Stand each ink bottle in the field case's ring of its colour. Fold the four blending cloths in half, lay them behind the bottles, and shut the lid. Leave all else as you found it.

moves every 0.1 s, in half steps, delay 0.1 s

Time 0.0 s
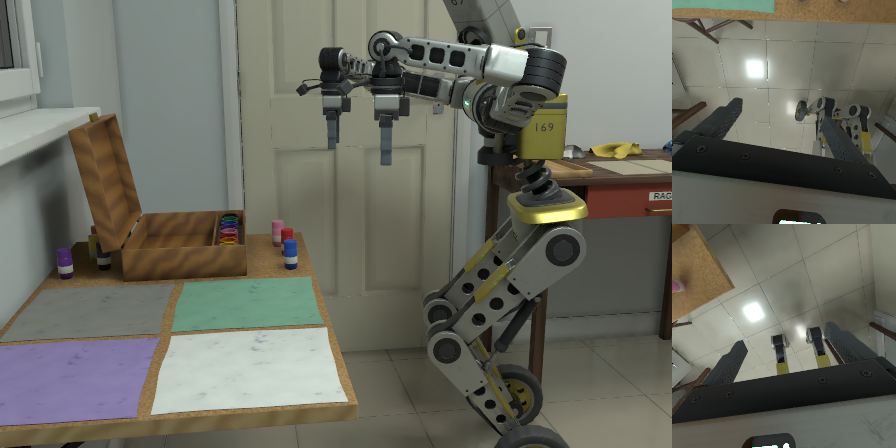C515 R493564697500600500507500600110e526523760 L521557589500600500506500600110e588515568

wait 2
R501500496498502498500
R507500489492506497500
R512500482485510496500e502500512
R515498476481512492500e502500512
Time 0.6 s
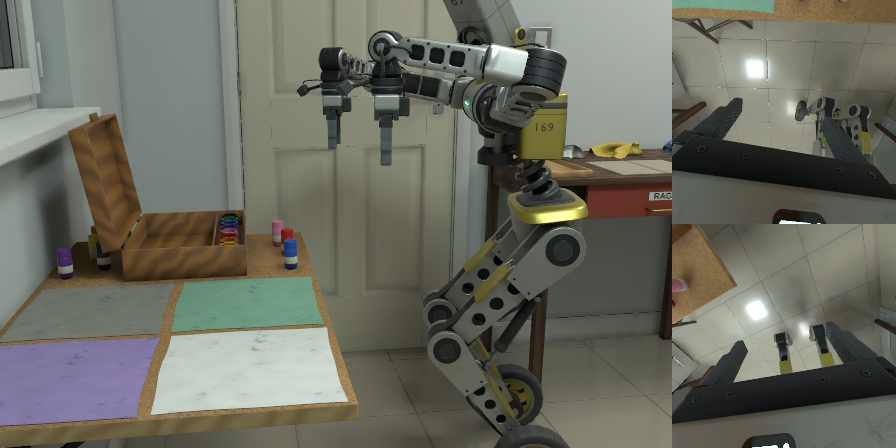C515 R494564695501600496509504599110e526524760 L521557589500600500506500600110e588515568

R518496469476516489500e502500514
R523494461472522486500e502502516
R526486456467526480500e505500522
R530478452462530475500e505502526
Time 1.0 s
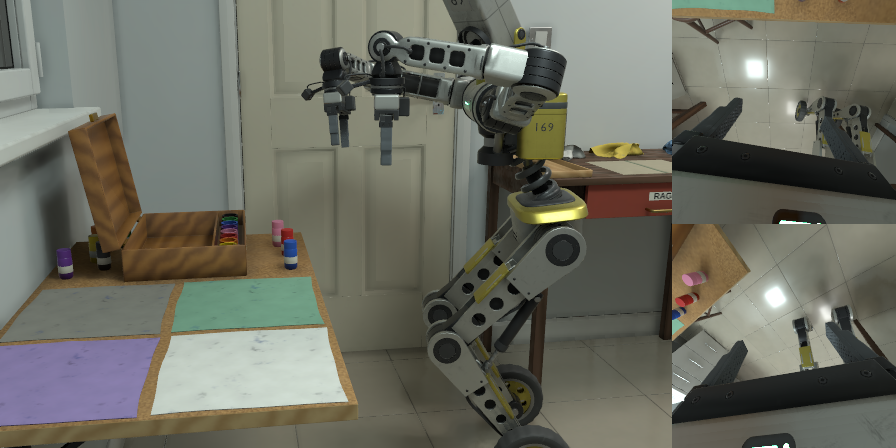C515 R499563688508597477524520595110e527524763 L521557589500600500506500600110e588515568

R533468447460536469500e506504527
R535456445457540463500e506506529
R533444445454544456500e509506535
R529432448453548448500e509508535
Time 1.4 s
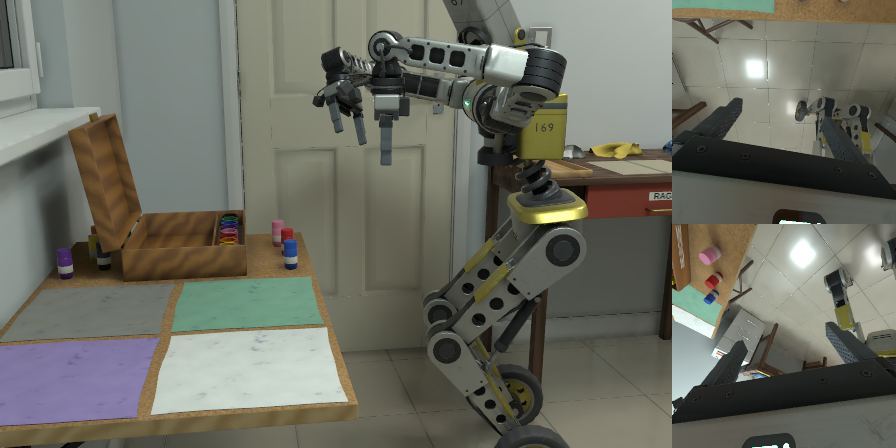C515 R506555677519582446555537575110e528524769 L521557589500600500506500600110e588515568

R522420455453552438500e511506537
R513406462452554428500e514506541
R501398474453554420500e516506542
R486392486452554412500e515510540
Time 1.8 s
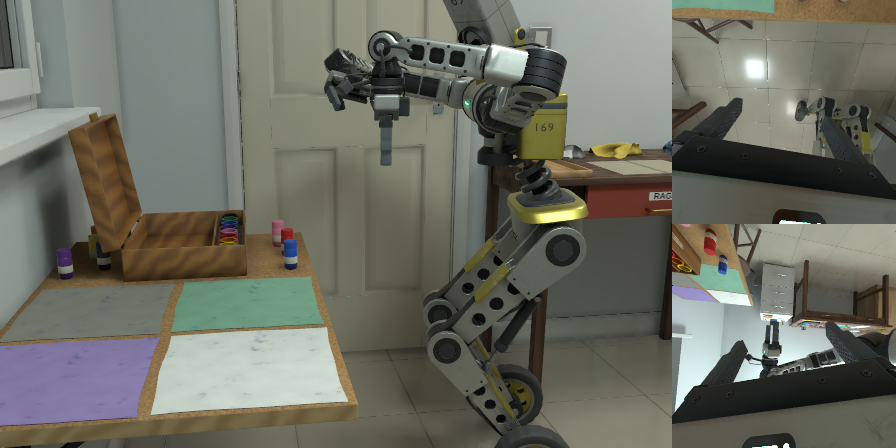C515 R510537668523546414592519535110e530525777 L521557589500600500506500600110e588515568

R468394500453554403500e518512542
R452400517454552395500e520512542
R438412533453550389500e522510541
R425428546450548386500e524510543
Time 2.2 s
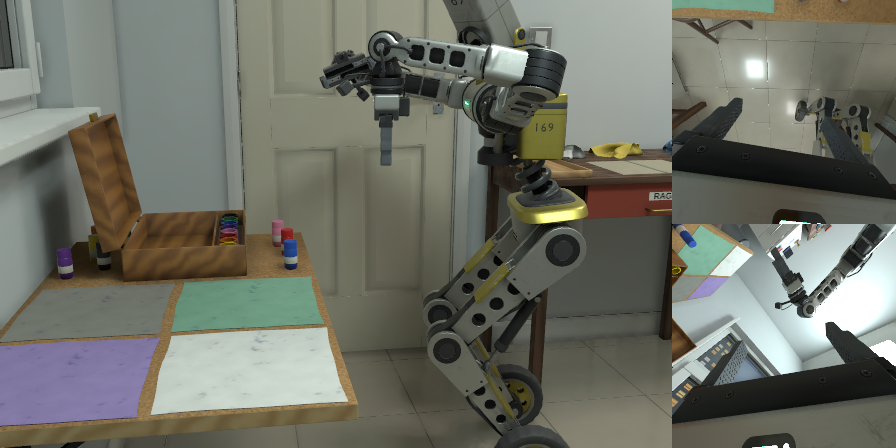C515 R502516669503504400589454501110e534526785 L521557589500600500506500600110e588515568

R417450560450546384500
R415478570452544381500
R419504575452544383500
R428532578454544385500
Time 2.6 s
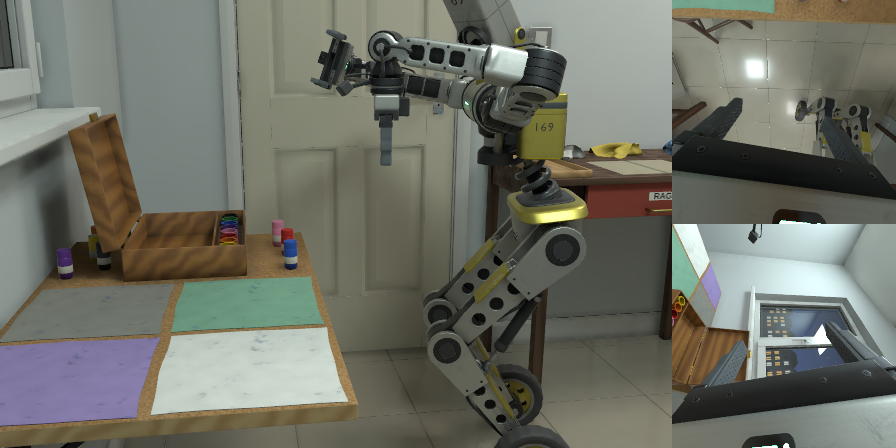C515 R485507682461484409523403507110e539528794 L520557589500600500506500600110e588515568

R440558581454544385500
R457580582457544389500e526504531
R477598584461546392500e526500527
R499610581466548396500
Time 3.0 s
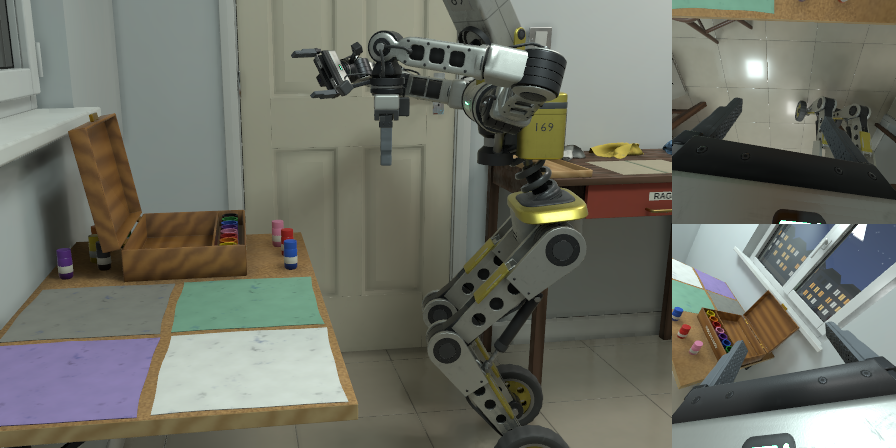C515 R474521699429505430453423543110e544530800 L520557589500600500506500600110e588515568

R523620578472548399500
R544622575477548404500
R564616572484550409500
R578610570489550415500
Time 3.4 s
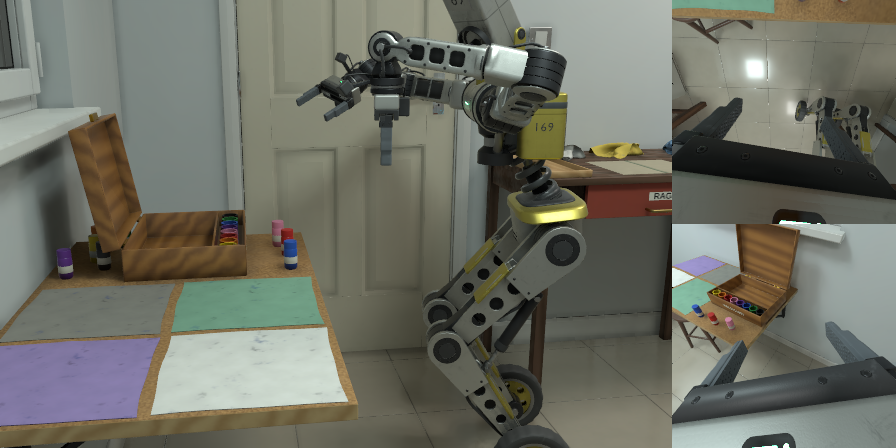C515 R480546716427548452437479575110e550531806 L521557589500600500506500600110e588515568

R590598567496548422500
R599586563500544427500
R603570559505540435500
R600558557510538442500
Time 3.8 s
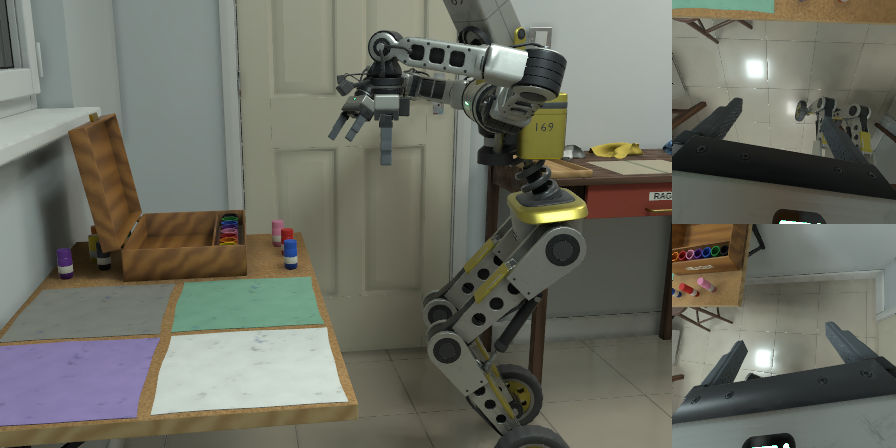C515 R500566730451582472464511593110e555532810 L521557589500600500506500600110e588515568

R596544554513534448500
R591534548514530454500
R582524543513524460500
R570516537514520468500
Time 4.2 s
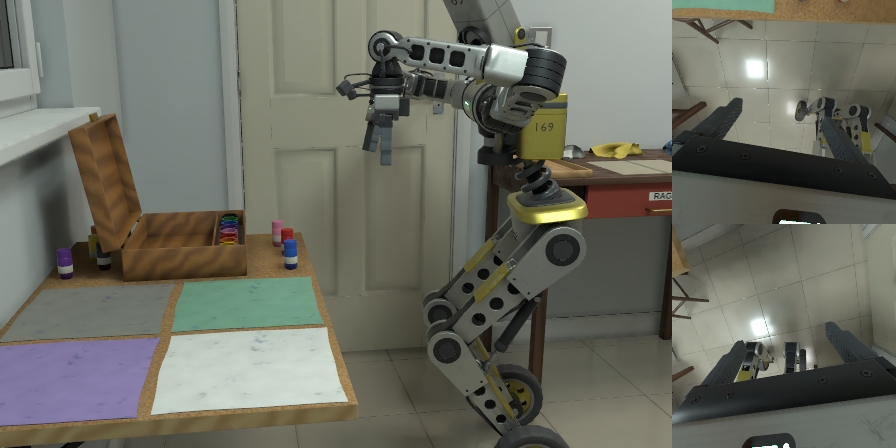C515 R520575741479597488492510599110e559532813 L521557589500600500506500600110e588515568

R559510530513516474500
R546506524511514478500
R535502520508510485500
R522502513505506489500
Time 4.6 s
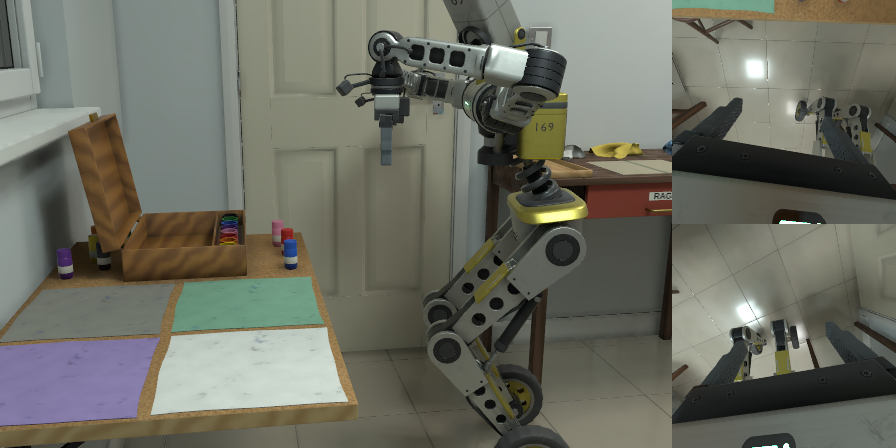C515 R532577747497600498505502600110e561532814 L521557589500600500506500600110e588515568

R511500507
R502500502502500498500
R500500500
hold
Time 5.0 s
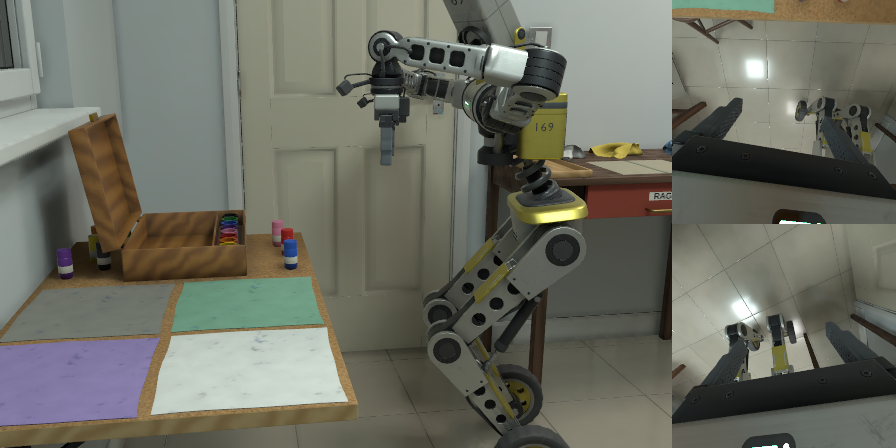C515 R534577749500600500506500600110e562532815 L521557589500600500506500600110e588515568

hold
B500500501
B501500506
B502500513
B503500520
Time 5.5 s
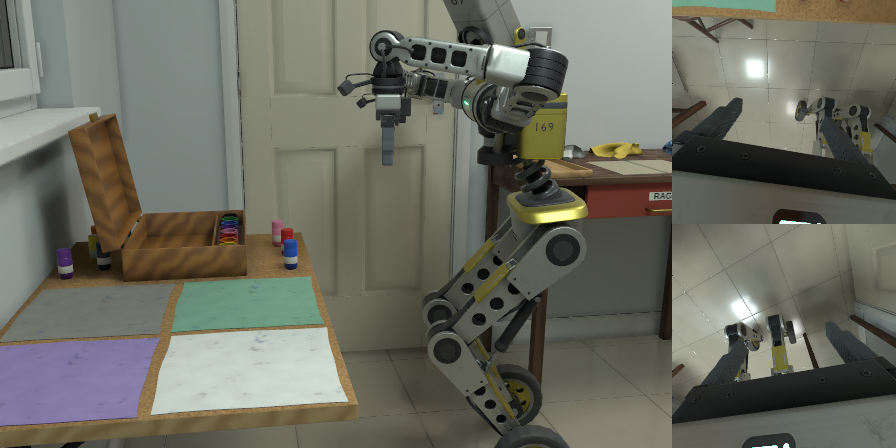C515 R533577748500600500505500600110e561532814 L522557588500600500505500600110e589515568

B503500527
R500500498 L502500500 B504500535
B505500542
B506500547
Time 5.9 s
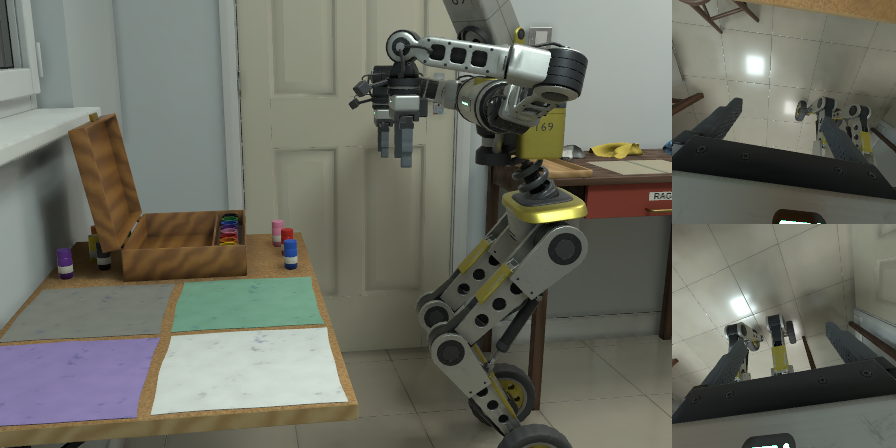C515 R527577741500600500496500600110e550532810 L530557581500600500496500600110e598515567

L500500498 B507501553
B508501559
B508501564
B508500569
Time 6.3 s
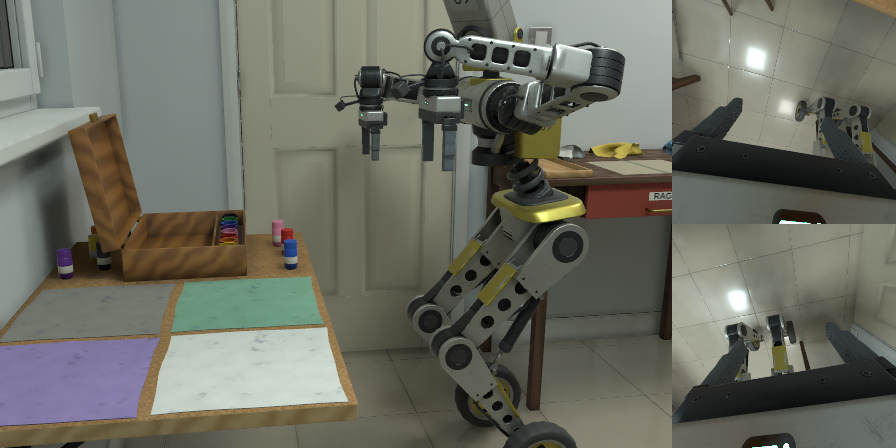C515 R518577727500600500480500598110e530532800 L546557569500600500480500598110e615516567

R500500500 L502500500 B509500573
B510500577
B510501580
B510501582
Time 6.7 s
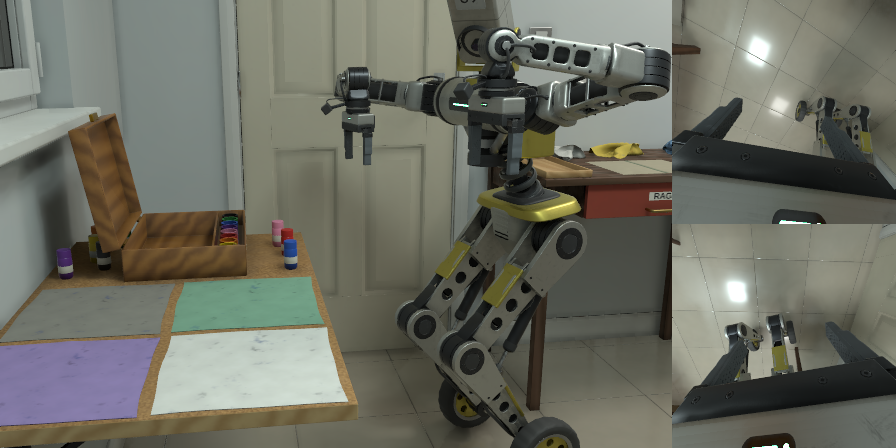C515 R508577706500600500459500591110e505532781 L571557559500600500459500591110e638516571

B510501584
B511501585
B511501586
R500500498 B511501586
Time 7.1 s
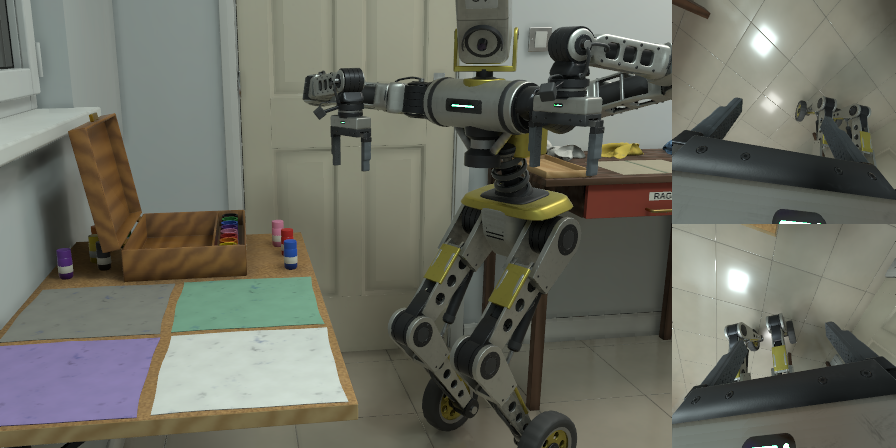C515 R504577681500600500438500578110e482532752 L602557554500600500438500578110e663516582

B511501585
B511501583
B510501582
B509500579
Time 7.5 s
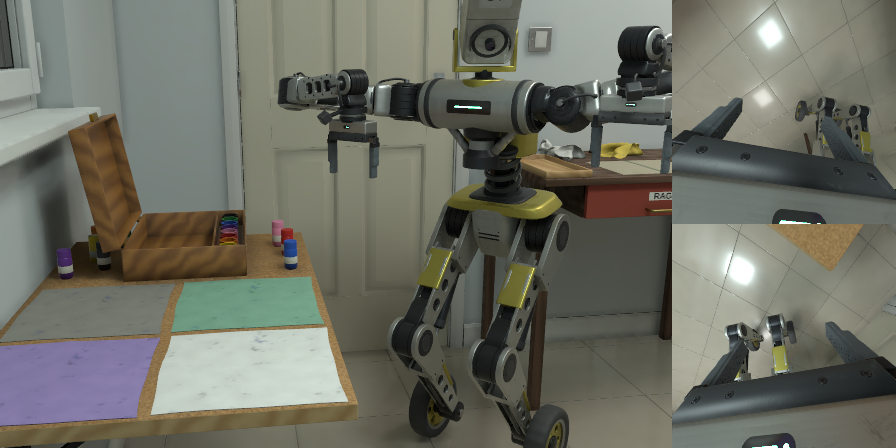C515 R506577655500600500420500560110e467532718 L632557556500600500420500560110e684516599

B509500576
B509501572
B509501568
B508500564
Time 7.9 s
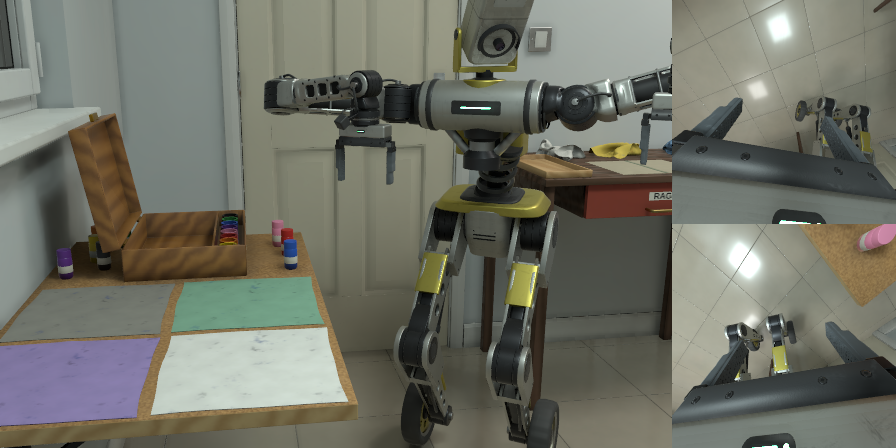C515 R513577633500600500409500541110e461532686 L658557565500600500409500541110e700516619

B507500559
R498500502 L498500500 B507500553
B506500546
B505500540
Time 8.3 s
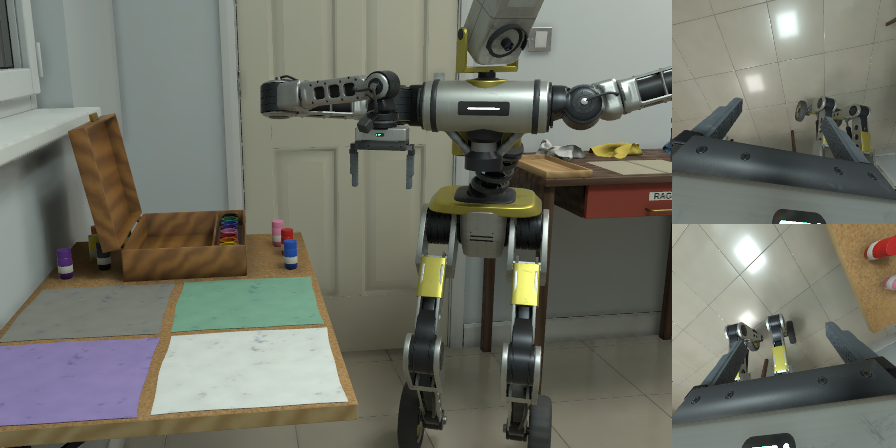C515 R521577618500600500403500525110e461532660 L676557575500600500403500525110e708516637

B504501533
L500500500 B504501526
B503500519
B501499512
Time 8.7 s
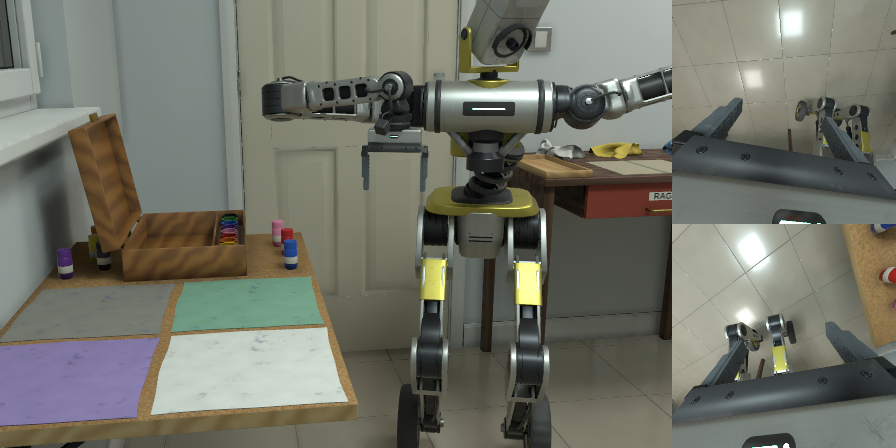C515 R527577611500600500401500516110e464532645 L685557582500600500401500516110e712516647

R498500502 L498498498 B501500505
B505500501
B513500500
R500500498 B522500500
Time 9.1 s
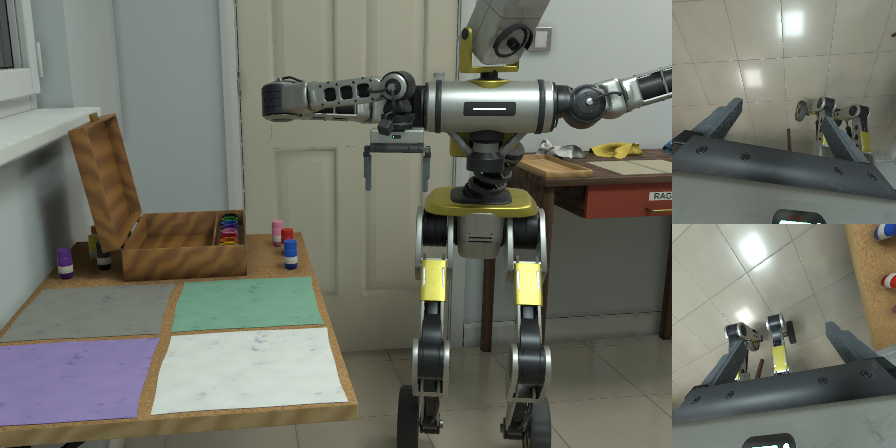C515 R528577609500600500401500514110e464532642 L686557582500600500401500514110e712515648

B532500500
B541500501
B549500501
B555500500
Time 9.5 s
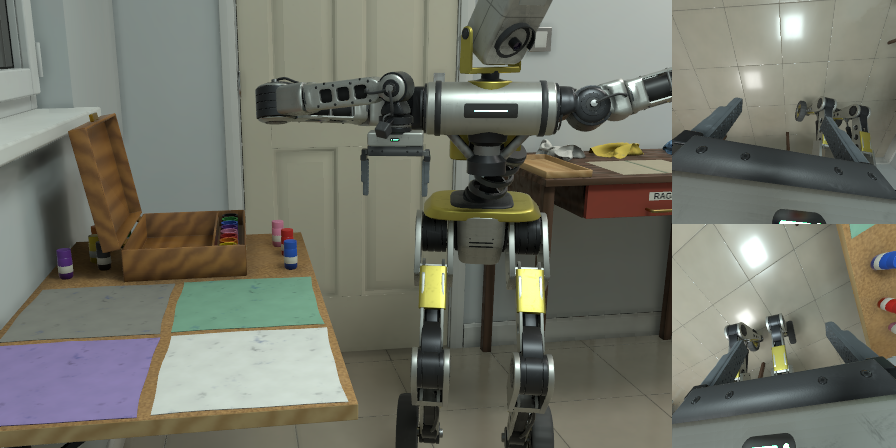C515 R525577594500600500401500514110e462532630 L684557568500600500401500514110e710515636

B560500500
B565500501
B568500501
B570500500
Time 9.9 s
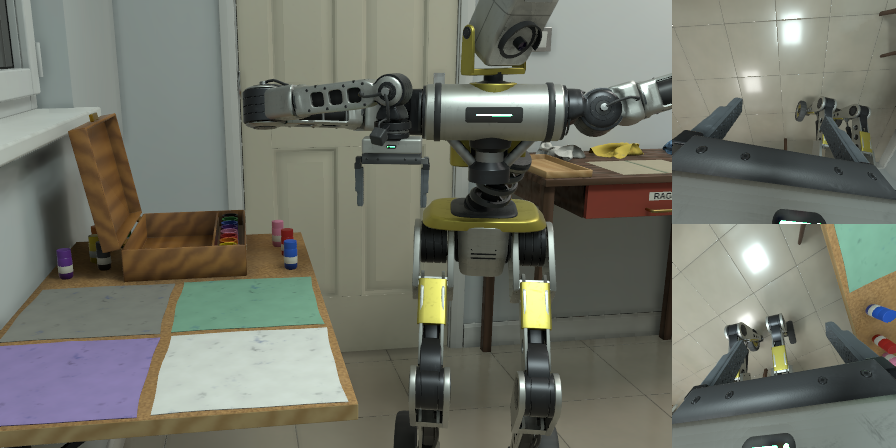C515 R522577568500600500401500514110e459532604 L680557542500600500401500514110e707515611

B571500500
B570500501
B568500501
L500500502 B564500500
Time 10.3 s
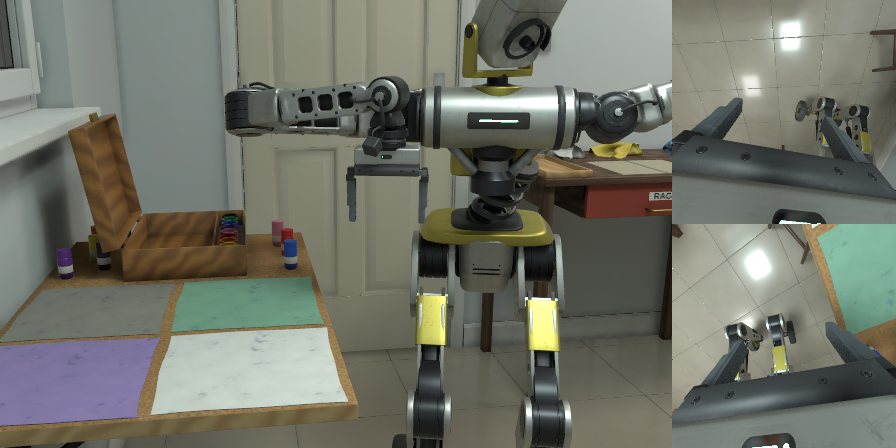C515 R518577538500600500401500514110e454532574 L676557512500600500401500514110e702515582

B560500500
B555500500
B548500501
B540500500
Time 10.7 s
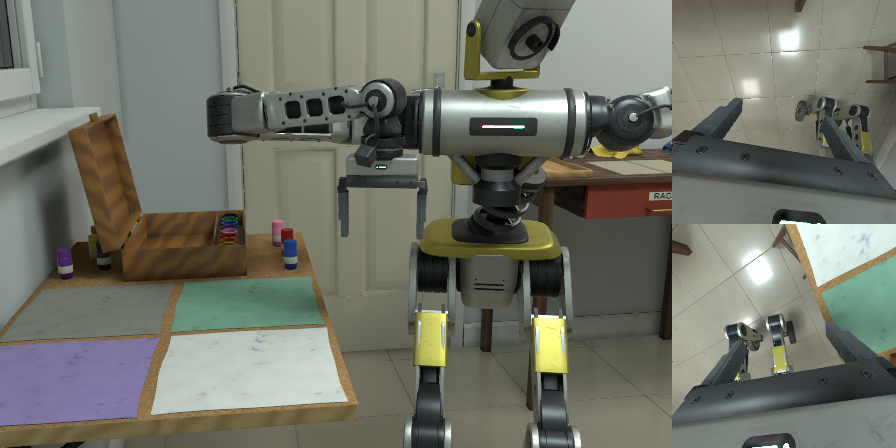C515 R514577513500600500401500514110e451532548 L672557487500600500401500514110e699515556

B532500500
B523500500
B514500500
hold
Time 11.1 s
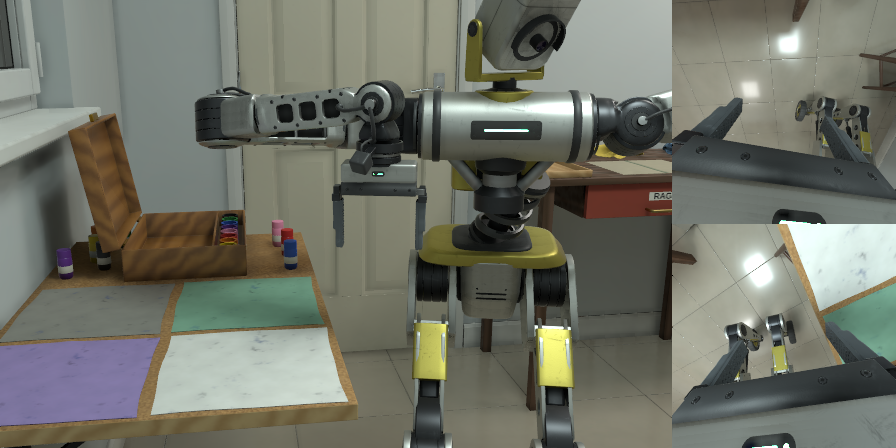C515 R512577501500600500401500514110e449532534 L670557475500600500401500514110e697515542

B501500495
B501500487
B503500479
B505500471
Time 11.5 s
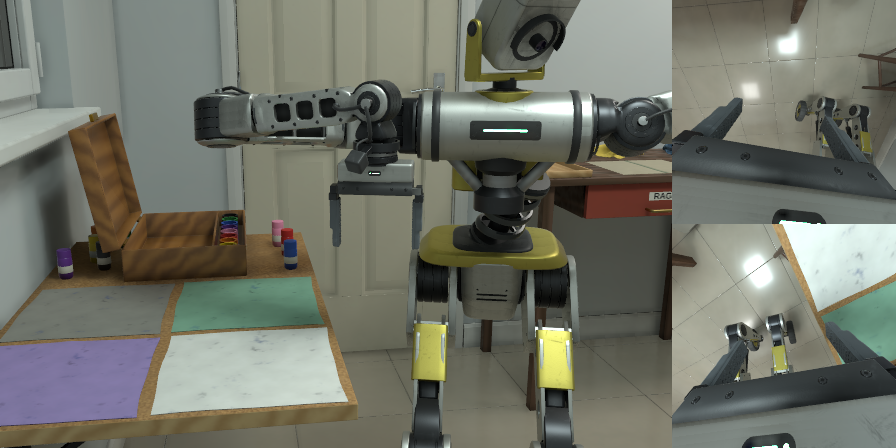C515 R511577501500600500401500516110e448532535 L668557472500600500401500516110e696515538

L498500498 B506500463
R498500500 B507500455
B508500448
B509500442
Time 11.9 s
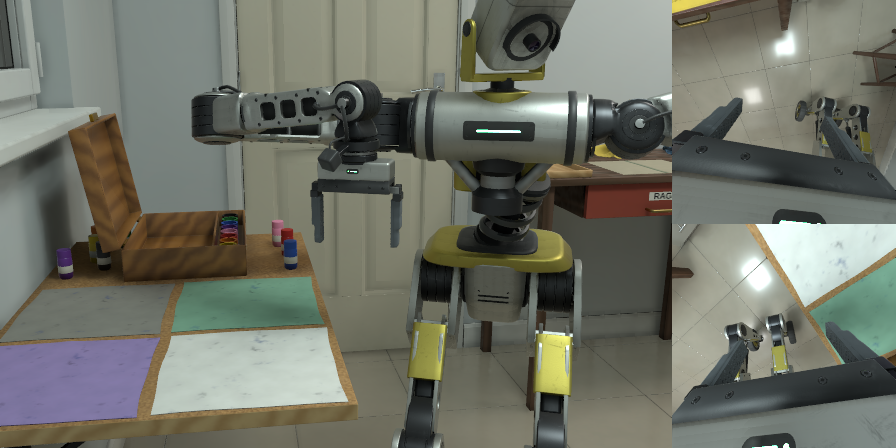C515 R502577507500600500404500528110e445532546 L655557458500600500404500528110e692515523

B510499437
R500500500500502500500 B511499432
L498500498 B511499427
B511499422
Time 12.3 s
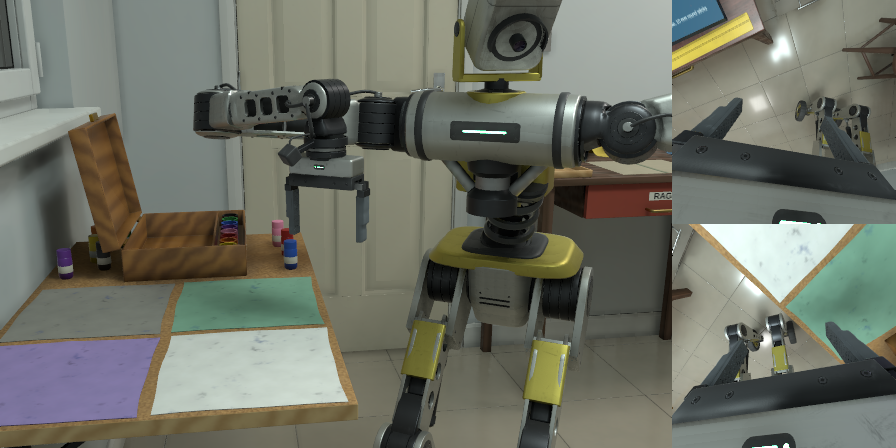C515 R491577517500600500411500546110e441532566 L631557440500600500411500546110e680515498

B512499419
B512499417
B512499416
R500500502 B513499416
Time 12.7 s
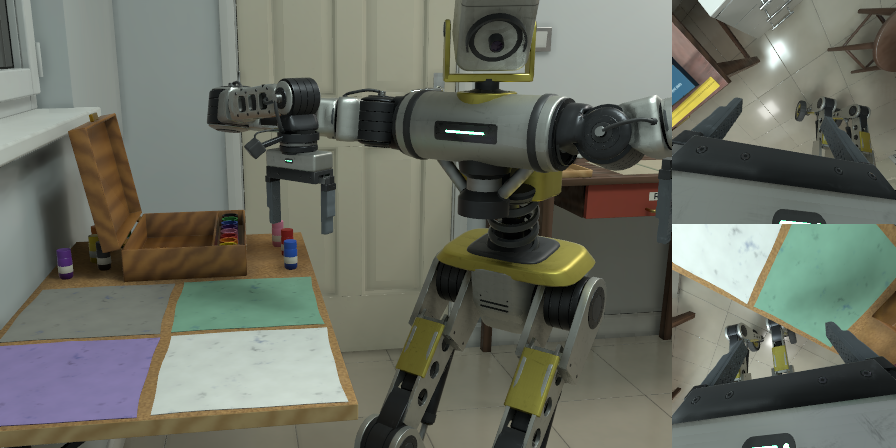C515 R479577533500600500425500566110e443532592 L597557425500600500425500566110e658515469

B513499416
B512499417
B512499418
B512500421
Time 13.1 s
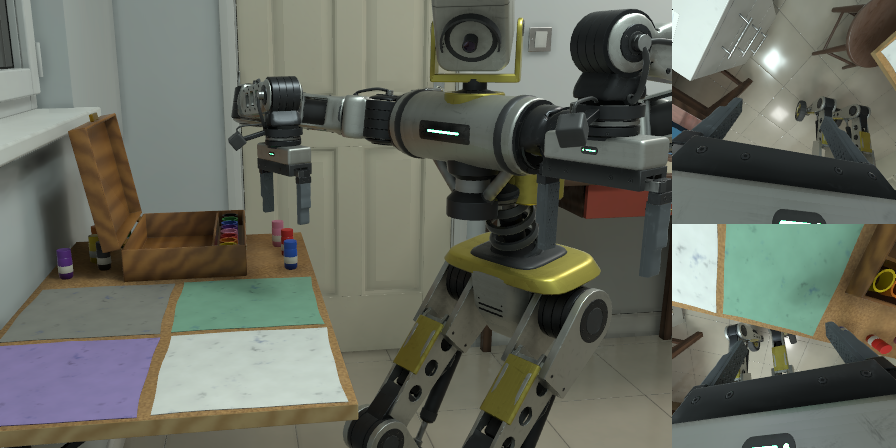C515 R472577553500600500444500583110e451532619 L559557418500600500443500582110e630515446

B511500425
B510499429
B510499433
B510499439
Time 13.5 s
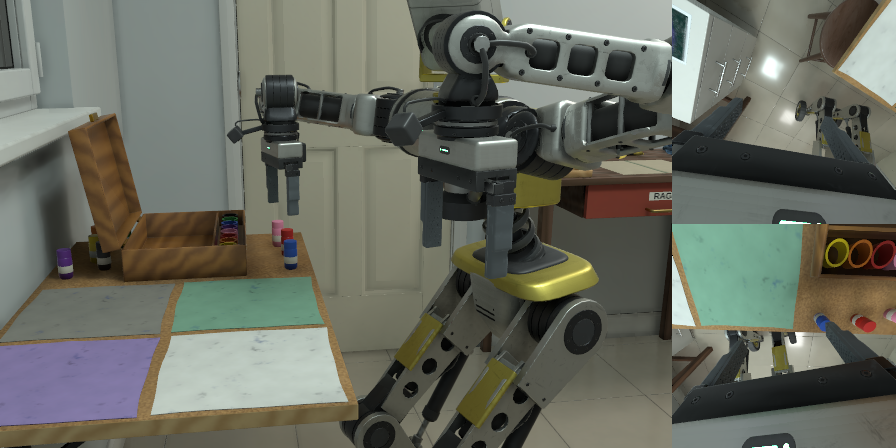C515 R470577571500600500463500593110e465532640 L526557420500600500463500593110e599515431

B508500445
L502500500 B507500452
R500500500 B506500459
B505500466
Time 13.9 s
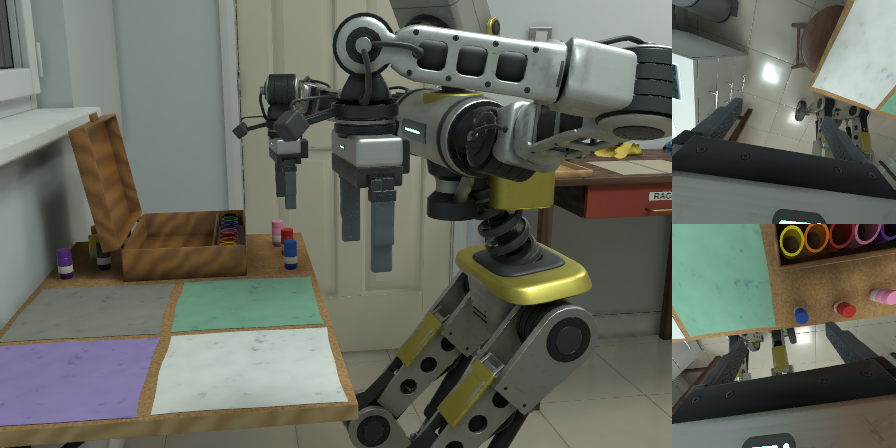C515 R471577583500600500479500598110e477532653 L502557426500600500478500597110e575515425

R500500498 B504500474
L502500500 B503500482
R500500498500498500500 L502500498 B502500491
hold
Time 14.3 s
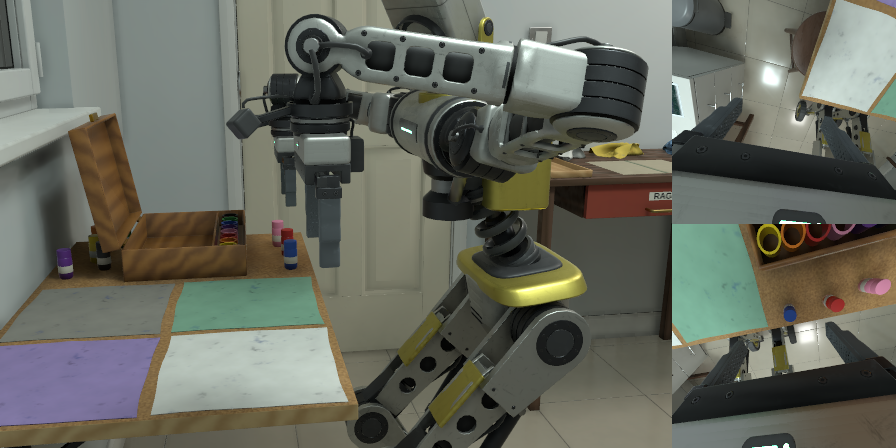C515 R471577589500600500485500599110e484532659 L492557430500600500485500599110e563515424

hold
hold
hold
R500508502500500500491
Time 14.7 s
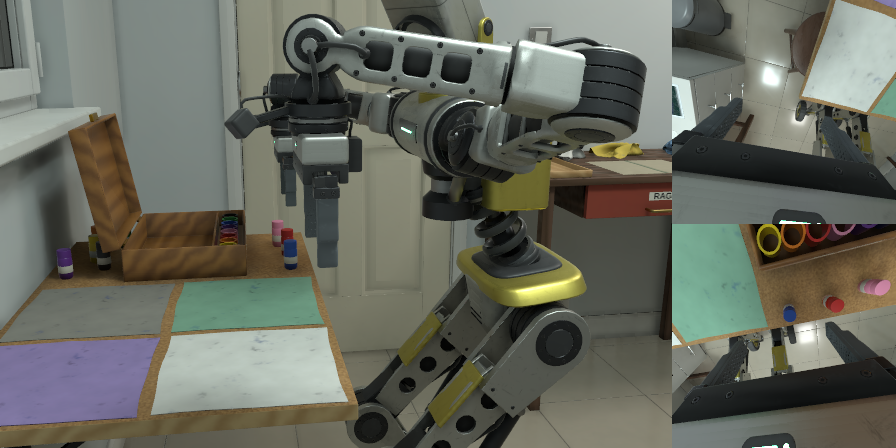C515 R471577589500600500485500599110e484532659 L492557430500600500485500599110e563515424

R501518504500500500473
R501530506
R499538508500502500474
R499548508
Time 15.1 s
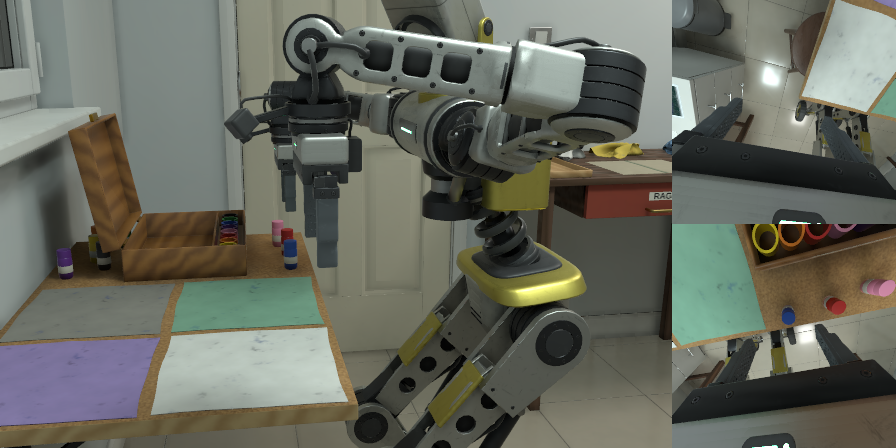C515 R471582590500600500485500599068e485533660 L492557430500600500485500599110e563515424

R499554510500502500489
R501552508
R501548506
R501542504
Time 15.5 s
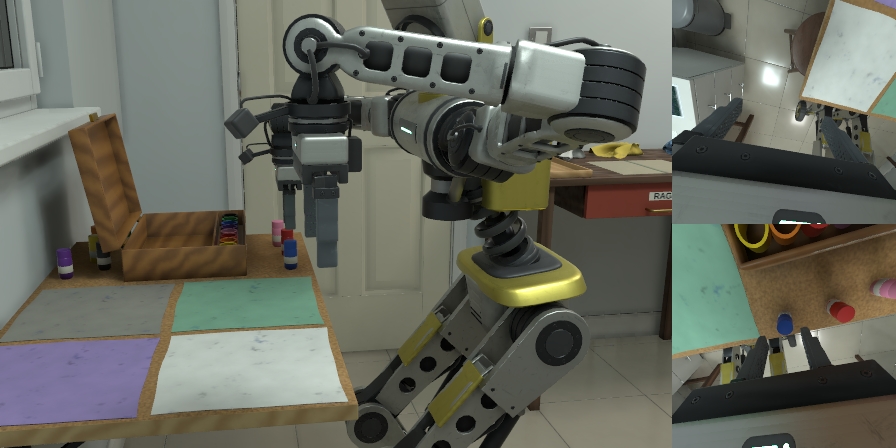C515 R471592591500600500486500599046e487538662 L492557430500600500485500599110e563515424

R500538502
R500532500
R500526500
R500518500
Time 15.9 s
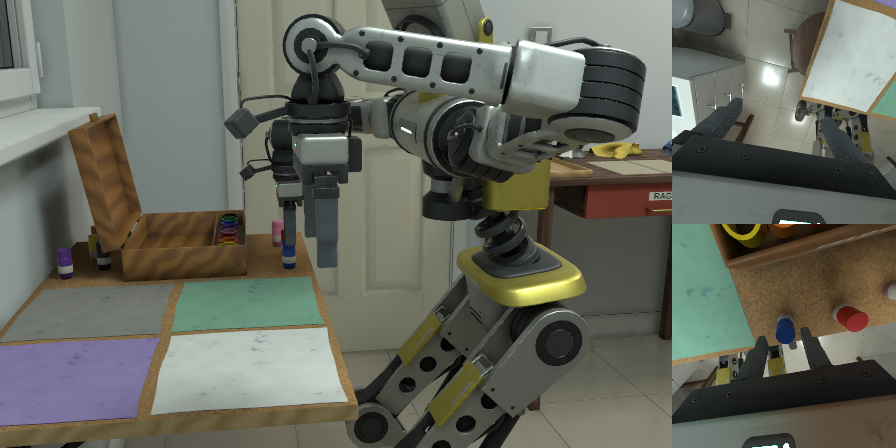C515 R471600592500600500486500599046e487541662 L492557430500600500485500599110e563515424

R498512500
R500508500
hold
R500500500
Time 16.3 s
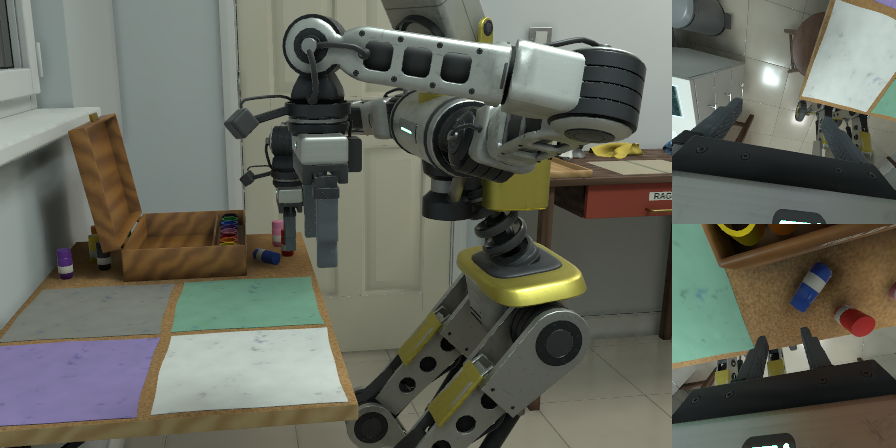C515 R471603592500600500486500599046e487543662 L492557430500600500485500599110e563515424

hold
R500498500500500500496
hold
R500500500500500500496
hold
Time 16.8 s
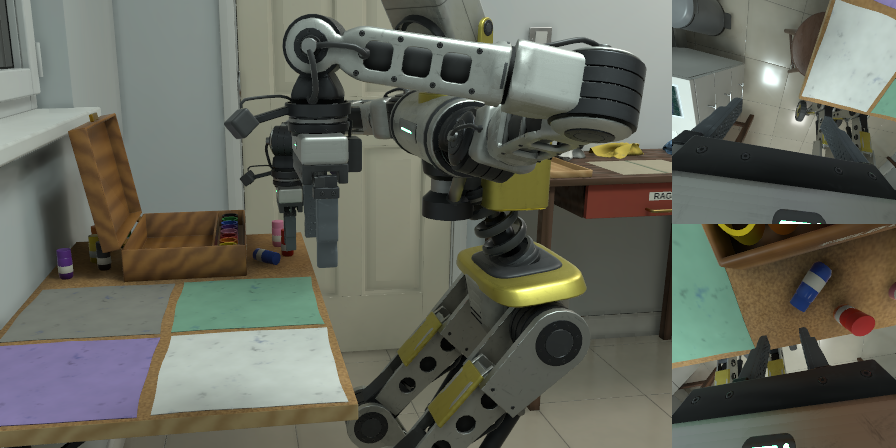C515 R471603592500600500486500599038e487543662 L492557430500600500485500599110e563515424

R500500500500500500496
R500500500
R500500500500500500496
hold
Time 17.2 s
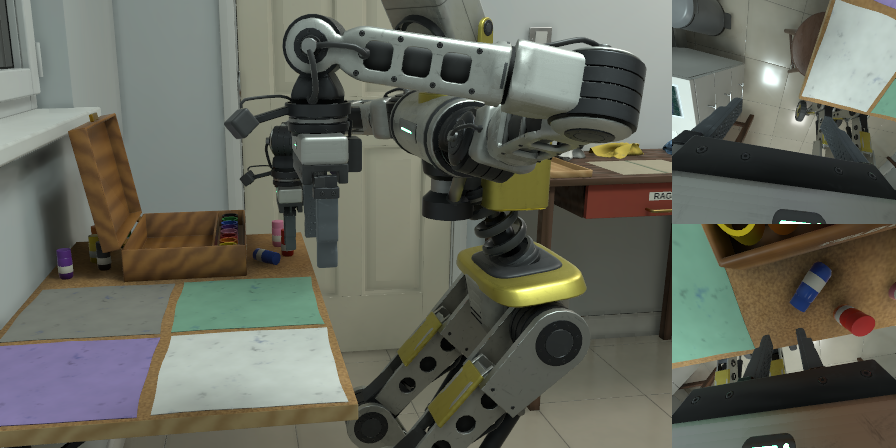C515 R471603592500600500486500599030e487543662 L492557430500600500485500599110e563515424

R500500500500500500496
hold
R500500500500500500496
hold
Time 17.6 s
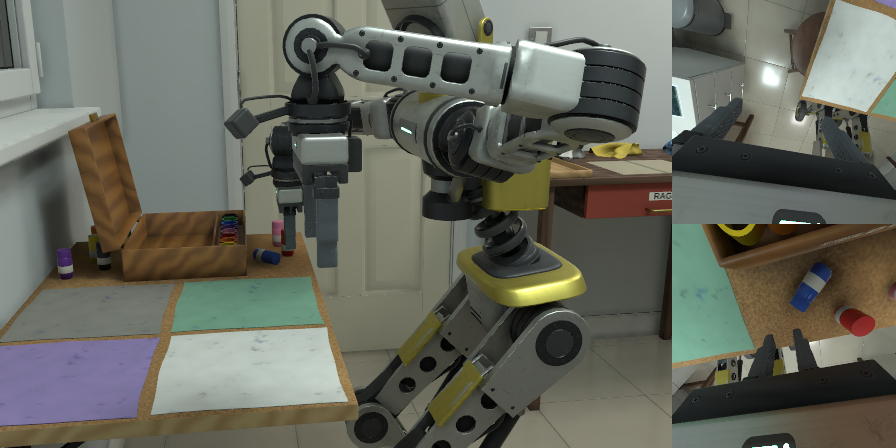C515 R471603592500600500486500599022e487543662 L492557430500600500485500599110e563515424

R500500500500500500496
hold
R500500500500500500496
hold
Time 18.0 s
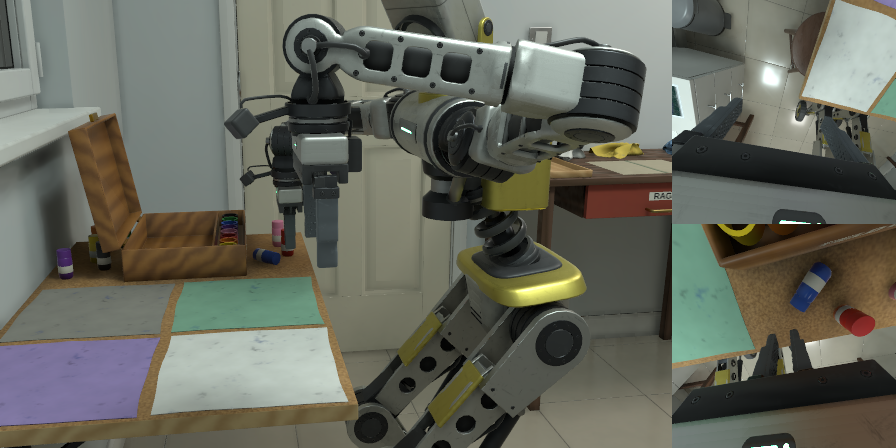C515 R471603592500600500486500599014e487543662 L492557430500600500485500599110e563515424

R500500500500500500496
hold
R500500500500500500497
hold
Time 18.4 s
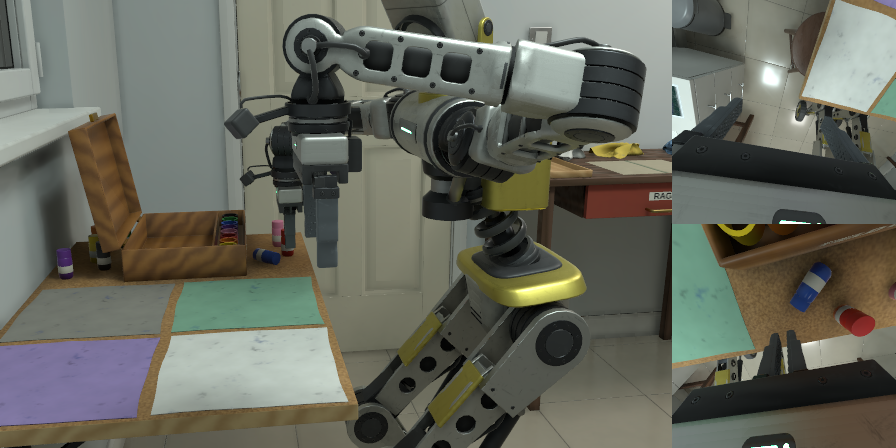C515 R471603592500600500486500599004e487543662 L492557430500600500485500599110e563515424

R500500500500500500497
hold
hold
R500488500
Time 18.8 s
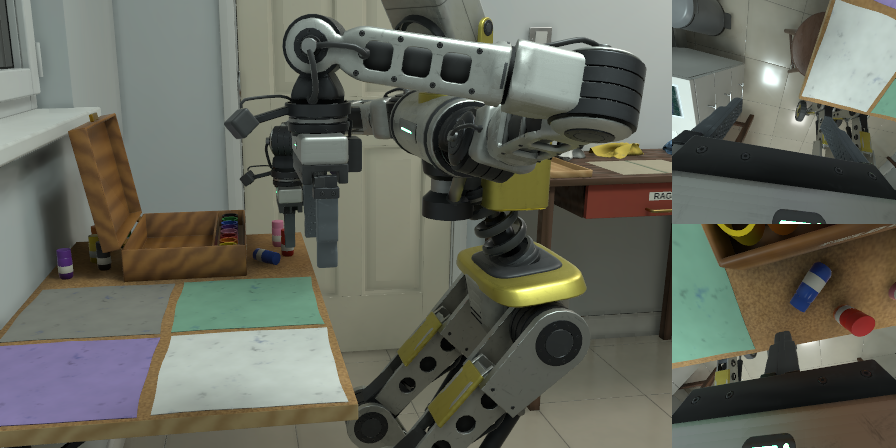C515 R471603592500600500486500599000e487543662 L492557430500600500485500599110e563515424

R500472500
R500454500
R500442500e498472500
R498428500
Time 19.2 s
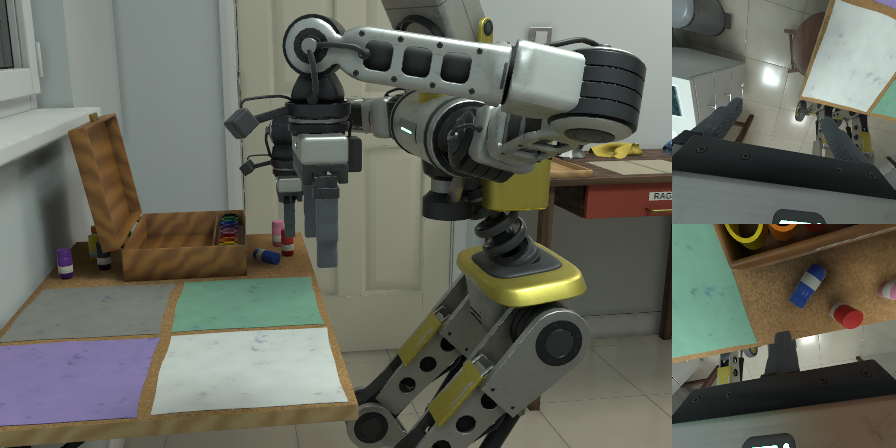C515 R471595592500600500486500599000e487541662 L492557430500600500485500599110e563515424

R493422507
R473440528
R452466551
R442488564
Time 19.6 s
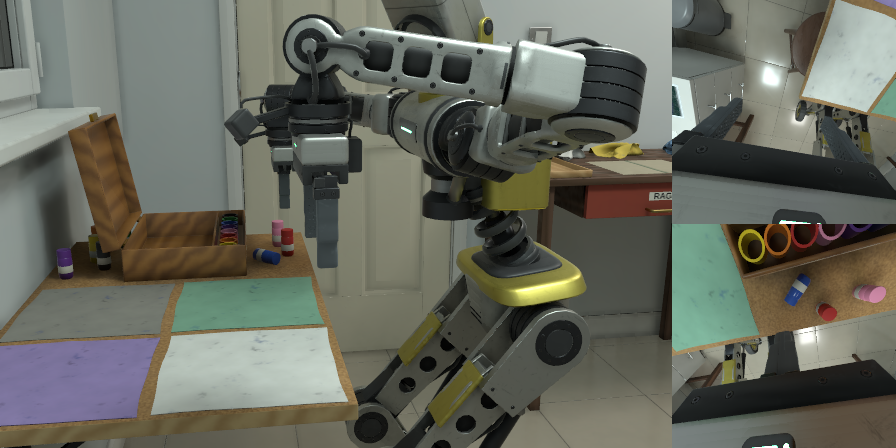C515 R467582596500600500486500599000e489535663 L492557430500600500485500599110e563515424

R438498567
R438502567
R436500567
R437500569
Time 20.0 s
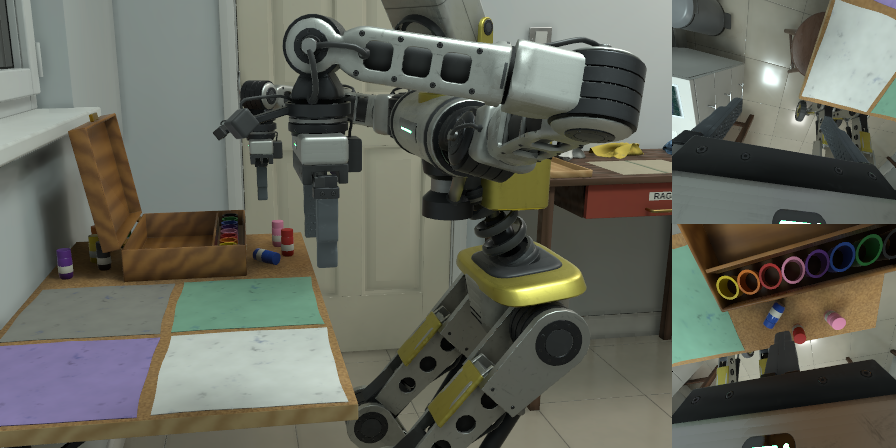C515 R454581610500600500486501599000e495536668 L492557430500600500485500599110e563515424

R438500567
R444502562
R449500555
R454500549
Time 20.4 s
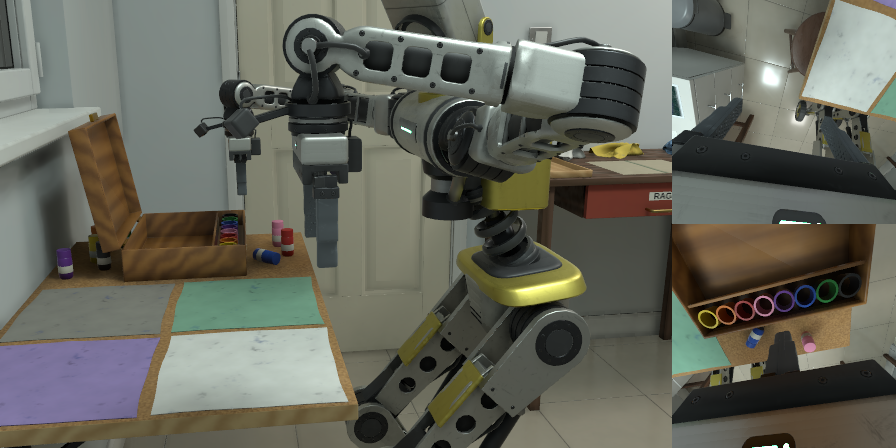C515 R442581623501600499486501599000e497536669 L492557430500600500485500599110e563515424

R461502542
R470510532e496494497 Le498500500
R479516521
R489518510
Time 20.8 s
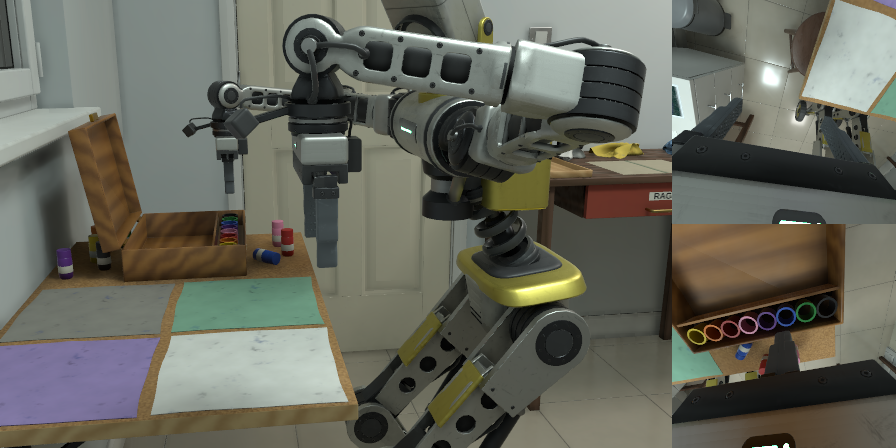C515 R434582632500600500486500599000e496536668 L492557430500600500485500599110e563515424

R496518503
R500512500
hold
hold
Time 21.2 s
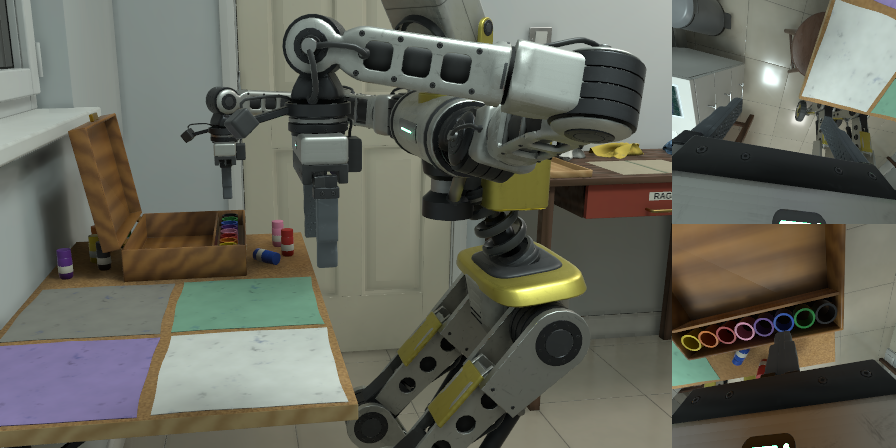C515 R433585632500600500486500599000e496536668 L492557430500600500485500599110e563515424

hold
R510500501500500500510
R521502503500500500512
R533502504
R543504504500500500511
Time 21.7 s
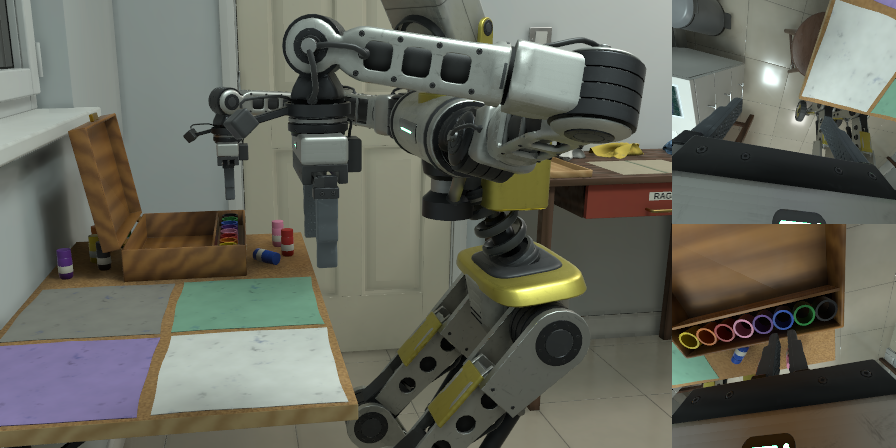C515 R435585632500600500486500599012e497536669 L492557430500600500485500599110e563515424

R555506505
R563506506500500500512
R568506507
R566510507500500500509
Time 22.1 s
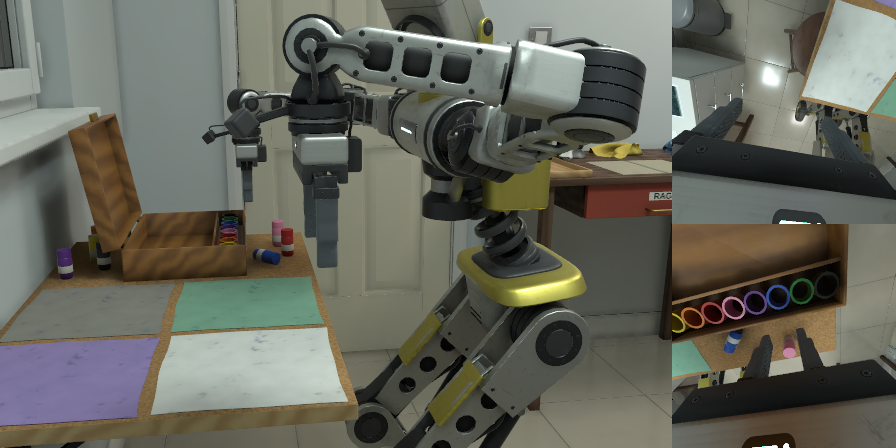C515 R446586634500600500486500599035e507537673 L492557430500600500485500599110e563515424

R559522506
R549536504
R531548502
R514552502
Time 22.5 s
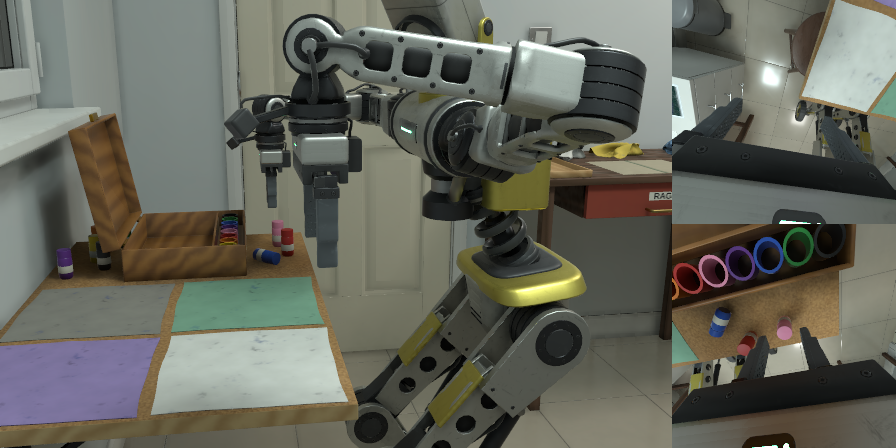C515 R459591635499600500486500599044e518537677 L492557430500600500485500599110e563515424

R504548501
R500542500
R500536500
R500530500
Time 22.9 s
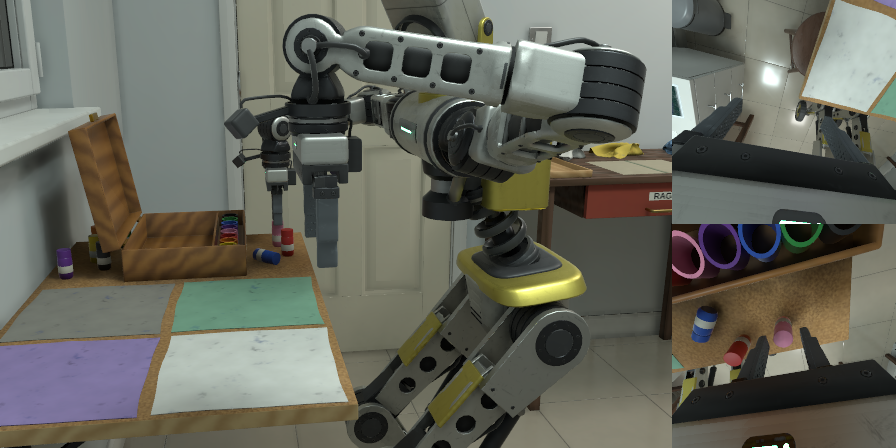C515 R461601635500600500486500599044e519538677 L492557430500600500485500599110e563515424

R500522500
R500514500
R500506500
hold
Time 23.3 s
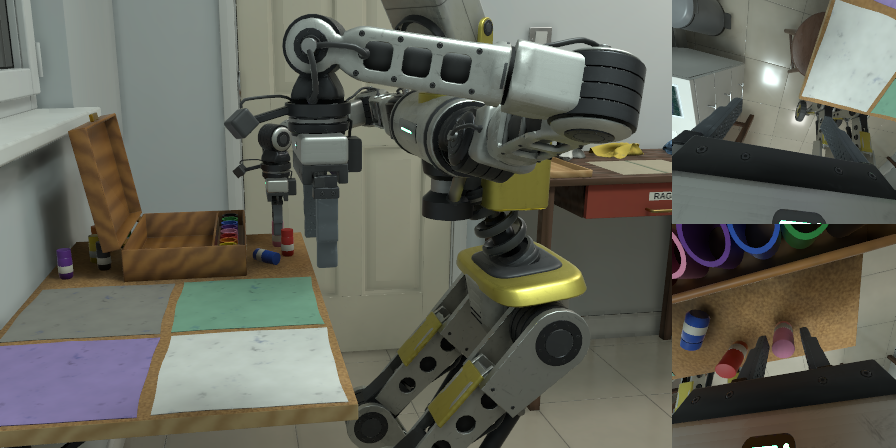C515 R461606635500600500486500599044e518538677 L492557430500600500485500599110e563515424

hold
R500500500500500500497
R500500500500500500496
R500500500500500500497
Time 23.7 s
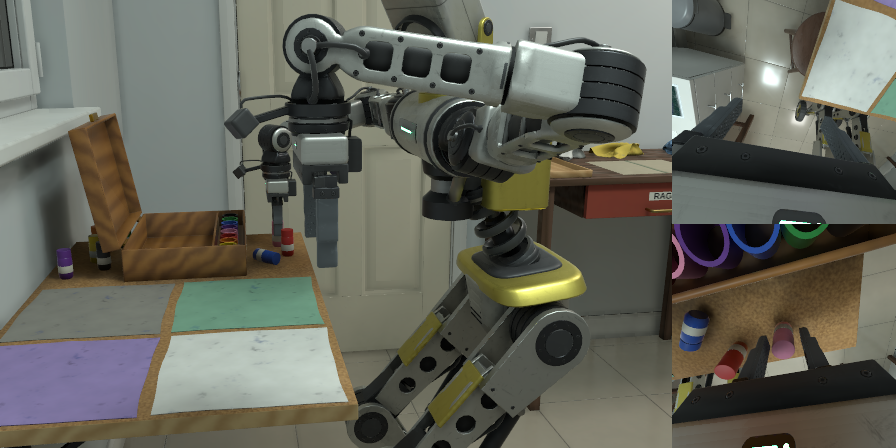C515 R461607635500600500486500599041e518538677 L492557430500600500485500599110e563515424

hold
R500500500500500500497
hold
R500500500500500500497
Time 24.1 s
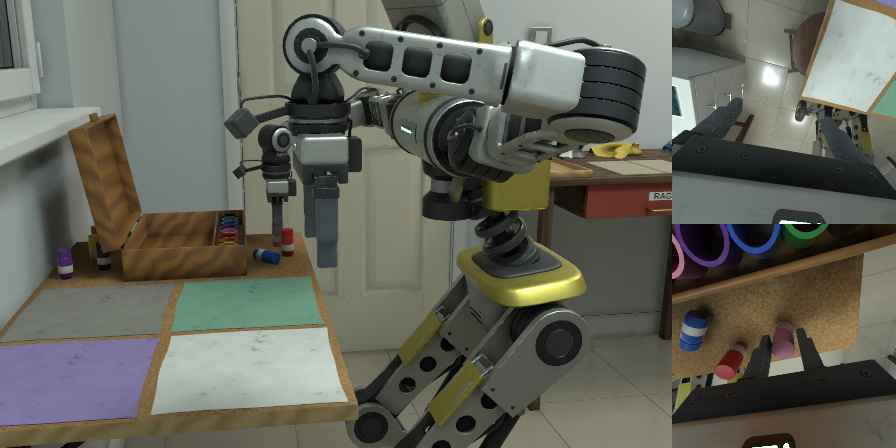C515 R461607635500600500486500599035e518538677 L492557430500600500485500599110e563515424

hold
R500500500500500500497
hold
R500500500500500500497
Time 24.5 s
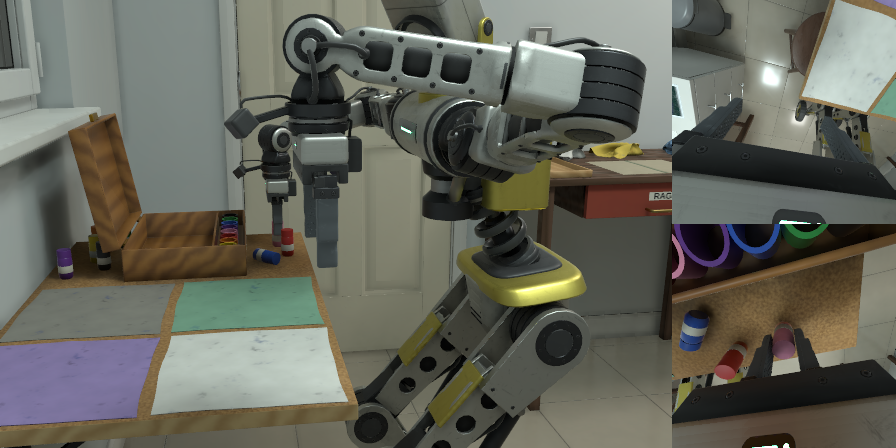C515 R461607635500600500486500599029e518538677 L492557430500600500485500599110e563515424

hold
hold
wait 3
R500488500
R500474500
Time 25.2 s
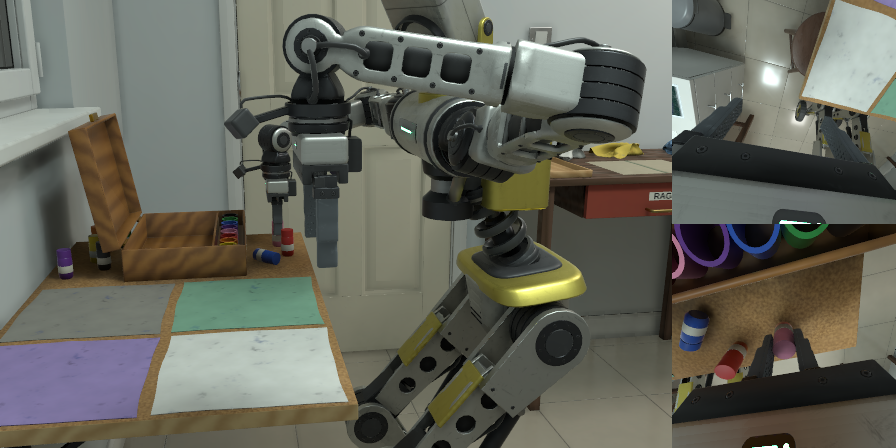C515 R461607635500600500486500599027e518538677 L492557430500600500485500599110e563515424

R500456500
R500444500
R498428500
R493422495
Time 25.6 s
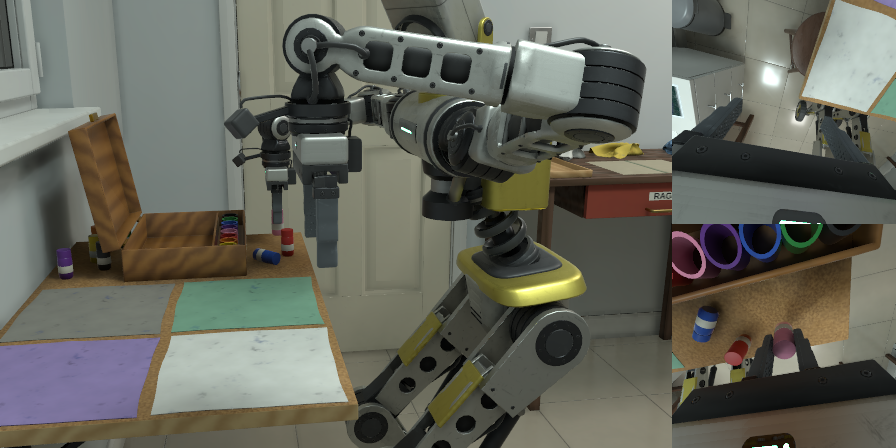C515 R461598635500600500486500599027e519538677 L492557430500600500485500599110e563515424

R475438479
R454462460
R439484448e416496473 Le500500500
R436496444
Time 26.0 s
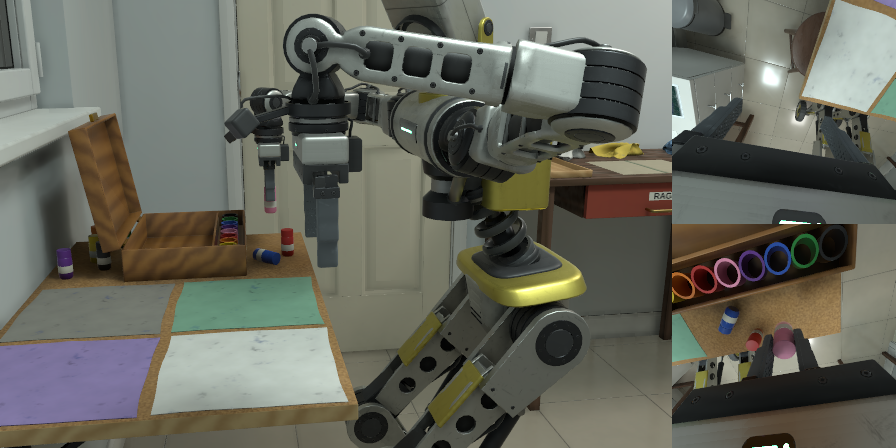C515 R456585631500600500486500599027e512537675 L492557430500600500485500599110e563515424

R439498448
R445500451
R450502458
R459506465
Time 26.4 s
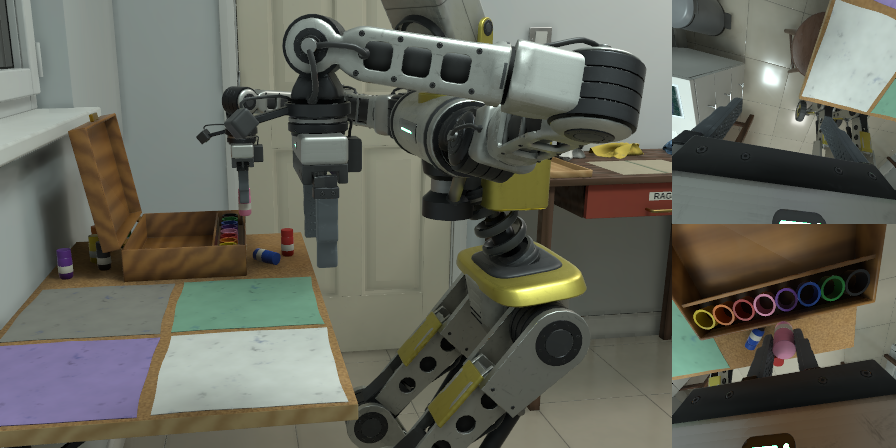C515 R443584619500600500486500599027e496537668 L492557430500600500485500599110e563515424

R471514476
R482520484
R493522493
R498518498
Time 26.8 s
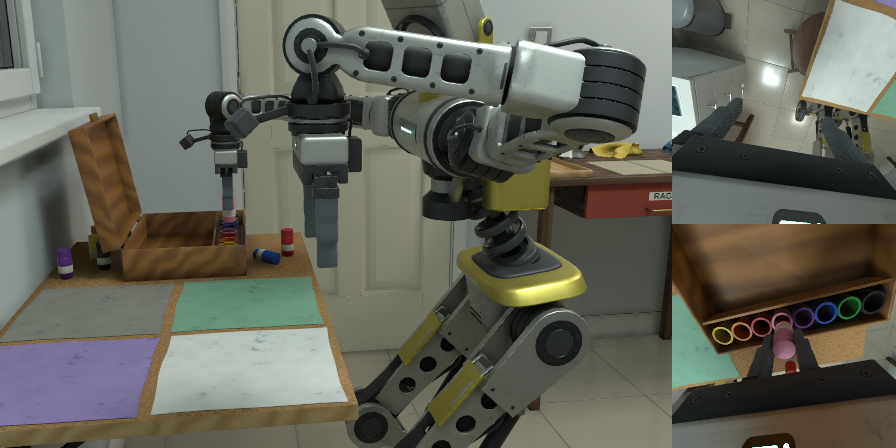C515 R436587614500600500486500599027e488537663 L492557430500600500485500599110e563515424

R500510500
hold
hold
hold
R500504498
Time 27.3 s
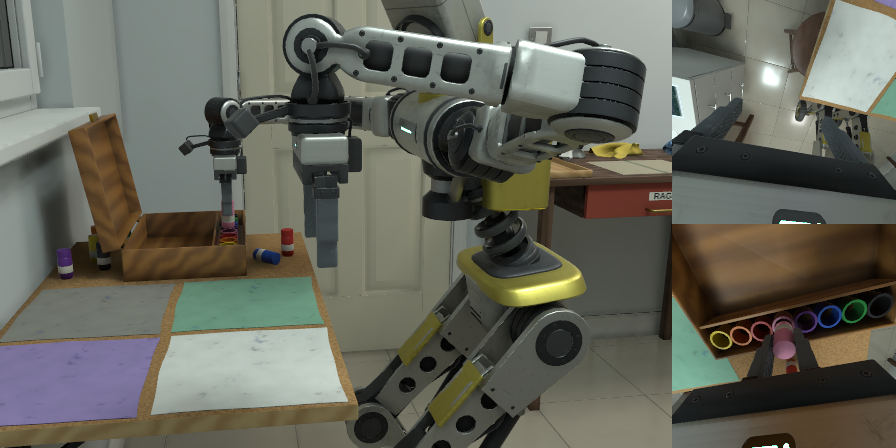C515 R436590613500600500486500599027e488538663 L492557430500600500485500599110e563515424

R500508498
R502510498
R502510500
R500512500
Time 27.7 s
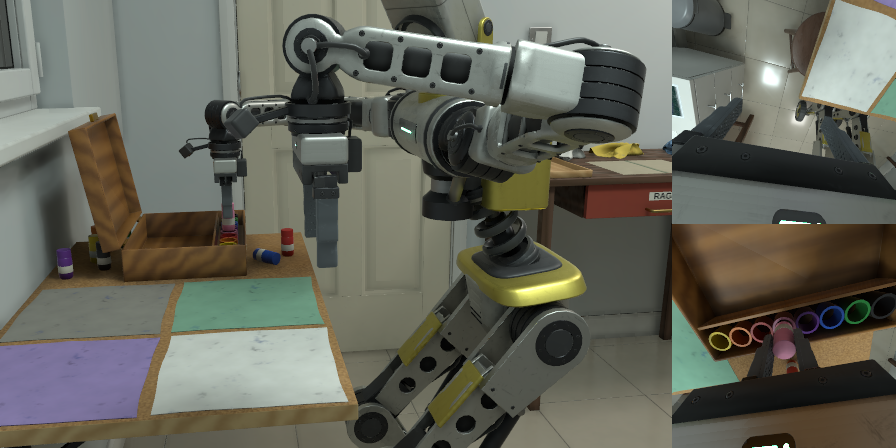C515 R436591613500600500486500599027e488539663 L492557430500600500485500599110e563515424

R500512500
R500512500
R500512500
R500512500
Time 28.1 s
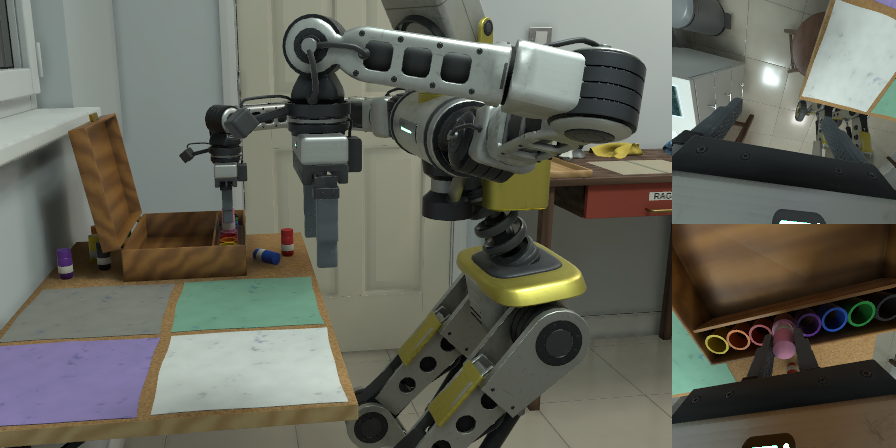C515 R436594613500600500486500599027e488539663 L492557430500600500485500599110e563515424

R500510500
R500510500
R500512500
R500512500
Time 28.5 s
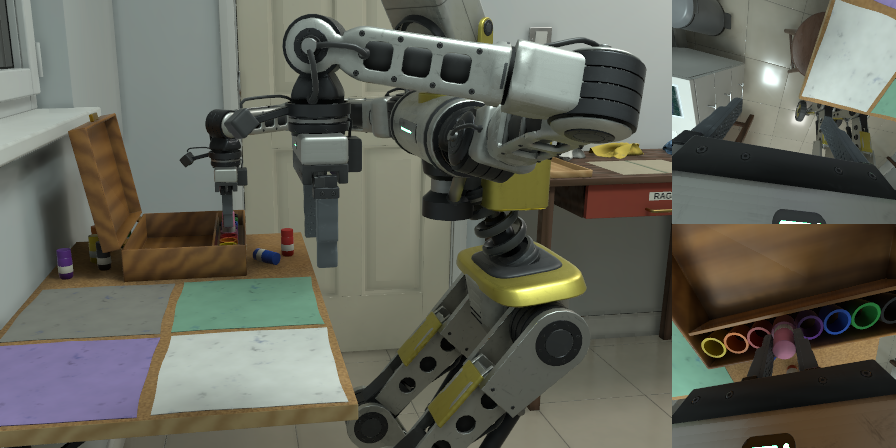C515 R436596613500600500486500599027e488540663 L492557430500600500485500599110e563515424

R500510500
R500510500
hold
R500502500
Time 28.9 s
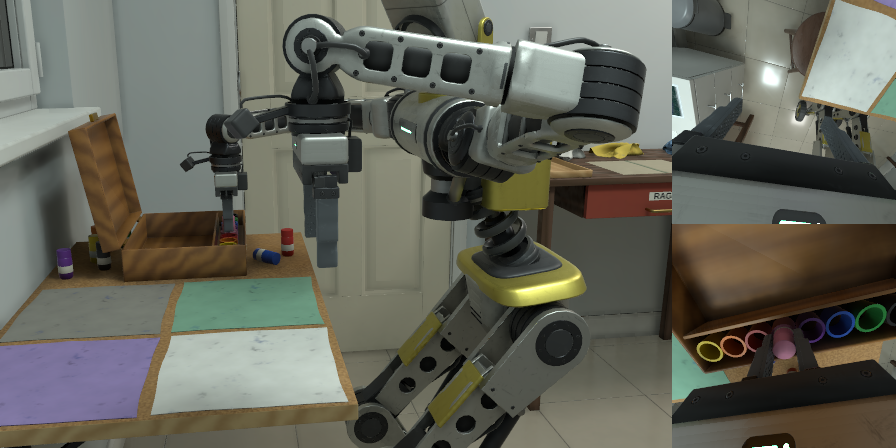C515 R436599613500600500486500599027e488541663 L492557430500600500485500599110e563515424

hold
hold
R500500500500500500510
hold
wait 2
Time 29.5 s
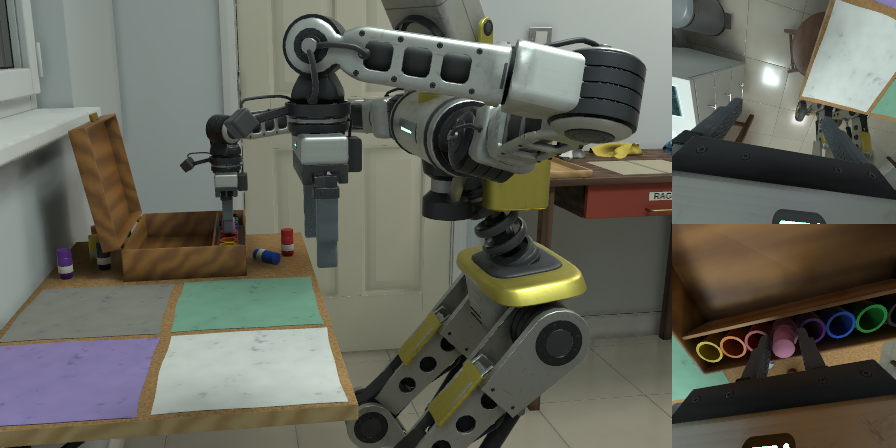C515 R436599613500600500486500599037e488541663 L492557430500600500485500599110e563515424

hold
hold
R500486500e500486502
R500472500500500500503e500486500
R504460501500498500500e502490502
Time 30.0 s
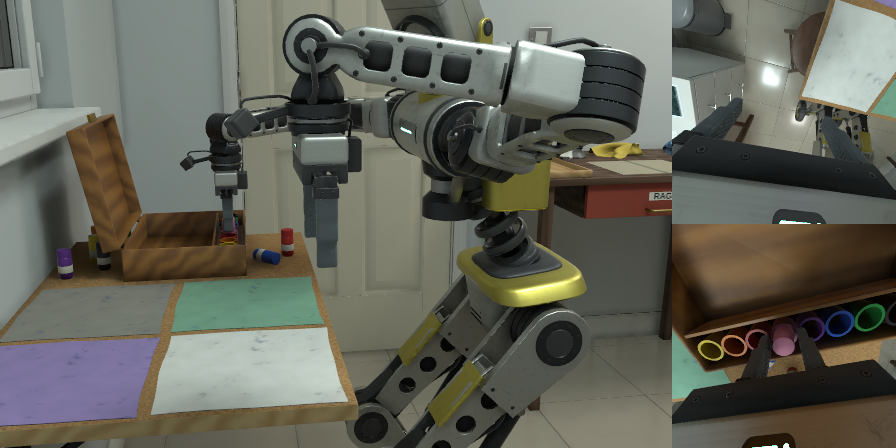C515 R436597613499600500486500599037e488540663 L492557430500600500485500599110e563515424

R510458503500494498500e505488505
R516468502500482500500
R520484501500468500500
R522494501500462500500
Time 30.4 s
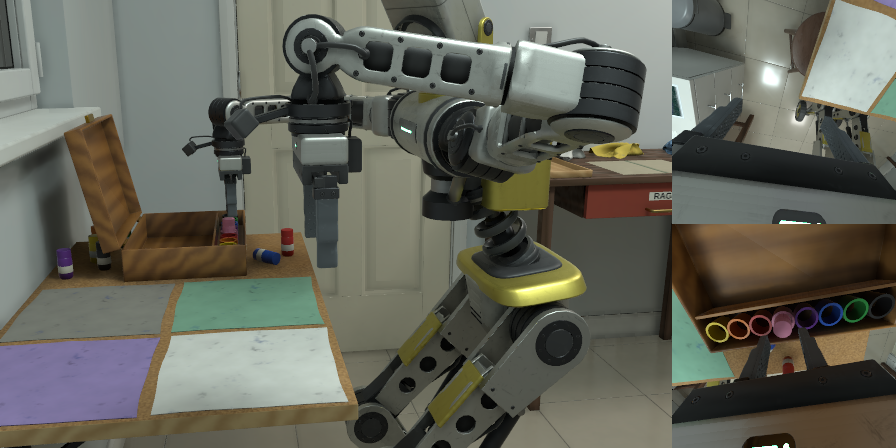C515 R439590614500600500477500597040e490538664 L492557430500600500485500599110e563515424

R525498503500462500500
R527500502500462500500
R529500502500462500500
R529500502500462498500
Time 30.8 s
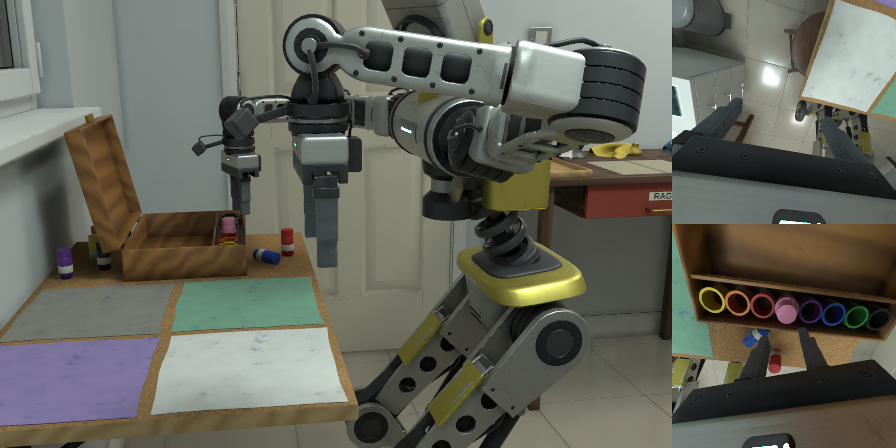C515 R444589614499600500450500587040e493538666 L492557430500600500485500599110e563515424

R528500500500462498500
R528500500500462500500
R529500502500464500503
R529500502500464500500
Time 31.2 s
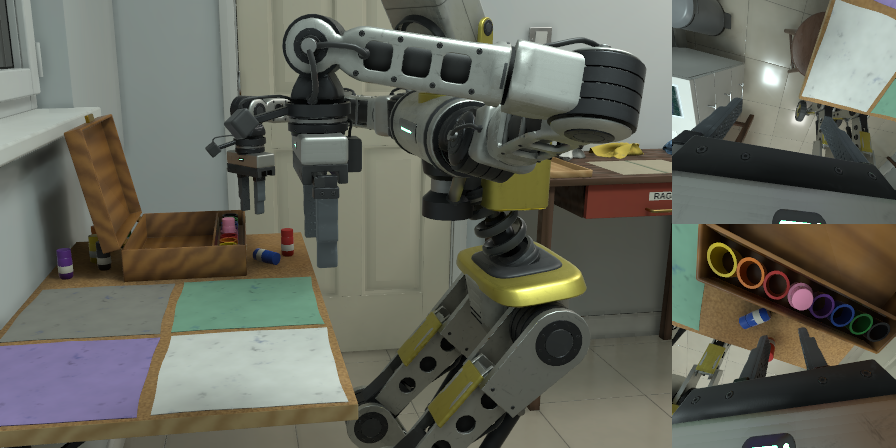C515 R450589614500600500428500569040e497538668 L492557430500600500485500599110e563515424

R529500502500462500500
R529500502500462500500
R529500502500462500500
R529500502500462500500
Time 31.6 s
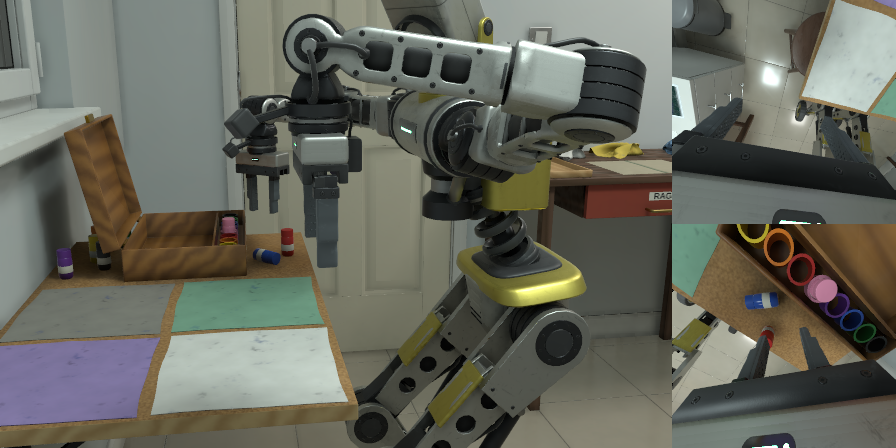C515 R456589615500600500412500547043e501538671 L492557430500600500485500599110e563515424

R527500502500462500500
R526502501500462500500
R524504501500462498500
R522506501500464498500
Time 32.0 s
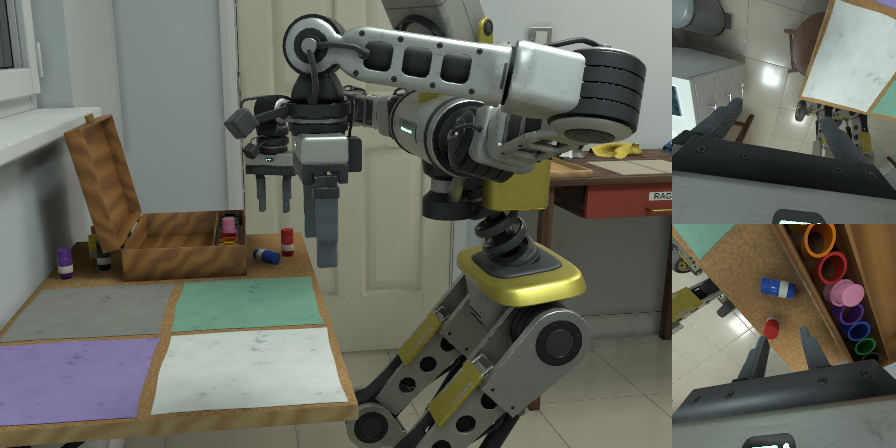C515 R462589615499600500402499520043e505538673 L492557430500600500485500599110e563515424

R520510501500464500500
R520522501500468500500
R520536501500476500500
R514546502500484500500
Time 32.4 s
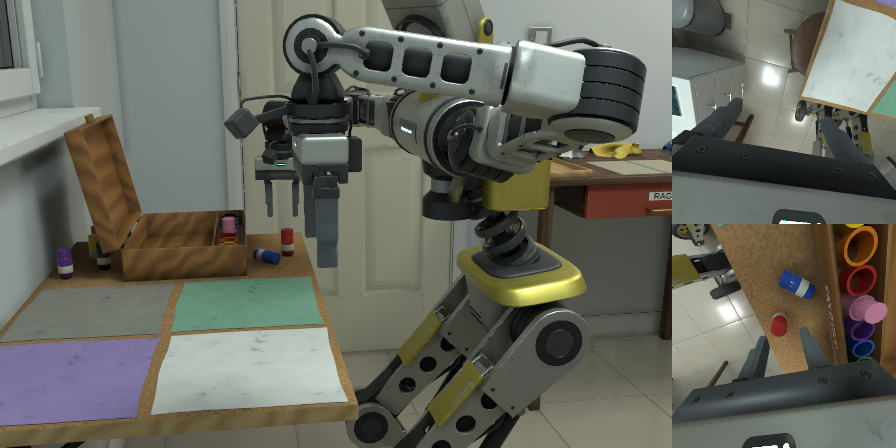C515 R466593615500600500400500495043e508538674 L492557430500600500485500599110e563515424

R506550501500490500500
R500546500500494500500
R500540500500496500500
R500530500500496500500
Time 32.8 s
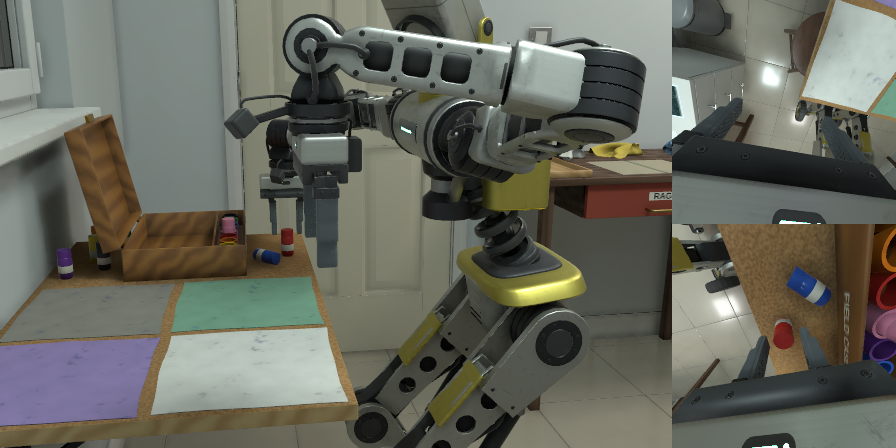C515 R468603615500600500401500488043e509540674 L492557430500600500485500599110e563515424

R500520500
R500510500
hold
R500500500
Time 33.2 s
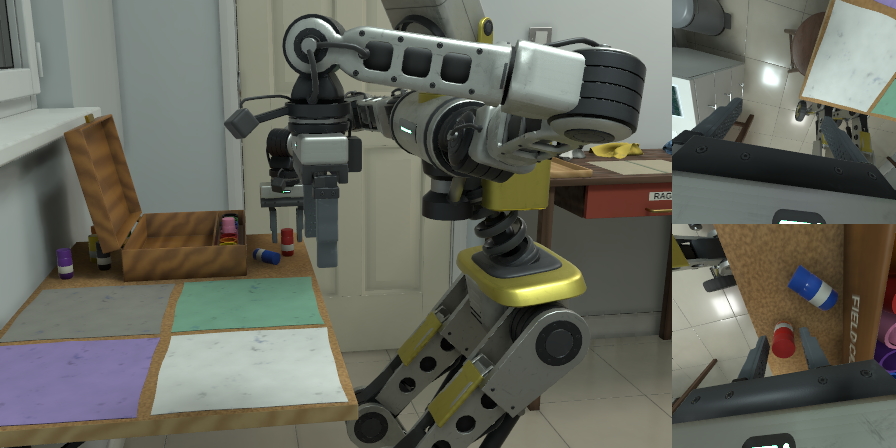C515 R468607616500600500401500487043e509541674 L492557430500600500485500599110e563515424

hold
R500500500500500500497
R500500500500500500496
R500500500500500500497
hold
R500500500500500500497
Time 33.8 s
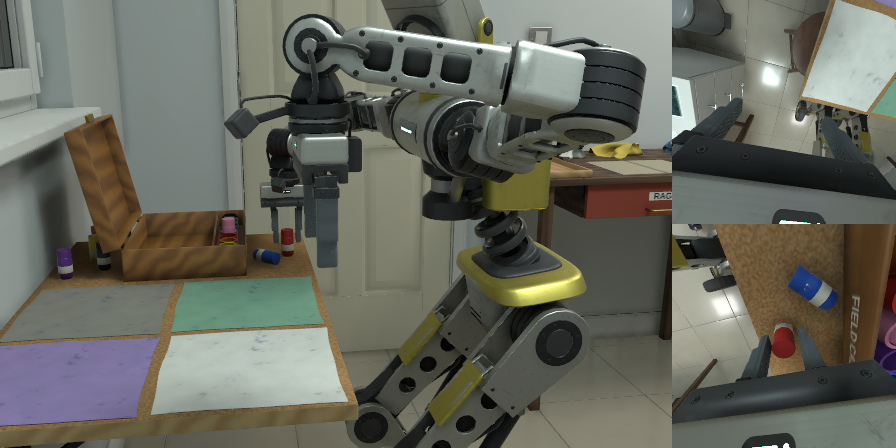C515 R468607616500600500401500487037e509541674 L492557430500600500485500599110e563515424

hold
R500500500500500500497
hold
R500500500500500500497
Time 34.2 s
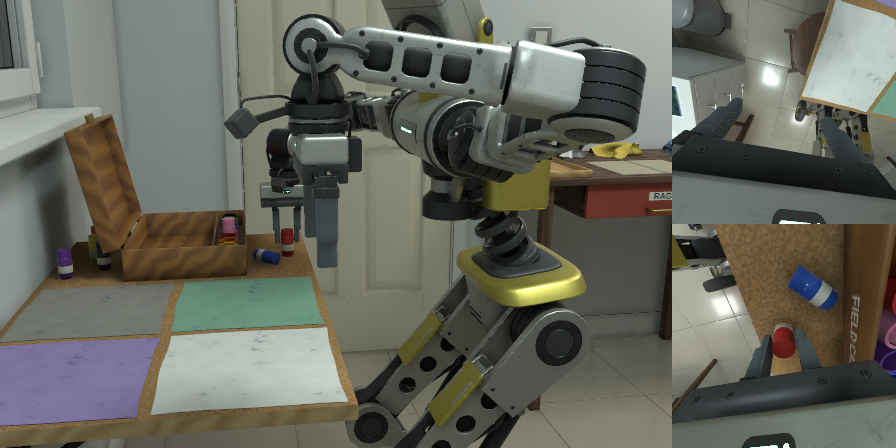C515 R468607616500600500401500487031e509541674 L492557430500600500485500599110e563515424

hold
R500500500500500500497
hold
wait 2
R497488496
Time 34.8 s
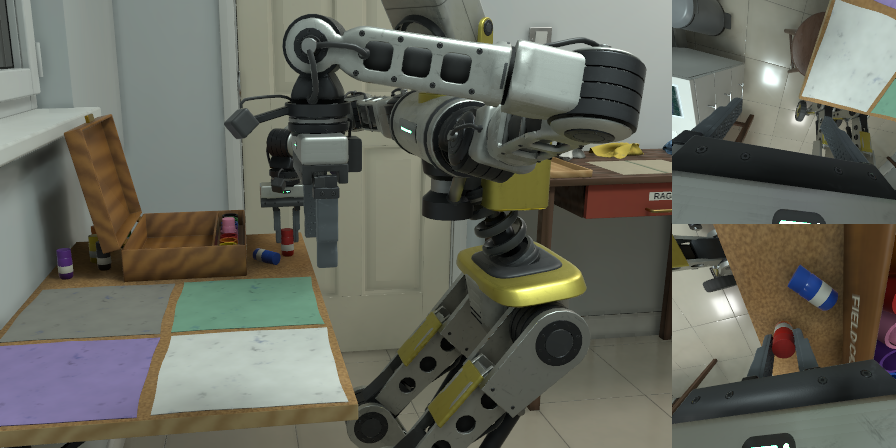C515 R468607616500600500401500487027e509541674 L492557430500600500485500599110e563515424

R495474493
R492456489
R486446488e481486494
R473438479
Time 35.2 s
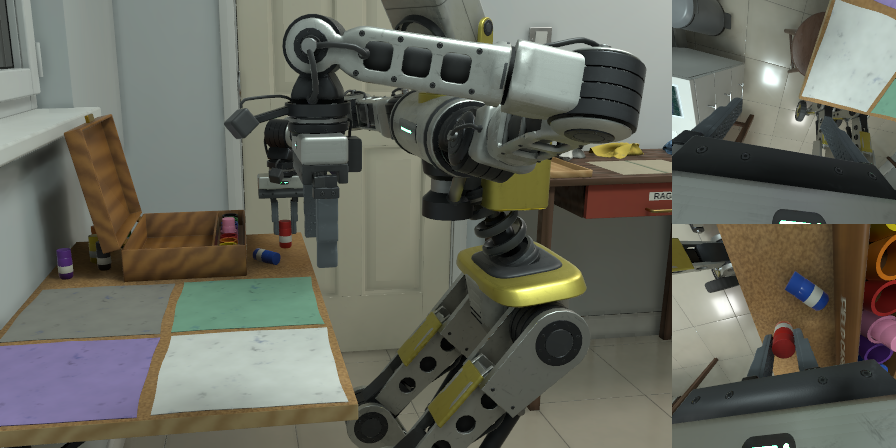C515 R467600614500600500401500486027e508540674 L492557430500600500485500599110e563515424

R458436471
R443444467
R431454469
R428474475e443490465 Le500500502
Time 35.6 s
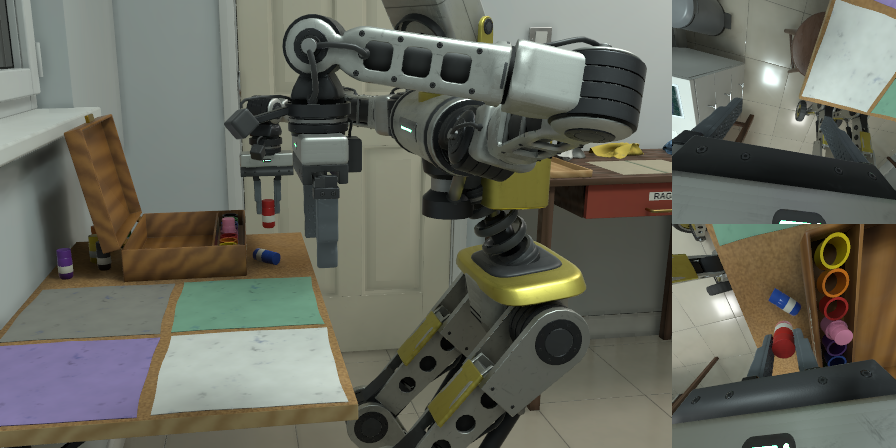C515 R457587608500600500401500487027e498538669 L492557430500600500485500599110e563515424

R429490483e453488468
R436498490e460496469
R445502493
R459512495
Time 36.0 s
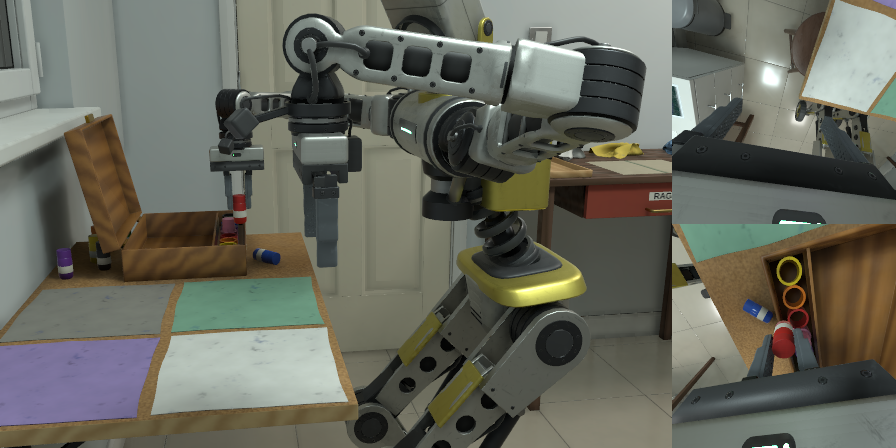C515 R442585605501600500401501487027e487536662 L492557430500600500485500599110e563515424

R471518496
R486520498
R496518501
R500512502
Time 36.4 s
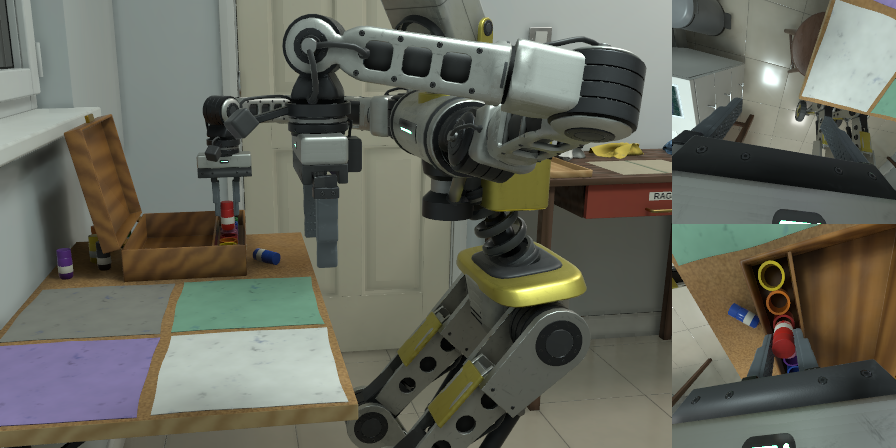C515 R437589604500600500401500486027e484537659 L492557430500600500485500599110e563515424

R500504500
hold
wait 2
R500504500
R500508502
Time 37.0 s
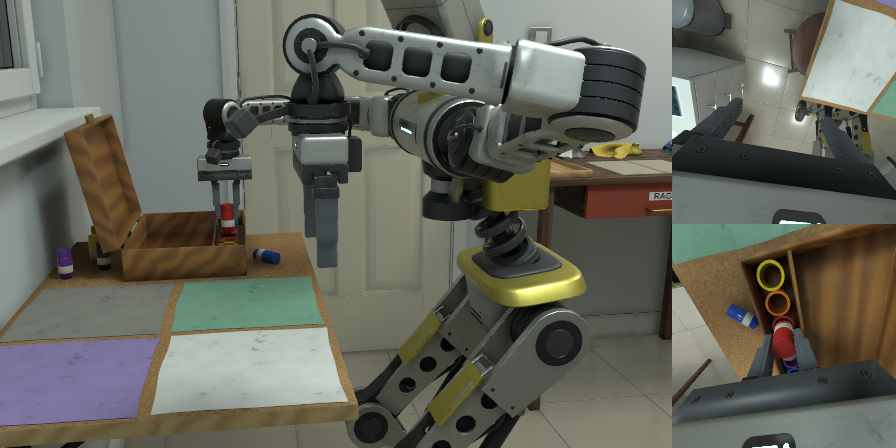C515 R437590604500600500401500487027e484538659 L492557430500600500485500599110e563515424

R500510502
R500510500
R500512500
R500512500
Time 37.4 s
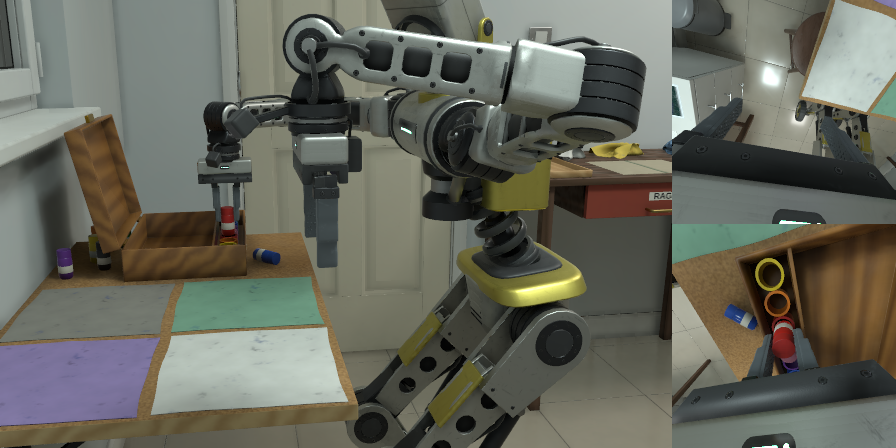C515 R437592604500600500401500487027e484539659 L492557430500600500485500599110e563515424

R500512502
R500512500
R500512500
R500510500
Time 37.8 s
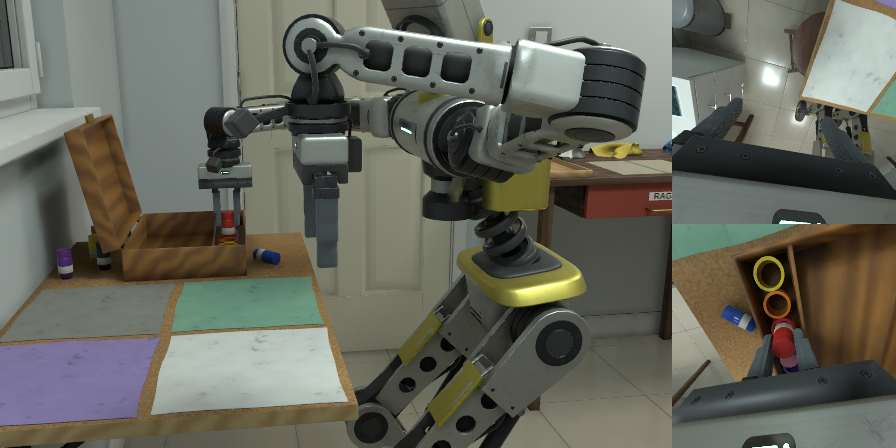C515 R437594604500600500401500487027e484539659 L492557430500600500485500599110e563515424

R500510500
R500512500
R500512500
R500510500
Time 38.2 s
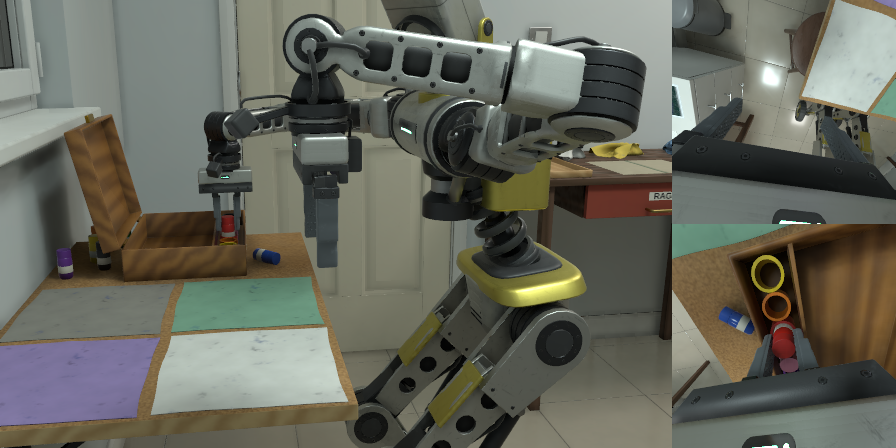C515 R437597604500600500401500487027e484540659 L492557430500600500485500599110e563515424

R500510500
R500508500
hold
hold
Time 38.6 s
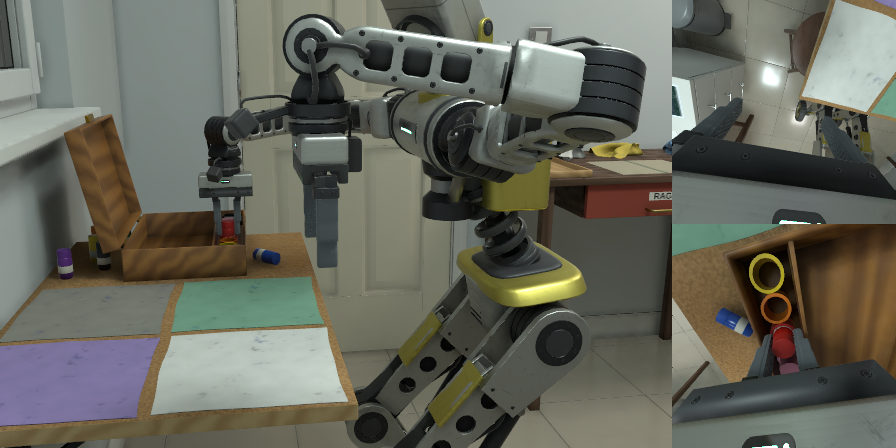C515 R437599604500600500401500487027e484541659 L492557430500600500485500599110e563515424

R500500500500500500505
hold
hold
hold
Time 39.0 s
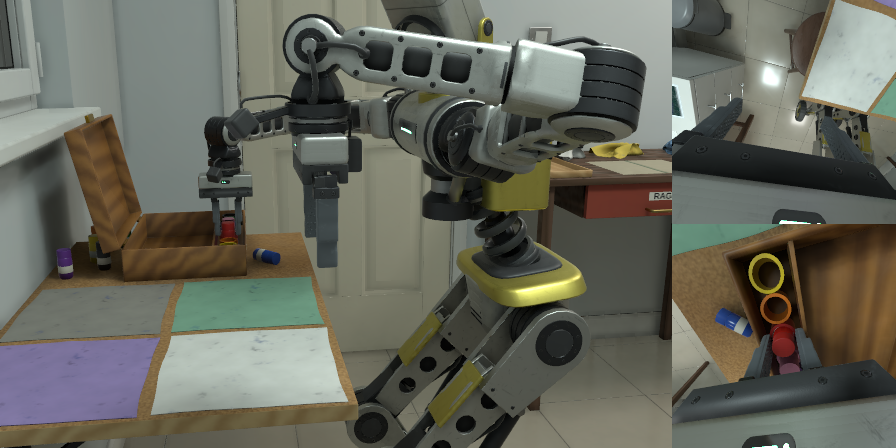C515 R437599604500600500401500487032e484541659 L492557430500600500485500599110e563515424

R500488500
R500472500500500500504
R504456497
R508450497500502500500
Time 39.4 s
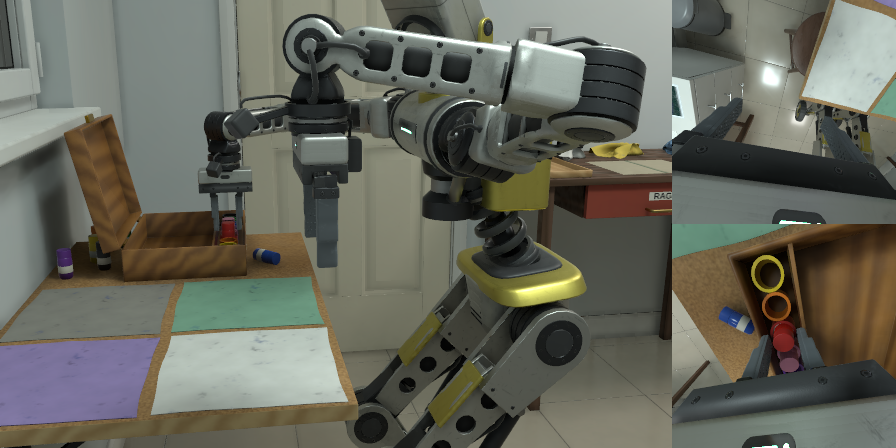C515 R437595604500600500401500487036e484540659 L492557430500600500485500599110e563515424

R510462499500514500500
R510482499498528502500
R512494498498536502500e507494509
R512496498498536500500e507492505
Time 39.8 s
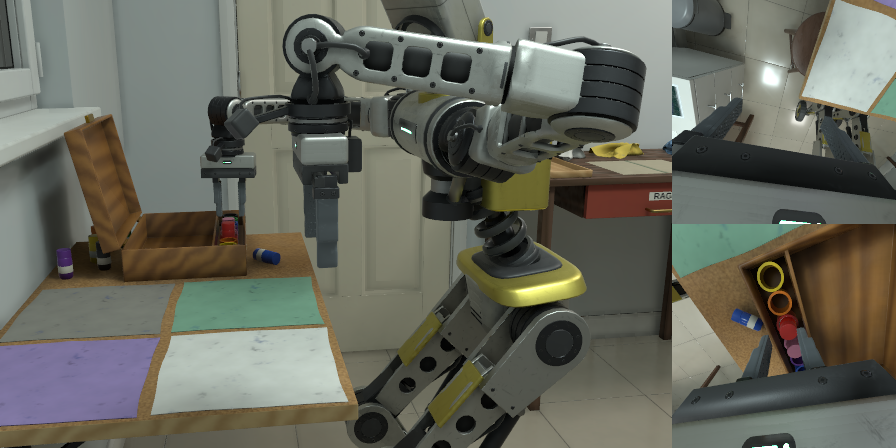C515 R439588604499600499400499500036e485538660 L492557430500600500485500599110e563515424

R512496498498536500500
R510498499498538500500
R512500496498538502500
R514500496498536502503
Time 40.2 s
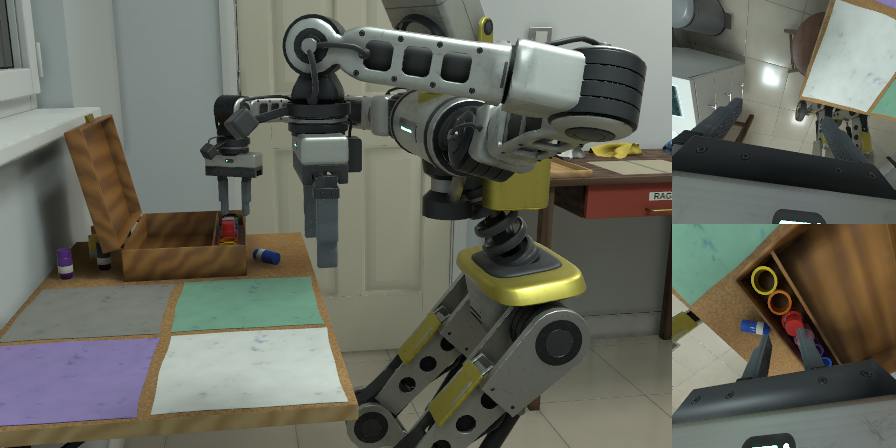C515 R442588603498600498404499528036e486537661 L492557430500600500485500599110e563515424

R516500498498536500500
R514502500498538500500
R514502498498536500500
R514500498498536500500
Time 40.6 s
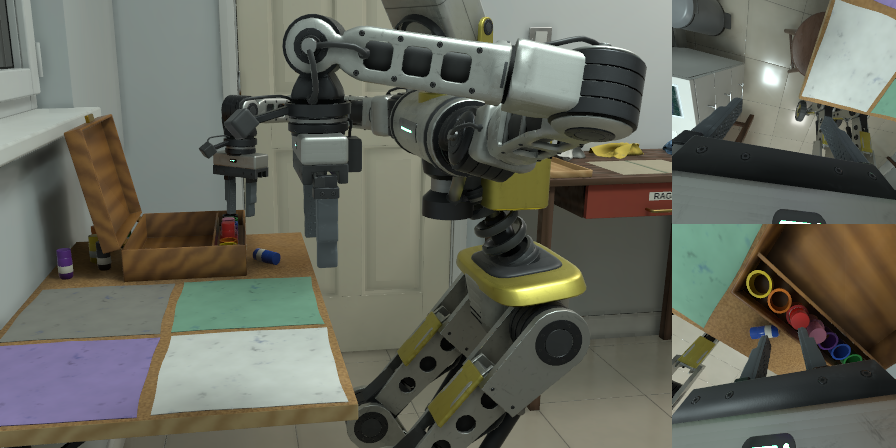C515 R445588603496600498415498553039e488538663 L492557430500600500485500599110e563515424

R514500498498536502500
R514502498498538502500
R514502498498538500500
R514502498498536500503
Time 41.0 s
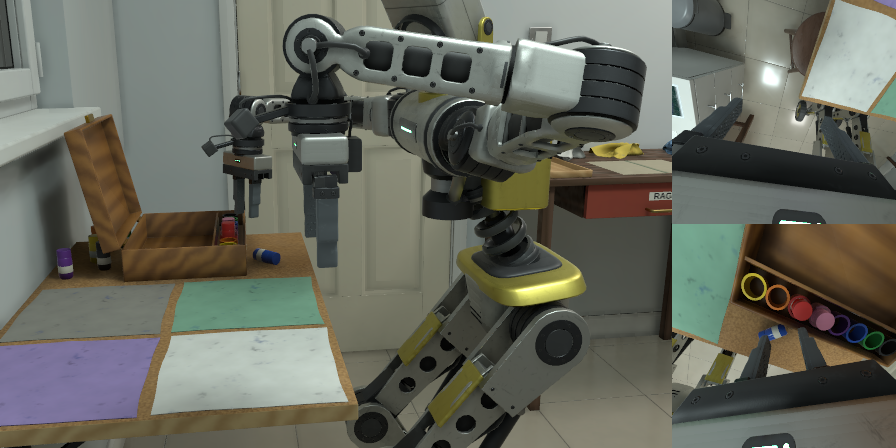C515 R448588603494600498433498574039e490538664 L492557430500600500485500599110e563515424

R512502498498536502500
R512502498498536502500e507494507
R512504498496536501500
R512504498496538501500
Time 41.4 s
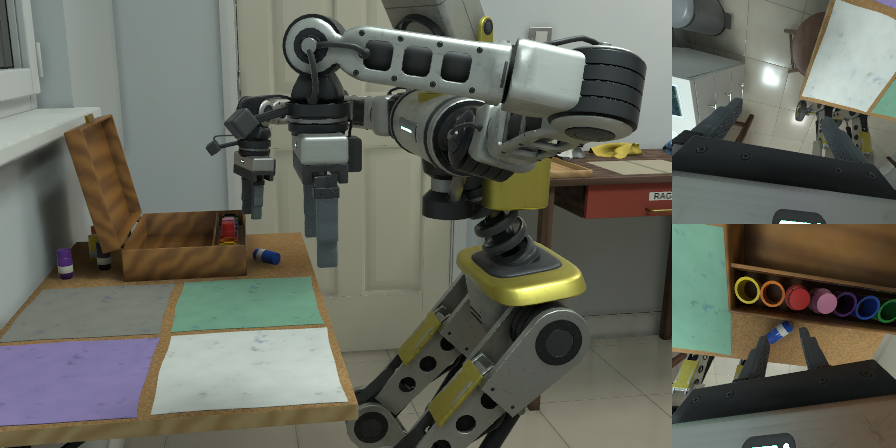C515 R450589602493600498455499589042e491538665 L492557430500600500485500599110e563515424

R512506498498538502500
R510506499501536504500
R510510499501534508500
R510512499502534512500
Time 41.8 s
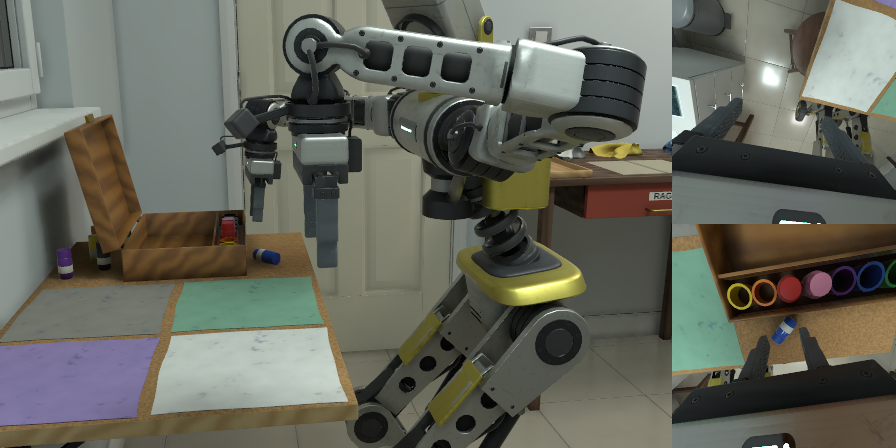C515 R453590602490599499481499598042e492538666 L492557430500600500485500599110e563515424

R510512499502534512500
R510512499502534512500
R508516499504534514500
R506516499504534514500
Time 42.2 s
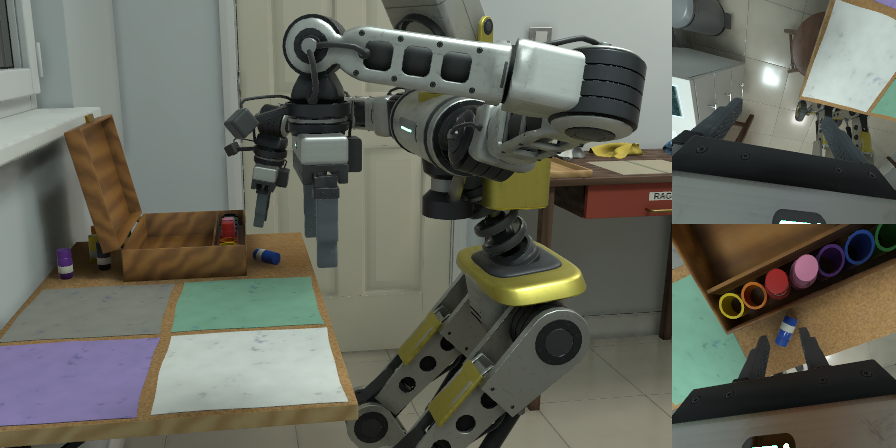C515 R455593602481598504506497600042e493539666 L492557430500600500485500599110e563515424

R506518499502534514500
R508518499502534514500
R508518499504536514500e480502487
R506518499504536512500e478504485
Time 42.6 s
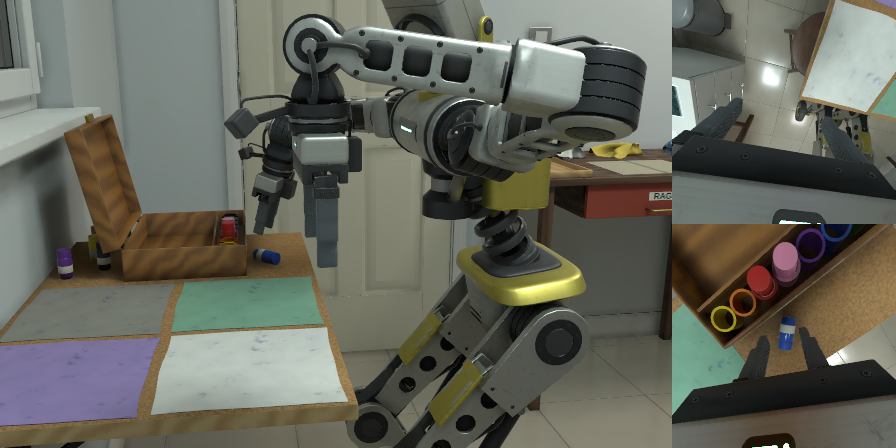C515 R456597602473596512532497595042e491541665 L492557430500600500485500599110e563515424

R506518499502534512500
R506520501502534514500
R506520501504528514500
R504524499506522513500
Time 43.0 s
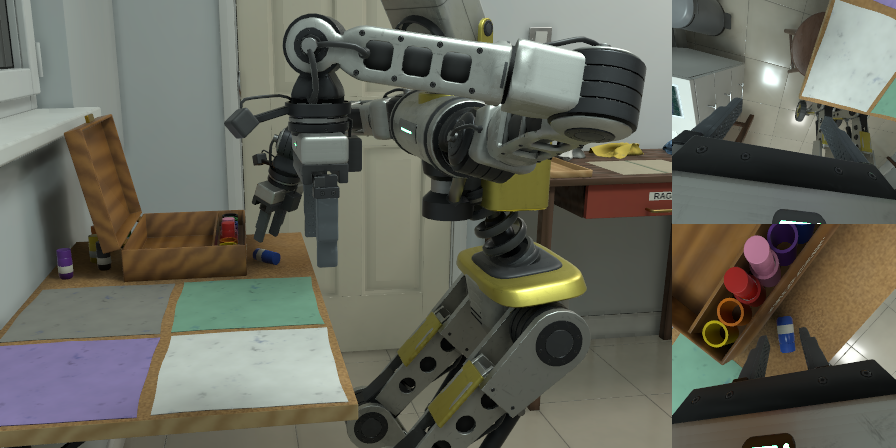C515 R457601602468592522555499584042e486543661 L492557430500600500485500599110e563515424

R504534499510512515500
R502540500512504517500
R502538500512500515500
R502532500510500513500
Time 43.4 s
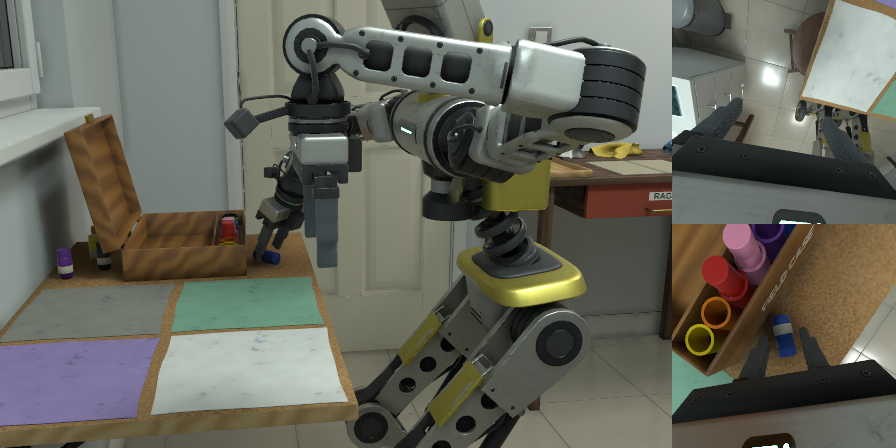C515 R458608601460586531561500579042e482548656 L492557430500600500485500599110e563515424

R500524500507500509500
R500516500505500507500
R500508500
hold
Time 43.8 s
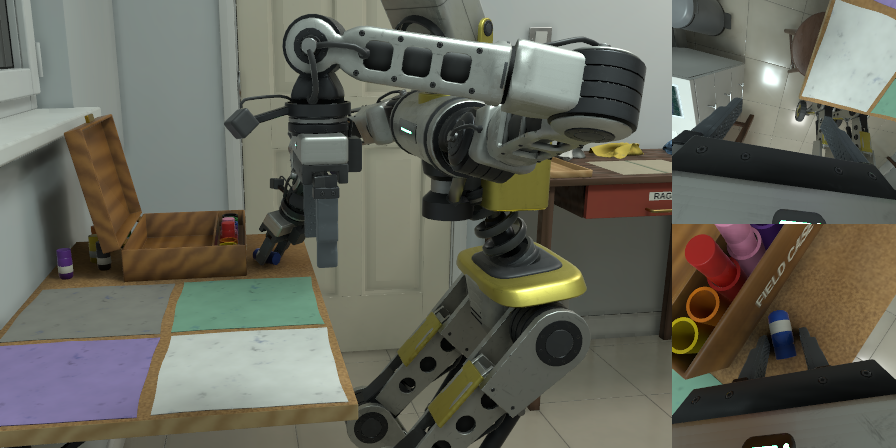C515 R458613601455582535561500579042e480553653 L492557430500600500485500599110e563515424

hold
R500500500500500500497
R500500500500500500496
hold
R500500500500500500497
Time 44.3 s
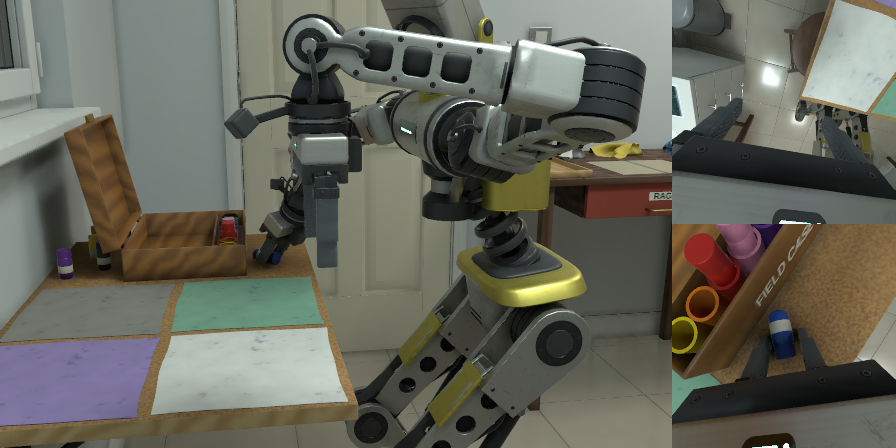C515 R458613601454582535561500579038e480553653 L492557430500600500485500599110e563515424

hold
R500500500500500500497
hold
R500500500500500500497
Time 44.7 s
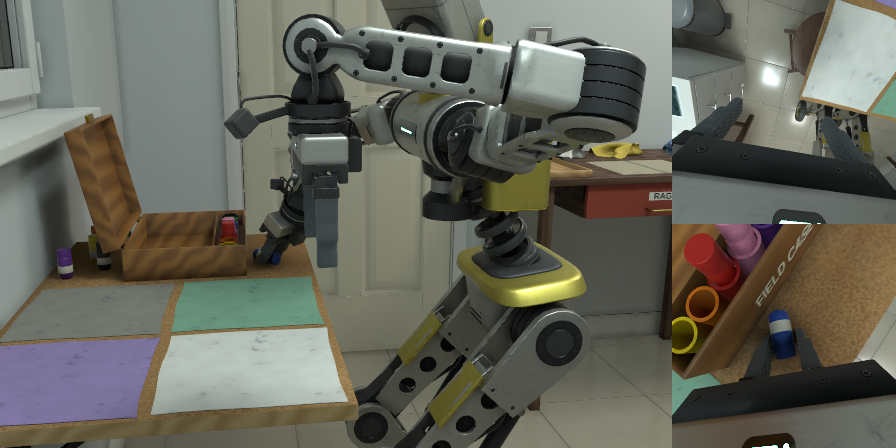C515 R458613601454582535561500579032e480553653 L492557430500600500485500599110e563515424

hold
R500500500500500500497
hold
hold
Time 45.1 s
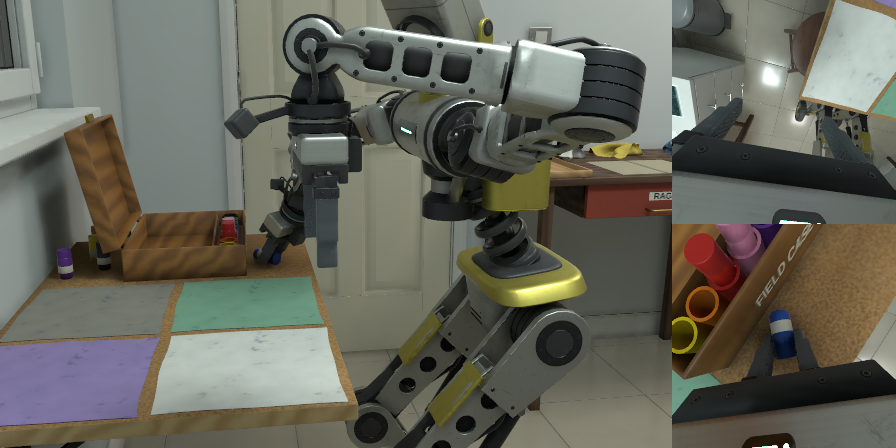C515 R458613601454582535561500579027e480553653 L492557430500600500485500599110e563515424

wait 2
R500494500497500496500
R502488500493500491500
R500478500488500487500
R500470500488500483500
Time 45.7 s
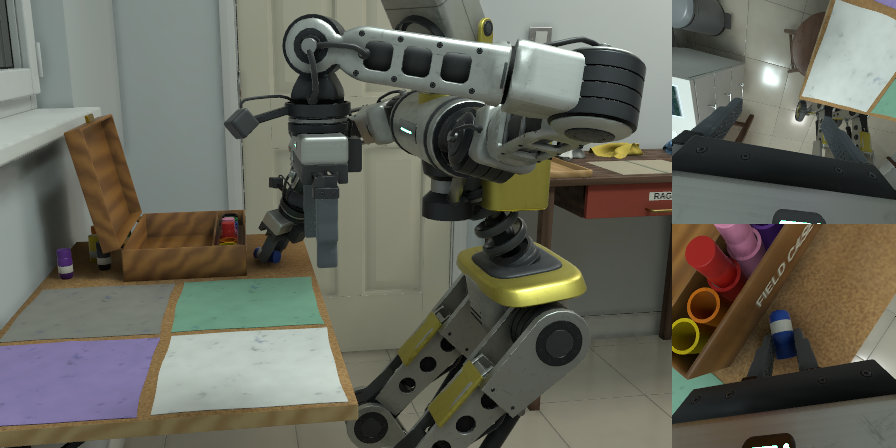C515 R458611601457584533561500579027e481552654 L492557430500600500485500599110e563515424

R500464502485500478500e522462531
R501462504480500474500
R499464510478504475500
R500472514477508477500
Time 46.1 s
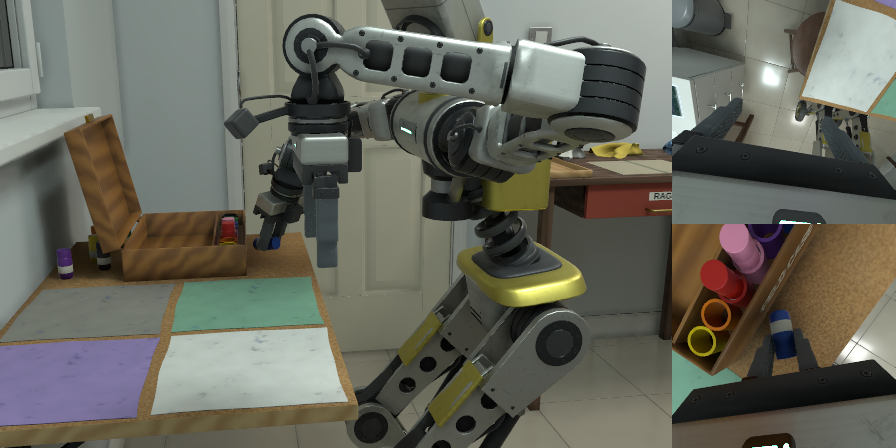C515 R458604602471593523561500579027e486545660 L492557430500600500485500599110e563515424

R496478517477512477500
R497482521477512477500
R495482523477514479500
R495482523477514479500
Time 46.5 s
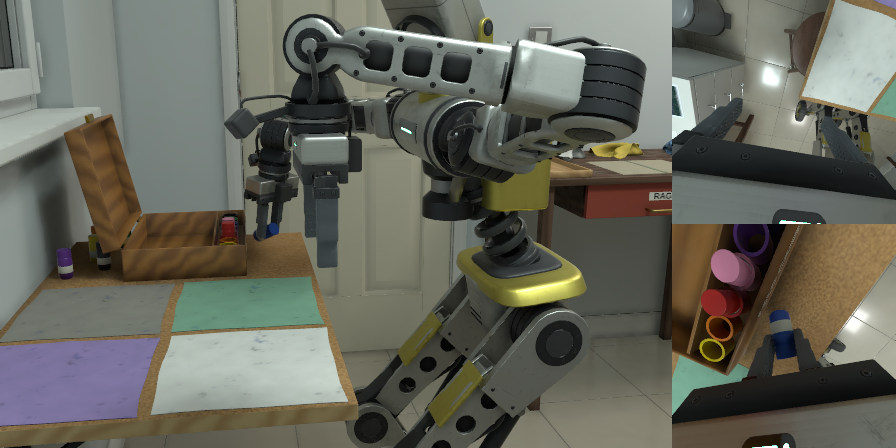C515 R458599605489599508567502574027e494541667 L492557430500600500485500599110e563515424

R495482523477514479500
R495484523477514479500
R495484523477514479500
R495482523477514479500
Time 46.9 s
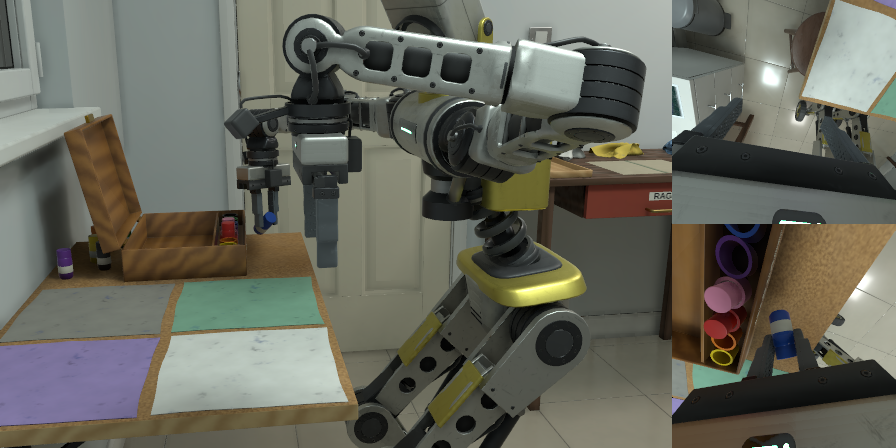C515 R457595610504599491575503566027e501540671 L492557430500600500485500599110e563515424

R493482523477514479500
R493482523477514481500
R493484523477514481500
R491486525477514481500
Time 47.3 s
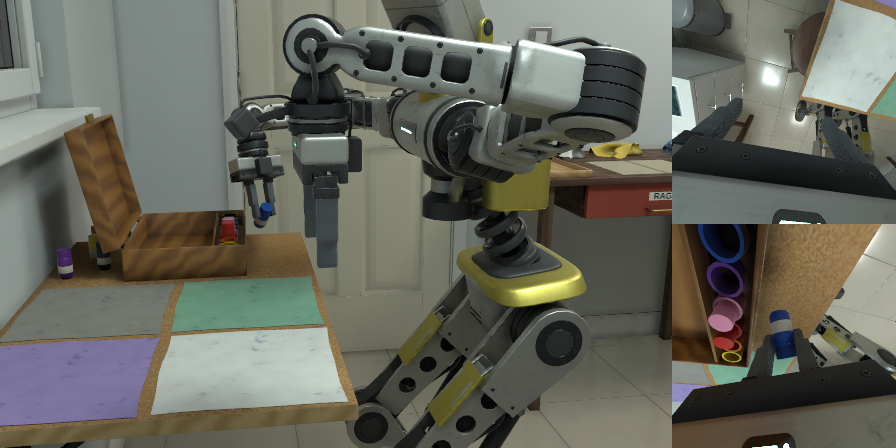C515 R456592615517595472582502558027e505539672 L492557430500600500485500599110e563515424

R487488526476518485500
R485490526476520489500
R483490526477522491500
R484490528477522491500
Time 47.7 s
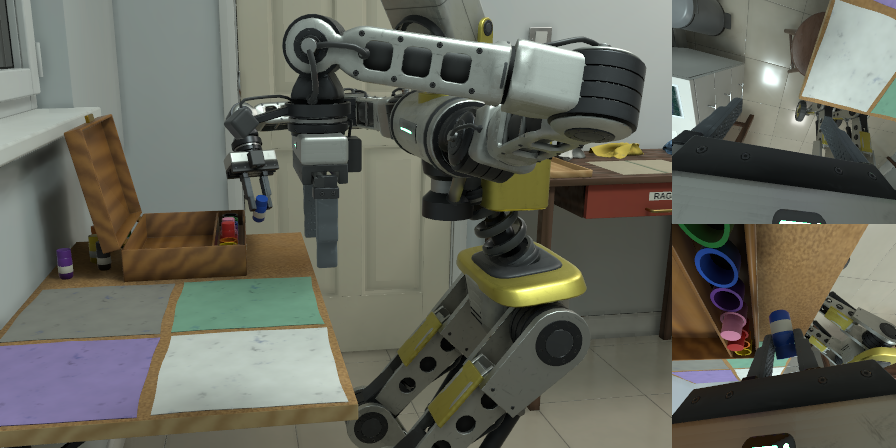C515 R453589621523586454588502547027e507540673 L492557430500600500485500599110e563515424

R482492529477522491500
R481492527475522491500
R481494527474522489500
R479492525477522491500
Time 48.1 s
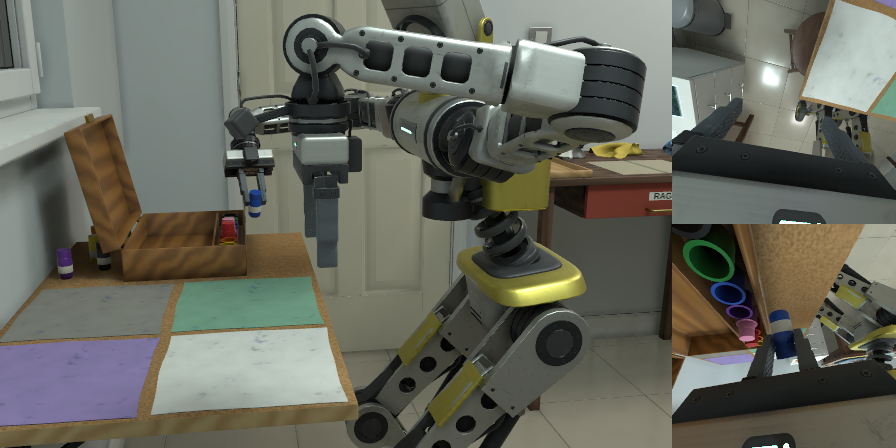C515 R449587626519574436595503531027e509540674 L492557430500600500485500599110e563515424

R472494520479518493500
R464494515483514494500
R454496506487510496500
R452500500492506497500
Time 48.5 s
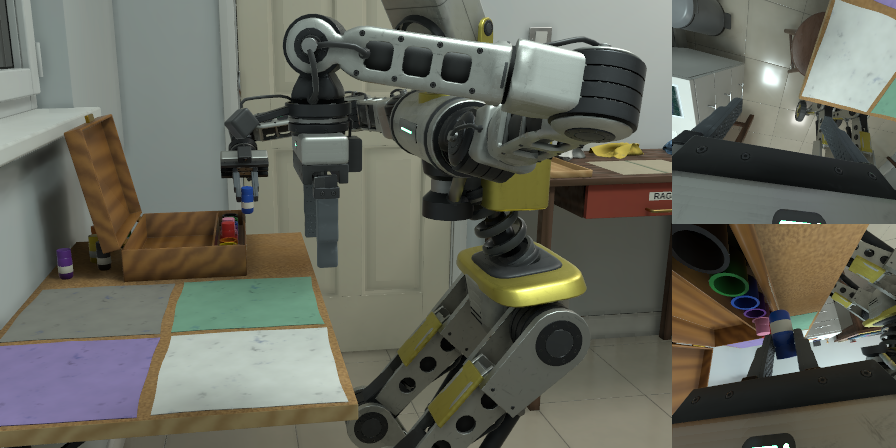C515 R443585631514562423598501518027e507541673 L492557430500600500485500599110e563515424

R457506496496504499500
R465512497496504499500e465506482
R480516499498502500500e478504489
R494516499e489504495
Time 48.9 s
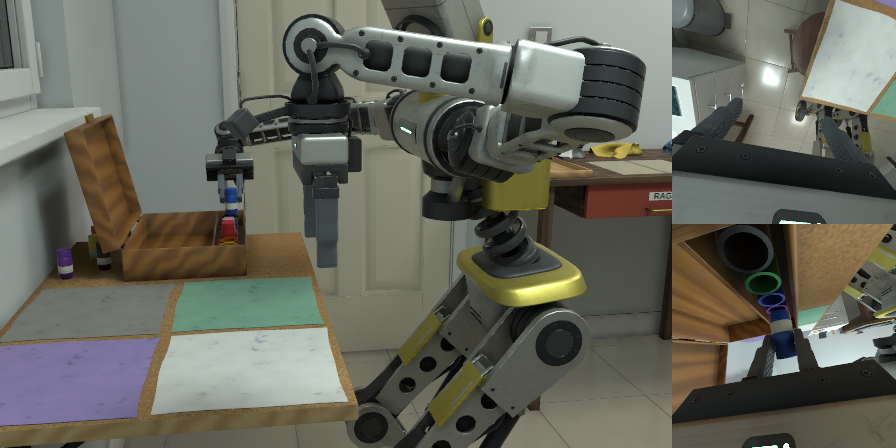C515 R434586631512557419599500514027e499544669 L492557430500600500485500599110e563515424

R500510500e500502500
hold
hold
hold
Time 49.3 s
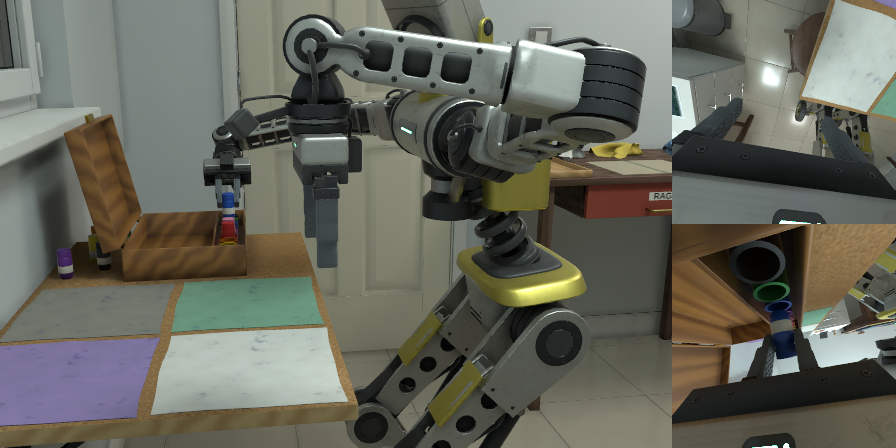C515 R433589631511558419599500514027e498544669 L492557430500600500485500599110e563515424

R502500500
R502504500
R502510500
R500512500
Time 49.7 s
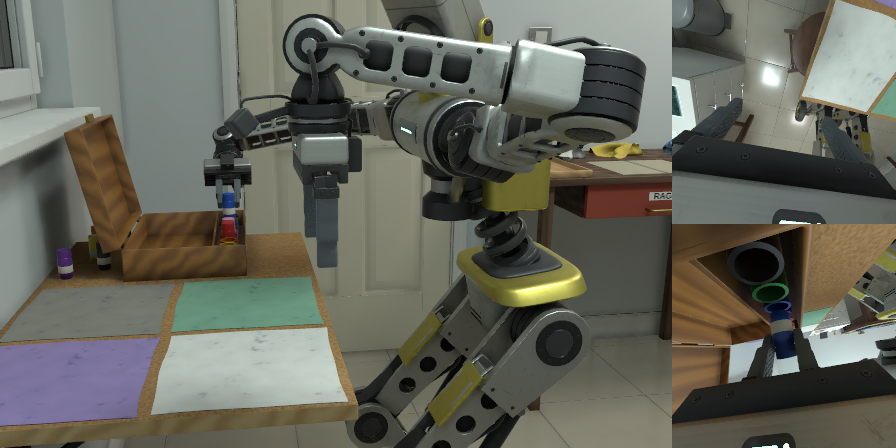C515 R434589631511558419599500514027e498544669 L492557430500600500485500599110e563515424

R500512500
R500512500
R500512500
R500512500
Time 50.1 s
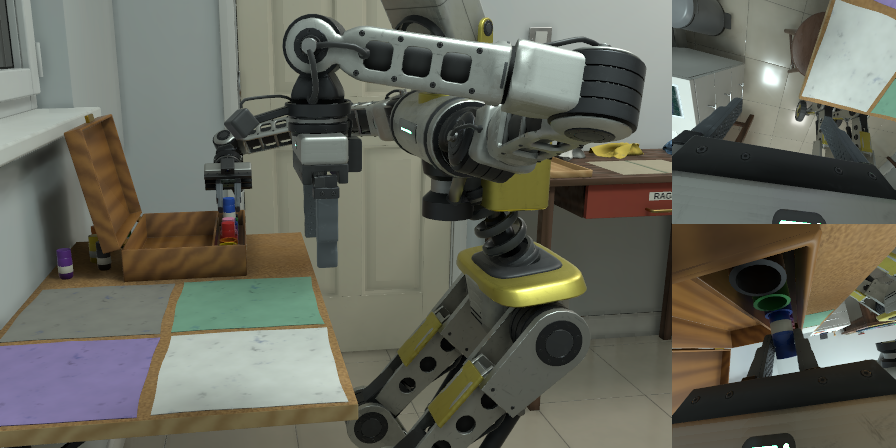C515 R434592631512558419599500514027e498545669 L492557430500600500485500599110e563515424

R500512500
R500512500
R500510500
R500510500
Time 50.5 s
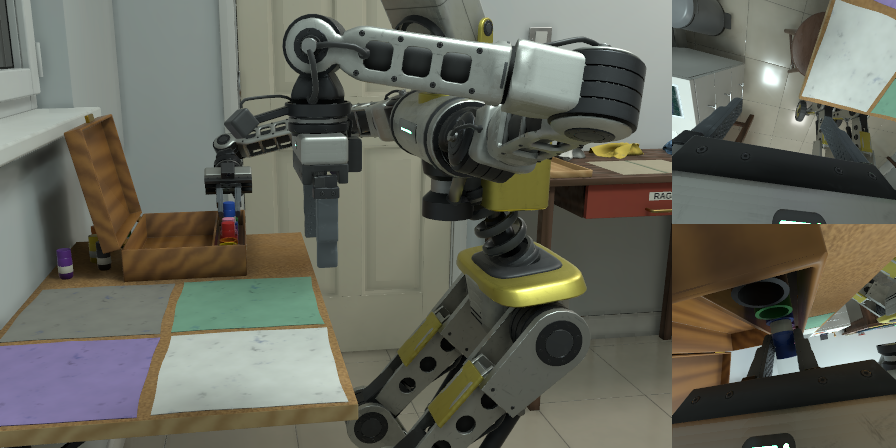C515 R434594631511558419599500514027e497546668 L492557430500600500485500599110e563515424

R500512500
R500512500
hold
hold
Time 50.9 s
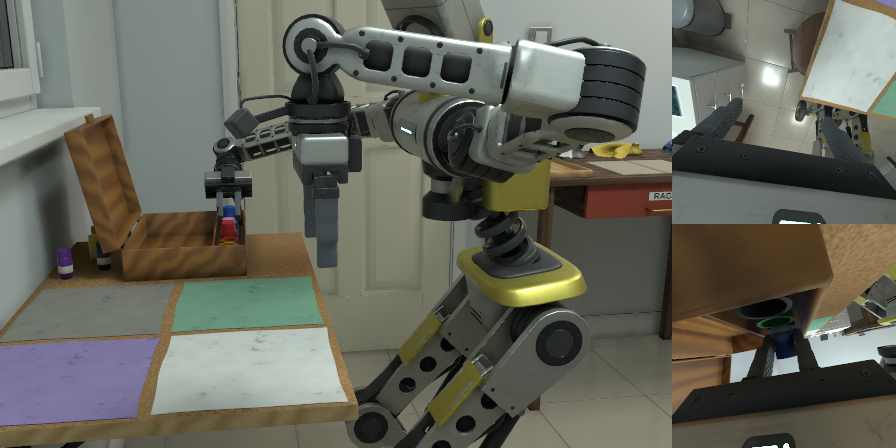C515 R434597631511558419599500514027e497546668 L492557430500600500485500599110e563515424

hold
R500500500500500500505
hold
hold
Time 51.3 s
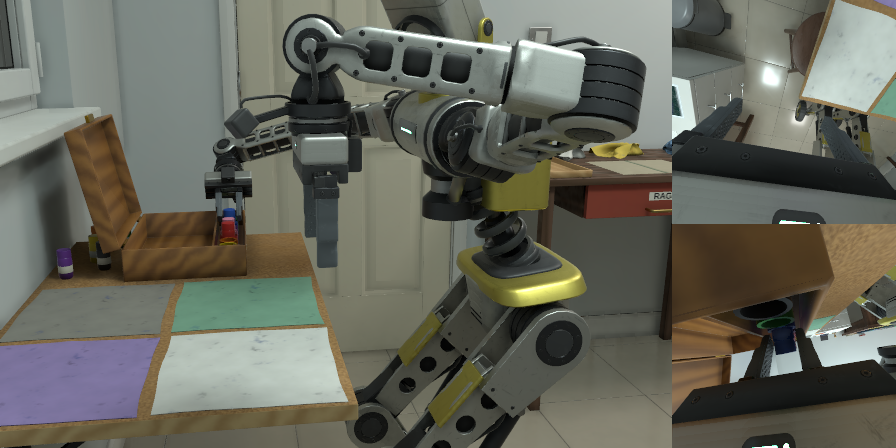C515 R434597631511558419599500514032e497547668 L492557430500600500485500599110e563515424

hold
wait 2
R501488504502500500500
R499474508506498501505
R496458515510496503500
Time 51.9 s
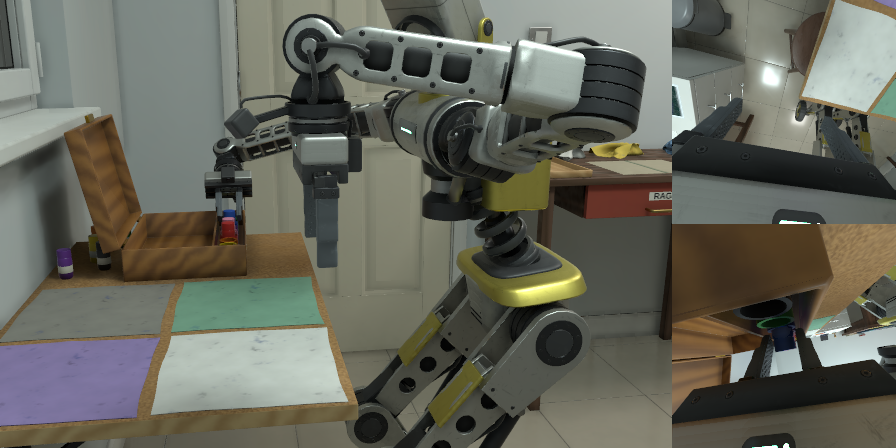C515 R434596631512558419599500514032e497546668 L492557430500600500485500599110e563515424

R494448515512494502500
R491448511517488506500
R490454503520482511505
R487462496522476515500
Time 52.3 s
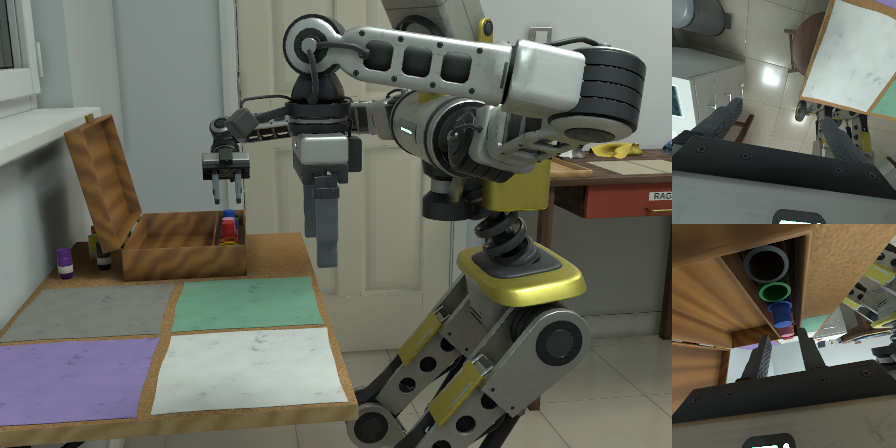C515 R433586634514566426598501519037e496543668 L492557430500600500485500599110e563515424

R485466492522474517500
R483468490524474517500
R483468492524476517505
R483468492522476517500e480474487 Le502500500
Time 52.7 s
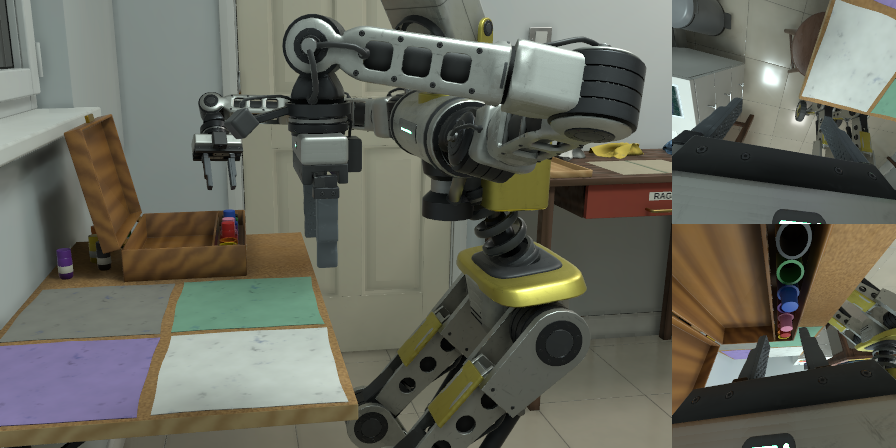C515 R429578632517579441592508537042e492539666 L492557430500600500485500599110e563515424

R483466492522476517500
R483466492522474517500
R481468492524474517505
R481468492524476517500
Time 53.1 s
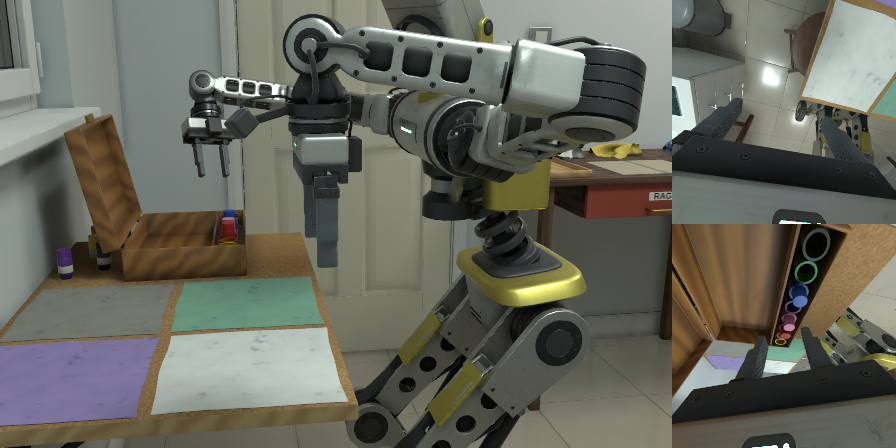C515 R426571631515590458583511555047e488534662 L492557430500600500485500599110e563515424

R481466492522476517500
R479466493522474517500
R477468493524474517504
R477468491524476517500
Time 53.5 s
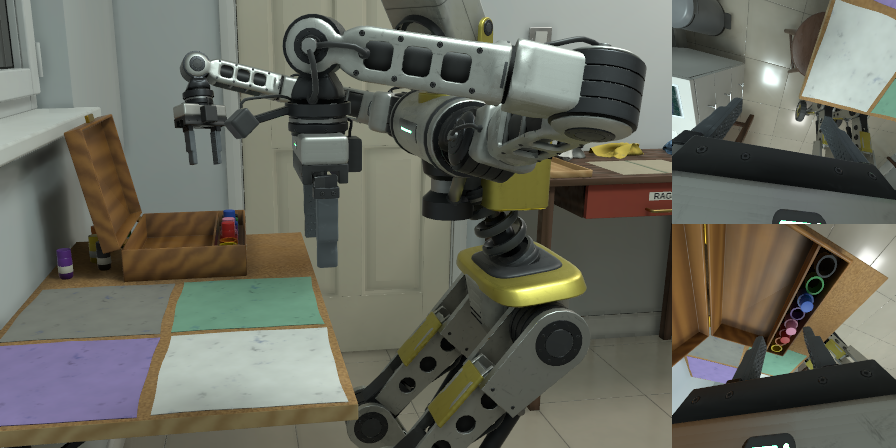C515 R421564629509597477569510571052e484530659 L492557430500600500485500599110e563515424

R475468491522476517503
R473470492522476517500
R471470492523476519500
R466466488519476522500
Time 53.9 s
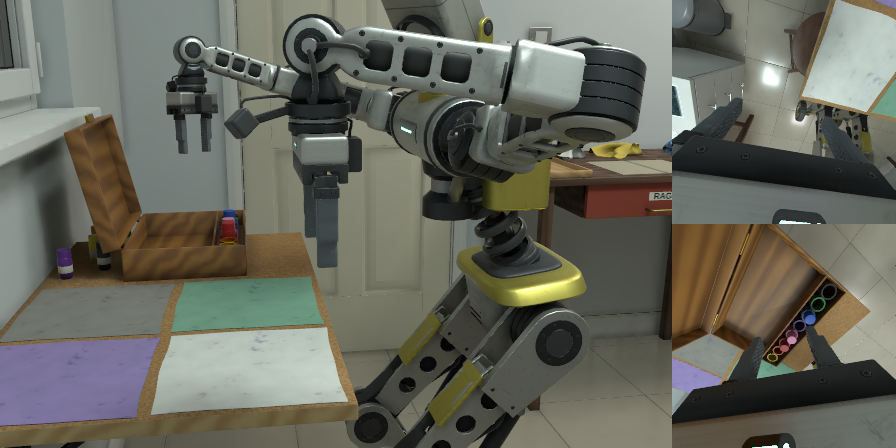C515 R416557628499600495554504584059e480525654 L492557430500600500485500599110e563515424

R460462485513476524500
R453460480510476527500
R449460479506476527503e492480485
R444460477506476529500e492482485
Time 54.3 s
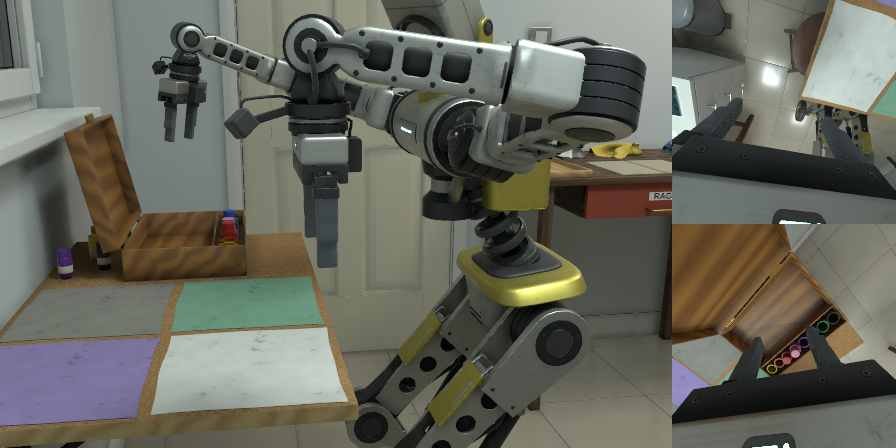C515 R408549624482598505538503592059e478522651 L492557430500600500485500599110e563515424

R442460475506476529500e494484485
R440462474504474530500e490490483
R438464476504476530500
R438466476504476530500
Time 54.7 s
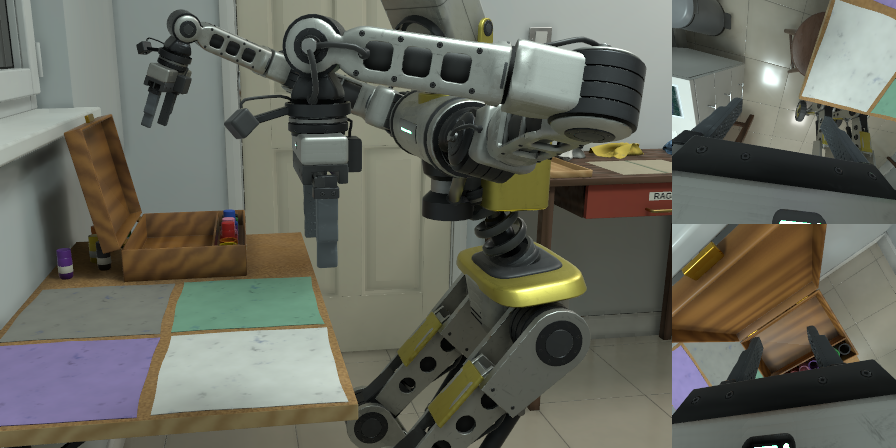C515 R396541619461592503519505598062e476519647 L492557430500600500485500599110e563515424

R438464474504476530503
R440462474506476529500
R442464475506476529500
R446472477504478528500
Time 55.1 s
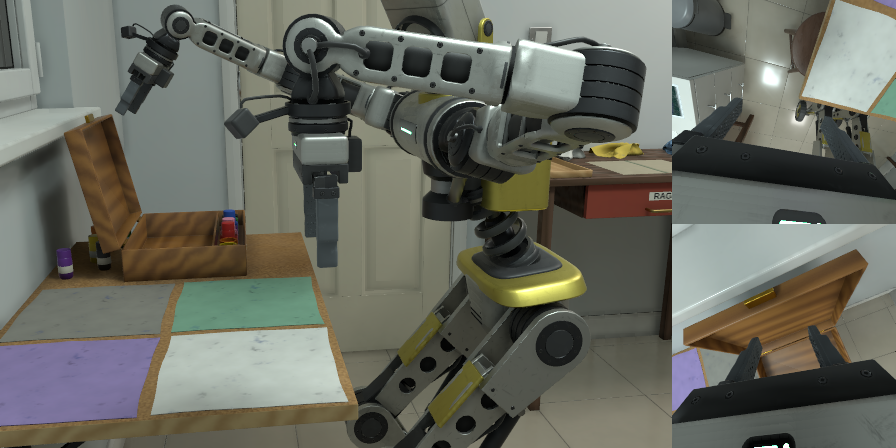C515 R382533614442582497501504600065e474518643 L492557430500600500485500599110e563515424

R451484480503482524500
R456504486502488516500
R460522489
R467530492
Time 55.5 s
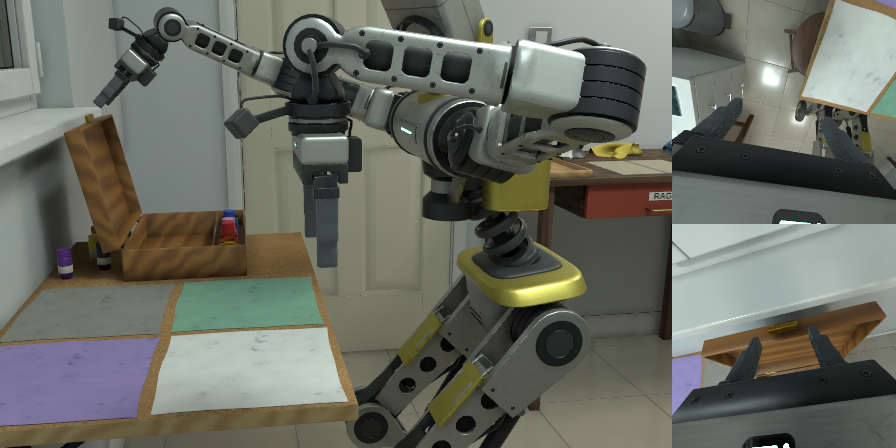C515 R372530610431571491487500599065e471520640 L492557430500600500485500599110e563515424

R475530495
R482524498
R488518500
R494508499
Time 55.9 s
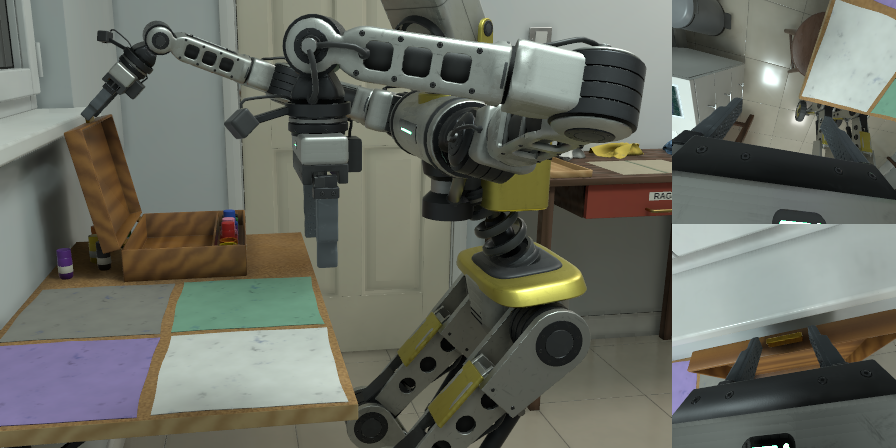C515 R366536608430571490487500599065e468522636 L492557430500600500485500599110e563515424

hold
hold
R500500500500500500497
hold
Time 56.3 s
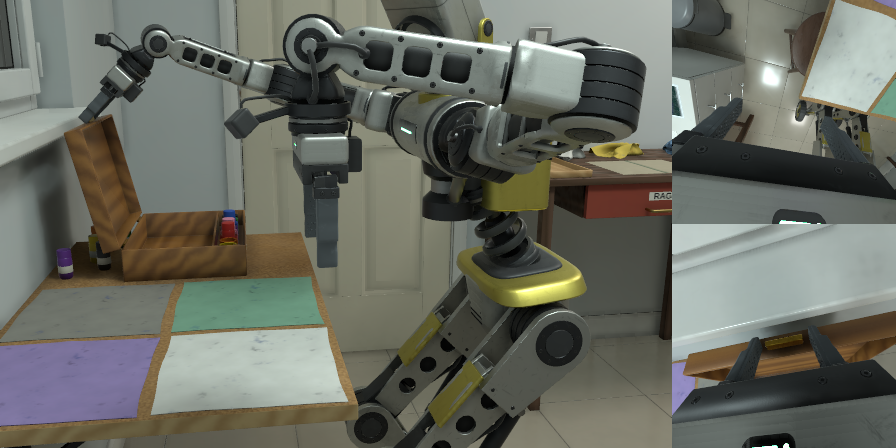C515 R365537608430571490486500599065e468523635 L492557430500600500485500599110e563515424

R500500500500500500497
R500500500500500500497
R500500500500500500497
R500500500500500500497
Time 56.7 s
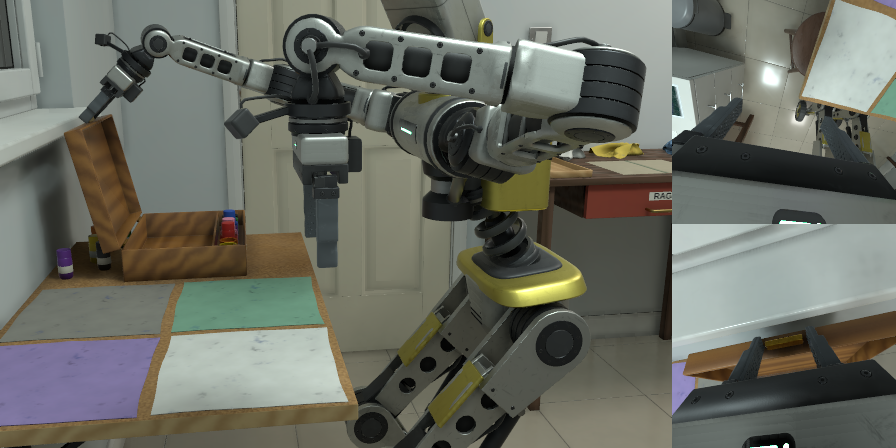C515 R365537608430571490486500599058e468523635 L492557430500600500485500599110e563515424

R500500500500500500497
R500500500500500500497
R500500500500500500497
R500500500500500500497
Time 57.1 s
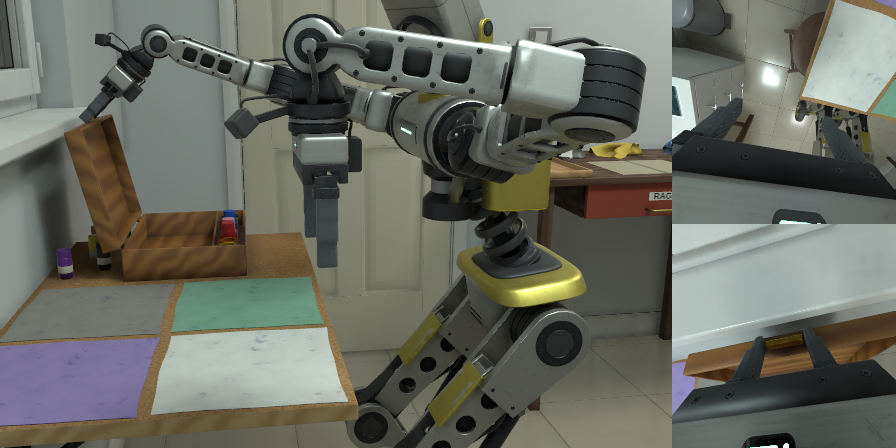C515 R365537608430571490486500599052e468523635 L492557430500600500485500599110e563515424

R500500500500500500497
R500500500500500500497
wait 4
R506500501e505494509
R514498502
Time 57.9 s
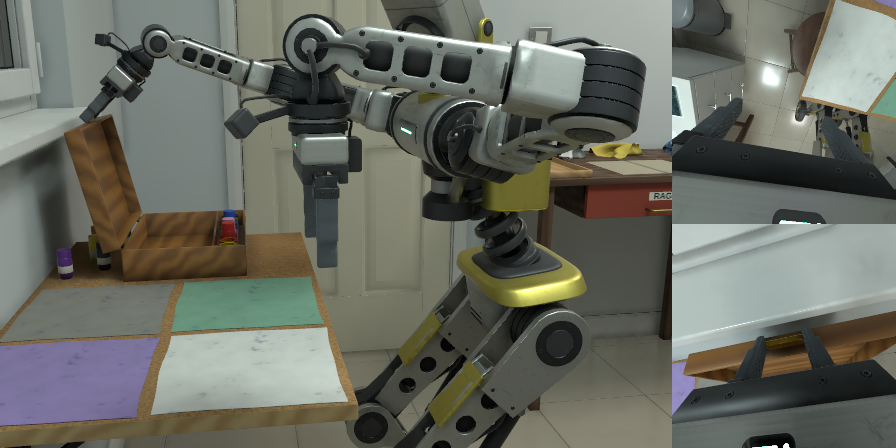C515 R365537608430571490486500599050e468523635 L492557430500600500485500599110e563515424

R523496505500500498500
R529494506
R537494507501500496500
R543494506501500496500
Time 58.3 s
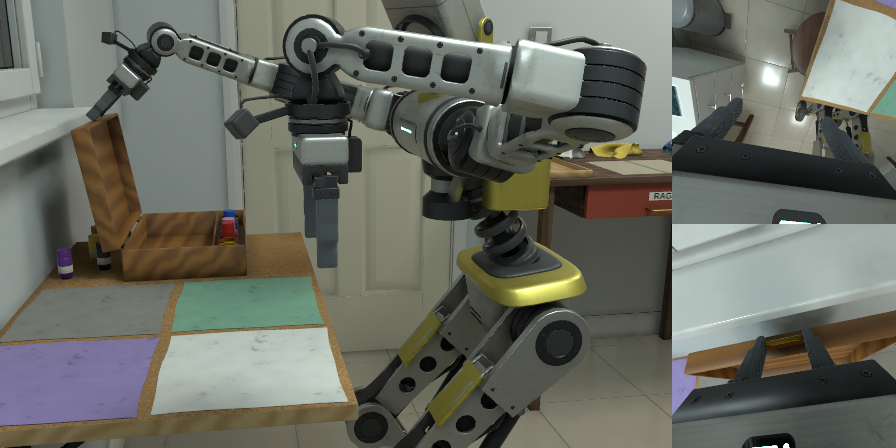C515 R369536609430571490486500599050e470522640 L492557430500600500485500599110e563515424

R547496508501500496500
R547498508501500496500
R547500508501500494500
R545500508
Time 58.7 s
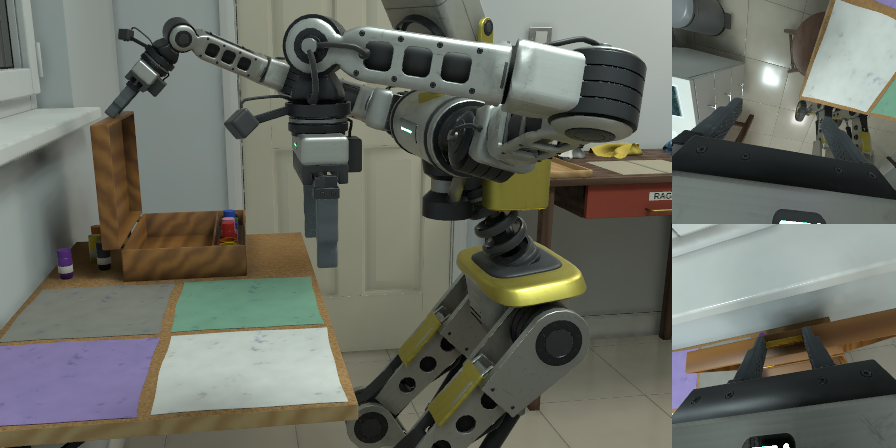C515 R379535610432573491486500599050e475522647 L492557430500600500485500599110e563515424

R545502508501500496500
R545504508501500496500e524500527
R545506508501500496500e526498527
R545506508501500496500e526498525
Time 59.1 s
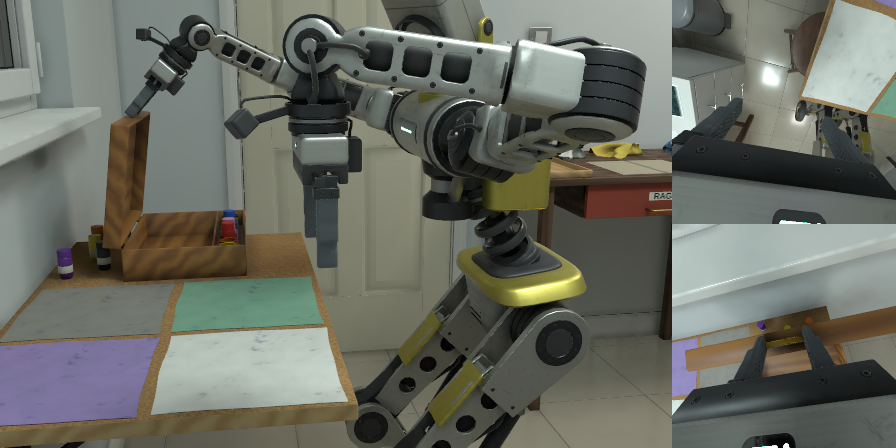C515 R389535611434575491486500599050e480523654 L492557430500600500485500599110e563515424

R547508508501500494500
R545510508
R545512508501500496500
R543512506
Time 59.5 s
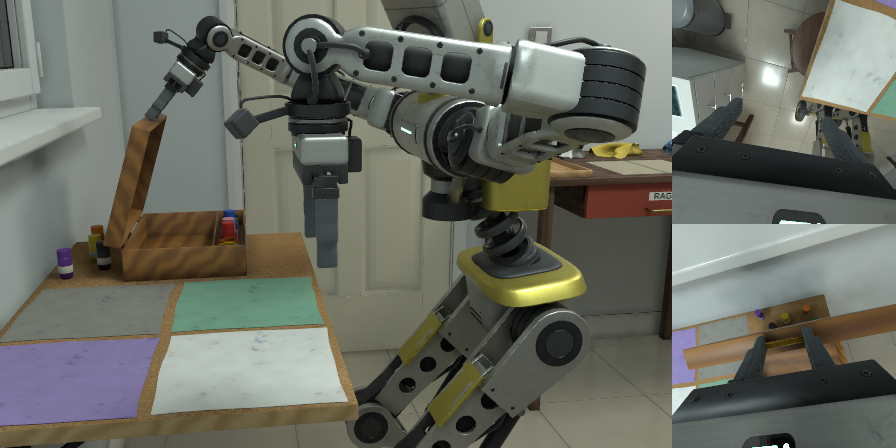C515 R399537613436576491486500599049e486524659 L492557430500600500485500599110e563515424

R537512507501500496500
R531510506
R525508505
R517506504500500498500
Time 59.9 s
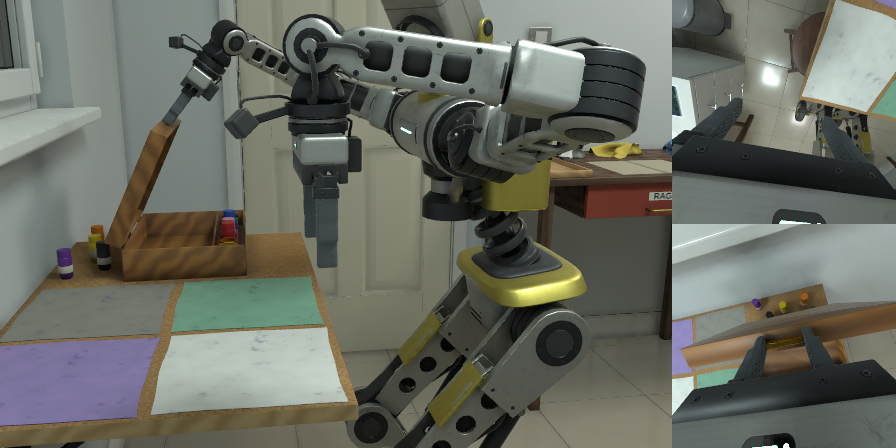C515 R407540614438578491486500599050e490526663 L492557430500600500485500599110e563515424

R508502503
hold
hold
hold
R506500501500500500497
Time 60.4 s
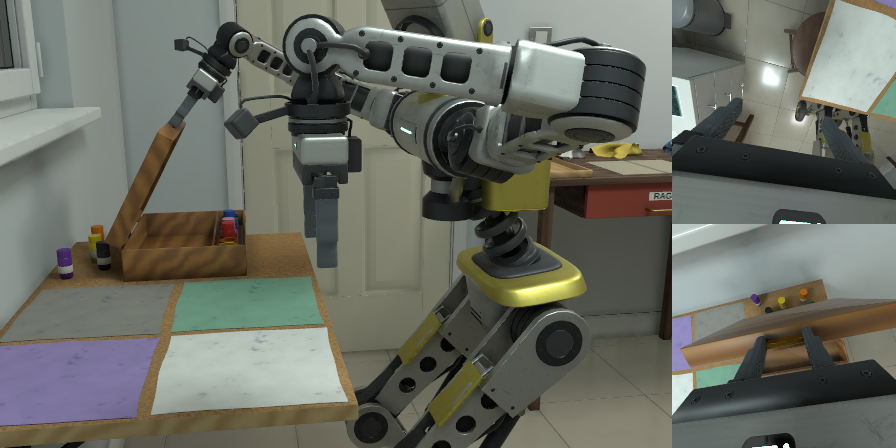C515 R409541614439578491486500599050e492526664 L492557430500600500485500599110e563515424

R514504502500500500497
R521510503
R527514504
R535518505500500498500
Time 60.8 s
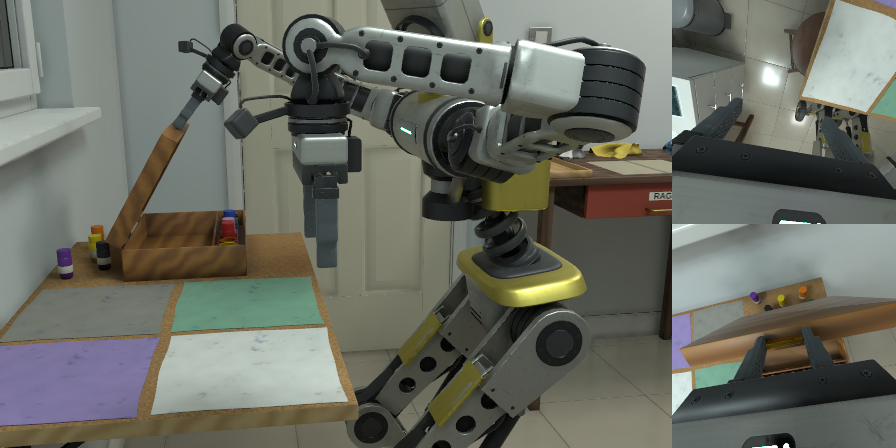C515 R412542615438578491486500599050e493527666 L492557430500600500485500599110e563515424

R541524507500500498497
R543526506500500498497
R541528507
R539530507500500498500
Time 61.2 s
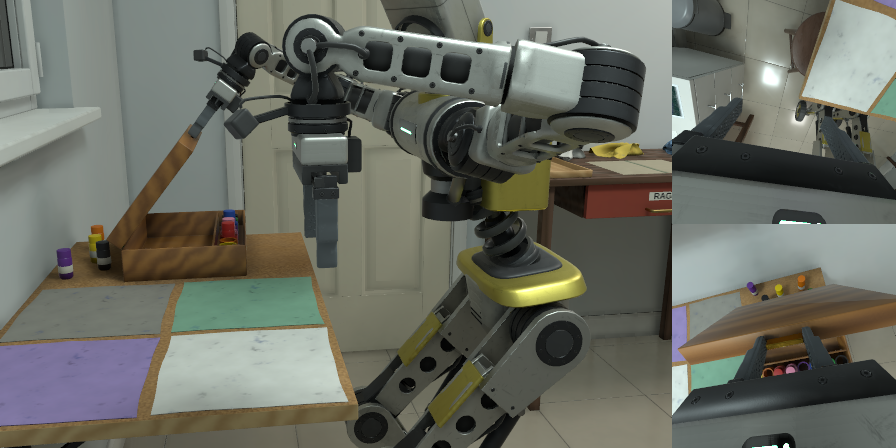C515 R420547616439579491486500599050e500530670 L492557430500600500485500599110e563515424

R539532507502500498497
R539534507
R537536507500500498500
R535536505500500498497
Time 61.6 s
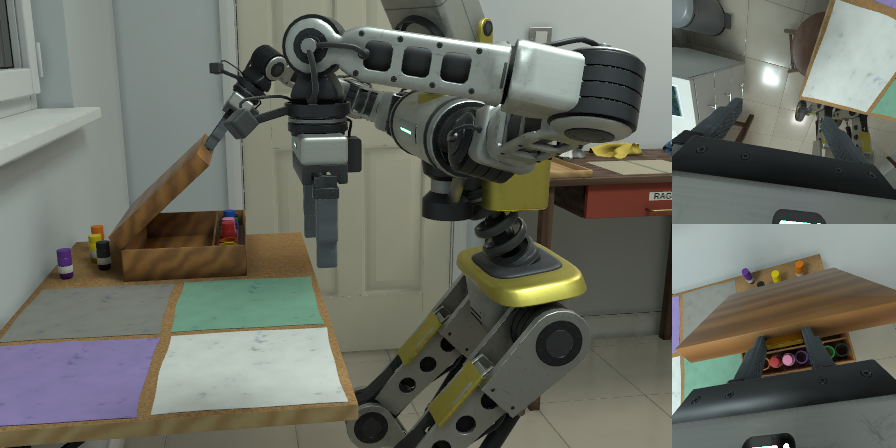C515 R428554617439579492486500599050e507533673 L492557430500600500485500599110e563515424

R533538506
R531538506500500498497
R531540506
R529542506501500496500
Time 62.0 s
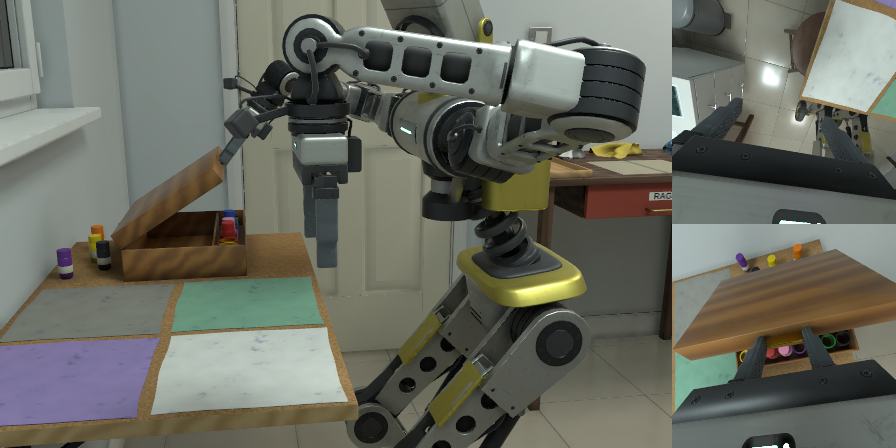C515 R434562618440579492486500599050e514535676 L492557430500600500485500599110e563515424

R527544504
R525546505
R523548505
R519544504
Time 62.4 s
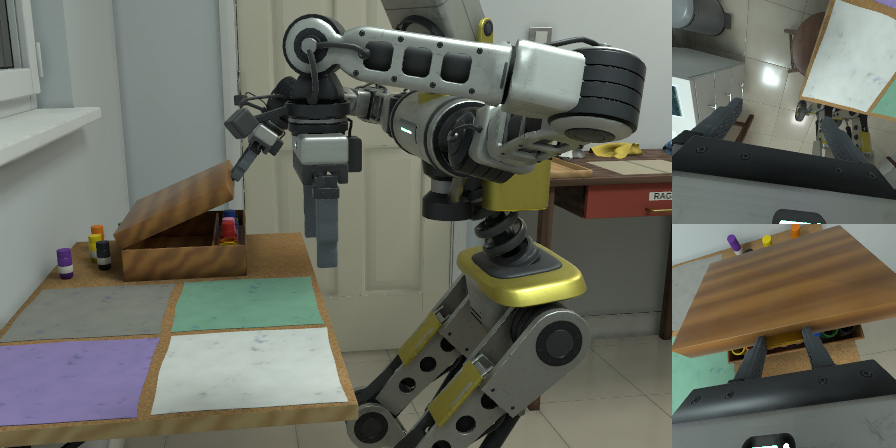C515 R440572619441580492486500599050e520537677 L492557430500600500485500599110e563515424

R517544504499500496500
R515542504
R510538503
R508534503
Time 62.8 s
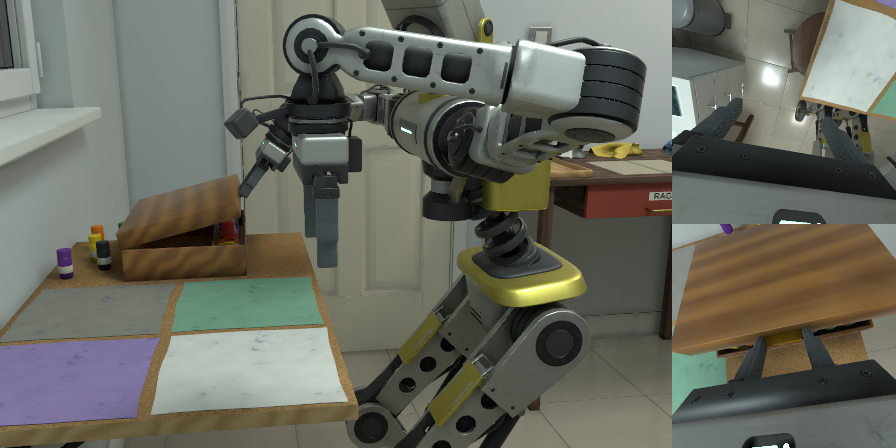C515 R444581619441580492486500599050e524538678 L492557430500600500485500599110e563515424

R506532503502500498500
R504528501
R504524501500500498500
R502518502
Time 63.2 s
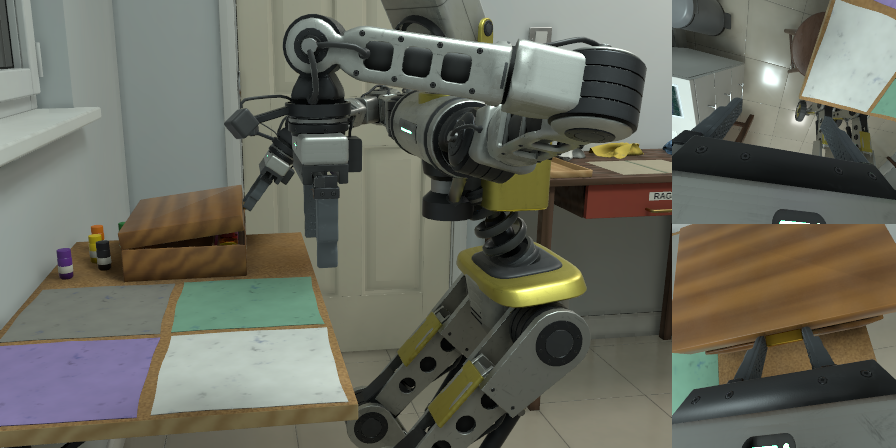C515 R445587619442581492486500599050e525538678 L492557430500600500485500599110e563515424

R502516502
R502512502
R500508502
R500504502
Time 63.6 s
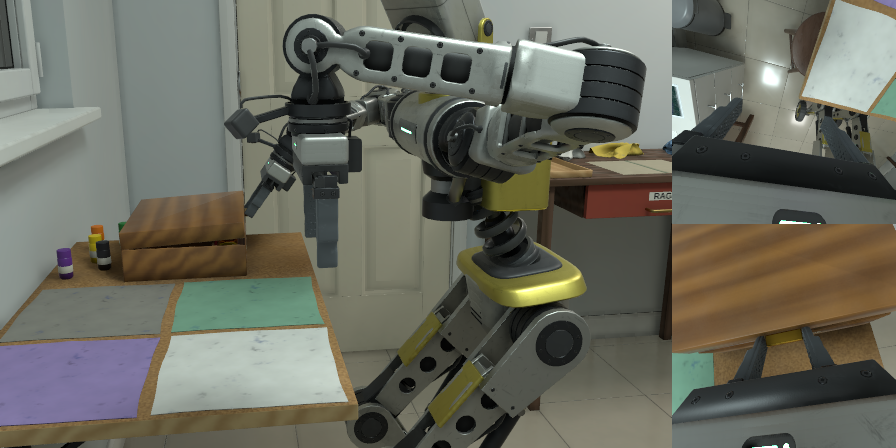C515 R446591619442581492486500599050e525538678 L492557430500600500485500599110e563515424

hold
hold
hold
R500502502
R500506502
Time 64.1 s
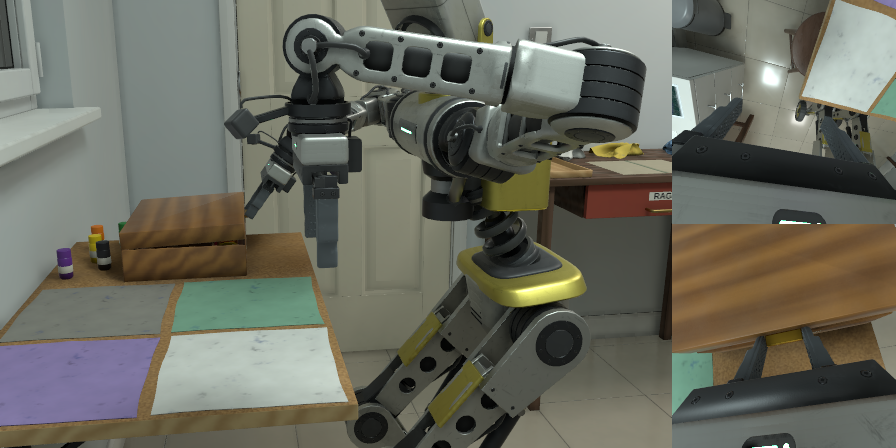C515 R446591619442581492486500599050e525538678 L492557430500600500485500599110e563515424

R500508502
R500508502
R500510502
R500510502
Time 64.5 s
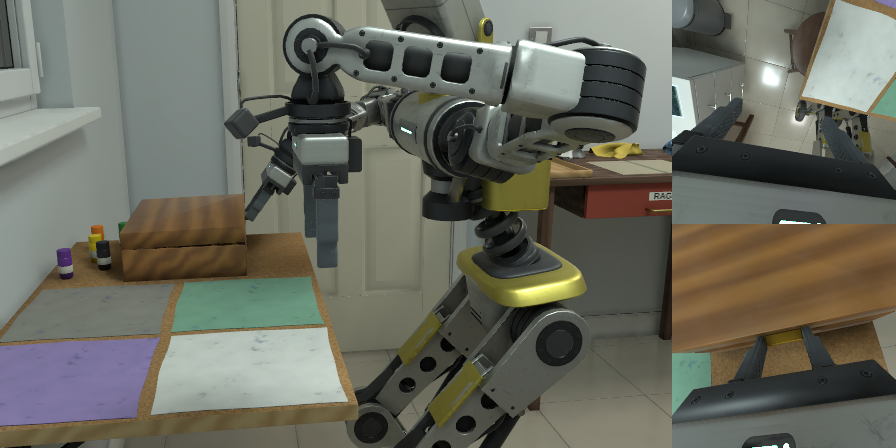C515 R446593619442581492486500599050e525538678 L492557430500600500485500599110e563515424

R500508502
R500506502
hold
hold
R500500500500500500500
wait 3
R500500500500500500510
hold
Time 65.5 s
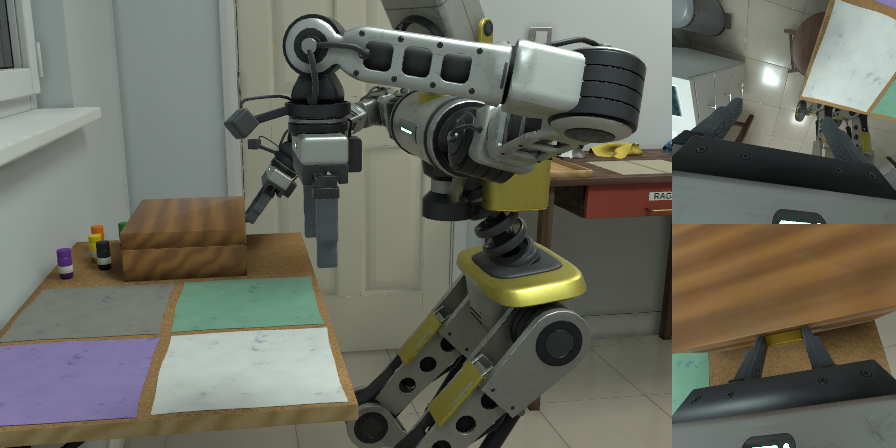C515 R446594619442581492486500599050e525538678 L492557430500600500485500599110e563515424

hold
hold
R500500500
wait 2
R500492502501500494500
R502484502502500488497
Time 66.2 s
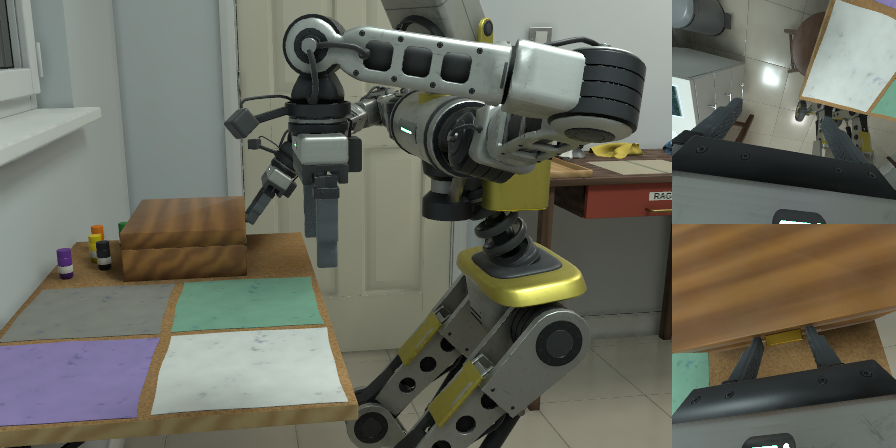C515 R446594620442581492486500599060e525538678 L492557430500600500485500599110e563515424

R504472499504500483500
R502464498503500479496
R485458490503500477500
R463456479503500475497
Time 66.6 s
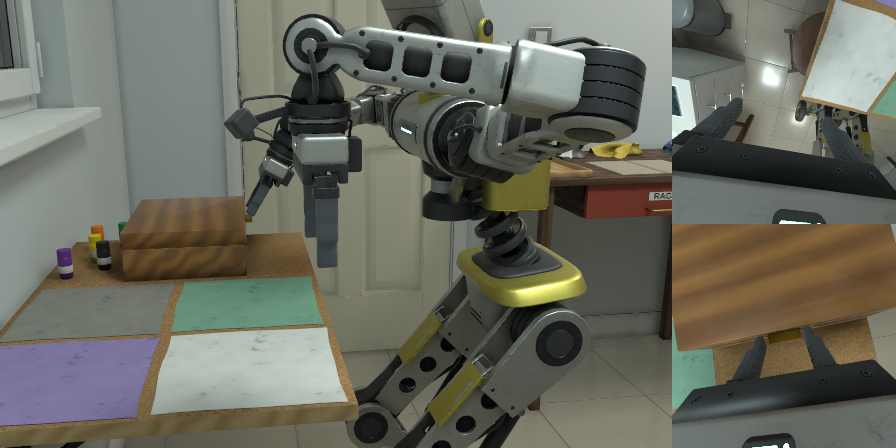C515 R447589620451587494486500599053e521538677 L492557430500600500485500599110e563515424

R444460471503500477500
R437464466504500481497
R441470470502500484500
R448476475502500488497
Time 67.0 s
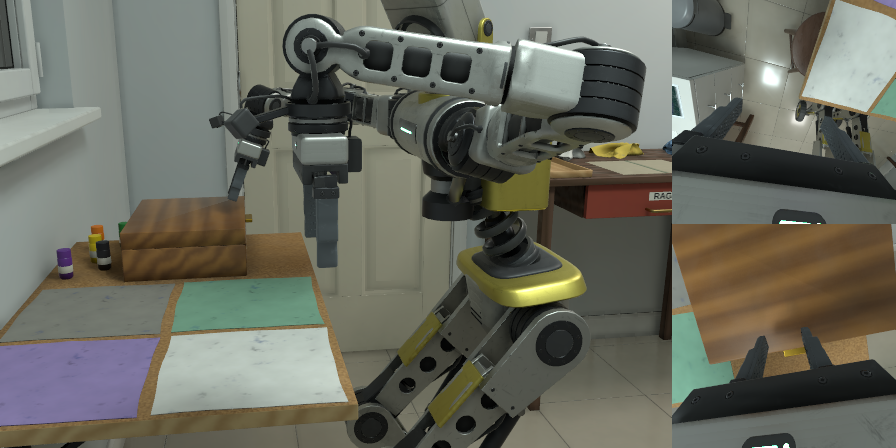C515 R437580614466594495486500599047e502536671 L492557430500600500485500599110e563515424

R461482483501500492500
R474488487501500494500
R485492494
hold
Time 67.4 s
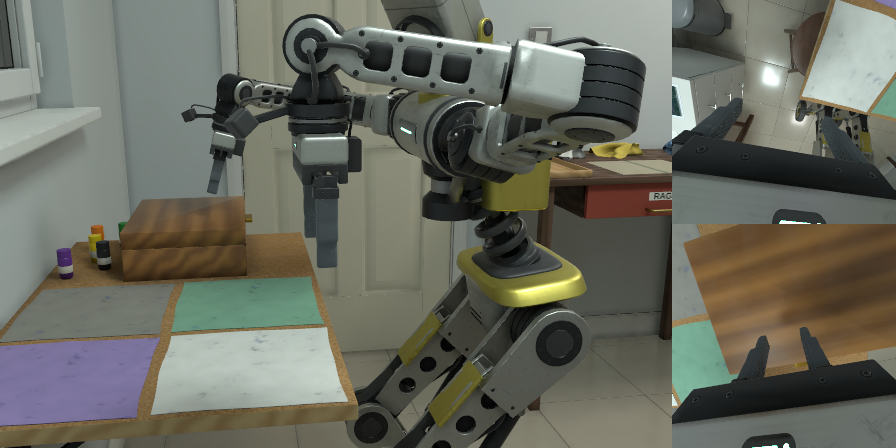C515 R428576610474596496486500599044e490535664 L492557430500600500485500599110e563515424

hold
hold
hold
B502500500
B504500500
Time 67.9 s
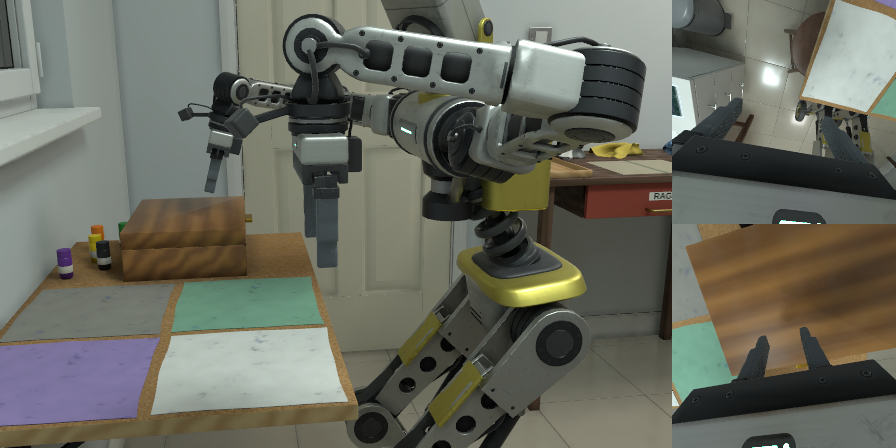C515 R427576610474596496486500599044e490535664 L492557430500600500485500599110e563515424

B506500500
B508500500
B509500500
B510500500
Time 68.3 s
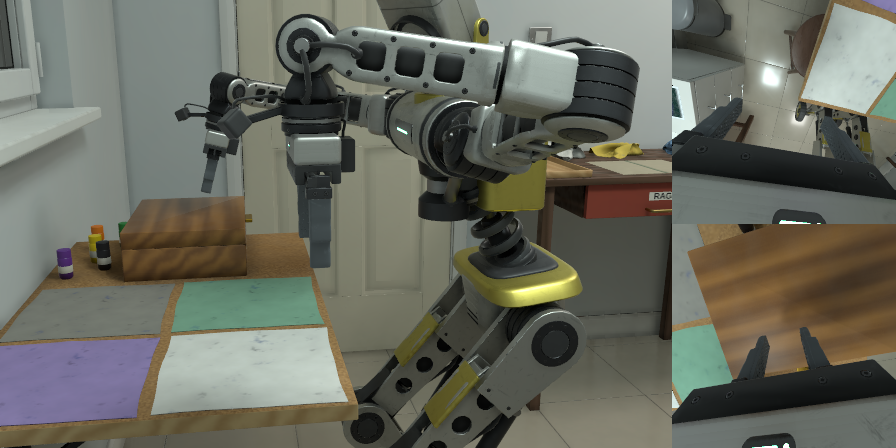C515 R425576609474596496486500599044e487535664 L490557429500600500485500599110e560515423

B510500500
B510500500
B509500500
B507500500
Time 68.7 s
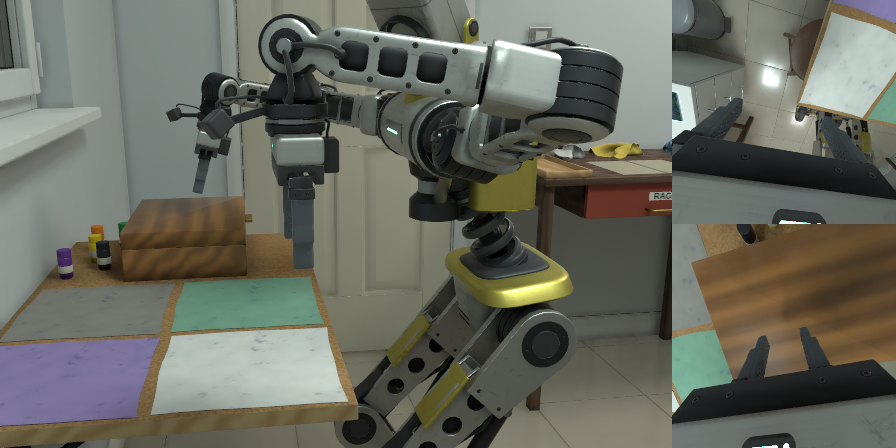C515 R421576609474596496486500599044e483535663 L485557429500600500485500599110e556515423

B505500500
B504500500
hold
hold
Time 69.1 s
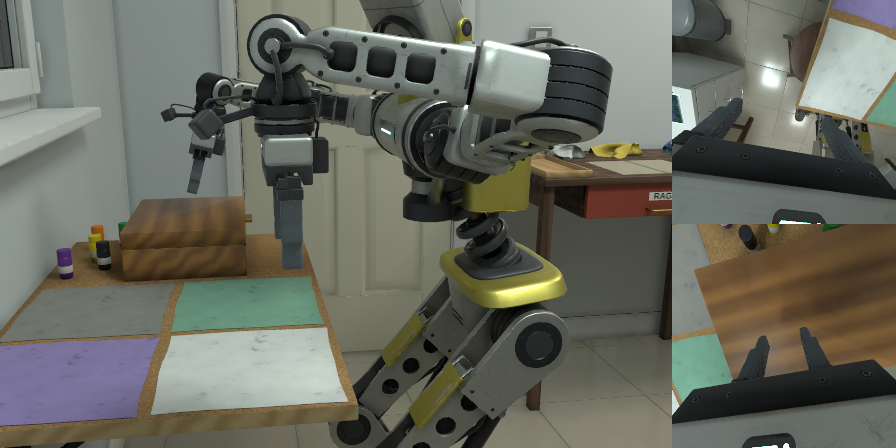C515 R418576608474596496486500599044e481535663 L483557428500600500485500599110e554515422

hold
B501500500
hold
B502500500
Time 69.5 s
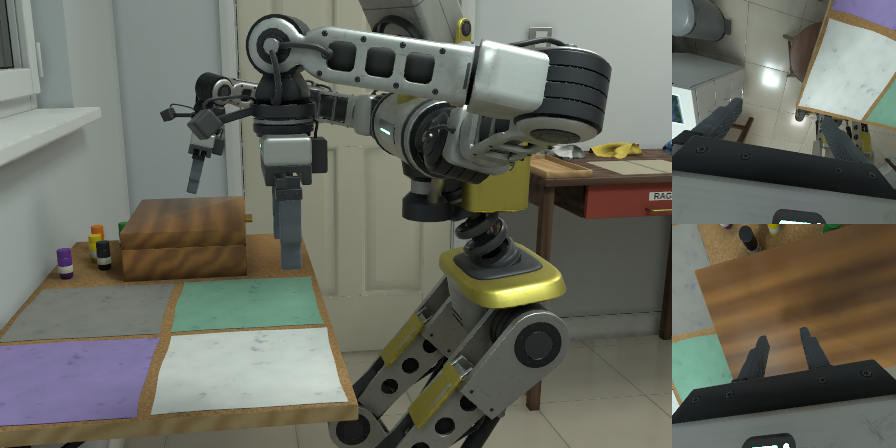C515 R418576608474596496486500599044e480535662 L483557428500600500485500599110e553515422

B503500500
B503500500
B503500500
B504500500
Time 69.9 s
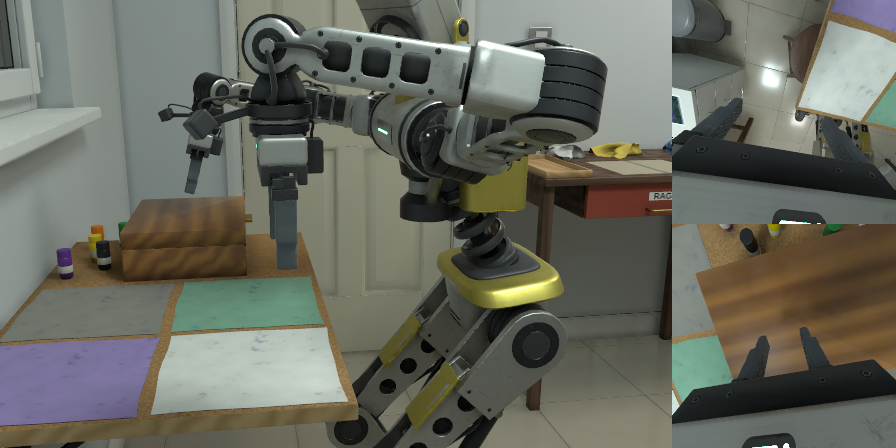C515 R417576608474596496486500599044e479535662 L482557428500600500485500599110e552515422

B504500500
B504500500
B505500500
B505500500
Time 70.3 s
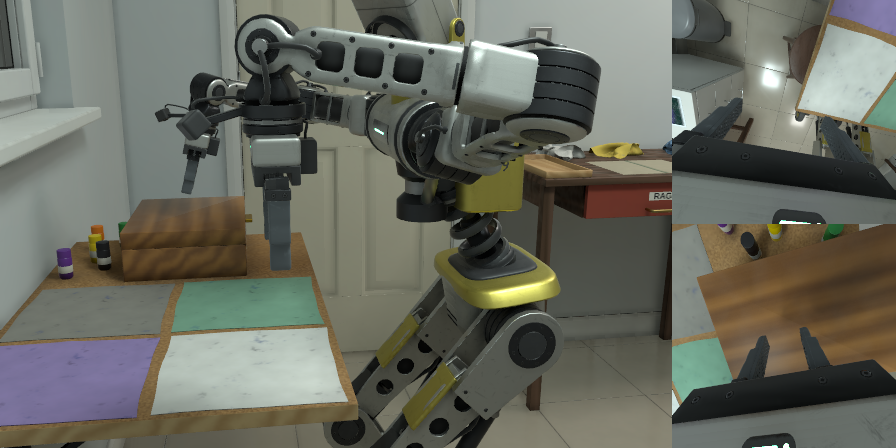C515 R415576608474596496486500599044e478535662 L480557428500600500485500599110e551515422

B505500500
B505500500
B505500500
B506500500
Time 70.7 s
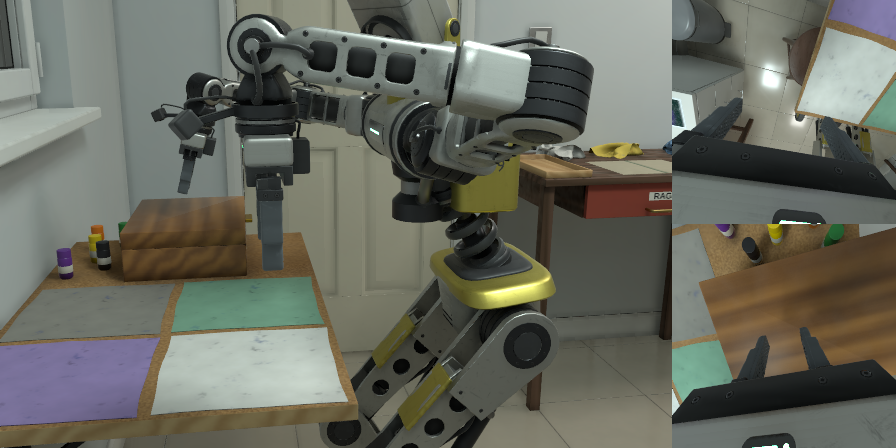C515 R413576608474596496486500599044e476535662 L478557428500600500485500599110e549515422

B506500500
B498500500
hold
hold
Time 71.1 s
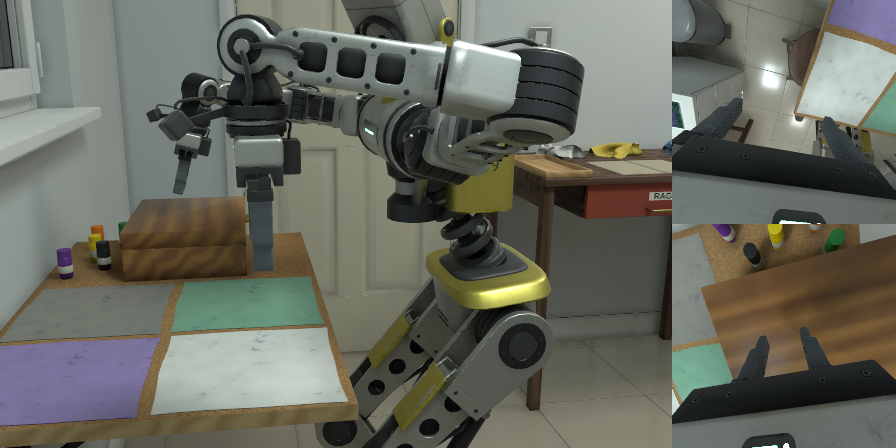C515 R411576607474597496486500599044e474535662 L476557427500600500485500599110e547515421

hold
hold
hold
hold
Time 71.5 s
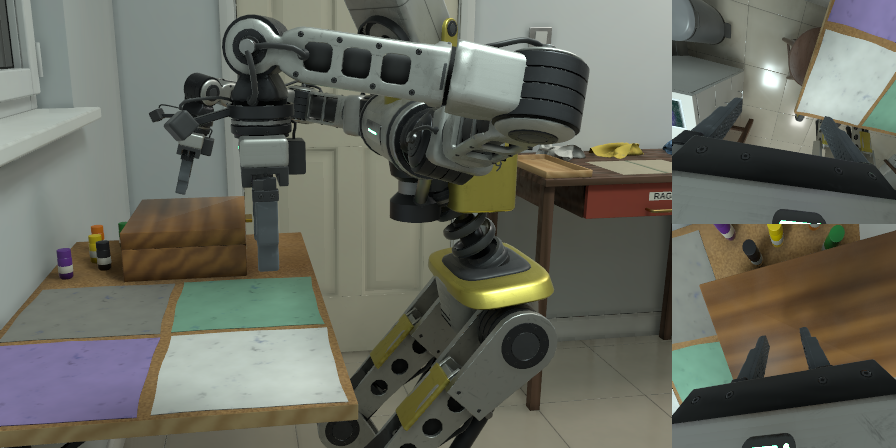C515 R413576607474596496486500599044e475535662 L477557427500600500485500599110e548515422

hold
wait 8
B498500500
B495500500
B494500500
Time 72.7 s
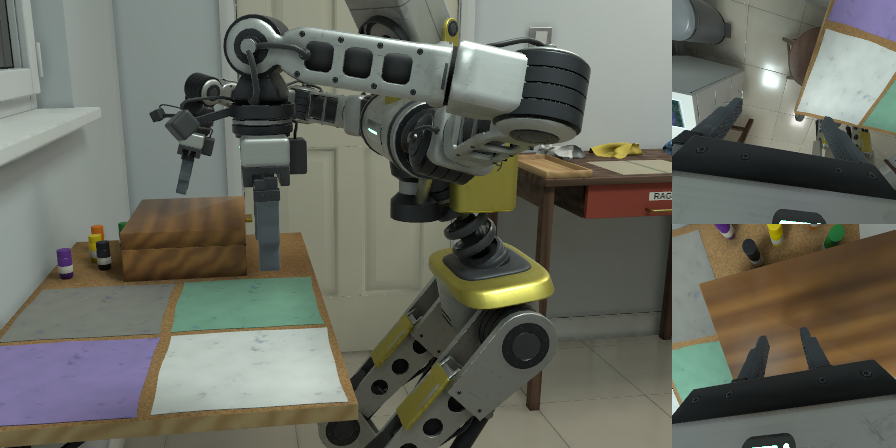C515 R413576607474597496486500599044e475535662 L478557428500600500485500599110e548515422

B496500500
R496502499 B502500500
R485504494
R470506490
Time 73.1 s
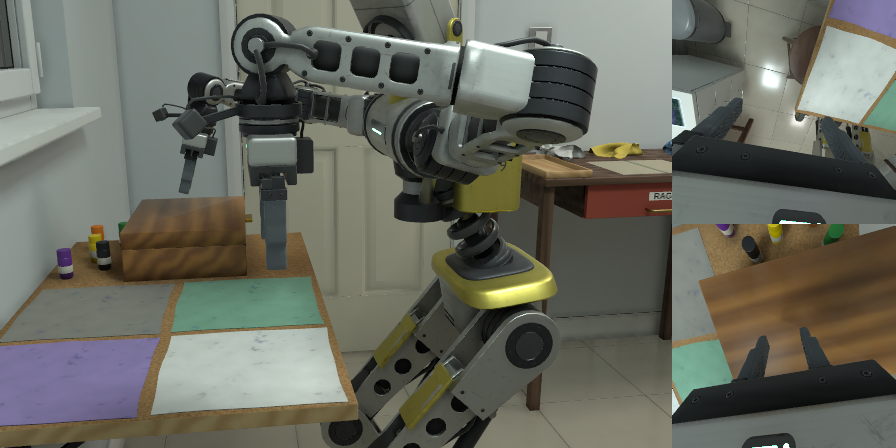C515 R413576607474596496486500599044e477535662 L479557428500600500485500599110e550515422

R458506485
R447506479
R432510473
R423512470
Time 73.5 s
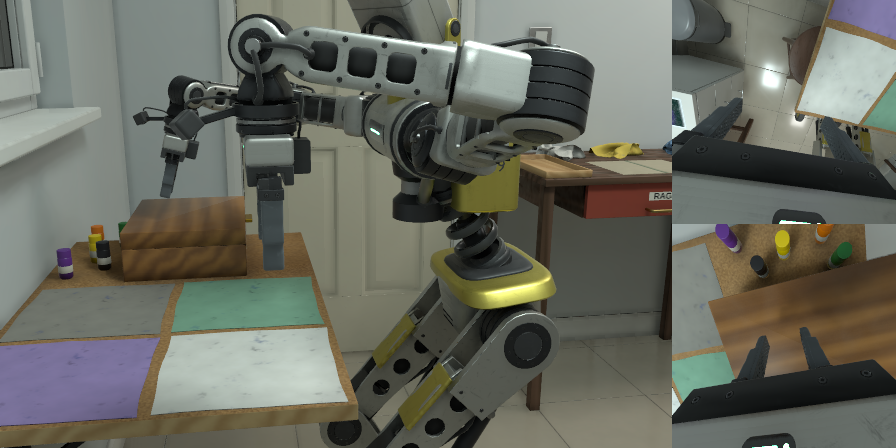C515 R403577604474597496486500599044e470535657 L478557428500600500485500599110e549515422

R421514468
R419514470
R419512470e452496430
R426520472
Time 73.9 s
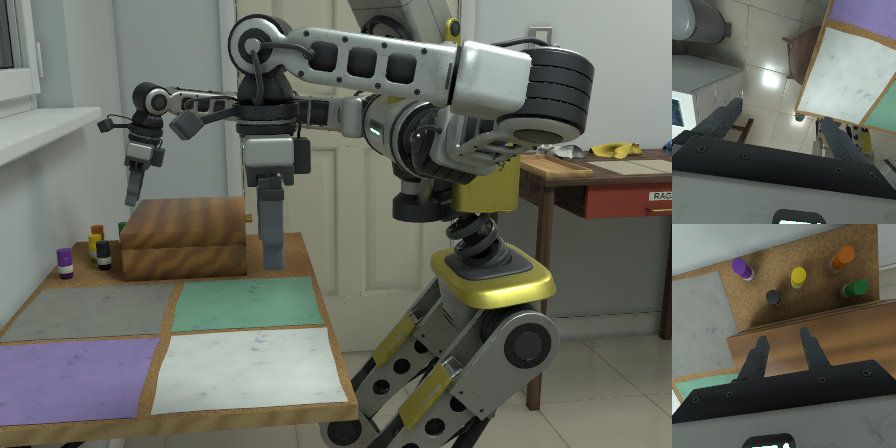C515 R386580597475597496486500599044e459536644 L478557428500600500485500599110e549515422

R436540476
R453560484
R473568494
R488566498
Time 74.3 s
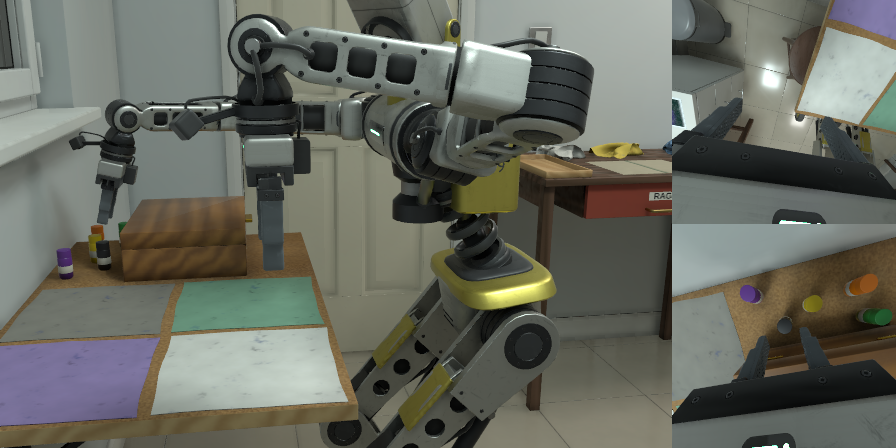C515 R374590593475597496486500599044e451539631 L478557428500600500485500599110e549515422

R494560501500500500500
R496552499
R496542499
R496532501
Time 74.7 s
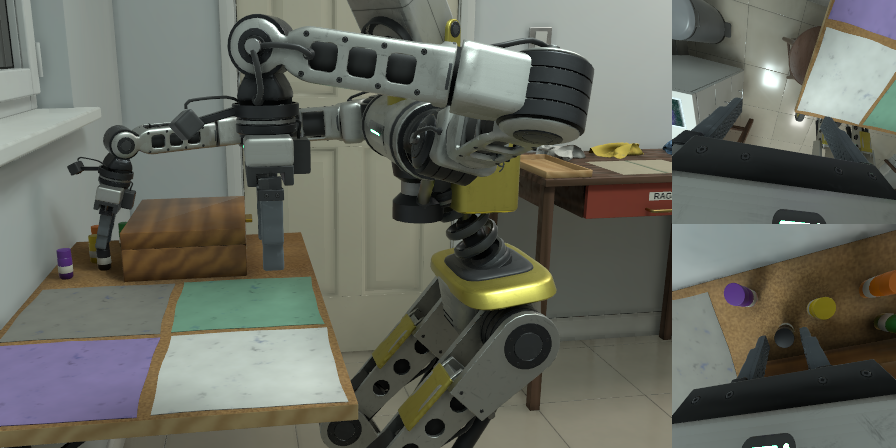C515 R373602592475597496486500599044e451545628 L478557428500600500485500599110e549515422

R498524500
R500516500
R500508500
hold
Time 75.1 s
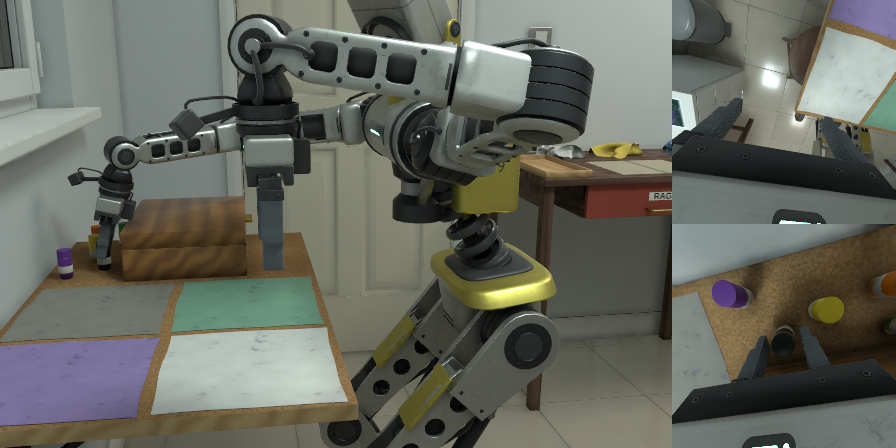C515 R373606592475597496486500599044e451547627 L478557428500600500485500599110e549515422

hold
R500500498500500500497
R500500500500500500496
R500500500500500500497
hold
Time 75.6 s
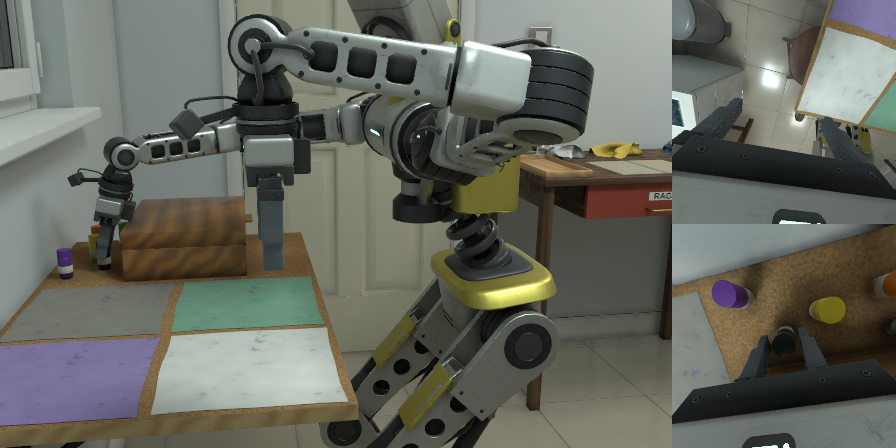C515 R373607592474597496486500599040e451548627 L478557428500600500485500599110e549515422

R500500500500500500497
hold
R500500500500500500497
hold
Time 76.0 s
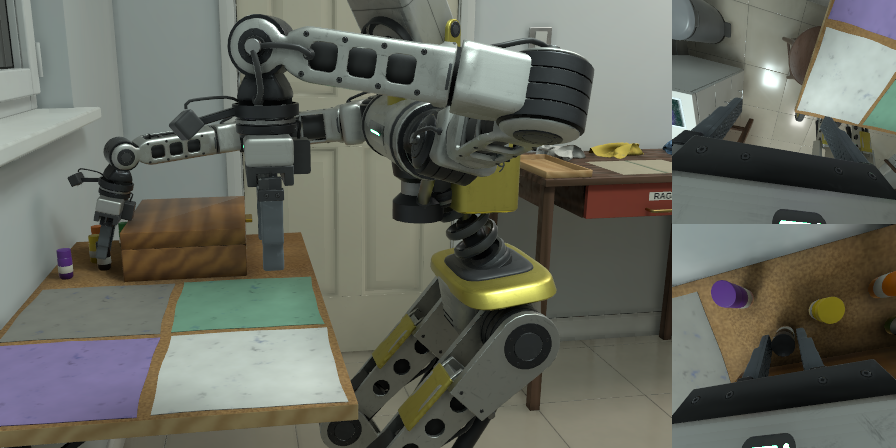C515 R373607592474597496486500599035e451548627 L478557428500600500485500599110e549515422

R500500500500500500497
hold
R500500500500500500497
hold
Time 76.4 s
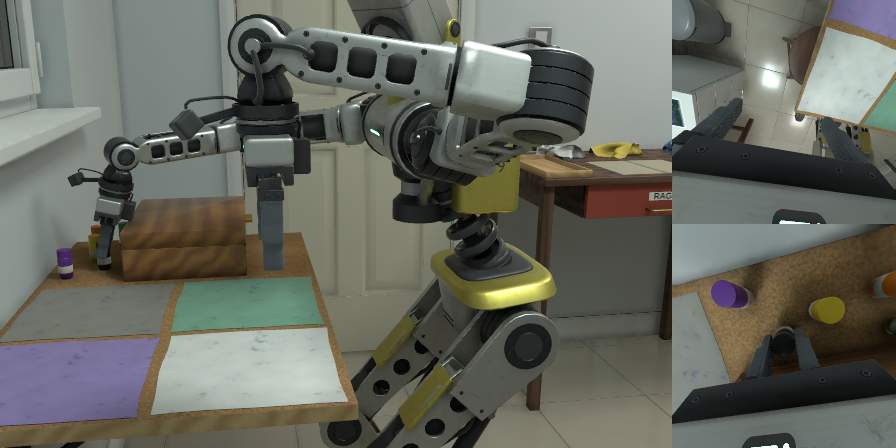C515 R373607592474597496486500599029e451548627 L478557428500600500485500599110e549515422

hold
hold
R500486500e500488502
R500470500e498480502
R500450500e499476504
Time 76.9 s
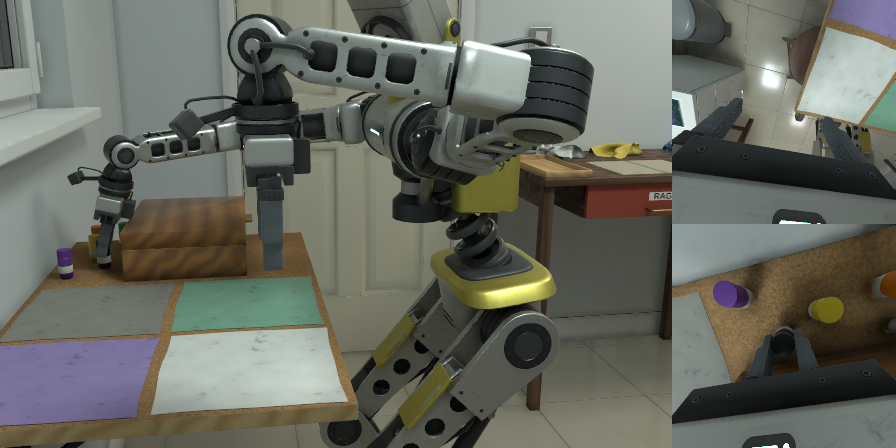C515 R373605592475597496486500599027e451547627 L478557428500600500485500599110e549515422

R500436500e499472504
R500418500e499460504
R502406502
R509410509500496500500
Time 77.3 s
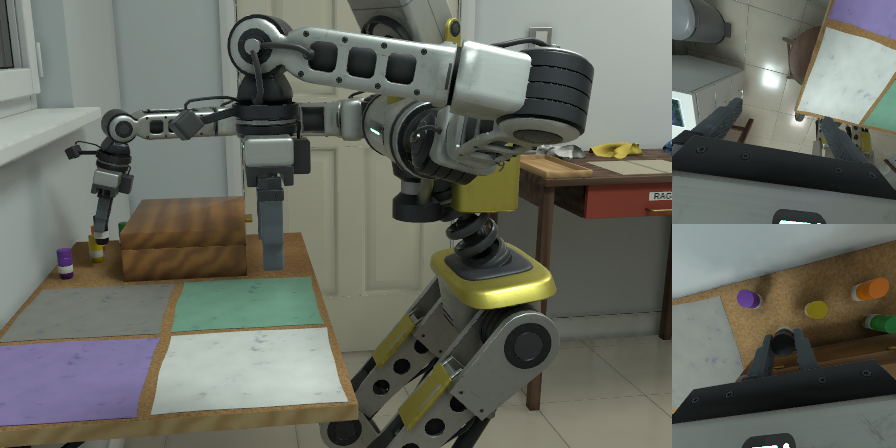C515 R373590592474597496486500599027e450540628 L478557428500600500485500599110e549515422

R522424517500490500500
R545454534500478500500
R565482550500468500500
R576498558500464498500
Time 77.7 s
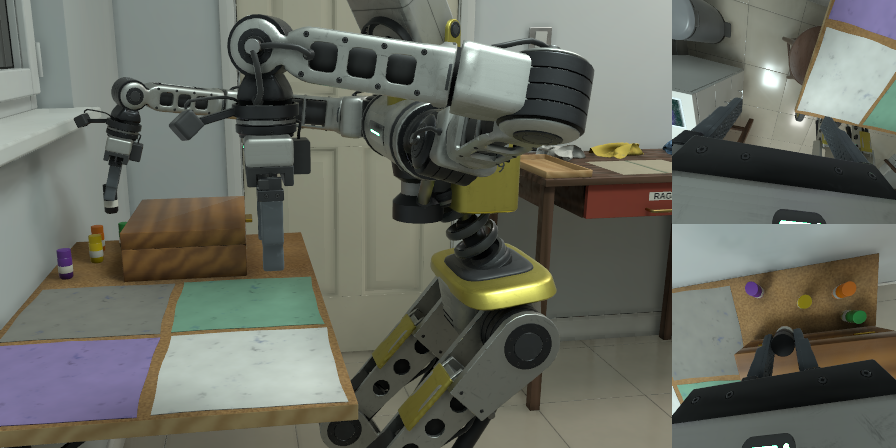C515 R380576598475596494475500597027e454534635 L478557428500600500485500599110e549515422

R578504558500464498500
R578504558500464500500e567506580
R579504560500462500500e574500573
R579502560500462498500
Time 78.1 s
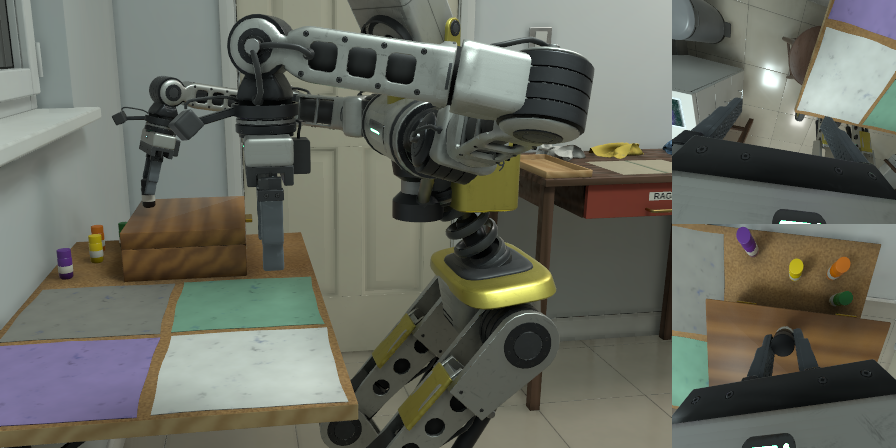C515 R396577610477596487450499587027e467536654 L478557428500600500485500599110e549515422

R581504560500464498500
R581500560500464498500
R581502560500462498500
R578502558500462498500
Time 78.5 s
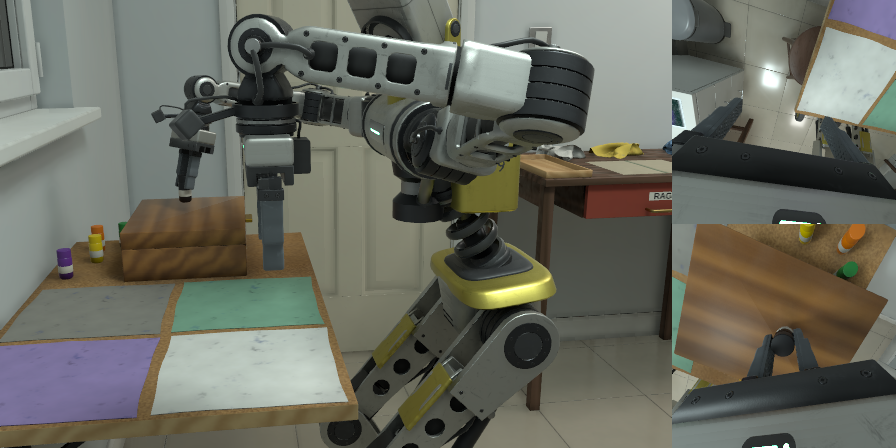C515 R413577623481597482429500570027e483537666 L478557428500600500485500599110e549515422

R579502560500464498500
R579500560500464500500
R581502560500464500500
R581502560500464498500
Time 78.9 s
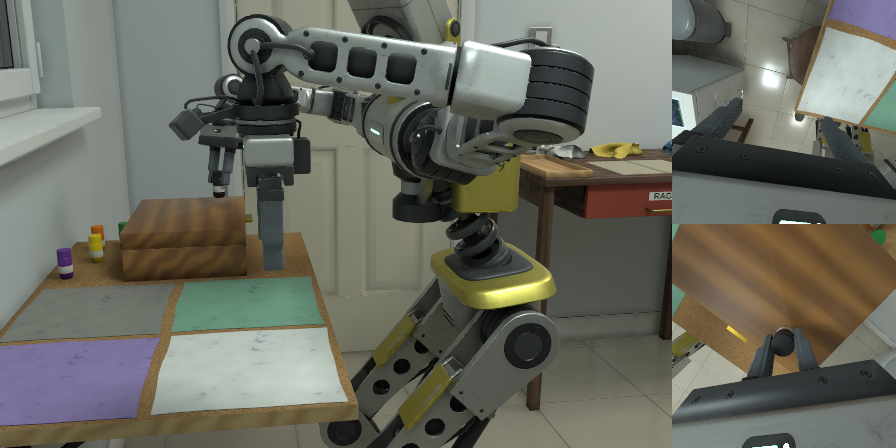C515 R430577636487597477413499549027e501537674 L478557428500600500485500599110e549515422

R579502560500462498500
R574504557500462500500
R571512551500464500500e565502503
R560528540500470500500e555508501
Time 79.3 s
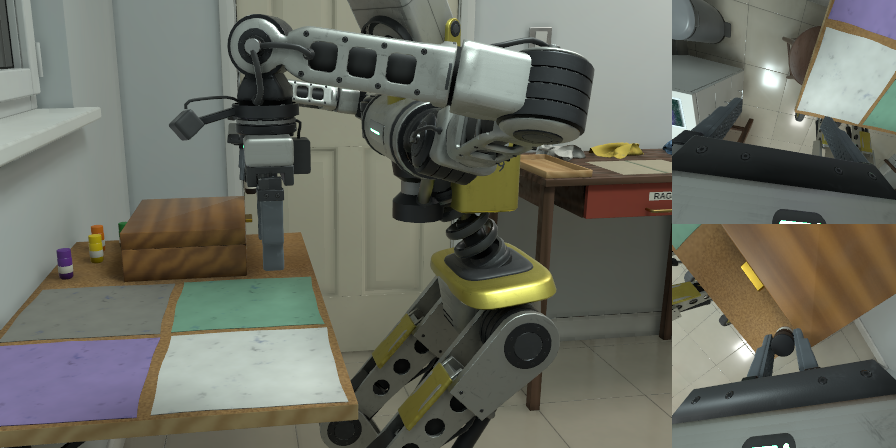C515 R446578648494596475403500523027e518536676 L478557428500600500485500599110e549515422

R546546530500476500500e544504498
R533560518502482500500
R521564507502486498500
R512562500500492498500
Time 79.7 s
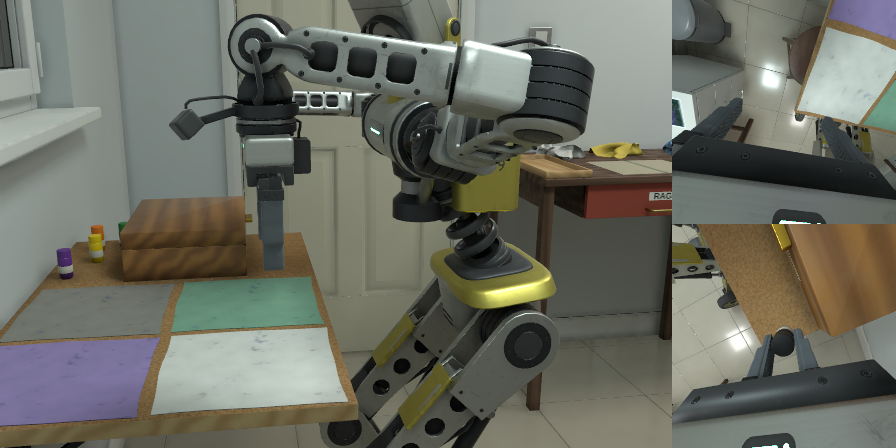C515 R455588654498597474400500507027e528537676 L478557428500600500485500599110e549515422

R506556501500496500500
R504550501
R500542500
R500536500
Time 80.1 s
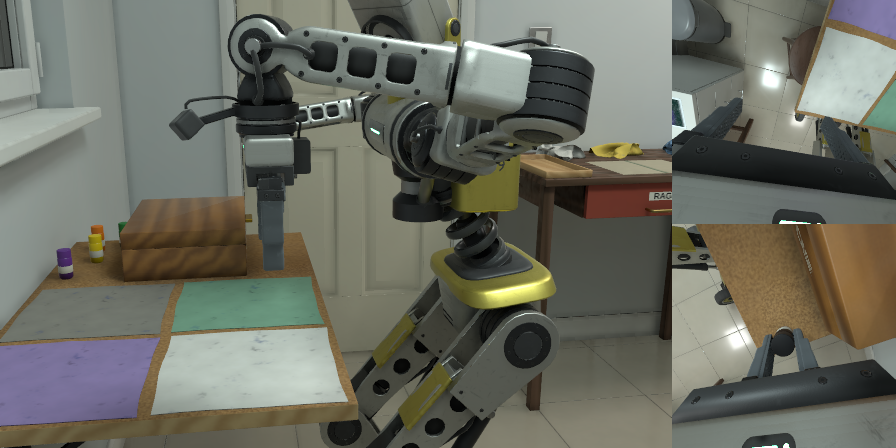C515 R457600654499597474400500504027e528536676 L478557428500600500485500599110e549515422

R500528500
R500520500
R500516500
hold
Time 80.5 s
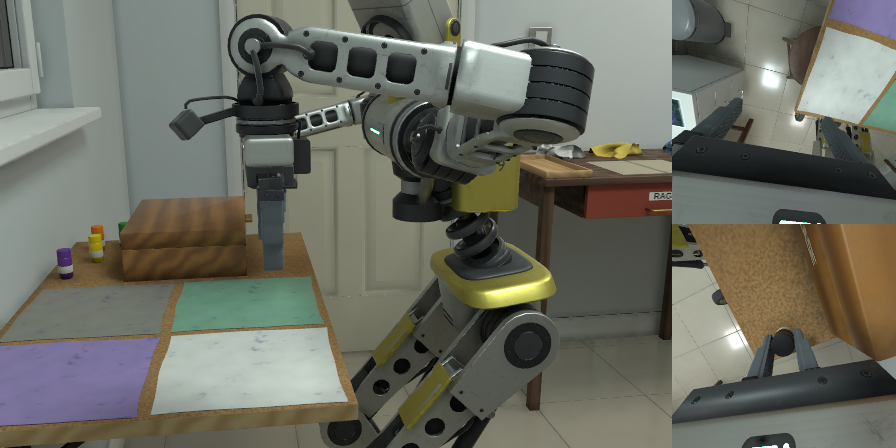C515 R457606654499597474400500504027e527536676 L478557428500600500485500599110e549515422

hold
hold
R500500500500500500510
hold
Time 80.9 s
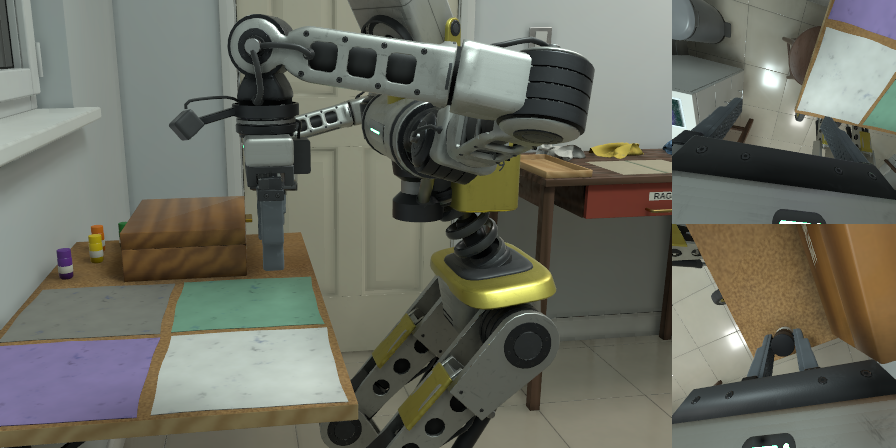C515 R457607654499597474400500504028e527536676 L478557428500600500485500599110e549515422

hold
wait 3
R500486500
R500470500
R498452500
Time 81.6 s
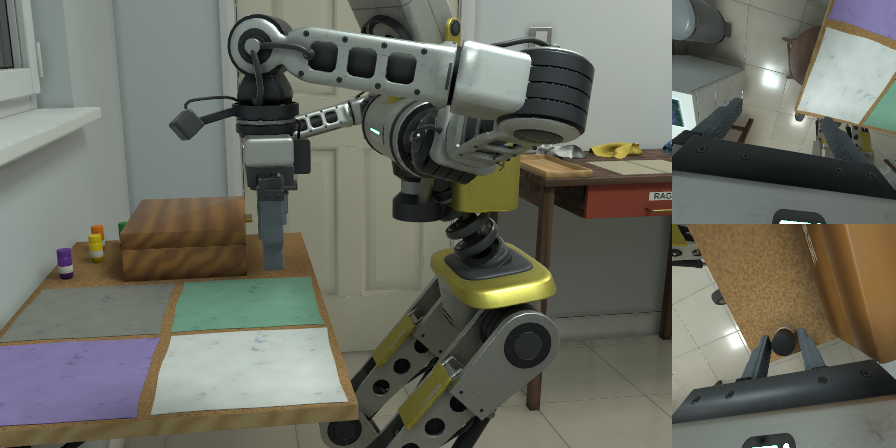C515 R457606654499597474400500504037e527536676 L478557428500600500485500599110e549515422

R494438499500500500505e502506500
R481424496500508500500e494510501
R465416495500518500503
R450428491500526500500
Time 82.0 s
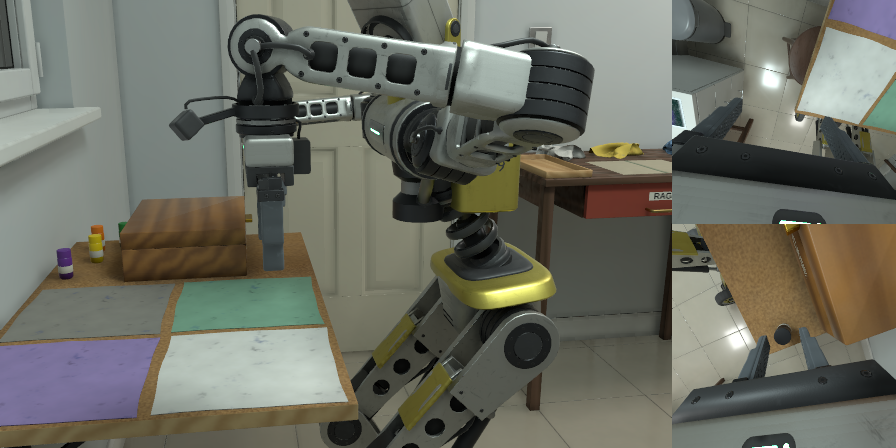C515 R455593653498597474400500506042e528537676 L478557428500600500485500599110e549515422

R442446488500530498500
R435470484500534498500
R431488483502536498500
R429498483502536498500
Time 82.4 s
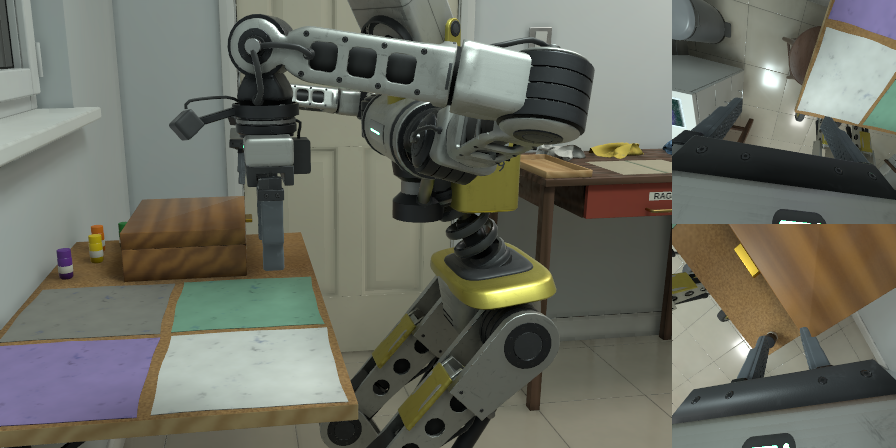C515 R443581651494597475404501527044e517537676 L478557428500600500485500599110e549515422

R427500482502536500500
R427500482502536500500
R429500481502536500500
R429500483502536498500
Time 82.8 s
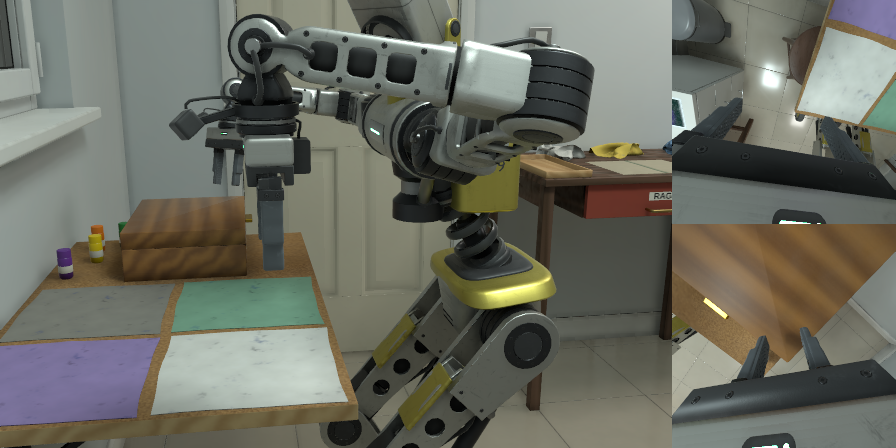C515 R428580647489597479414501552044e504537674 L478557428500600500485500599110e549515422

R429500483502536498500
R429502481502536500500
R429502481502536500500
R429500483502536500500e437494468 Le500500500
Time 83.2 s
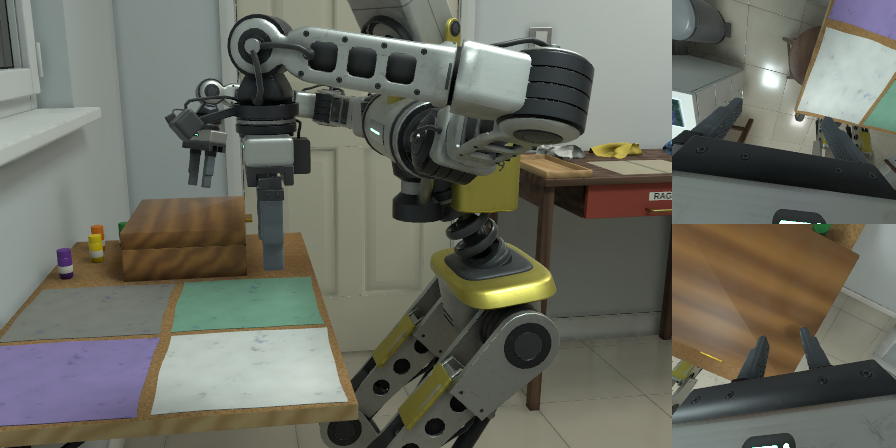C515 R413580643485598483431502573044e490538670 L478557428500600500485500599110e549515422

R429500483504536497500e436490462
R429498481504536499500
R431500481502536500500
R431500483502536500500
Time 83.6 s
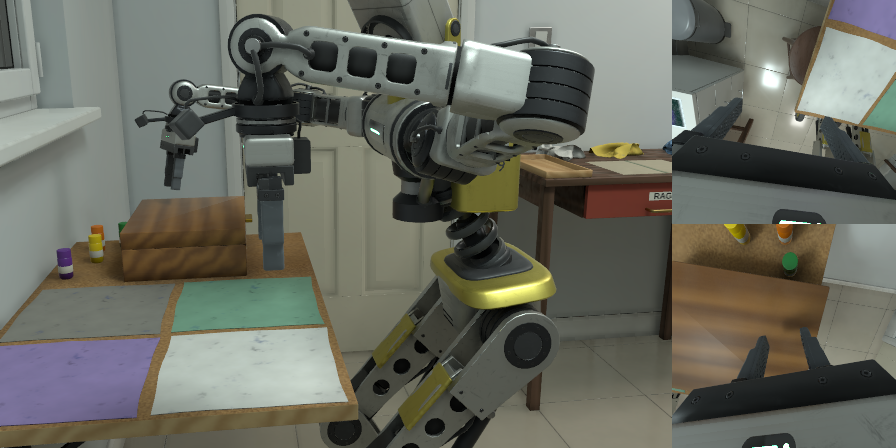C515 R397580639483598490453501588044e476537662 L478557428500600500485500599110e549515422

R429500483502536500500
R429500483502536500500
R433504483502536500500
R442520486502530500500
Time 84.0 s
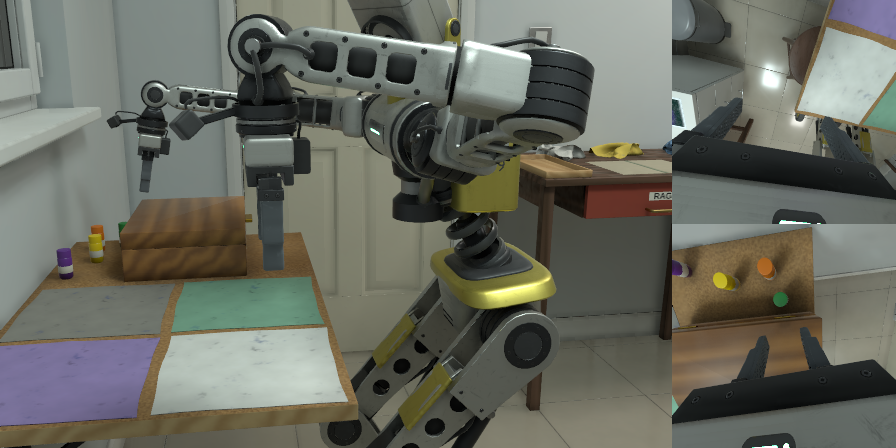C515 R383580636482598495478501598044e463536649 L478557428500600500485500599110e549515422

R452540488502524500500
R469560494502514500500
R486572498
R494570501
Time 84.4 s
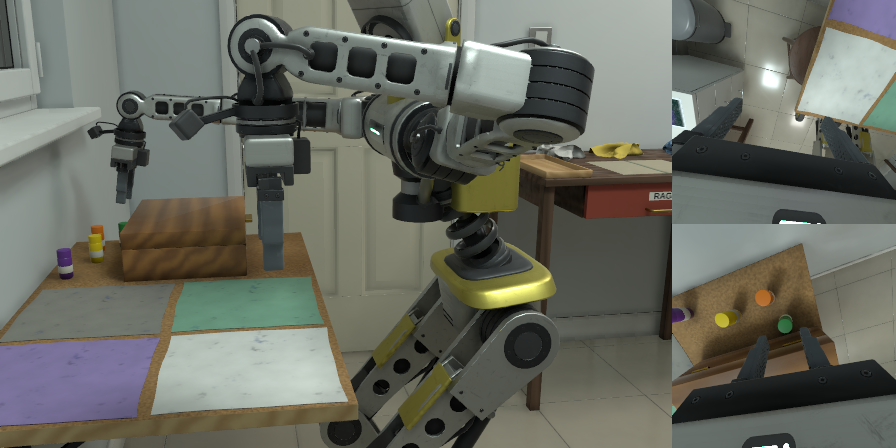C515 R372588633483599499496500600044e454538636 L478557428500600500485500599110e549515422

R498562498
R500550500
R500542502
R500532500
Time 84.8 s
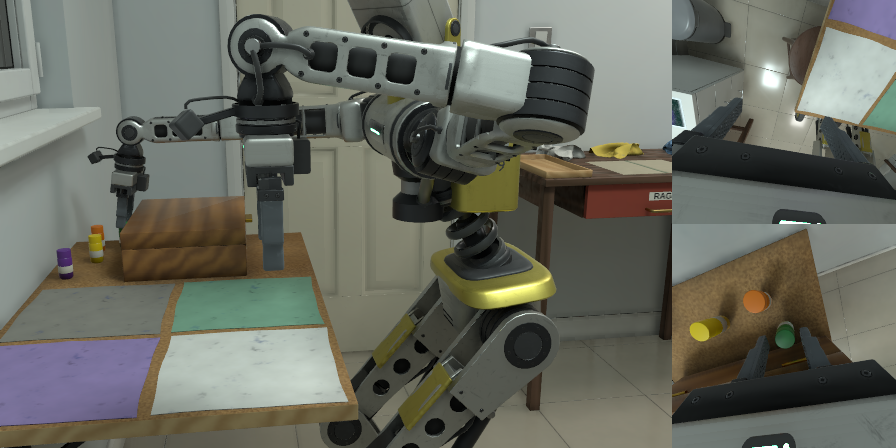C515 R372601633483598500496500600044e453544634 L478557428500600500485500599110e549515422

R500522498
R500512500
hold
hold
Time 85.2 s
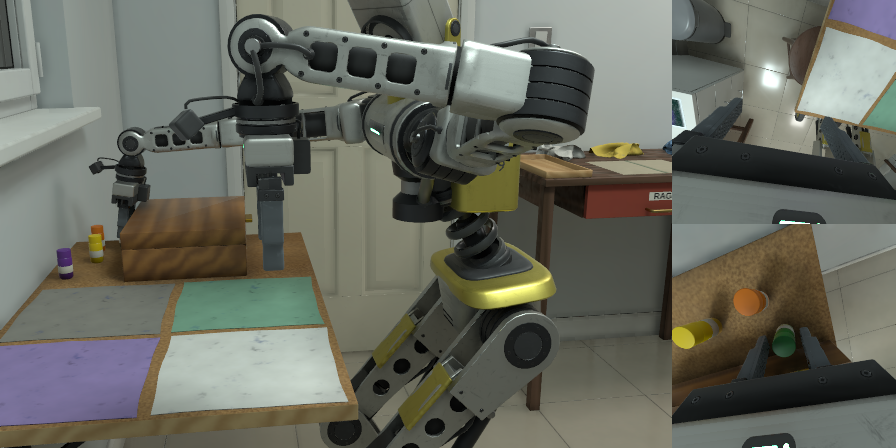C515 R372607633483598500496500600044e453547633 L478557428500600500485500599110e549515422

hold
R500498500500500500497
R500500500500500500496
R500500500
R500500500500500500497
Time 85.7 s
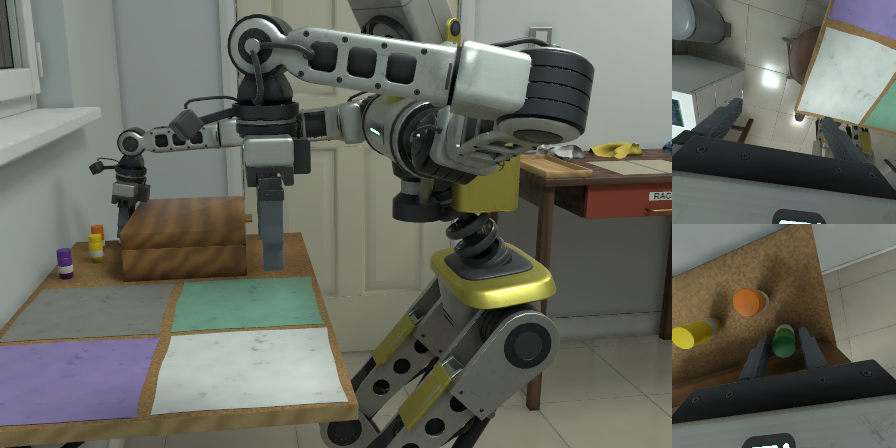C515 R372607633483598500496500600040e453547633 L478557428500600500485500599110e549515422

hold
R500500500500500500497
hold
R500500500500500500497
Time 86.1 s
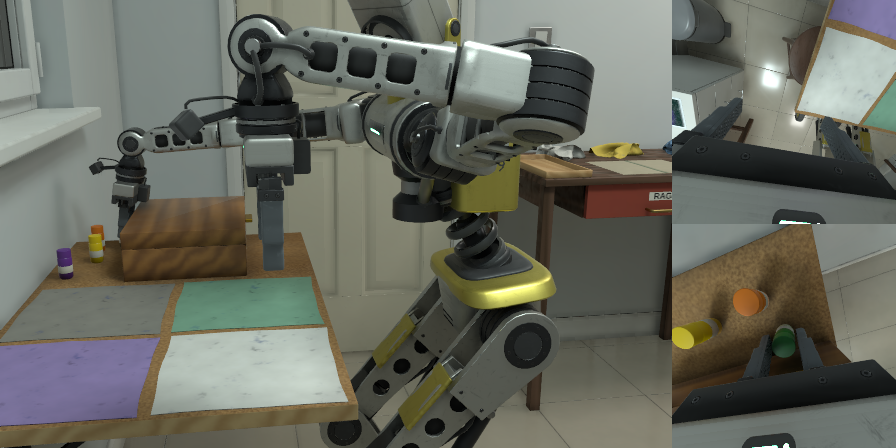C515 R372607633483598500496500600034e453547633 L478557428500600500485500599110e549515422

hold
R500500500500500500497
hold
R500500500500500500497
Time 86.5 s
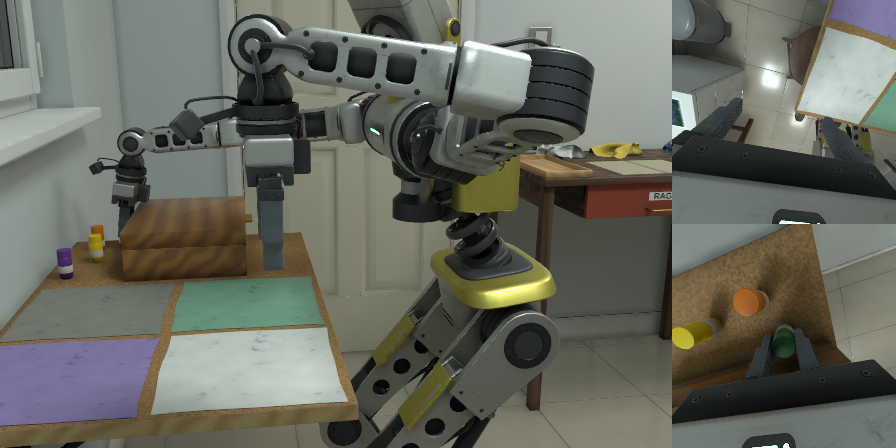C515 R372607633483598500496500600028e453547633 L478557428500600500485500599110e549515422

hold
hold
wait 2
R500486500
R500468500e503478508
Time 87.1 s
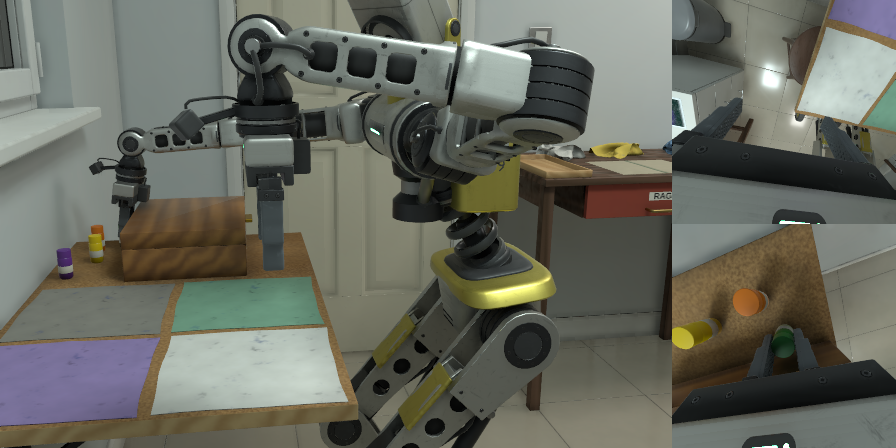C515 R372607633483598500496500600027e453547633 L478557428500600500485500599110e549515422

R500448500
R500432500
R500414500
R502404500
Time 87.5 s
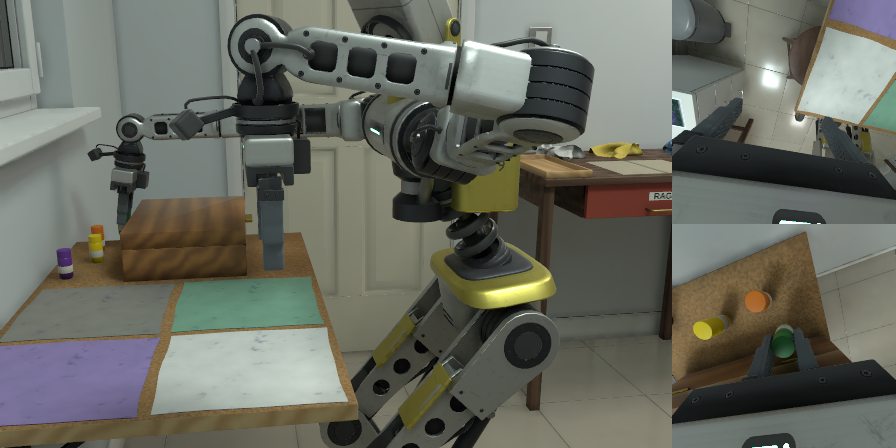C515 R372597633482598500496500600027e453541635 L478557428500600500485500599110e549515422

R514412502500494500500
R531430504500486500500
R551460507500474500500
R568486507500466498500e555500575
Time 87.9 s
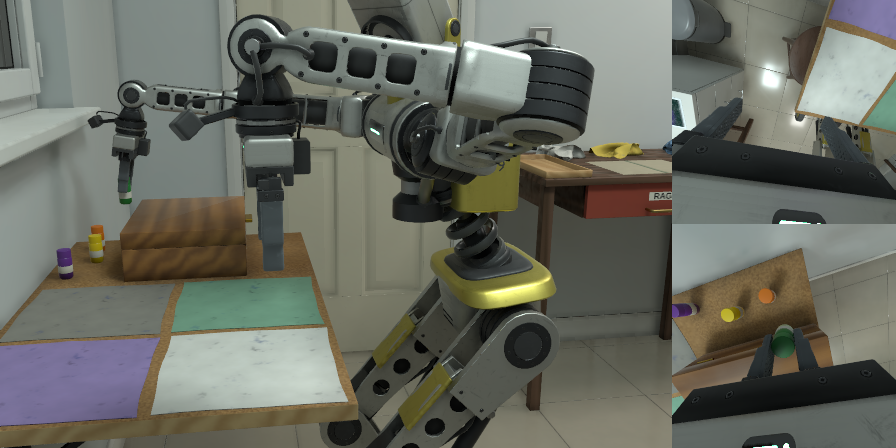C515 R375579633482598499492500600027e456534639 L478557428500600500485500599110e549515422

R578500510500462498500e565502578
R580502507498460498500
R580502507498460498500
R580504507500462498500
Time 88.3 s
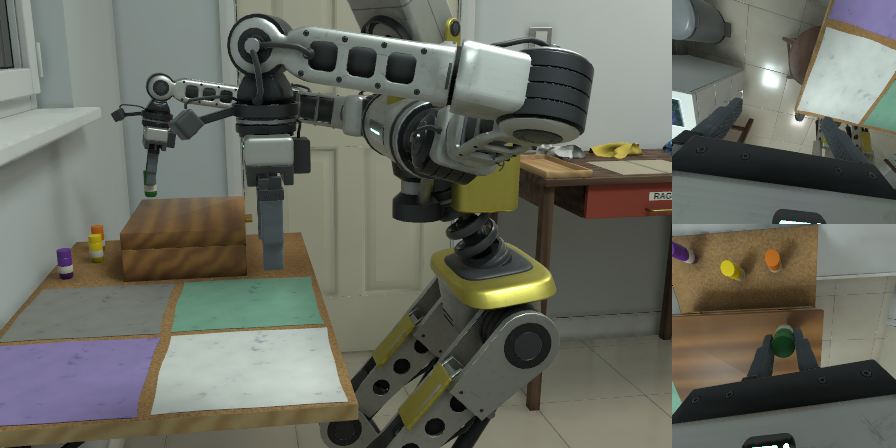C515 R390577635483598494466500594027e468535655 L478557428500600500485500599110e549515422

R580502507500462500500
R580502509500462500500
R578502510498460498500
R578502510498460498500
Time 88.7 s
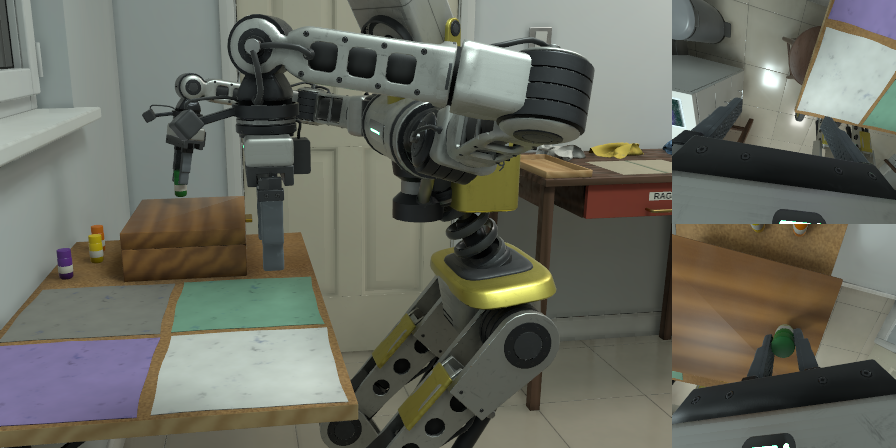C515 R407577637485598490441499581027e482536666 L478557428500600500485500599110e549515422

R580502507500462498500
R580502507500462498500
R580500509500462498500
R580500509500462498500
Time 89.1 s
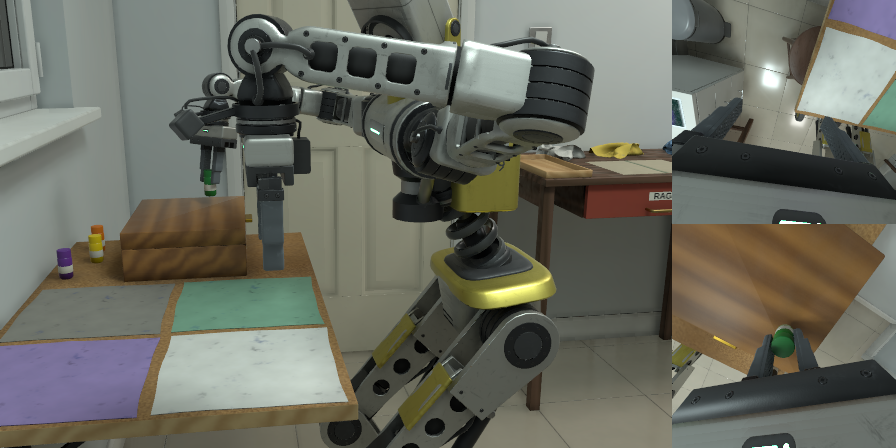C515 R424577639489598486421500561027e496537672 L478557428500600500485500599110e549515422

R580502509500462500500
R578502510500460500500
R574504510500462498500e564502510
R570510509500464498500e559506506
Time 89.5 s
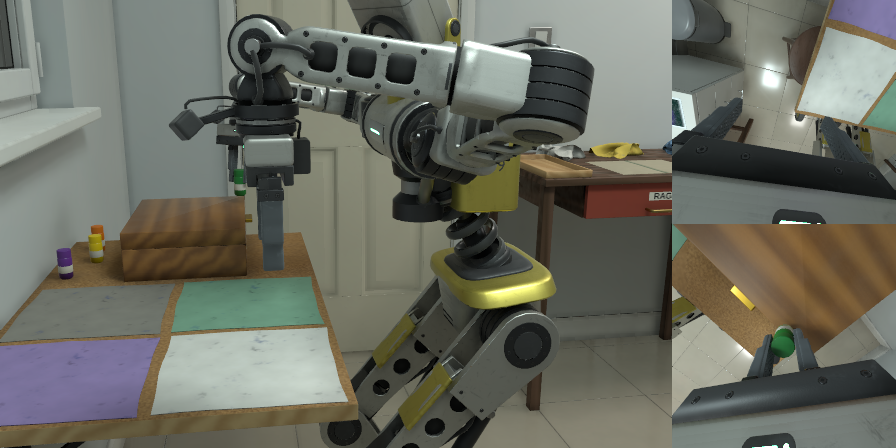C515 R441578641493598484407499536027e511536676 L478557428500600500485500599110e549515422

R562524508500468498500e557504504
R551538505500472500500e551502501
R537556505500480500500e538502501
R525566503500486498500
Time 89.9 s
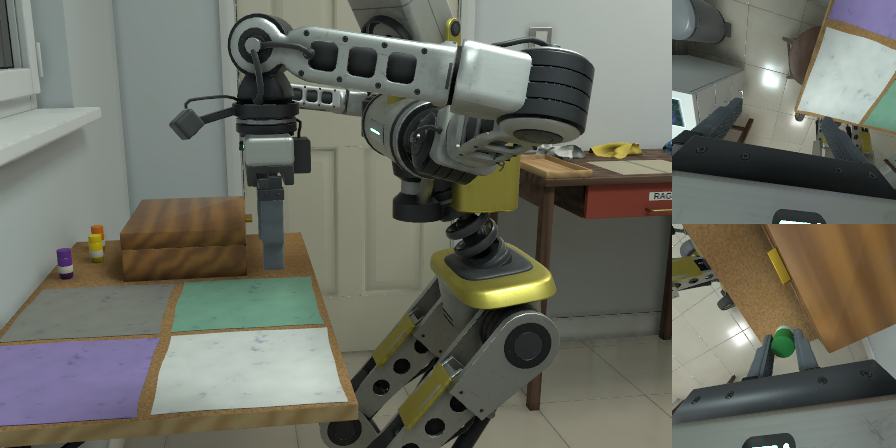C515 R454582643497599483401500512027e523537676 L478557428500600500485500599110e549515422

R514564502500490498500
R508558503500492500500
R504552501
R502546502
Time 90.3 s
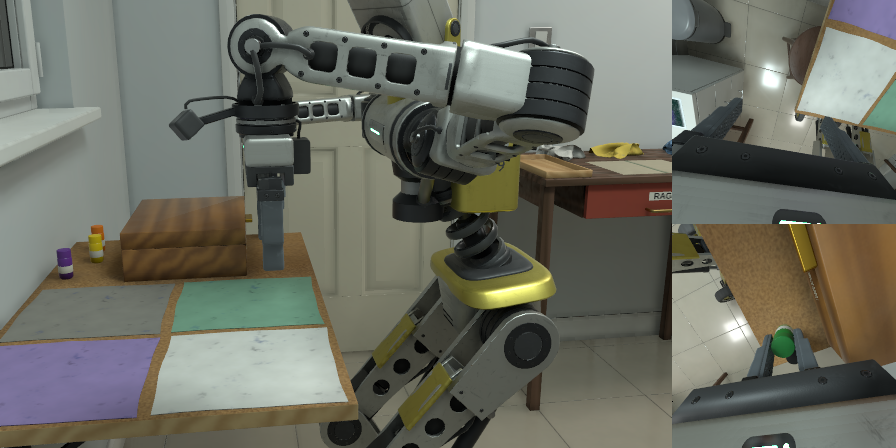C515 R458596643500598483400500503027e526537676 L478557428500600500485500599110e549515422

R500538500
R500530500
R500522500
R500516500
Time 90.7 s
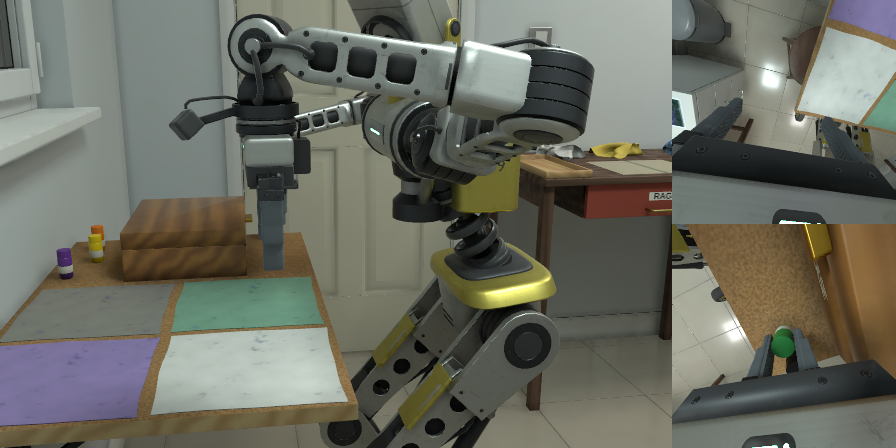C515 R458604643500598483400500503027e525536676 L478557428500600500485500599110e549515422

hold
hold
hold
R500500500500500500510
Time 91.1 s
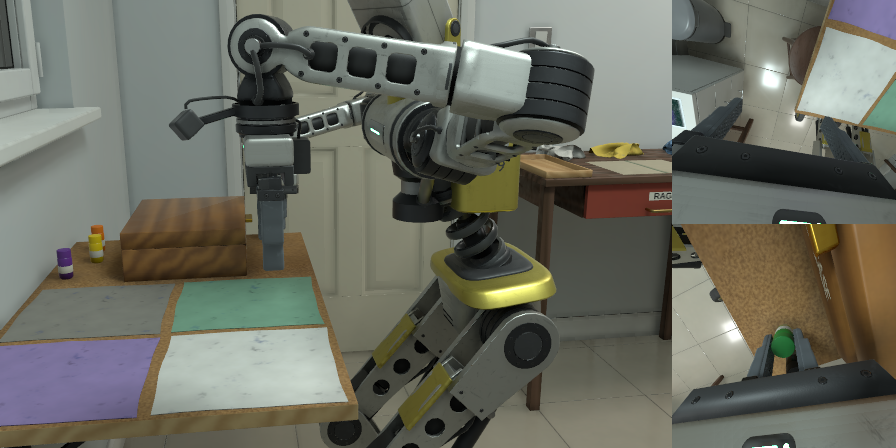C515 R458607643500598483400500503027e525536676 L478557428500600500485500599110e549515422

hold
hold
hold
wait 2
R500486500
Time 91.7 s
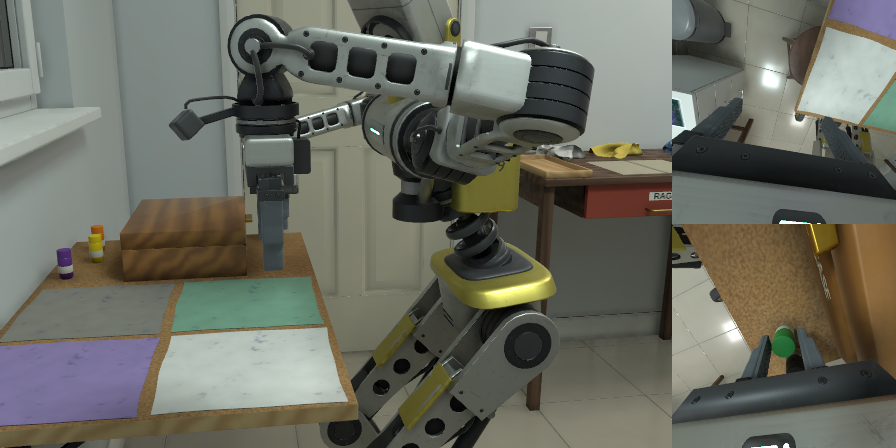C515 R458607643500598483400500503037e525536676 L478557428500600500485500599110e549515422

R500468500500500500503
R498450498
R494436499500502500500
R479422497500510500500e488510504
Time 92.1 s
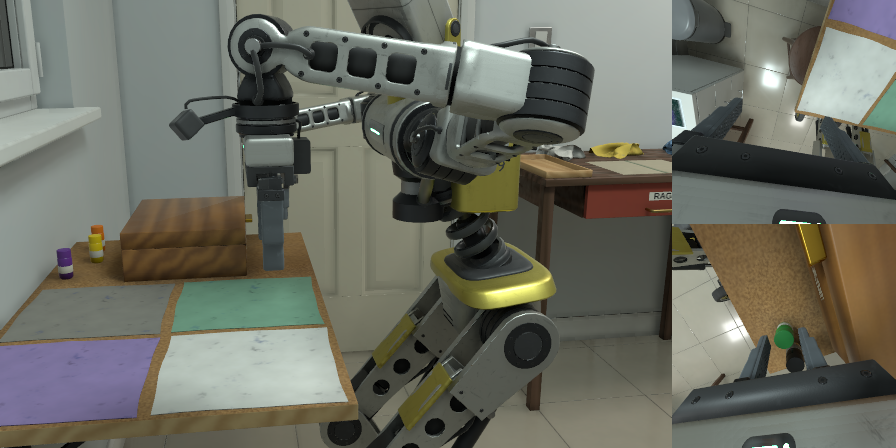C515 R458599643499599483400500503040e526536676 L478557428500600500485500599110e549515422

R463416495500520500504
R448428491498528500500
R440448490498532500500
R434472489496534503500
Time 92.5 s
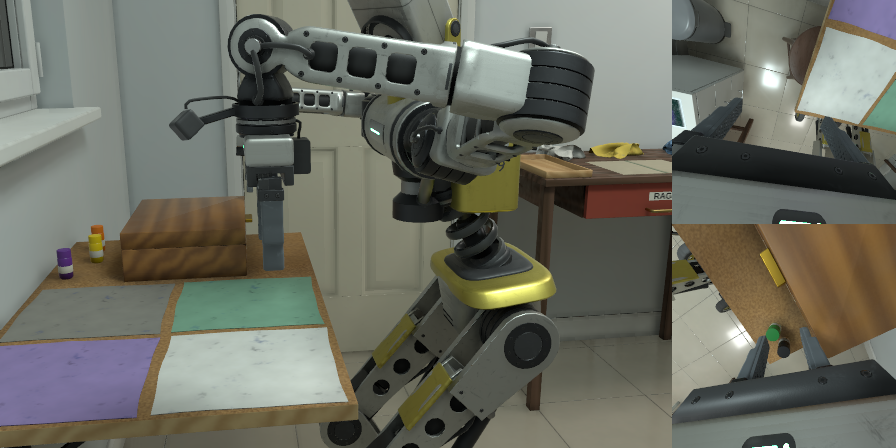C515 R450583642496598482402500519044e520537676 L478557428500600500485500599110e549515422

R428490487497536504500
R427498486497536504500
R427500486497536504500
R426502488497538506500
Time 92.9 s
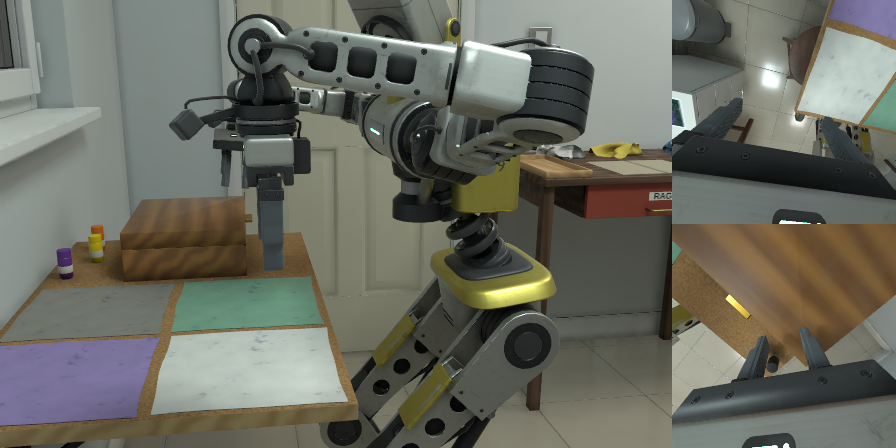C515 R435580639489598482410498544044e508537675 L478557428500600500485500599110e549515422

R425502486499538506500
R427500486499536506500
R428498487497536504500
R428500487497536504500
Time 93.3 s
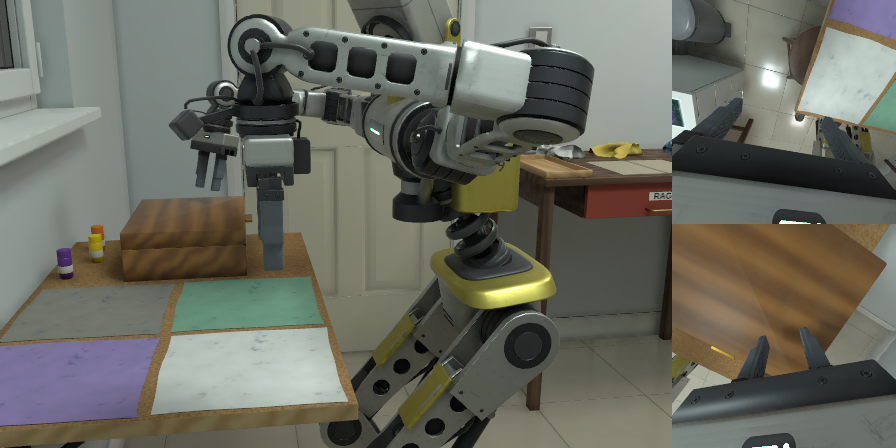C515 R419580636481597484426496567044e497537672 L478557428500600500485500599110e549515422

R428500487497536506500
R428500487497536506500e450494476 Le500500500
R428500487497538506500
R428498487497538506500
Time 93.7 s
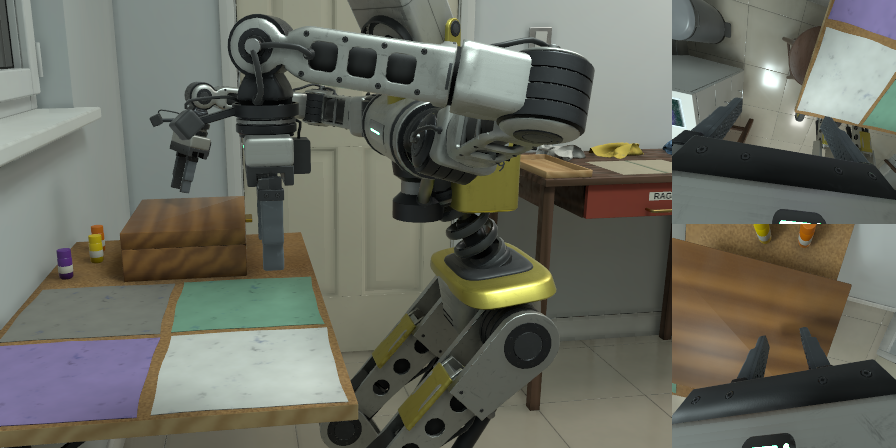C515 R403580633474596488447496584044e485537668 L478557428500600500485500599110e549515422

R428500487497536504500
R428500489497536504500
R428500489499536504500
R430500489499536506500
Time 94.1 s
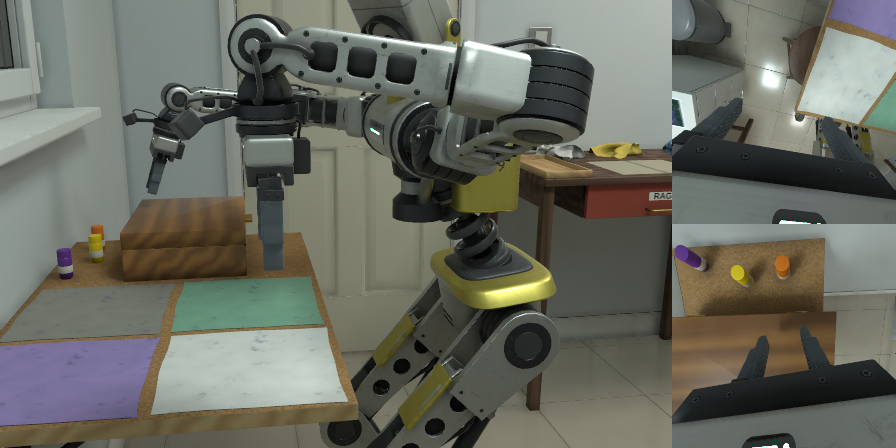C515 R388580631468595493472497596044e474537660 L478557428500600500485500599110e549515422

R430500487497536506500
R430502489497538506500e448492444
R430506489497536504500
R434520489499530504500
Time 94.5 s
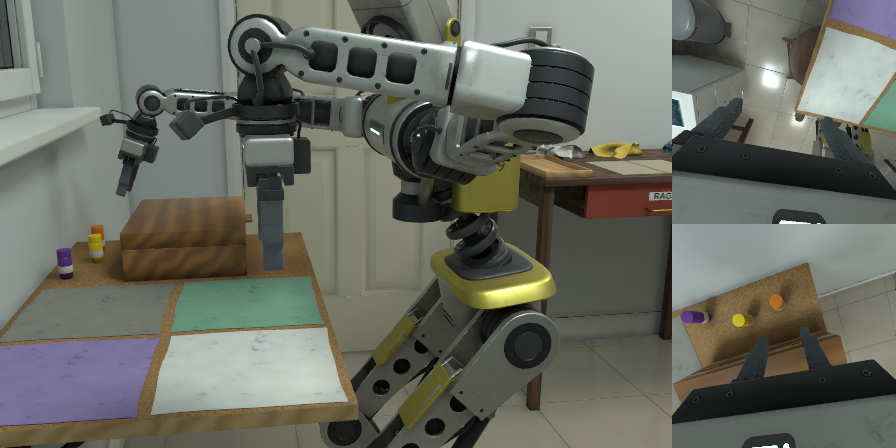C515 R373581628464593501499499600044e463536649 L478557428500600500485500599110e549515422

R440540490499522504500
R451558494
R463568497
R475568497
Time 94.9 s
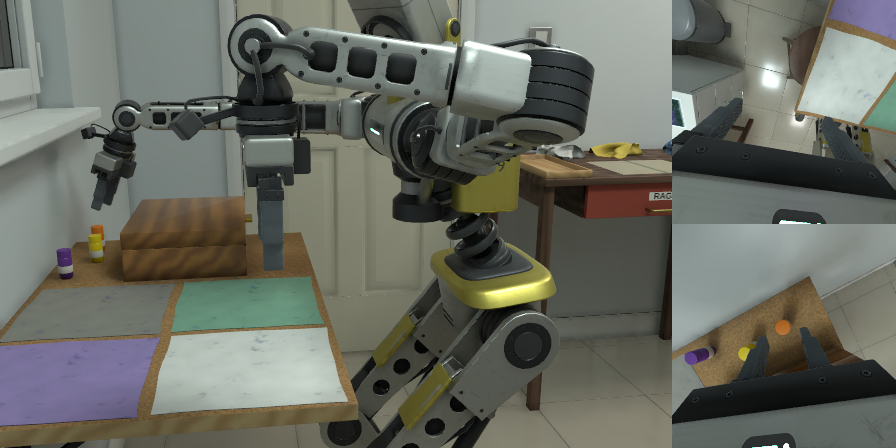C515 R361590627463593504512500599044e453539635 L478557428500600500485500599110e549515422

R484562498
R492552499
R498544498
R500534500
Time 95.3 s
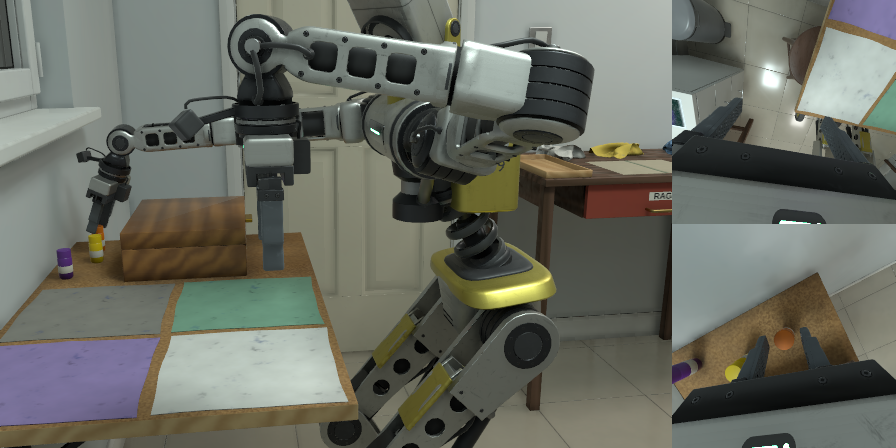C515 R358602626463593504512500599044e450545627 L478557428500600500485500599110e549515422

R500524500
R500512500
hold
hold
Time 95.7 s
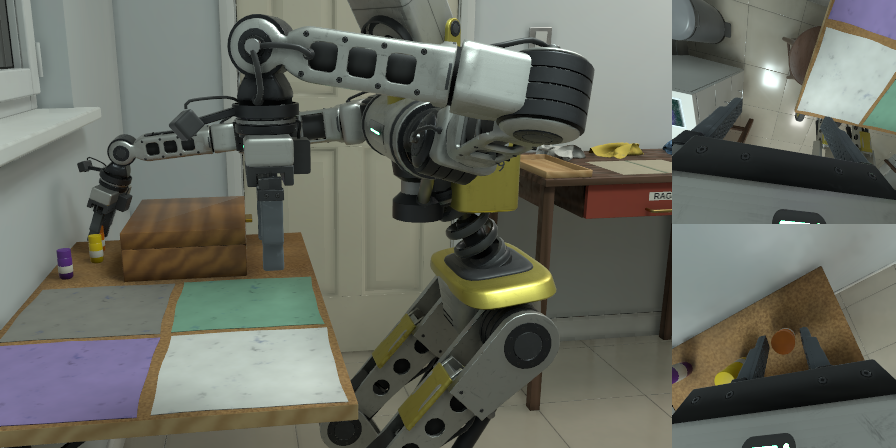C515 R358607626463593504512500599044e450548626 L478557428500600500485500599110e549515422

R500500500500502500497
hold
R500500500500500500497
hold
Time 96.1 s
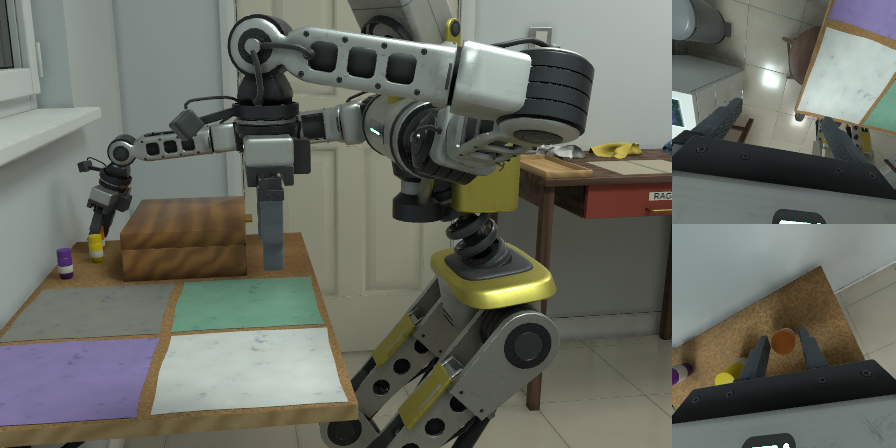C515 R358607626463593505513500599038e450548626 L478557428500600500485500599110e549515422

R500500500500500500497
hold
R500500500500500500497
hold
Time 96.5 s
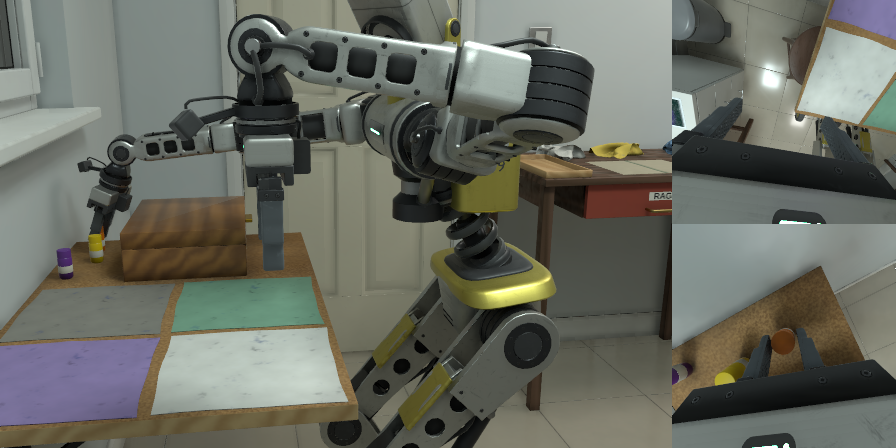C515 R358607626463593505512500599032e450548626 L478557428500600500485500599110e549515422

R500500500500500500497
hold
R500500500500500500497
hold
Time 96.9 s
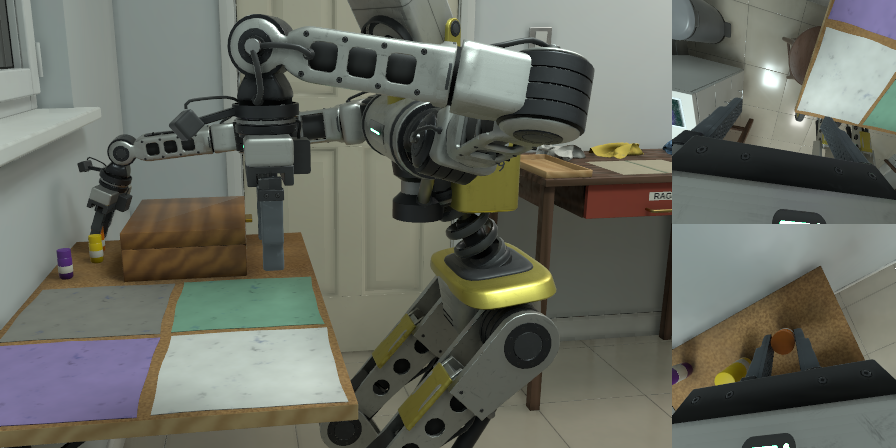C515 R358607626463593505512500599027e450548626 L478557428500600500485500599110e549515422

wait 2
R500486500
R500470500
R506450501
R512438502
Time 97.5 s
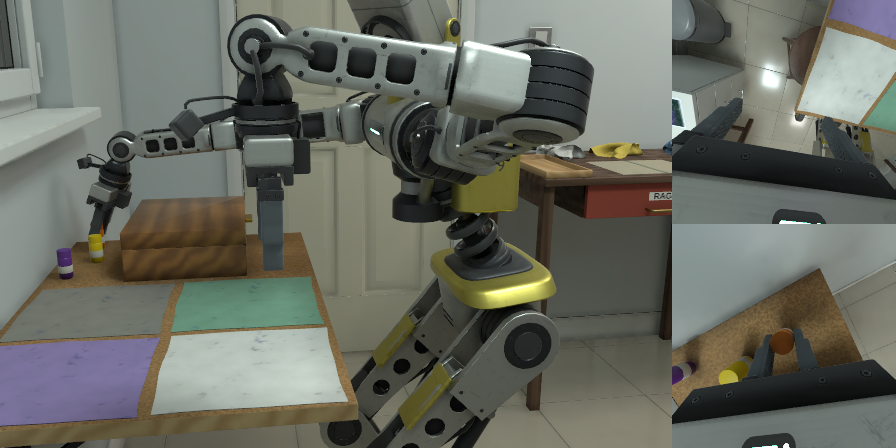C515 R358604626463593505512500599027e450546627 L478557428500600500485500599110e549515422

R519420504e516458544
R527410502e519452548
R535412503500496500500
R543424502500492498500
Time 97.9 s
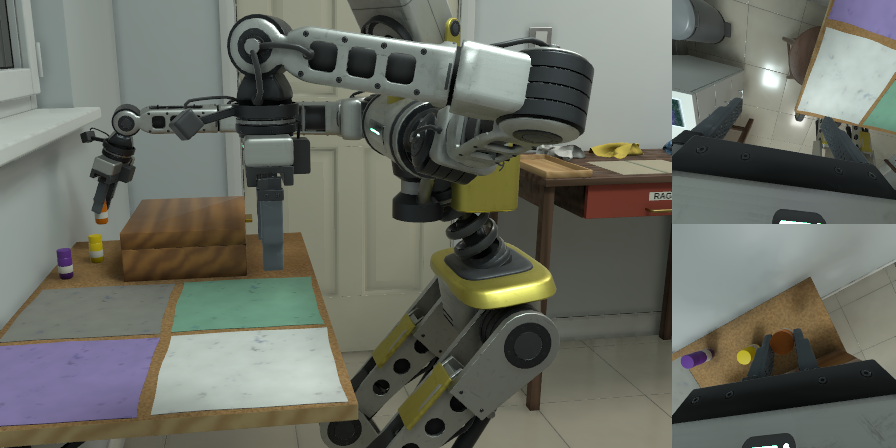C515 R362588627462593505512500599027e454539636 L478557428500600500485500599110e549515422

R552452499500482498500
R562478496500470500500
R570496495500464500500
R574502494498462498500
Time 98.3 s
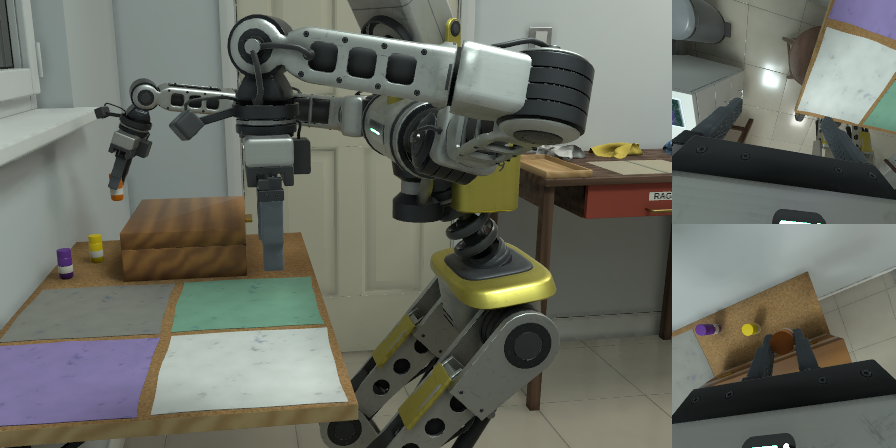C515 R373576627462593500499499600027e462535648 L478557428500600500485500599110e549515422

R576502492498462498500
R574502494500462500500
R574502494500462500500
R576504494500462498500e553500537
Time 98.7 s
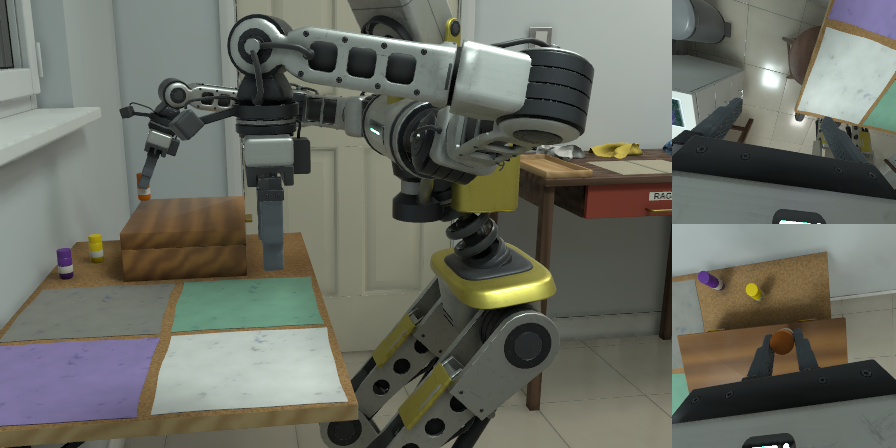C515 R389576625463592490473500596027e474537660 L478557428500600500485500599110e549515422

R576502492500462498500e555496531
R574500492500462498500
R574502494500464498500
R576502494498464500500
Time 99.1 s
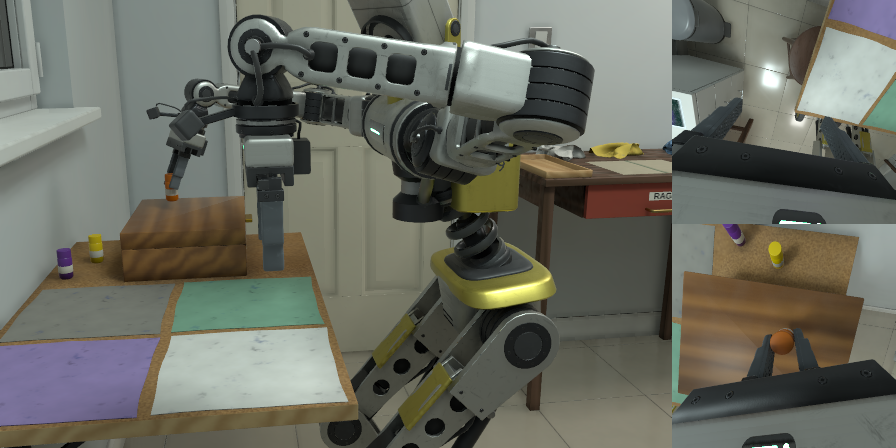C515 R405577624468593481448499585027e485537668 L478557428500600500485500599110e549515422

R576502494498462500500
R576502496500462498500
R576500496500462498500
R576500496500464500500
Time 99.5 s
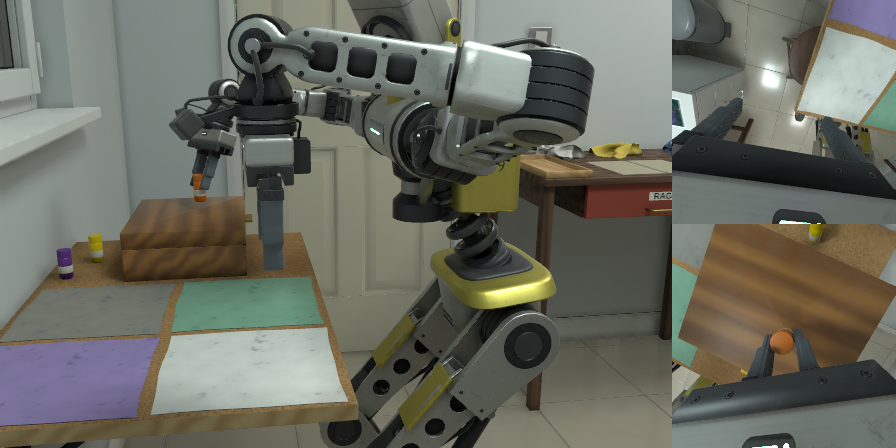C515 R421577623474593472427500568027e497537673 L478557428500600500485500599110e549515422

R576500494500464500500
R576502494500464498500
R576502496500462498500
R574502498500462500500
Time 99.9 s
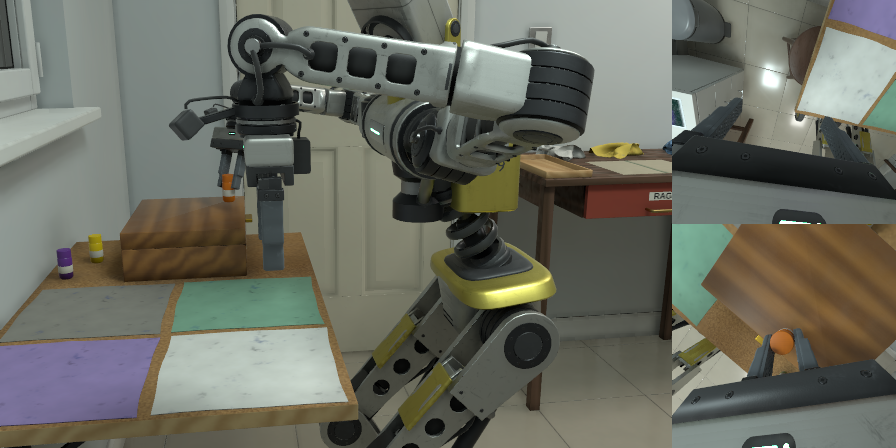C515 R437577622483593467411500546027e509537675 L478557428500600500485500599110e549515422

R570504497500464500500
R566512497500466498500e543504504
R558528498500470498500e538504501
R546544500500476500500e534504501
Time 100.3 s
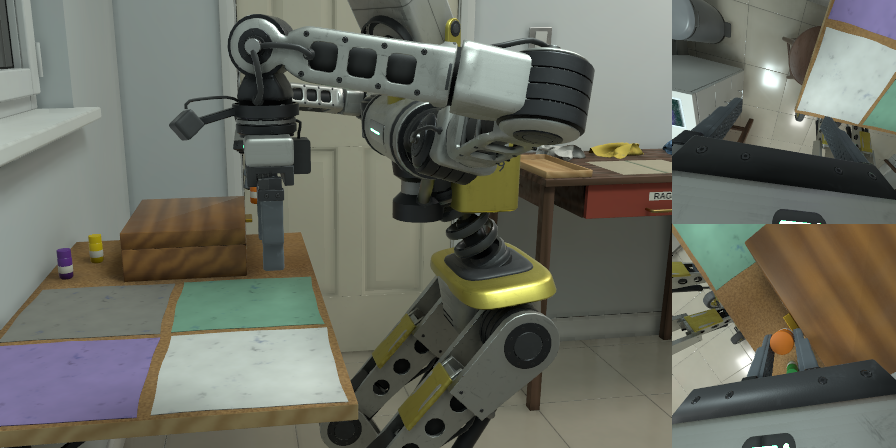C515 R453579621492593463402500521027e519537676 L478557428500600500485500599110e549515422

R534558501500482500500
R522564501500486500500
R512562502500490498500
R506556501
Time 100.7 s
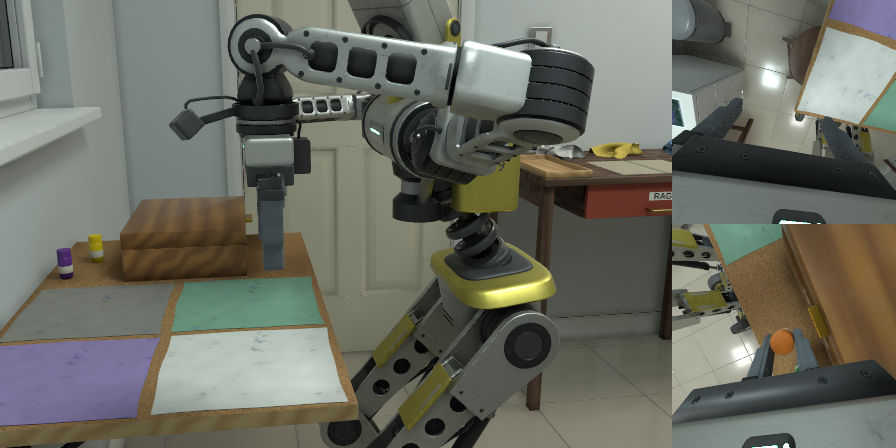C515 R460590621497593463400500506027e525537676 L478557428500600500485500599110e549515422

R502550502500498500500
R502544500
R500536500
R500528502
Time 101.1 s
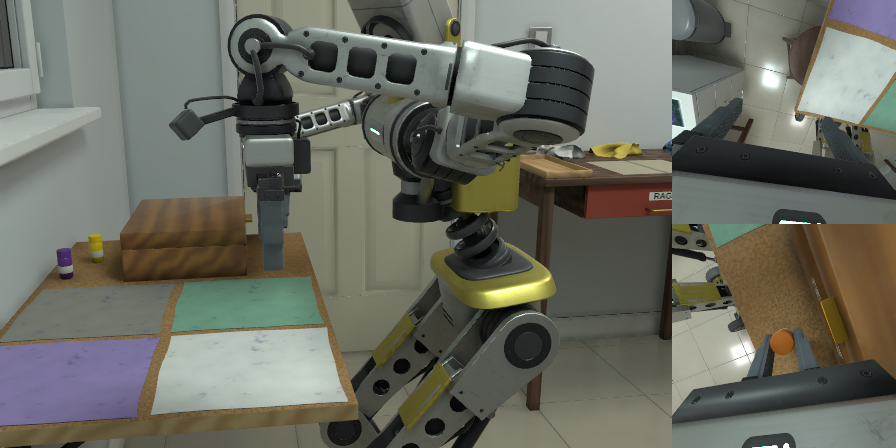C515 R461601621499593462400500503027e524536676 L478557428500600500485500599110e549515422

R500520502
R500514500
R500508500
hold
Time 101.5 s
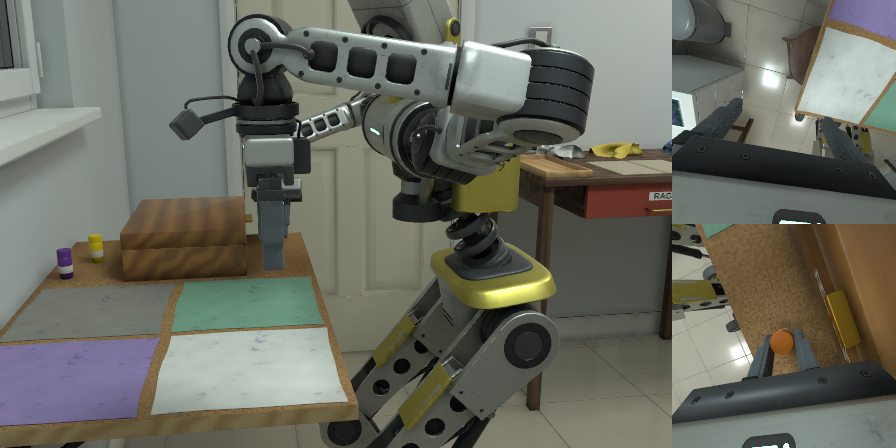C515 R461606622499593462400500503027e523536676 L478557428500600500485500599110e549515422

hold
hold
R500500500500500500510
hold
hold
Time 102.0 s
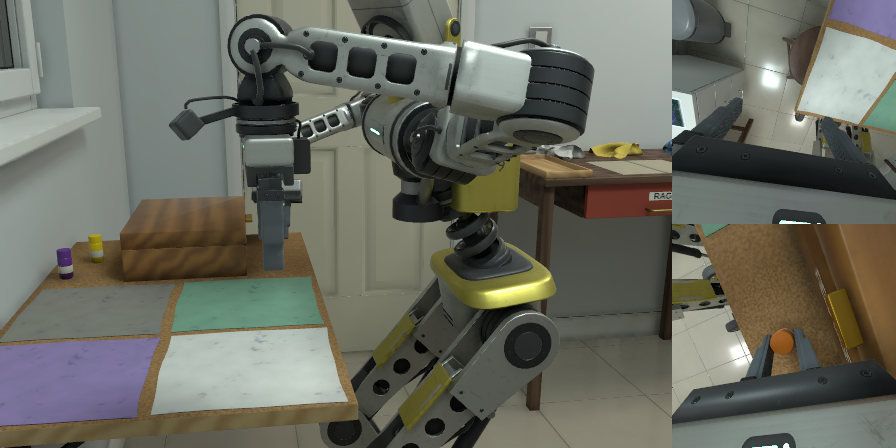C515 R461606622499593462400500503037e522536676 L478557428500600500485500599110e549515422

hold
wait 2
R500486498
R500470498
R498450500
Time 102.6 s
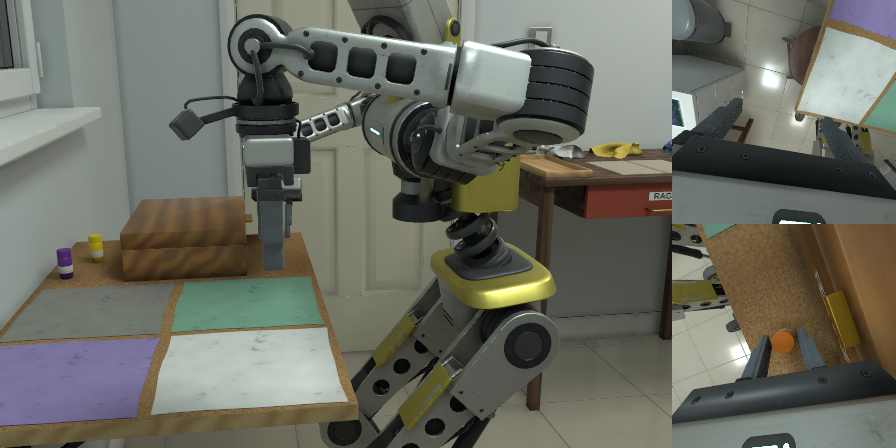C515 R461605621499593462400500503037e523536676 L478557428500600500485500599110e549515422

R494436501500502500505
R480422499500510500500e496508501
R463416495500520500500e480510501
R446428491500528500500e460508501
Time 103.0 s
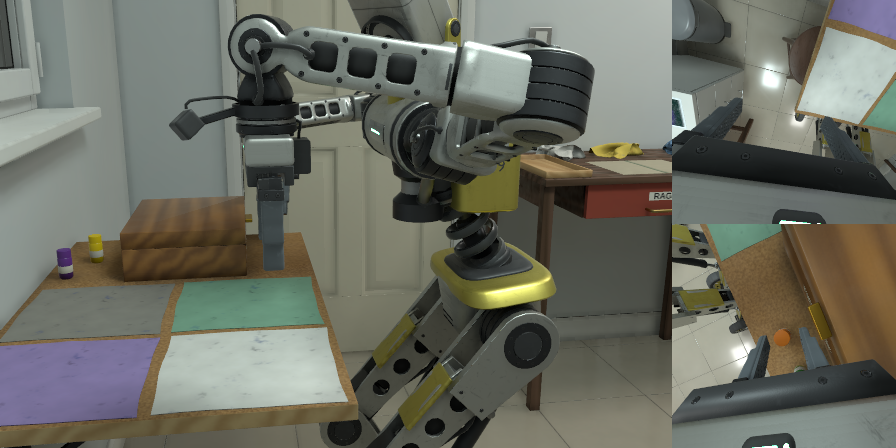C515 R458590621497593463400500508042e524536676 L478557428500600500485500599110e549515422

R436448488500532500500
R427472486500534500500
R423490486500536498500
R421498484500536498500
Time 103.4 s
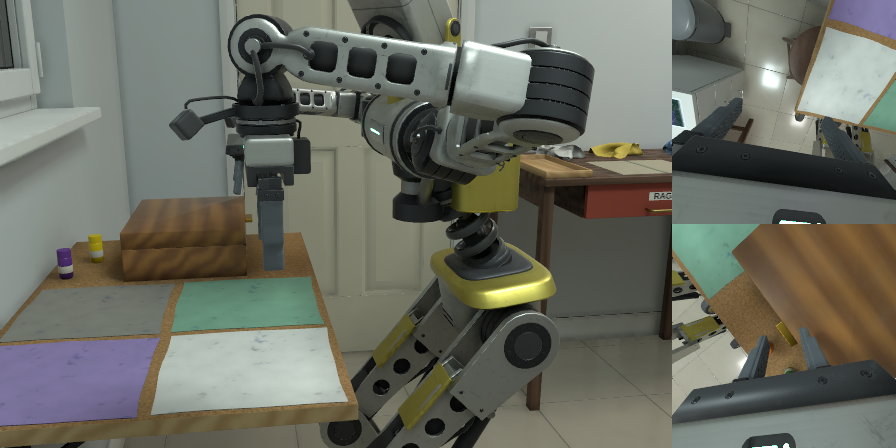C515 R444580619488593465405500532042e514537676 L478557428500600500485500599110e549515422

R419500485500536500500
R420500487502538502500
R420500487502538500500
R421500486500538500500
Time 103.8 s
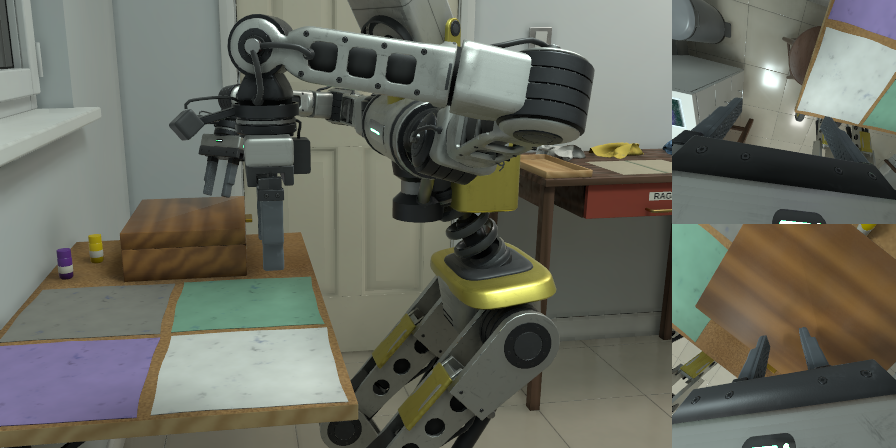C515 R427580616480593470417501556042e499537673 L478557428500600500485500599110e549515422

R421500486500536500500
R421500486500536500500
R421500486502538500500
R422500488502538500500e441492464 Le500500500
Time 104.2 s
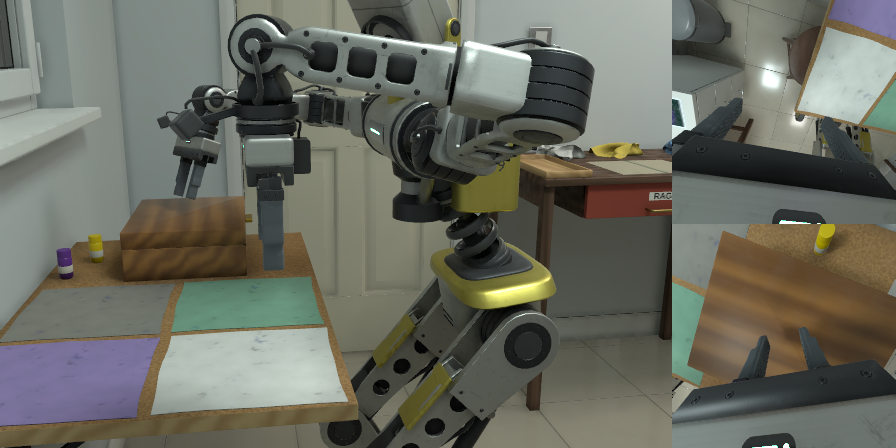C515 R410580613474593476436501576042e485538668 L478557428500600500485500599110e549515422

R422500488502536502500
R422500488500536502500
R422500488500538500500
R422500488500538500500
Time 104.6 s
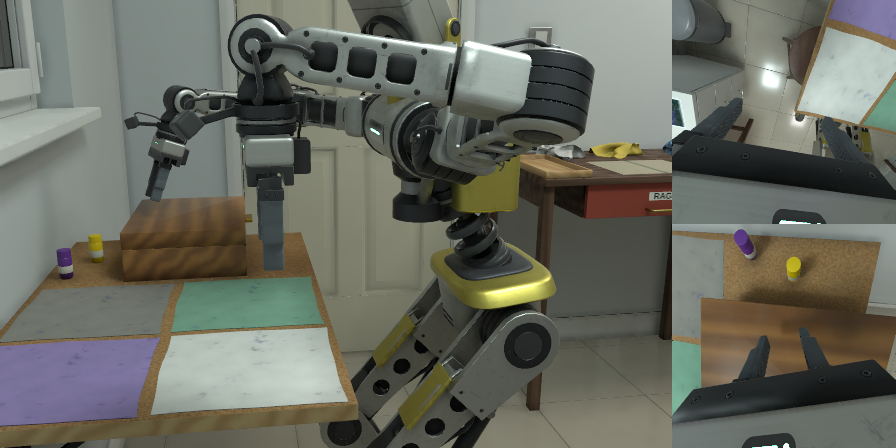C515 R394580610469594485459501591042e473537659 L478557428500600500485500599110e549515422

R421500486502536500500
R424500488502536500500
R426504488502536502500
R432520489502532502500
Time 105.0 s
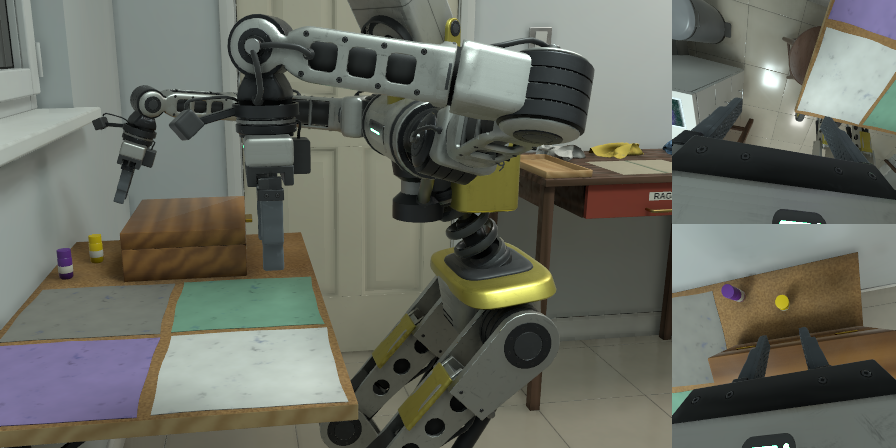C515 R377580607467594494485501599042e460536646 L478557428500600500485500599110e549515422

R440538492500524500500e463508432
R455558496500514500500e473514449
R471570496
R484572498
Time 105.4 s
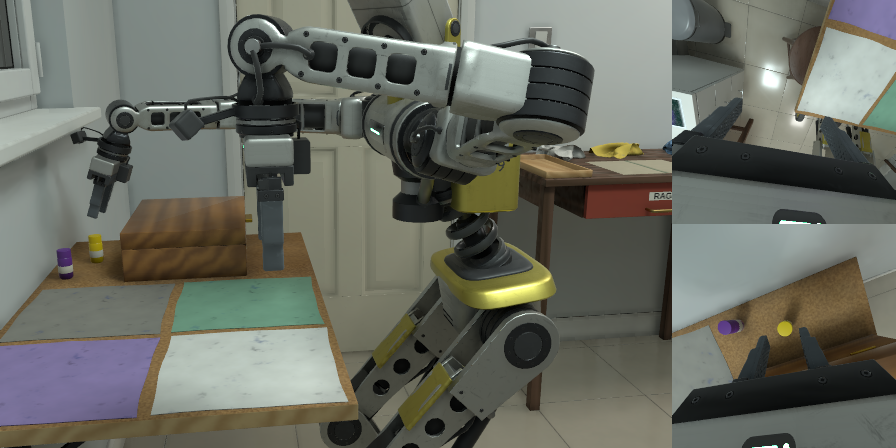C515 R366590606466594500500500600042e452538632 L478557428500600500485500599110e549515422

R490564499
R494552501
R498544500
R500532500
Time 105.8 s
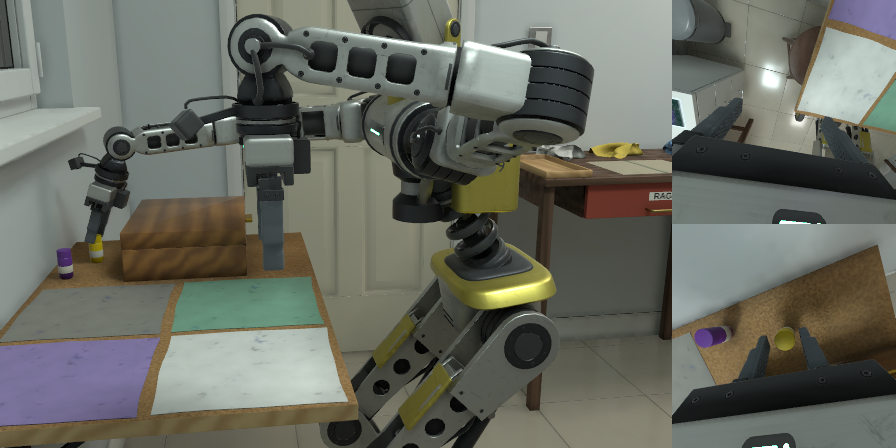C515 R364602605466594500500500600042e451544628 L478557428500600500485500599110e549515422

R500522500
R500512500
hold
hold
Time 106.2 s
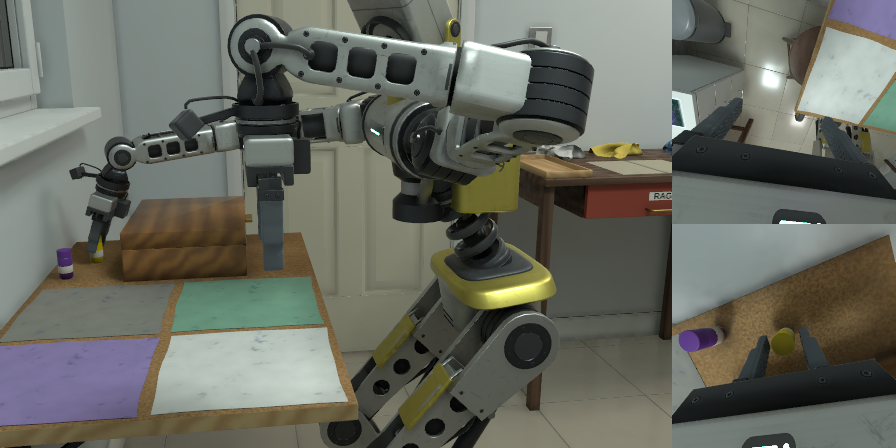C515 R364607605466594500500500600042e451547627 L478557428500600500485500599110e549515422

hold
R500500500500500500497
hold
R500500500500500500497
hold
R500500500500500500497
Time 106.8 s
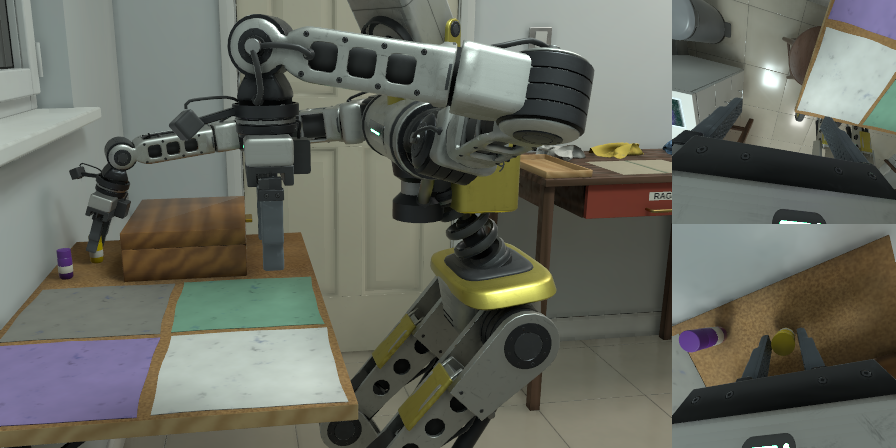C515 R364607605466594500500500600036e451547627 L478557428500600500485500599110e549515422

hold
R500500500500500500497
hold
R500500500500500500497
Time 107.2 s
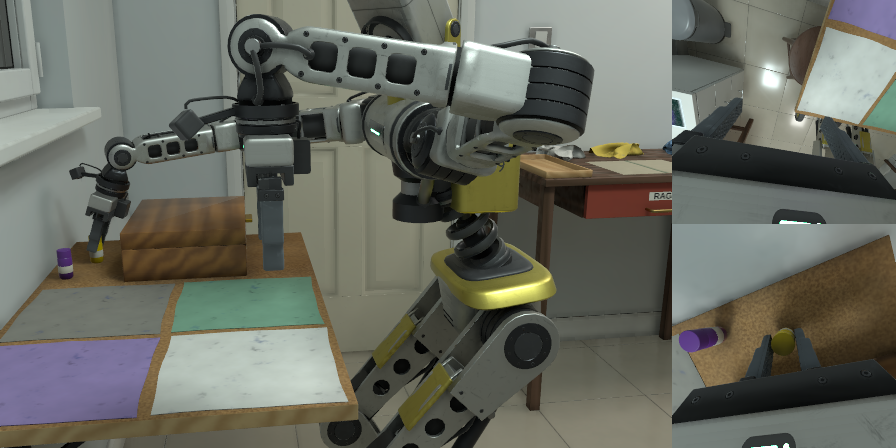C515 R364607605466594500500500600030e451547627 L478557428500600500485500599110e549515422

hold
R500500500500500500497
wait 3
R500486500
R502470500
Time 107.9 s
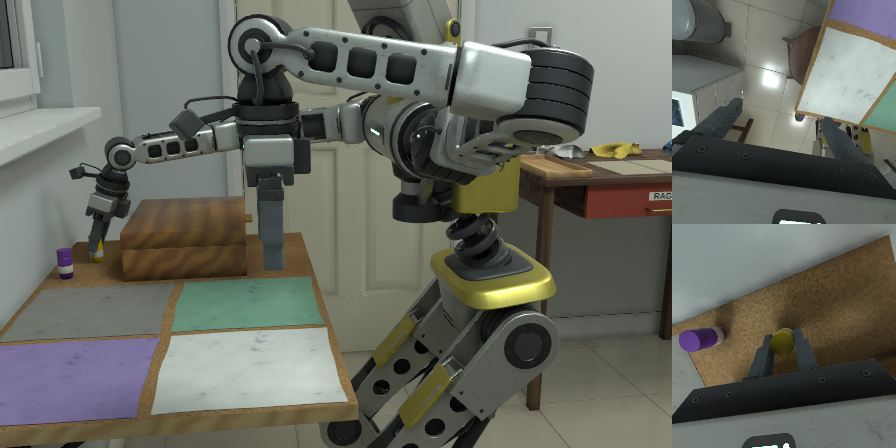C515 R364607605466594500500500600027e451547627 L478557428500600500485500599110e549515422

R504450501
R508436501
R512418502
R516410502e507456525
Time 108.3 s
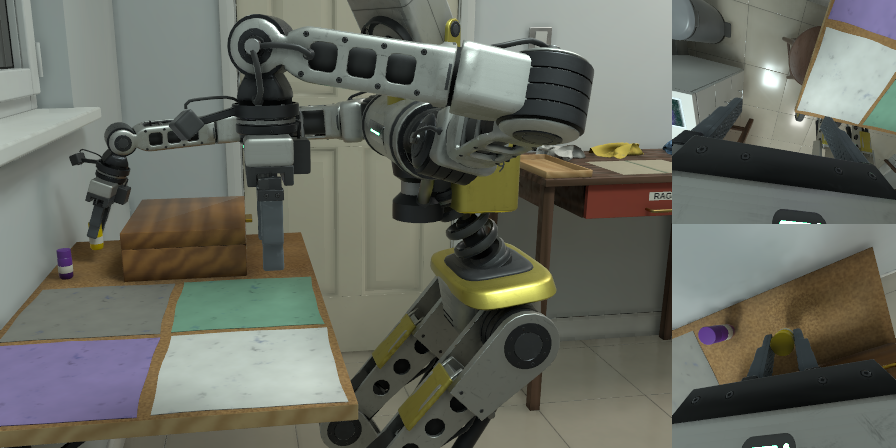C515 R365597605466594500500500600027e451543630 L478557428500600500485500599110e549515422

R525412503500496500500e516454530
R537424503500490500500
R555454503500480498500
R567480503500468498500
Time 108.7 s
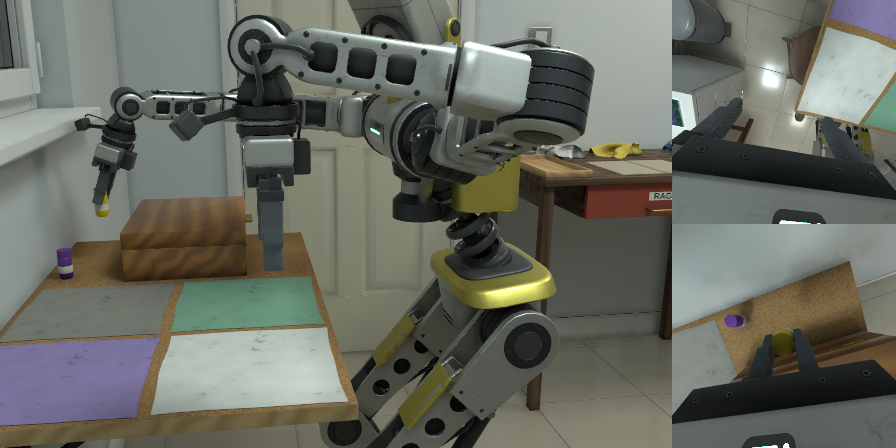C515 R370579606465594499497500600027e454534637 L478557428500600500485500599110e549515422

R575498504500464500500
R579502504500462500500
R581502501500462498500
R581504501500462498500
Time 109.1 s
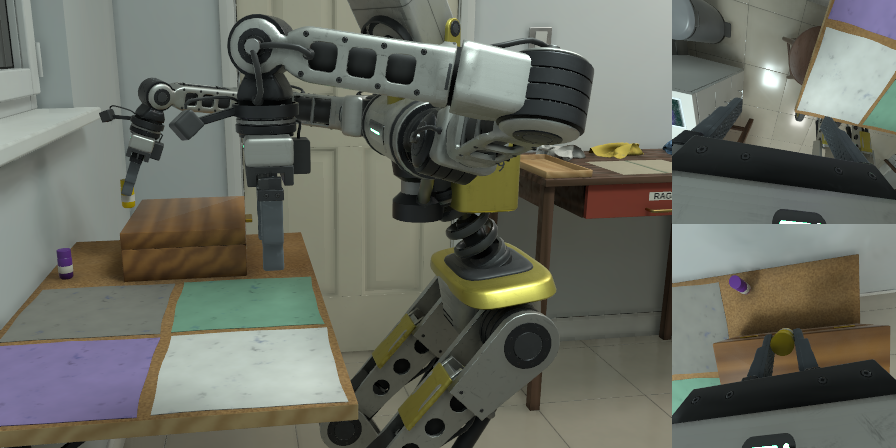C515 R385576607466594491473499596027e464535651 L478557428500600500485500599110e549515422

R581504503500464498500
R581502503500464498500
R581502501500462498500e556500541
R581502501498462500500e555498537
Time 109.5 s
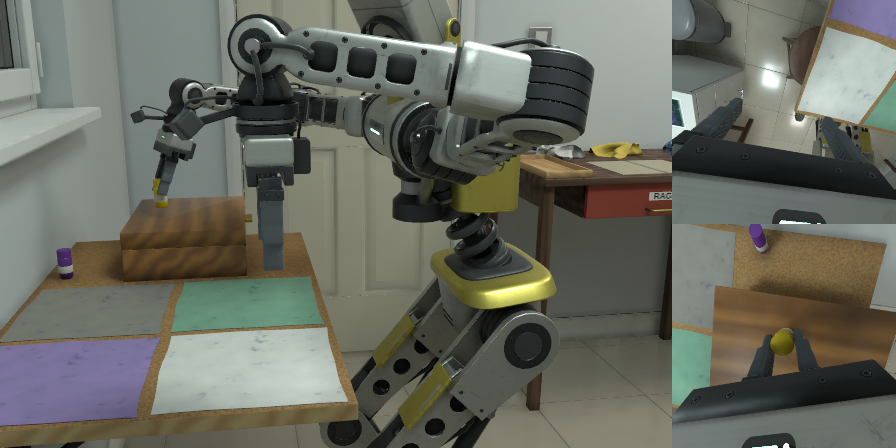C515 R403577607471594483448499586027e475536661 L478557428500600500485500599110e549515422

R581502503498462500500e557500535
R581502505500462498500
R581502503500462498500
R581502503500464498500
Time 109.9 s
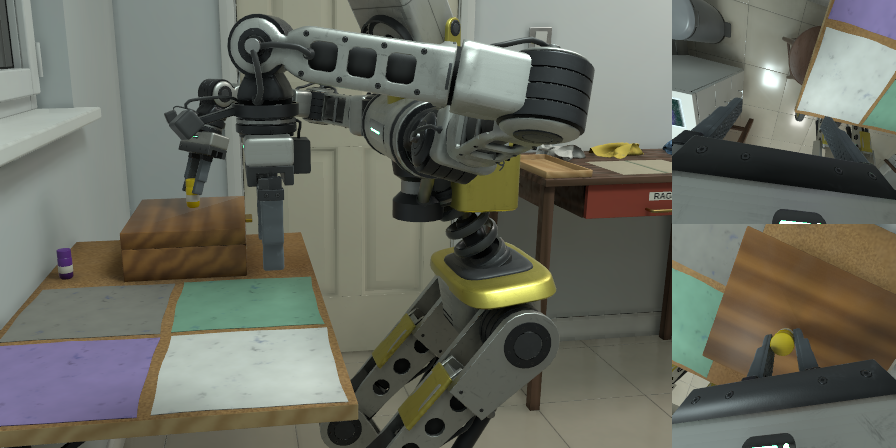C515 R420577608476594475427500568027e487536669 L478557428500600500485500599110e549515422

R581500505500464500500
R581500505500462500500
R581502503500462498500
R579502504500464498500
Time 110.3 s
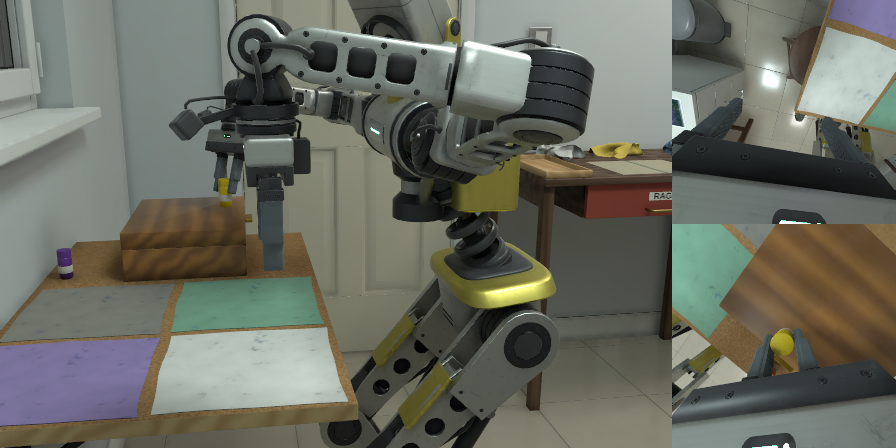C515 R437577609484594469411499546027e500537673 L478557428500600500485500599110e549515422

R575506504500464498500
R571512505500466500500
R561528506500470500500
R551544505500476498500e541504505
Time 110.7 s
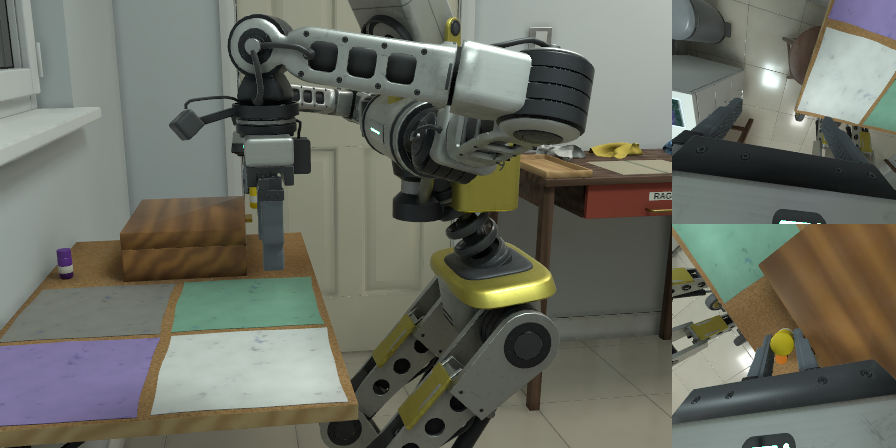C515 R454579610492594466402500521027e511536676 L478557428500600500485500599110e549515422

R535558503500482498500e527504502
R520564501500486500500e514502502
R512562502500490500500e504500501
R508556501500494500500
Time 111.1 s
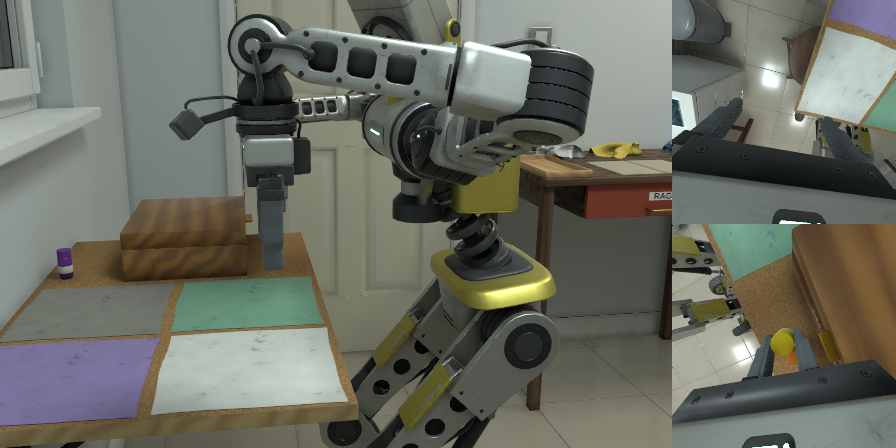C515 R462590611498594466400500506027e518537676 L478557428500600500485500599110e549515422

R504550501
R500544500
R500536500
R500528500
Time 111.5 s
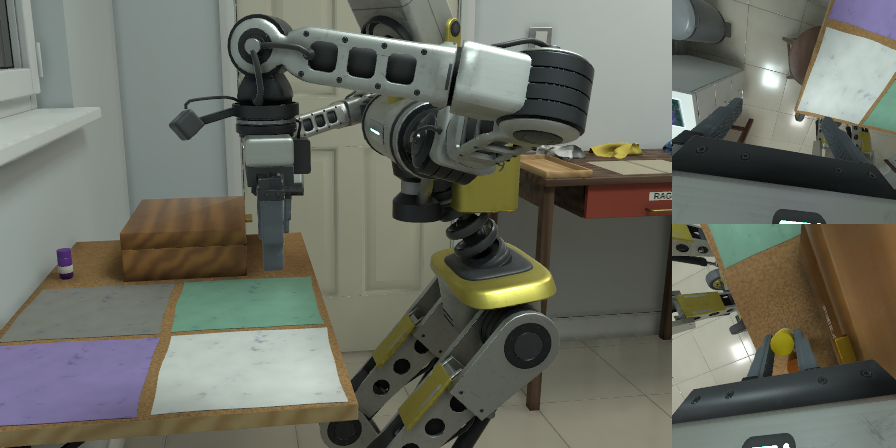C515 R463601611499594465400500503027e517537676 L478557428500600500485500599110e549515422

R500520500
R500514500
R500508500
hold
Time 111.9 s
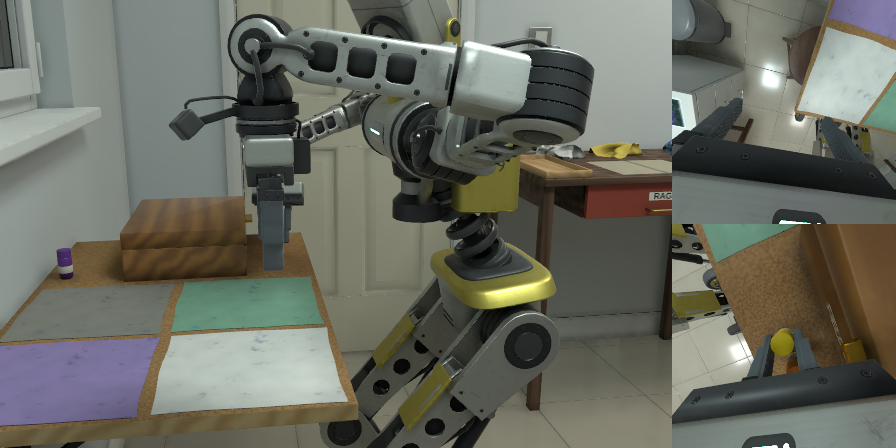C515 R463606611499594465400500504027e516537676 L478557428500600500485500599110e549515422

hold
hold
R500500500500500500510
hold
hold
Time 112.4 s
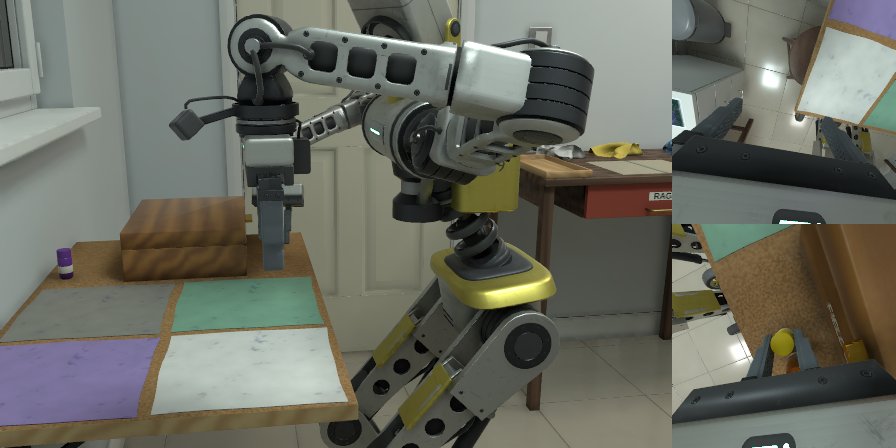C515 R463606611499594466400500504037e516537676 L478557428500600500485500599110e549515422

hold
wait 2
R500484500
R500468500500500500503
R498450500
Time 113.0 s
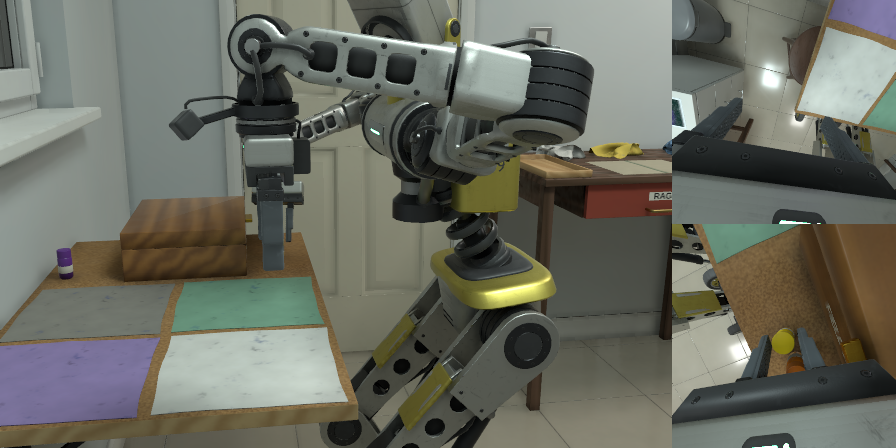C515 R463604611499594466400500504037e516537676 L478557428500600500485500599110e549515422

R492436499500502500504
R477420497500510500500
R461414493500520500500
R444428487500528500500
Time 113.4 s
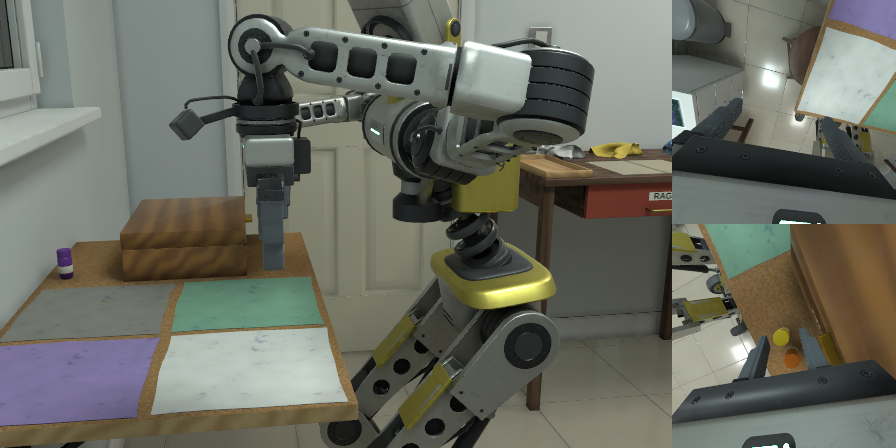C515 R460589611497594466400500509042e517537676 L478557428500600500485500599110e549515422

R431450479500534500500
R418474473498536500500
R411492468498538502500
R411500468498538502500
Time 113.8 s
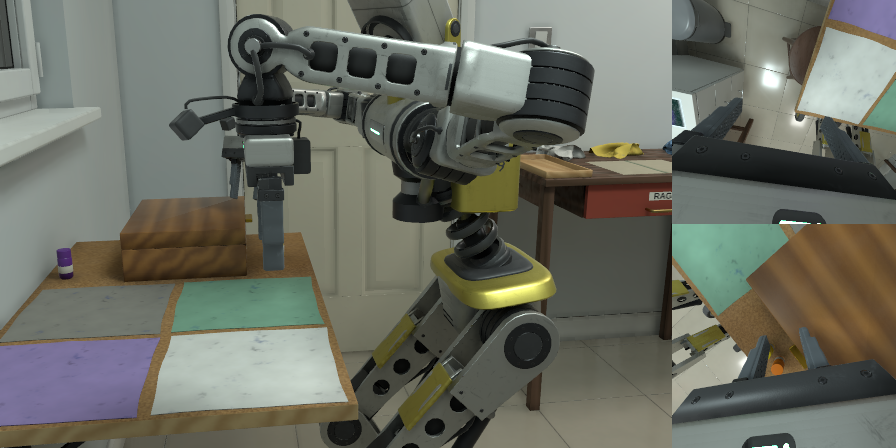C515 R444580606488594467406500533042e504537675 L478557428500600500485500599110e549515422

R411500468498538502500e426496474 Le502500500
R411500468498538502500
R411500468499540504500
R411502470498540502500
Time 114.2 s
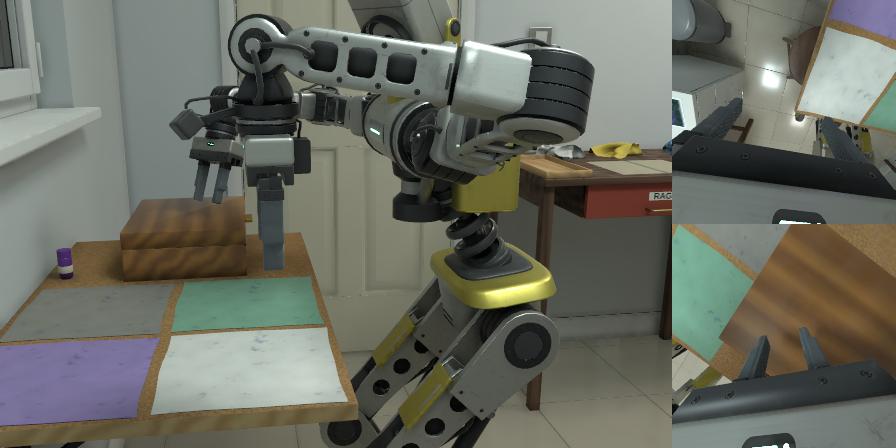C515 R425580599479593471418499558042e487537669 L478557428500600500485500599110e549515422

R411500470498538502500
R411500470498538502500
R411500470499538504500e441492449
R411502470499538504500
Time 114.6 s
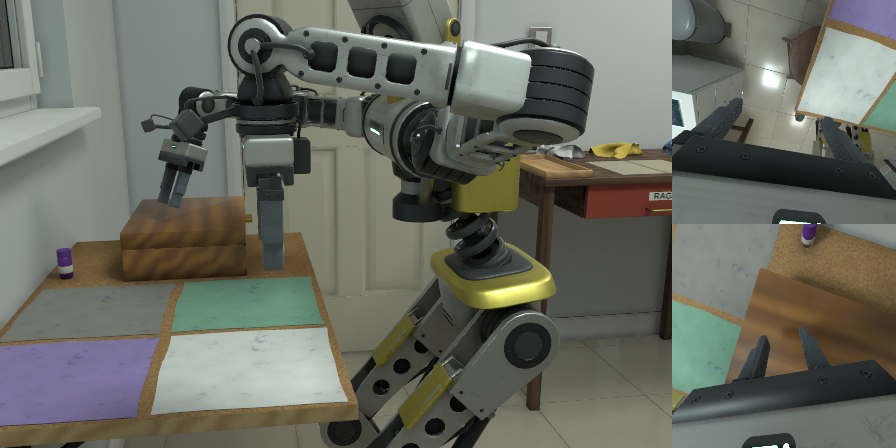C515 R406580592470593477438500579042e473537659 L478557428500600500485500599110e549515422

R411500470498538502500
R413502469498538502500
R413500471499538504500
R413504471501538504500
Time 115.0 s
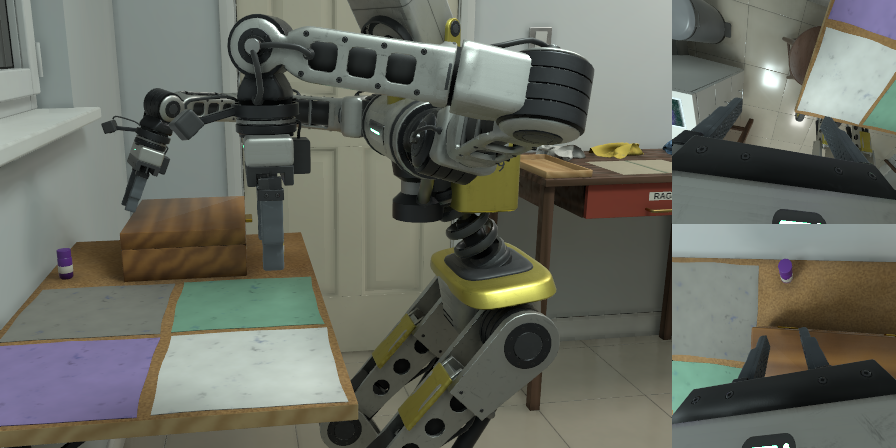C515 R388580585464592485463500593042e460536646 L478557428500600500485500599110e549515422

R414510473500536502500
R416528477500526502500e465504418
R421546484500516502500
R430560489
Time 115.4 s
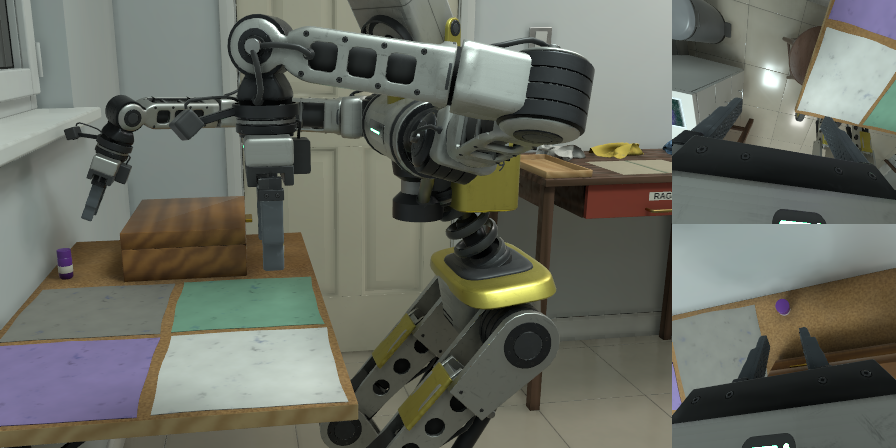C515 R370584580460592494484500599042e450536628 L478557428500600500485500599110e549515422

R442564492
R457562496
R471558498
R484554500
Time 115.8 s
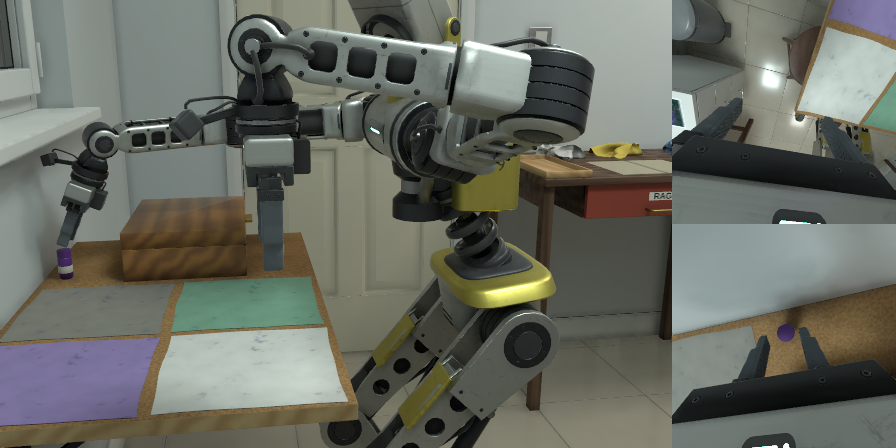C515 R359597578460592494486500599042e446542612 L478557428500600500485500599110e549515422

R494546501
R498534502
R500524502
R500512500
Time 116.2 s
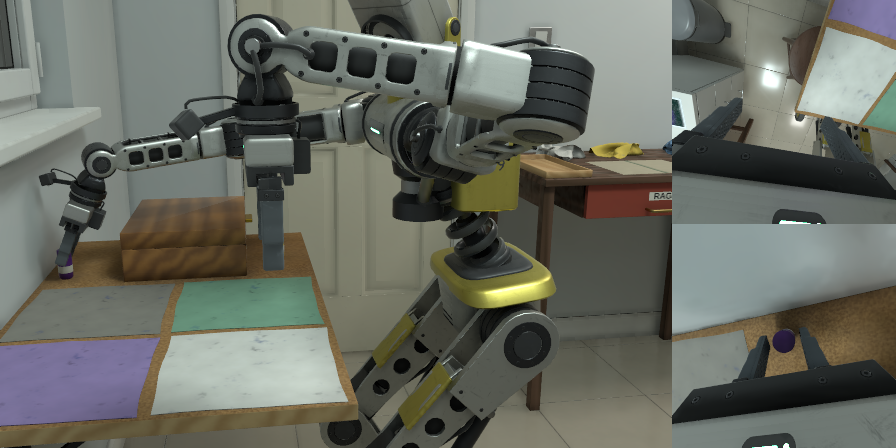C515 R357605578460591495486500599042e446547607 L478557428500600500485500599110e549515422

hold
hold
R500500500500500500497
hold
R500500500500500500496
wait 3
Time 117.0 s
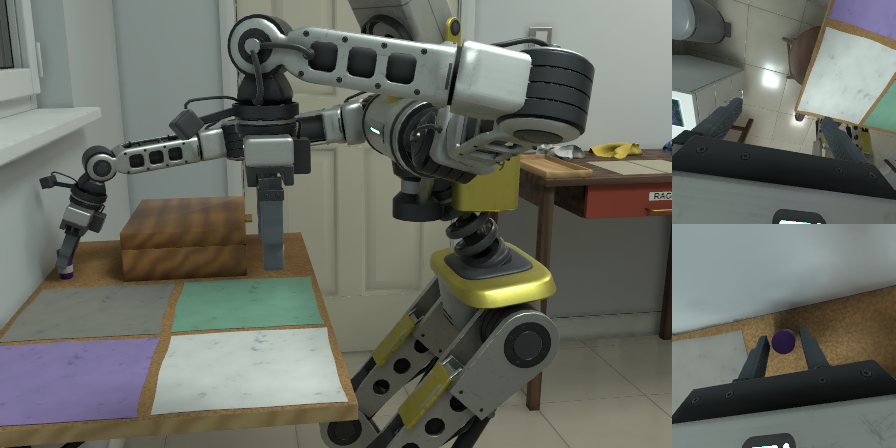C515 R357606578460591495486500599042e447548607 L478557428500600500485500599110e549515422

R500500500500500500497
hold
R500500500500500500497
hold
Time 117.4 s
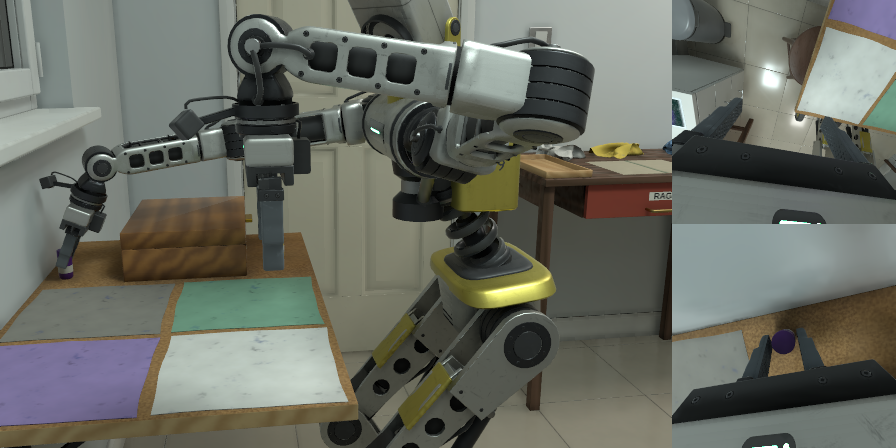C515 R357606578460591495486500599032e447548607 L478557428500600500485500599110e549515422

R500500500500500500497
hold
R500500500500500500497
hold
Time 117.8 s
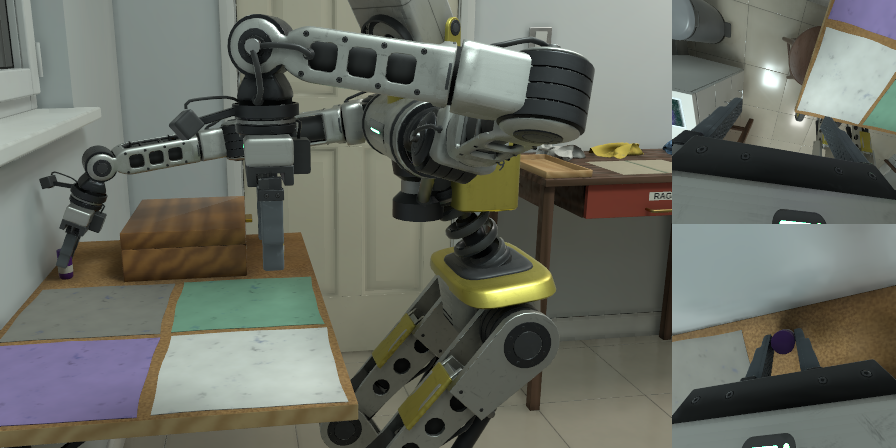C515 R357606578460591495486500599027e447548607 L478557428500600500485500599110e549515422

R500500500500500500497
hold
hold
R500500500500500500496
R500500500500500500508
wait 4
R500486500
R502470500
R510452503
R523440505
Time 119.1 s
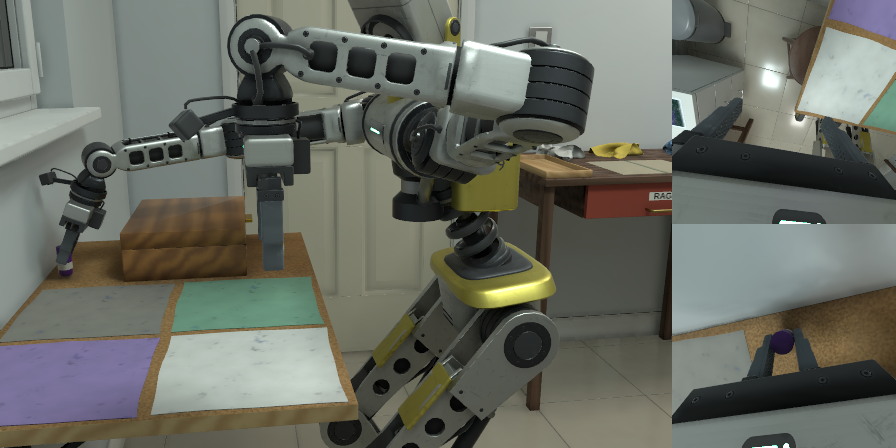C515 R358604578460591495486500599027e446547608 L478557428500600500485500599110e549515422

R537426505e509460565
R547416506e511450569
R554414511
R558420514498498498500
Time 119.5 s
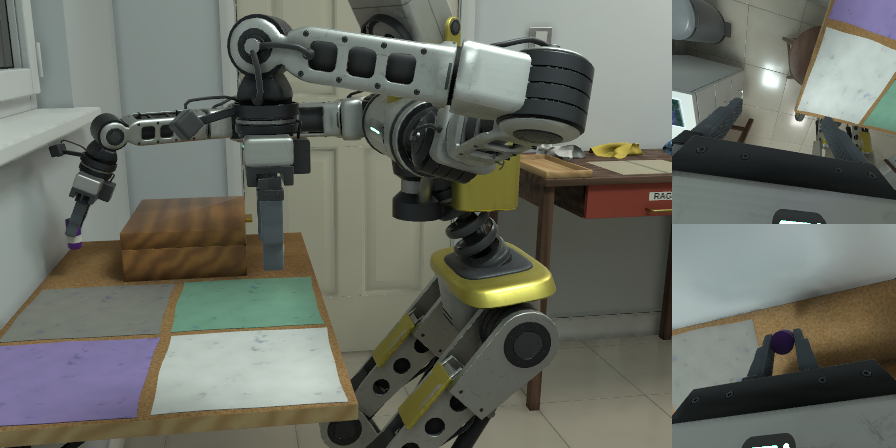C515 R365589579459591495486499599027e448539621 L478557428500600500485500599110e549515422

R566446525498486498500
R574474539500472498500
R579492548500464498500
R583500549500462498500
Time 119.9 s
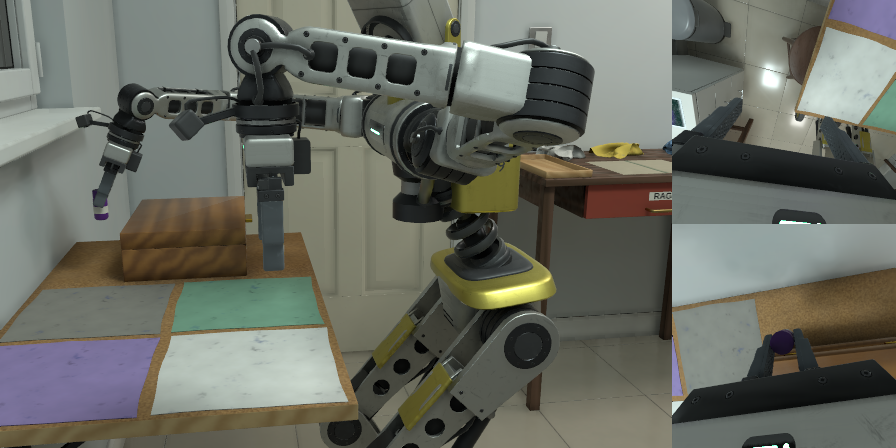C515 R378577584460591490476500597027e455534637 L478557428500600500485500599110e549515422

R586502551500460500500e563504582
R586504551500460500500e569502576
R586502551500462498500e574506571
R586502551500462498500e577504562
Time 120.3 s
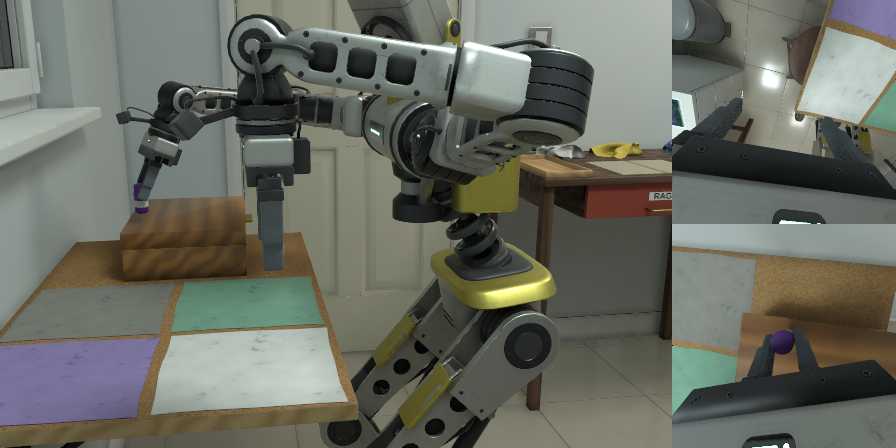C515 R396577595464591480450500587027e468535655 L478557428500600500485500599110e549516422

R586502553500462498500
R586502553500462498500
R586502551500462498500
R586502551500460500500
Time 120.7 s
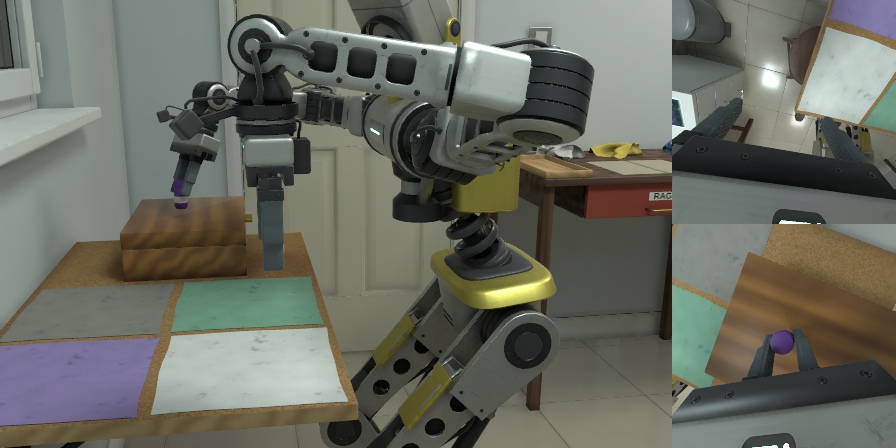C515 R414577606471591471429500570027e485536668 L478557428500600500485500599110e549515422

R586502553500460500500
R586502553500462498500
R586502553500462498500
R586502553500462500500
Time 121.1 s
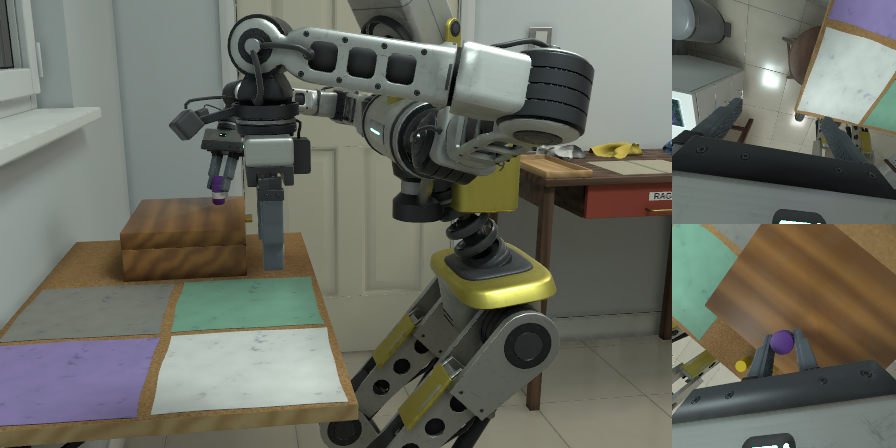C515 R433577617480591464412500548027e504537675 L478557428500600500485500599110e549515422

R584504551500462500500
R577510548500464498500e569504505
R566526540500468498500e558506498
R552544527500474500500e546504498
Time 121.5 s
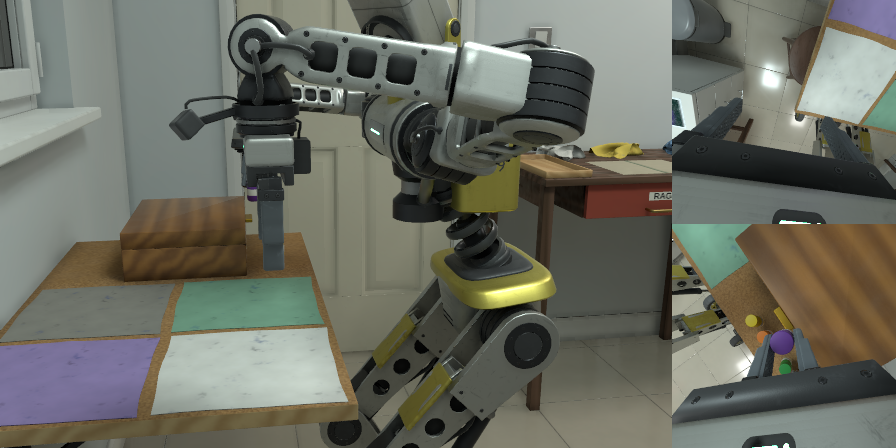C515 R450578628491591460402500522027e522537676 L478557428500600500485500599110e549515422

R536558515502480500500
R523564507502484500500
R513564504500490500500
R508558503500494500500
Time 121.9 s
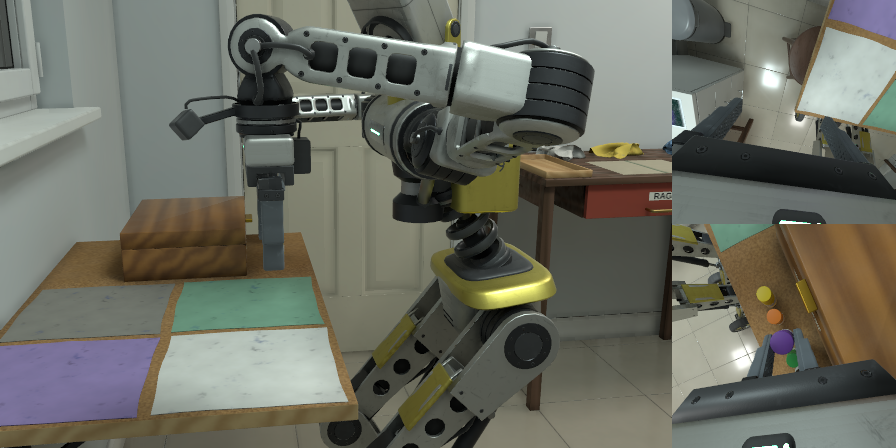C515 R459590632497591459400500506027e529537676 L478557428500600500485500599110e549516422

R504550501
R500544500
R500538500
R500530500
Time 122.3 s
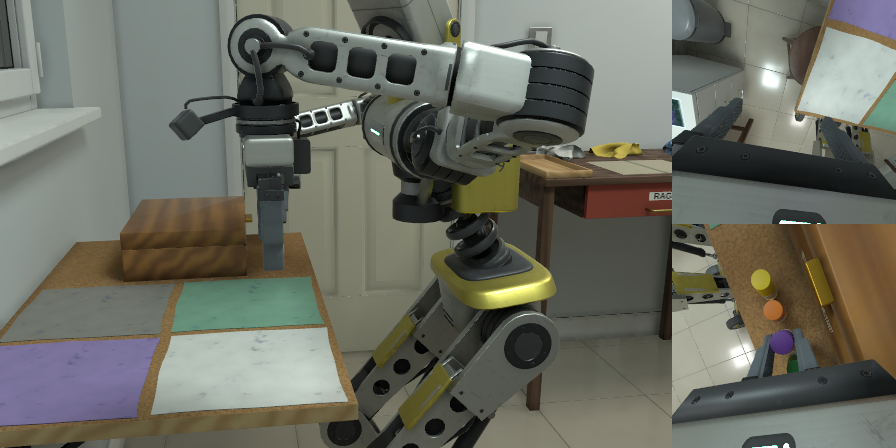C515 R460601632499591459400500503027e528536676 L478557428500600500485500599110e549516422

R500522500
R500516500
hold
hold
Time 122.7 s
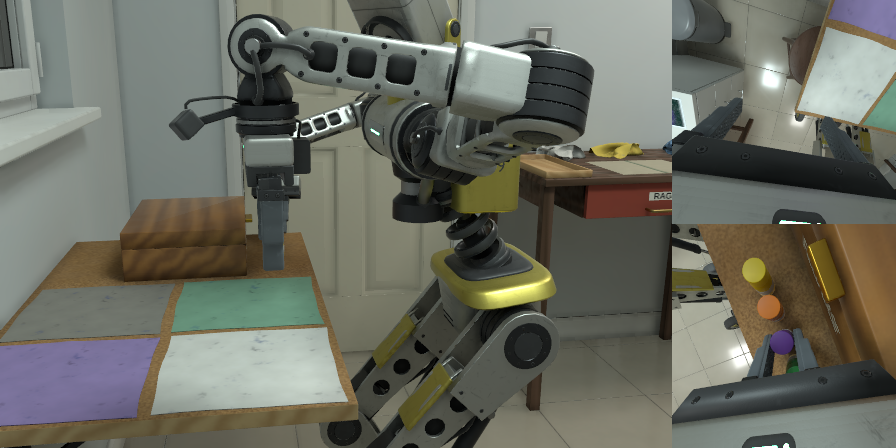C515 R460606632499591459400500503027e526536676 L478557428500600500485500599110e549516422

hold
R500500500500500500510
hold
hold
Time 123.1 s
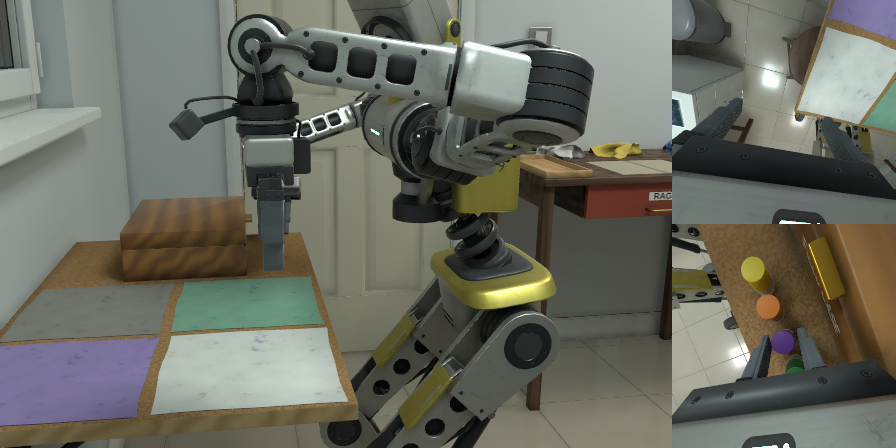C515 R460606632498591459400500503037e526536676 L478557428500600500485500599110e549516422

hold
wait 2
R500488500
R500472500
R500454500
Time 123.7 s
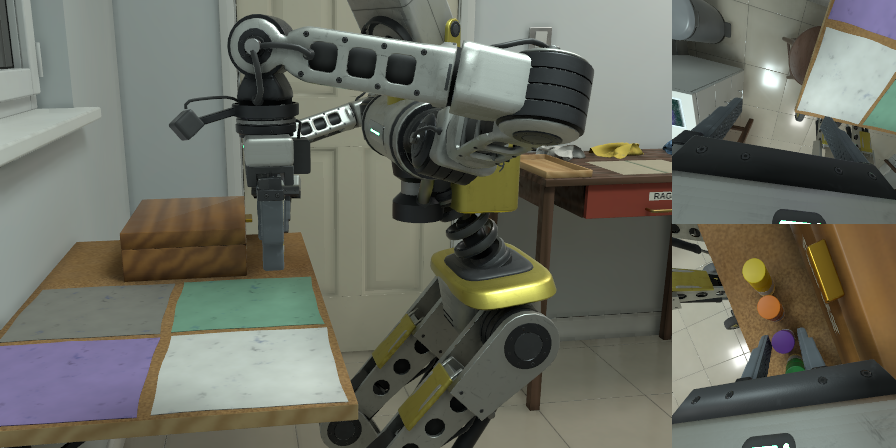C515 R460605632499591459400500503037e527536676 L478557428500600500485500599110e549516422

R498446498500502500504
R495452495502512498500e508508501
R493466491503524496503
R491476491505532495500
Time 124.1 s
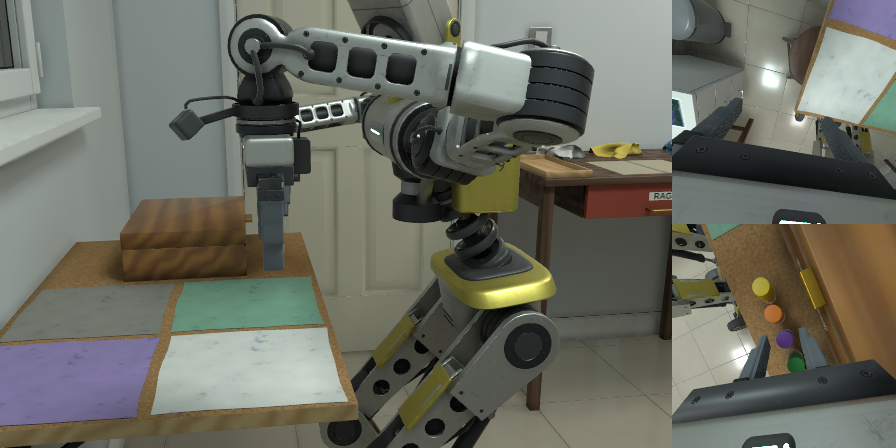C515 R459595631497592460400501509044e529536676 L478557428500600500485500599110e549515422

R491484491506534497503
R491488491506536497500
R491488491507536495503
R491488491507536495500
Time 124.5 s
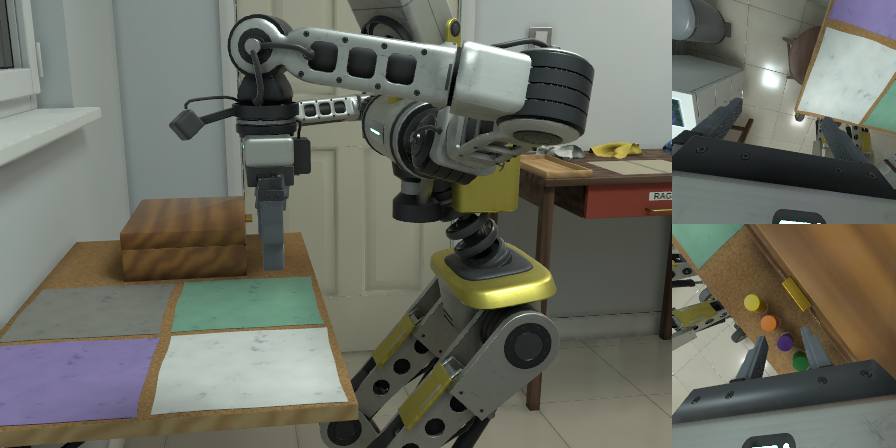C515 R457591630490594466406502535050e529536676 L478557428500600500485500599110e549515422

R491488491505536495503
R491488491506538497500
R490490489506538497503
R490490489505536495500
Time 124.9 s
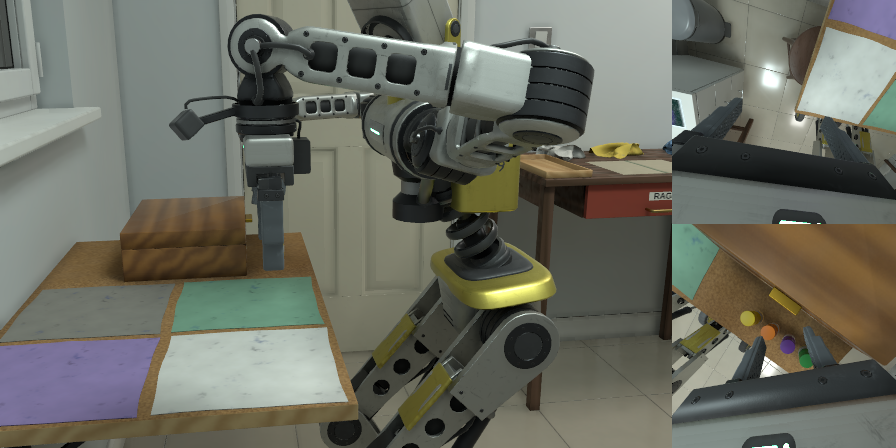C515 R455588628484595475419503559056e527536676 L478557428500600500485500599110e549515422

R491488491507536495503
R491490493507536495500
R491492491506536497503
R493496491506538497500
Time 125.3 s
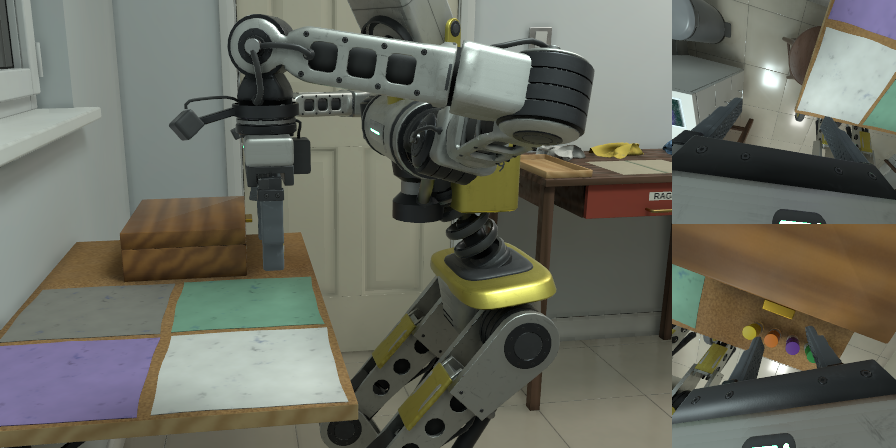C515 R453586626482597484438502578062e523535676 L478557428500600500485500599110e549515422

R490498489506538497500
R488502485504538497500
R486506484500536498500
R488512483500534500500
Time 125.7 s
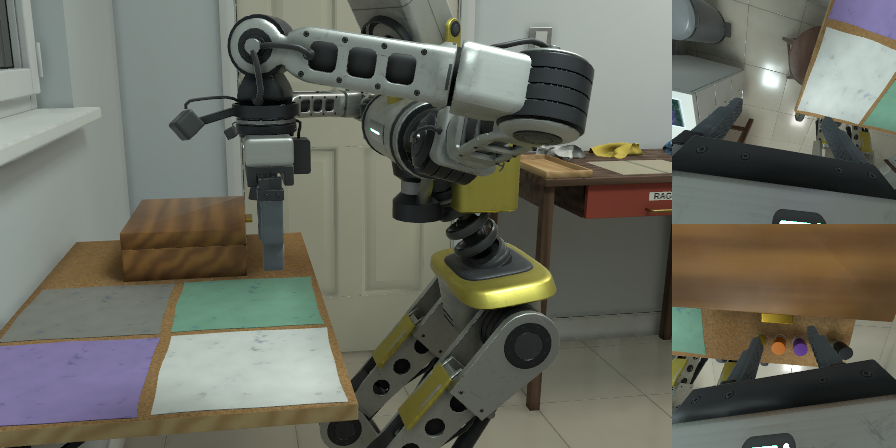C515 R451586623481598492462500592062e516536676 L478557428500600500485500599110e549515422

R488514487500532500500
R490516489500526500500
R491518491500522500500
R493524495
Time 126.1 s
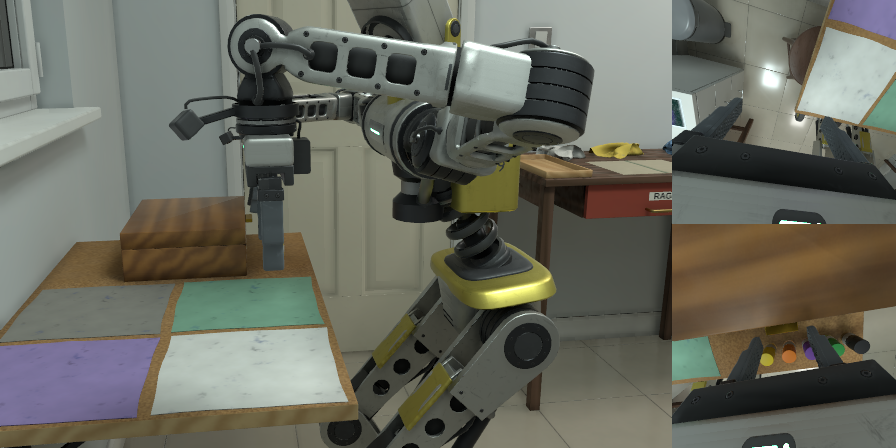C515 R449589620479598497482500598062e509537675 L478557428500600500485500599110e549515422

R494530497500504500500
R496528499
R498520498
R500510500
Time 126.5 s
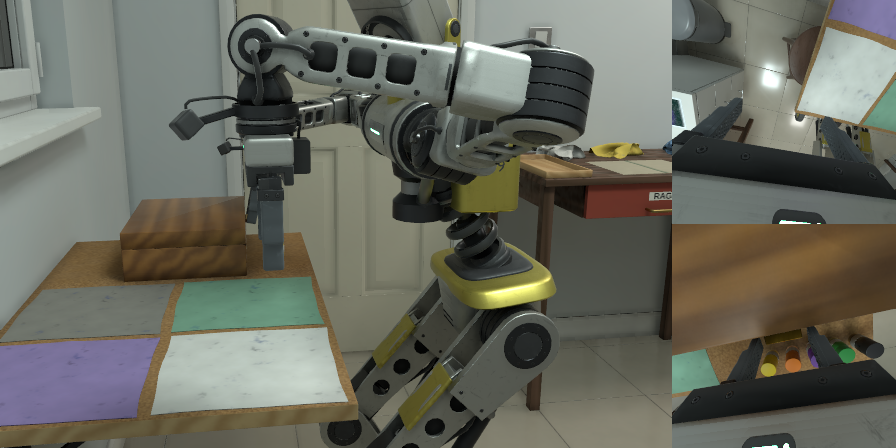C515 R447595620479598497486500599062e507537675 L478557428500600500485500599110e549515422

R500504500
hold
hold
R500500500500500500497
R500500500500500500497
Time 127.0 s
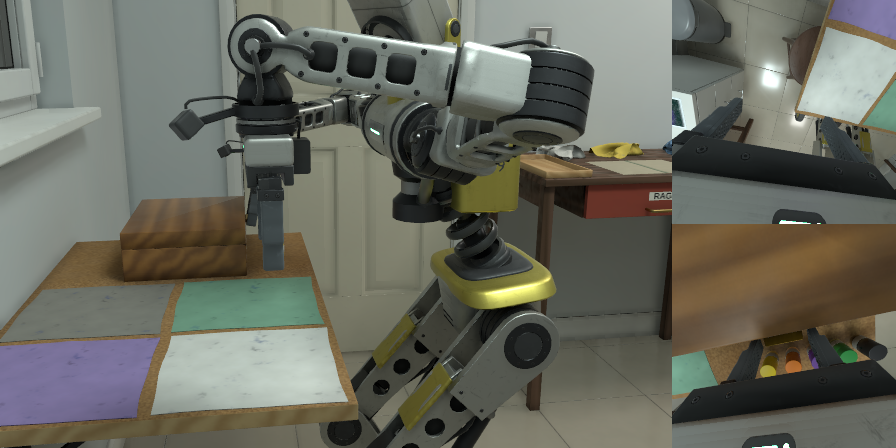C515 R447596620479598497486500599062e506538675 L478557428500600500485500599110e549515422

R500500500500500500497
hold
R500500500500500500497
hold
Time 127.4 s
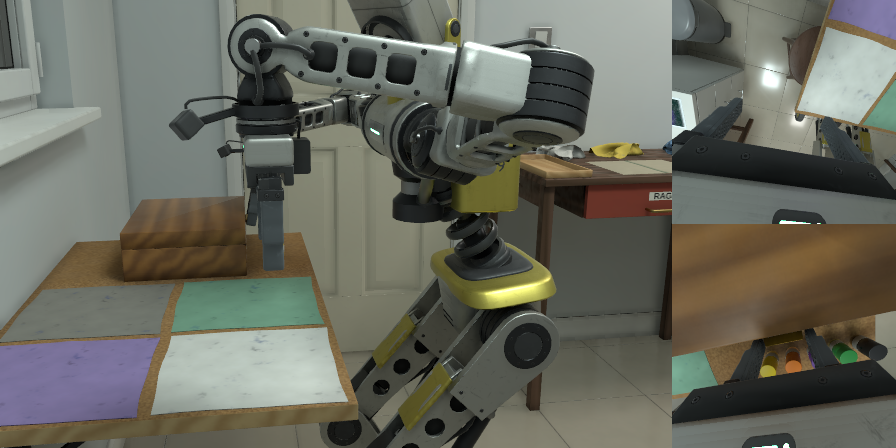C515 R447596620479598497486500599056e506538675 L478557428500600500485500599110e549515422

R500500500500500500497
hold
R500498500500500500497
hold
R500500500500500500497
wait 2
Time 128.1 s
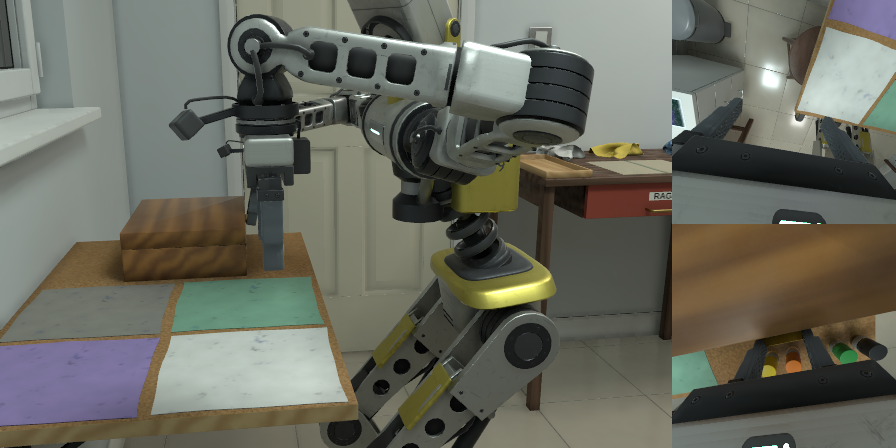C515 R447596620479598497486500599050e506538675 L478557428500600500485500599110e549515422

hold
R500494500
R498490500
R498486500500500502500
R498480500499500504497
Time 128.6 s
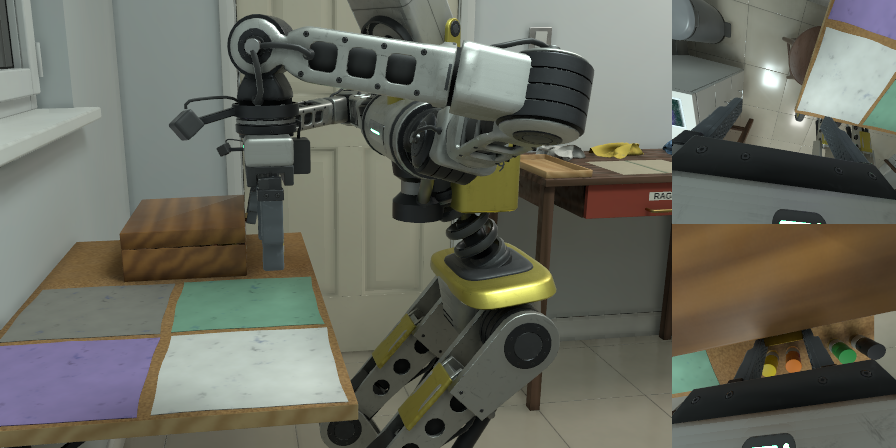C515 R447595620480598497486500599050e506538675 L478557428500600500485500599110e549515422

R496474501
R496472501500500502500
R494468499501500504500
R492462499
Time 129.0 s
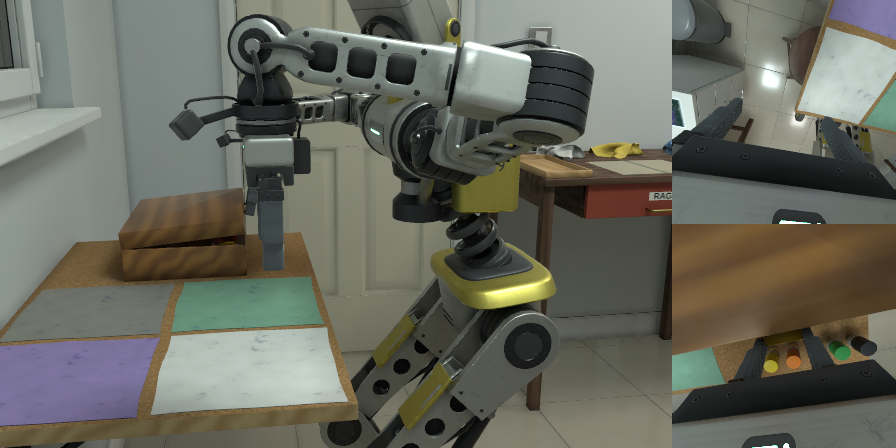C515 R447590620478598497486500599050e507537675 L478557428500600500485500599110e549515422

R490456499499500504500
R488454498499500506500
R486454498501500506497
R484452498501500506500
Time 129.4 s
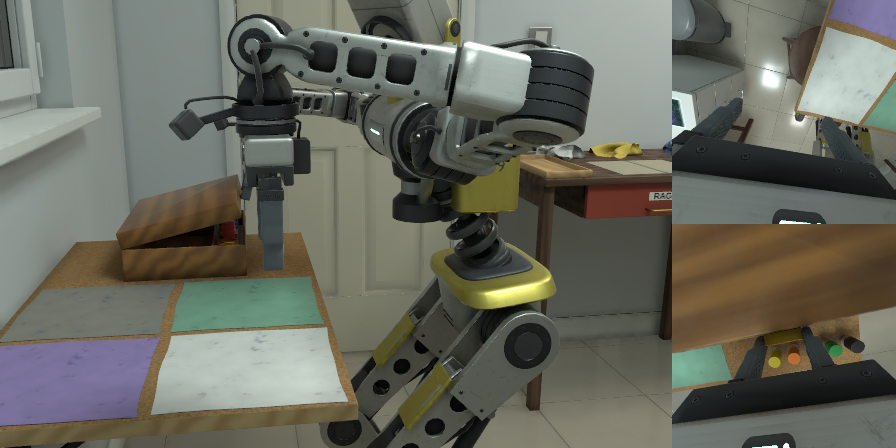C515 R444580619475597496486500599050e506537675 L478557428500600500485500599110e549515422

R482452498499500506500
R481454496
R479456497499500504500
R477456497499500506500
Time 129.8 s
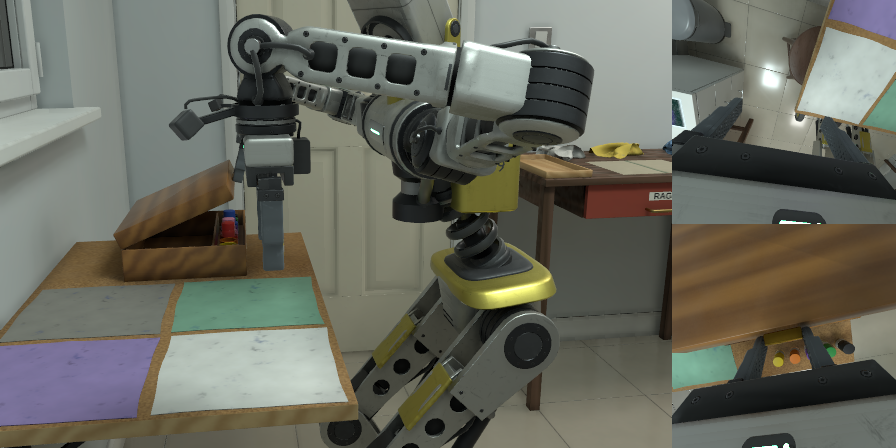C515 R440571619473596496486500599050e502536674 L478557428500600500485500599110e549515422

R475456497
R473456496501500506500e475490491
R471458496499500506500e476486489
R471460496
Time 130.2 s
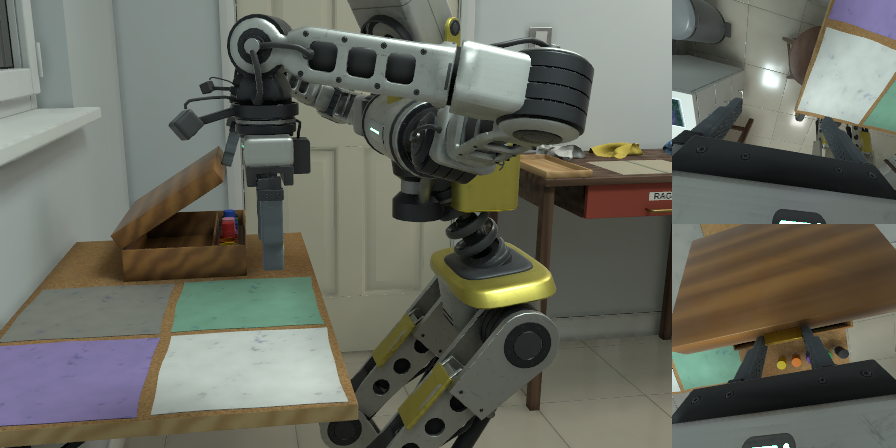C515 R435561618469595496486500599050e496535672 L478557428500600500485500599110e549515422

R469462496499500504500
R467462494499500506500
R467464494499500506500
R465464495499500506500
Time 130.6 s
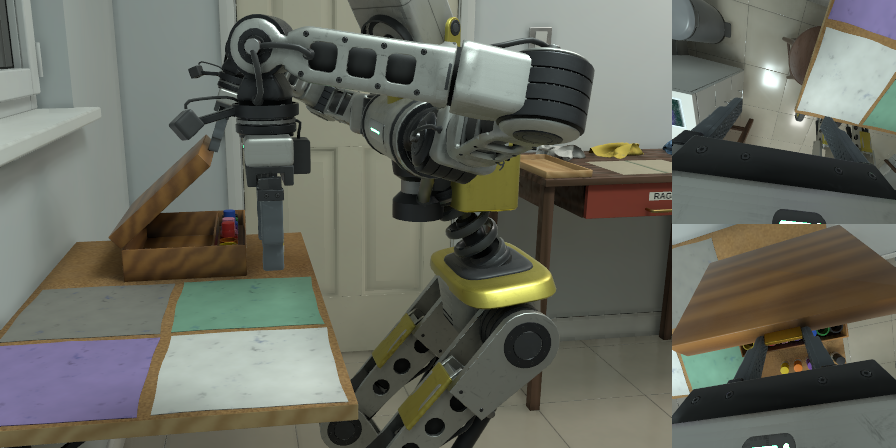C515 R428554617466594495486500599050e490533670 L478557428500600500485500599110e549515422

R463466495
R463466495499500506500
R461468495
R461470493499500506500
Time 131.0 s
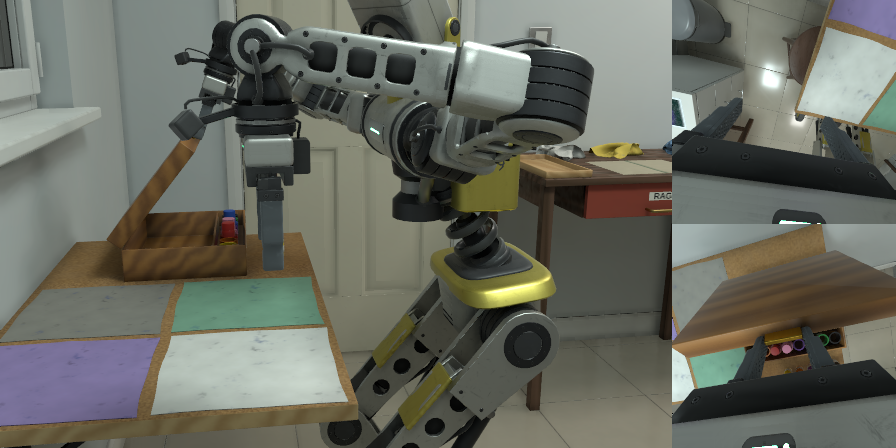C515 R420547616463593495486500599050e483531666 L478557428500600500485500599110e549515422

R459472493499500506500
R459474493499500506497e478486483
R457476494e477482481
R457476494499500506500e477488481
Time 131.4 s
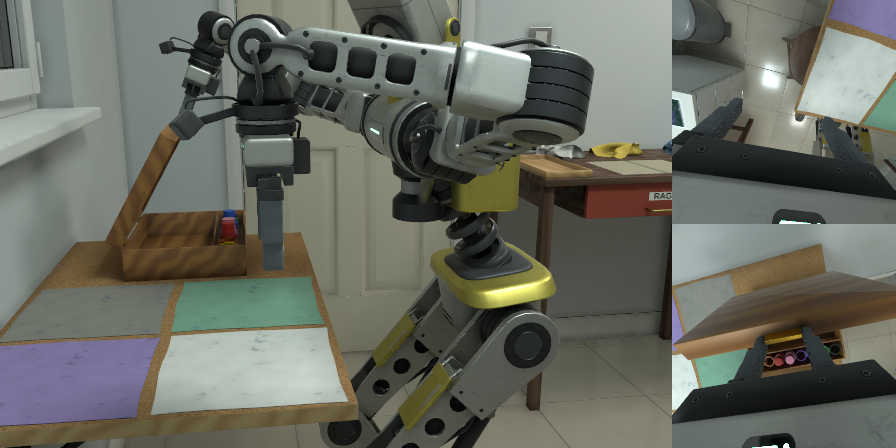C515 R411542615461592494486500599050e477529662 L478557428500600500485500599110e549515422

R461480495
R467482494499500506500
R475486495
R483490496
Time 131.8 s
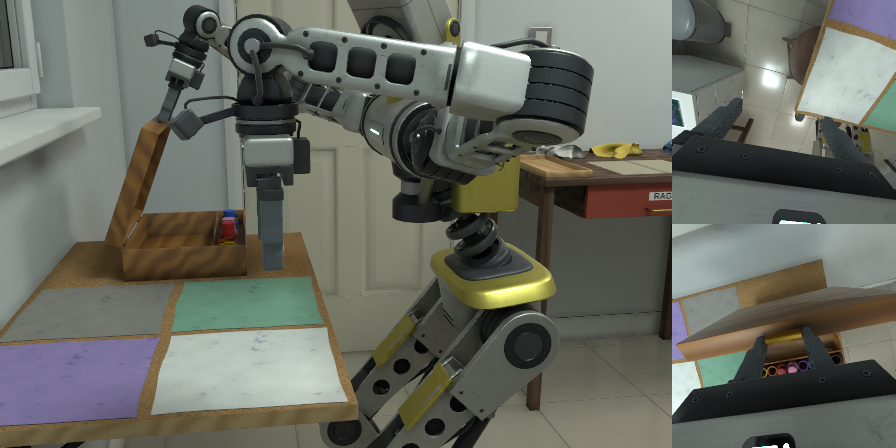C515 R403538613458591494486500599050e472527658 L478557428500600500485500599110e549516422

R494492499
hold
hold
R494494499
R486492498501500504500
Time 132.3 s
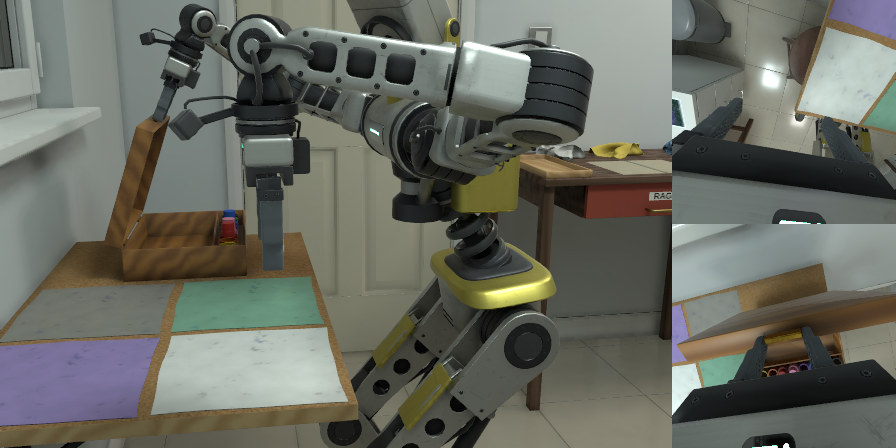C515 R402538613458590494486500599050e471526657 L478557428500600500485500599110e549516422

R477490497
R471490496499500504500
R463490495499500504500
R459490493499500504500
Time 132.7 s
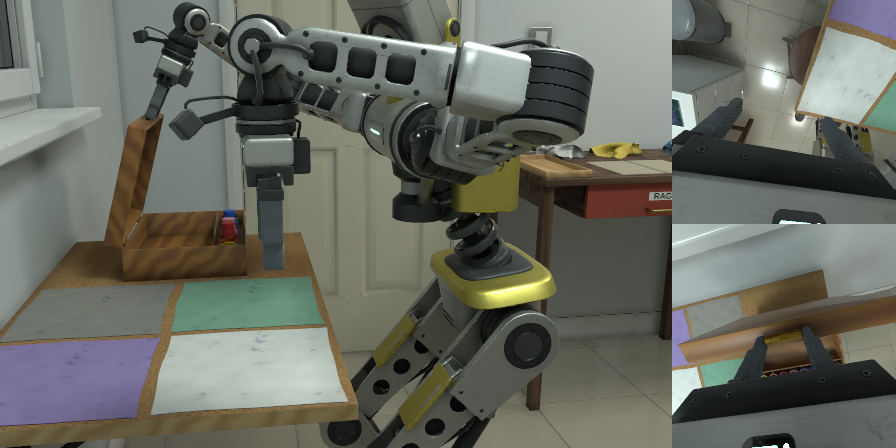C515 R397537613456590494486500599050e469526654 L478557428500600500485500599110e549515422

R457492494501500504500
R459494493499500506500
R463496495499500506497
R465496495
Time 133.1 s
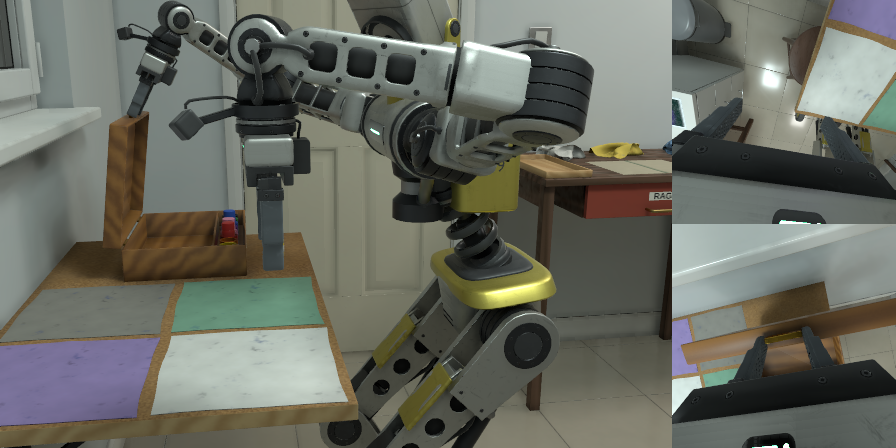C515 R388535611454589493486500599050e464525649 L478557428500600500485500599110e549516422

R465498495501500504500
R465500495499500506500
R469500494
R471500496
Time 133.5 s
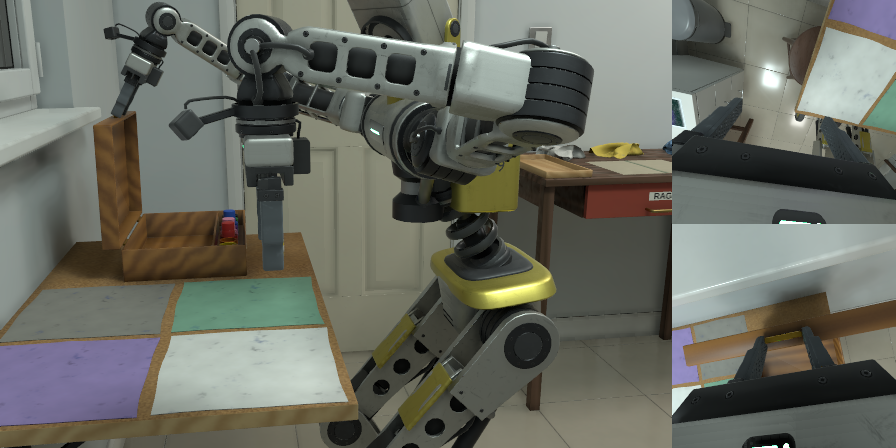C515 R380535610451587493486500599050e461524645 L478557428500600500485500599110e549516422

R473500496500500502500e494492485
R475502495499500504500
R477502497
R479502497501500504500
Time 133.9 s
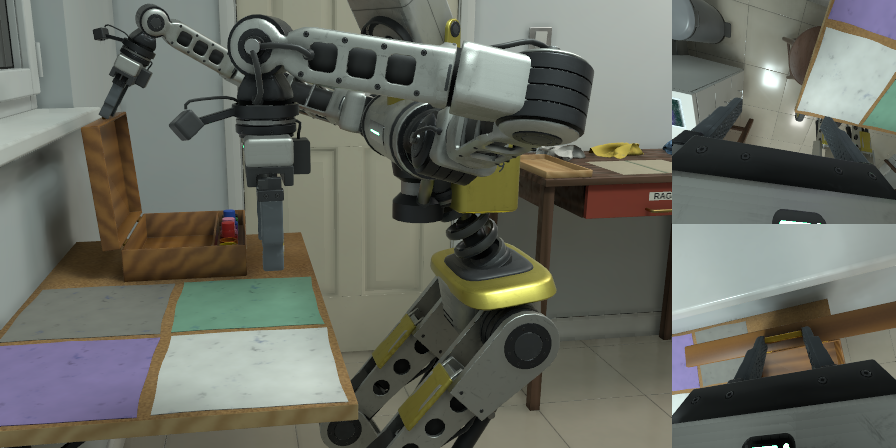C515 R375536609450587493486500599050e459523641 L478557428500600500485500599110e549516422

R481502496
R483502496
R486502498500500502500
R488502498
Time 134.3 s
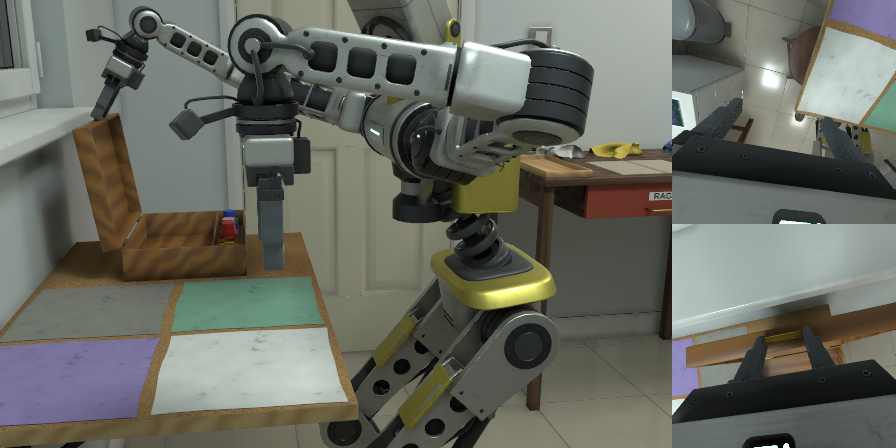C515 R371536609449586493486500599050e457523638 L478557428500600500485500599110e549516422

R490502497501500504500
R490502497
hold
R496502499
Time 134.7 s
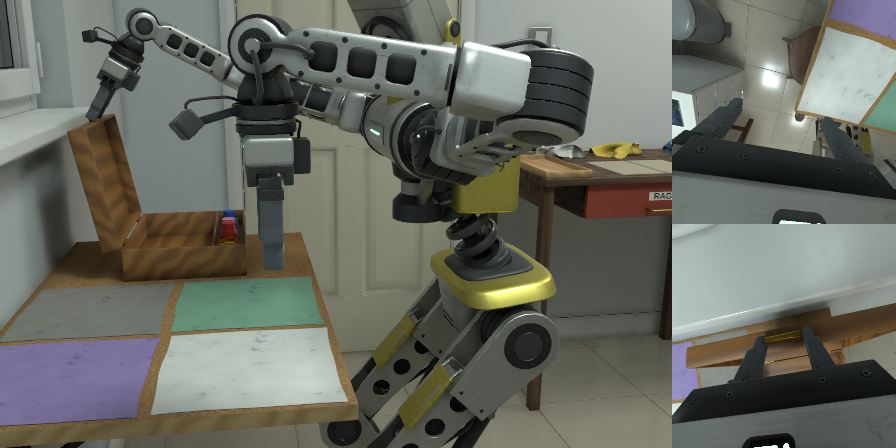C515 R368537609448585493486500599050e456523637 L478557428500600500485500599110e549516422

hold
hold
hold
R498502498500500500512
hold
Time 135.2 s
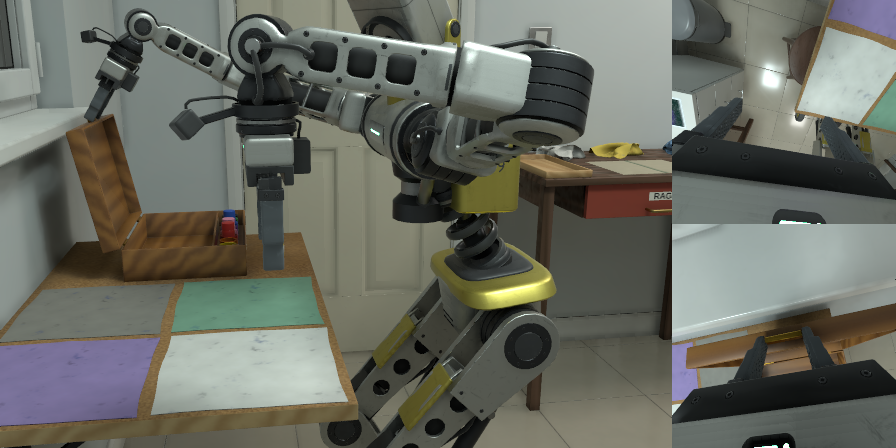C515 R368537609448585493486500599050e456523636 L478557428500600500485500599110e549516422

hold
hold
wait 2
R512490502500500500497
R525478505
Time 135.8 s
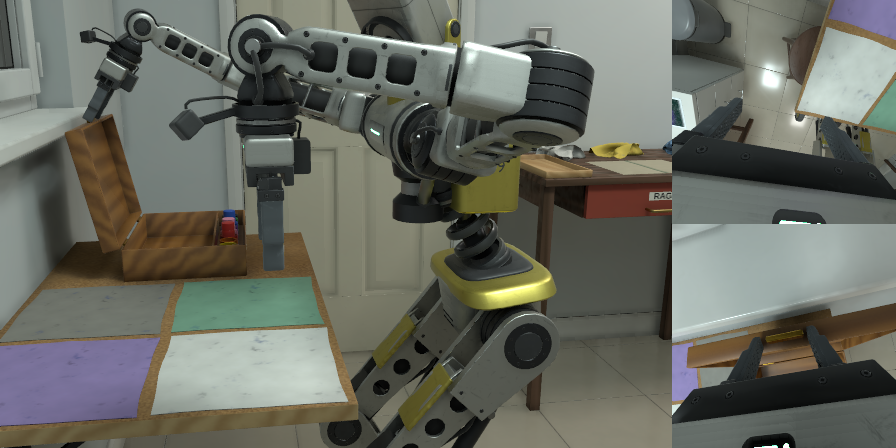C515 R367537608448585493486500599062e456523636 L478557428500600500485500599110e549516422

R540466509500500500496
R550464513500498500500
R561484522501484496500
R566508529505470489497
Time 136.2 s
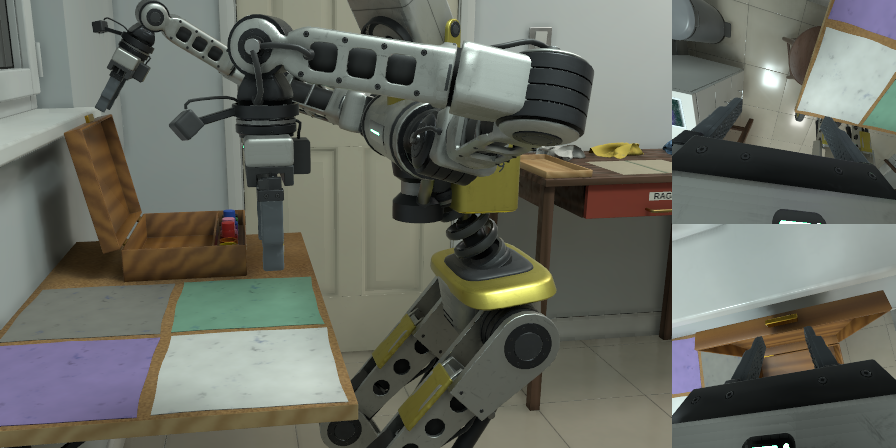C515 R375531610448585493486500599055e459522641 L478557428500600500485500599110e549516422

R568526537506464487500e542516555
R568532537506464487500
R570534539506464487500
R570536539506462487496
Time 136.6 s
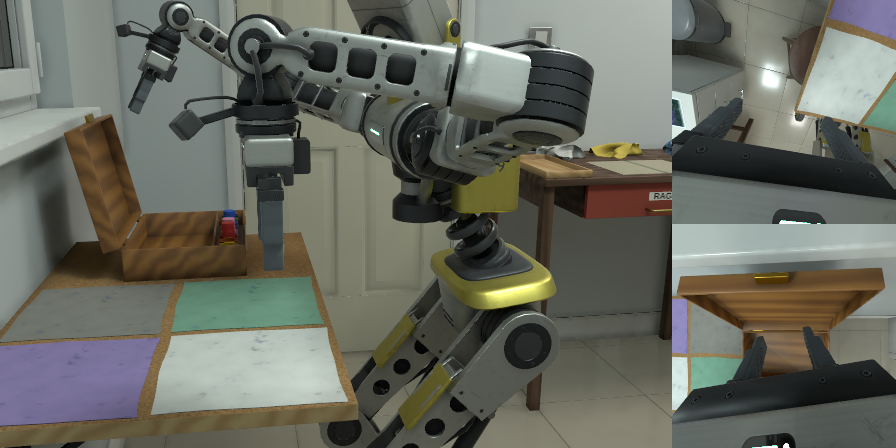C515 R389535617457589485463498593052e467525653 L478557428500600500485500599110e549516422

R570536539504462487500
R570536539504464487500
R568538539506464487500
R568542537507464489500
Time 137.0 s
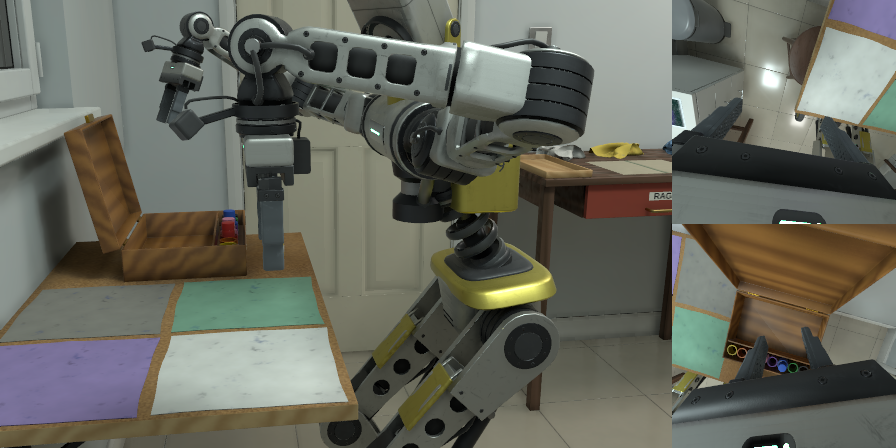C515 R404542625470593479439498579048e477530662 L478557428500600500485500599110e549516422

R568546537507462491500
R568548537505462493497
R567552535505462495500
R565554536506462497500
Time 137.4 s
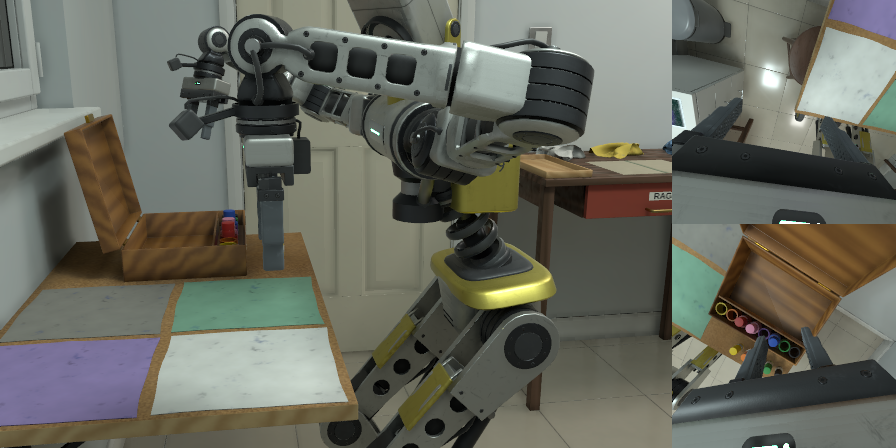C515 R419552634482595476420499559046e488534669 L478557428500600500485500599110e549516422

R565558536506462497500
R565560534506462497500
R565560534506462499500
R565558534506462499500
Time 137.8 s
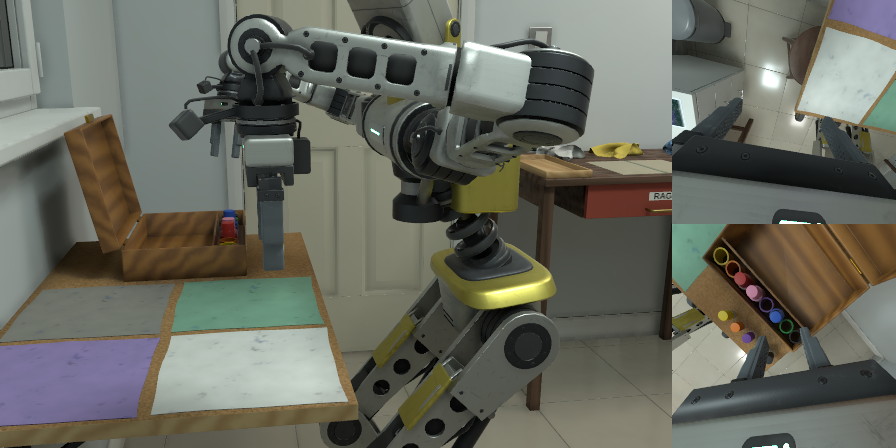C515 R433564641490597477406499535045e503536674 L478557428500600500485500599110e549516422

R563558534508462497500
R563560534508462497500
R561562532506462497500e557500502
R557564531506464497500e551502501
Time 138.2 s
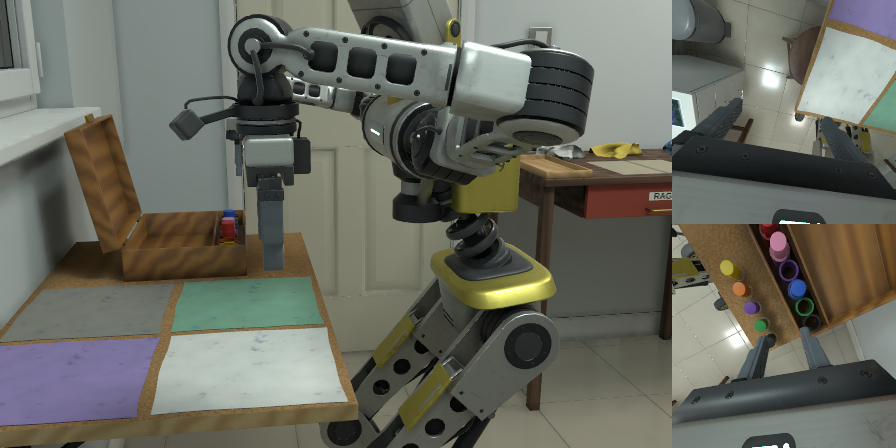C515 R446577648497598480400499507045e517535676 L478557428500600500485500599110e549516422

R544566524504474497500
R530568516502484500500
R517570508502492500500
R506564503
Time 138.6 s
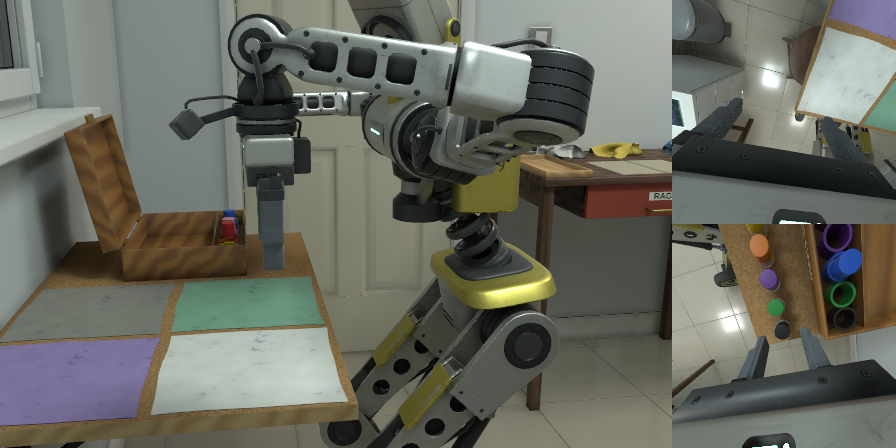C515 R456591653502598482401500487045e526535676 L478557428500600500485500599110e549516422

R500556502
R500546502
R500534500
R500522500
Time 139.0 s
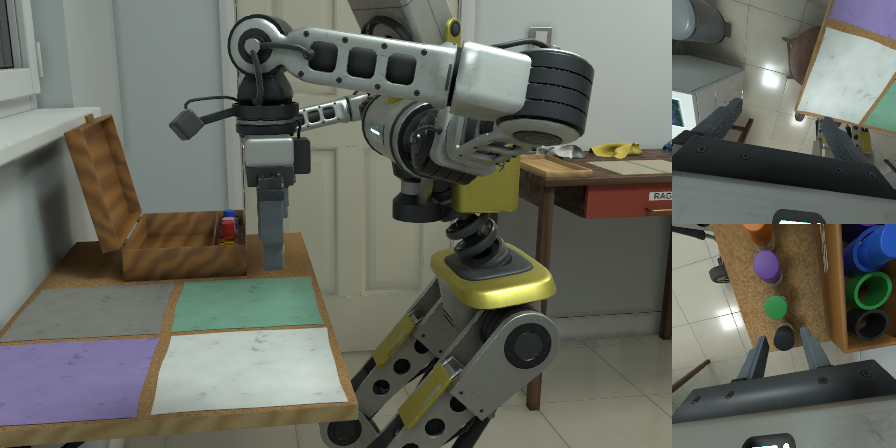C515 R457604654503598483401500486045e525534676 L478557428500600500485500599110e549516422

R500512500
hold
hold
hold
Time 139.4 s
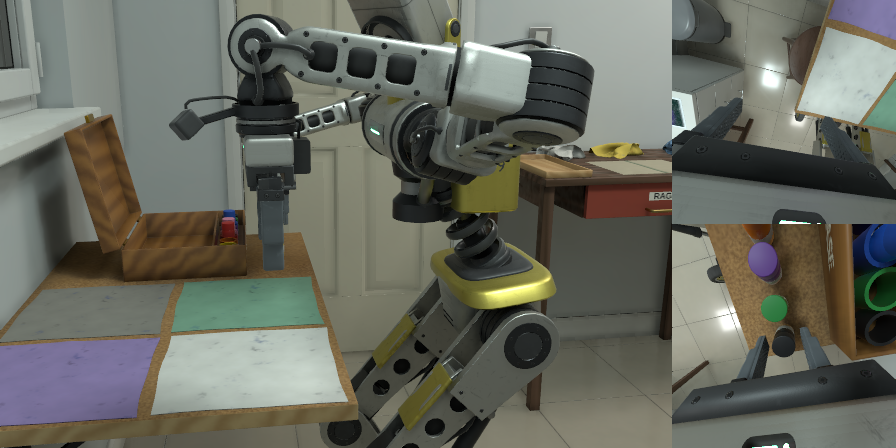C515 R457607654502598483401500486045e524534676 L478557428500600500485500599110e549516422

R500500500500500500497
R500500500500500500496
R500500500500500500497
hold
R500500500500500500497
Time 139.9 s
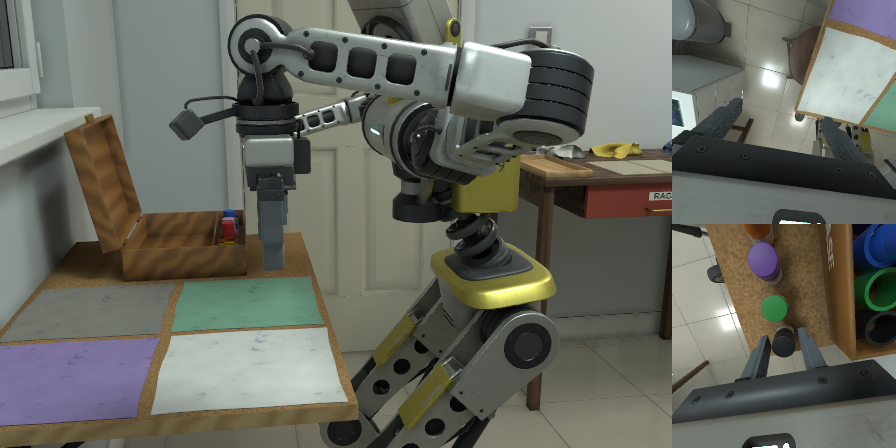C515 R457607654502598483401500486039e524534676 L478557428500600500485500599110e549516422

hold
R500500500500500500497
hold
R500500500500500500497
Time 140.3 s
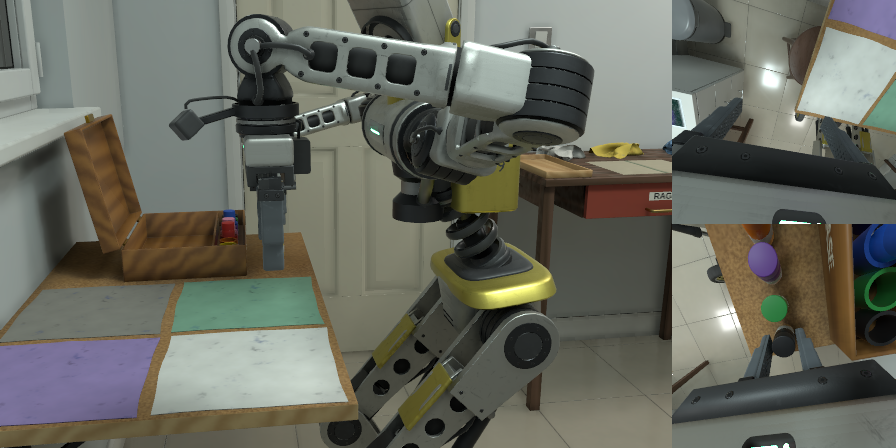C515 R457607654502598483401500486033e524534676 L478557428500600500485500599110e549516422

hold
R500500500500500500497
hold
R500500500500500500497
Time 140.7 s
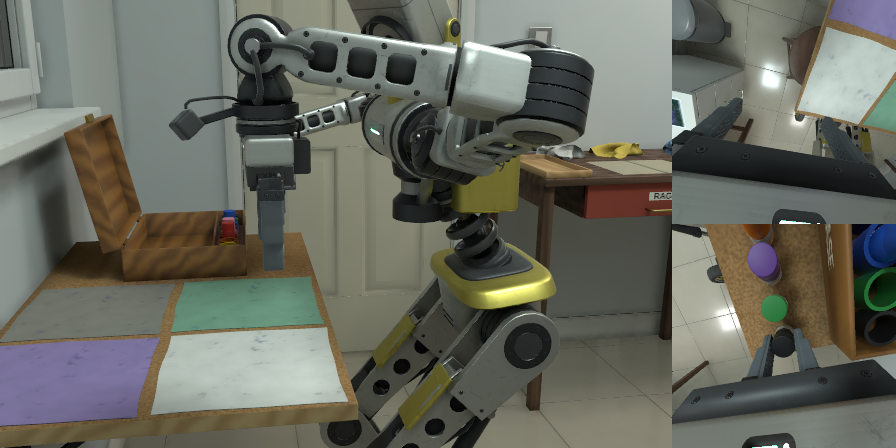C515 R457607654502598483401500486027e524534676 L478557428500600500485500599110e549516422

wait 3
R500490500
R500478500
R500464500
R500454500
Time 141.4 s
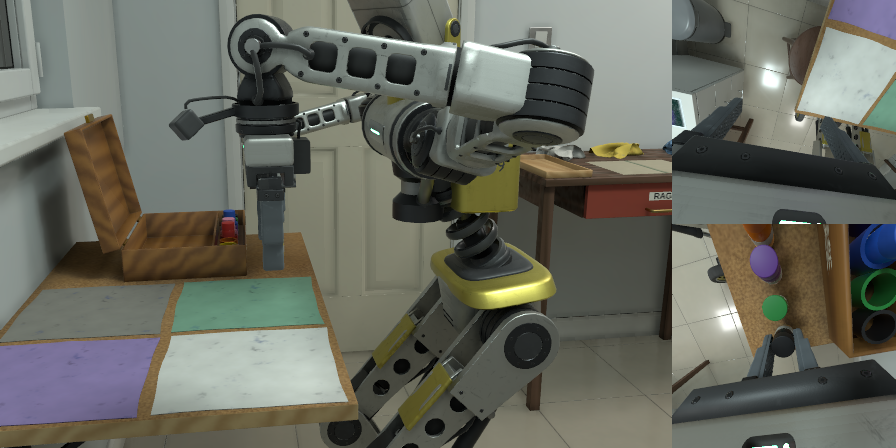C515 R457604654502598483401500486027e525534676 L478557428500600500485500599110e549516422

R498442500e510506501
R494436499
R475446497
R453460494
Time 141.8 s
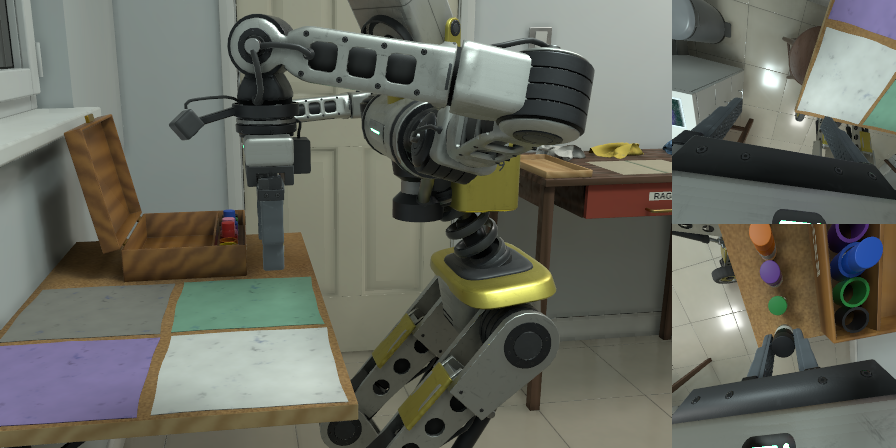C515 R456593654502599483401500486027e526535676 L478557428500600500485500599110e549515422

R436474492
R432482493
R436490492
R440496492
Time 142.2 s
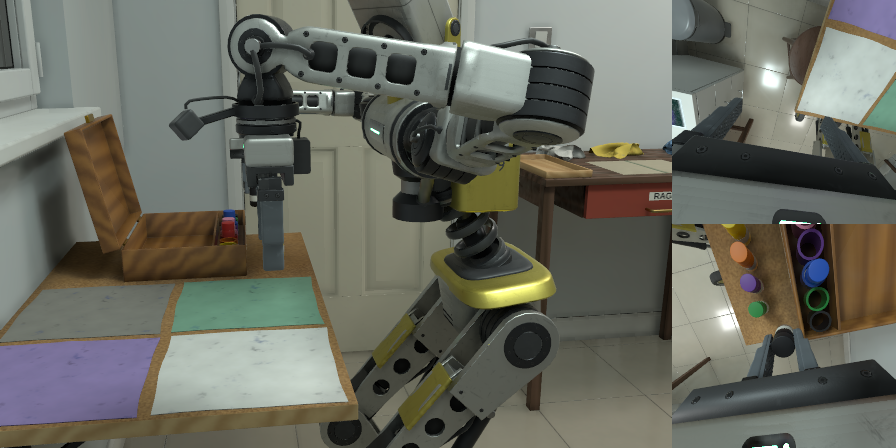C515 R445586653503598483401500486027e514536676 L478557428500600500485500599110e549515422

R449500493
R457502494
R469510496
R482516498
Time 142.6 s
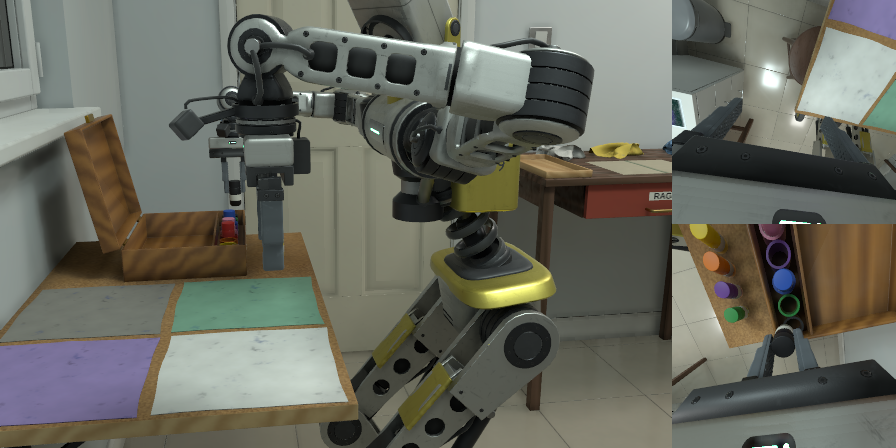C515 R433586651503598483401500486027e502537674 L478557428500600500485500599110e549515422

R492518499
R496514501
R500508500
hold
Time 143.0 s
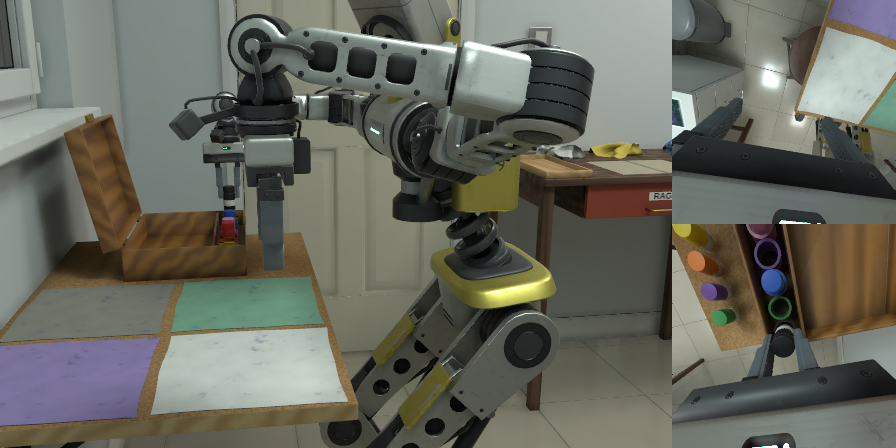C515 R431589651503598483401500486027e500538674 L478557428500600500485500599110e549515422

hold
R500500500
hold
R500504500
R500508502
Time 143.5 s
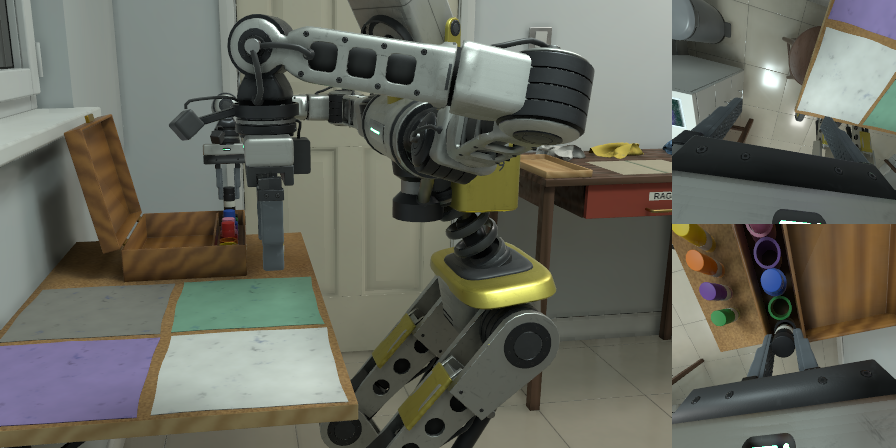C515 R431590651502598483401500486027e500538674 L478557428500600500485500599110e549515422

R500510502
R498510502
R498512500
R500512500
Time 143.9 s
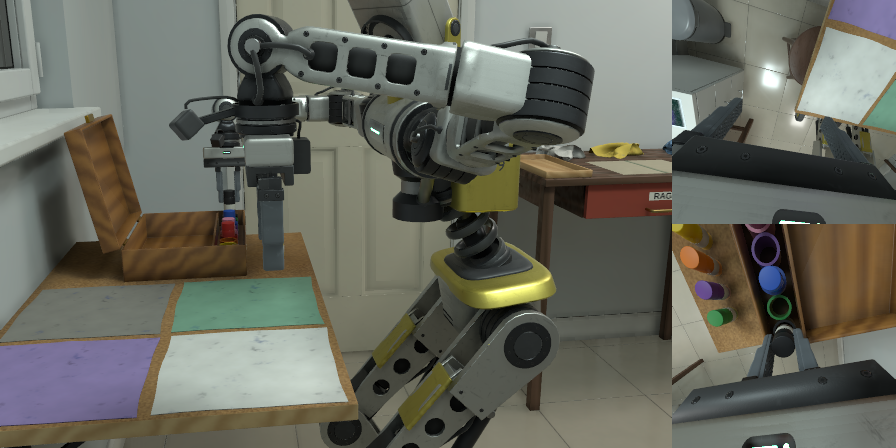C515 R431592651502598483401500486027e500538674 L478557428500600500485500599110e549515422

R500510500
R500510500
R500512500
R500512500
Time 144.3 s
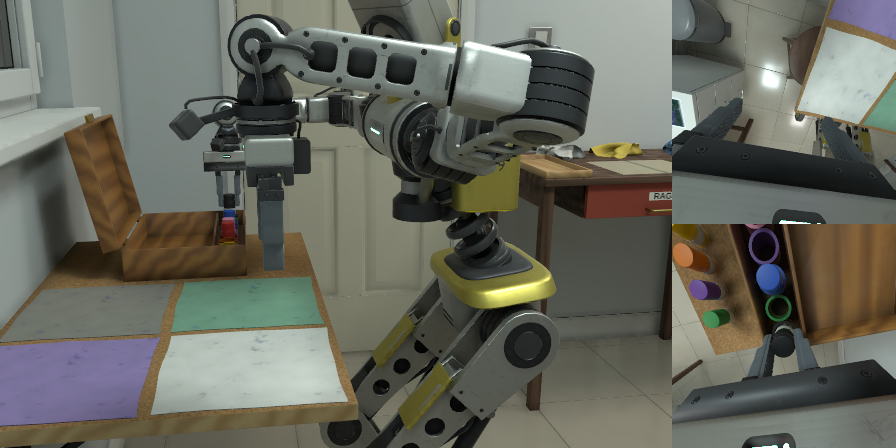C515 R431594651502598483401500486027e500538674 L478557428500600500485500599110e549515422

R500512500
R500510500
R500510500
R500510500
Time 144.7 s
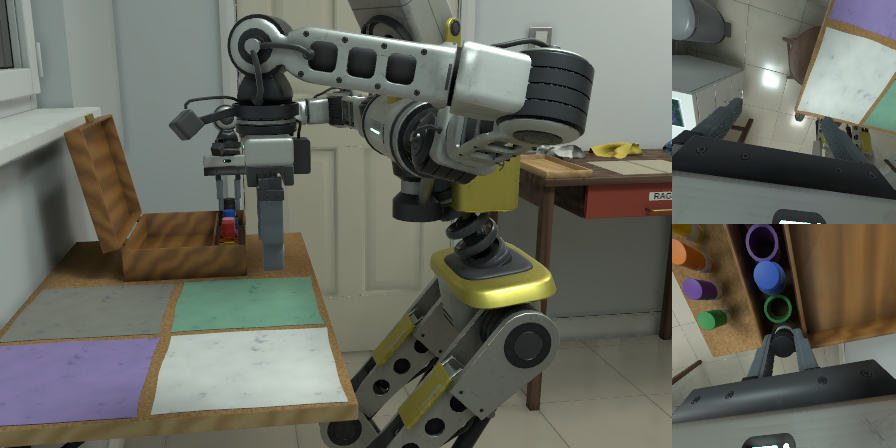C515 R431597651502598483401500486027e500539674 L478557428500600500485500599110e549515422

R500510500
R500506500
hold
hold
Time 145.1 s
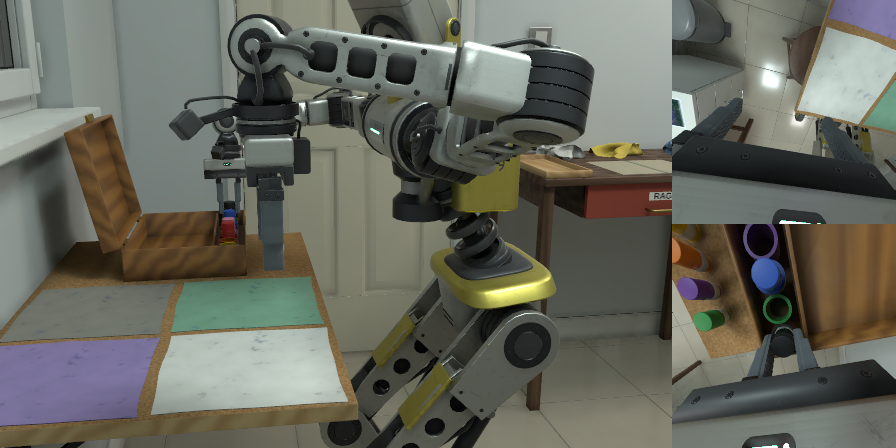C515 R431598651502598483401500486027e500539674 L478557428500600500485500599110e549515422

R500500500500500500505
hold
hold
hold
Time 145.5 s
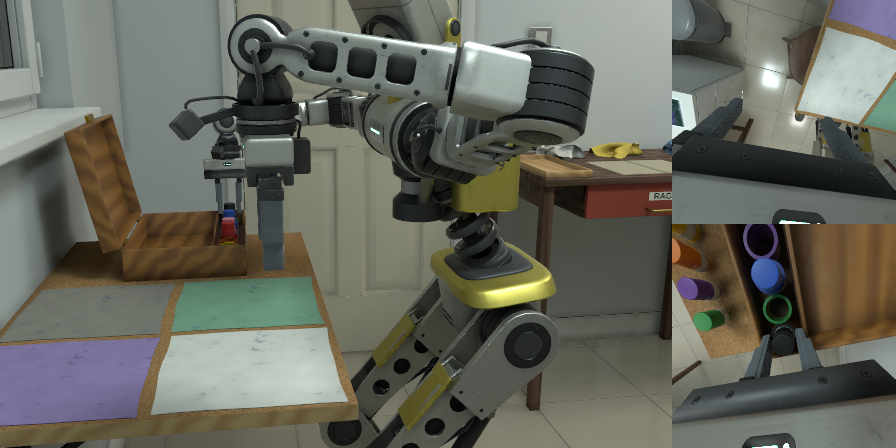C515 R431598651502598483401500486032e500539674 L478557428500600500485500599110e549515422

R500488498
R502474498500500500504
R502460498
R506452499500500500503
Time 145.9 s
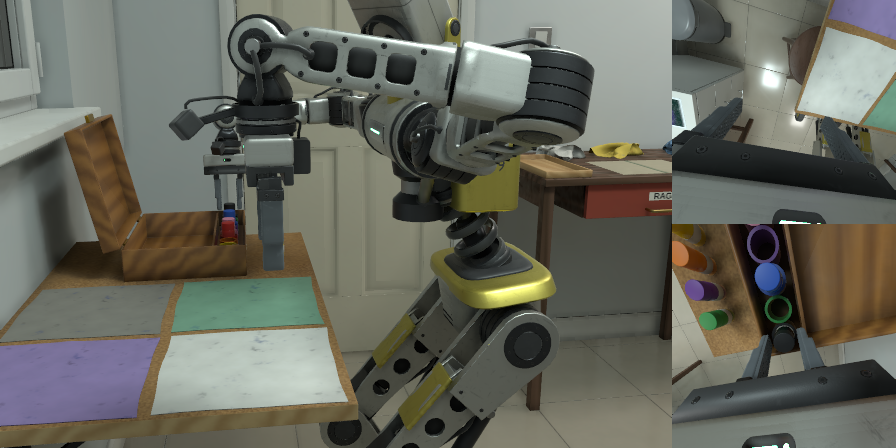C515 R431595651503598483401500486036e500538674 L478557428500600500485500599110e549515422

R529458492
R556474484
R574490480
R578502479500500500504
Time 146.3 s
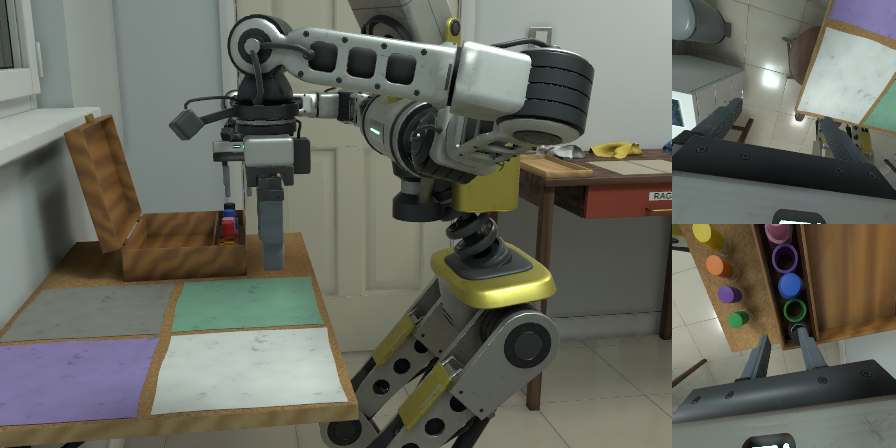C515 R439587648502599483401500486039e506537675 L478557428500600500485500599110e549515422

R580512479e570496507
R576518480
R556532484
R537548491
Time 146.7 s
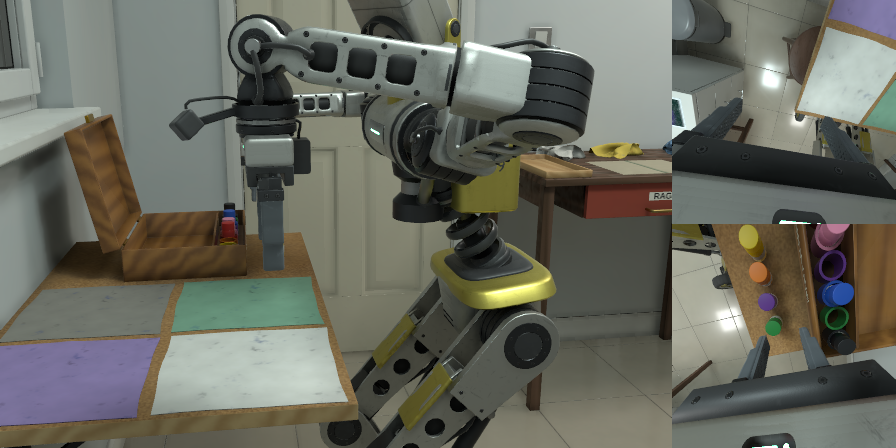C515 R455590644502599483401499486043e521535676 L478557428500600500485500599110e549516422

R518554496
R506550499
R500544500
R498536500
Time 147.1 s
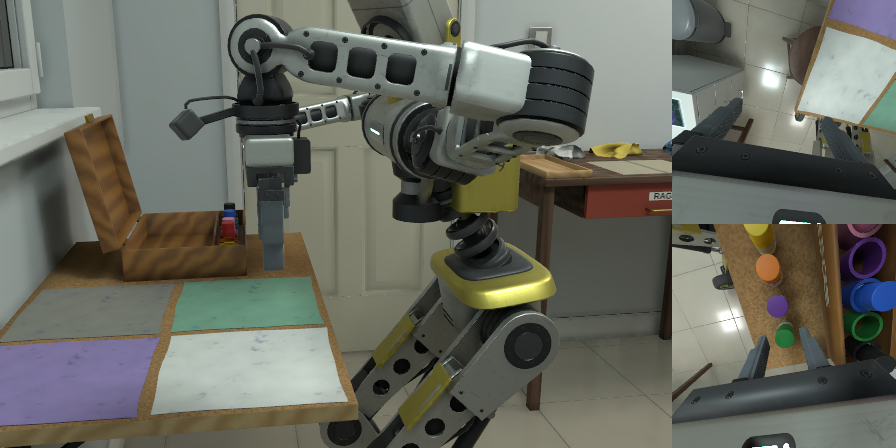C515 R459601643502599483401500486043e525534676 L478557428500600500485500599110e549516422

R500526500
R500518500
hold
hold
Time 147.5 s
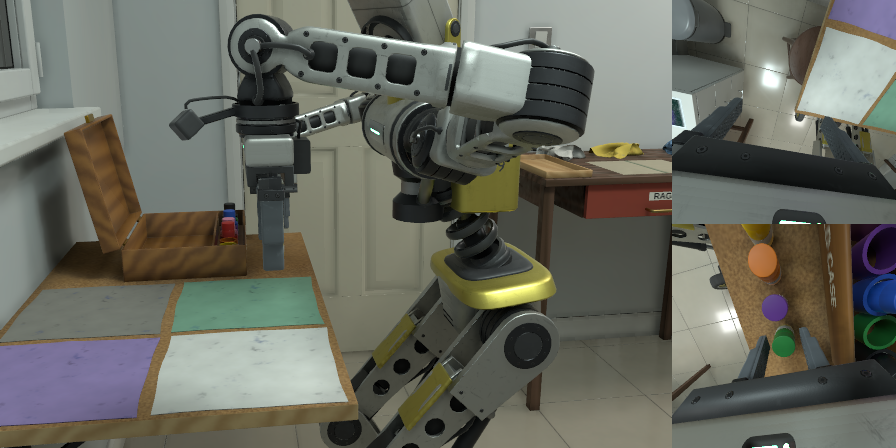C515 R458607643502599483401500486043e523534676 L478557428500600500485500599110e549516422

hold
R500500500500500500497
hold
R500500500500500500497
hold
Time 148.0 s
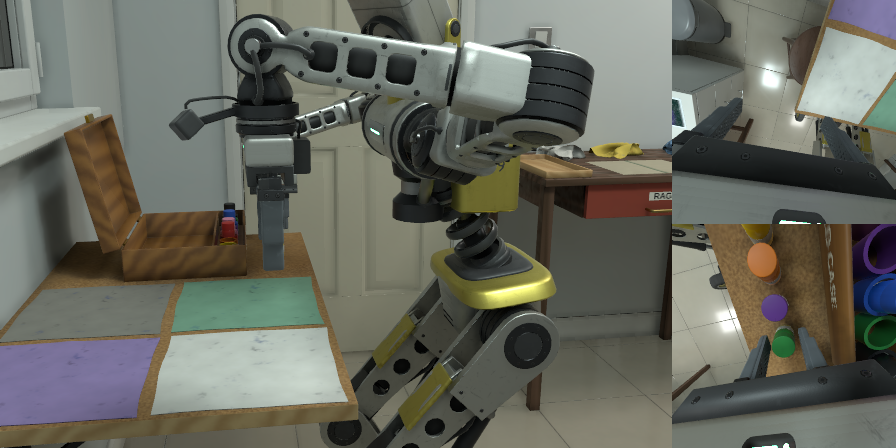C515 R458607643502599483401500486040e523534676 L478557428500600500485500599110e549516422

R500500500500500500497
hold
R500500500500500500497
hold
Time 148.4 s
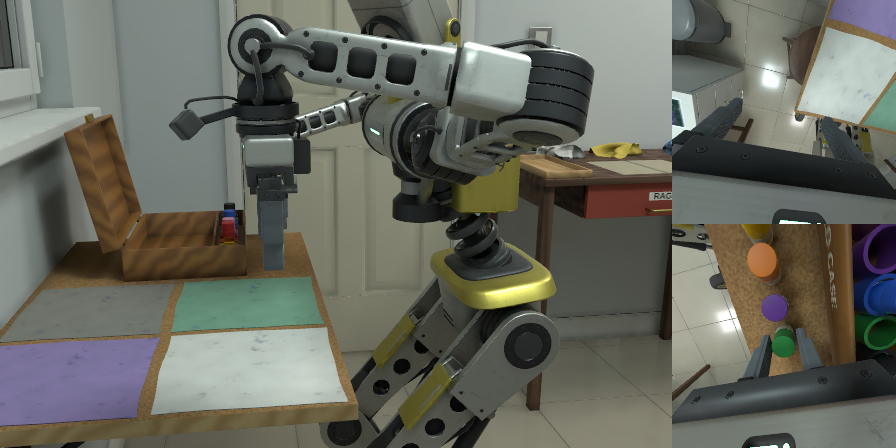C515 R458607643502599483401500486034e523534676 L478557428500600500485500599110e549516422

R500500500500500500497
hold
R500500500500500500497
hold
hold
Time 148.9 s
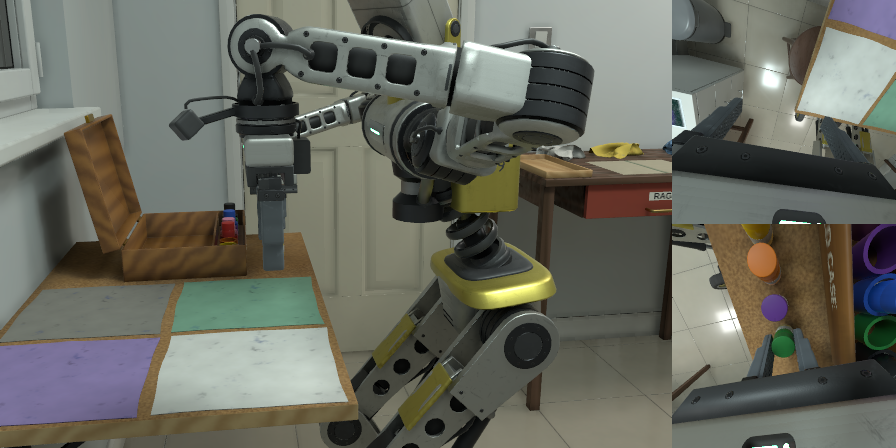C515 R458607643502599483401500486027e523534676 L478557428500600500485500599110e549516422

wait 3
R500490500
R500478500
R500466500
R500454500
R498442500
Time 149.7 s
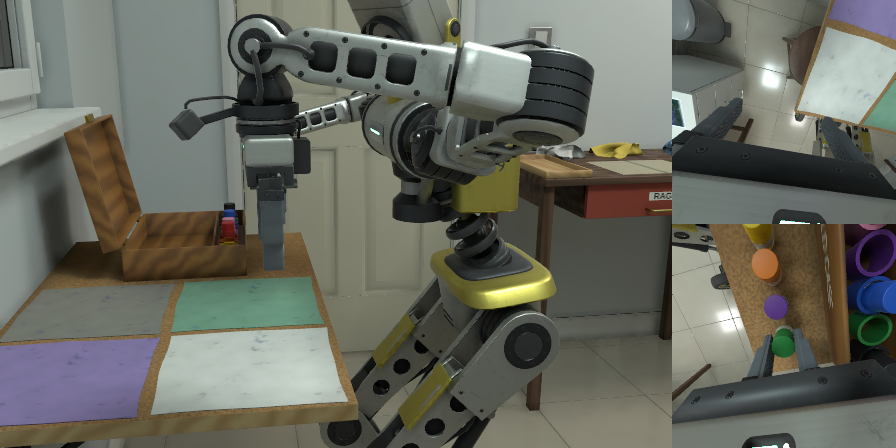C515 R458602643502599483401500486027e524534676 L478557428500600500485500599110e549516422

R494436501e500508500
R474446499
R451460498
R437474496
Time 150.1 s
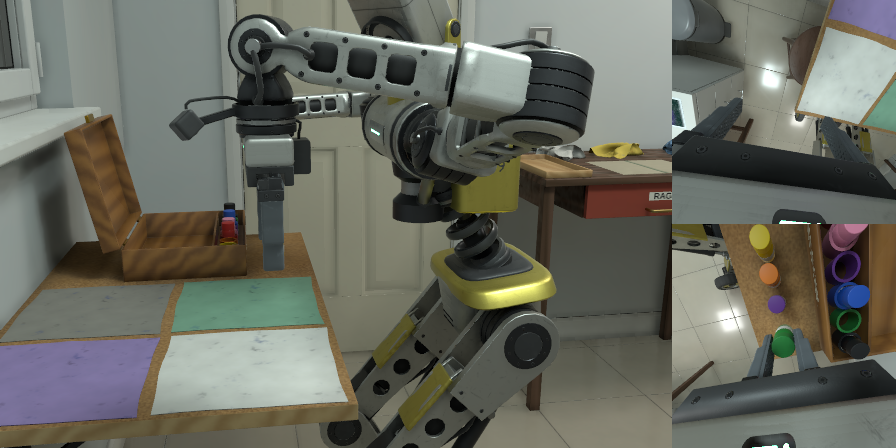C515 R456590643502599483401499486027e523535676 L478557428500600500485500599110e549516422

R433482497
R435490495
R441496494500500500500
R451500494
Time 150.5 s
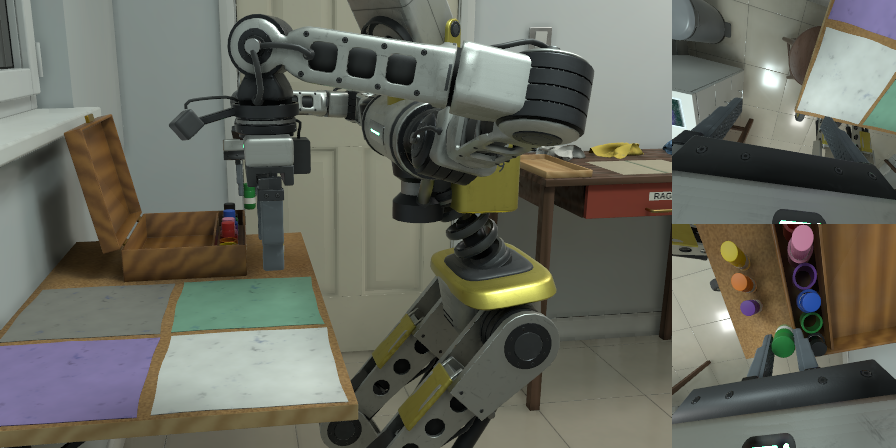C515 R442586643502598483401500486027e509537675 L478557428500600500485500599110e549516422

R457502494
R469510496
R480516499
R492518499
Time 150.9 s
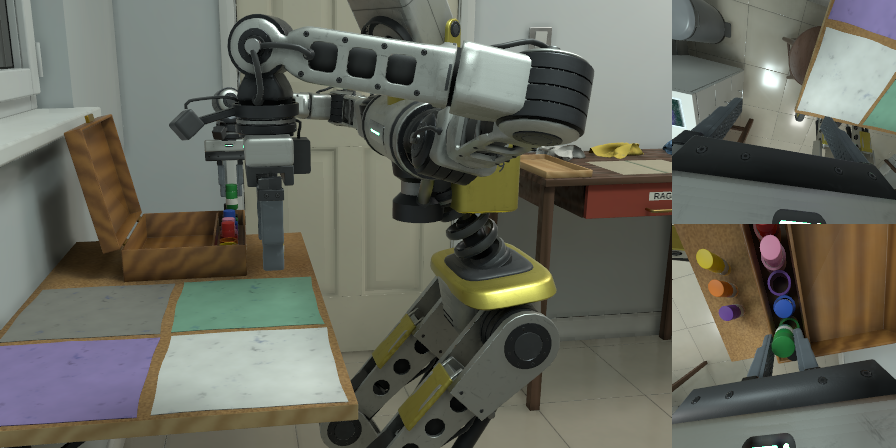C515 R433587641503598483401500486027e500538674 L478557428500600500485500599110e549516422

R498514498
R500508500
hold
hold
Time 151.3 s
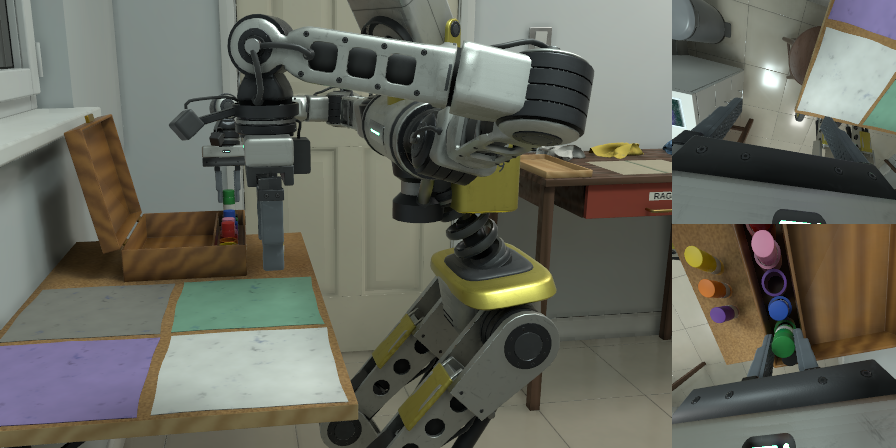C515 R432589641502598483401500486027e499539673 L478557428500600500485500599110e549516422

hold
R500502500
R500506500
R500510500
R500510500
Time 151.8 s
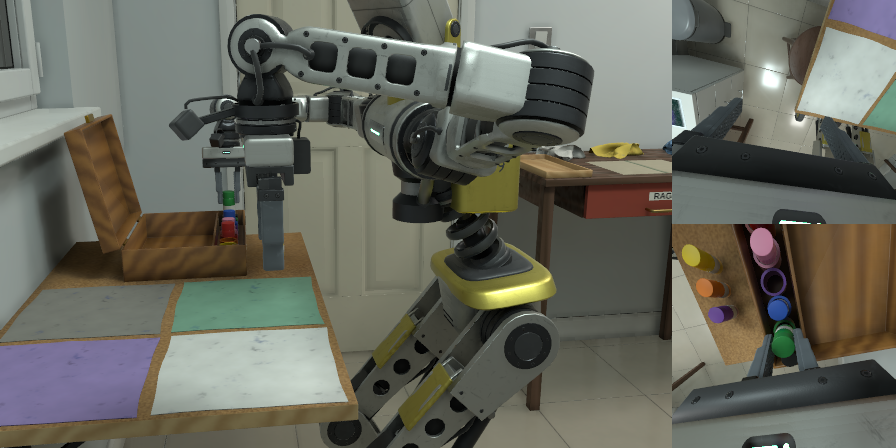C515 R432590641502598483401500486027e499539673 L478557428500600500485500599110e549516422

R500512500
R500512500
R500512500
R500510500
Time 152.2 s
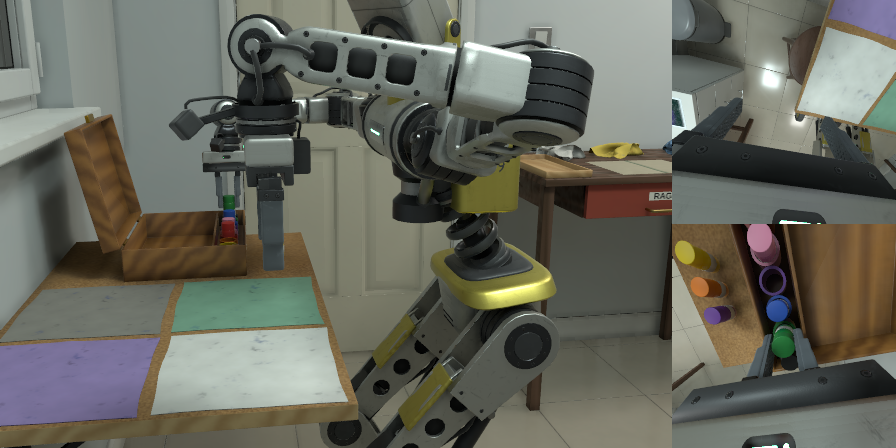C515 R432593641502598483401500486027e499539673 L478557428500600500485500599110e549516422

R500510500
R500510500
R500512500
R500512500
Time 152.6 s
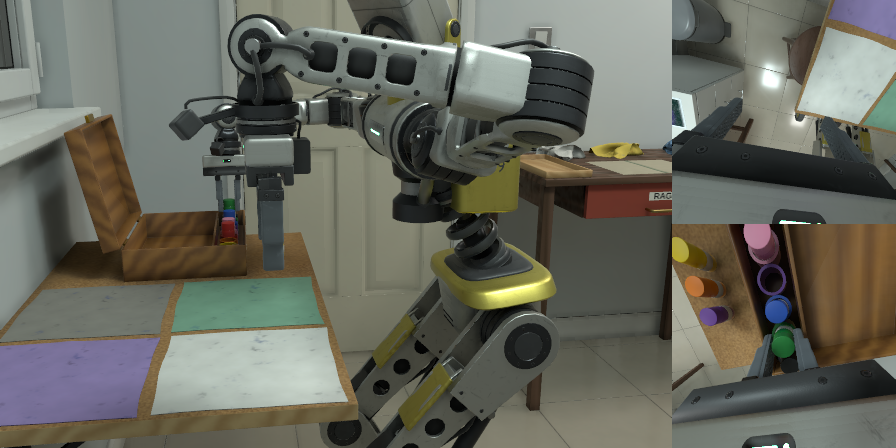C515 R432595641502598483401500486027e499539673 L478557428500600500485500599110e549516422

R500512500
R500510500
R500510500
R500508500
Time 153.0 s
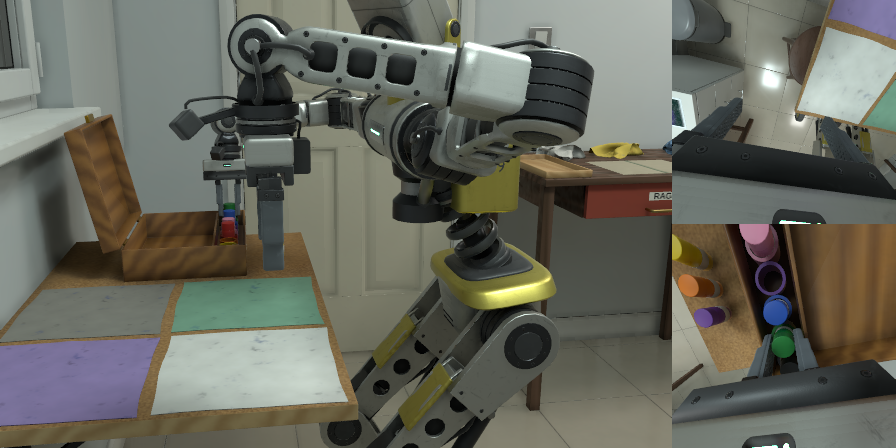C515 R432598641502598483401500486027e499539673 L478557428500600500485500599110e549516422

hold
hold
R500498500500500500505
hold
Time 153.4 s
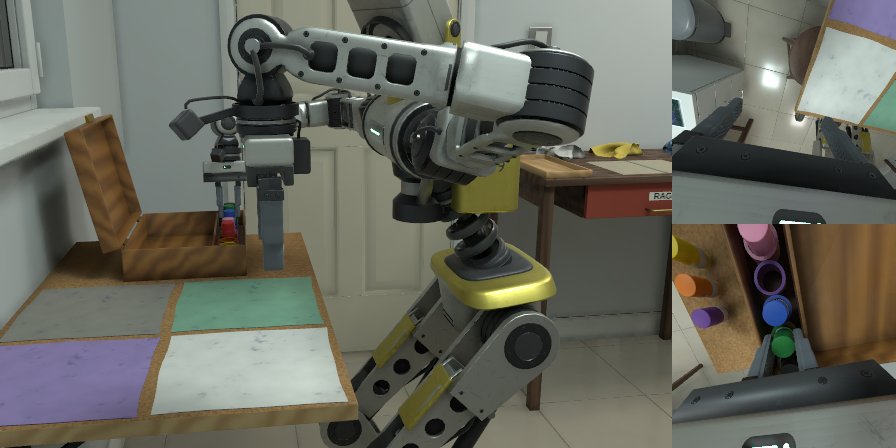C515 R432599641502598483401500486029e499539673 L478557428500600500485500599110e549516422

R500500500
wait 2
R500498500
R502488500
R502474500500500500504
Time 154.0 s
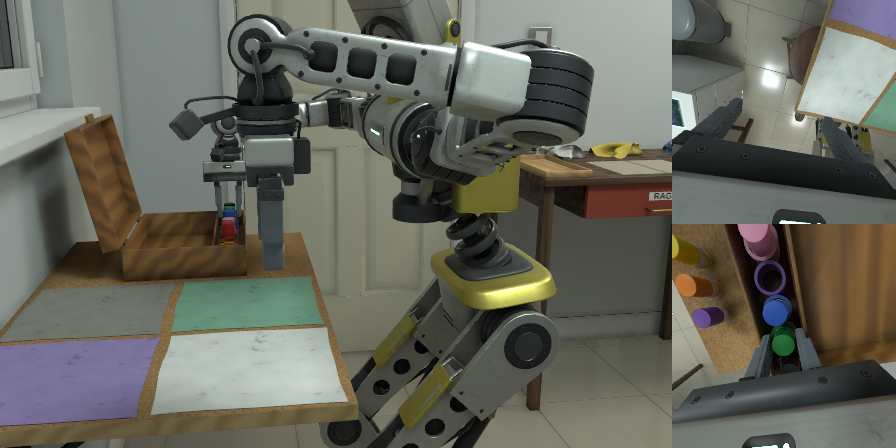C515 R432598641502598483401500486032e499539673 L478557428500600500485500599110e549516422

R500460500
R504452497500500500504
R529460490
R556474482
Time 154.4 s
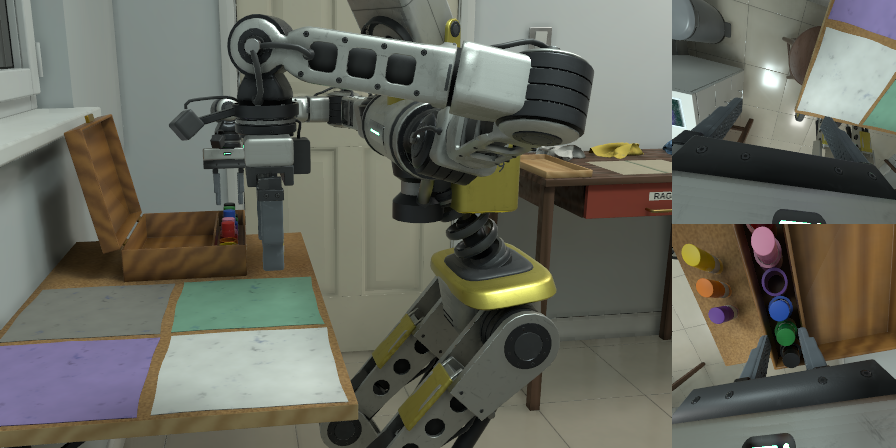C515 R433590641502599483401500486039e500539673 L478557428500600500485500599110e549516422

R574490478
R579502475500500500503
R579510473
R575518476e559496504
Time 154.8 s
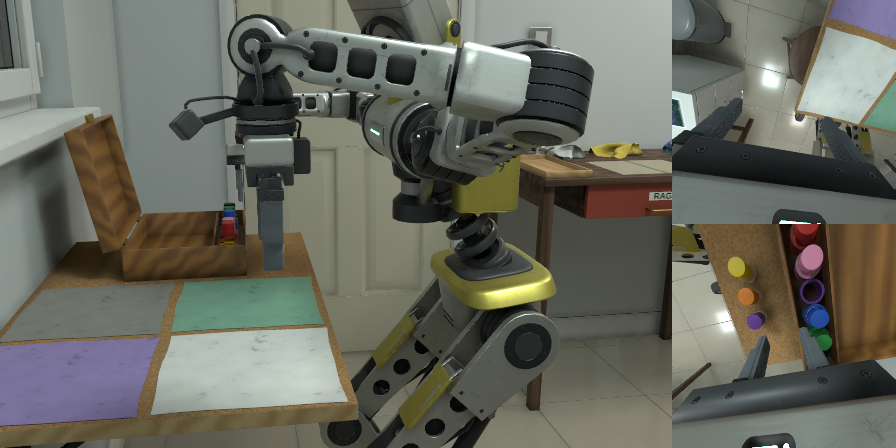C515 R449588636502599483401499486042e511536676 L478557428500600500485500599110e549516422

R558534482
R537548489
R517554494
R506550499
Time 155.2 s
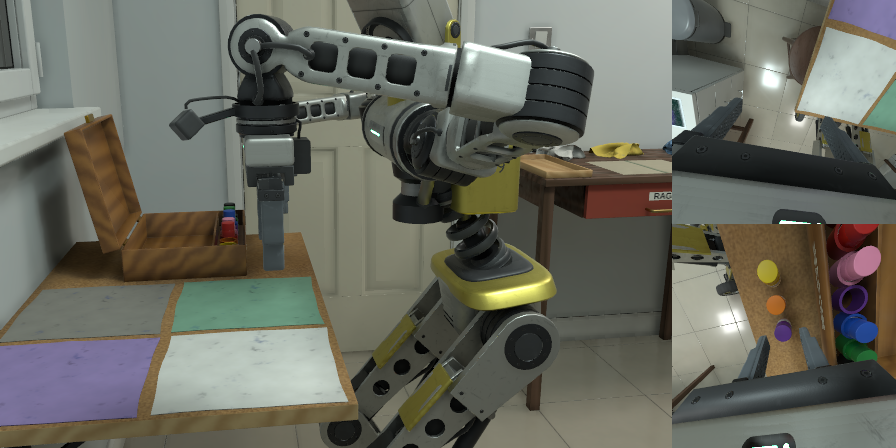C515 R460596633502599483401500486042e521535676 L478557428500600500485500599110e549516422

R500542500
R500536500
R500526500
R500518500
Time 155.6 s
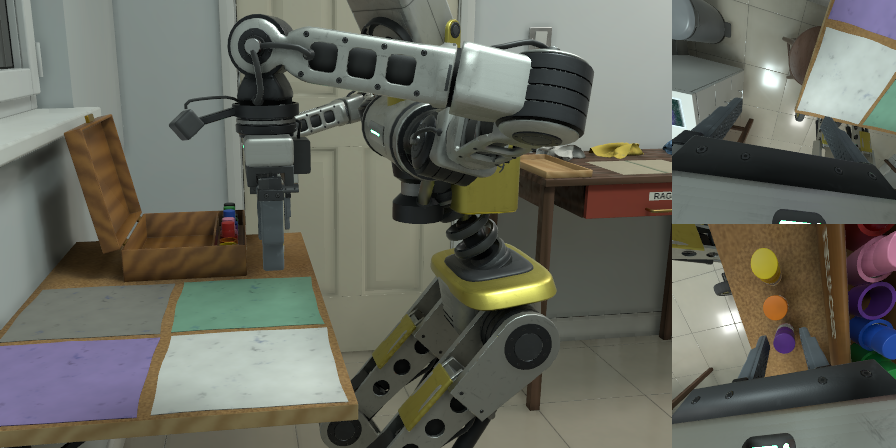C515 R460605632502599483401500486042e520535676 L478557428500600500485500599110e549516422

R498510500
hold
R500500500
hold
R500500500500500500497
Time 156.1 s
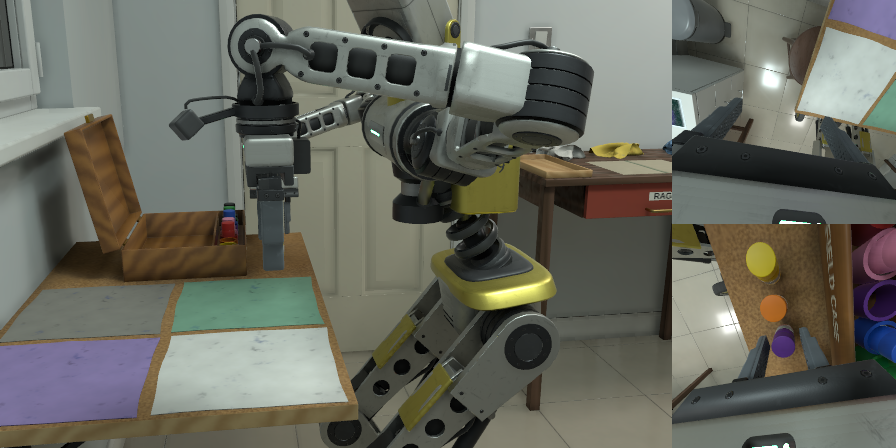C515 R460607633502599483401500486042e519535676 L478557428500600500485500599110e549516422

hold
R500500500500500500497
hold
R500500500500500500497
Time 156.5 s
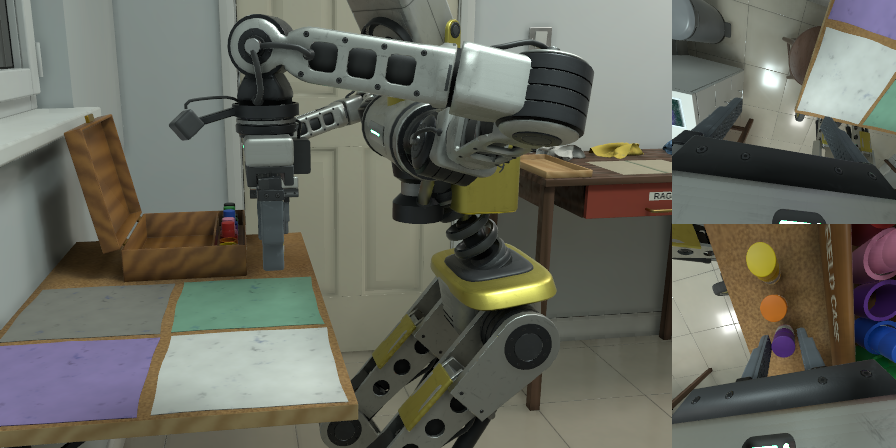C515 R460607633502599483401500486036e519535676 L478557428500600500485500599110e549516422

hold
R500500500500500500497
hold
R500500500500500500497
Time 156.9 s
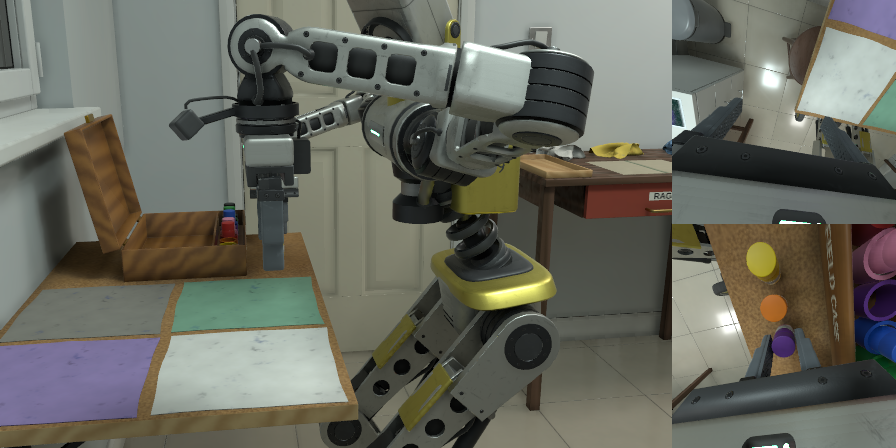C515 R460607633502599483401500486030e519535676 L478557428500600500485500599110e549516422

hold
R500500500500500500497
hold
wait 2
R500488500
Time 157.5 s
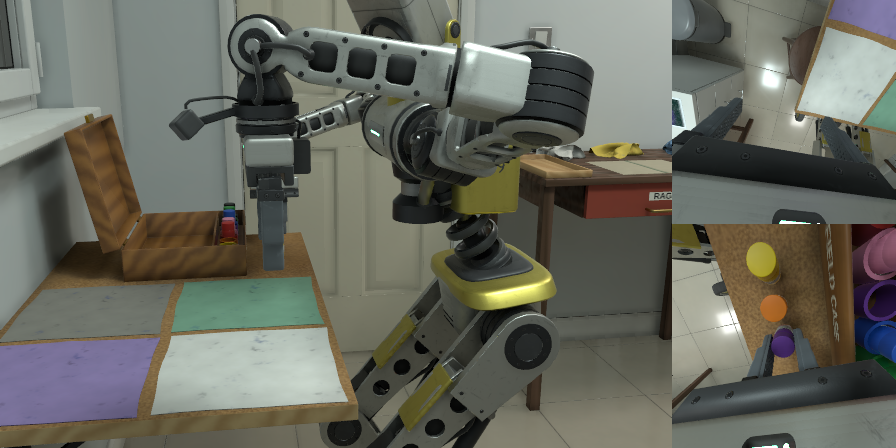C515 R460607633502599483401500486027e519535676 L478557428500600500485500599110e549516422

R500478500
R500464500
R500454500
R500440500
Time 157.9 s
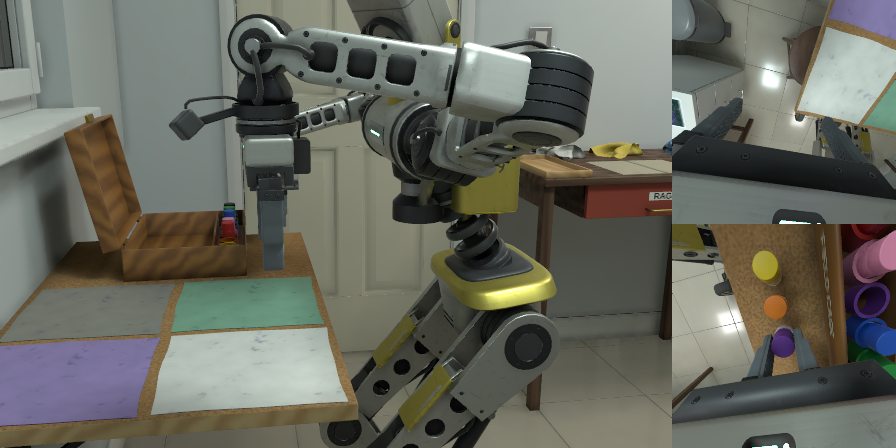C515 R460601633502599483401500486027e521534676 L478557428500600500485500599110e549516422

R496434497
R476446483
R456464470
R443476465
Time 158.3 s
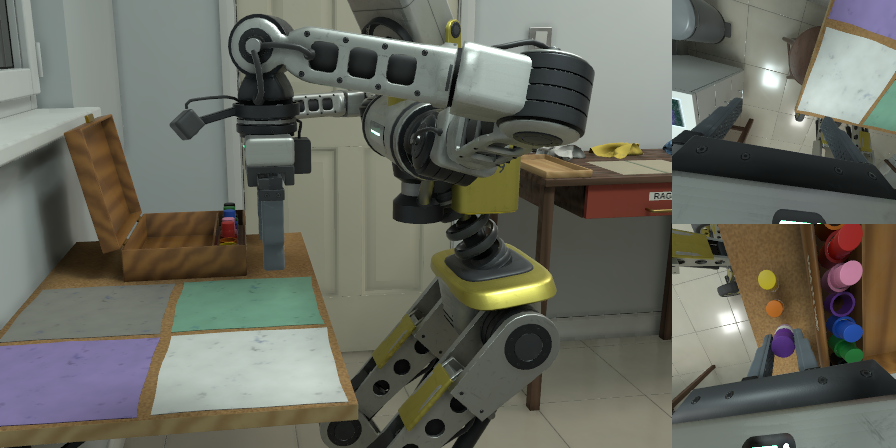C515 R456589630502599483401500486027e519535676 L478557428500600500485500599110e549516422

R439482468
R440490474
R443496481e440506486
R450498489e452502488
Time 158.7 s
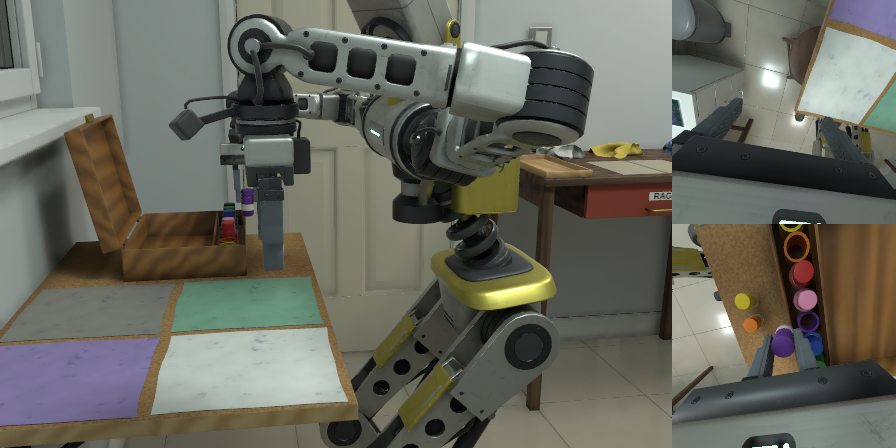C515 R444586624502599483401500486027e503538674 L478557428500600500485500599110e549516422

R457502492e460502489
R467510496e473504494
R480516499e485504496
R490518499e494504497
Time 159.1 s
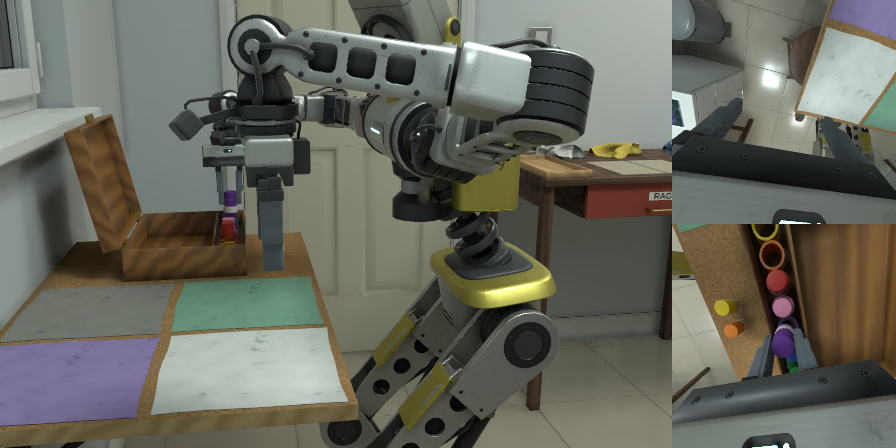C515 R436587623503599483401500486027e494539672 L478557428500600500485500599110e549515422

R496516501e498502500
Re500500500
R500502500
hold
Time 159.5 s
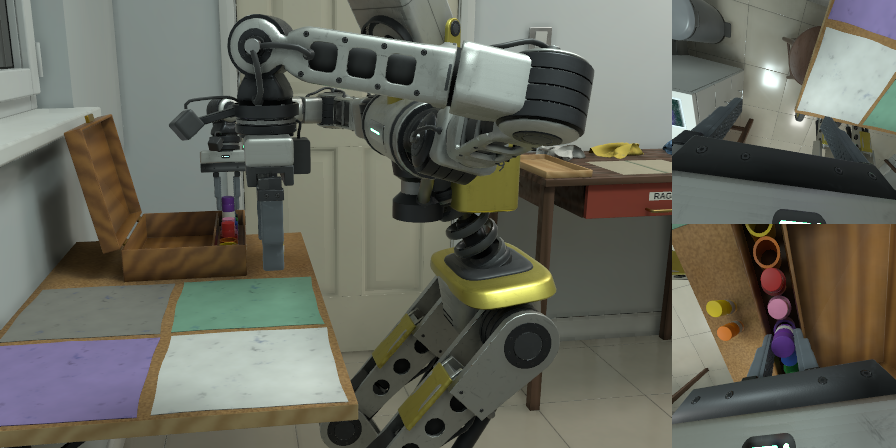C515 R435590622502599483401500486027e494539671 L478557428500600500485500599110e549516422

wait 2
R502504500
R500508500
R500510500
R500510500
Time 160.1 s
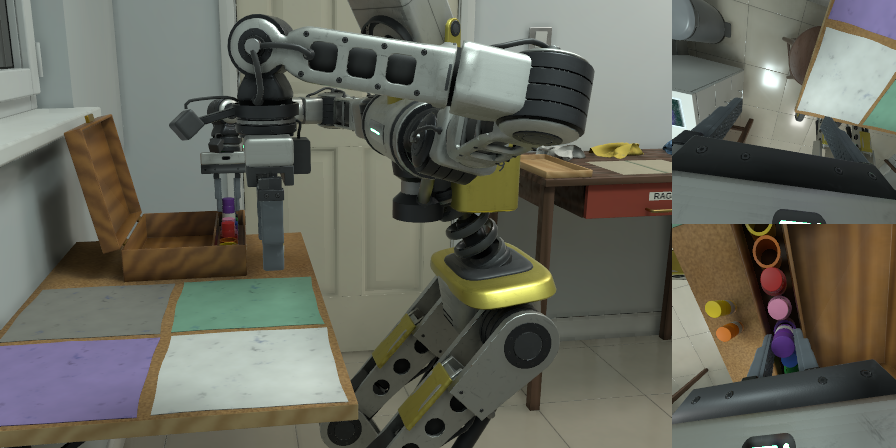C515 R435591622502599483401500486027e494539671 L478557428500600500485500599110e549516422

R500512500
R500512500
R500512500
R500510500
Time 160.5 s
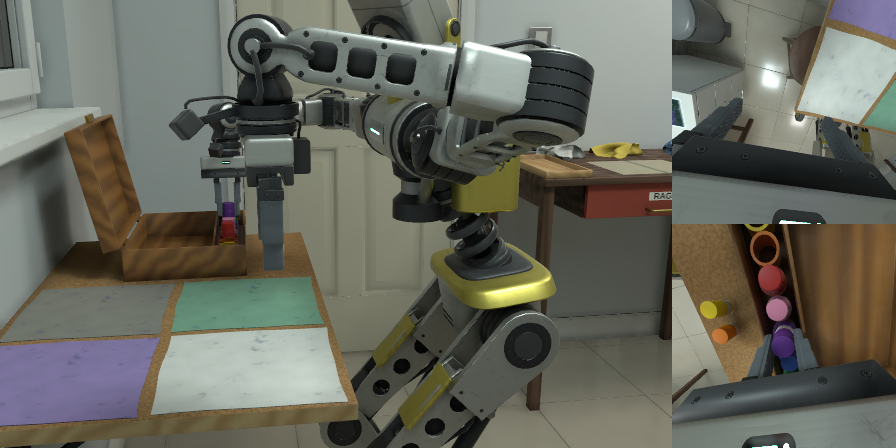C515 R435593622502599483401500486027e494540671 L478557428500600500485500599110e549516422

R500510500
R500512500
R500512500
R500510500
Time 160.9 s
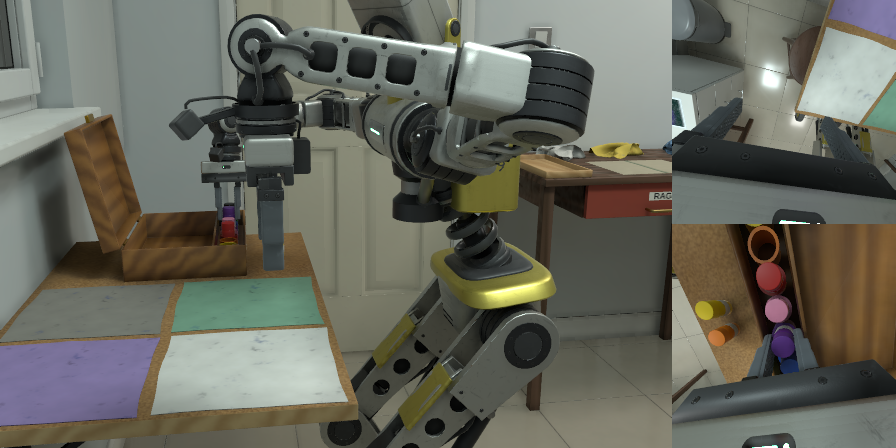C515 R435596622502599483401500486027e494540671 L478557428500600500485500599110e549516422

R500510500
R500510500
R500510500
hold
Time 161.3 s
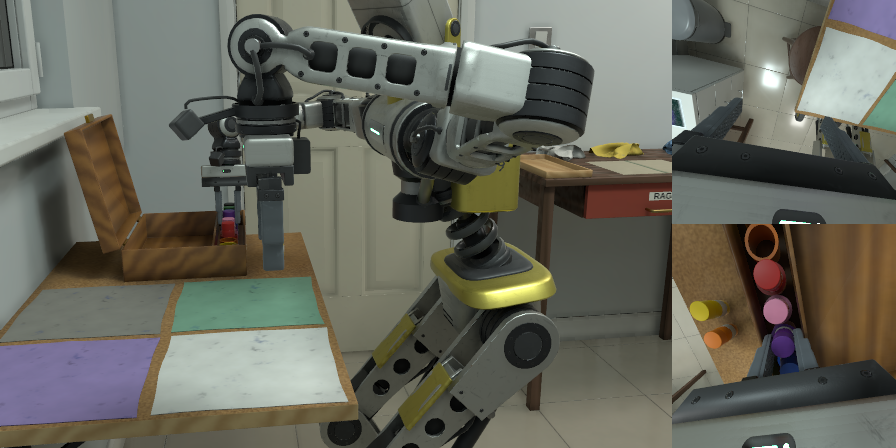C515 R435598622502599483401500486027e494540671 L478557428500600500485500599110e549516422

hold
hold
R500500500500500500505
hold
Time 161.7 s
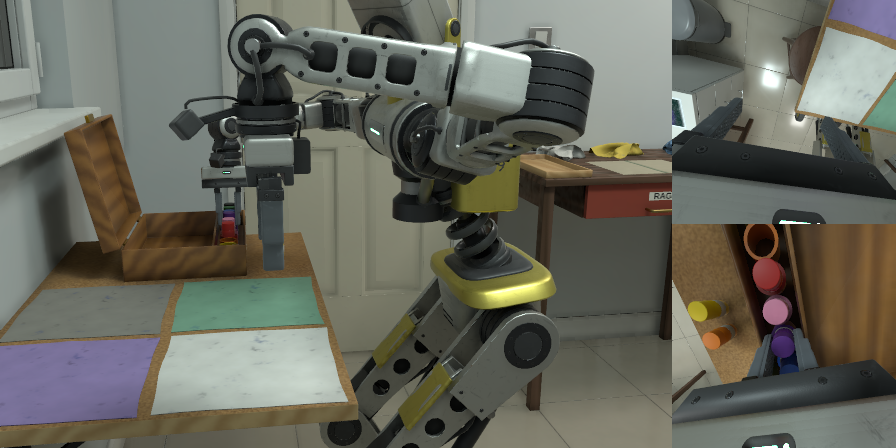C515 R435598622502599483401500486028e494540671 L478557428500600500485500599110e549516422

hold
hold
hold
hold
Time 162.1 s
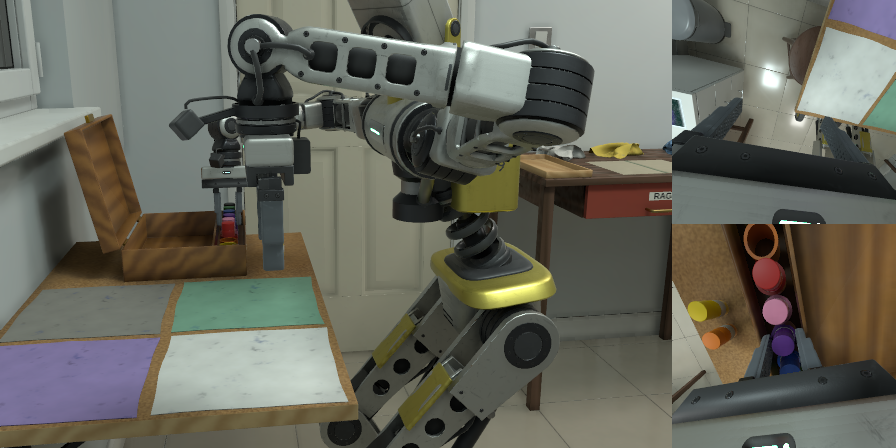C515 R435598622502599483401500486032e494540671 L478557428500600500485500599110e549516422

R500488500
R500476500500500500504
R500460500
R506452499500500500503
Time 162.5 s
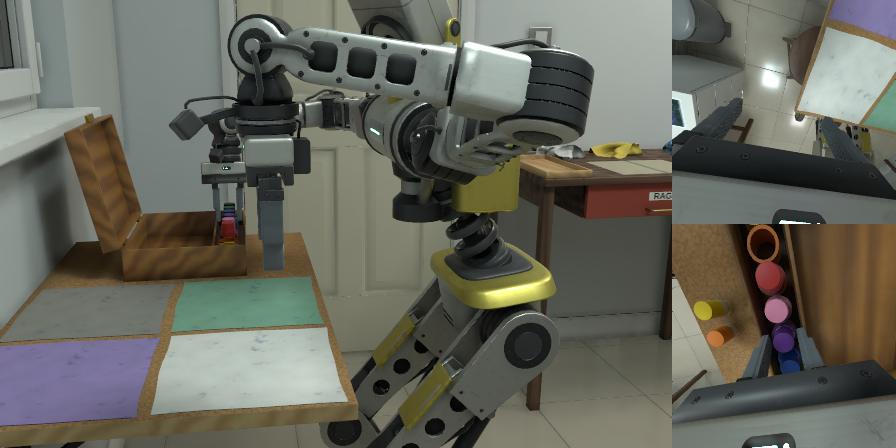C515 R435595622502599483401500486036e494540671 L478557428500600500485500599110e549516422

R528458498
R554474499
R570490499
R576502498500500498504
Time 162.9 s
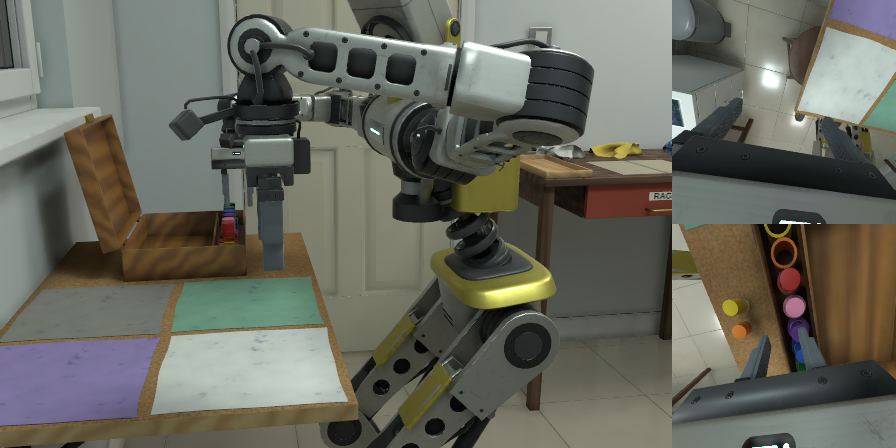C515 R443588622502599483401500486039e498538673 L478557428500600500485500599110e549516422

R579512500
R575520500
R556534499
R532548500498500500500
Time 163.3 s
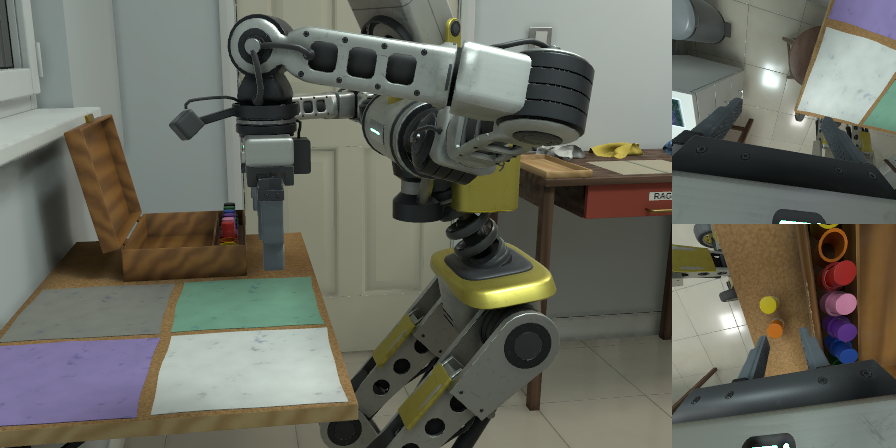C515 R458591622502599483401500486043e512536676 L478557428500600500485500599110e549516422

R514554500e510504503
R506550499
R500540500
R500534500
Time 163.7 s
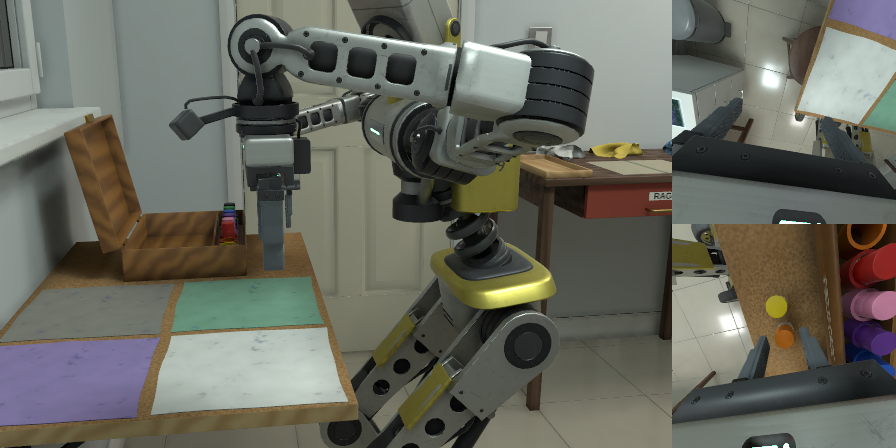C515 R461601622502598482401500486043e516536676 L478557428500600500485500599110e549516422

R500526500
R500518500
hold
R500504500
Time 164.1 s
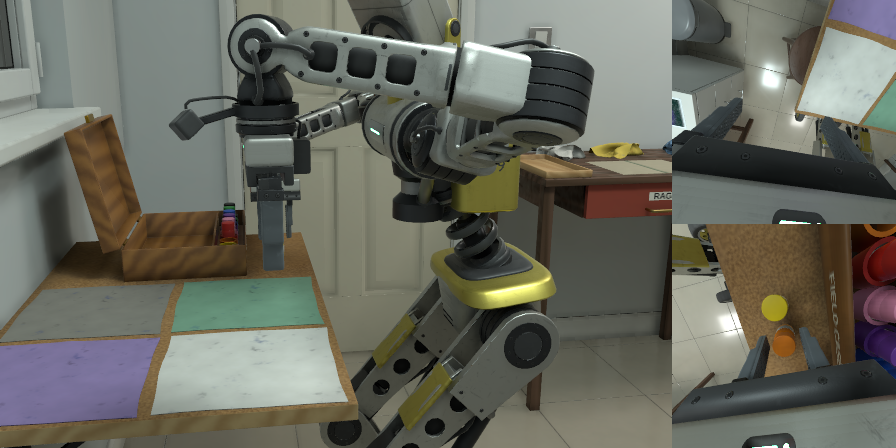C515 R461606622502598482401500486043e515536676 L478557428500600500485500599110e549516422

hold
R500500500
R500498500500500500497
hold
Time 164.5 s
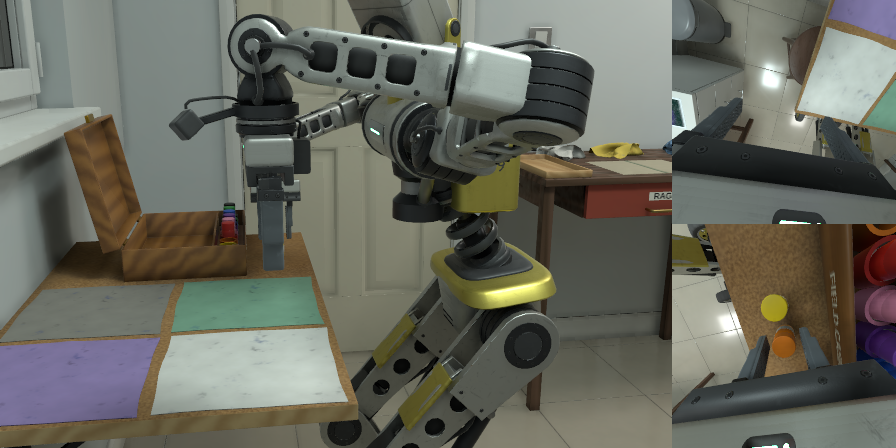C515 R461607622502598482401500486043e514536676 L478557428500600500485500599110e549516422

R500500500500500500497
hold
R500500500500500500497
hold
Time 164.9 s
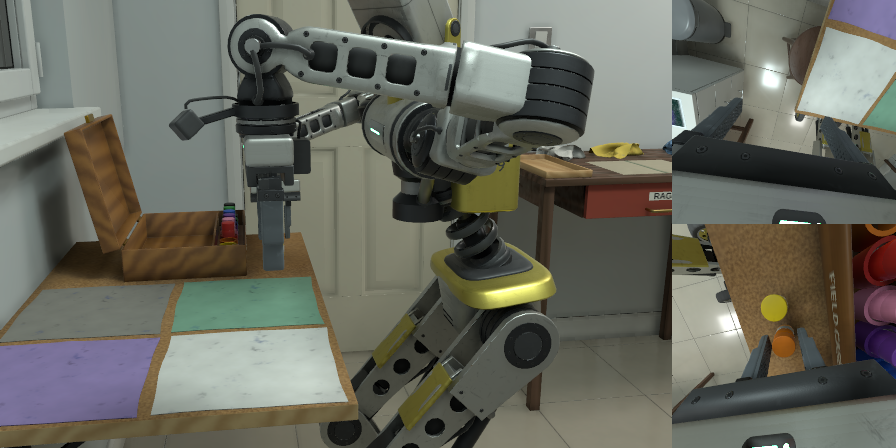C515 R461607622502598482401500486034e514536676 L478557428500600500485500599110e549516422

R500500500500500500497
hold
R500500500500500500497
hold
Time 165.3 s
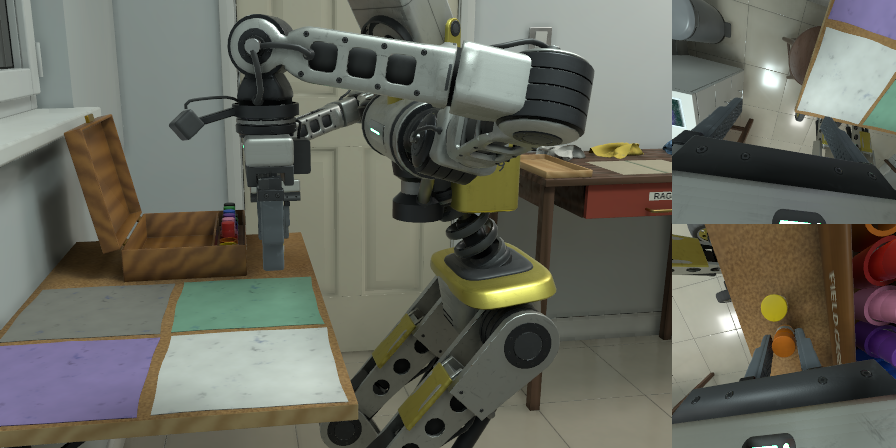C515 R461607622502598482401500486028e514536676 L478557428500600500485500599110e549516422

R500500500500500500497
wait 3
R500490500
R500476500
R500462500
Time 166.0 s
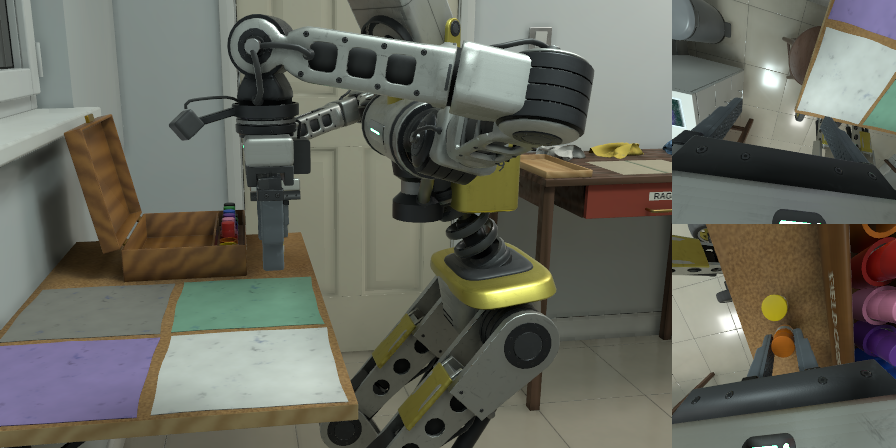C515 R461605622502598482401500486027e515536676 L478557428500600500485500599110e549516422

R500450500
R497438496
R494432489
R487450465
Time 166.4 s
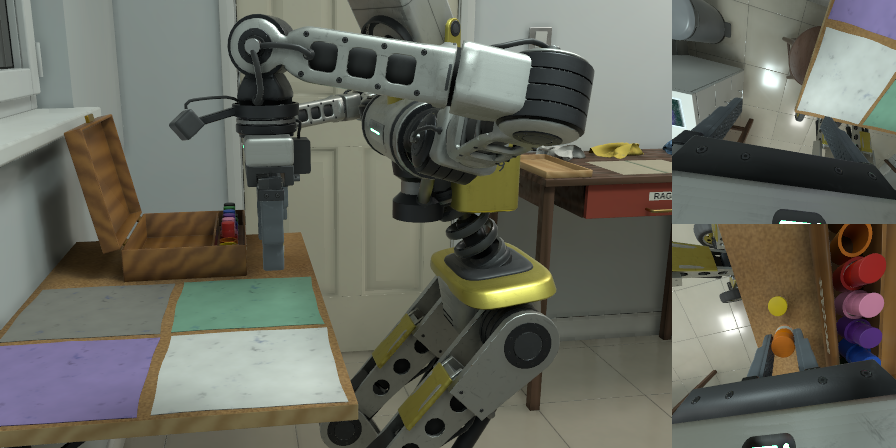C515 R461594621502598482401500486027e516535676 L478557428500600500485500599110e549516422

R478472440
R472486429
R472490427
R470490427
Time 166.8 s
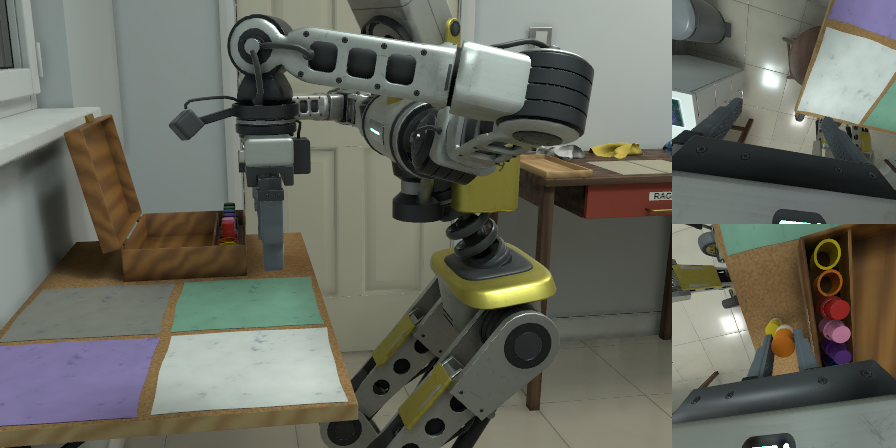C515 R456588609502598483401500486027e504537674 L478557428500600500485500599110e549516422

R465490432e411504468
R457492447
R451494464
R451498480
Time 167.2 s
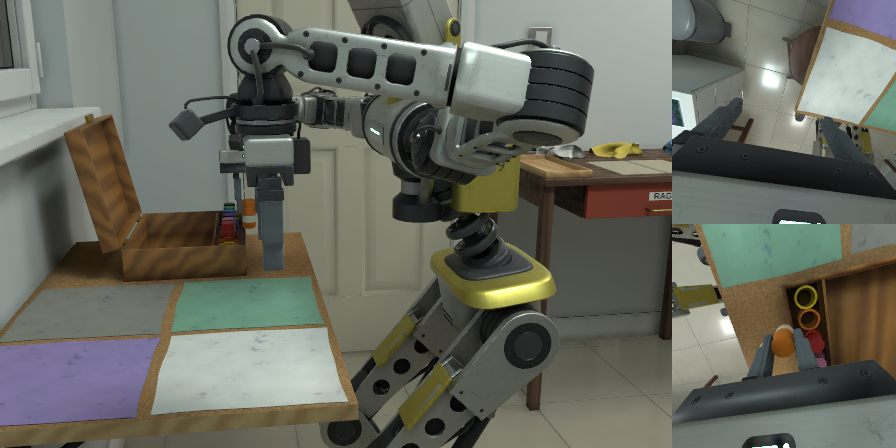C515 R448586596502598483401500486027e486539668 L478557428500600500485500599110e549516422

R454502490
R465510495
R475518497
R488518500
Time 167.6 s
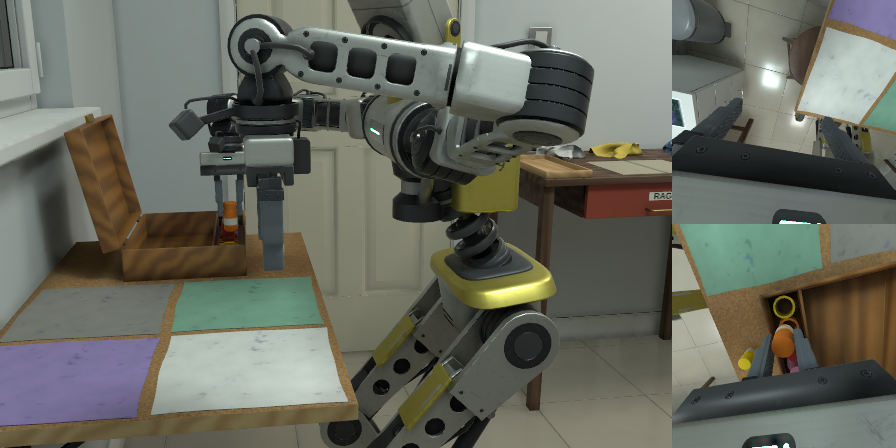C515 R440587594503598483401500486027e479540664 L478557428500600500485500599110e549516422

R496514501
R500508500
hold
hold
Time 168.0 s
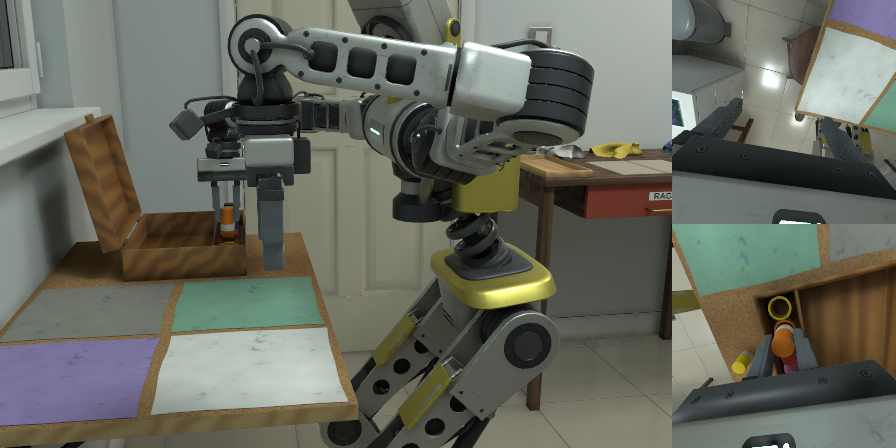C515 R439590594502598483401500486027e478541663 L478557428500600500485500599110e549516422

hold
R500504500
R500508500
R500512500
R500512500
R500510500
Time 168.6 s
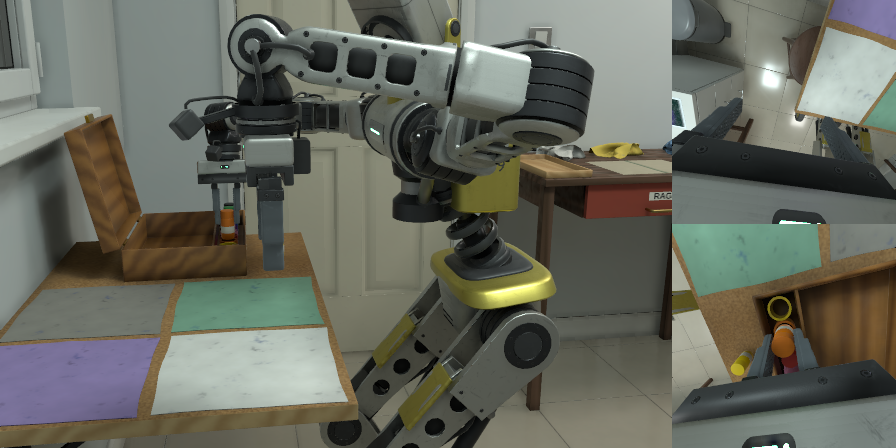C515 R439591594502598482401500486027e478541663 L478557428500600500485500599110e549516422

R500510500
R500512500
R500512500
R500512500
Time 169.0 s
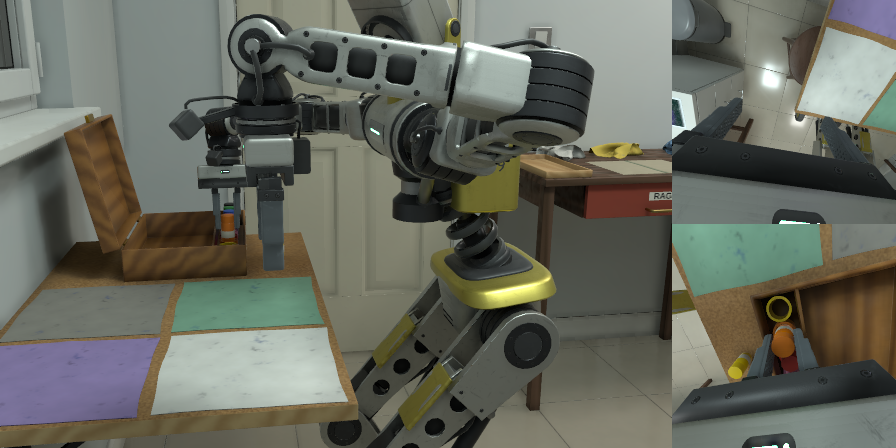C515 R439594594502598483401500486027e478542663 L478557428500600500485500599110e549516422

R500510500
R500510500
R500512500
R500512500
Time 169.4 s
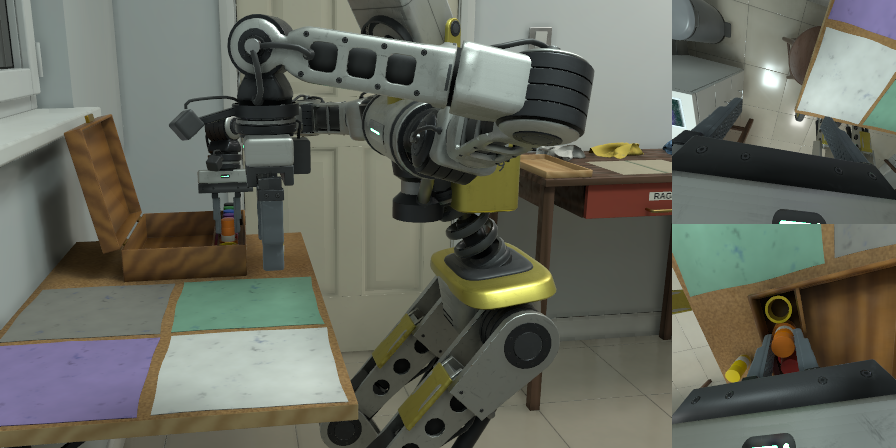C515 R439596594502598483401500486027e478543663 L478557428500600500485500599110e549516422

R500510500
R500508500
hold
R500502500
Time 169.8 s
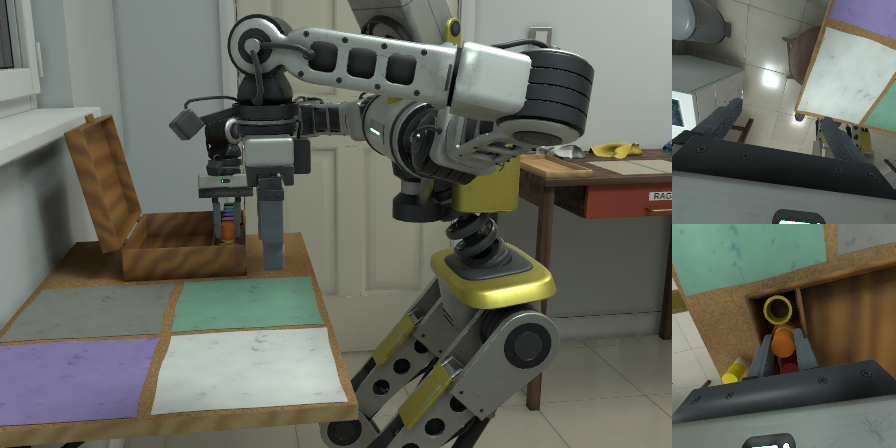C515 R439598594502598482401500486027e478544663 L478557428500600500485500599110e549516422

hold
hold
R500500500500500500505
hold
hold
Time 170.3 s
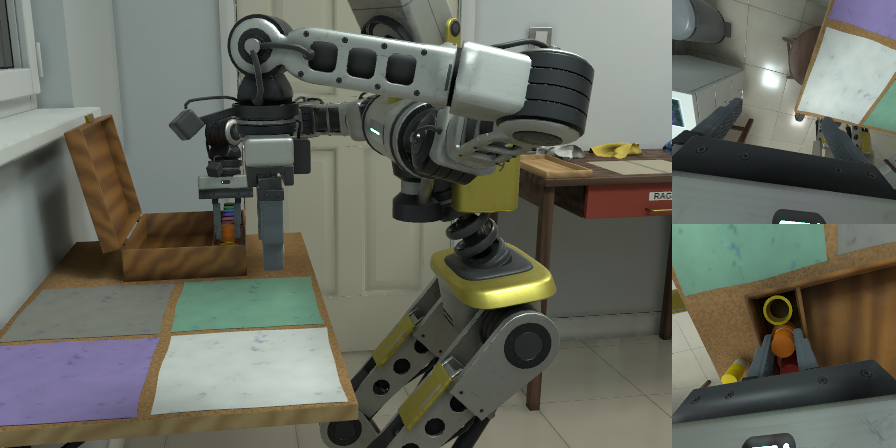C515 R439599594502598483401500486032e478544663 L478557428500600500485500599110e549516422

hold
hold
hold
R500488500
R500474500500500500504
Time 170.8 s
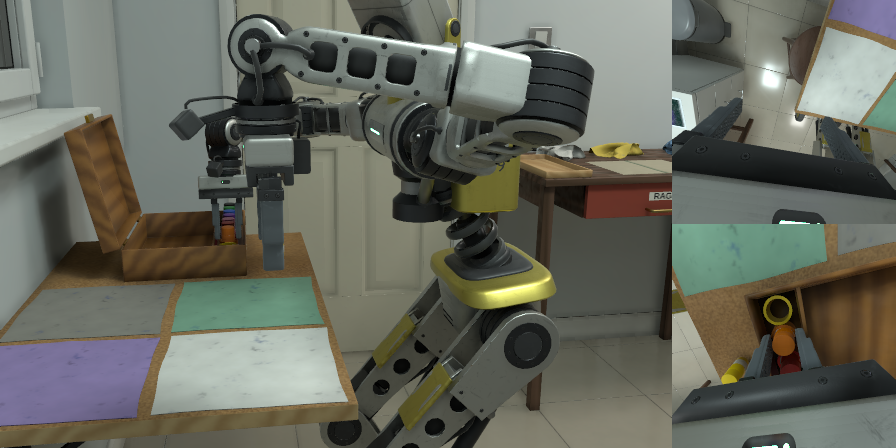C515 R439599594502598482401500486032e478544663 L478557428500600500485500599110e549516422

R502458500
R506450503500500500504
R527458519
R549476536
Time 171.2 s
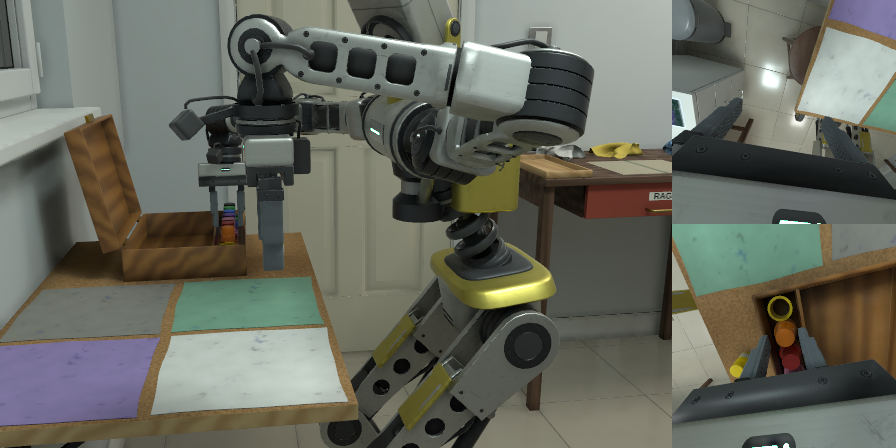C515 R439591594502598482401500486039e479542663 L478557428500600500485500599110e549516422

R563492546
R569504547500500498503
R569510547
R565516546
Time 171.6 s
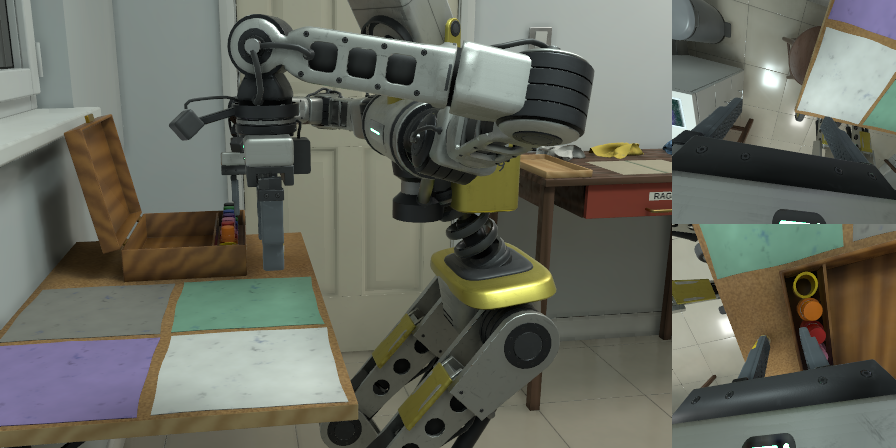C515 R451588603502598482401500486042e493539671 L478557428500600500485500599110e549516422

R551532536
R533548524
R516554512
R505550505
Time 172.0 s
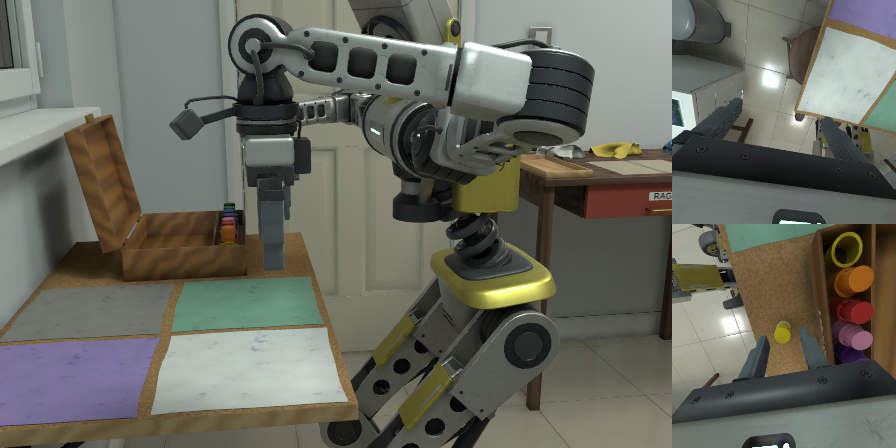C515 R462594611503598482401500486042e508537675 L478557428500600500485500599110e549516422

R500544502
R500536500
R500526500
R500518500
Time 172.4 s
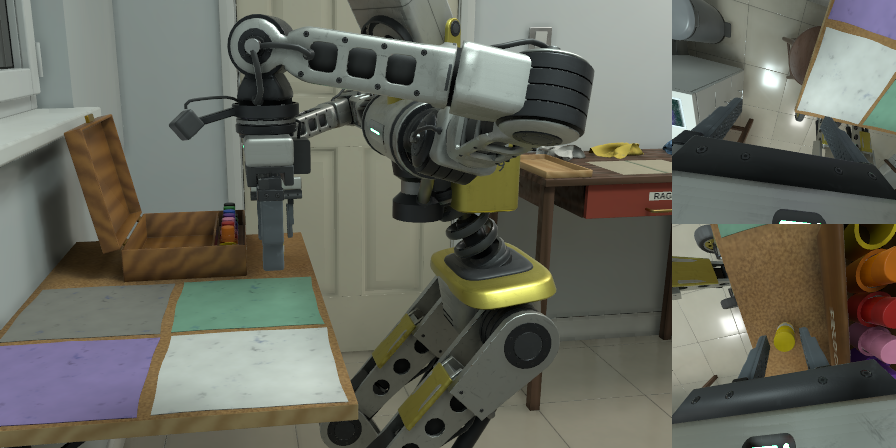C515 R463604611503598482401500486042e507538675 L478557428500600500485500599110e549516422

R500510500
hold
hold
hold
R500500500500500502497
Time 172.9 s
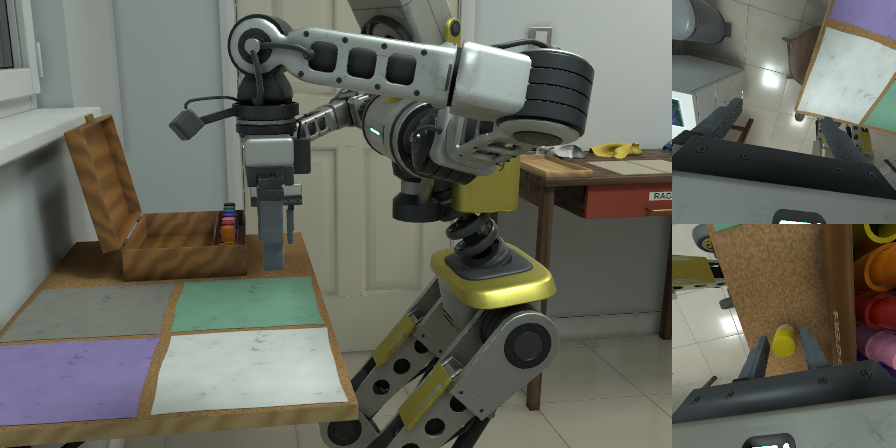C515 R463607611503598482401500486042e507538675 L478557428500600500485500599110e549516422

R500500500500500502496
hold
R500500500500500498497
hold
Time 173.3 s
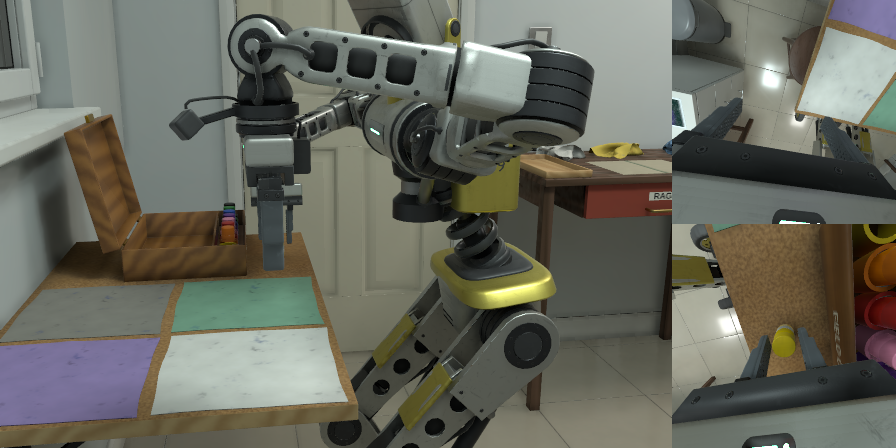C515 R463607611502598482401500486035e507538675 L478557428500600500485500599110e549516422

R500500500500500500497
hold
R500500500500500500497
hold
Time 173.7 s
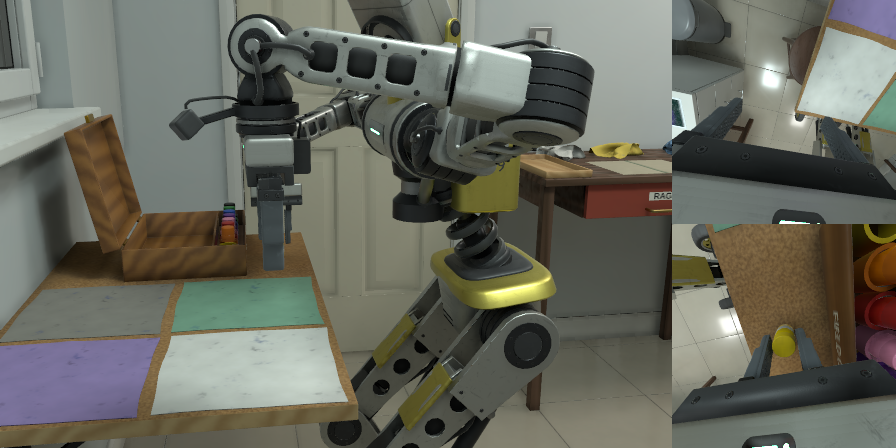C515 R463607611502598482401500486029e507538675 L478557428500600500485500599110e549516422

R500500500500500500497
hold
R500500500500500500497
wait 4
R500490500
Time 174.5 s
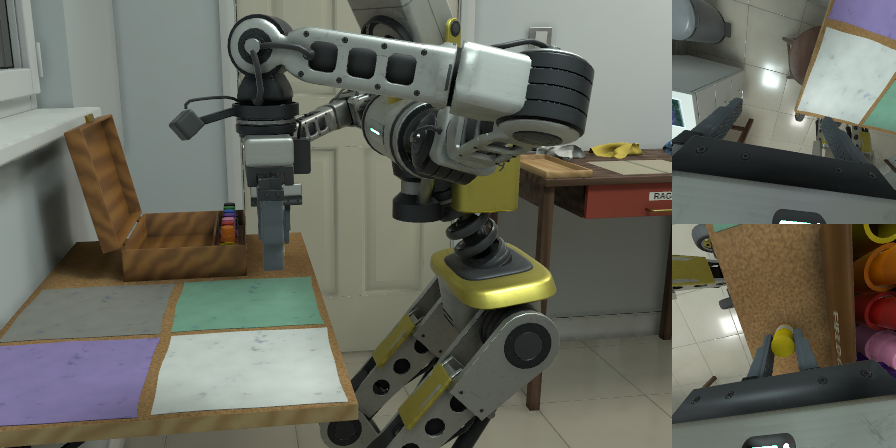C515 R463607611503598482401500486027e507538675 L478557428500600500485500599110e549516422

R500476500
R500462500
R500452500
R497438496
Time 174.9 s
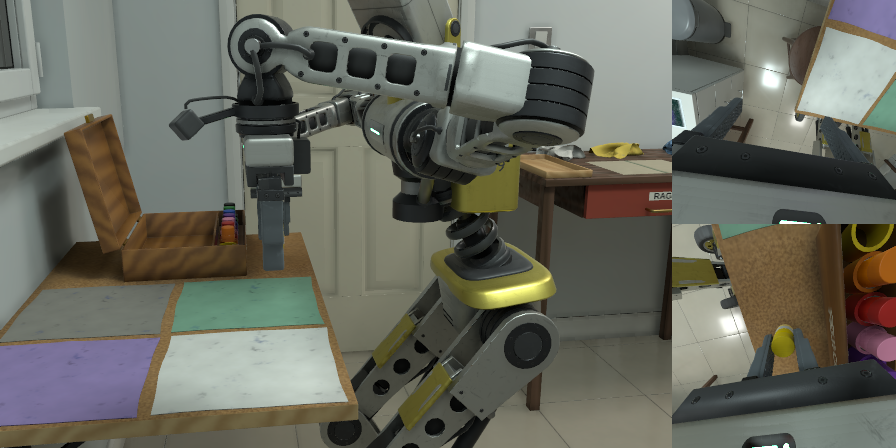C515 R463601611502598482401500486027e508537675 L478557428500600500485500599110e549516422

R496432488
R488450467
R476472445
R471486431e406512474
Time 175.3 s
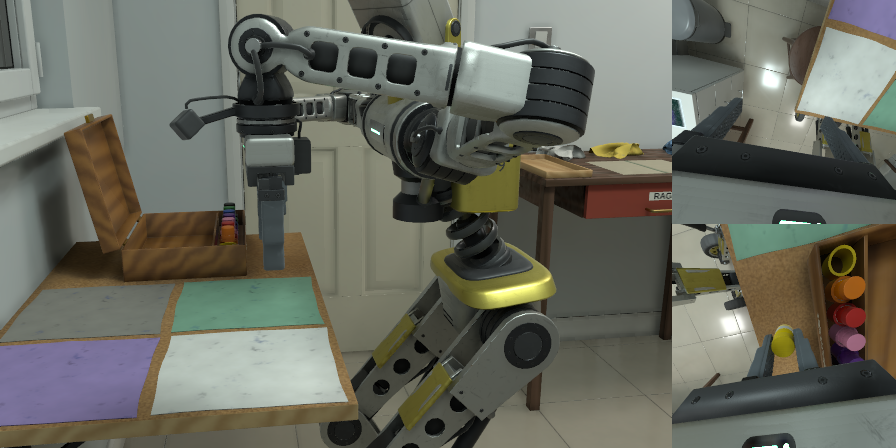C515 R461589607502598482401500486027e505537675 L478557428500600500485500599110e549516422

R470488427e405504466
R468488430e410504458
R465490436
R457494451
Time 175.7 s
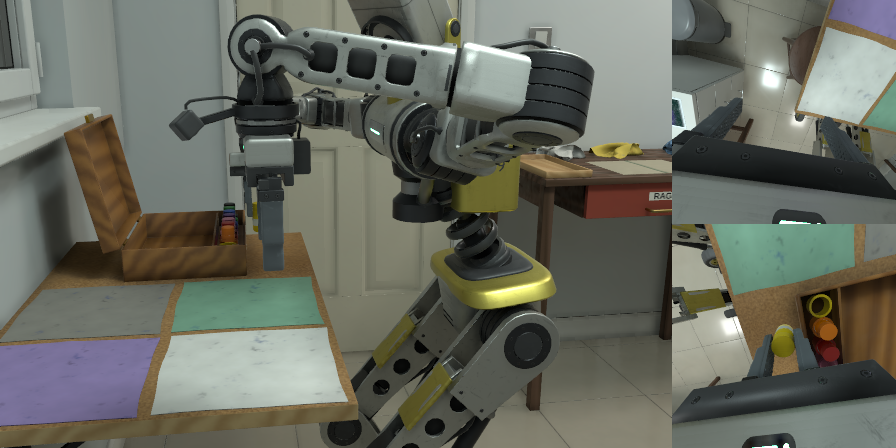C515 R455586592503598483401500486027e485539668 L478557428500600500485500599110e549516422

R449496466
R449498481
R454500490
R465508497
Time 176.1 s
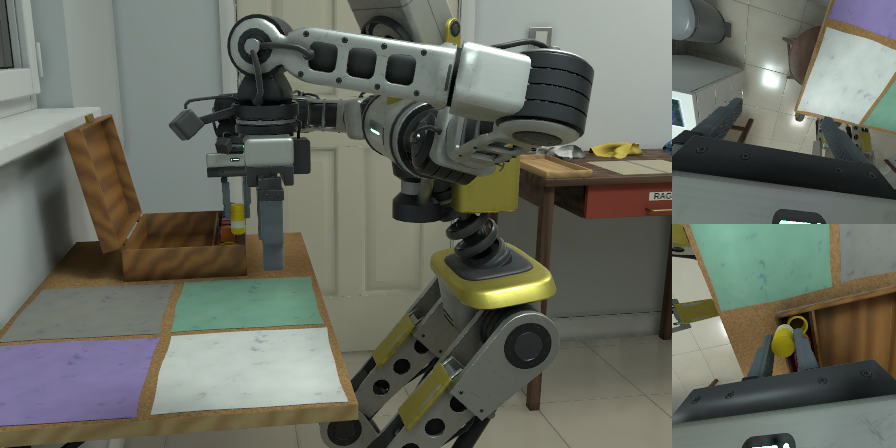C515 R444586585503598483401500486027e474540660 L478557428500600500485500599110e549516422

R477516497
R490520499
R496516501
hold
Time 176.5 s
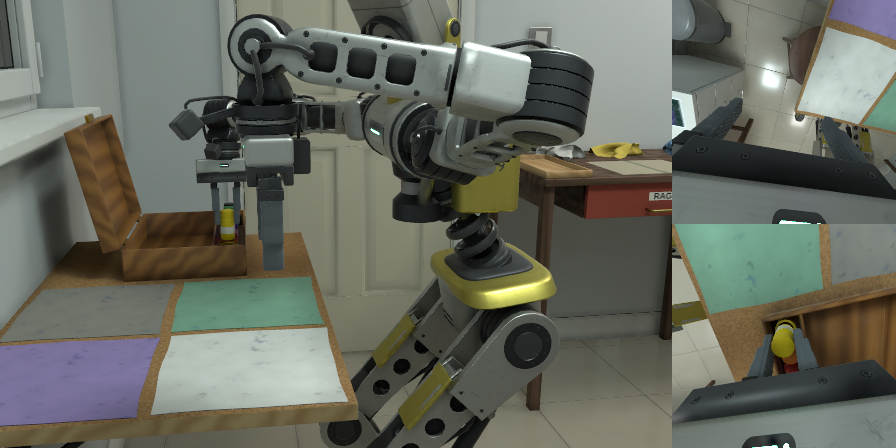C515 R440589585503598483401500486027e472542658 L478557428500600500485500599110e549516422

R500502500
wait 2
R500500500
R500504500
R498508500
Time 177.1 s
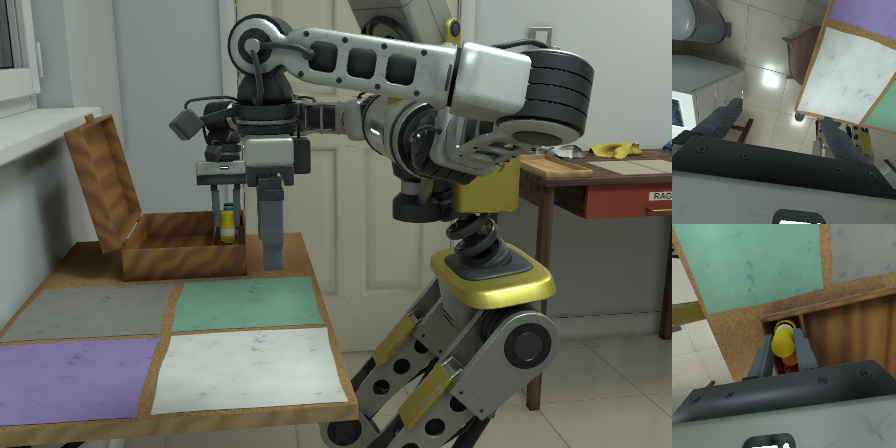C515 R440590585503598482401500486027e472542658 L478557428500600500485500599110e549516422

R498510500
R500512500
R502512500
R500512500
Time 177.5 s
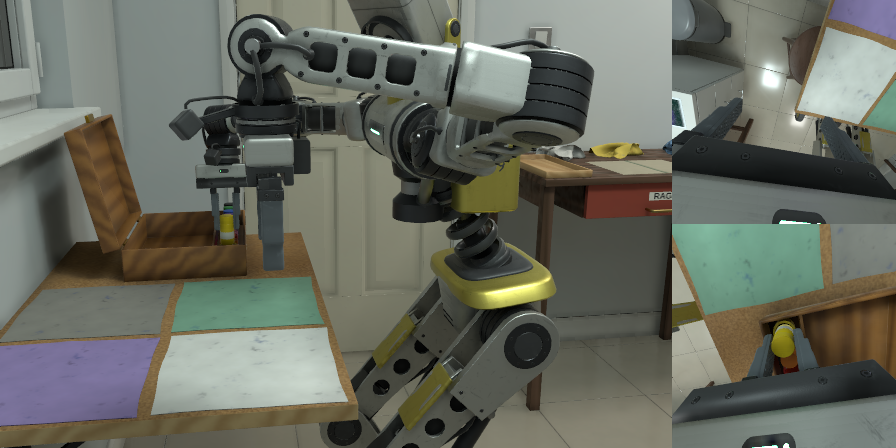C515 R440592585503598482401500486027e472543658 L478557428500600500485500599110e549516422

R500512500
R500512500
R500510500
R500510500
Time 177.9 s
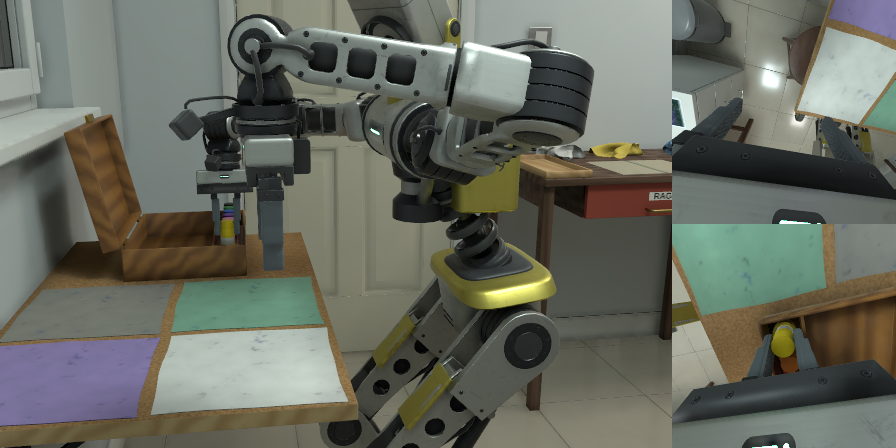C515 R440594585503598482401500486027e472544658 L478557428500600500485500599110e549516422

R500510500
R500512500
R500512500
R500510500
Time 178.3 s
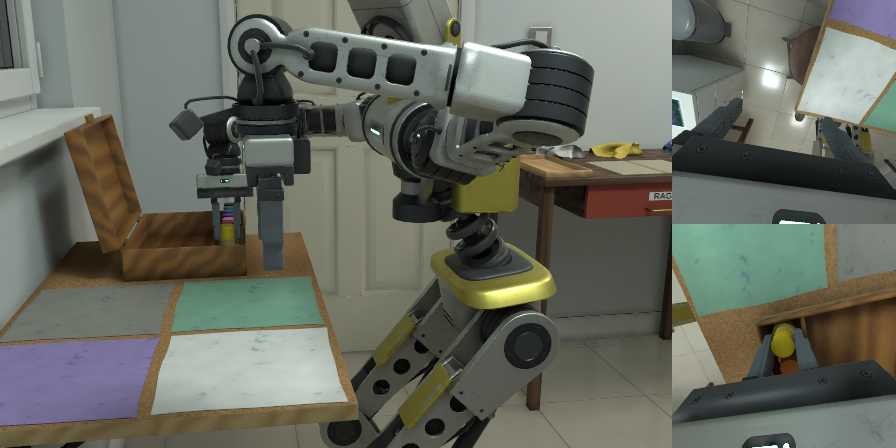C515 R440597585503598482401500486027e472545658 L478557428500600500485500599110e549516422

R500508500
hold
hold
R500500500500500500505
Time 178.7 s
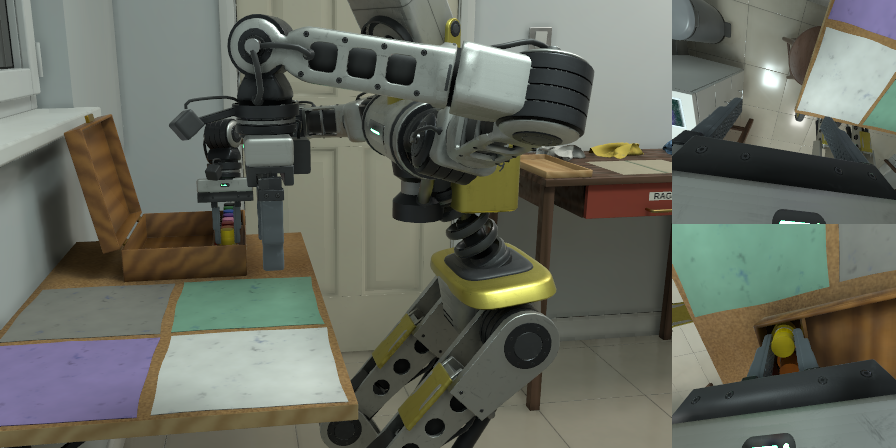C515 R440598585503598482401500486027e472545658 L478557428500600500485500599110e549516422

hold
hold
hold
hold
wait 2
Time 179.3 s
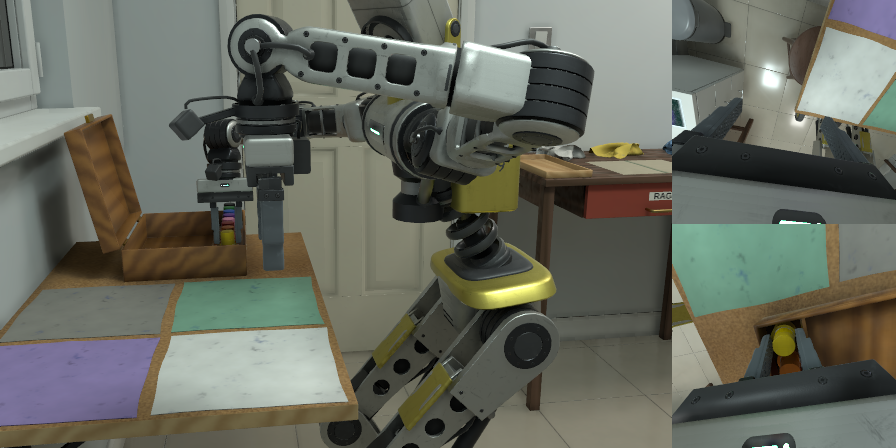C515 R440598585503598482401500486032e472545658 L478557428500600500485500599110e549516422

hold
R500488500
R502474500500500500503
R502458498
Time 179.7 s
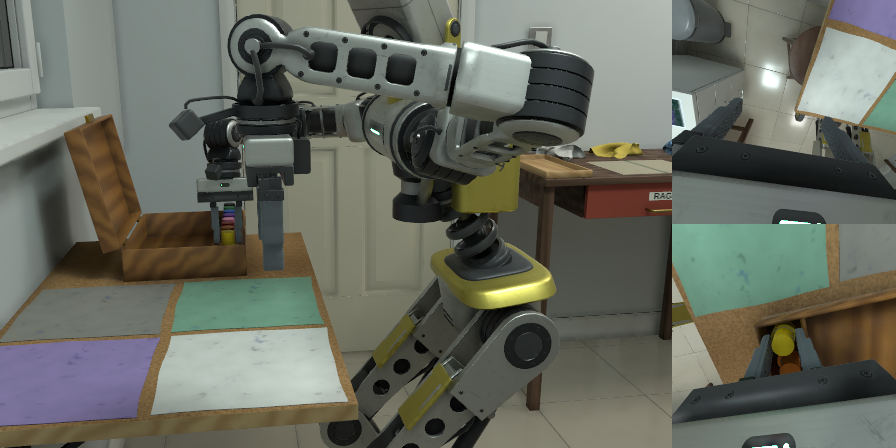C515 R440598585503598482401500486032e472545658 L478557428500600500485500599110e549516422

R501448492502500500505e489476493
R510454466504500501500
R518468441508500501500
R522484424508498501500
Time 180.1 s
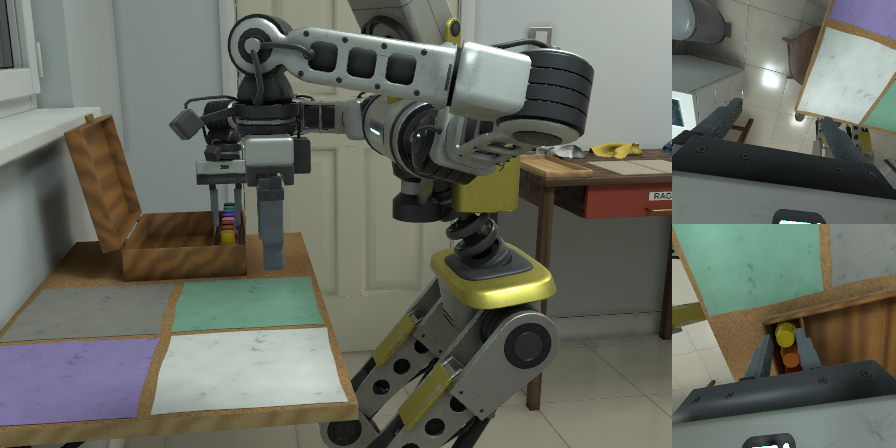C515 R441588582502599484401500486032e469541656 L478557428500600500485500599110e549516422

R523492418508498501500
R523496418510500501500
R523496418510500501500
R523496418508500501500e454486411
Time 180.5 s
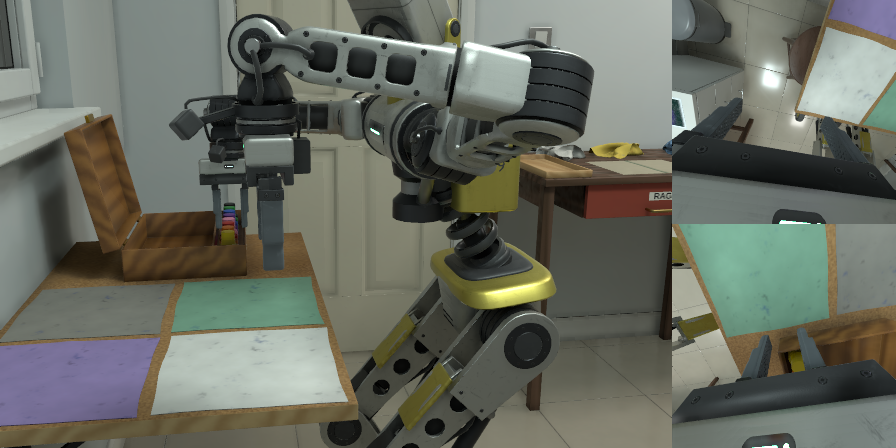C515 R446586565501600491401500485037e457540641 L478557428500600500485500599110e549516422

R524496420508500501503
R521496429506500501500
R518498441506498501500
R514498456504498501500
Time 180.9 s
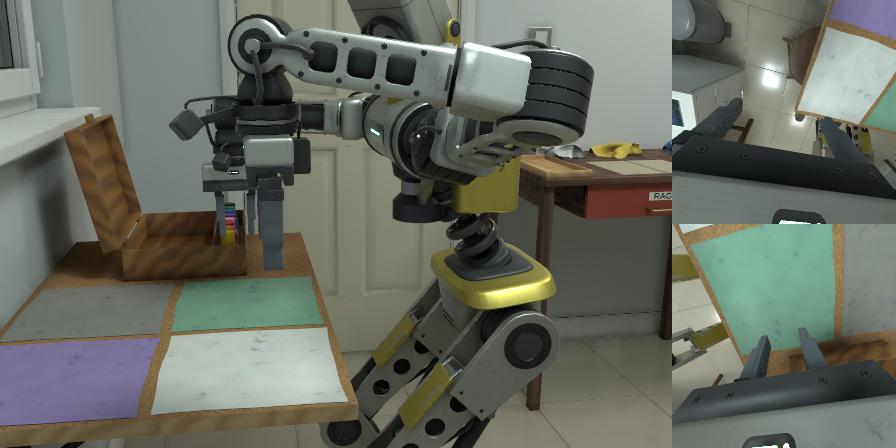C515 R451585548501600497401500486040e448537622 L478557428500600500485500599110e549516422

R510498468502500502500
R504498483
R501500496500500500500
R500500500
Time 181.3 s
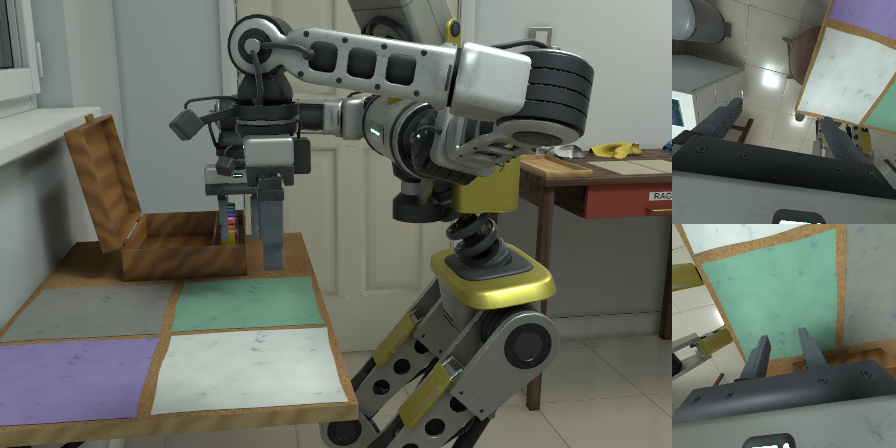C515 R453584541500600500401500485040e446537613 L478557428500600500485500599110e549516422

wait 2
L500502500
L500508502502502500500
L501518506506506501500
L501528510508510501500
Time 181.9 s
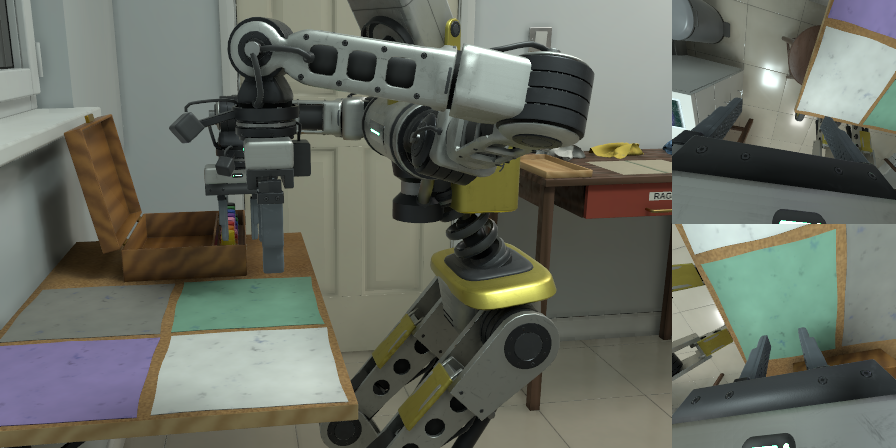C515 R453584541500600500401500485040e446537613 L478558428500600501486499599110e549516422

L498536514510514501500
L495542521512518502500e494546489
L492548531514522502500e490558487
L485552542515528504500e482560488
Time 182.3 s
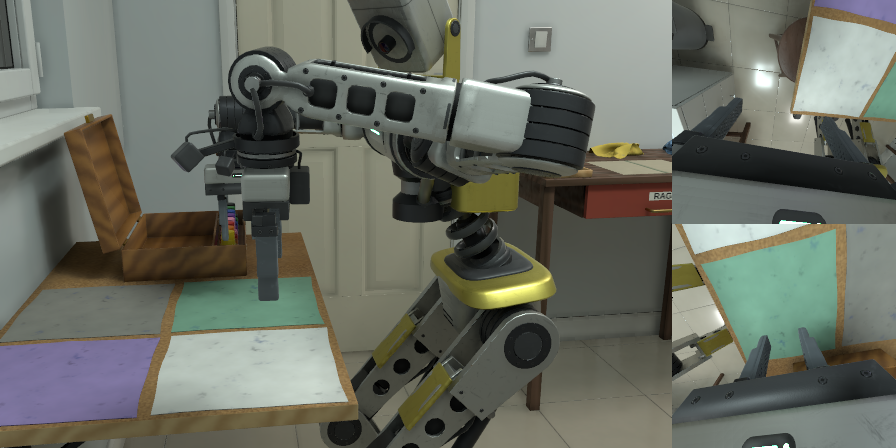C515 R453584541500600500401500485040e446537613 L478566432499600509497490600110e549524420

L479554555515534504500e470560490
L471550566513540504500e461564493
L468546577511546507500e445562495
L465538587509550507500e439552498
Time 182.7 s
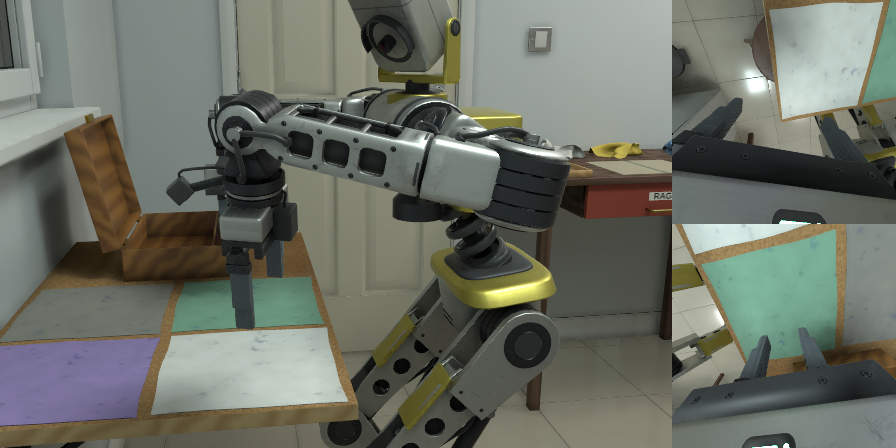C515 R453584541500600500401500485040e446536613 L473577444500598520524481595110e543537418

L464530594507554509500e430538503
L465522598503558510500e420530509
L471516597499560510500e419520513
L476510592495560511500e418504517
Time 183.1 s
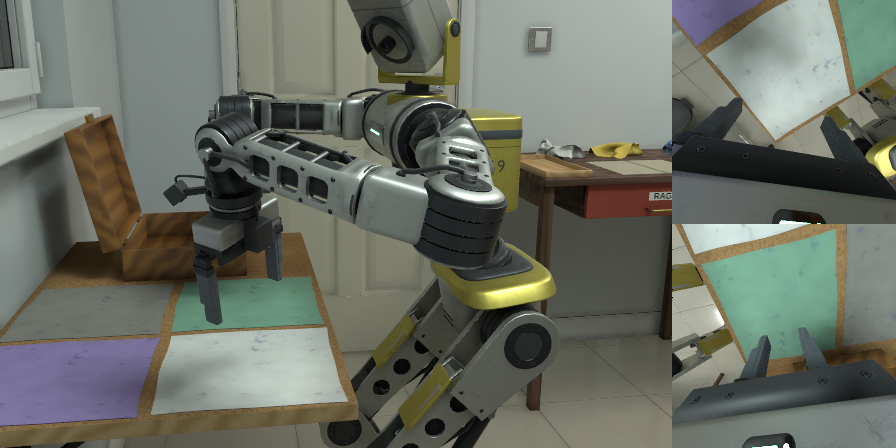C515 R453584541500600500401500485040e446537613 L465584464503597523561480577110e528546418

L481504583491556511500e420494521
L486502573489554510500e426486522
L490500562487550510500e434480523
L495500551485544508500e441478524
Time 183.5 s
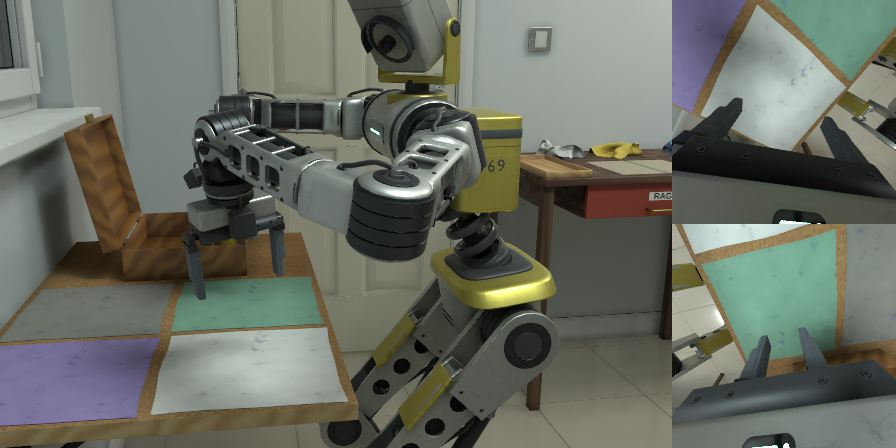C515 R453584541500600500401500485040e446536613 L461585481504599514588490546110e511546422

L497500541485538508500e452474521
L498500531489532506500e464474517
L499498520490524503500e470476516
L500498514492516503500e480482513
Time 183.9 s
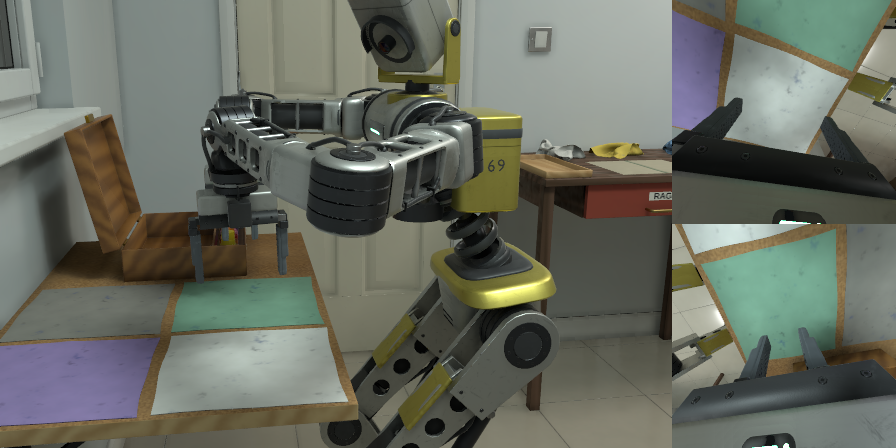C515 R453584541500600500401500485040e446537613 L461585489501600503598498521110e500540427

L499500508494510503500
hold
hold
hold
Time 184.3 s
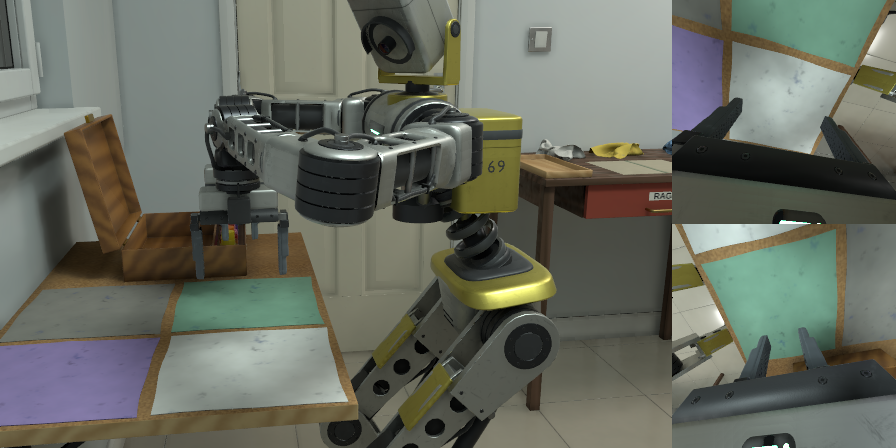C515 R453584541500600500401500485040e446537613 L461584491500600500599500515110e497538429

hold
B499500503
B497500510
B493500522
L502500500 B490500534
R502500498 B487499545
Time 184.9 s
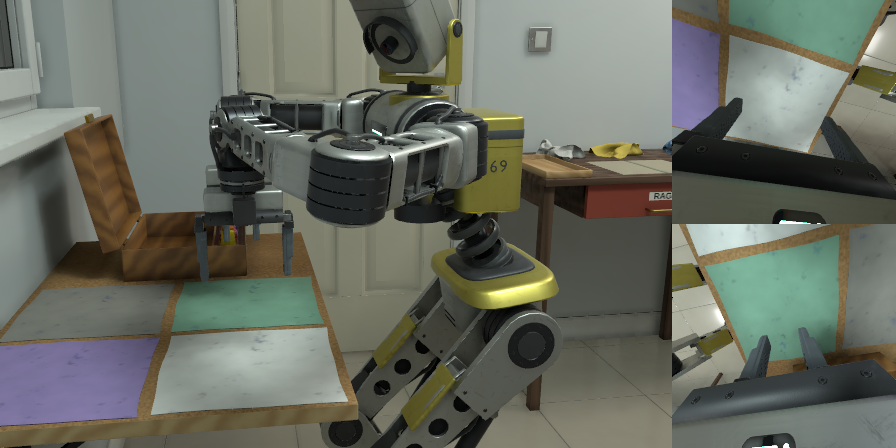C515 R454584539500600500402500482040e446537610 L464585488500600500598500518110e502538428

B484499554
B481499562
L502498498 B479499569
B478499574
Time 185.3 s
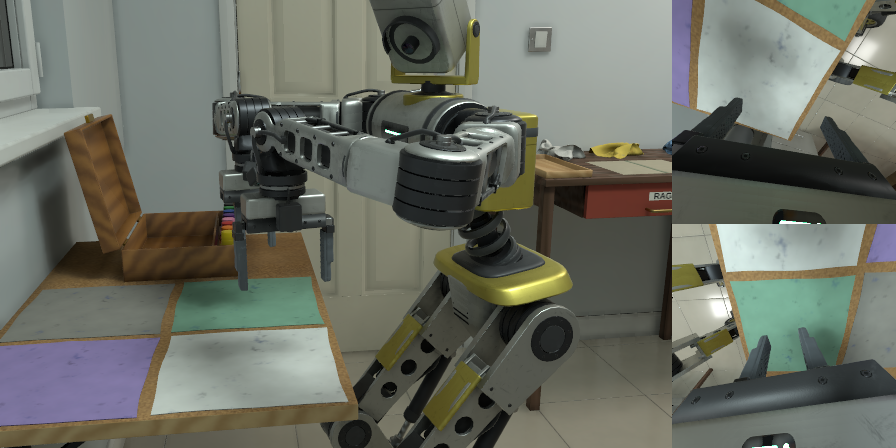C515 R464585527500600500406500467040e444537596 L480585479500600500594500533110e527538425

R500500500500498500500 B477498578
B477498579
B477498579
B477498577
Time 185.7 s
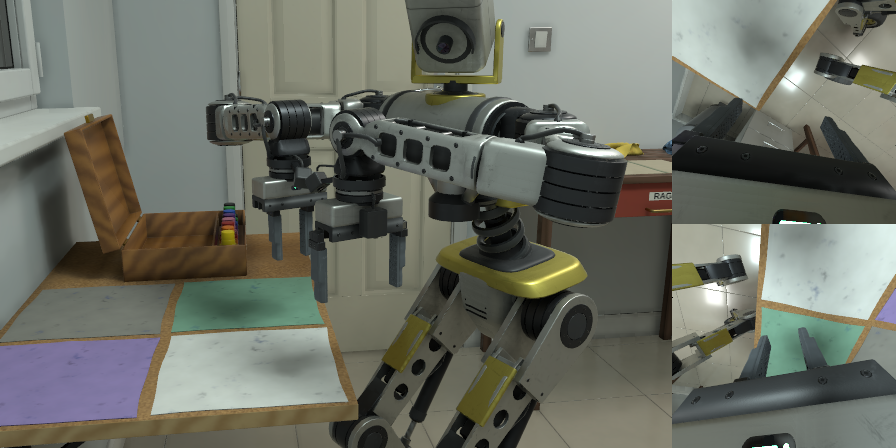C515 R480584513500600500416500446040e445537575 L507584469500600500584500554110e566538427

B478498574
R500498500 B480499568
B483499561
B485499553
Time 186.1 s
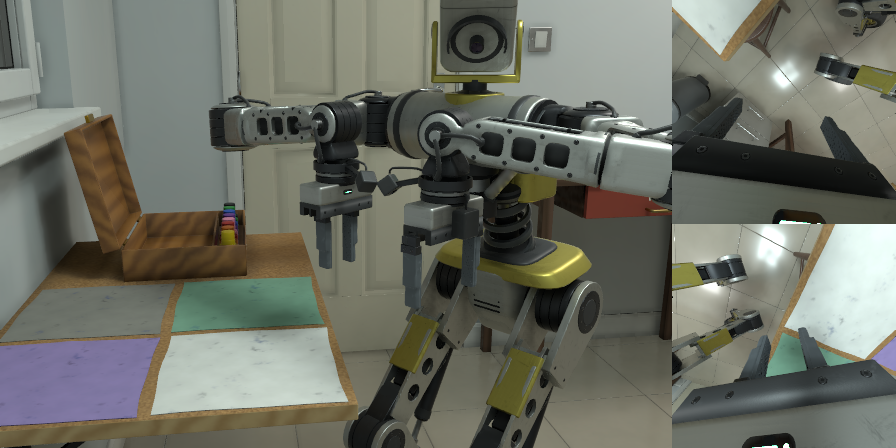C515 R498584503500600500430500429040e451537556 L535584466500600500571500571110e601538438

B487500543
B490500532
R498500500500502500500 B494500521
L498502500
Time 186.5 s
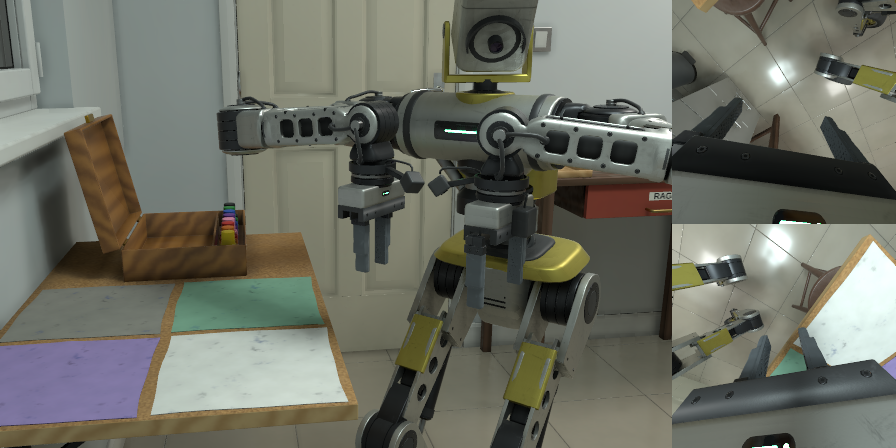C515 R511584498500600500440500420040e456537545 L551584467500600500561500580110e620538448

L496502501 B498500496
B496500484
R500500502 B492500473
B489500462
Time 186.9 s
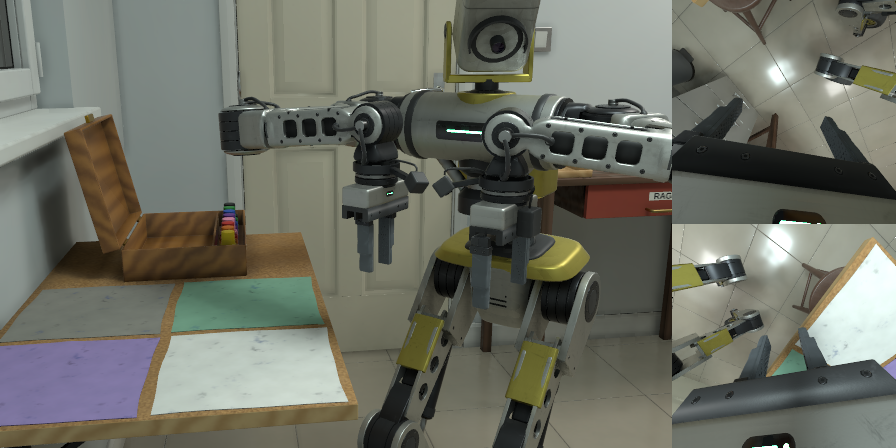C515 R511584500500600500439500421040e457537547 L551585468500600500561500579110e620538449

R498500502 B486501452
B483501443
L498498502 B481501435
L498498502 B480501429
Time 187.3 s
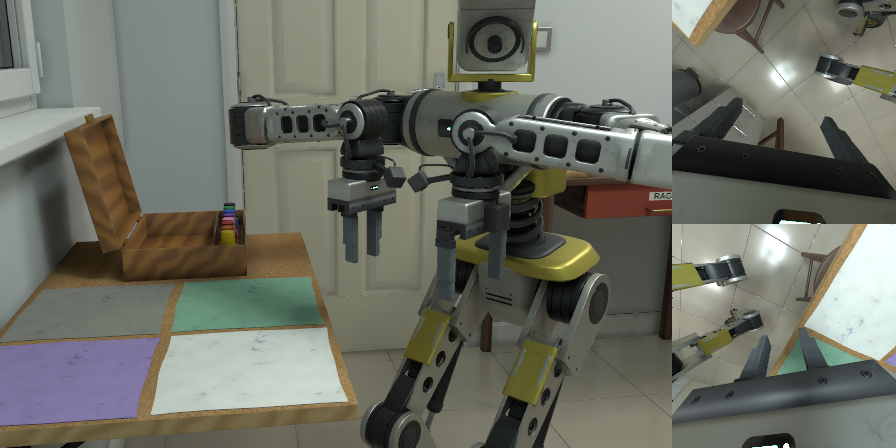C515 R506584513500600500429500430040e458537567 L542585476500600500571500570110e607538447

B478502424
B477502421
B477502420
B478501421
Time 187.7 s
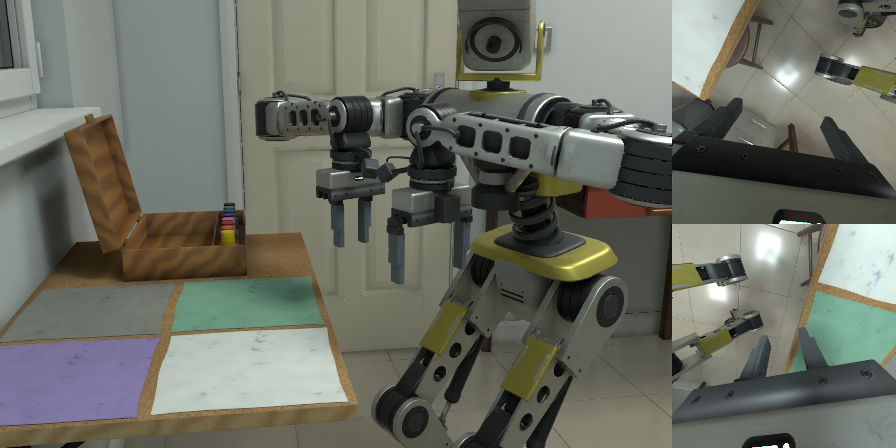C515 R502584535500600500415500447040e468537598 L529584491500600500585500553110e586538449

B478501423
B479501427
B481502433
B483502441
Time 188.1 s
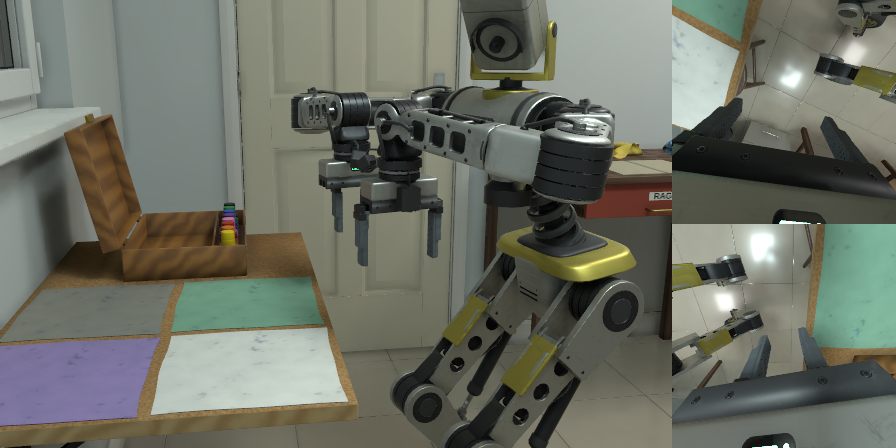C515 R503584558500600500405500468040e484537627 L519584509500600500595500532110e566538455

B486501450
B488500460
L500500498 B491500470
B495500481
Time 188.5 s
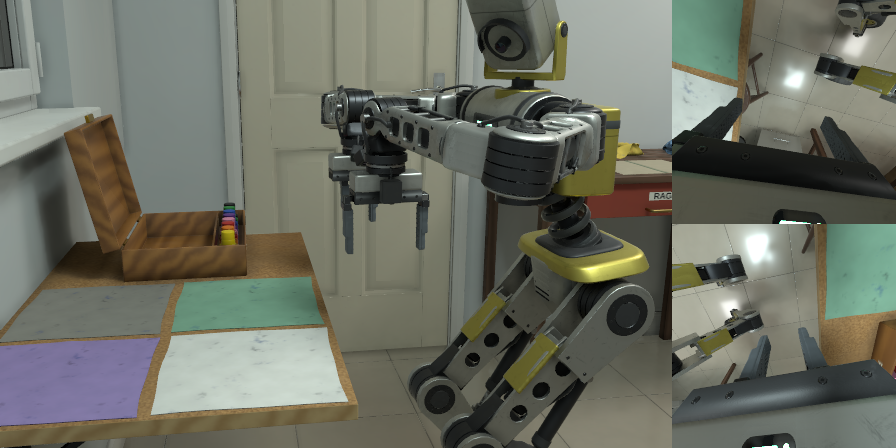C515 R507584573500600500401500483040e499537644 L516584522500600500598500517110e553538461

R500500498 B500500493
R500502498 L500502498 B508500499
B521500501
B535500500
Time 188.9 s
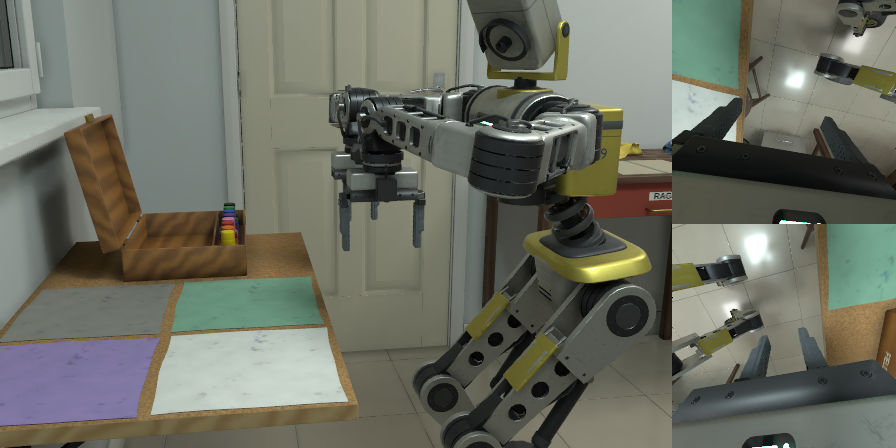C515 R507584575500600500401500486040e501537647 L514584525500600500599500514110e549538462

B547500500
B555500499
L500500500 B561500499
B563500499
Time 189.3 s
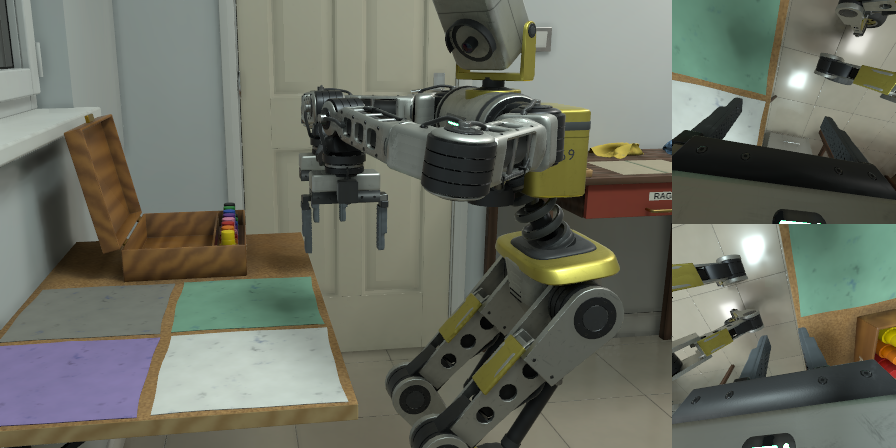C515 R489584573500600500401500486040e483537644 L496584522500600500599500514110e531538460

B561500500
B556500500
B548500500
B538500500
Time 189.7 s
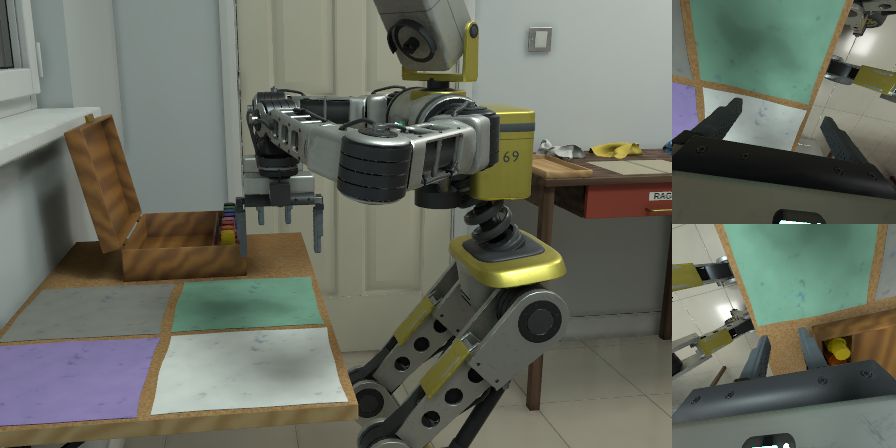C515 R463585569500600500401500486040e457537641 L470584518500600500599500514110e505538456

B525500500
B511500500
R502498500
hold
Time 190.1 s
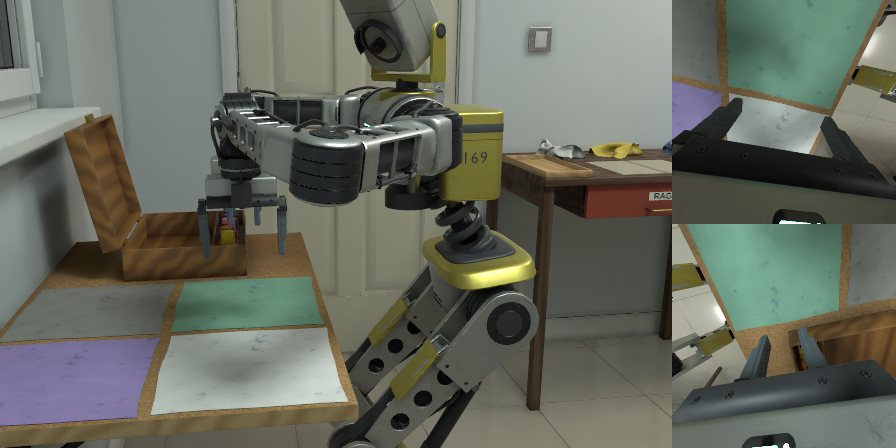C515 R451585568500600500401500486040e446537639 L458585517500600500599500514110e494538455

hold
hold
hold
R500510500 L500510500500500500494
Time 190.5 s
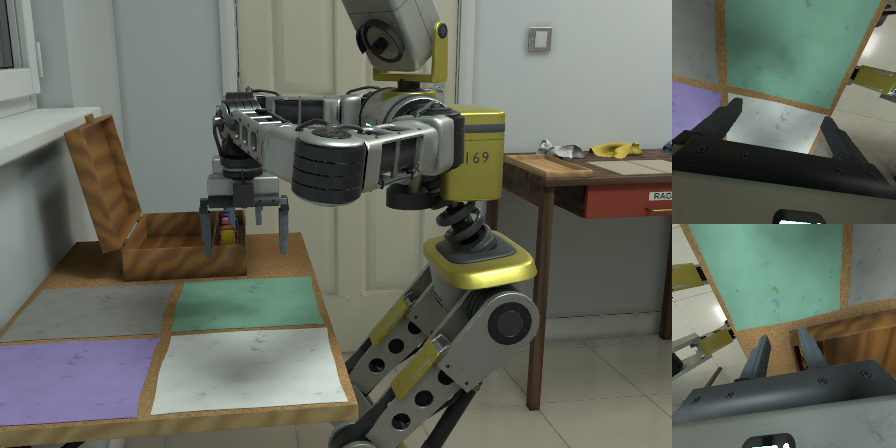C515 R452584568500600500401500486040e446537639 L459584517500600500599500514110e494538455

R500520500 L500520500500500500482
R500532500 L500532500
R500540502 L498540500500500500483
R500552502 L498552500
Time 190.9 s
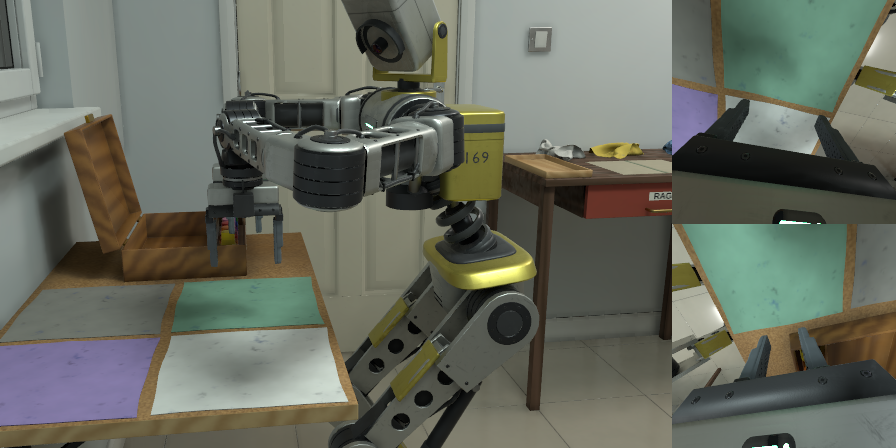C515 R452589568500600500401500486040e446539639 L459589517500600500599500514078e494540455

R500560500 L498560500500500500486
R500560500 L500560500
R500554500 L500554500500500500489
R502546500 L500546500
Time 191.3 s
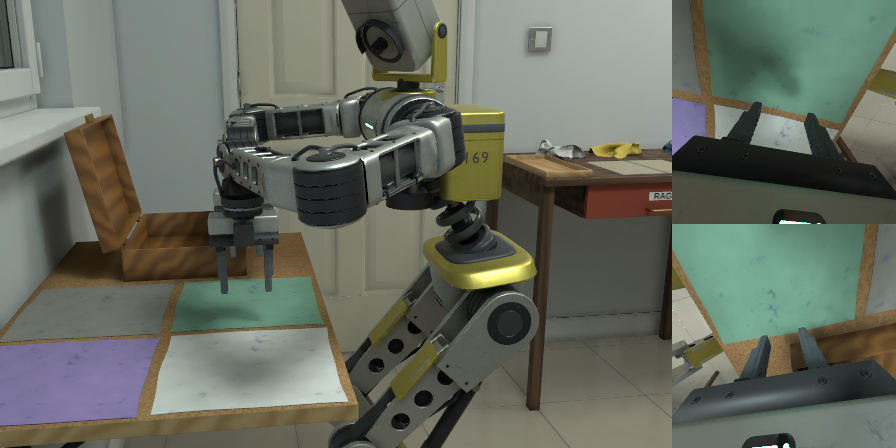C515 R452602568500600500401500486040e446545640 L458602517500600500599500514050e494545455

R500542500 L498540500500500500493
R500534500 L498532500
R500528500 L500528500500500500497
R500520500 L500520500
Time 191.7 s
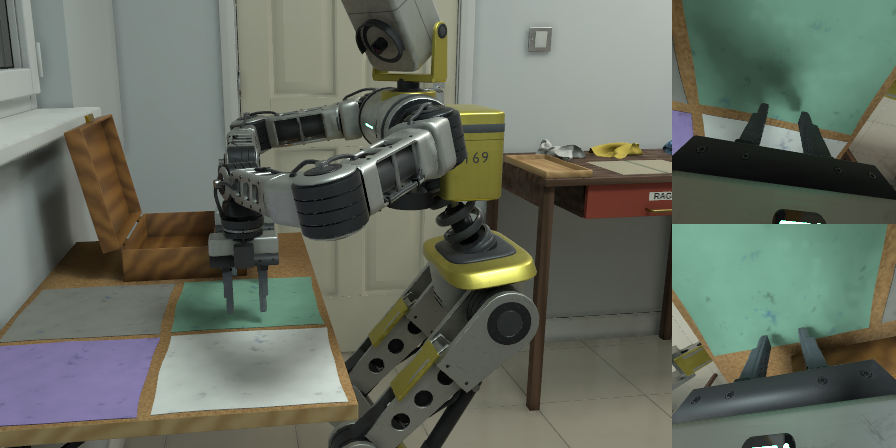C515 R452610568500600500401500486040e447550640 L458610517500600500599500514040e495549455

R500514500 L500514502
L500508502
R500502500
hold
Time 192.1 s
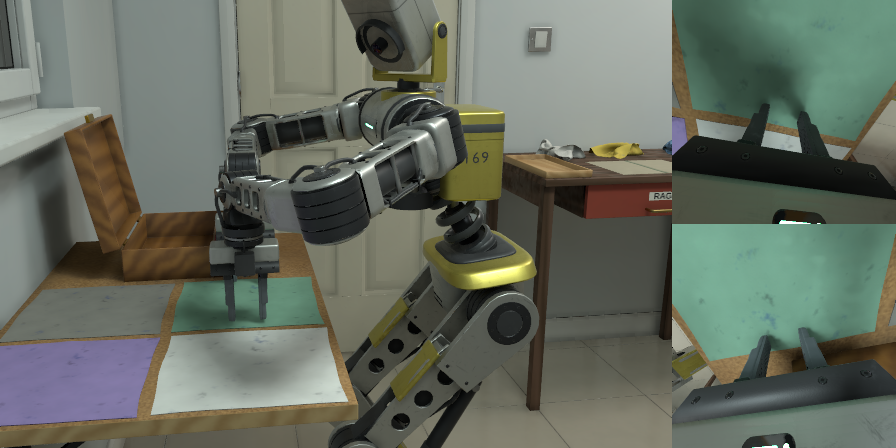C515 R452612568500600500401500486040e447552640 L458613517500600500599500514040e495551456

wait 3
R500502500 L500502498
R500504500 L500506498
L500508500
R500502500 L500506500
R500502500 L500506500
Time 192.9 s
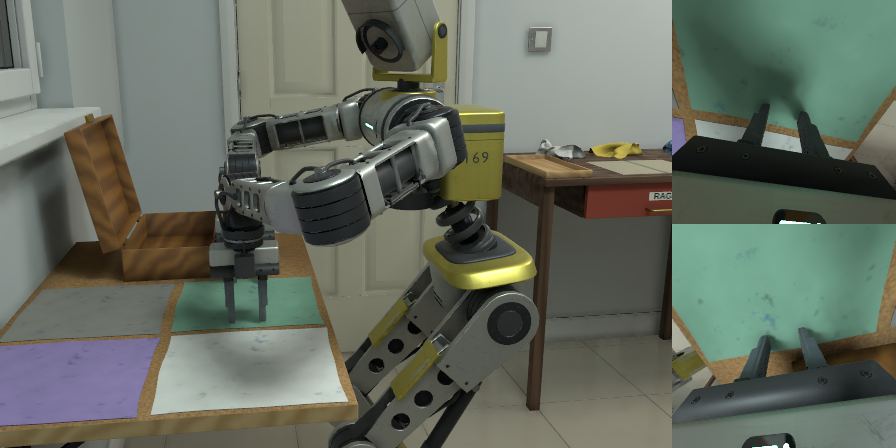C515 R452613568500600500401500486040e447552640 L458613517500600500599500514040e495551456

R500504500 L500508500
R500504500 L500508500
R500504500500500500495 L500510500502500500493
hold
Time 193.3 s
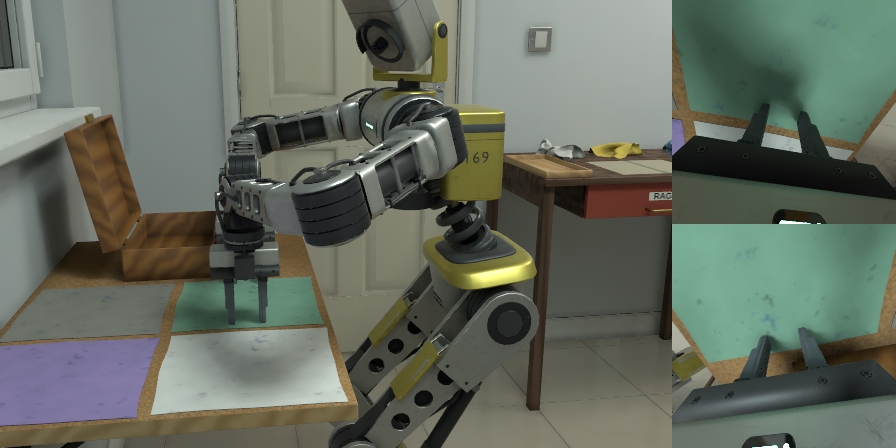C515 R452614568500600500401500486040e447553640 L458614517500600499599500514040e495551456

R500502500 L502508500
R500504500
R500504500500500500493 L502506500500500500495
hold
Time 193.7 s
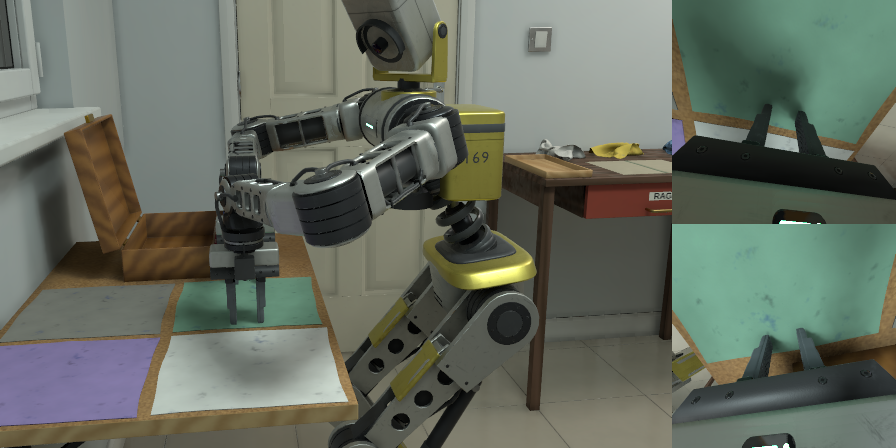C515 R452614568500600500401500486028e447553640 L458614517500600500599500514030e495551455

R498504500500500500495 L500508500500500500494
hold
R498504500500500500495 L500508500500500500494
hold
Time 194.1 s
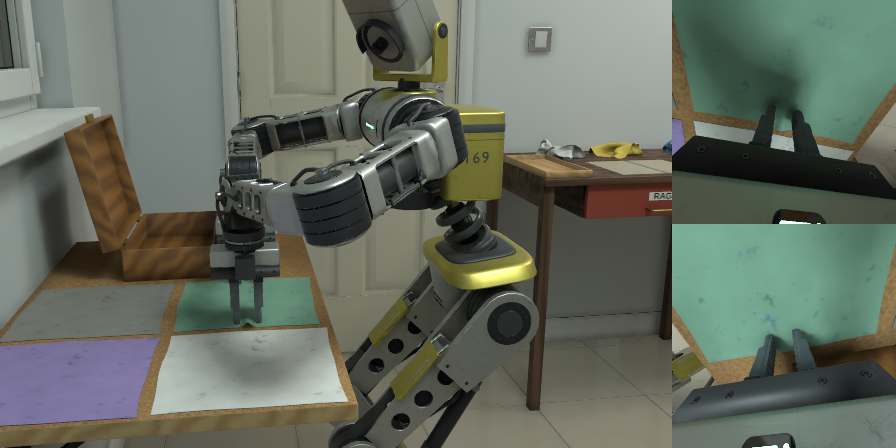C515 R452614568500600500401500486019e447553640 L458614517500600500599500514019e495551455

R500504500500500500494 L500506500500500498494
hold
R500504500500500500495 L502508500500500500496
hold
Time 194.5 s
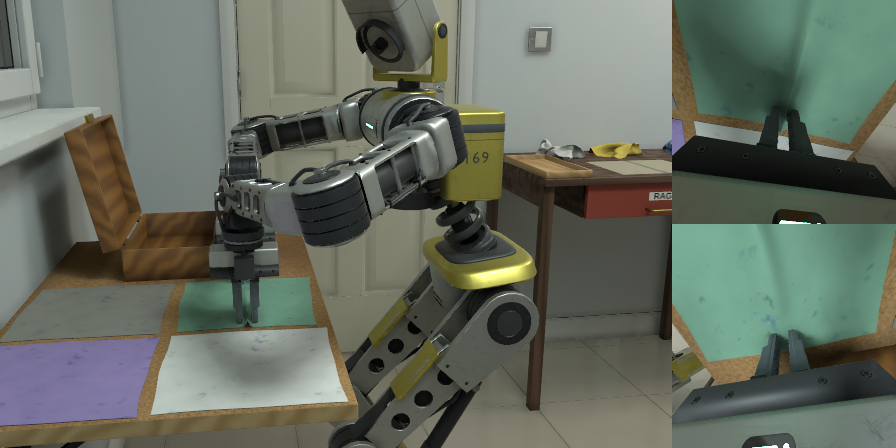C515 R452614568500600500401500486008e447553640 L458614517500600500599500514010e495551456

hold
hold
R500506500500500500497 L502508500500500498496
hold
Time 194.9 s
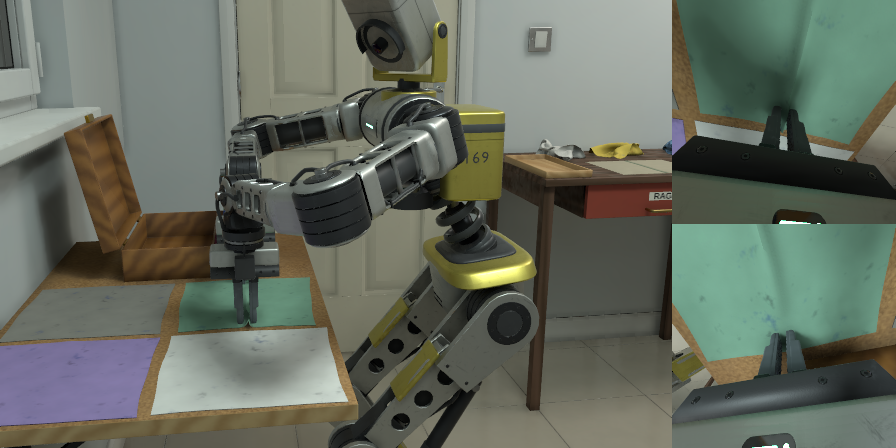C515 R452614568500600500401500486001e447553640 L458614517499600500599501514003e495551455

R500504500
hold
L502510500
hold
L502508500
R500506500
hold
hold
R500504500
hold
hold
hold
R500506500
L502510500
hold
R500504500 L502508500
hold
hold
R500506500
hold
L502510500
R500504500
L502508500
hold
R500506500
hold
L502510500
R500504500
hold
L502508500
R500506500
hold
hold
hold
R500504500
L502510500
hold
R500506500 L502508500
hold
hold
hold
R500504500 L502510500
hold
L502508500
R498506500
hold
hold
L502510500
R500504500
hold
L502508500
R500506500
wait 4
R500496500
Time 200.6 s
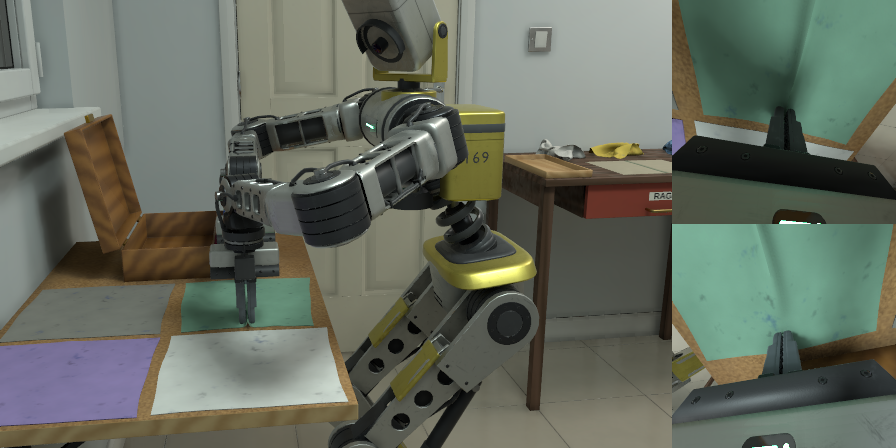C515 R452614568500600500401500486001e447553640 L458614517500600499599500514003e495552456

R500486500502500498513
R498486500
R498494498500500500540
R498498500500500500535
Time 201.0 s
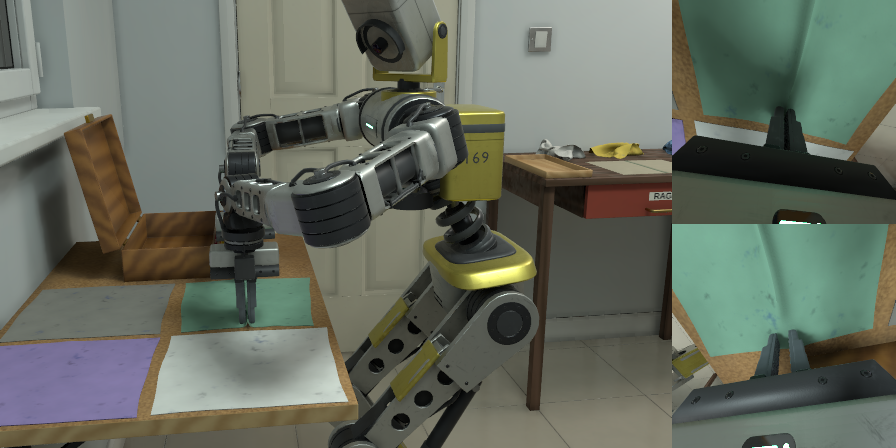C515 R452612568501600501401501486029e447552639 L458614517500600499599500514003e495552456

R500500500
hold
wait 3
R500506500
R500510500
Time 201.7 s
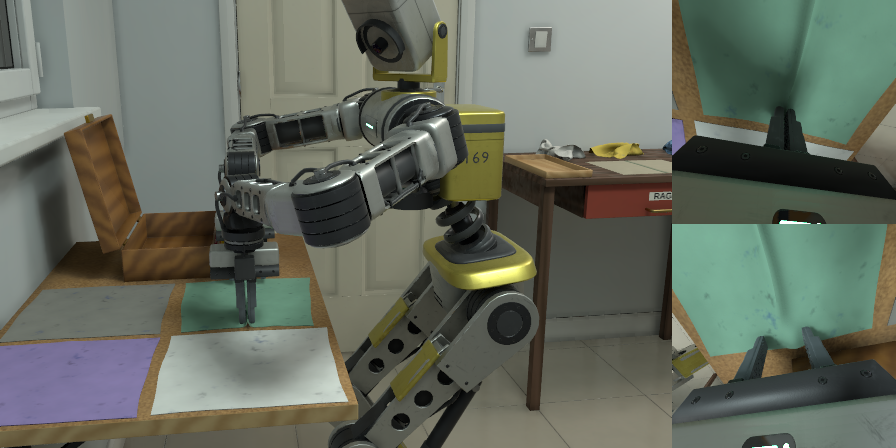C515 R452612568500600501401501486049e447552639 L458614517500600499599500514003e495551456

R500510500
hold
hold
hold
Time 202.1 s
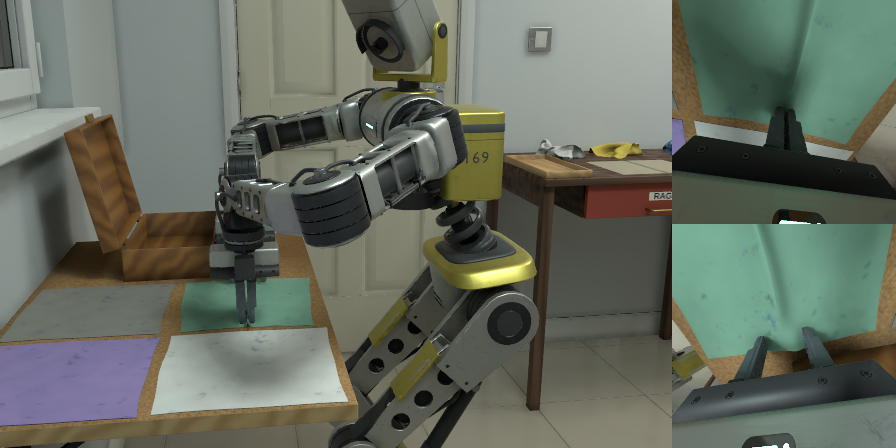C515 R452613568500600501401501486049e447553639 L458614517500600499599500514003e495551456

hold
R500504498
hold
R500504500
R498504500
R500506500
R500506500500500500490
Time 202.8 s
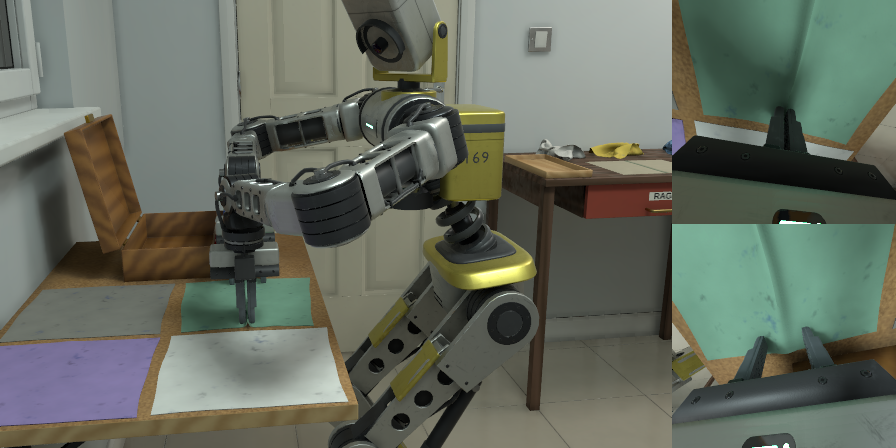C515 R452614568500600501401500486049e447553639 L458614517500600499599500514003e495551456

R500506500500500500490
hold
R500508502
R500508502500500498492
hold
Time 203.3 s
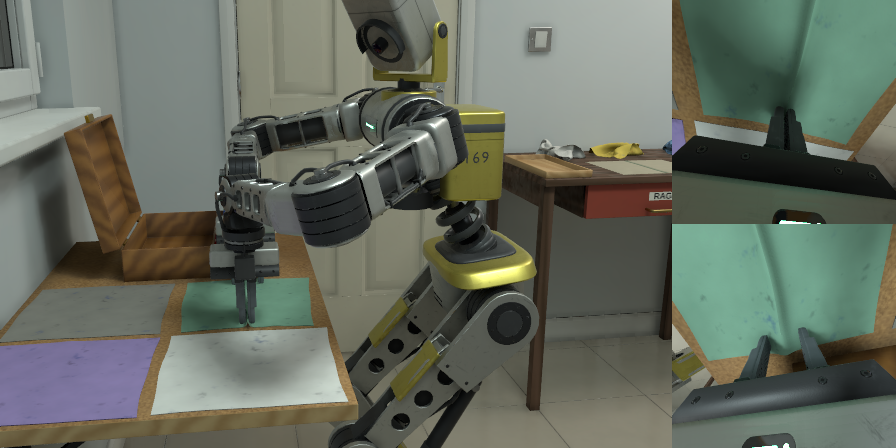C515 R452614568500600500401500486040e447553639 L458614517500600499599500514003e495551456

hold
R500506502500500500500
R500506502500500500490
R500508502500500500490
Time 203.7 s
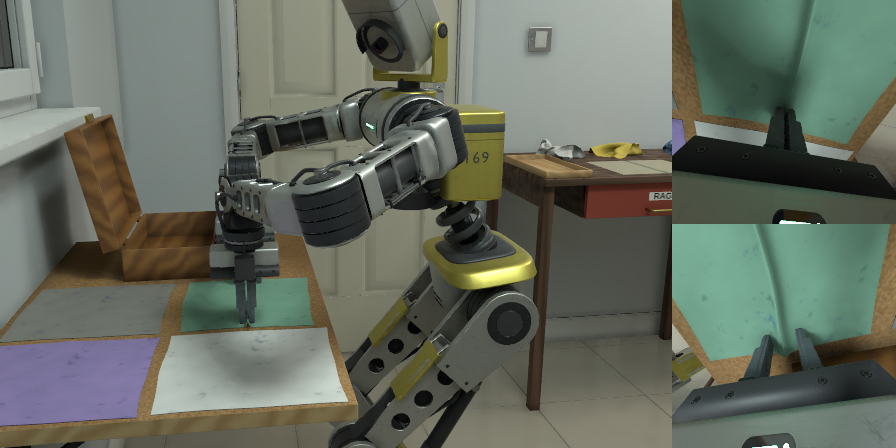C515 R452614568500600500401500486023e448553639 L458614517500600499599500514003e495552456

hold
hold
R500508500502500498493
hold
hold
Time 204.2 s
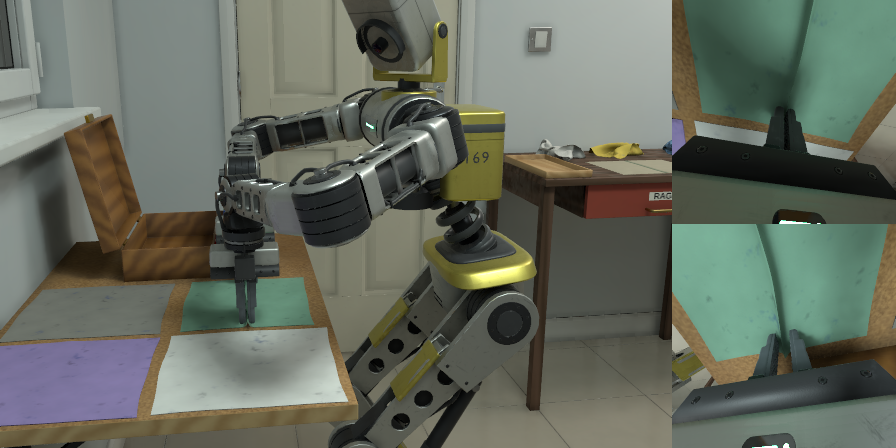C515 R452614568500600500401500486017e448553639 L458614517500600499599500514003e495552456

R500506500500500500500
R500506500500500500492
hold
R502508502
hold
R502508502500500500495
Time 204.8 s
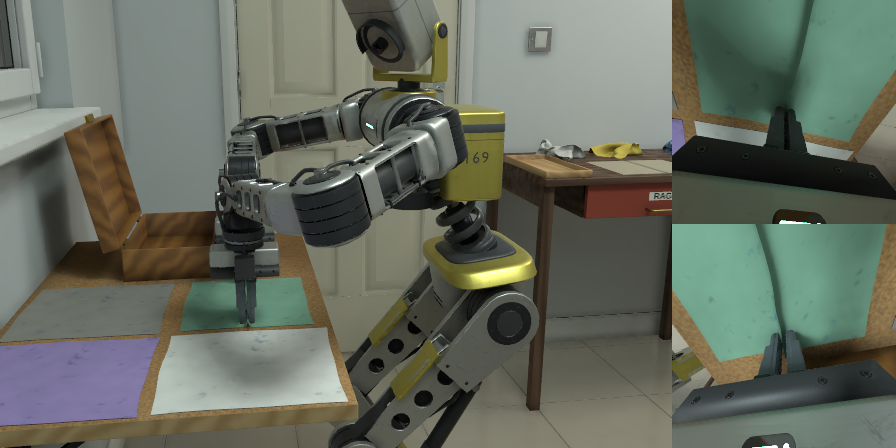C515 R451614568500600500401500486008e447553639 L458614517500600499599500514003e495552456

hold
hold
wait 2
R500508500500500498490
hold
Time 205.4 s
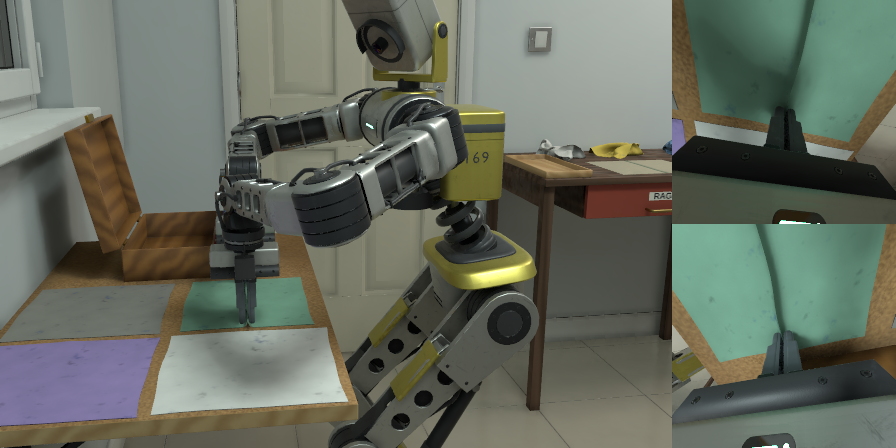C515 R452614568500600500401500486002e448553639 L458614517500600499599500514003e495552456

hold
R500500502500500500504 L502502500502500500497
R500492502 L502494500
R500480500 L502482500
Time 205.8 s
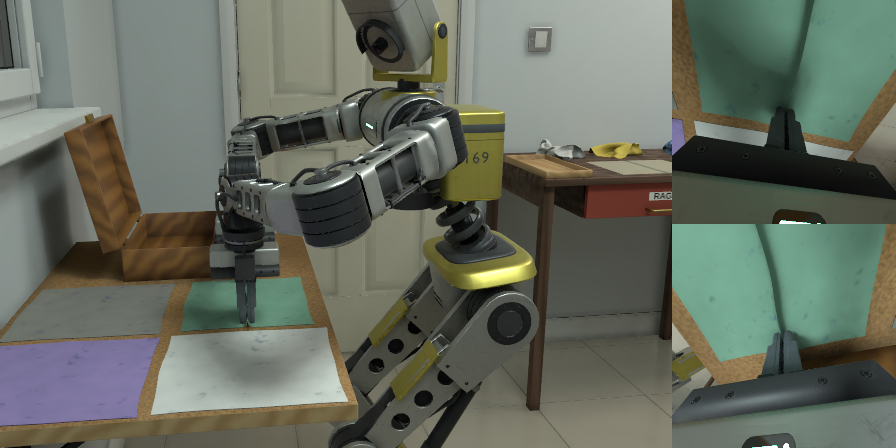C515 R452614568500600500401500486002e448553640 L458614517500600500599500514002e495551455

R500470500 L500470500
R500460500 L500460500
R500454500 L500452500500500498504
R500444500 L500444500
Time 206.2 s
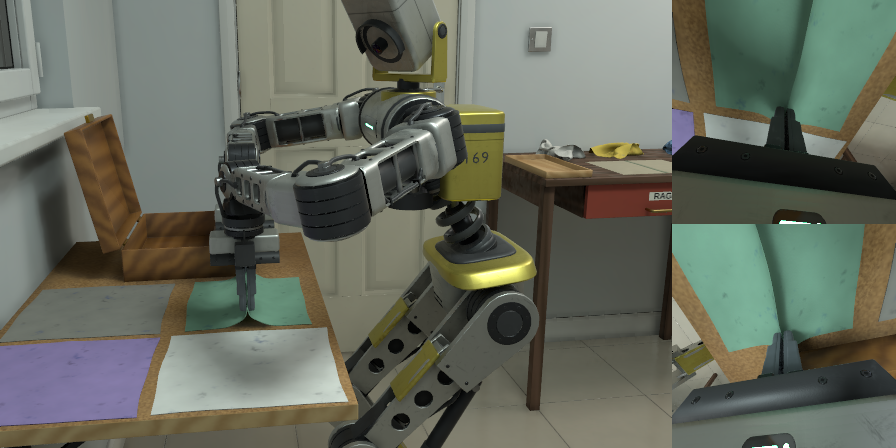C515 R452607568500600500401500486002e447550640 L458607517500600500599500514002e495549455

R500438500 L500438500
R500434500 L500434500
R500436500 L500436500500502500500
R494438501501500504500 L496438501501502504500
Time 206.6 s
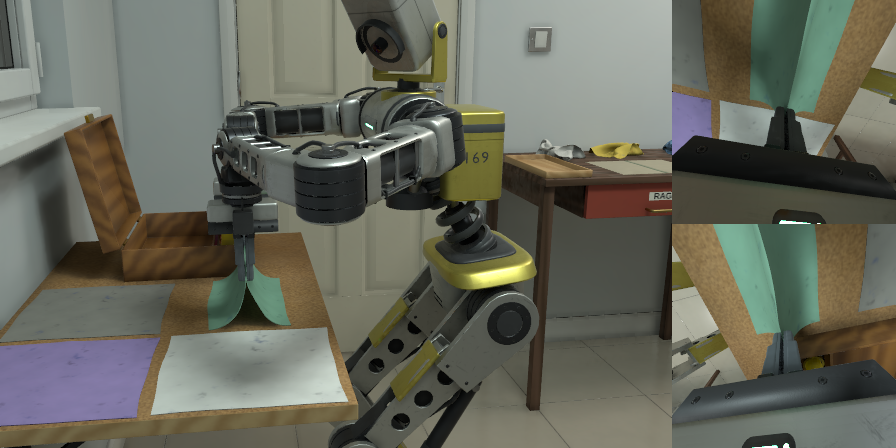C515 R452593568500600500401500486002e446544640 L458593517500600500599500514002e494544455

R490440499499500510500 L490440501499500510500
R484444498499500520500 L484444500497500521500
R480450501498500527500e502456500 L480450501496500527500e503472496
R478456499496500529500 L480456499496500529500
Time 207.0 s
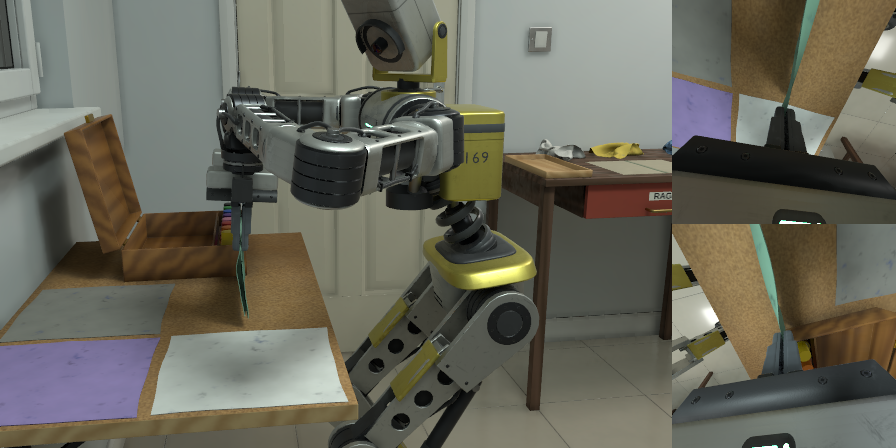C515 R449581568490599499401490486002e446537639 L456581517490599499599510513002e494539455

R478462501496500527500 L480462501498500527500
R482468500497500523500 L482470500497500523500
R486474500498500518500 L486474500498500518500
R490480499498500512500 L490480499498500512500
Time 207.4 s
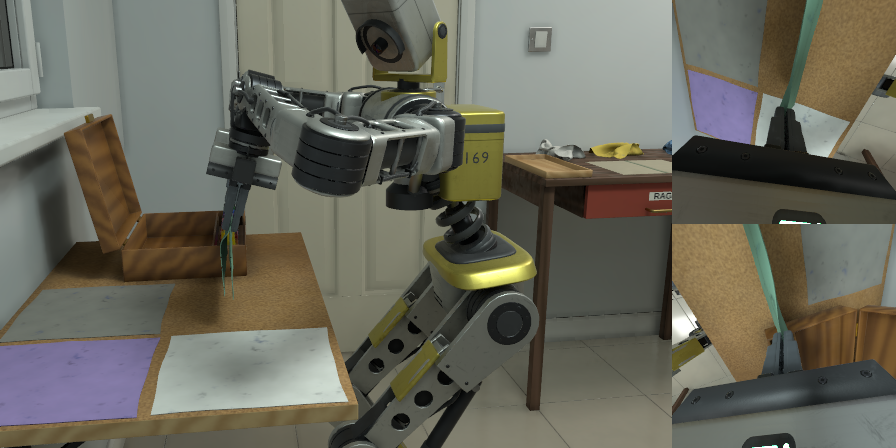C515 R445573568472596496405472487002e447530640 L452573517472596497595528513002e495535454

R492486499497500510500 L494486499499500508500
R494494501 L496494501499500504500
R498498500 L498498500
hold
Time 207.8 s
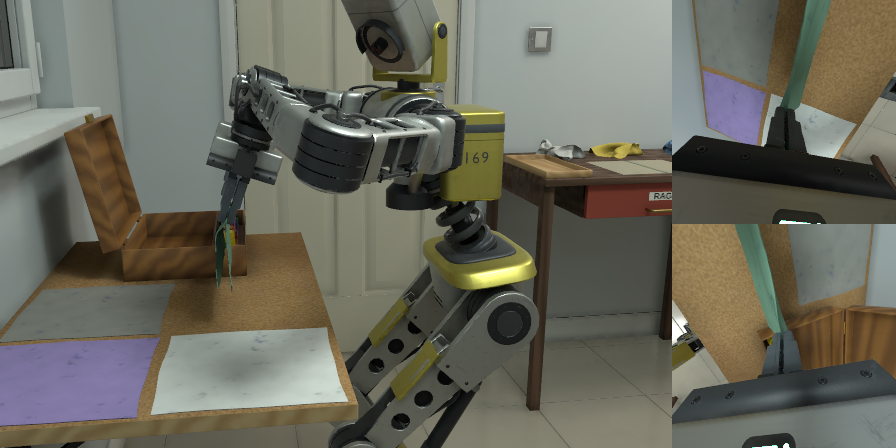C515 R443570568466594495407466487002e447528640 L451570517467594496593533513002e495534454

hold
hold
hold
hold
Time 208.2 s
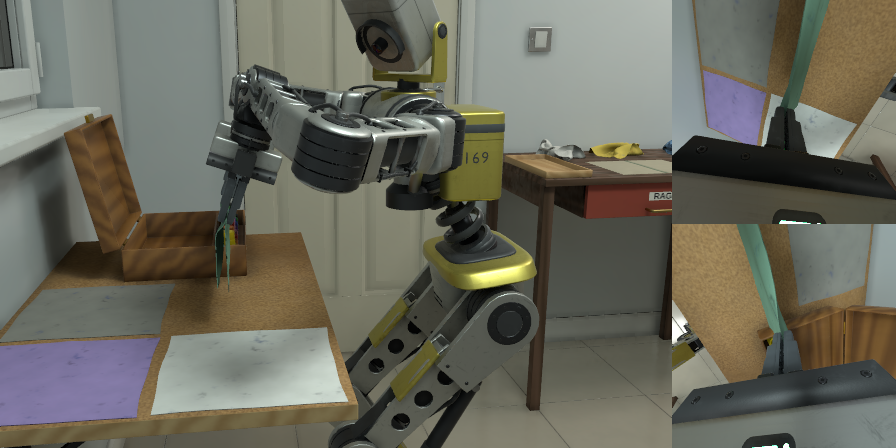C515 R443570568466594495407466487002e447528640 L451570517467594496593533513002e495534454

L502502500
hold
hold
hold
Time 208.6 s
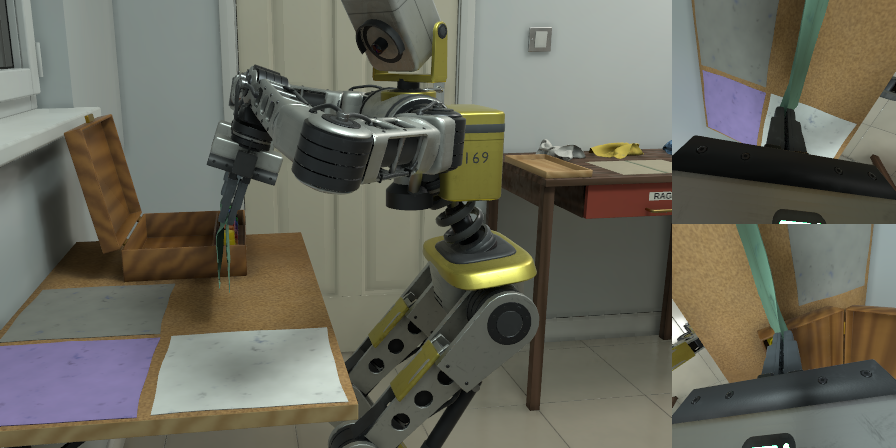C515 R443570568466594495407466487002e447528640 L451571517467594496593533512002e495534454

hold
hold
hold
hold
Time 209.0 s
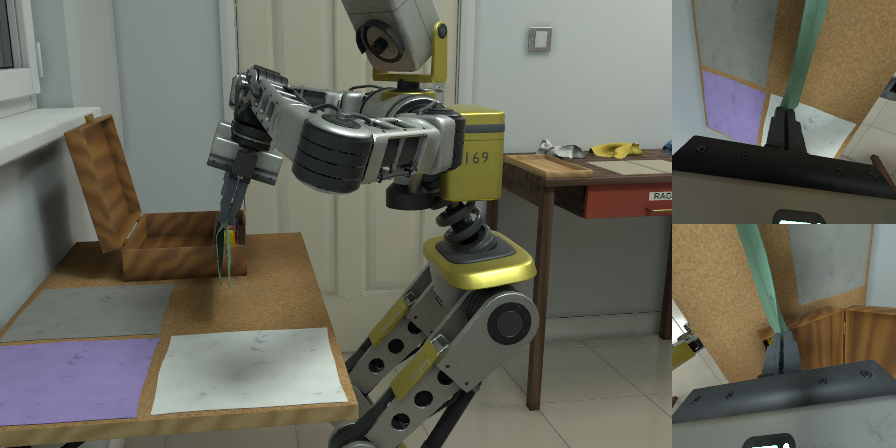C515 R443570568466594495407466487002e447528640 L451571517467594496593533513002e495534454

hold
hold
hold
hold
R492498501500500502500 L492496501500500502500
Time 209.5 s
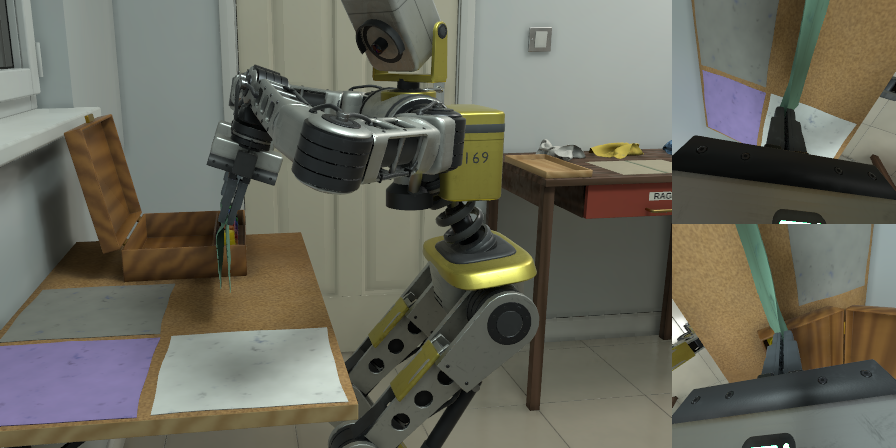C515 R443570568466594495407466487002e447528640 L451571517467594496593533513002e495534454

R484496502501500504500 L484494500501500504500
R474492501499500506500 L474492501499500506500
R466488503499500506500 L466490503499500508500
R456486504499500508500 L456486502497500510500
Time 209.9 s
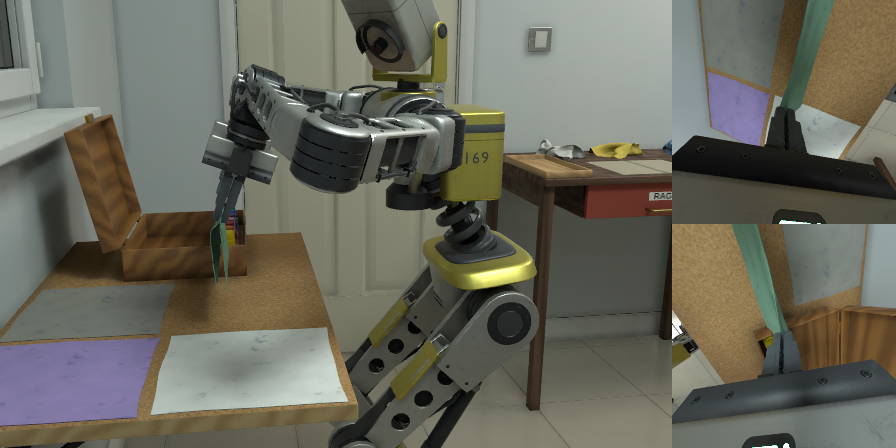C515 R440569568464593495408464487002e447527641 L448570517465593496593536512002e494534455

R448484503498500512500 L448482503498500512500
R441482508498500514500 L441480508498500514500
R435480515498502516500 L435480515498498516500
R437484529498502516500 L435482529498498516500
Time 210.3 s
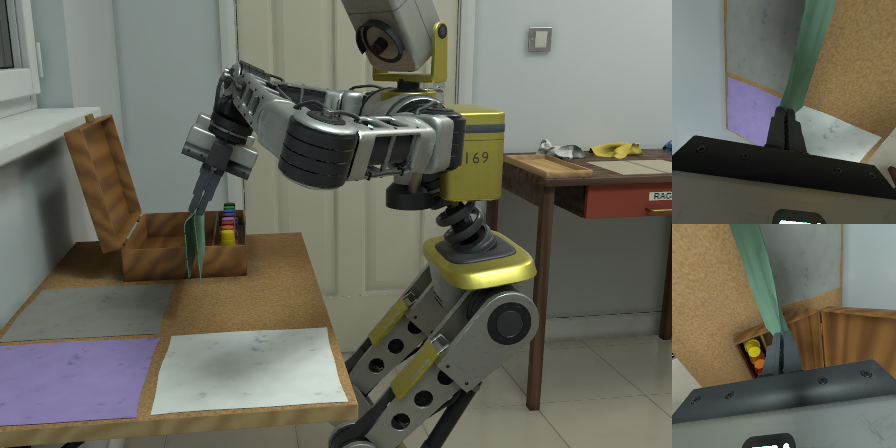C515 R430566569457590494411457487002e448527643 L437566518457590494589543512002e490533458

R443488542498500512500 L443486542498500514500e459488538
R453492555499500510500 L453492553497500510500
R462496560499500508500 L462496560499500508500
R468500563499500506500e524506559 L468500565501500506500
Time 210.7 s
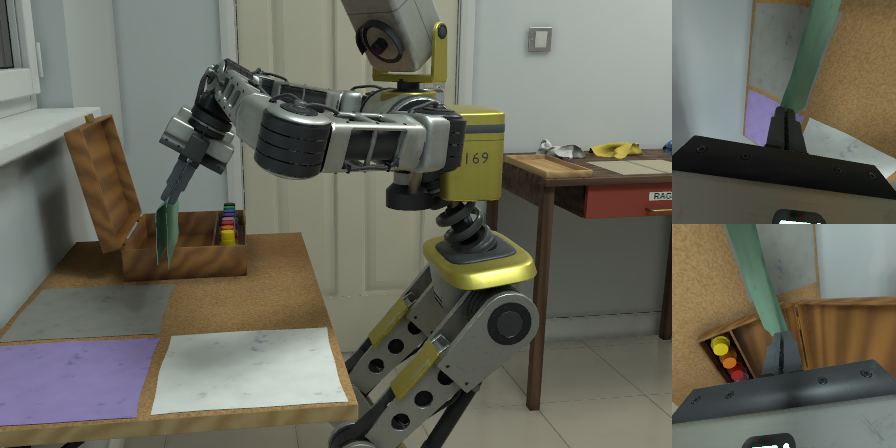C515 R418563577449586493415448488002e450527652 L425563526449586492585552512002e481531466

R471502566499500504500e528504561 L471500566501500506500
R473500568501500506500 L473500566499500506500
R473502566501500506500 L473502566499500506500
R473502566499500506500 L473502566499500506500
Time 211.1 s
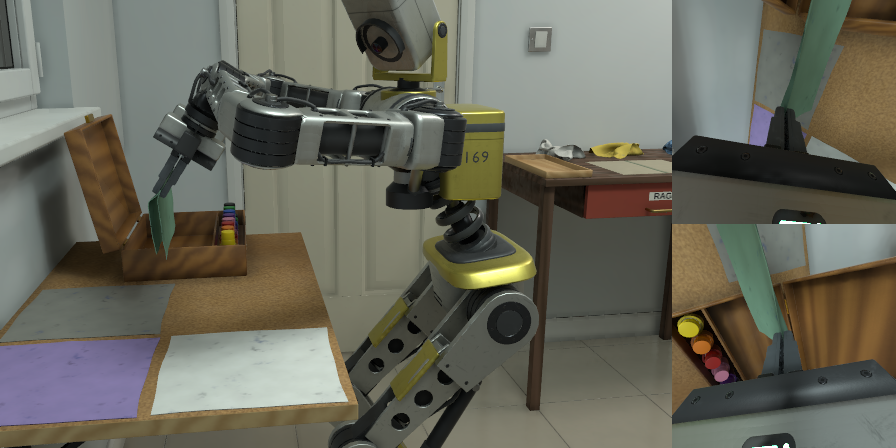C515 R411563591445583493417445489002e456529665 L418563540445583492583555512002e472530478

R473500566499500506500 L473502566501502506500
R473500566499500506500 L473500566501502506500
R471500566 L472500564499500506500
R471502566501500506500 L473500566499500506500
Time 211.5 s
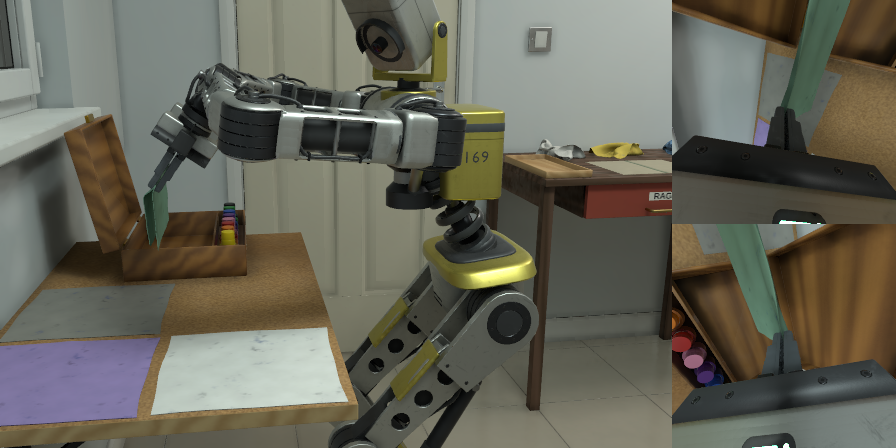C515 R405564605442581492420441489002e463532676 L412564554442581492580558511002e465530491

R473502566501500506500 L473500566499500508500
R473502566499502506500 L473502566
R473502566499502506500 L473502566501500506500e491494566
R474512564499500506500 L474512564501500506500
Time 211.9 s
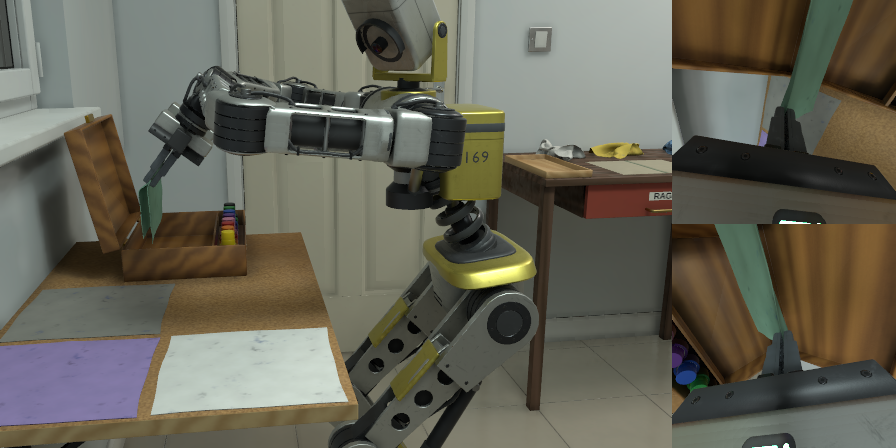C515 R399564619439579492422438489002e471534683 L406564568439579491578562511002e462530505

R476524560 L477524558499500506500
R482538547500500502500 L482538547
R490544534 L490544534
R495544523500500502500 L493544523
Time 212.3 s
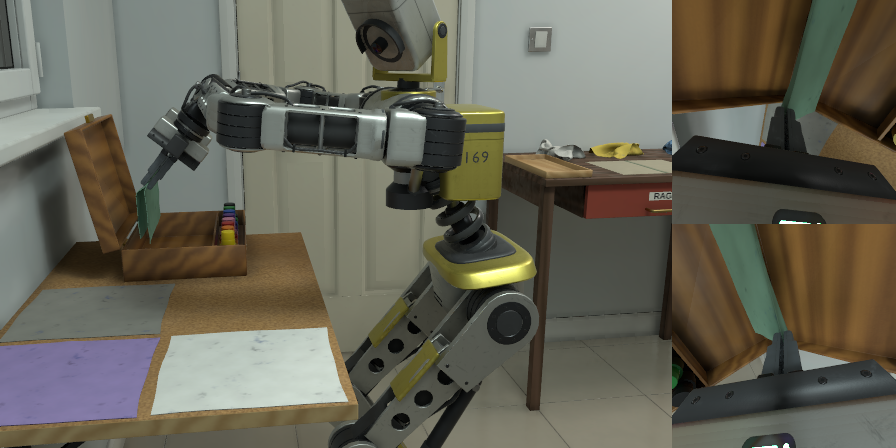C515 R394569632437577492424436490002e477537689 L401569581436577491576564511002e460531518

R496540519 L496540519
R496534515e507500507 L496534515
R498528512 L498528512
R497520508 L497520508
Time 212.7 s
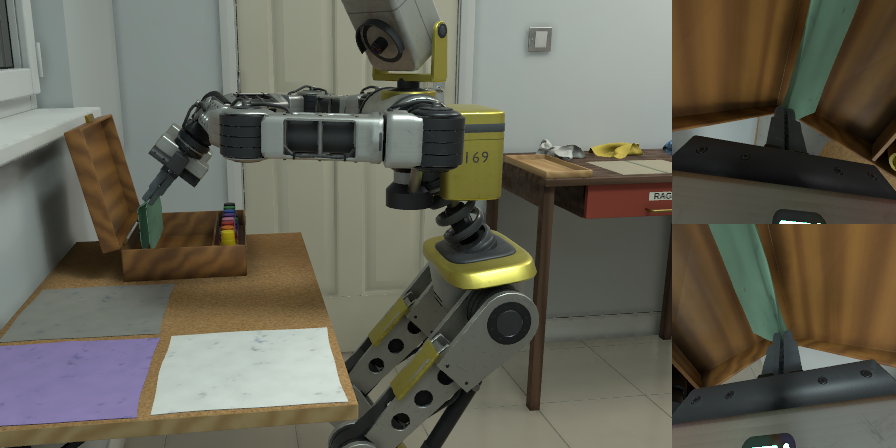C515 R393578636436577492424436489002e480539690 L400577585436576491576564511002e460536523

R499516506 L499514506
L500508502
R500502502
hold
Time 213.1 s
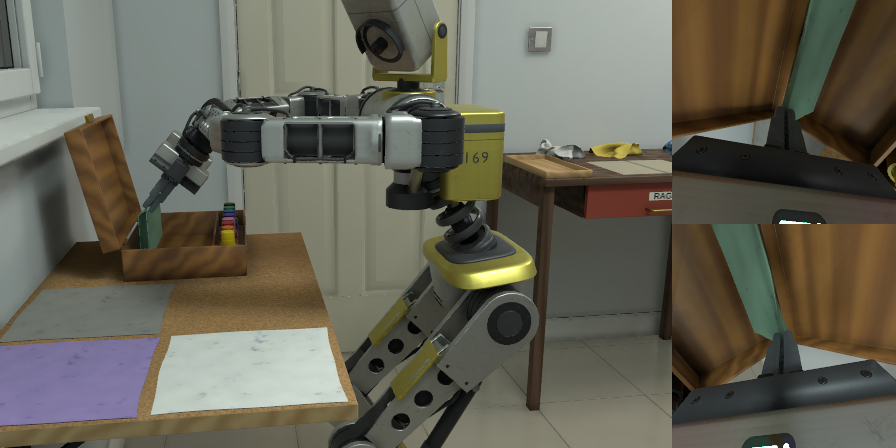C515 R393581637436577492424436489002e481539691 L400581587436576491576565511002e460538524

hold
hold
hold
hold
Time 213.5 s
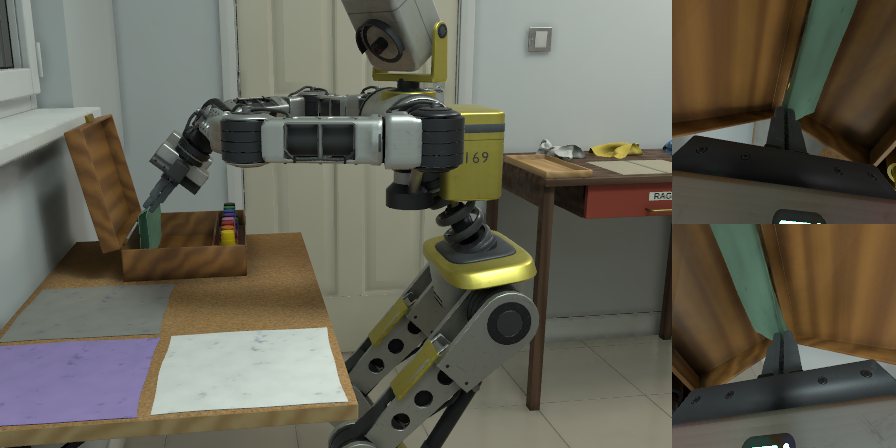C515 R393581637436577492424436489002e481539691 L400581586436576491576564511002e460538524

hold
hold
hold
hold
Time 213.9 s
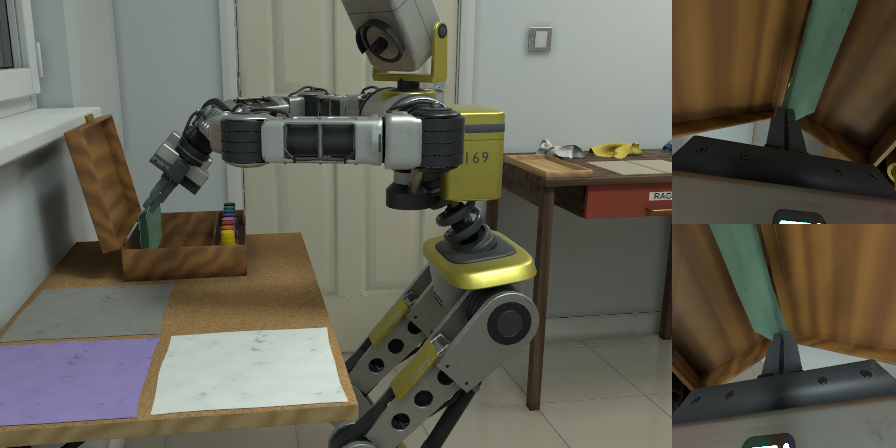C515 R393581637436577492424436490002e481539691 L400581586436576491576564511002e460538524

hold
hold
R498504500 L498504500
R494508499 L494510499
R492514499 L492516499
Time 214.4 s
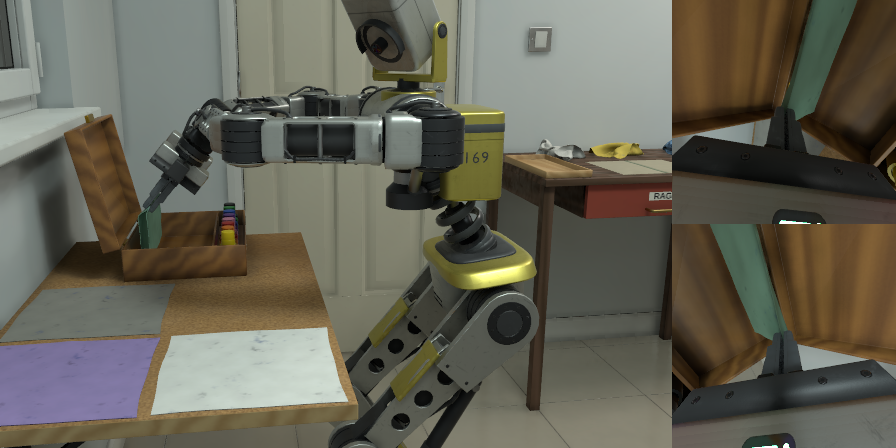C515 R392581637436576492424436489002e481539691 L399581586436576491576564511002e460538524

R492520499 L492518499
R500524500500500498500 L500522500
R510526503 L510526501502500498500
R521522503501500496500 L523524503501500496500
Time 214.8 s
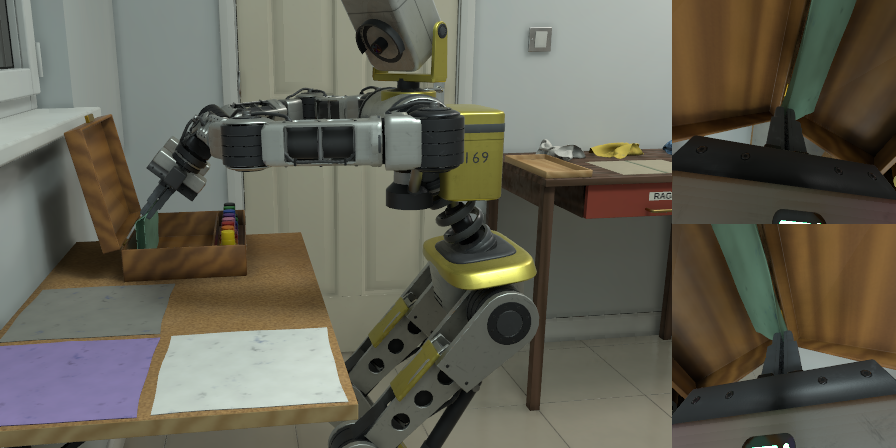C515 R391585637437577491424436490002e480540690 L398585586436576491576564511002e461540524

R529520504501500496500 L529520504499500496500
R531520504501500494500 L531518504499500494500e500502498
R531520504501500492500 L531520504501500492500e500504498
R529520504501500492500 L529520504501500492500e501506494
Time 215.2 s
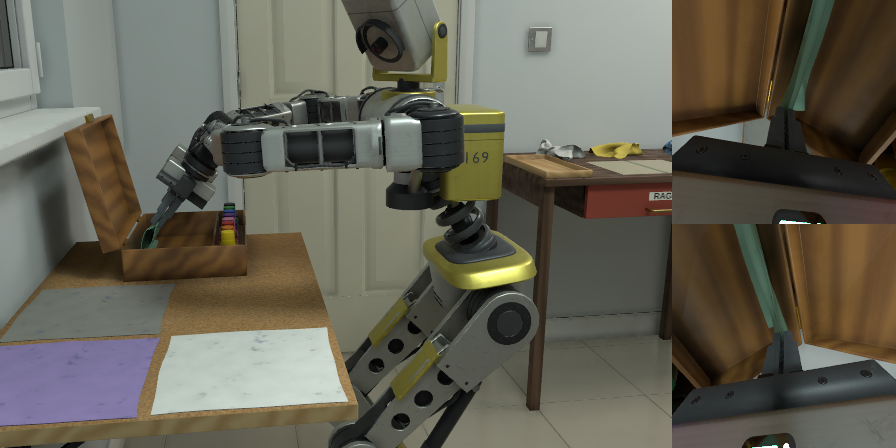C515 R397590638439579492422439489002e482541692 L404589587439579491578562511002e461542524

R529522504501500492500 L529522504501500490500
R529524504501500490500 L529524504503500490500
R529524504502500488500 L529524504502500488500
R529526502502500486500 L527526502502500486500
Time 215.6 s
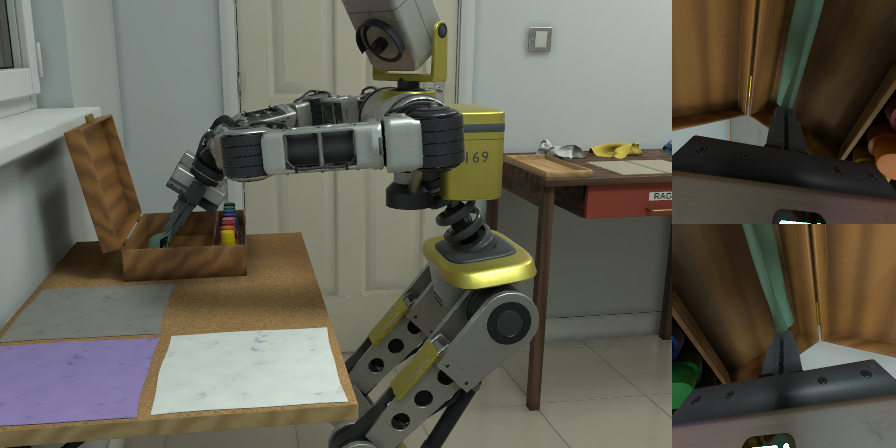C515 R403594639444583493418444489002e485541693 L410594588444583492582556512002e461544523

R527528504504500481500 L527526504502500482500
R527530504503500477500 L527528504503500479500
R525528503503500477500 L527530502503500477500
R522526501503500479500 L522528501503500479500
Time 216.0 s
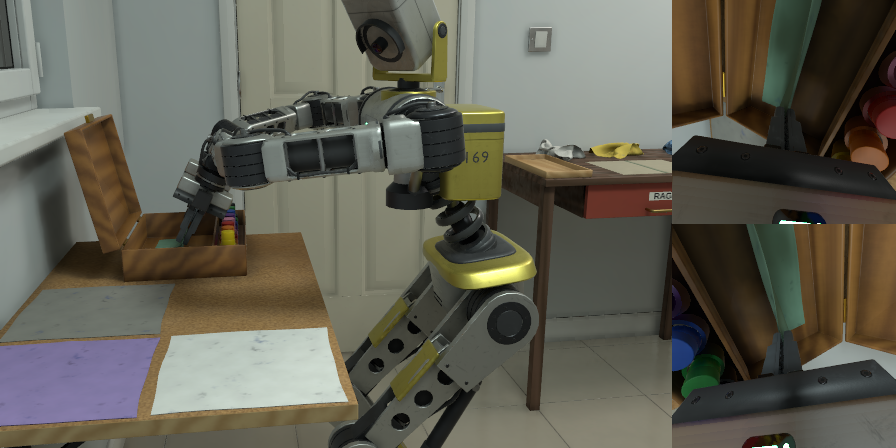C515 R409600640456590494411455488002e484542693 L416600589455589494588545513002e461547523

R519522504502500484500 L519522504502500482500
R514516502500500488500 L512516502500500488500
R510512503501500490500 L510510503501500492500
hold
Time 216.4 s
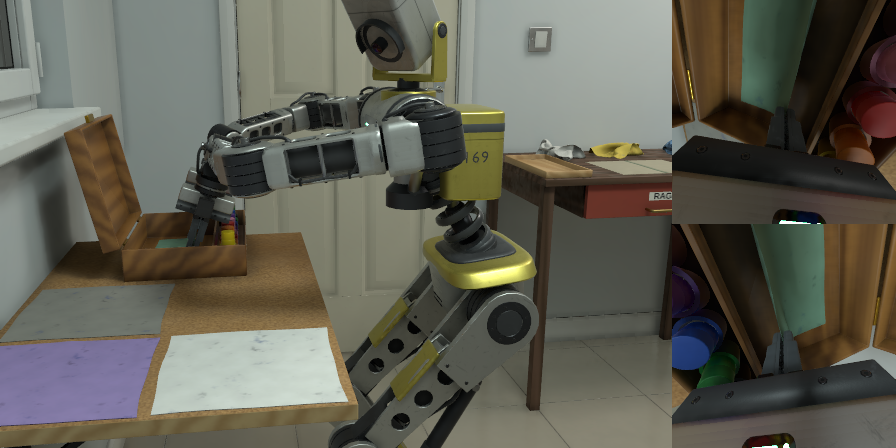C515 R413605640467594496407467487002e483542692 L420605589467594495593533513002e462550524

L502502500
hold
hold
L500502500500500498500
R502502500502500498500 L502504500501500496500
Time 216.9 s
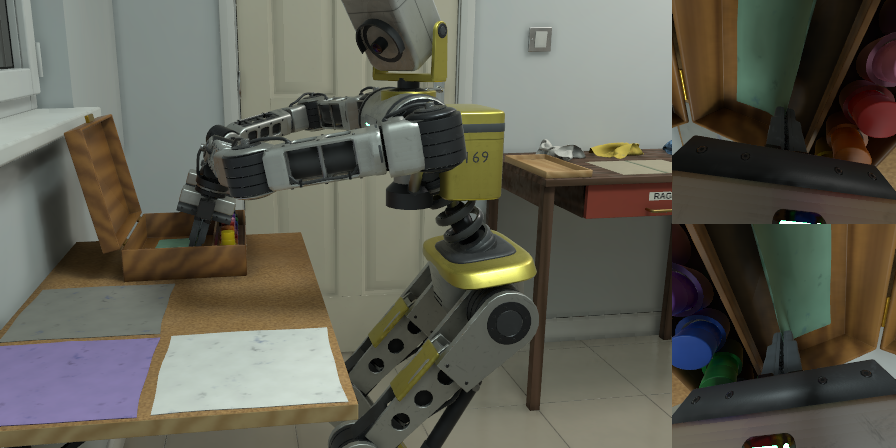C515 R413605640470595496406469487002e482542691 L420605589469595496594532513002e462551524

R504506499501500494500 L504506499501500494500
R506510501501500490500 L504508499501500492500
R506510501501500490500 L506510503501500490500
R506510501503500490500 L508508503501500490500
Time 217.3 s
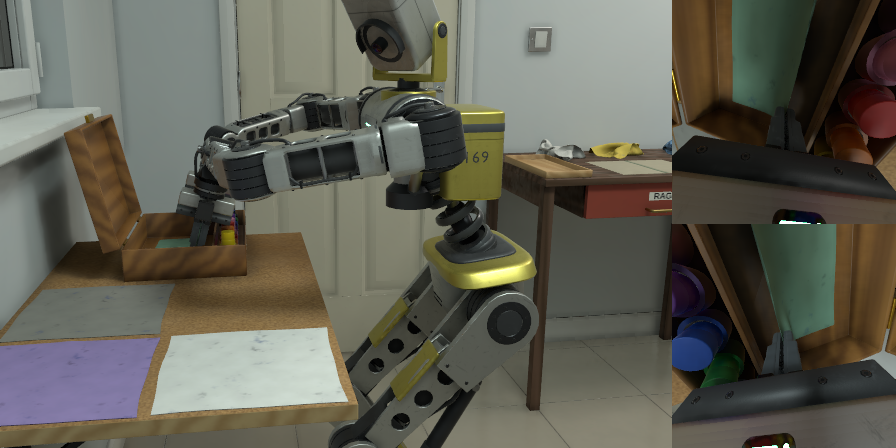C515 R414607640473596496405473487002e481543691 L421607589473596496595528513002e462552524

R506508501503500492500 L506508499501500492500
R504506501501500494500 L504506499501500494500
hold
L500500500
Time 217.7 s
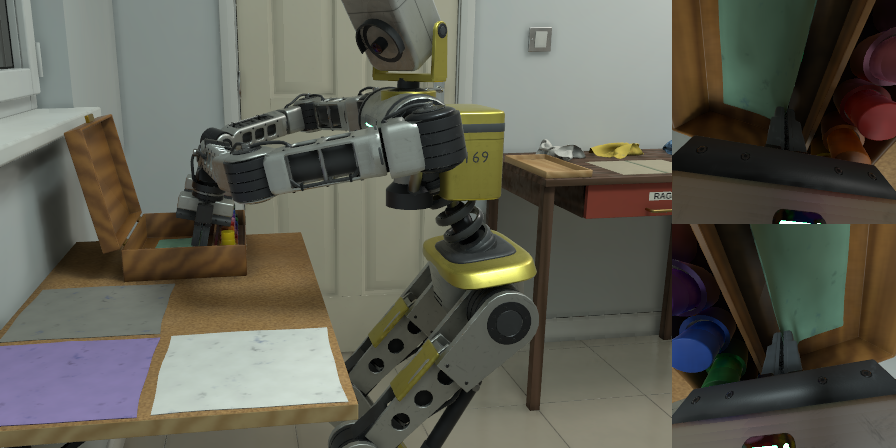C515 R415608641479598498403479487002e479543690 L422608590479598497597521514002e462553525

hold
R500500500500500500516 L500500500500500500516
hold
hold
hold
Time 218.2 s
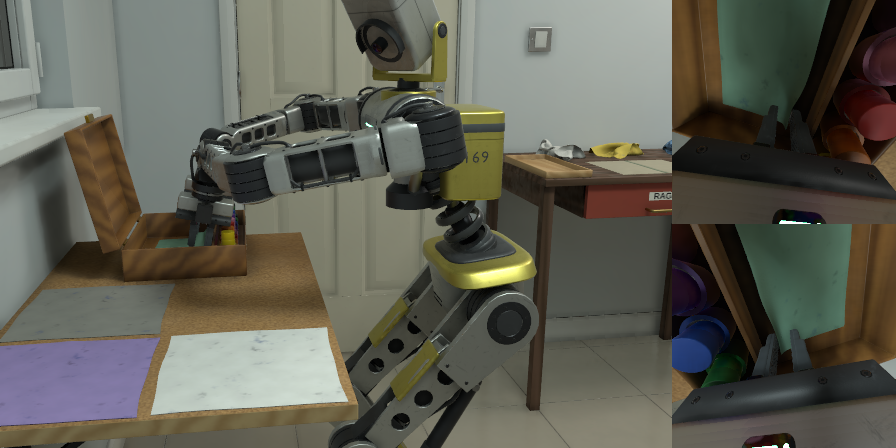C515 R415608641480598498403479487018e479543690 L422608590479598497597521514018e462553525

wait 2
R500488500 L500488500
R498474498 L498474500
R498458498 L498458498
R498448498500500500503 L496448499500500500503
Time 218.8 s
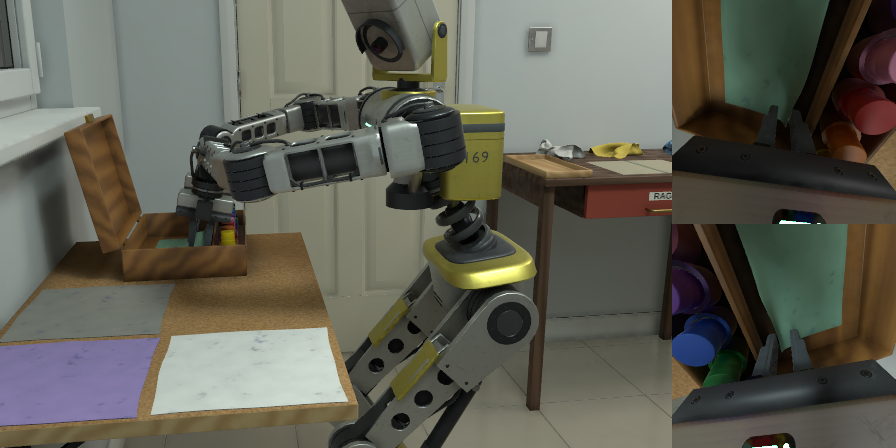C515 R415606640479598497403479487018e479542690 L422606590479598497597521514018e462552525

R493434495500500498500 L493436493500500498500e494458497
R488426487501500496504 L488426487501500496507e493454495
R486428474501500494500e467476480 L486428474501500494500
R486438459501500494503 L486438459501500494504
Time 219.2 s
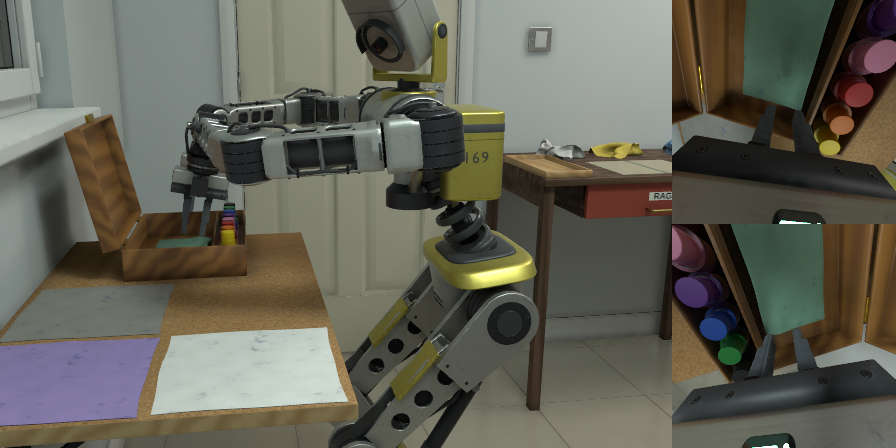C515 R414592639481598498403481487025e478539689 L421592588480598497597520514025e461544524

R490462441501500494500 L490462441499500494500
R492486424501500494503 L492486426499500494500
R493500418501500494500e449492450 L493498418501500494500
R493502418501500496503e450490446 L495502416501500494505
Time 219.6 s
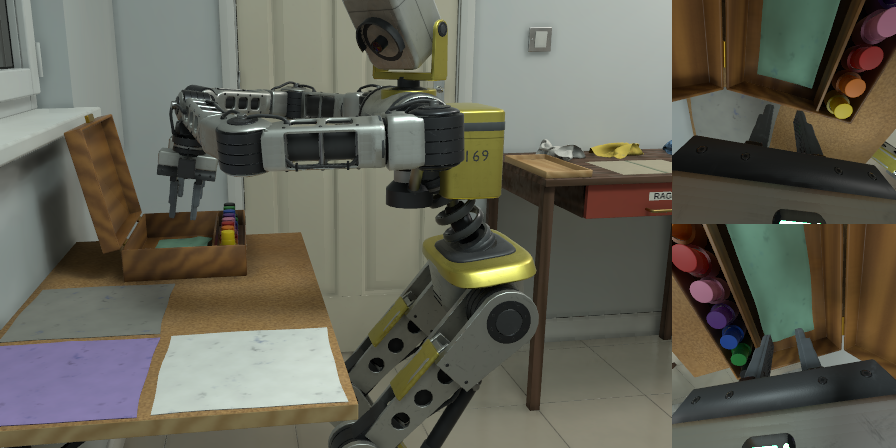C515 R412584627485599498402485486031e468536681 L419584577485599498598516514029e460540515

R495502418499500496500 L495504418501500494500
R495502418499500494503 L495504420501500494503
R495502418501500494500 L495502418
R495504418501500496503 L495502418499500496503
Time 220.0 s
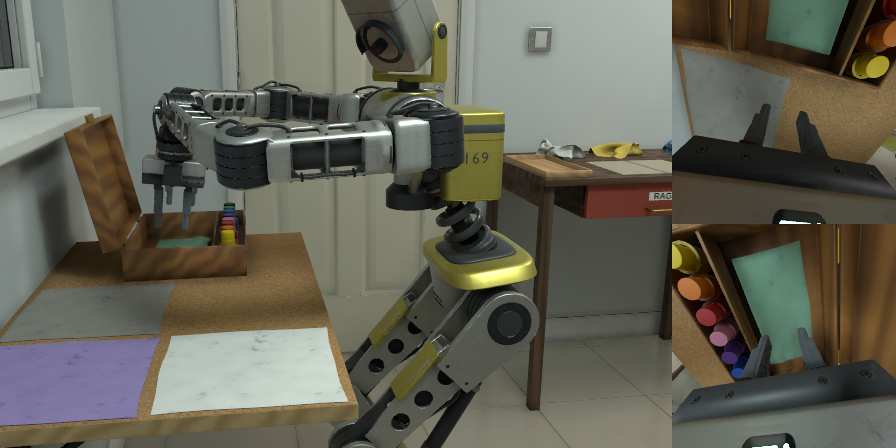C515 R410584610489599499402489486037e458535669 L418584559489599499598511514037e462542500

R495504418499500496500 L495502418499500494500
R495502418499500494503 L495504418499500494503
R495502418e472494425 L493504418501500494500e523498448
R495504418501500496503e476494425 L493504418501500494503e522496453
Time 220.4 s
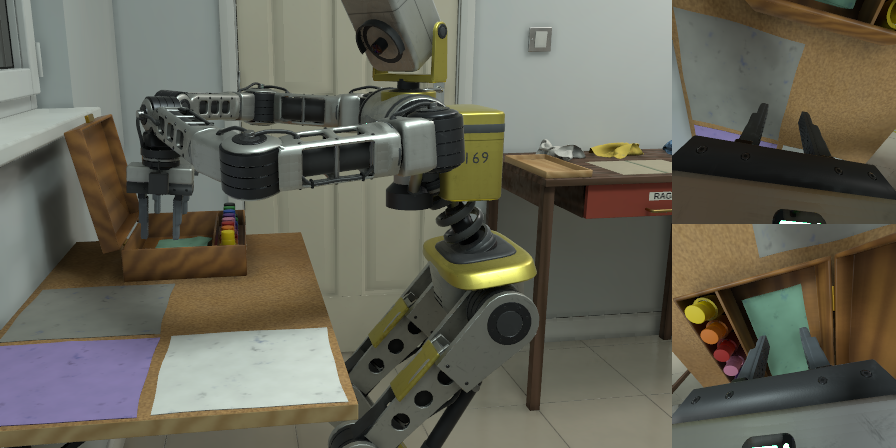C515 R409585592493600499401493486043e450535654 L417585541492600499599508514043e466543488

R495504418501500496500e479498420 L493502418499500494500e522496457
R495504418499500494503e483502416 L495504418499500494503
R493508420499500494500e489500415 L495506418501500494500
R494516424499500496500e496504422 L494516424
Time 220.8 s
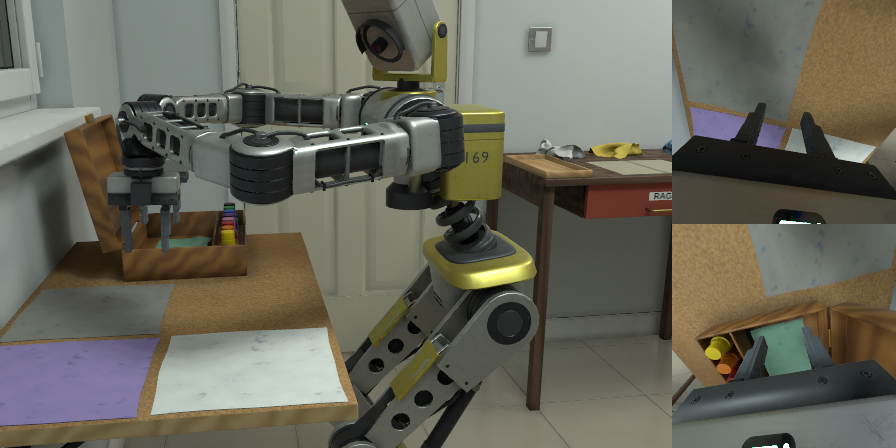C515 R408585575497600500401498486049e446535637 L415585524497600500599503513049e471543478

R492538443500500498500e498520438 L493540444499500496500
R491558465 L492560467
R492572485 L492570485
R493570495 L493568493
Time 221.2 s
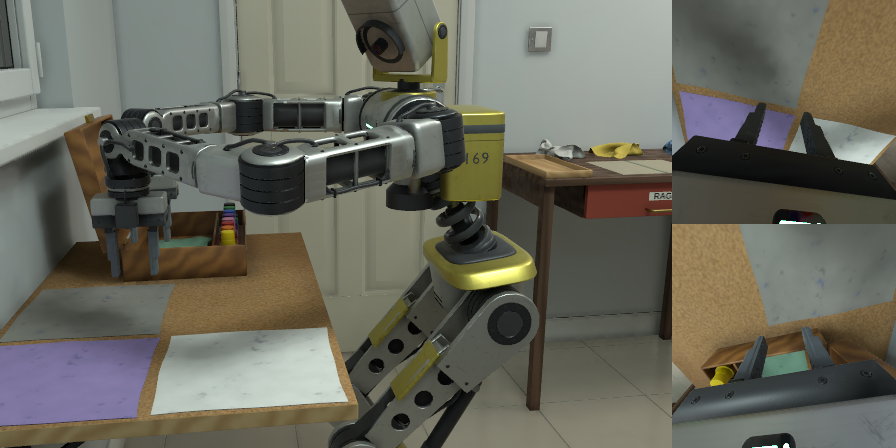C515 R407593562500600500401500487049e445538623 L414593512500600500599500513049e475546473

R494558501 L496558499
R496550501500500500500 L496552501
R496542499 L496542501
R498536498 L496534501
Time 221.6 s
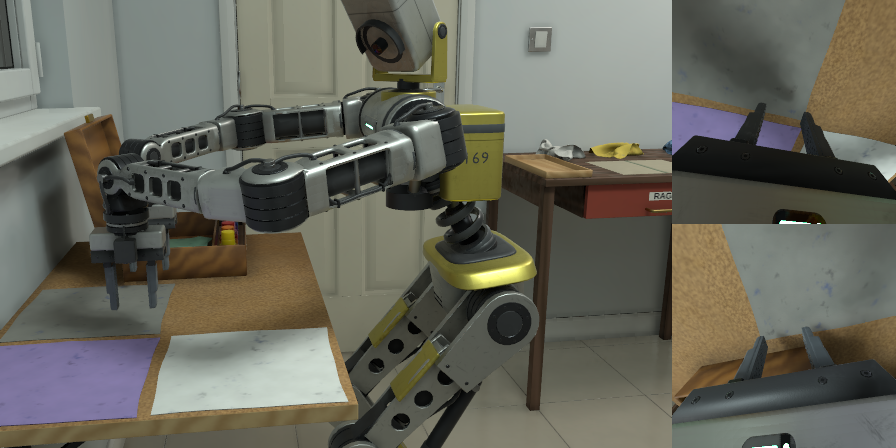C515 R406606562500600500401500487049e446545621 L413606511500600500599500514049e475552474

R498526500 L498526500
R498518500 L498520500
R498508500
L500502500
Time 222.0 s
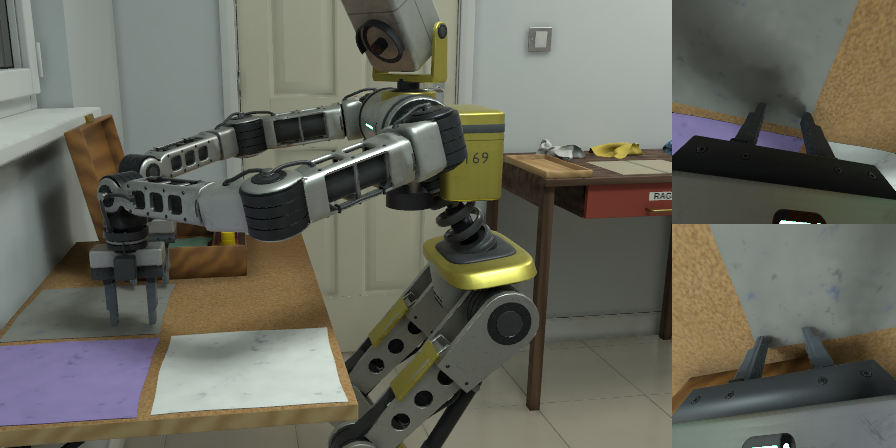C515 R405612561500600500401500486049e446549620 L412612511500600500599500514049e475555475

hold
hold
R500502500
L500504500
R500502500 L500506500
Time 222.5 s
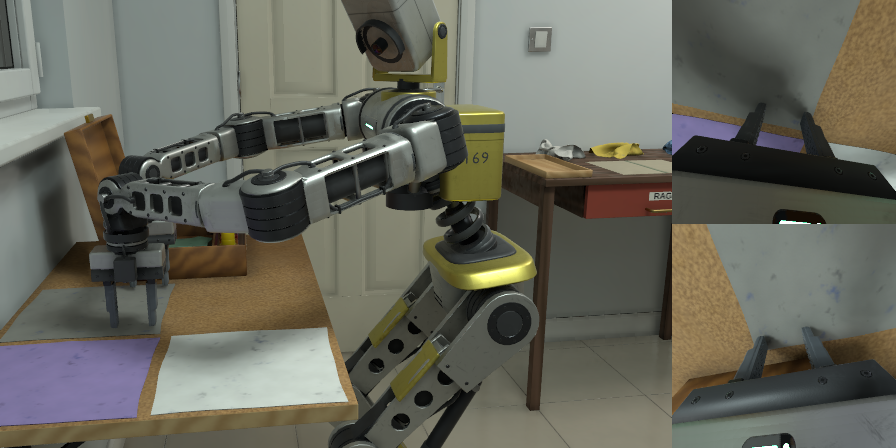C515 R405613561500600500401500486049e446549620 L412612511500600500599500514049e475555475

R500502500 L500506500
L500506500
R500502500 L500506500
R504504501 L504506501
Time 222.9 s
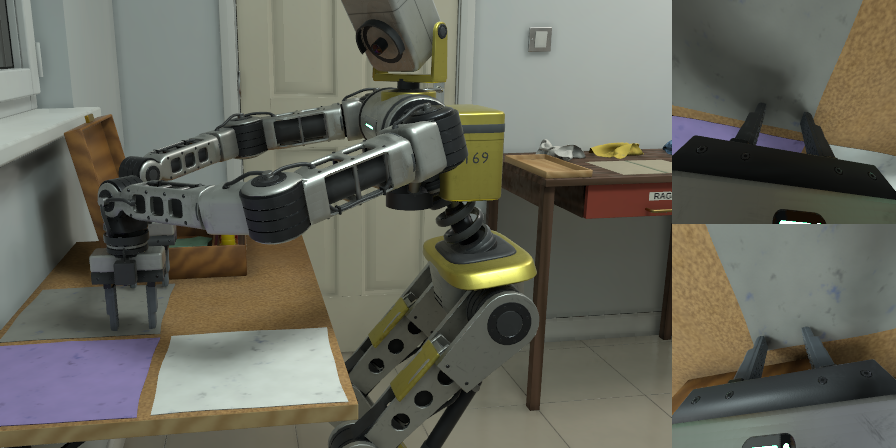C515 R405613561500600500401500486049e446549620 L412614511500600500599500514049e475555475

R508504503 L508506501
R514502502 L516506502
R523500503 L525506505
R531502504 L535506505
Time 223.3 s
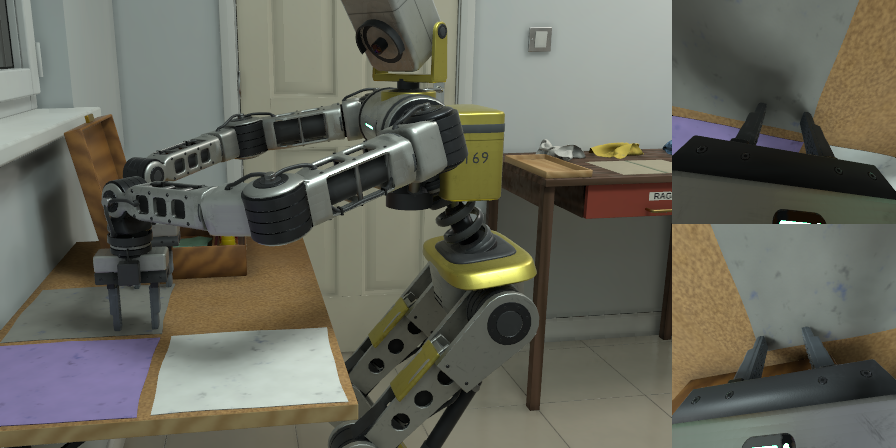C515 R407613562500600500401500486049e446549621 L414614511499600500599501514049e476556474

R535504505 L541508505
R541506507 L545506506
R545506508 L549506506
R547506508 L551506507
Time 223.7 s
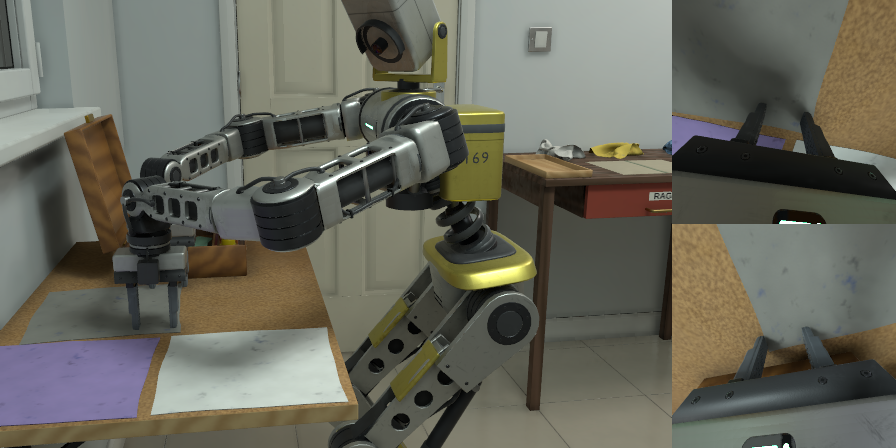C515 R415614563499600500401499486049e446550627 L422614512499600500599501514049e480557470

R547506508 L551506507
R549506507 L551508507
R551506507 L551508505
R549506507 L551506507
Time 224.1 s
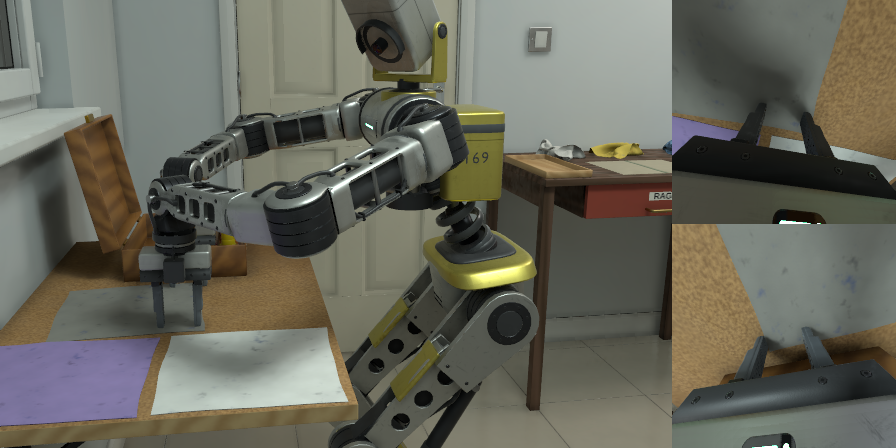C515 R425614564499600500401499487049e446551632 L431614514498600500599502514049e485557465

R549504507 L551508507
R549504507 L551508507
R549506507 L553508507
R547506508 L553508507
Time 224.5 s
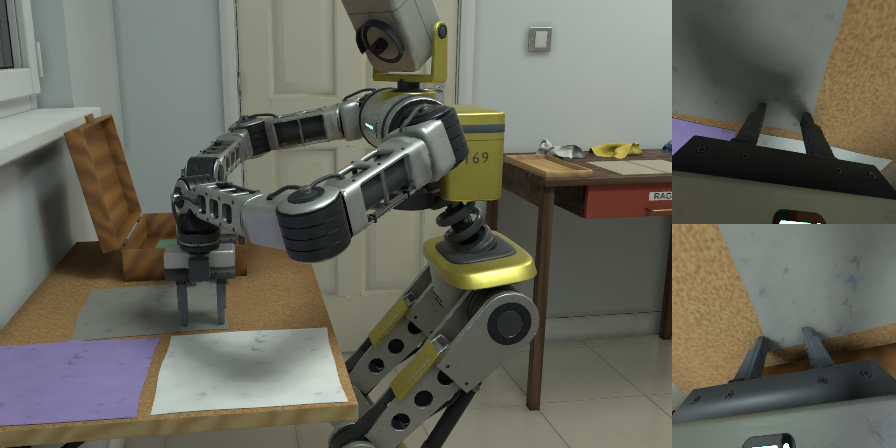C515 R434614566499600500401499486049e447551636 L441614515499600500599501514049e489558462

R547504508 L549508506
R543504506 L545508506
R535504505 L539508505
R527504504 L533508504
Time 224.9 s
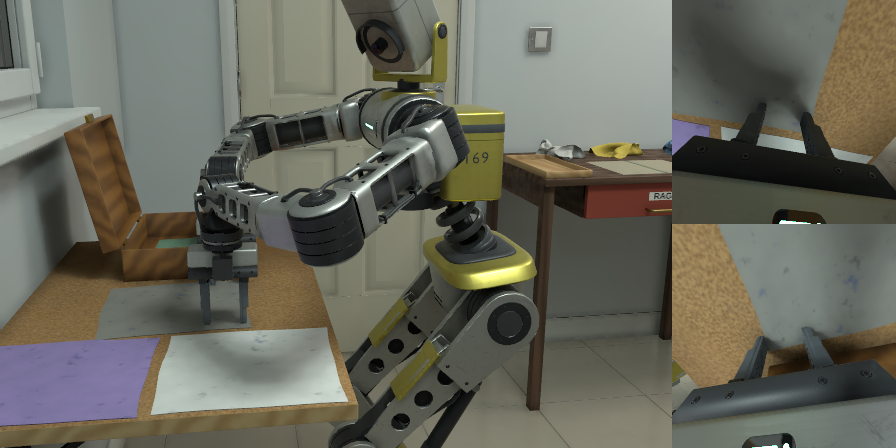C515 R443614567499600500401499487049e447552639 L450614517499600500599501514049e493558459

R523504503 L527506502
R516504502 L518506502
hold
hold
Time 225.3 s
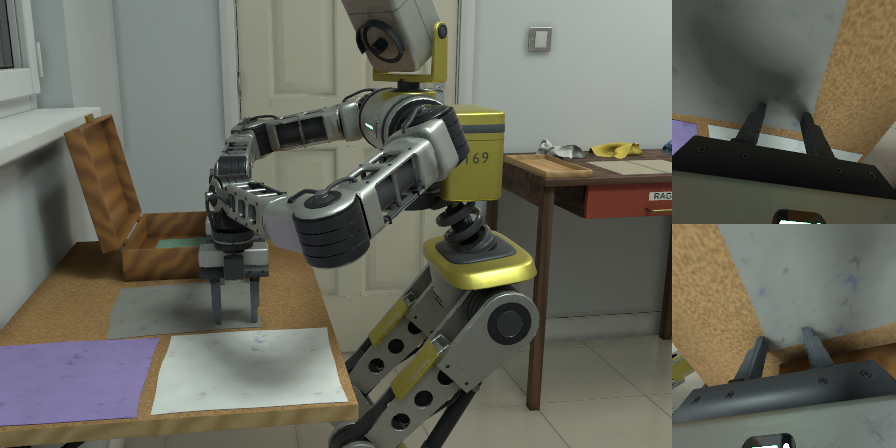C515 R447614568499600500401499486049e447553640 L453614517499600500599501514049e495558458

L506506499
hold
R502500500 L504502499
R500492500 L504494499500500498500
R492482499 L496484499
R479474497500498500500 L483476496500498498500
R464480491500496500500 L469480494502496498500
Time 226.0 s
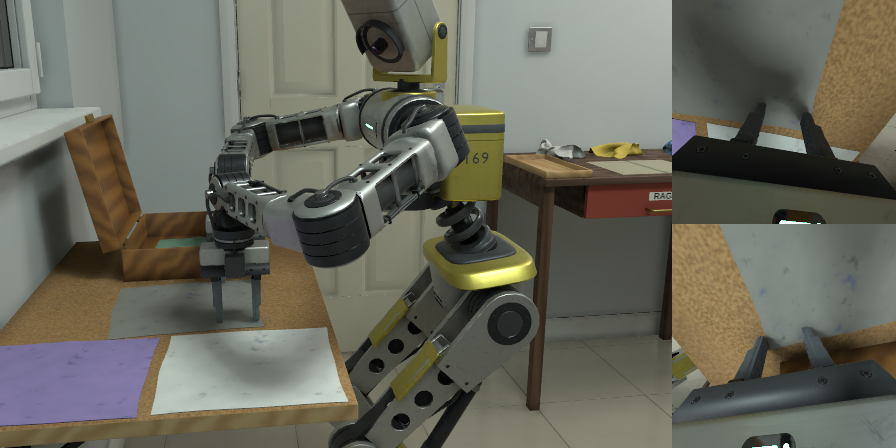C515 R447612568500600500401500486049e447552640 L454612517500600500599500514049e495558457

R450492487500496498500 L458490489502496500500
R440498486500496500500 L450498487500496500500
R436500486500494500500 L448500487498494500500
R440500486500494500500 L450500489500494500500
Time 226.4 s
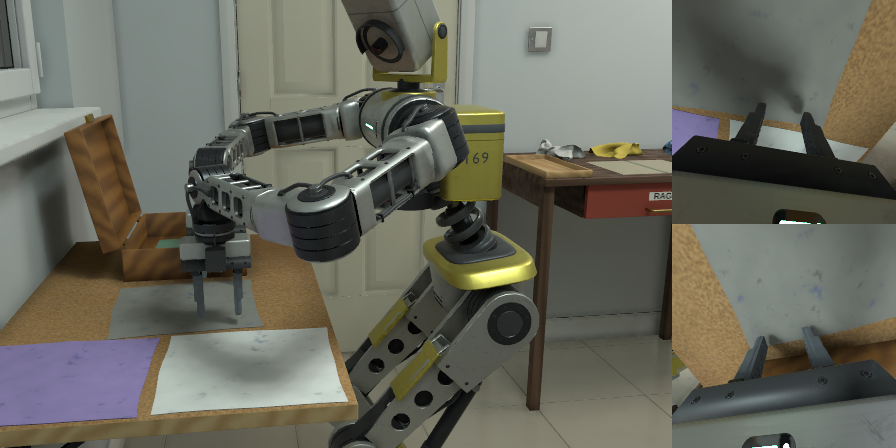C515 R437610565501600500401501484049e447550637 L445610515501600501599499517049e491557459

R448500487500496500500 L456500490500496500500
R458504489500496502500 L464504491500496502500
R469512492 L475510493
R479516497 L483516496
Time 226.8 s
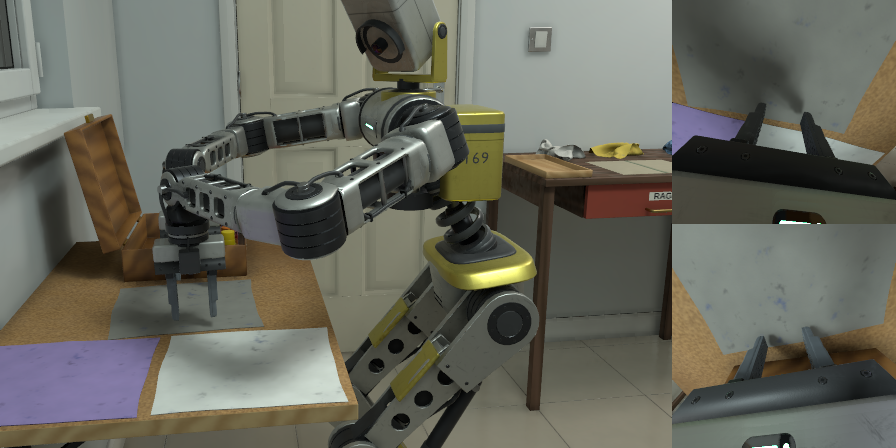C515 R425610563501600501402501480049e446550631 L436610513501600500598499520049e488557462

R492518499 L492518499
R498514500 L498514500
hold
hold
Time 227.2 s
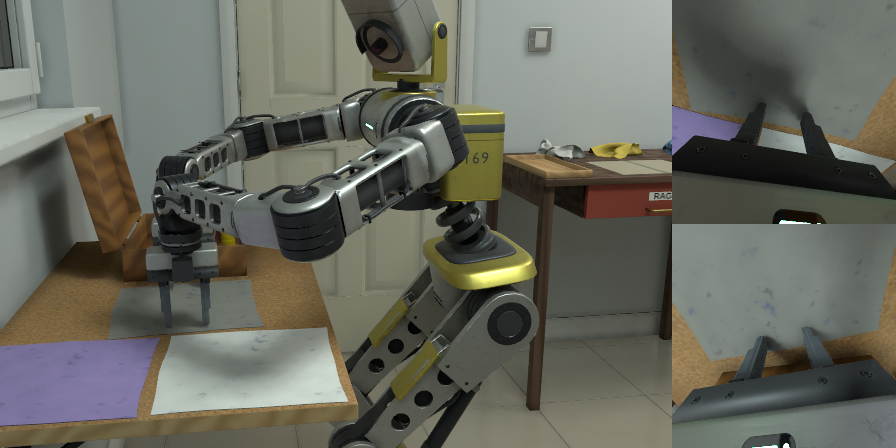C515 R423613562500600501402501479049e446552630 L434613512501600501598499521049e487558463

hold
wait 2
R500504500 L500504500
R500508500 L500508500
R500510500 L502512500
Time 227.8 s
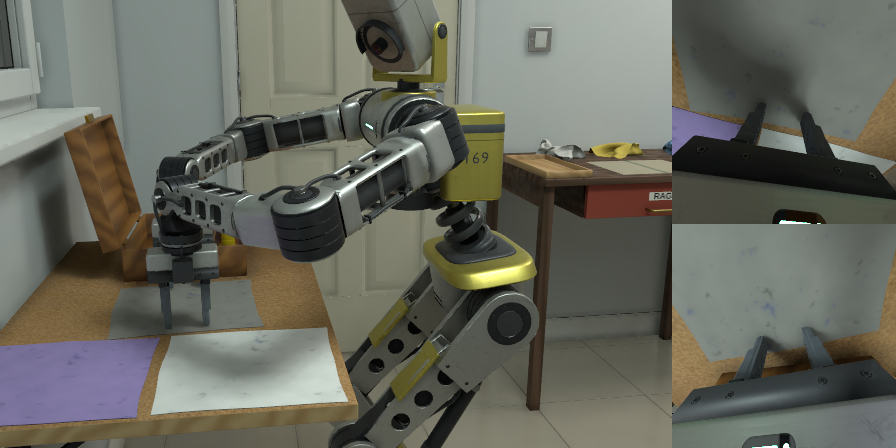C515 R423613562500600501402500480049e446552630 L434614512500600500598500521049e487558463

R500510500 L502514500
L500516500
R500512500500498498490 L500514500500500498490
R500510500500498498490 L502514500500500498490
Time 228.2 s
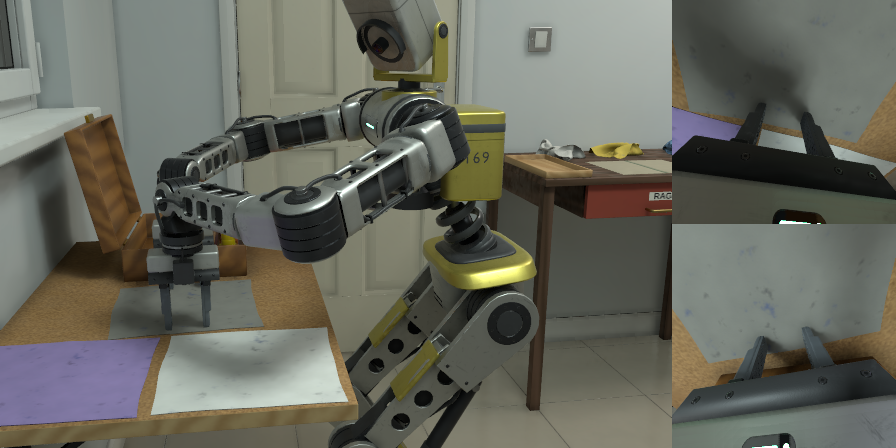C515 R423614562500600500402500480049e446552630 L434614512500600500598500521049e487559463

R502510500 L502512500
hold
R502510500500500498490 L502512500502500498490
R502510500500500498490 L502512500502500498490
hold
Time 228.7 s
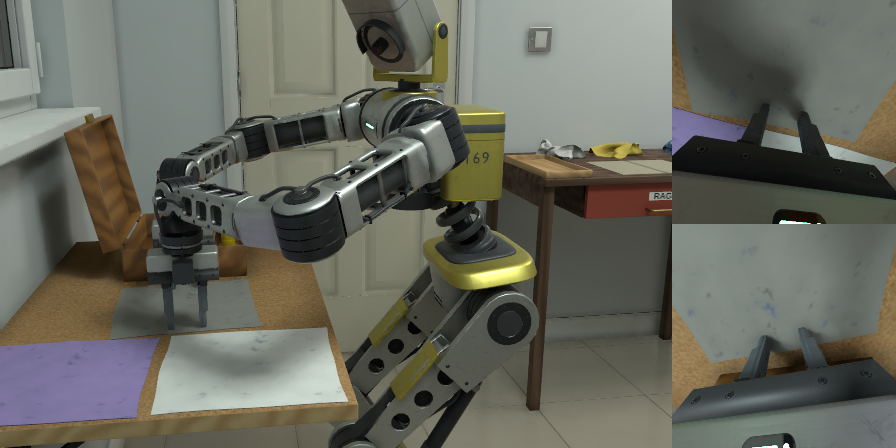C515 R423614562500600500402500479035e446552630 L434614512500600500598500521035e487559464

R502510500502500500503
R502510500502500500493 L504512499500500498492
R502510500500500498490
hold
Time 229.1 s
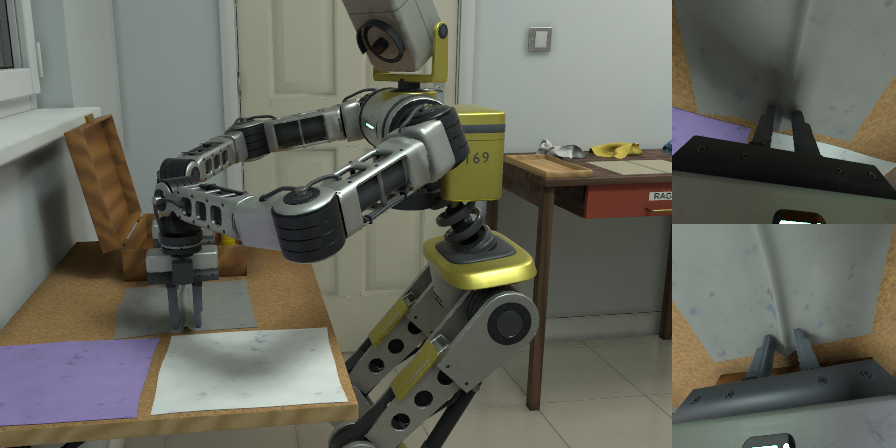C515 R423614562500600501402500479025e446552629 L434614512500600500598500521024e487559464

hold
R500510500500500500492 L502512500500500498491
hold
R500510502500500498492 L502510500502500498492
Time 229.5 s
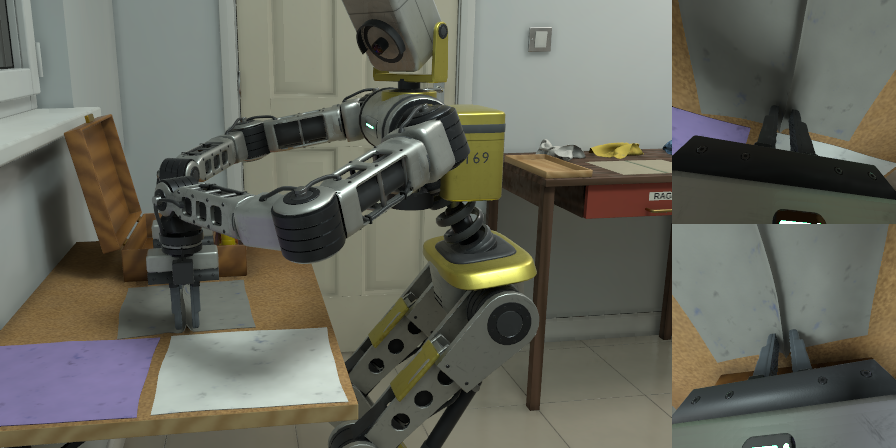C515 R423614562500600500402500479017e446552630 L434614512500600500598500521016e487559464

L502512500502500498492
R500510502500500498495 L502512500500500498495
hold
hold
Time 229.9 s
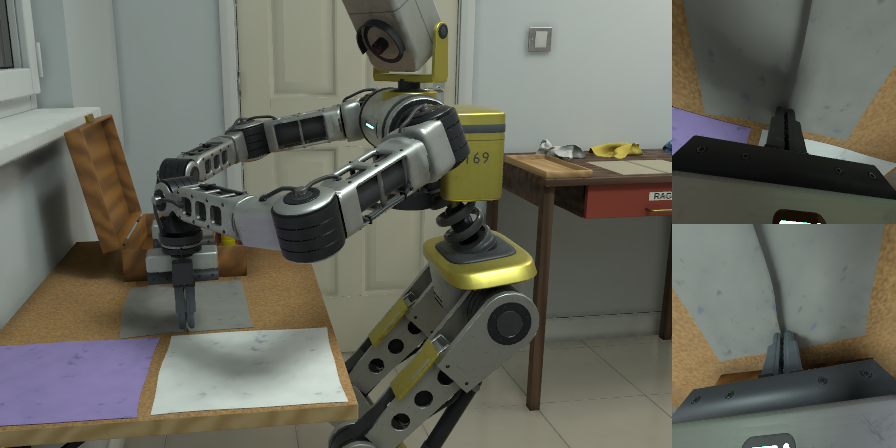C515 R423614562500600500402500479002e446552630 L434614512500600500598500521002e487559464

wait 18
R500512500
hold
R500510502
hold
L504514499
L504512499
hold
hold
hold
hold
hold
hold
L504514499
hold
L504512499
R500512500
hold
R500510502
hold
L504514499
hold
L504512499
hold
hold
hold
hold
hold
hold
hold
hold
L504514499
hold
R500512500
hold
R500512502502500500500
hold
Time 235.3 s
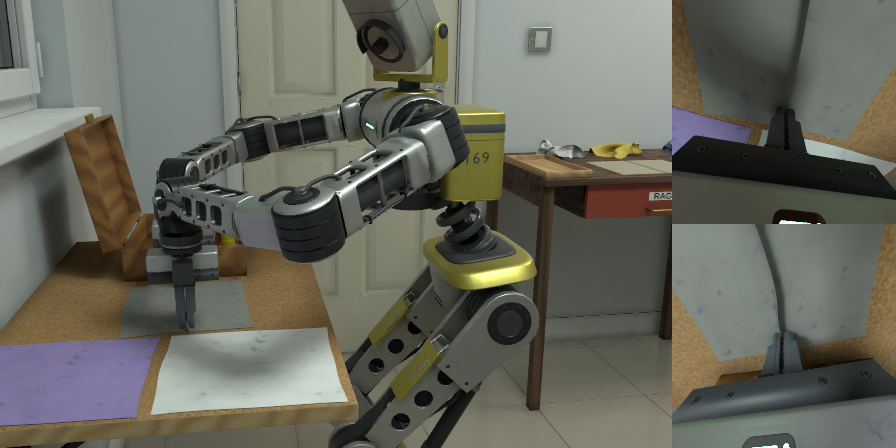C515 R423614562500600500402500479002e446552630 L434614512500600500598500521002e487559464

R500510502500500500497 L504512499502500498504
R500504502 L504506499
R500494500 L504496499
R500480500502502500504 L504480499
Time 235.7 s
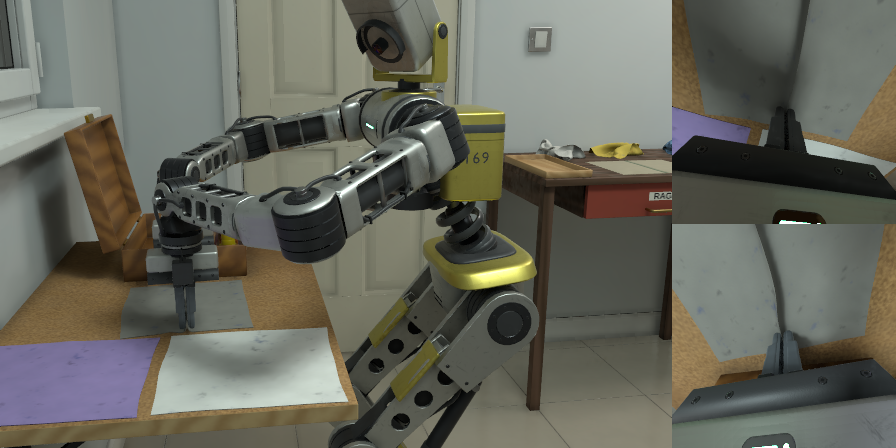C515 R423614562500600500402500479002e446552630 L434614512500600500598500521002e487559463

R500464500 L500464500
R500452500500500500500 L500452500
R500444500 L500446500
R500434500 L500434500
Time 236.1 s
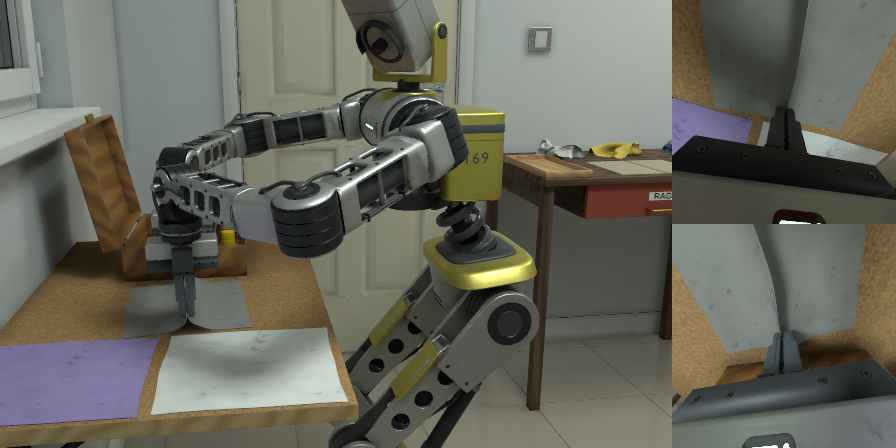C515 R423607562500600501402500479002e446549630 L434607512501600501598499521002e487556463

R500426500 L500426500
R500424502 L498424502
R500424502e498456502 L499424504
R499428504499502508500 L495428505497502508500
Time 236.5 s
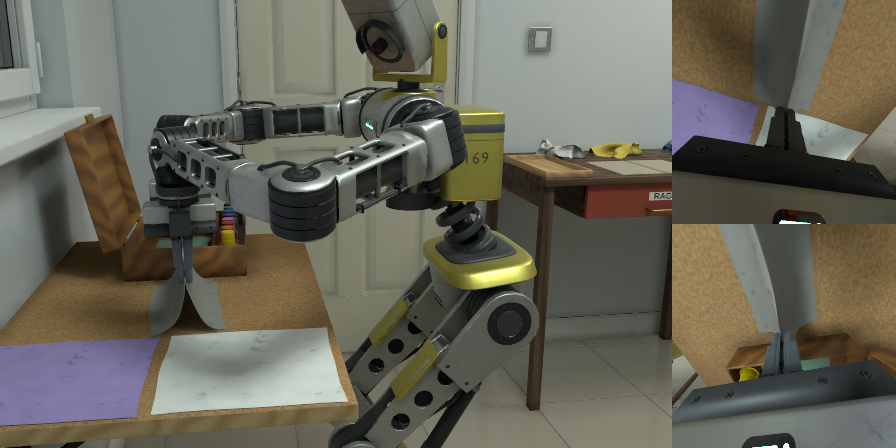C515 R423592562500600501402500479002e445542630 L434592512501600501598499521002e485550463

R499432506496504519500 L493432505496504519500
R499436510496506527500 L489436508496506527500
R496440513494506531500 L487440510494506531500
R494444517494506533500 L484446516494506533500e501474496
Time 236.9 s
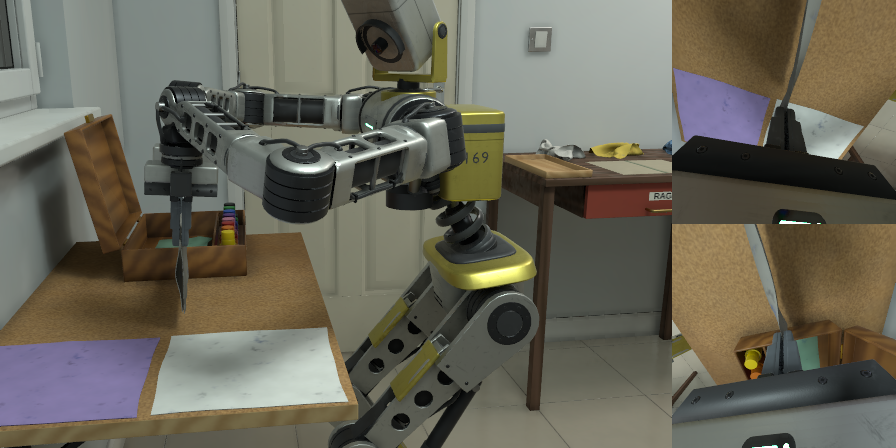C515 R423577564488599499402488482002e445534634 L433577513489599498598511518002e484544463

R491450523494506533500e504486518 L483450522494506533500e500476500
R487458536496504527500e510476543 L478458533496504529500e485482510
R480468547495504523500e516472558 L474466548497504523500
R474482560496502517500 L470482561498502516500
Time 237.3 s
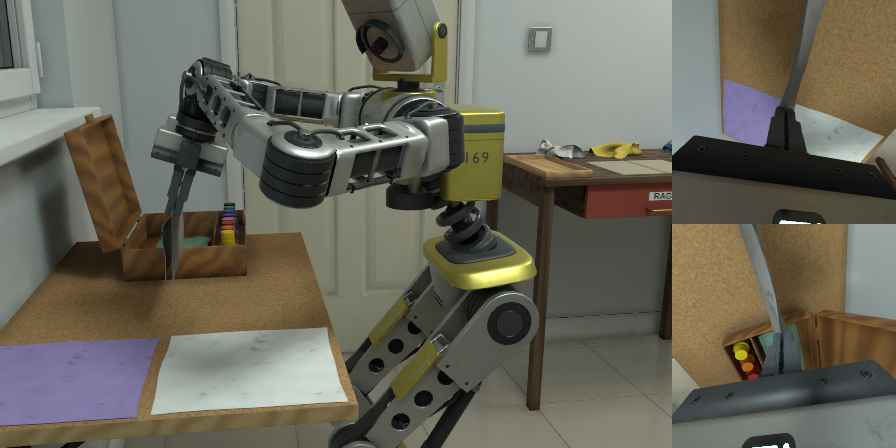C515 R421566569466594496407465487002e447529642 L429566518466594495593534514002e483540463

R471494568500500512500 L469494567498500512500
R467500573499500510500 L467500571498500512500
R467502571499500510500 L467500573500500512500
R469502571499500510500 L467500573499500510500
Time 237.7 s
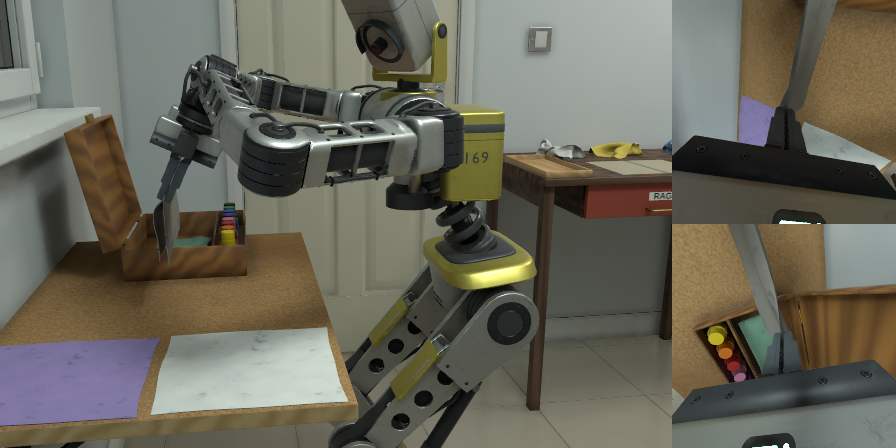C515 R415564583456590494411455488002e451528656 L422564532457590494589544512002e474538473

R469500571499500510500 L469502571499500510500
R467502573499500510500 L469502571499500510500
R467502571499500510500 L467502571499500510500
R467502571497500510500 L467502571498500512500
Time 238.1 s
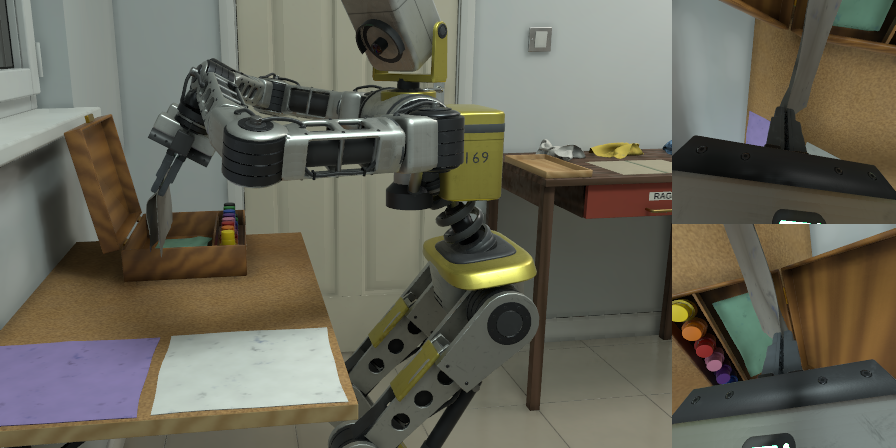C515 R408564598449586493415449488002e458531669 L415564547450587493586550512002e467538486

R469500573497500510500 L469500573498500512500e480490561
R467500573499500510500 L469500573499502510500e482490565
R467500571499502510500 L469500571499502510500e485492569
R469504571499502510500 L469504569499500510500e489494568
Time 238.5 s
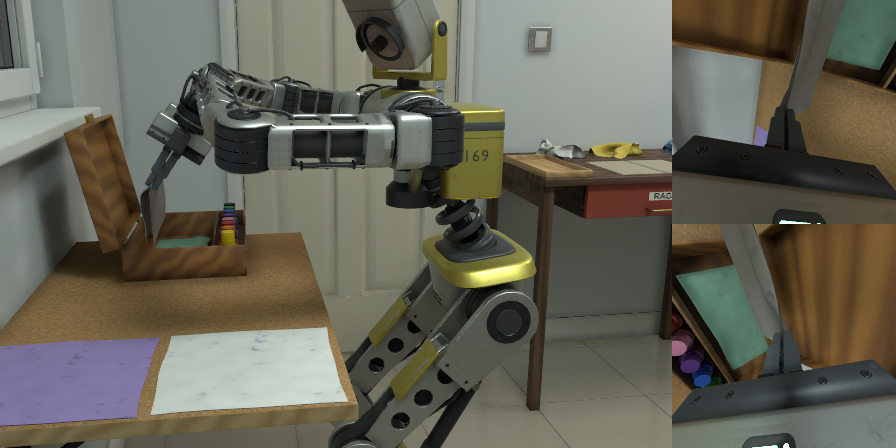C515 R401564613443582492419443489002e466533679 L408564563444582492582557511002e462536500

R471504568500500512500 L469504567500500512500
R474514560499500510500 L474514560499500510500
R476526550499500506500 L477526552
R481536539 L483536539501500504500
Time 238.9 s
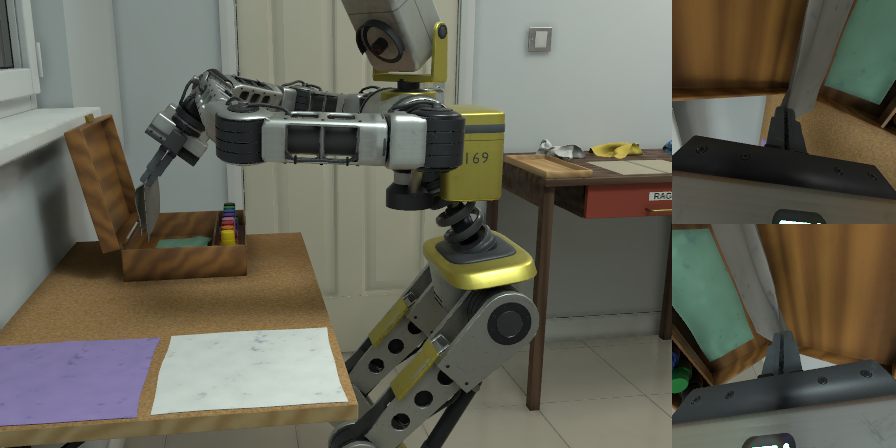C515 R395566627437577492423437490002e474536686 L402566577438578491577563511002e460535515

R488540528 L488540528
R490538519e509506507 L490540519
R492536517e509500507 L492534517
R494528515e509504505 L494528513
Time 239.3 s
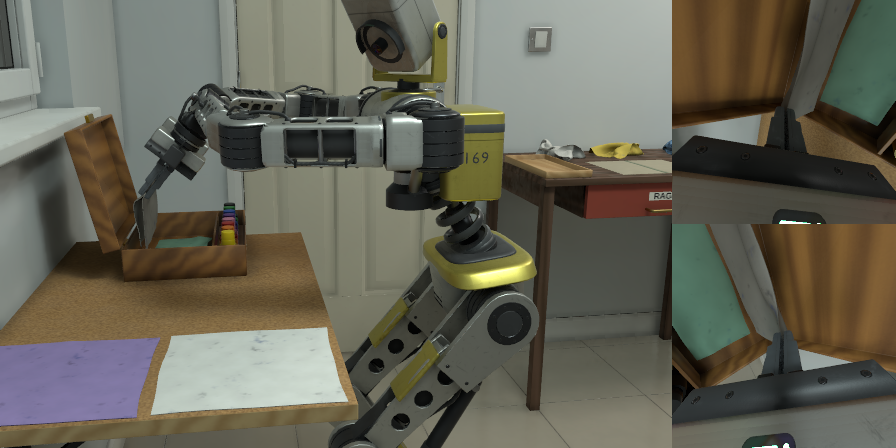C515 R392574634437577492424436490002e478539689 L399574583437577491576564511002e460539521

R495522511 L495524511
R495518507 L497518508
R497514506 L497512506
L498506502
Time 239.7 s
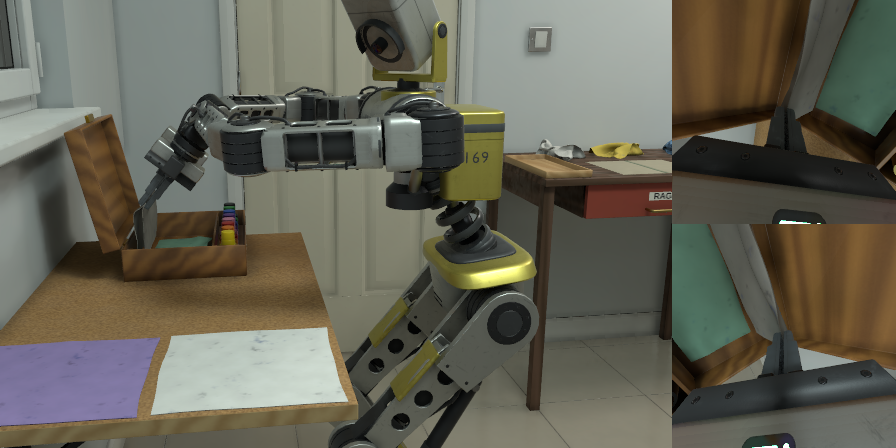C515 R390579636436577492424436490002e479540689 L398579586437577492576564511002e461542524

hold
hold
hold
hold
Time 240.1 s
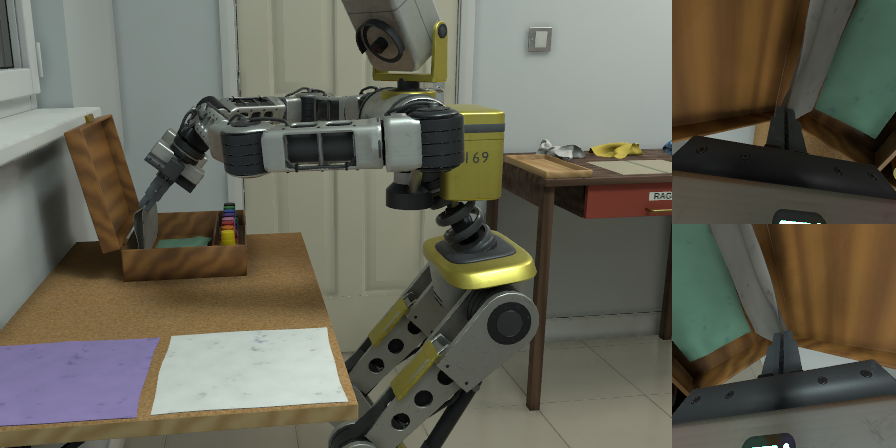C515 R390580637436577492424436490002e479540690 L398580586437577492576564511002e461542525

hold
hold
R498504498 L498504498
R496510499 L496510499
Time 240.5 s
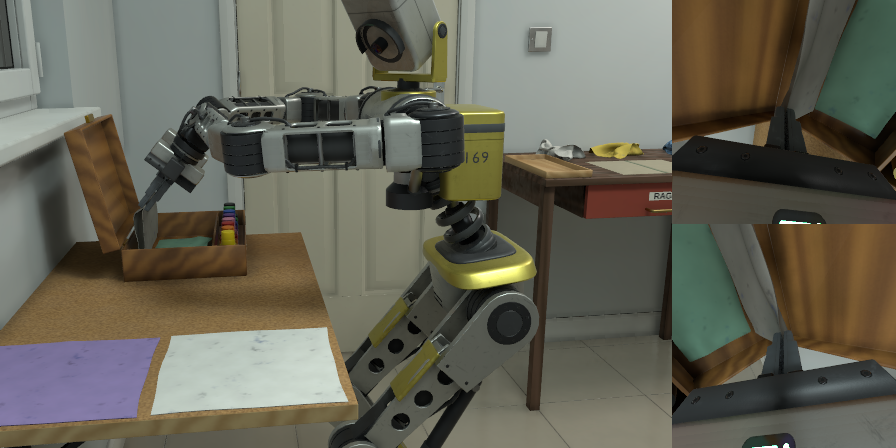C515 R390580637436577492424436490002e479540690 L398580586437577492576564511002e461542525

R496518499 L494516499
R498522498500498500500 L494520501
R506524499 L502524502
R514524502500500498500 L514526502500500498500
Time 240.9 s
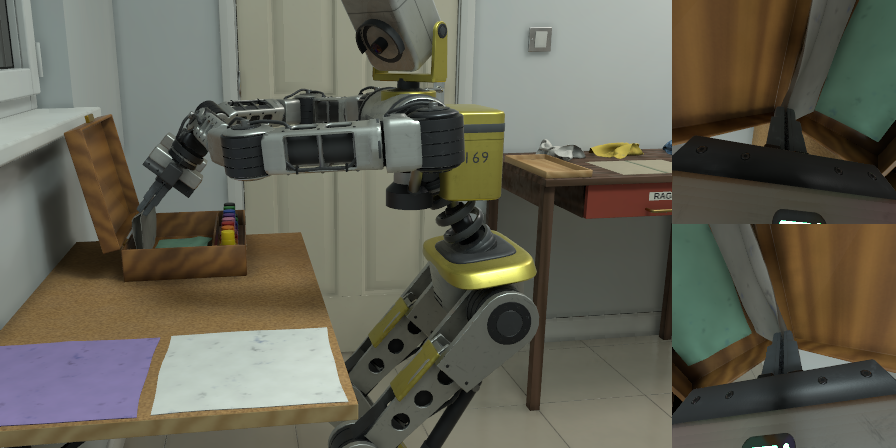C515 R389583637437577491424436489002e478541689 L396583586437577491576564511002e461544525

R525522505499500496500 L525522503499500496500
R531520504499500496500 L531518504499500496500
R531518506501500494500 L531518504501500494500
R531520504501500492500 L531520504501500492500
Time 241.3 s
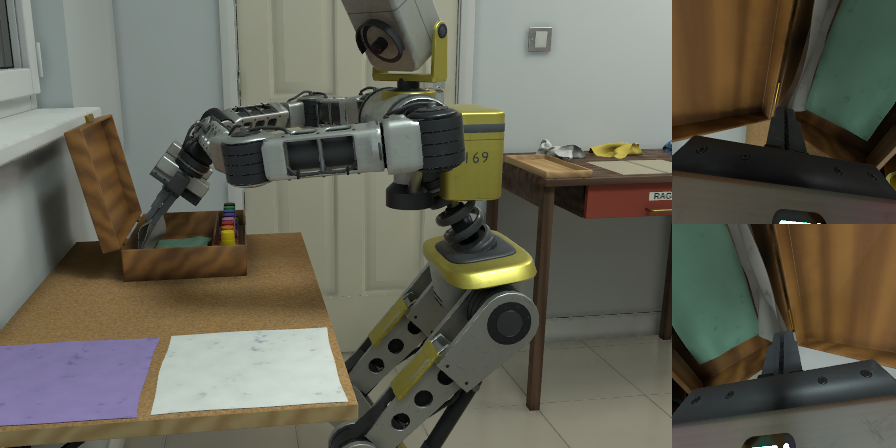C515 R394587637438578491423437489002e481542691 L401588587438578491578562511002e461546524

R531522504501500490500 L531520504501500490500
R531522504501500490500 L531522504501500490500
R529524504503500490500 L529524504501500490500
R527526504502500488500 L527526504502500488500
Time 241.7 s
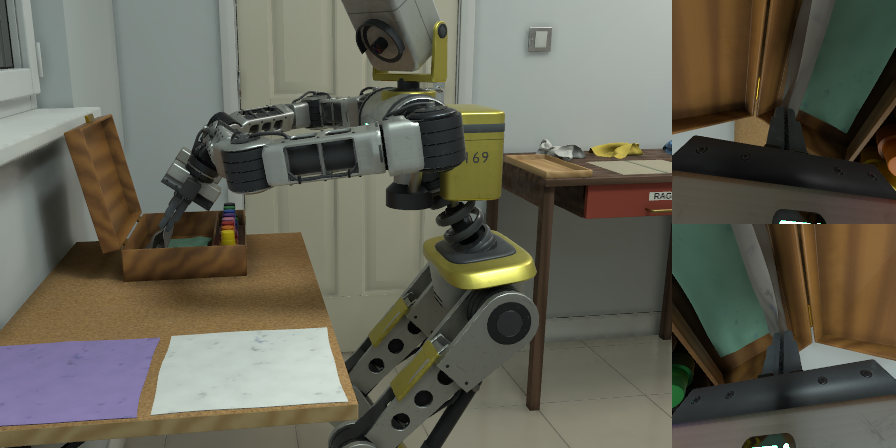C515 R401592638443582492419443489002e484542692 L407592588444582492581557511002e461549523

R527528504502500484500 L527528504504500483500
R527530502503500477500 L527530502503500477500
R527532502504500473500 L527530502502500473500
R525532503504500473500 L525530505502500473500
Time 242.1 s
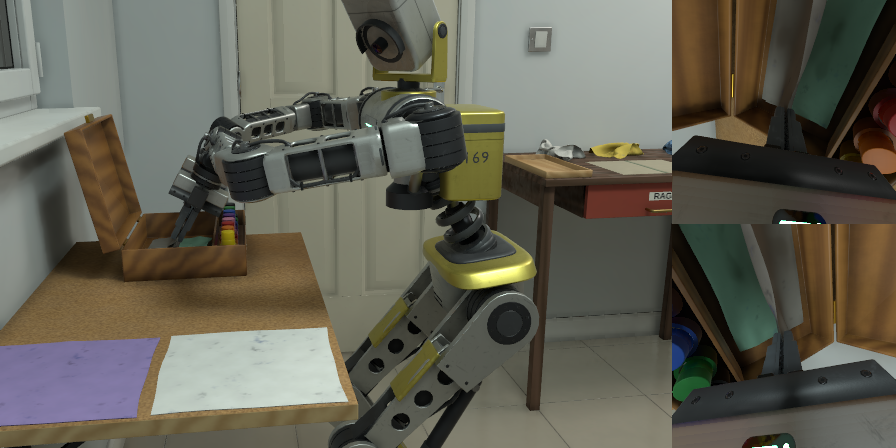C515 R406598639454588493412453488002e484543692 L413598588454589494588546512002e462552523

R523528503503500475500 L523530505503500475500e503506506
R519524504503500477500 L519526504503500479500e503506504
R516520502502500482500 L514520502504500483500
R512518500502500486500 L512516500502500486500
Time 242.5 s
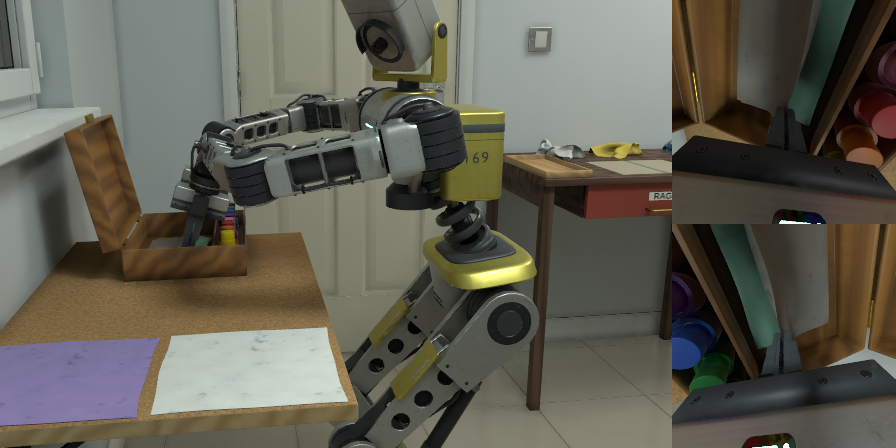C515 R411604640470595496405470487002e480543690 L418604589470595496595530513002e462554525

R508514503503500490500 L510512501502500488500
R506510501501500492500 L506510501501500492500
hold
L502502500500500498500
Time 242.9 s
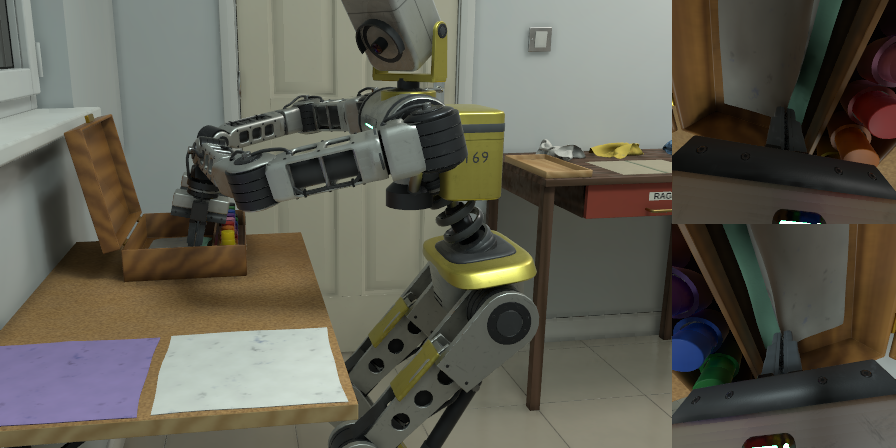C515 R413607640479598497403479487002e478544689 L420607589479598497597521513002e463556526

hold
L500500500
R500500500500500500516 L500500500500500500516
hold
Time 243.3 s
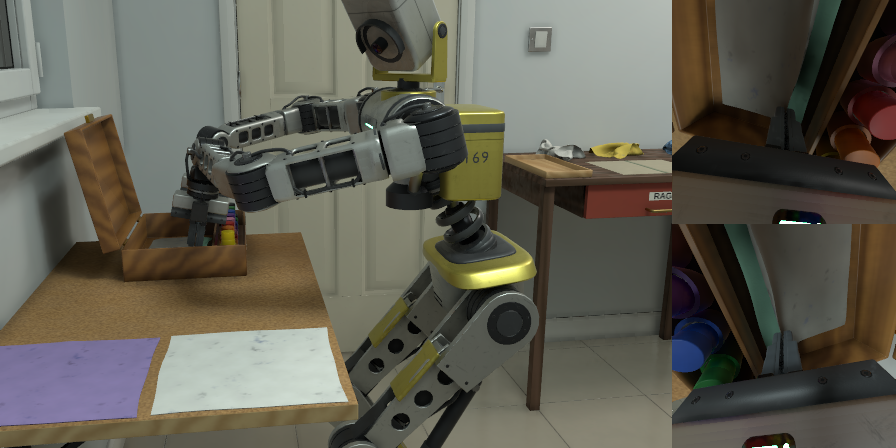C515 R413607640479598497403479487002e478544689 L420607589480598497597520513002e463556526

hold
hold
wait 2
R498488500 L498488500
R498472500 L498474500
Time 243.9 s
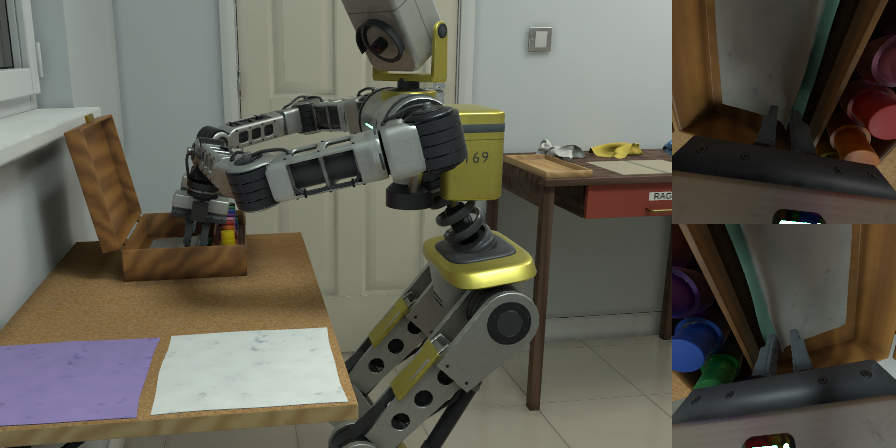C515 R413607640480598497403479487018e478544689 L420607589480598497597520513018e463556526

R498456498e498482500 L498456500
R498446498500500500504e498478500 L498444498500500500504
R495432493500500498500 L495430493500500498500
R496424486501500494504 L496424484501500496506
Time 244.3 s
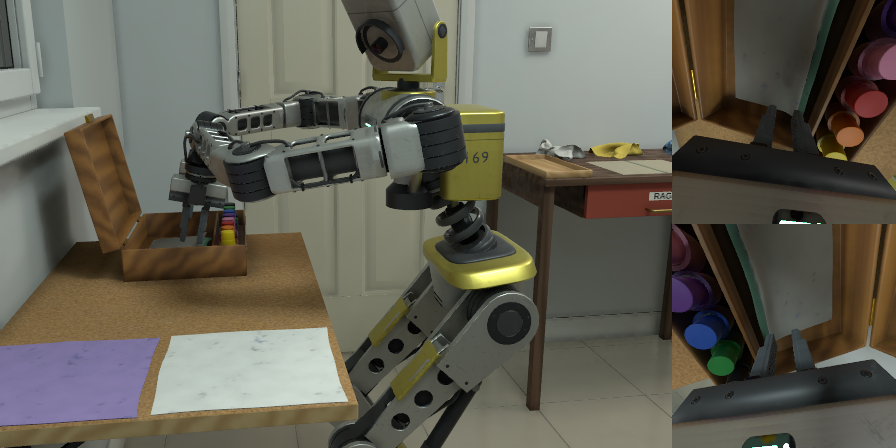C515 R413597640479598497403479487022e478541689 L420597589480598497597520513022e462552526

R502430473501500494500 L505434465501500494500
R512448466501500494503 L517452447501500494506
R519470463501500494500 L527478432499500494500
R523486463501500494500 L532500425499500494506e503502417
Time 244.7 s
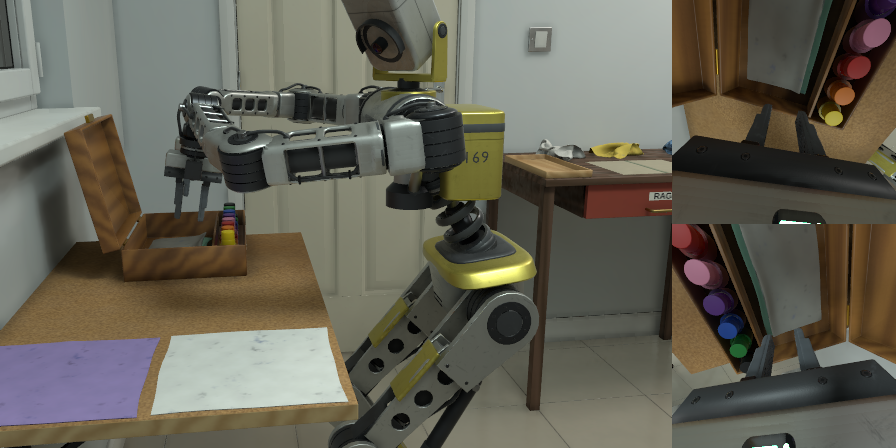C515 R414584634484599497402483487029e474538686 L422584581484599498598517514034e461546520

R525496462501500494500 L538512420501500494500e508498408
R525498460501500496505 L538512420501500494506e512492412
R527500462501500496500 L540512422499500494500e519496415
R527500462499500494503 L538514422499500494505e524504420
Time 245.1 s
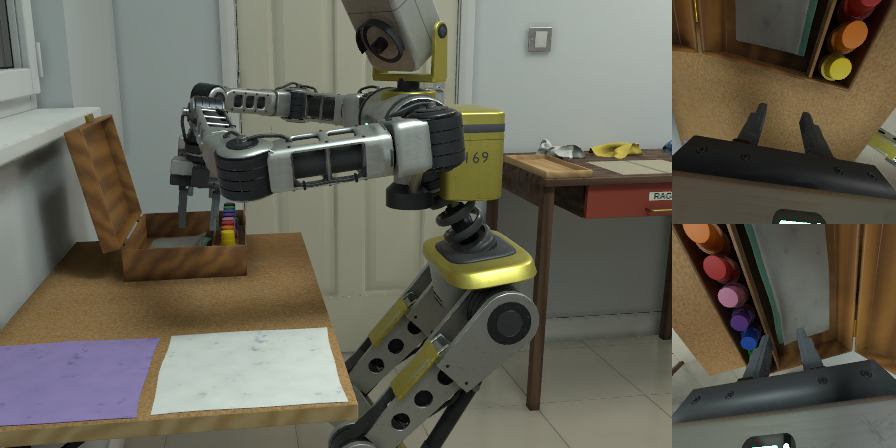C515 R419583626487599499402487487034e471537684 L430586564487599499598513513046e462546501

R525500462499500494500 L538514422501500494500
R525498460 L538512422501500494506
R527498460501500496500 L540512422499500494500
R527498460501500494505 L538512422499500494506
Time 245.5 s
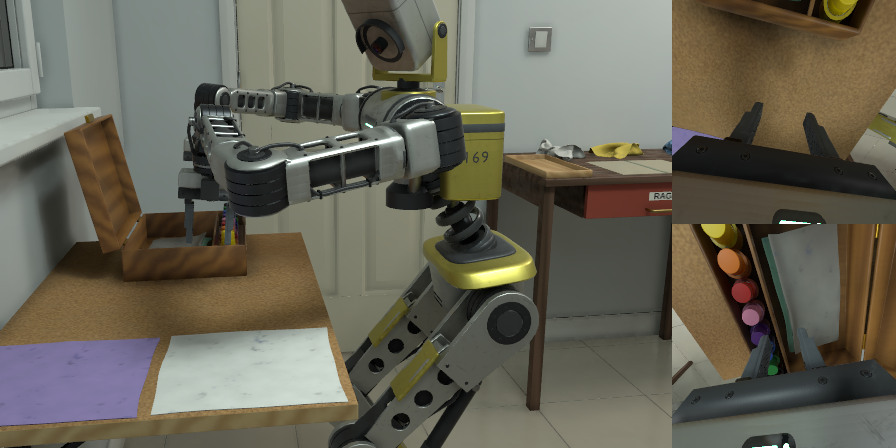C515 R425582618490600499401490487037e467536680 L438589547491600499599509513057e469548484

R527500462499500494500 L538512422501500494500
R527500462499500494500e483490480 L538510422501500494505
R527500462501500494500e481490478 L538510422499500494500
R525498460501500496505 L538512422499500494506
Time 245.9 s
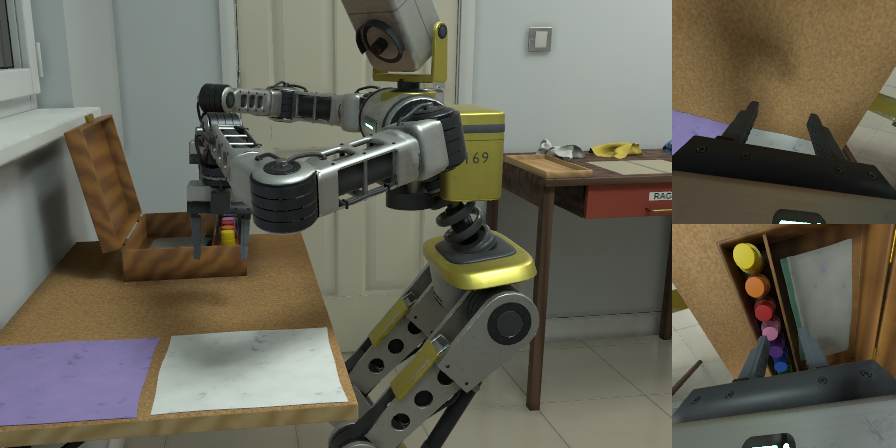C515 R431582609495600499401495487042e463536676 L446591531494600500599506513068e479550469

R525498462499498496500 L538510422499500494500
R525498462499498494500 L538512422499500494505
R524498465501500494500 L536520425501500494500
R522500469 L533530429
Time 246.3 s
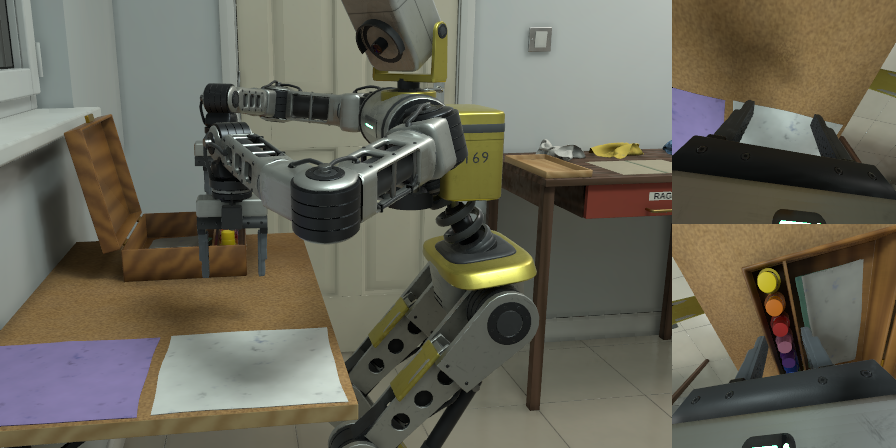C515 R436582601499600499401498486047e459535671 L454594514498600500599502513079e493550456

R517500476500500498500 L525542442499500496500
R513500480500500498503 L517550459
R508500487 L512554472
R505500491 L509550477
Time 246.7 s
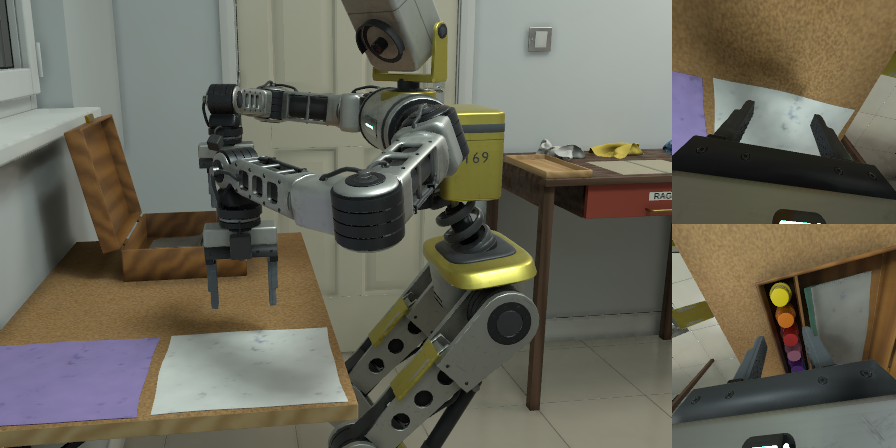C515 R440582596500600500401500486050e456535666 L459603503501600500599499513079e506551449

R503500496 L506540483
R503500496 L504532487
L503524490
R502500498 L503518492
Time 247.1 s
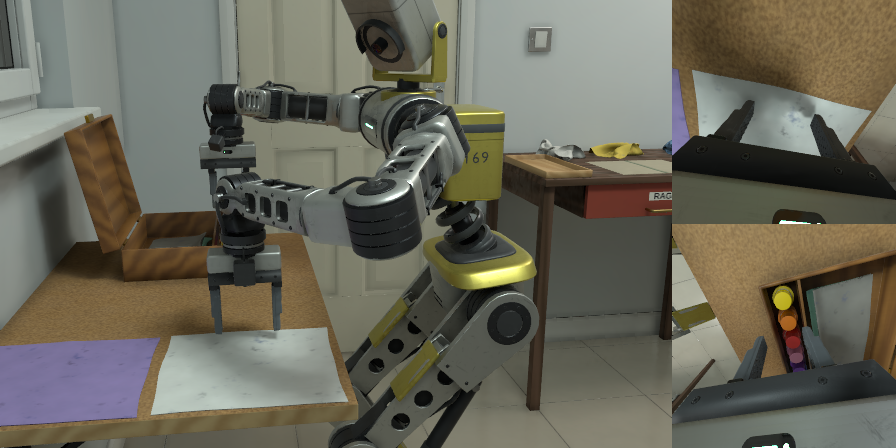C515 R441582595500600500401500486050e456535665 L461611500501600500599499513079e510553448

L501510496
hold
L500500500
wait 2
L500502500
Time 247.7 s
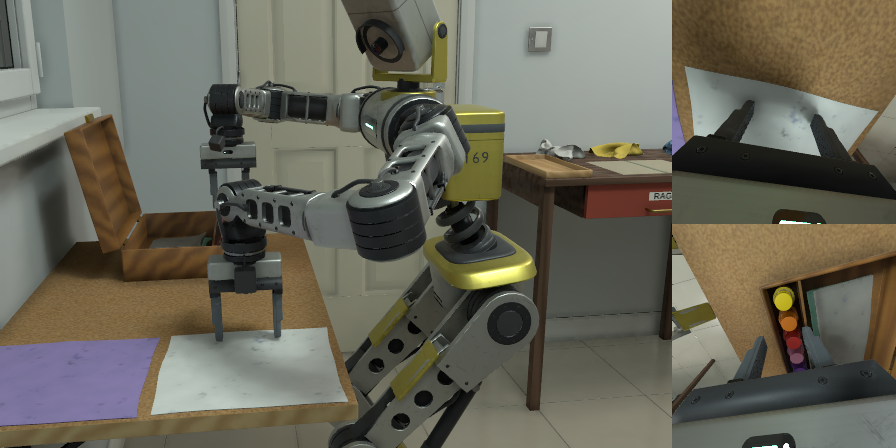C515 R441582595500600500401500486050e455535665 L461613499501600500599499513079e512553448

L500504500
L500506500
L500506500
L500506500
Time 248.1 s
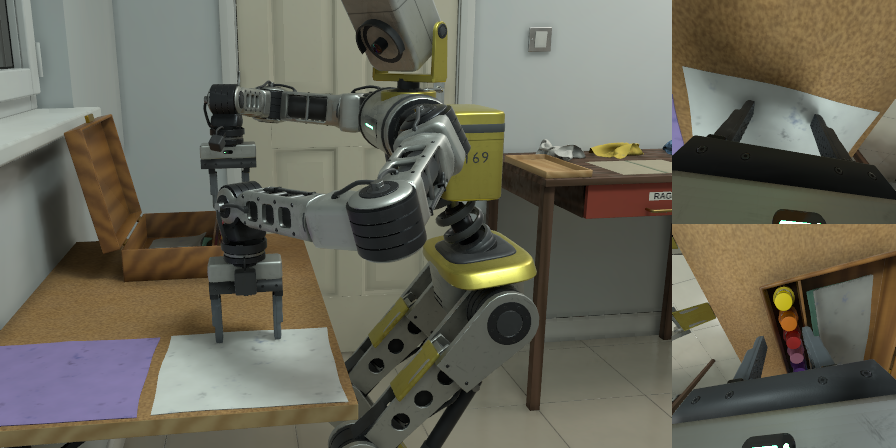C515 R441582595500600500401500486050e455535665 L461614499501600500599499513079e512554448

L500508500
hold
L500506502
L499506506
L498506514
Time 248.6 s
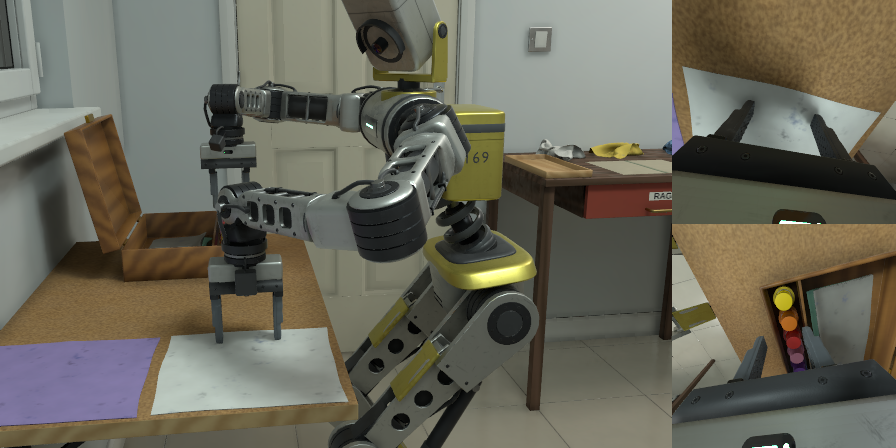C515 R441582595500600500401500486050e455535665 L461614499500600500599500513079e512554448

L497506525
L498506533502500500500
L497506541
L496506547
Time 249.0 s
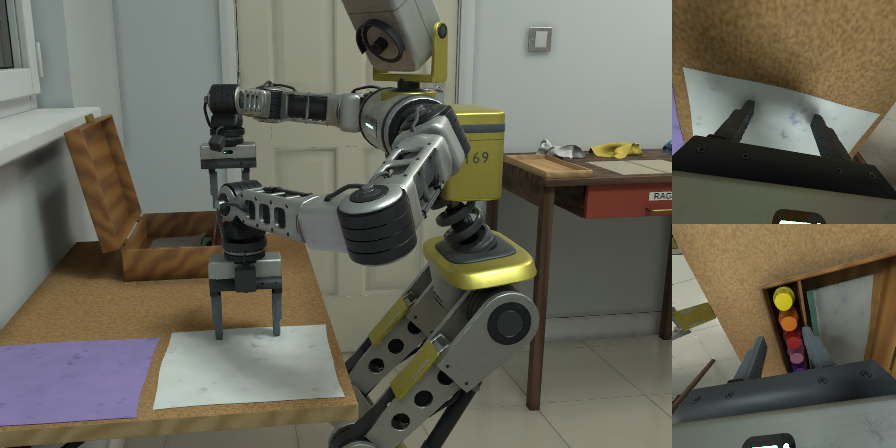C515 R441582595500600500401500486050e455535665 L460614503500600499599500514079e509555449

L495504551
L495506553
L495506553
L495506555
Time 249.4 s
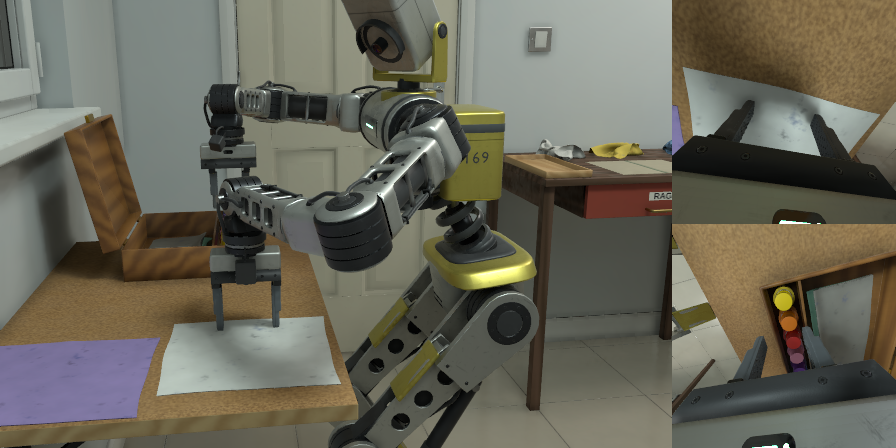C515 R441582595500600500401500486050e455535665 L459614513500600499599500514079e502558453

L495504555
L493504555
L493506553
L495506553
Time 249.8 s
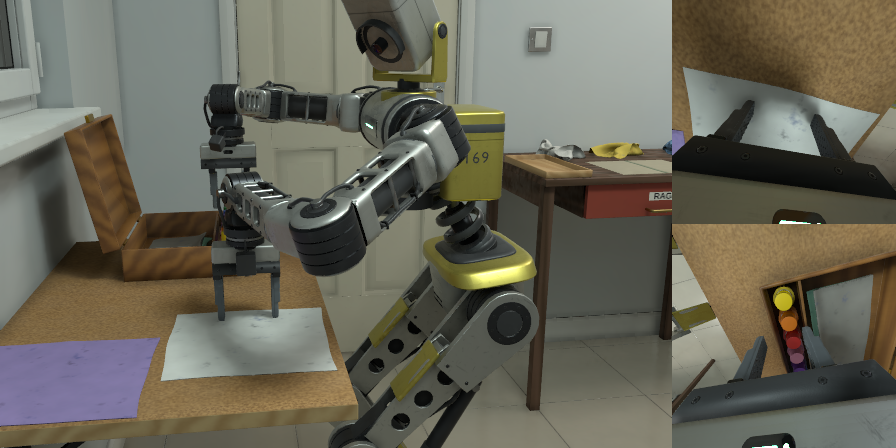C515 R441582595500600500401500486050e455535665 L458614523500600500599500514079e493562460

L495504555
L495504555
L495506551
L496506549
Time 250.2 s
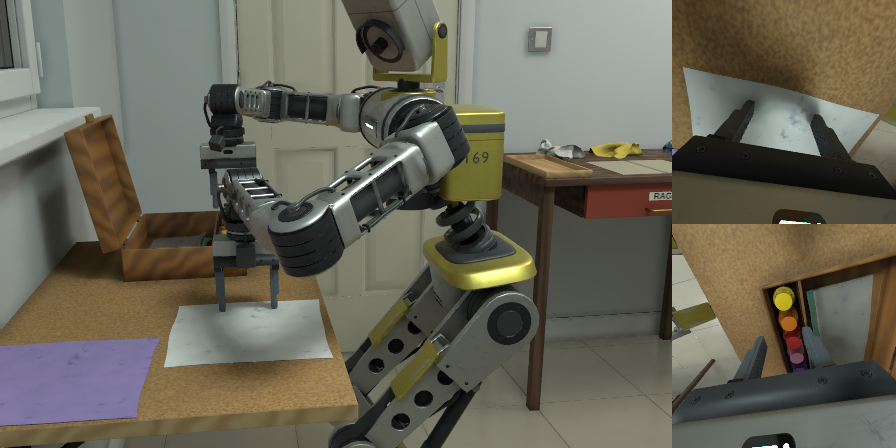C515 R441582595500600500401500486050e455535665 L456614534500600500599500514079e486564467

L496506543
L497504537
L498504529
L499504522
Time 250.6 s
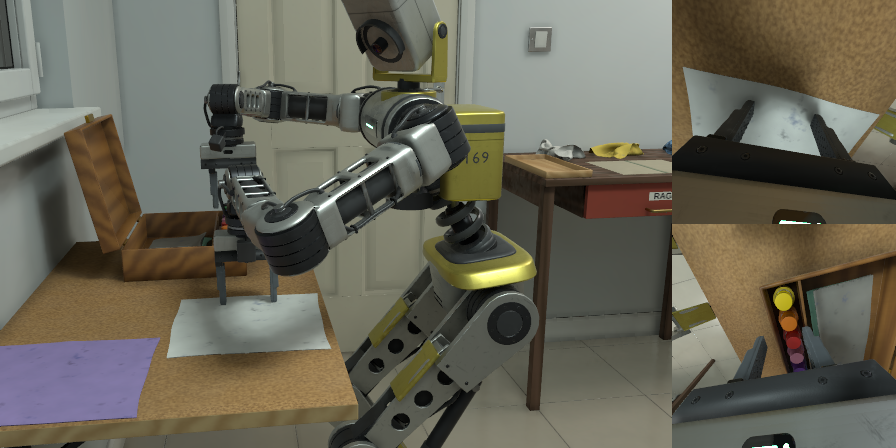C515 R441582595500600500401500486050e455535665 L455614541500600500599500514079e481566474

hold
hold
hold
R501500496 L500494502
R503500490 L500482500502500500497
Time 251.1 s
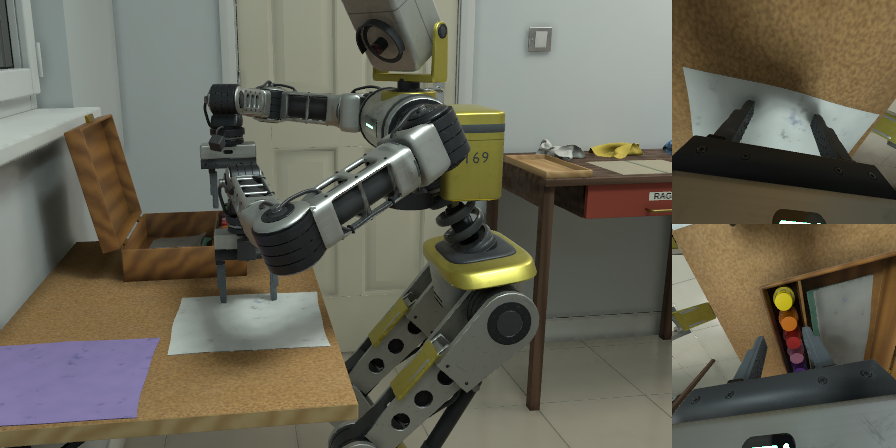C515 R441582595500600500401500486050e455535665 L455614543500600500599500514079e480566476

R507504475 L502474486
R513508460 L504472467500500500493
R517514445 L507480447
R520520435 L509490430500500500494
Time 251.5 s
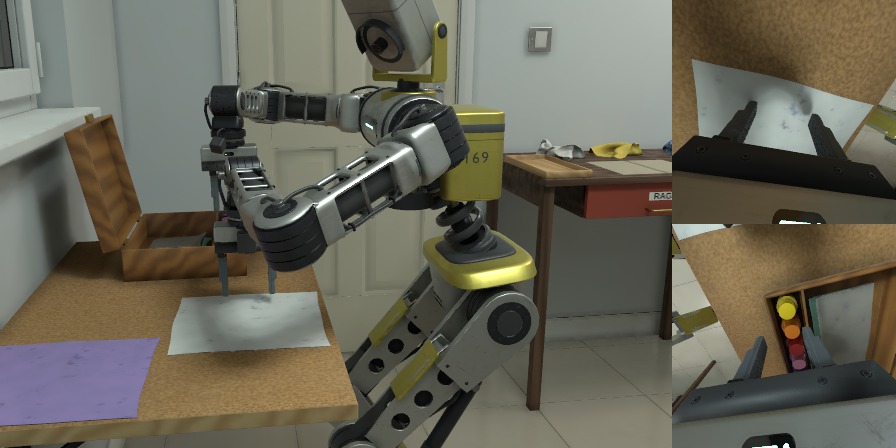C515 R442583590500600500401500486050e453535661 L456609540500600500599500514072e481564473

R523522428e475500435 L512496424
R522522426e477502432 L512498422500500500495e559482442
R522520426 L510496422e560474448
R522520426 L510496422500500498494
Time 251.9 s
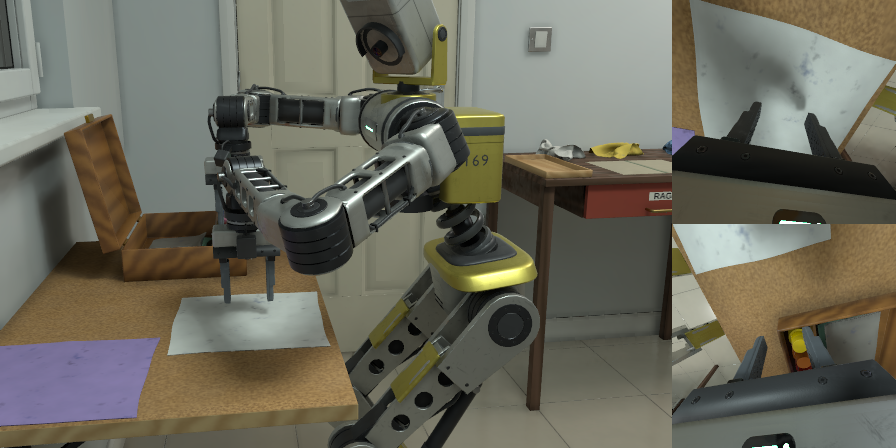C515 R447587575500600500401500486050e448536647 L458608524500600501599500514061e491561461

R521524429 L512498424500500498500
R521522429 L510496424500500500495
R521524429 L510498426
R519530433 L509504430
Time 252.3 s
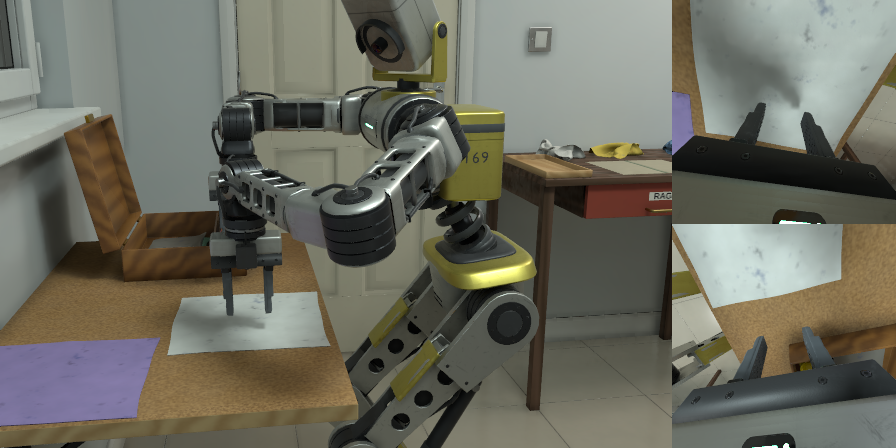C515 R451592560500600500401500486050e445538632 L460607508500600501599500513050e505555451

R515544450 L507510449
R510556468 L504516471
R506558481 L502518486
R504552485 L501518492
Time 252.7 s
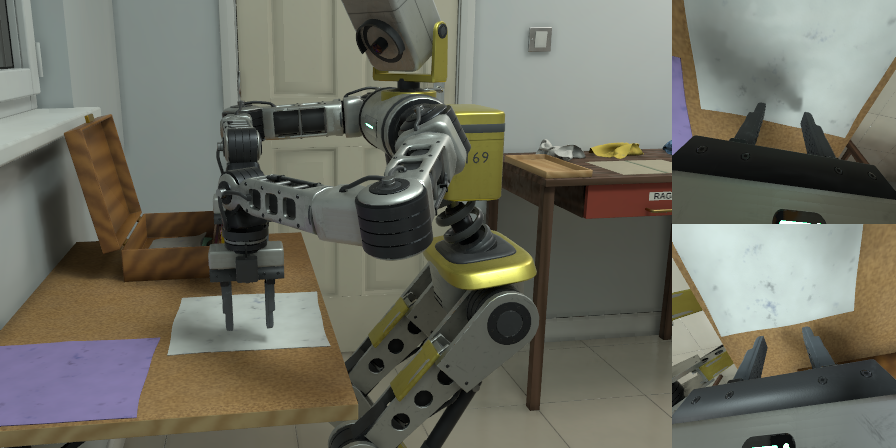C515 R455601549500600500401500486050e445544620 L462609497500600501599500513050e514553447

R503544490e503514490 L501516494
R501536492e503514492 L501514494
R501526494e503512492 L499510496
R501518496 L500506498
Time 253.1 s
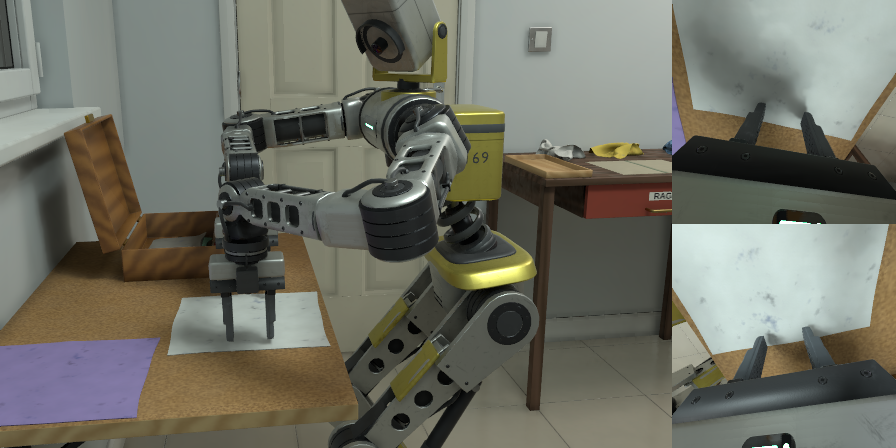C515 R455610546500600500401500486050e446548617 L462612495500600501599500513050e515553447

R500510498
hold
hold
hold
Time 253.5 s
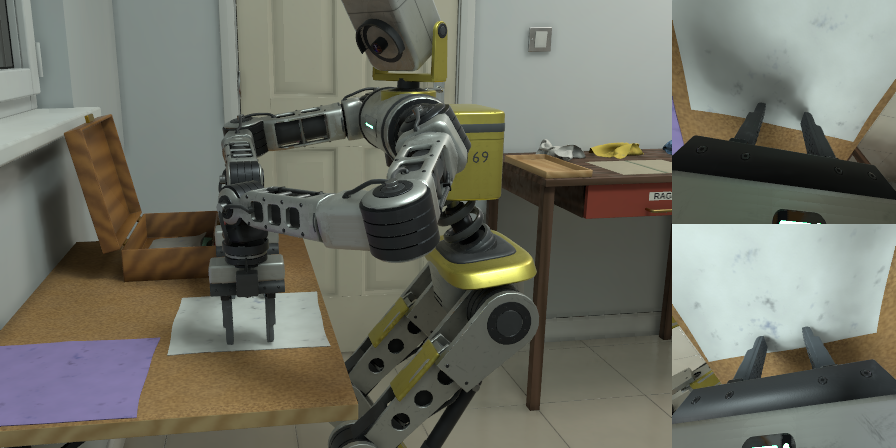C515 R455613546500600500401500486050e447549617 L462613495500600500599500513050e515553447

hold
hold
R502498500
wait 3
R500502500 L500504500
R500504500 L500508500
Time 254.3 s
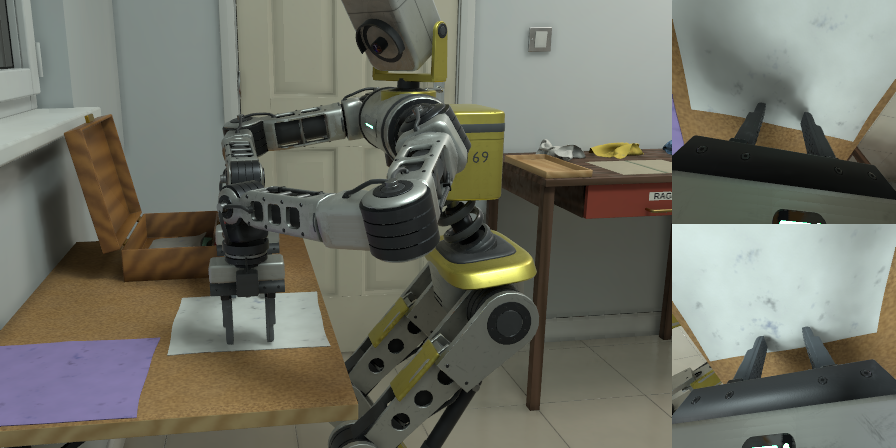C515 R456613546500600500401500486050e447549617 L462613495500600500599500514050e515553447

R500506500 L500510500
L500510500
R500504500 L500512500
R500504500
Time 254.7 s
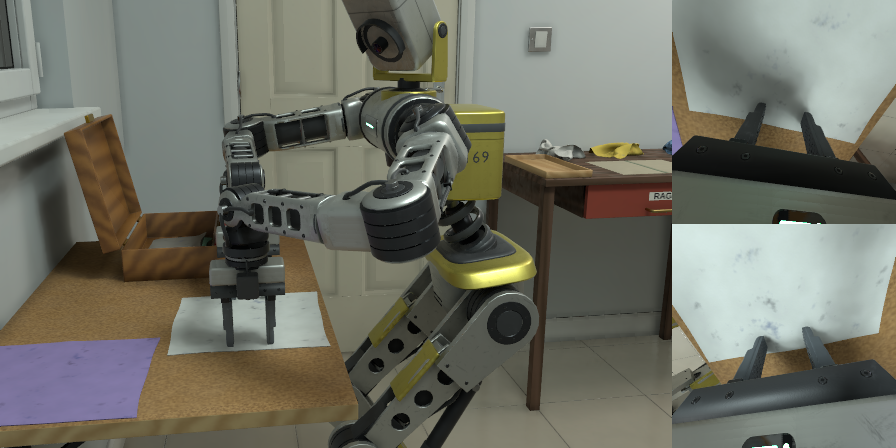C515 R456613546500600500401500486050e447550617 L462614495500600500599500514050e516554447

R498504500500500500492 L500512500500500500490
L500510500500500500490
R500504500500500500496 L500510500502500498490
R500506500 L500510500
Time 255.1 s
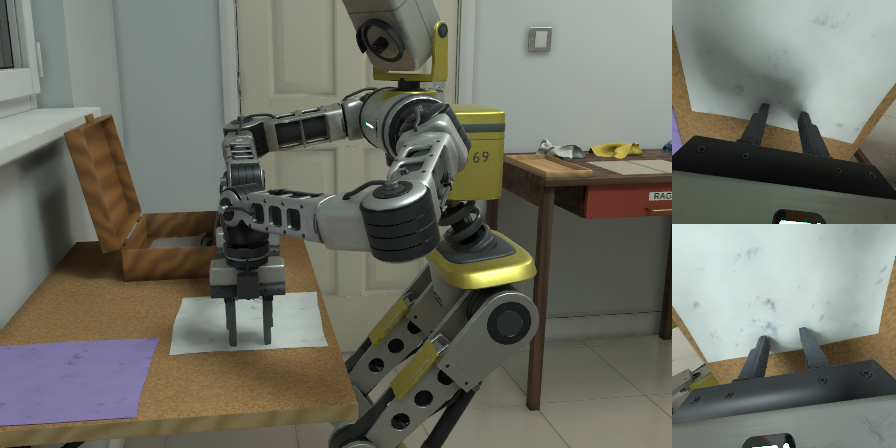C515 R456614546500600500401500486041e447550617 L462614495500600500599500514033e515554447

L502510500500500500509
hold
hold
L502510500502500498500
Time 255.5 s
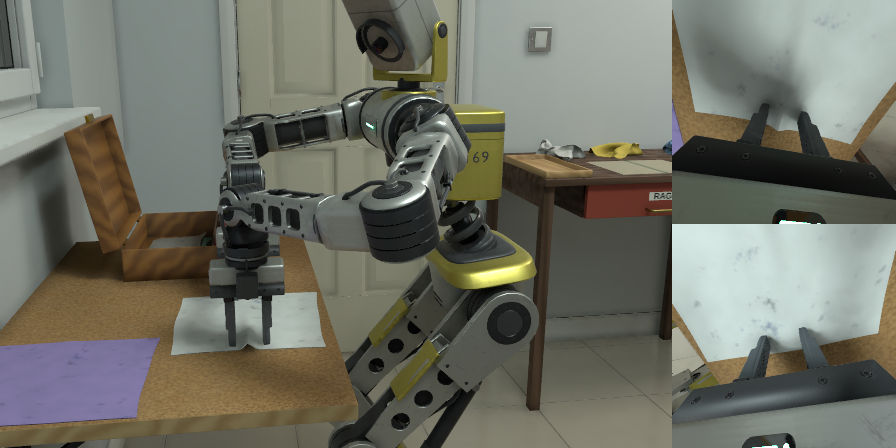C515 R456614546500600500401500486041e447550617 L462614495500600500599500514041e515554447

R500508500500500500490 L502510500502500498490
R500506500500500500490 L502510500502500500490
hold
hold
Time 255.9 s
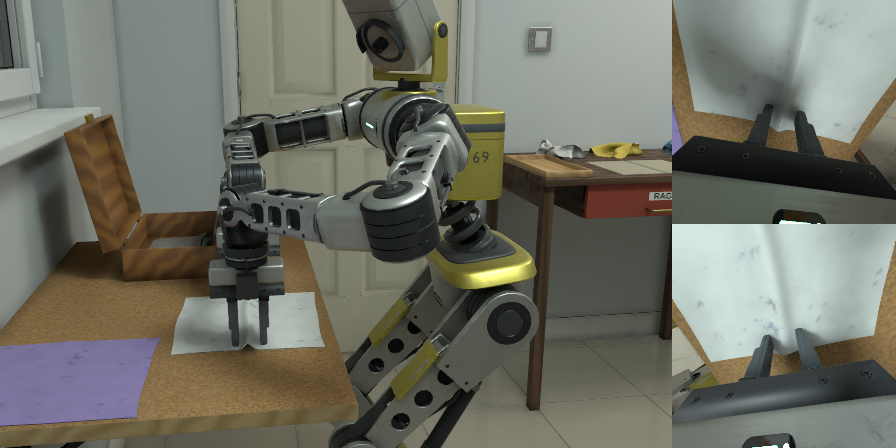C515 R456614546500600500401500486032e447550617 L462614495500600500599500514032e515554447

R498508500500500500491 L502510500500500498492
hold
R498506500
L502512500
R498506500500500500492 L502512500502500500490
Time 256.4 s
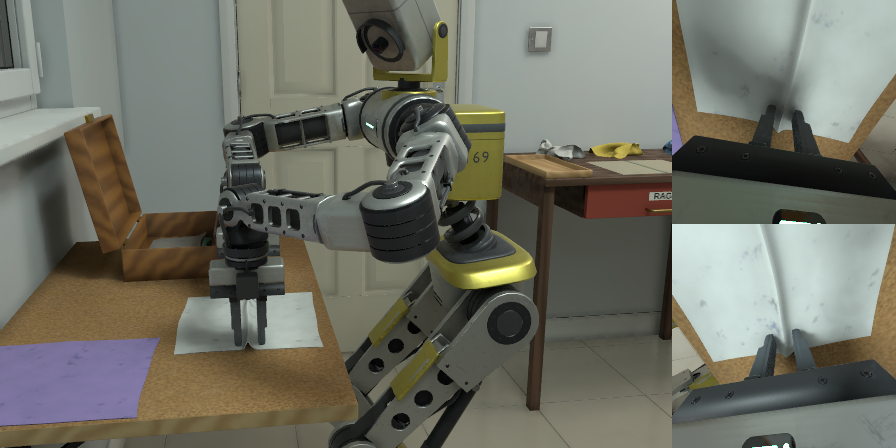C515 R456614546500600500401500486024e447550617 L462614495500600500599500514025e515554447

L502510500502500500490
R500508500
L500510500500500498500
R498508500500500500492 L500510500500500498494
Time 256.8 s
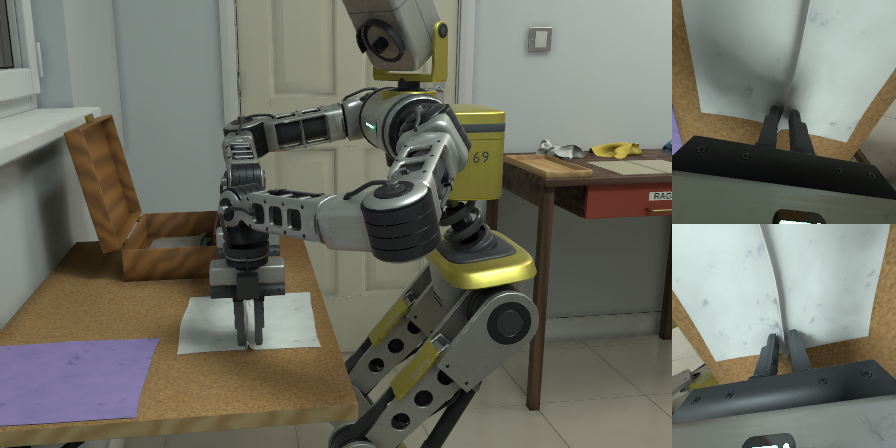C515 R456614546500600500401500486016e447550617 L462614495500600500599500514016e516554447

R498506500
L502512500
hold
R498508500500500500495 L502510500502500500495
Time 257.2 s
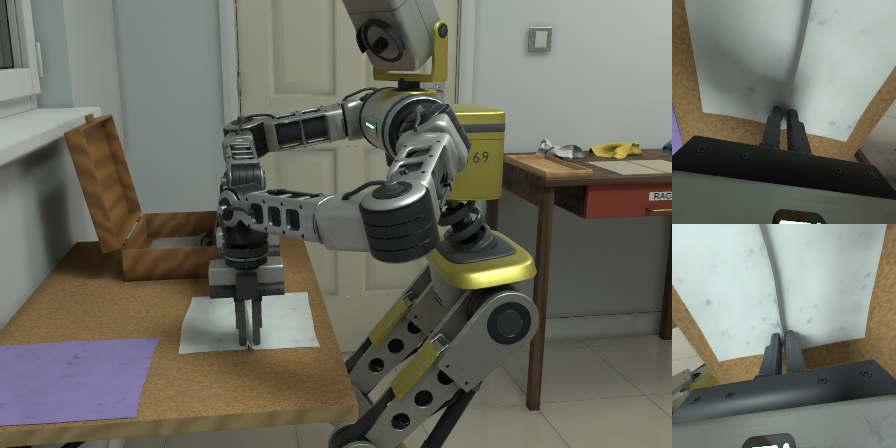C515 R456614546500600500401500486007e447550617 L462614495500600500599500514010e515554447

L502510500502500500495
hold
L502512500500500498500
R498506500
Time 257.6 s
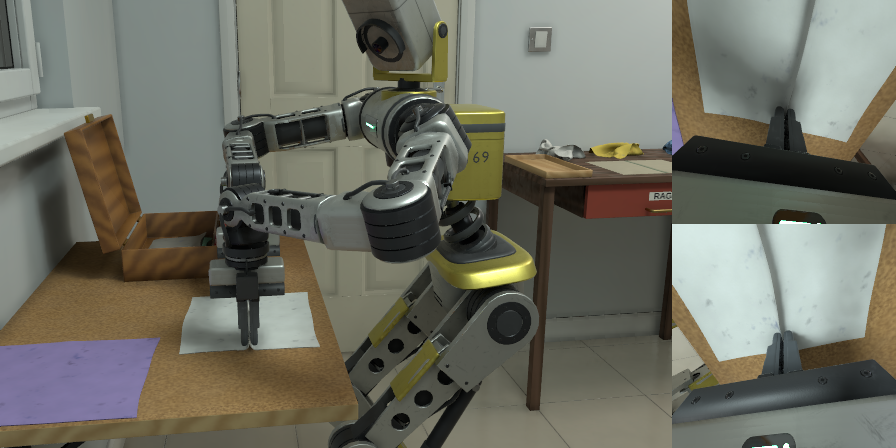C515 R456614546500600500401500486002e447550617 L462614495499600500599501513003e516554447

hold
hold
R498508500
L504510499
hold
hold
R498506500 L502512500
hold
hold
R498508500
L504510499
hold
hold
R498506500 L502512500
hold
hold
R498508500
hold
L504510499
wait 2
R498506500 L502512500
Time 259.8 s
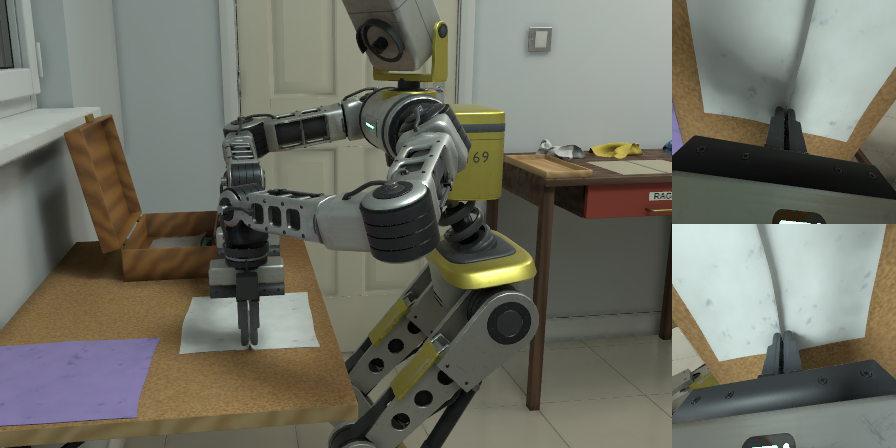C515 R456614546500600500401500486002e447550617 L462614495500600500599500513003e515554447

hold
hold
R498508500
hold
L504510499
hold
hold
R498506500 L502512500
hold
hold
R498508500
hold
L504510499
hold
L502512500
R498506500
hold
hold
R498508500 L504510499
hold
hold
L502512500
R498506500
hold
R498508500
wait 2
R498500500500500500504 L504504499502500498497
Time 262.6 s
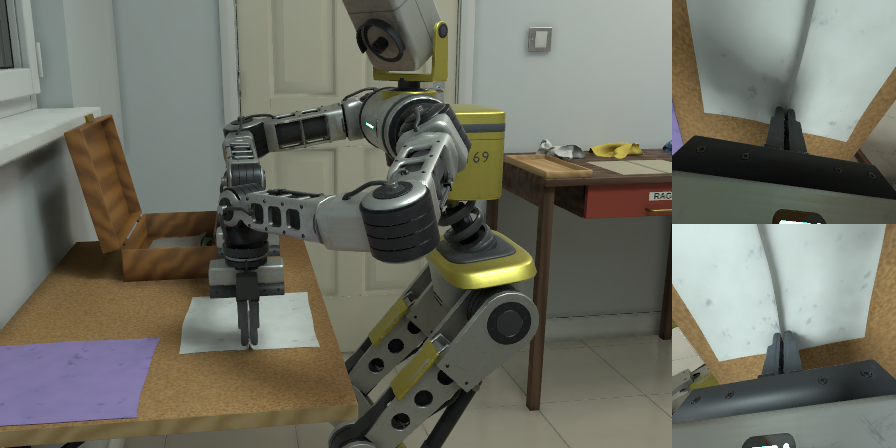C515 R456614546500600500401500486002e447550617 L462614495500600500599500514003e515554447

R498490500 L504494499
R500476500 L502480500
R500464500 L500464500500500500504
R500454500 L500452500
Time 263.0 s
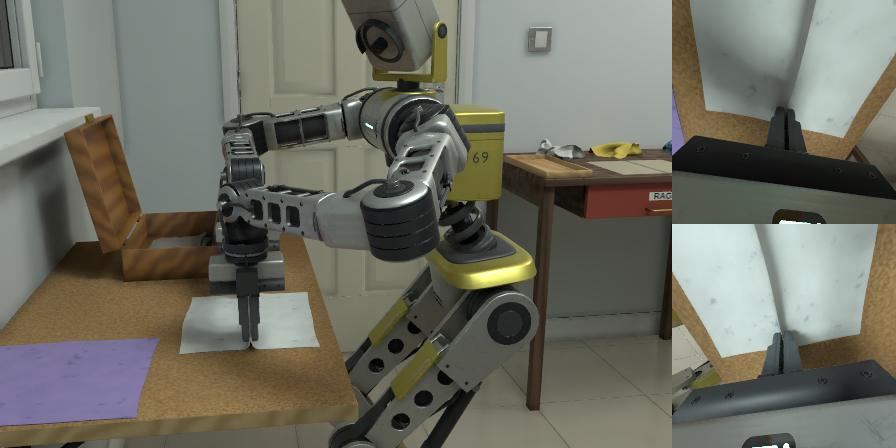C515 R456611546500600499401500486002e446549617 L462611495501600501599499513002e516553447

R500446500 L500446500
R500436500502502500500 L500436500
R498428500 L500428500
R496424503 L496424503
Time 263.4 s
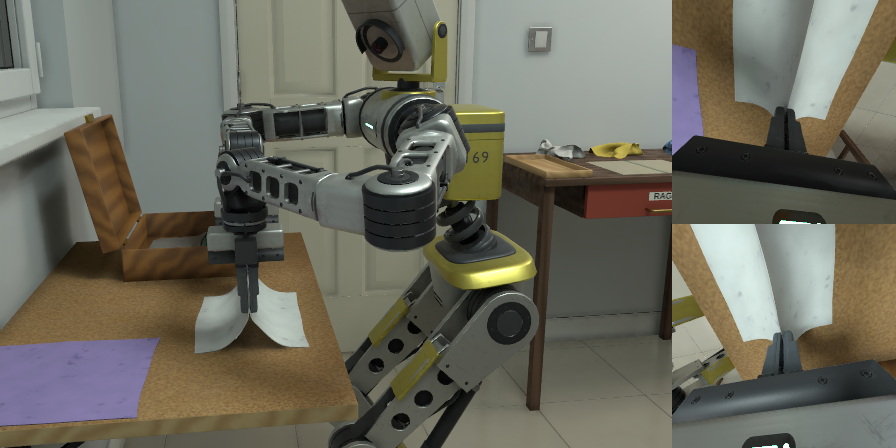C515 R456598546500600500401500487002e446543617 L462598495500600501599500514002e515550446

R491426507 L489426508
R476432515501500506500 L476434515499500506500
R463440523500500512500e499454526 L465442523498500512500
R452450531498500518500 L452450531496500519500
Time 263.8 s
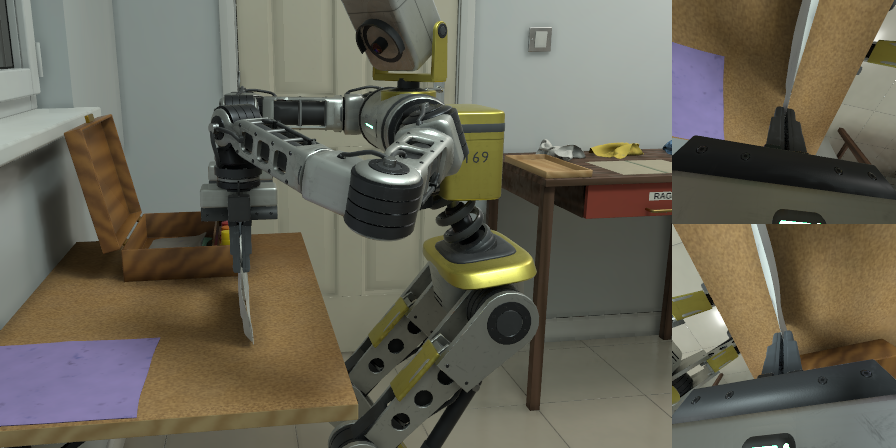C515 R452583548497600500401497487002e445535619 L459583497497600500599503513002e510547447

R442460536497500521500 L444458536497500521500
R438464537497500521500 L441464538497500521500
R438464537499500520500 L441464538499500520500e453484524
R439464539499500520500 L441464538499500520500e459470522
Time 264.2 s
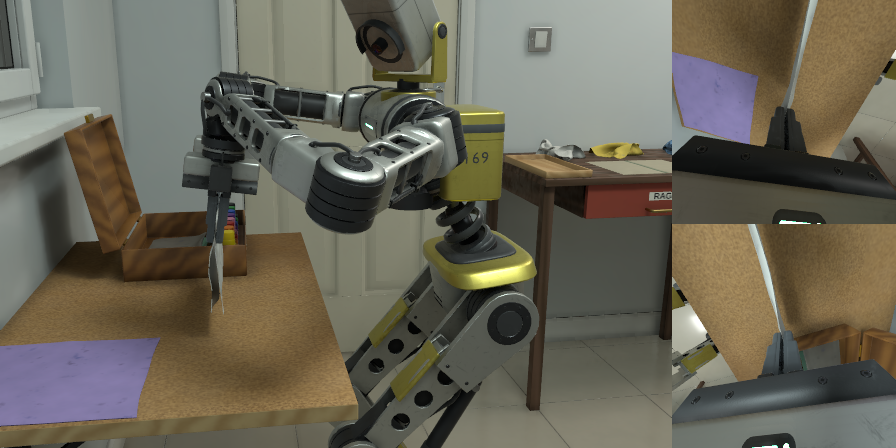C515 R440574555483598498402482487002e446528627 L447574505484599498598517513002e499546452

R439464539497500521500 L441464538497500521500e459468524
R439466540497500521500 L441468542497500521500
R441468544499500520500 L444470546497500521500
R446476552498500518500 L449476553498500518500
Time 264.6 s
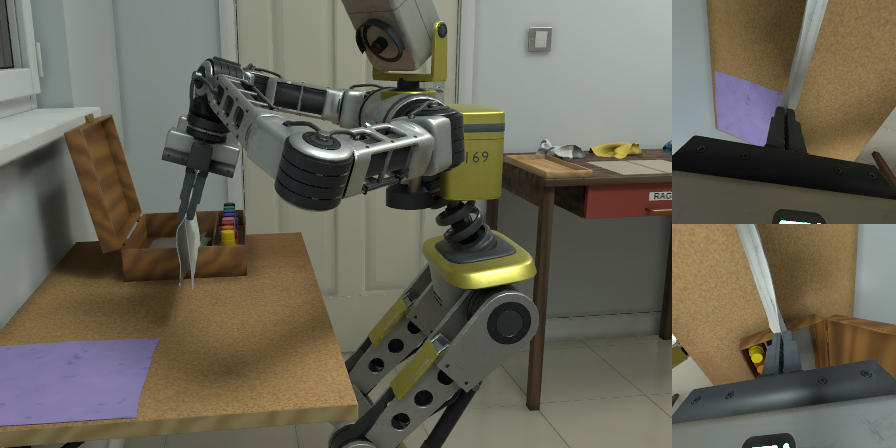C515 R427566564468595496406468487002e447524636 L434567513469595496594531513002e489540458

R454484561498500514500 L453482559498500516500
R460492566498500512500 L460492564498500514500
R465498567498500512500 L465498569500500512500
R467502571499500510500 L467500571499500510500
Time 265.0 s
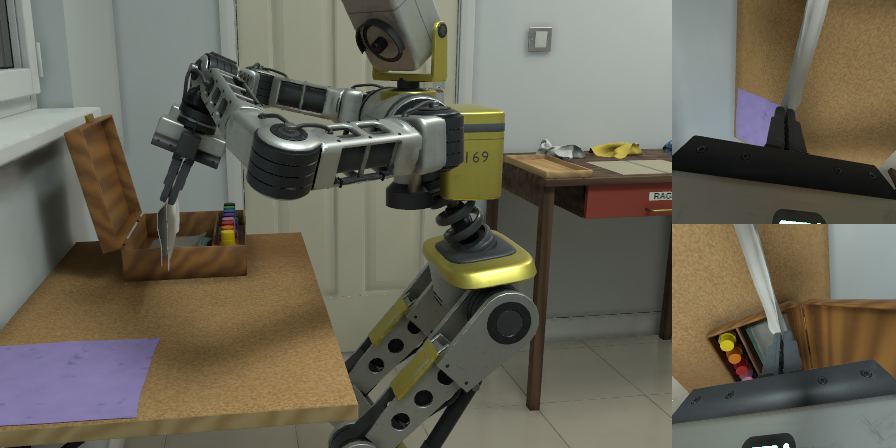C515 R417563577458591494410458488002e449524649 L425564526459591494590541512002e479538467

R467502571499500510500 L469502571499500510500
R467502571499500510500 L469502571499500510500
R469500571499500510500 L469502571499500510500
R469502571499500510500e536504558 L467500571498500512500
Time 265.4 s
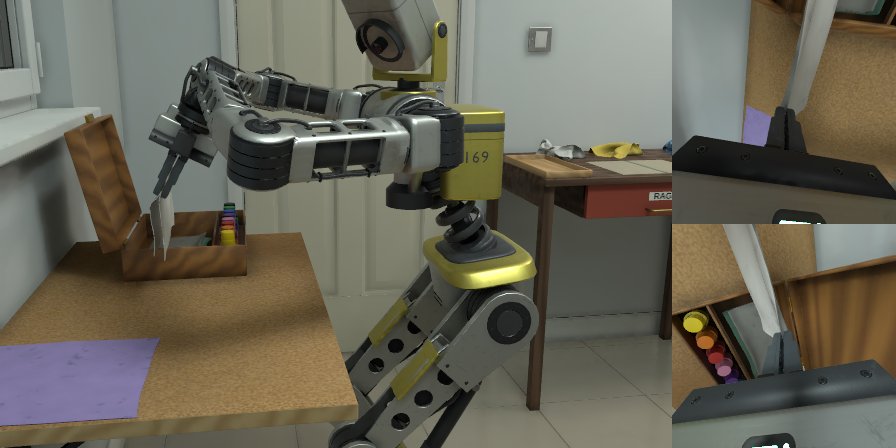C515 R410563592451587494414451488002e455527663 L418564541453588494587548512002e470538479

R469502571499500510500e538506555 L469500571498500512500e474488560
R469500571499500510500 L469500569499500510500
R469500571497500510500 L469500571499500510500
R467502571497502510500 L469502571499502510500
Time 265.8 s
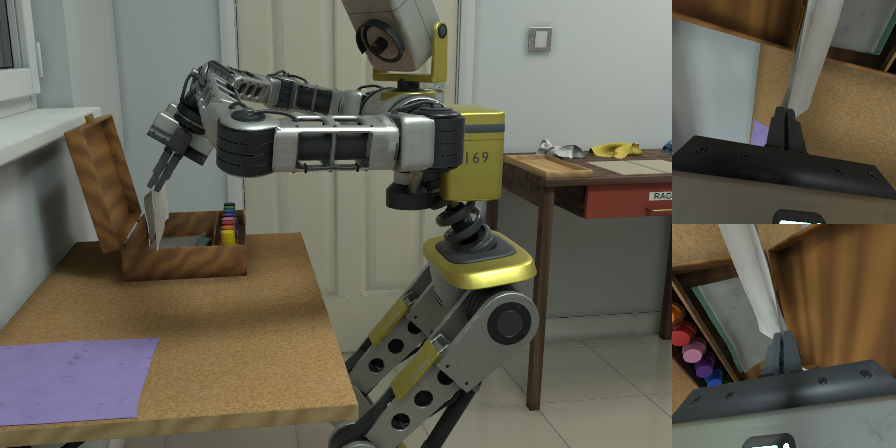C515 R404563607445583493417445488002e462529674 L411564556446584493583554512002e464536493

R469502571499502510500 L469502571500502512500
R469500569499500510500 L469502569500500512500
R471504566499500510500 L471504566499500510500
R472514562499500508500 L472512560499500508500
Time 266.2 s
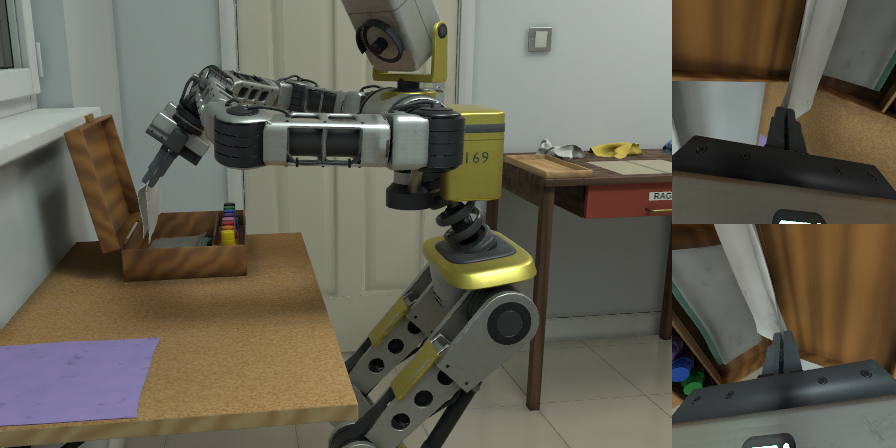C515 R397564622439579492422439489002e471533683 L404565571440580492579561511002e461535507

R477522552499500506500 L477522552499500506500
R481532541 L481532541
R486536530 L486536530
R489536522 L491536521500500502500
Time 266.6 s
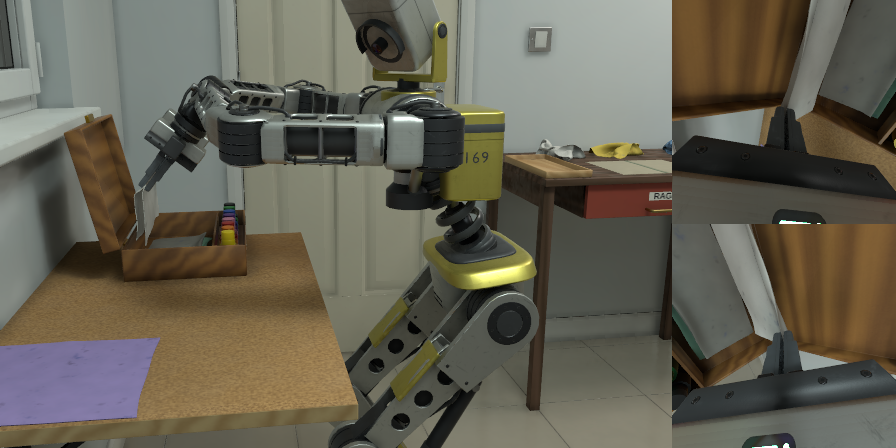C515 R392569632437577491424436490002e477536688 L400570582437578491577563511002e460537519

R492534517 L492532517
R494528515 L494528513
R495522511 L495524511
R495516509 L497518508
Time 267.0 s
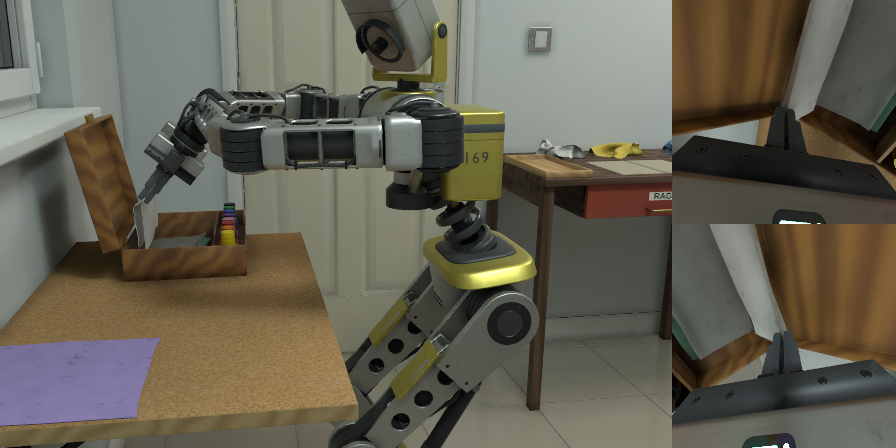C515 R390576636437577491424436490002e478538689 L398576585437577491576564511002e460540523

R497512506 L497512506
hold
hold
hold
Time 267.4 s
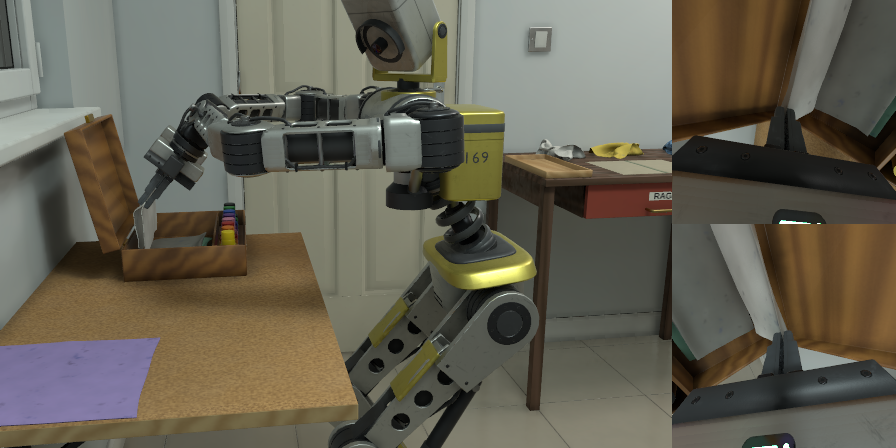C515 R390578637437577491424436490002e479539689 L397578586437577491576564511002e461542525

R500500500 L500500500
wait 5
R500504500 L500504500
R500510500 L498508500
R500516500 L498514500
R500520500 L498518500
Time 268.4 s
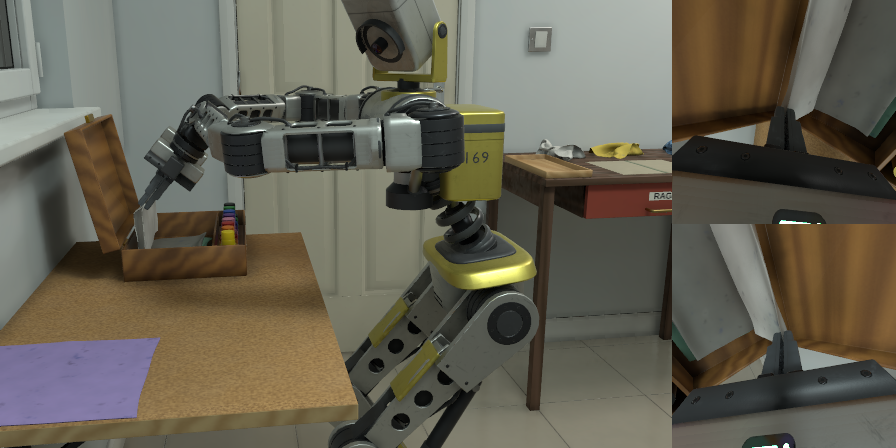C515 R390579637437577491424436490002e479539689 L397579586437577491576564511002e461542525

R506524501 L504522499
R514524502e509498505 L512524500e499508496
R522522501500500498500 L521522503500500498500e501504492
R525516505501500496500 L527516502499500496500
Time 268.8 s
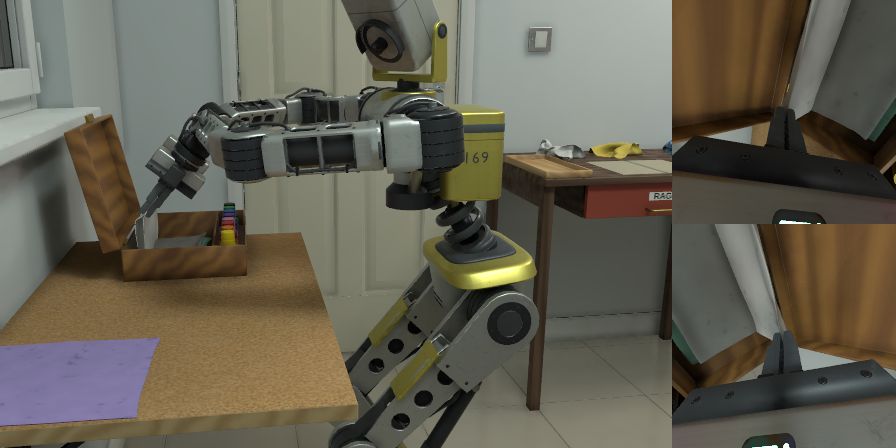C515 R391584637437577491424436490002e480540690 L398584586437577491576564511002e461544525

R529516504 L529516504501500494500
R529516504501500494500 L529518504501500494500
R529520504501500492500 L529518504501500494500
R527520502501500490500 L527520502501500492500
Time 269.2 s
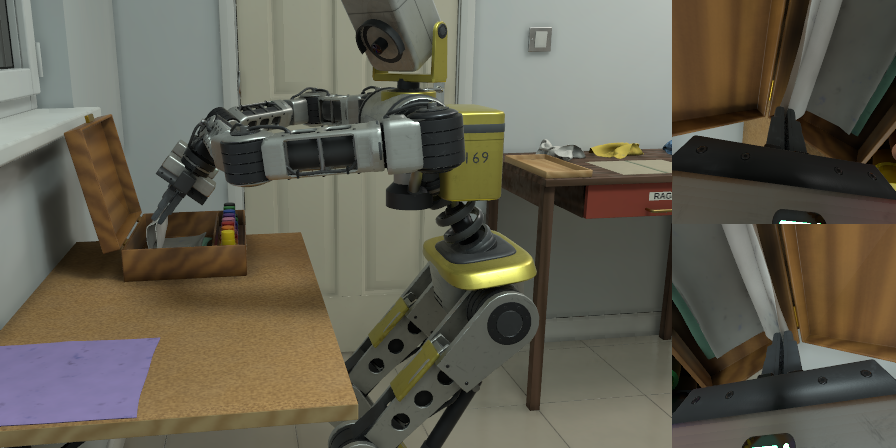C515 R397587638439579492422439489002e483540692 L404587587440579492578561511002e461546524

R527520504501500492500 L527520502501500490500
R527522504501500490500 L527520504501500490500
R527524504500500488500 L527522504502500488500
R525524503502500486500 L525526503502500486500
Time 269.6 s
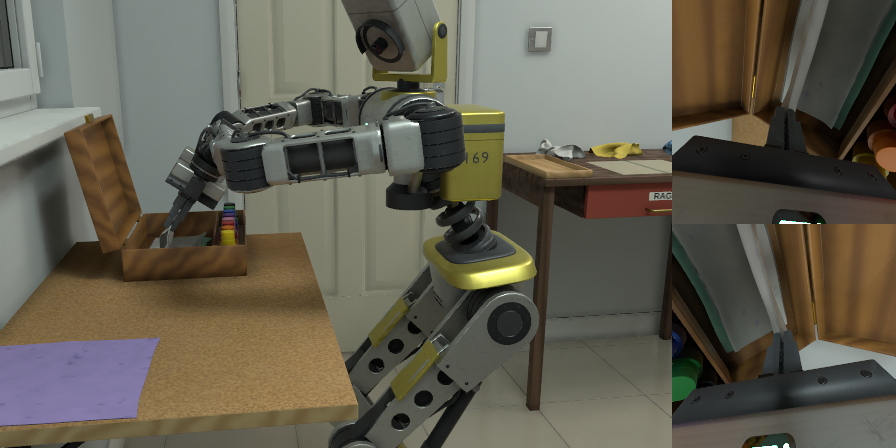C515 R403592639445583492418444489002e485540693 L410592588445583492582556511002e461548523

R525526503504500483500 L525528503502500482500
R523528503503500479500 L525528503503500479500
R523530503503500475500 L523528503503500477500
R523530503503500475500 L521528503503500475500
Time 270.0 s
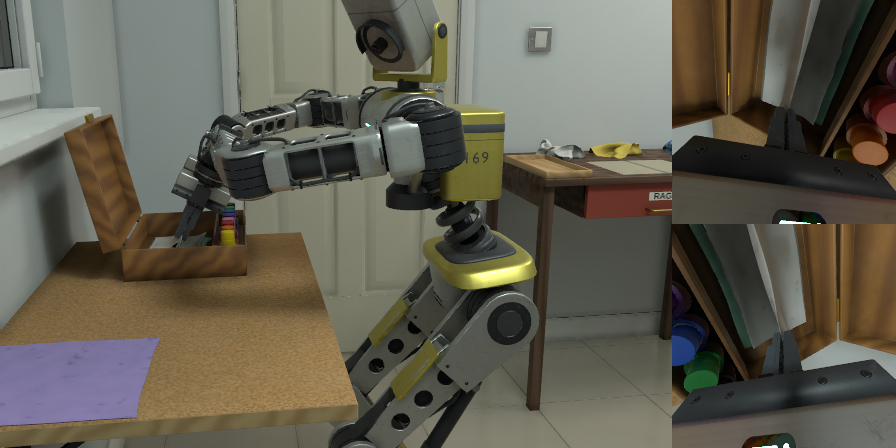C515 R408597639455589494412455488002e484541693 L415597589456590494589545512002e462551523

R521526503503500477500 L521526503503500477500
R518522502503500479500 L519524504504500481500
R514520500502500484500 L514518502502500484500
R510516501502500486500 L510516501502500486500
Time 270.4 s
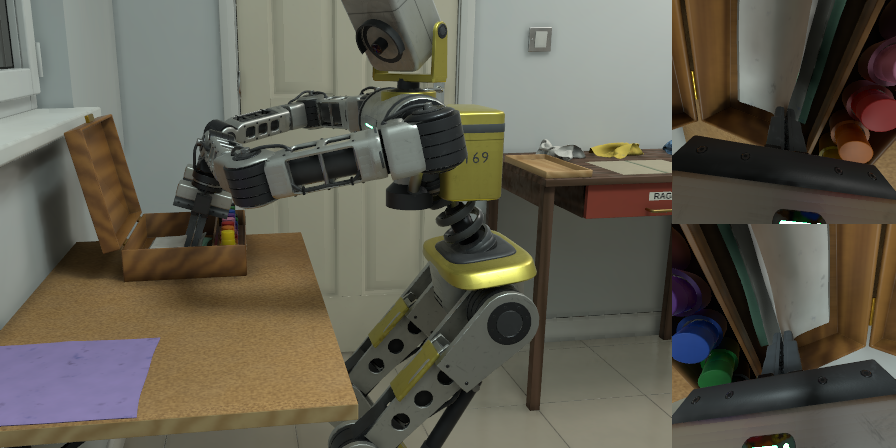C515 R412603640471596496405470487002e481541691 L420603589471596496595530513002e462555524

R508512501503500490500 L508512501503500490500
R506508501501500492500 L506510499501500492500
hold
hold
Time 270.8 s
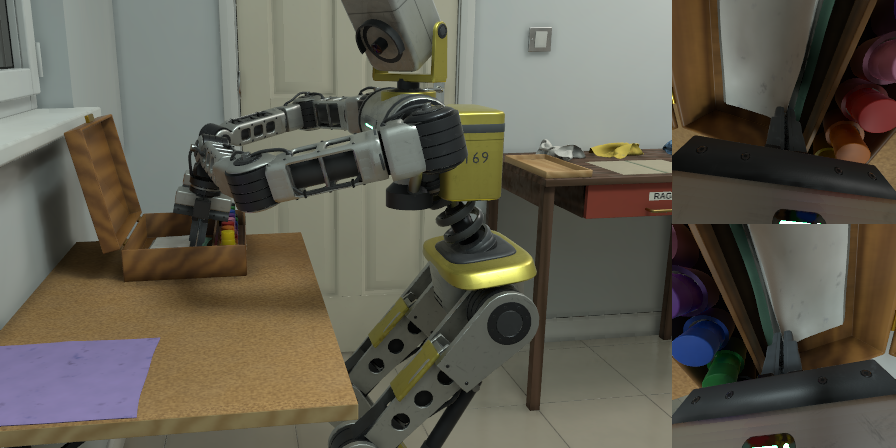C515 R414606640479598497403479487002e479542690 L421606589479598497597521513002e463556525

R500500500
hold
R500500500500500500516 L500500500500500500516
hold
R500500500
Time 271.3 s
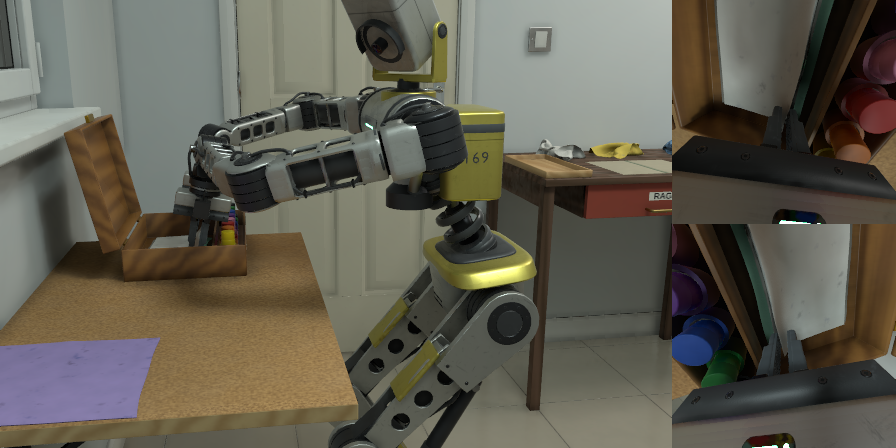C515 R414606640479598497403479487018e479542690 L421606589479598497597521513018e463556525

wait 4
R500488500 L498488500
R498474500 L498472500
R498456500 L498456500
R498444498500500500505 L498444498500500500505
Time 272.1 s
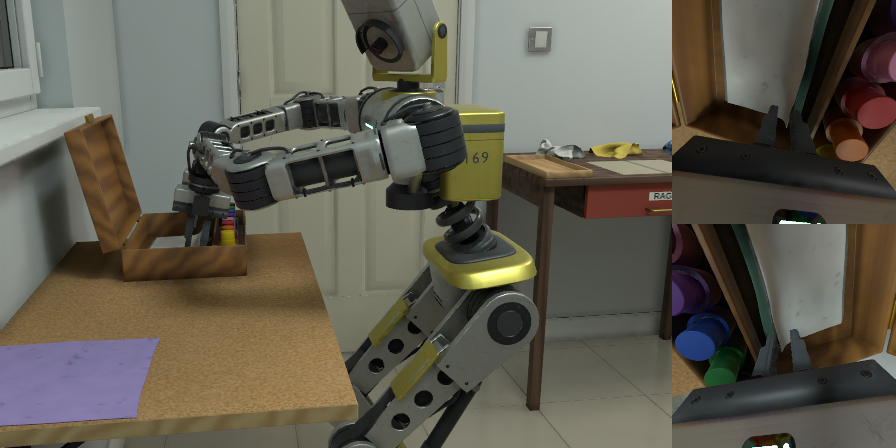C515 R414603640479598497403479487018e479541690 L421603589479598497597521513018e463555526

R495430491502500498500e489476495 L495430493500500498500
R494422483501500494504e478472487 L493424481501500494506e494474499
R498436470501500494500 L492440457501500494500e492466467
R503458463501500494500 L493464434501500494506
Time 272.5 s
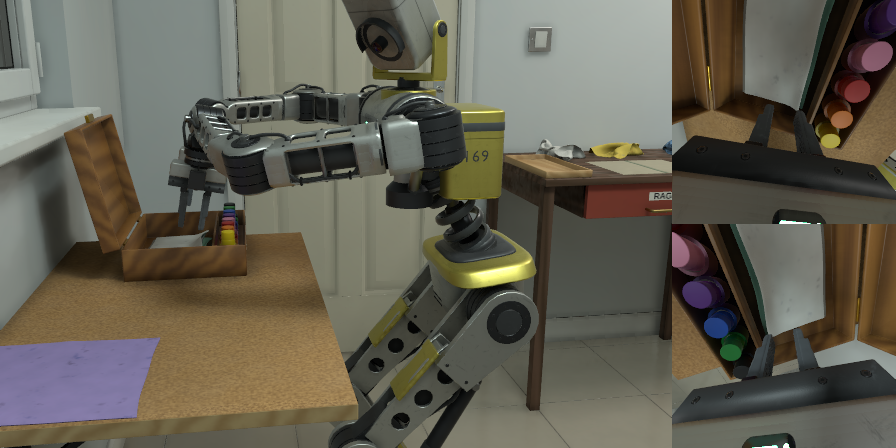C515 R413589638481598497403481487027e477537688 L420589588481598498597519513029e461549525

R505476461501500494500 L493486418501500494500
R507490461501500494505 L495504414501500494505
R509498460501500494500 L494512412499500494500
R511500460499500496500 L494512412499500494506
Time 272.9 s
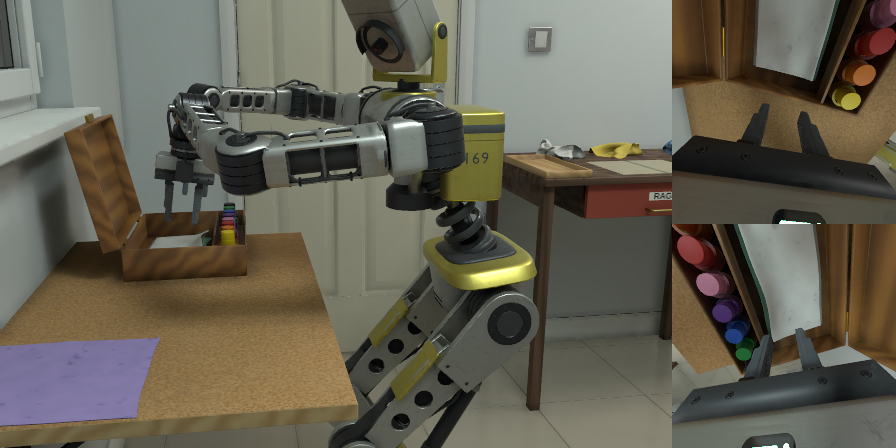C515 R414583630485599498402485486032e471535684 L419585572485599499598515513040e461547511

R511500460499500496500 L494512412
R509500458499500496505 L494512412501500496506
R509498458501500494500 L492510412501500494500
R511498460501500494500e476492475 L492512412499500494505
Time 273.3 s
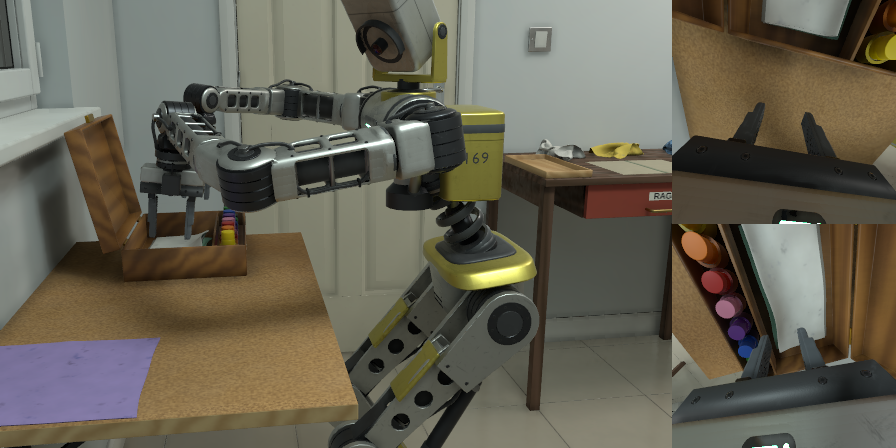C515 R417583622488599498402488486037e467535680 L418587553488599499598512513052e464550496

R511498460e478490475 L495512414499500494500
R509500458499500496505e478490473 L495510414499500496506
R509500460501500494500e478496473 L494510412501500496500
R509498460501500494500 L494510412501500494506
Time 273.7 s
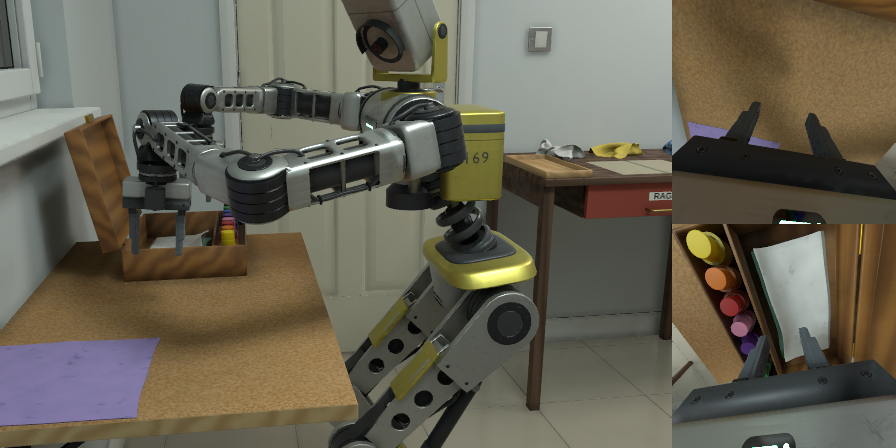C515 R419583613492600499401492486042e462533674 L417590534492600499599508513063e469551484

R511498460 L494512412
R511500458499500496505 L494512412499500496505
R511500460499500494500 L494510412499500496500
R509500462 L494512412499500494506e522492469
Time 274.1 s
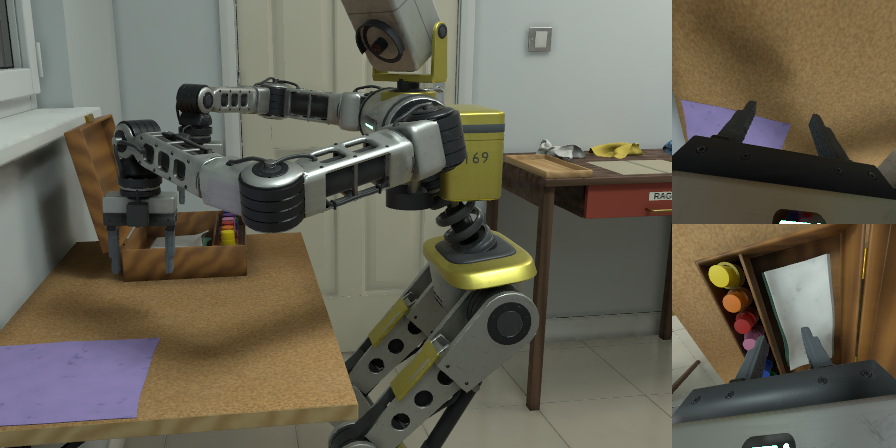C515 R421582604496600500401496486047e457533668 L415592516496600500599504513074e475551474

R508498467501500496500 L493518416499498494500
R508498469501500496500 L491526420
R506498473 L491542437500500498500
R505500479500500498503 L492552455
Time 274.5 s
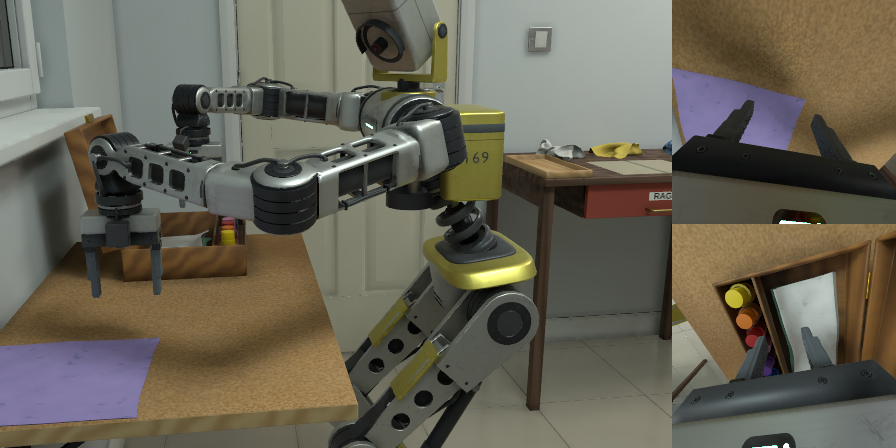C515 R423582597499600500401499486047e454533662 L414596498500600500599500514080e480551469

R504500485 L492554469
R503500490 L491550475
R501500494 L493542481
L494534485
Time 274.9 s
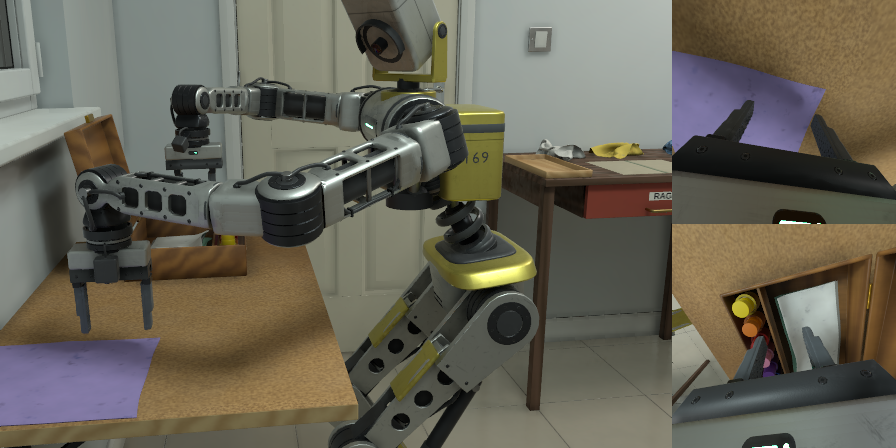C515 R424582593500600500401500486050e452533659 L412607490500600500599500514080e481555468

R502500498 L496524488
L497516492
L497508496
hold
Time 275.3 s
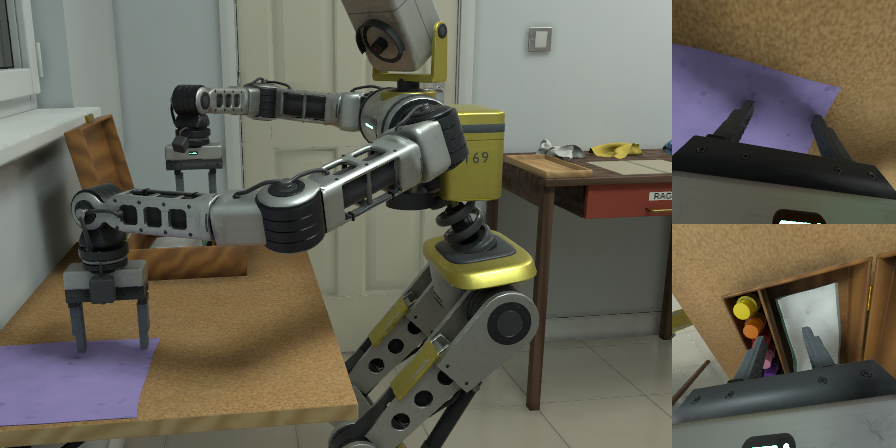C515 R424582593500600500401500487050e452533659 L411613487500600500599500514080e481557469

hold
L500500500
hold
L500502500
L500506500
L500508500
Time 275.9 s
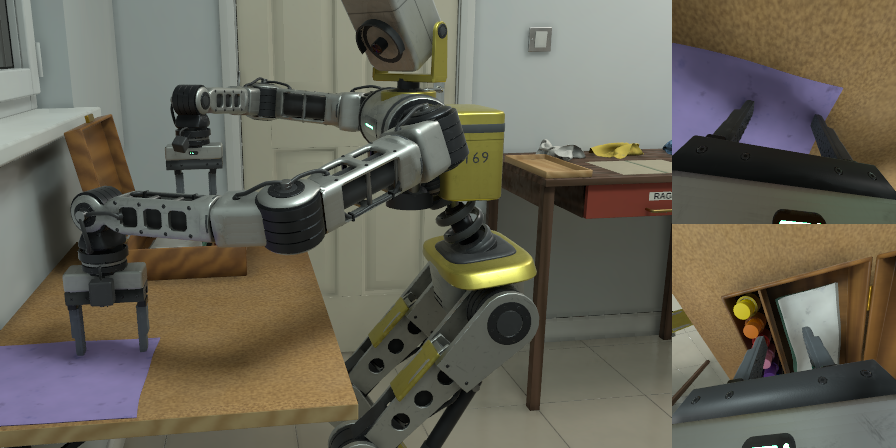C515 R424582593500600500401500486050e452533659 L411613487500600500599500514080e481557469

L500506500
L500506500
L500508500500500500497
L500506500500500500509
hold
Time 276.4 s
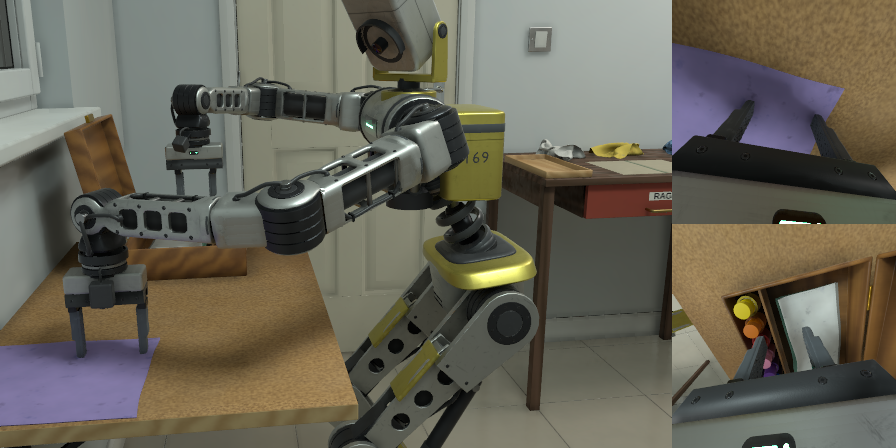C515 R424582593500600500401500486050e452533659 L411614487500600500599500514078e481557469

L505506505
L508506511
L513506520
L518506526
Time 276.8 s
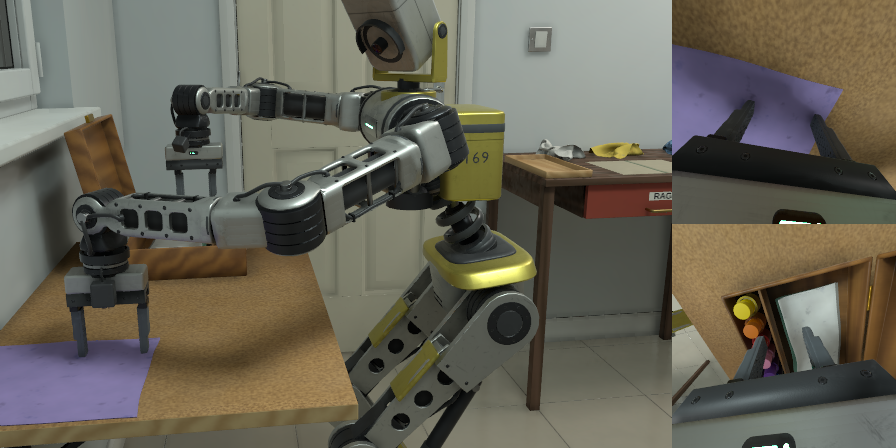C515 R424582593500600500401500486050e452533659 L412614487500600500599500513079e481557469

L523506533
L527506539
L530508542
L532508544
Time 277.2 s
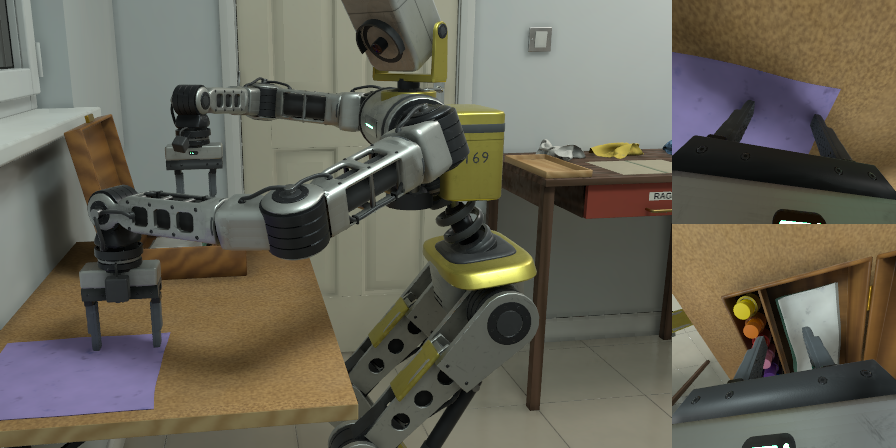C515 R424582593500600500401500486050e452533659 L415614493500600499599500513079e483559468

L532508546
L532508546
L532508546
L532508546
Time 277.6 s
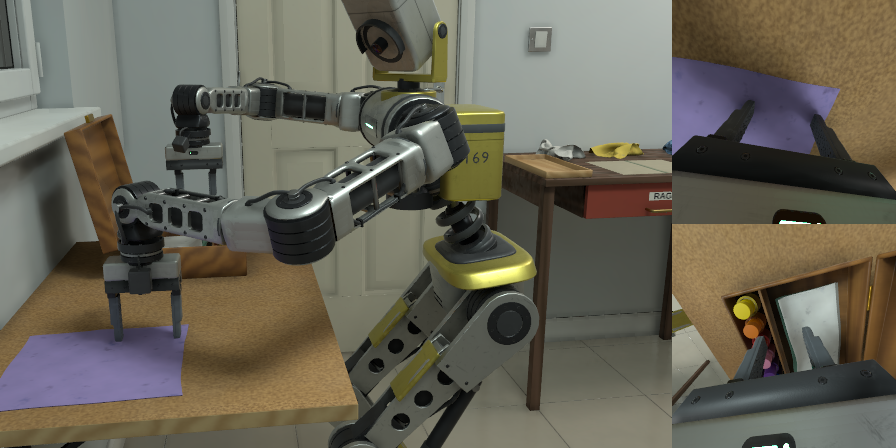C515 R424582593500600500401500486050e452533659 L421614502500600499599500513079e484560467

L532508546
L532508546
L532508546
L532508546
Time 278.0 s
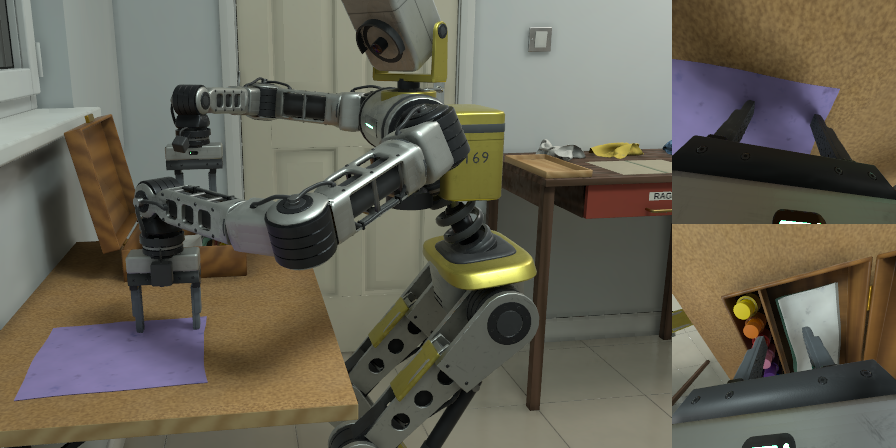C515 R424582593500600500401500486050e452533659 L427614511500600499599500513079e485562467

L533508548
L533508548
L532508546
L532508546
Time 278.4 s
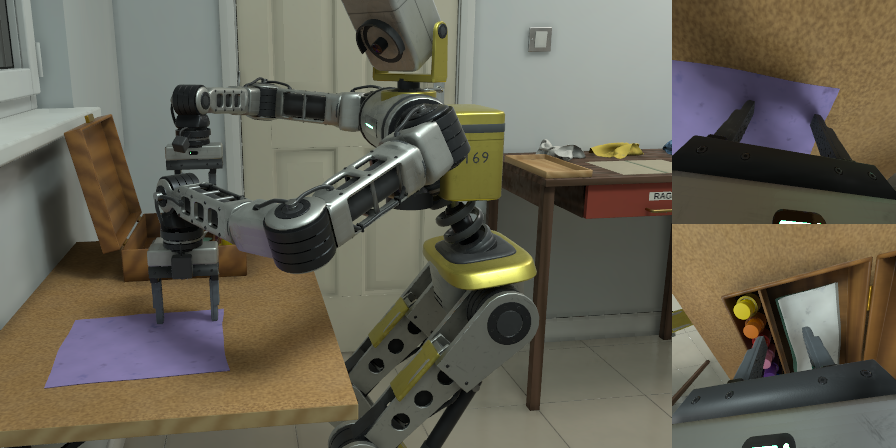C515 R424582593500600500401500486050e452533659 L433614520500600499599500513079e484564469

L534506546
L534508546
L532508546
L532508546
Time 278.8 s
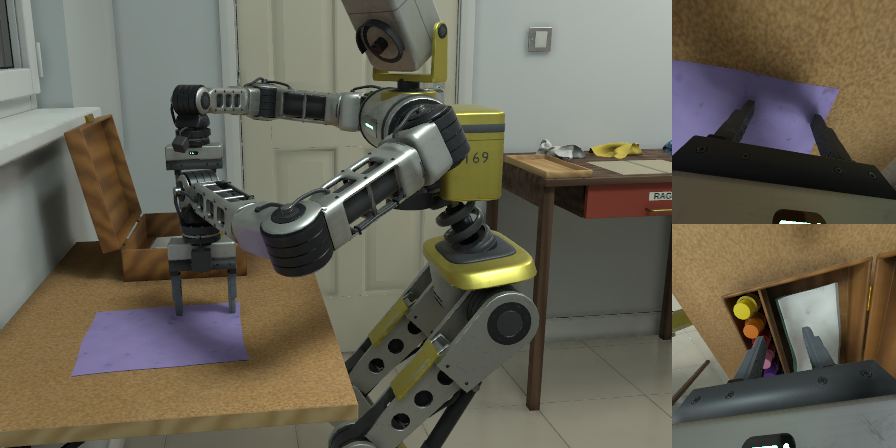C515 R424582593500600500401500486050e452533659 L439614528500600499599500513079e483566471

L532506544
L530506542
L527506539
L522506531
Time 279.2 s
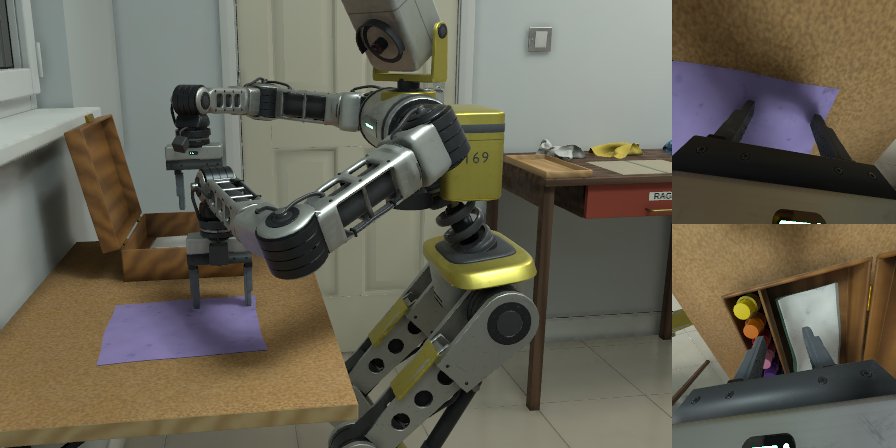C515 R424582593500600500401500486050e452533659 L445614537500600499599500513079e481568475

L517506524
L512506517
L510506511
hold
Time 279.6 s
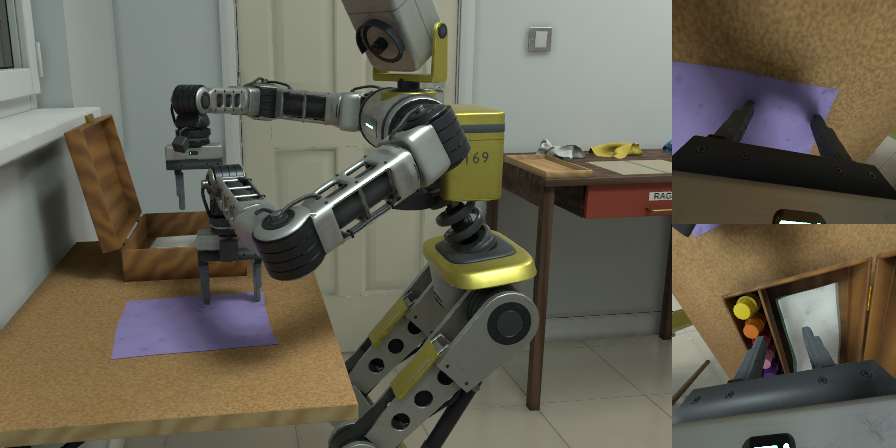C515 R424582593500600500401500486050e452533659 L448614542500600499599500513079e479569478

hold
hold
R499500494 L504496501502500500500
R500502488 L504484497502500500497
R505504475 L498474484
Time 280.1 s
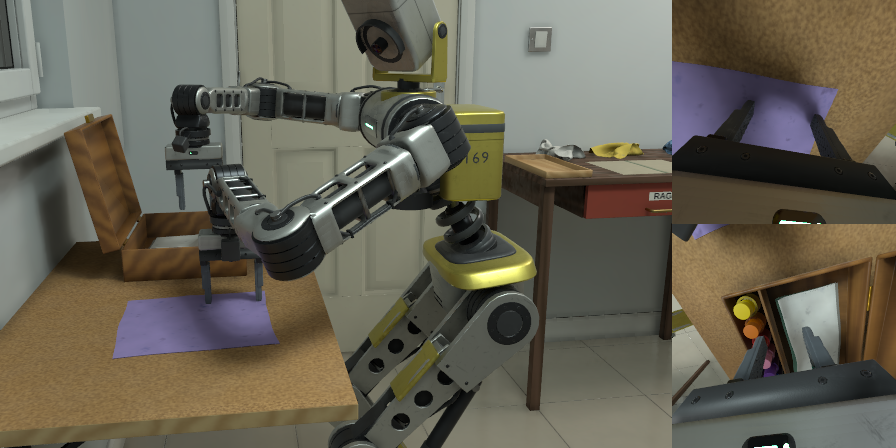C515 R424582592500600500401500486050e452533658 L449614542500600500599500513079e479569478

R507508463500498500500 L496472468500498500496
R507514447 L491480447500496500500
R509520434500498500500e481502446 L489490431500496500495
R513522430500496500500e482502442 L488496423
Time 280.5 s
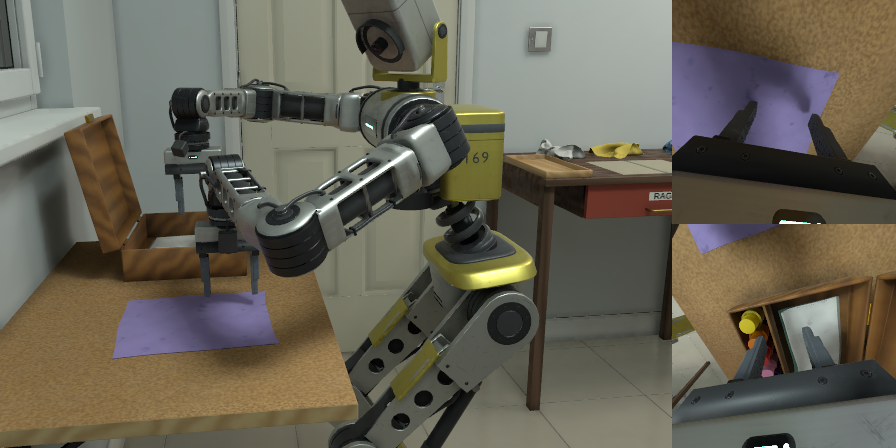C515 R425584585500600500401500486050e449533652 L448609536500600500599500515072e482566473

R511522432e484508440 L488496423500498500494
R511522430498498500500e488508443 L488496423500496500500
R511520430498498502500 L486496423500496500495
R511520430500496502500 L488496423e538482465
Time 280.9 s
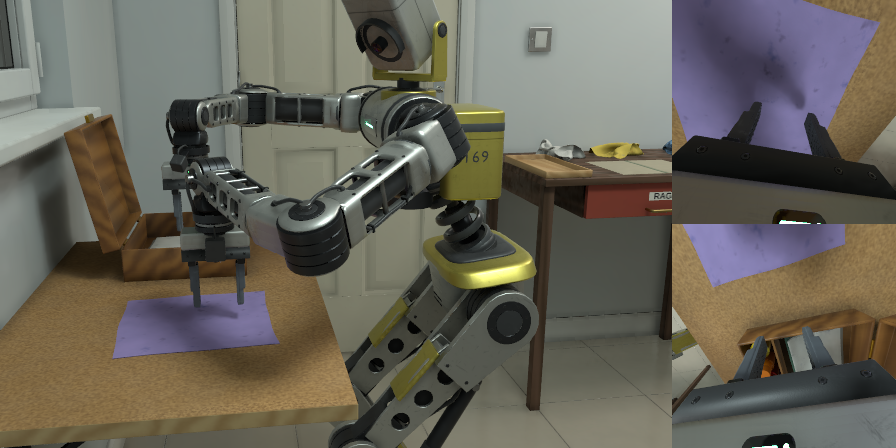C515 R427588570500600500401500484050e446534639 L445608519500600501599500517061e490563463

R511520430 L486494423500498500494
R511528432500498500500 L488502425500496500500
R510534436500498500500 L489506431
R507544451498498500500 L491510451
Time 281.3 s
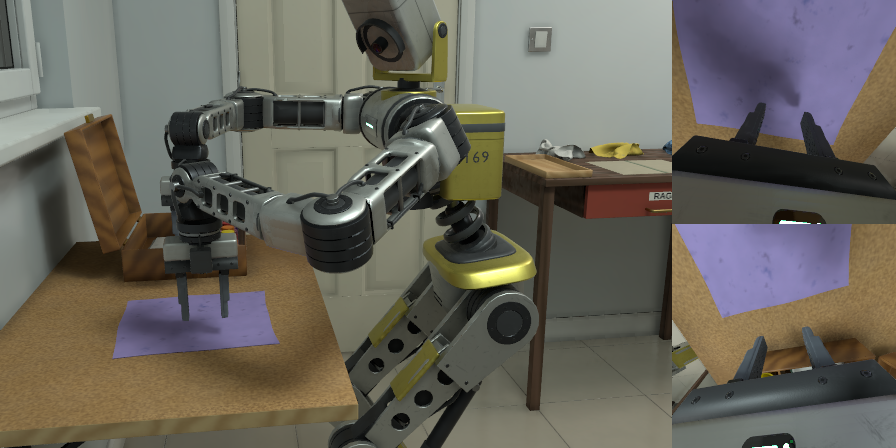C515 R430593555500600501402500482050e445536625 L443607503500600501598499519050e497559456

R506556467 L496514472
R504558481 L498518486
R502552486 L499518492
R501542490 L499516496
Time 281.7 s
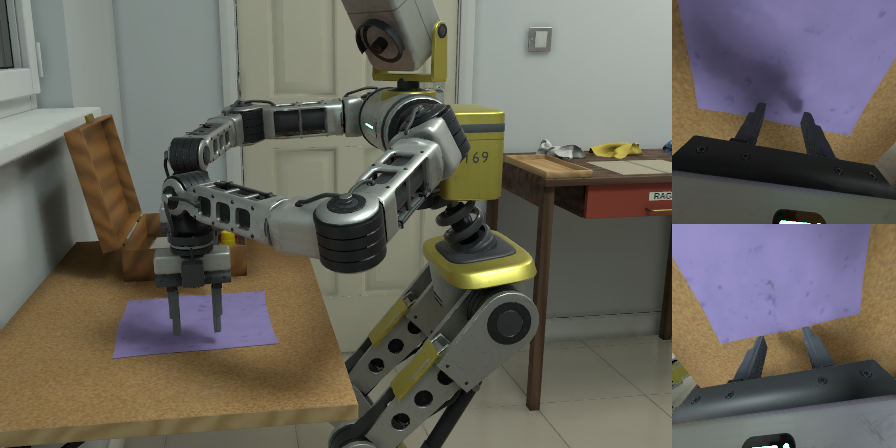C515 R431604547500600500402500481050e446542617 L441610495500600501598500519050e501559454

R501534490 L499514496
R501526492 L500510498
R501520496 L500506498
R500510498 L500504500
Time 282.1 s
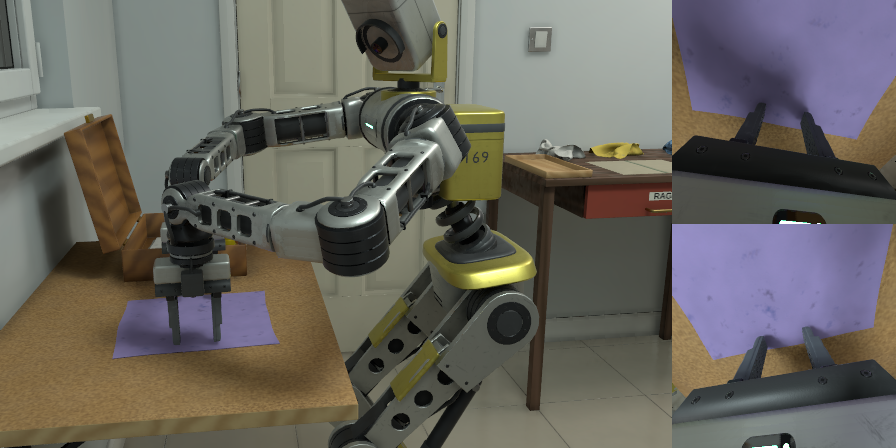C515 R431612545500600500402500481050e446547615 L441613495500600501598500519050e501560454

hold
R500500500
hold
hold
R500504500 L500504500
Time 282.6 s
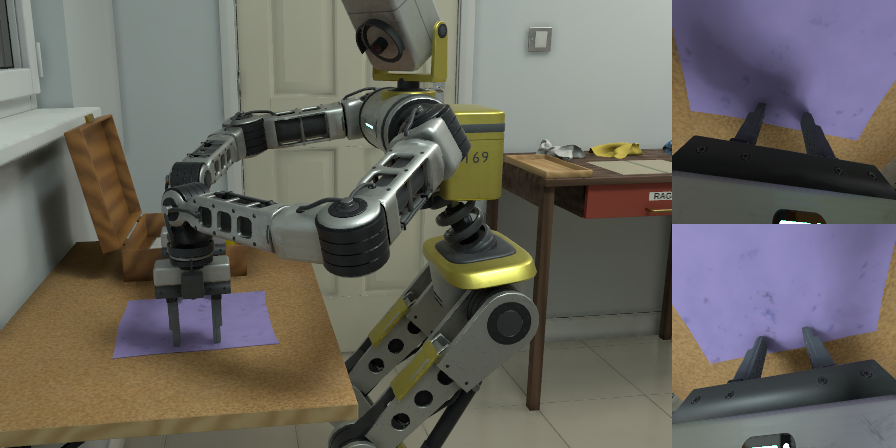C515 R431613545500600500402500481050e447548615 L441613494500600501598500519050e501560454

R500508500 L500508500
R500510500 L500510500
R500508500 L500510500
R500510500 L500512500
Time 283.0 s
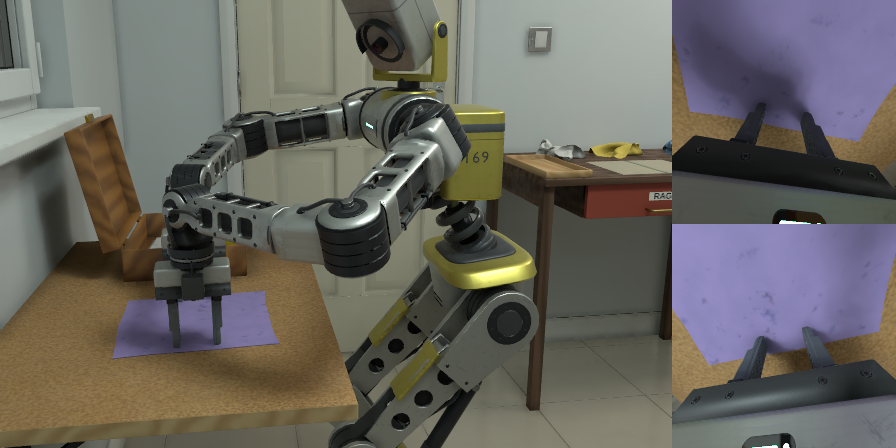C515 R431614545500600500402500481050e447548614 L441614494500600501598500519050e502560454

R500510500500500500490 L500510500500500500490
R500510500500500500490 L500510500500500500490
L500510500500500500490
hold
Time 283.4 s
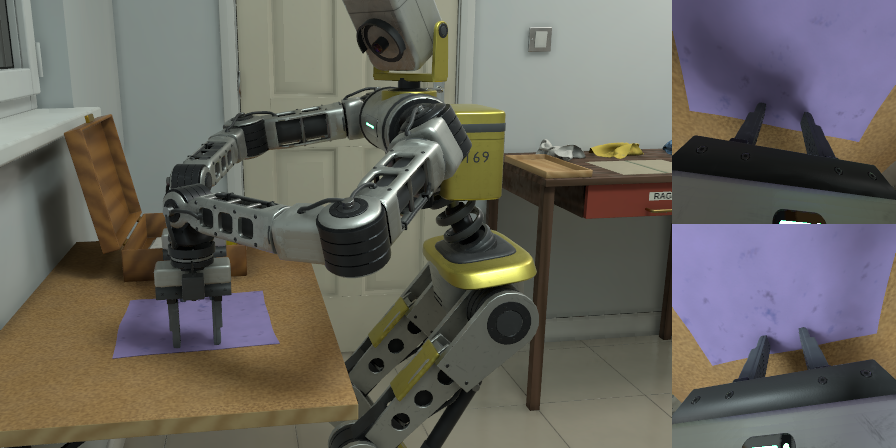C515 R432614545500600500402500481041e447548614 L441614494500600500598500519050e502560454

hold
R498508500
hold
hold
R498508500500500500490 L500510500502500500490
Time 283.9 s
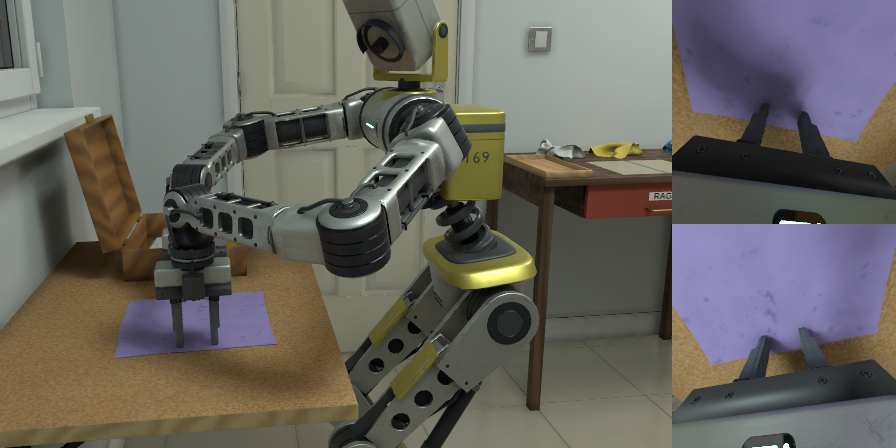C515 R432614545500600500402500481041e447548614 L442614494500600500598500519041e501560454

R498508500500500500490 L500508500502500500490
hold
R498510500 L500510500
R498502500 L500502500
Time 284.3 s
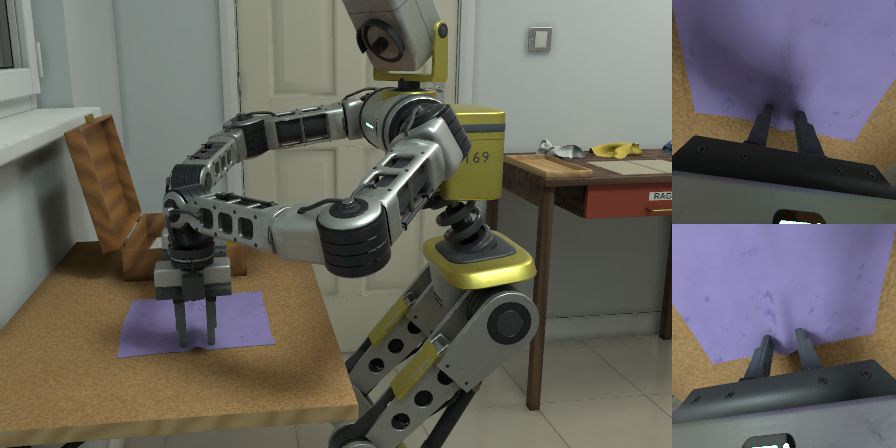C515 R432614545500600500402500481032e447548614 L441614495500600501598500519032e502560454

hold
R500502500500500500503 L498502500500500500503
hold
hold
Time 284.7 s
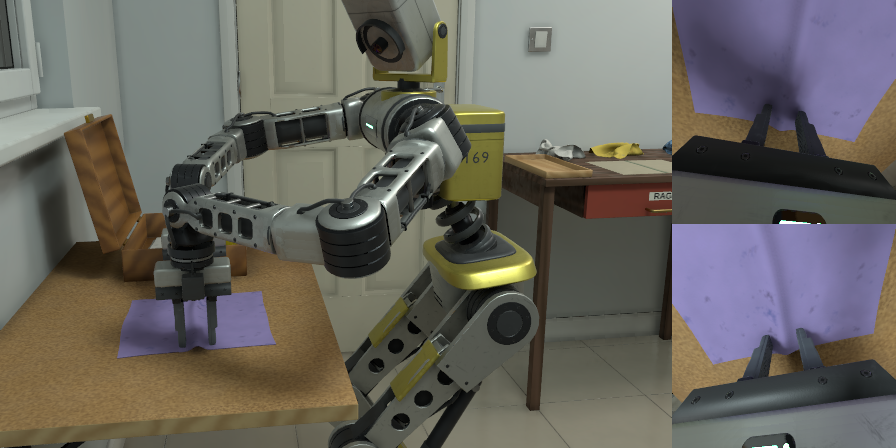C515 R432614545500600500402500481034e447548614 L441614495500600501598500519034e502560454

hold
R500504500 L500504500
R500508500 L500506500
L500508500
R500508500
R500510500 L500510500
R500510500500500500490 L500510500500500500490
R500510500500500500490 L500510500500500500490
L500510500502500500490
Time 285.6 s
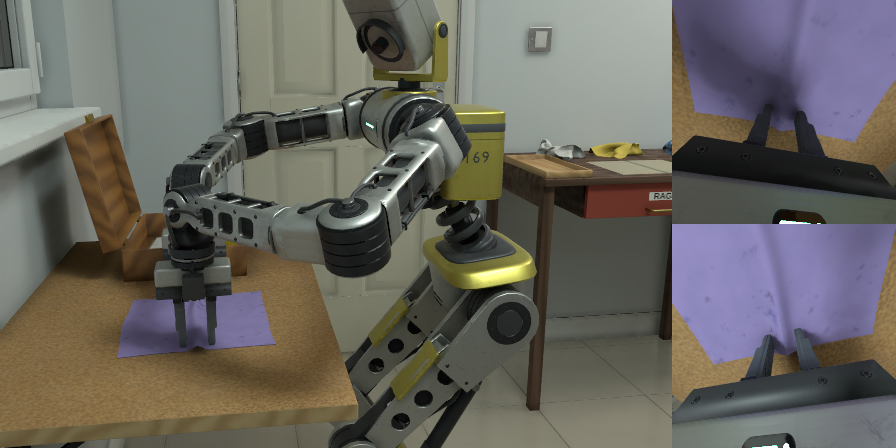C515 R432614545500600500402500481025e447548614 L442614495500600500598500519025e502560454

hold
R498510500500500500490 L498510498500500500493
R498508500500500500490
R498508500500500500493 L500510498500500500491
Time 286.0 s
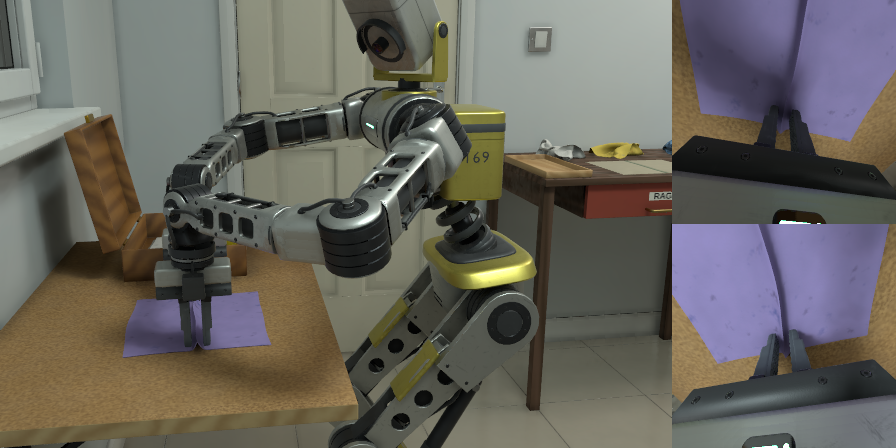C515 R432614545500600500402500481016e447548614 L441614495500600501598500519017e502560454

L500510498500500500491
R498510500500500500495 L500510500
L500510500500500498495
hold
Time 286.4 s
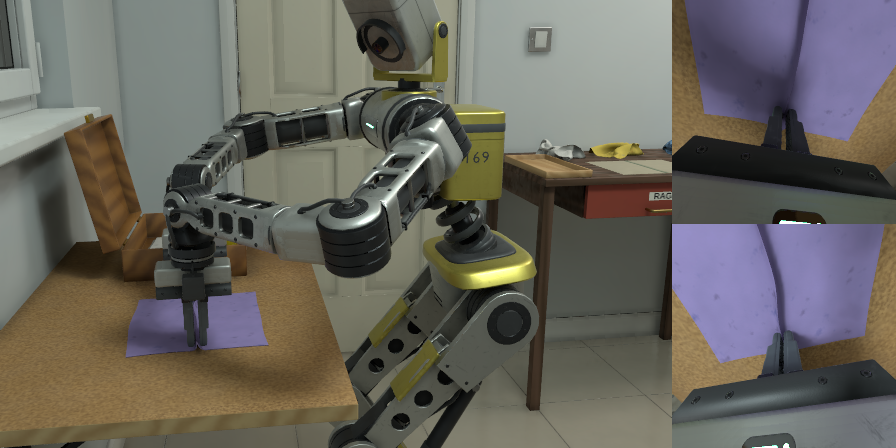C515 R432614545500600500402500481002e447548614 L441614495499600500598501519002e502560454

R498508500
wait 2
R498510500
L500508500502500500500
L500510500
R498508500
hold
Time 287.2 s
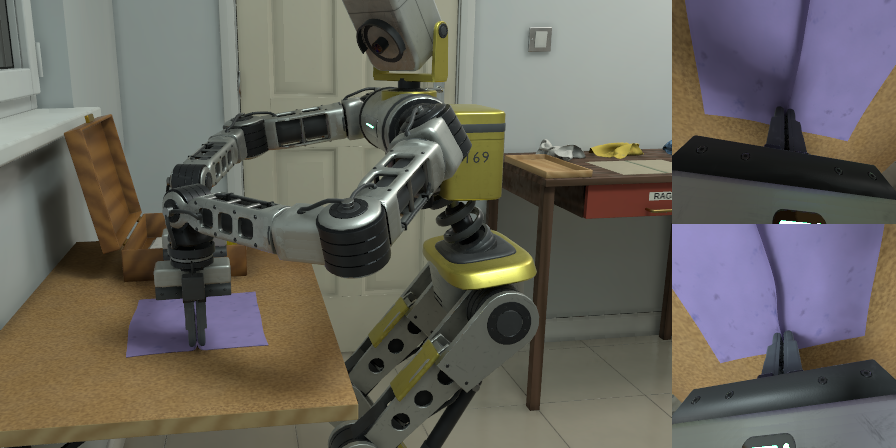C515 R432614545500600500402500481002e447548614 L441614495500600501598500519002e502560454

R498510500
hold
hold
hold
hold
R498508500 L500508500
hold
R498510500 L500510500
hold
hold
hold
R498508500
hold
R498510500
L500508500
hold
L500510500
R498508500
hold
R498510500
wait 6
R498508500 L500508500
hold
R498510500 L500510500
hold
hold
hold
hold
hold
R498508500
hold
R498510500
L500508500
hold
L500510500
hold
R498508500
hold
hold
R498500500500500500497 L500502500500500500504
R498492500 L500492500
R498478500 L500478500
R500464500500500500504 L500464498
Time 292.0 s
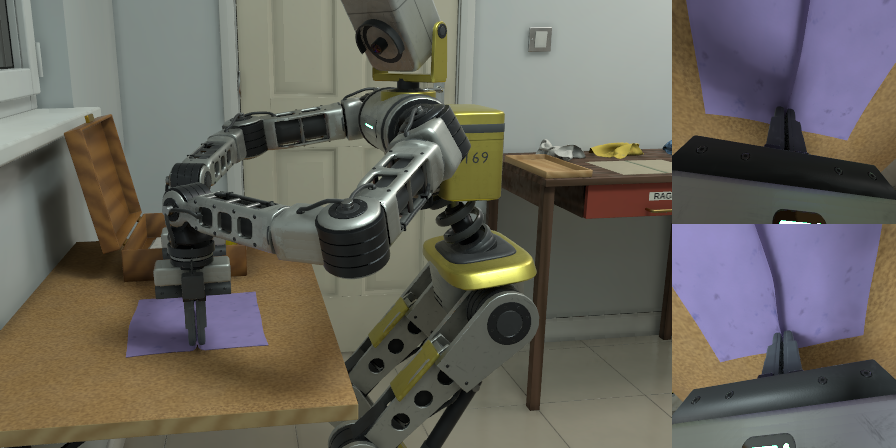C515 R432613545500600500402500481002e447548615 L441613495500600501598500519002e502560454

R500454500 L500456498
R500446500 L500448500
R500436500 L500436500
R500430500 L500428500498500498500
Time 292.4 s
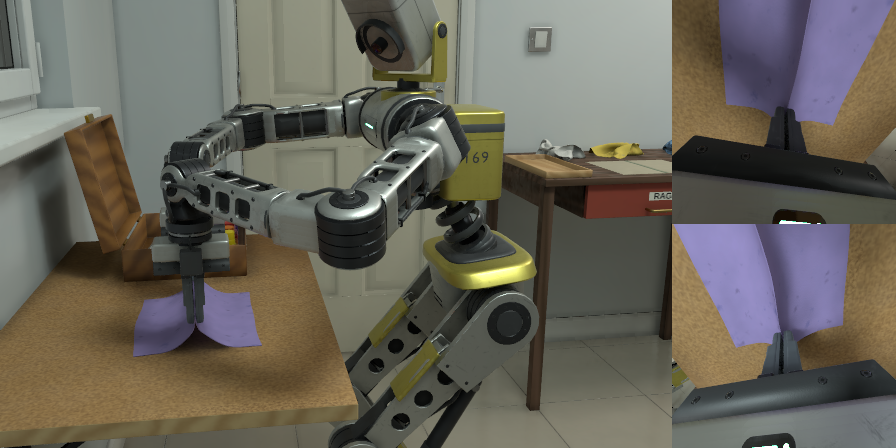C515 R432602545500600500402500481002e446544615 L441603495500600501598500519002e501557454

R498428502 L500426502
R497426506e499456506 L497428508e480464503
R492430517499502506500 L490430517499502506500e484458500
R488434528498502514500 L483434526498502514500e480454505
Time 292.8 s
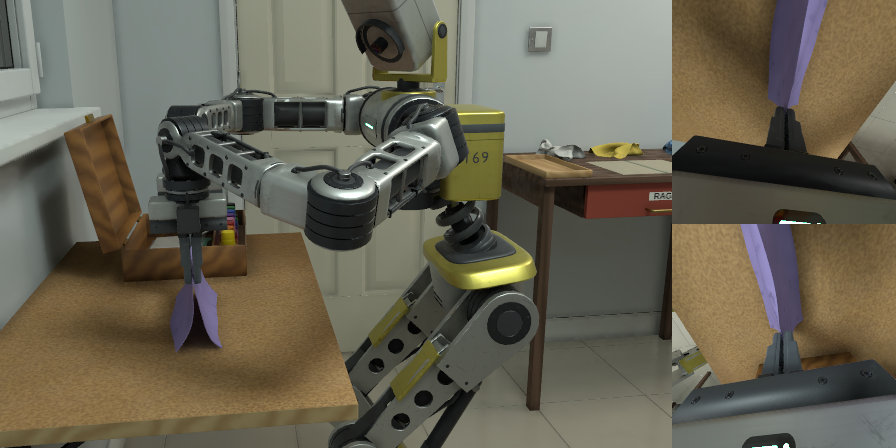C515 R431586546499600500402499481002e446536616 L441587496499600500598501519002e498551454

R483440539497502521500 L479442539497502521500e481460507
R478446547497504525500 L474446546495504525500
R477450552496504527500 L470450550496504527500
R475452554496504527500 L469452553496504527500
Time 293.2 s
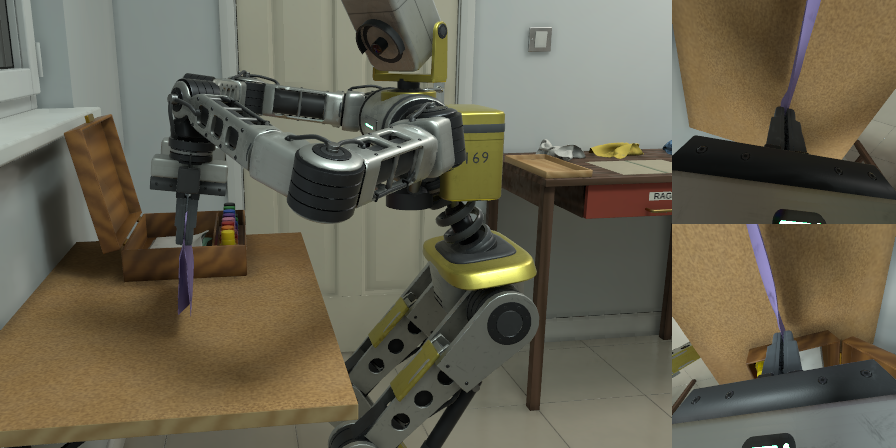C515 R427574554483599497403483483002e446528625 L436574504484599497597517517002e493543455

R473456556496504527500 L467456557496504529500
R473462558497504525500 L468460559498504527500
R472472562497504521500 L468470563497504523500
R471480566498502516500 L468482565498502516500
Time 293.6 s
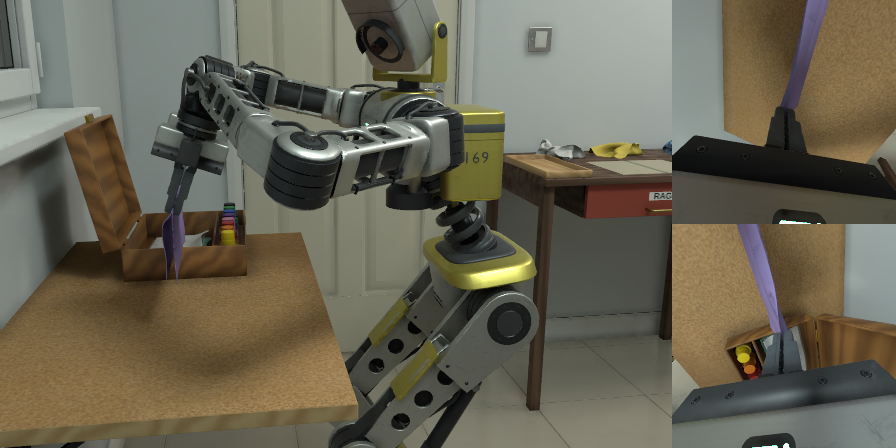C515 R422565567465593495407464487002e447523639 L429565516465594495593535513002e486540461

R469490569500500512500 L469492569498500512500
R469498569499500510500e521502564 L469498569499500510500
R469502569499500510500 L469500569499500510500
R469502569499500510500 L469502569499500510500
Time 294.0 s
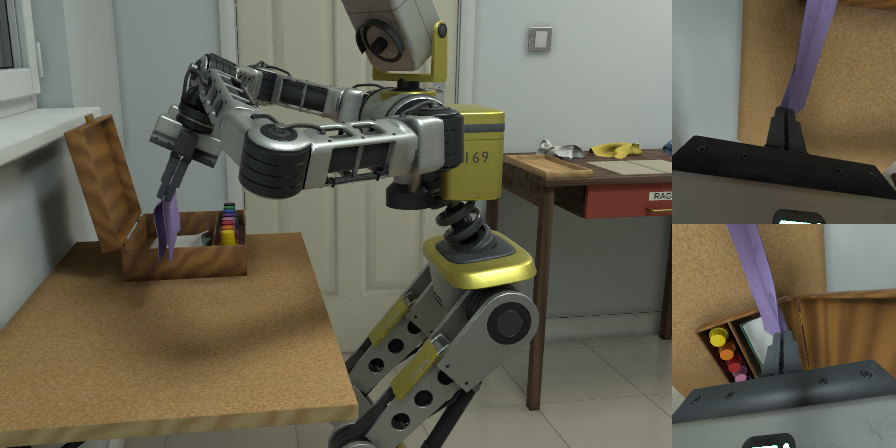C515 R415563581456590494411456488002e451523653 L422563531457590494589544512002e476539471

R469504569499500508500 L469502569499500510500
R469502569499500510500 L469502569499500510500
R471500568499500510500 L469502569499502510500
R469502571499502510500 L469500569499500510500
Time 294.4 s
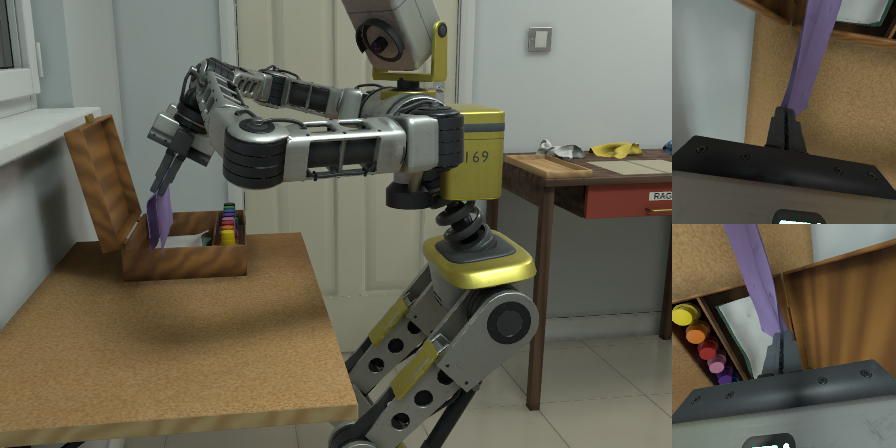C515 R408563596450586493415450488002e457526666 L416564545451587493586550512002e468538483

R469502569499500510500 L469500569497500510500e478486559
R469502569499500510500e539510547 L471500568498500512500
R469500569497500510500e540506545 L471500568500500512500
R469498569497500510500 L469500569499500510500
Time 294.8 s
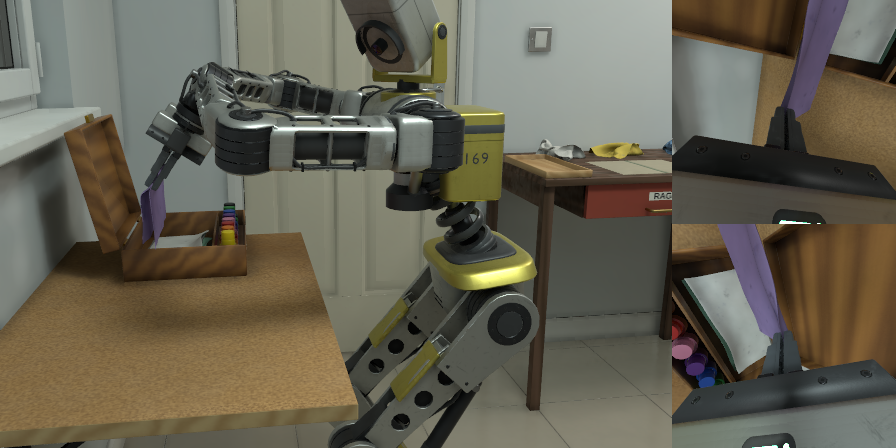C515 R402564611444583492418444489002e465529677 L409564560444582492582557511002e463536497

R471504568499500510500 L469502569499502510500
R471504566499500510500 L471504566499502510500
R474510560499500508500 L474510560499500510500
R477518552499502506500 L477518552499500508500
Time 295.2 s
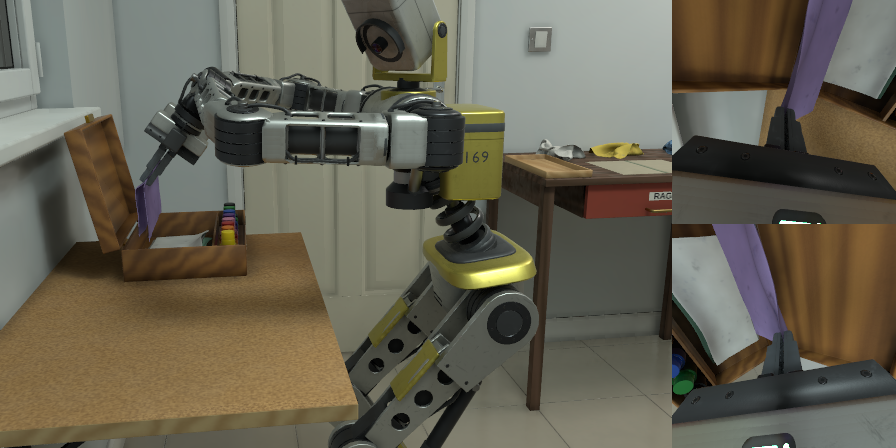C515 R395564625438578491422438489002e473532685 L403564574439578492578562511002e461535511

R481528541 L481528541
R484534532500500502500 L486534530
R489534524 L489536524
R492532517 L492532519
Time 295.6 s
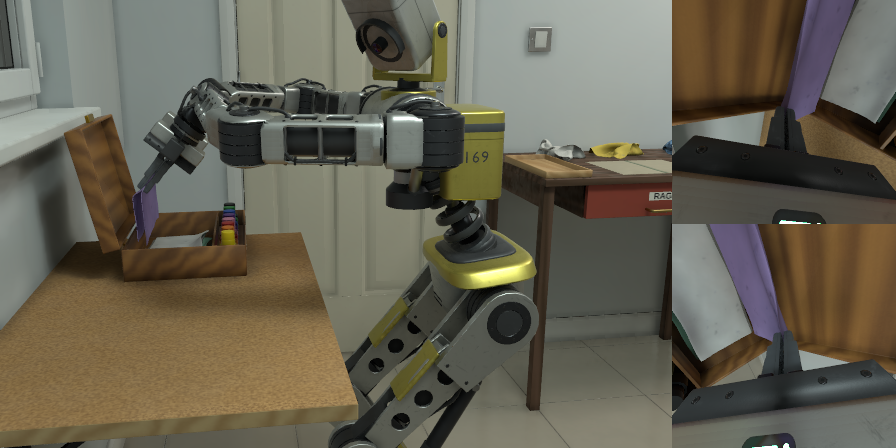C515 R391571633437577491424436489002e477535688 L399571583437577491576564510002e460537520

R494526515 L494524515
R494522513 L493522511
R495516509 L495518509
R497512506 L497512504
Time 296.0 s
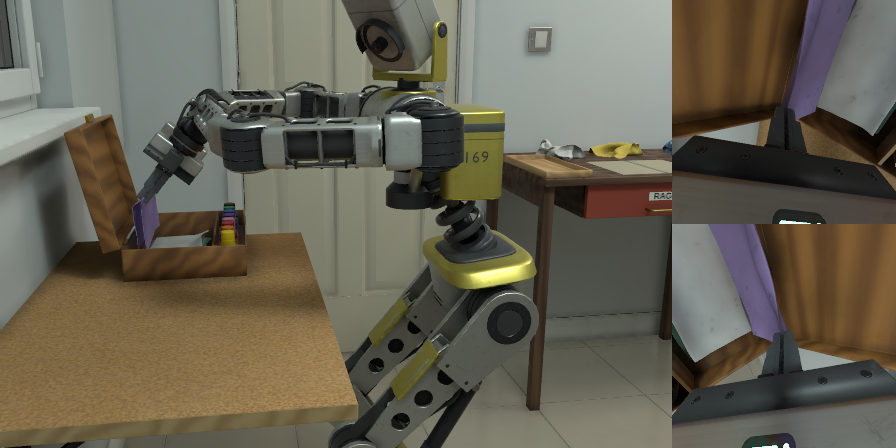C515 R390576636437577491424436489002e478536689 L397576586437577491576564510002e461540524

hold
L500502502
hold
hold
hold
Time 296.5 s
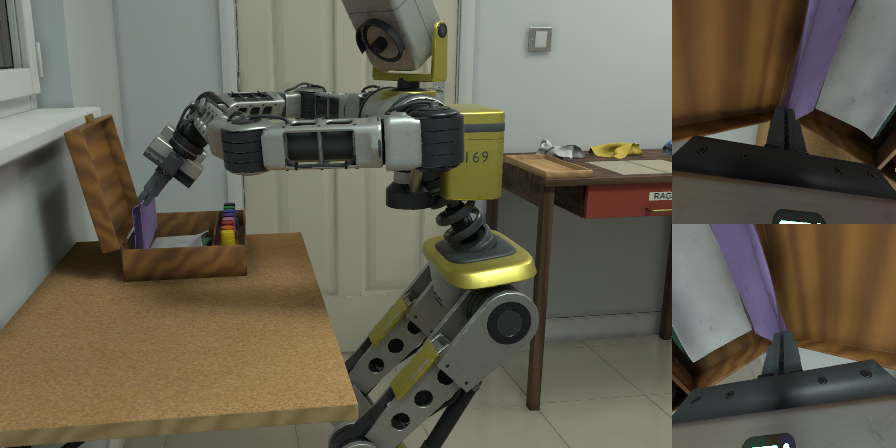C515 R390577637437577491424436489002e479537689 L397577586437577491576564510002e461541525

hold
L500498500
R498500498
hold
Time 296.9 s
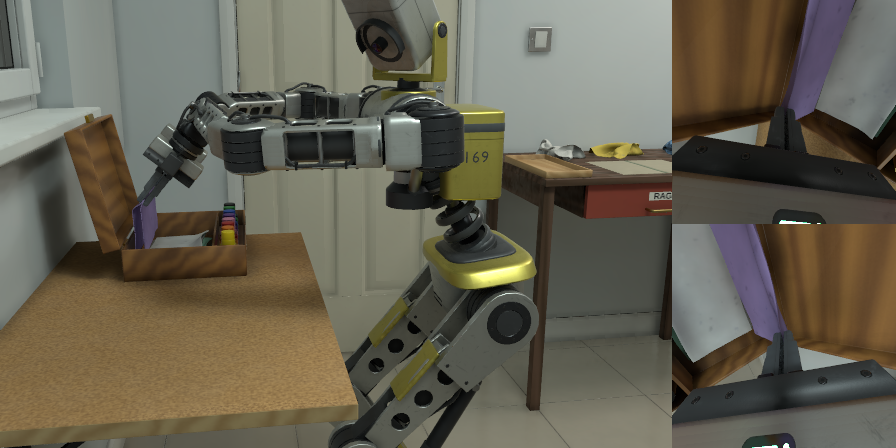C515 R390577637437577491424436490002e479537689 L397577586437577491576564510002e461541525

hold
hold
hold
hold
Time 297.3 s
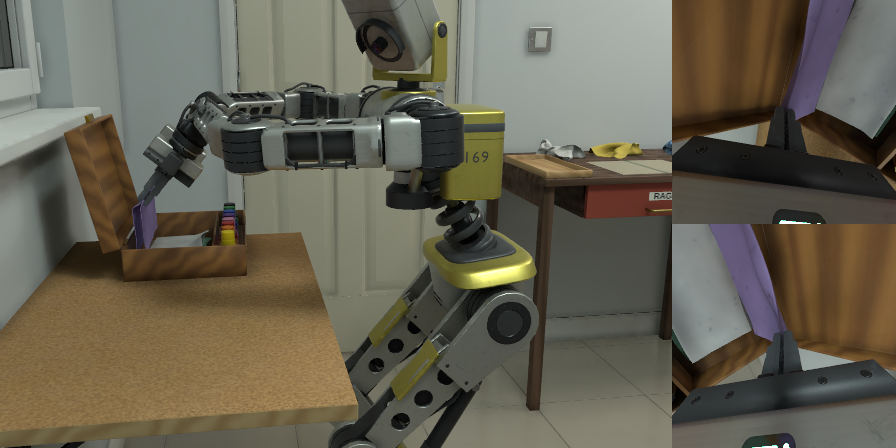C515 R390577636437577491424436489002e478537689 L397577586437577491576564510002e461541525

hold
hold
R500504502 L500504500
R502508502 L500510500
R502516502 L500516500
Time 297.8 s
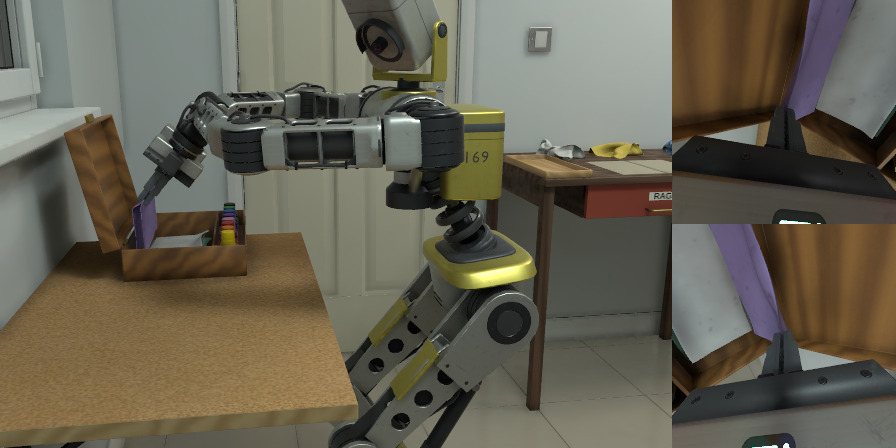C515 R390577637437577491424436490002e478537689 L397577586437577491576564510002e461541525

R504520499 L502520500
R510524501 L508522501
R516524502 L514524502
R523520505500500498500 L523520503500498498500
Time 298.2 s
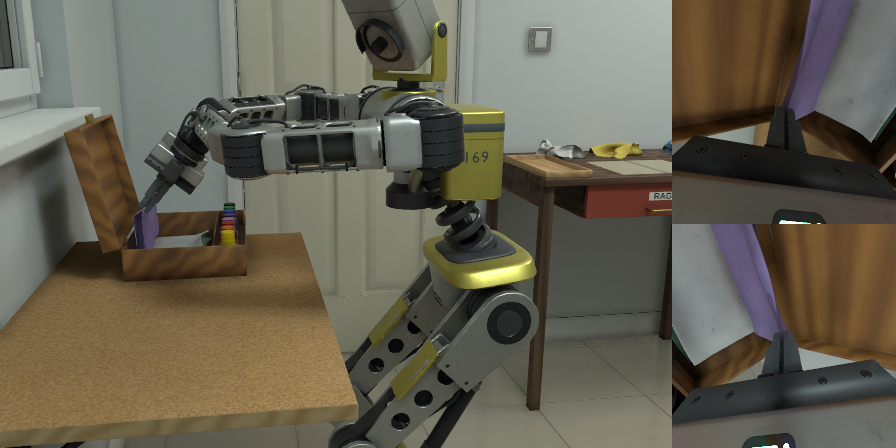C515 R391581637437577491424436489002e479538690 L398581586437577491576564510002e461543525

R527518504499500496500 L527518502499498496500
R529516504499500494500 L529516504501500496500
R529516504501500494500 L527516502501500494500
R529518504501500492500 L527518502501500492500
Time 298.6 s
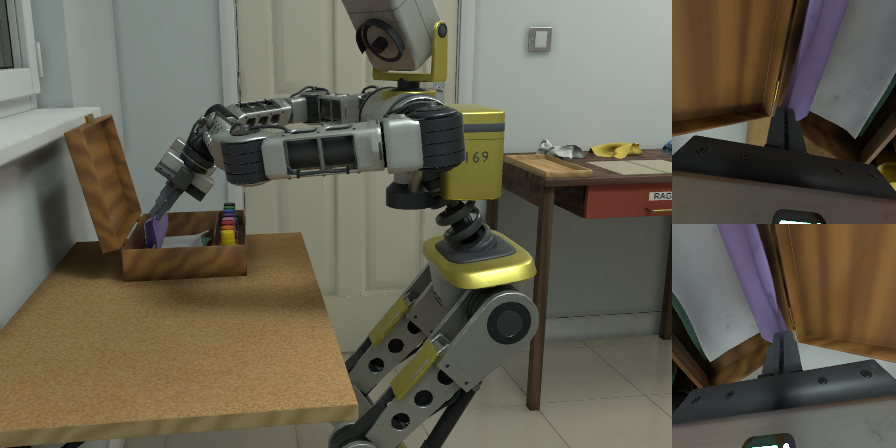C515 R396585638438578491422438490002e482539692 L403585587438578491577563511002e461546524

R529520504501500492500 L529520504501500490500
R527520504501500490500 L527520504501500490500
R527522502503500490500 L527520504501500490500
R525524503502500488500 L527524504503500490500
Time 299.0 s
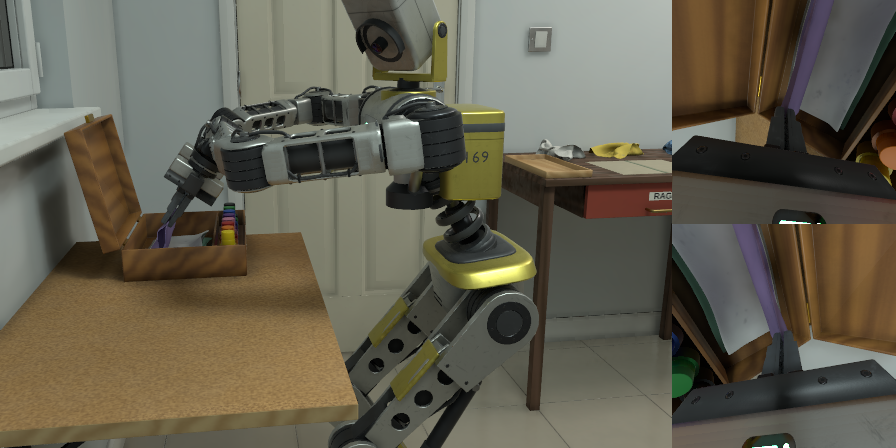C515 R402589639443582492419443489002e485539693 L409589588443582492581557511002e461548523

R525526503502500488500 L525526503502500488500
R525526505502500484500 L523526503502500482500
R525528505503500477500 L525528503503500477500e501506504
R523528503503500475500e483494492 L525530503503500475500
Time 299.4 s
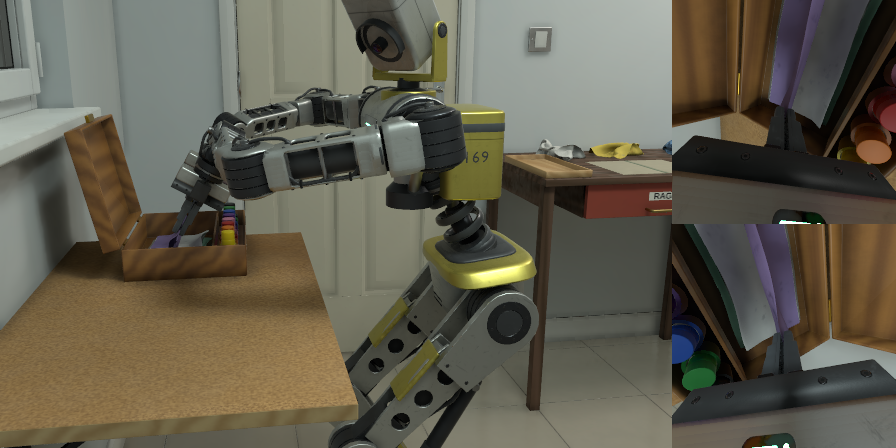C515 R408595639452587493414451488002e485540693 L414595589452587493587549512002e462551524

R520528501503500475500 L520528501503500475500
R519526504503500477500 L521526503503500477500
R518526502503500479500 L519524504504500481500
R514520502502500484500 L514520502504500483500
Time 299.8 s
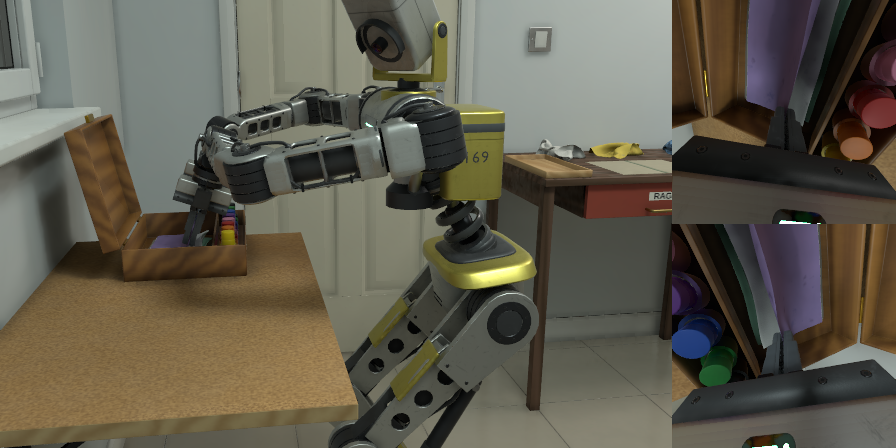C515 R412601640468595495406467487002e482539692 L419601589468595495594533513002e462553525

R510514501502500486500 L510516501502500486500
R508512501503500490500 L506512501501500490500
R506510501501500492500 L506508501501500494500
L504504501501500496500
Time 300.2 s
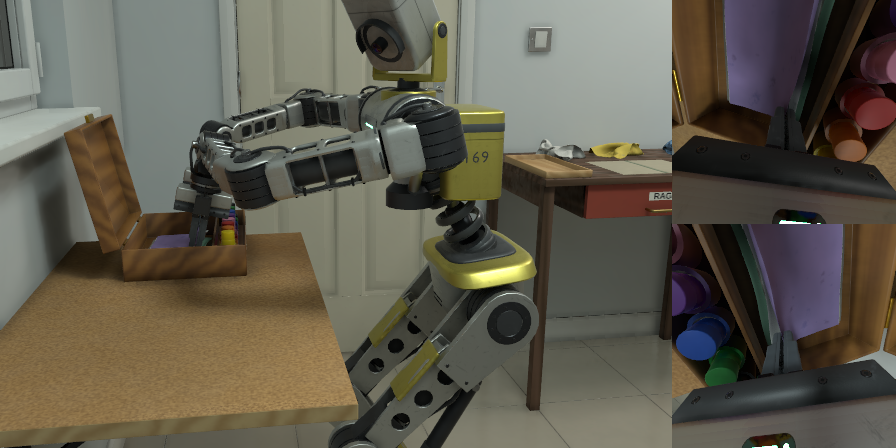C515 R414604640478597497403478487002e479540690 L421604590478597497596523513002e463555525

hold
hold
hold
R500500498500500500516 L500500500500500500516
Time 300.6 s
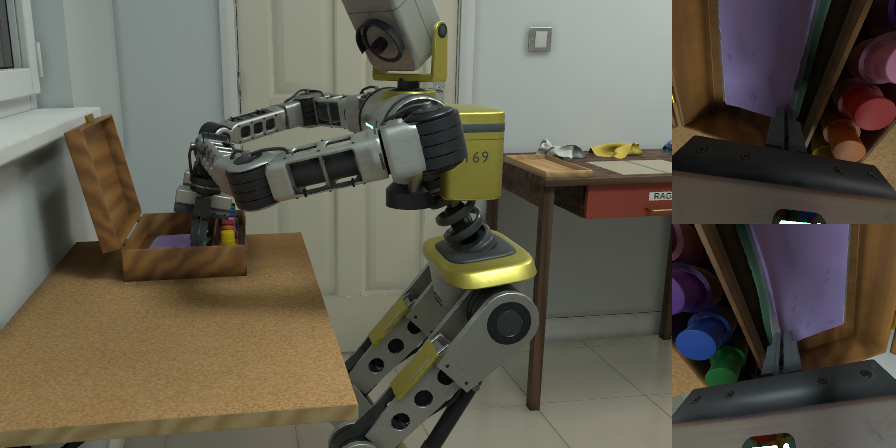C515 R415605640480598497403479487002e479540690 L422605590480598497597521514002e463556526

hold
R500500500
hold
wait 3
R500486500 L498486500
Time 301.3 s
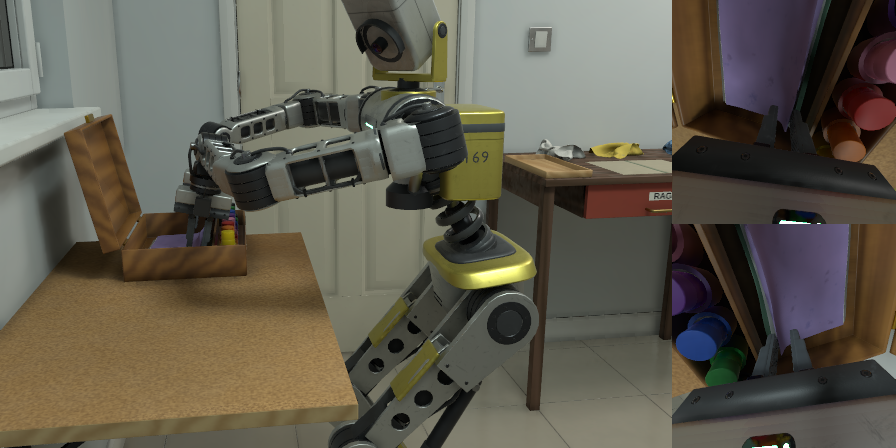C515 R415605640480598497403479487018e479540690 L422605590480598497597521514018e463556526

R500472500 L498472498
R498454498 L498454498
R496442499500500500504 L498442498500500500504
R495426495502500498500 L495426495500500498500
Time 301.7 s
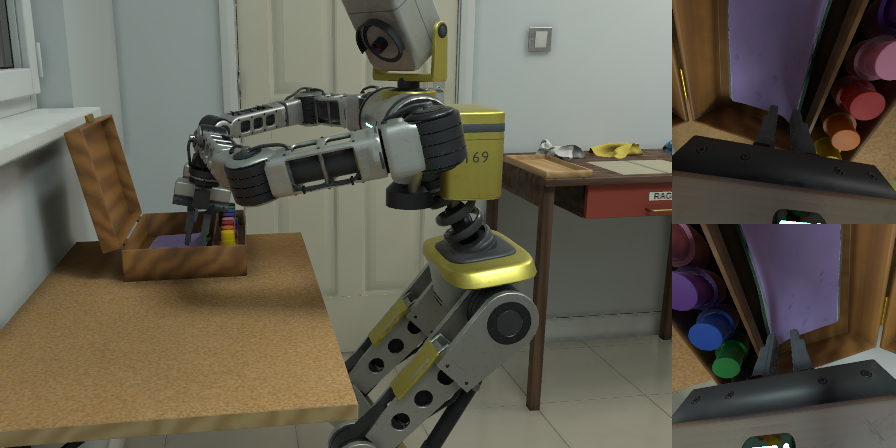C515 R415599640480598497403479487018e479539690 L421599589480598497597521514018e462553525

R494416489501500496504 L498418486499500496506
R492418483497506494500 L502426471499500494500
R489428481496514497504e480472485 L510442456501500494508e492464459
R486440484492524497500 L520464441501500494500e495472434
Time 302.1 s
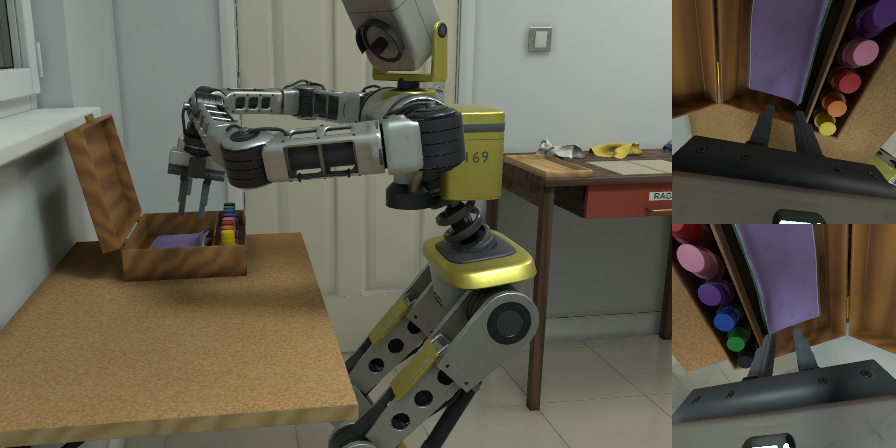C515 R413583638482598497402482488026e477535688 L421583586482598497597518514028e461545524

R484448484488530500503 L531480427501500494508e499472417
R484454484486534500500 L536490421499500494500e504470411
R483454482486536500504 L537492418499500494508e510478410
R483456482486536500500e491492491 L537494418501500492500e519482413
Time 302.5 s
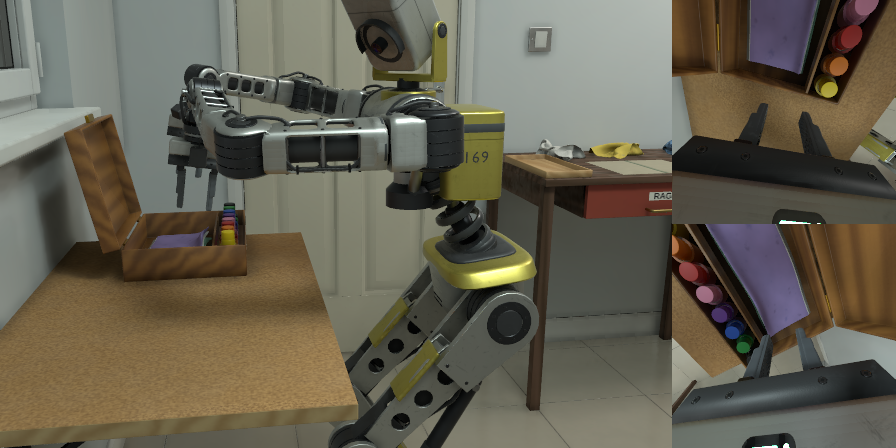C515 R410571635482598492402482510033e474530685 L427578572485599498598515514044e461539508

R481456482484536500504e488488489 L537494418501500492508e525480416
R482456484484536500500e490486489 L537492418501500494500e525488418
R482454484486534500503 L537492418501500494507e532496423
R482456484486534500500 L537494418501500492500
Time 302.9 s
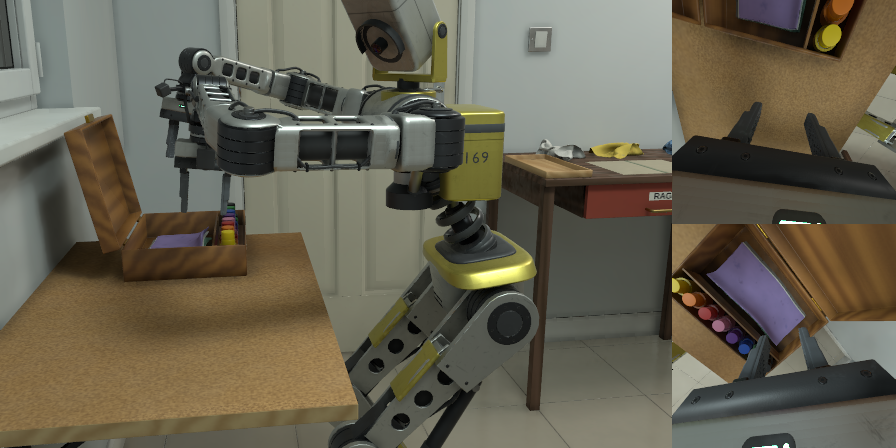C515 R407561631479597487409485538041e471528683 L435576555490599499599510514060e466535489

R482456484486536502504 L536492421499500492508e539494430
R482454484486536502500 L536492421499500494500e547490427
R481454482486534500504 L537492418499500494508
R478460483486534500500 L537494418501500492500
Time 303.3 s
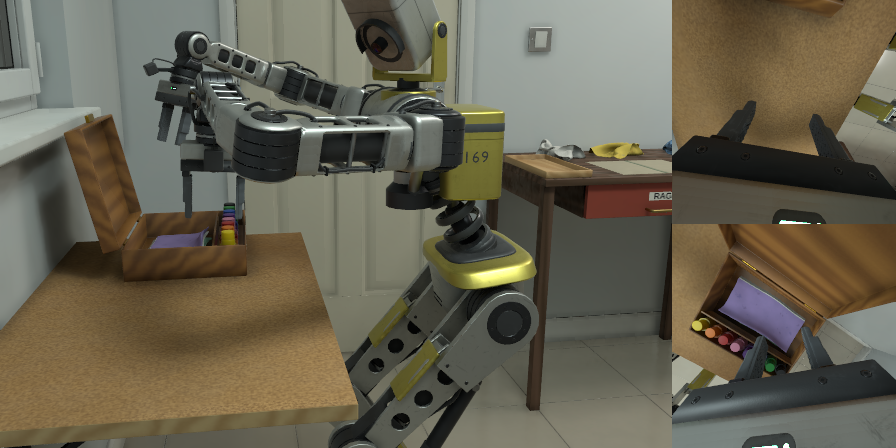C515 R403551628474595483422490561048e469524680 L443574538494600499599506514075e474534473

R476460483486536502503 L536492423501500494508
R473462481486536502500 L537492426499500494500
R467462476488534502503 L535490433499500494506
R452460472491534507500 L533492443
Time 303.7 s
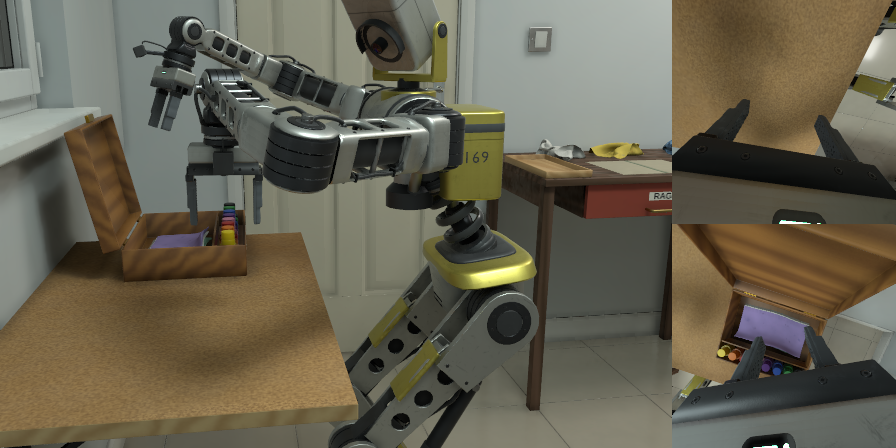C515 R398543624469593480440498580055e466521676 L451572521498600500599502513091e487535460

R439460468493536511503 L532494449500500498506
R430464463496536513500e472468443 L530494456
R428468461496536513503 L529492460500498500505
R433472465496532513500 L525492464
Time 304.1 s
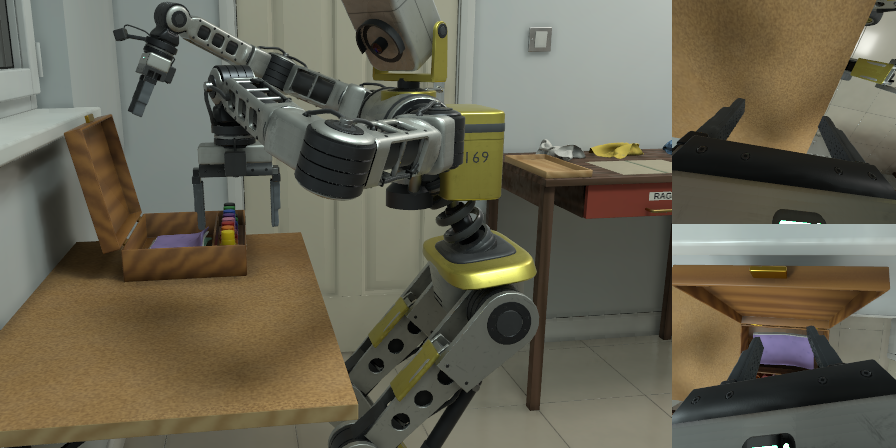C515 R386535617459590484463500593061e460516666 L458571510500600500599500513103e497536453

R439480470498528512500 L524494471
R446496477499522508500 L519496475
R455512484499514506500 L517498478
R466526490 L512500482
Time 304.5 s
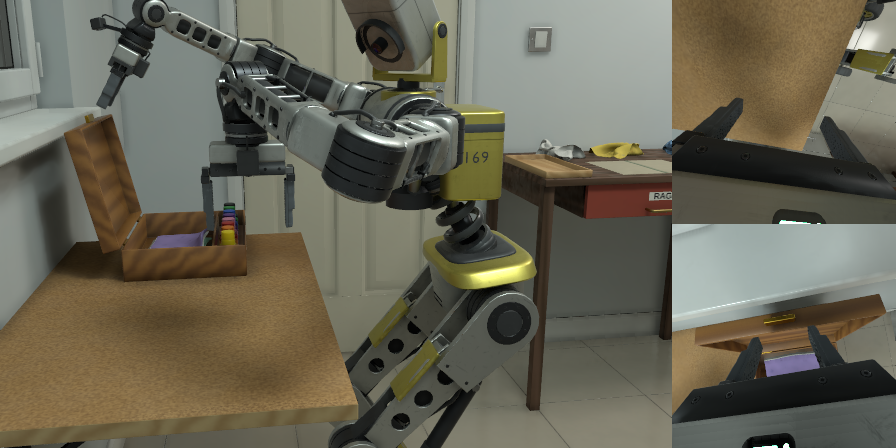C515 R373531610450586492484500599064e454512652 L463569503500600500599500514108e505536449

R475528495 L509500489
R482524498 L505500493
R488518500 L503500496
hold
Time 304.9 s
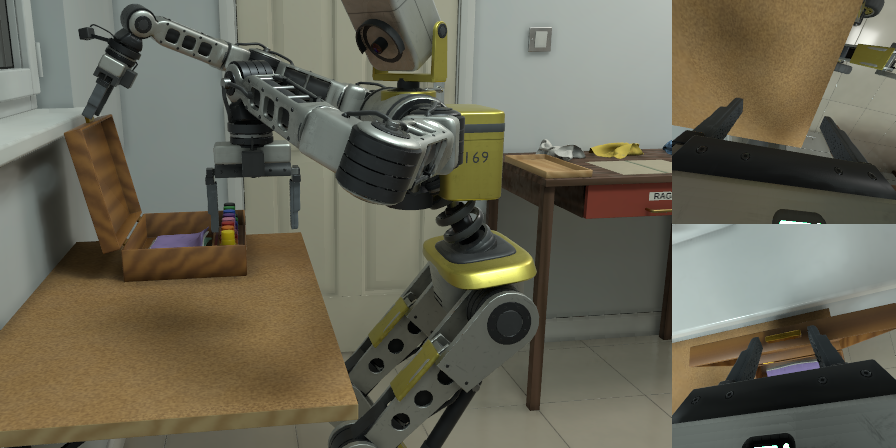C515 R367536609449586493486500599064e452514648 L465569500500600500599500514108e509536447

R500504500
hold
R500500500
R500500500500500500497
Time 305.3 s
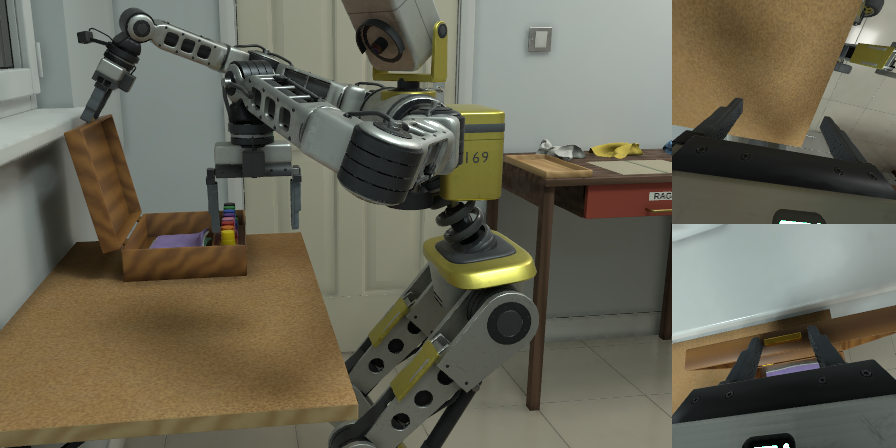C515 R366537609449585493486500599064e452515648 L465569500500600500599500514108e509536447

hold
R500500500500500500497
hold
R500500500500500500497
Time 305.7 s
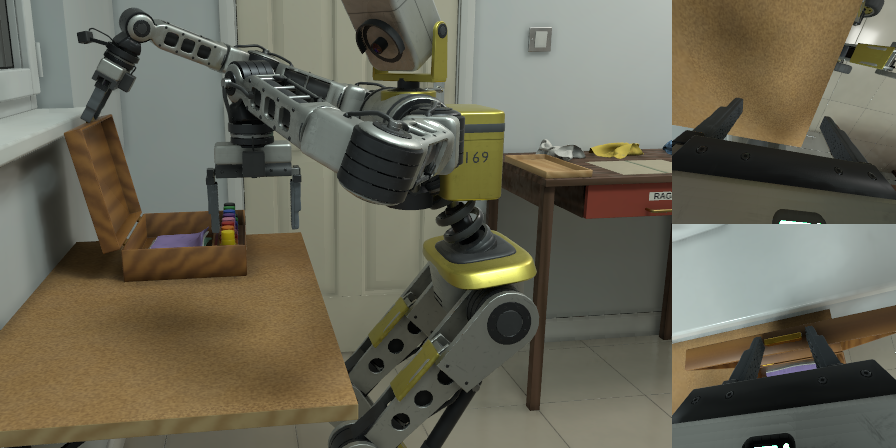C515 R366537609449585493486500599058e452515648 L465569500500600500599500514108e509536447

hold
R500500500500500500497
hold
R500500500500500500497
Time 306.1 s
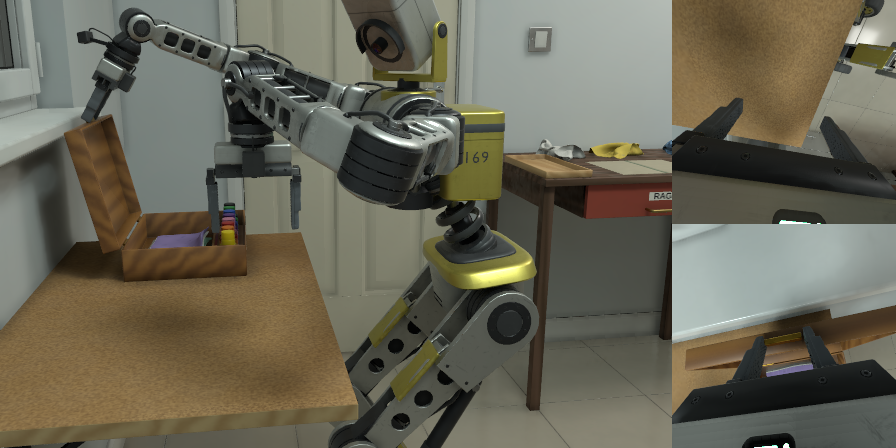C515 R366537609449585493486500599052e452515648 L465569500500600500599500514108e509536447

hold
R500500502500500500497
hold
R500500502500500500497
R500500502500500500497
R500500502500500500497
R500500502500500500497
R500500502500500500497
R500500502500500500497
R504500503500500500497
R511498505500500498497
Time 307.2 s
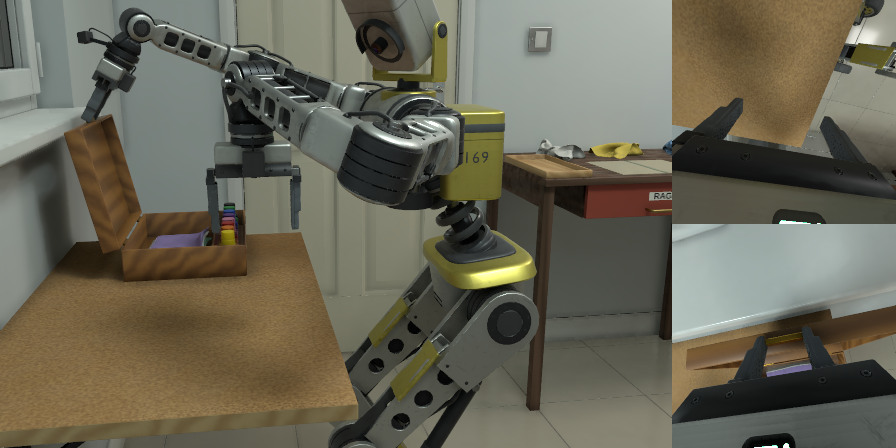C515 R366537608449585493486500599050e452515648 L465569500500600500599500514108e509536447

R519496506
R525496507
R531494506501502496500
R537494507501500494500
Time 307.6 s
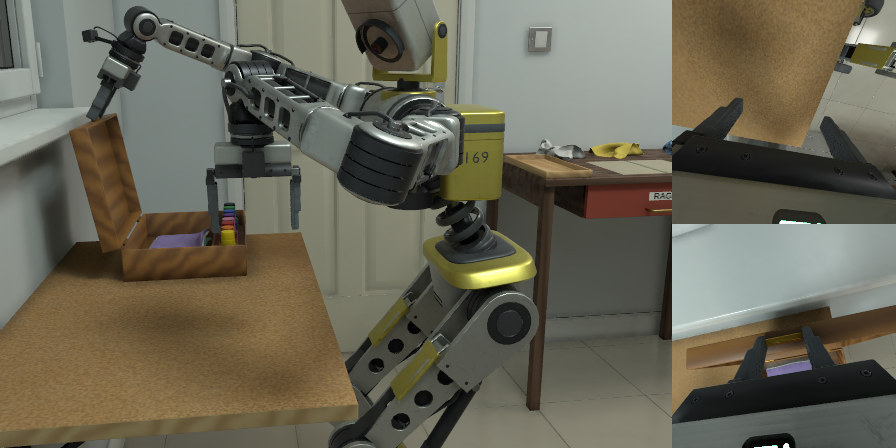C515 R370536609449586493486500599050e453515652 L465569500500600500599500514108e509536447

R545496508501500494500e516490530
R552496509
R554498509501500494500
R554500509501500494497
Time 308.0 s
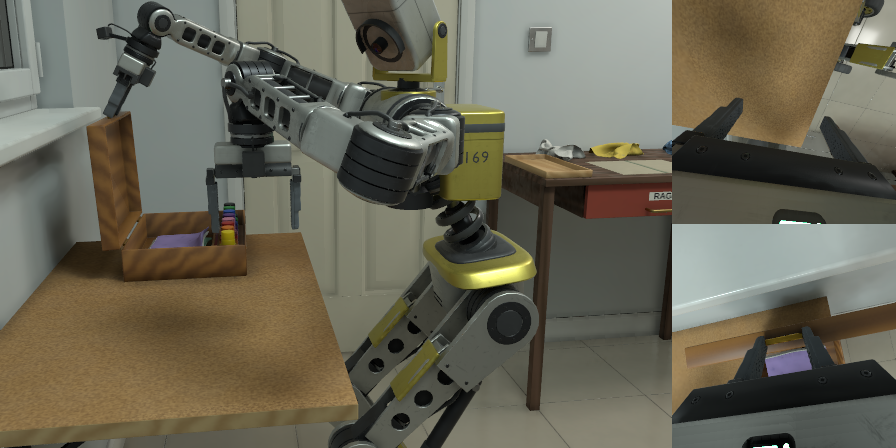C515 R379535610451587493486500599050e456514658 L465569500500600500599500514108e509536447

R552502509501500494497
R554506509501500494500
R554508509501500492500
R552510509
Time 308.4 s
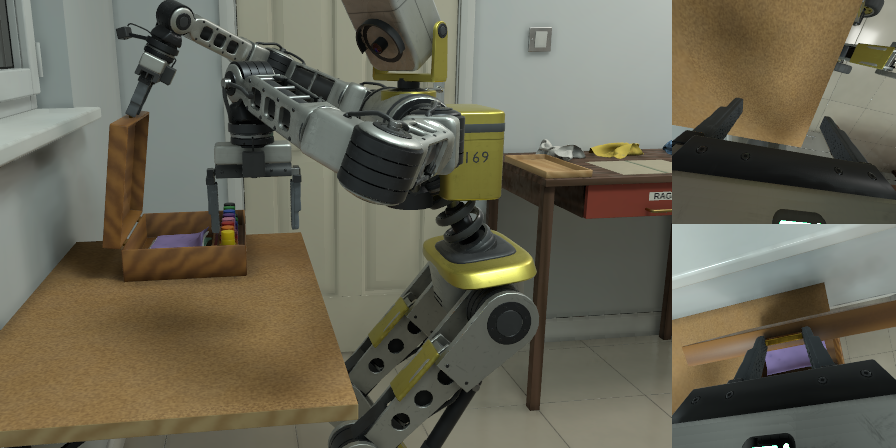C515 R390535612455589494486500599050e460514665 L465569500500600500599500514108e509536447

R550512509501500494500
R552514509501500494500e520500526
R552516509501500494500
R550518509501500494500
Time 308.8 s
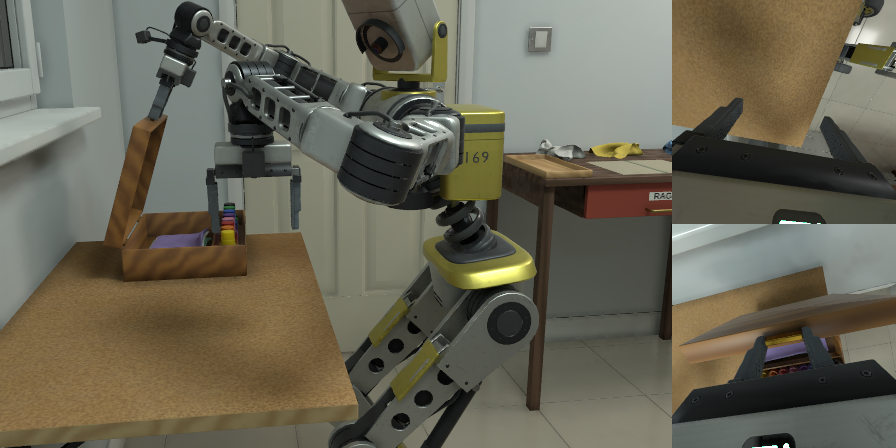C515 R401537613458591494486500599050e463515670 L465569500500600500599500514108e509536447

R550520509501500494500
R547524508501500494500
R547526508501500494500
R545528508501500494500
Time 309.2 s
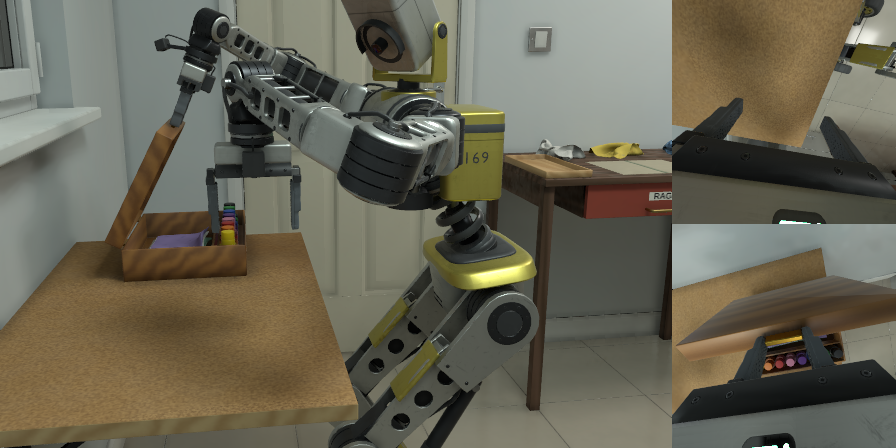C515 R411542615461592495486500599050e467517676 L465569500500600500599500514108e509536447

R543530508501500494497
R543532508501500494500
R542534509501500494500
R541536507501500494500
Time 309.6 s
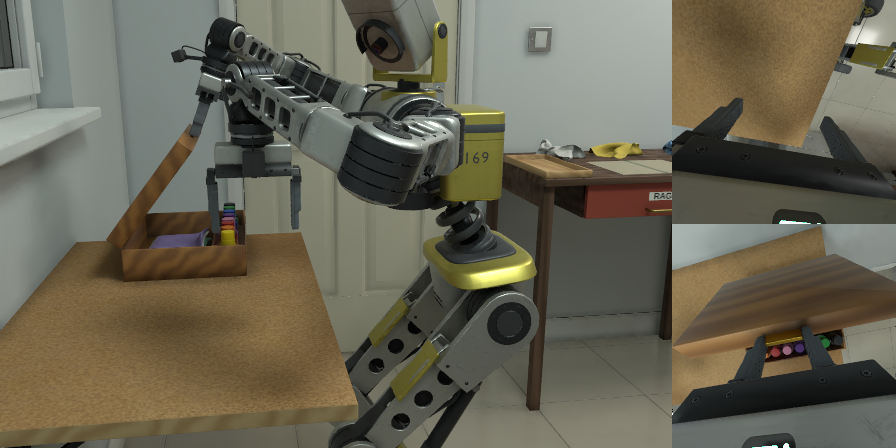C515 R421547616464593495486500599050e470520680 L465569500500600500599500514108e509536447

R539536507501500494500
R537538507501500494500e516508516
R535540507501500494500
R533542506501500494500
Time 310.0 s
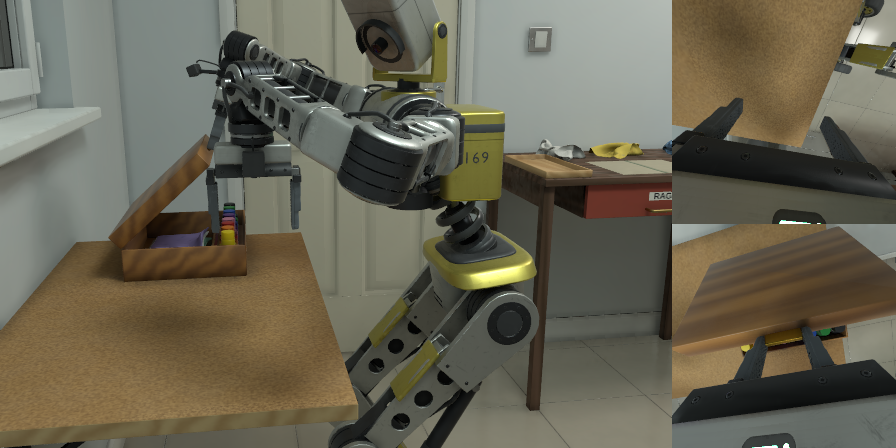C515 R429555617468595496486500599050e474522684 L465569500500600500599500514108e509536447

R531544506501500494500
R529544506501500494500
R527546504501500494500
R525546505501500494500
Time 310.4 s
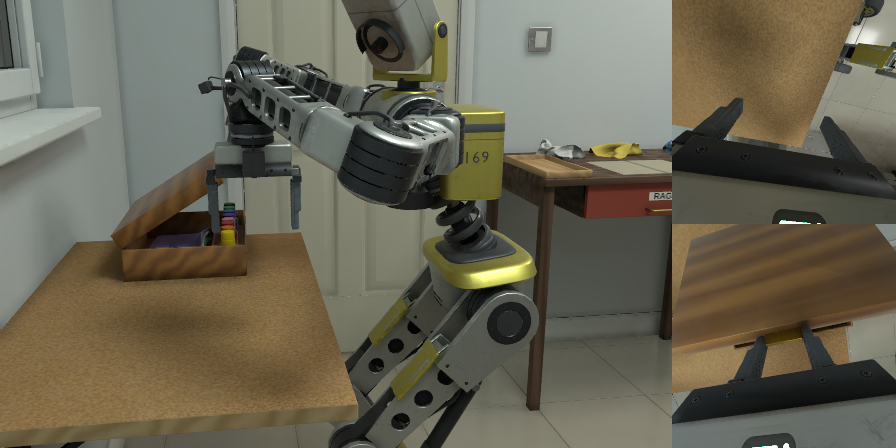C515 R436564618471596496486500599050e476526687 L465569500500600500599500514108e509536447

R523548505501500494500
R521548505
R519546504501500496500
R515542504501500496500
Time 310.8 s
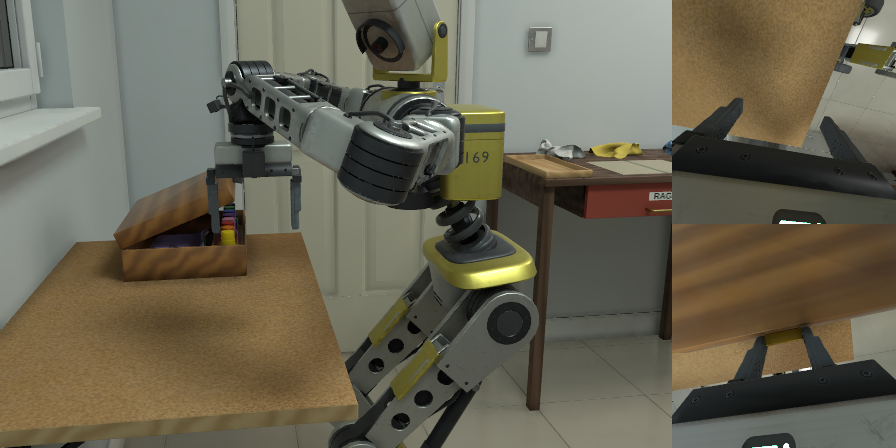C515 R442573619475597496486500599050e478529689 L465569500500600500599500514108e509536447

R512540502501500494500
R510538503
R508534503499500496500
R506532503
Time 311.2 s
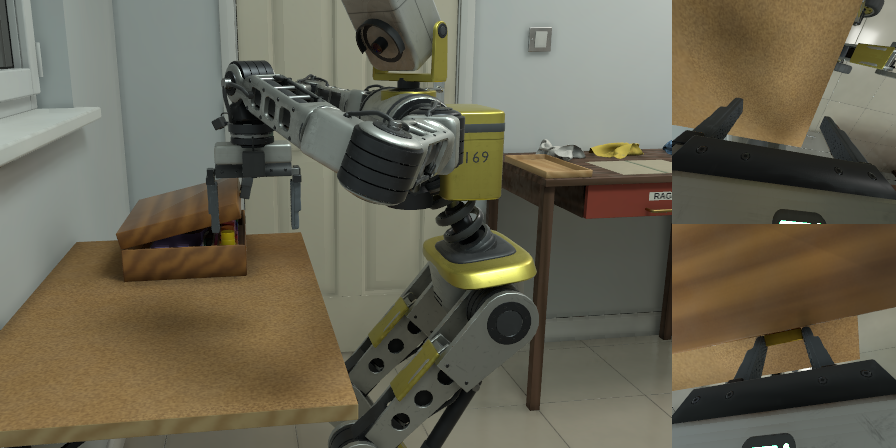C515 R445582619478597497486500599050e479532690 L465569500500600500599500514108e509536447

R506528503501500496500
R504524501e498500498
R504522501
R502518502500500498500
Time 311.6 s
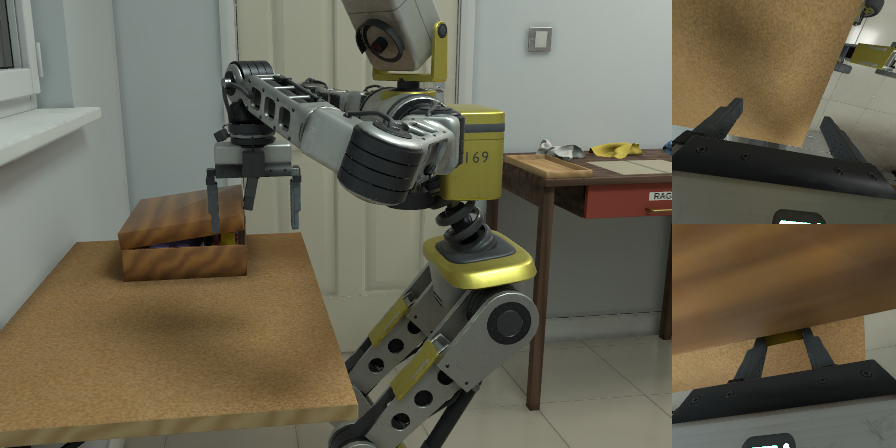C515 R446588620480598497486500599050e479534690 L465569500500600500599500514108e509536447

R502516502
R502514502
R500510502
R500508502502500498500
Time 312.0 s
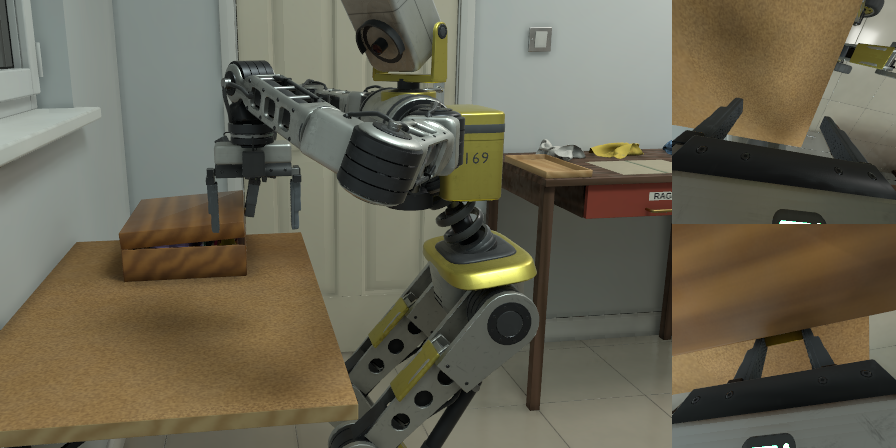C515 R447592620480598497486500599050e479535690 L465569500500600500599500514108e509536447

hold
hold
hold
R500502502
hold
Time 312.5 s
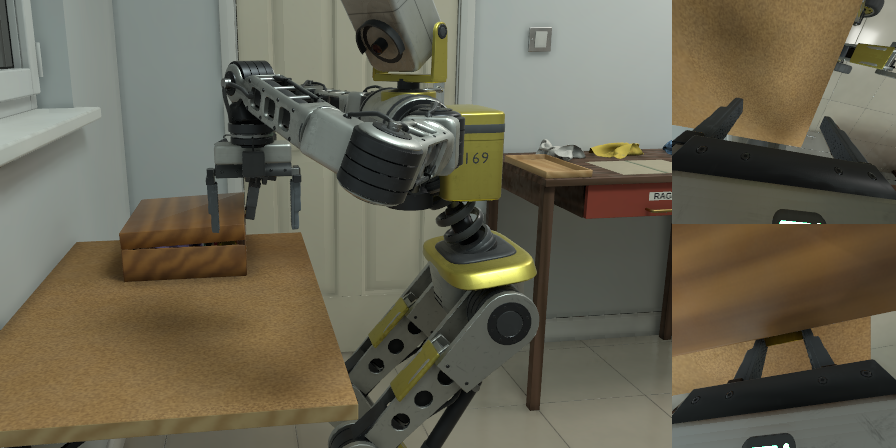C515 R447593620481598497486500599050e479535690 L465569500500600500599500514108e509536447

R500502502
R500502502
R500504502
R500502502500500498500
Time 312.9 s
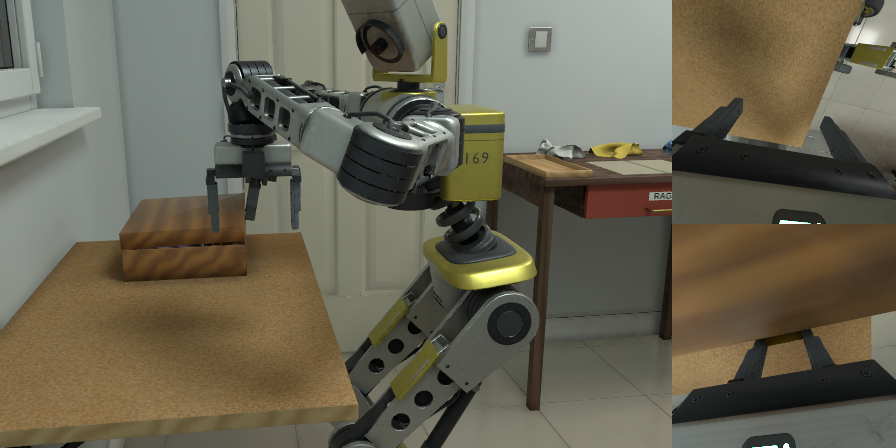C515 R447593620481598497486500599050e479535690 L465569500500600500599500514108e509536447

R500502502
R500502502
R500502502
R500502502
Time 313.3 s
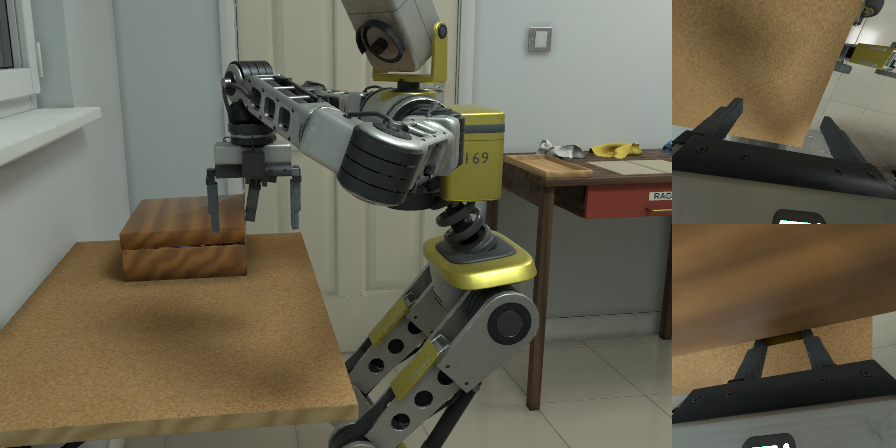C515 R447594620482598497486500599050e479535690 L465569500500600500599500514108e509536447

R500504502
hold
R500502502
R500502502
R500504502
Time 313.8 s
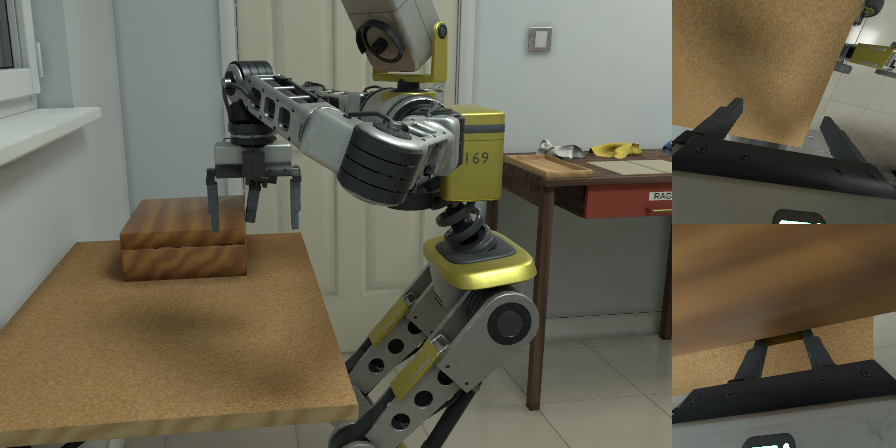C515 R447594620482598497486500599050e479536690 L465569500500600500599500514108e509536447

hold
R500504502
hold
R500504502502500498500
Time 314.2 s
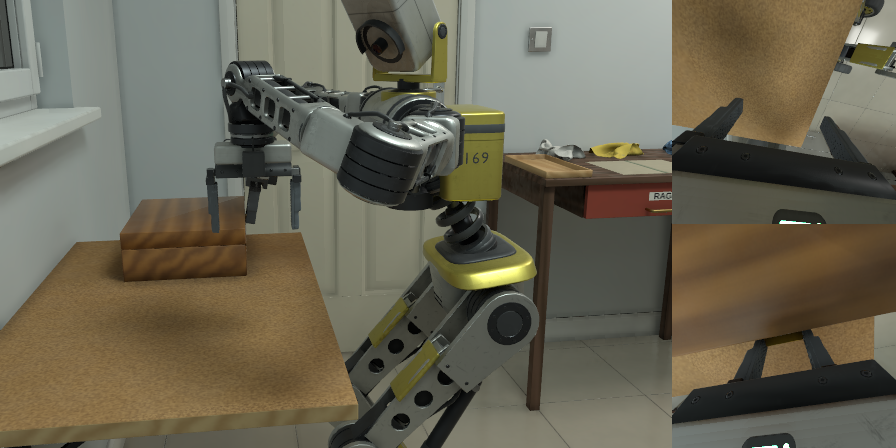C515 R447595620482598497486500599050e479536690 L465569500500600500599500514108e509536447

hold
hold
R500500500500500500500
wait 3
R500500500500500500514
hold
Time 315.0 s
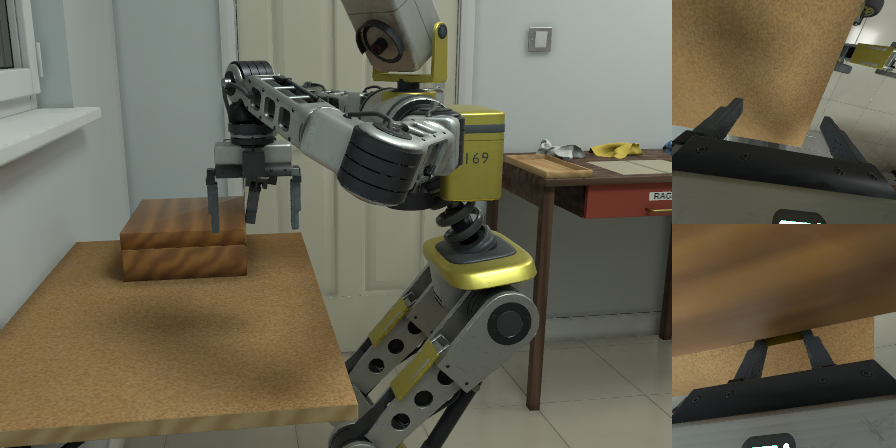C515 R447595620482598497486500599050e479536690 L465569500500600500599500514108e509536447

hold
hold
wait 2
R502492502
R504482501500500500505
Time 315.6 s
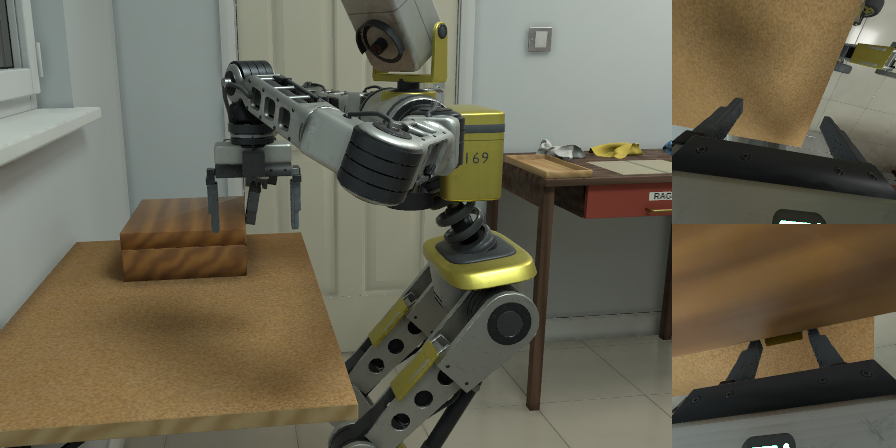C515 R447595620482598497486500599064e479536690 L465569500500600500599500514108e509536447

R506470503
R509458505502500498512
R510448517501500496500
R512442529501500492511
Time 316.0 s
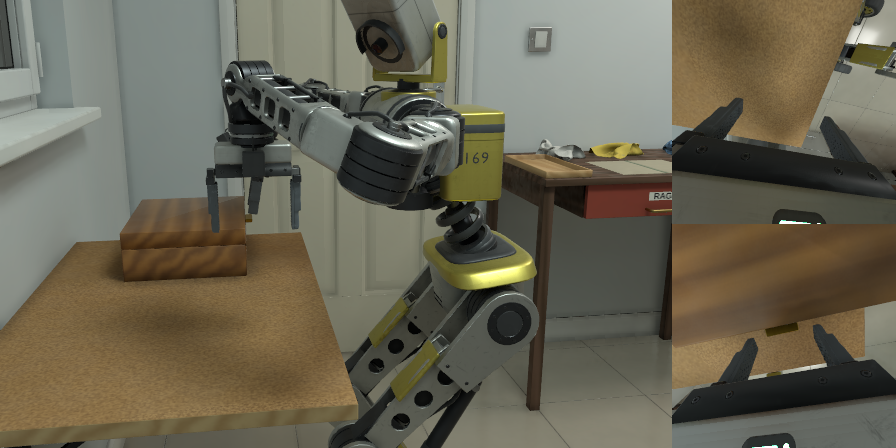C515 R449587621483599498486500599078e480534690 L465569500500600500599500514108e509536447

R512444541500502488500
R512448547502500488510
R513450549502500488500
R510450547502500488507
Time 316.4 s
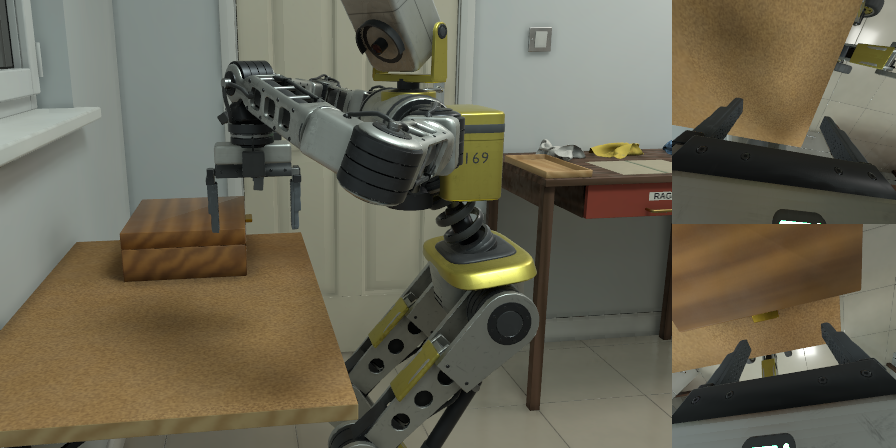C515 R451576630491600499486500599099e487532694 L465569500500600500599500514108e509536447

R508456543502500488500
R509464535503500490504
R508474527503500492500
R505482520
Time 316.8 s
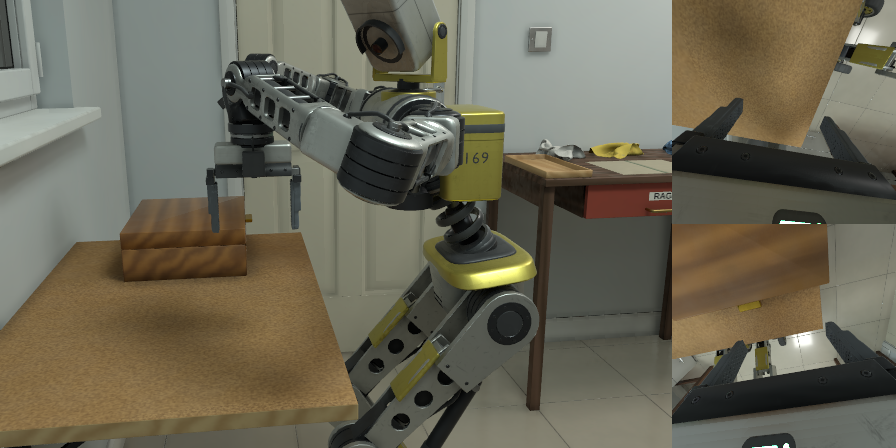C515 R453567638499600500486500599110e492532696 L465569500500600500599500514108e509536447

R501490510502500498500
hold
hold
hold
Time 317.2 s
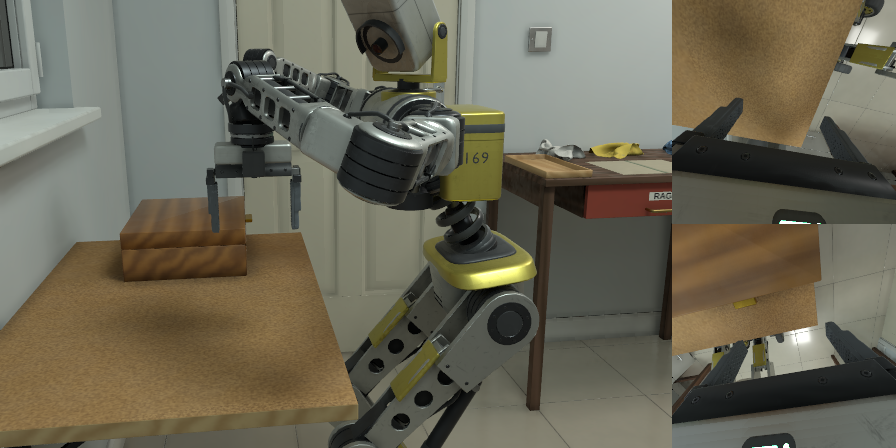C515 R454565640500600501486499599110e492532696 L465569500500600500599500514108e509536447

hold
hold
hold
hold
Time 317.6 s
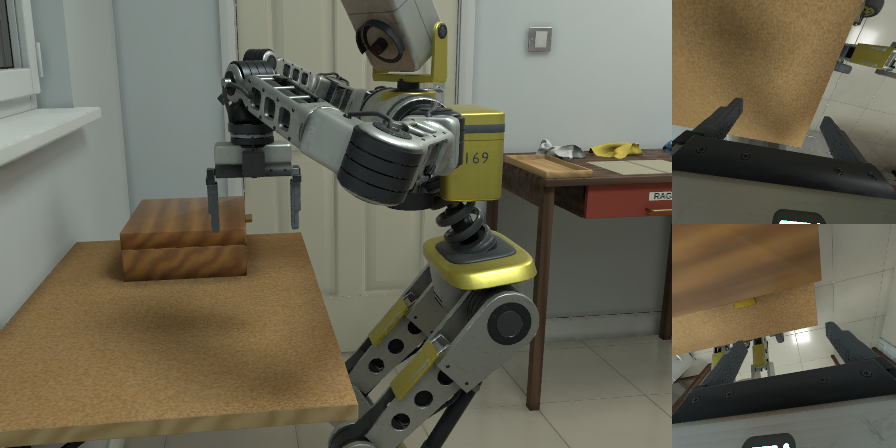C515 R454565640500600501486499599110e492532696 L465569500500600500599500514108e509536447

hold
hold
hold
hold
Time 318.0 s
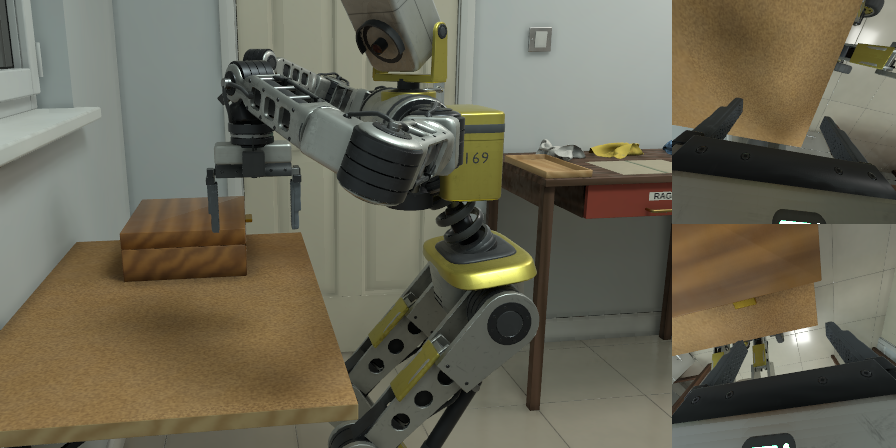C515 R454565640500600501486499599110e492532696 L465569500500600500599500514108e509536447

done
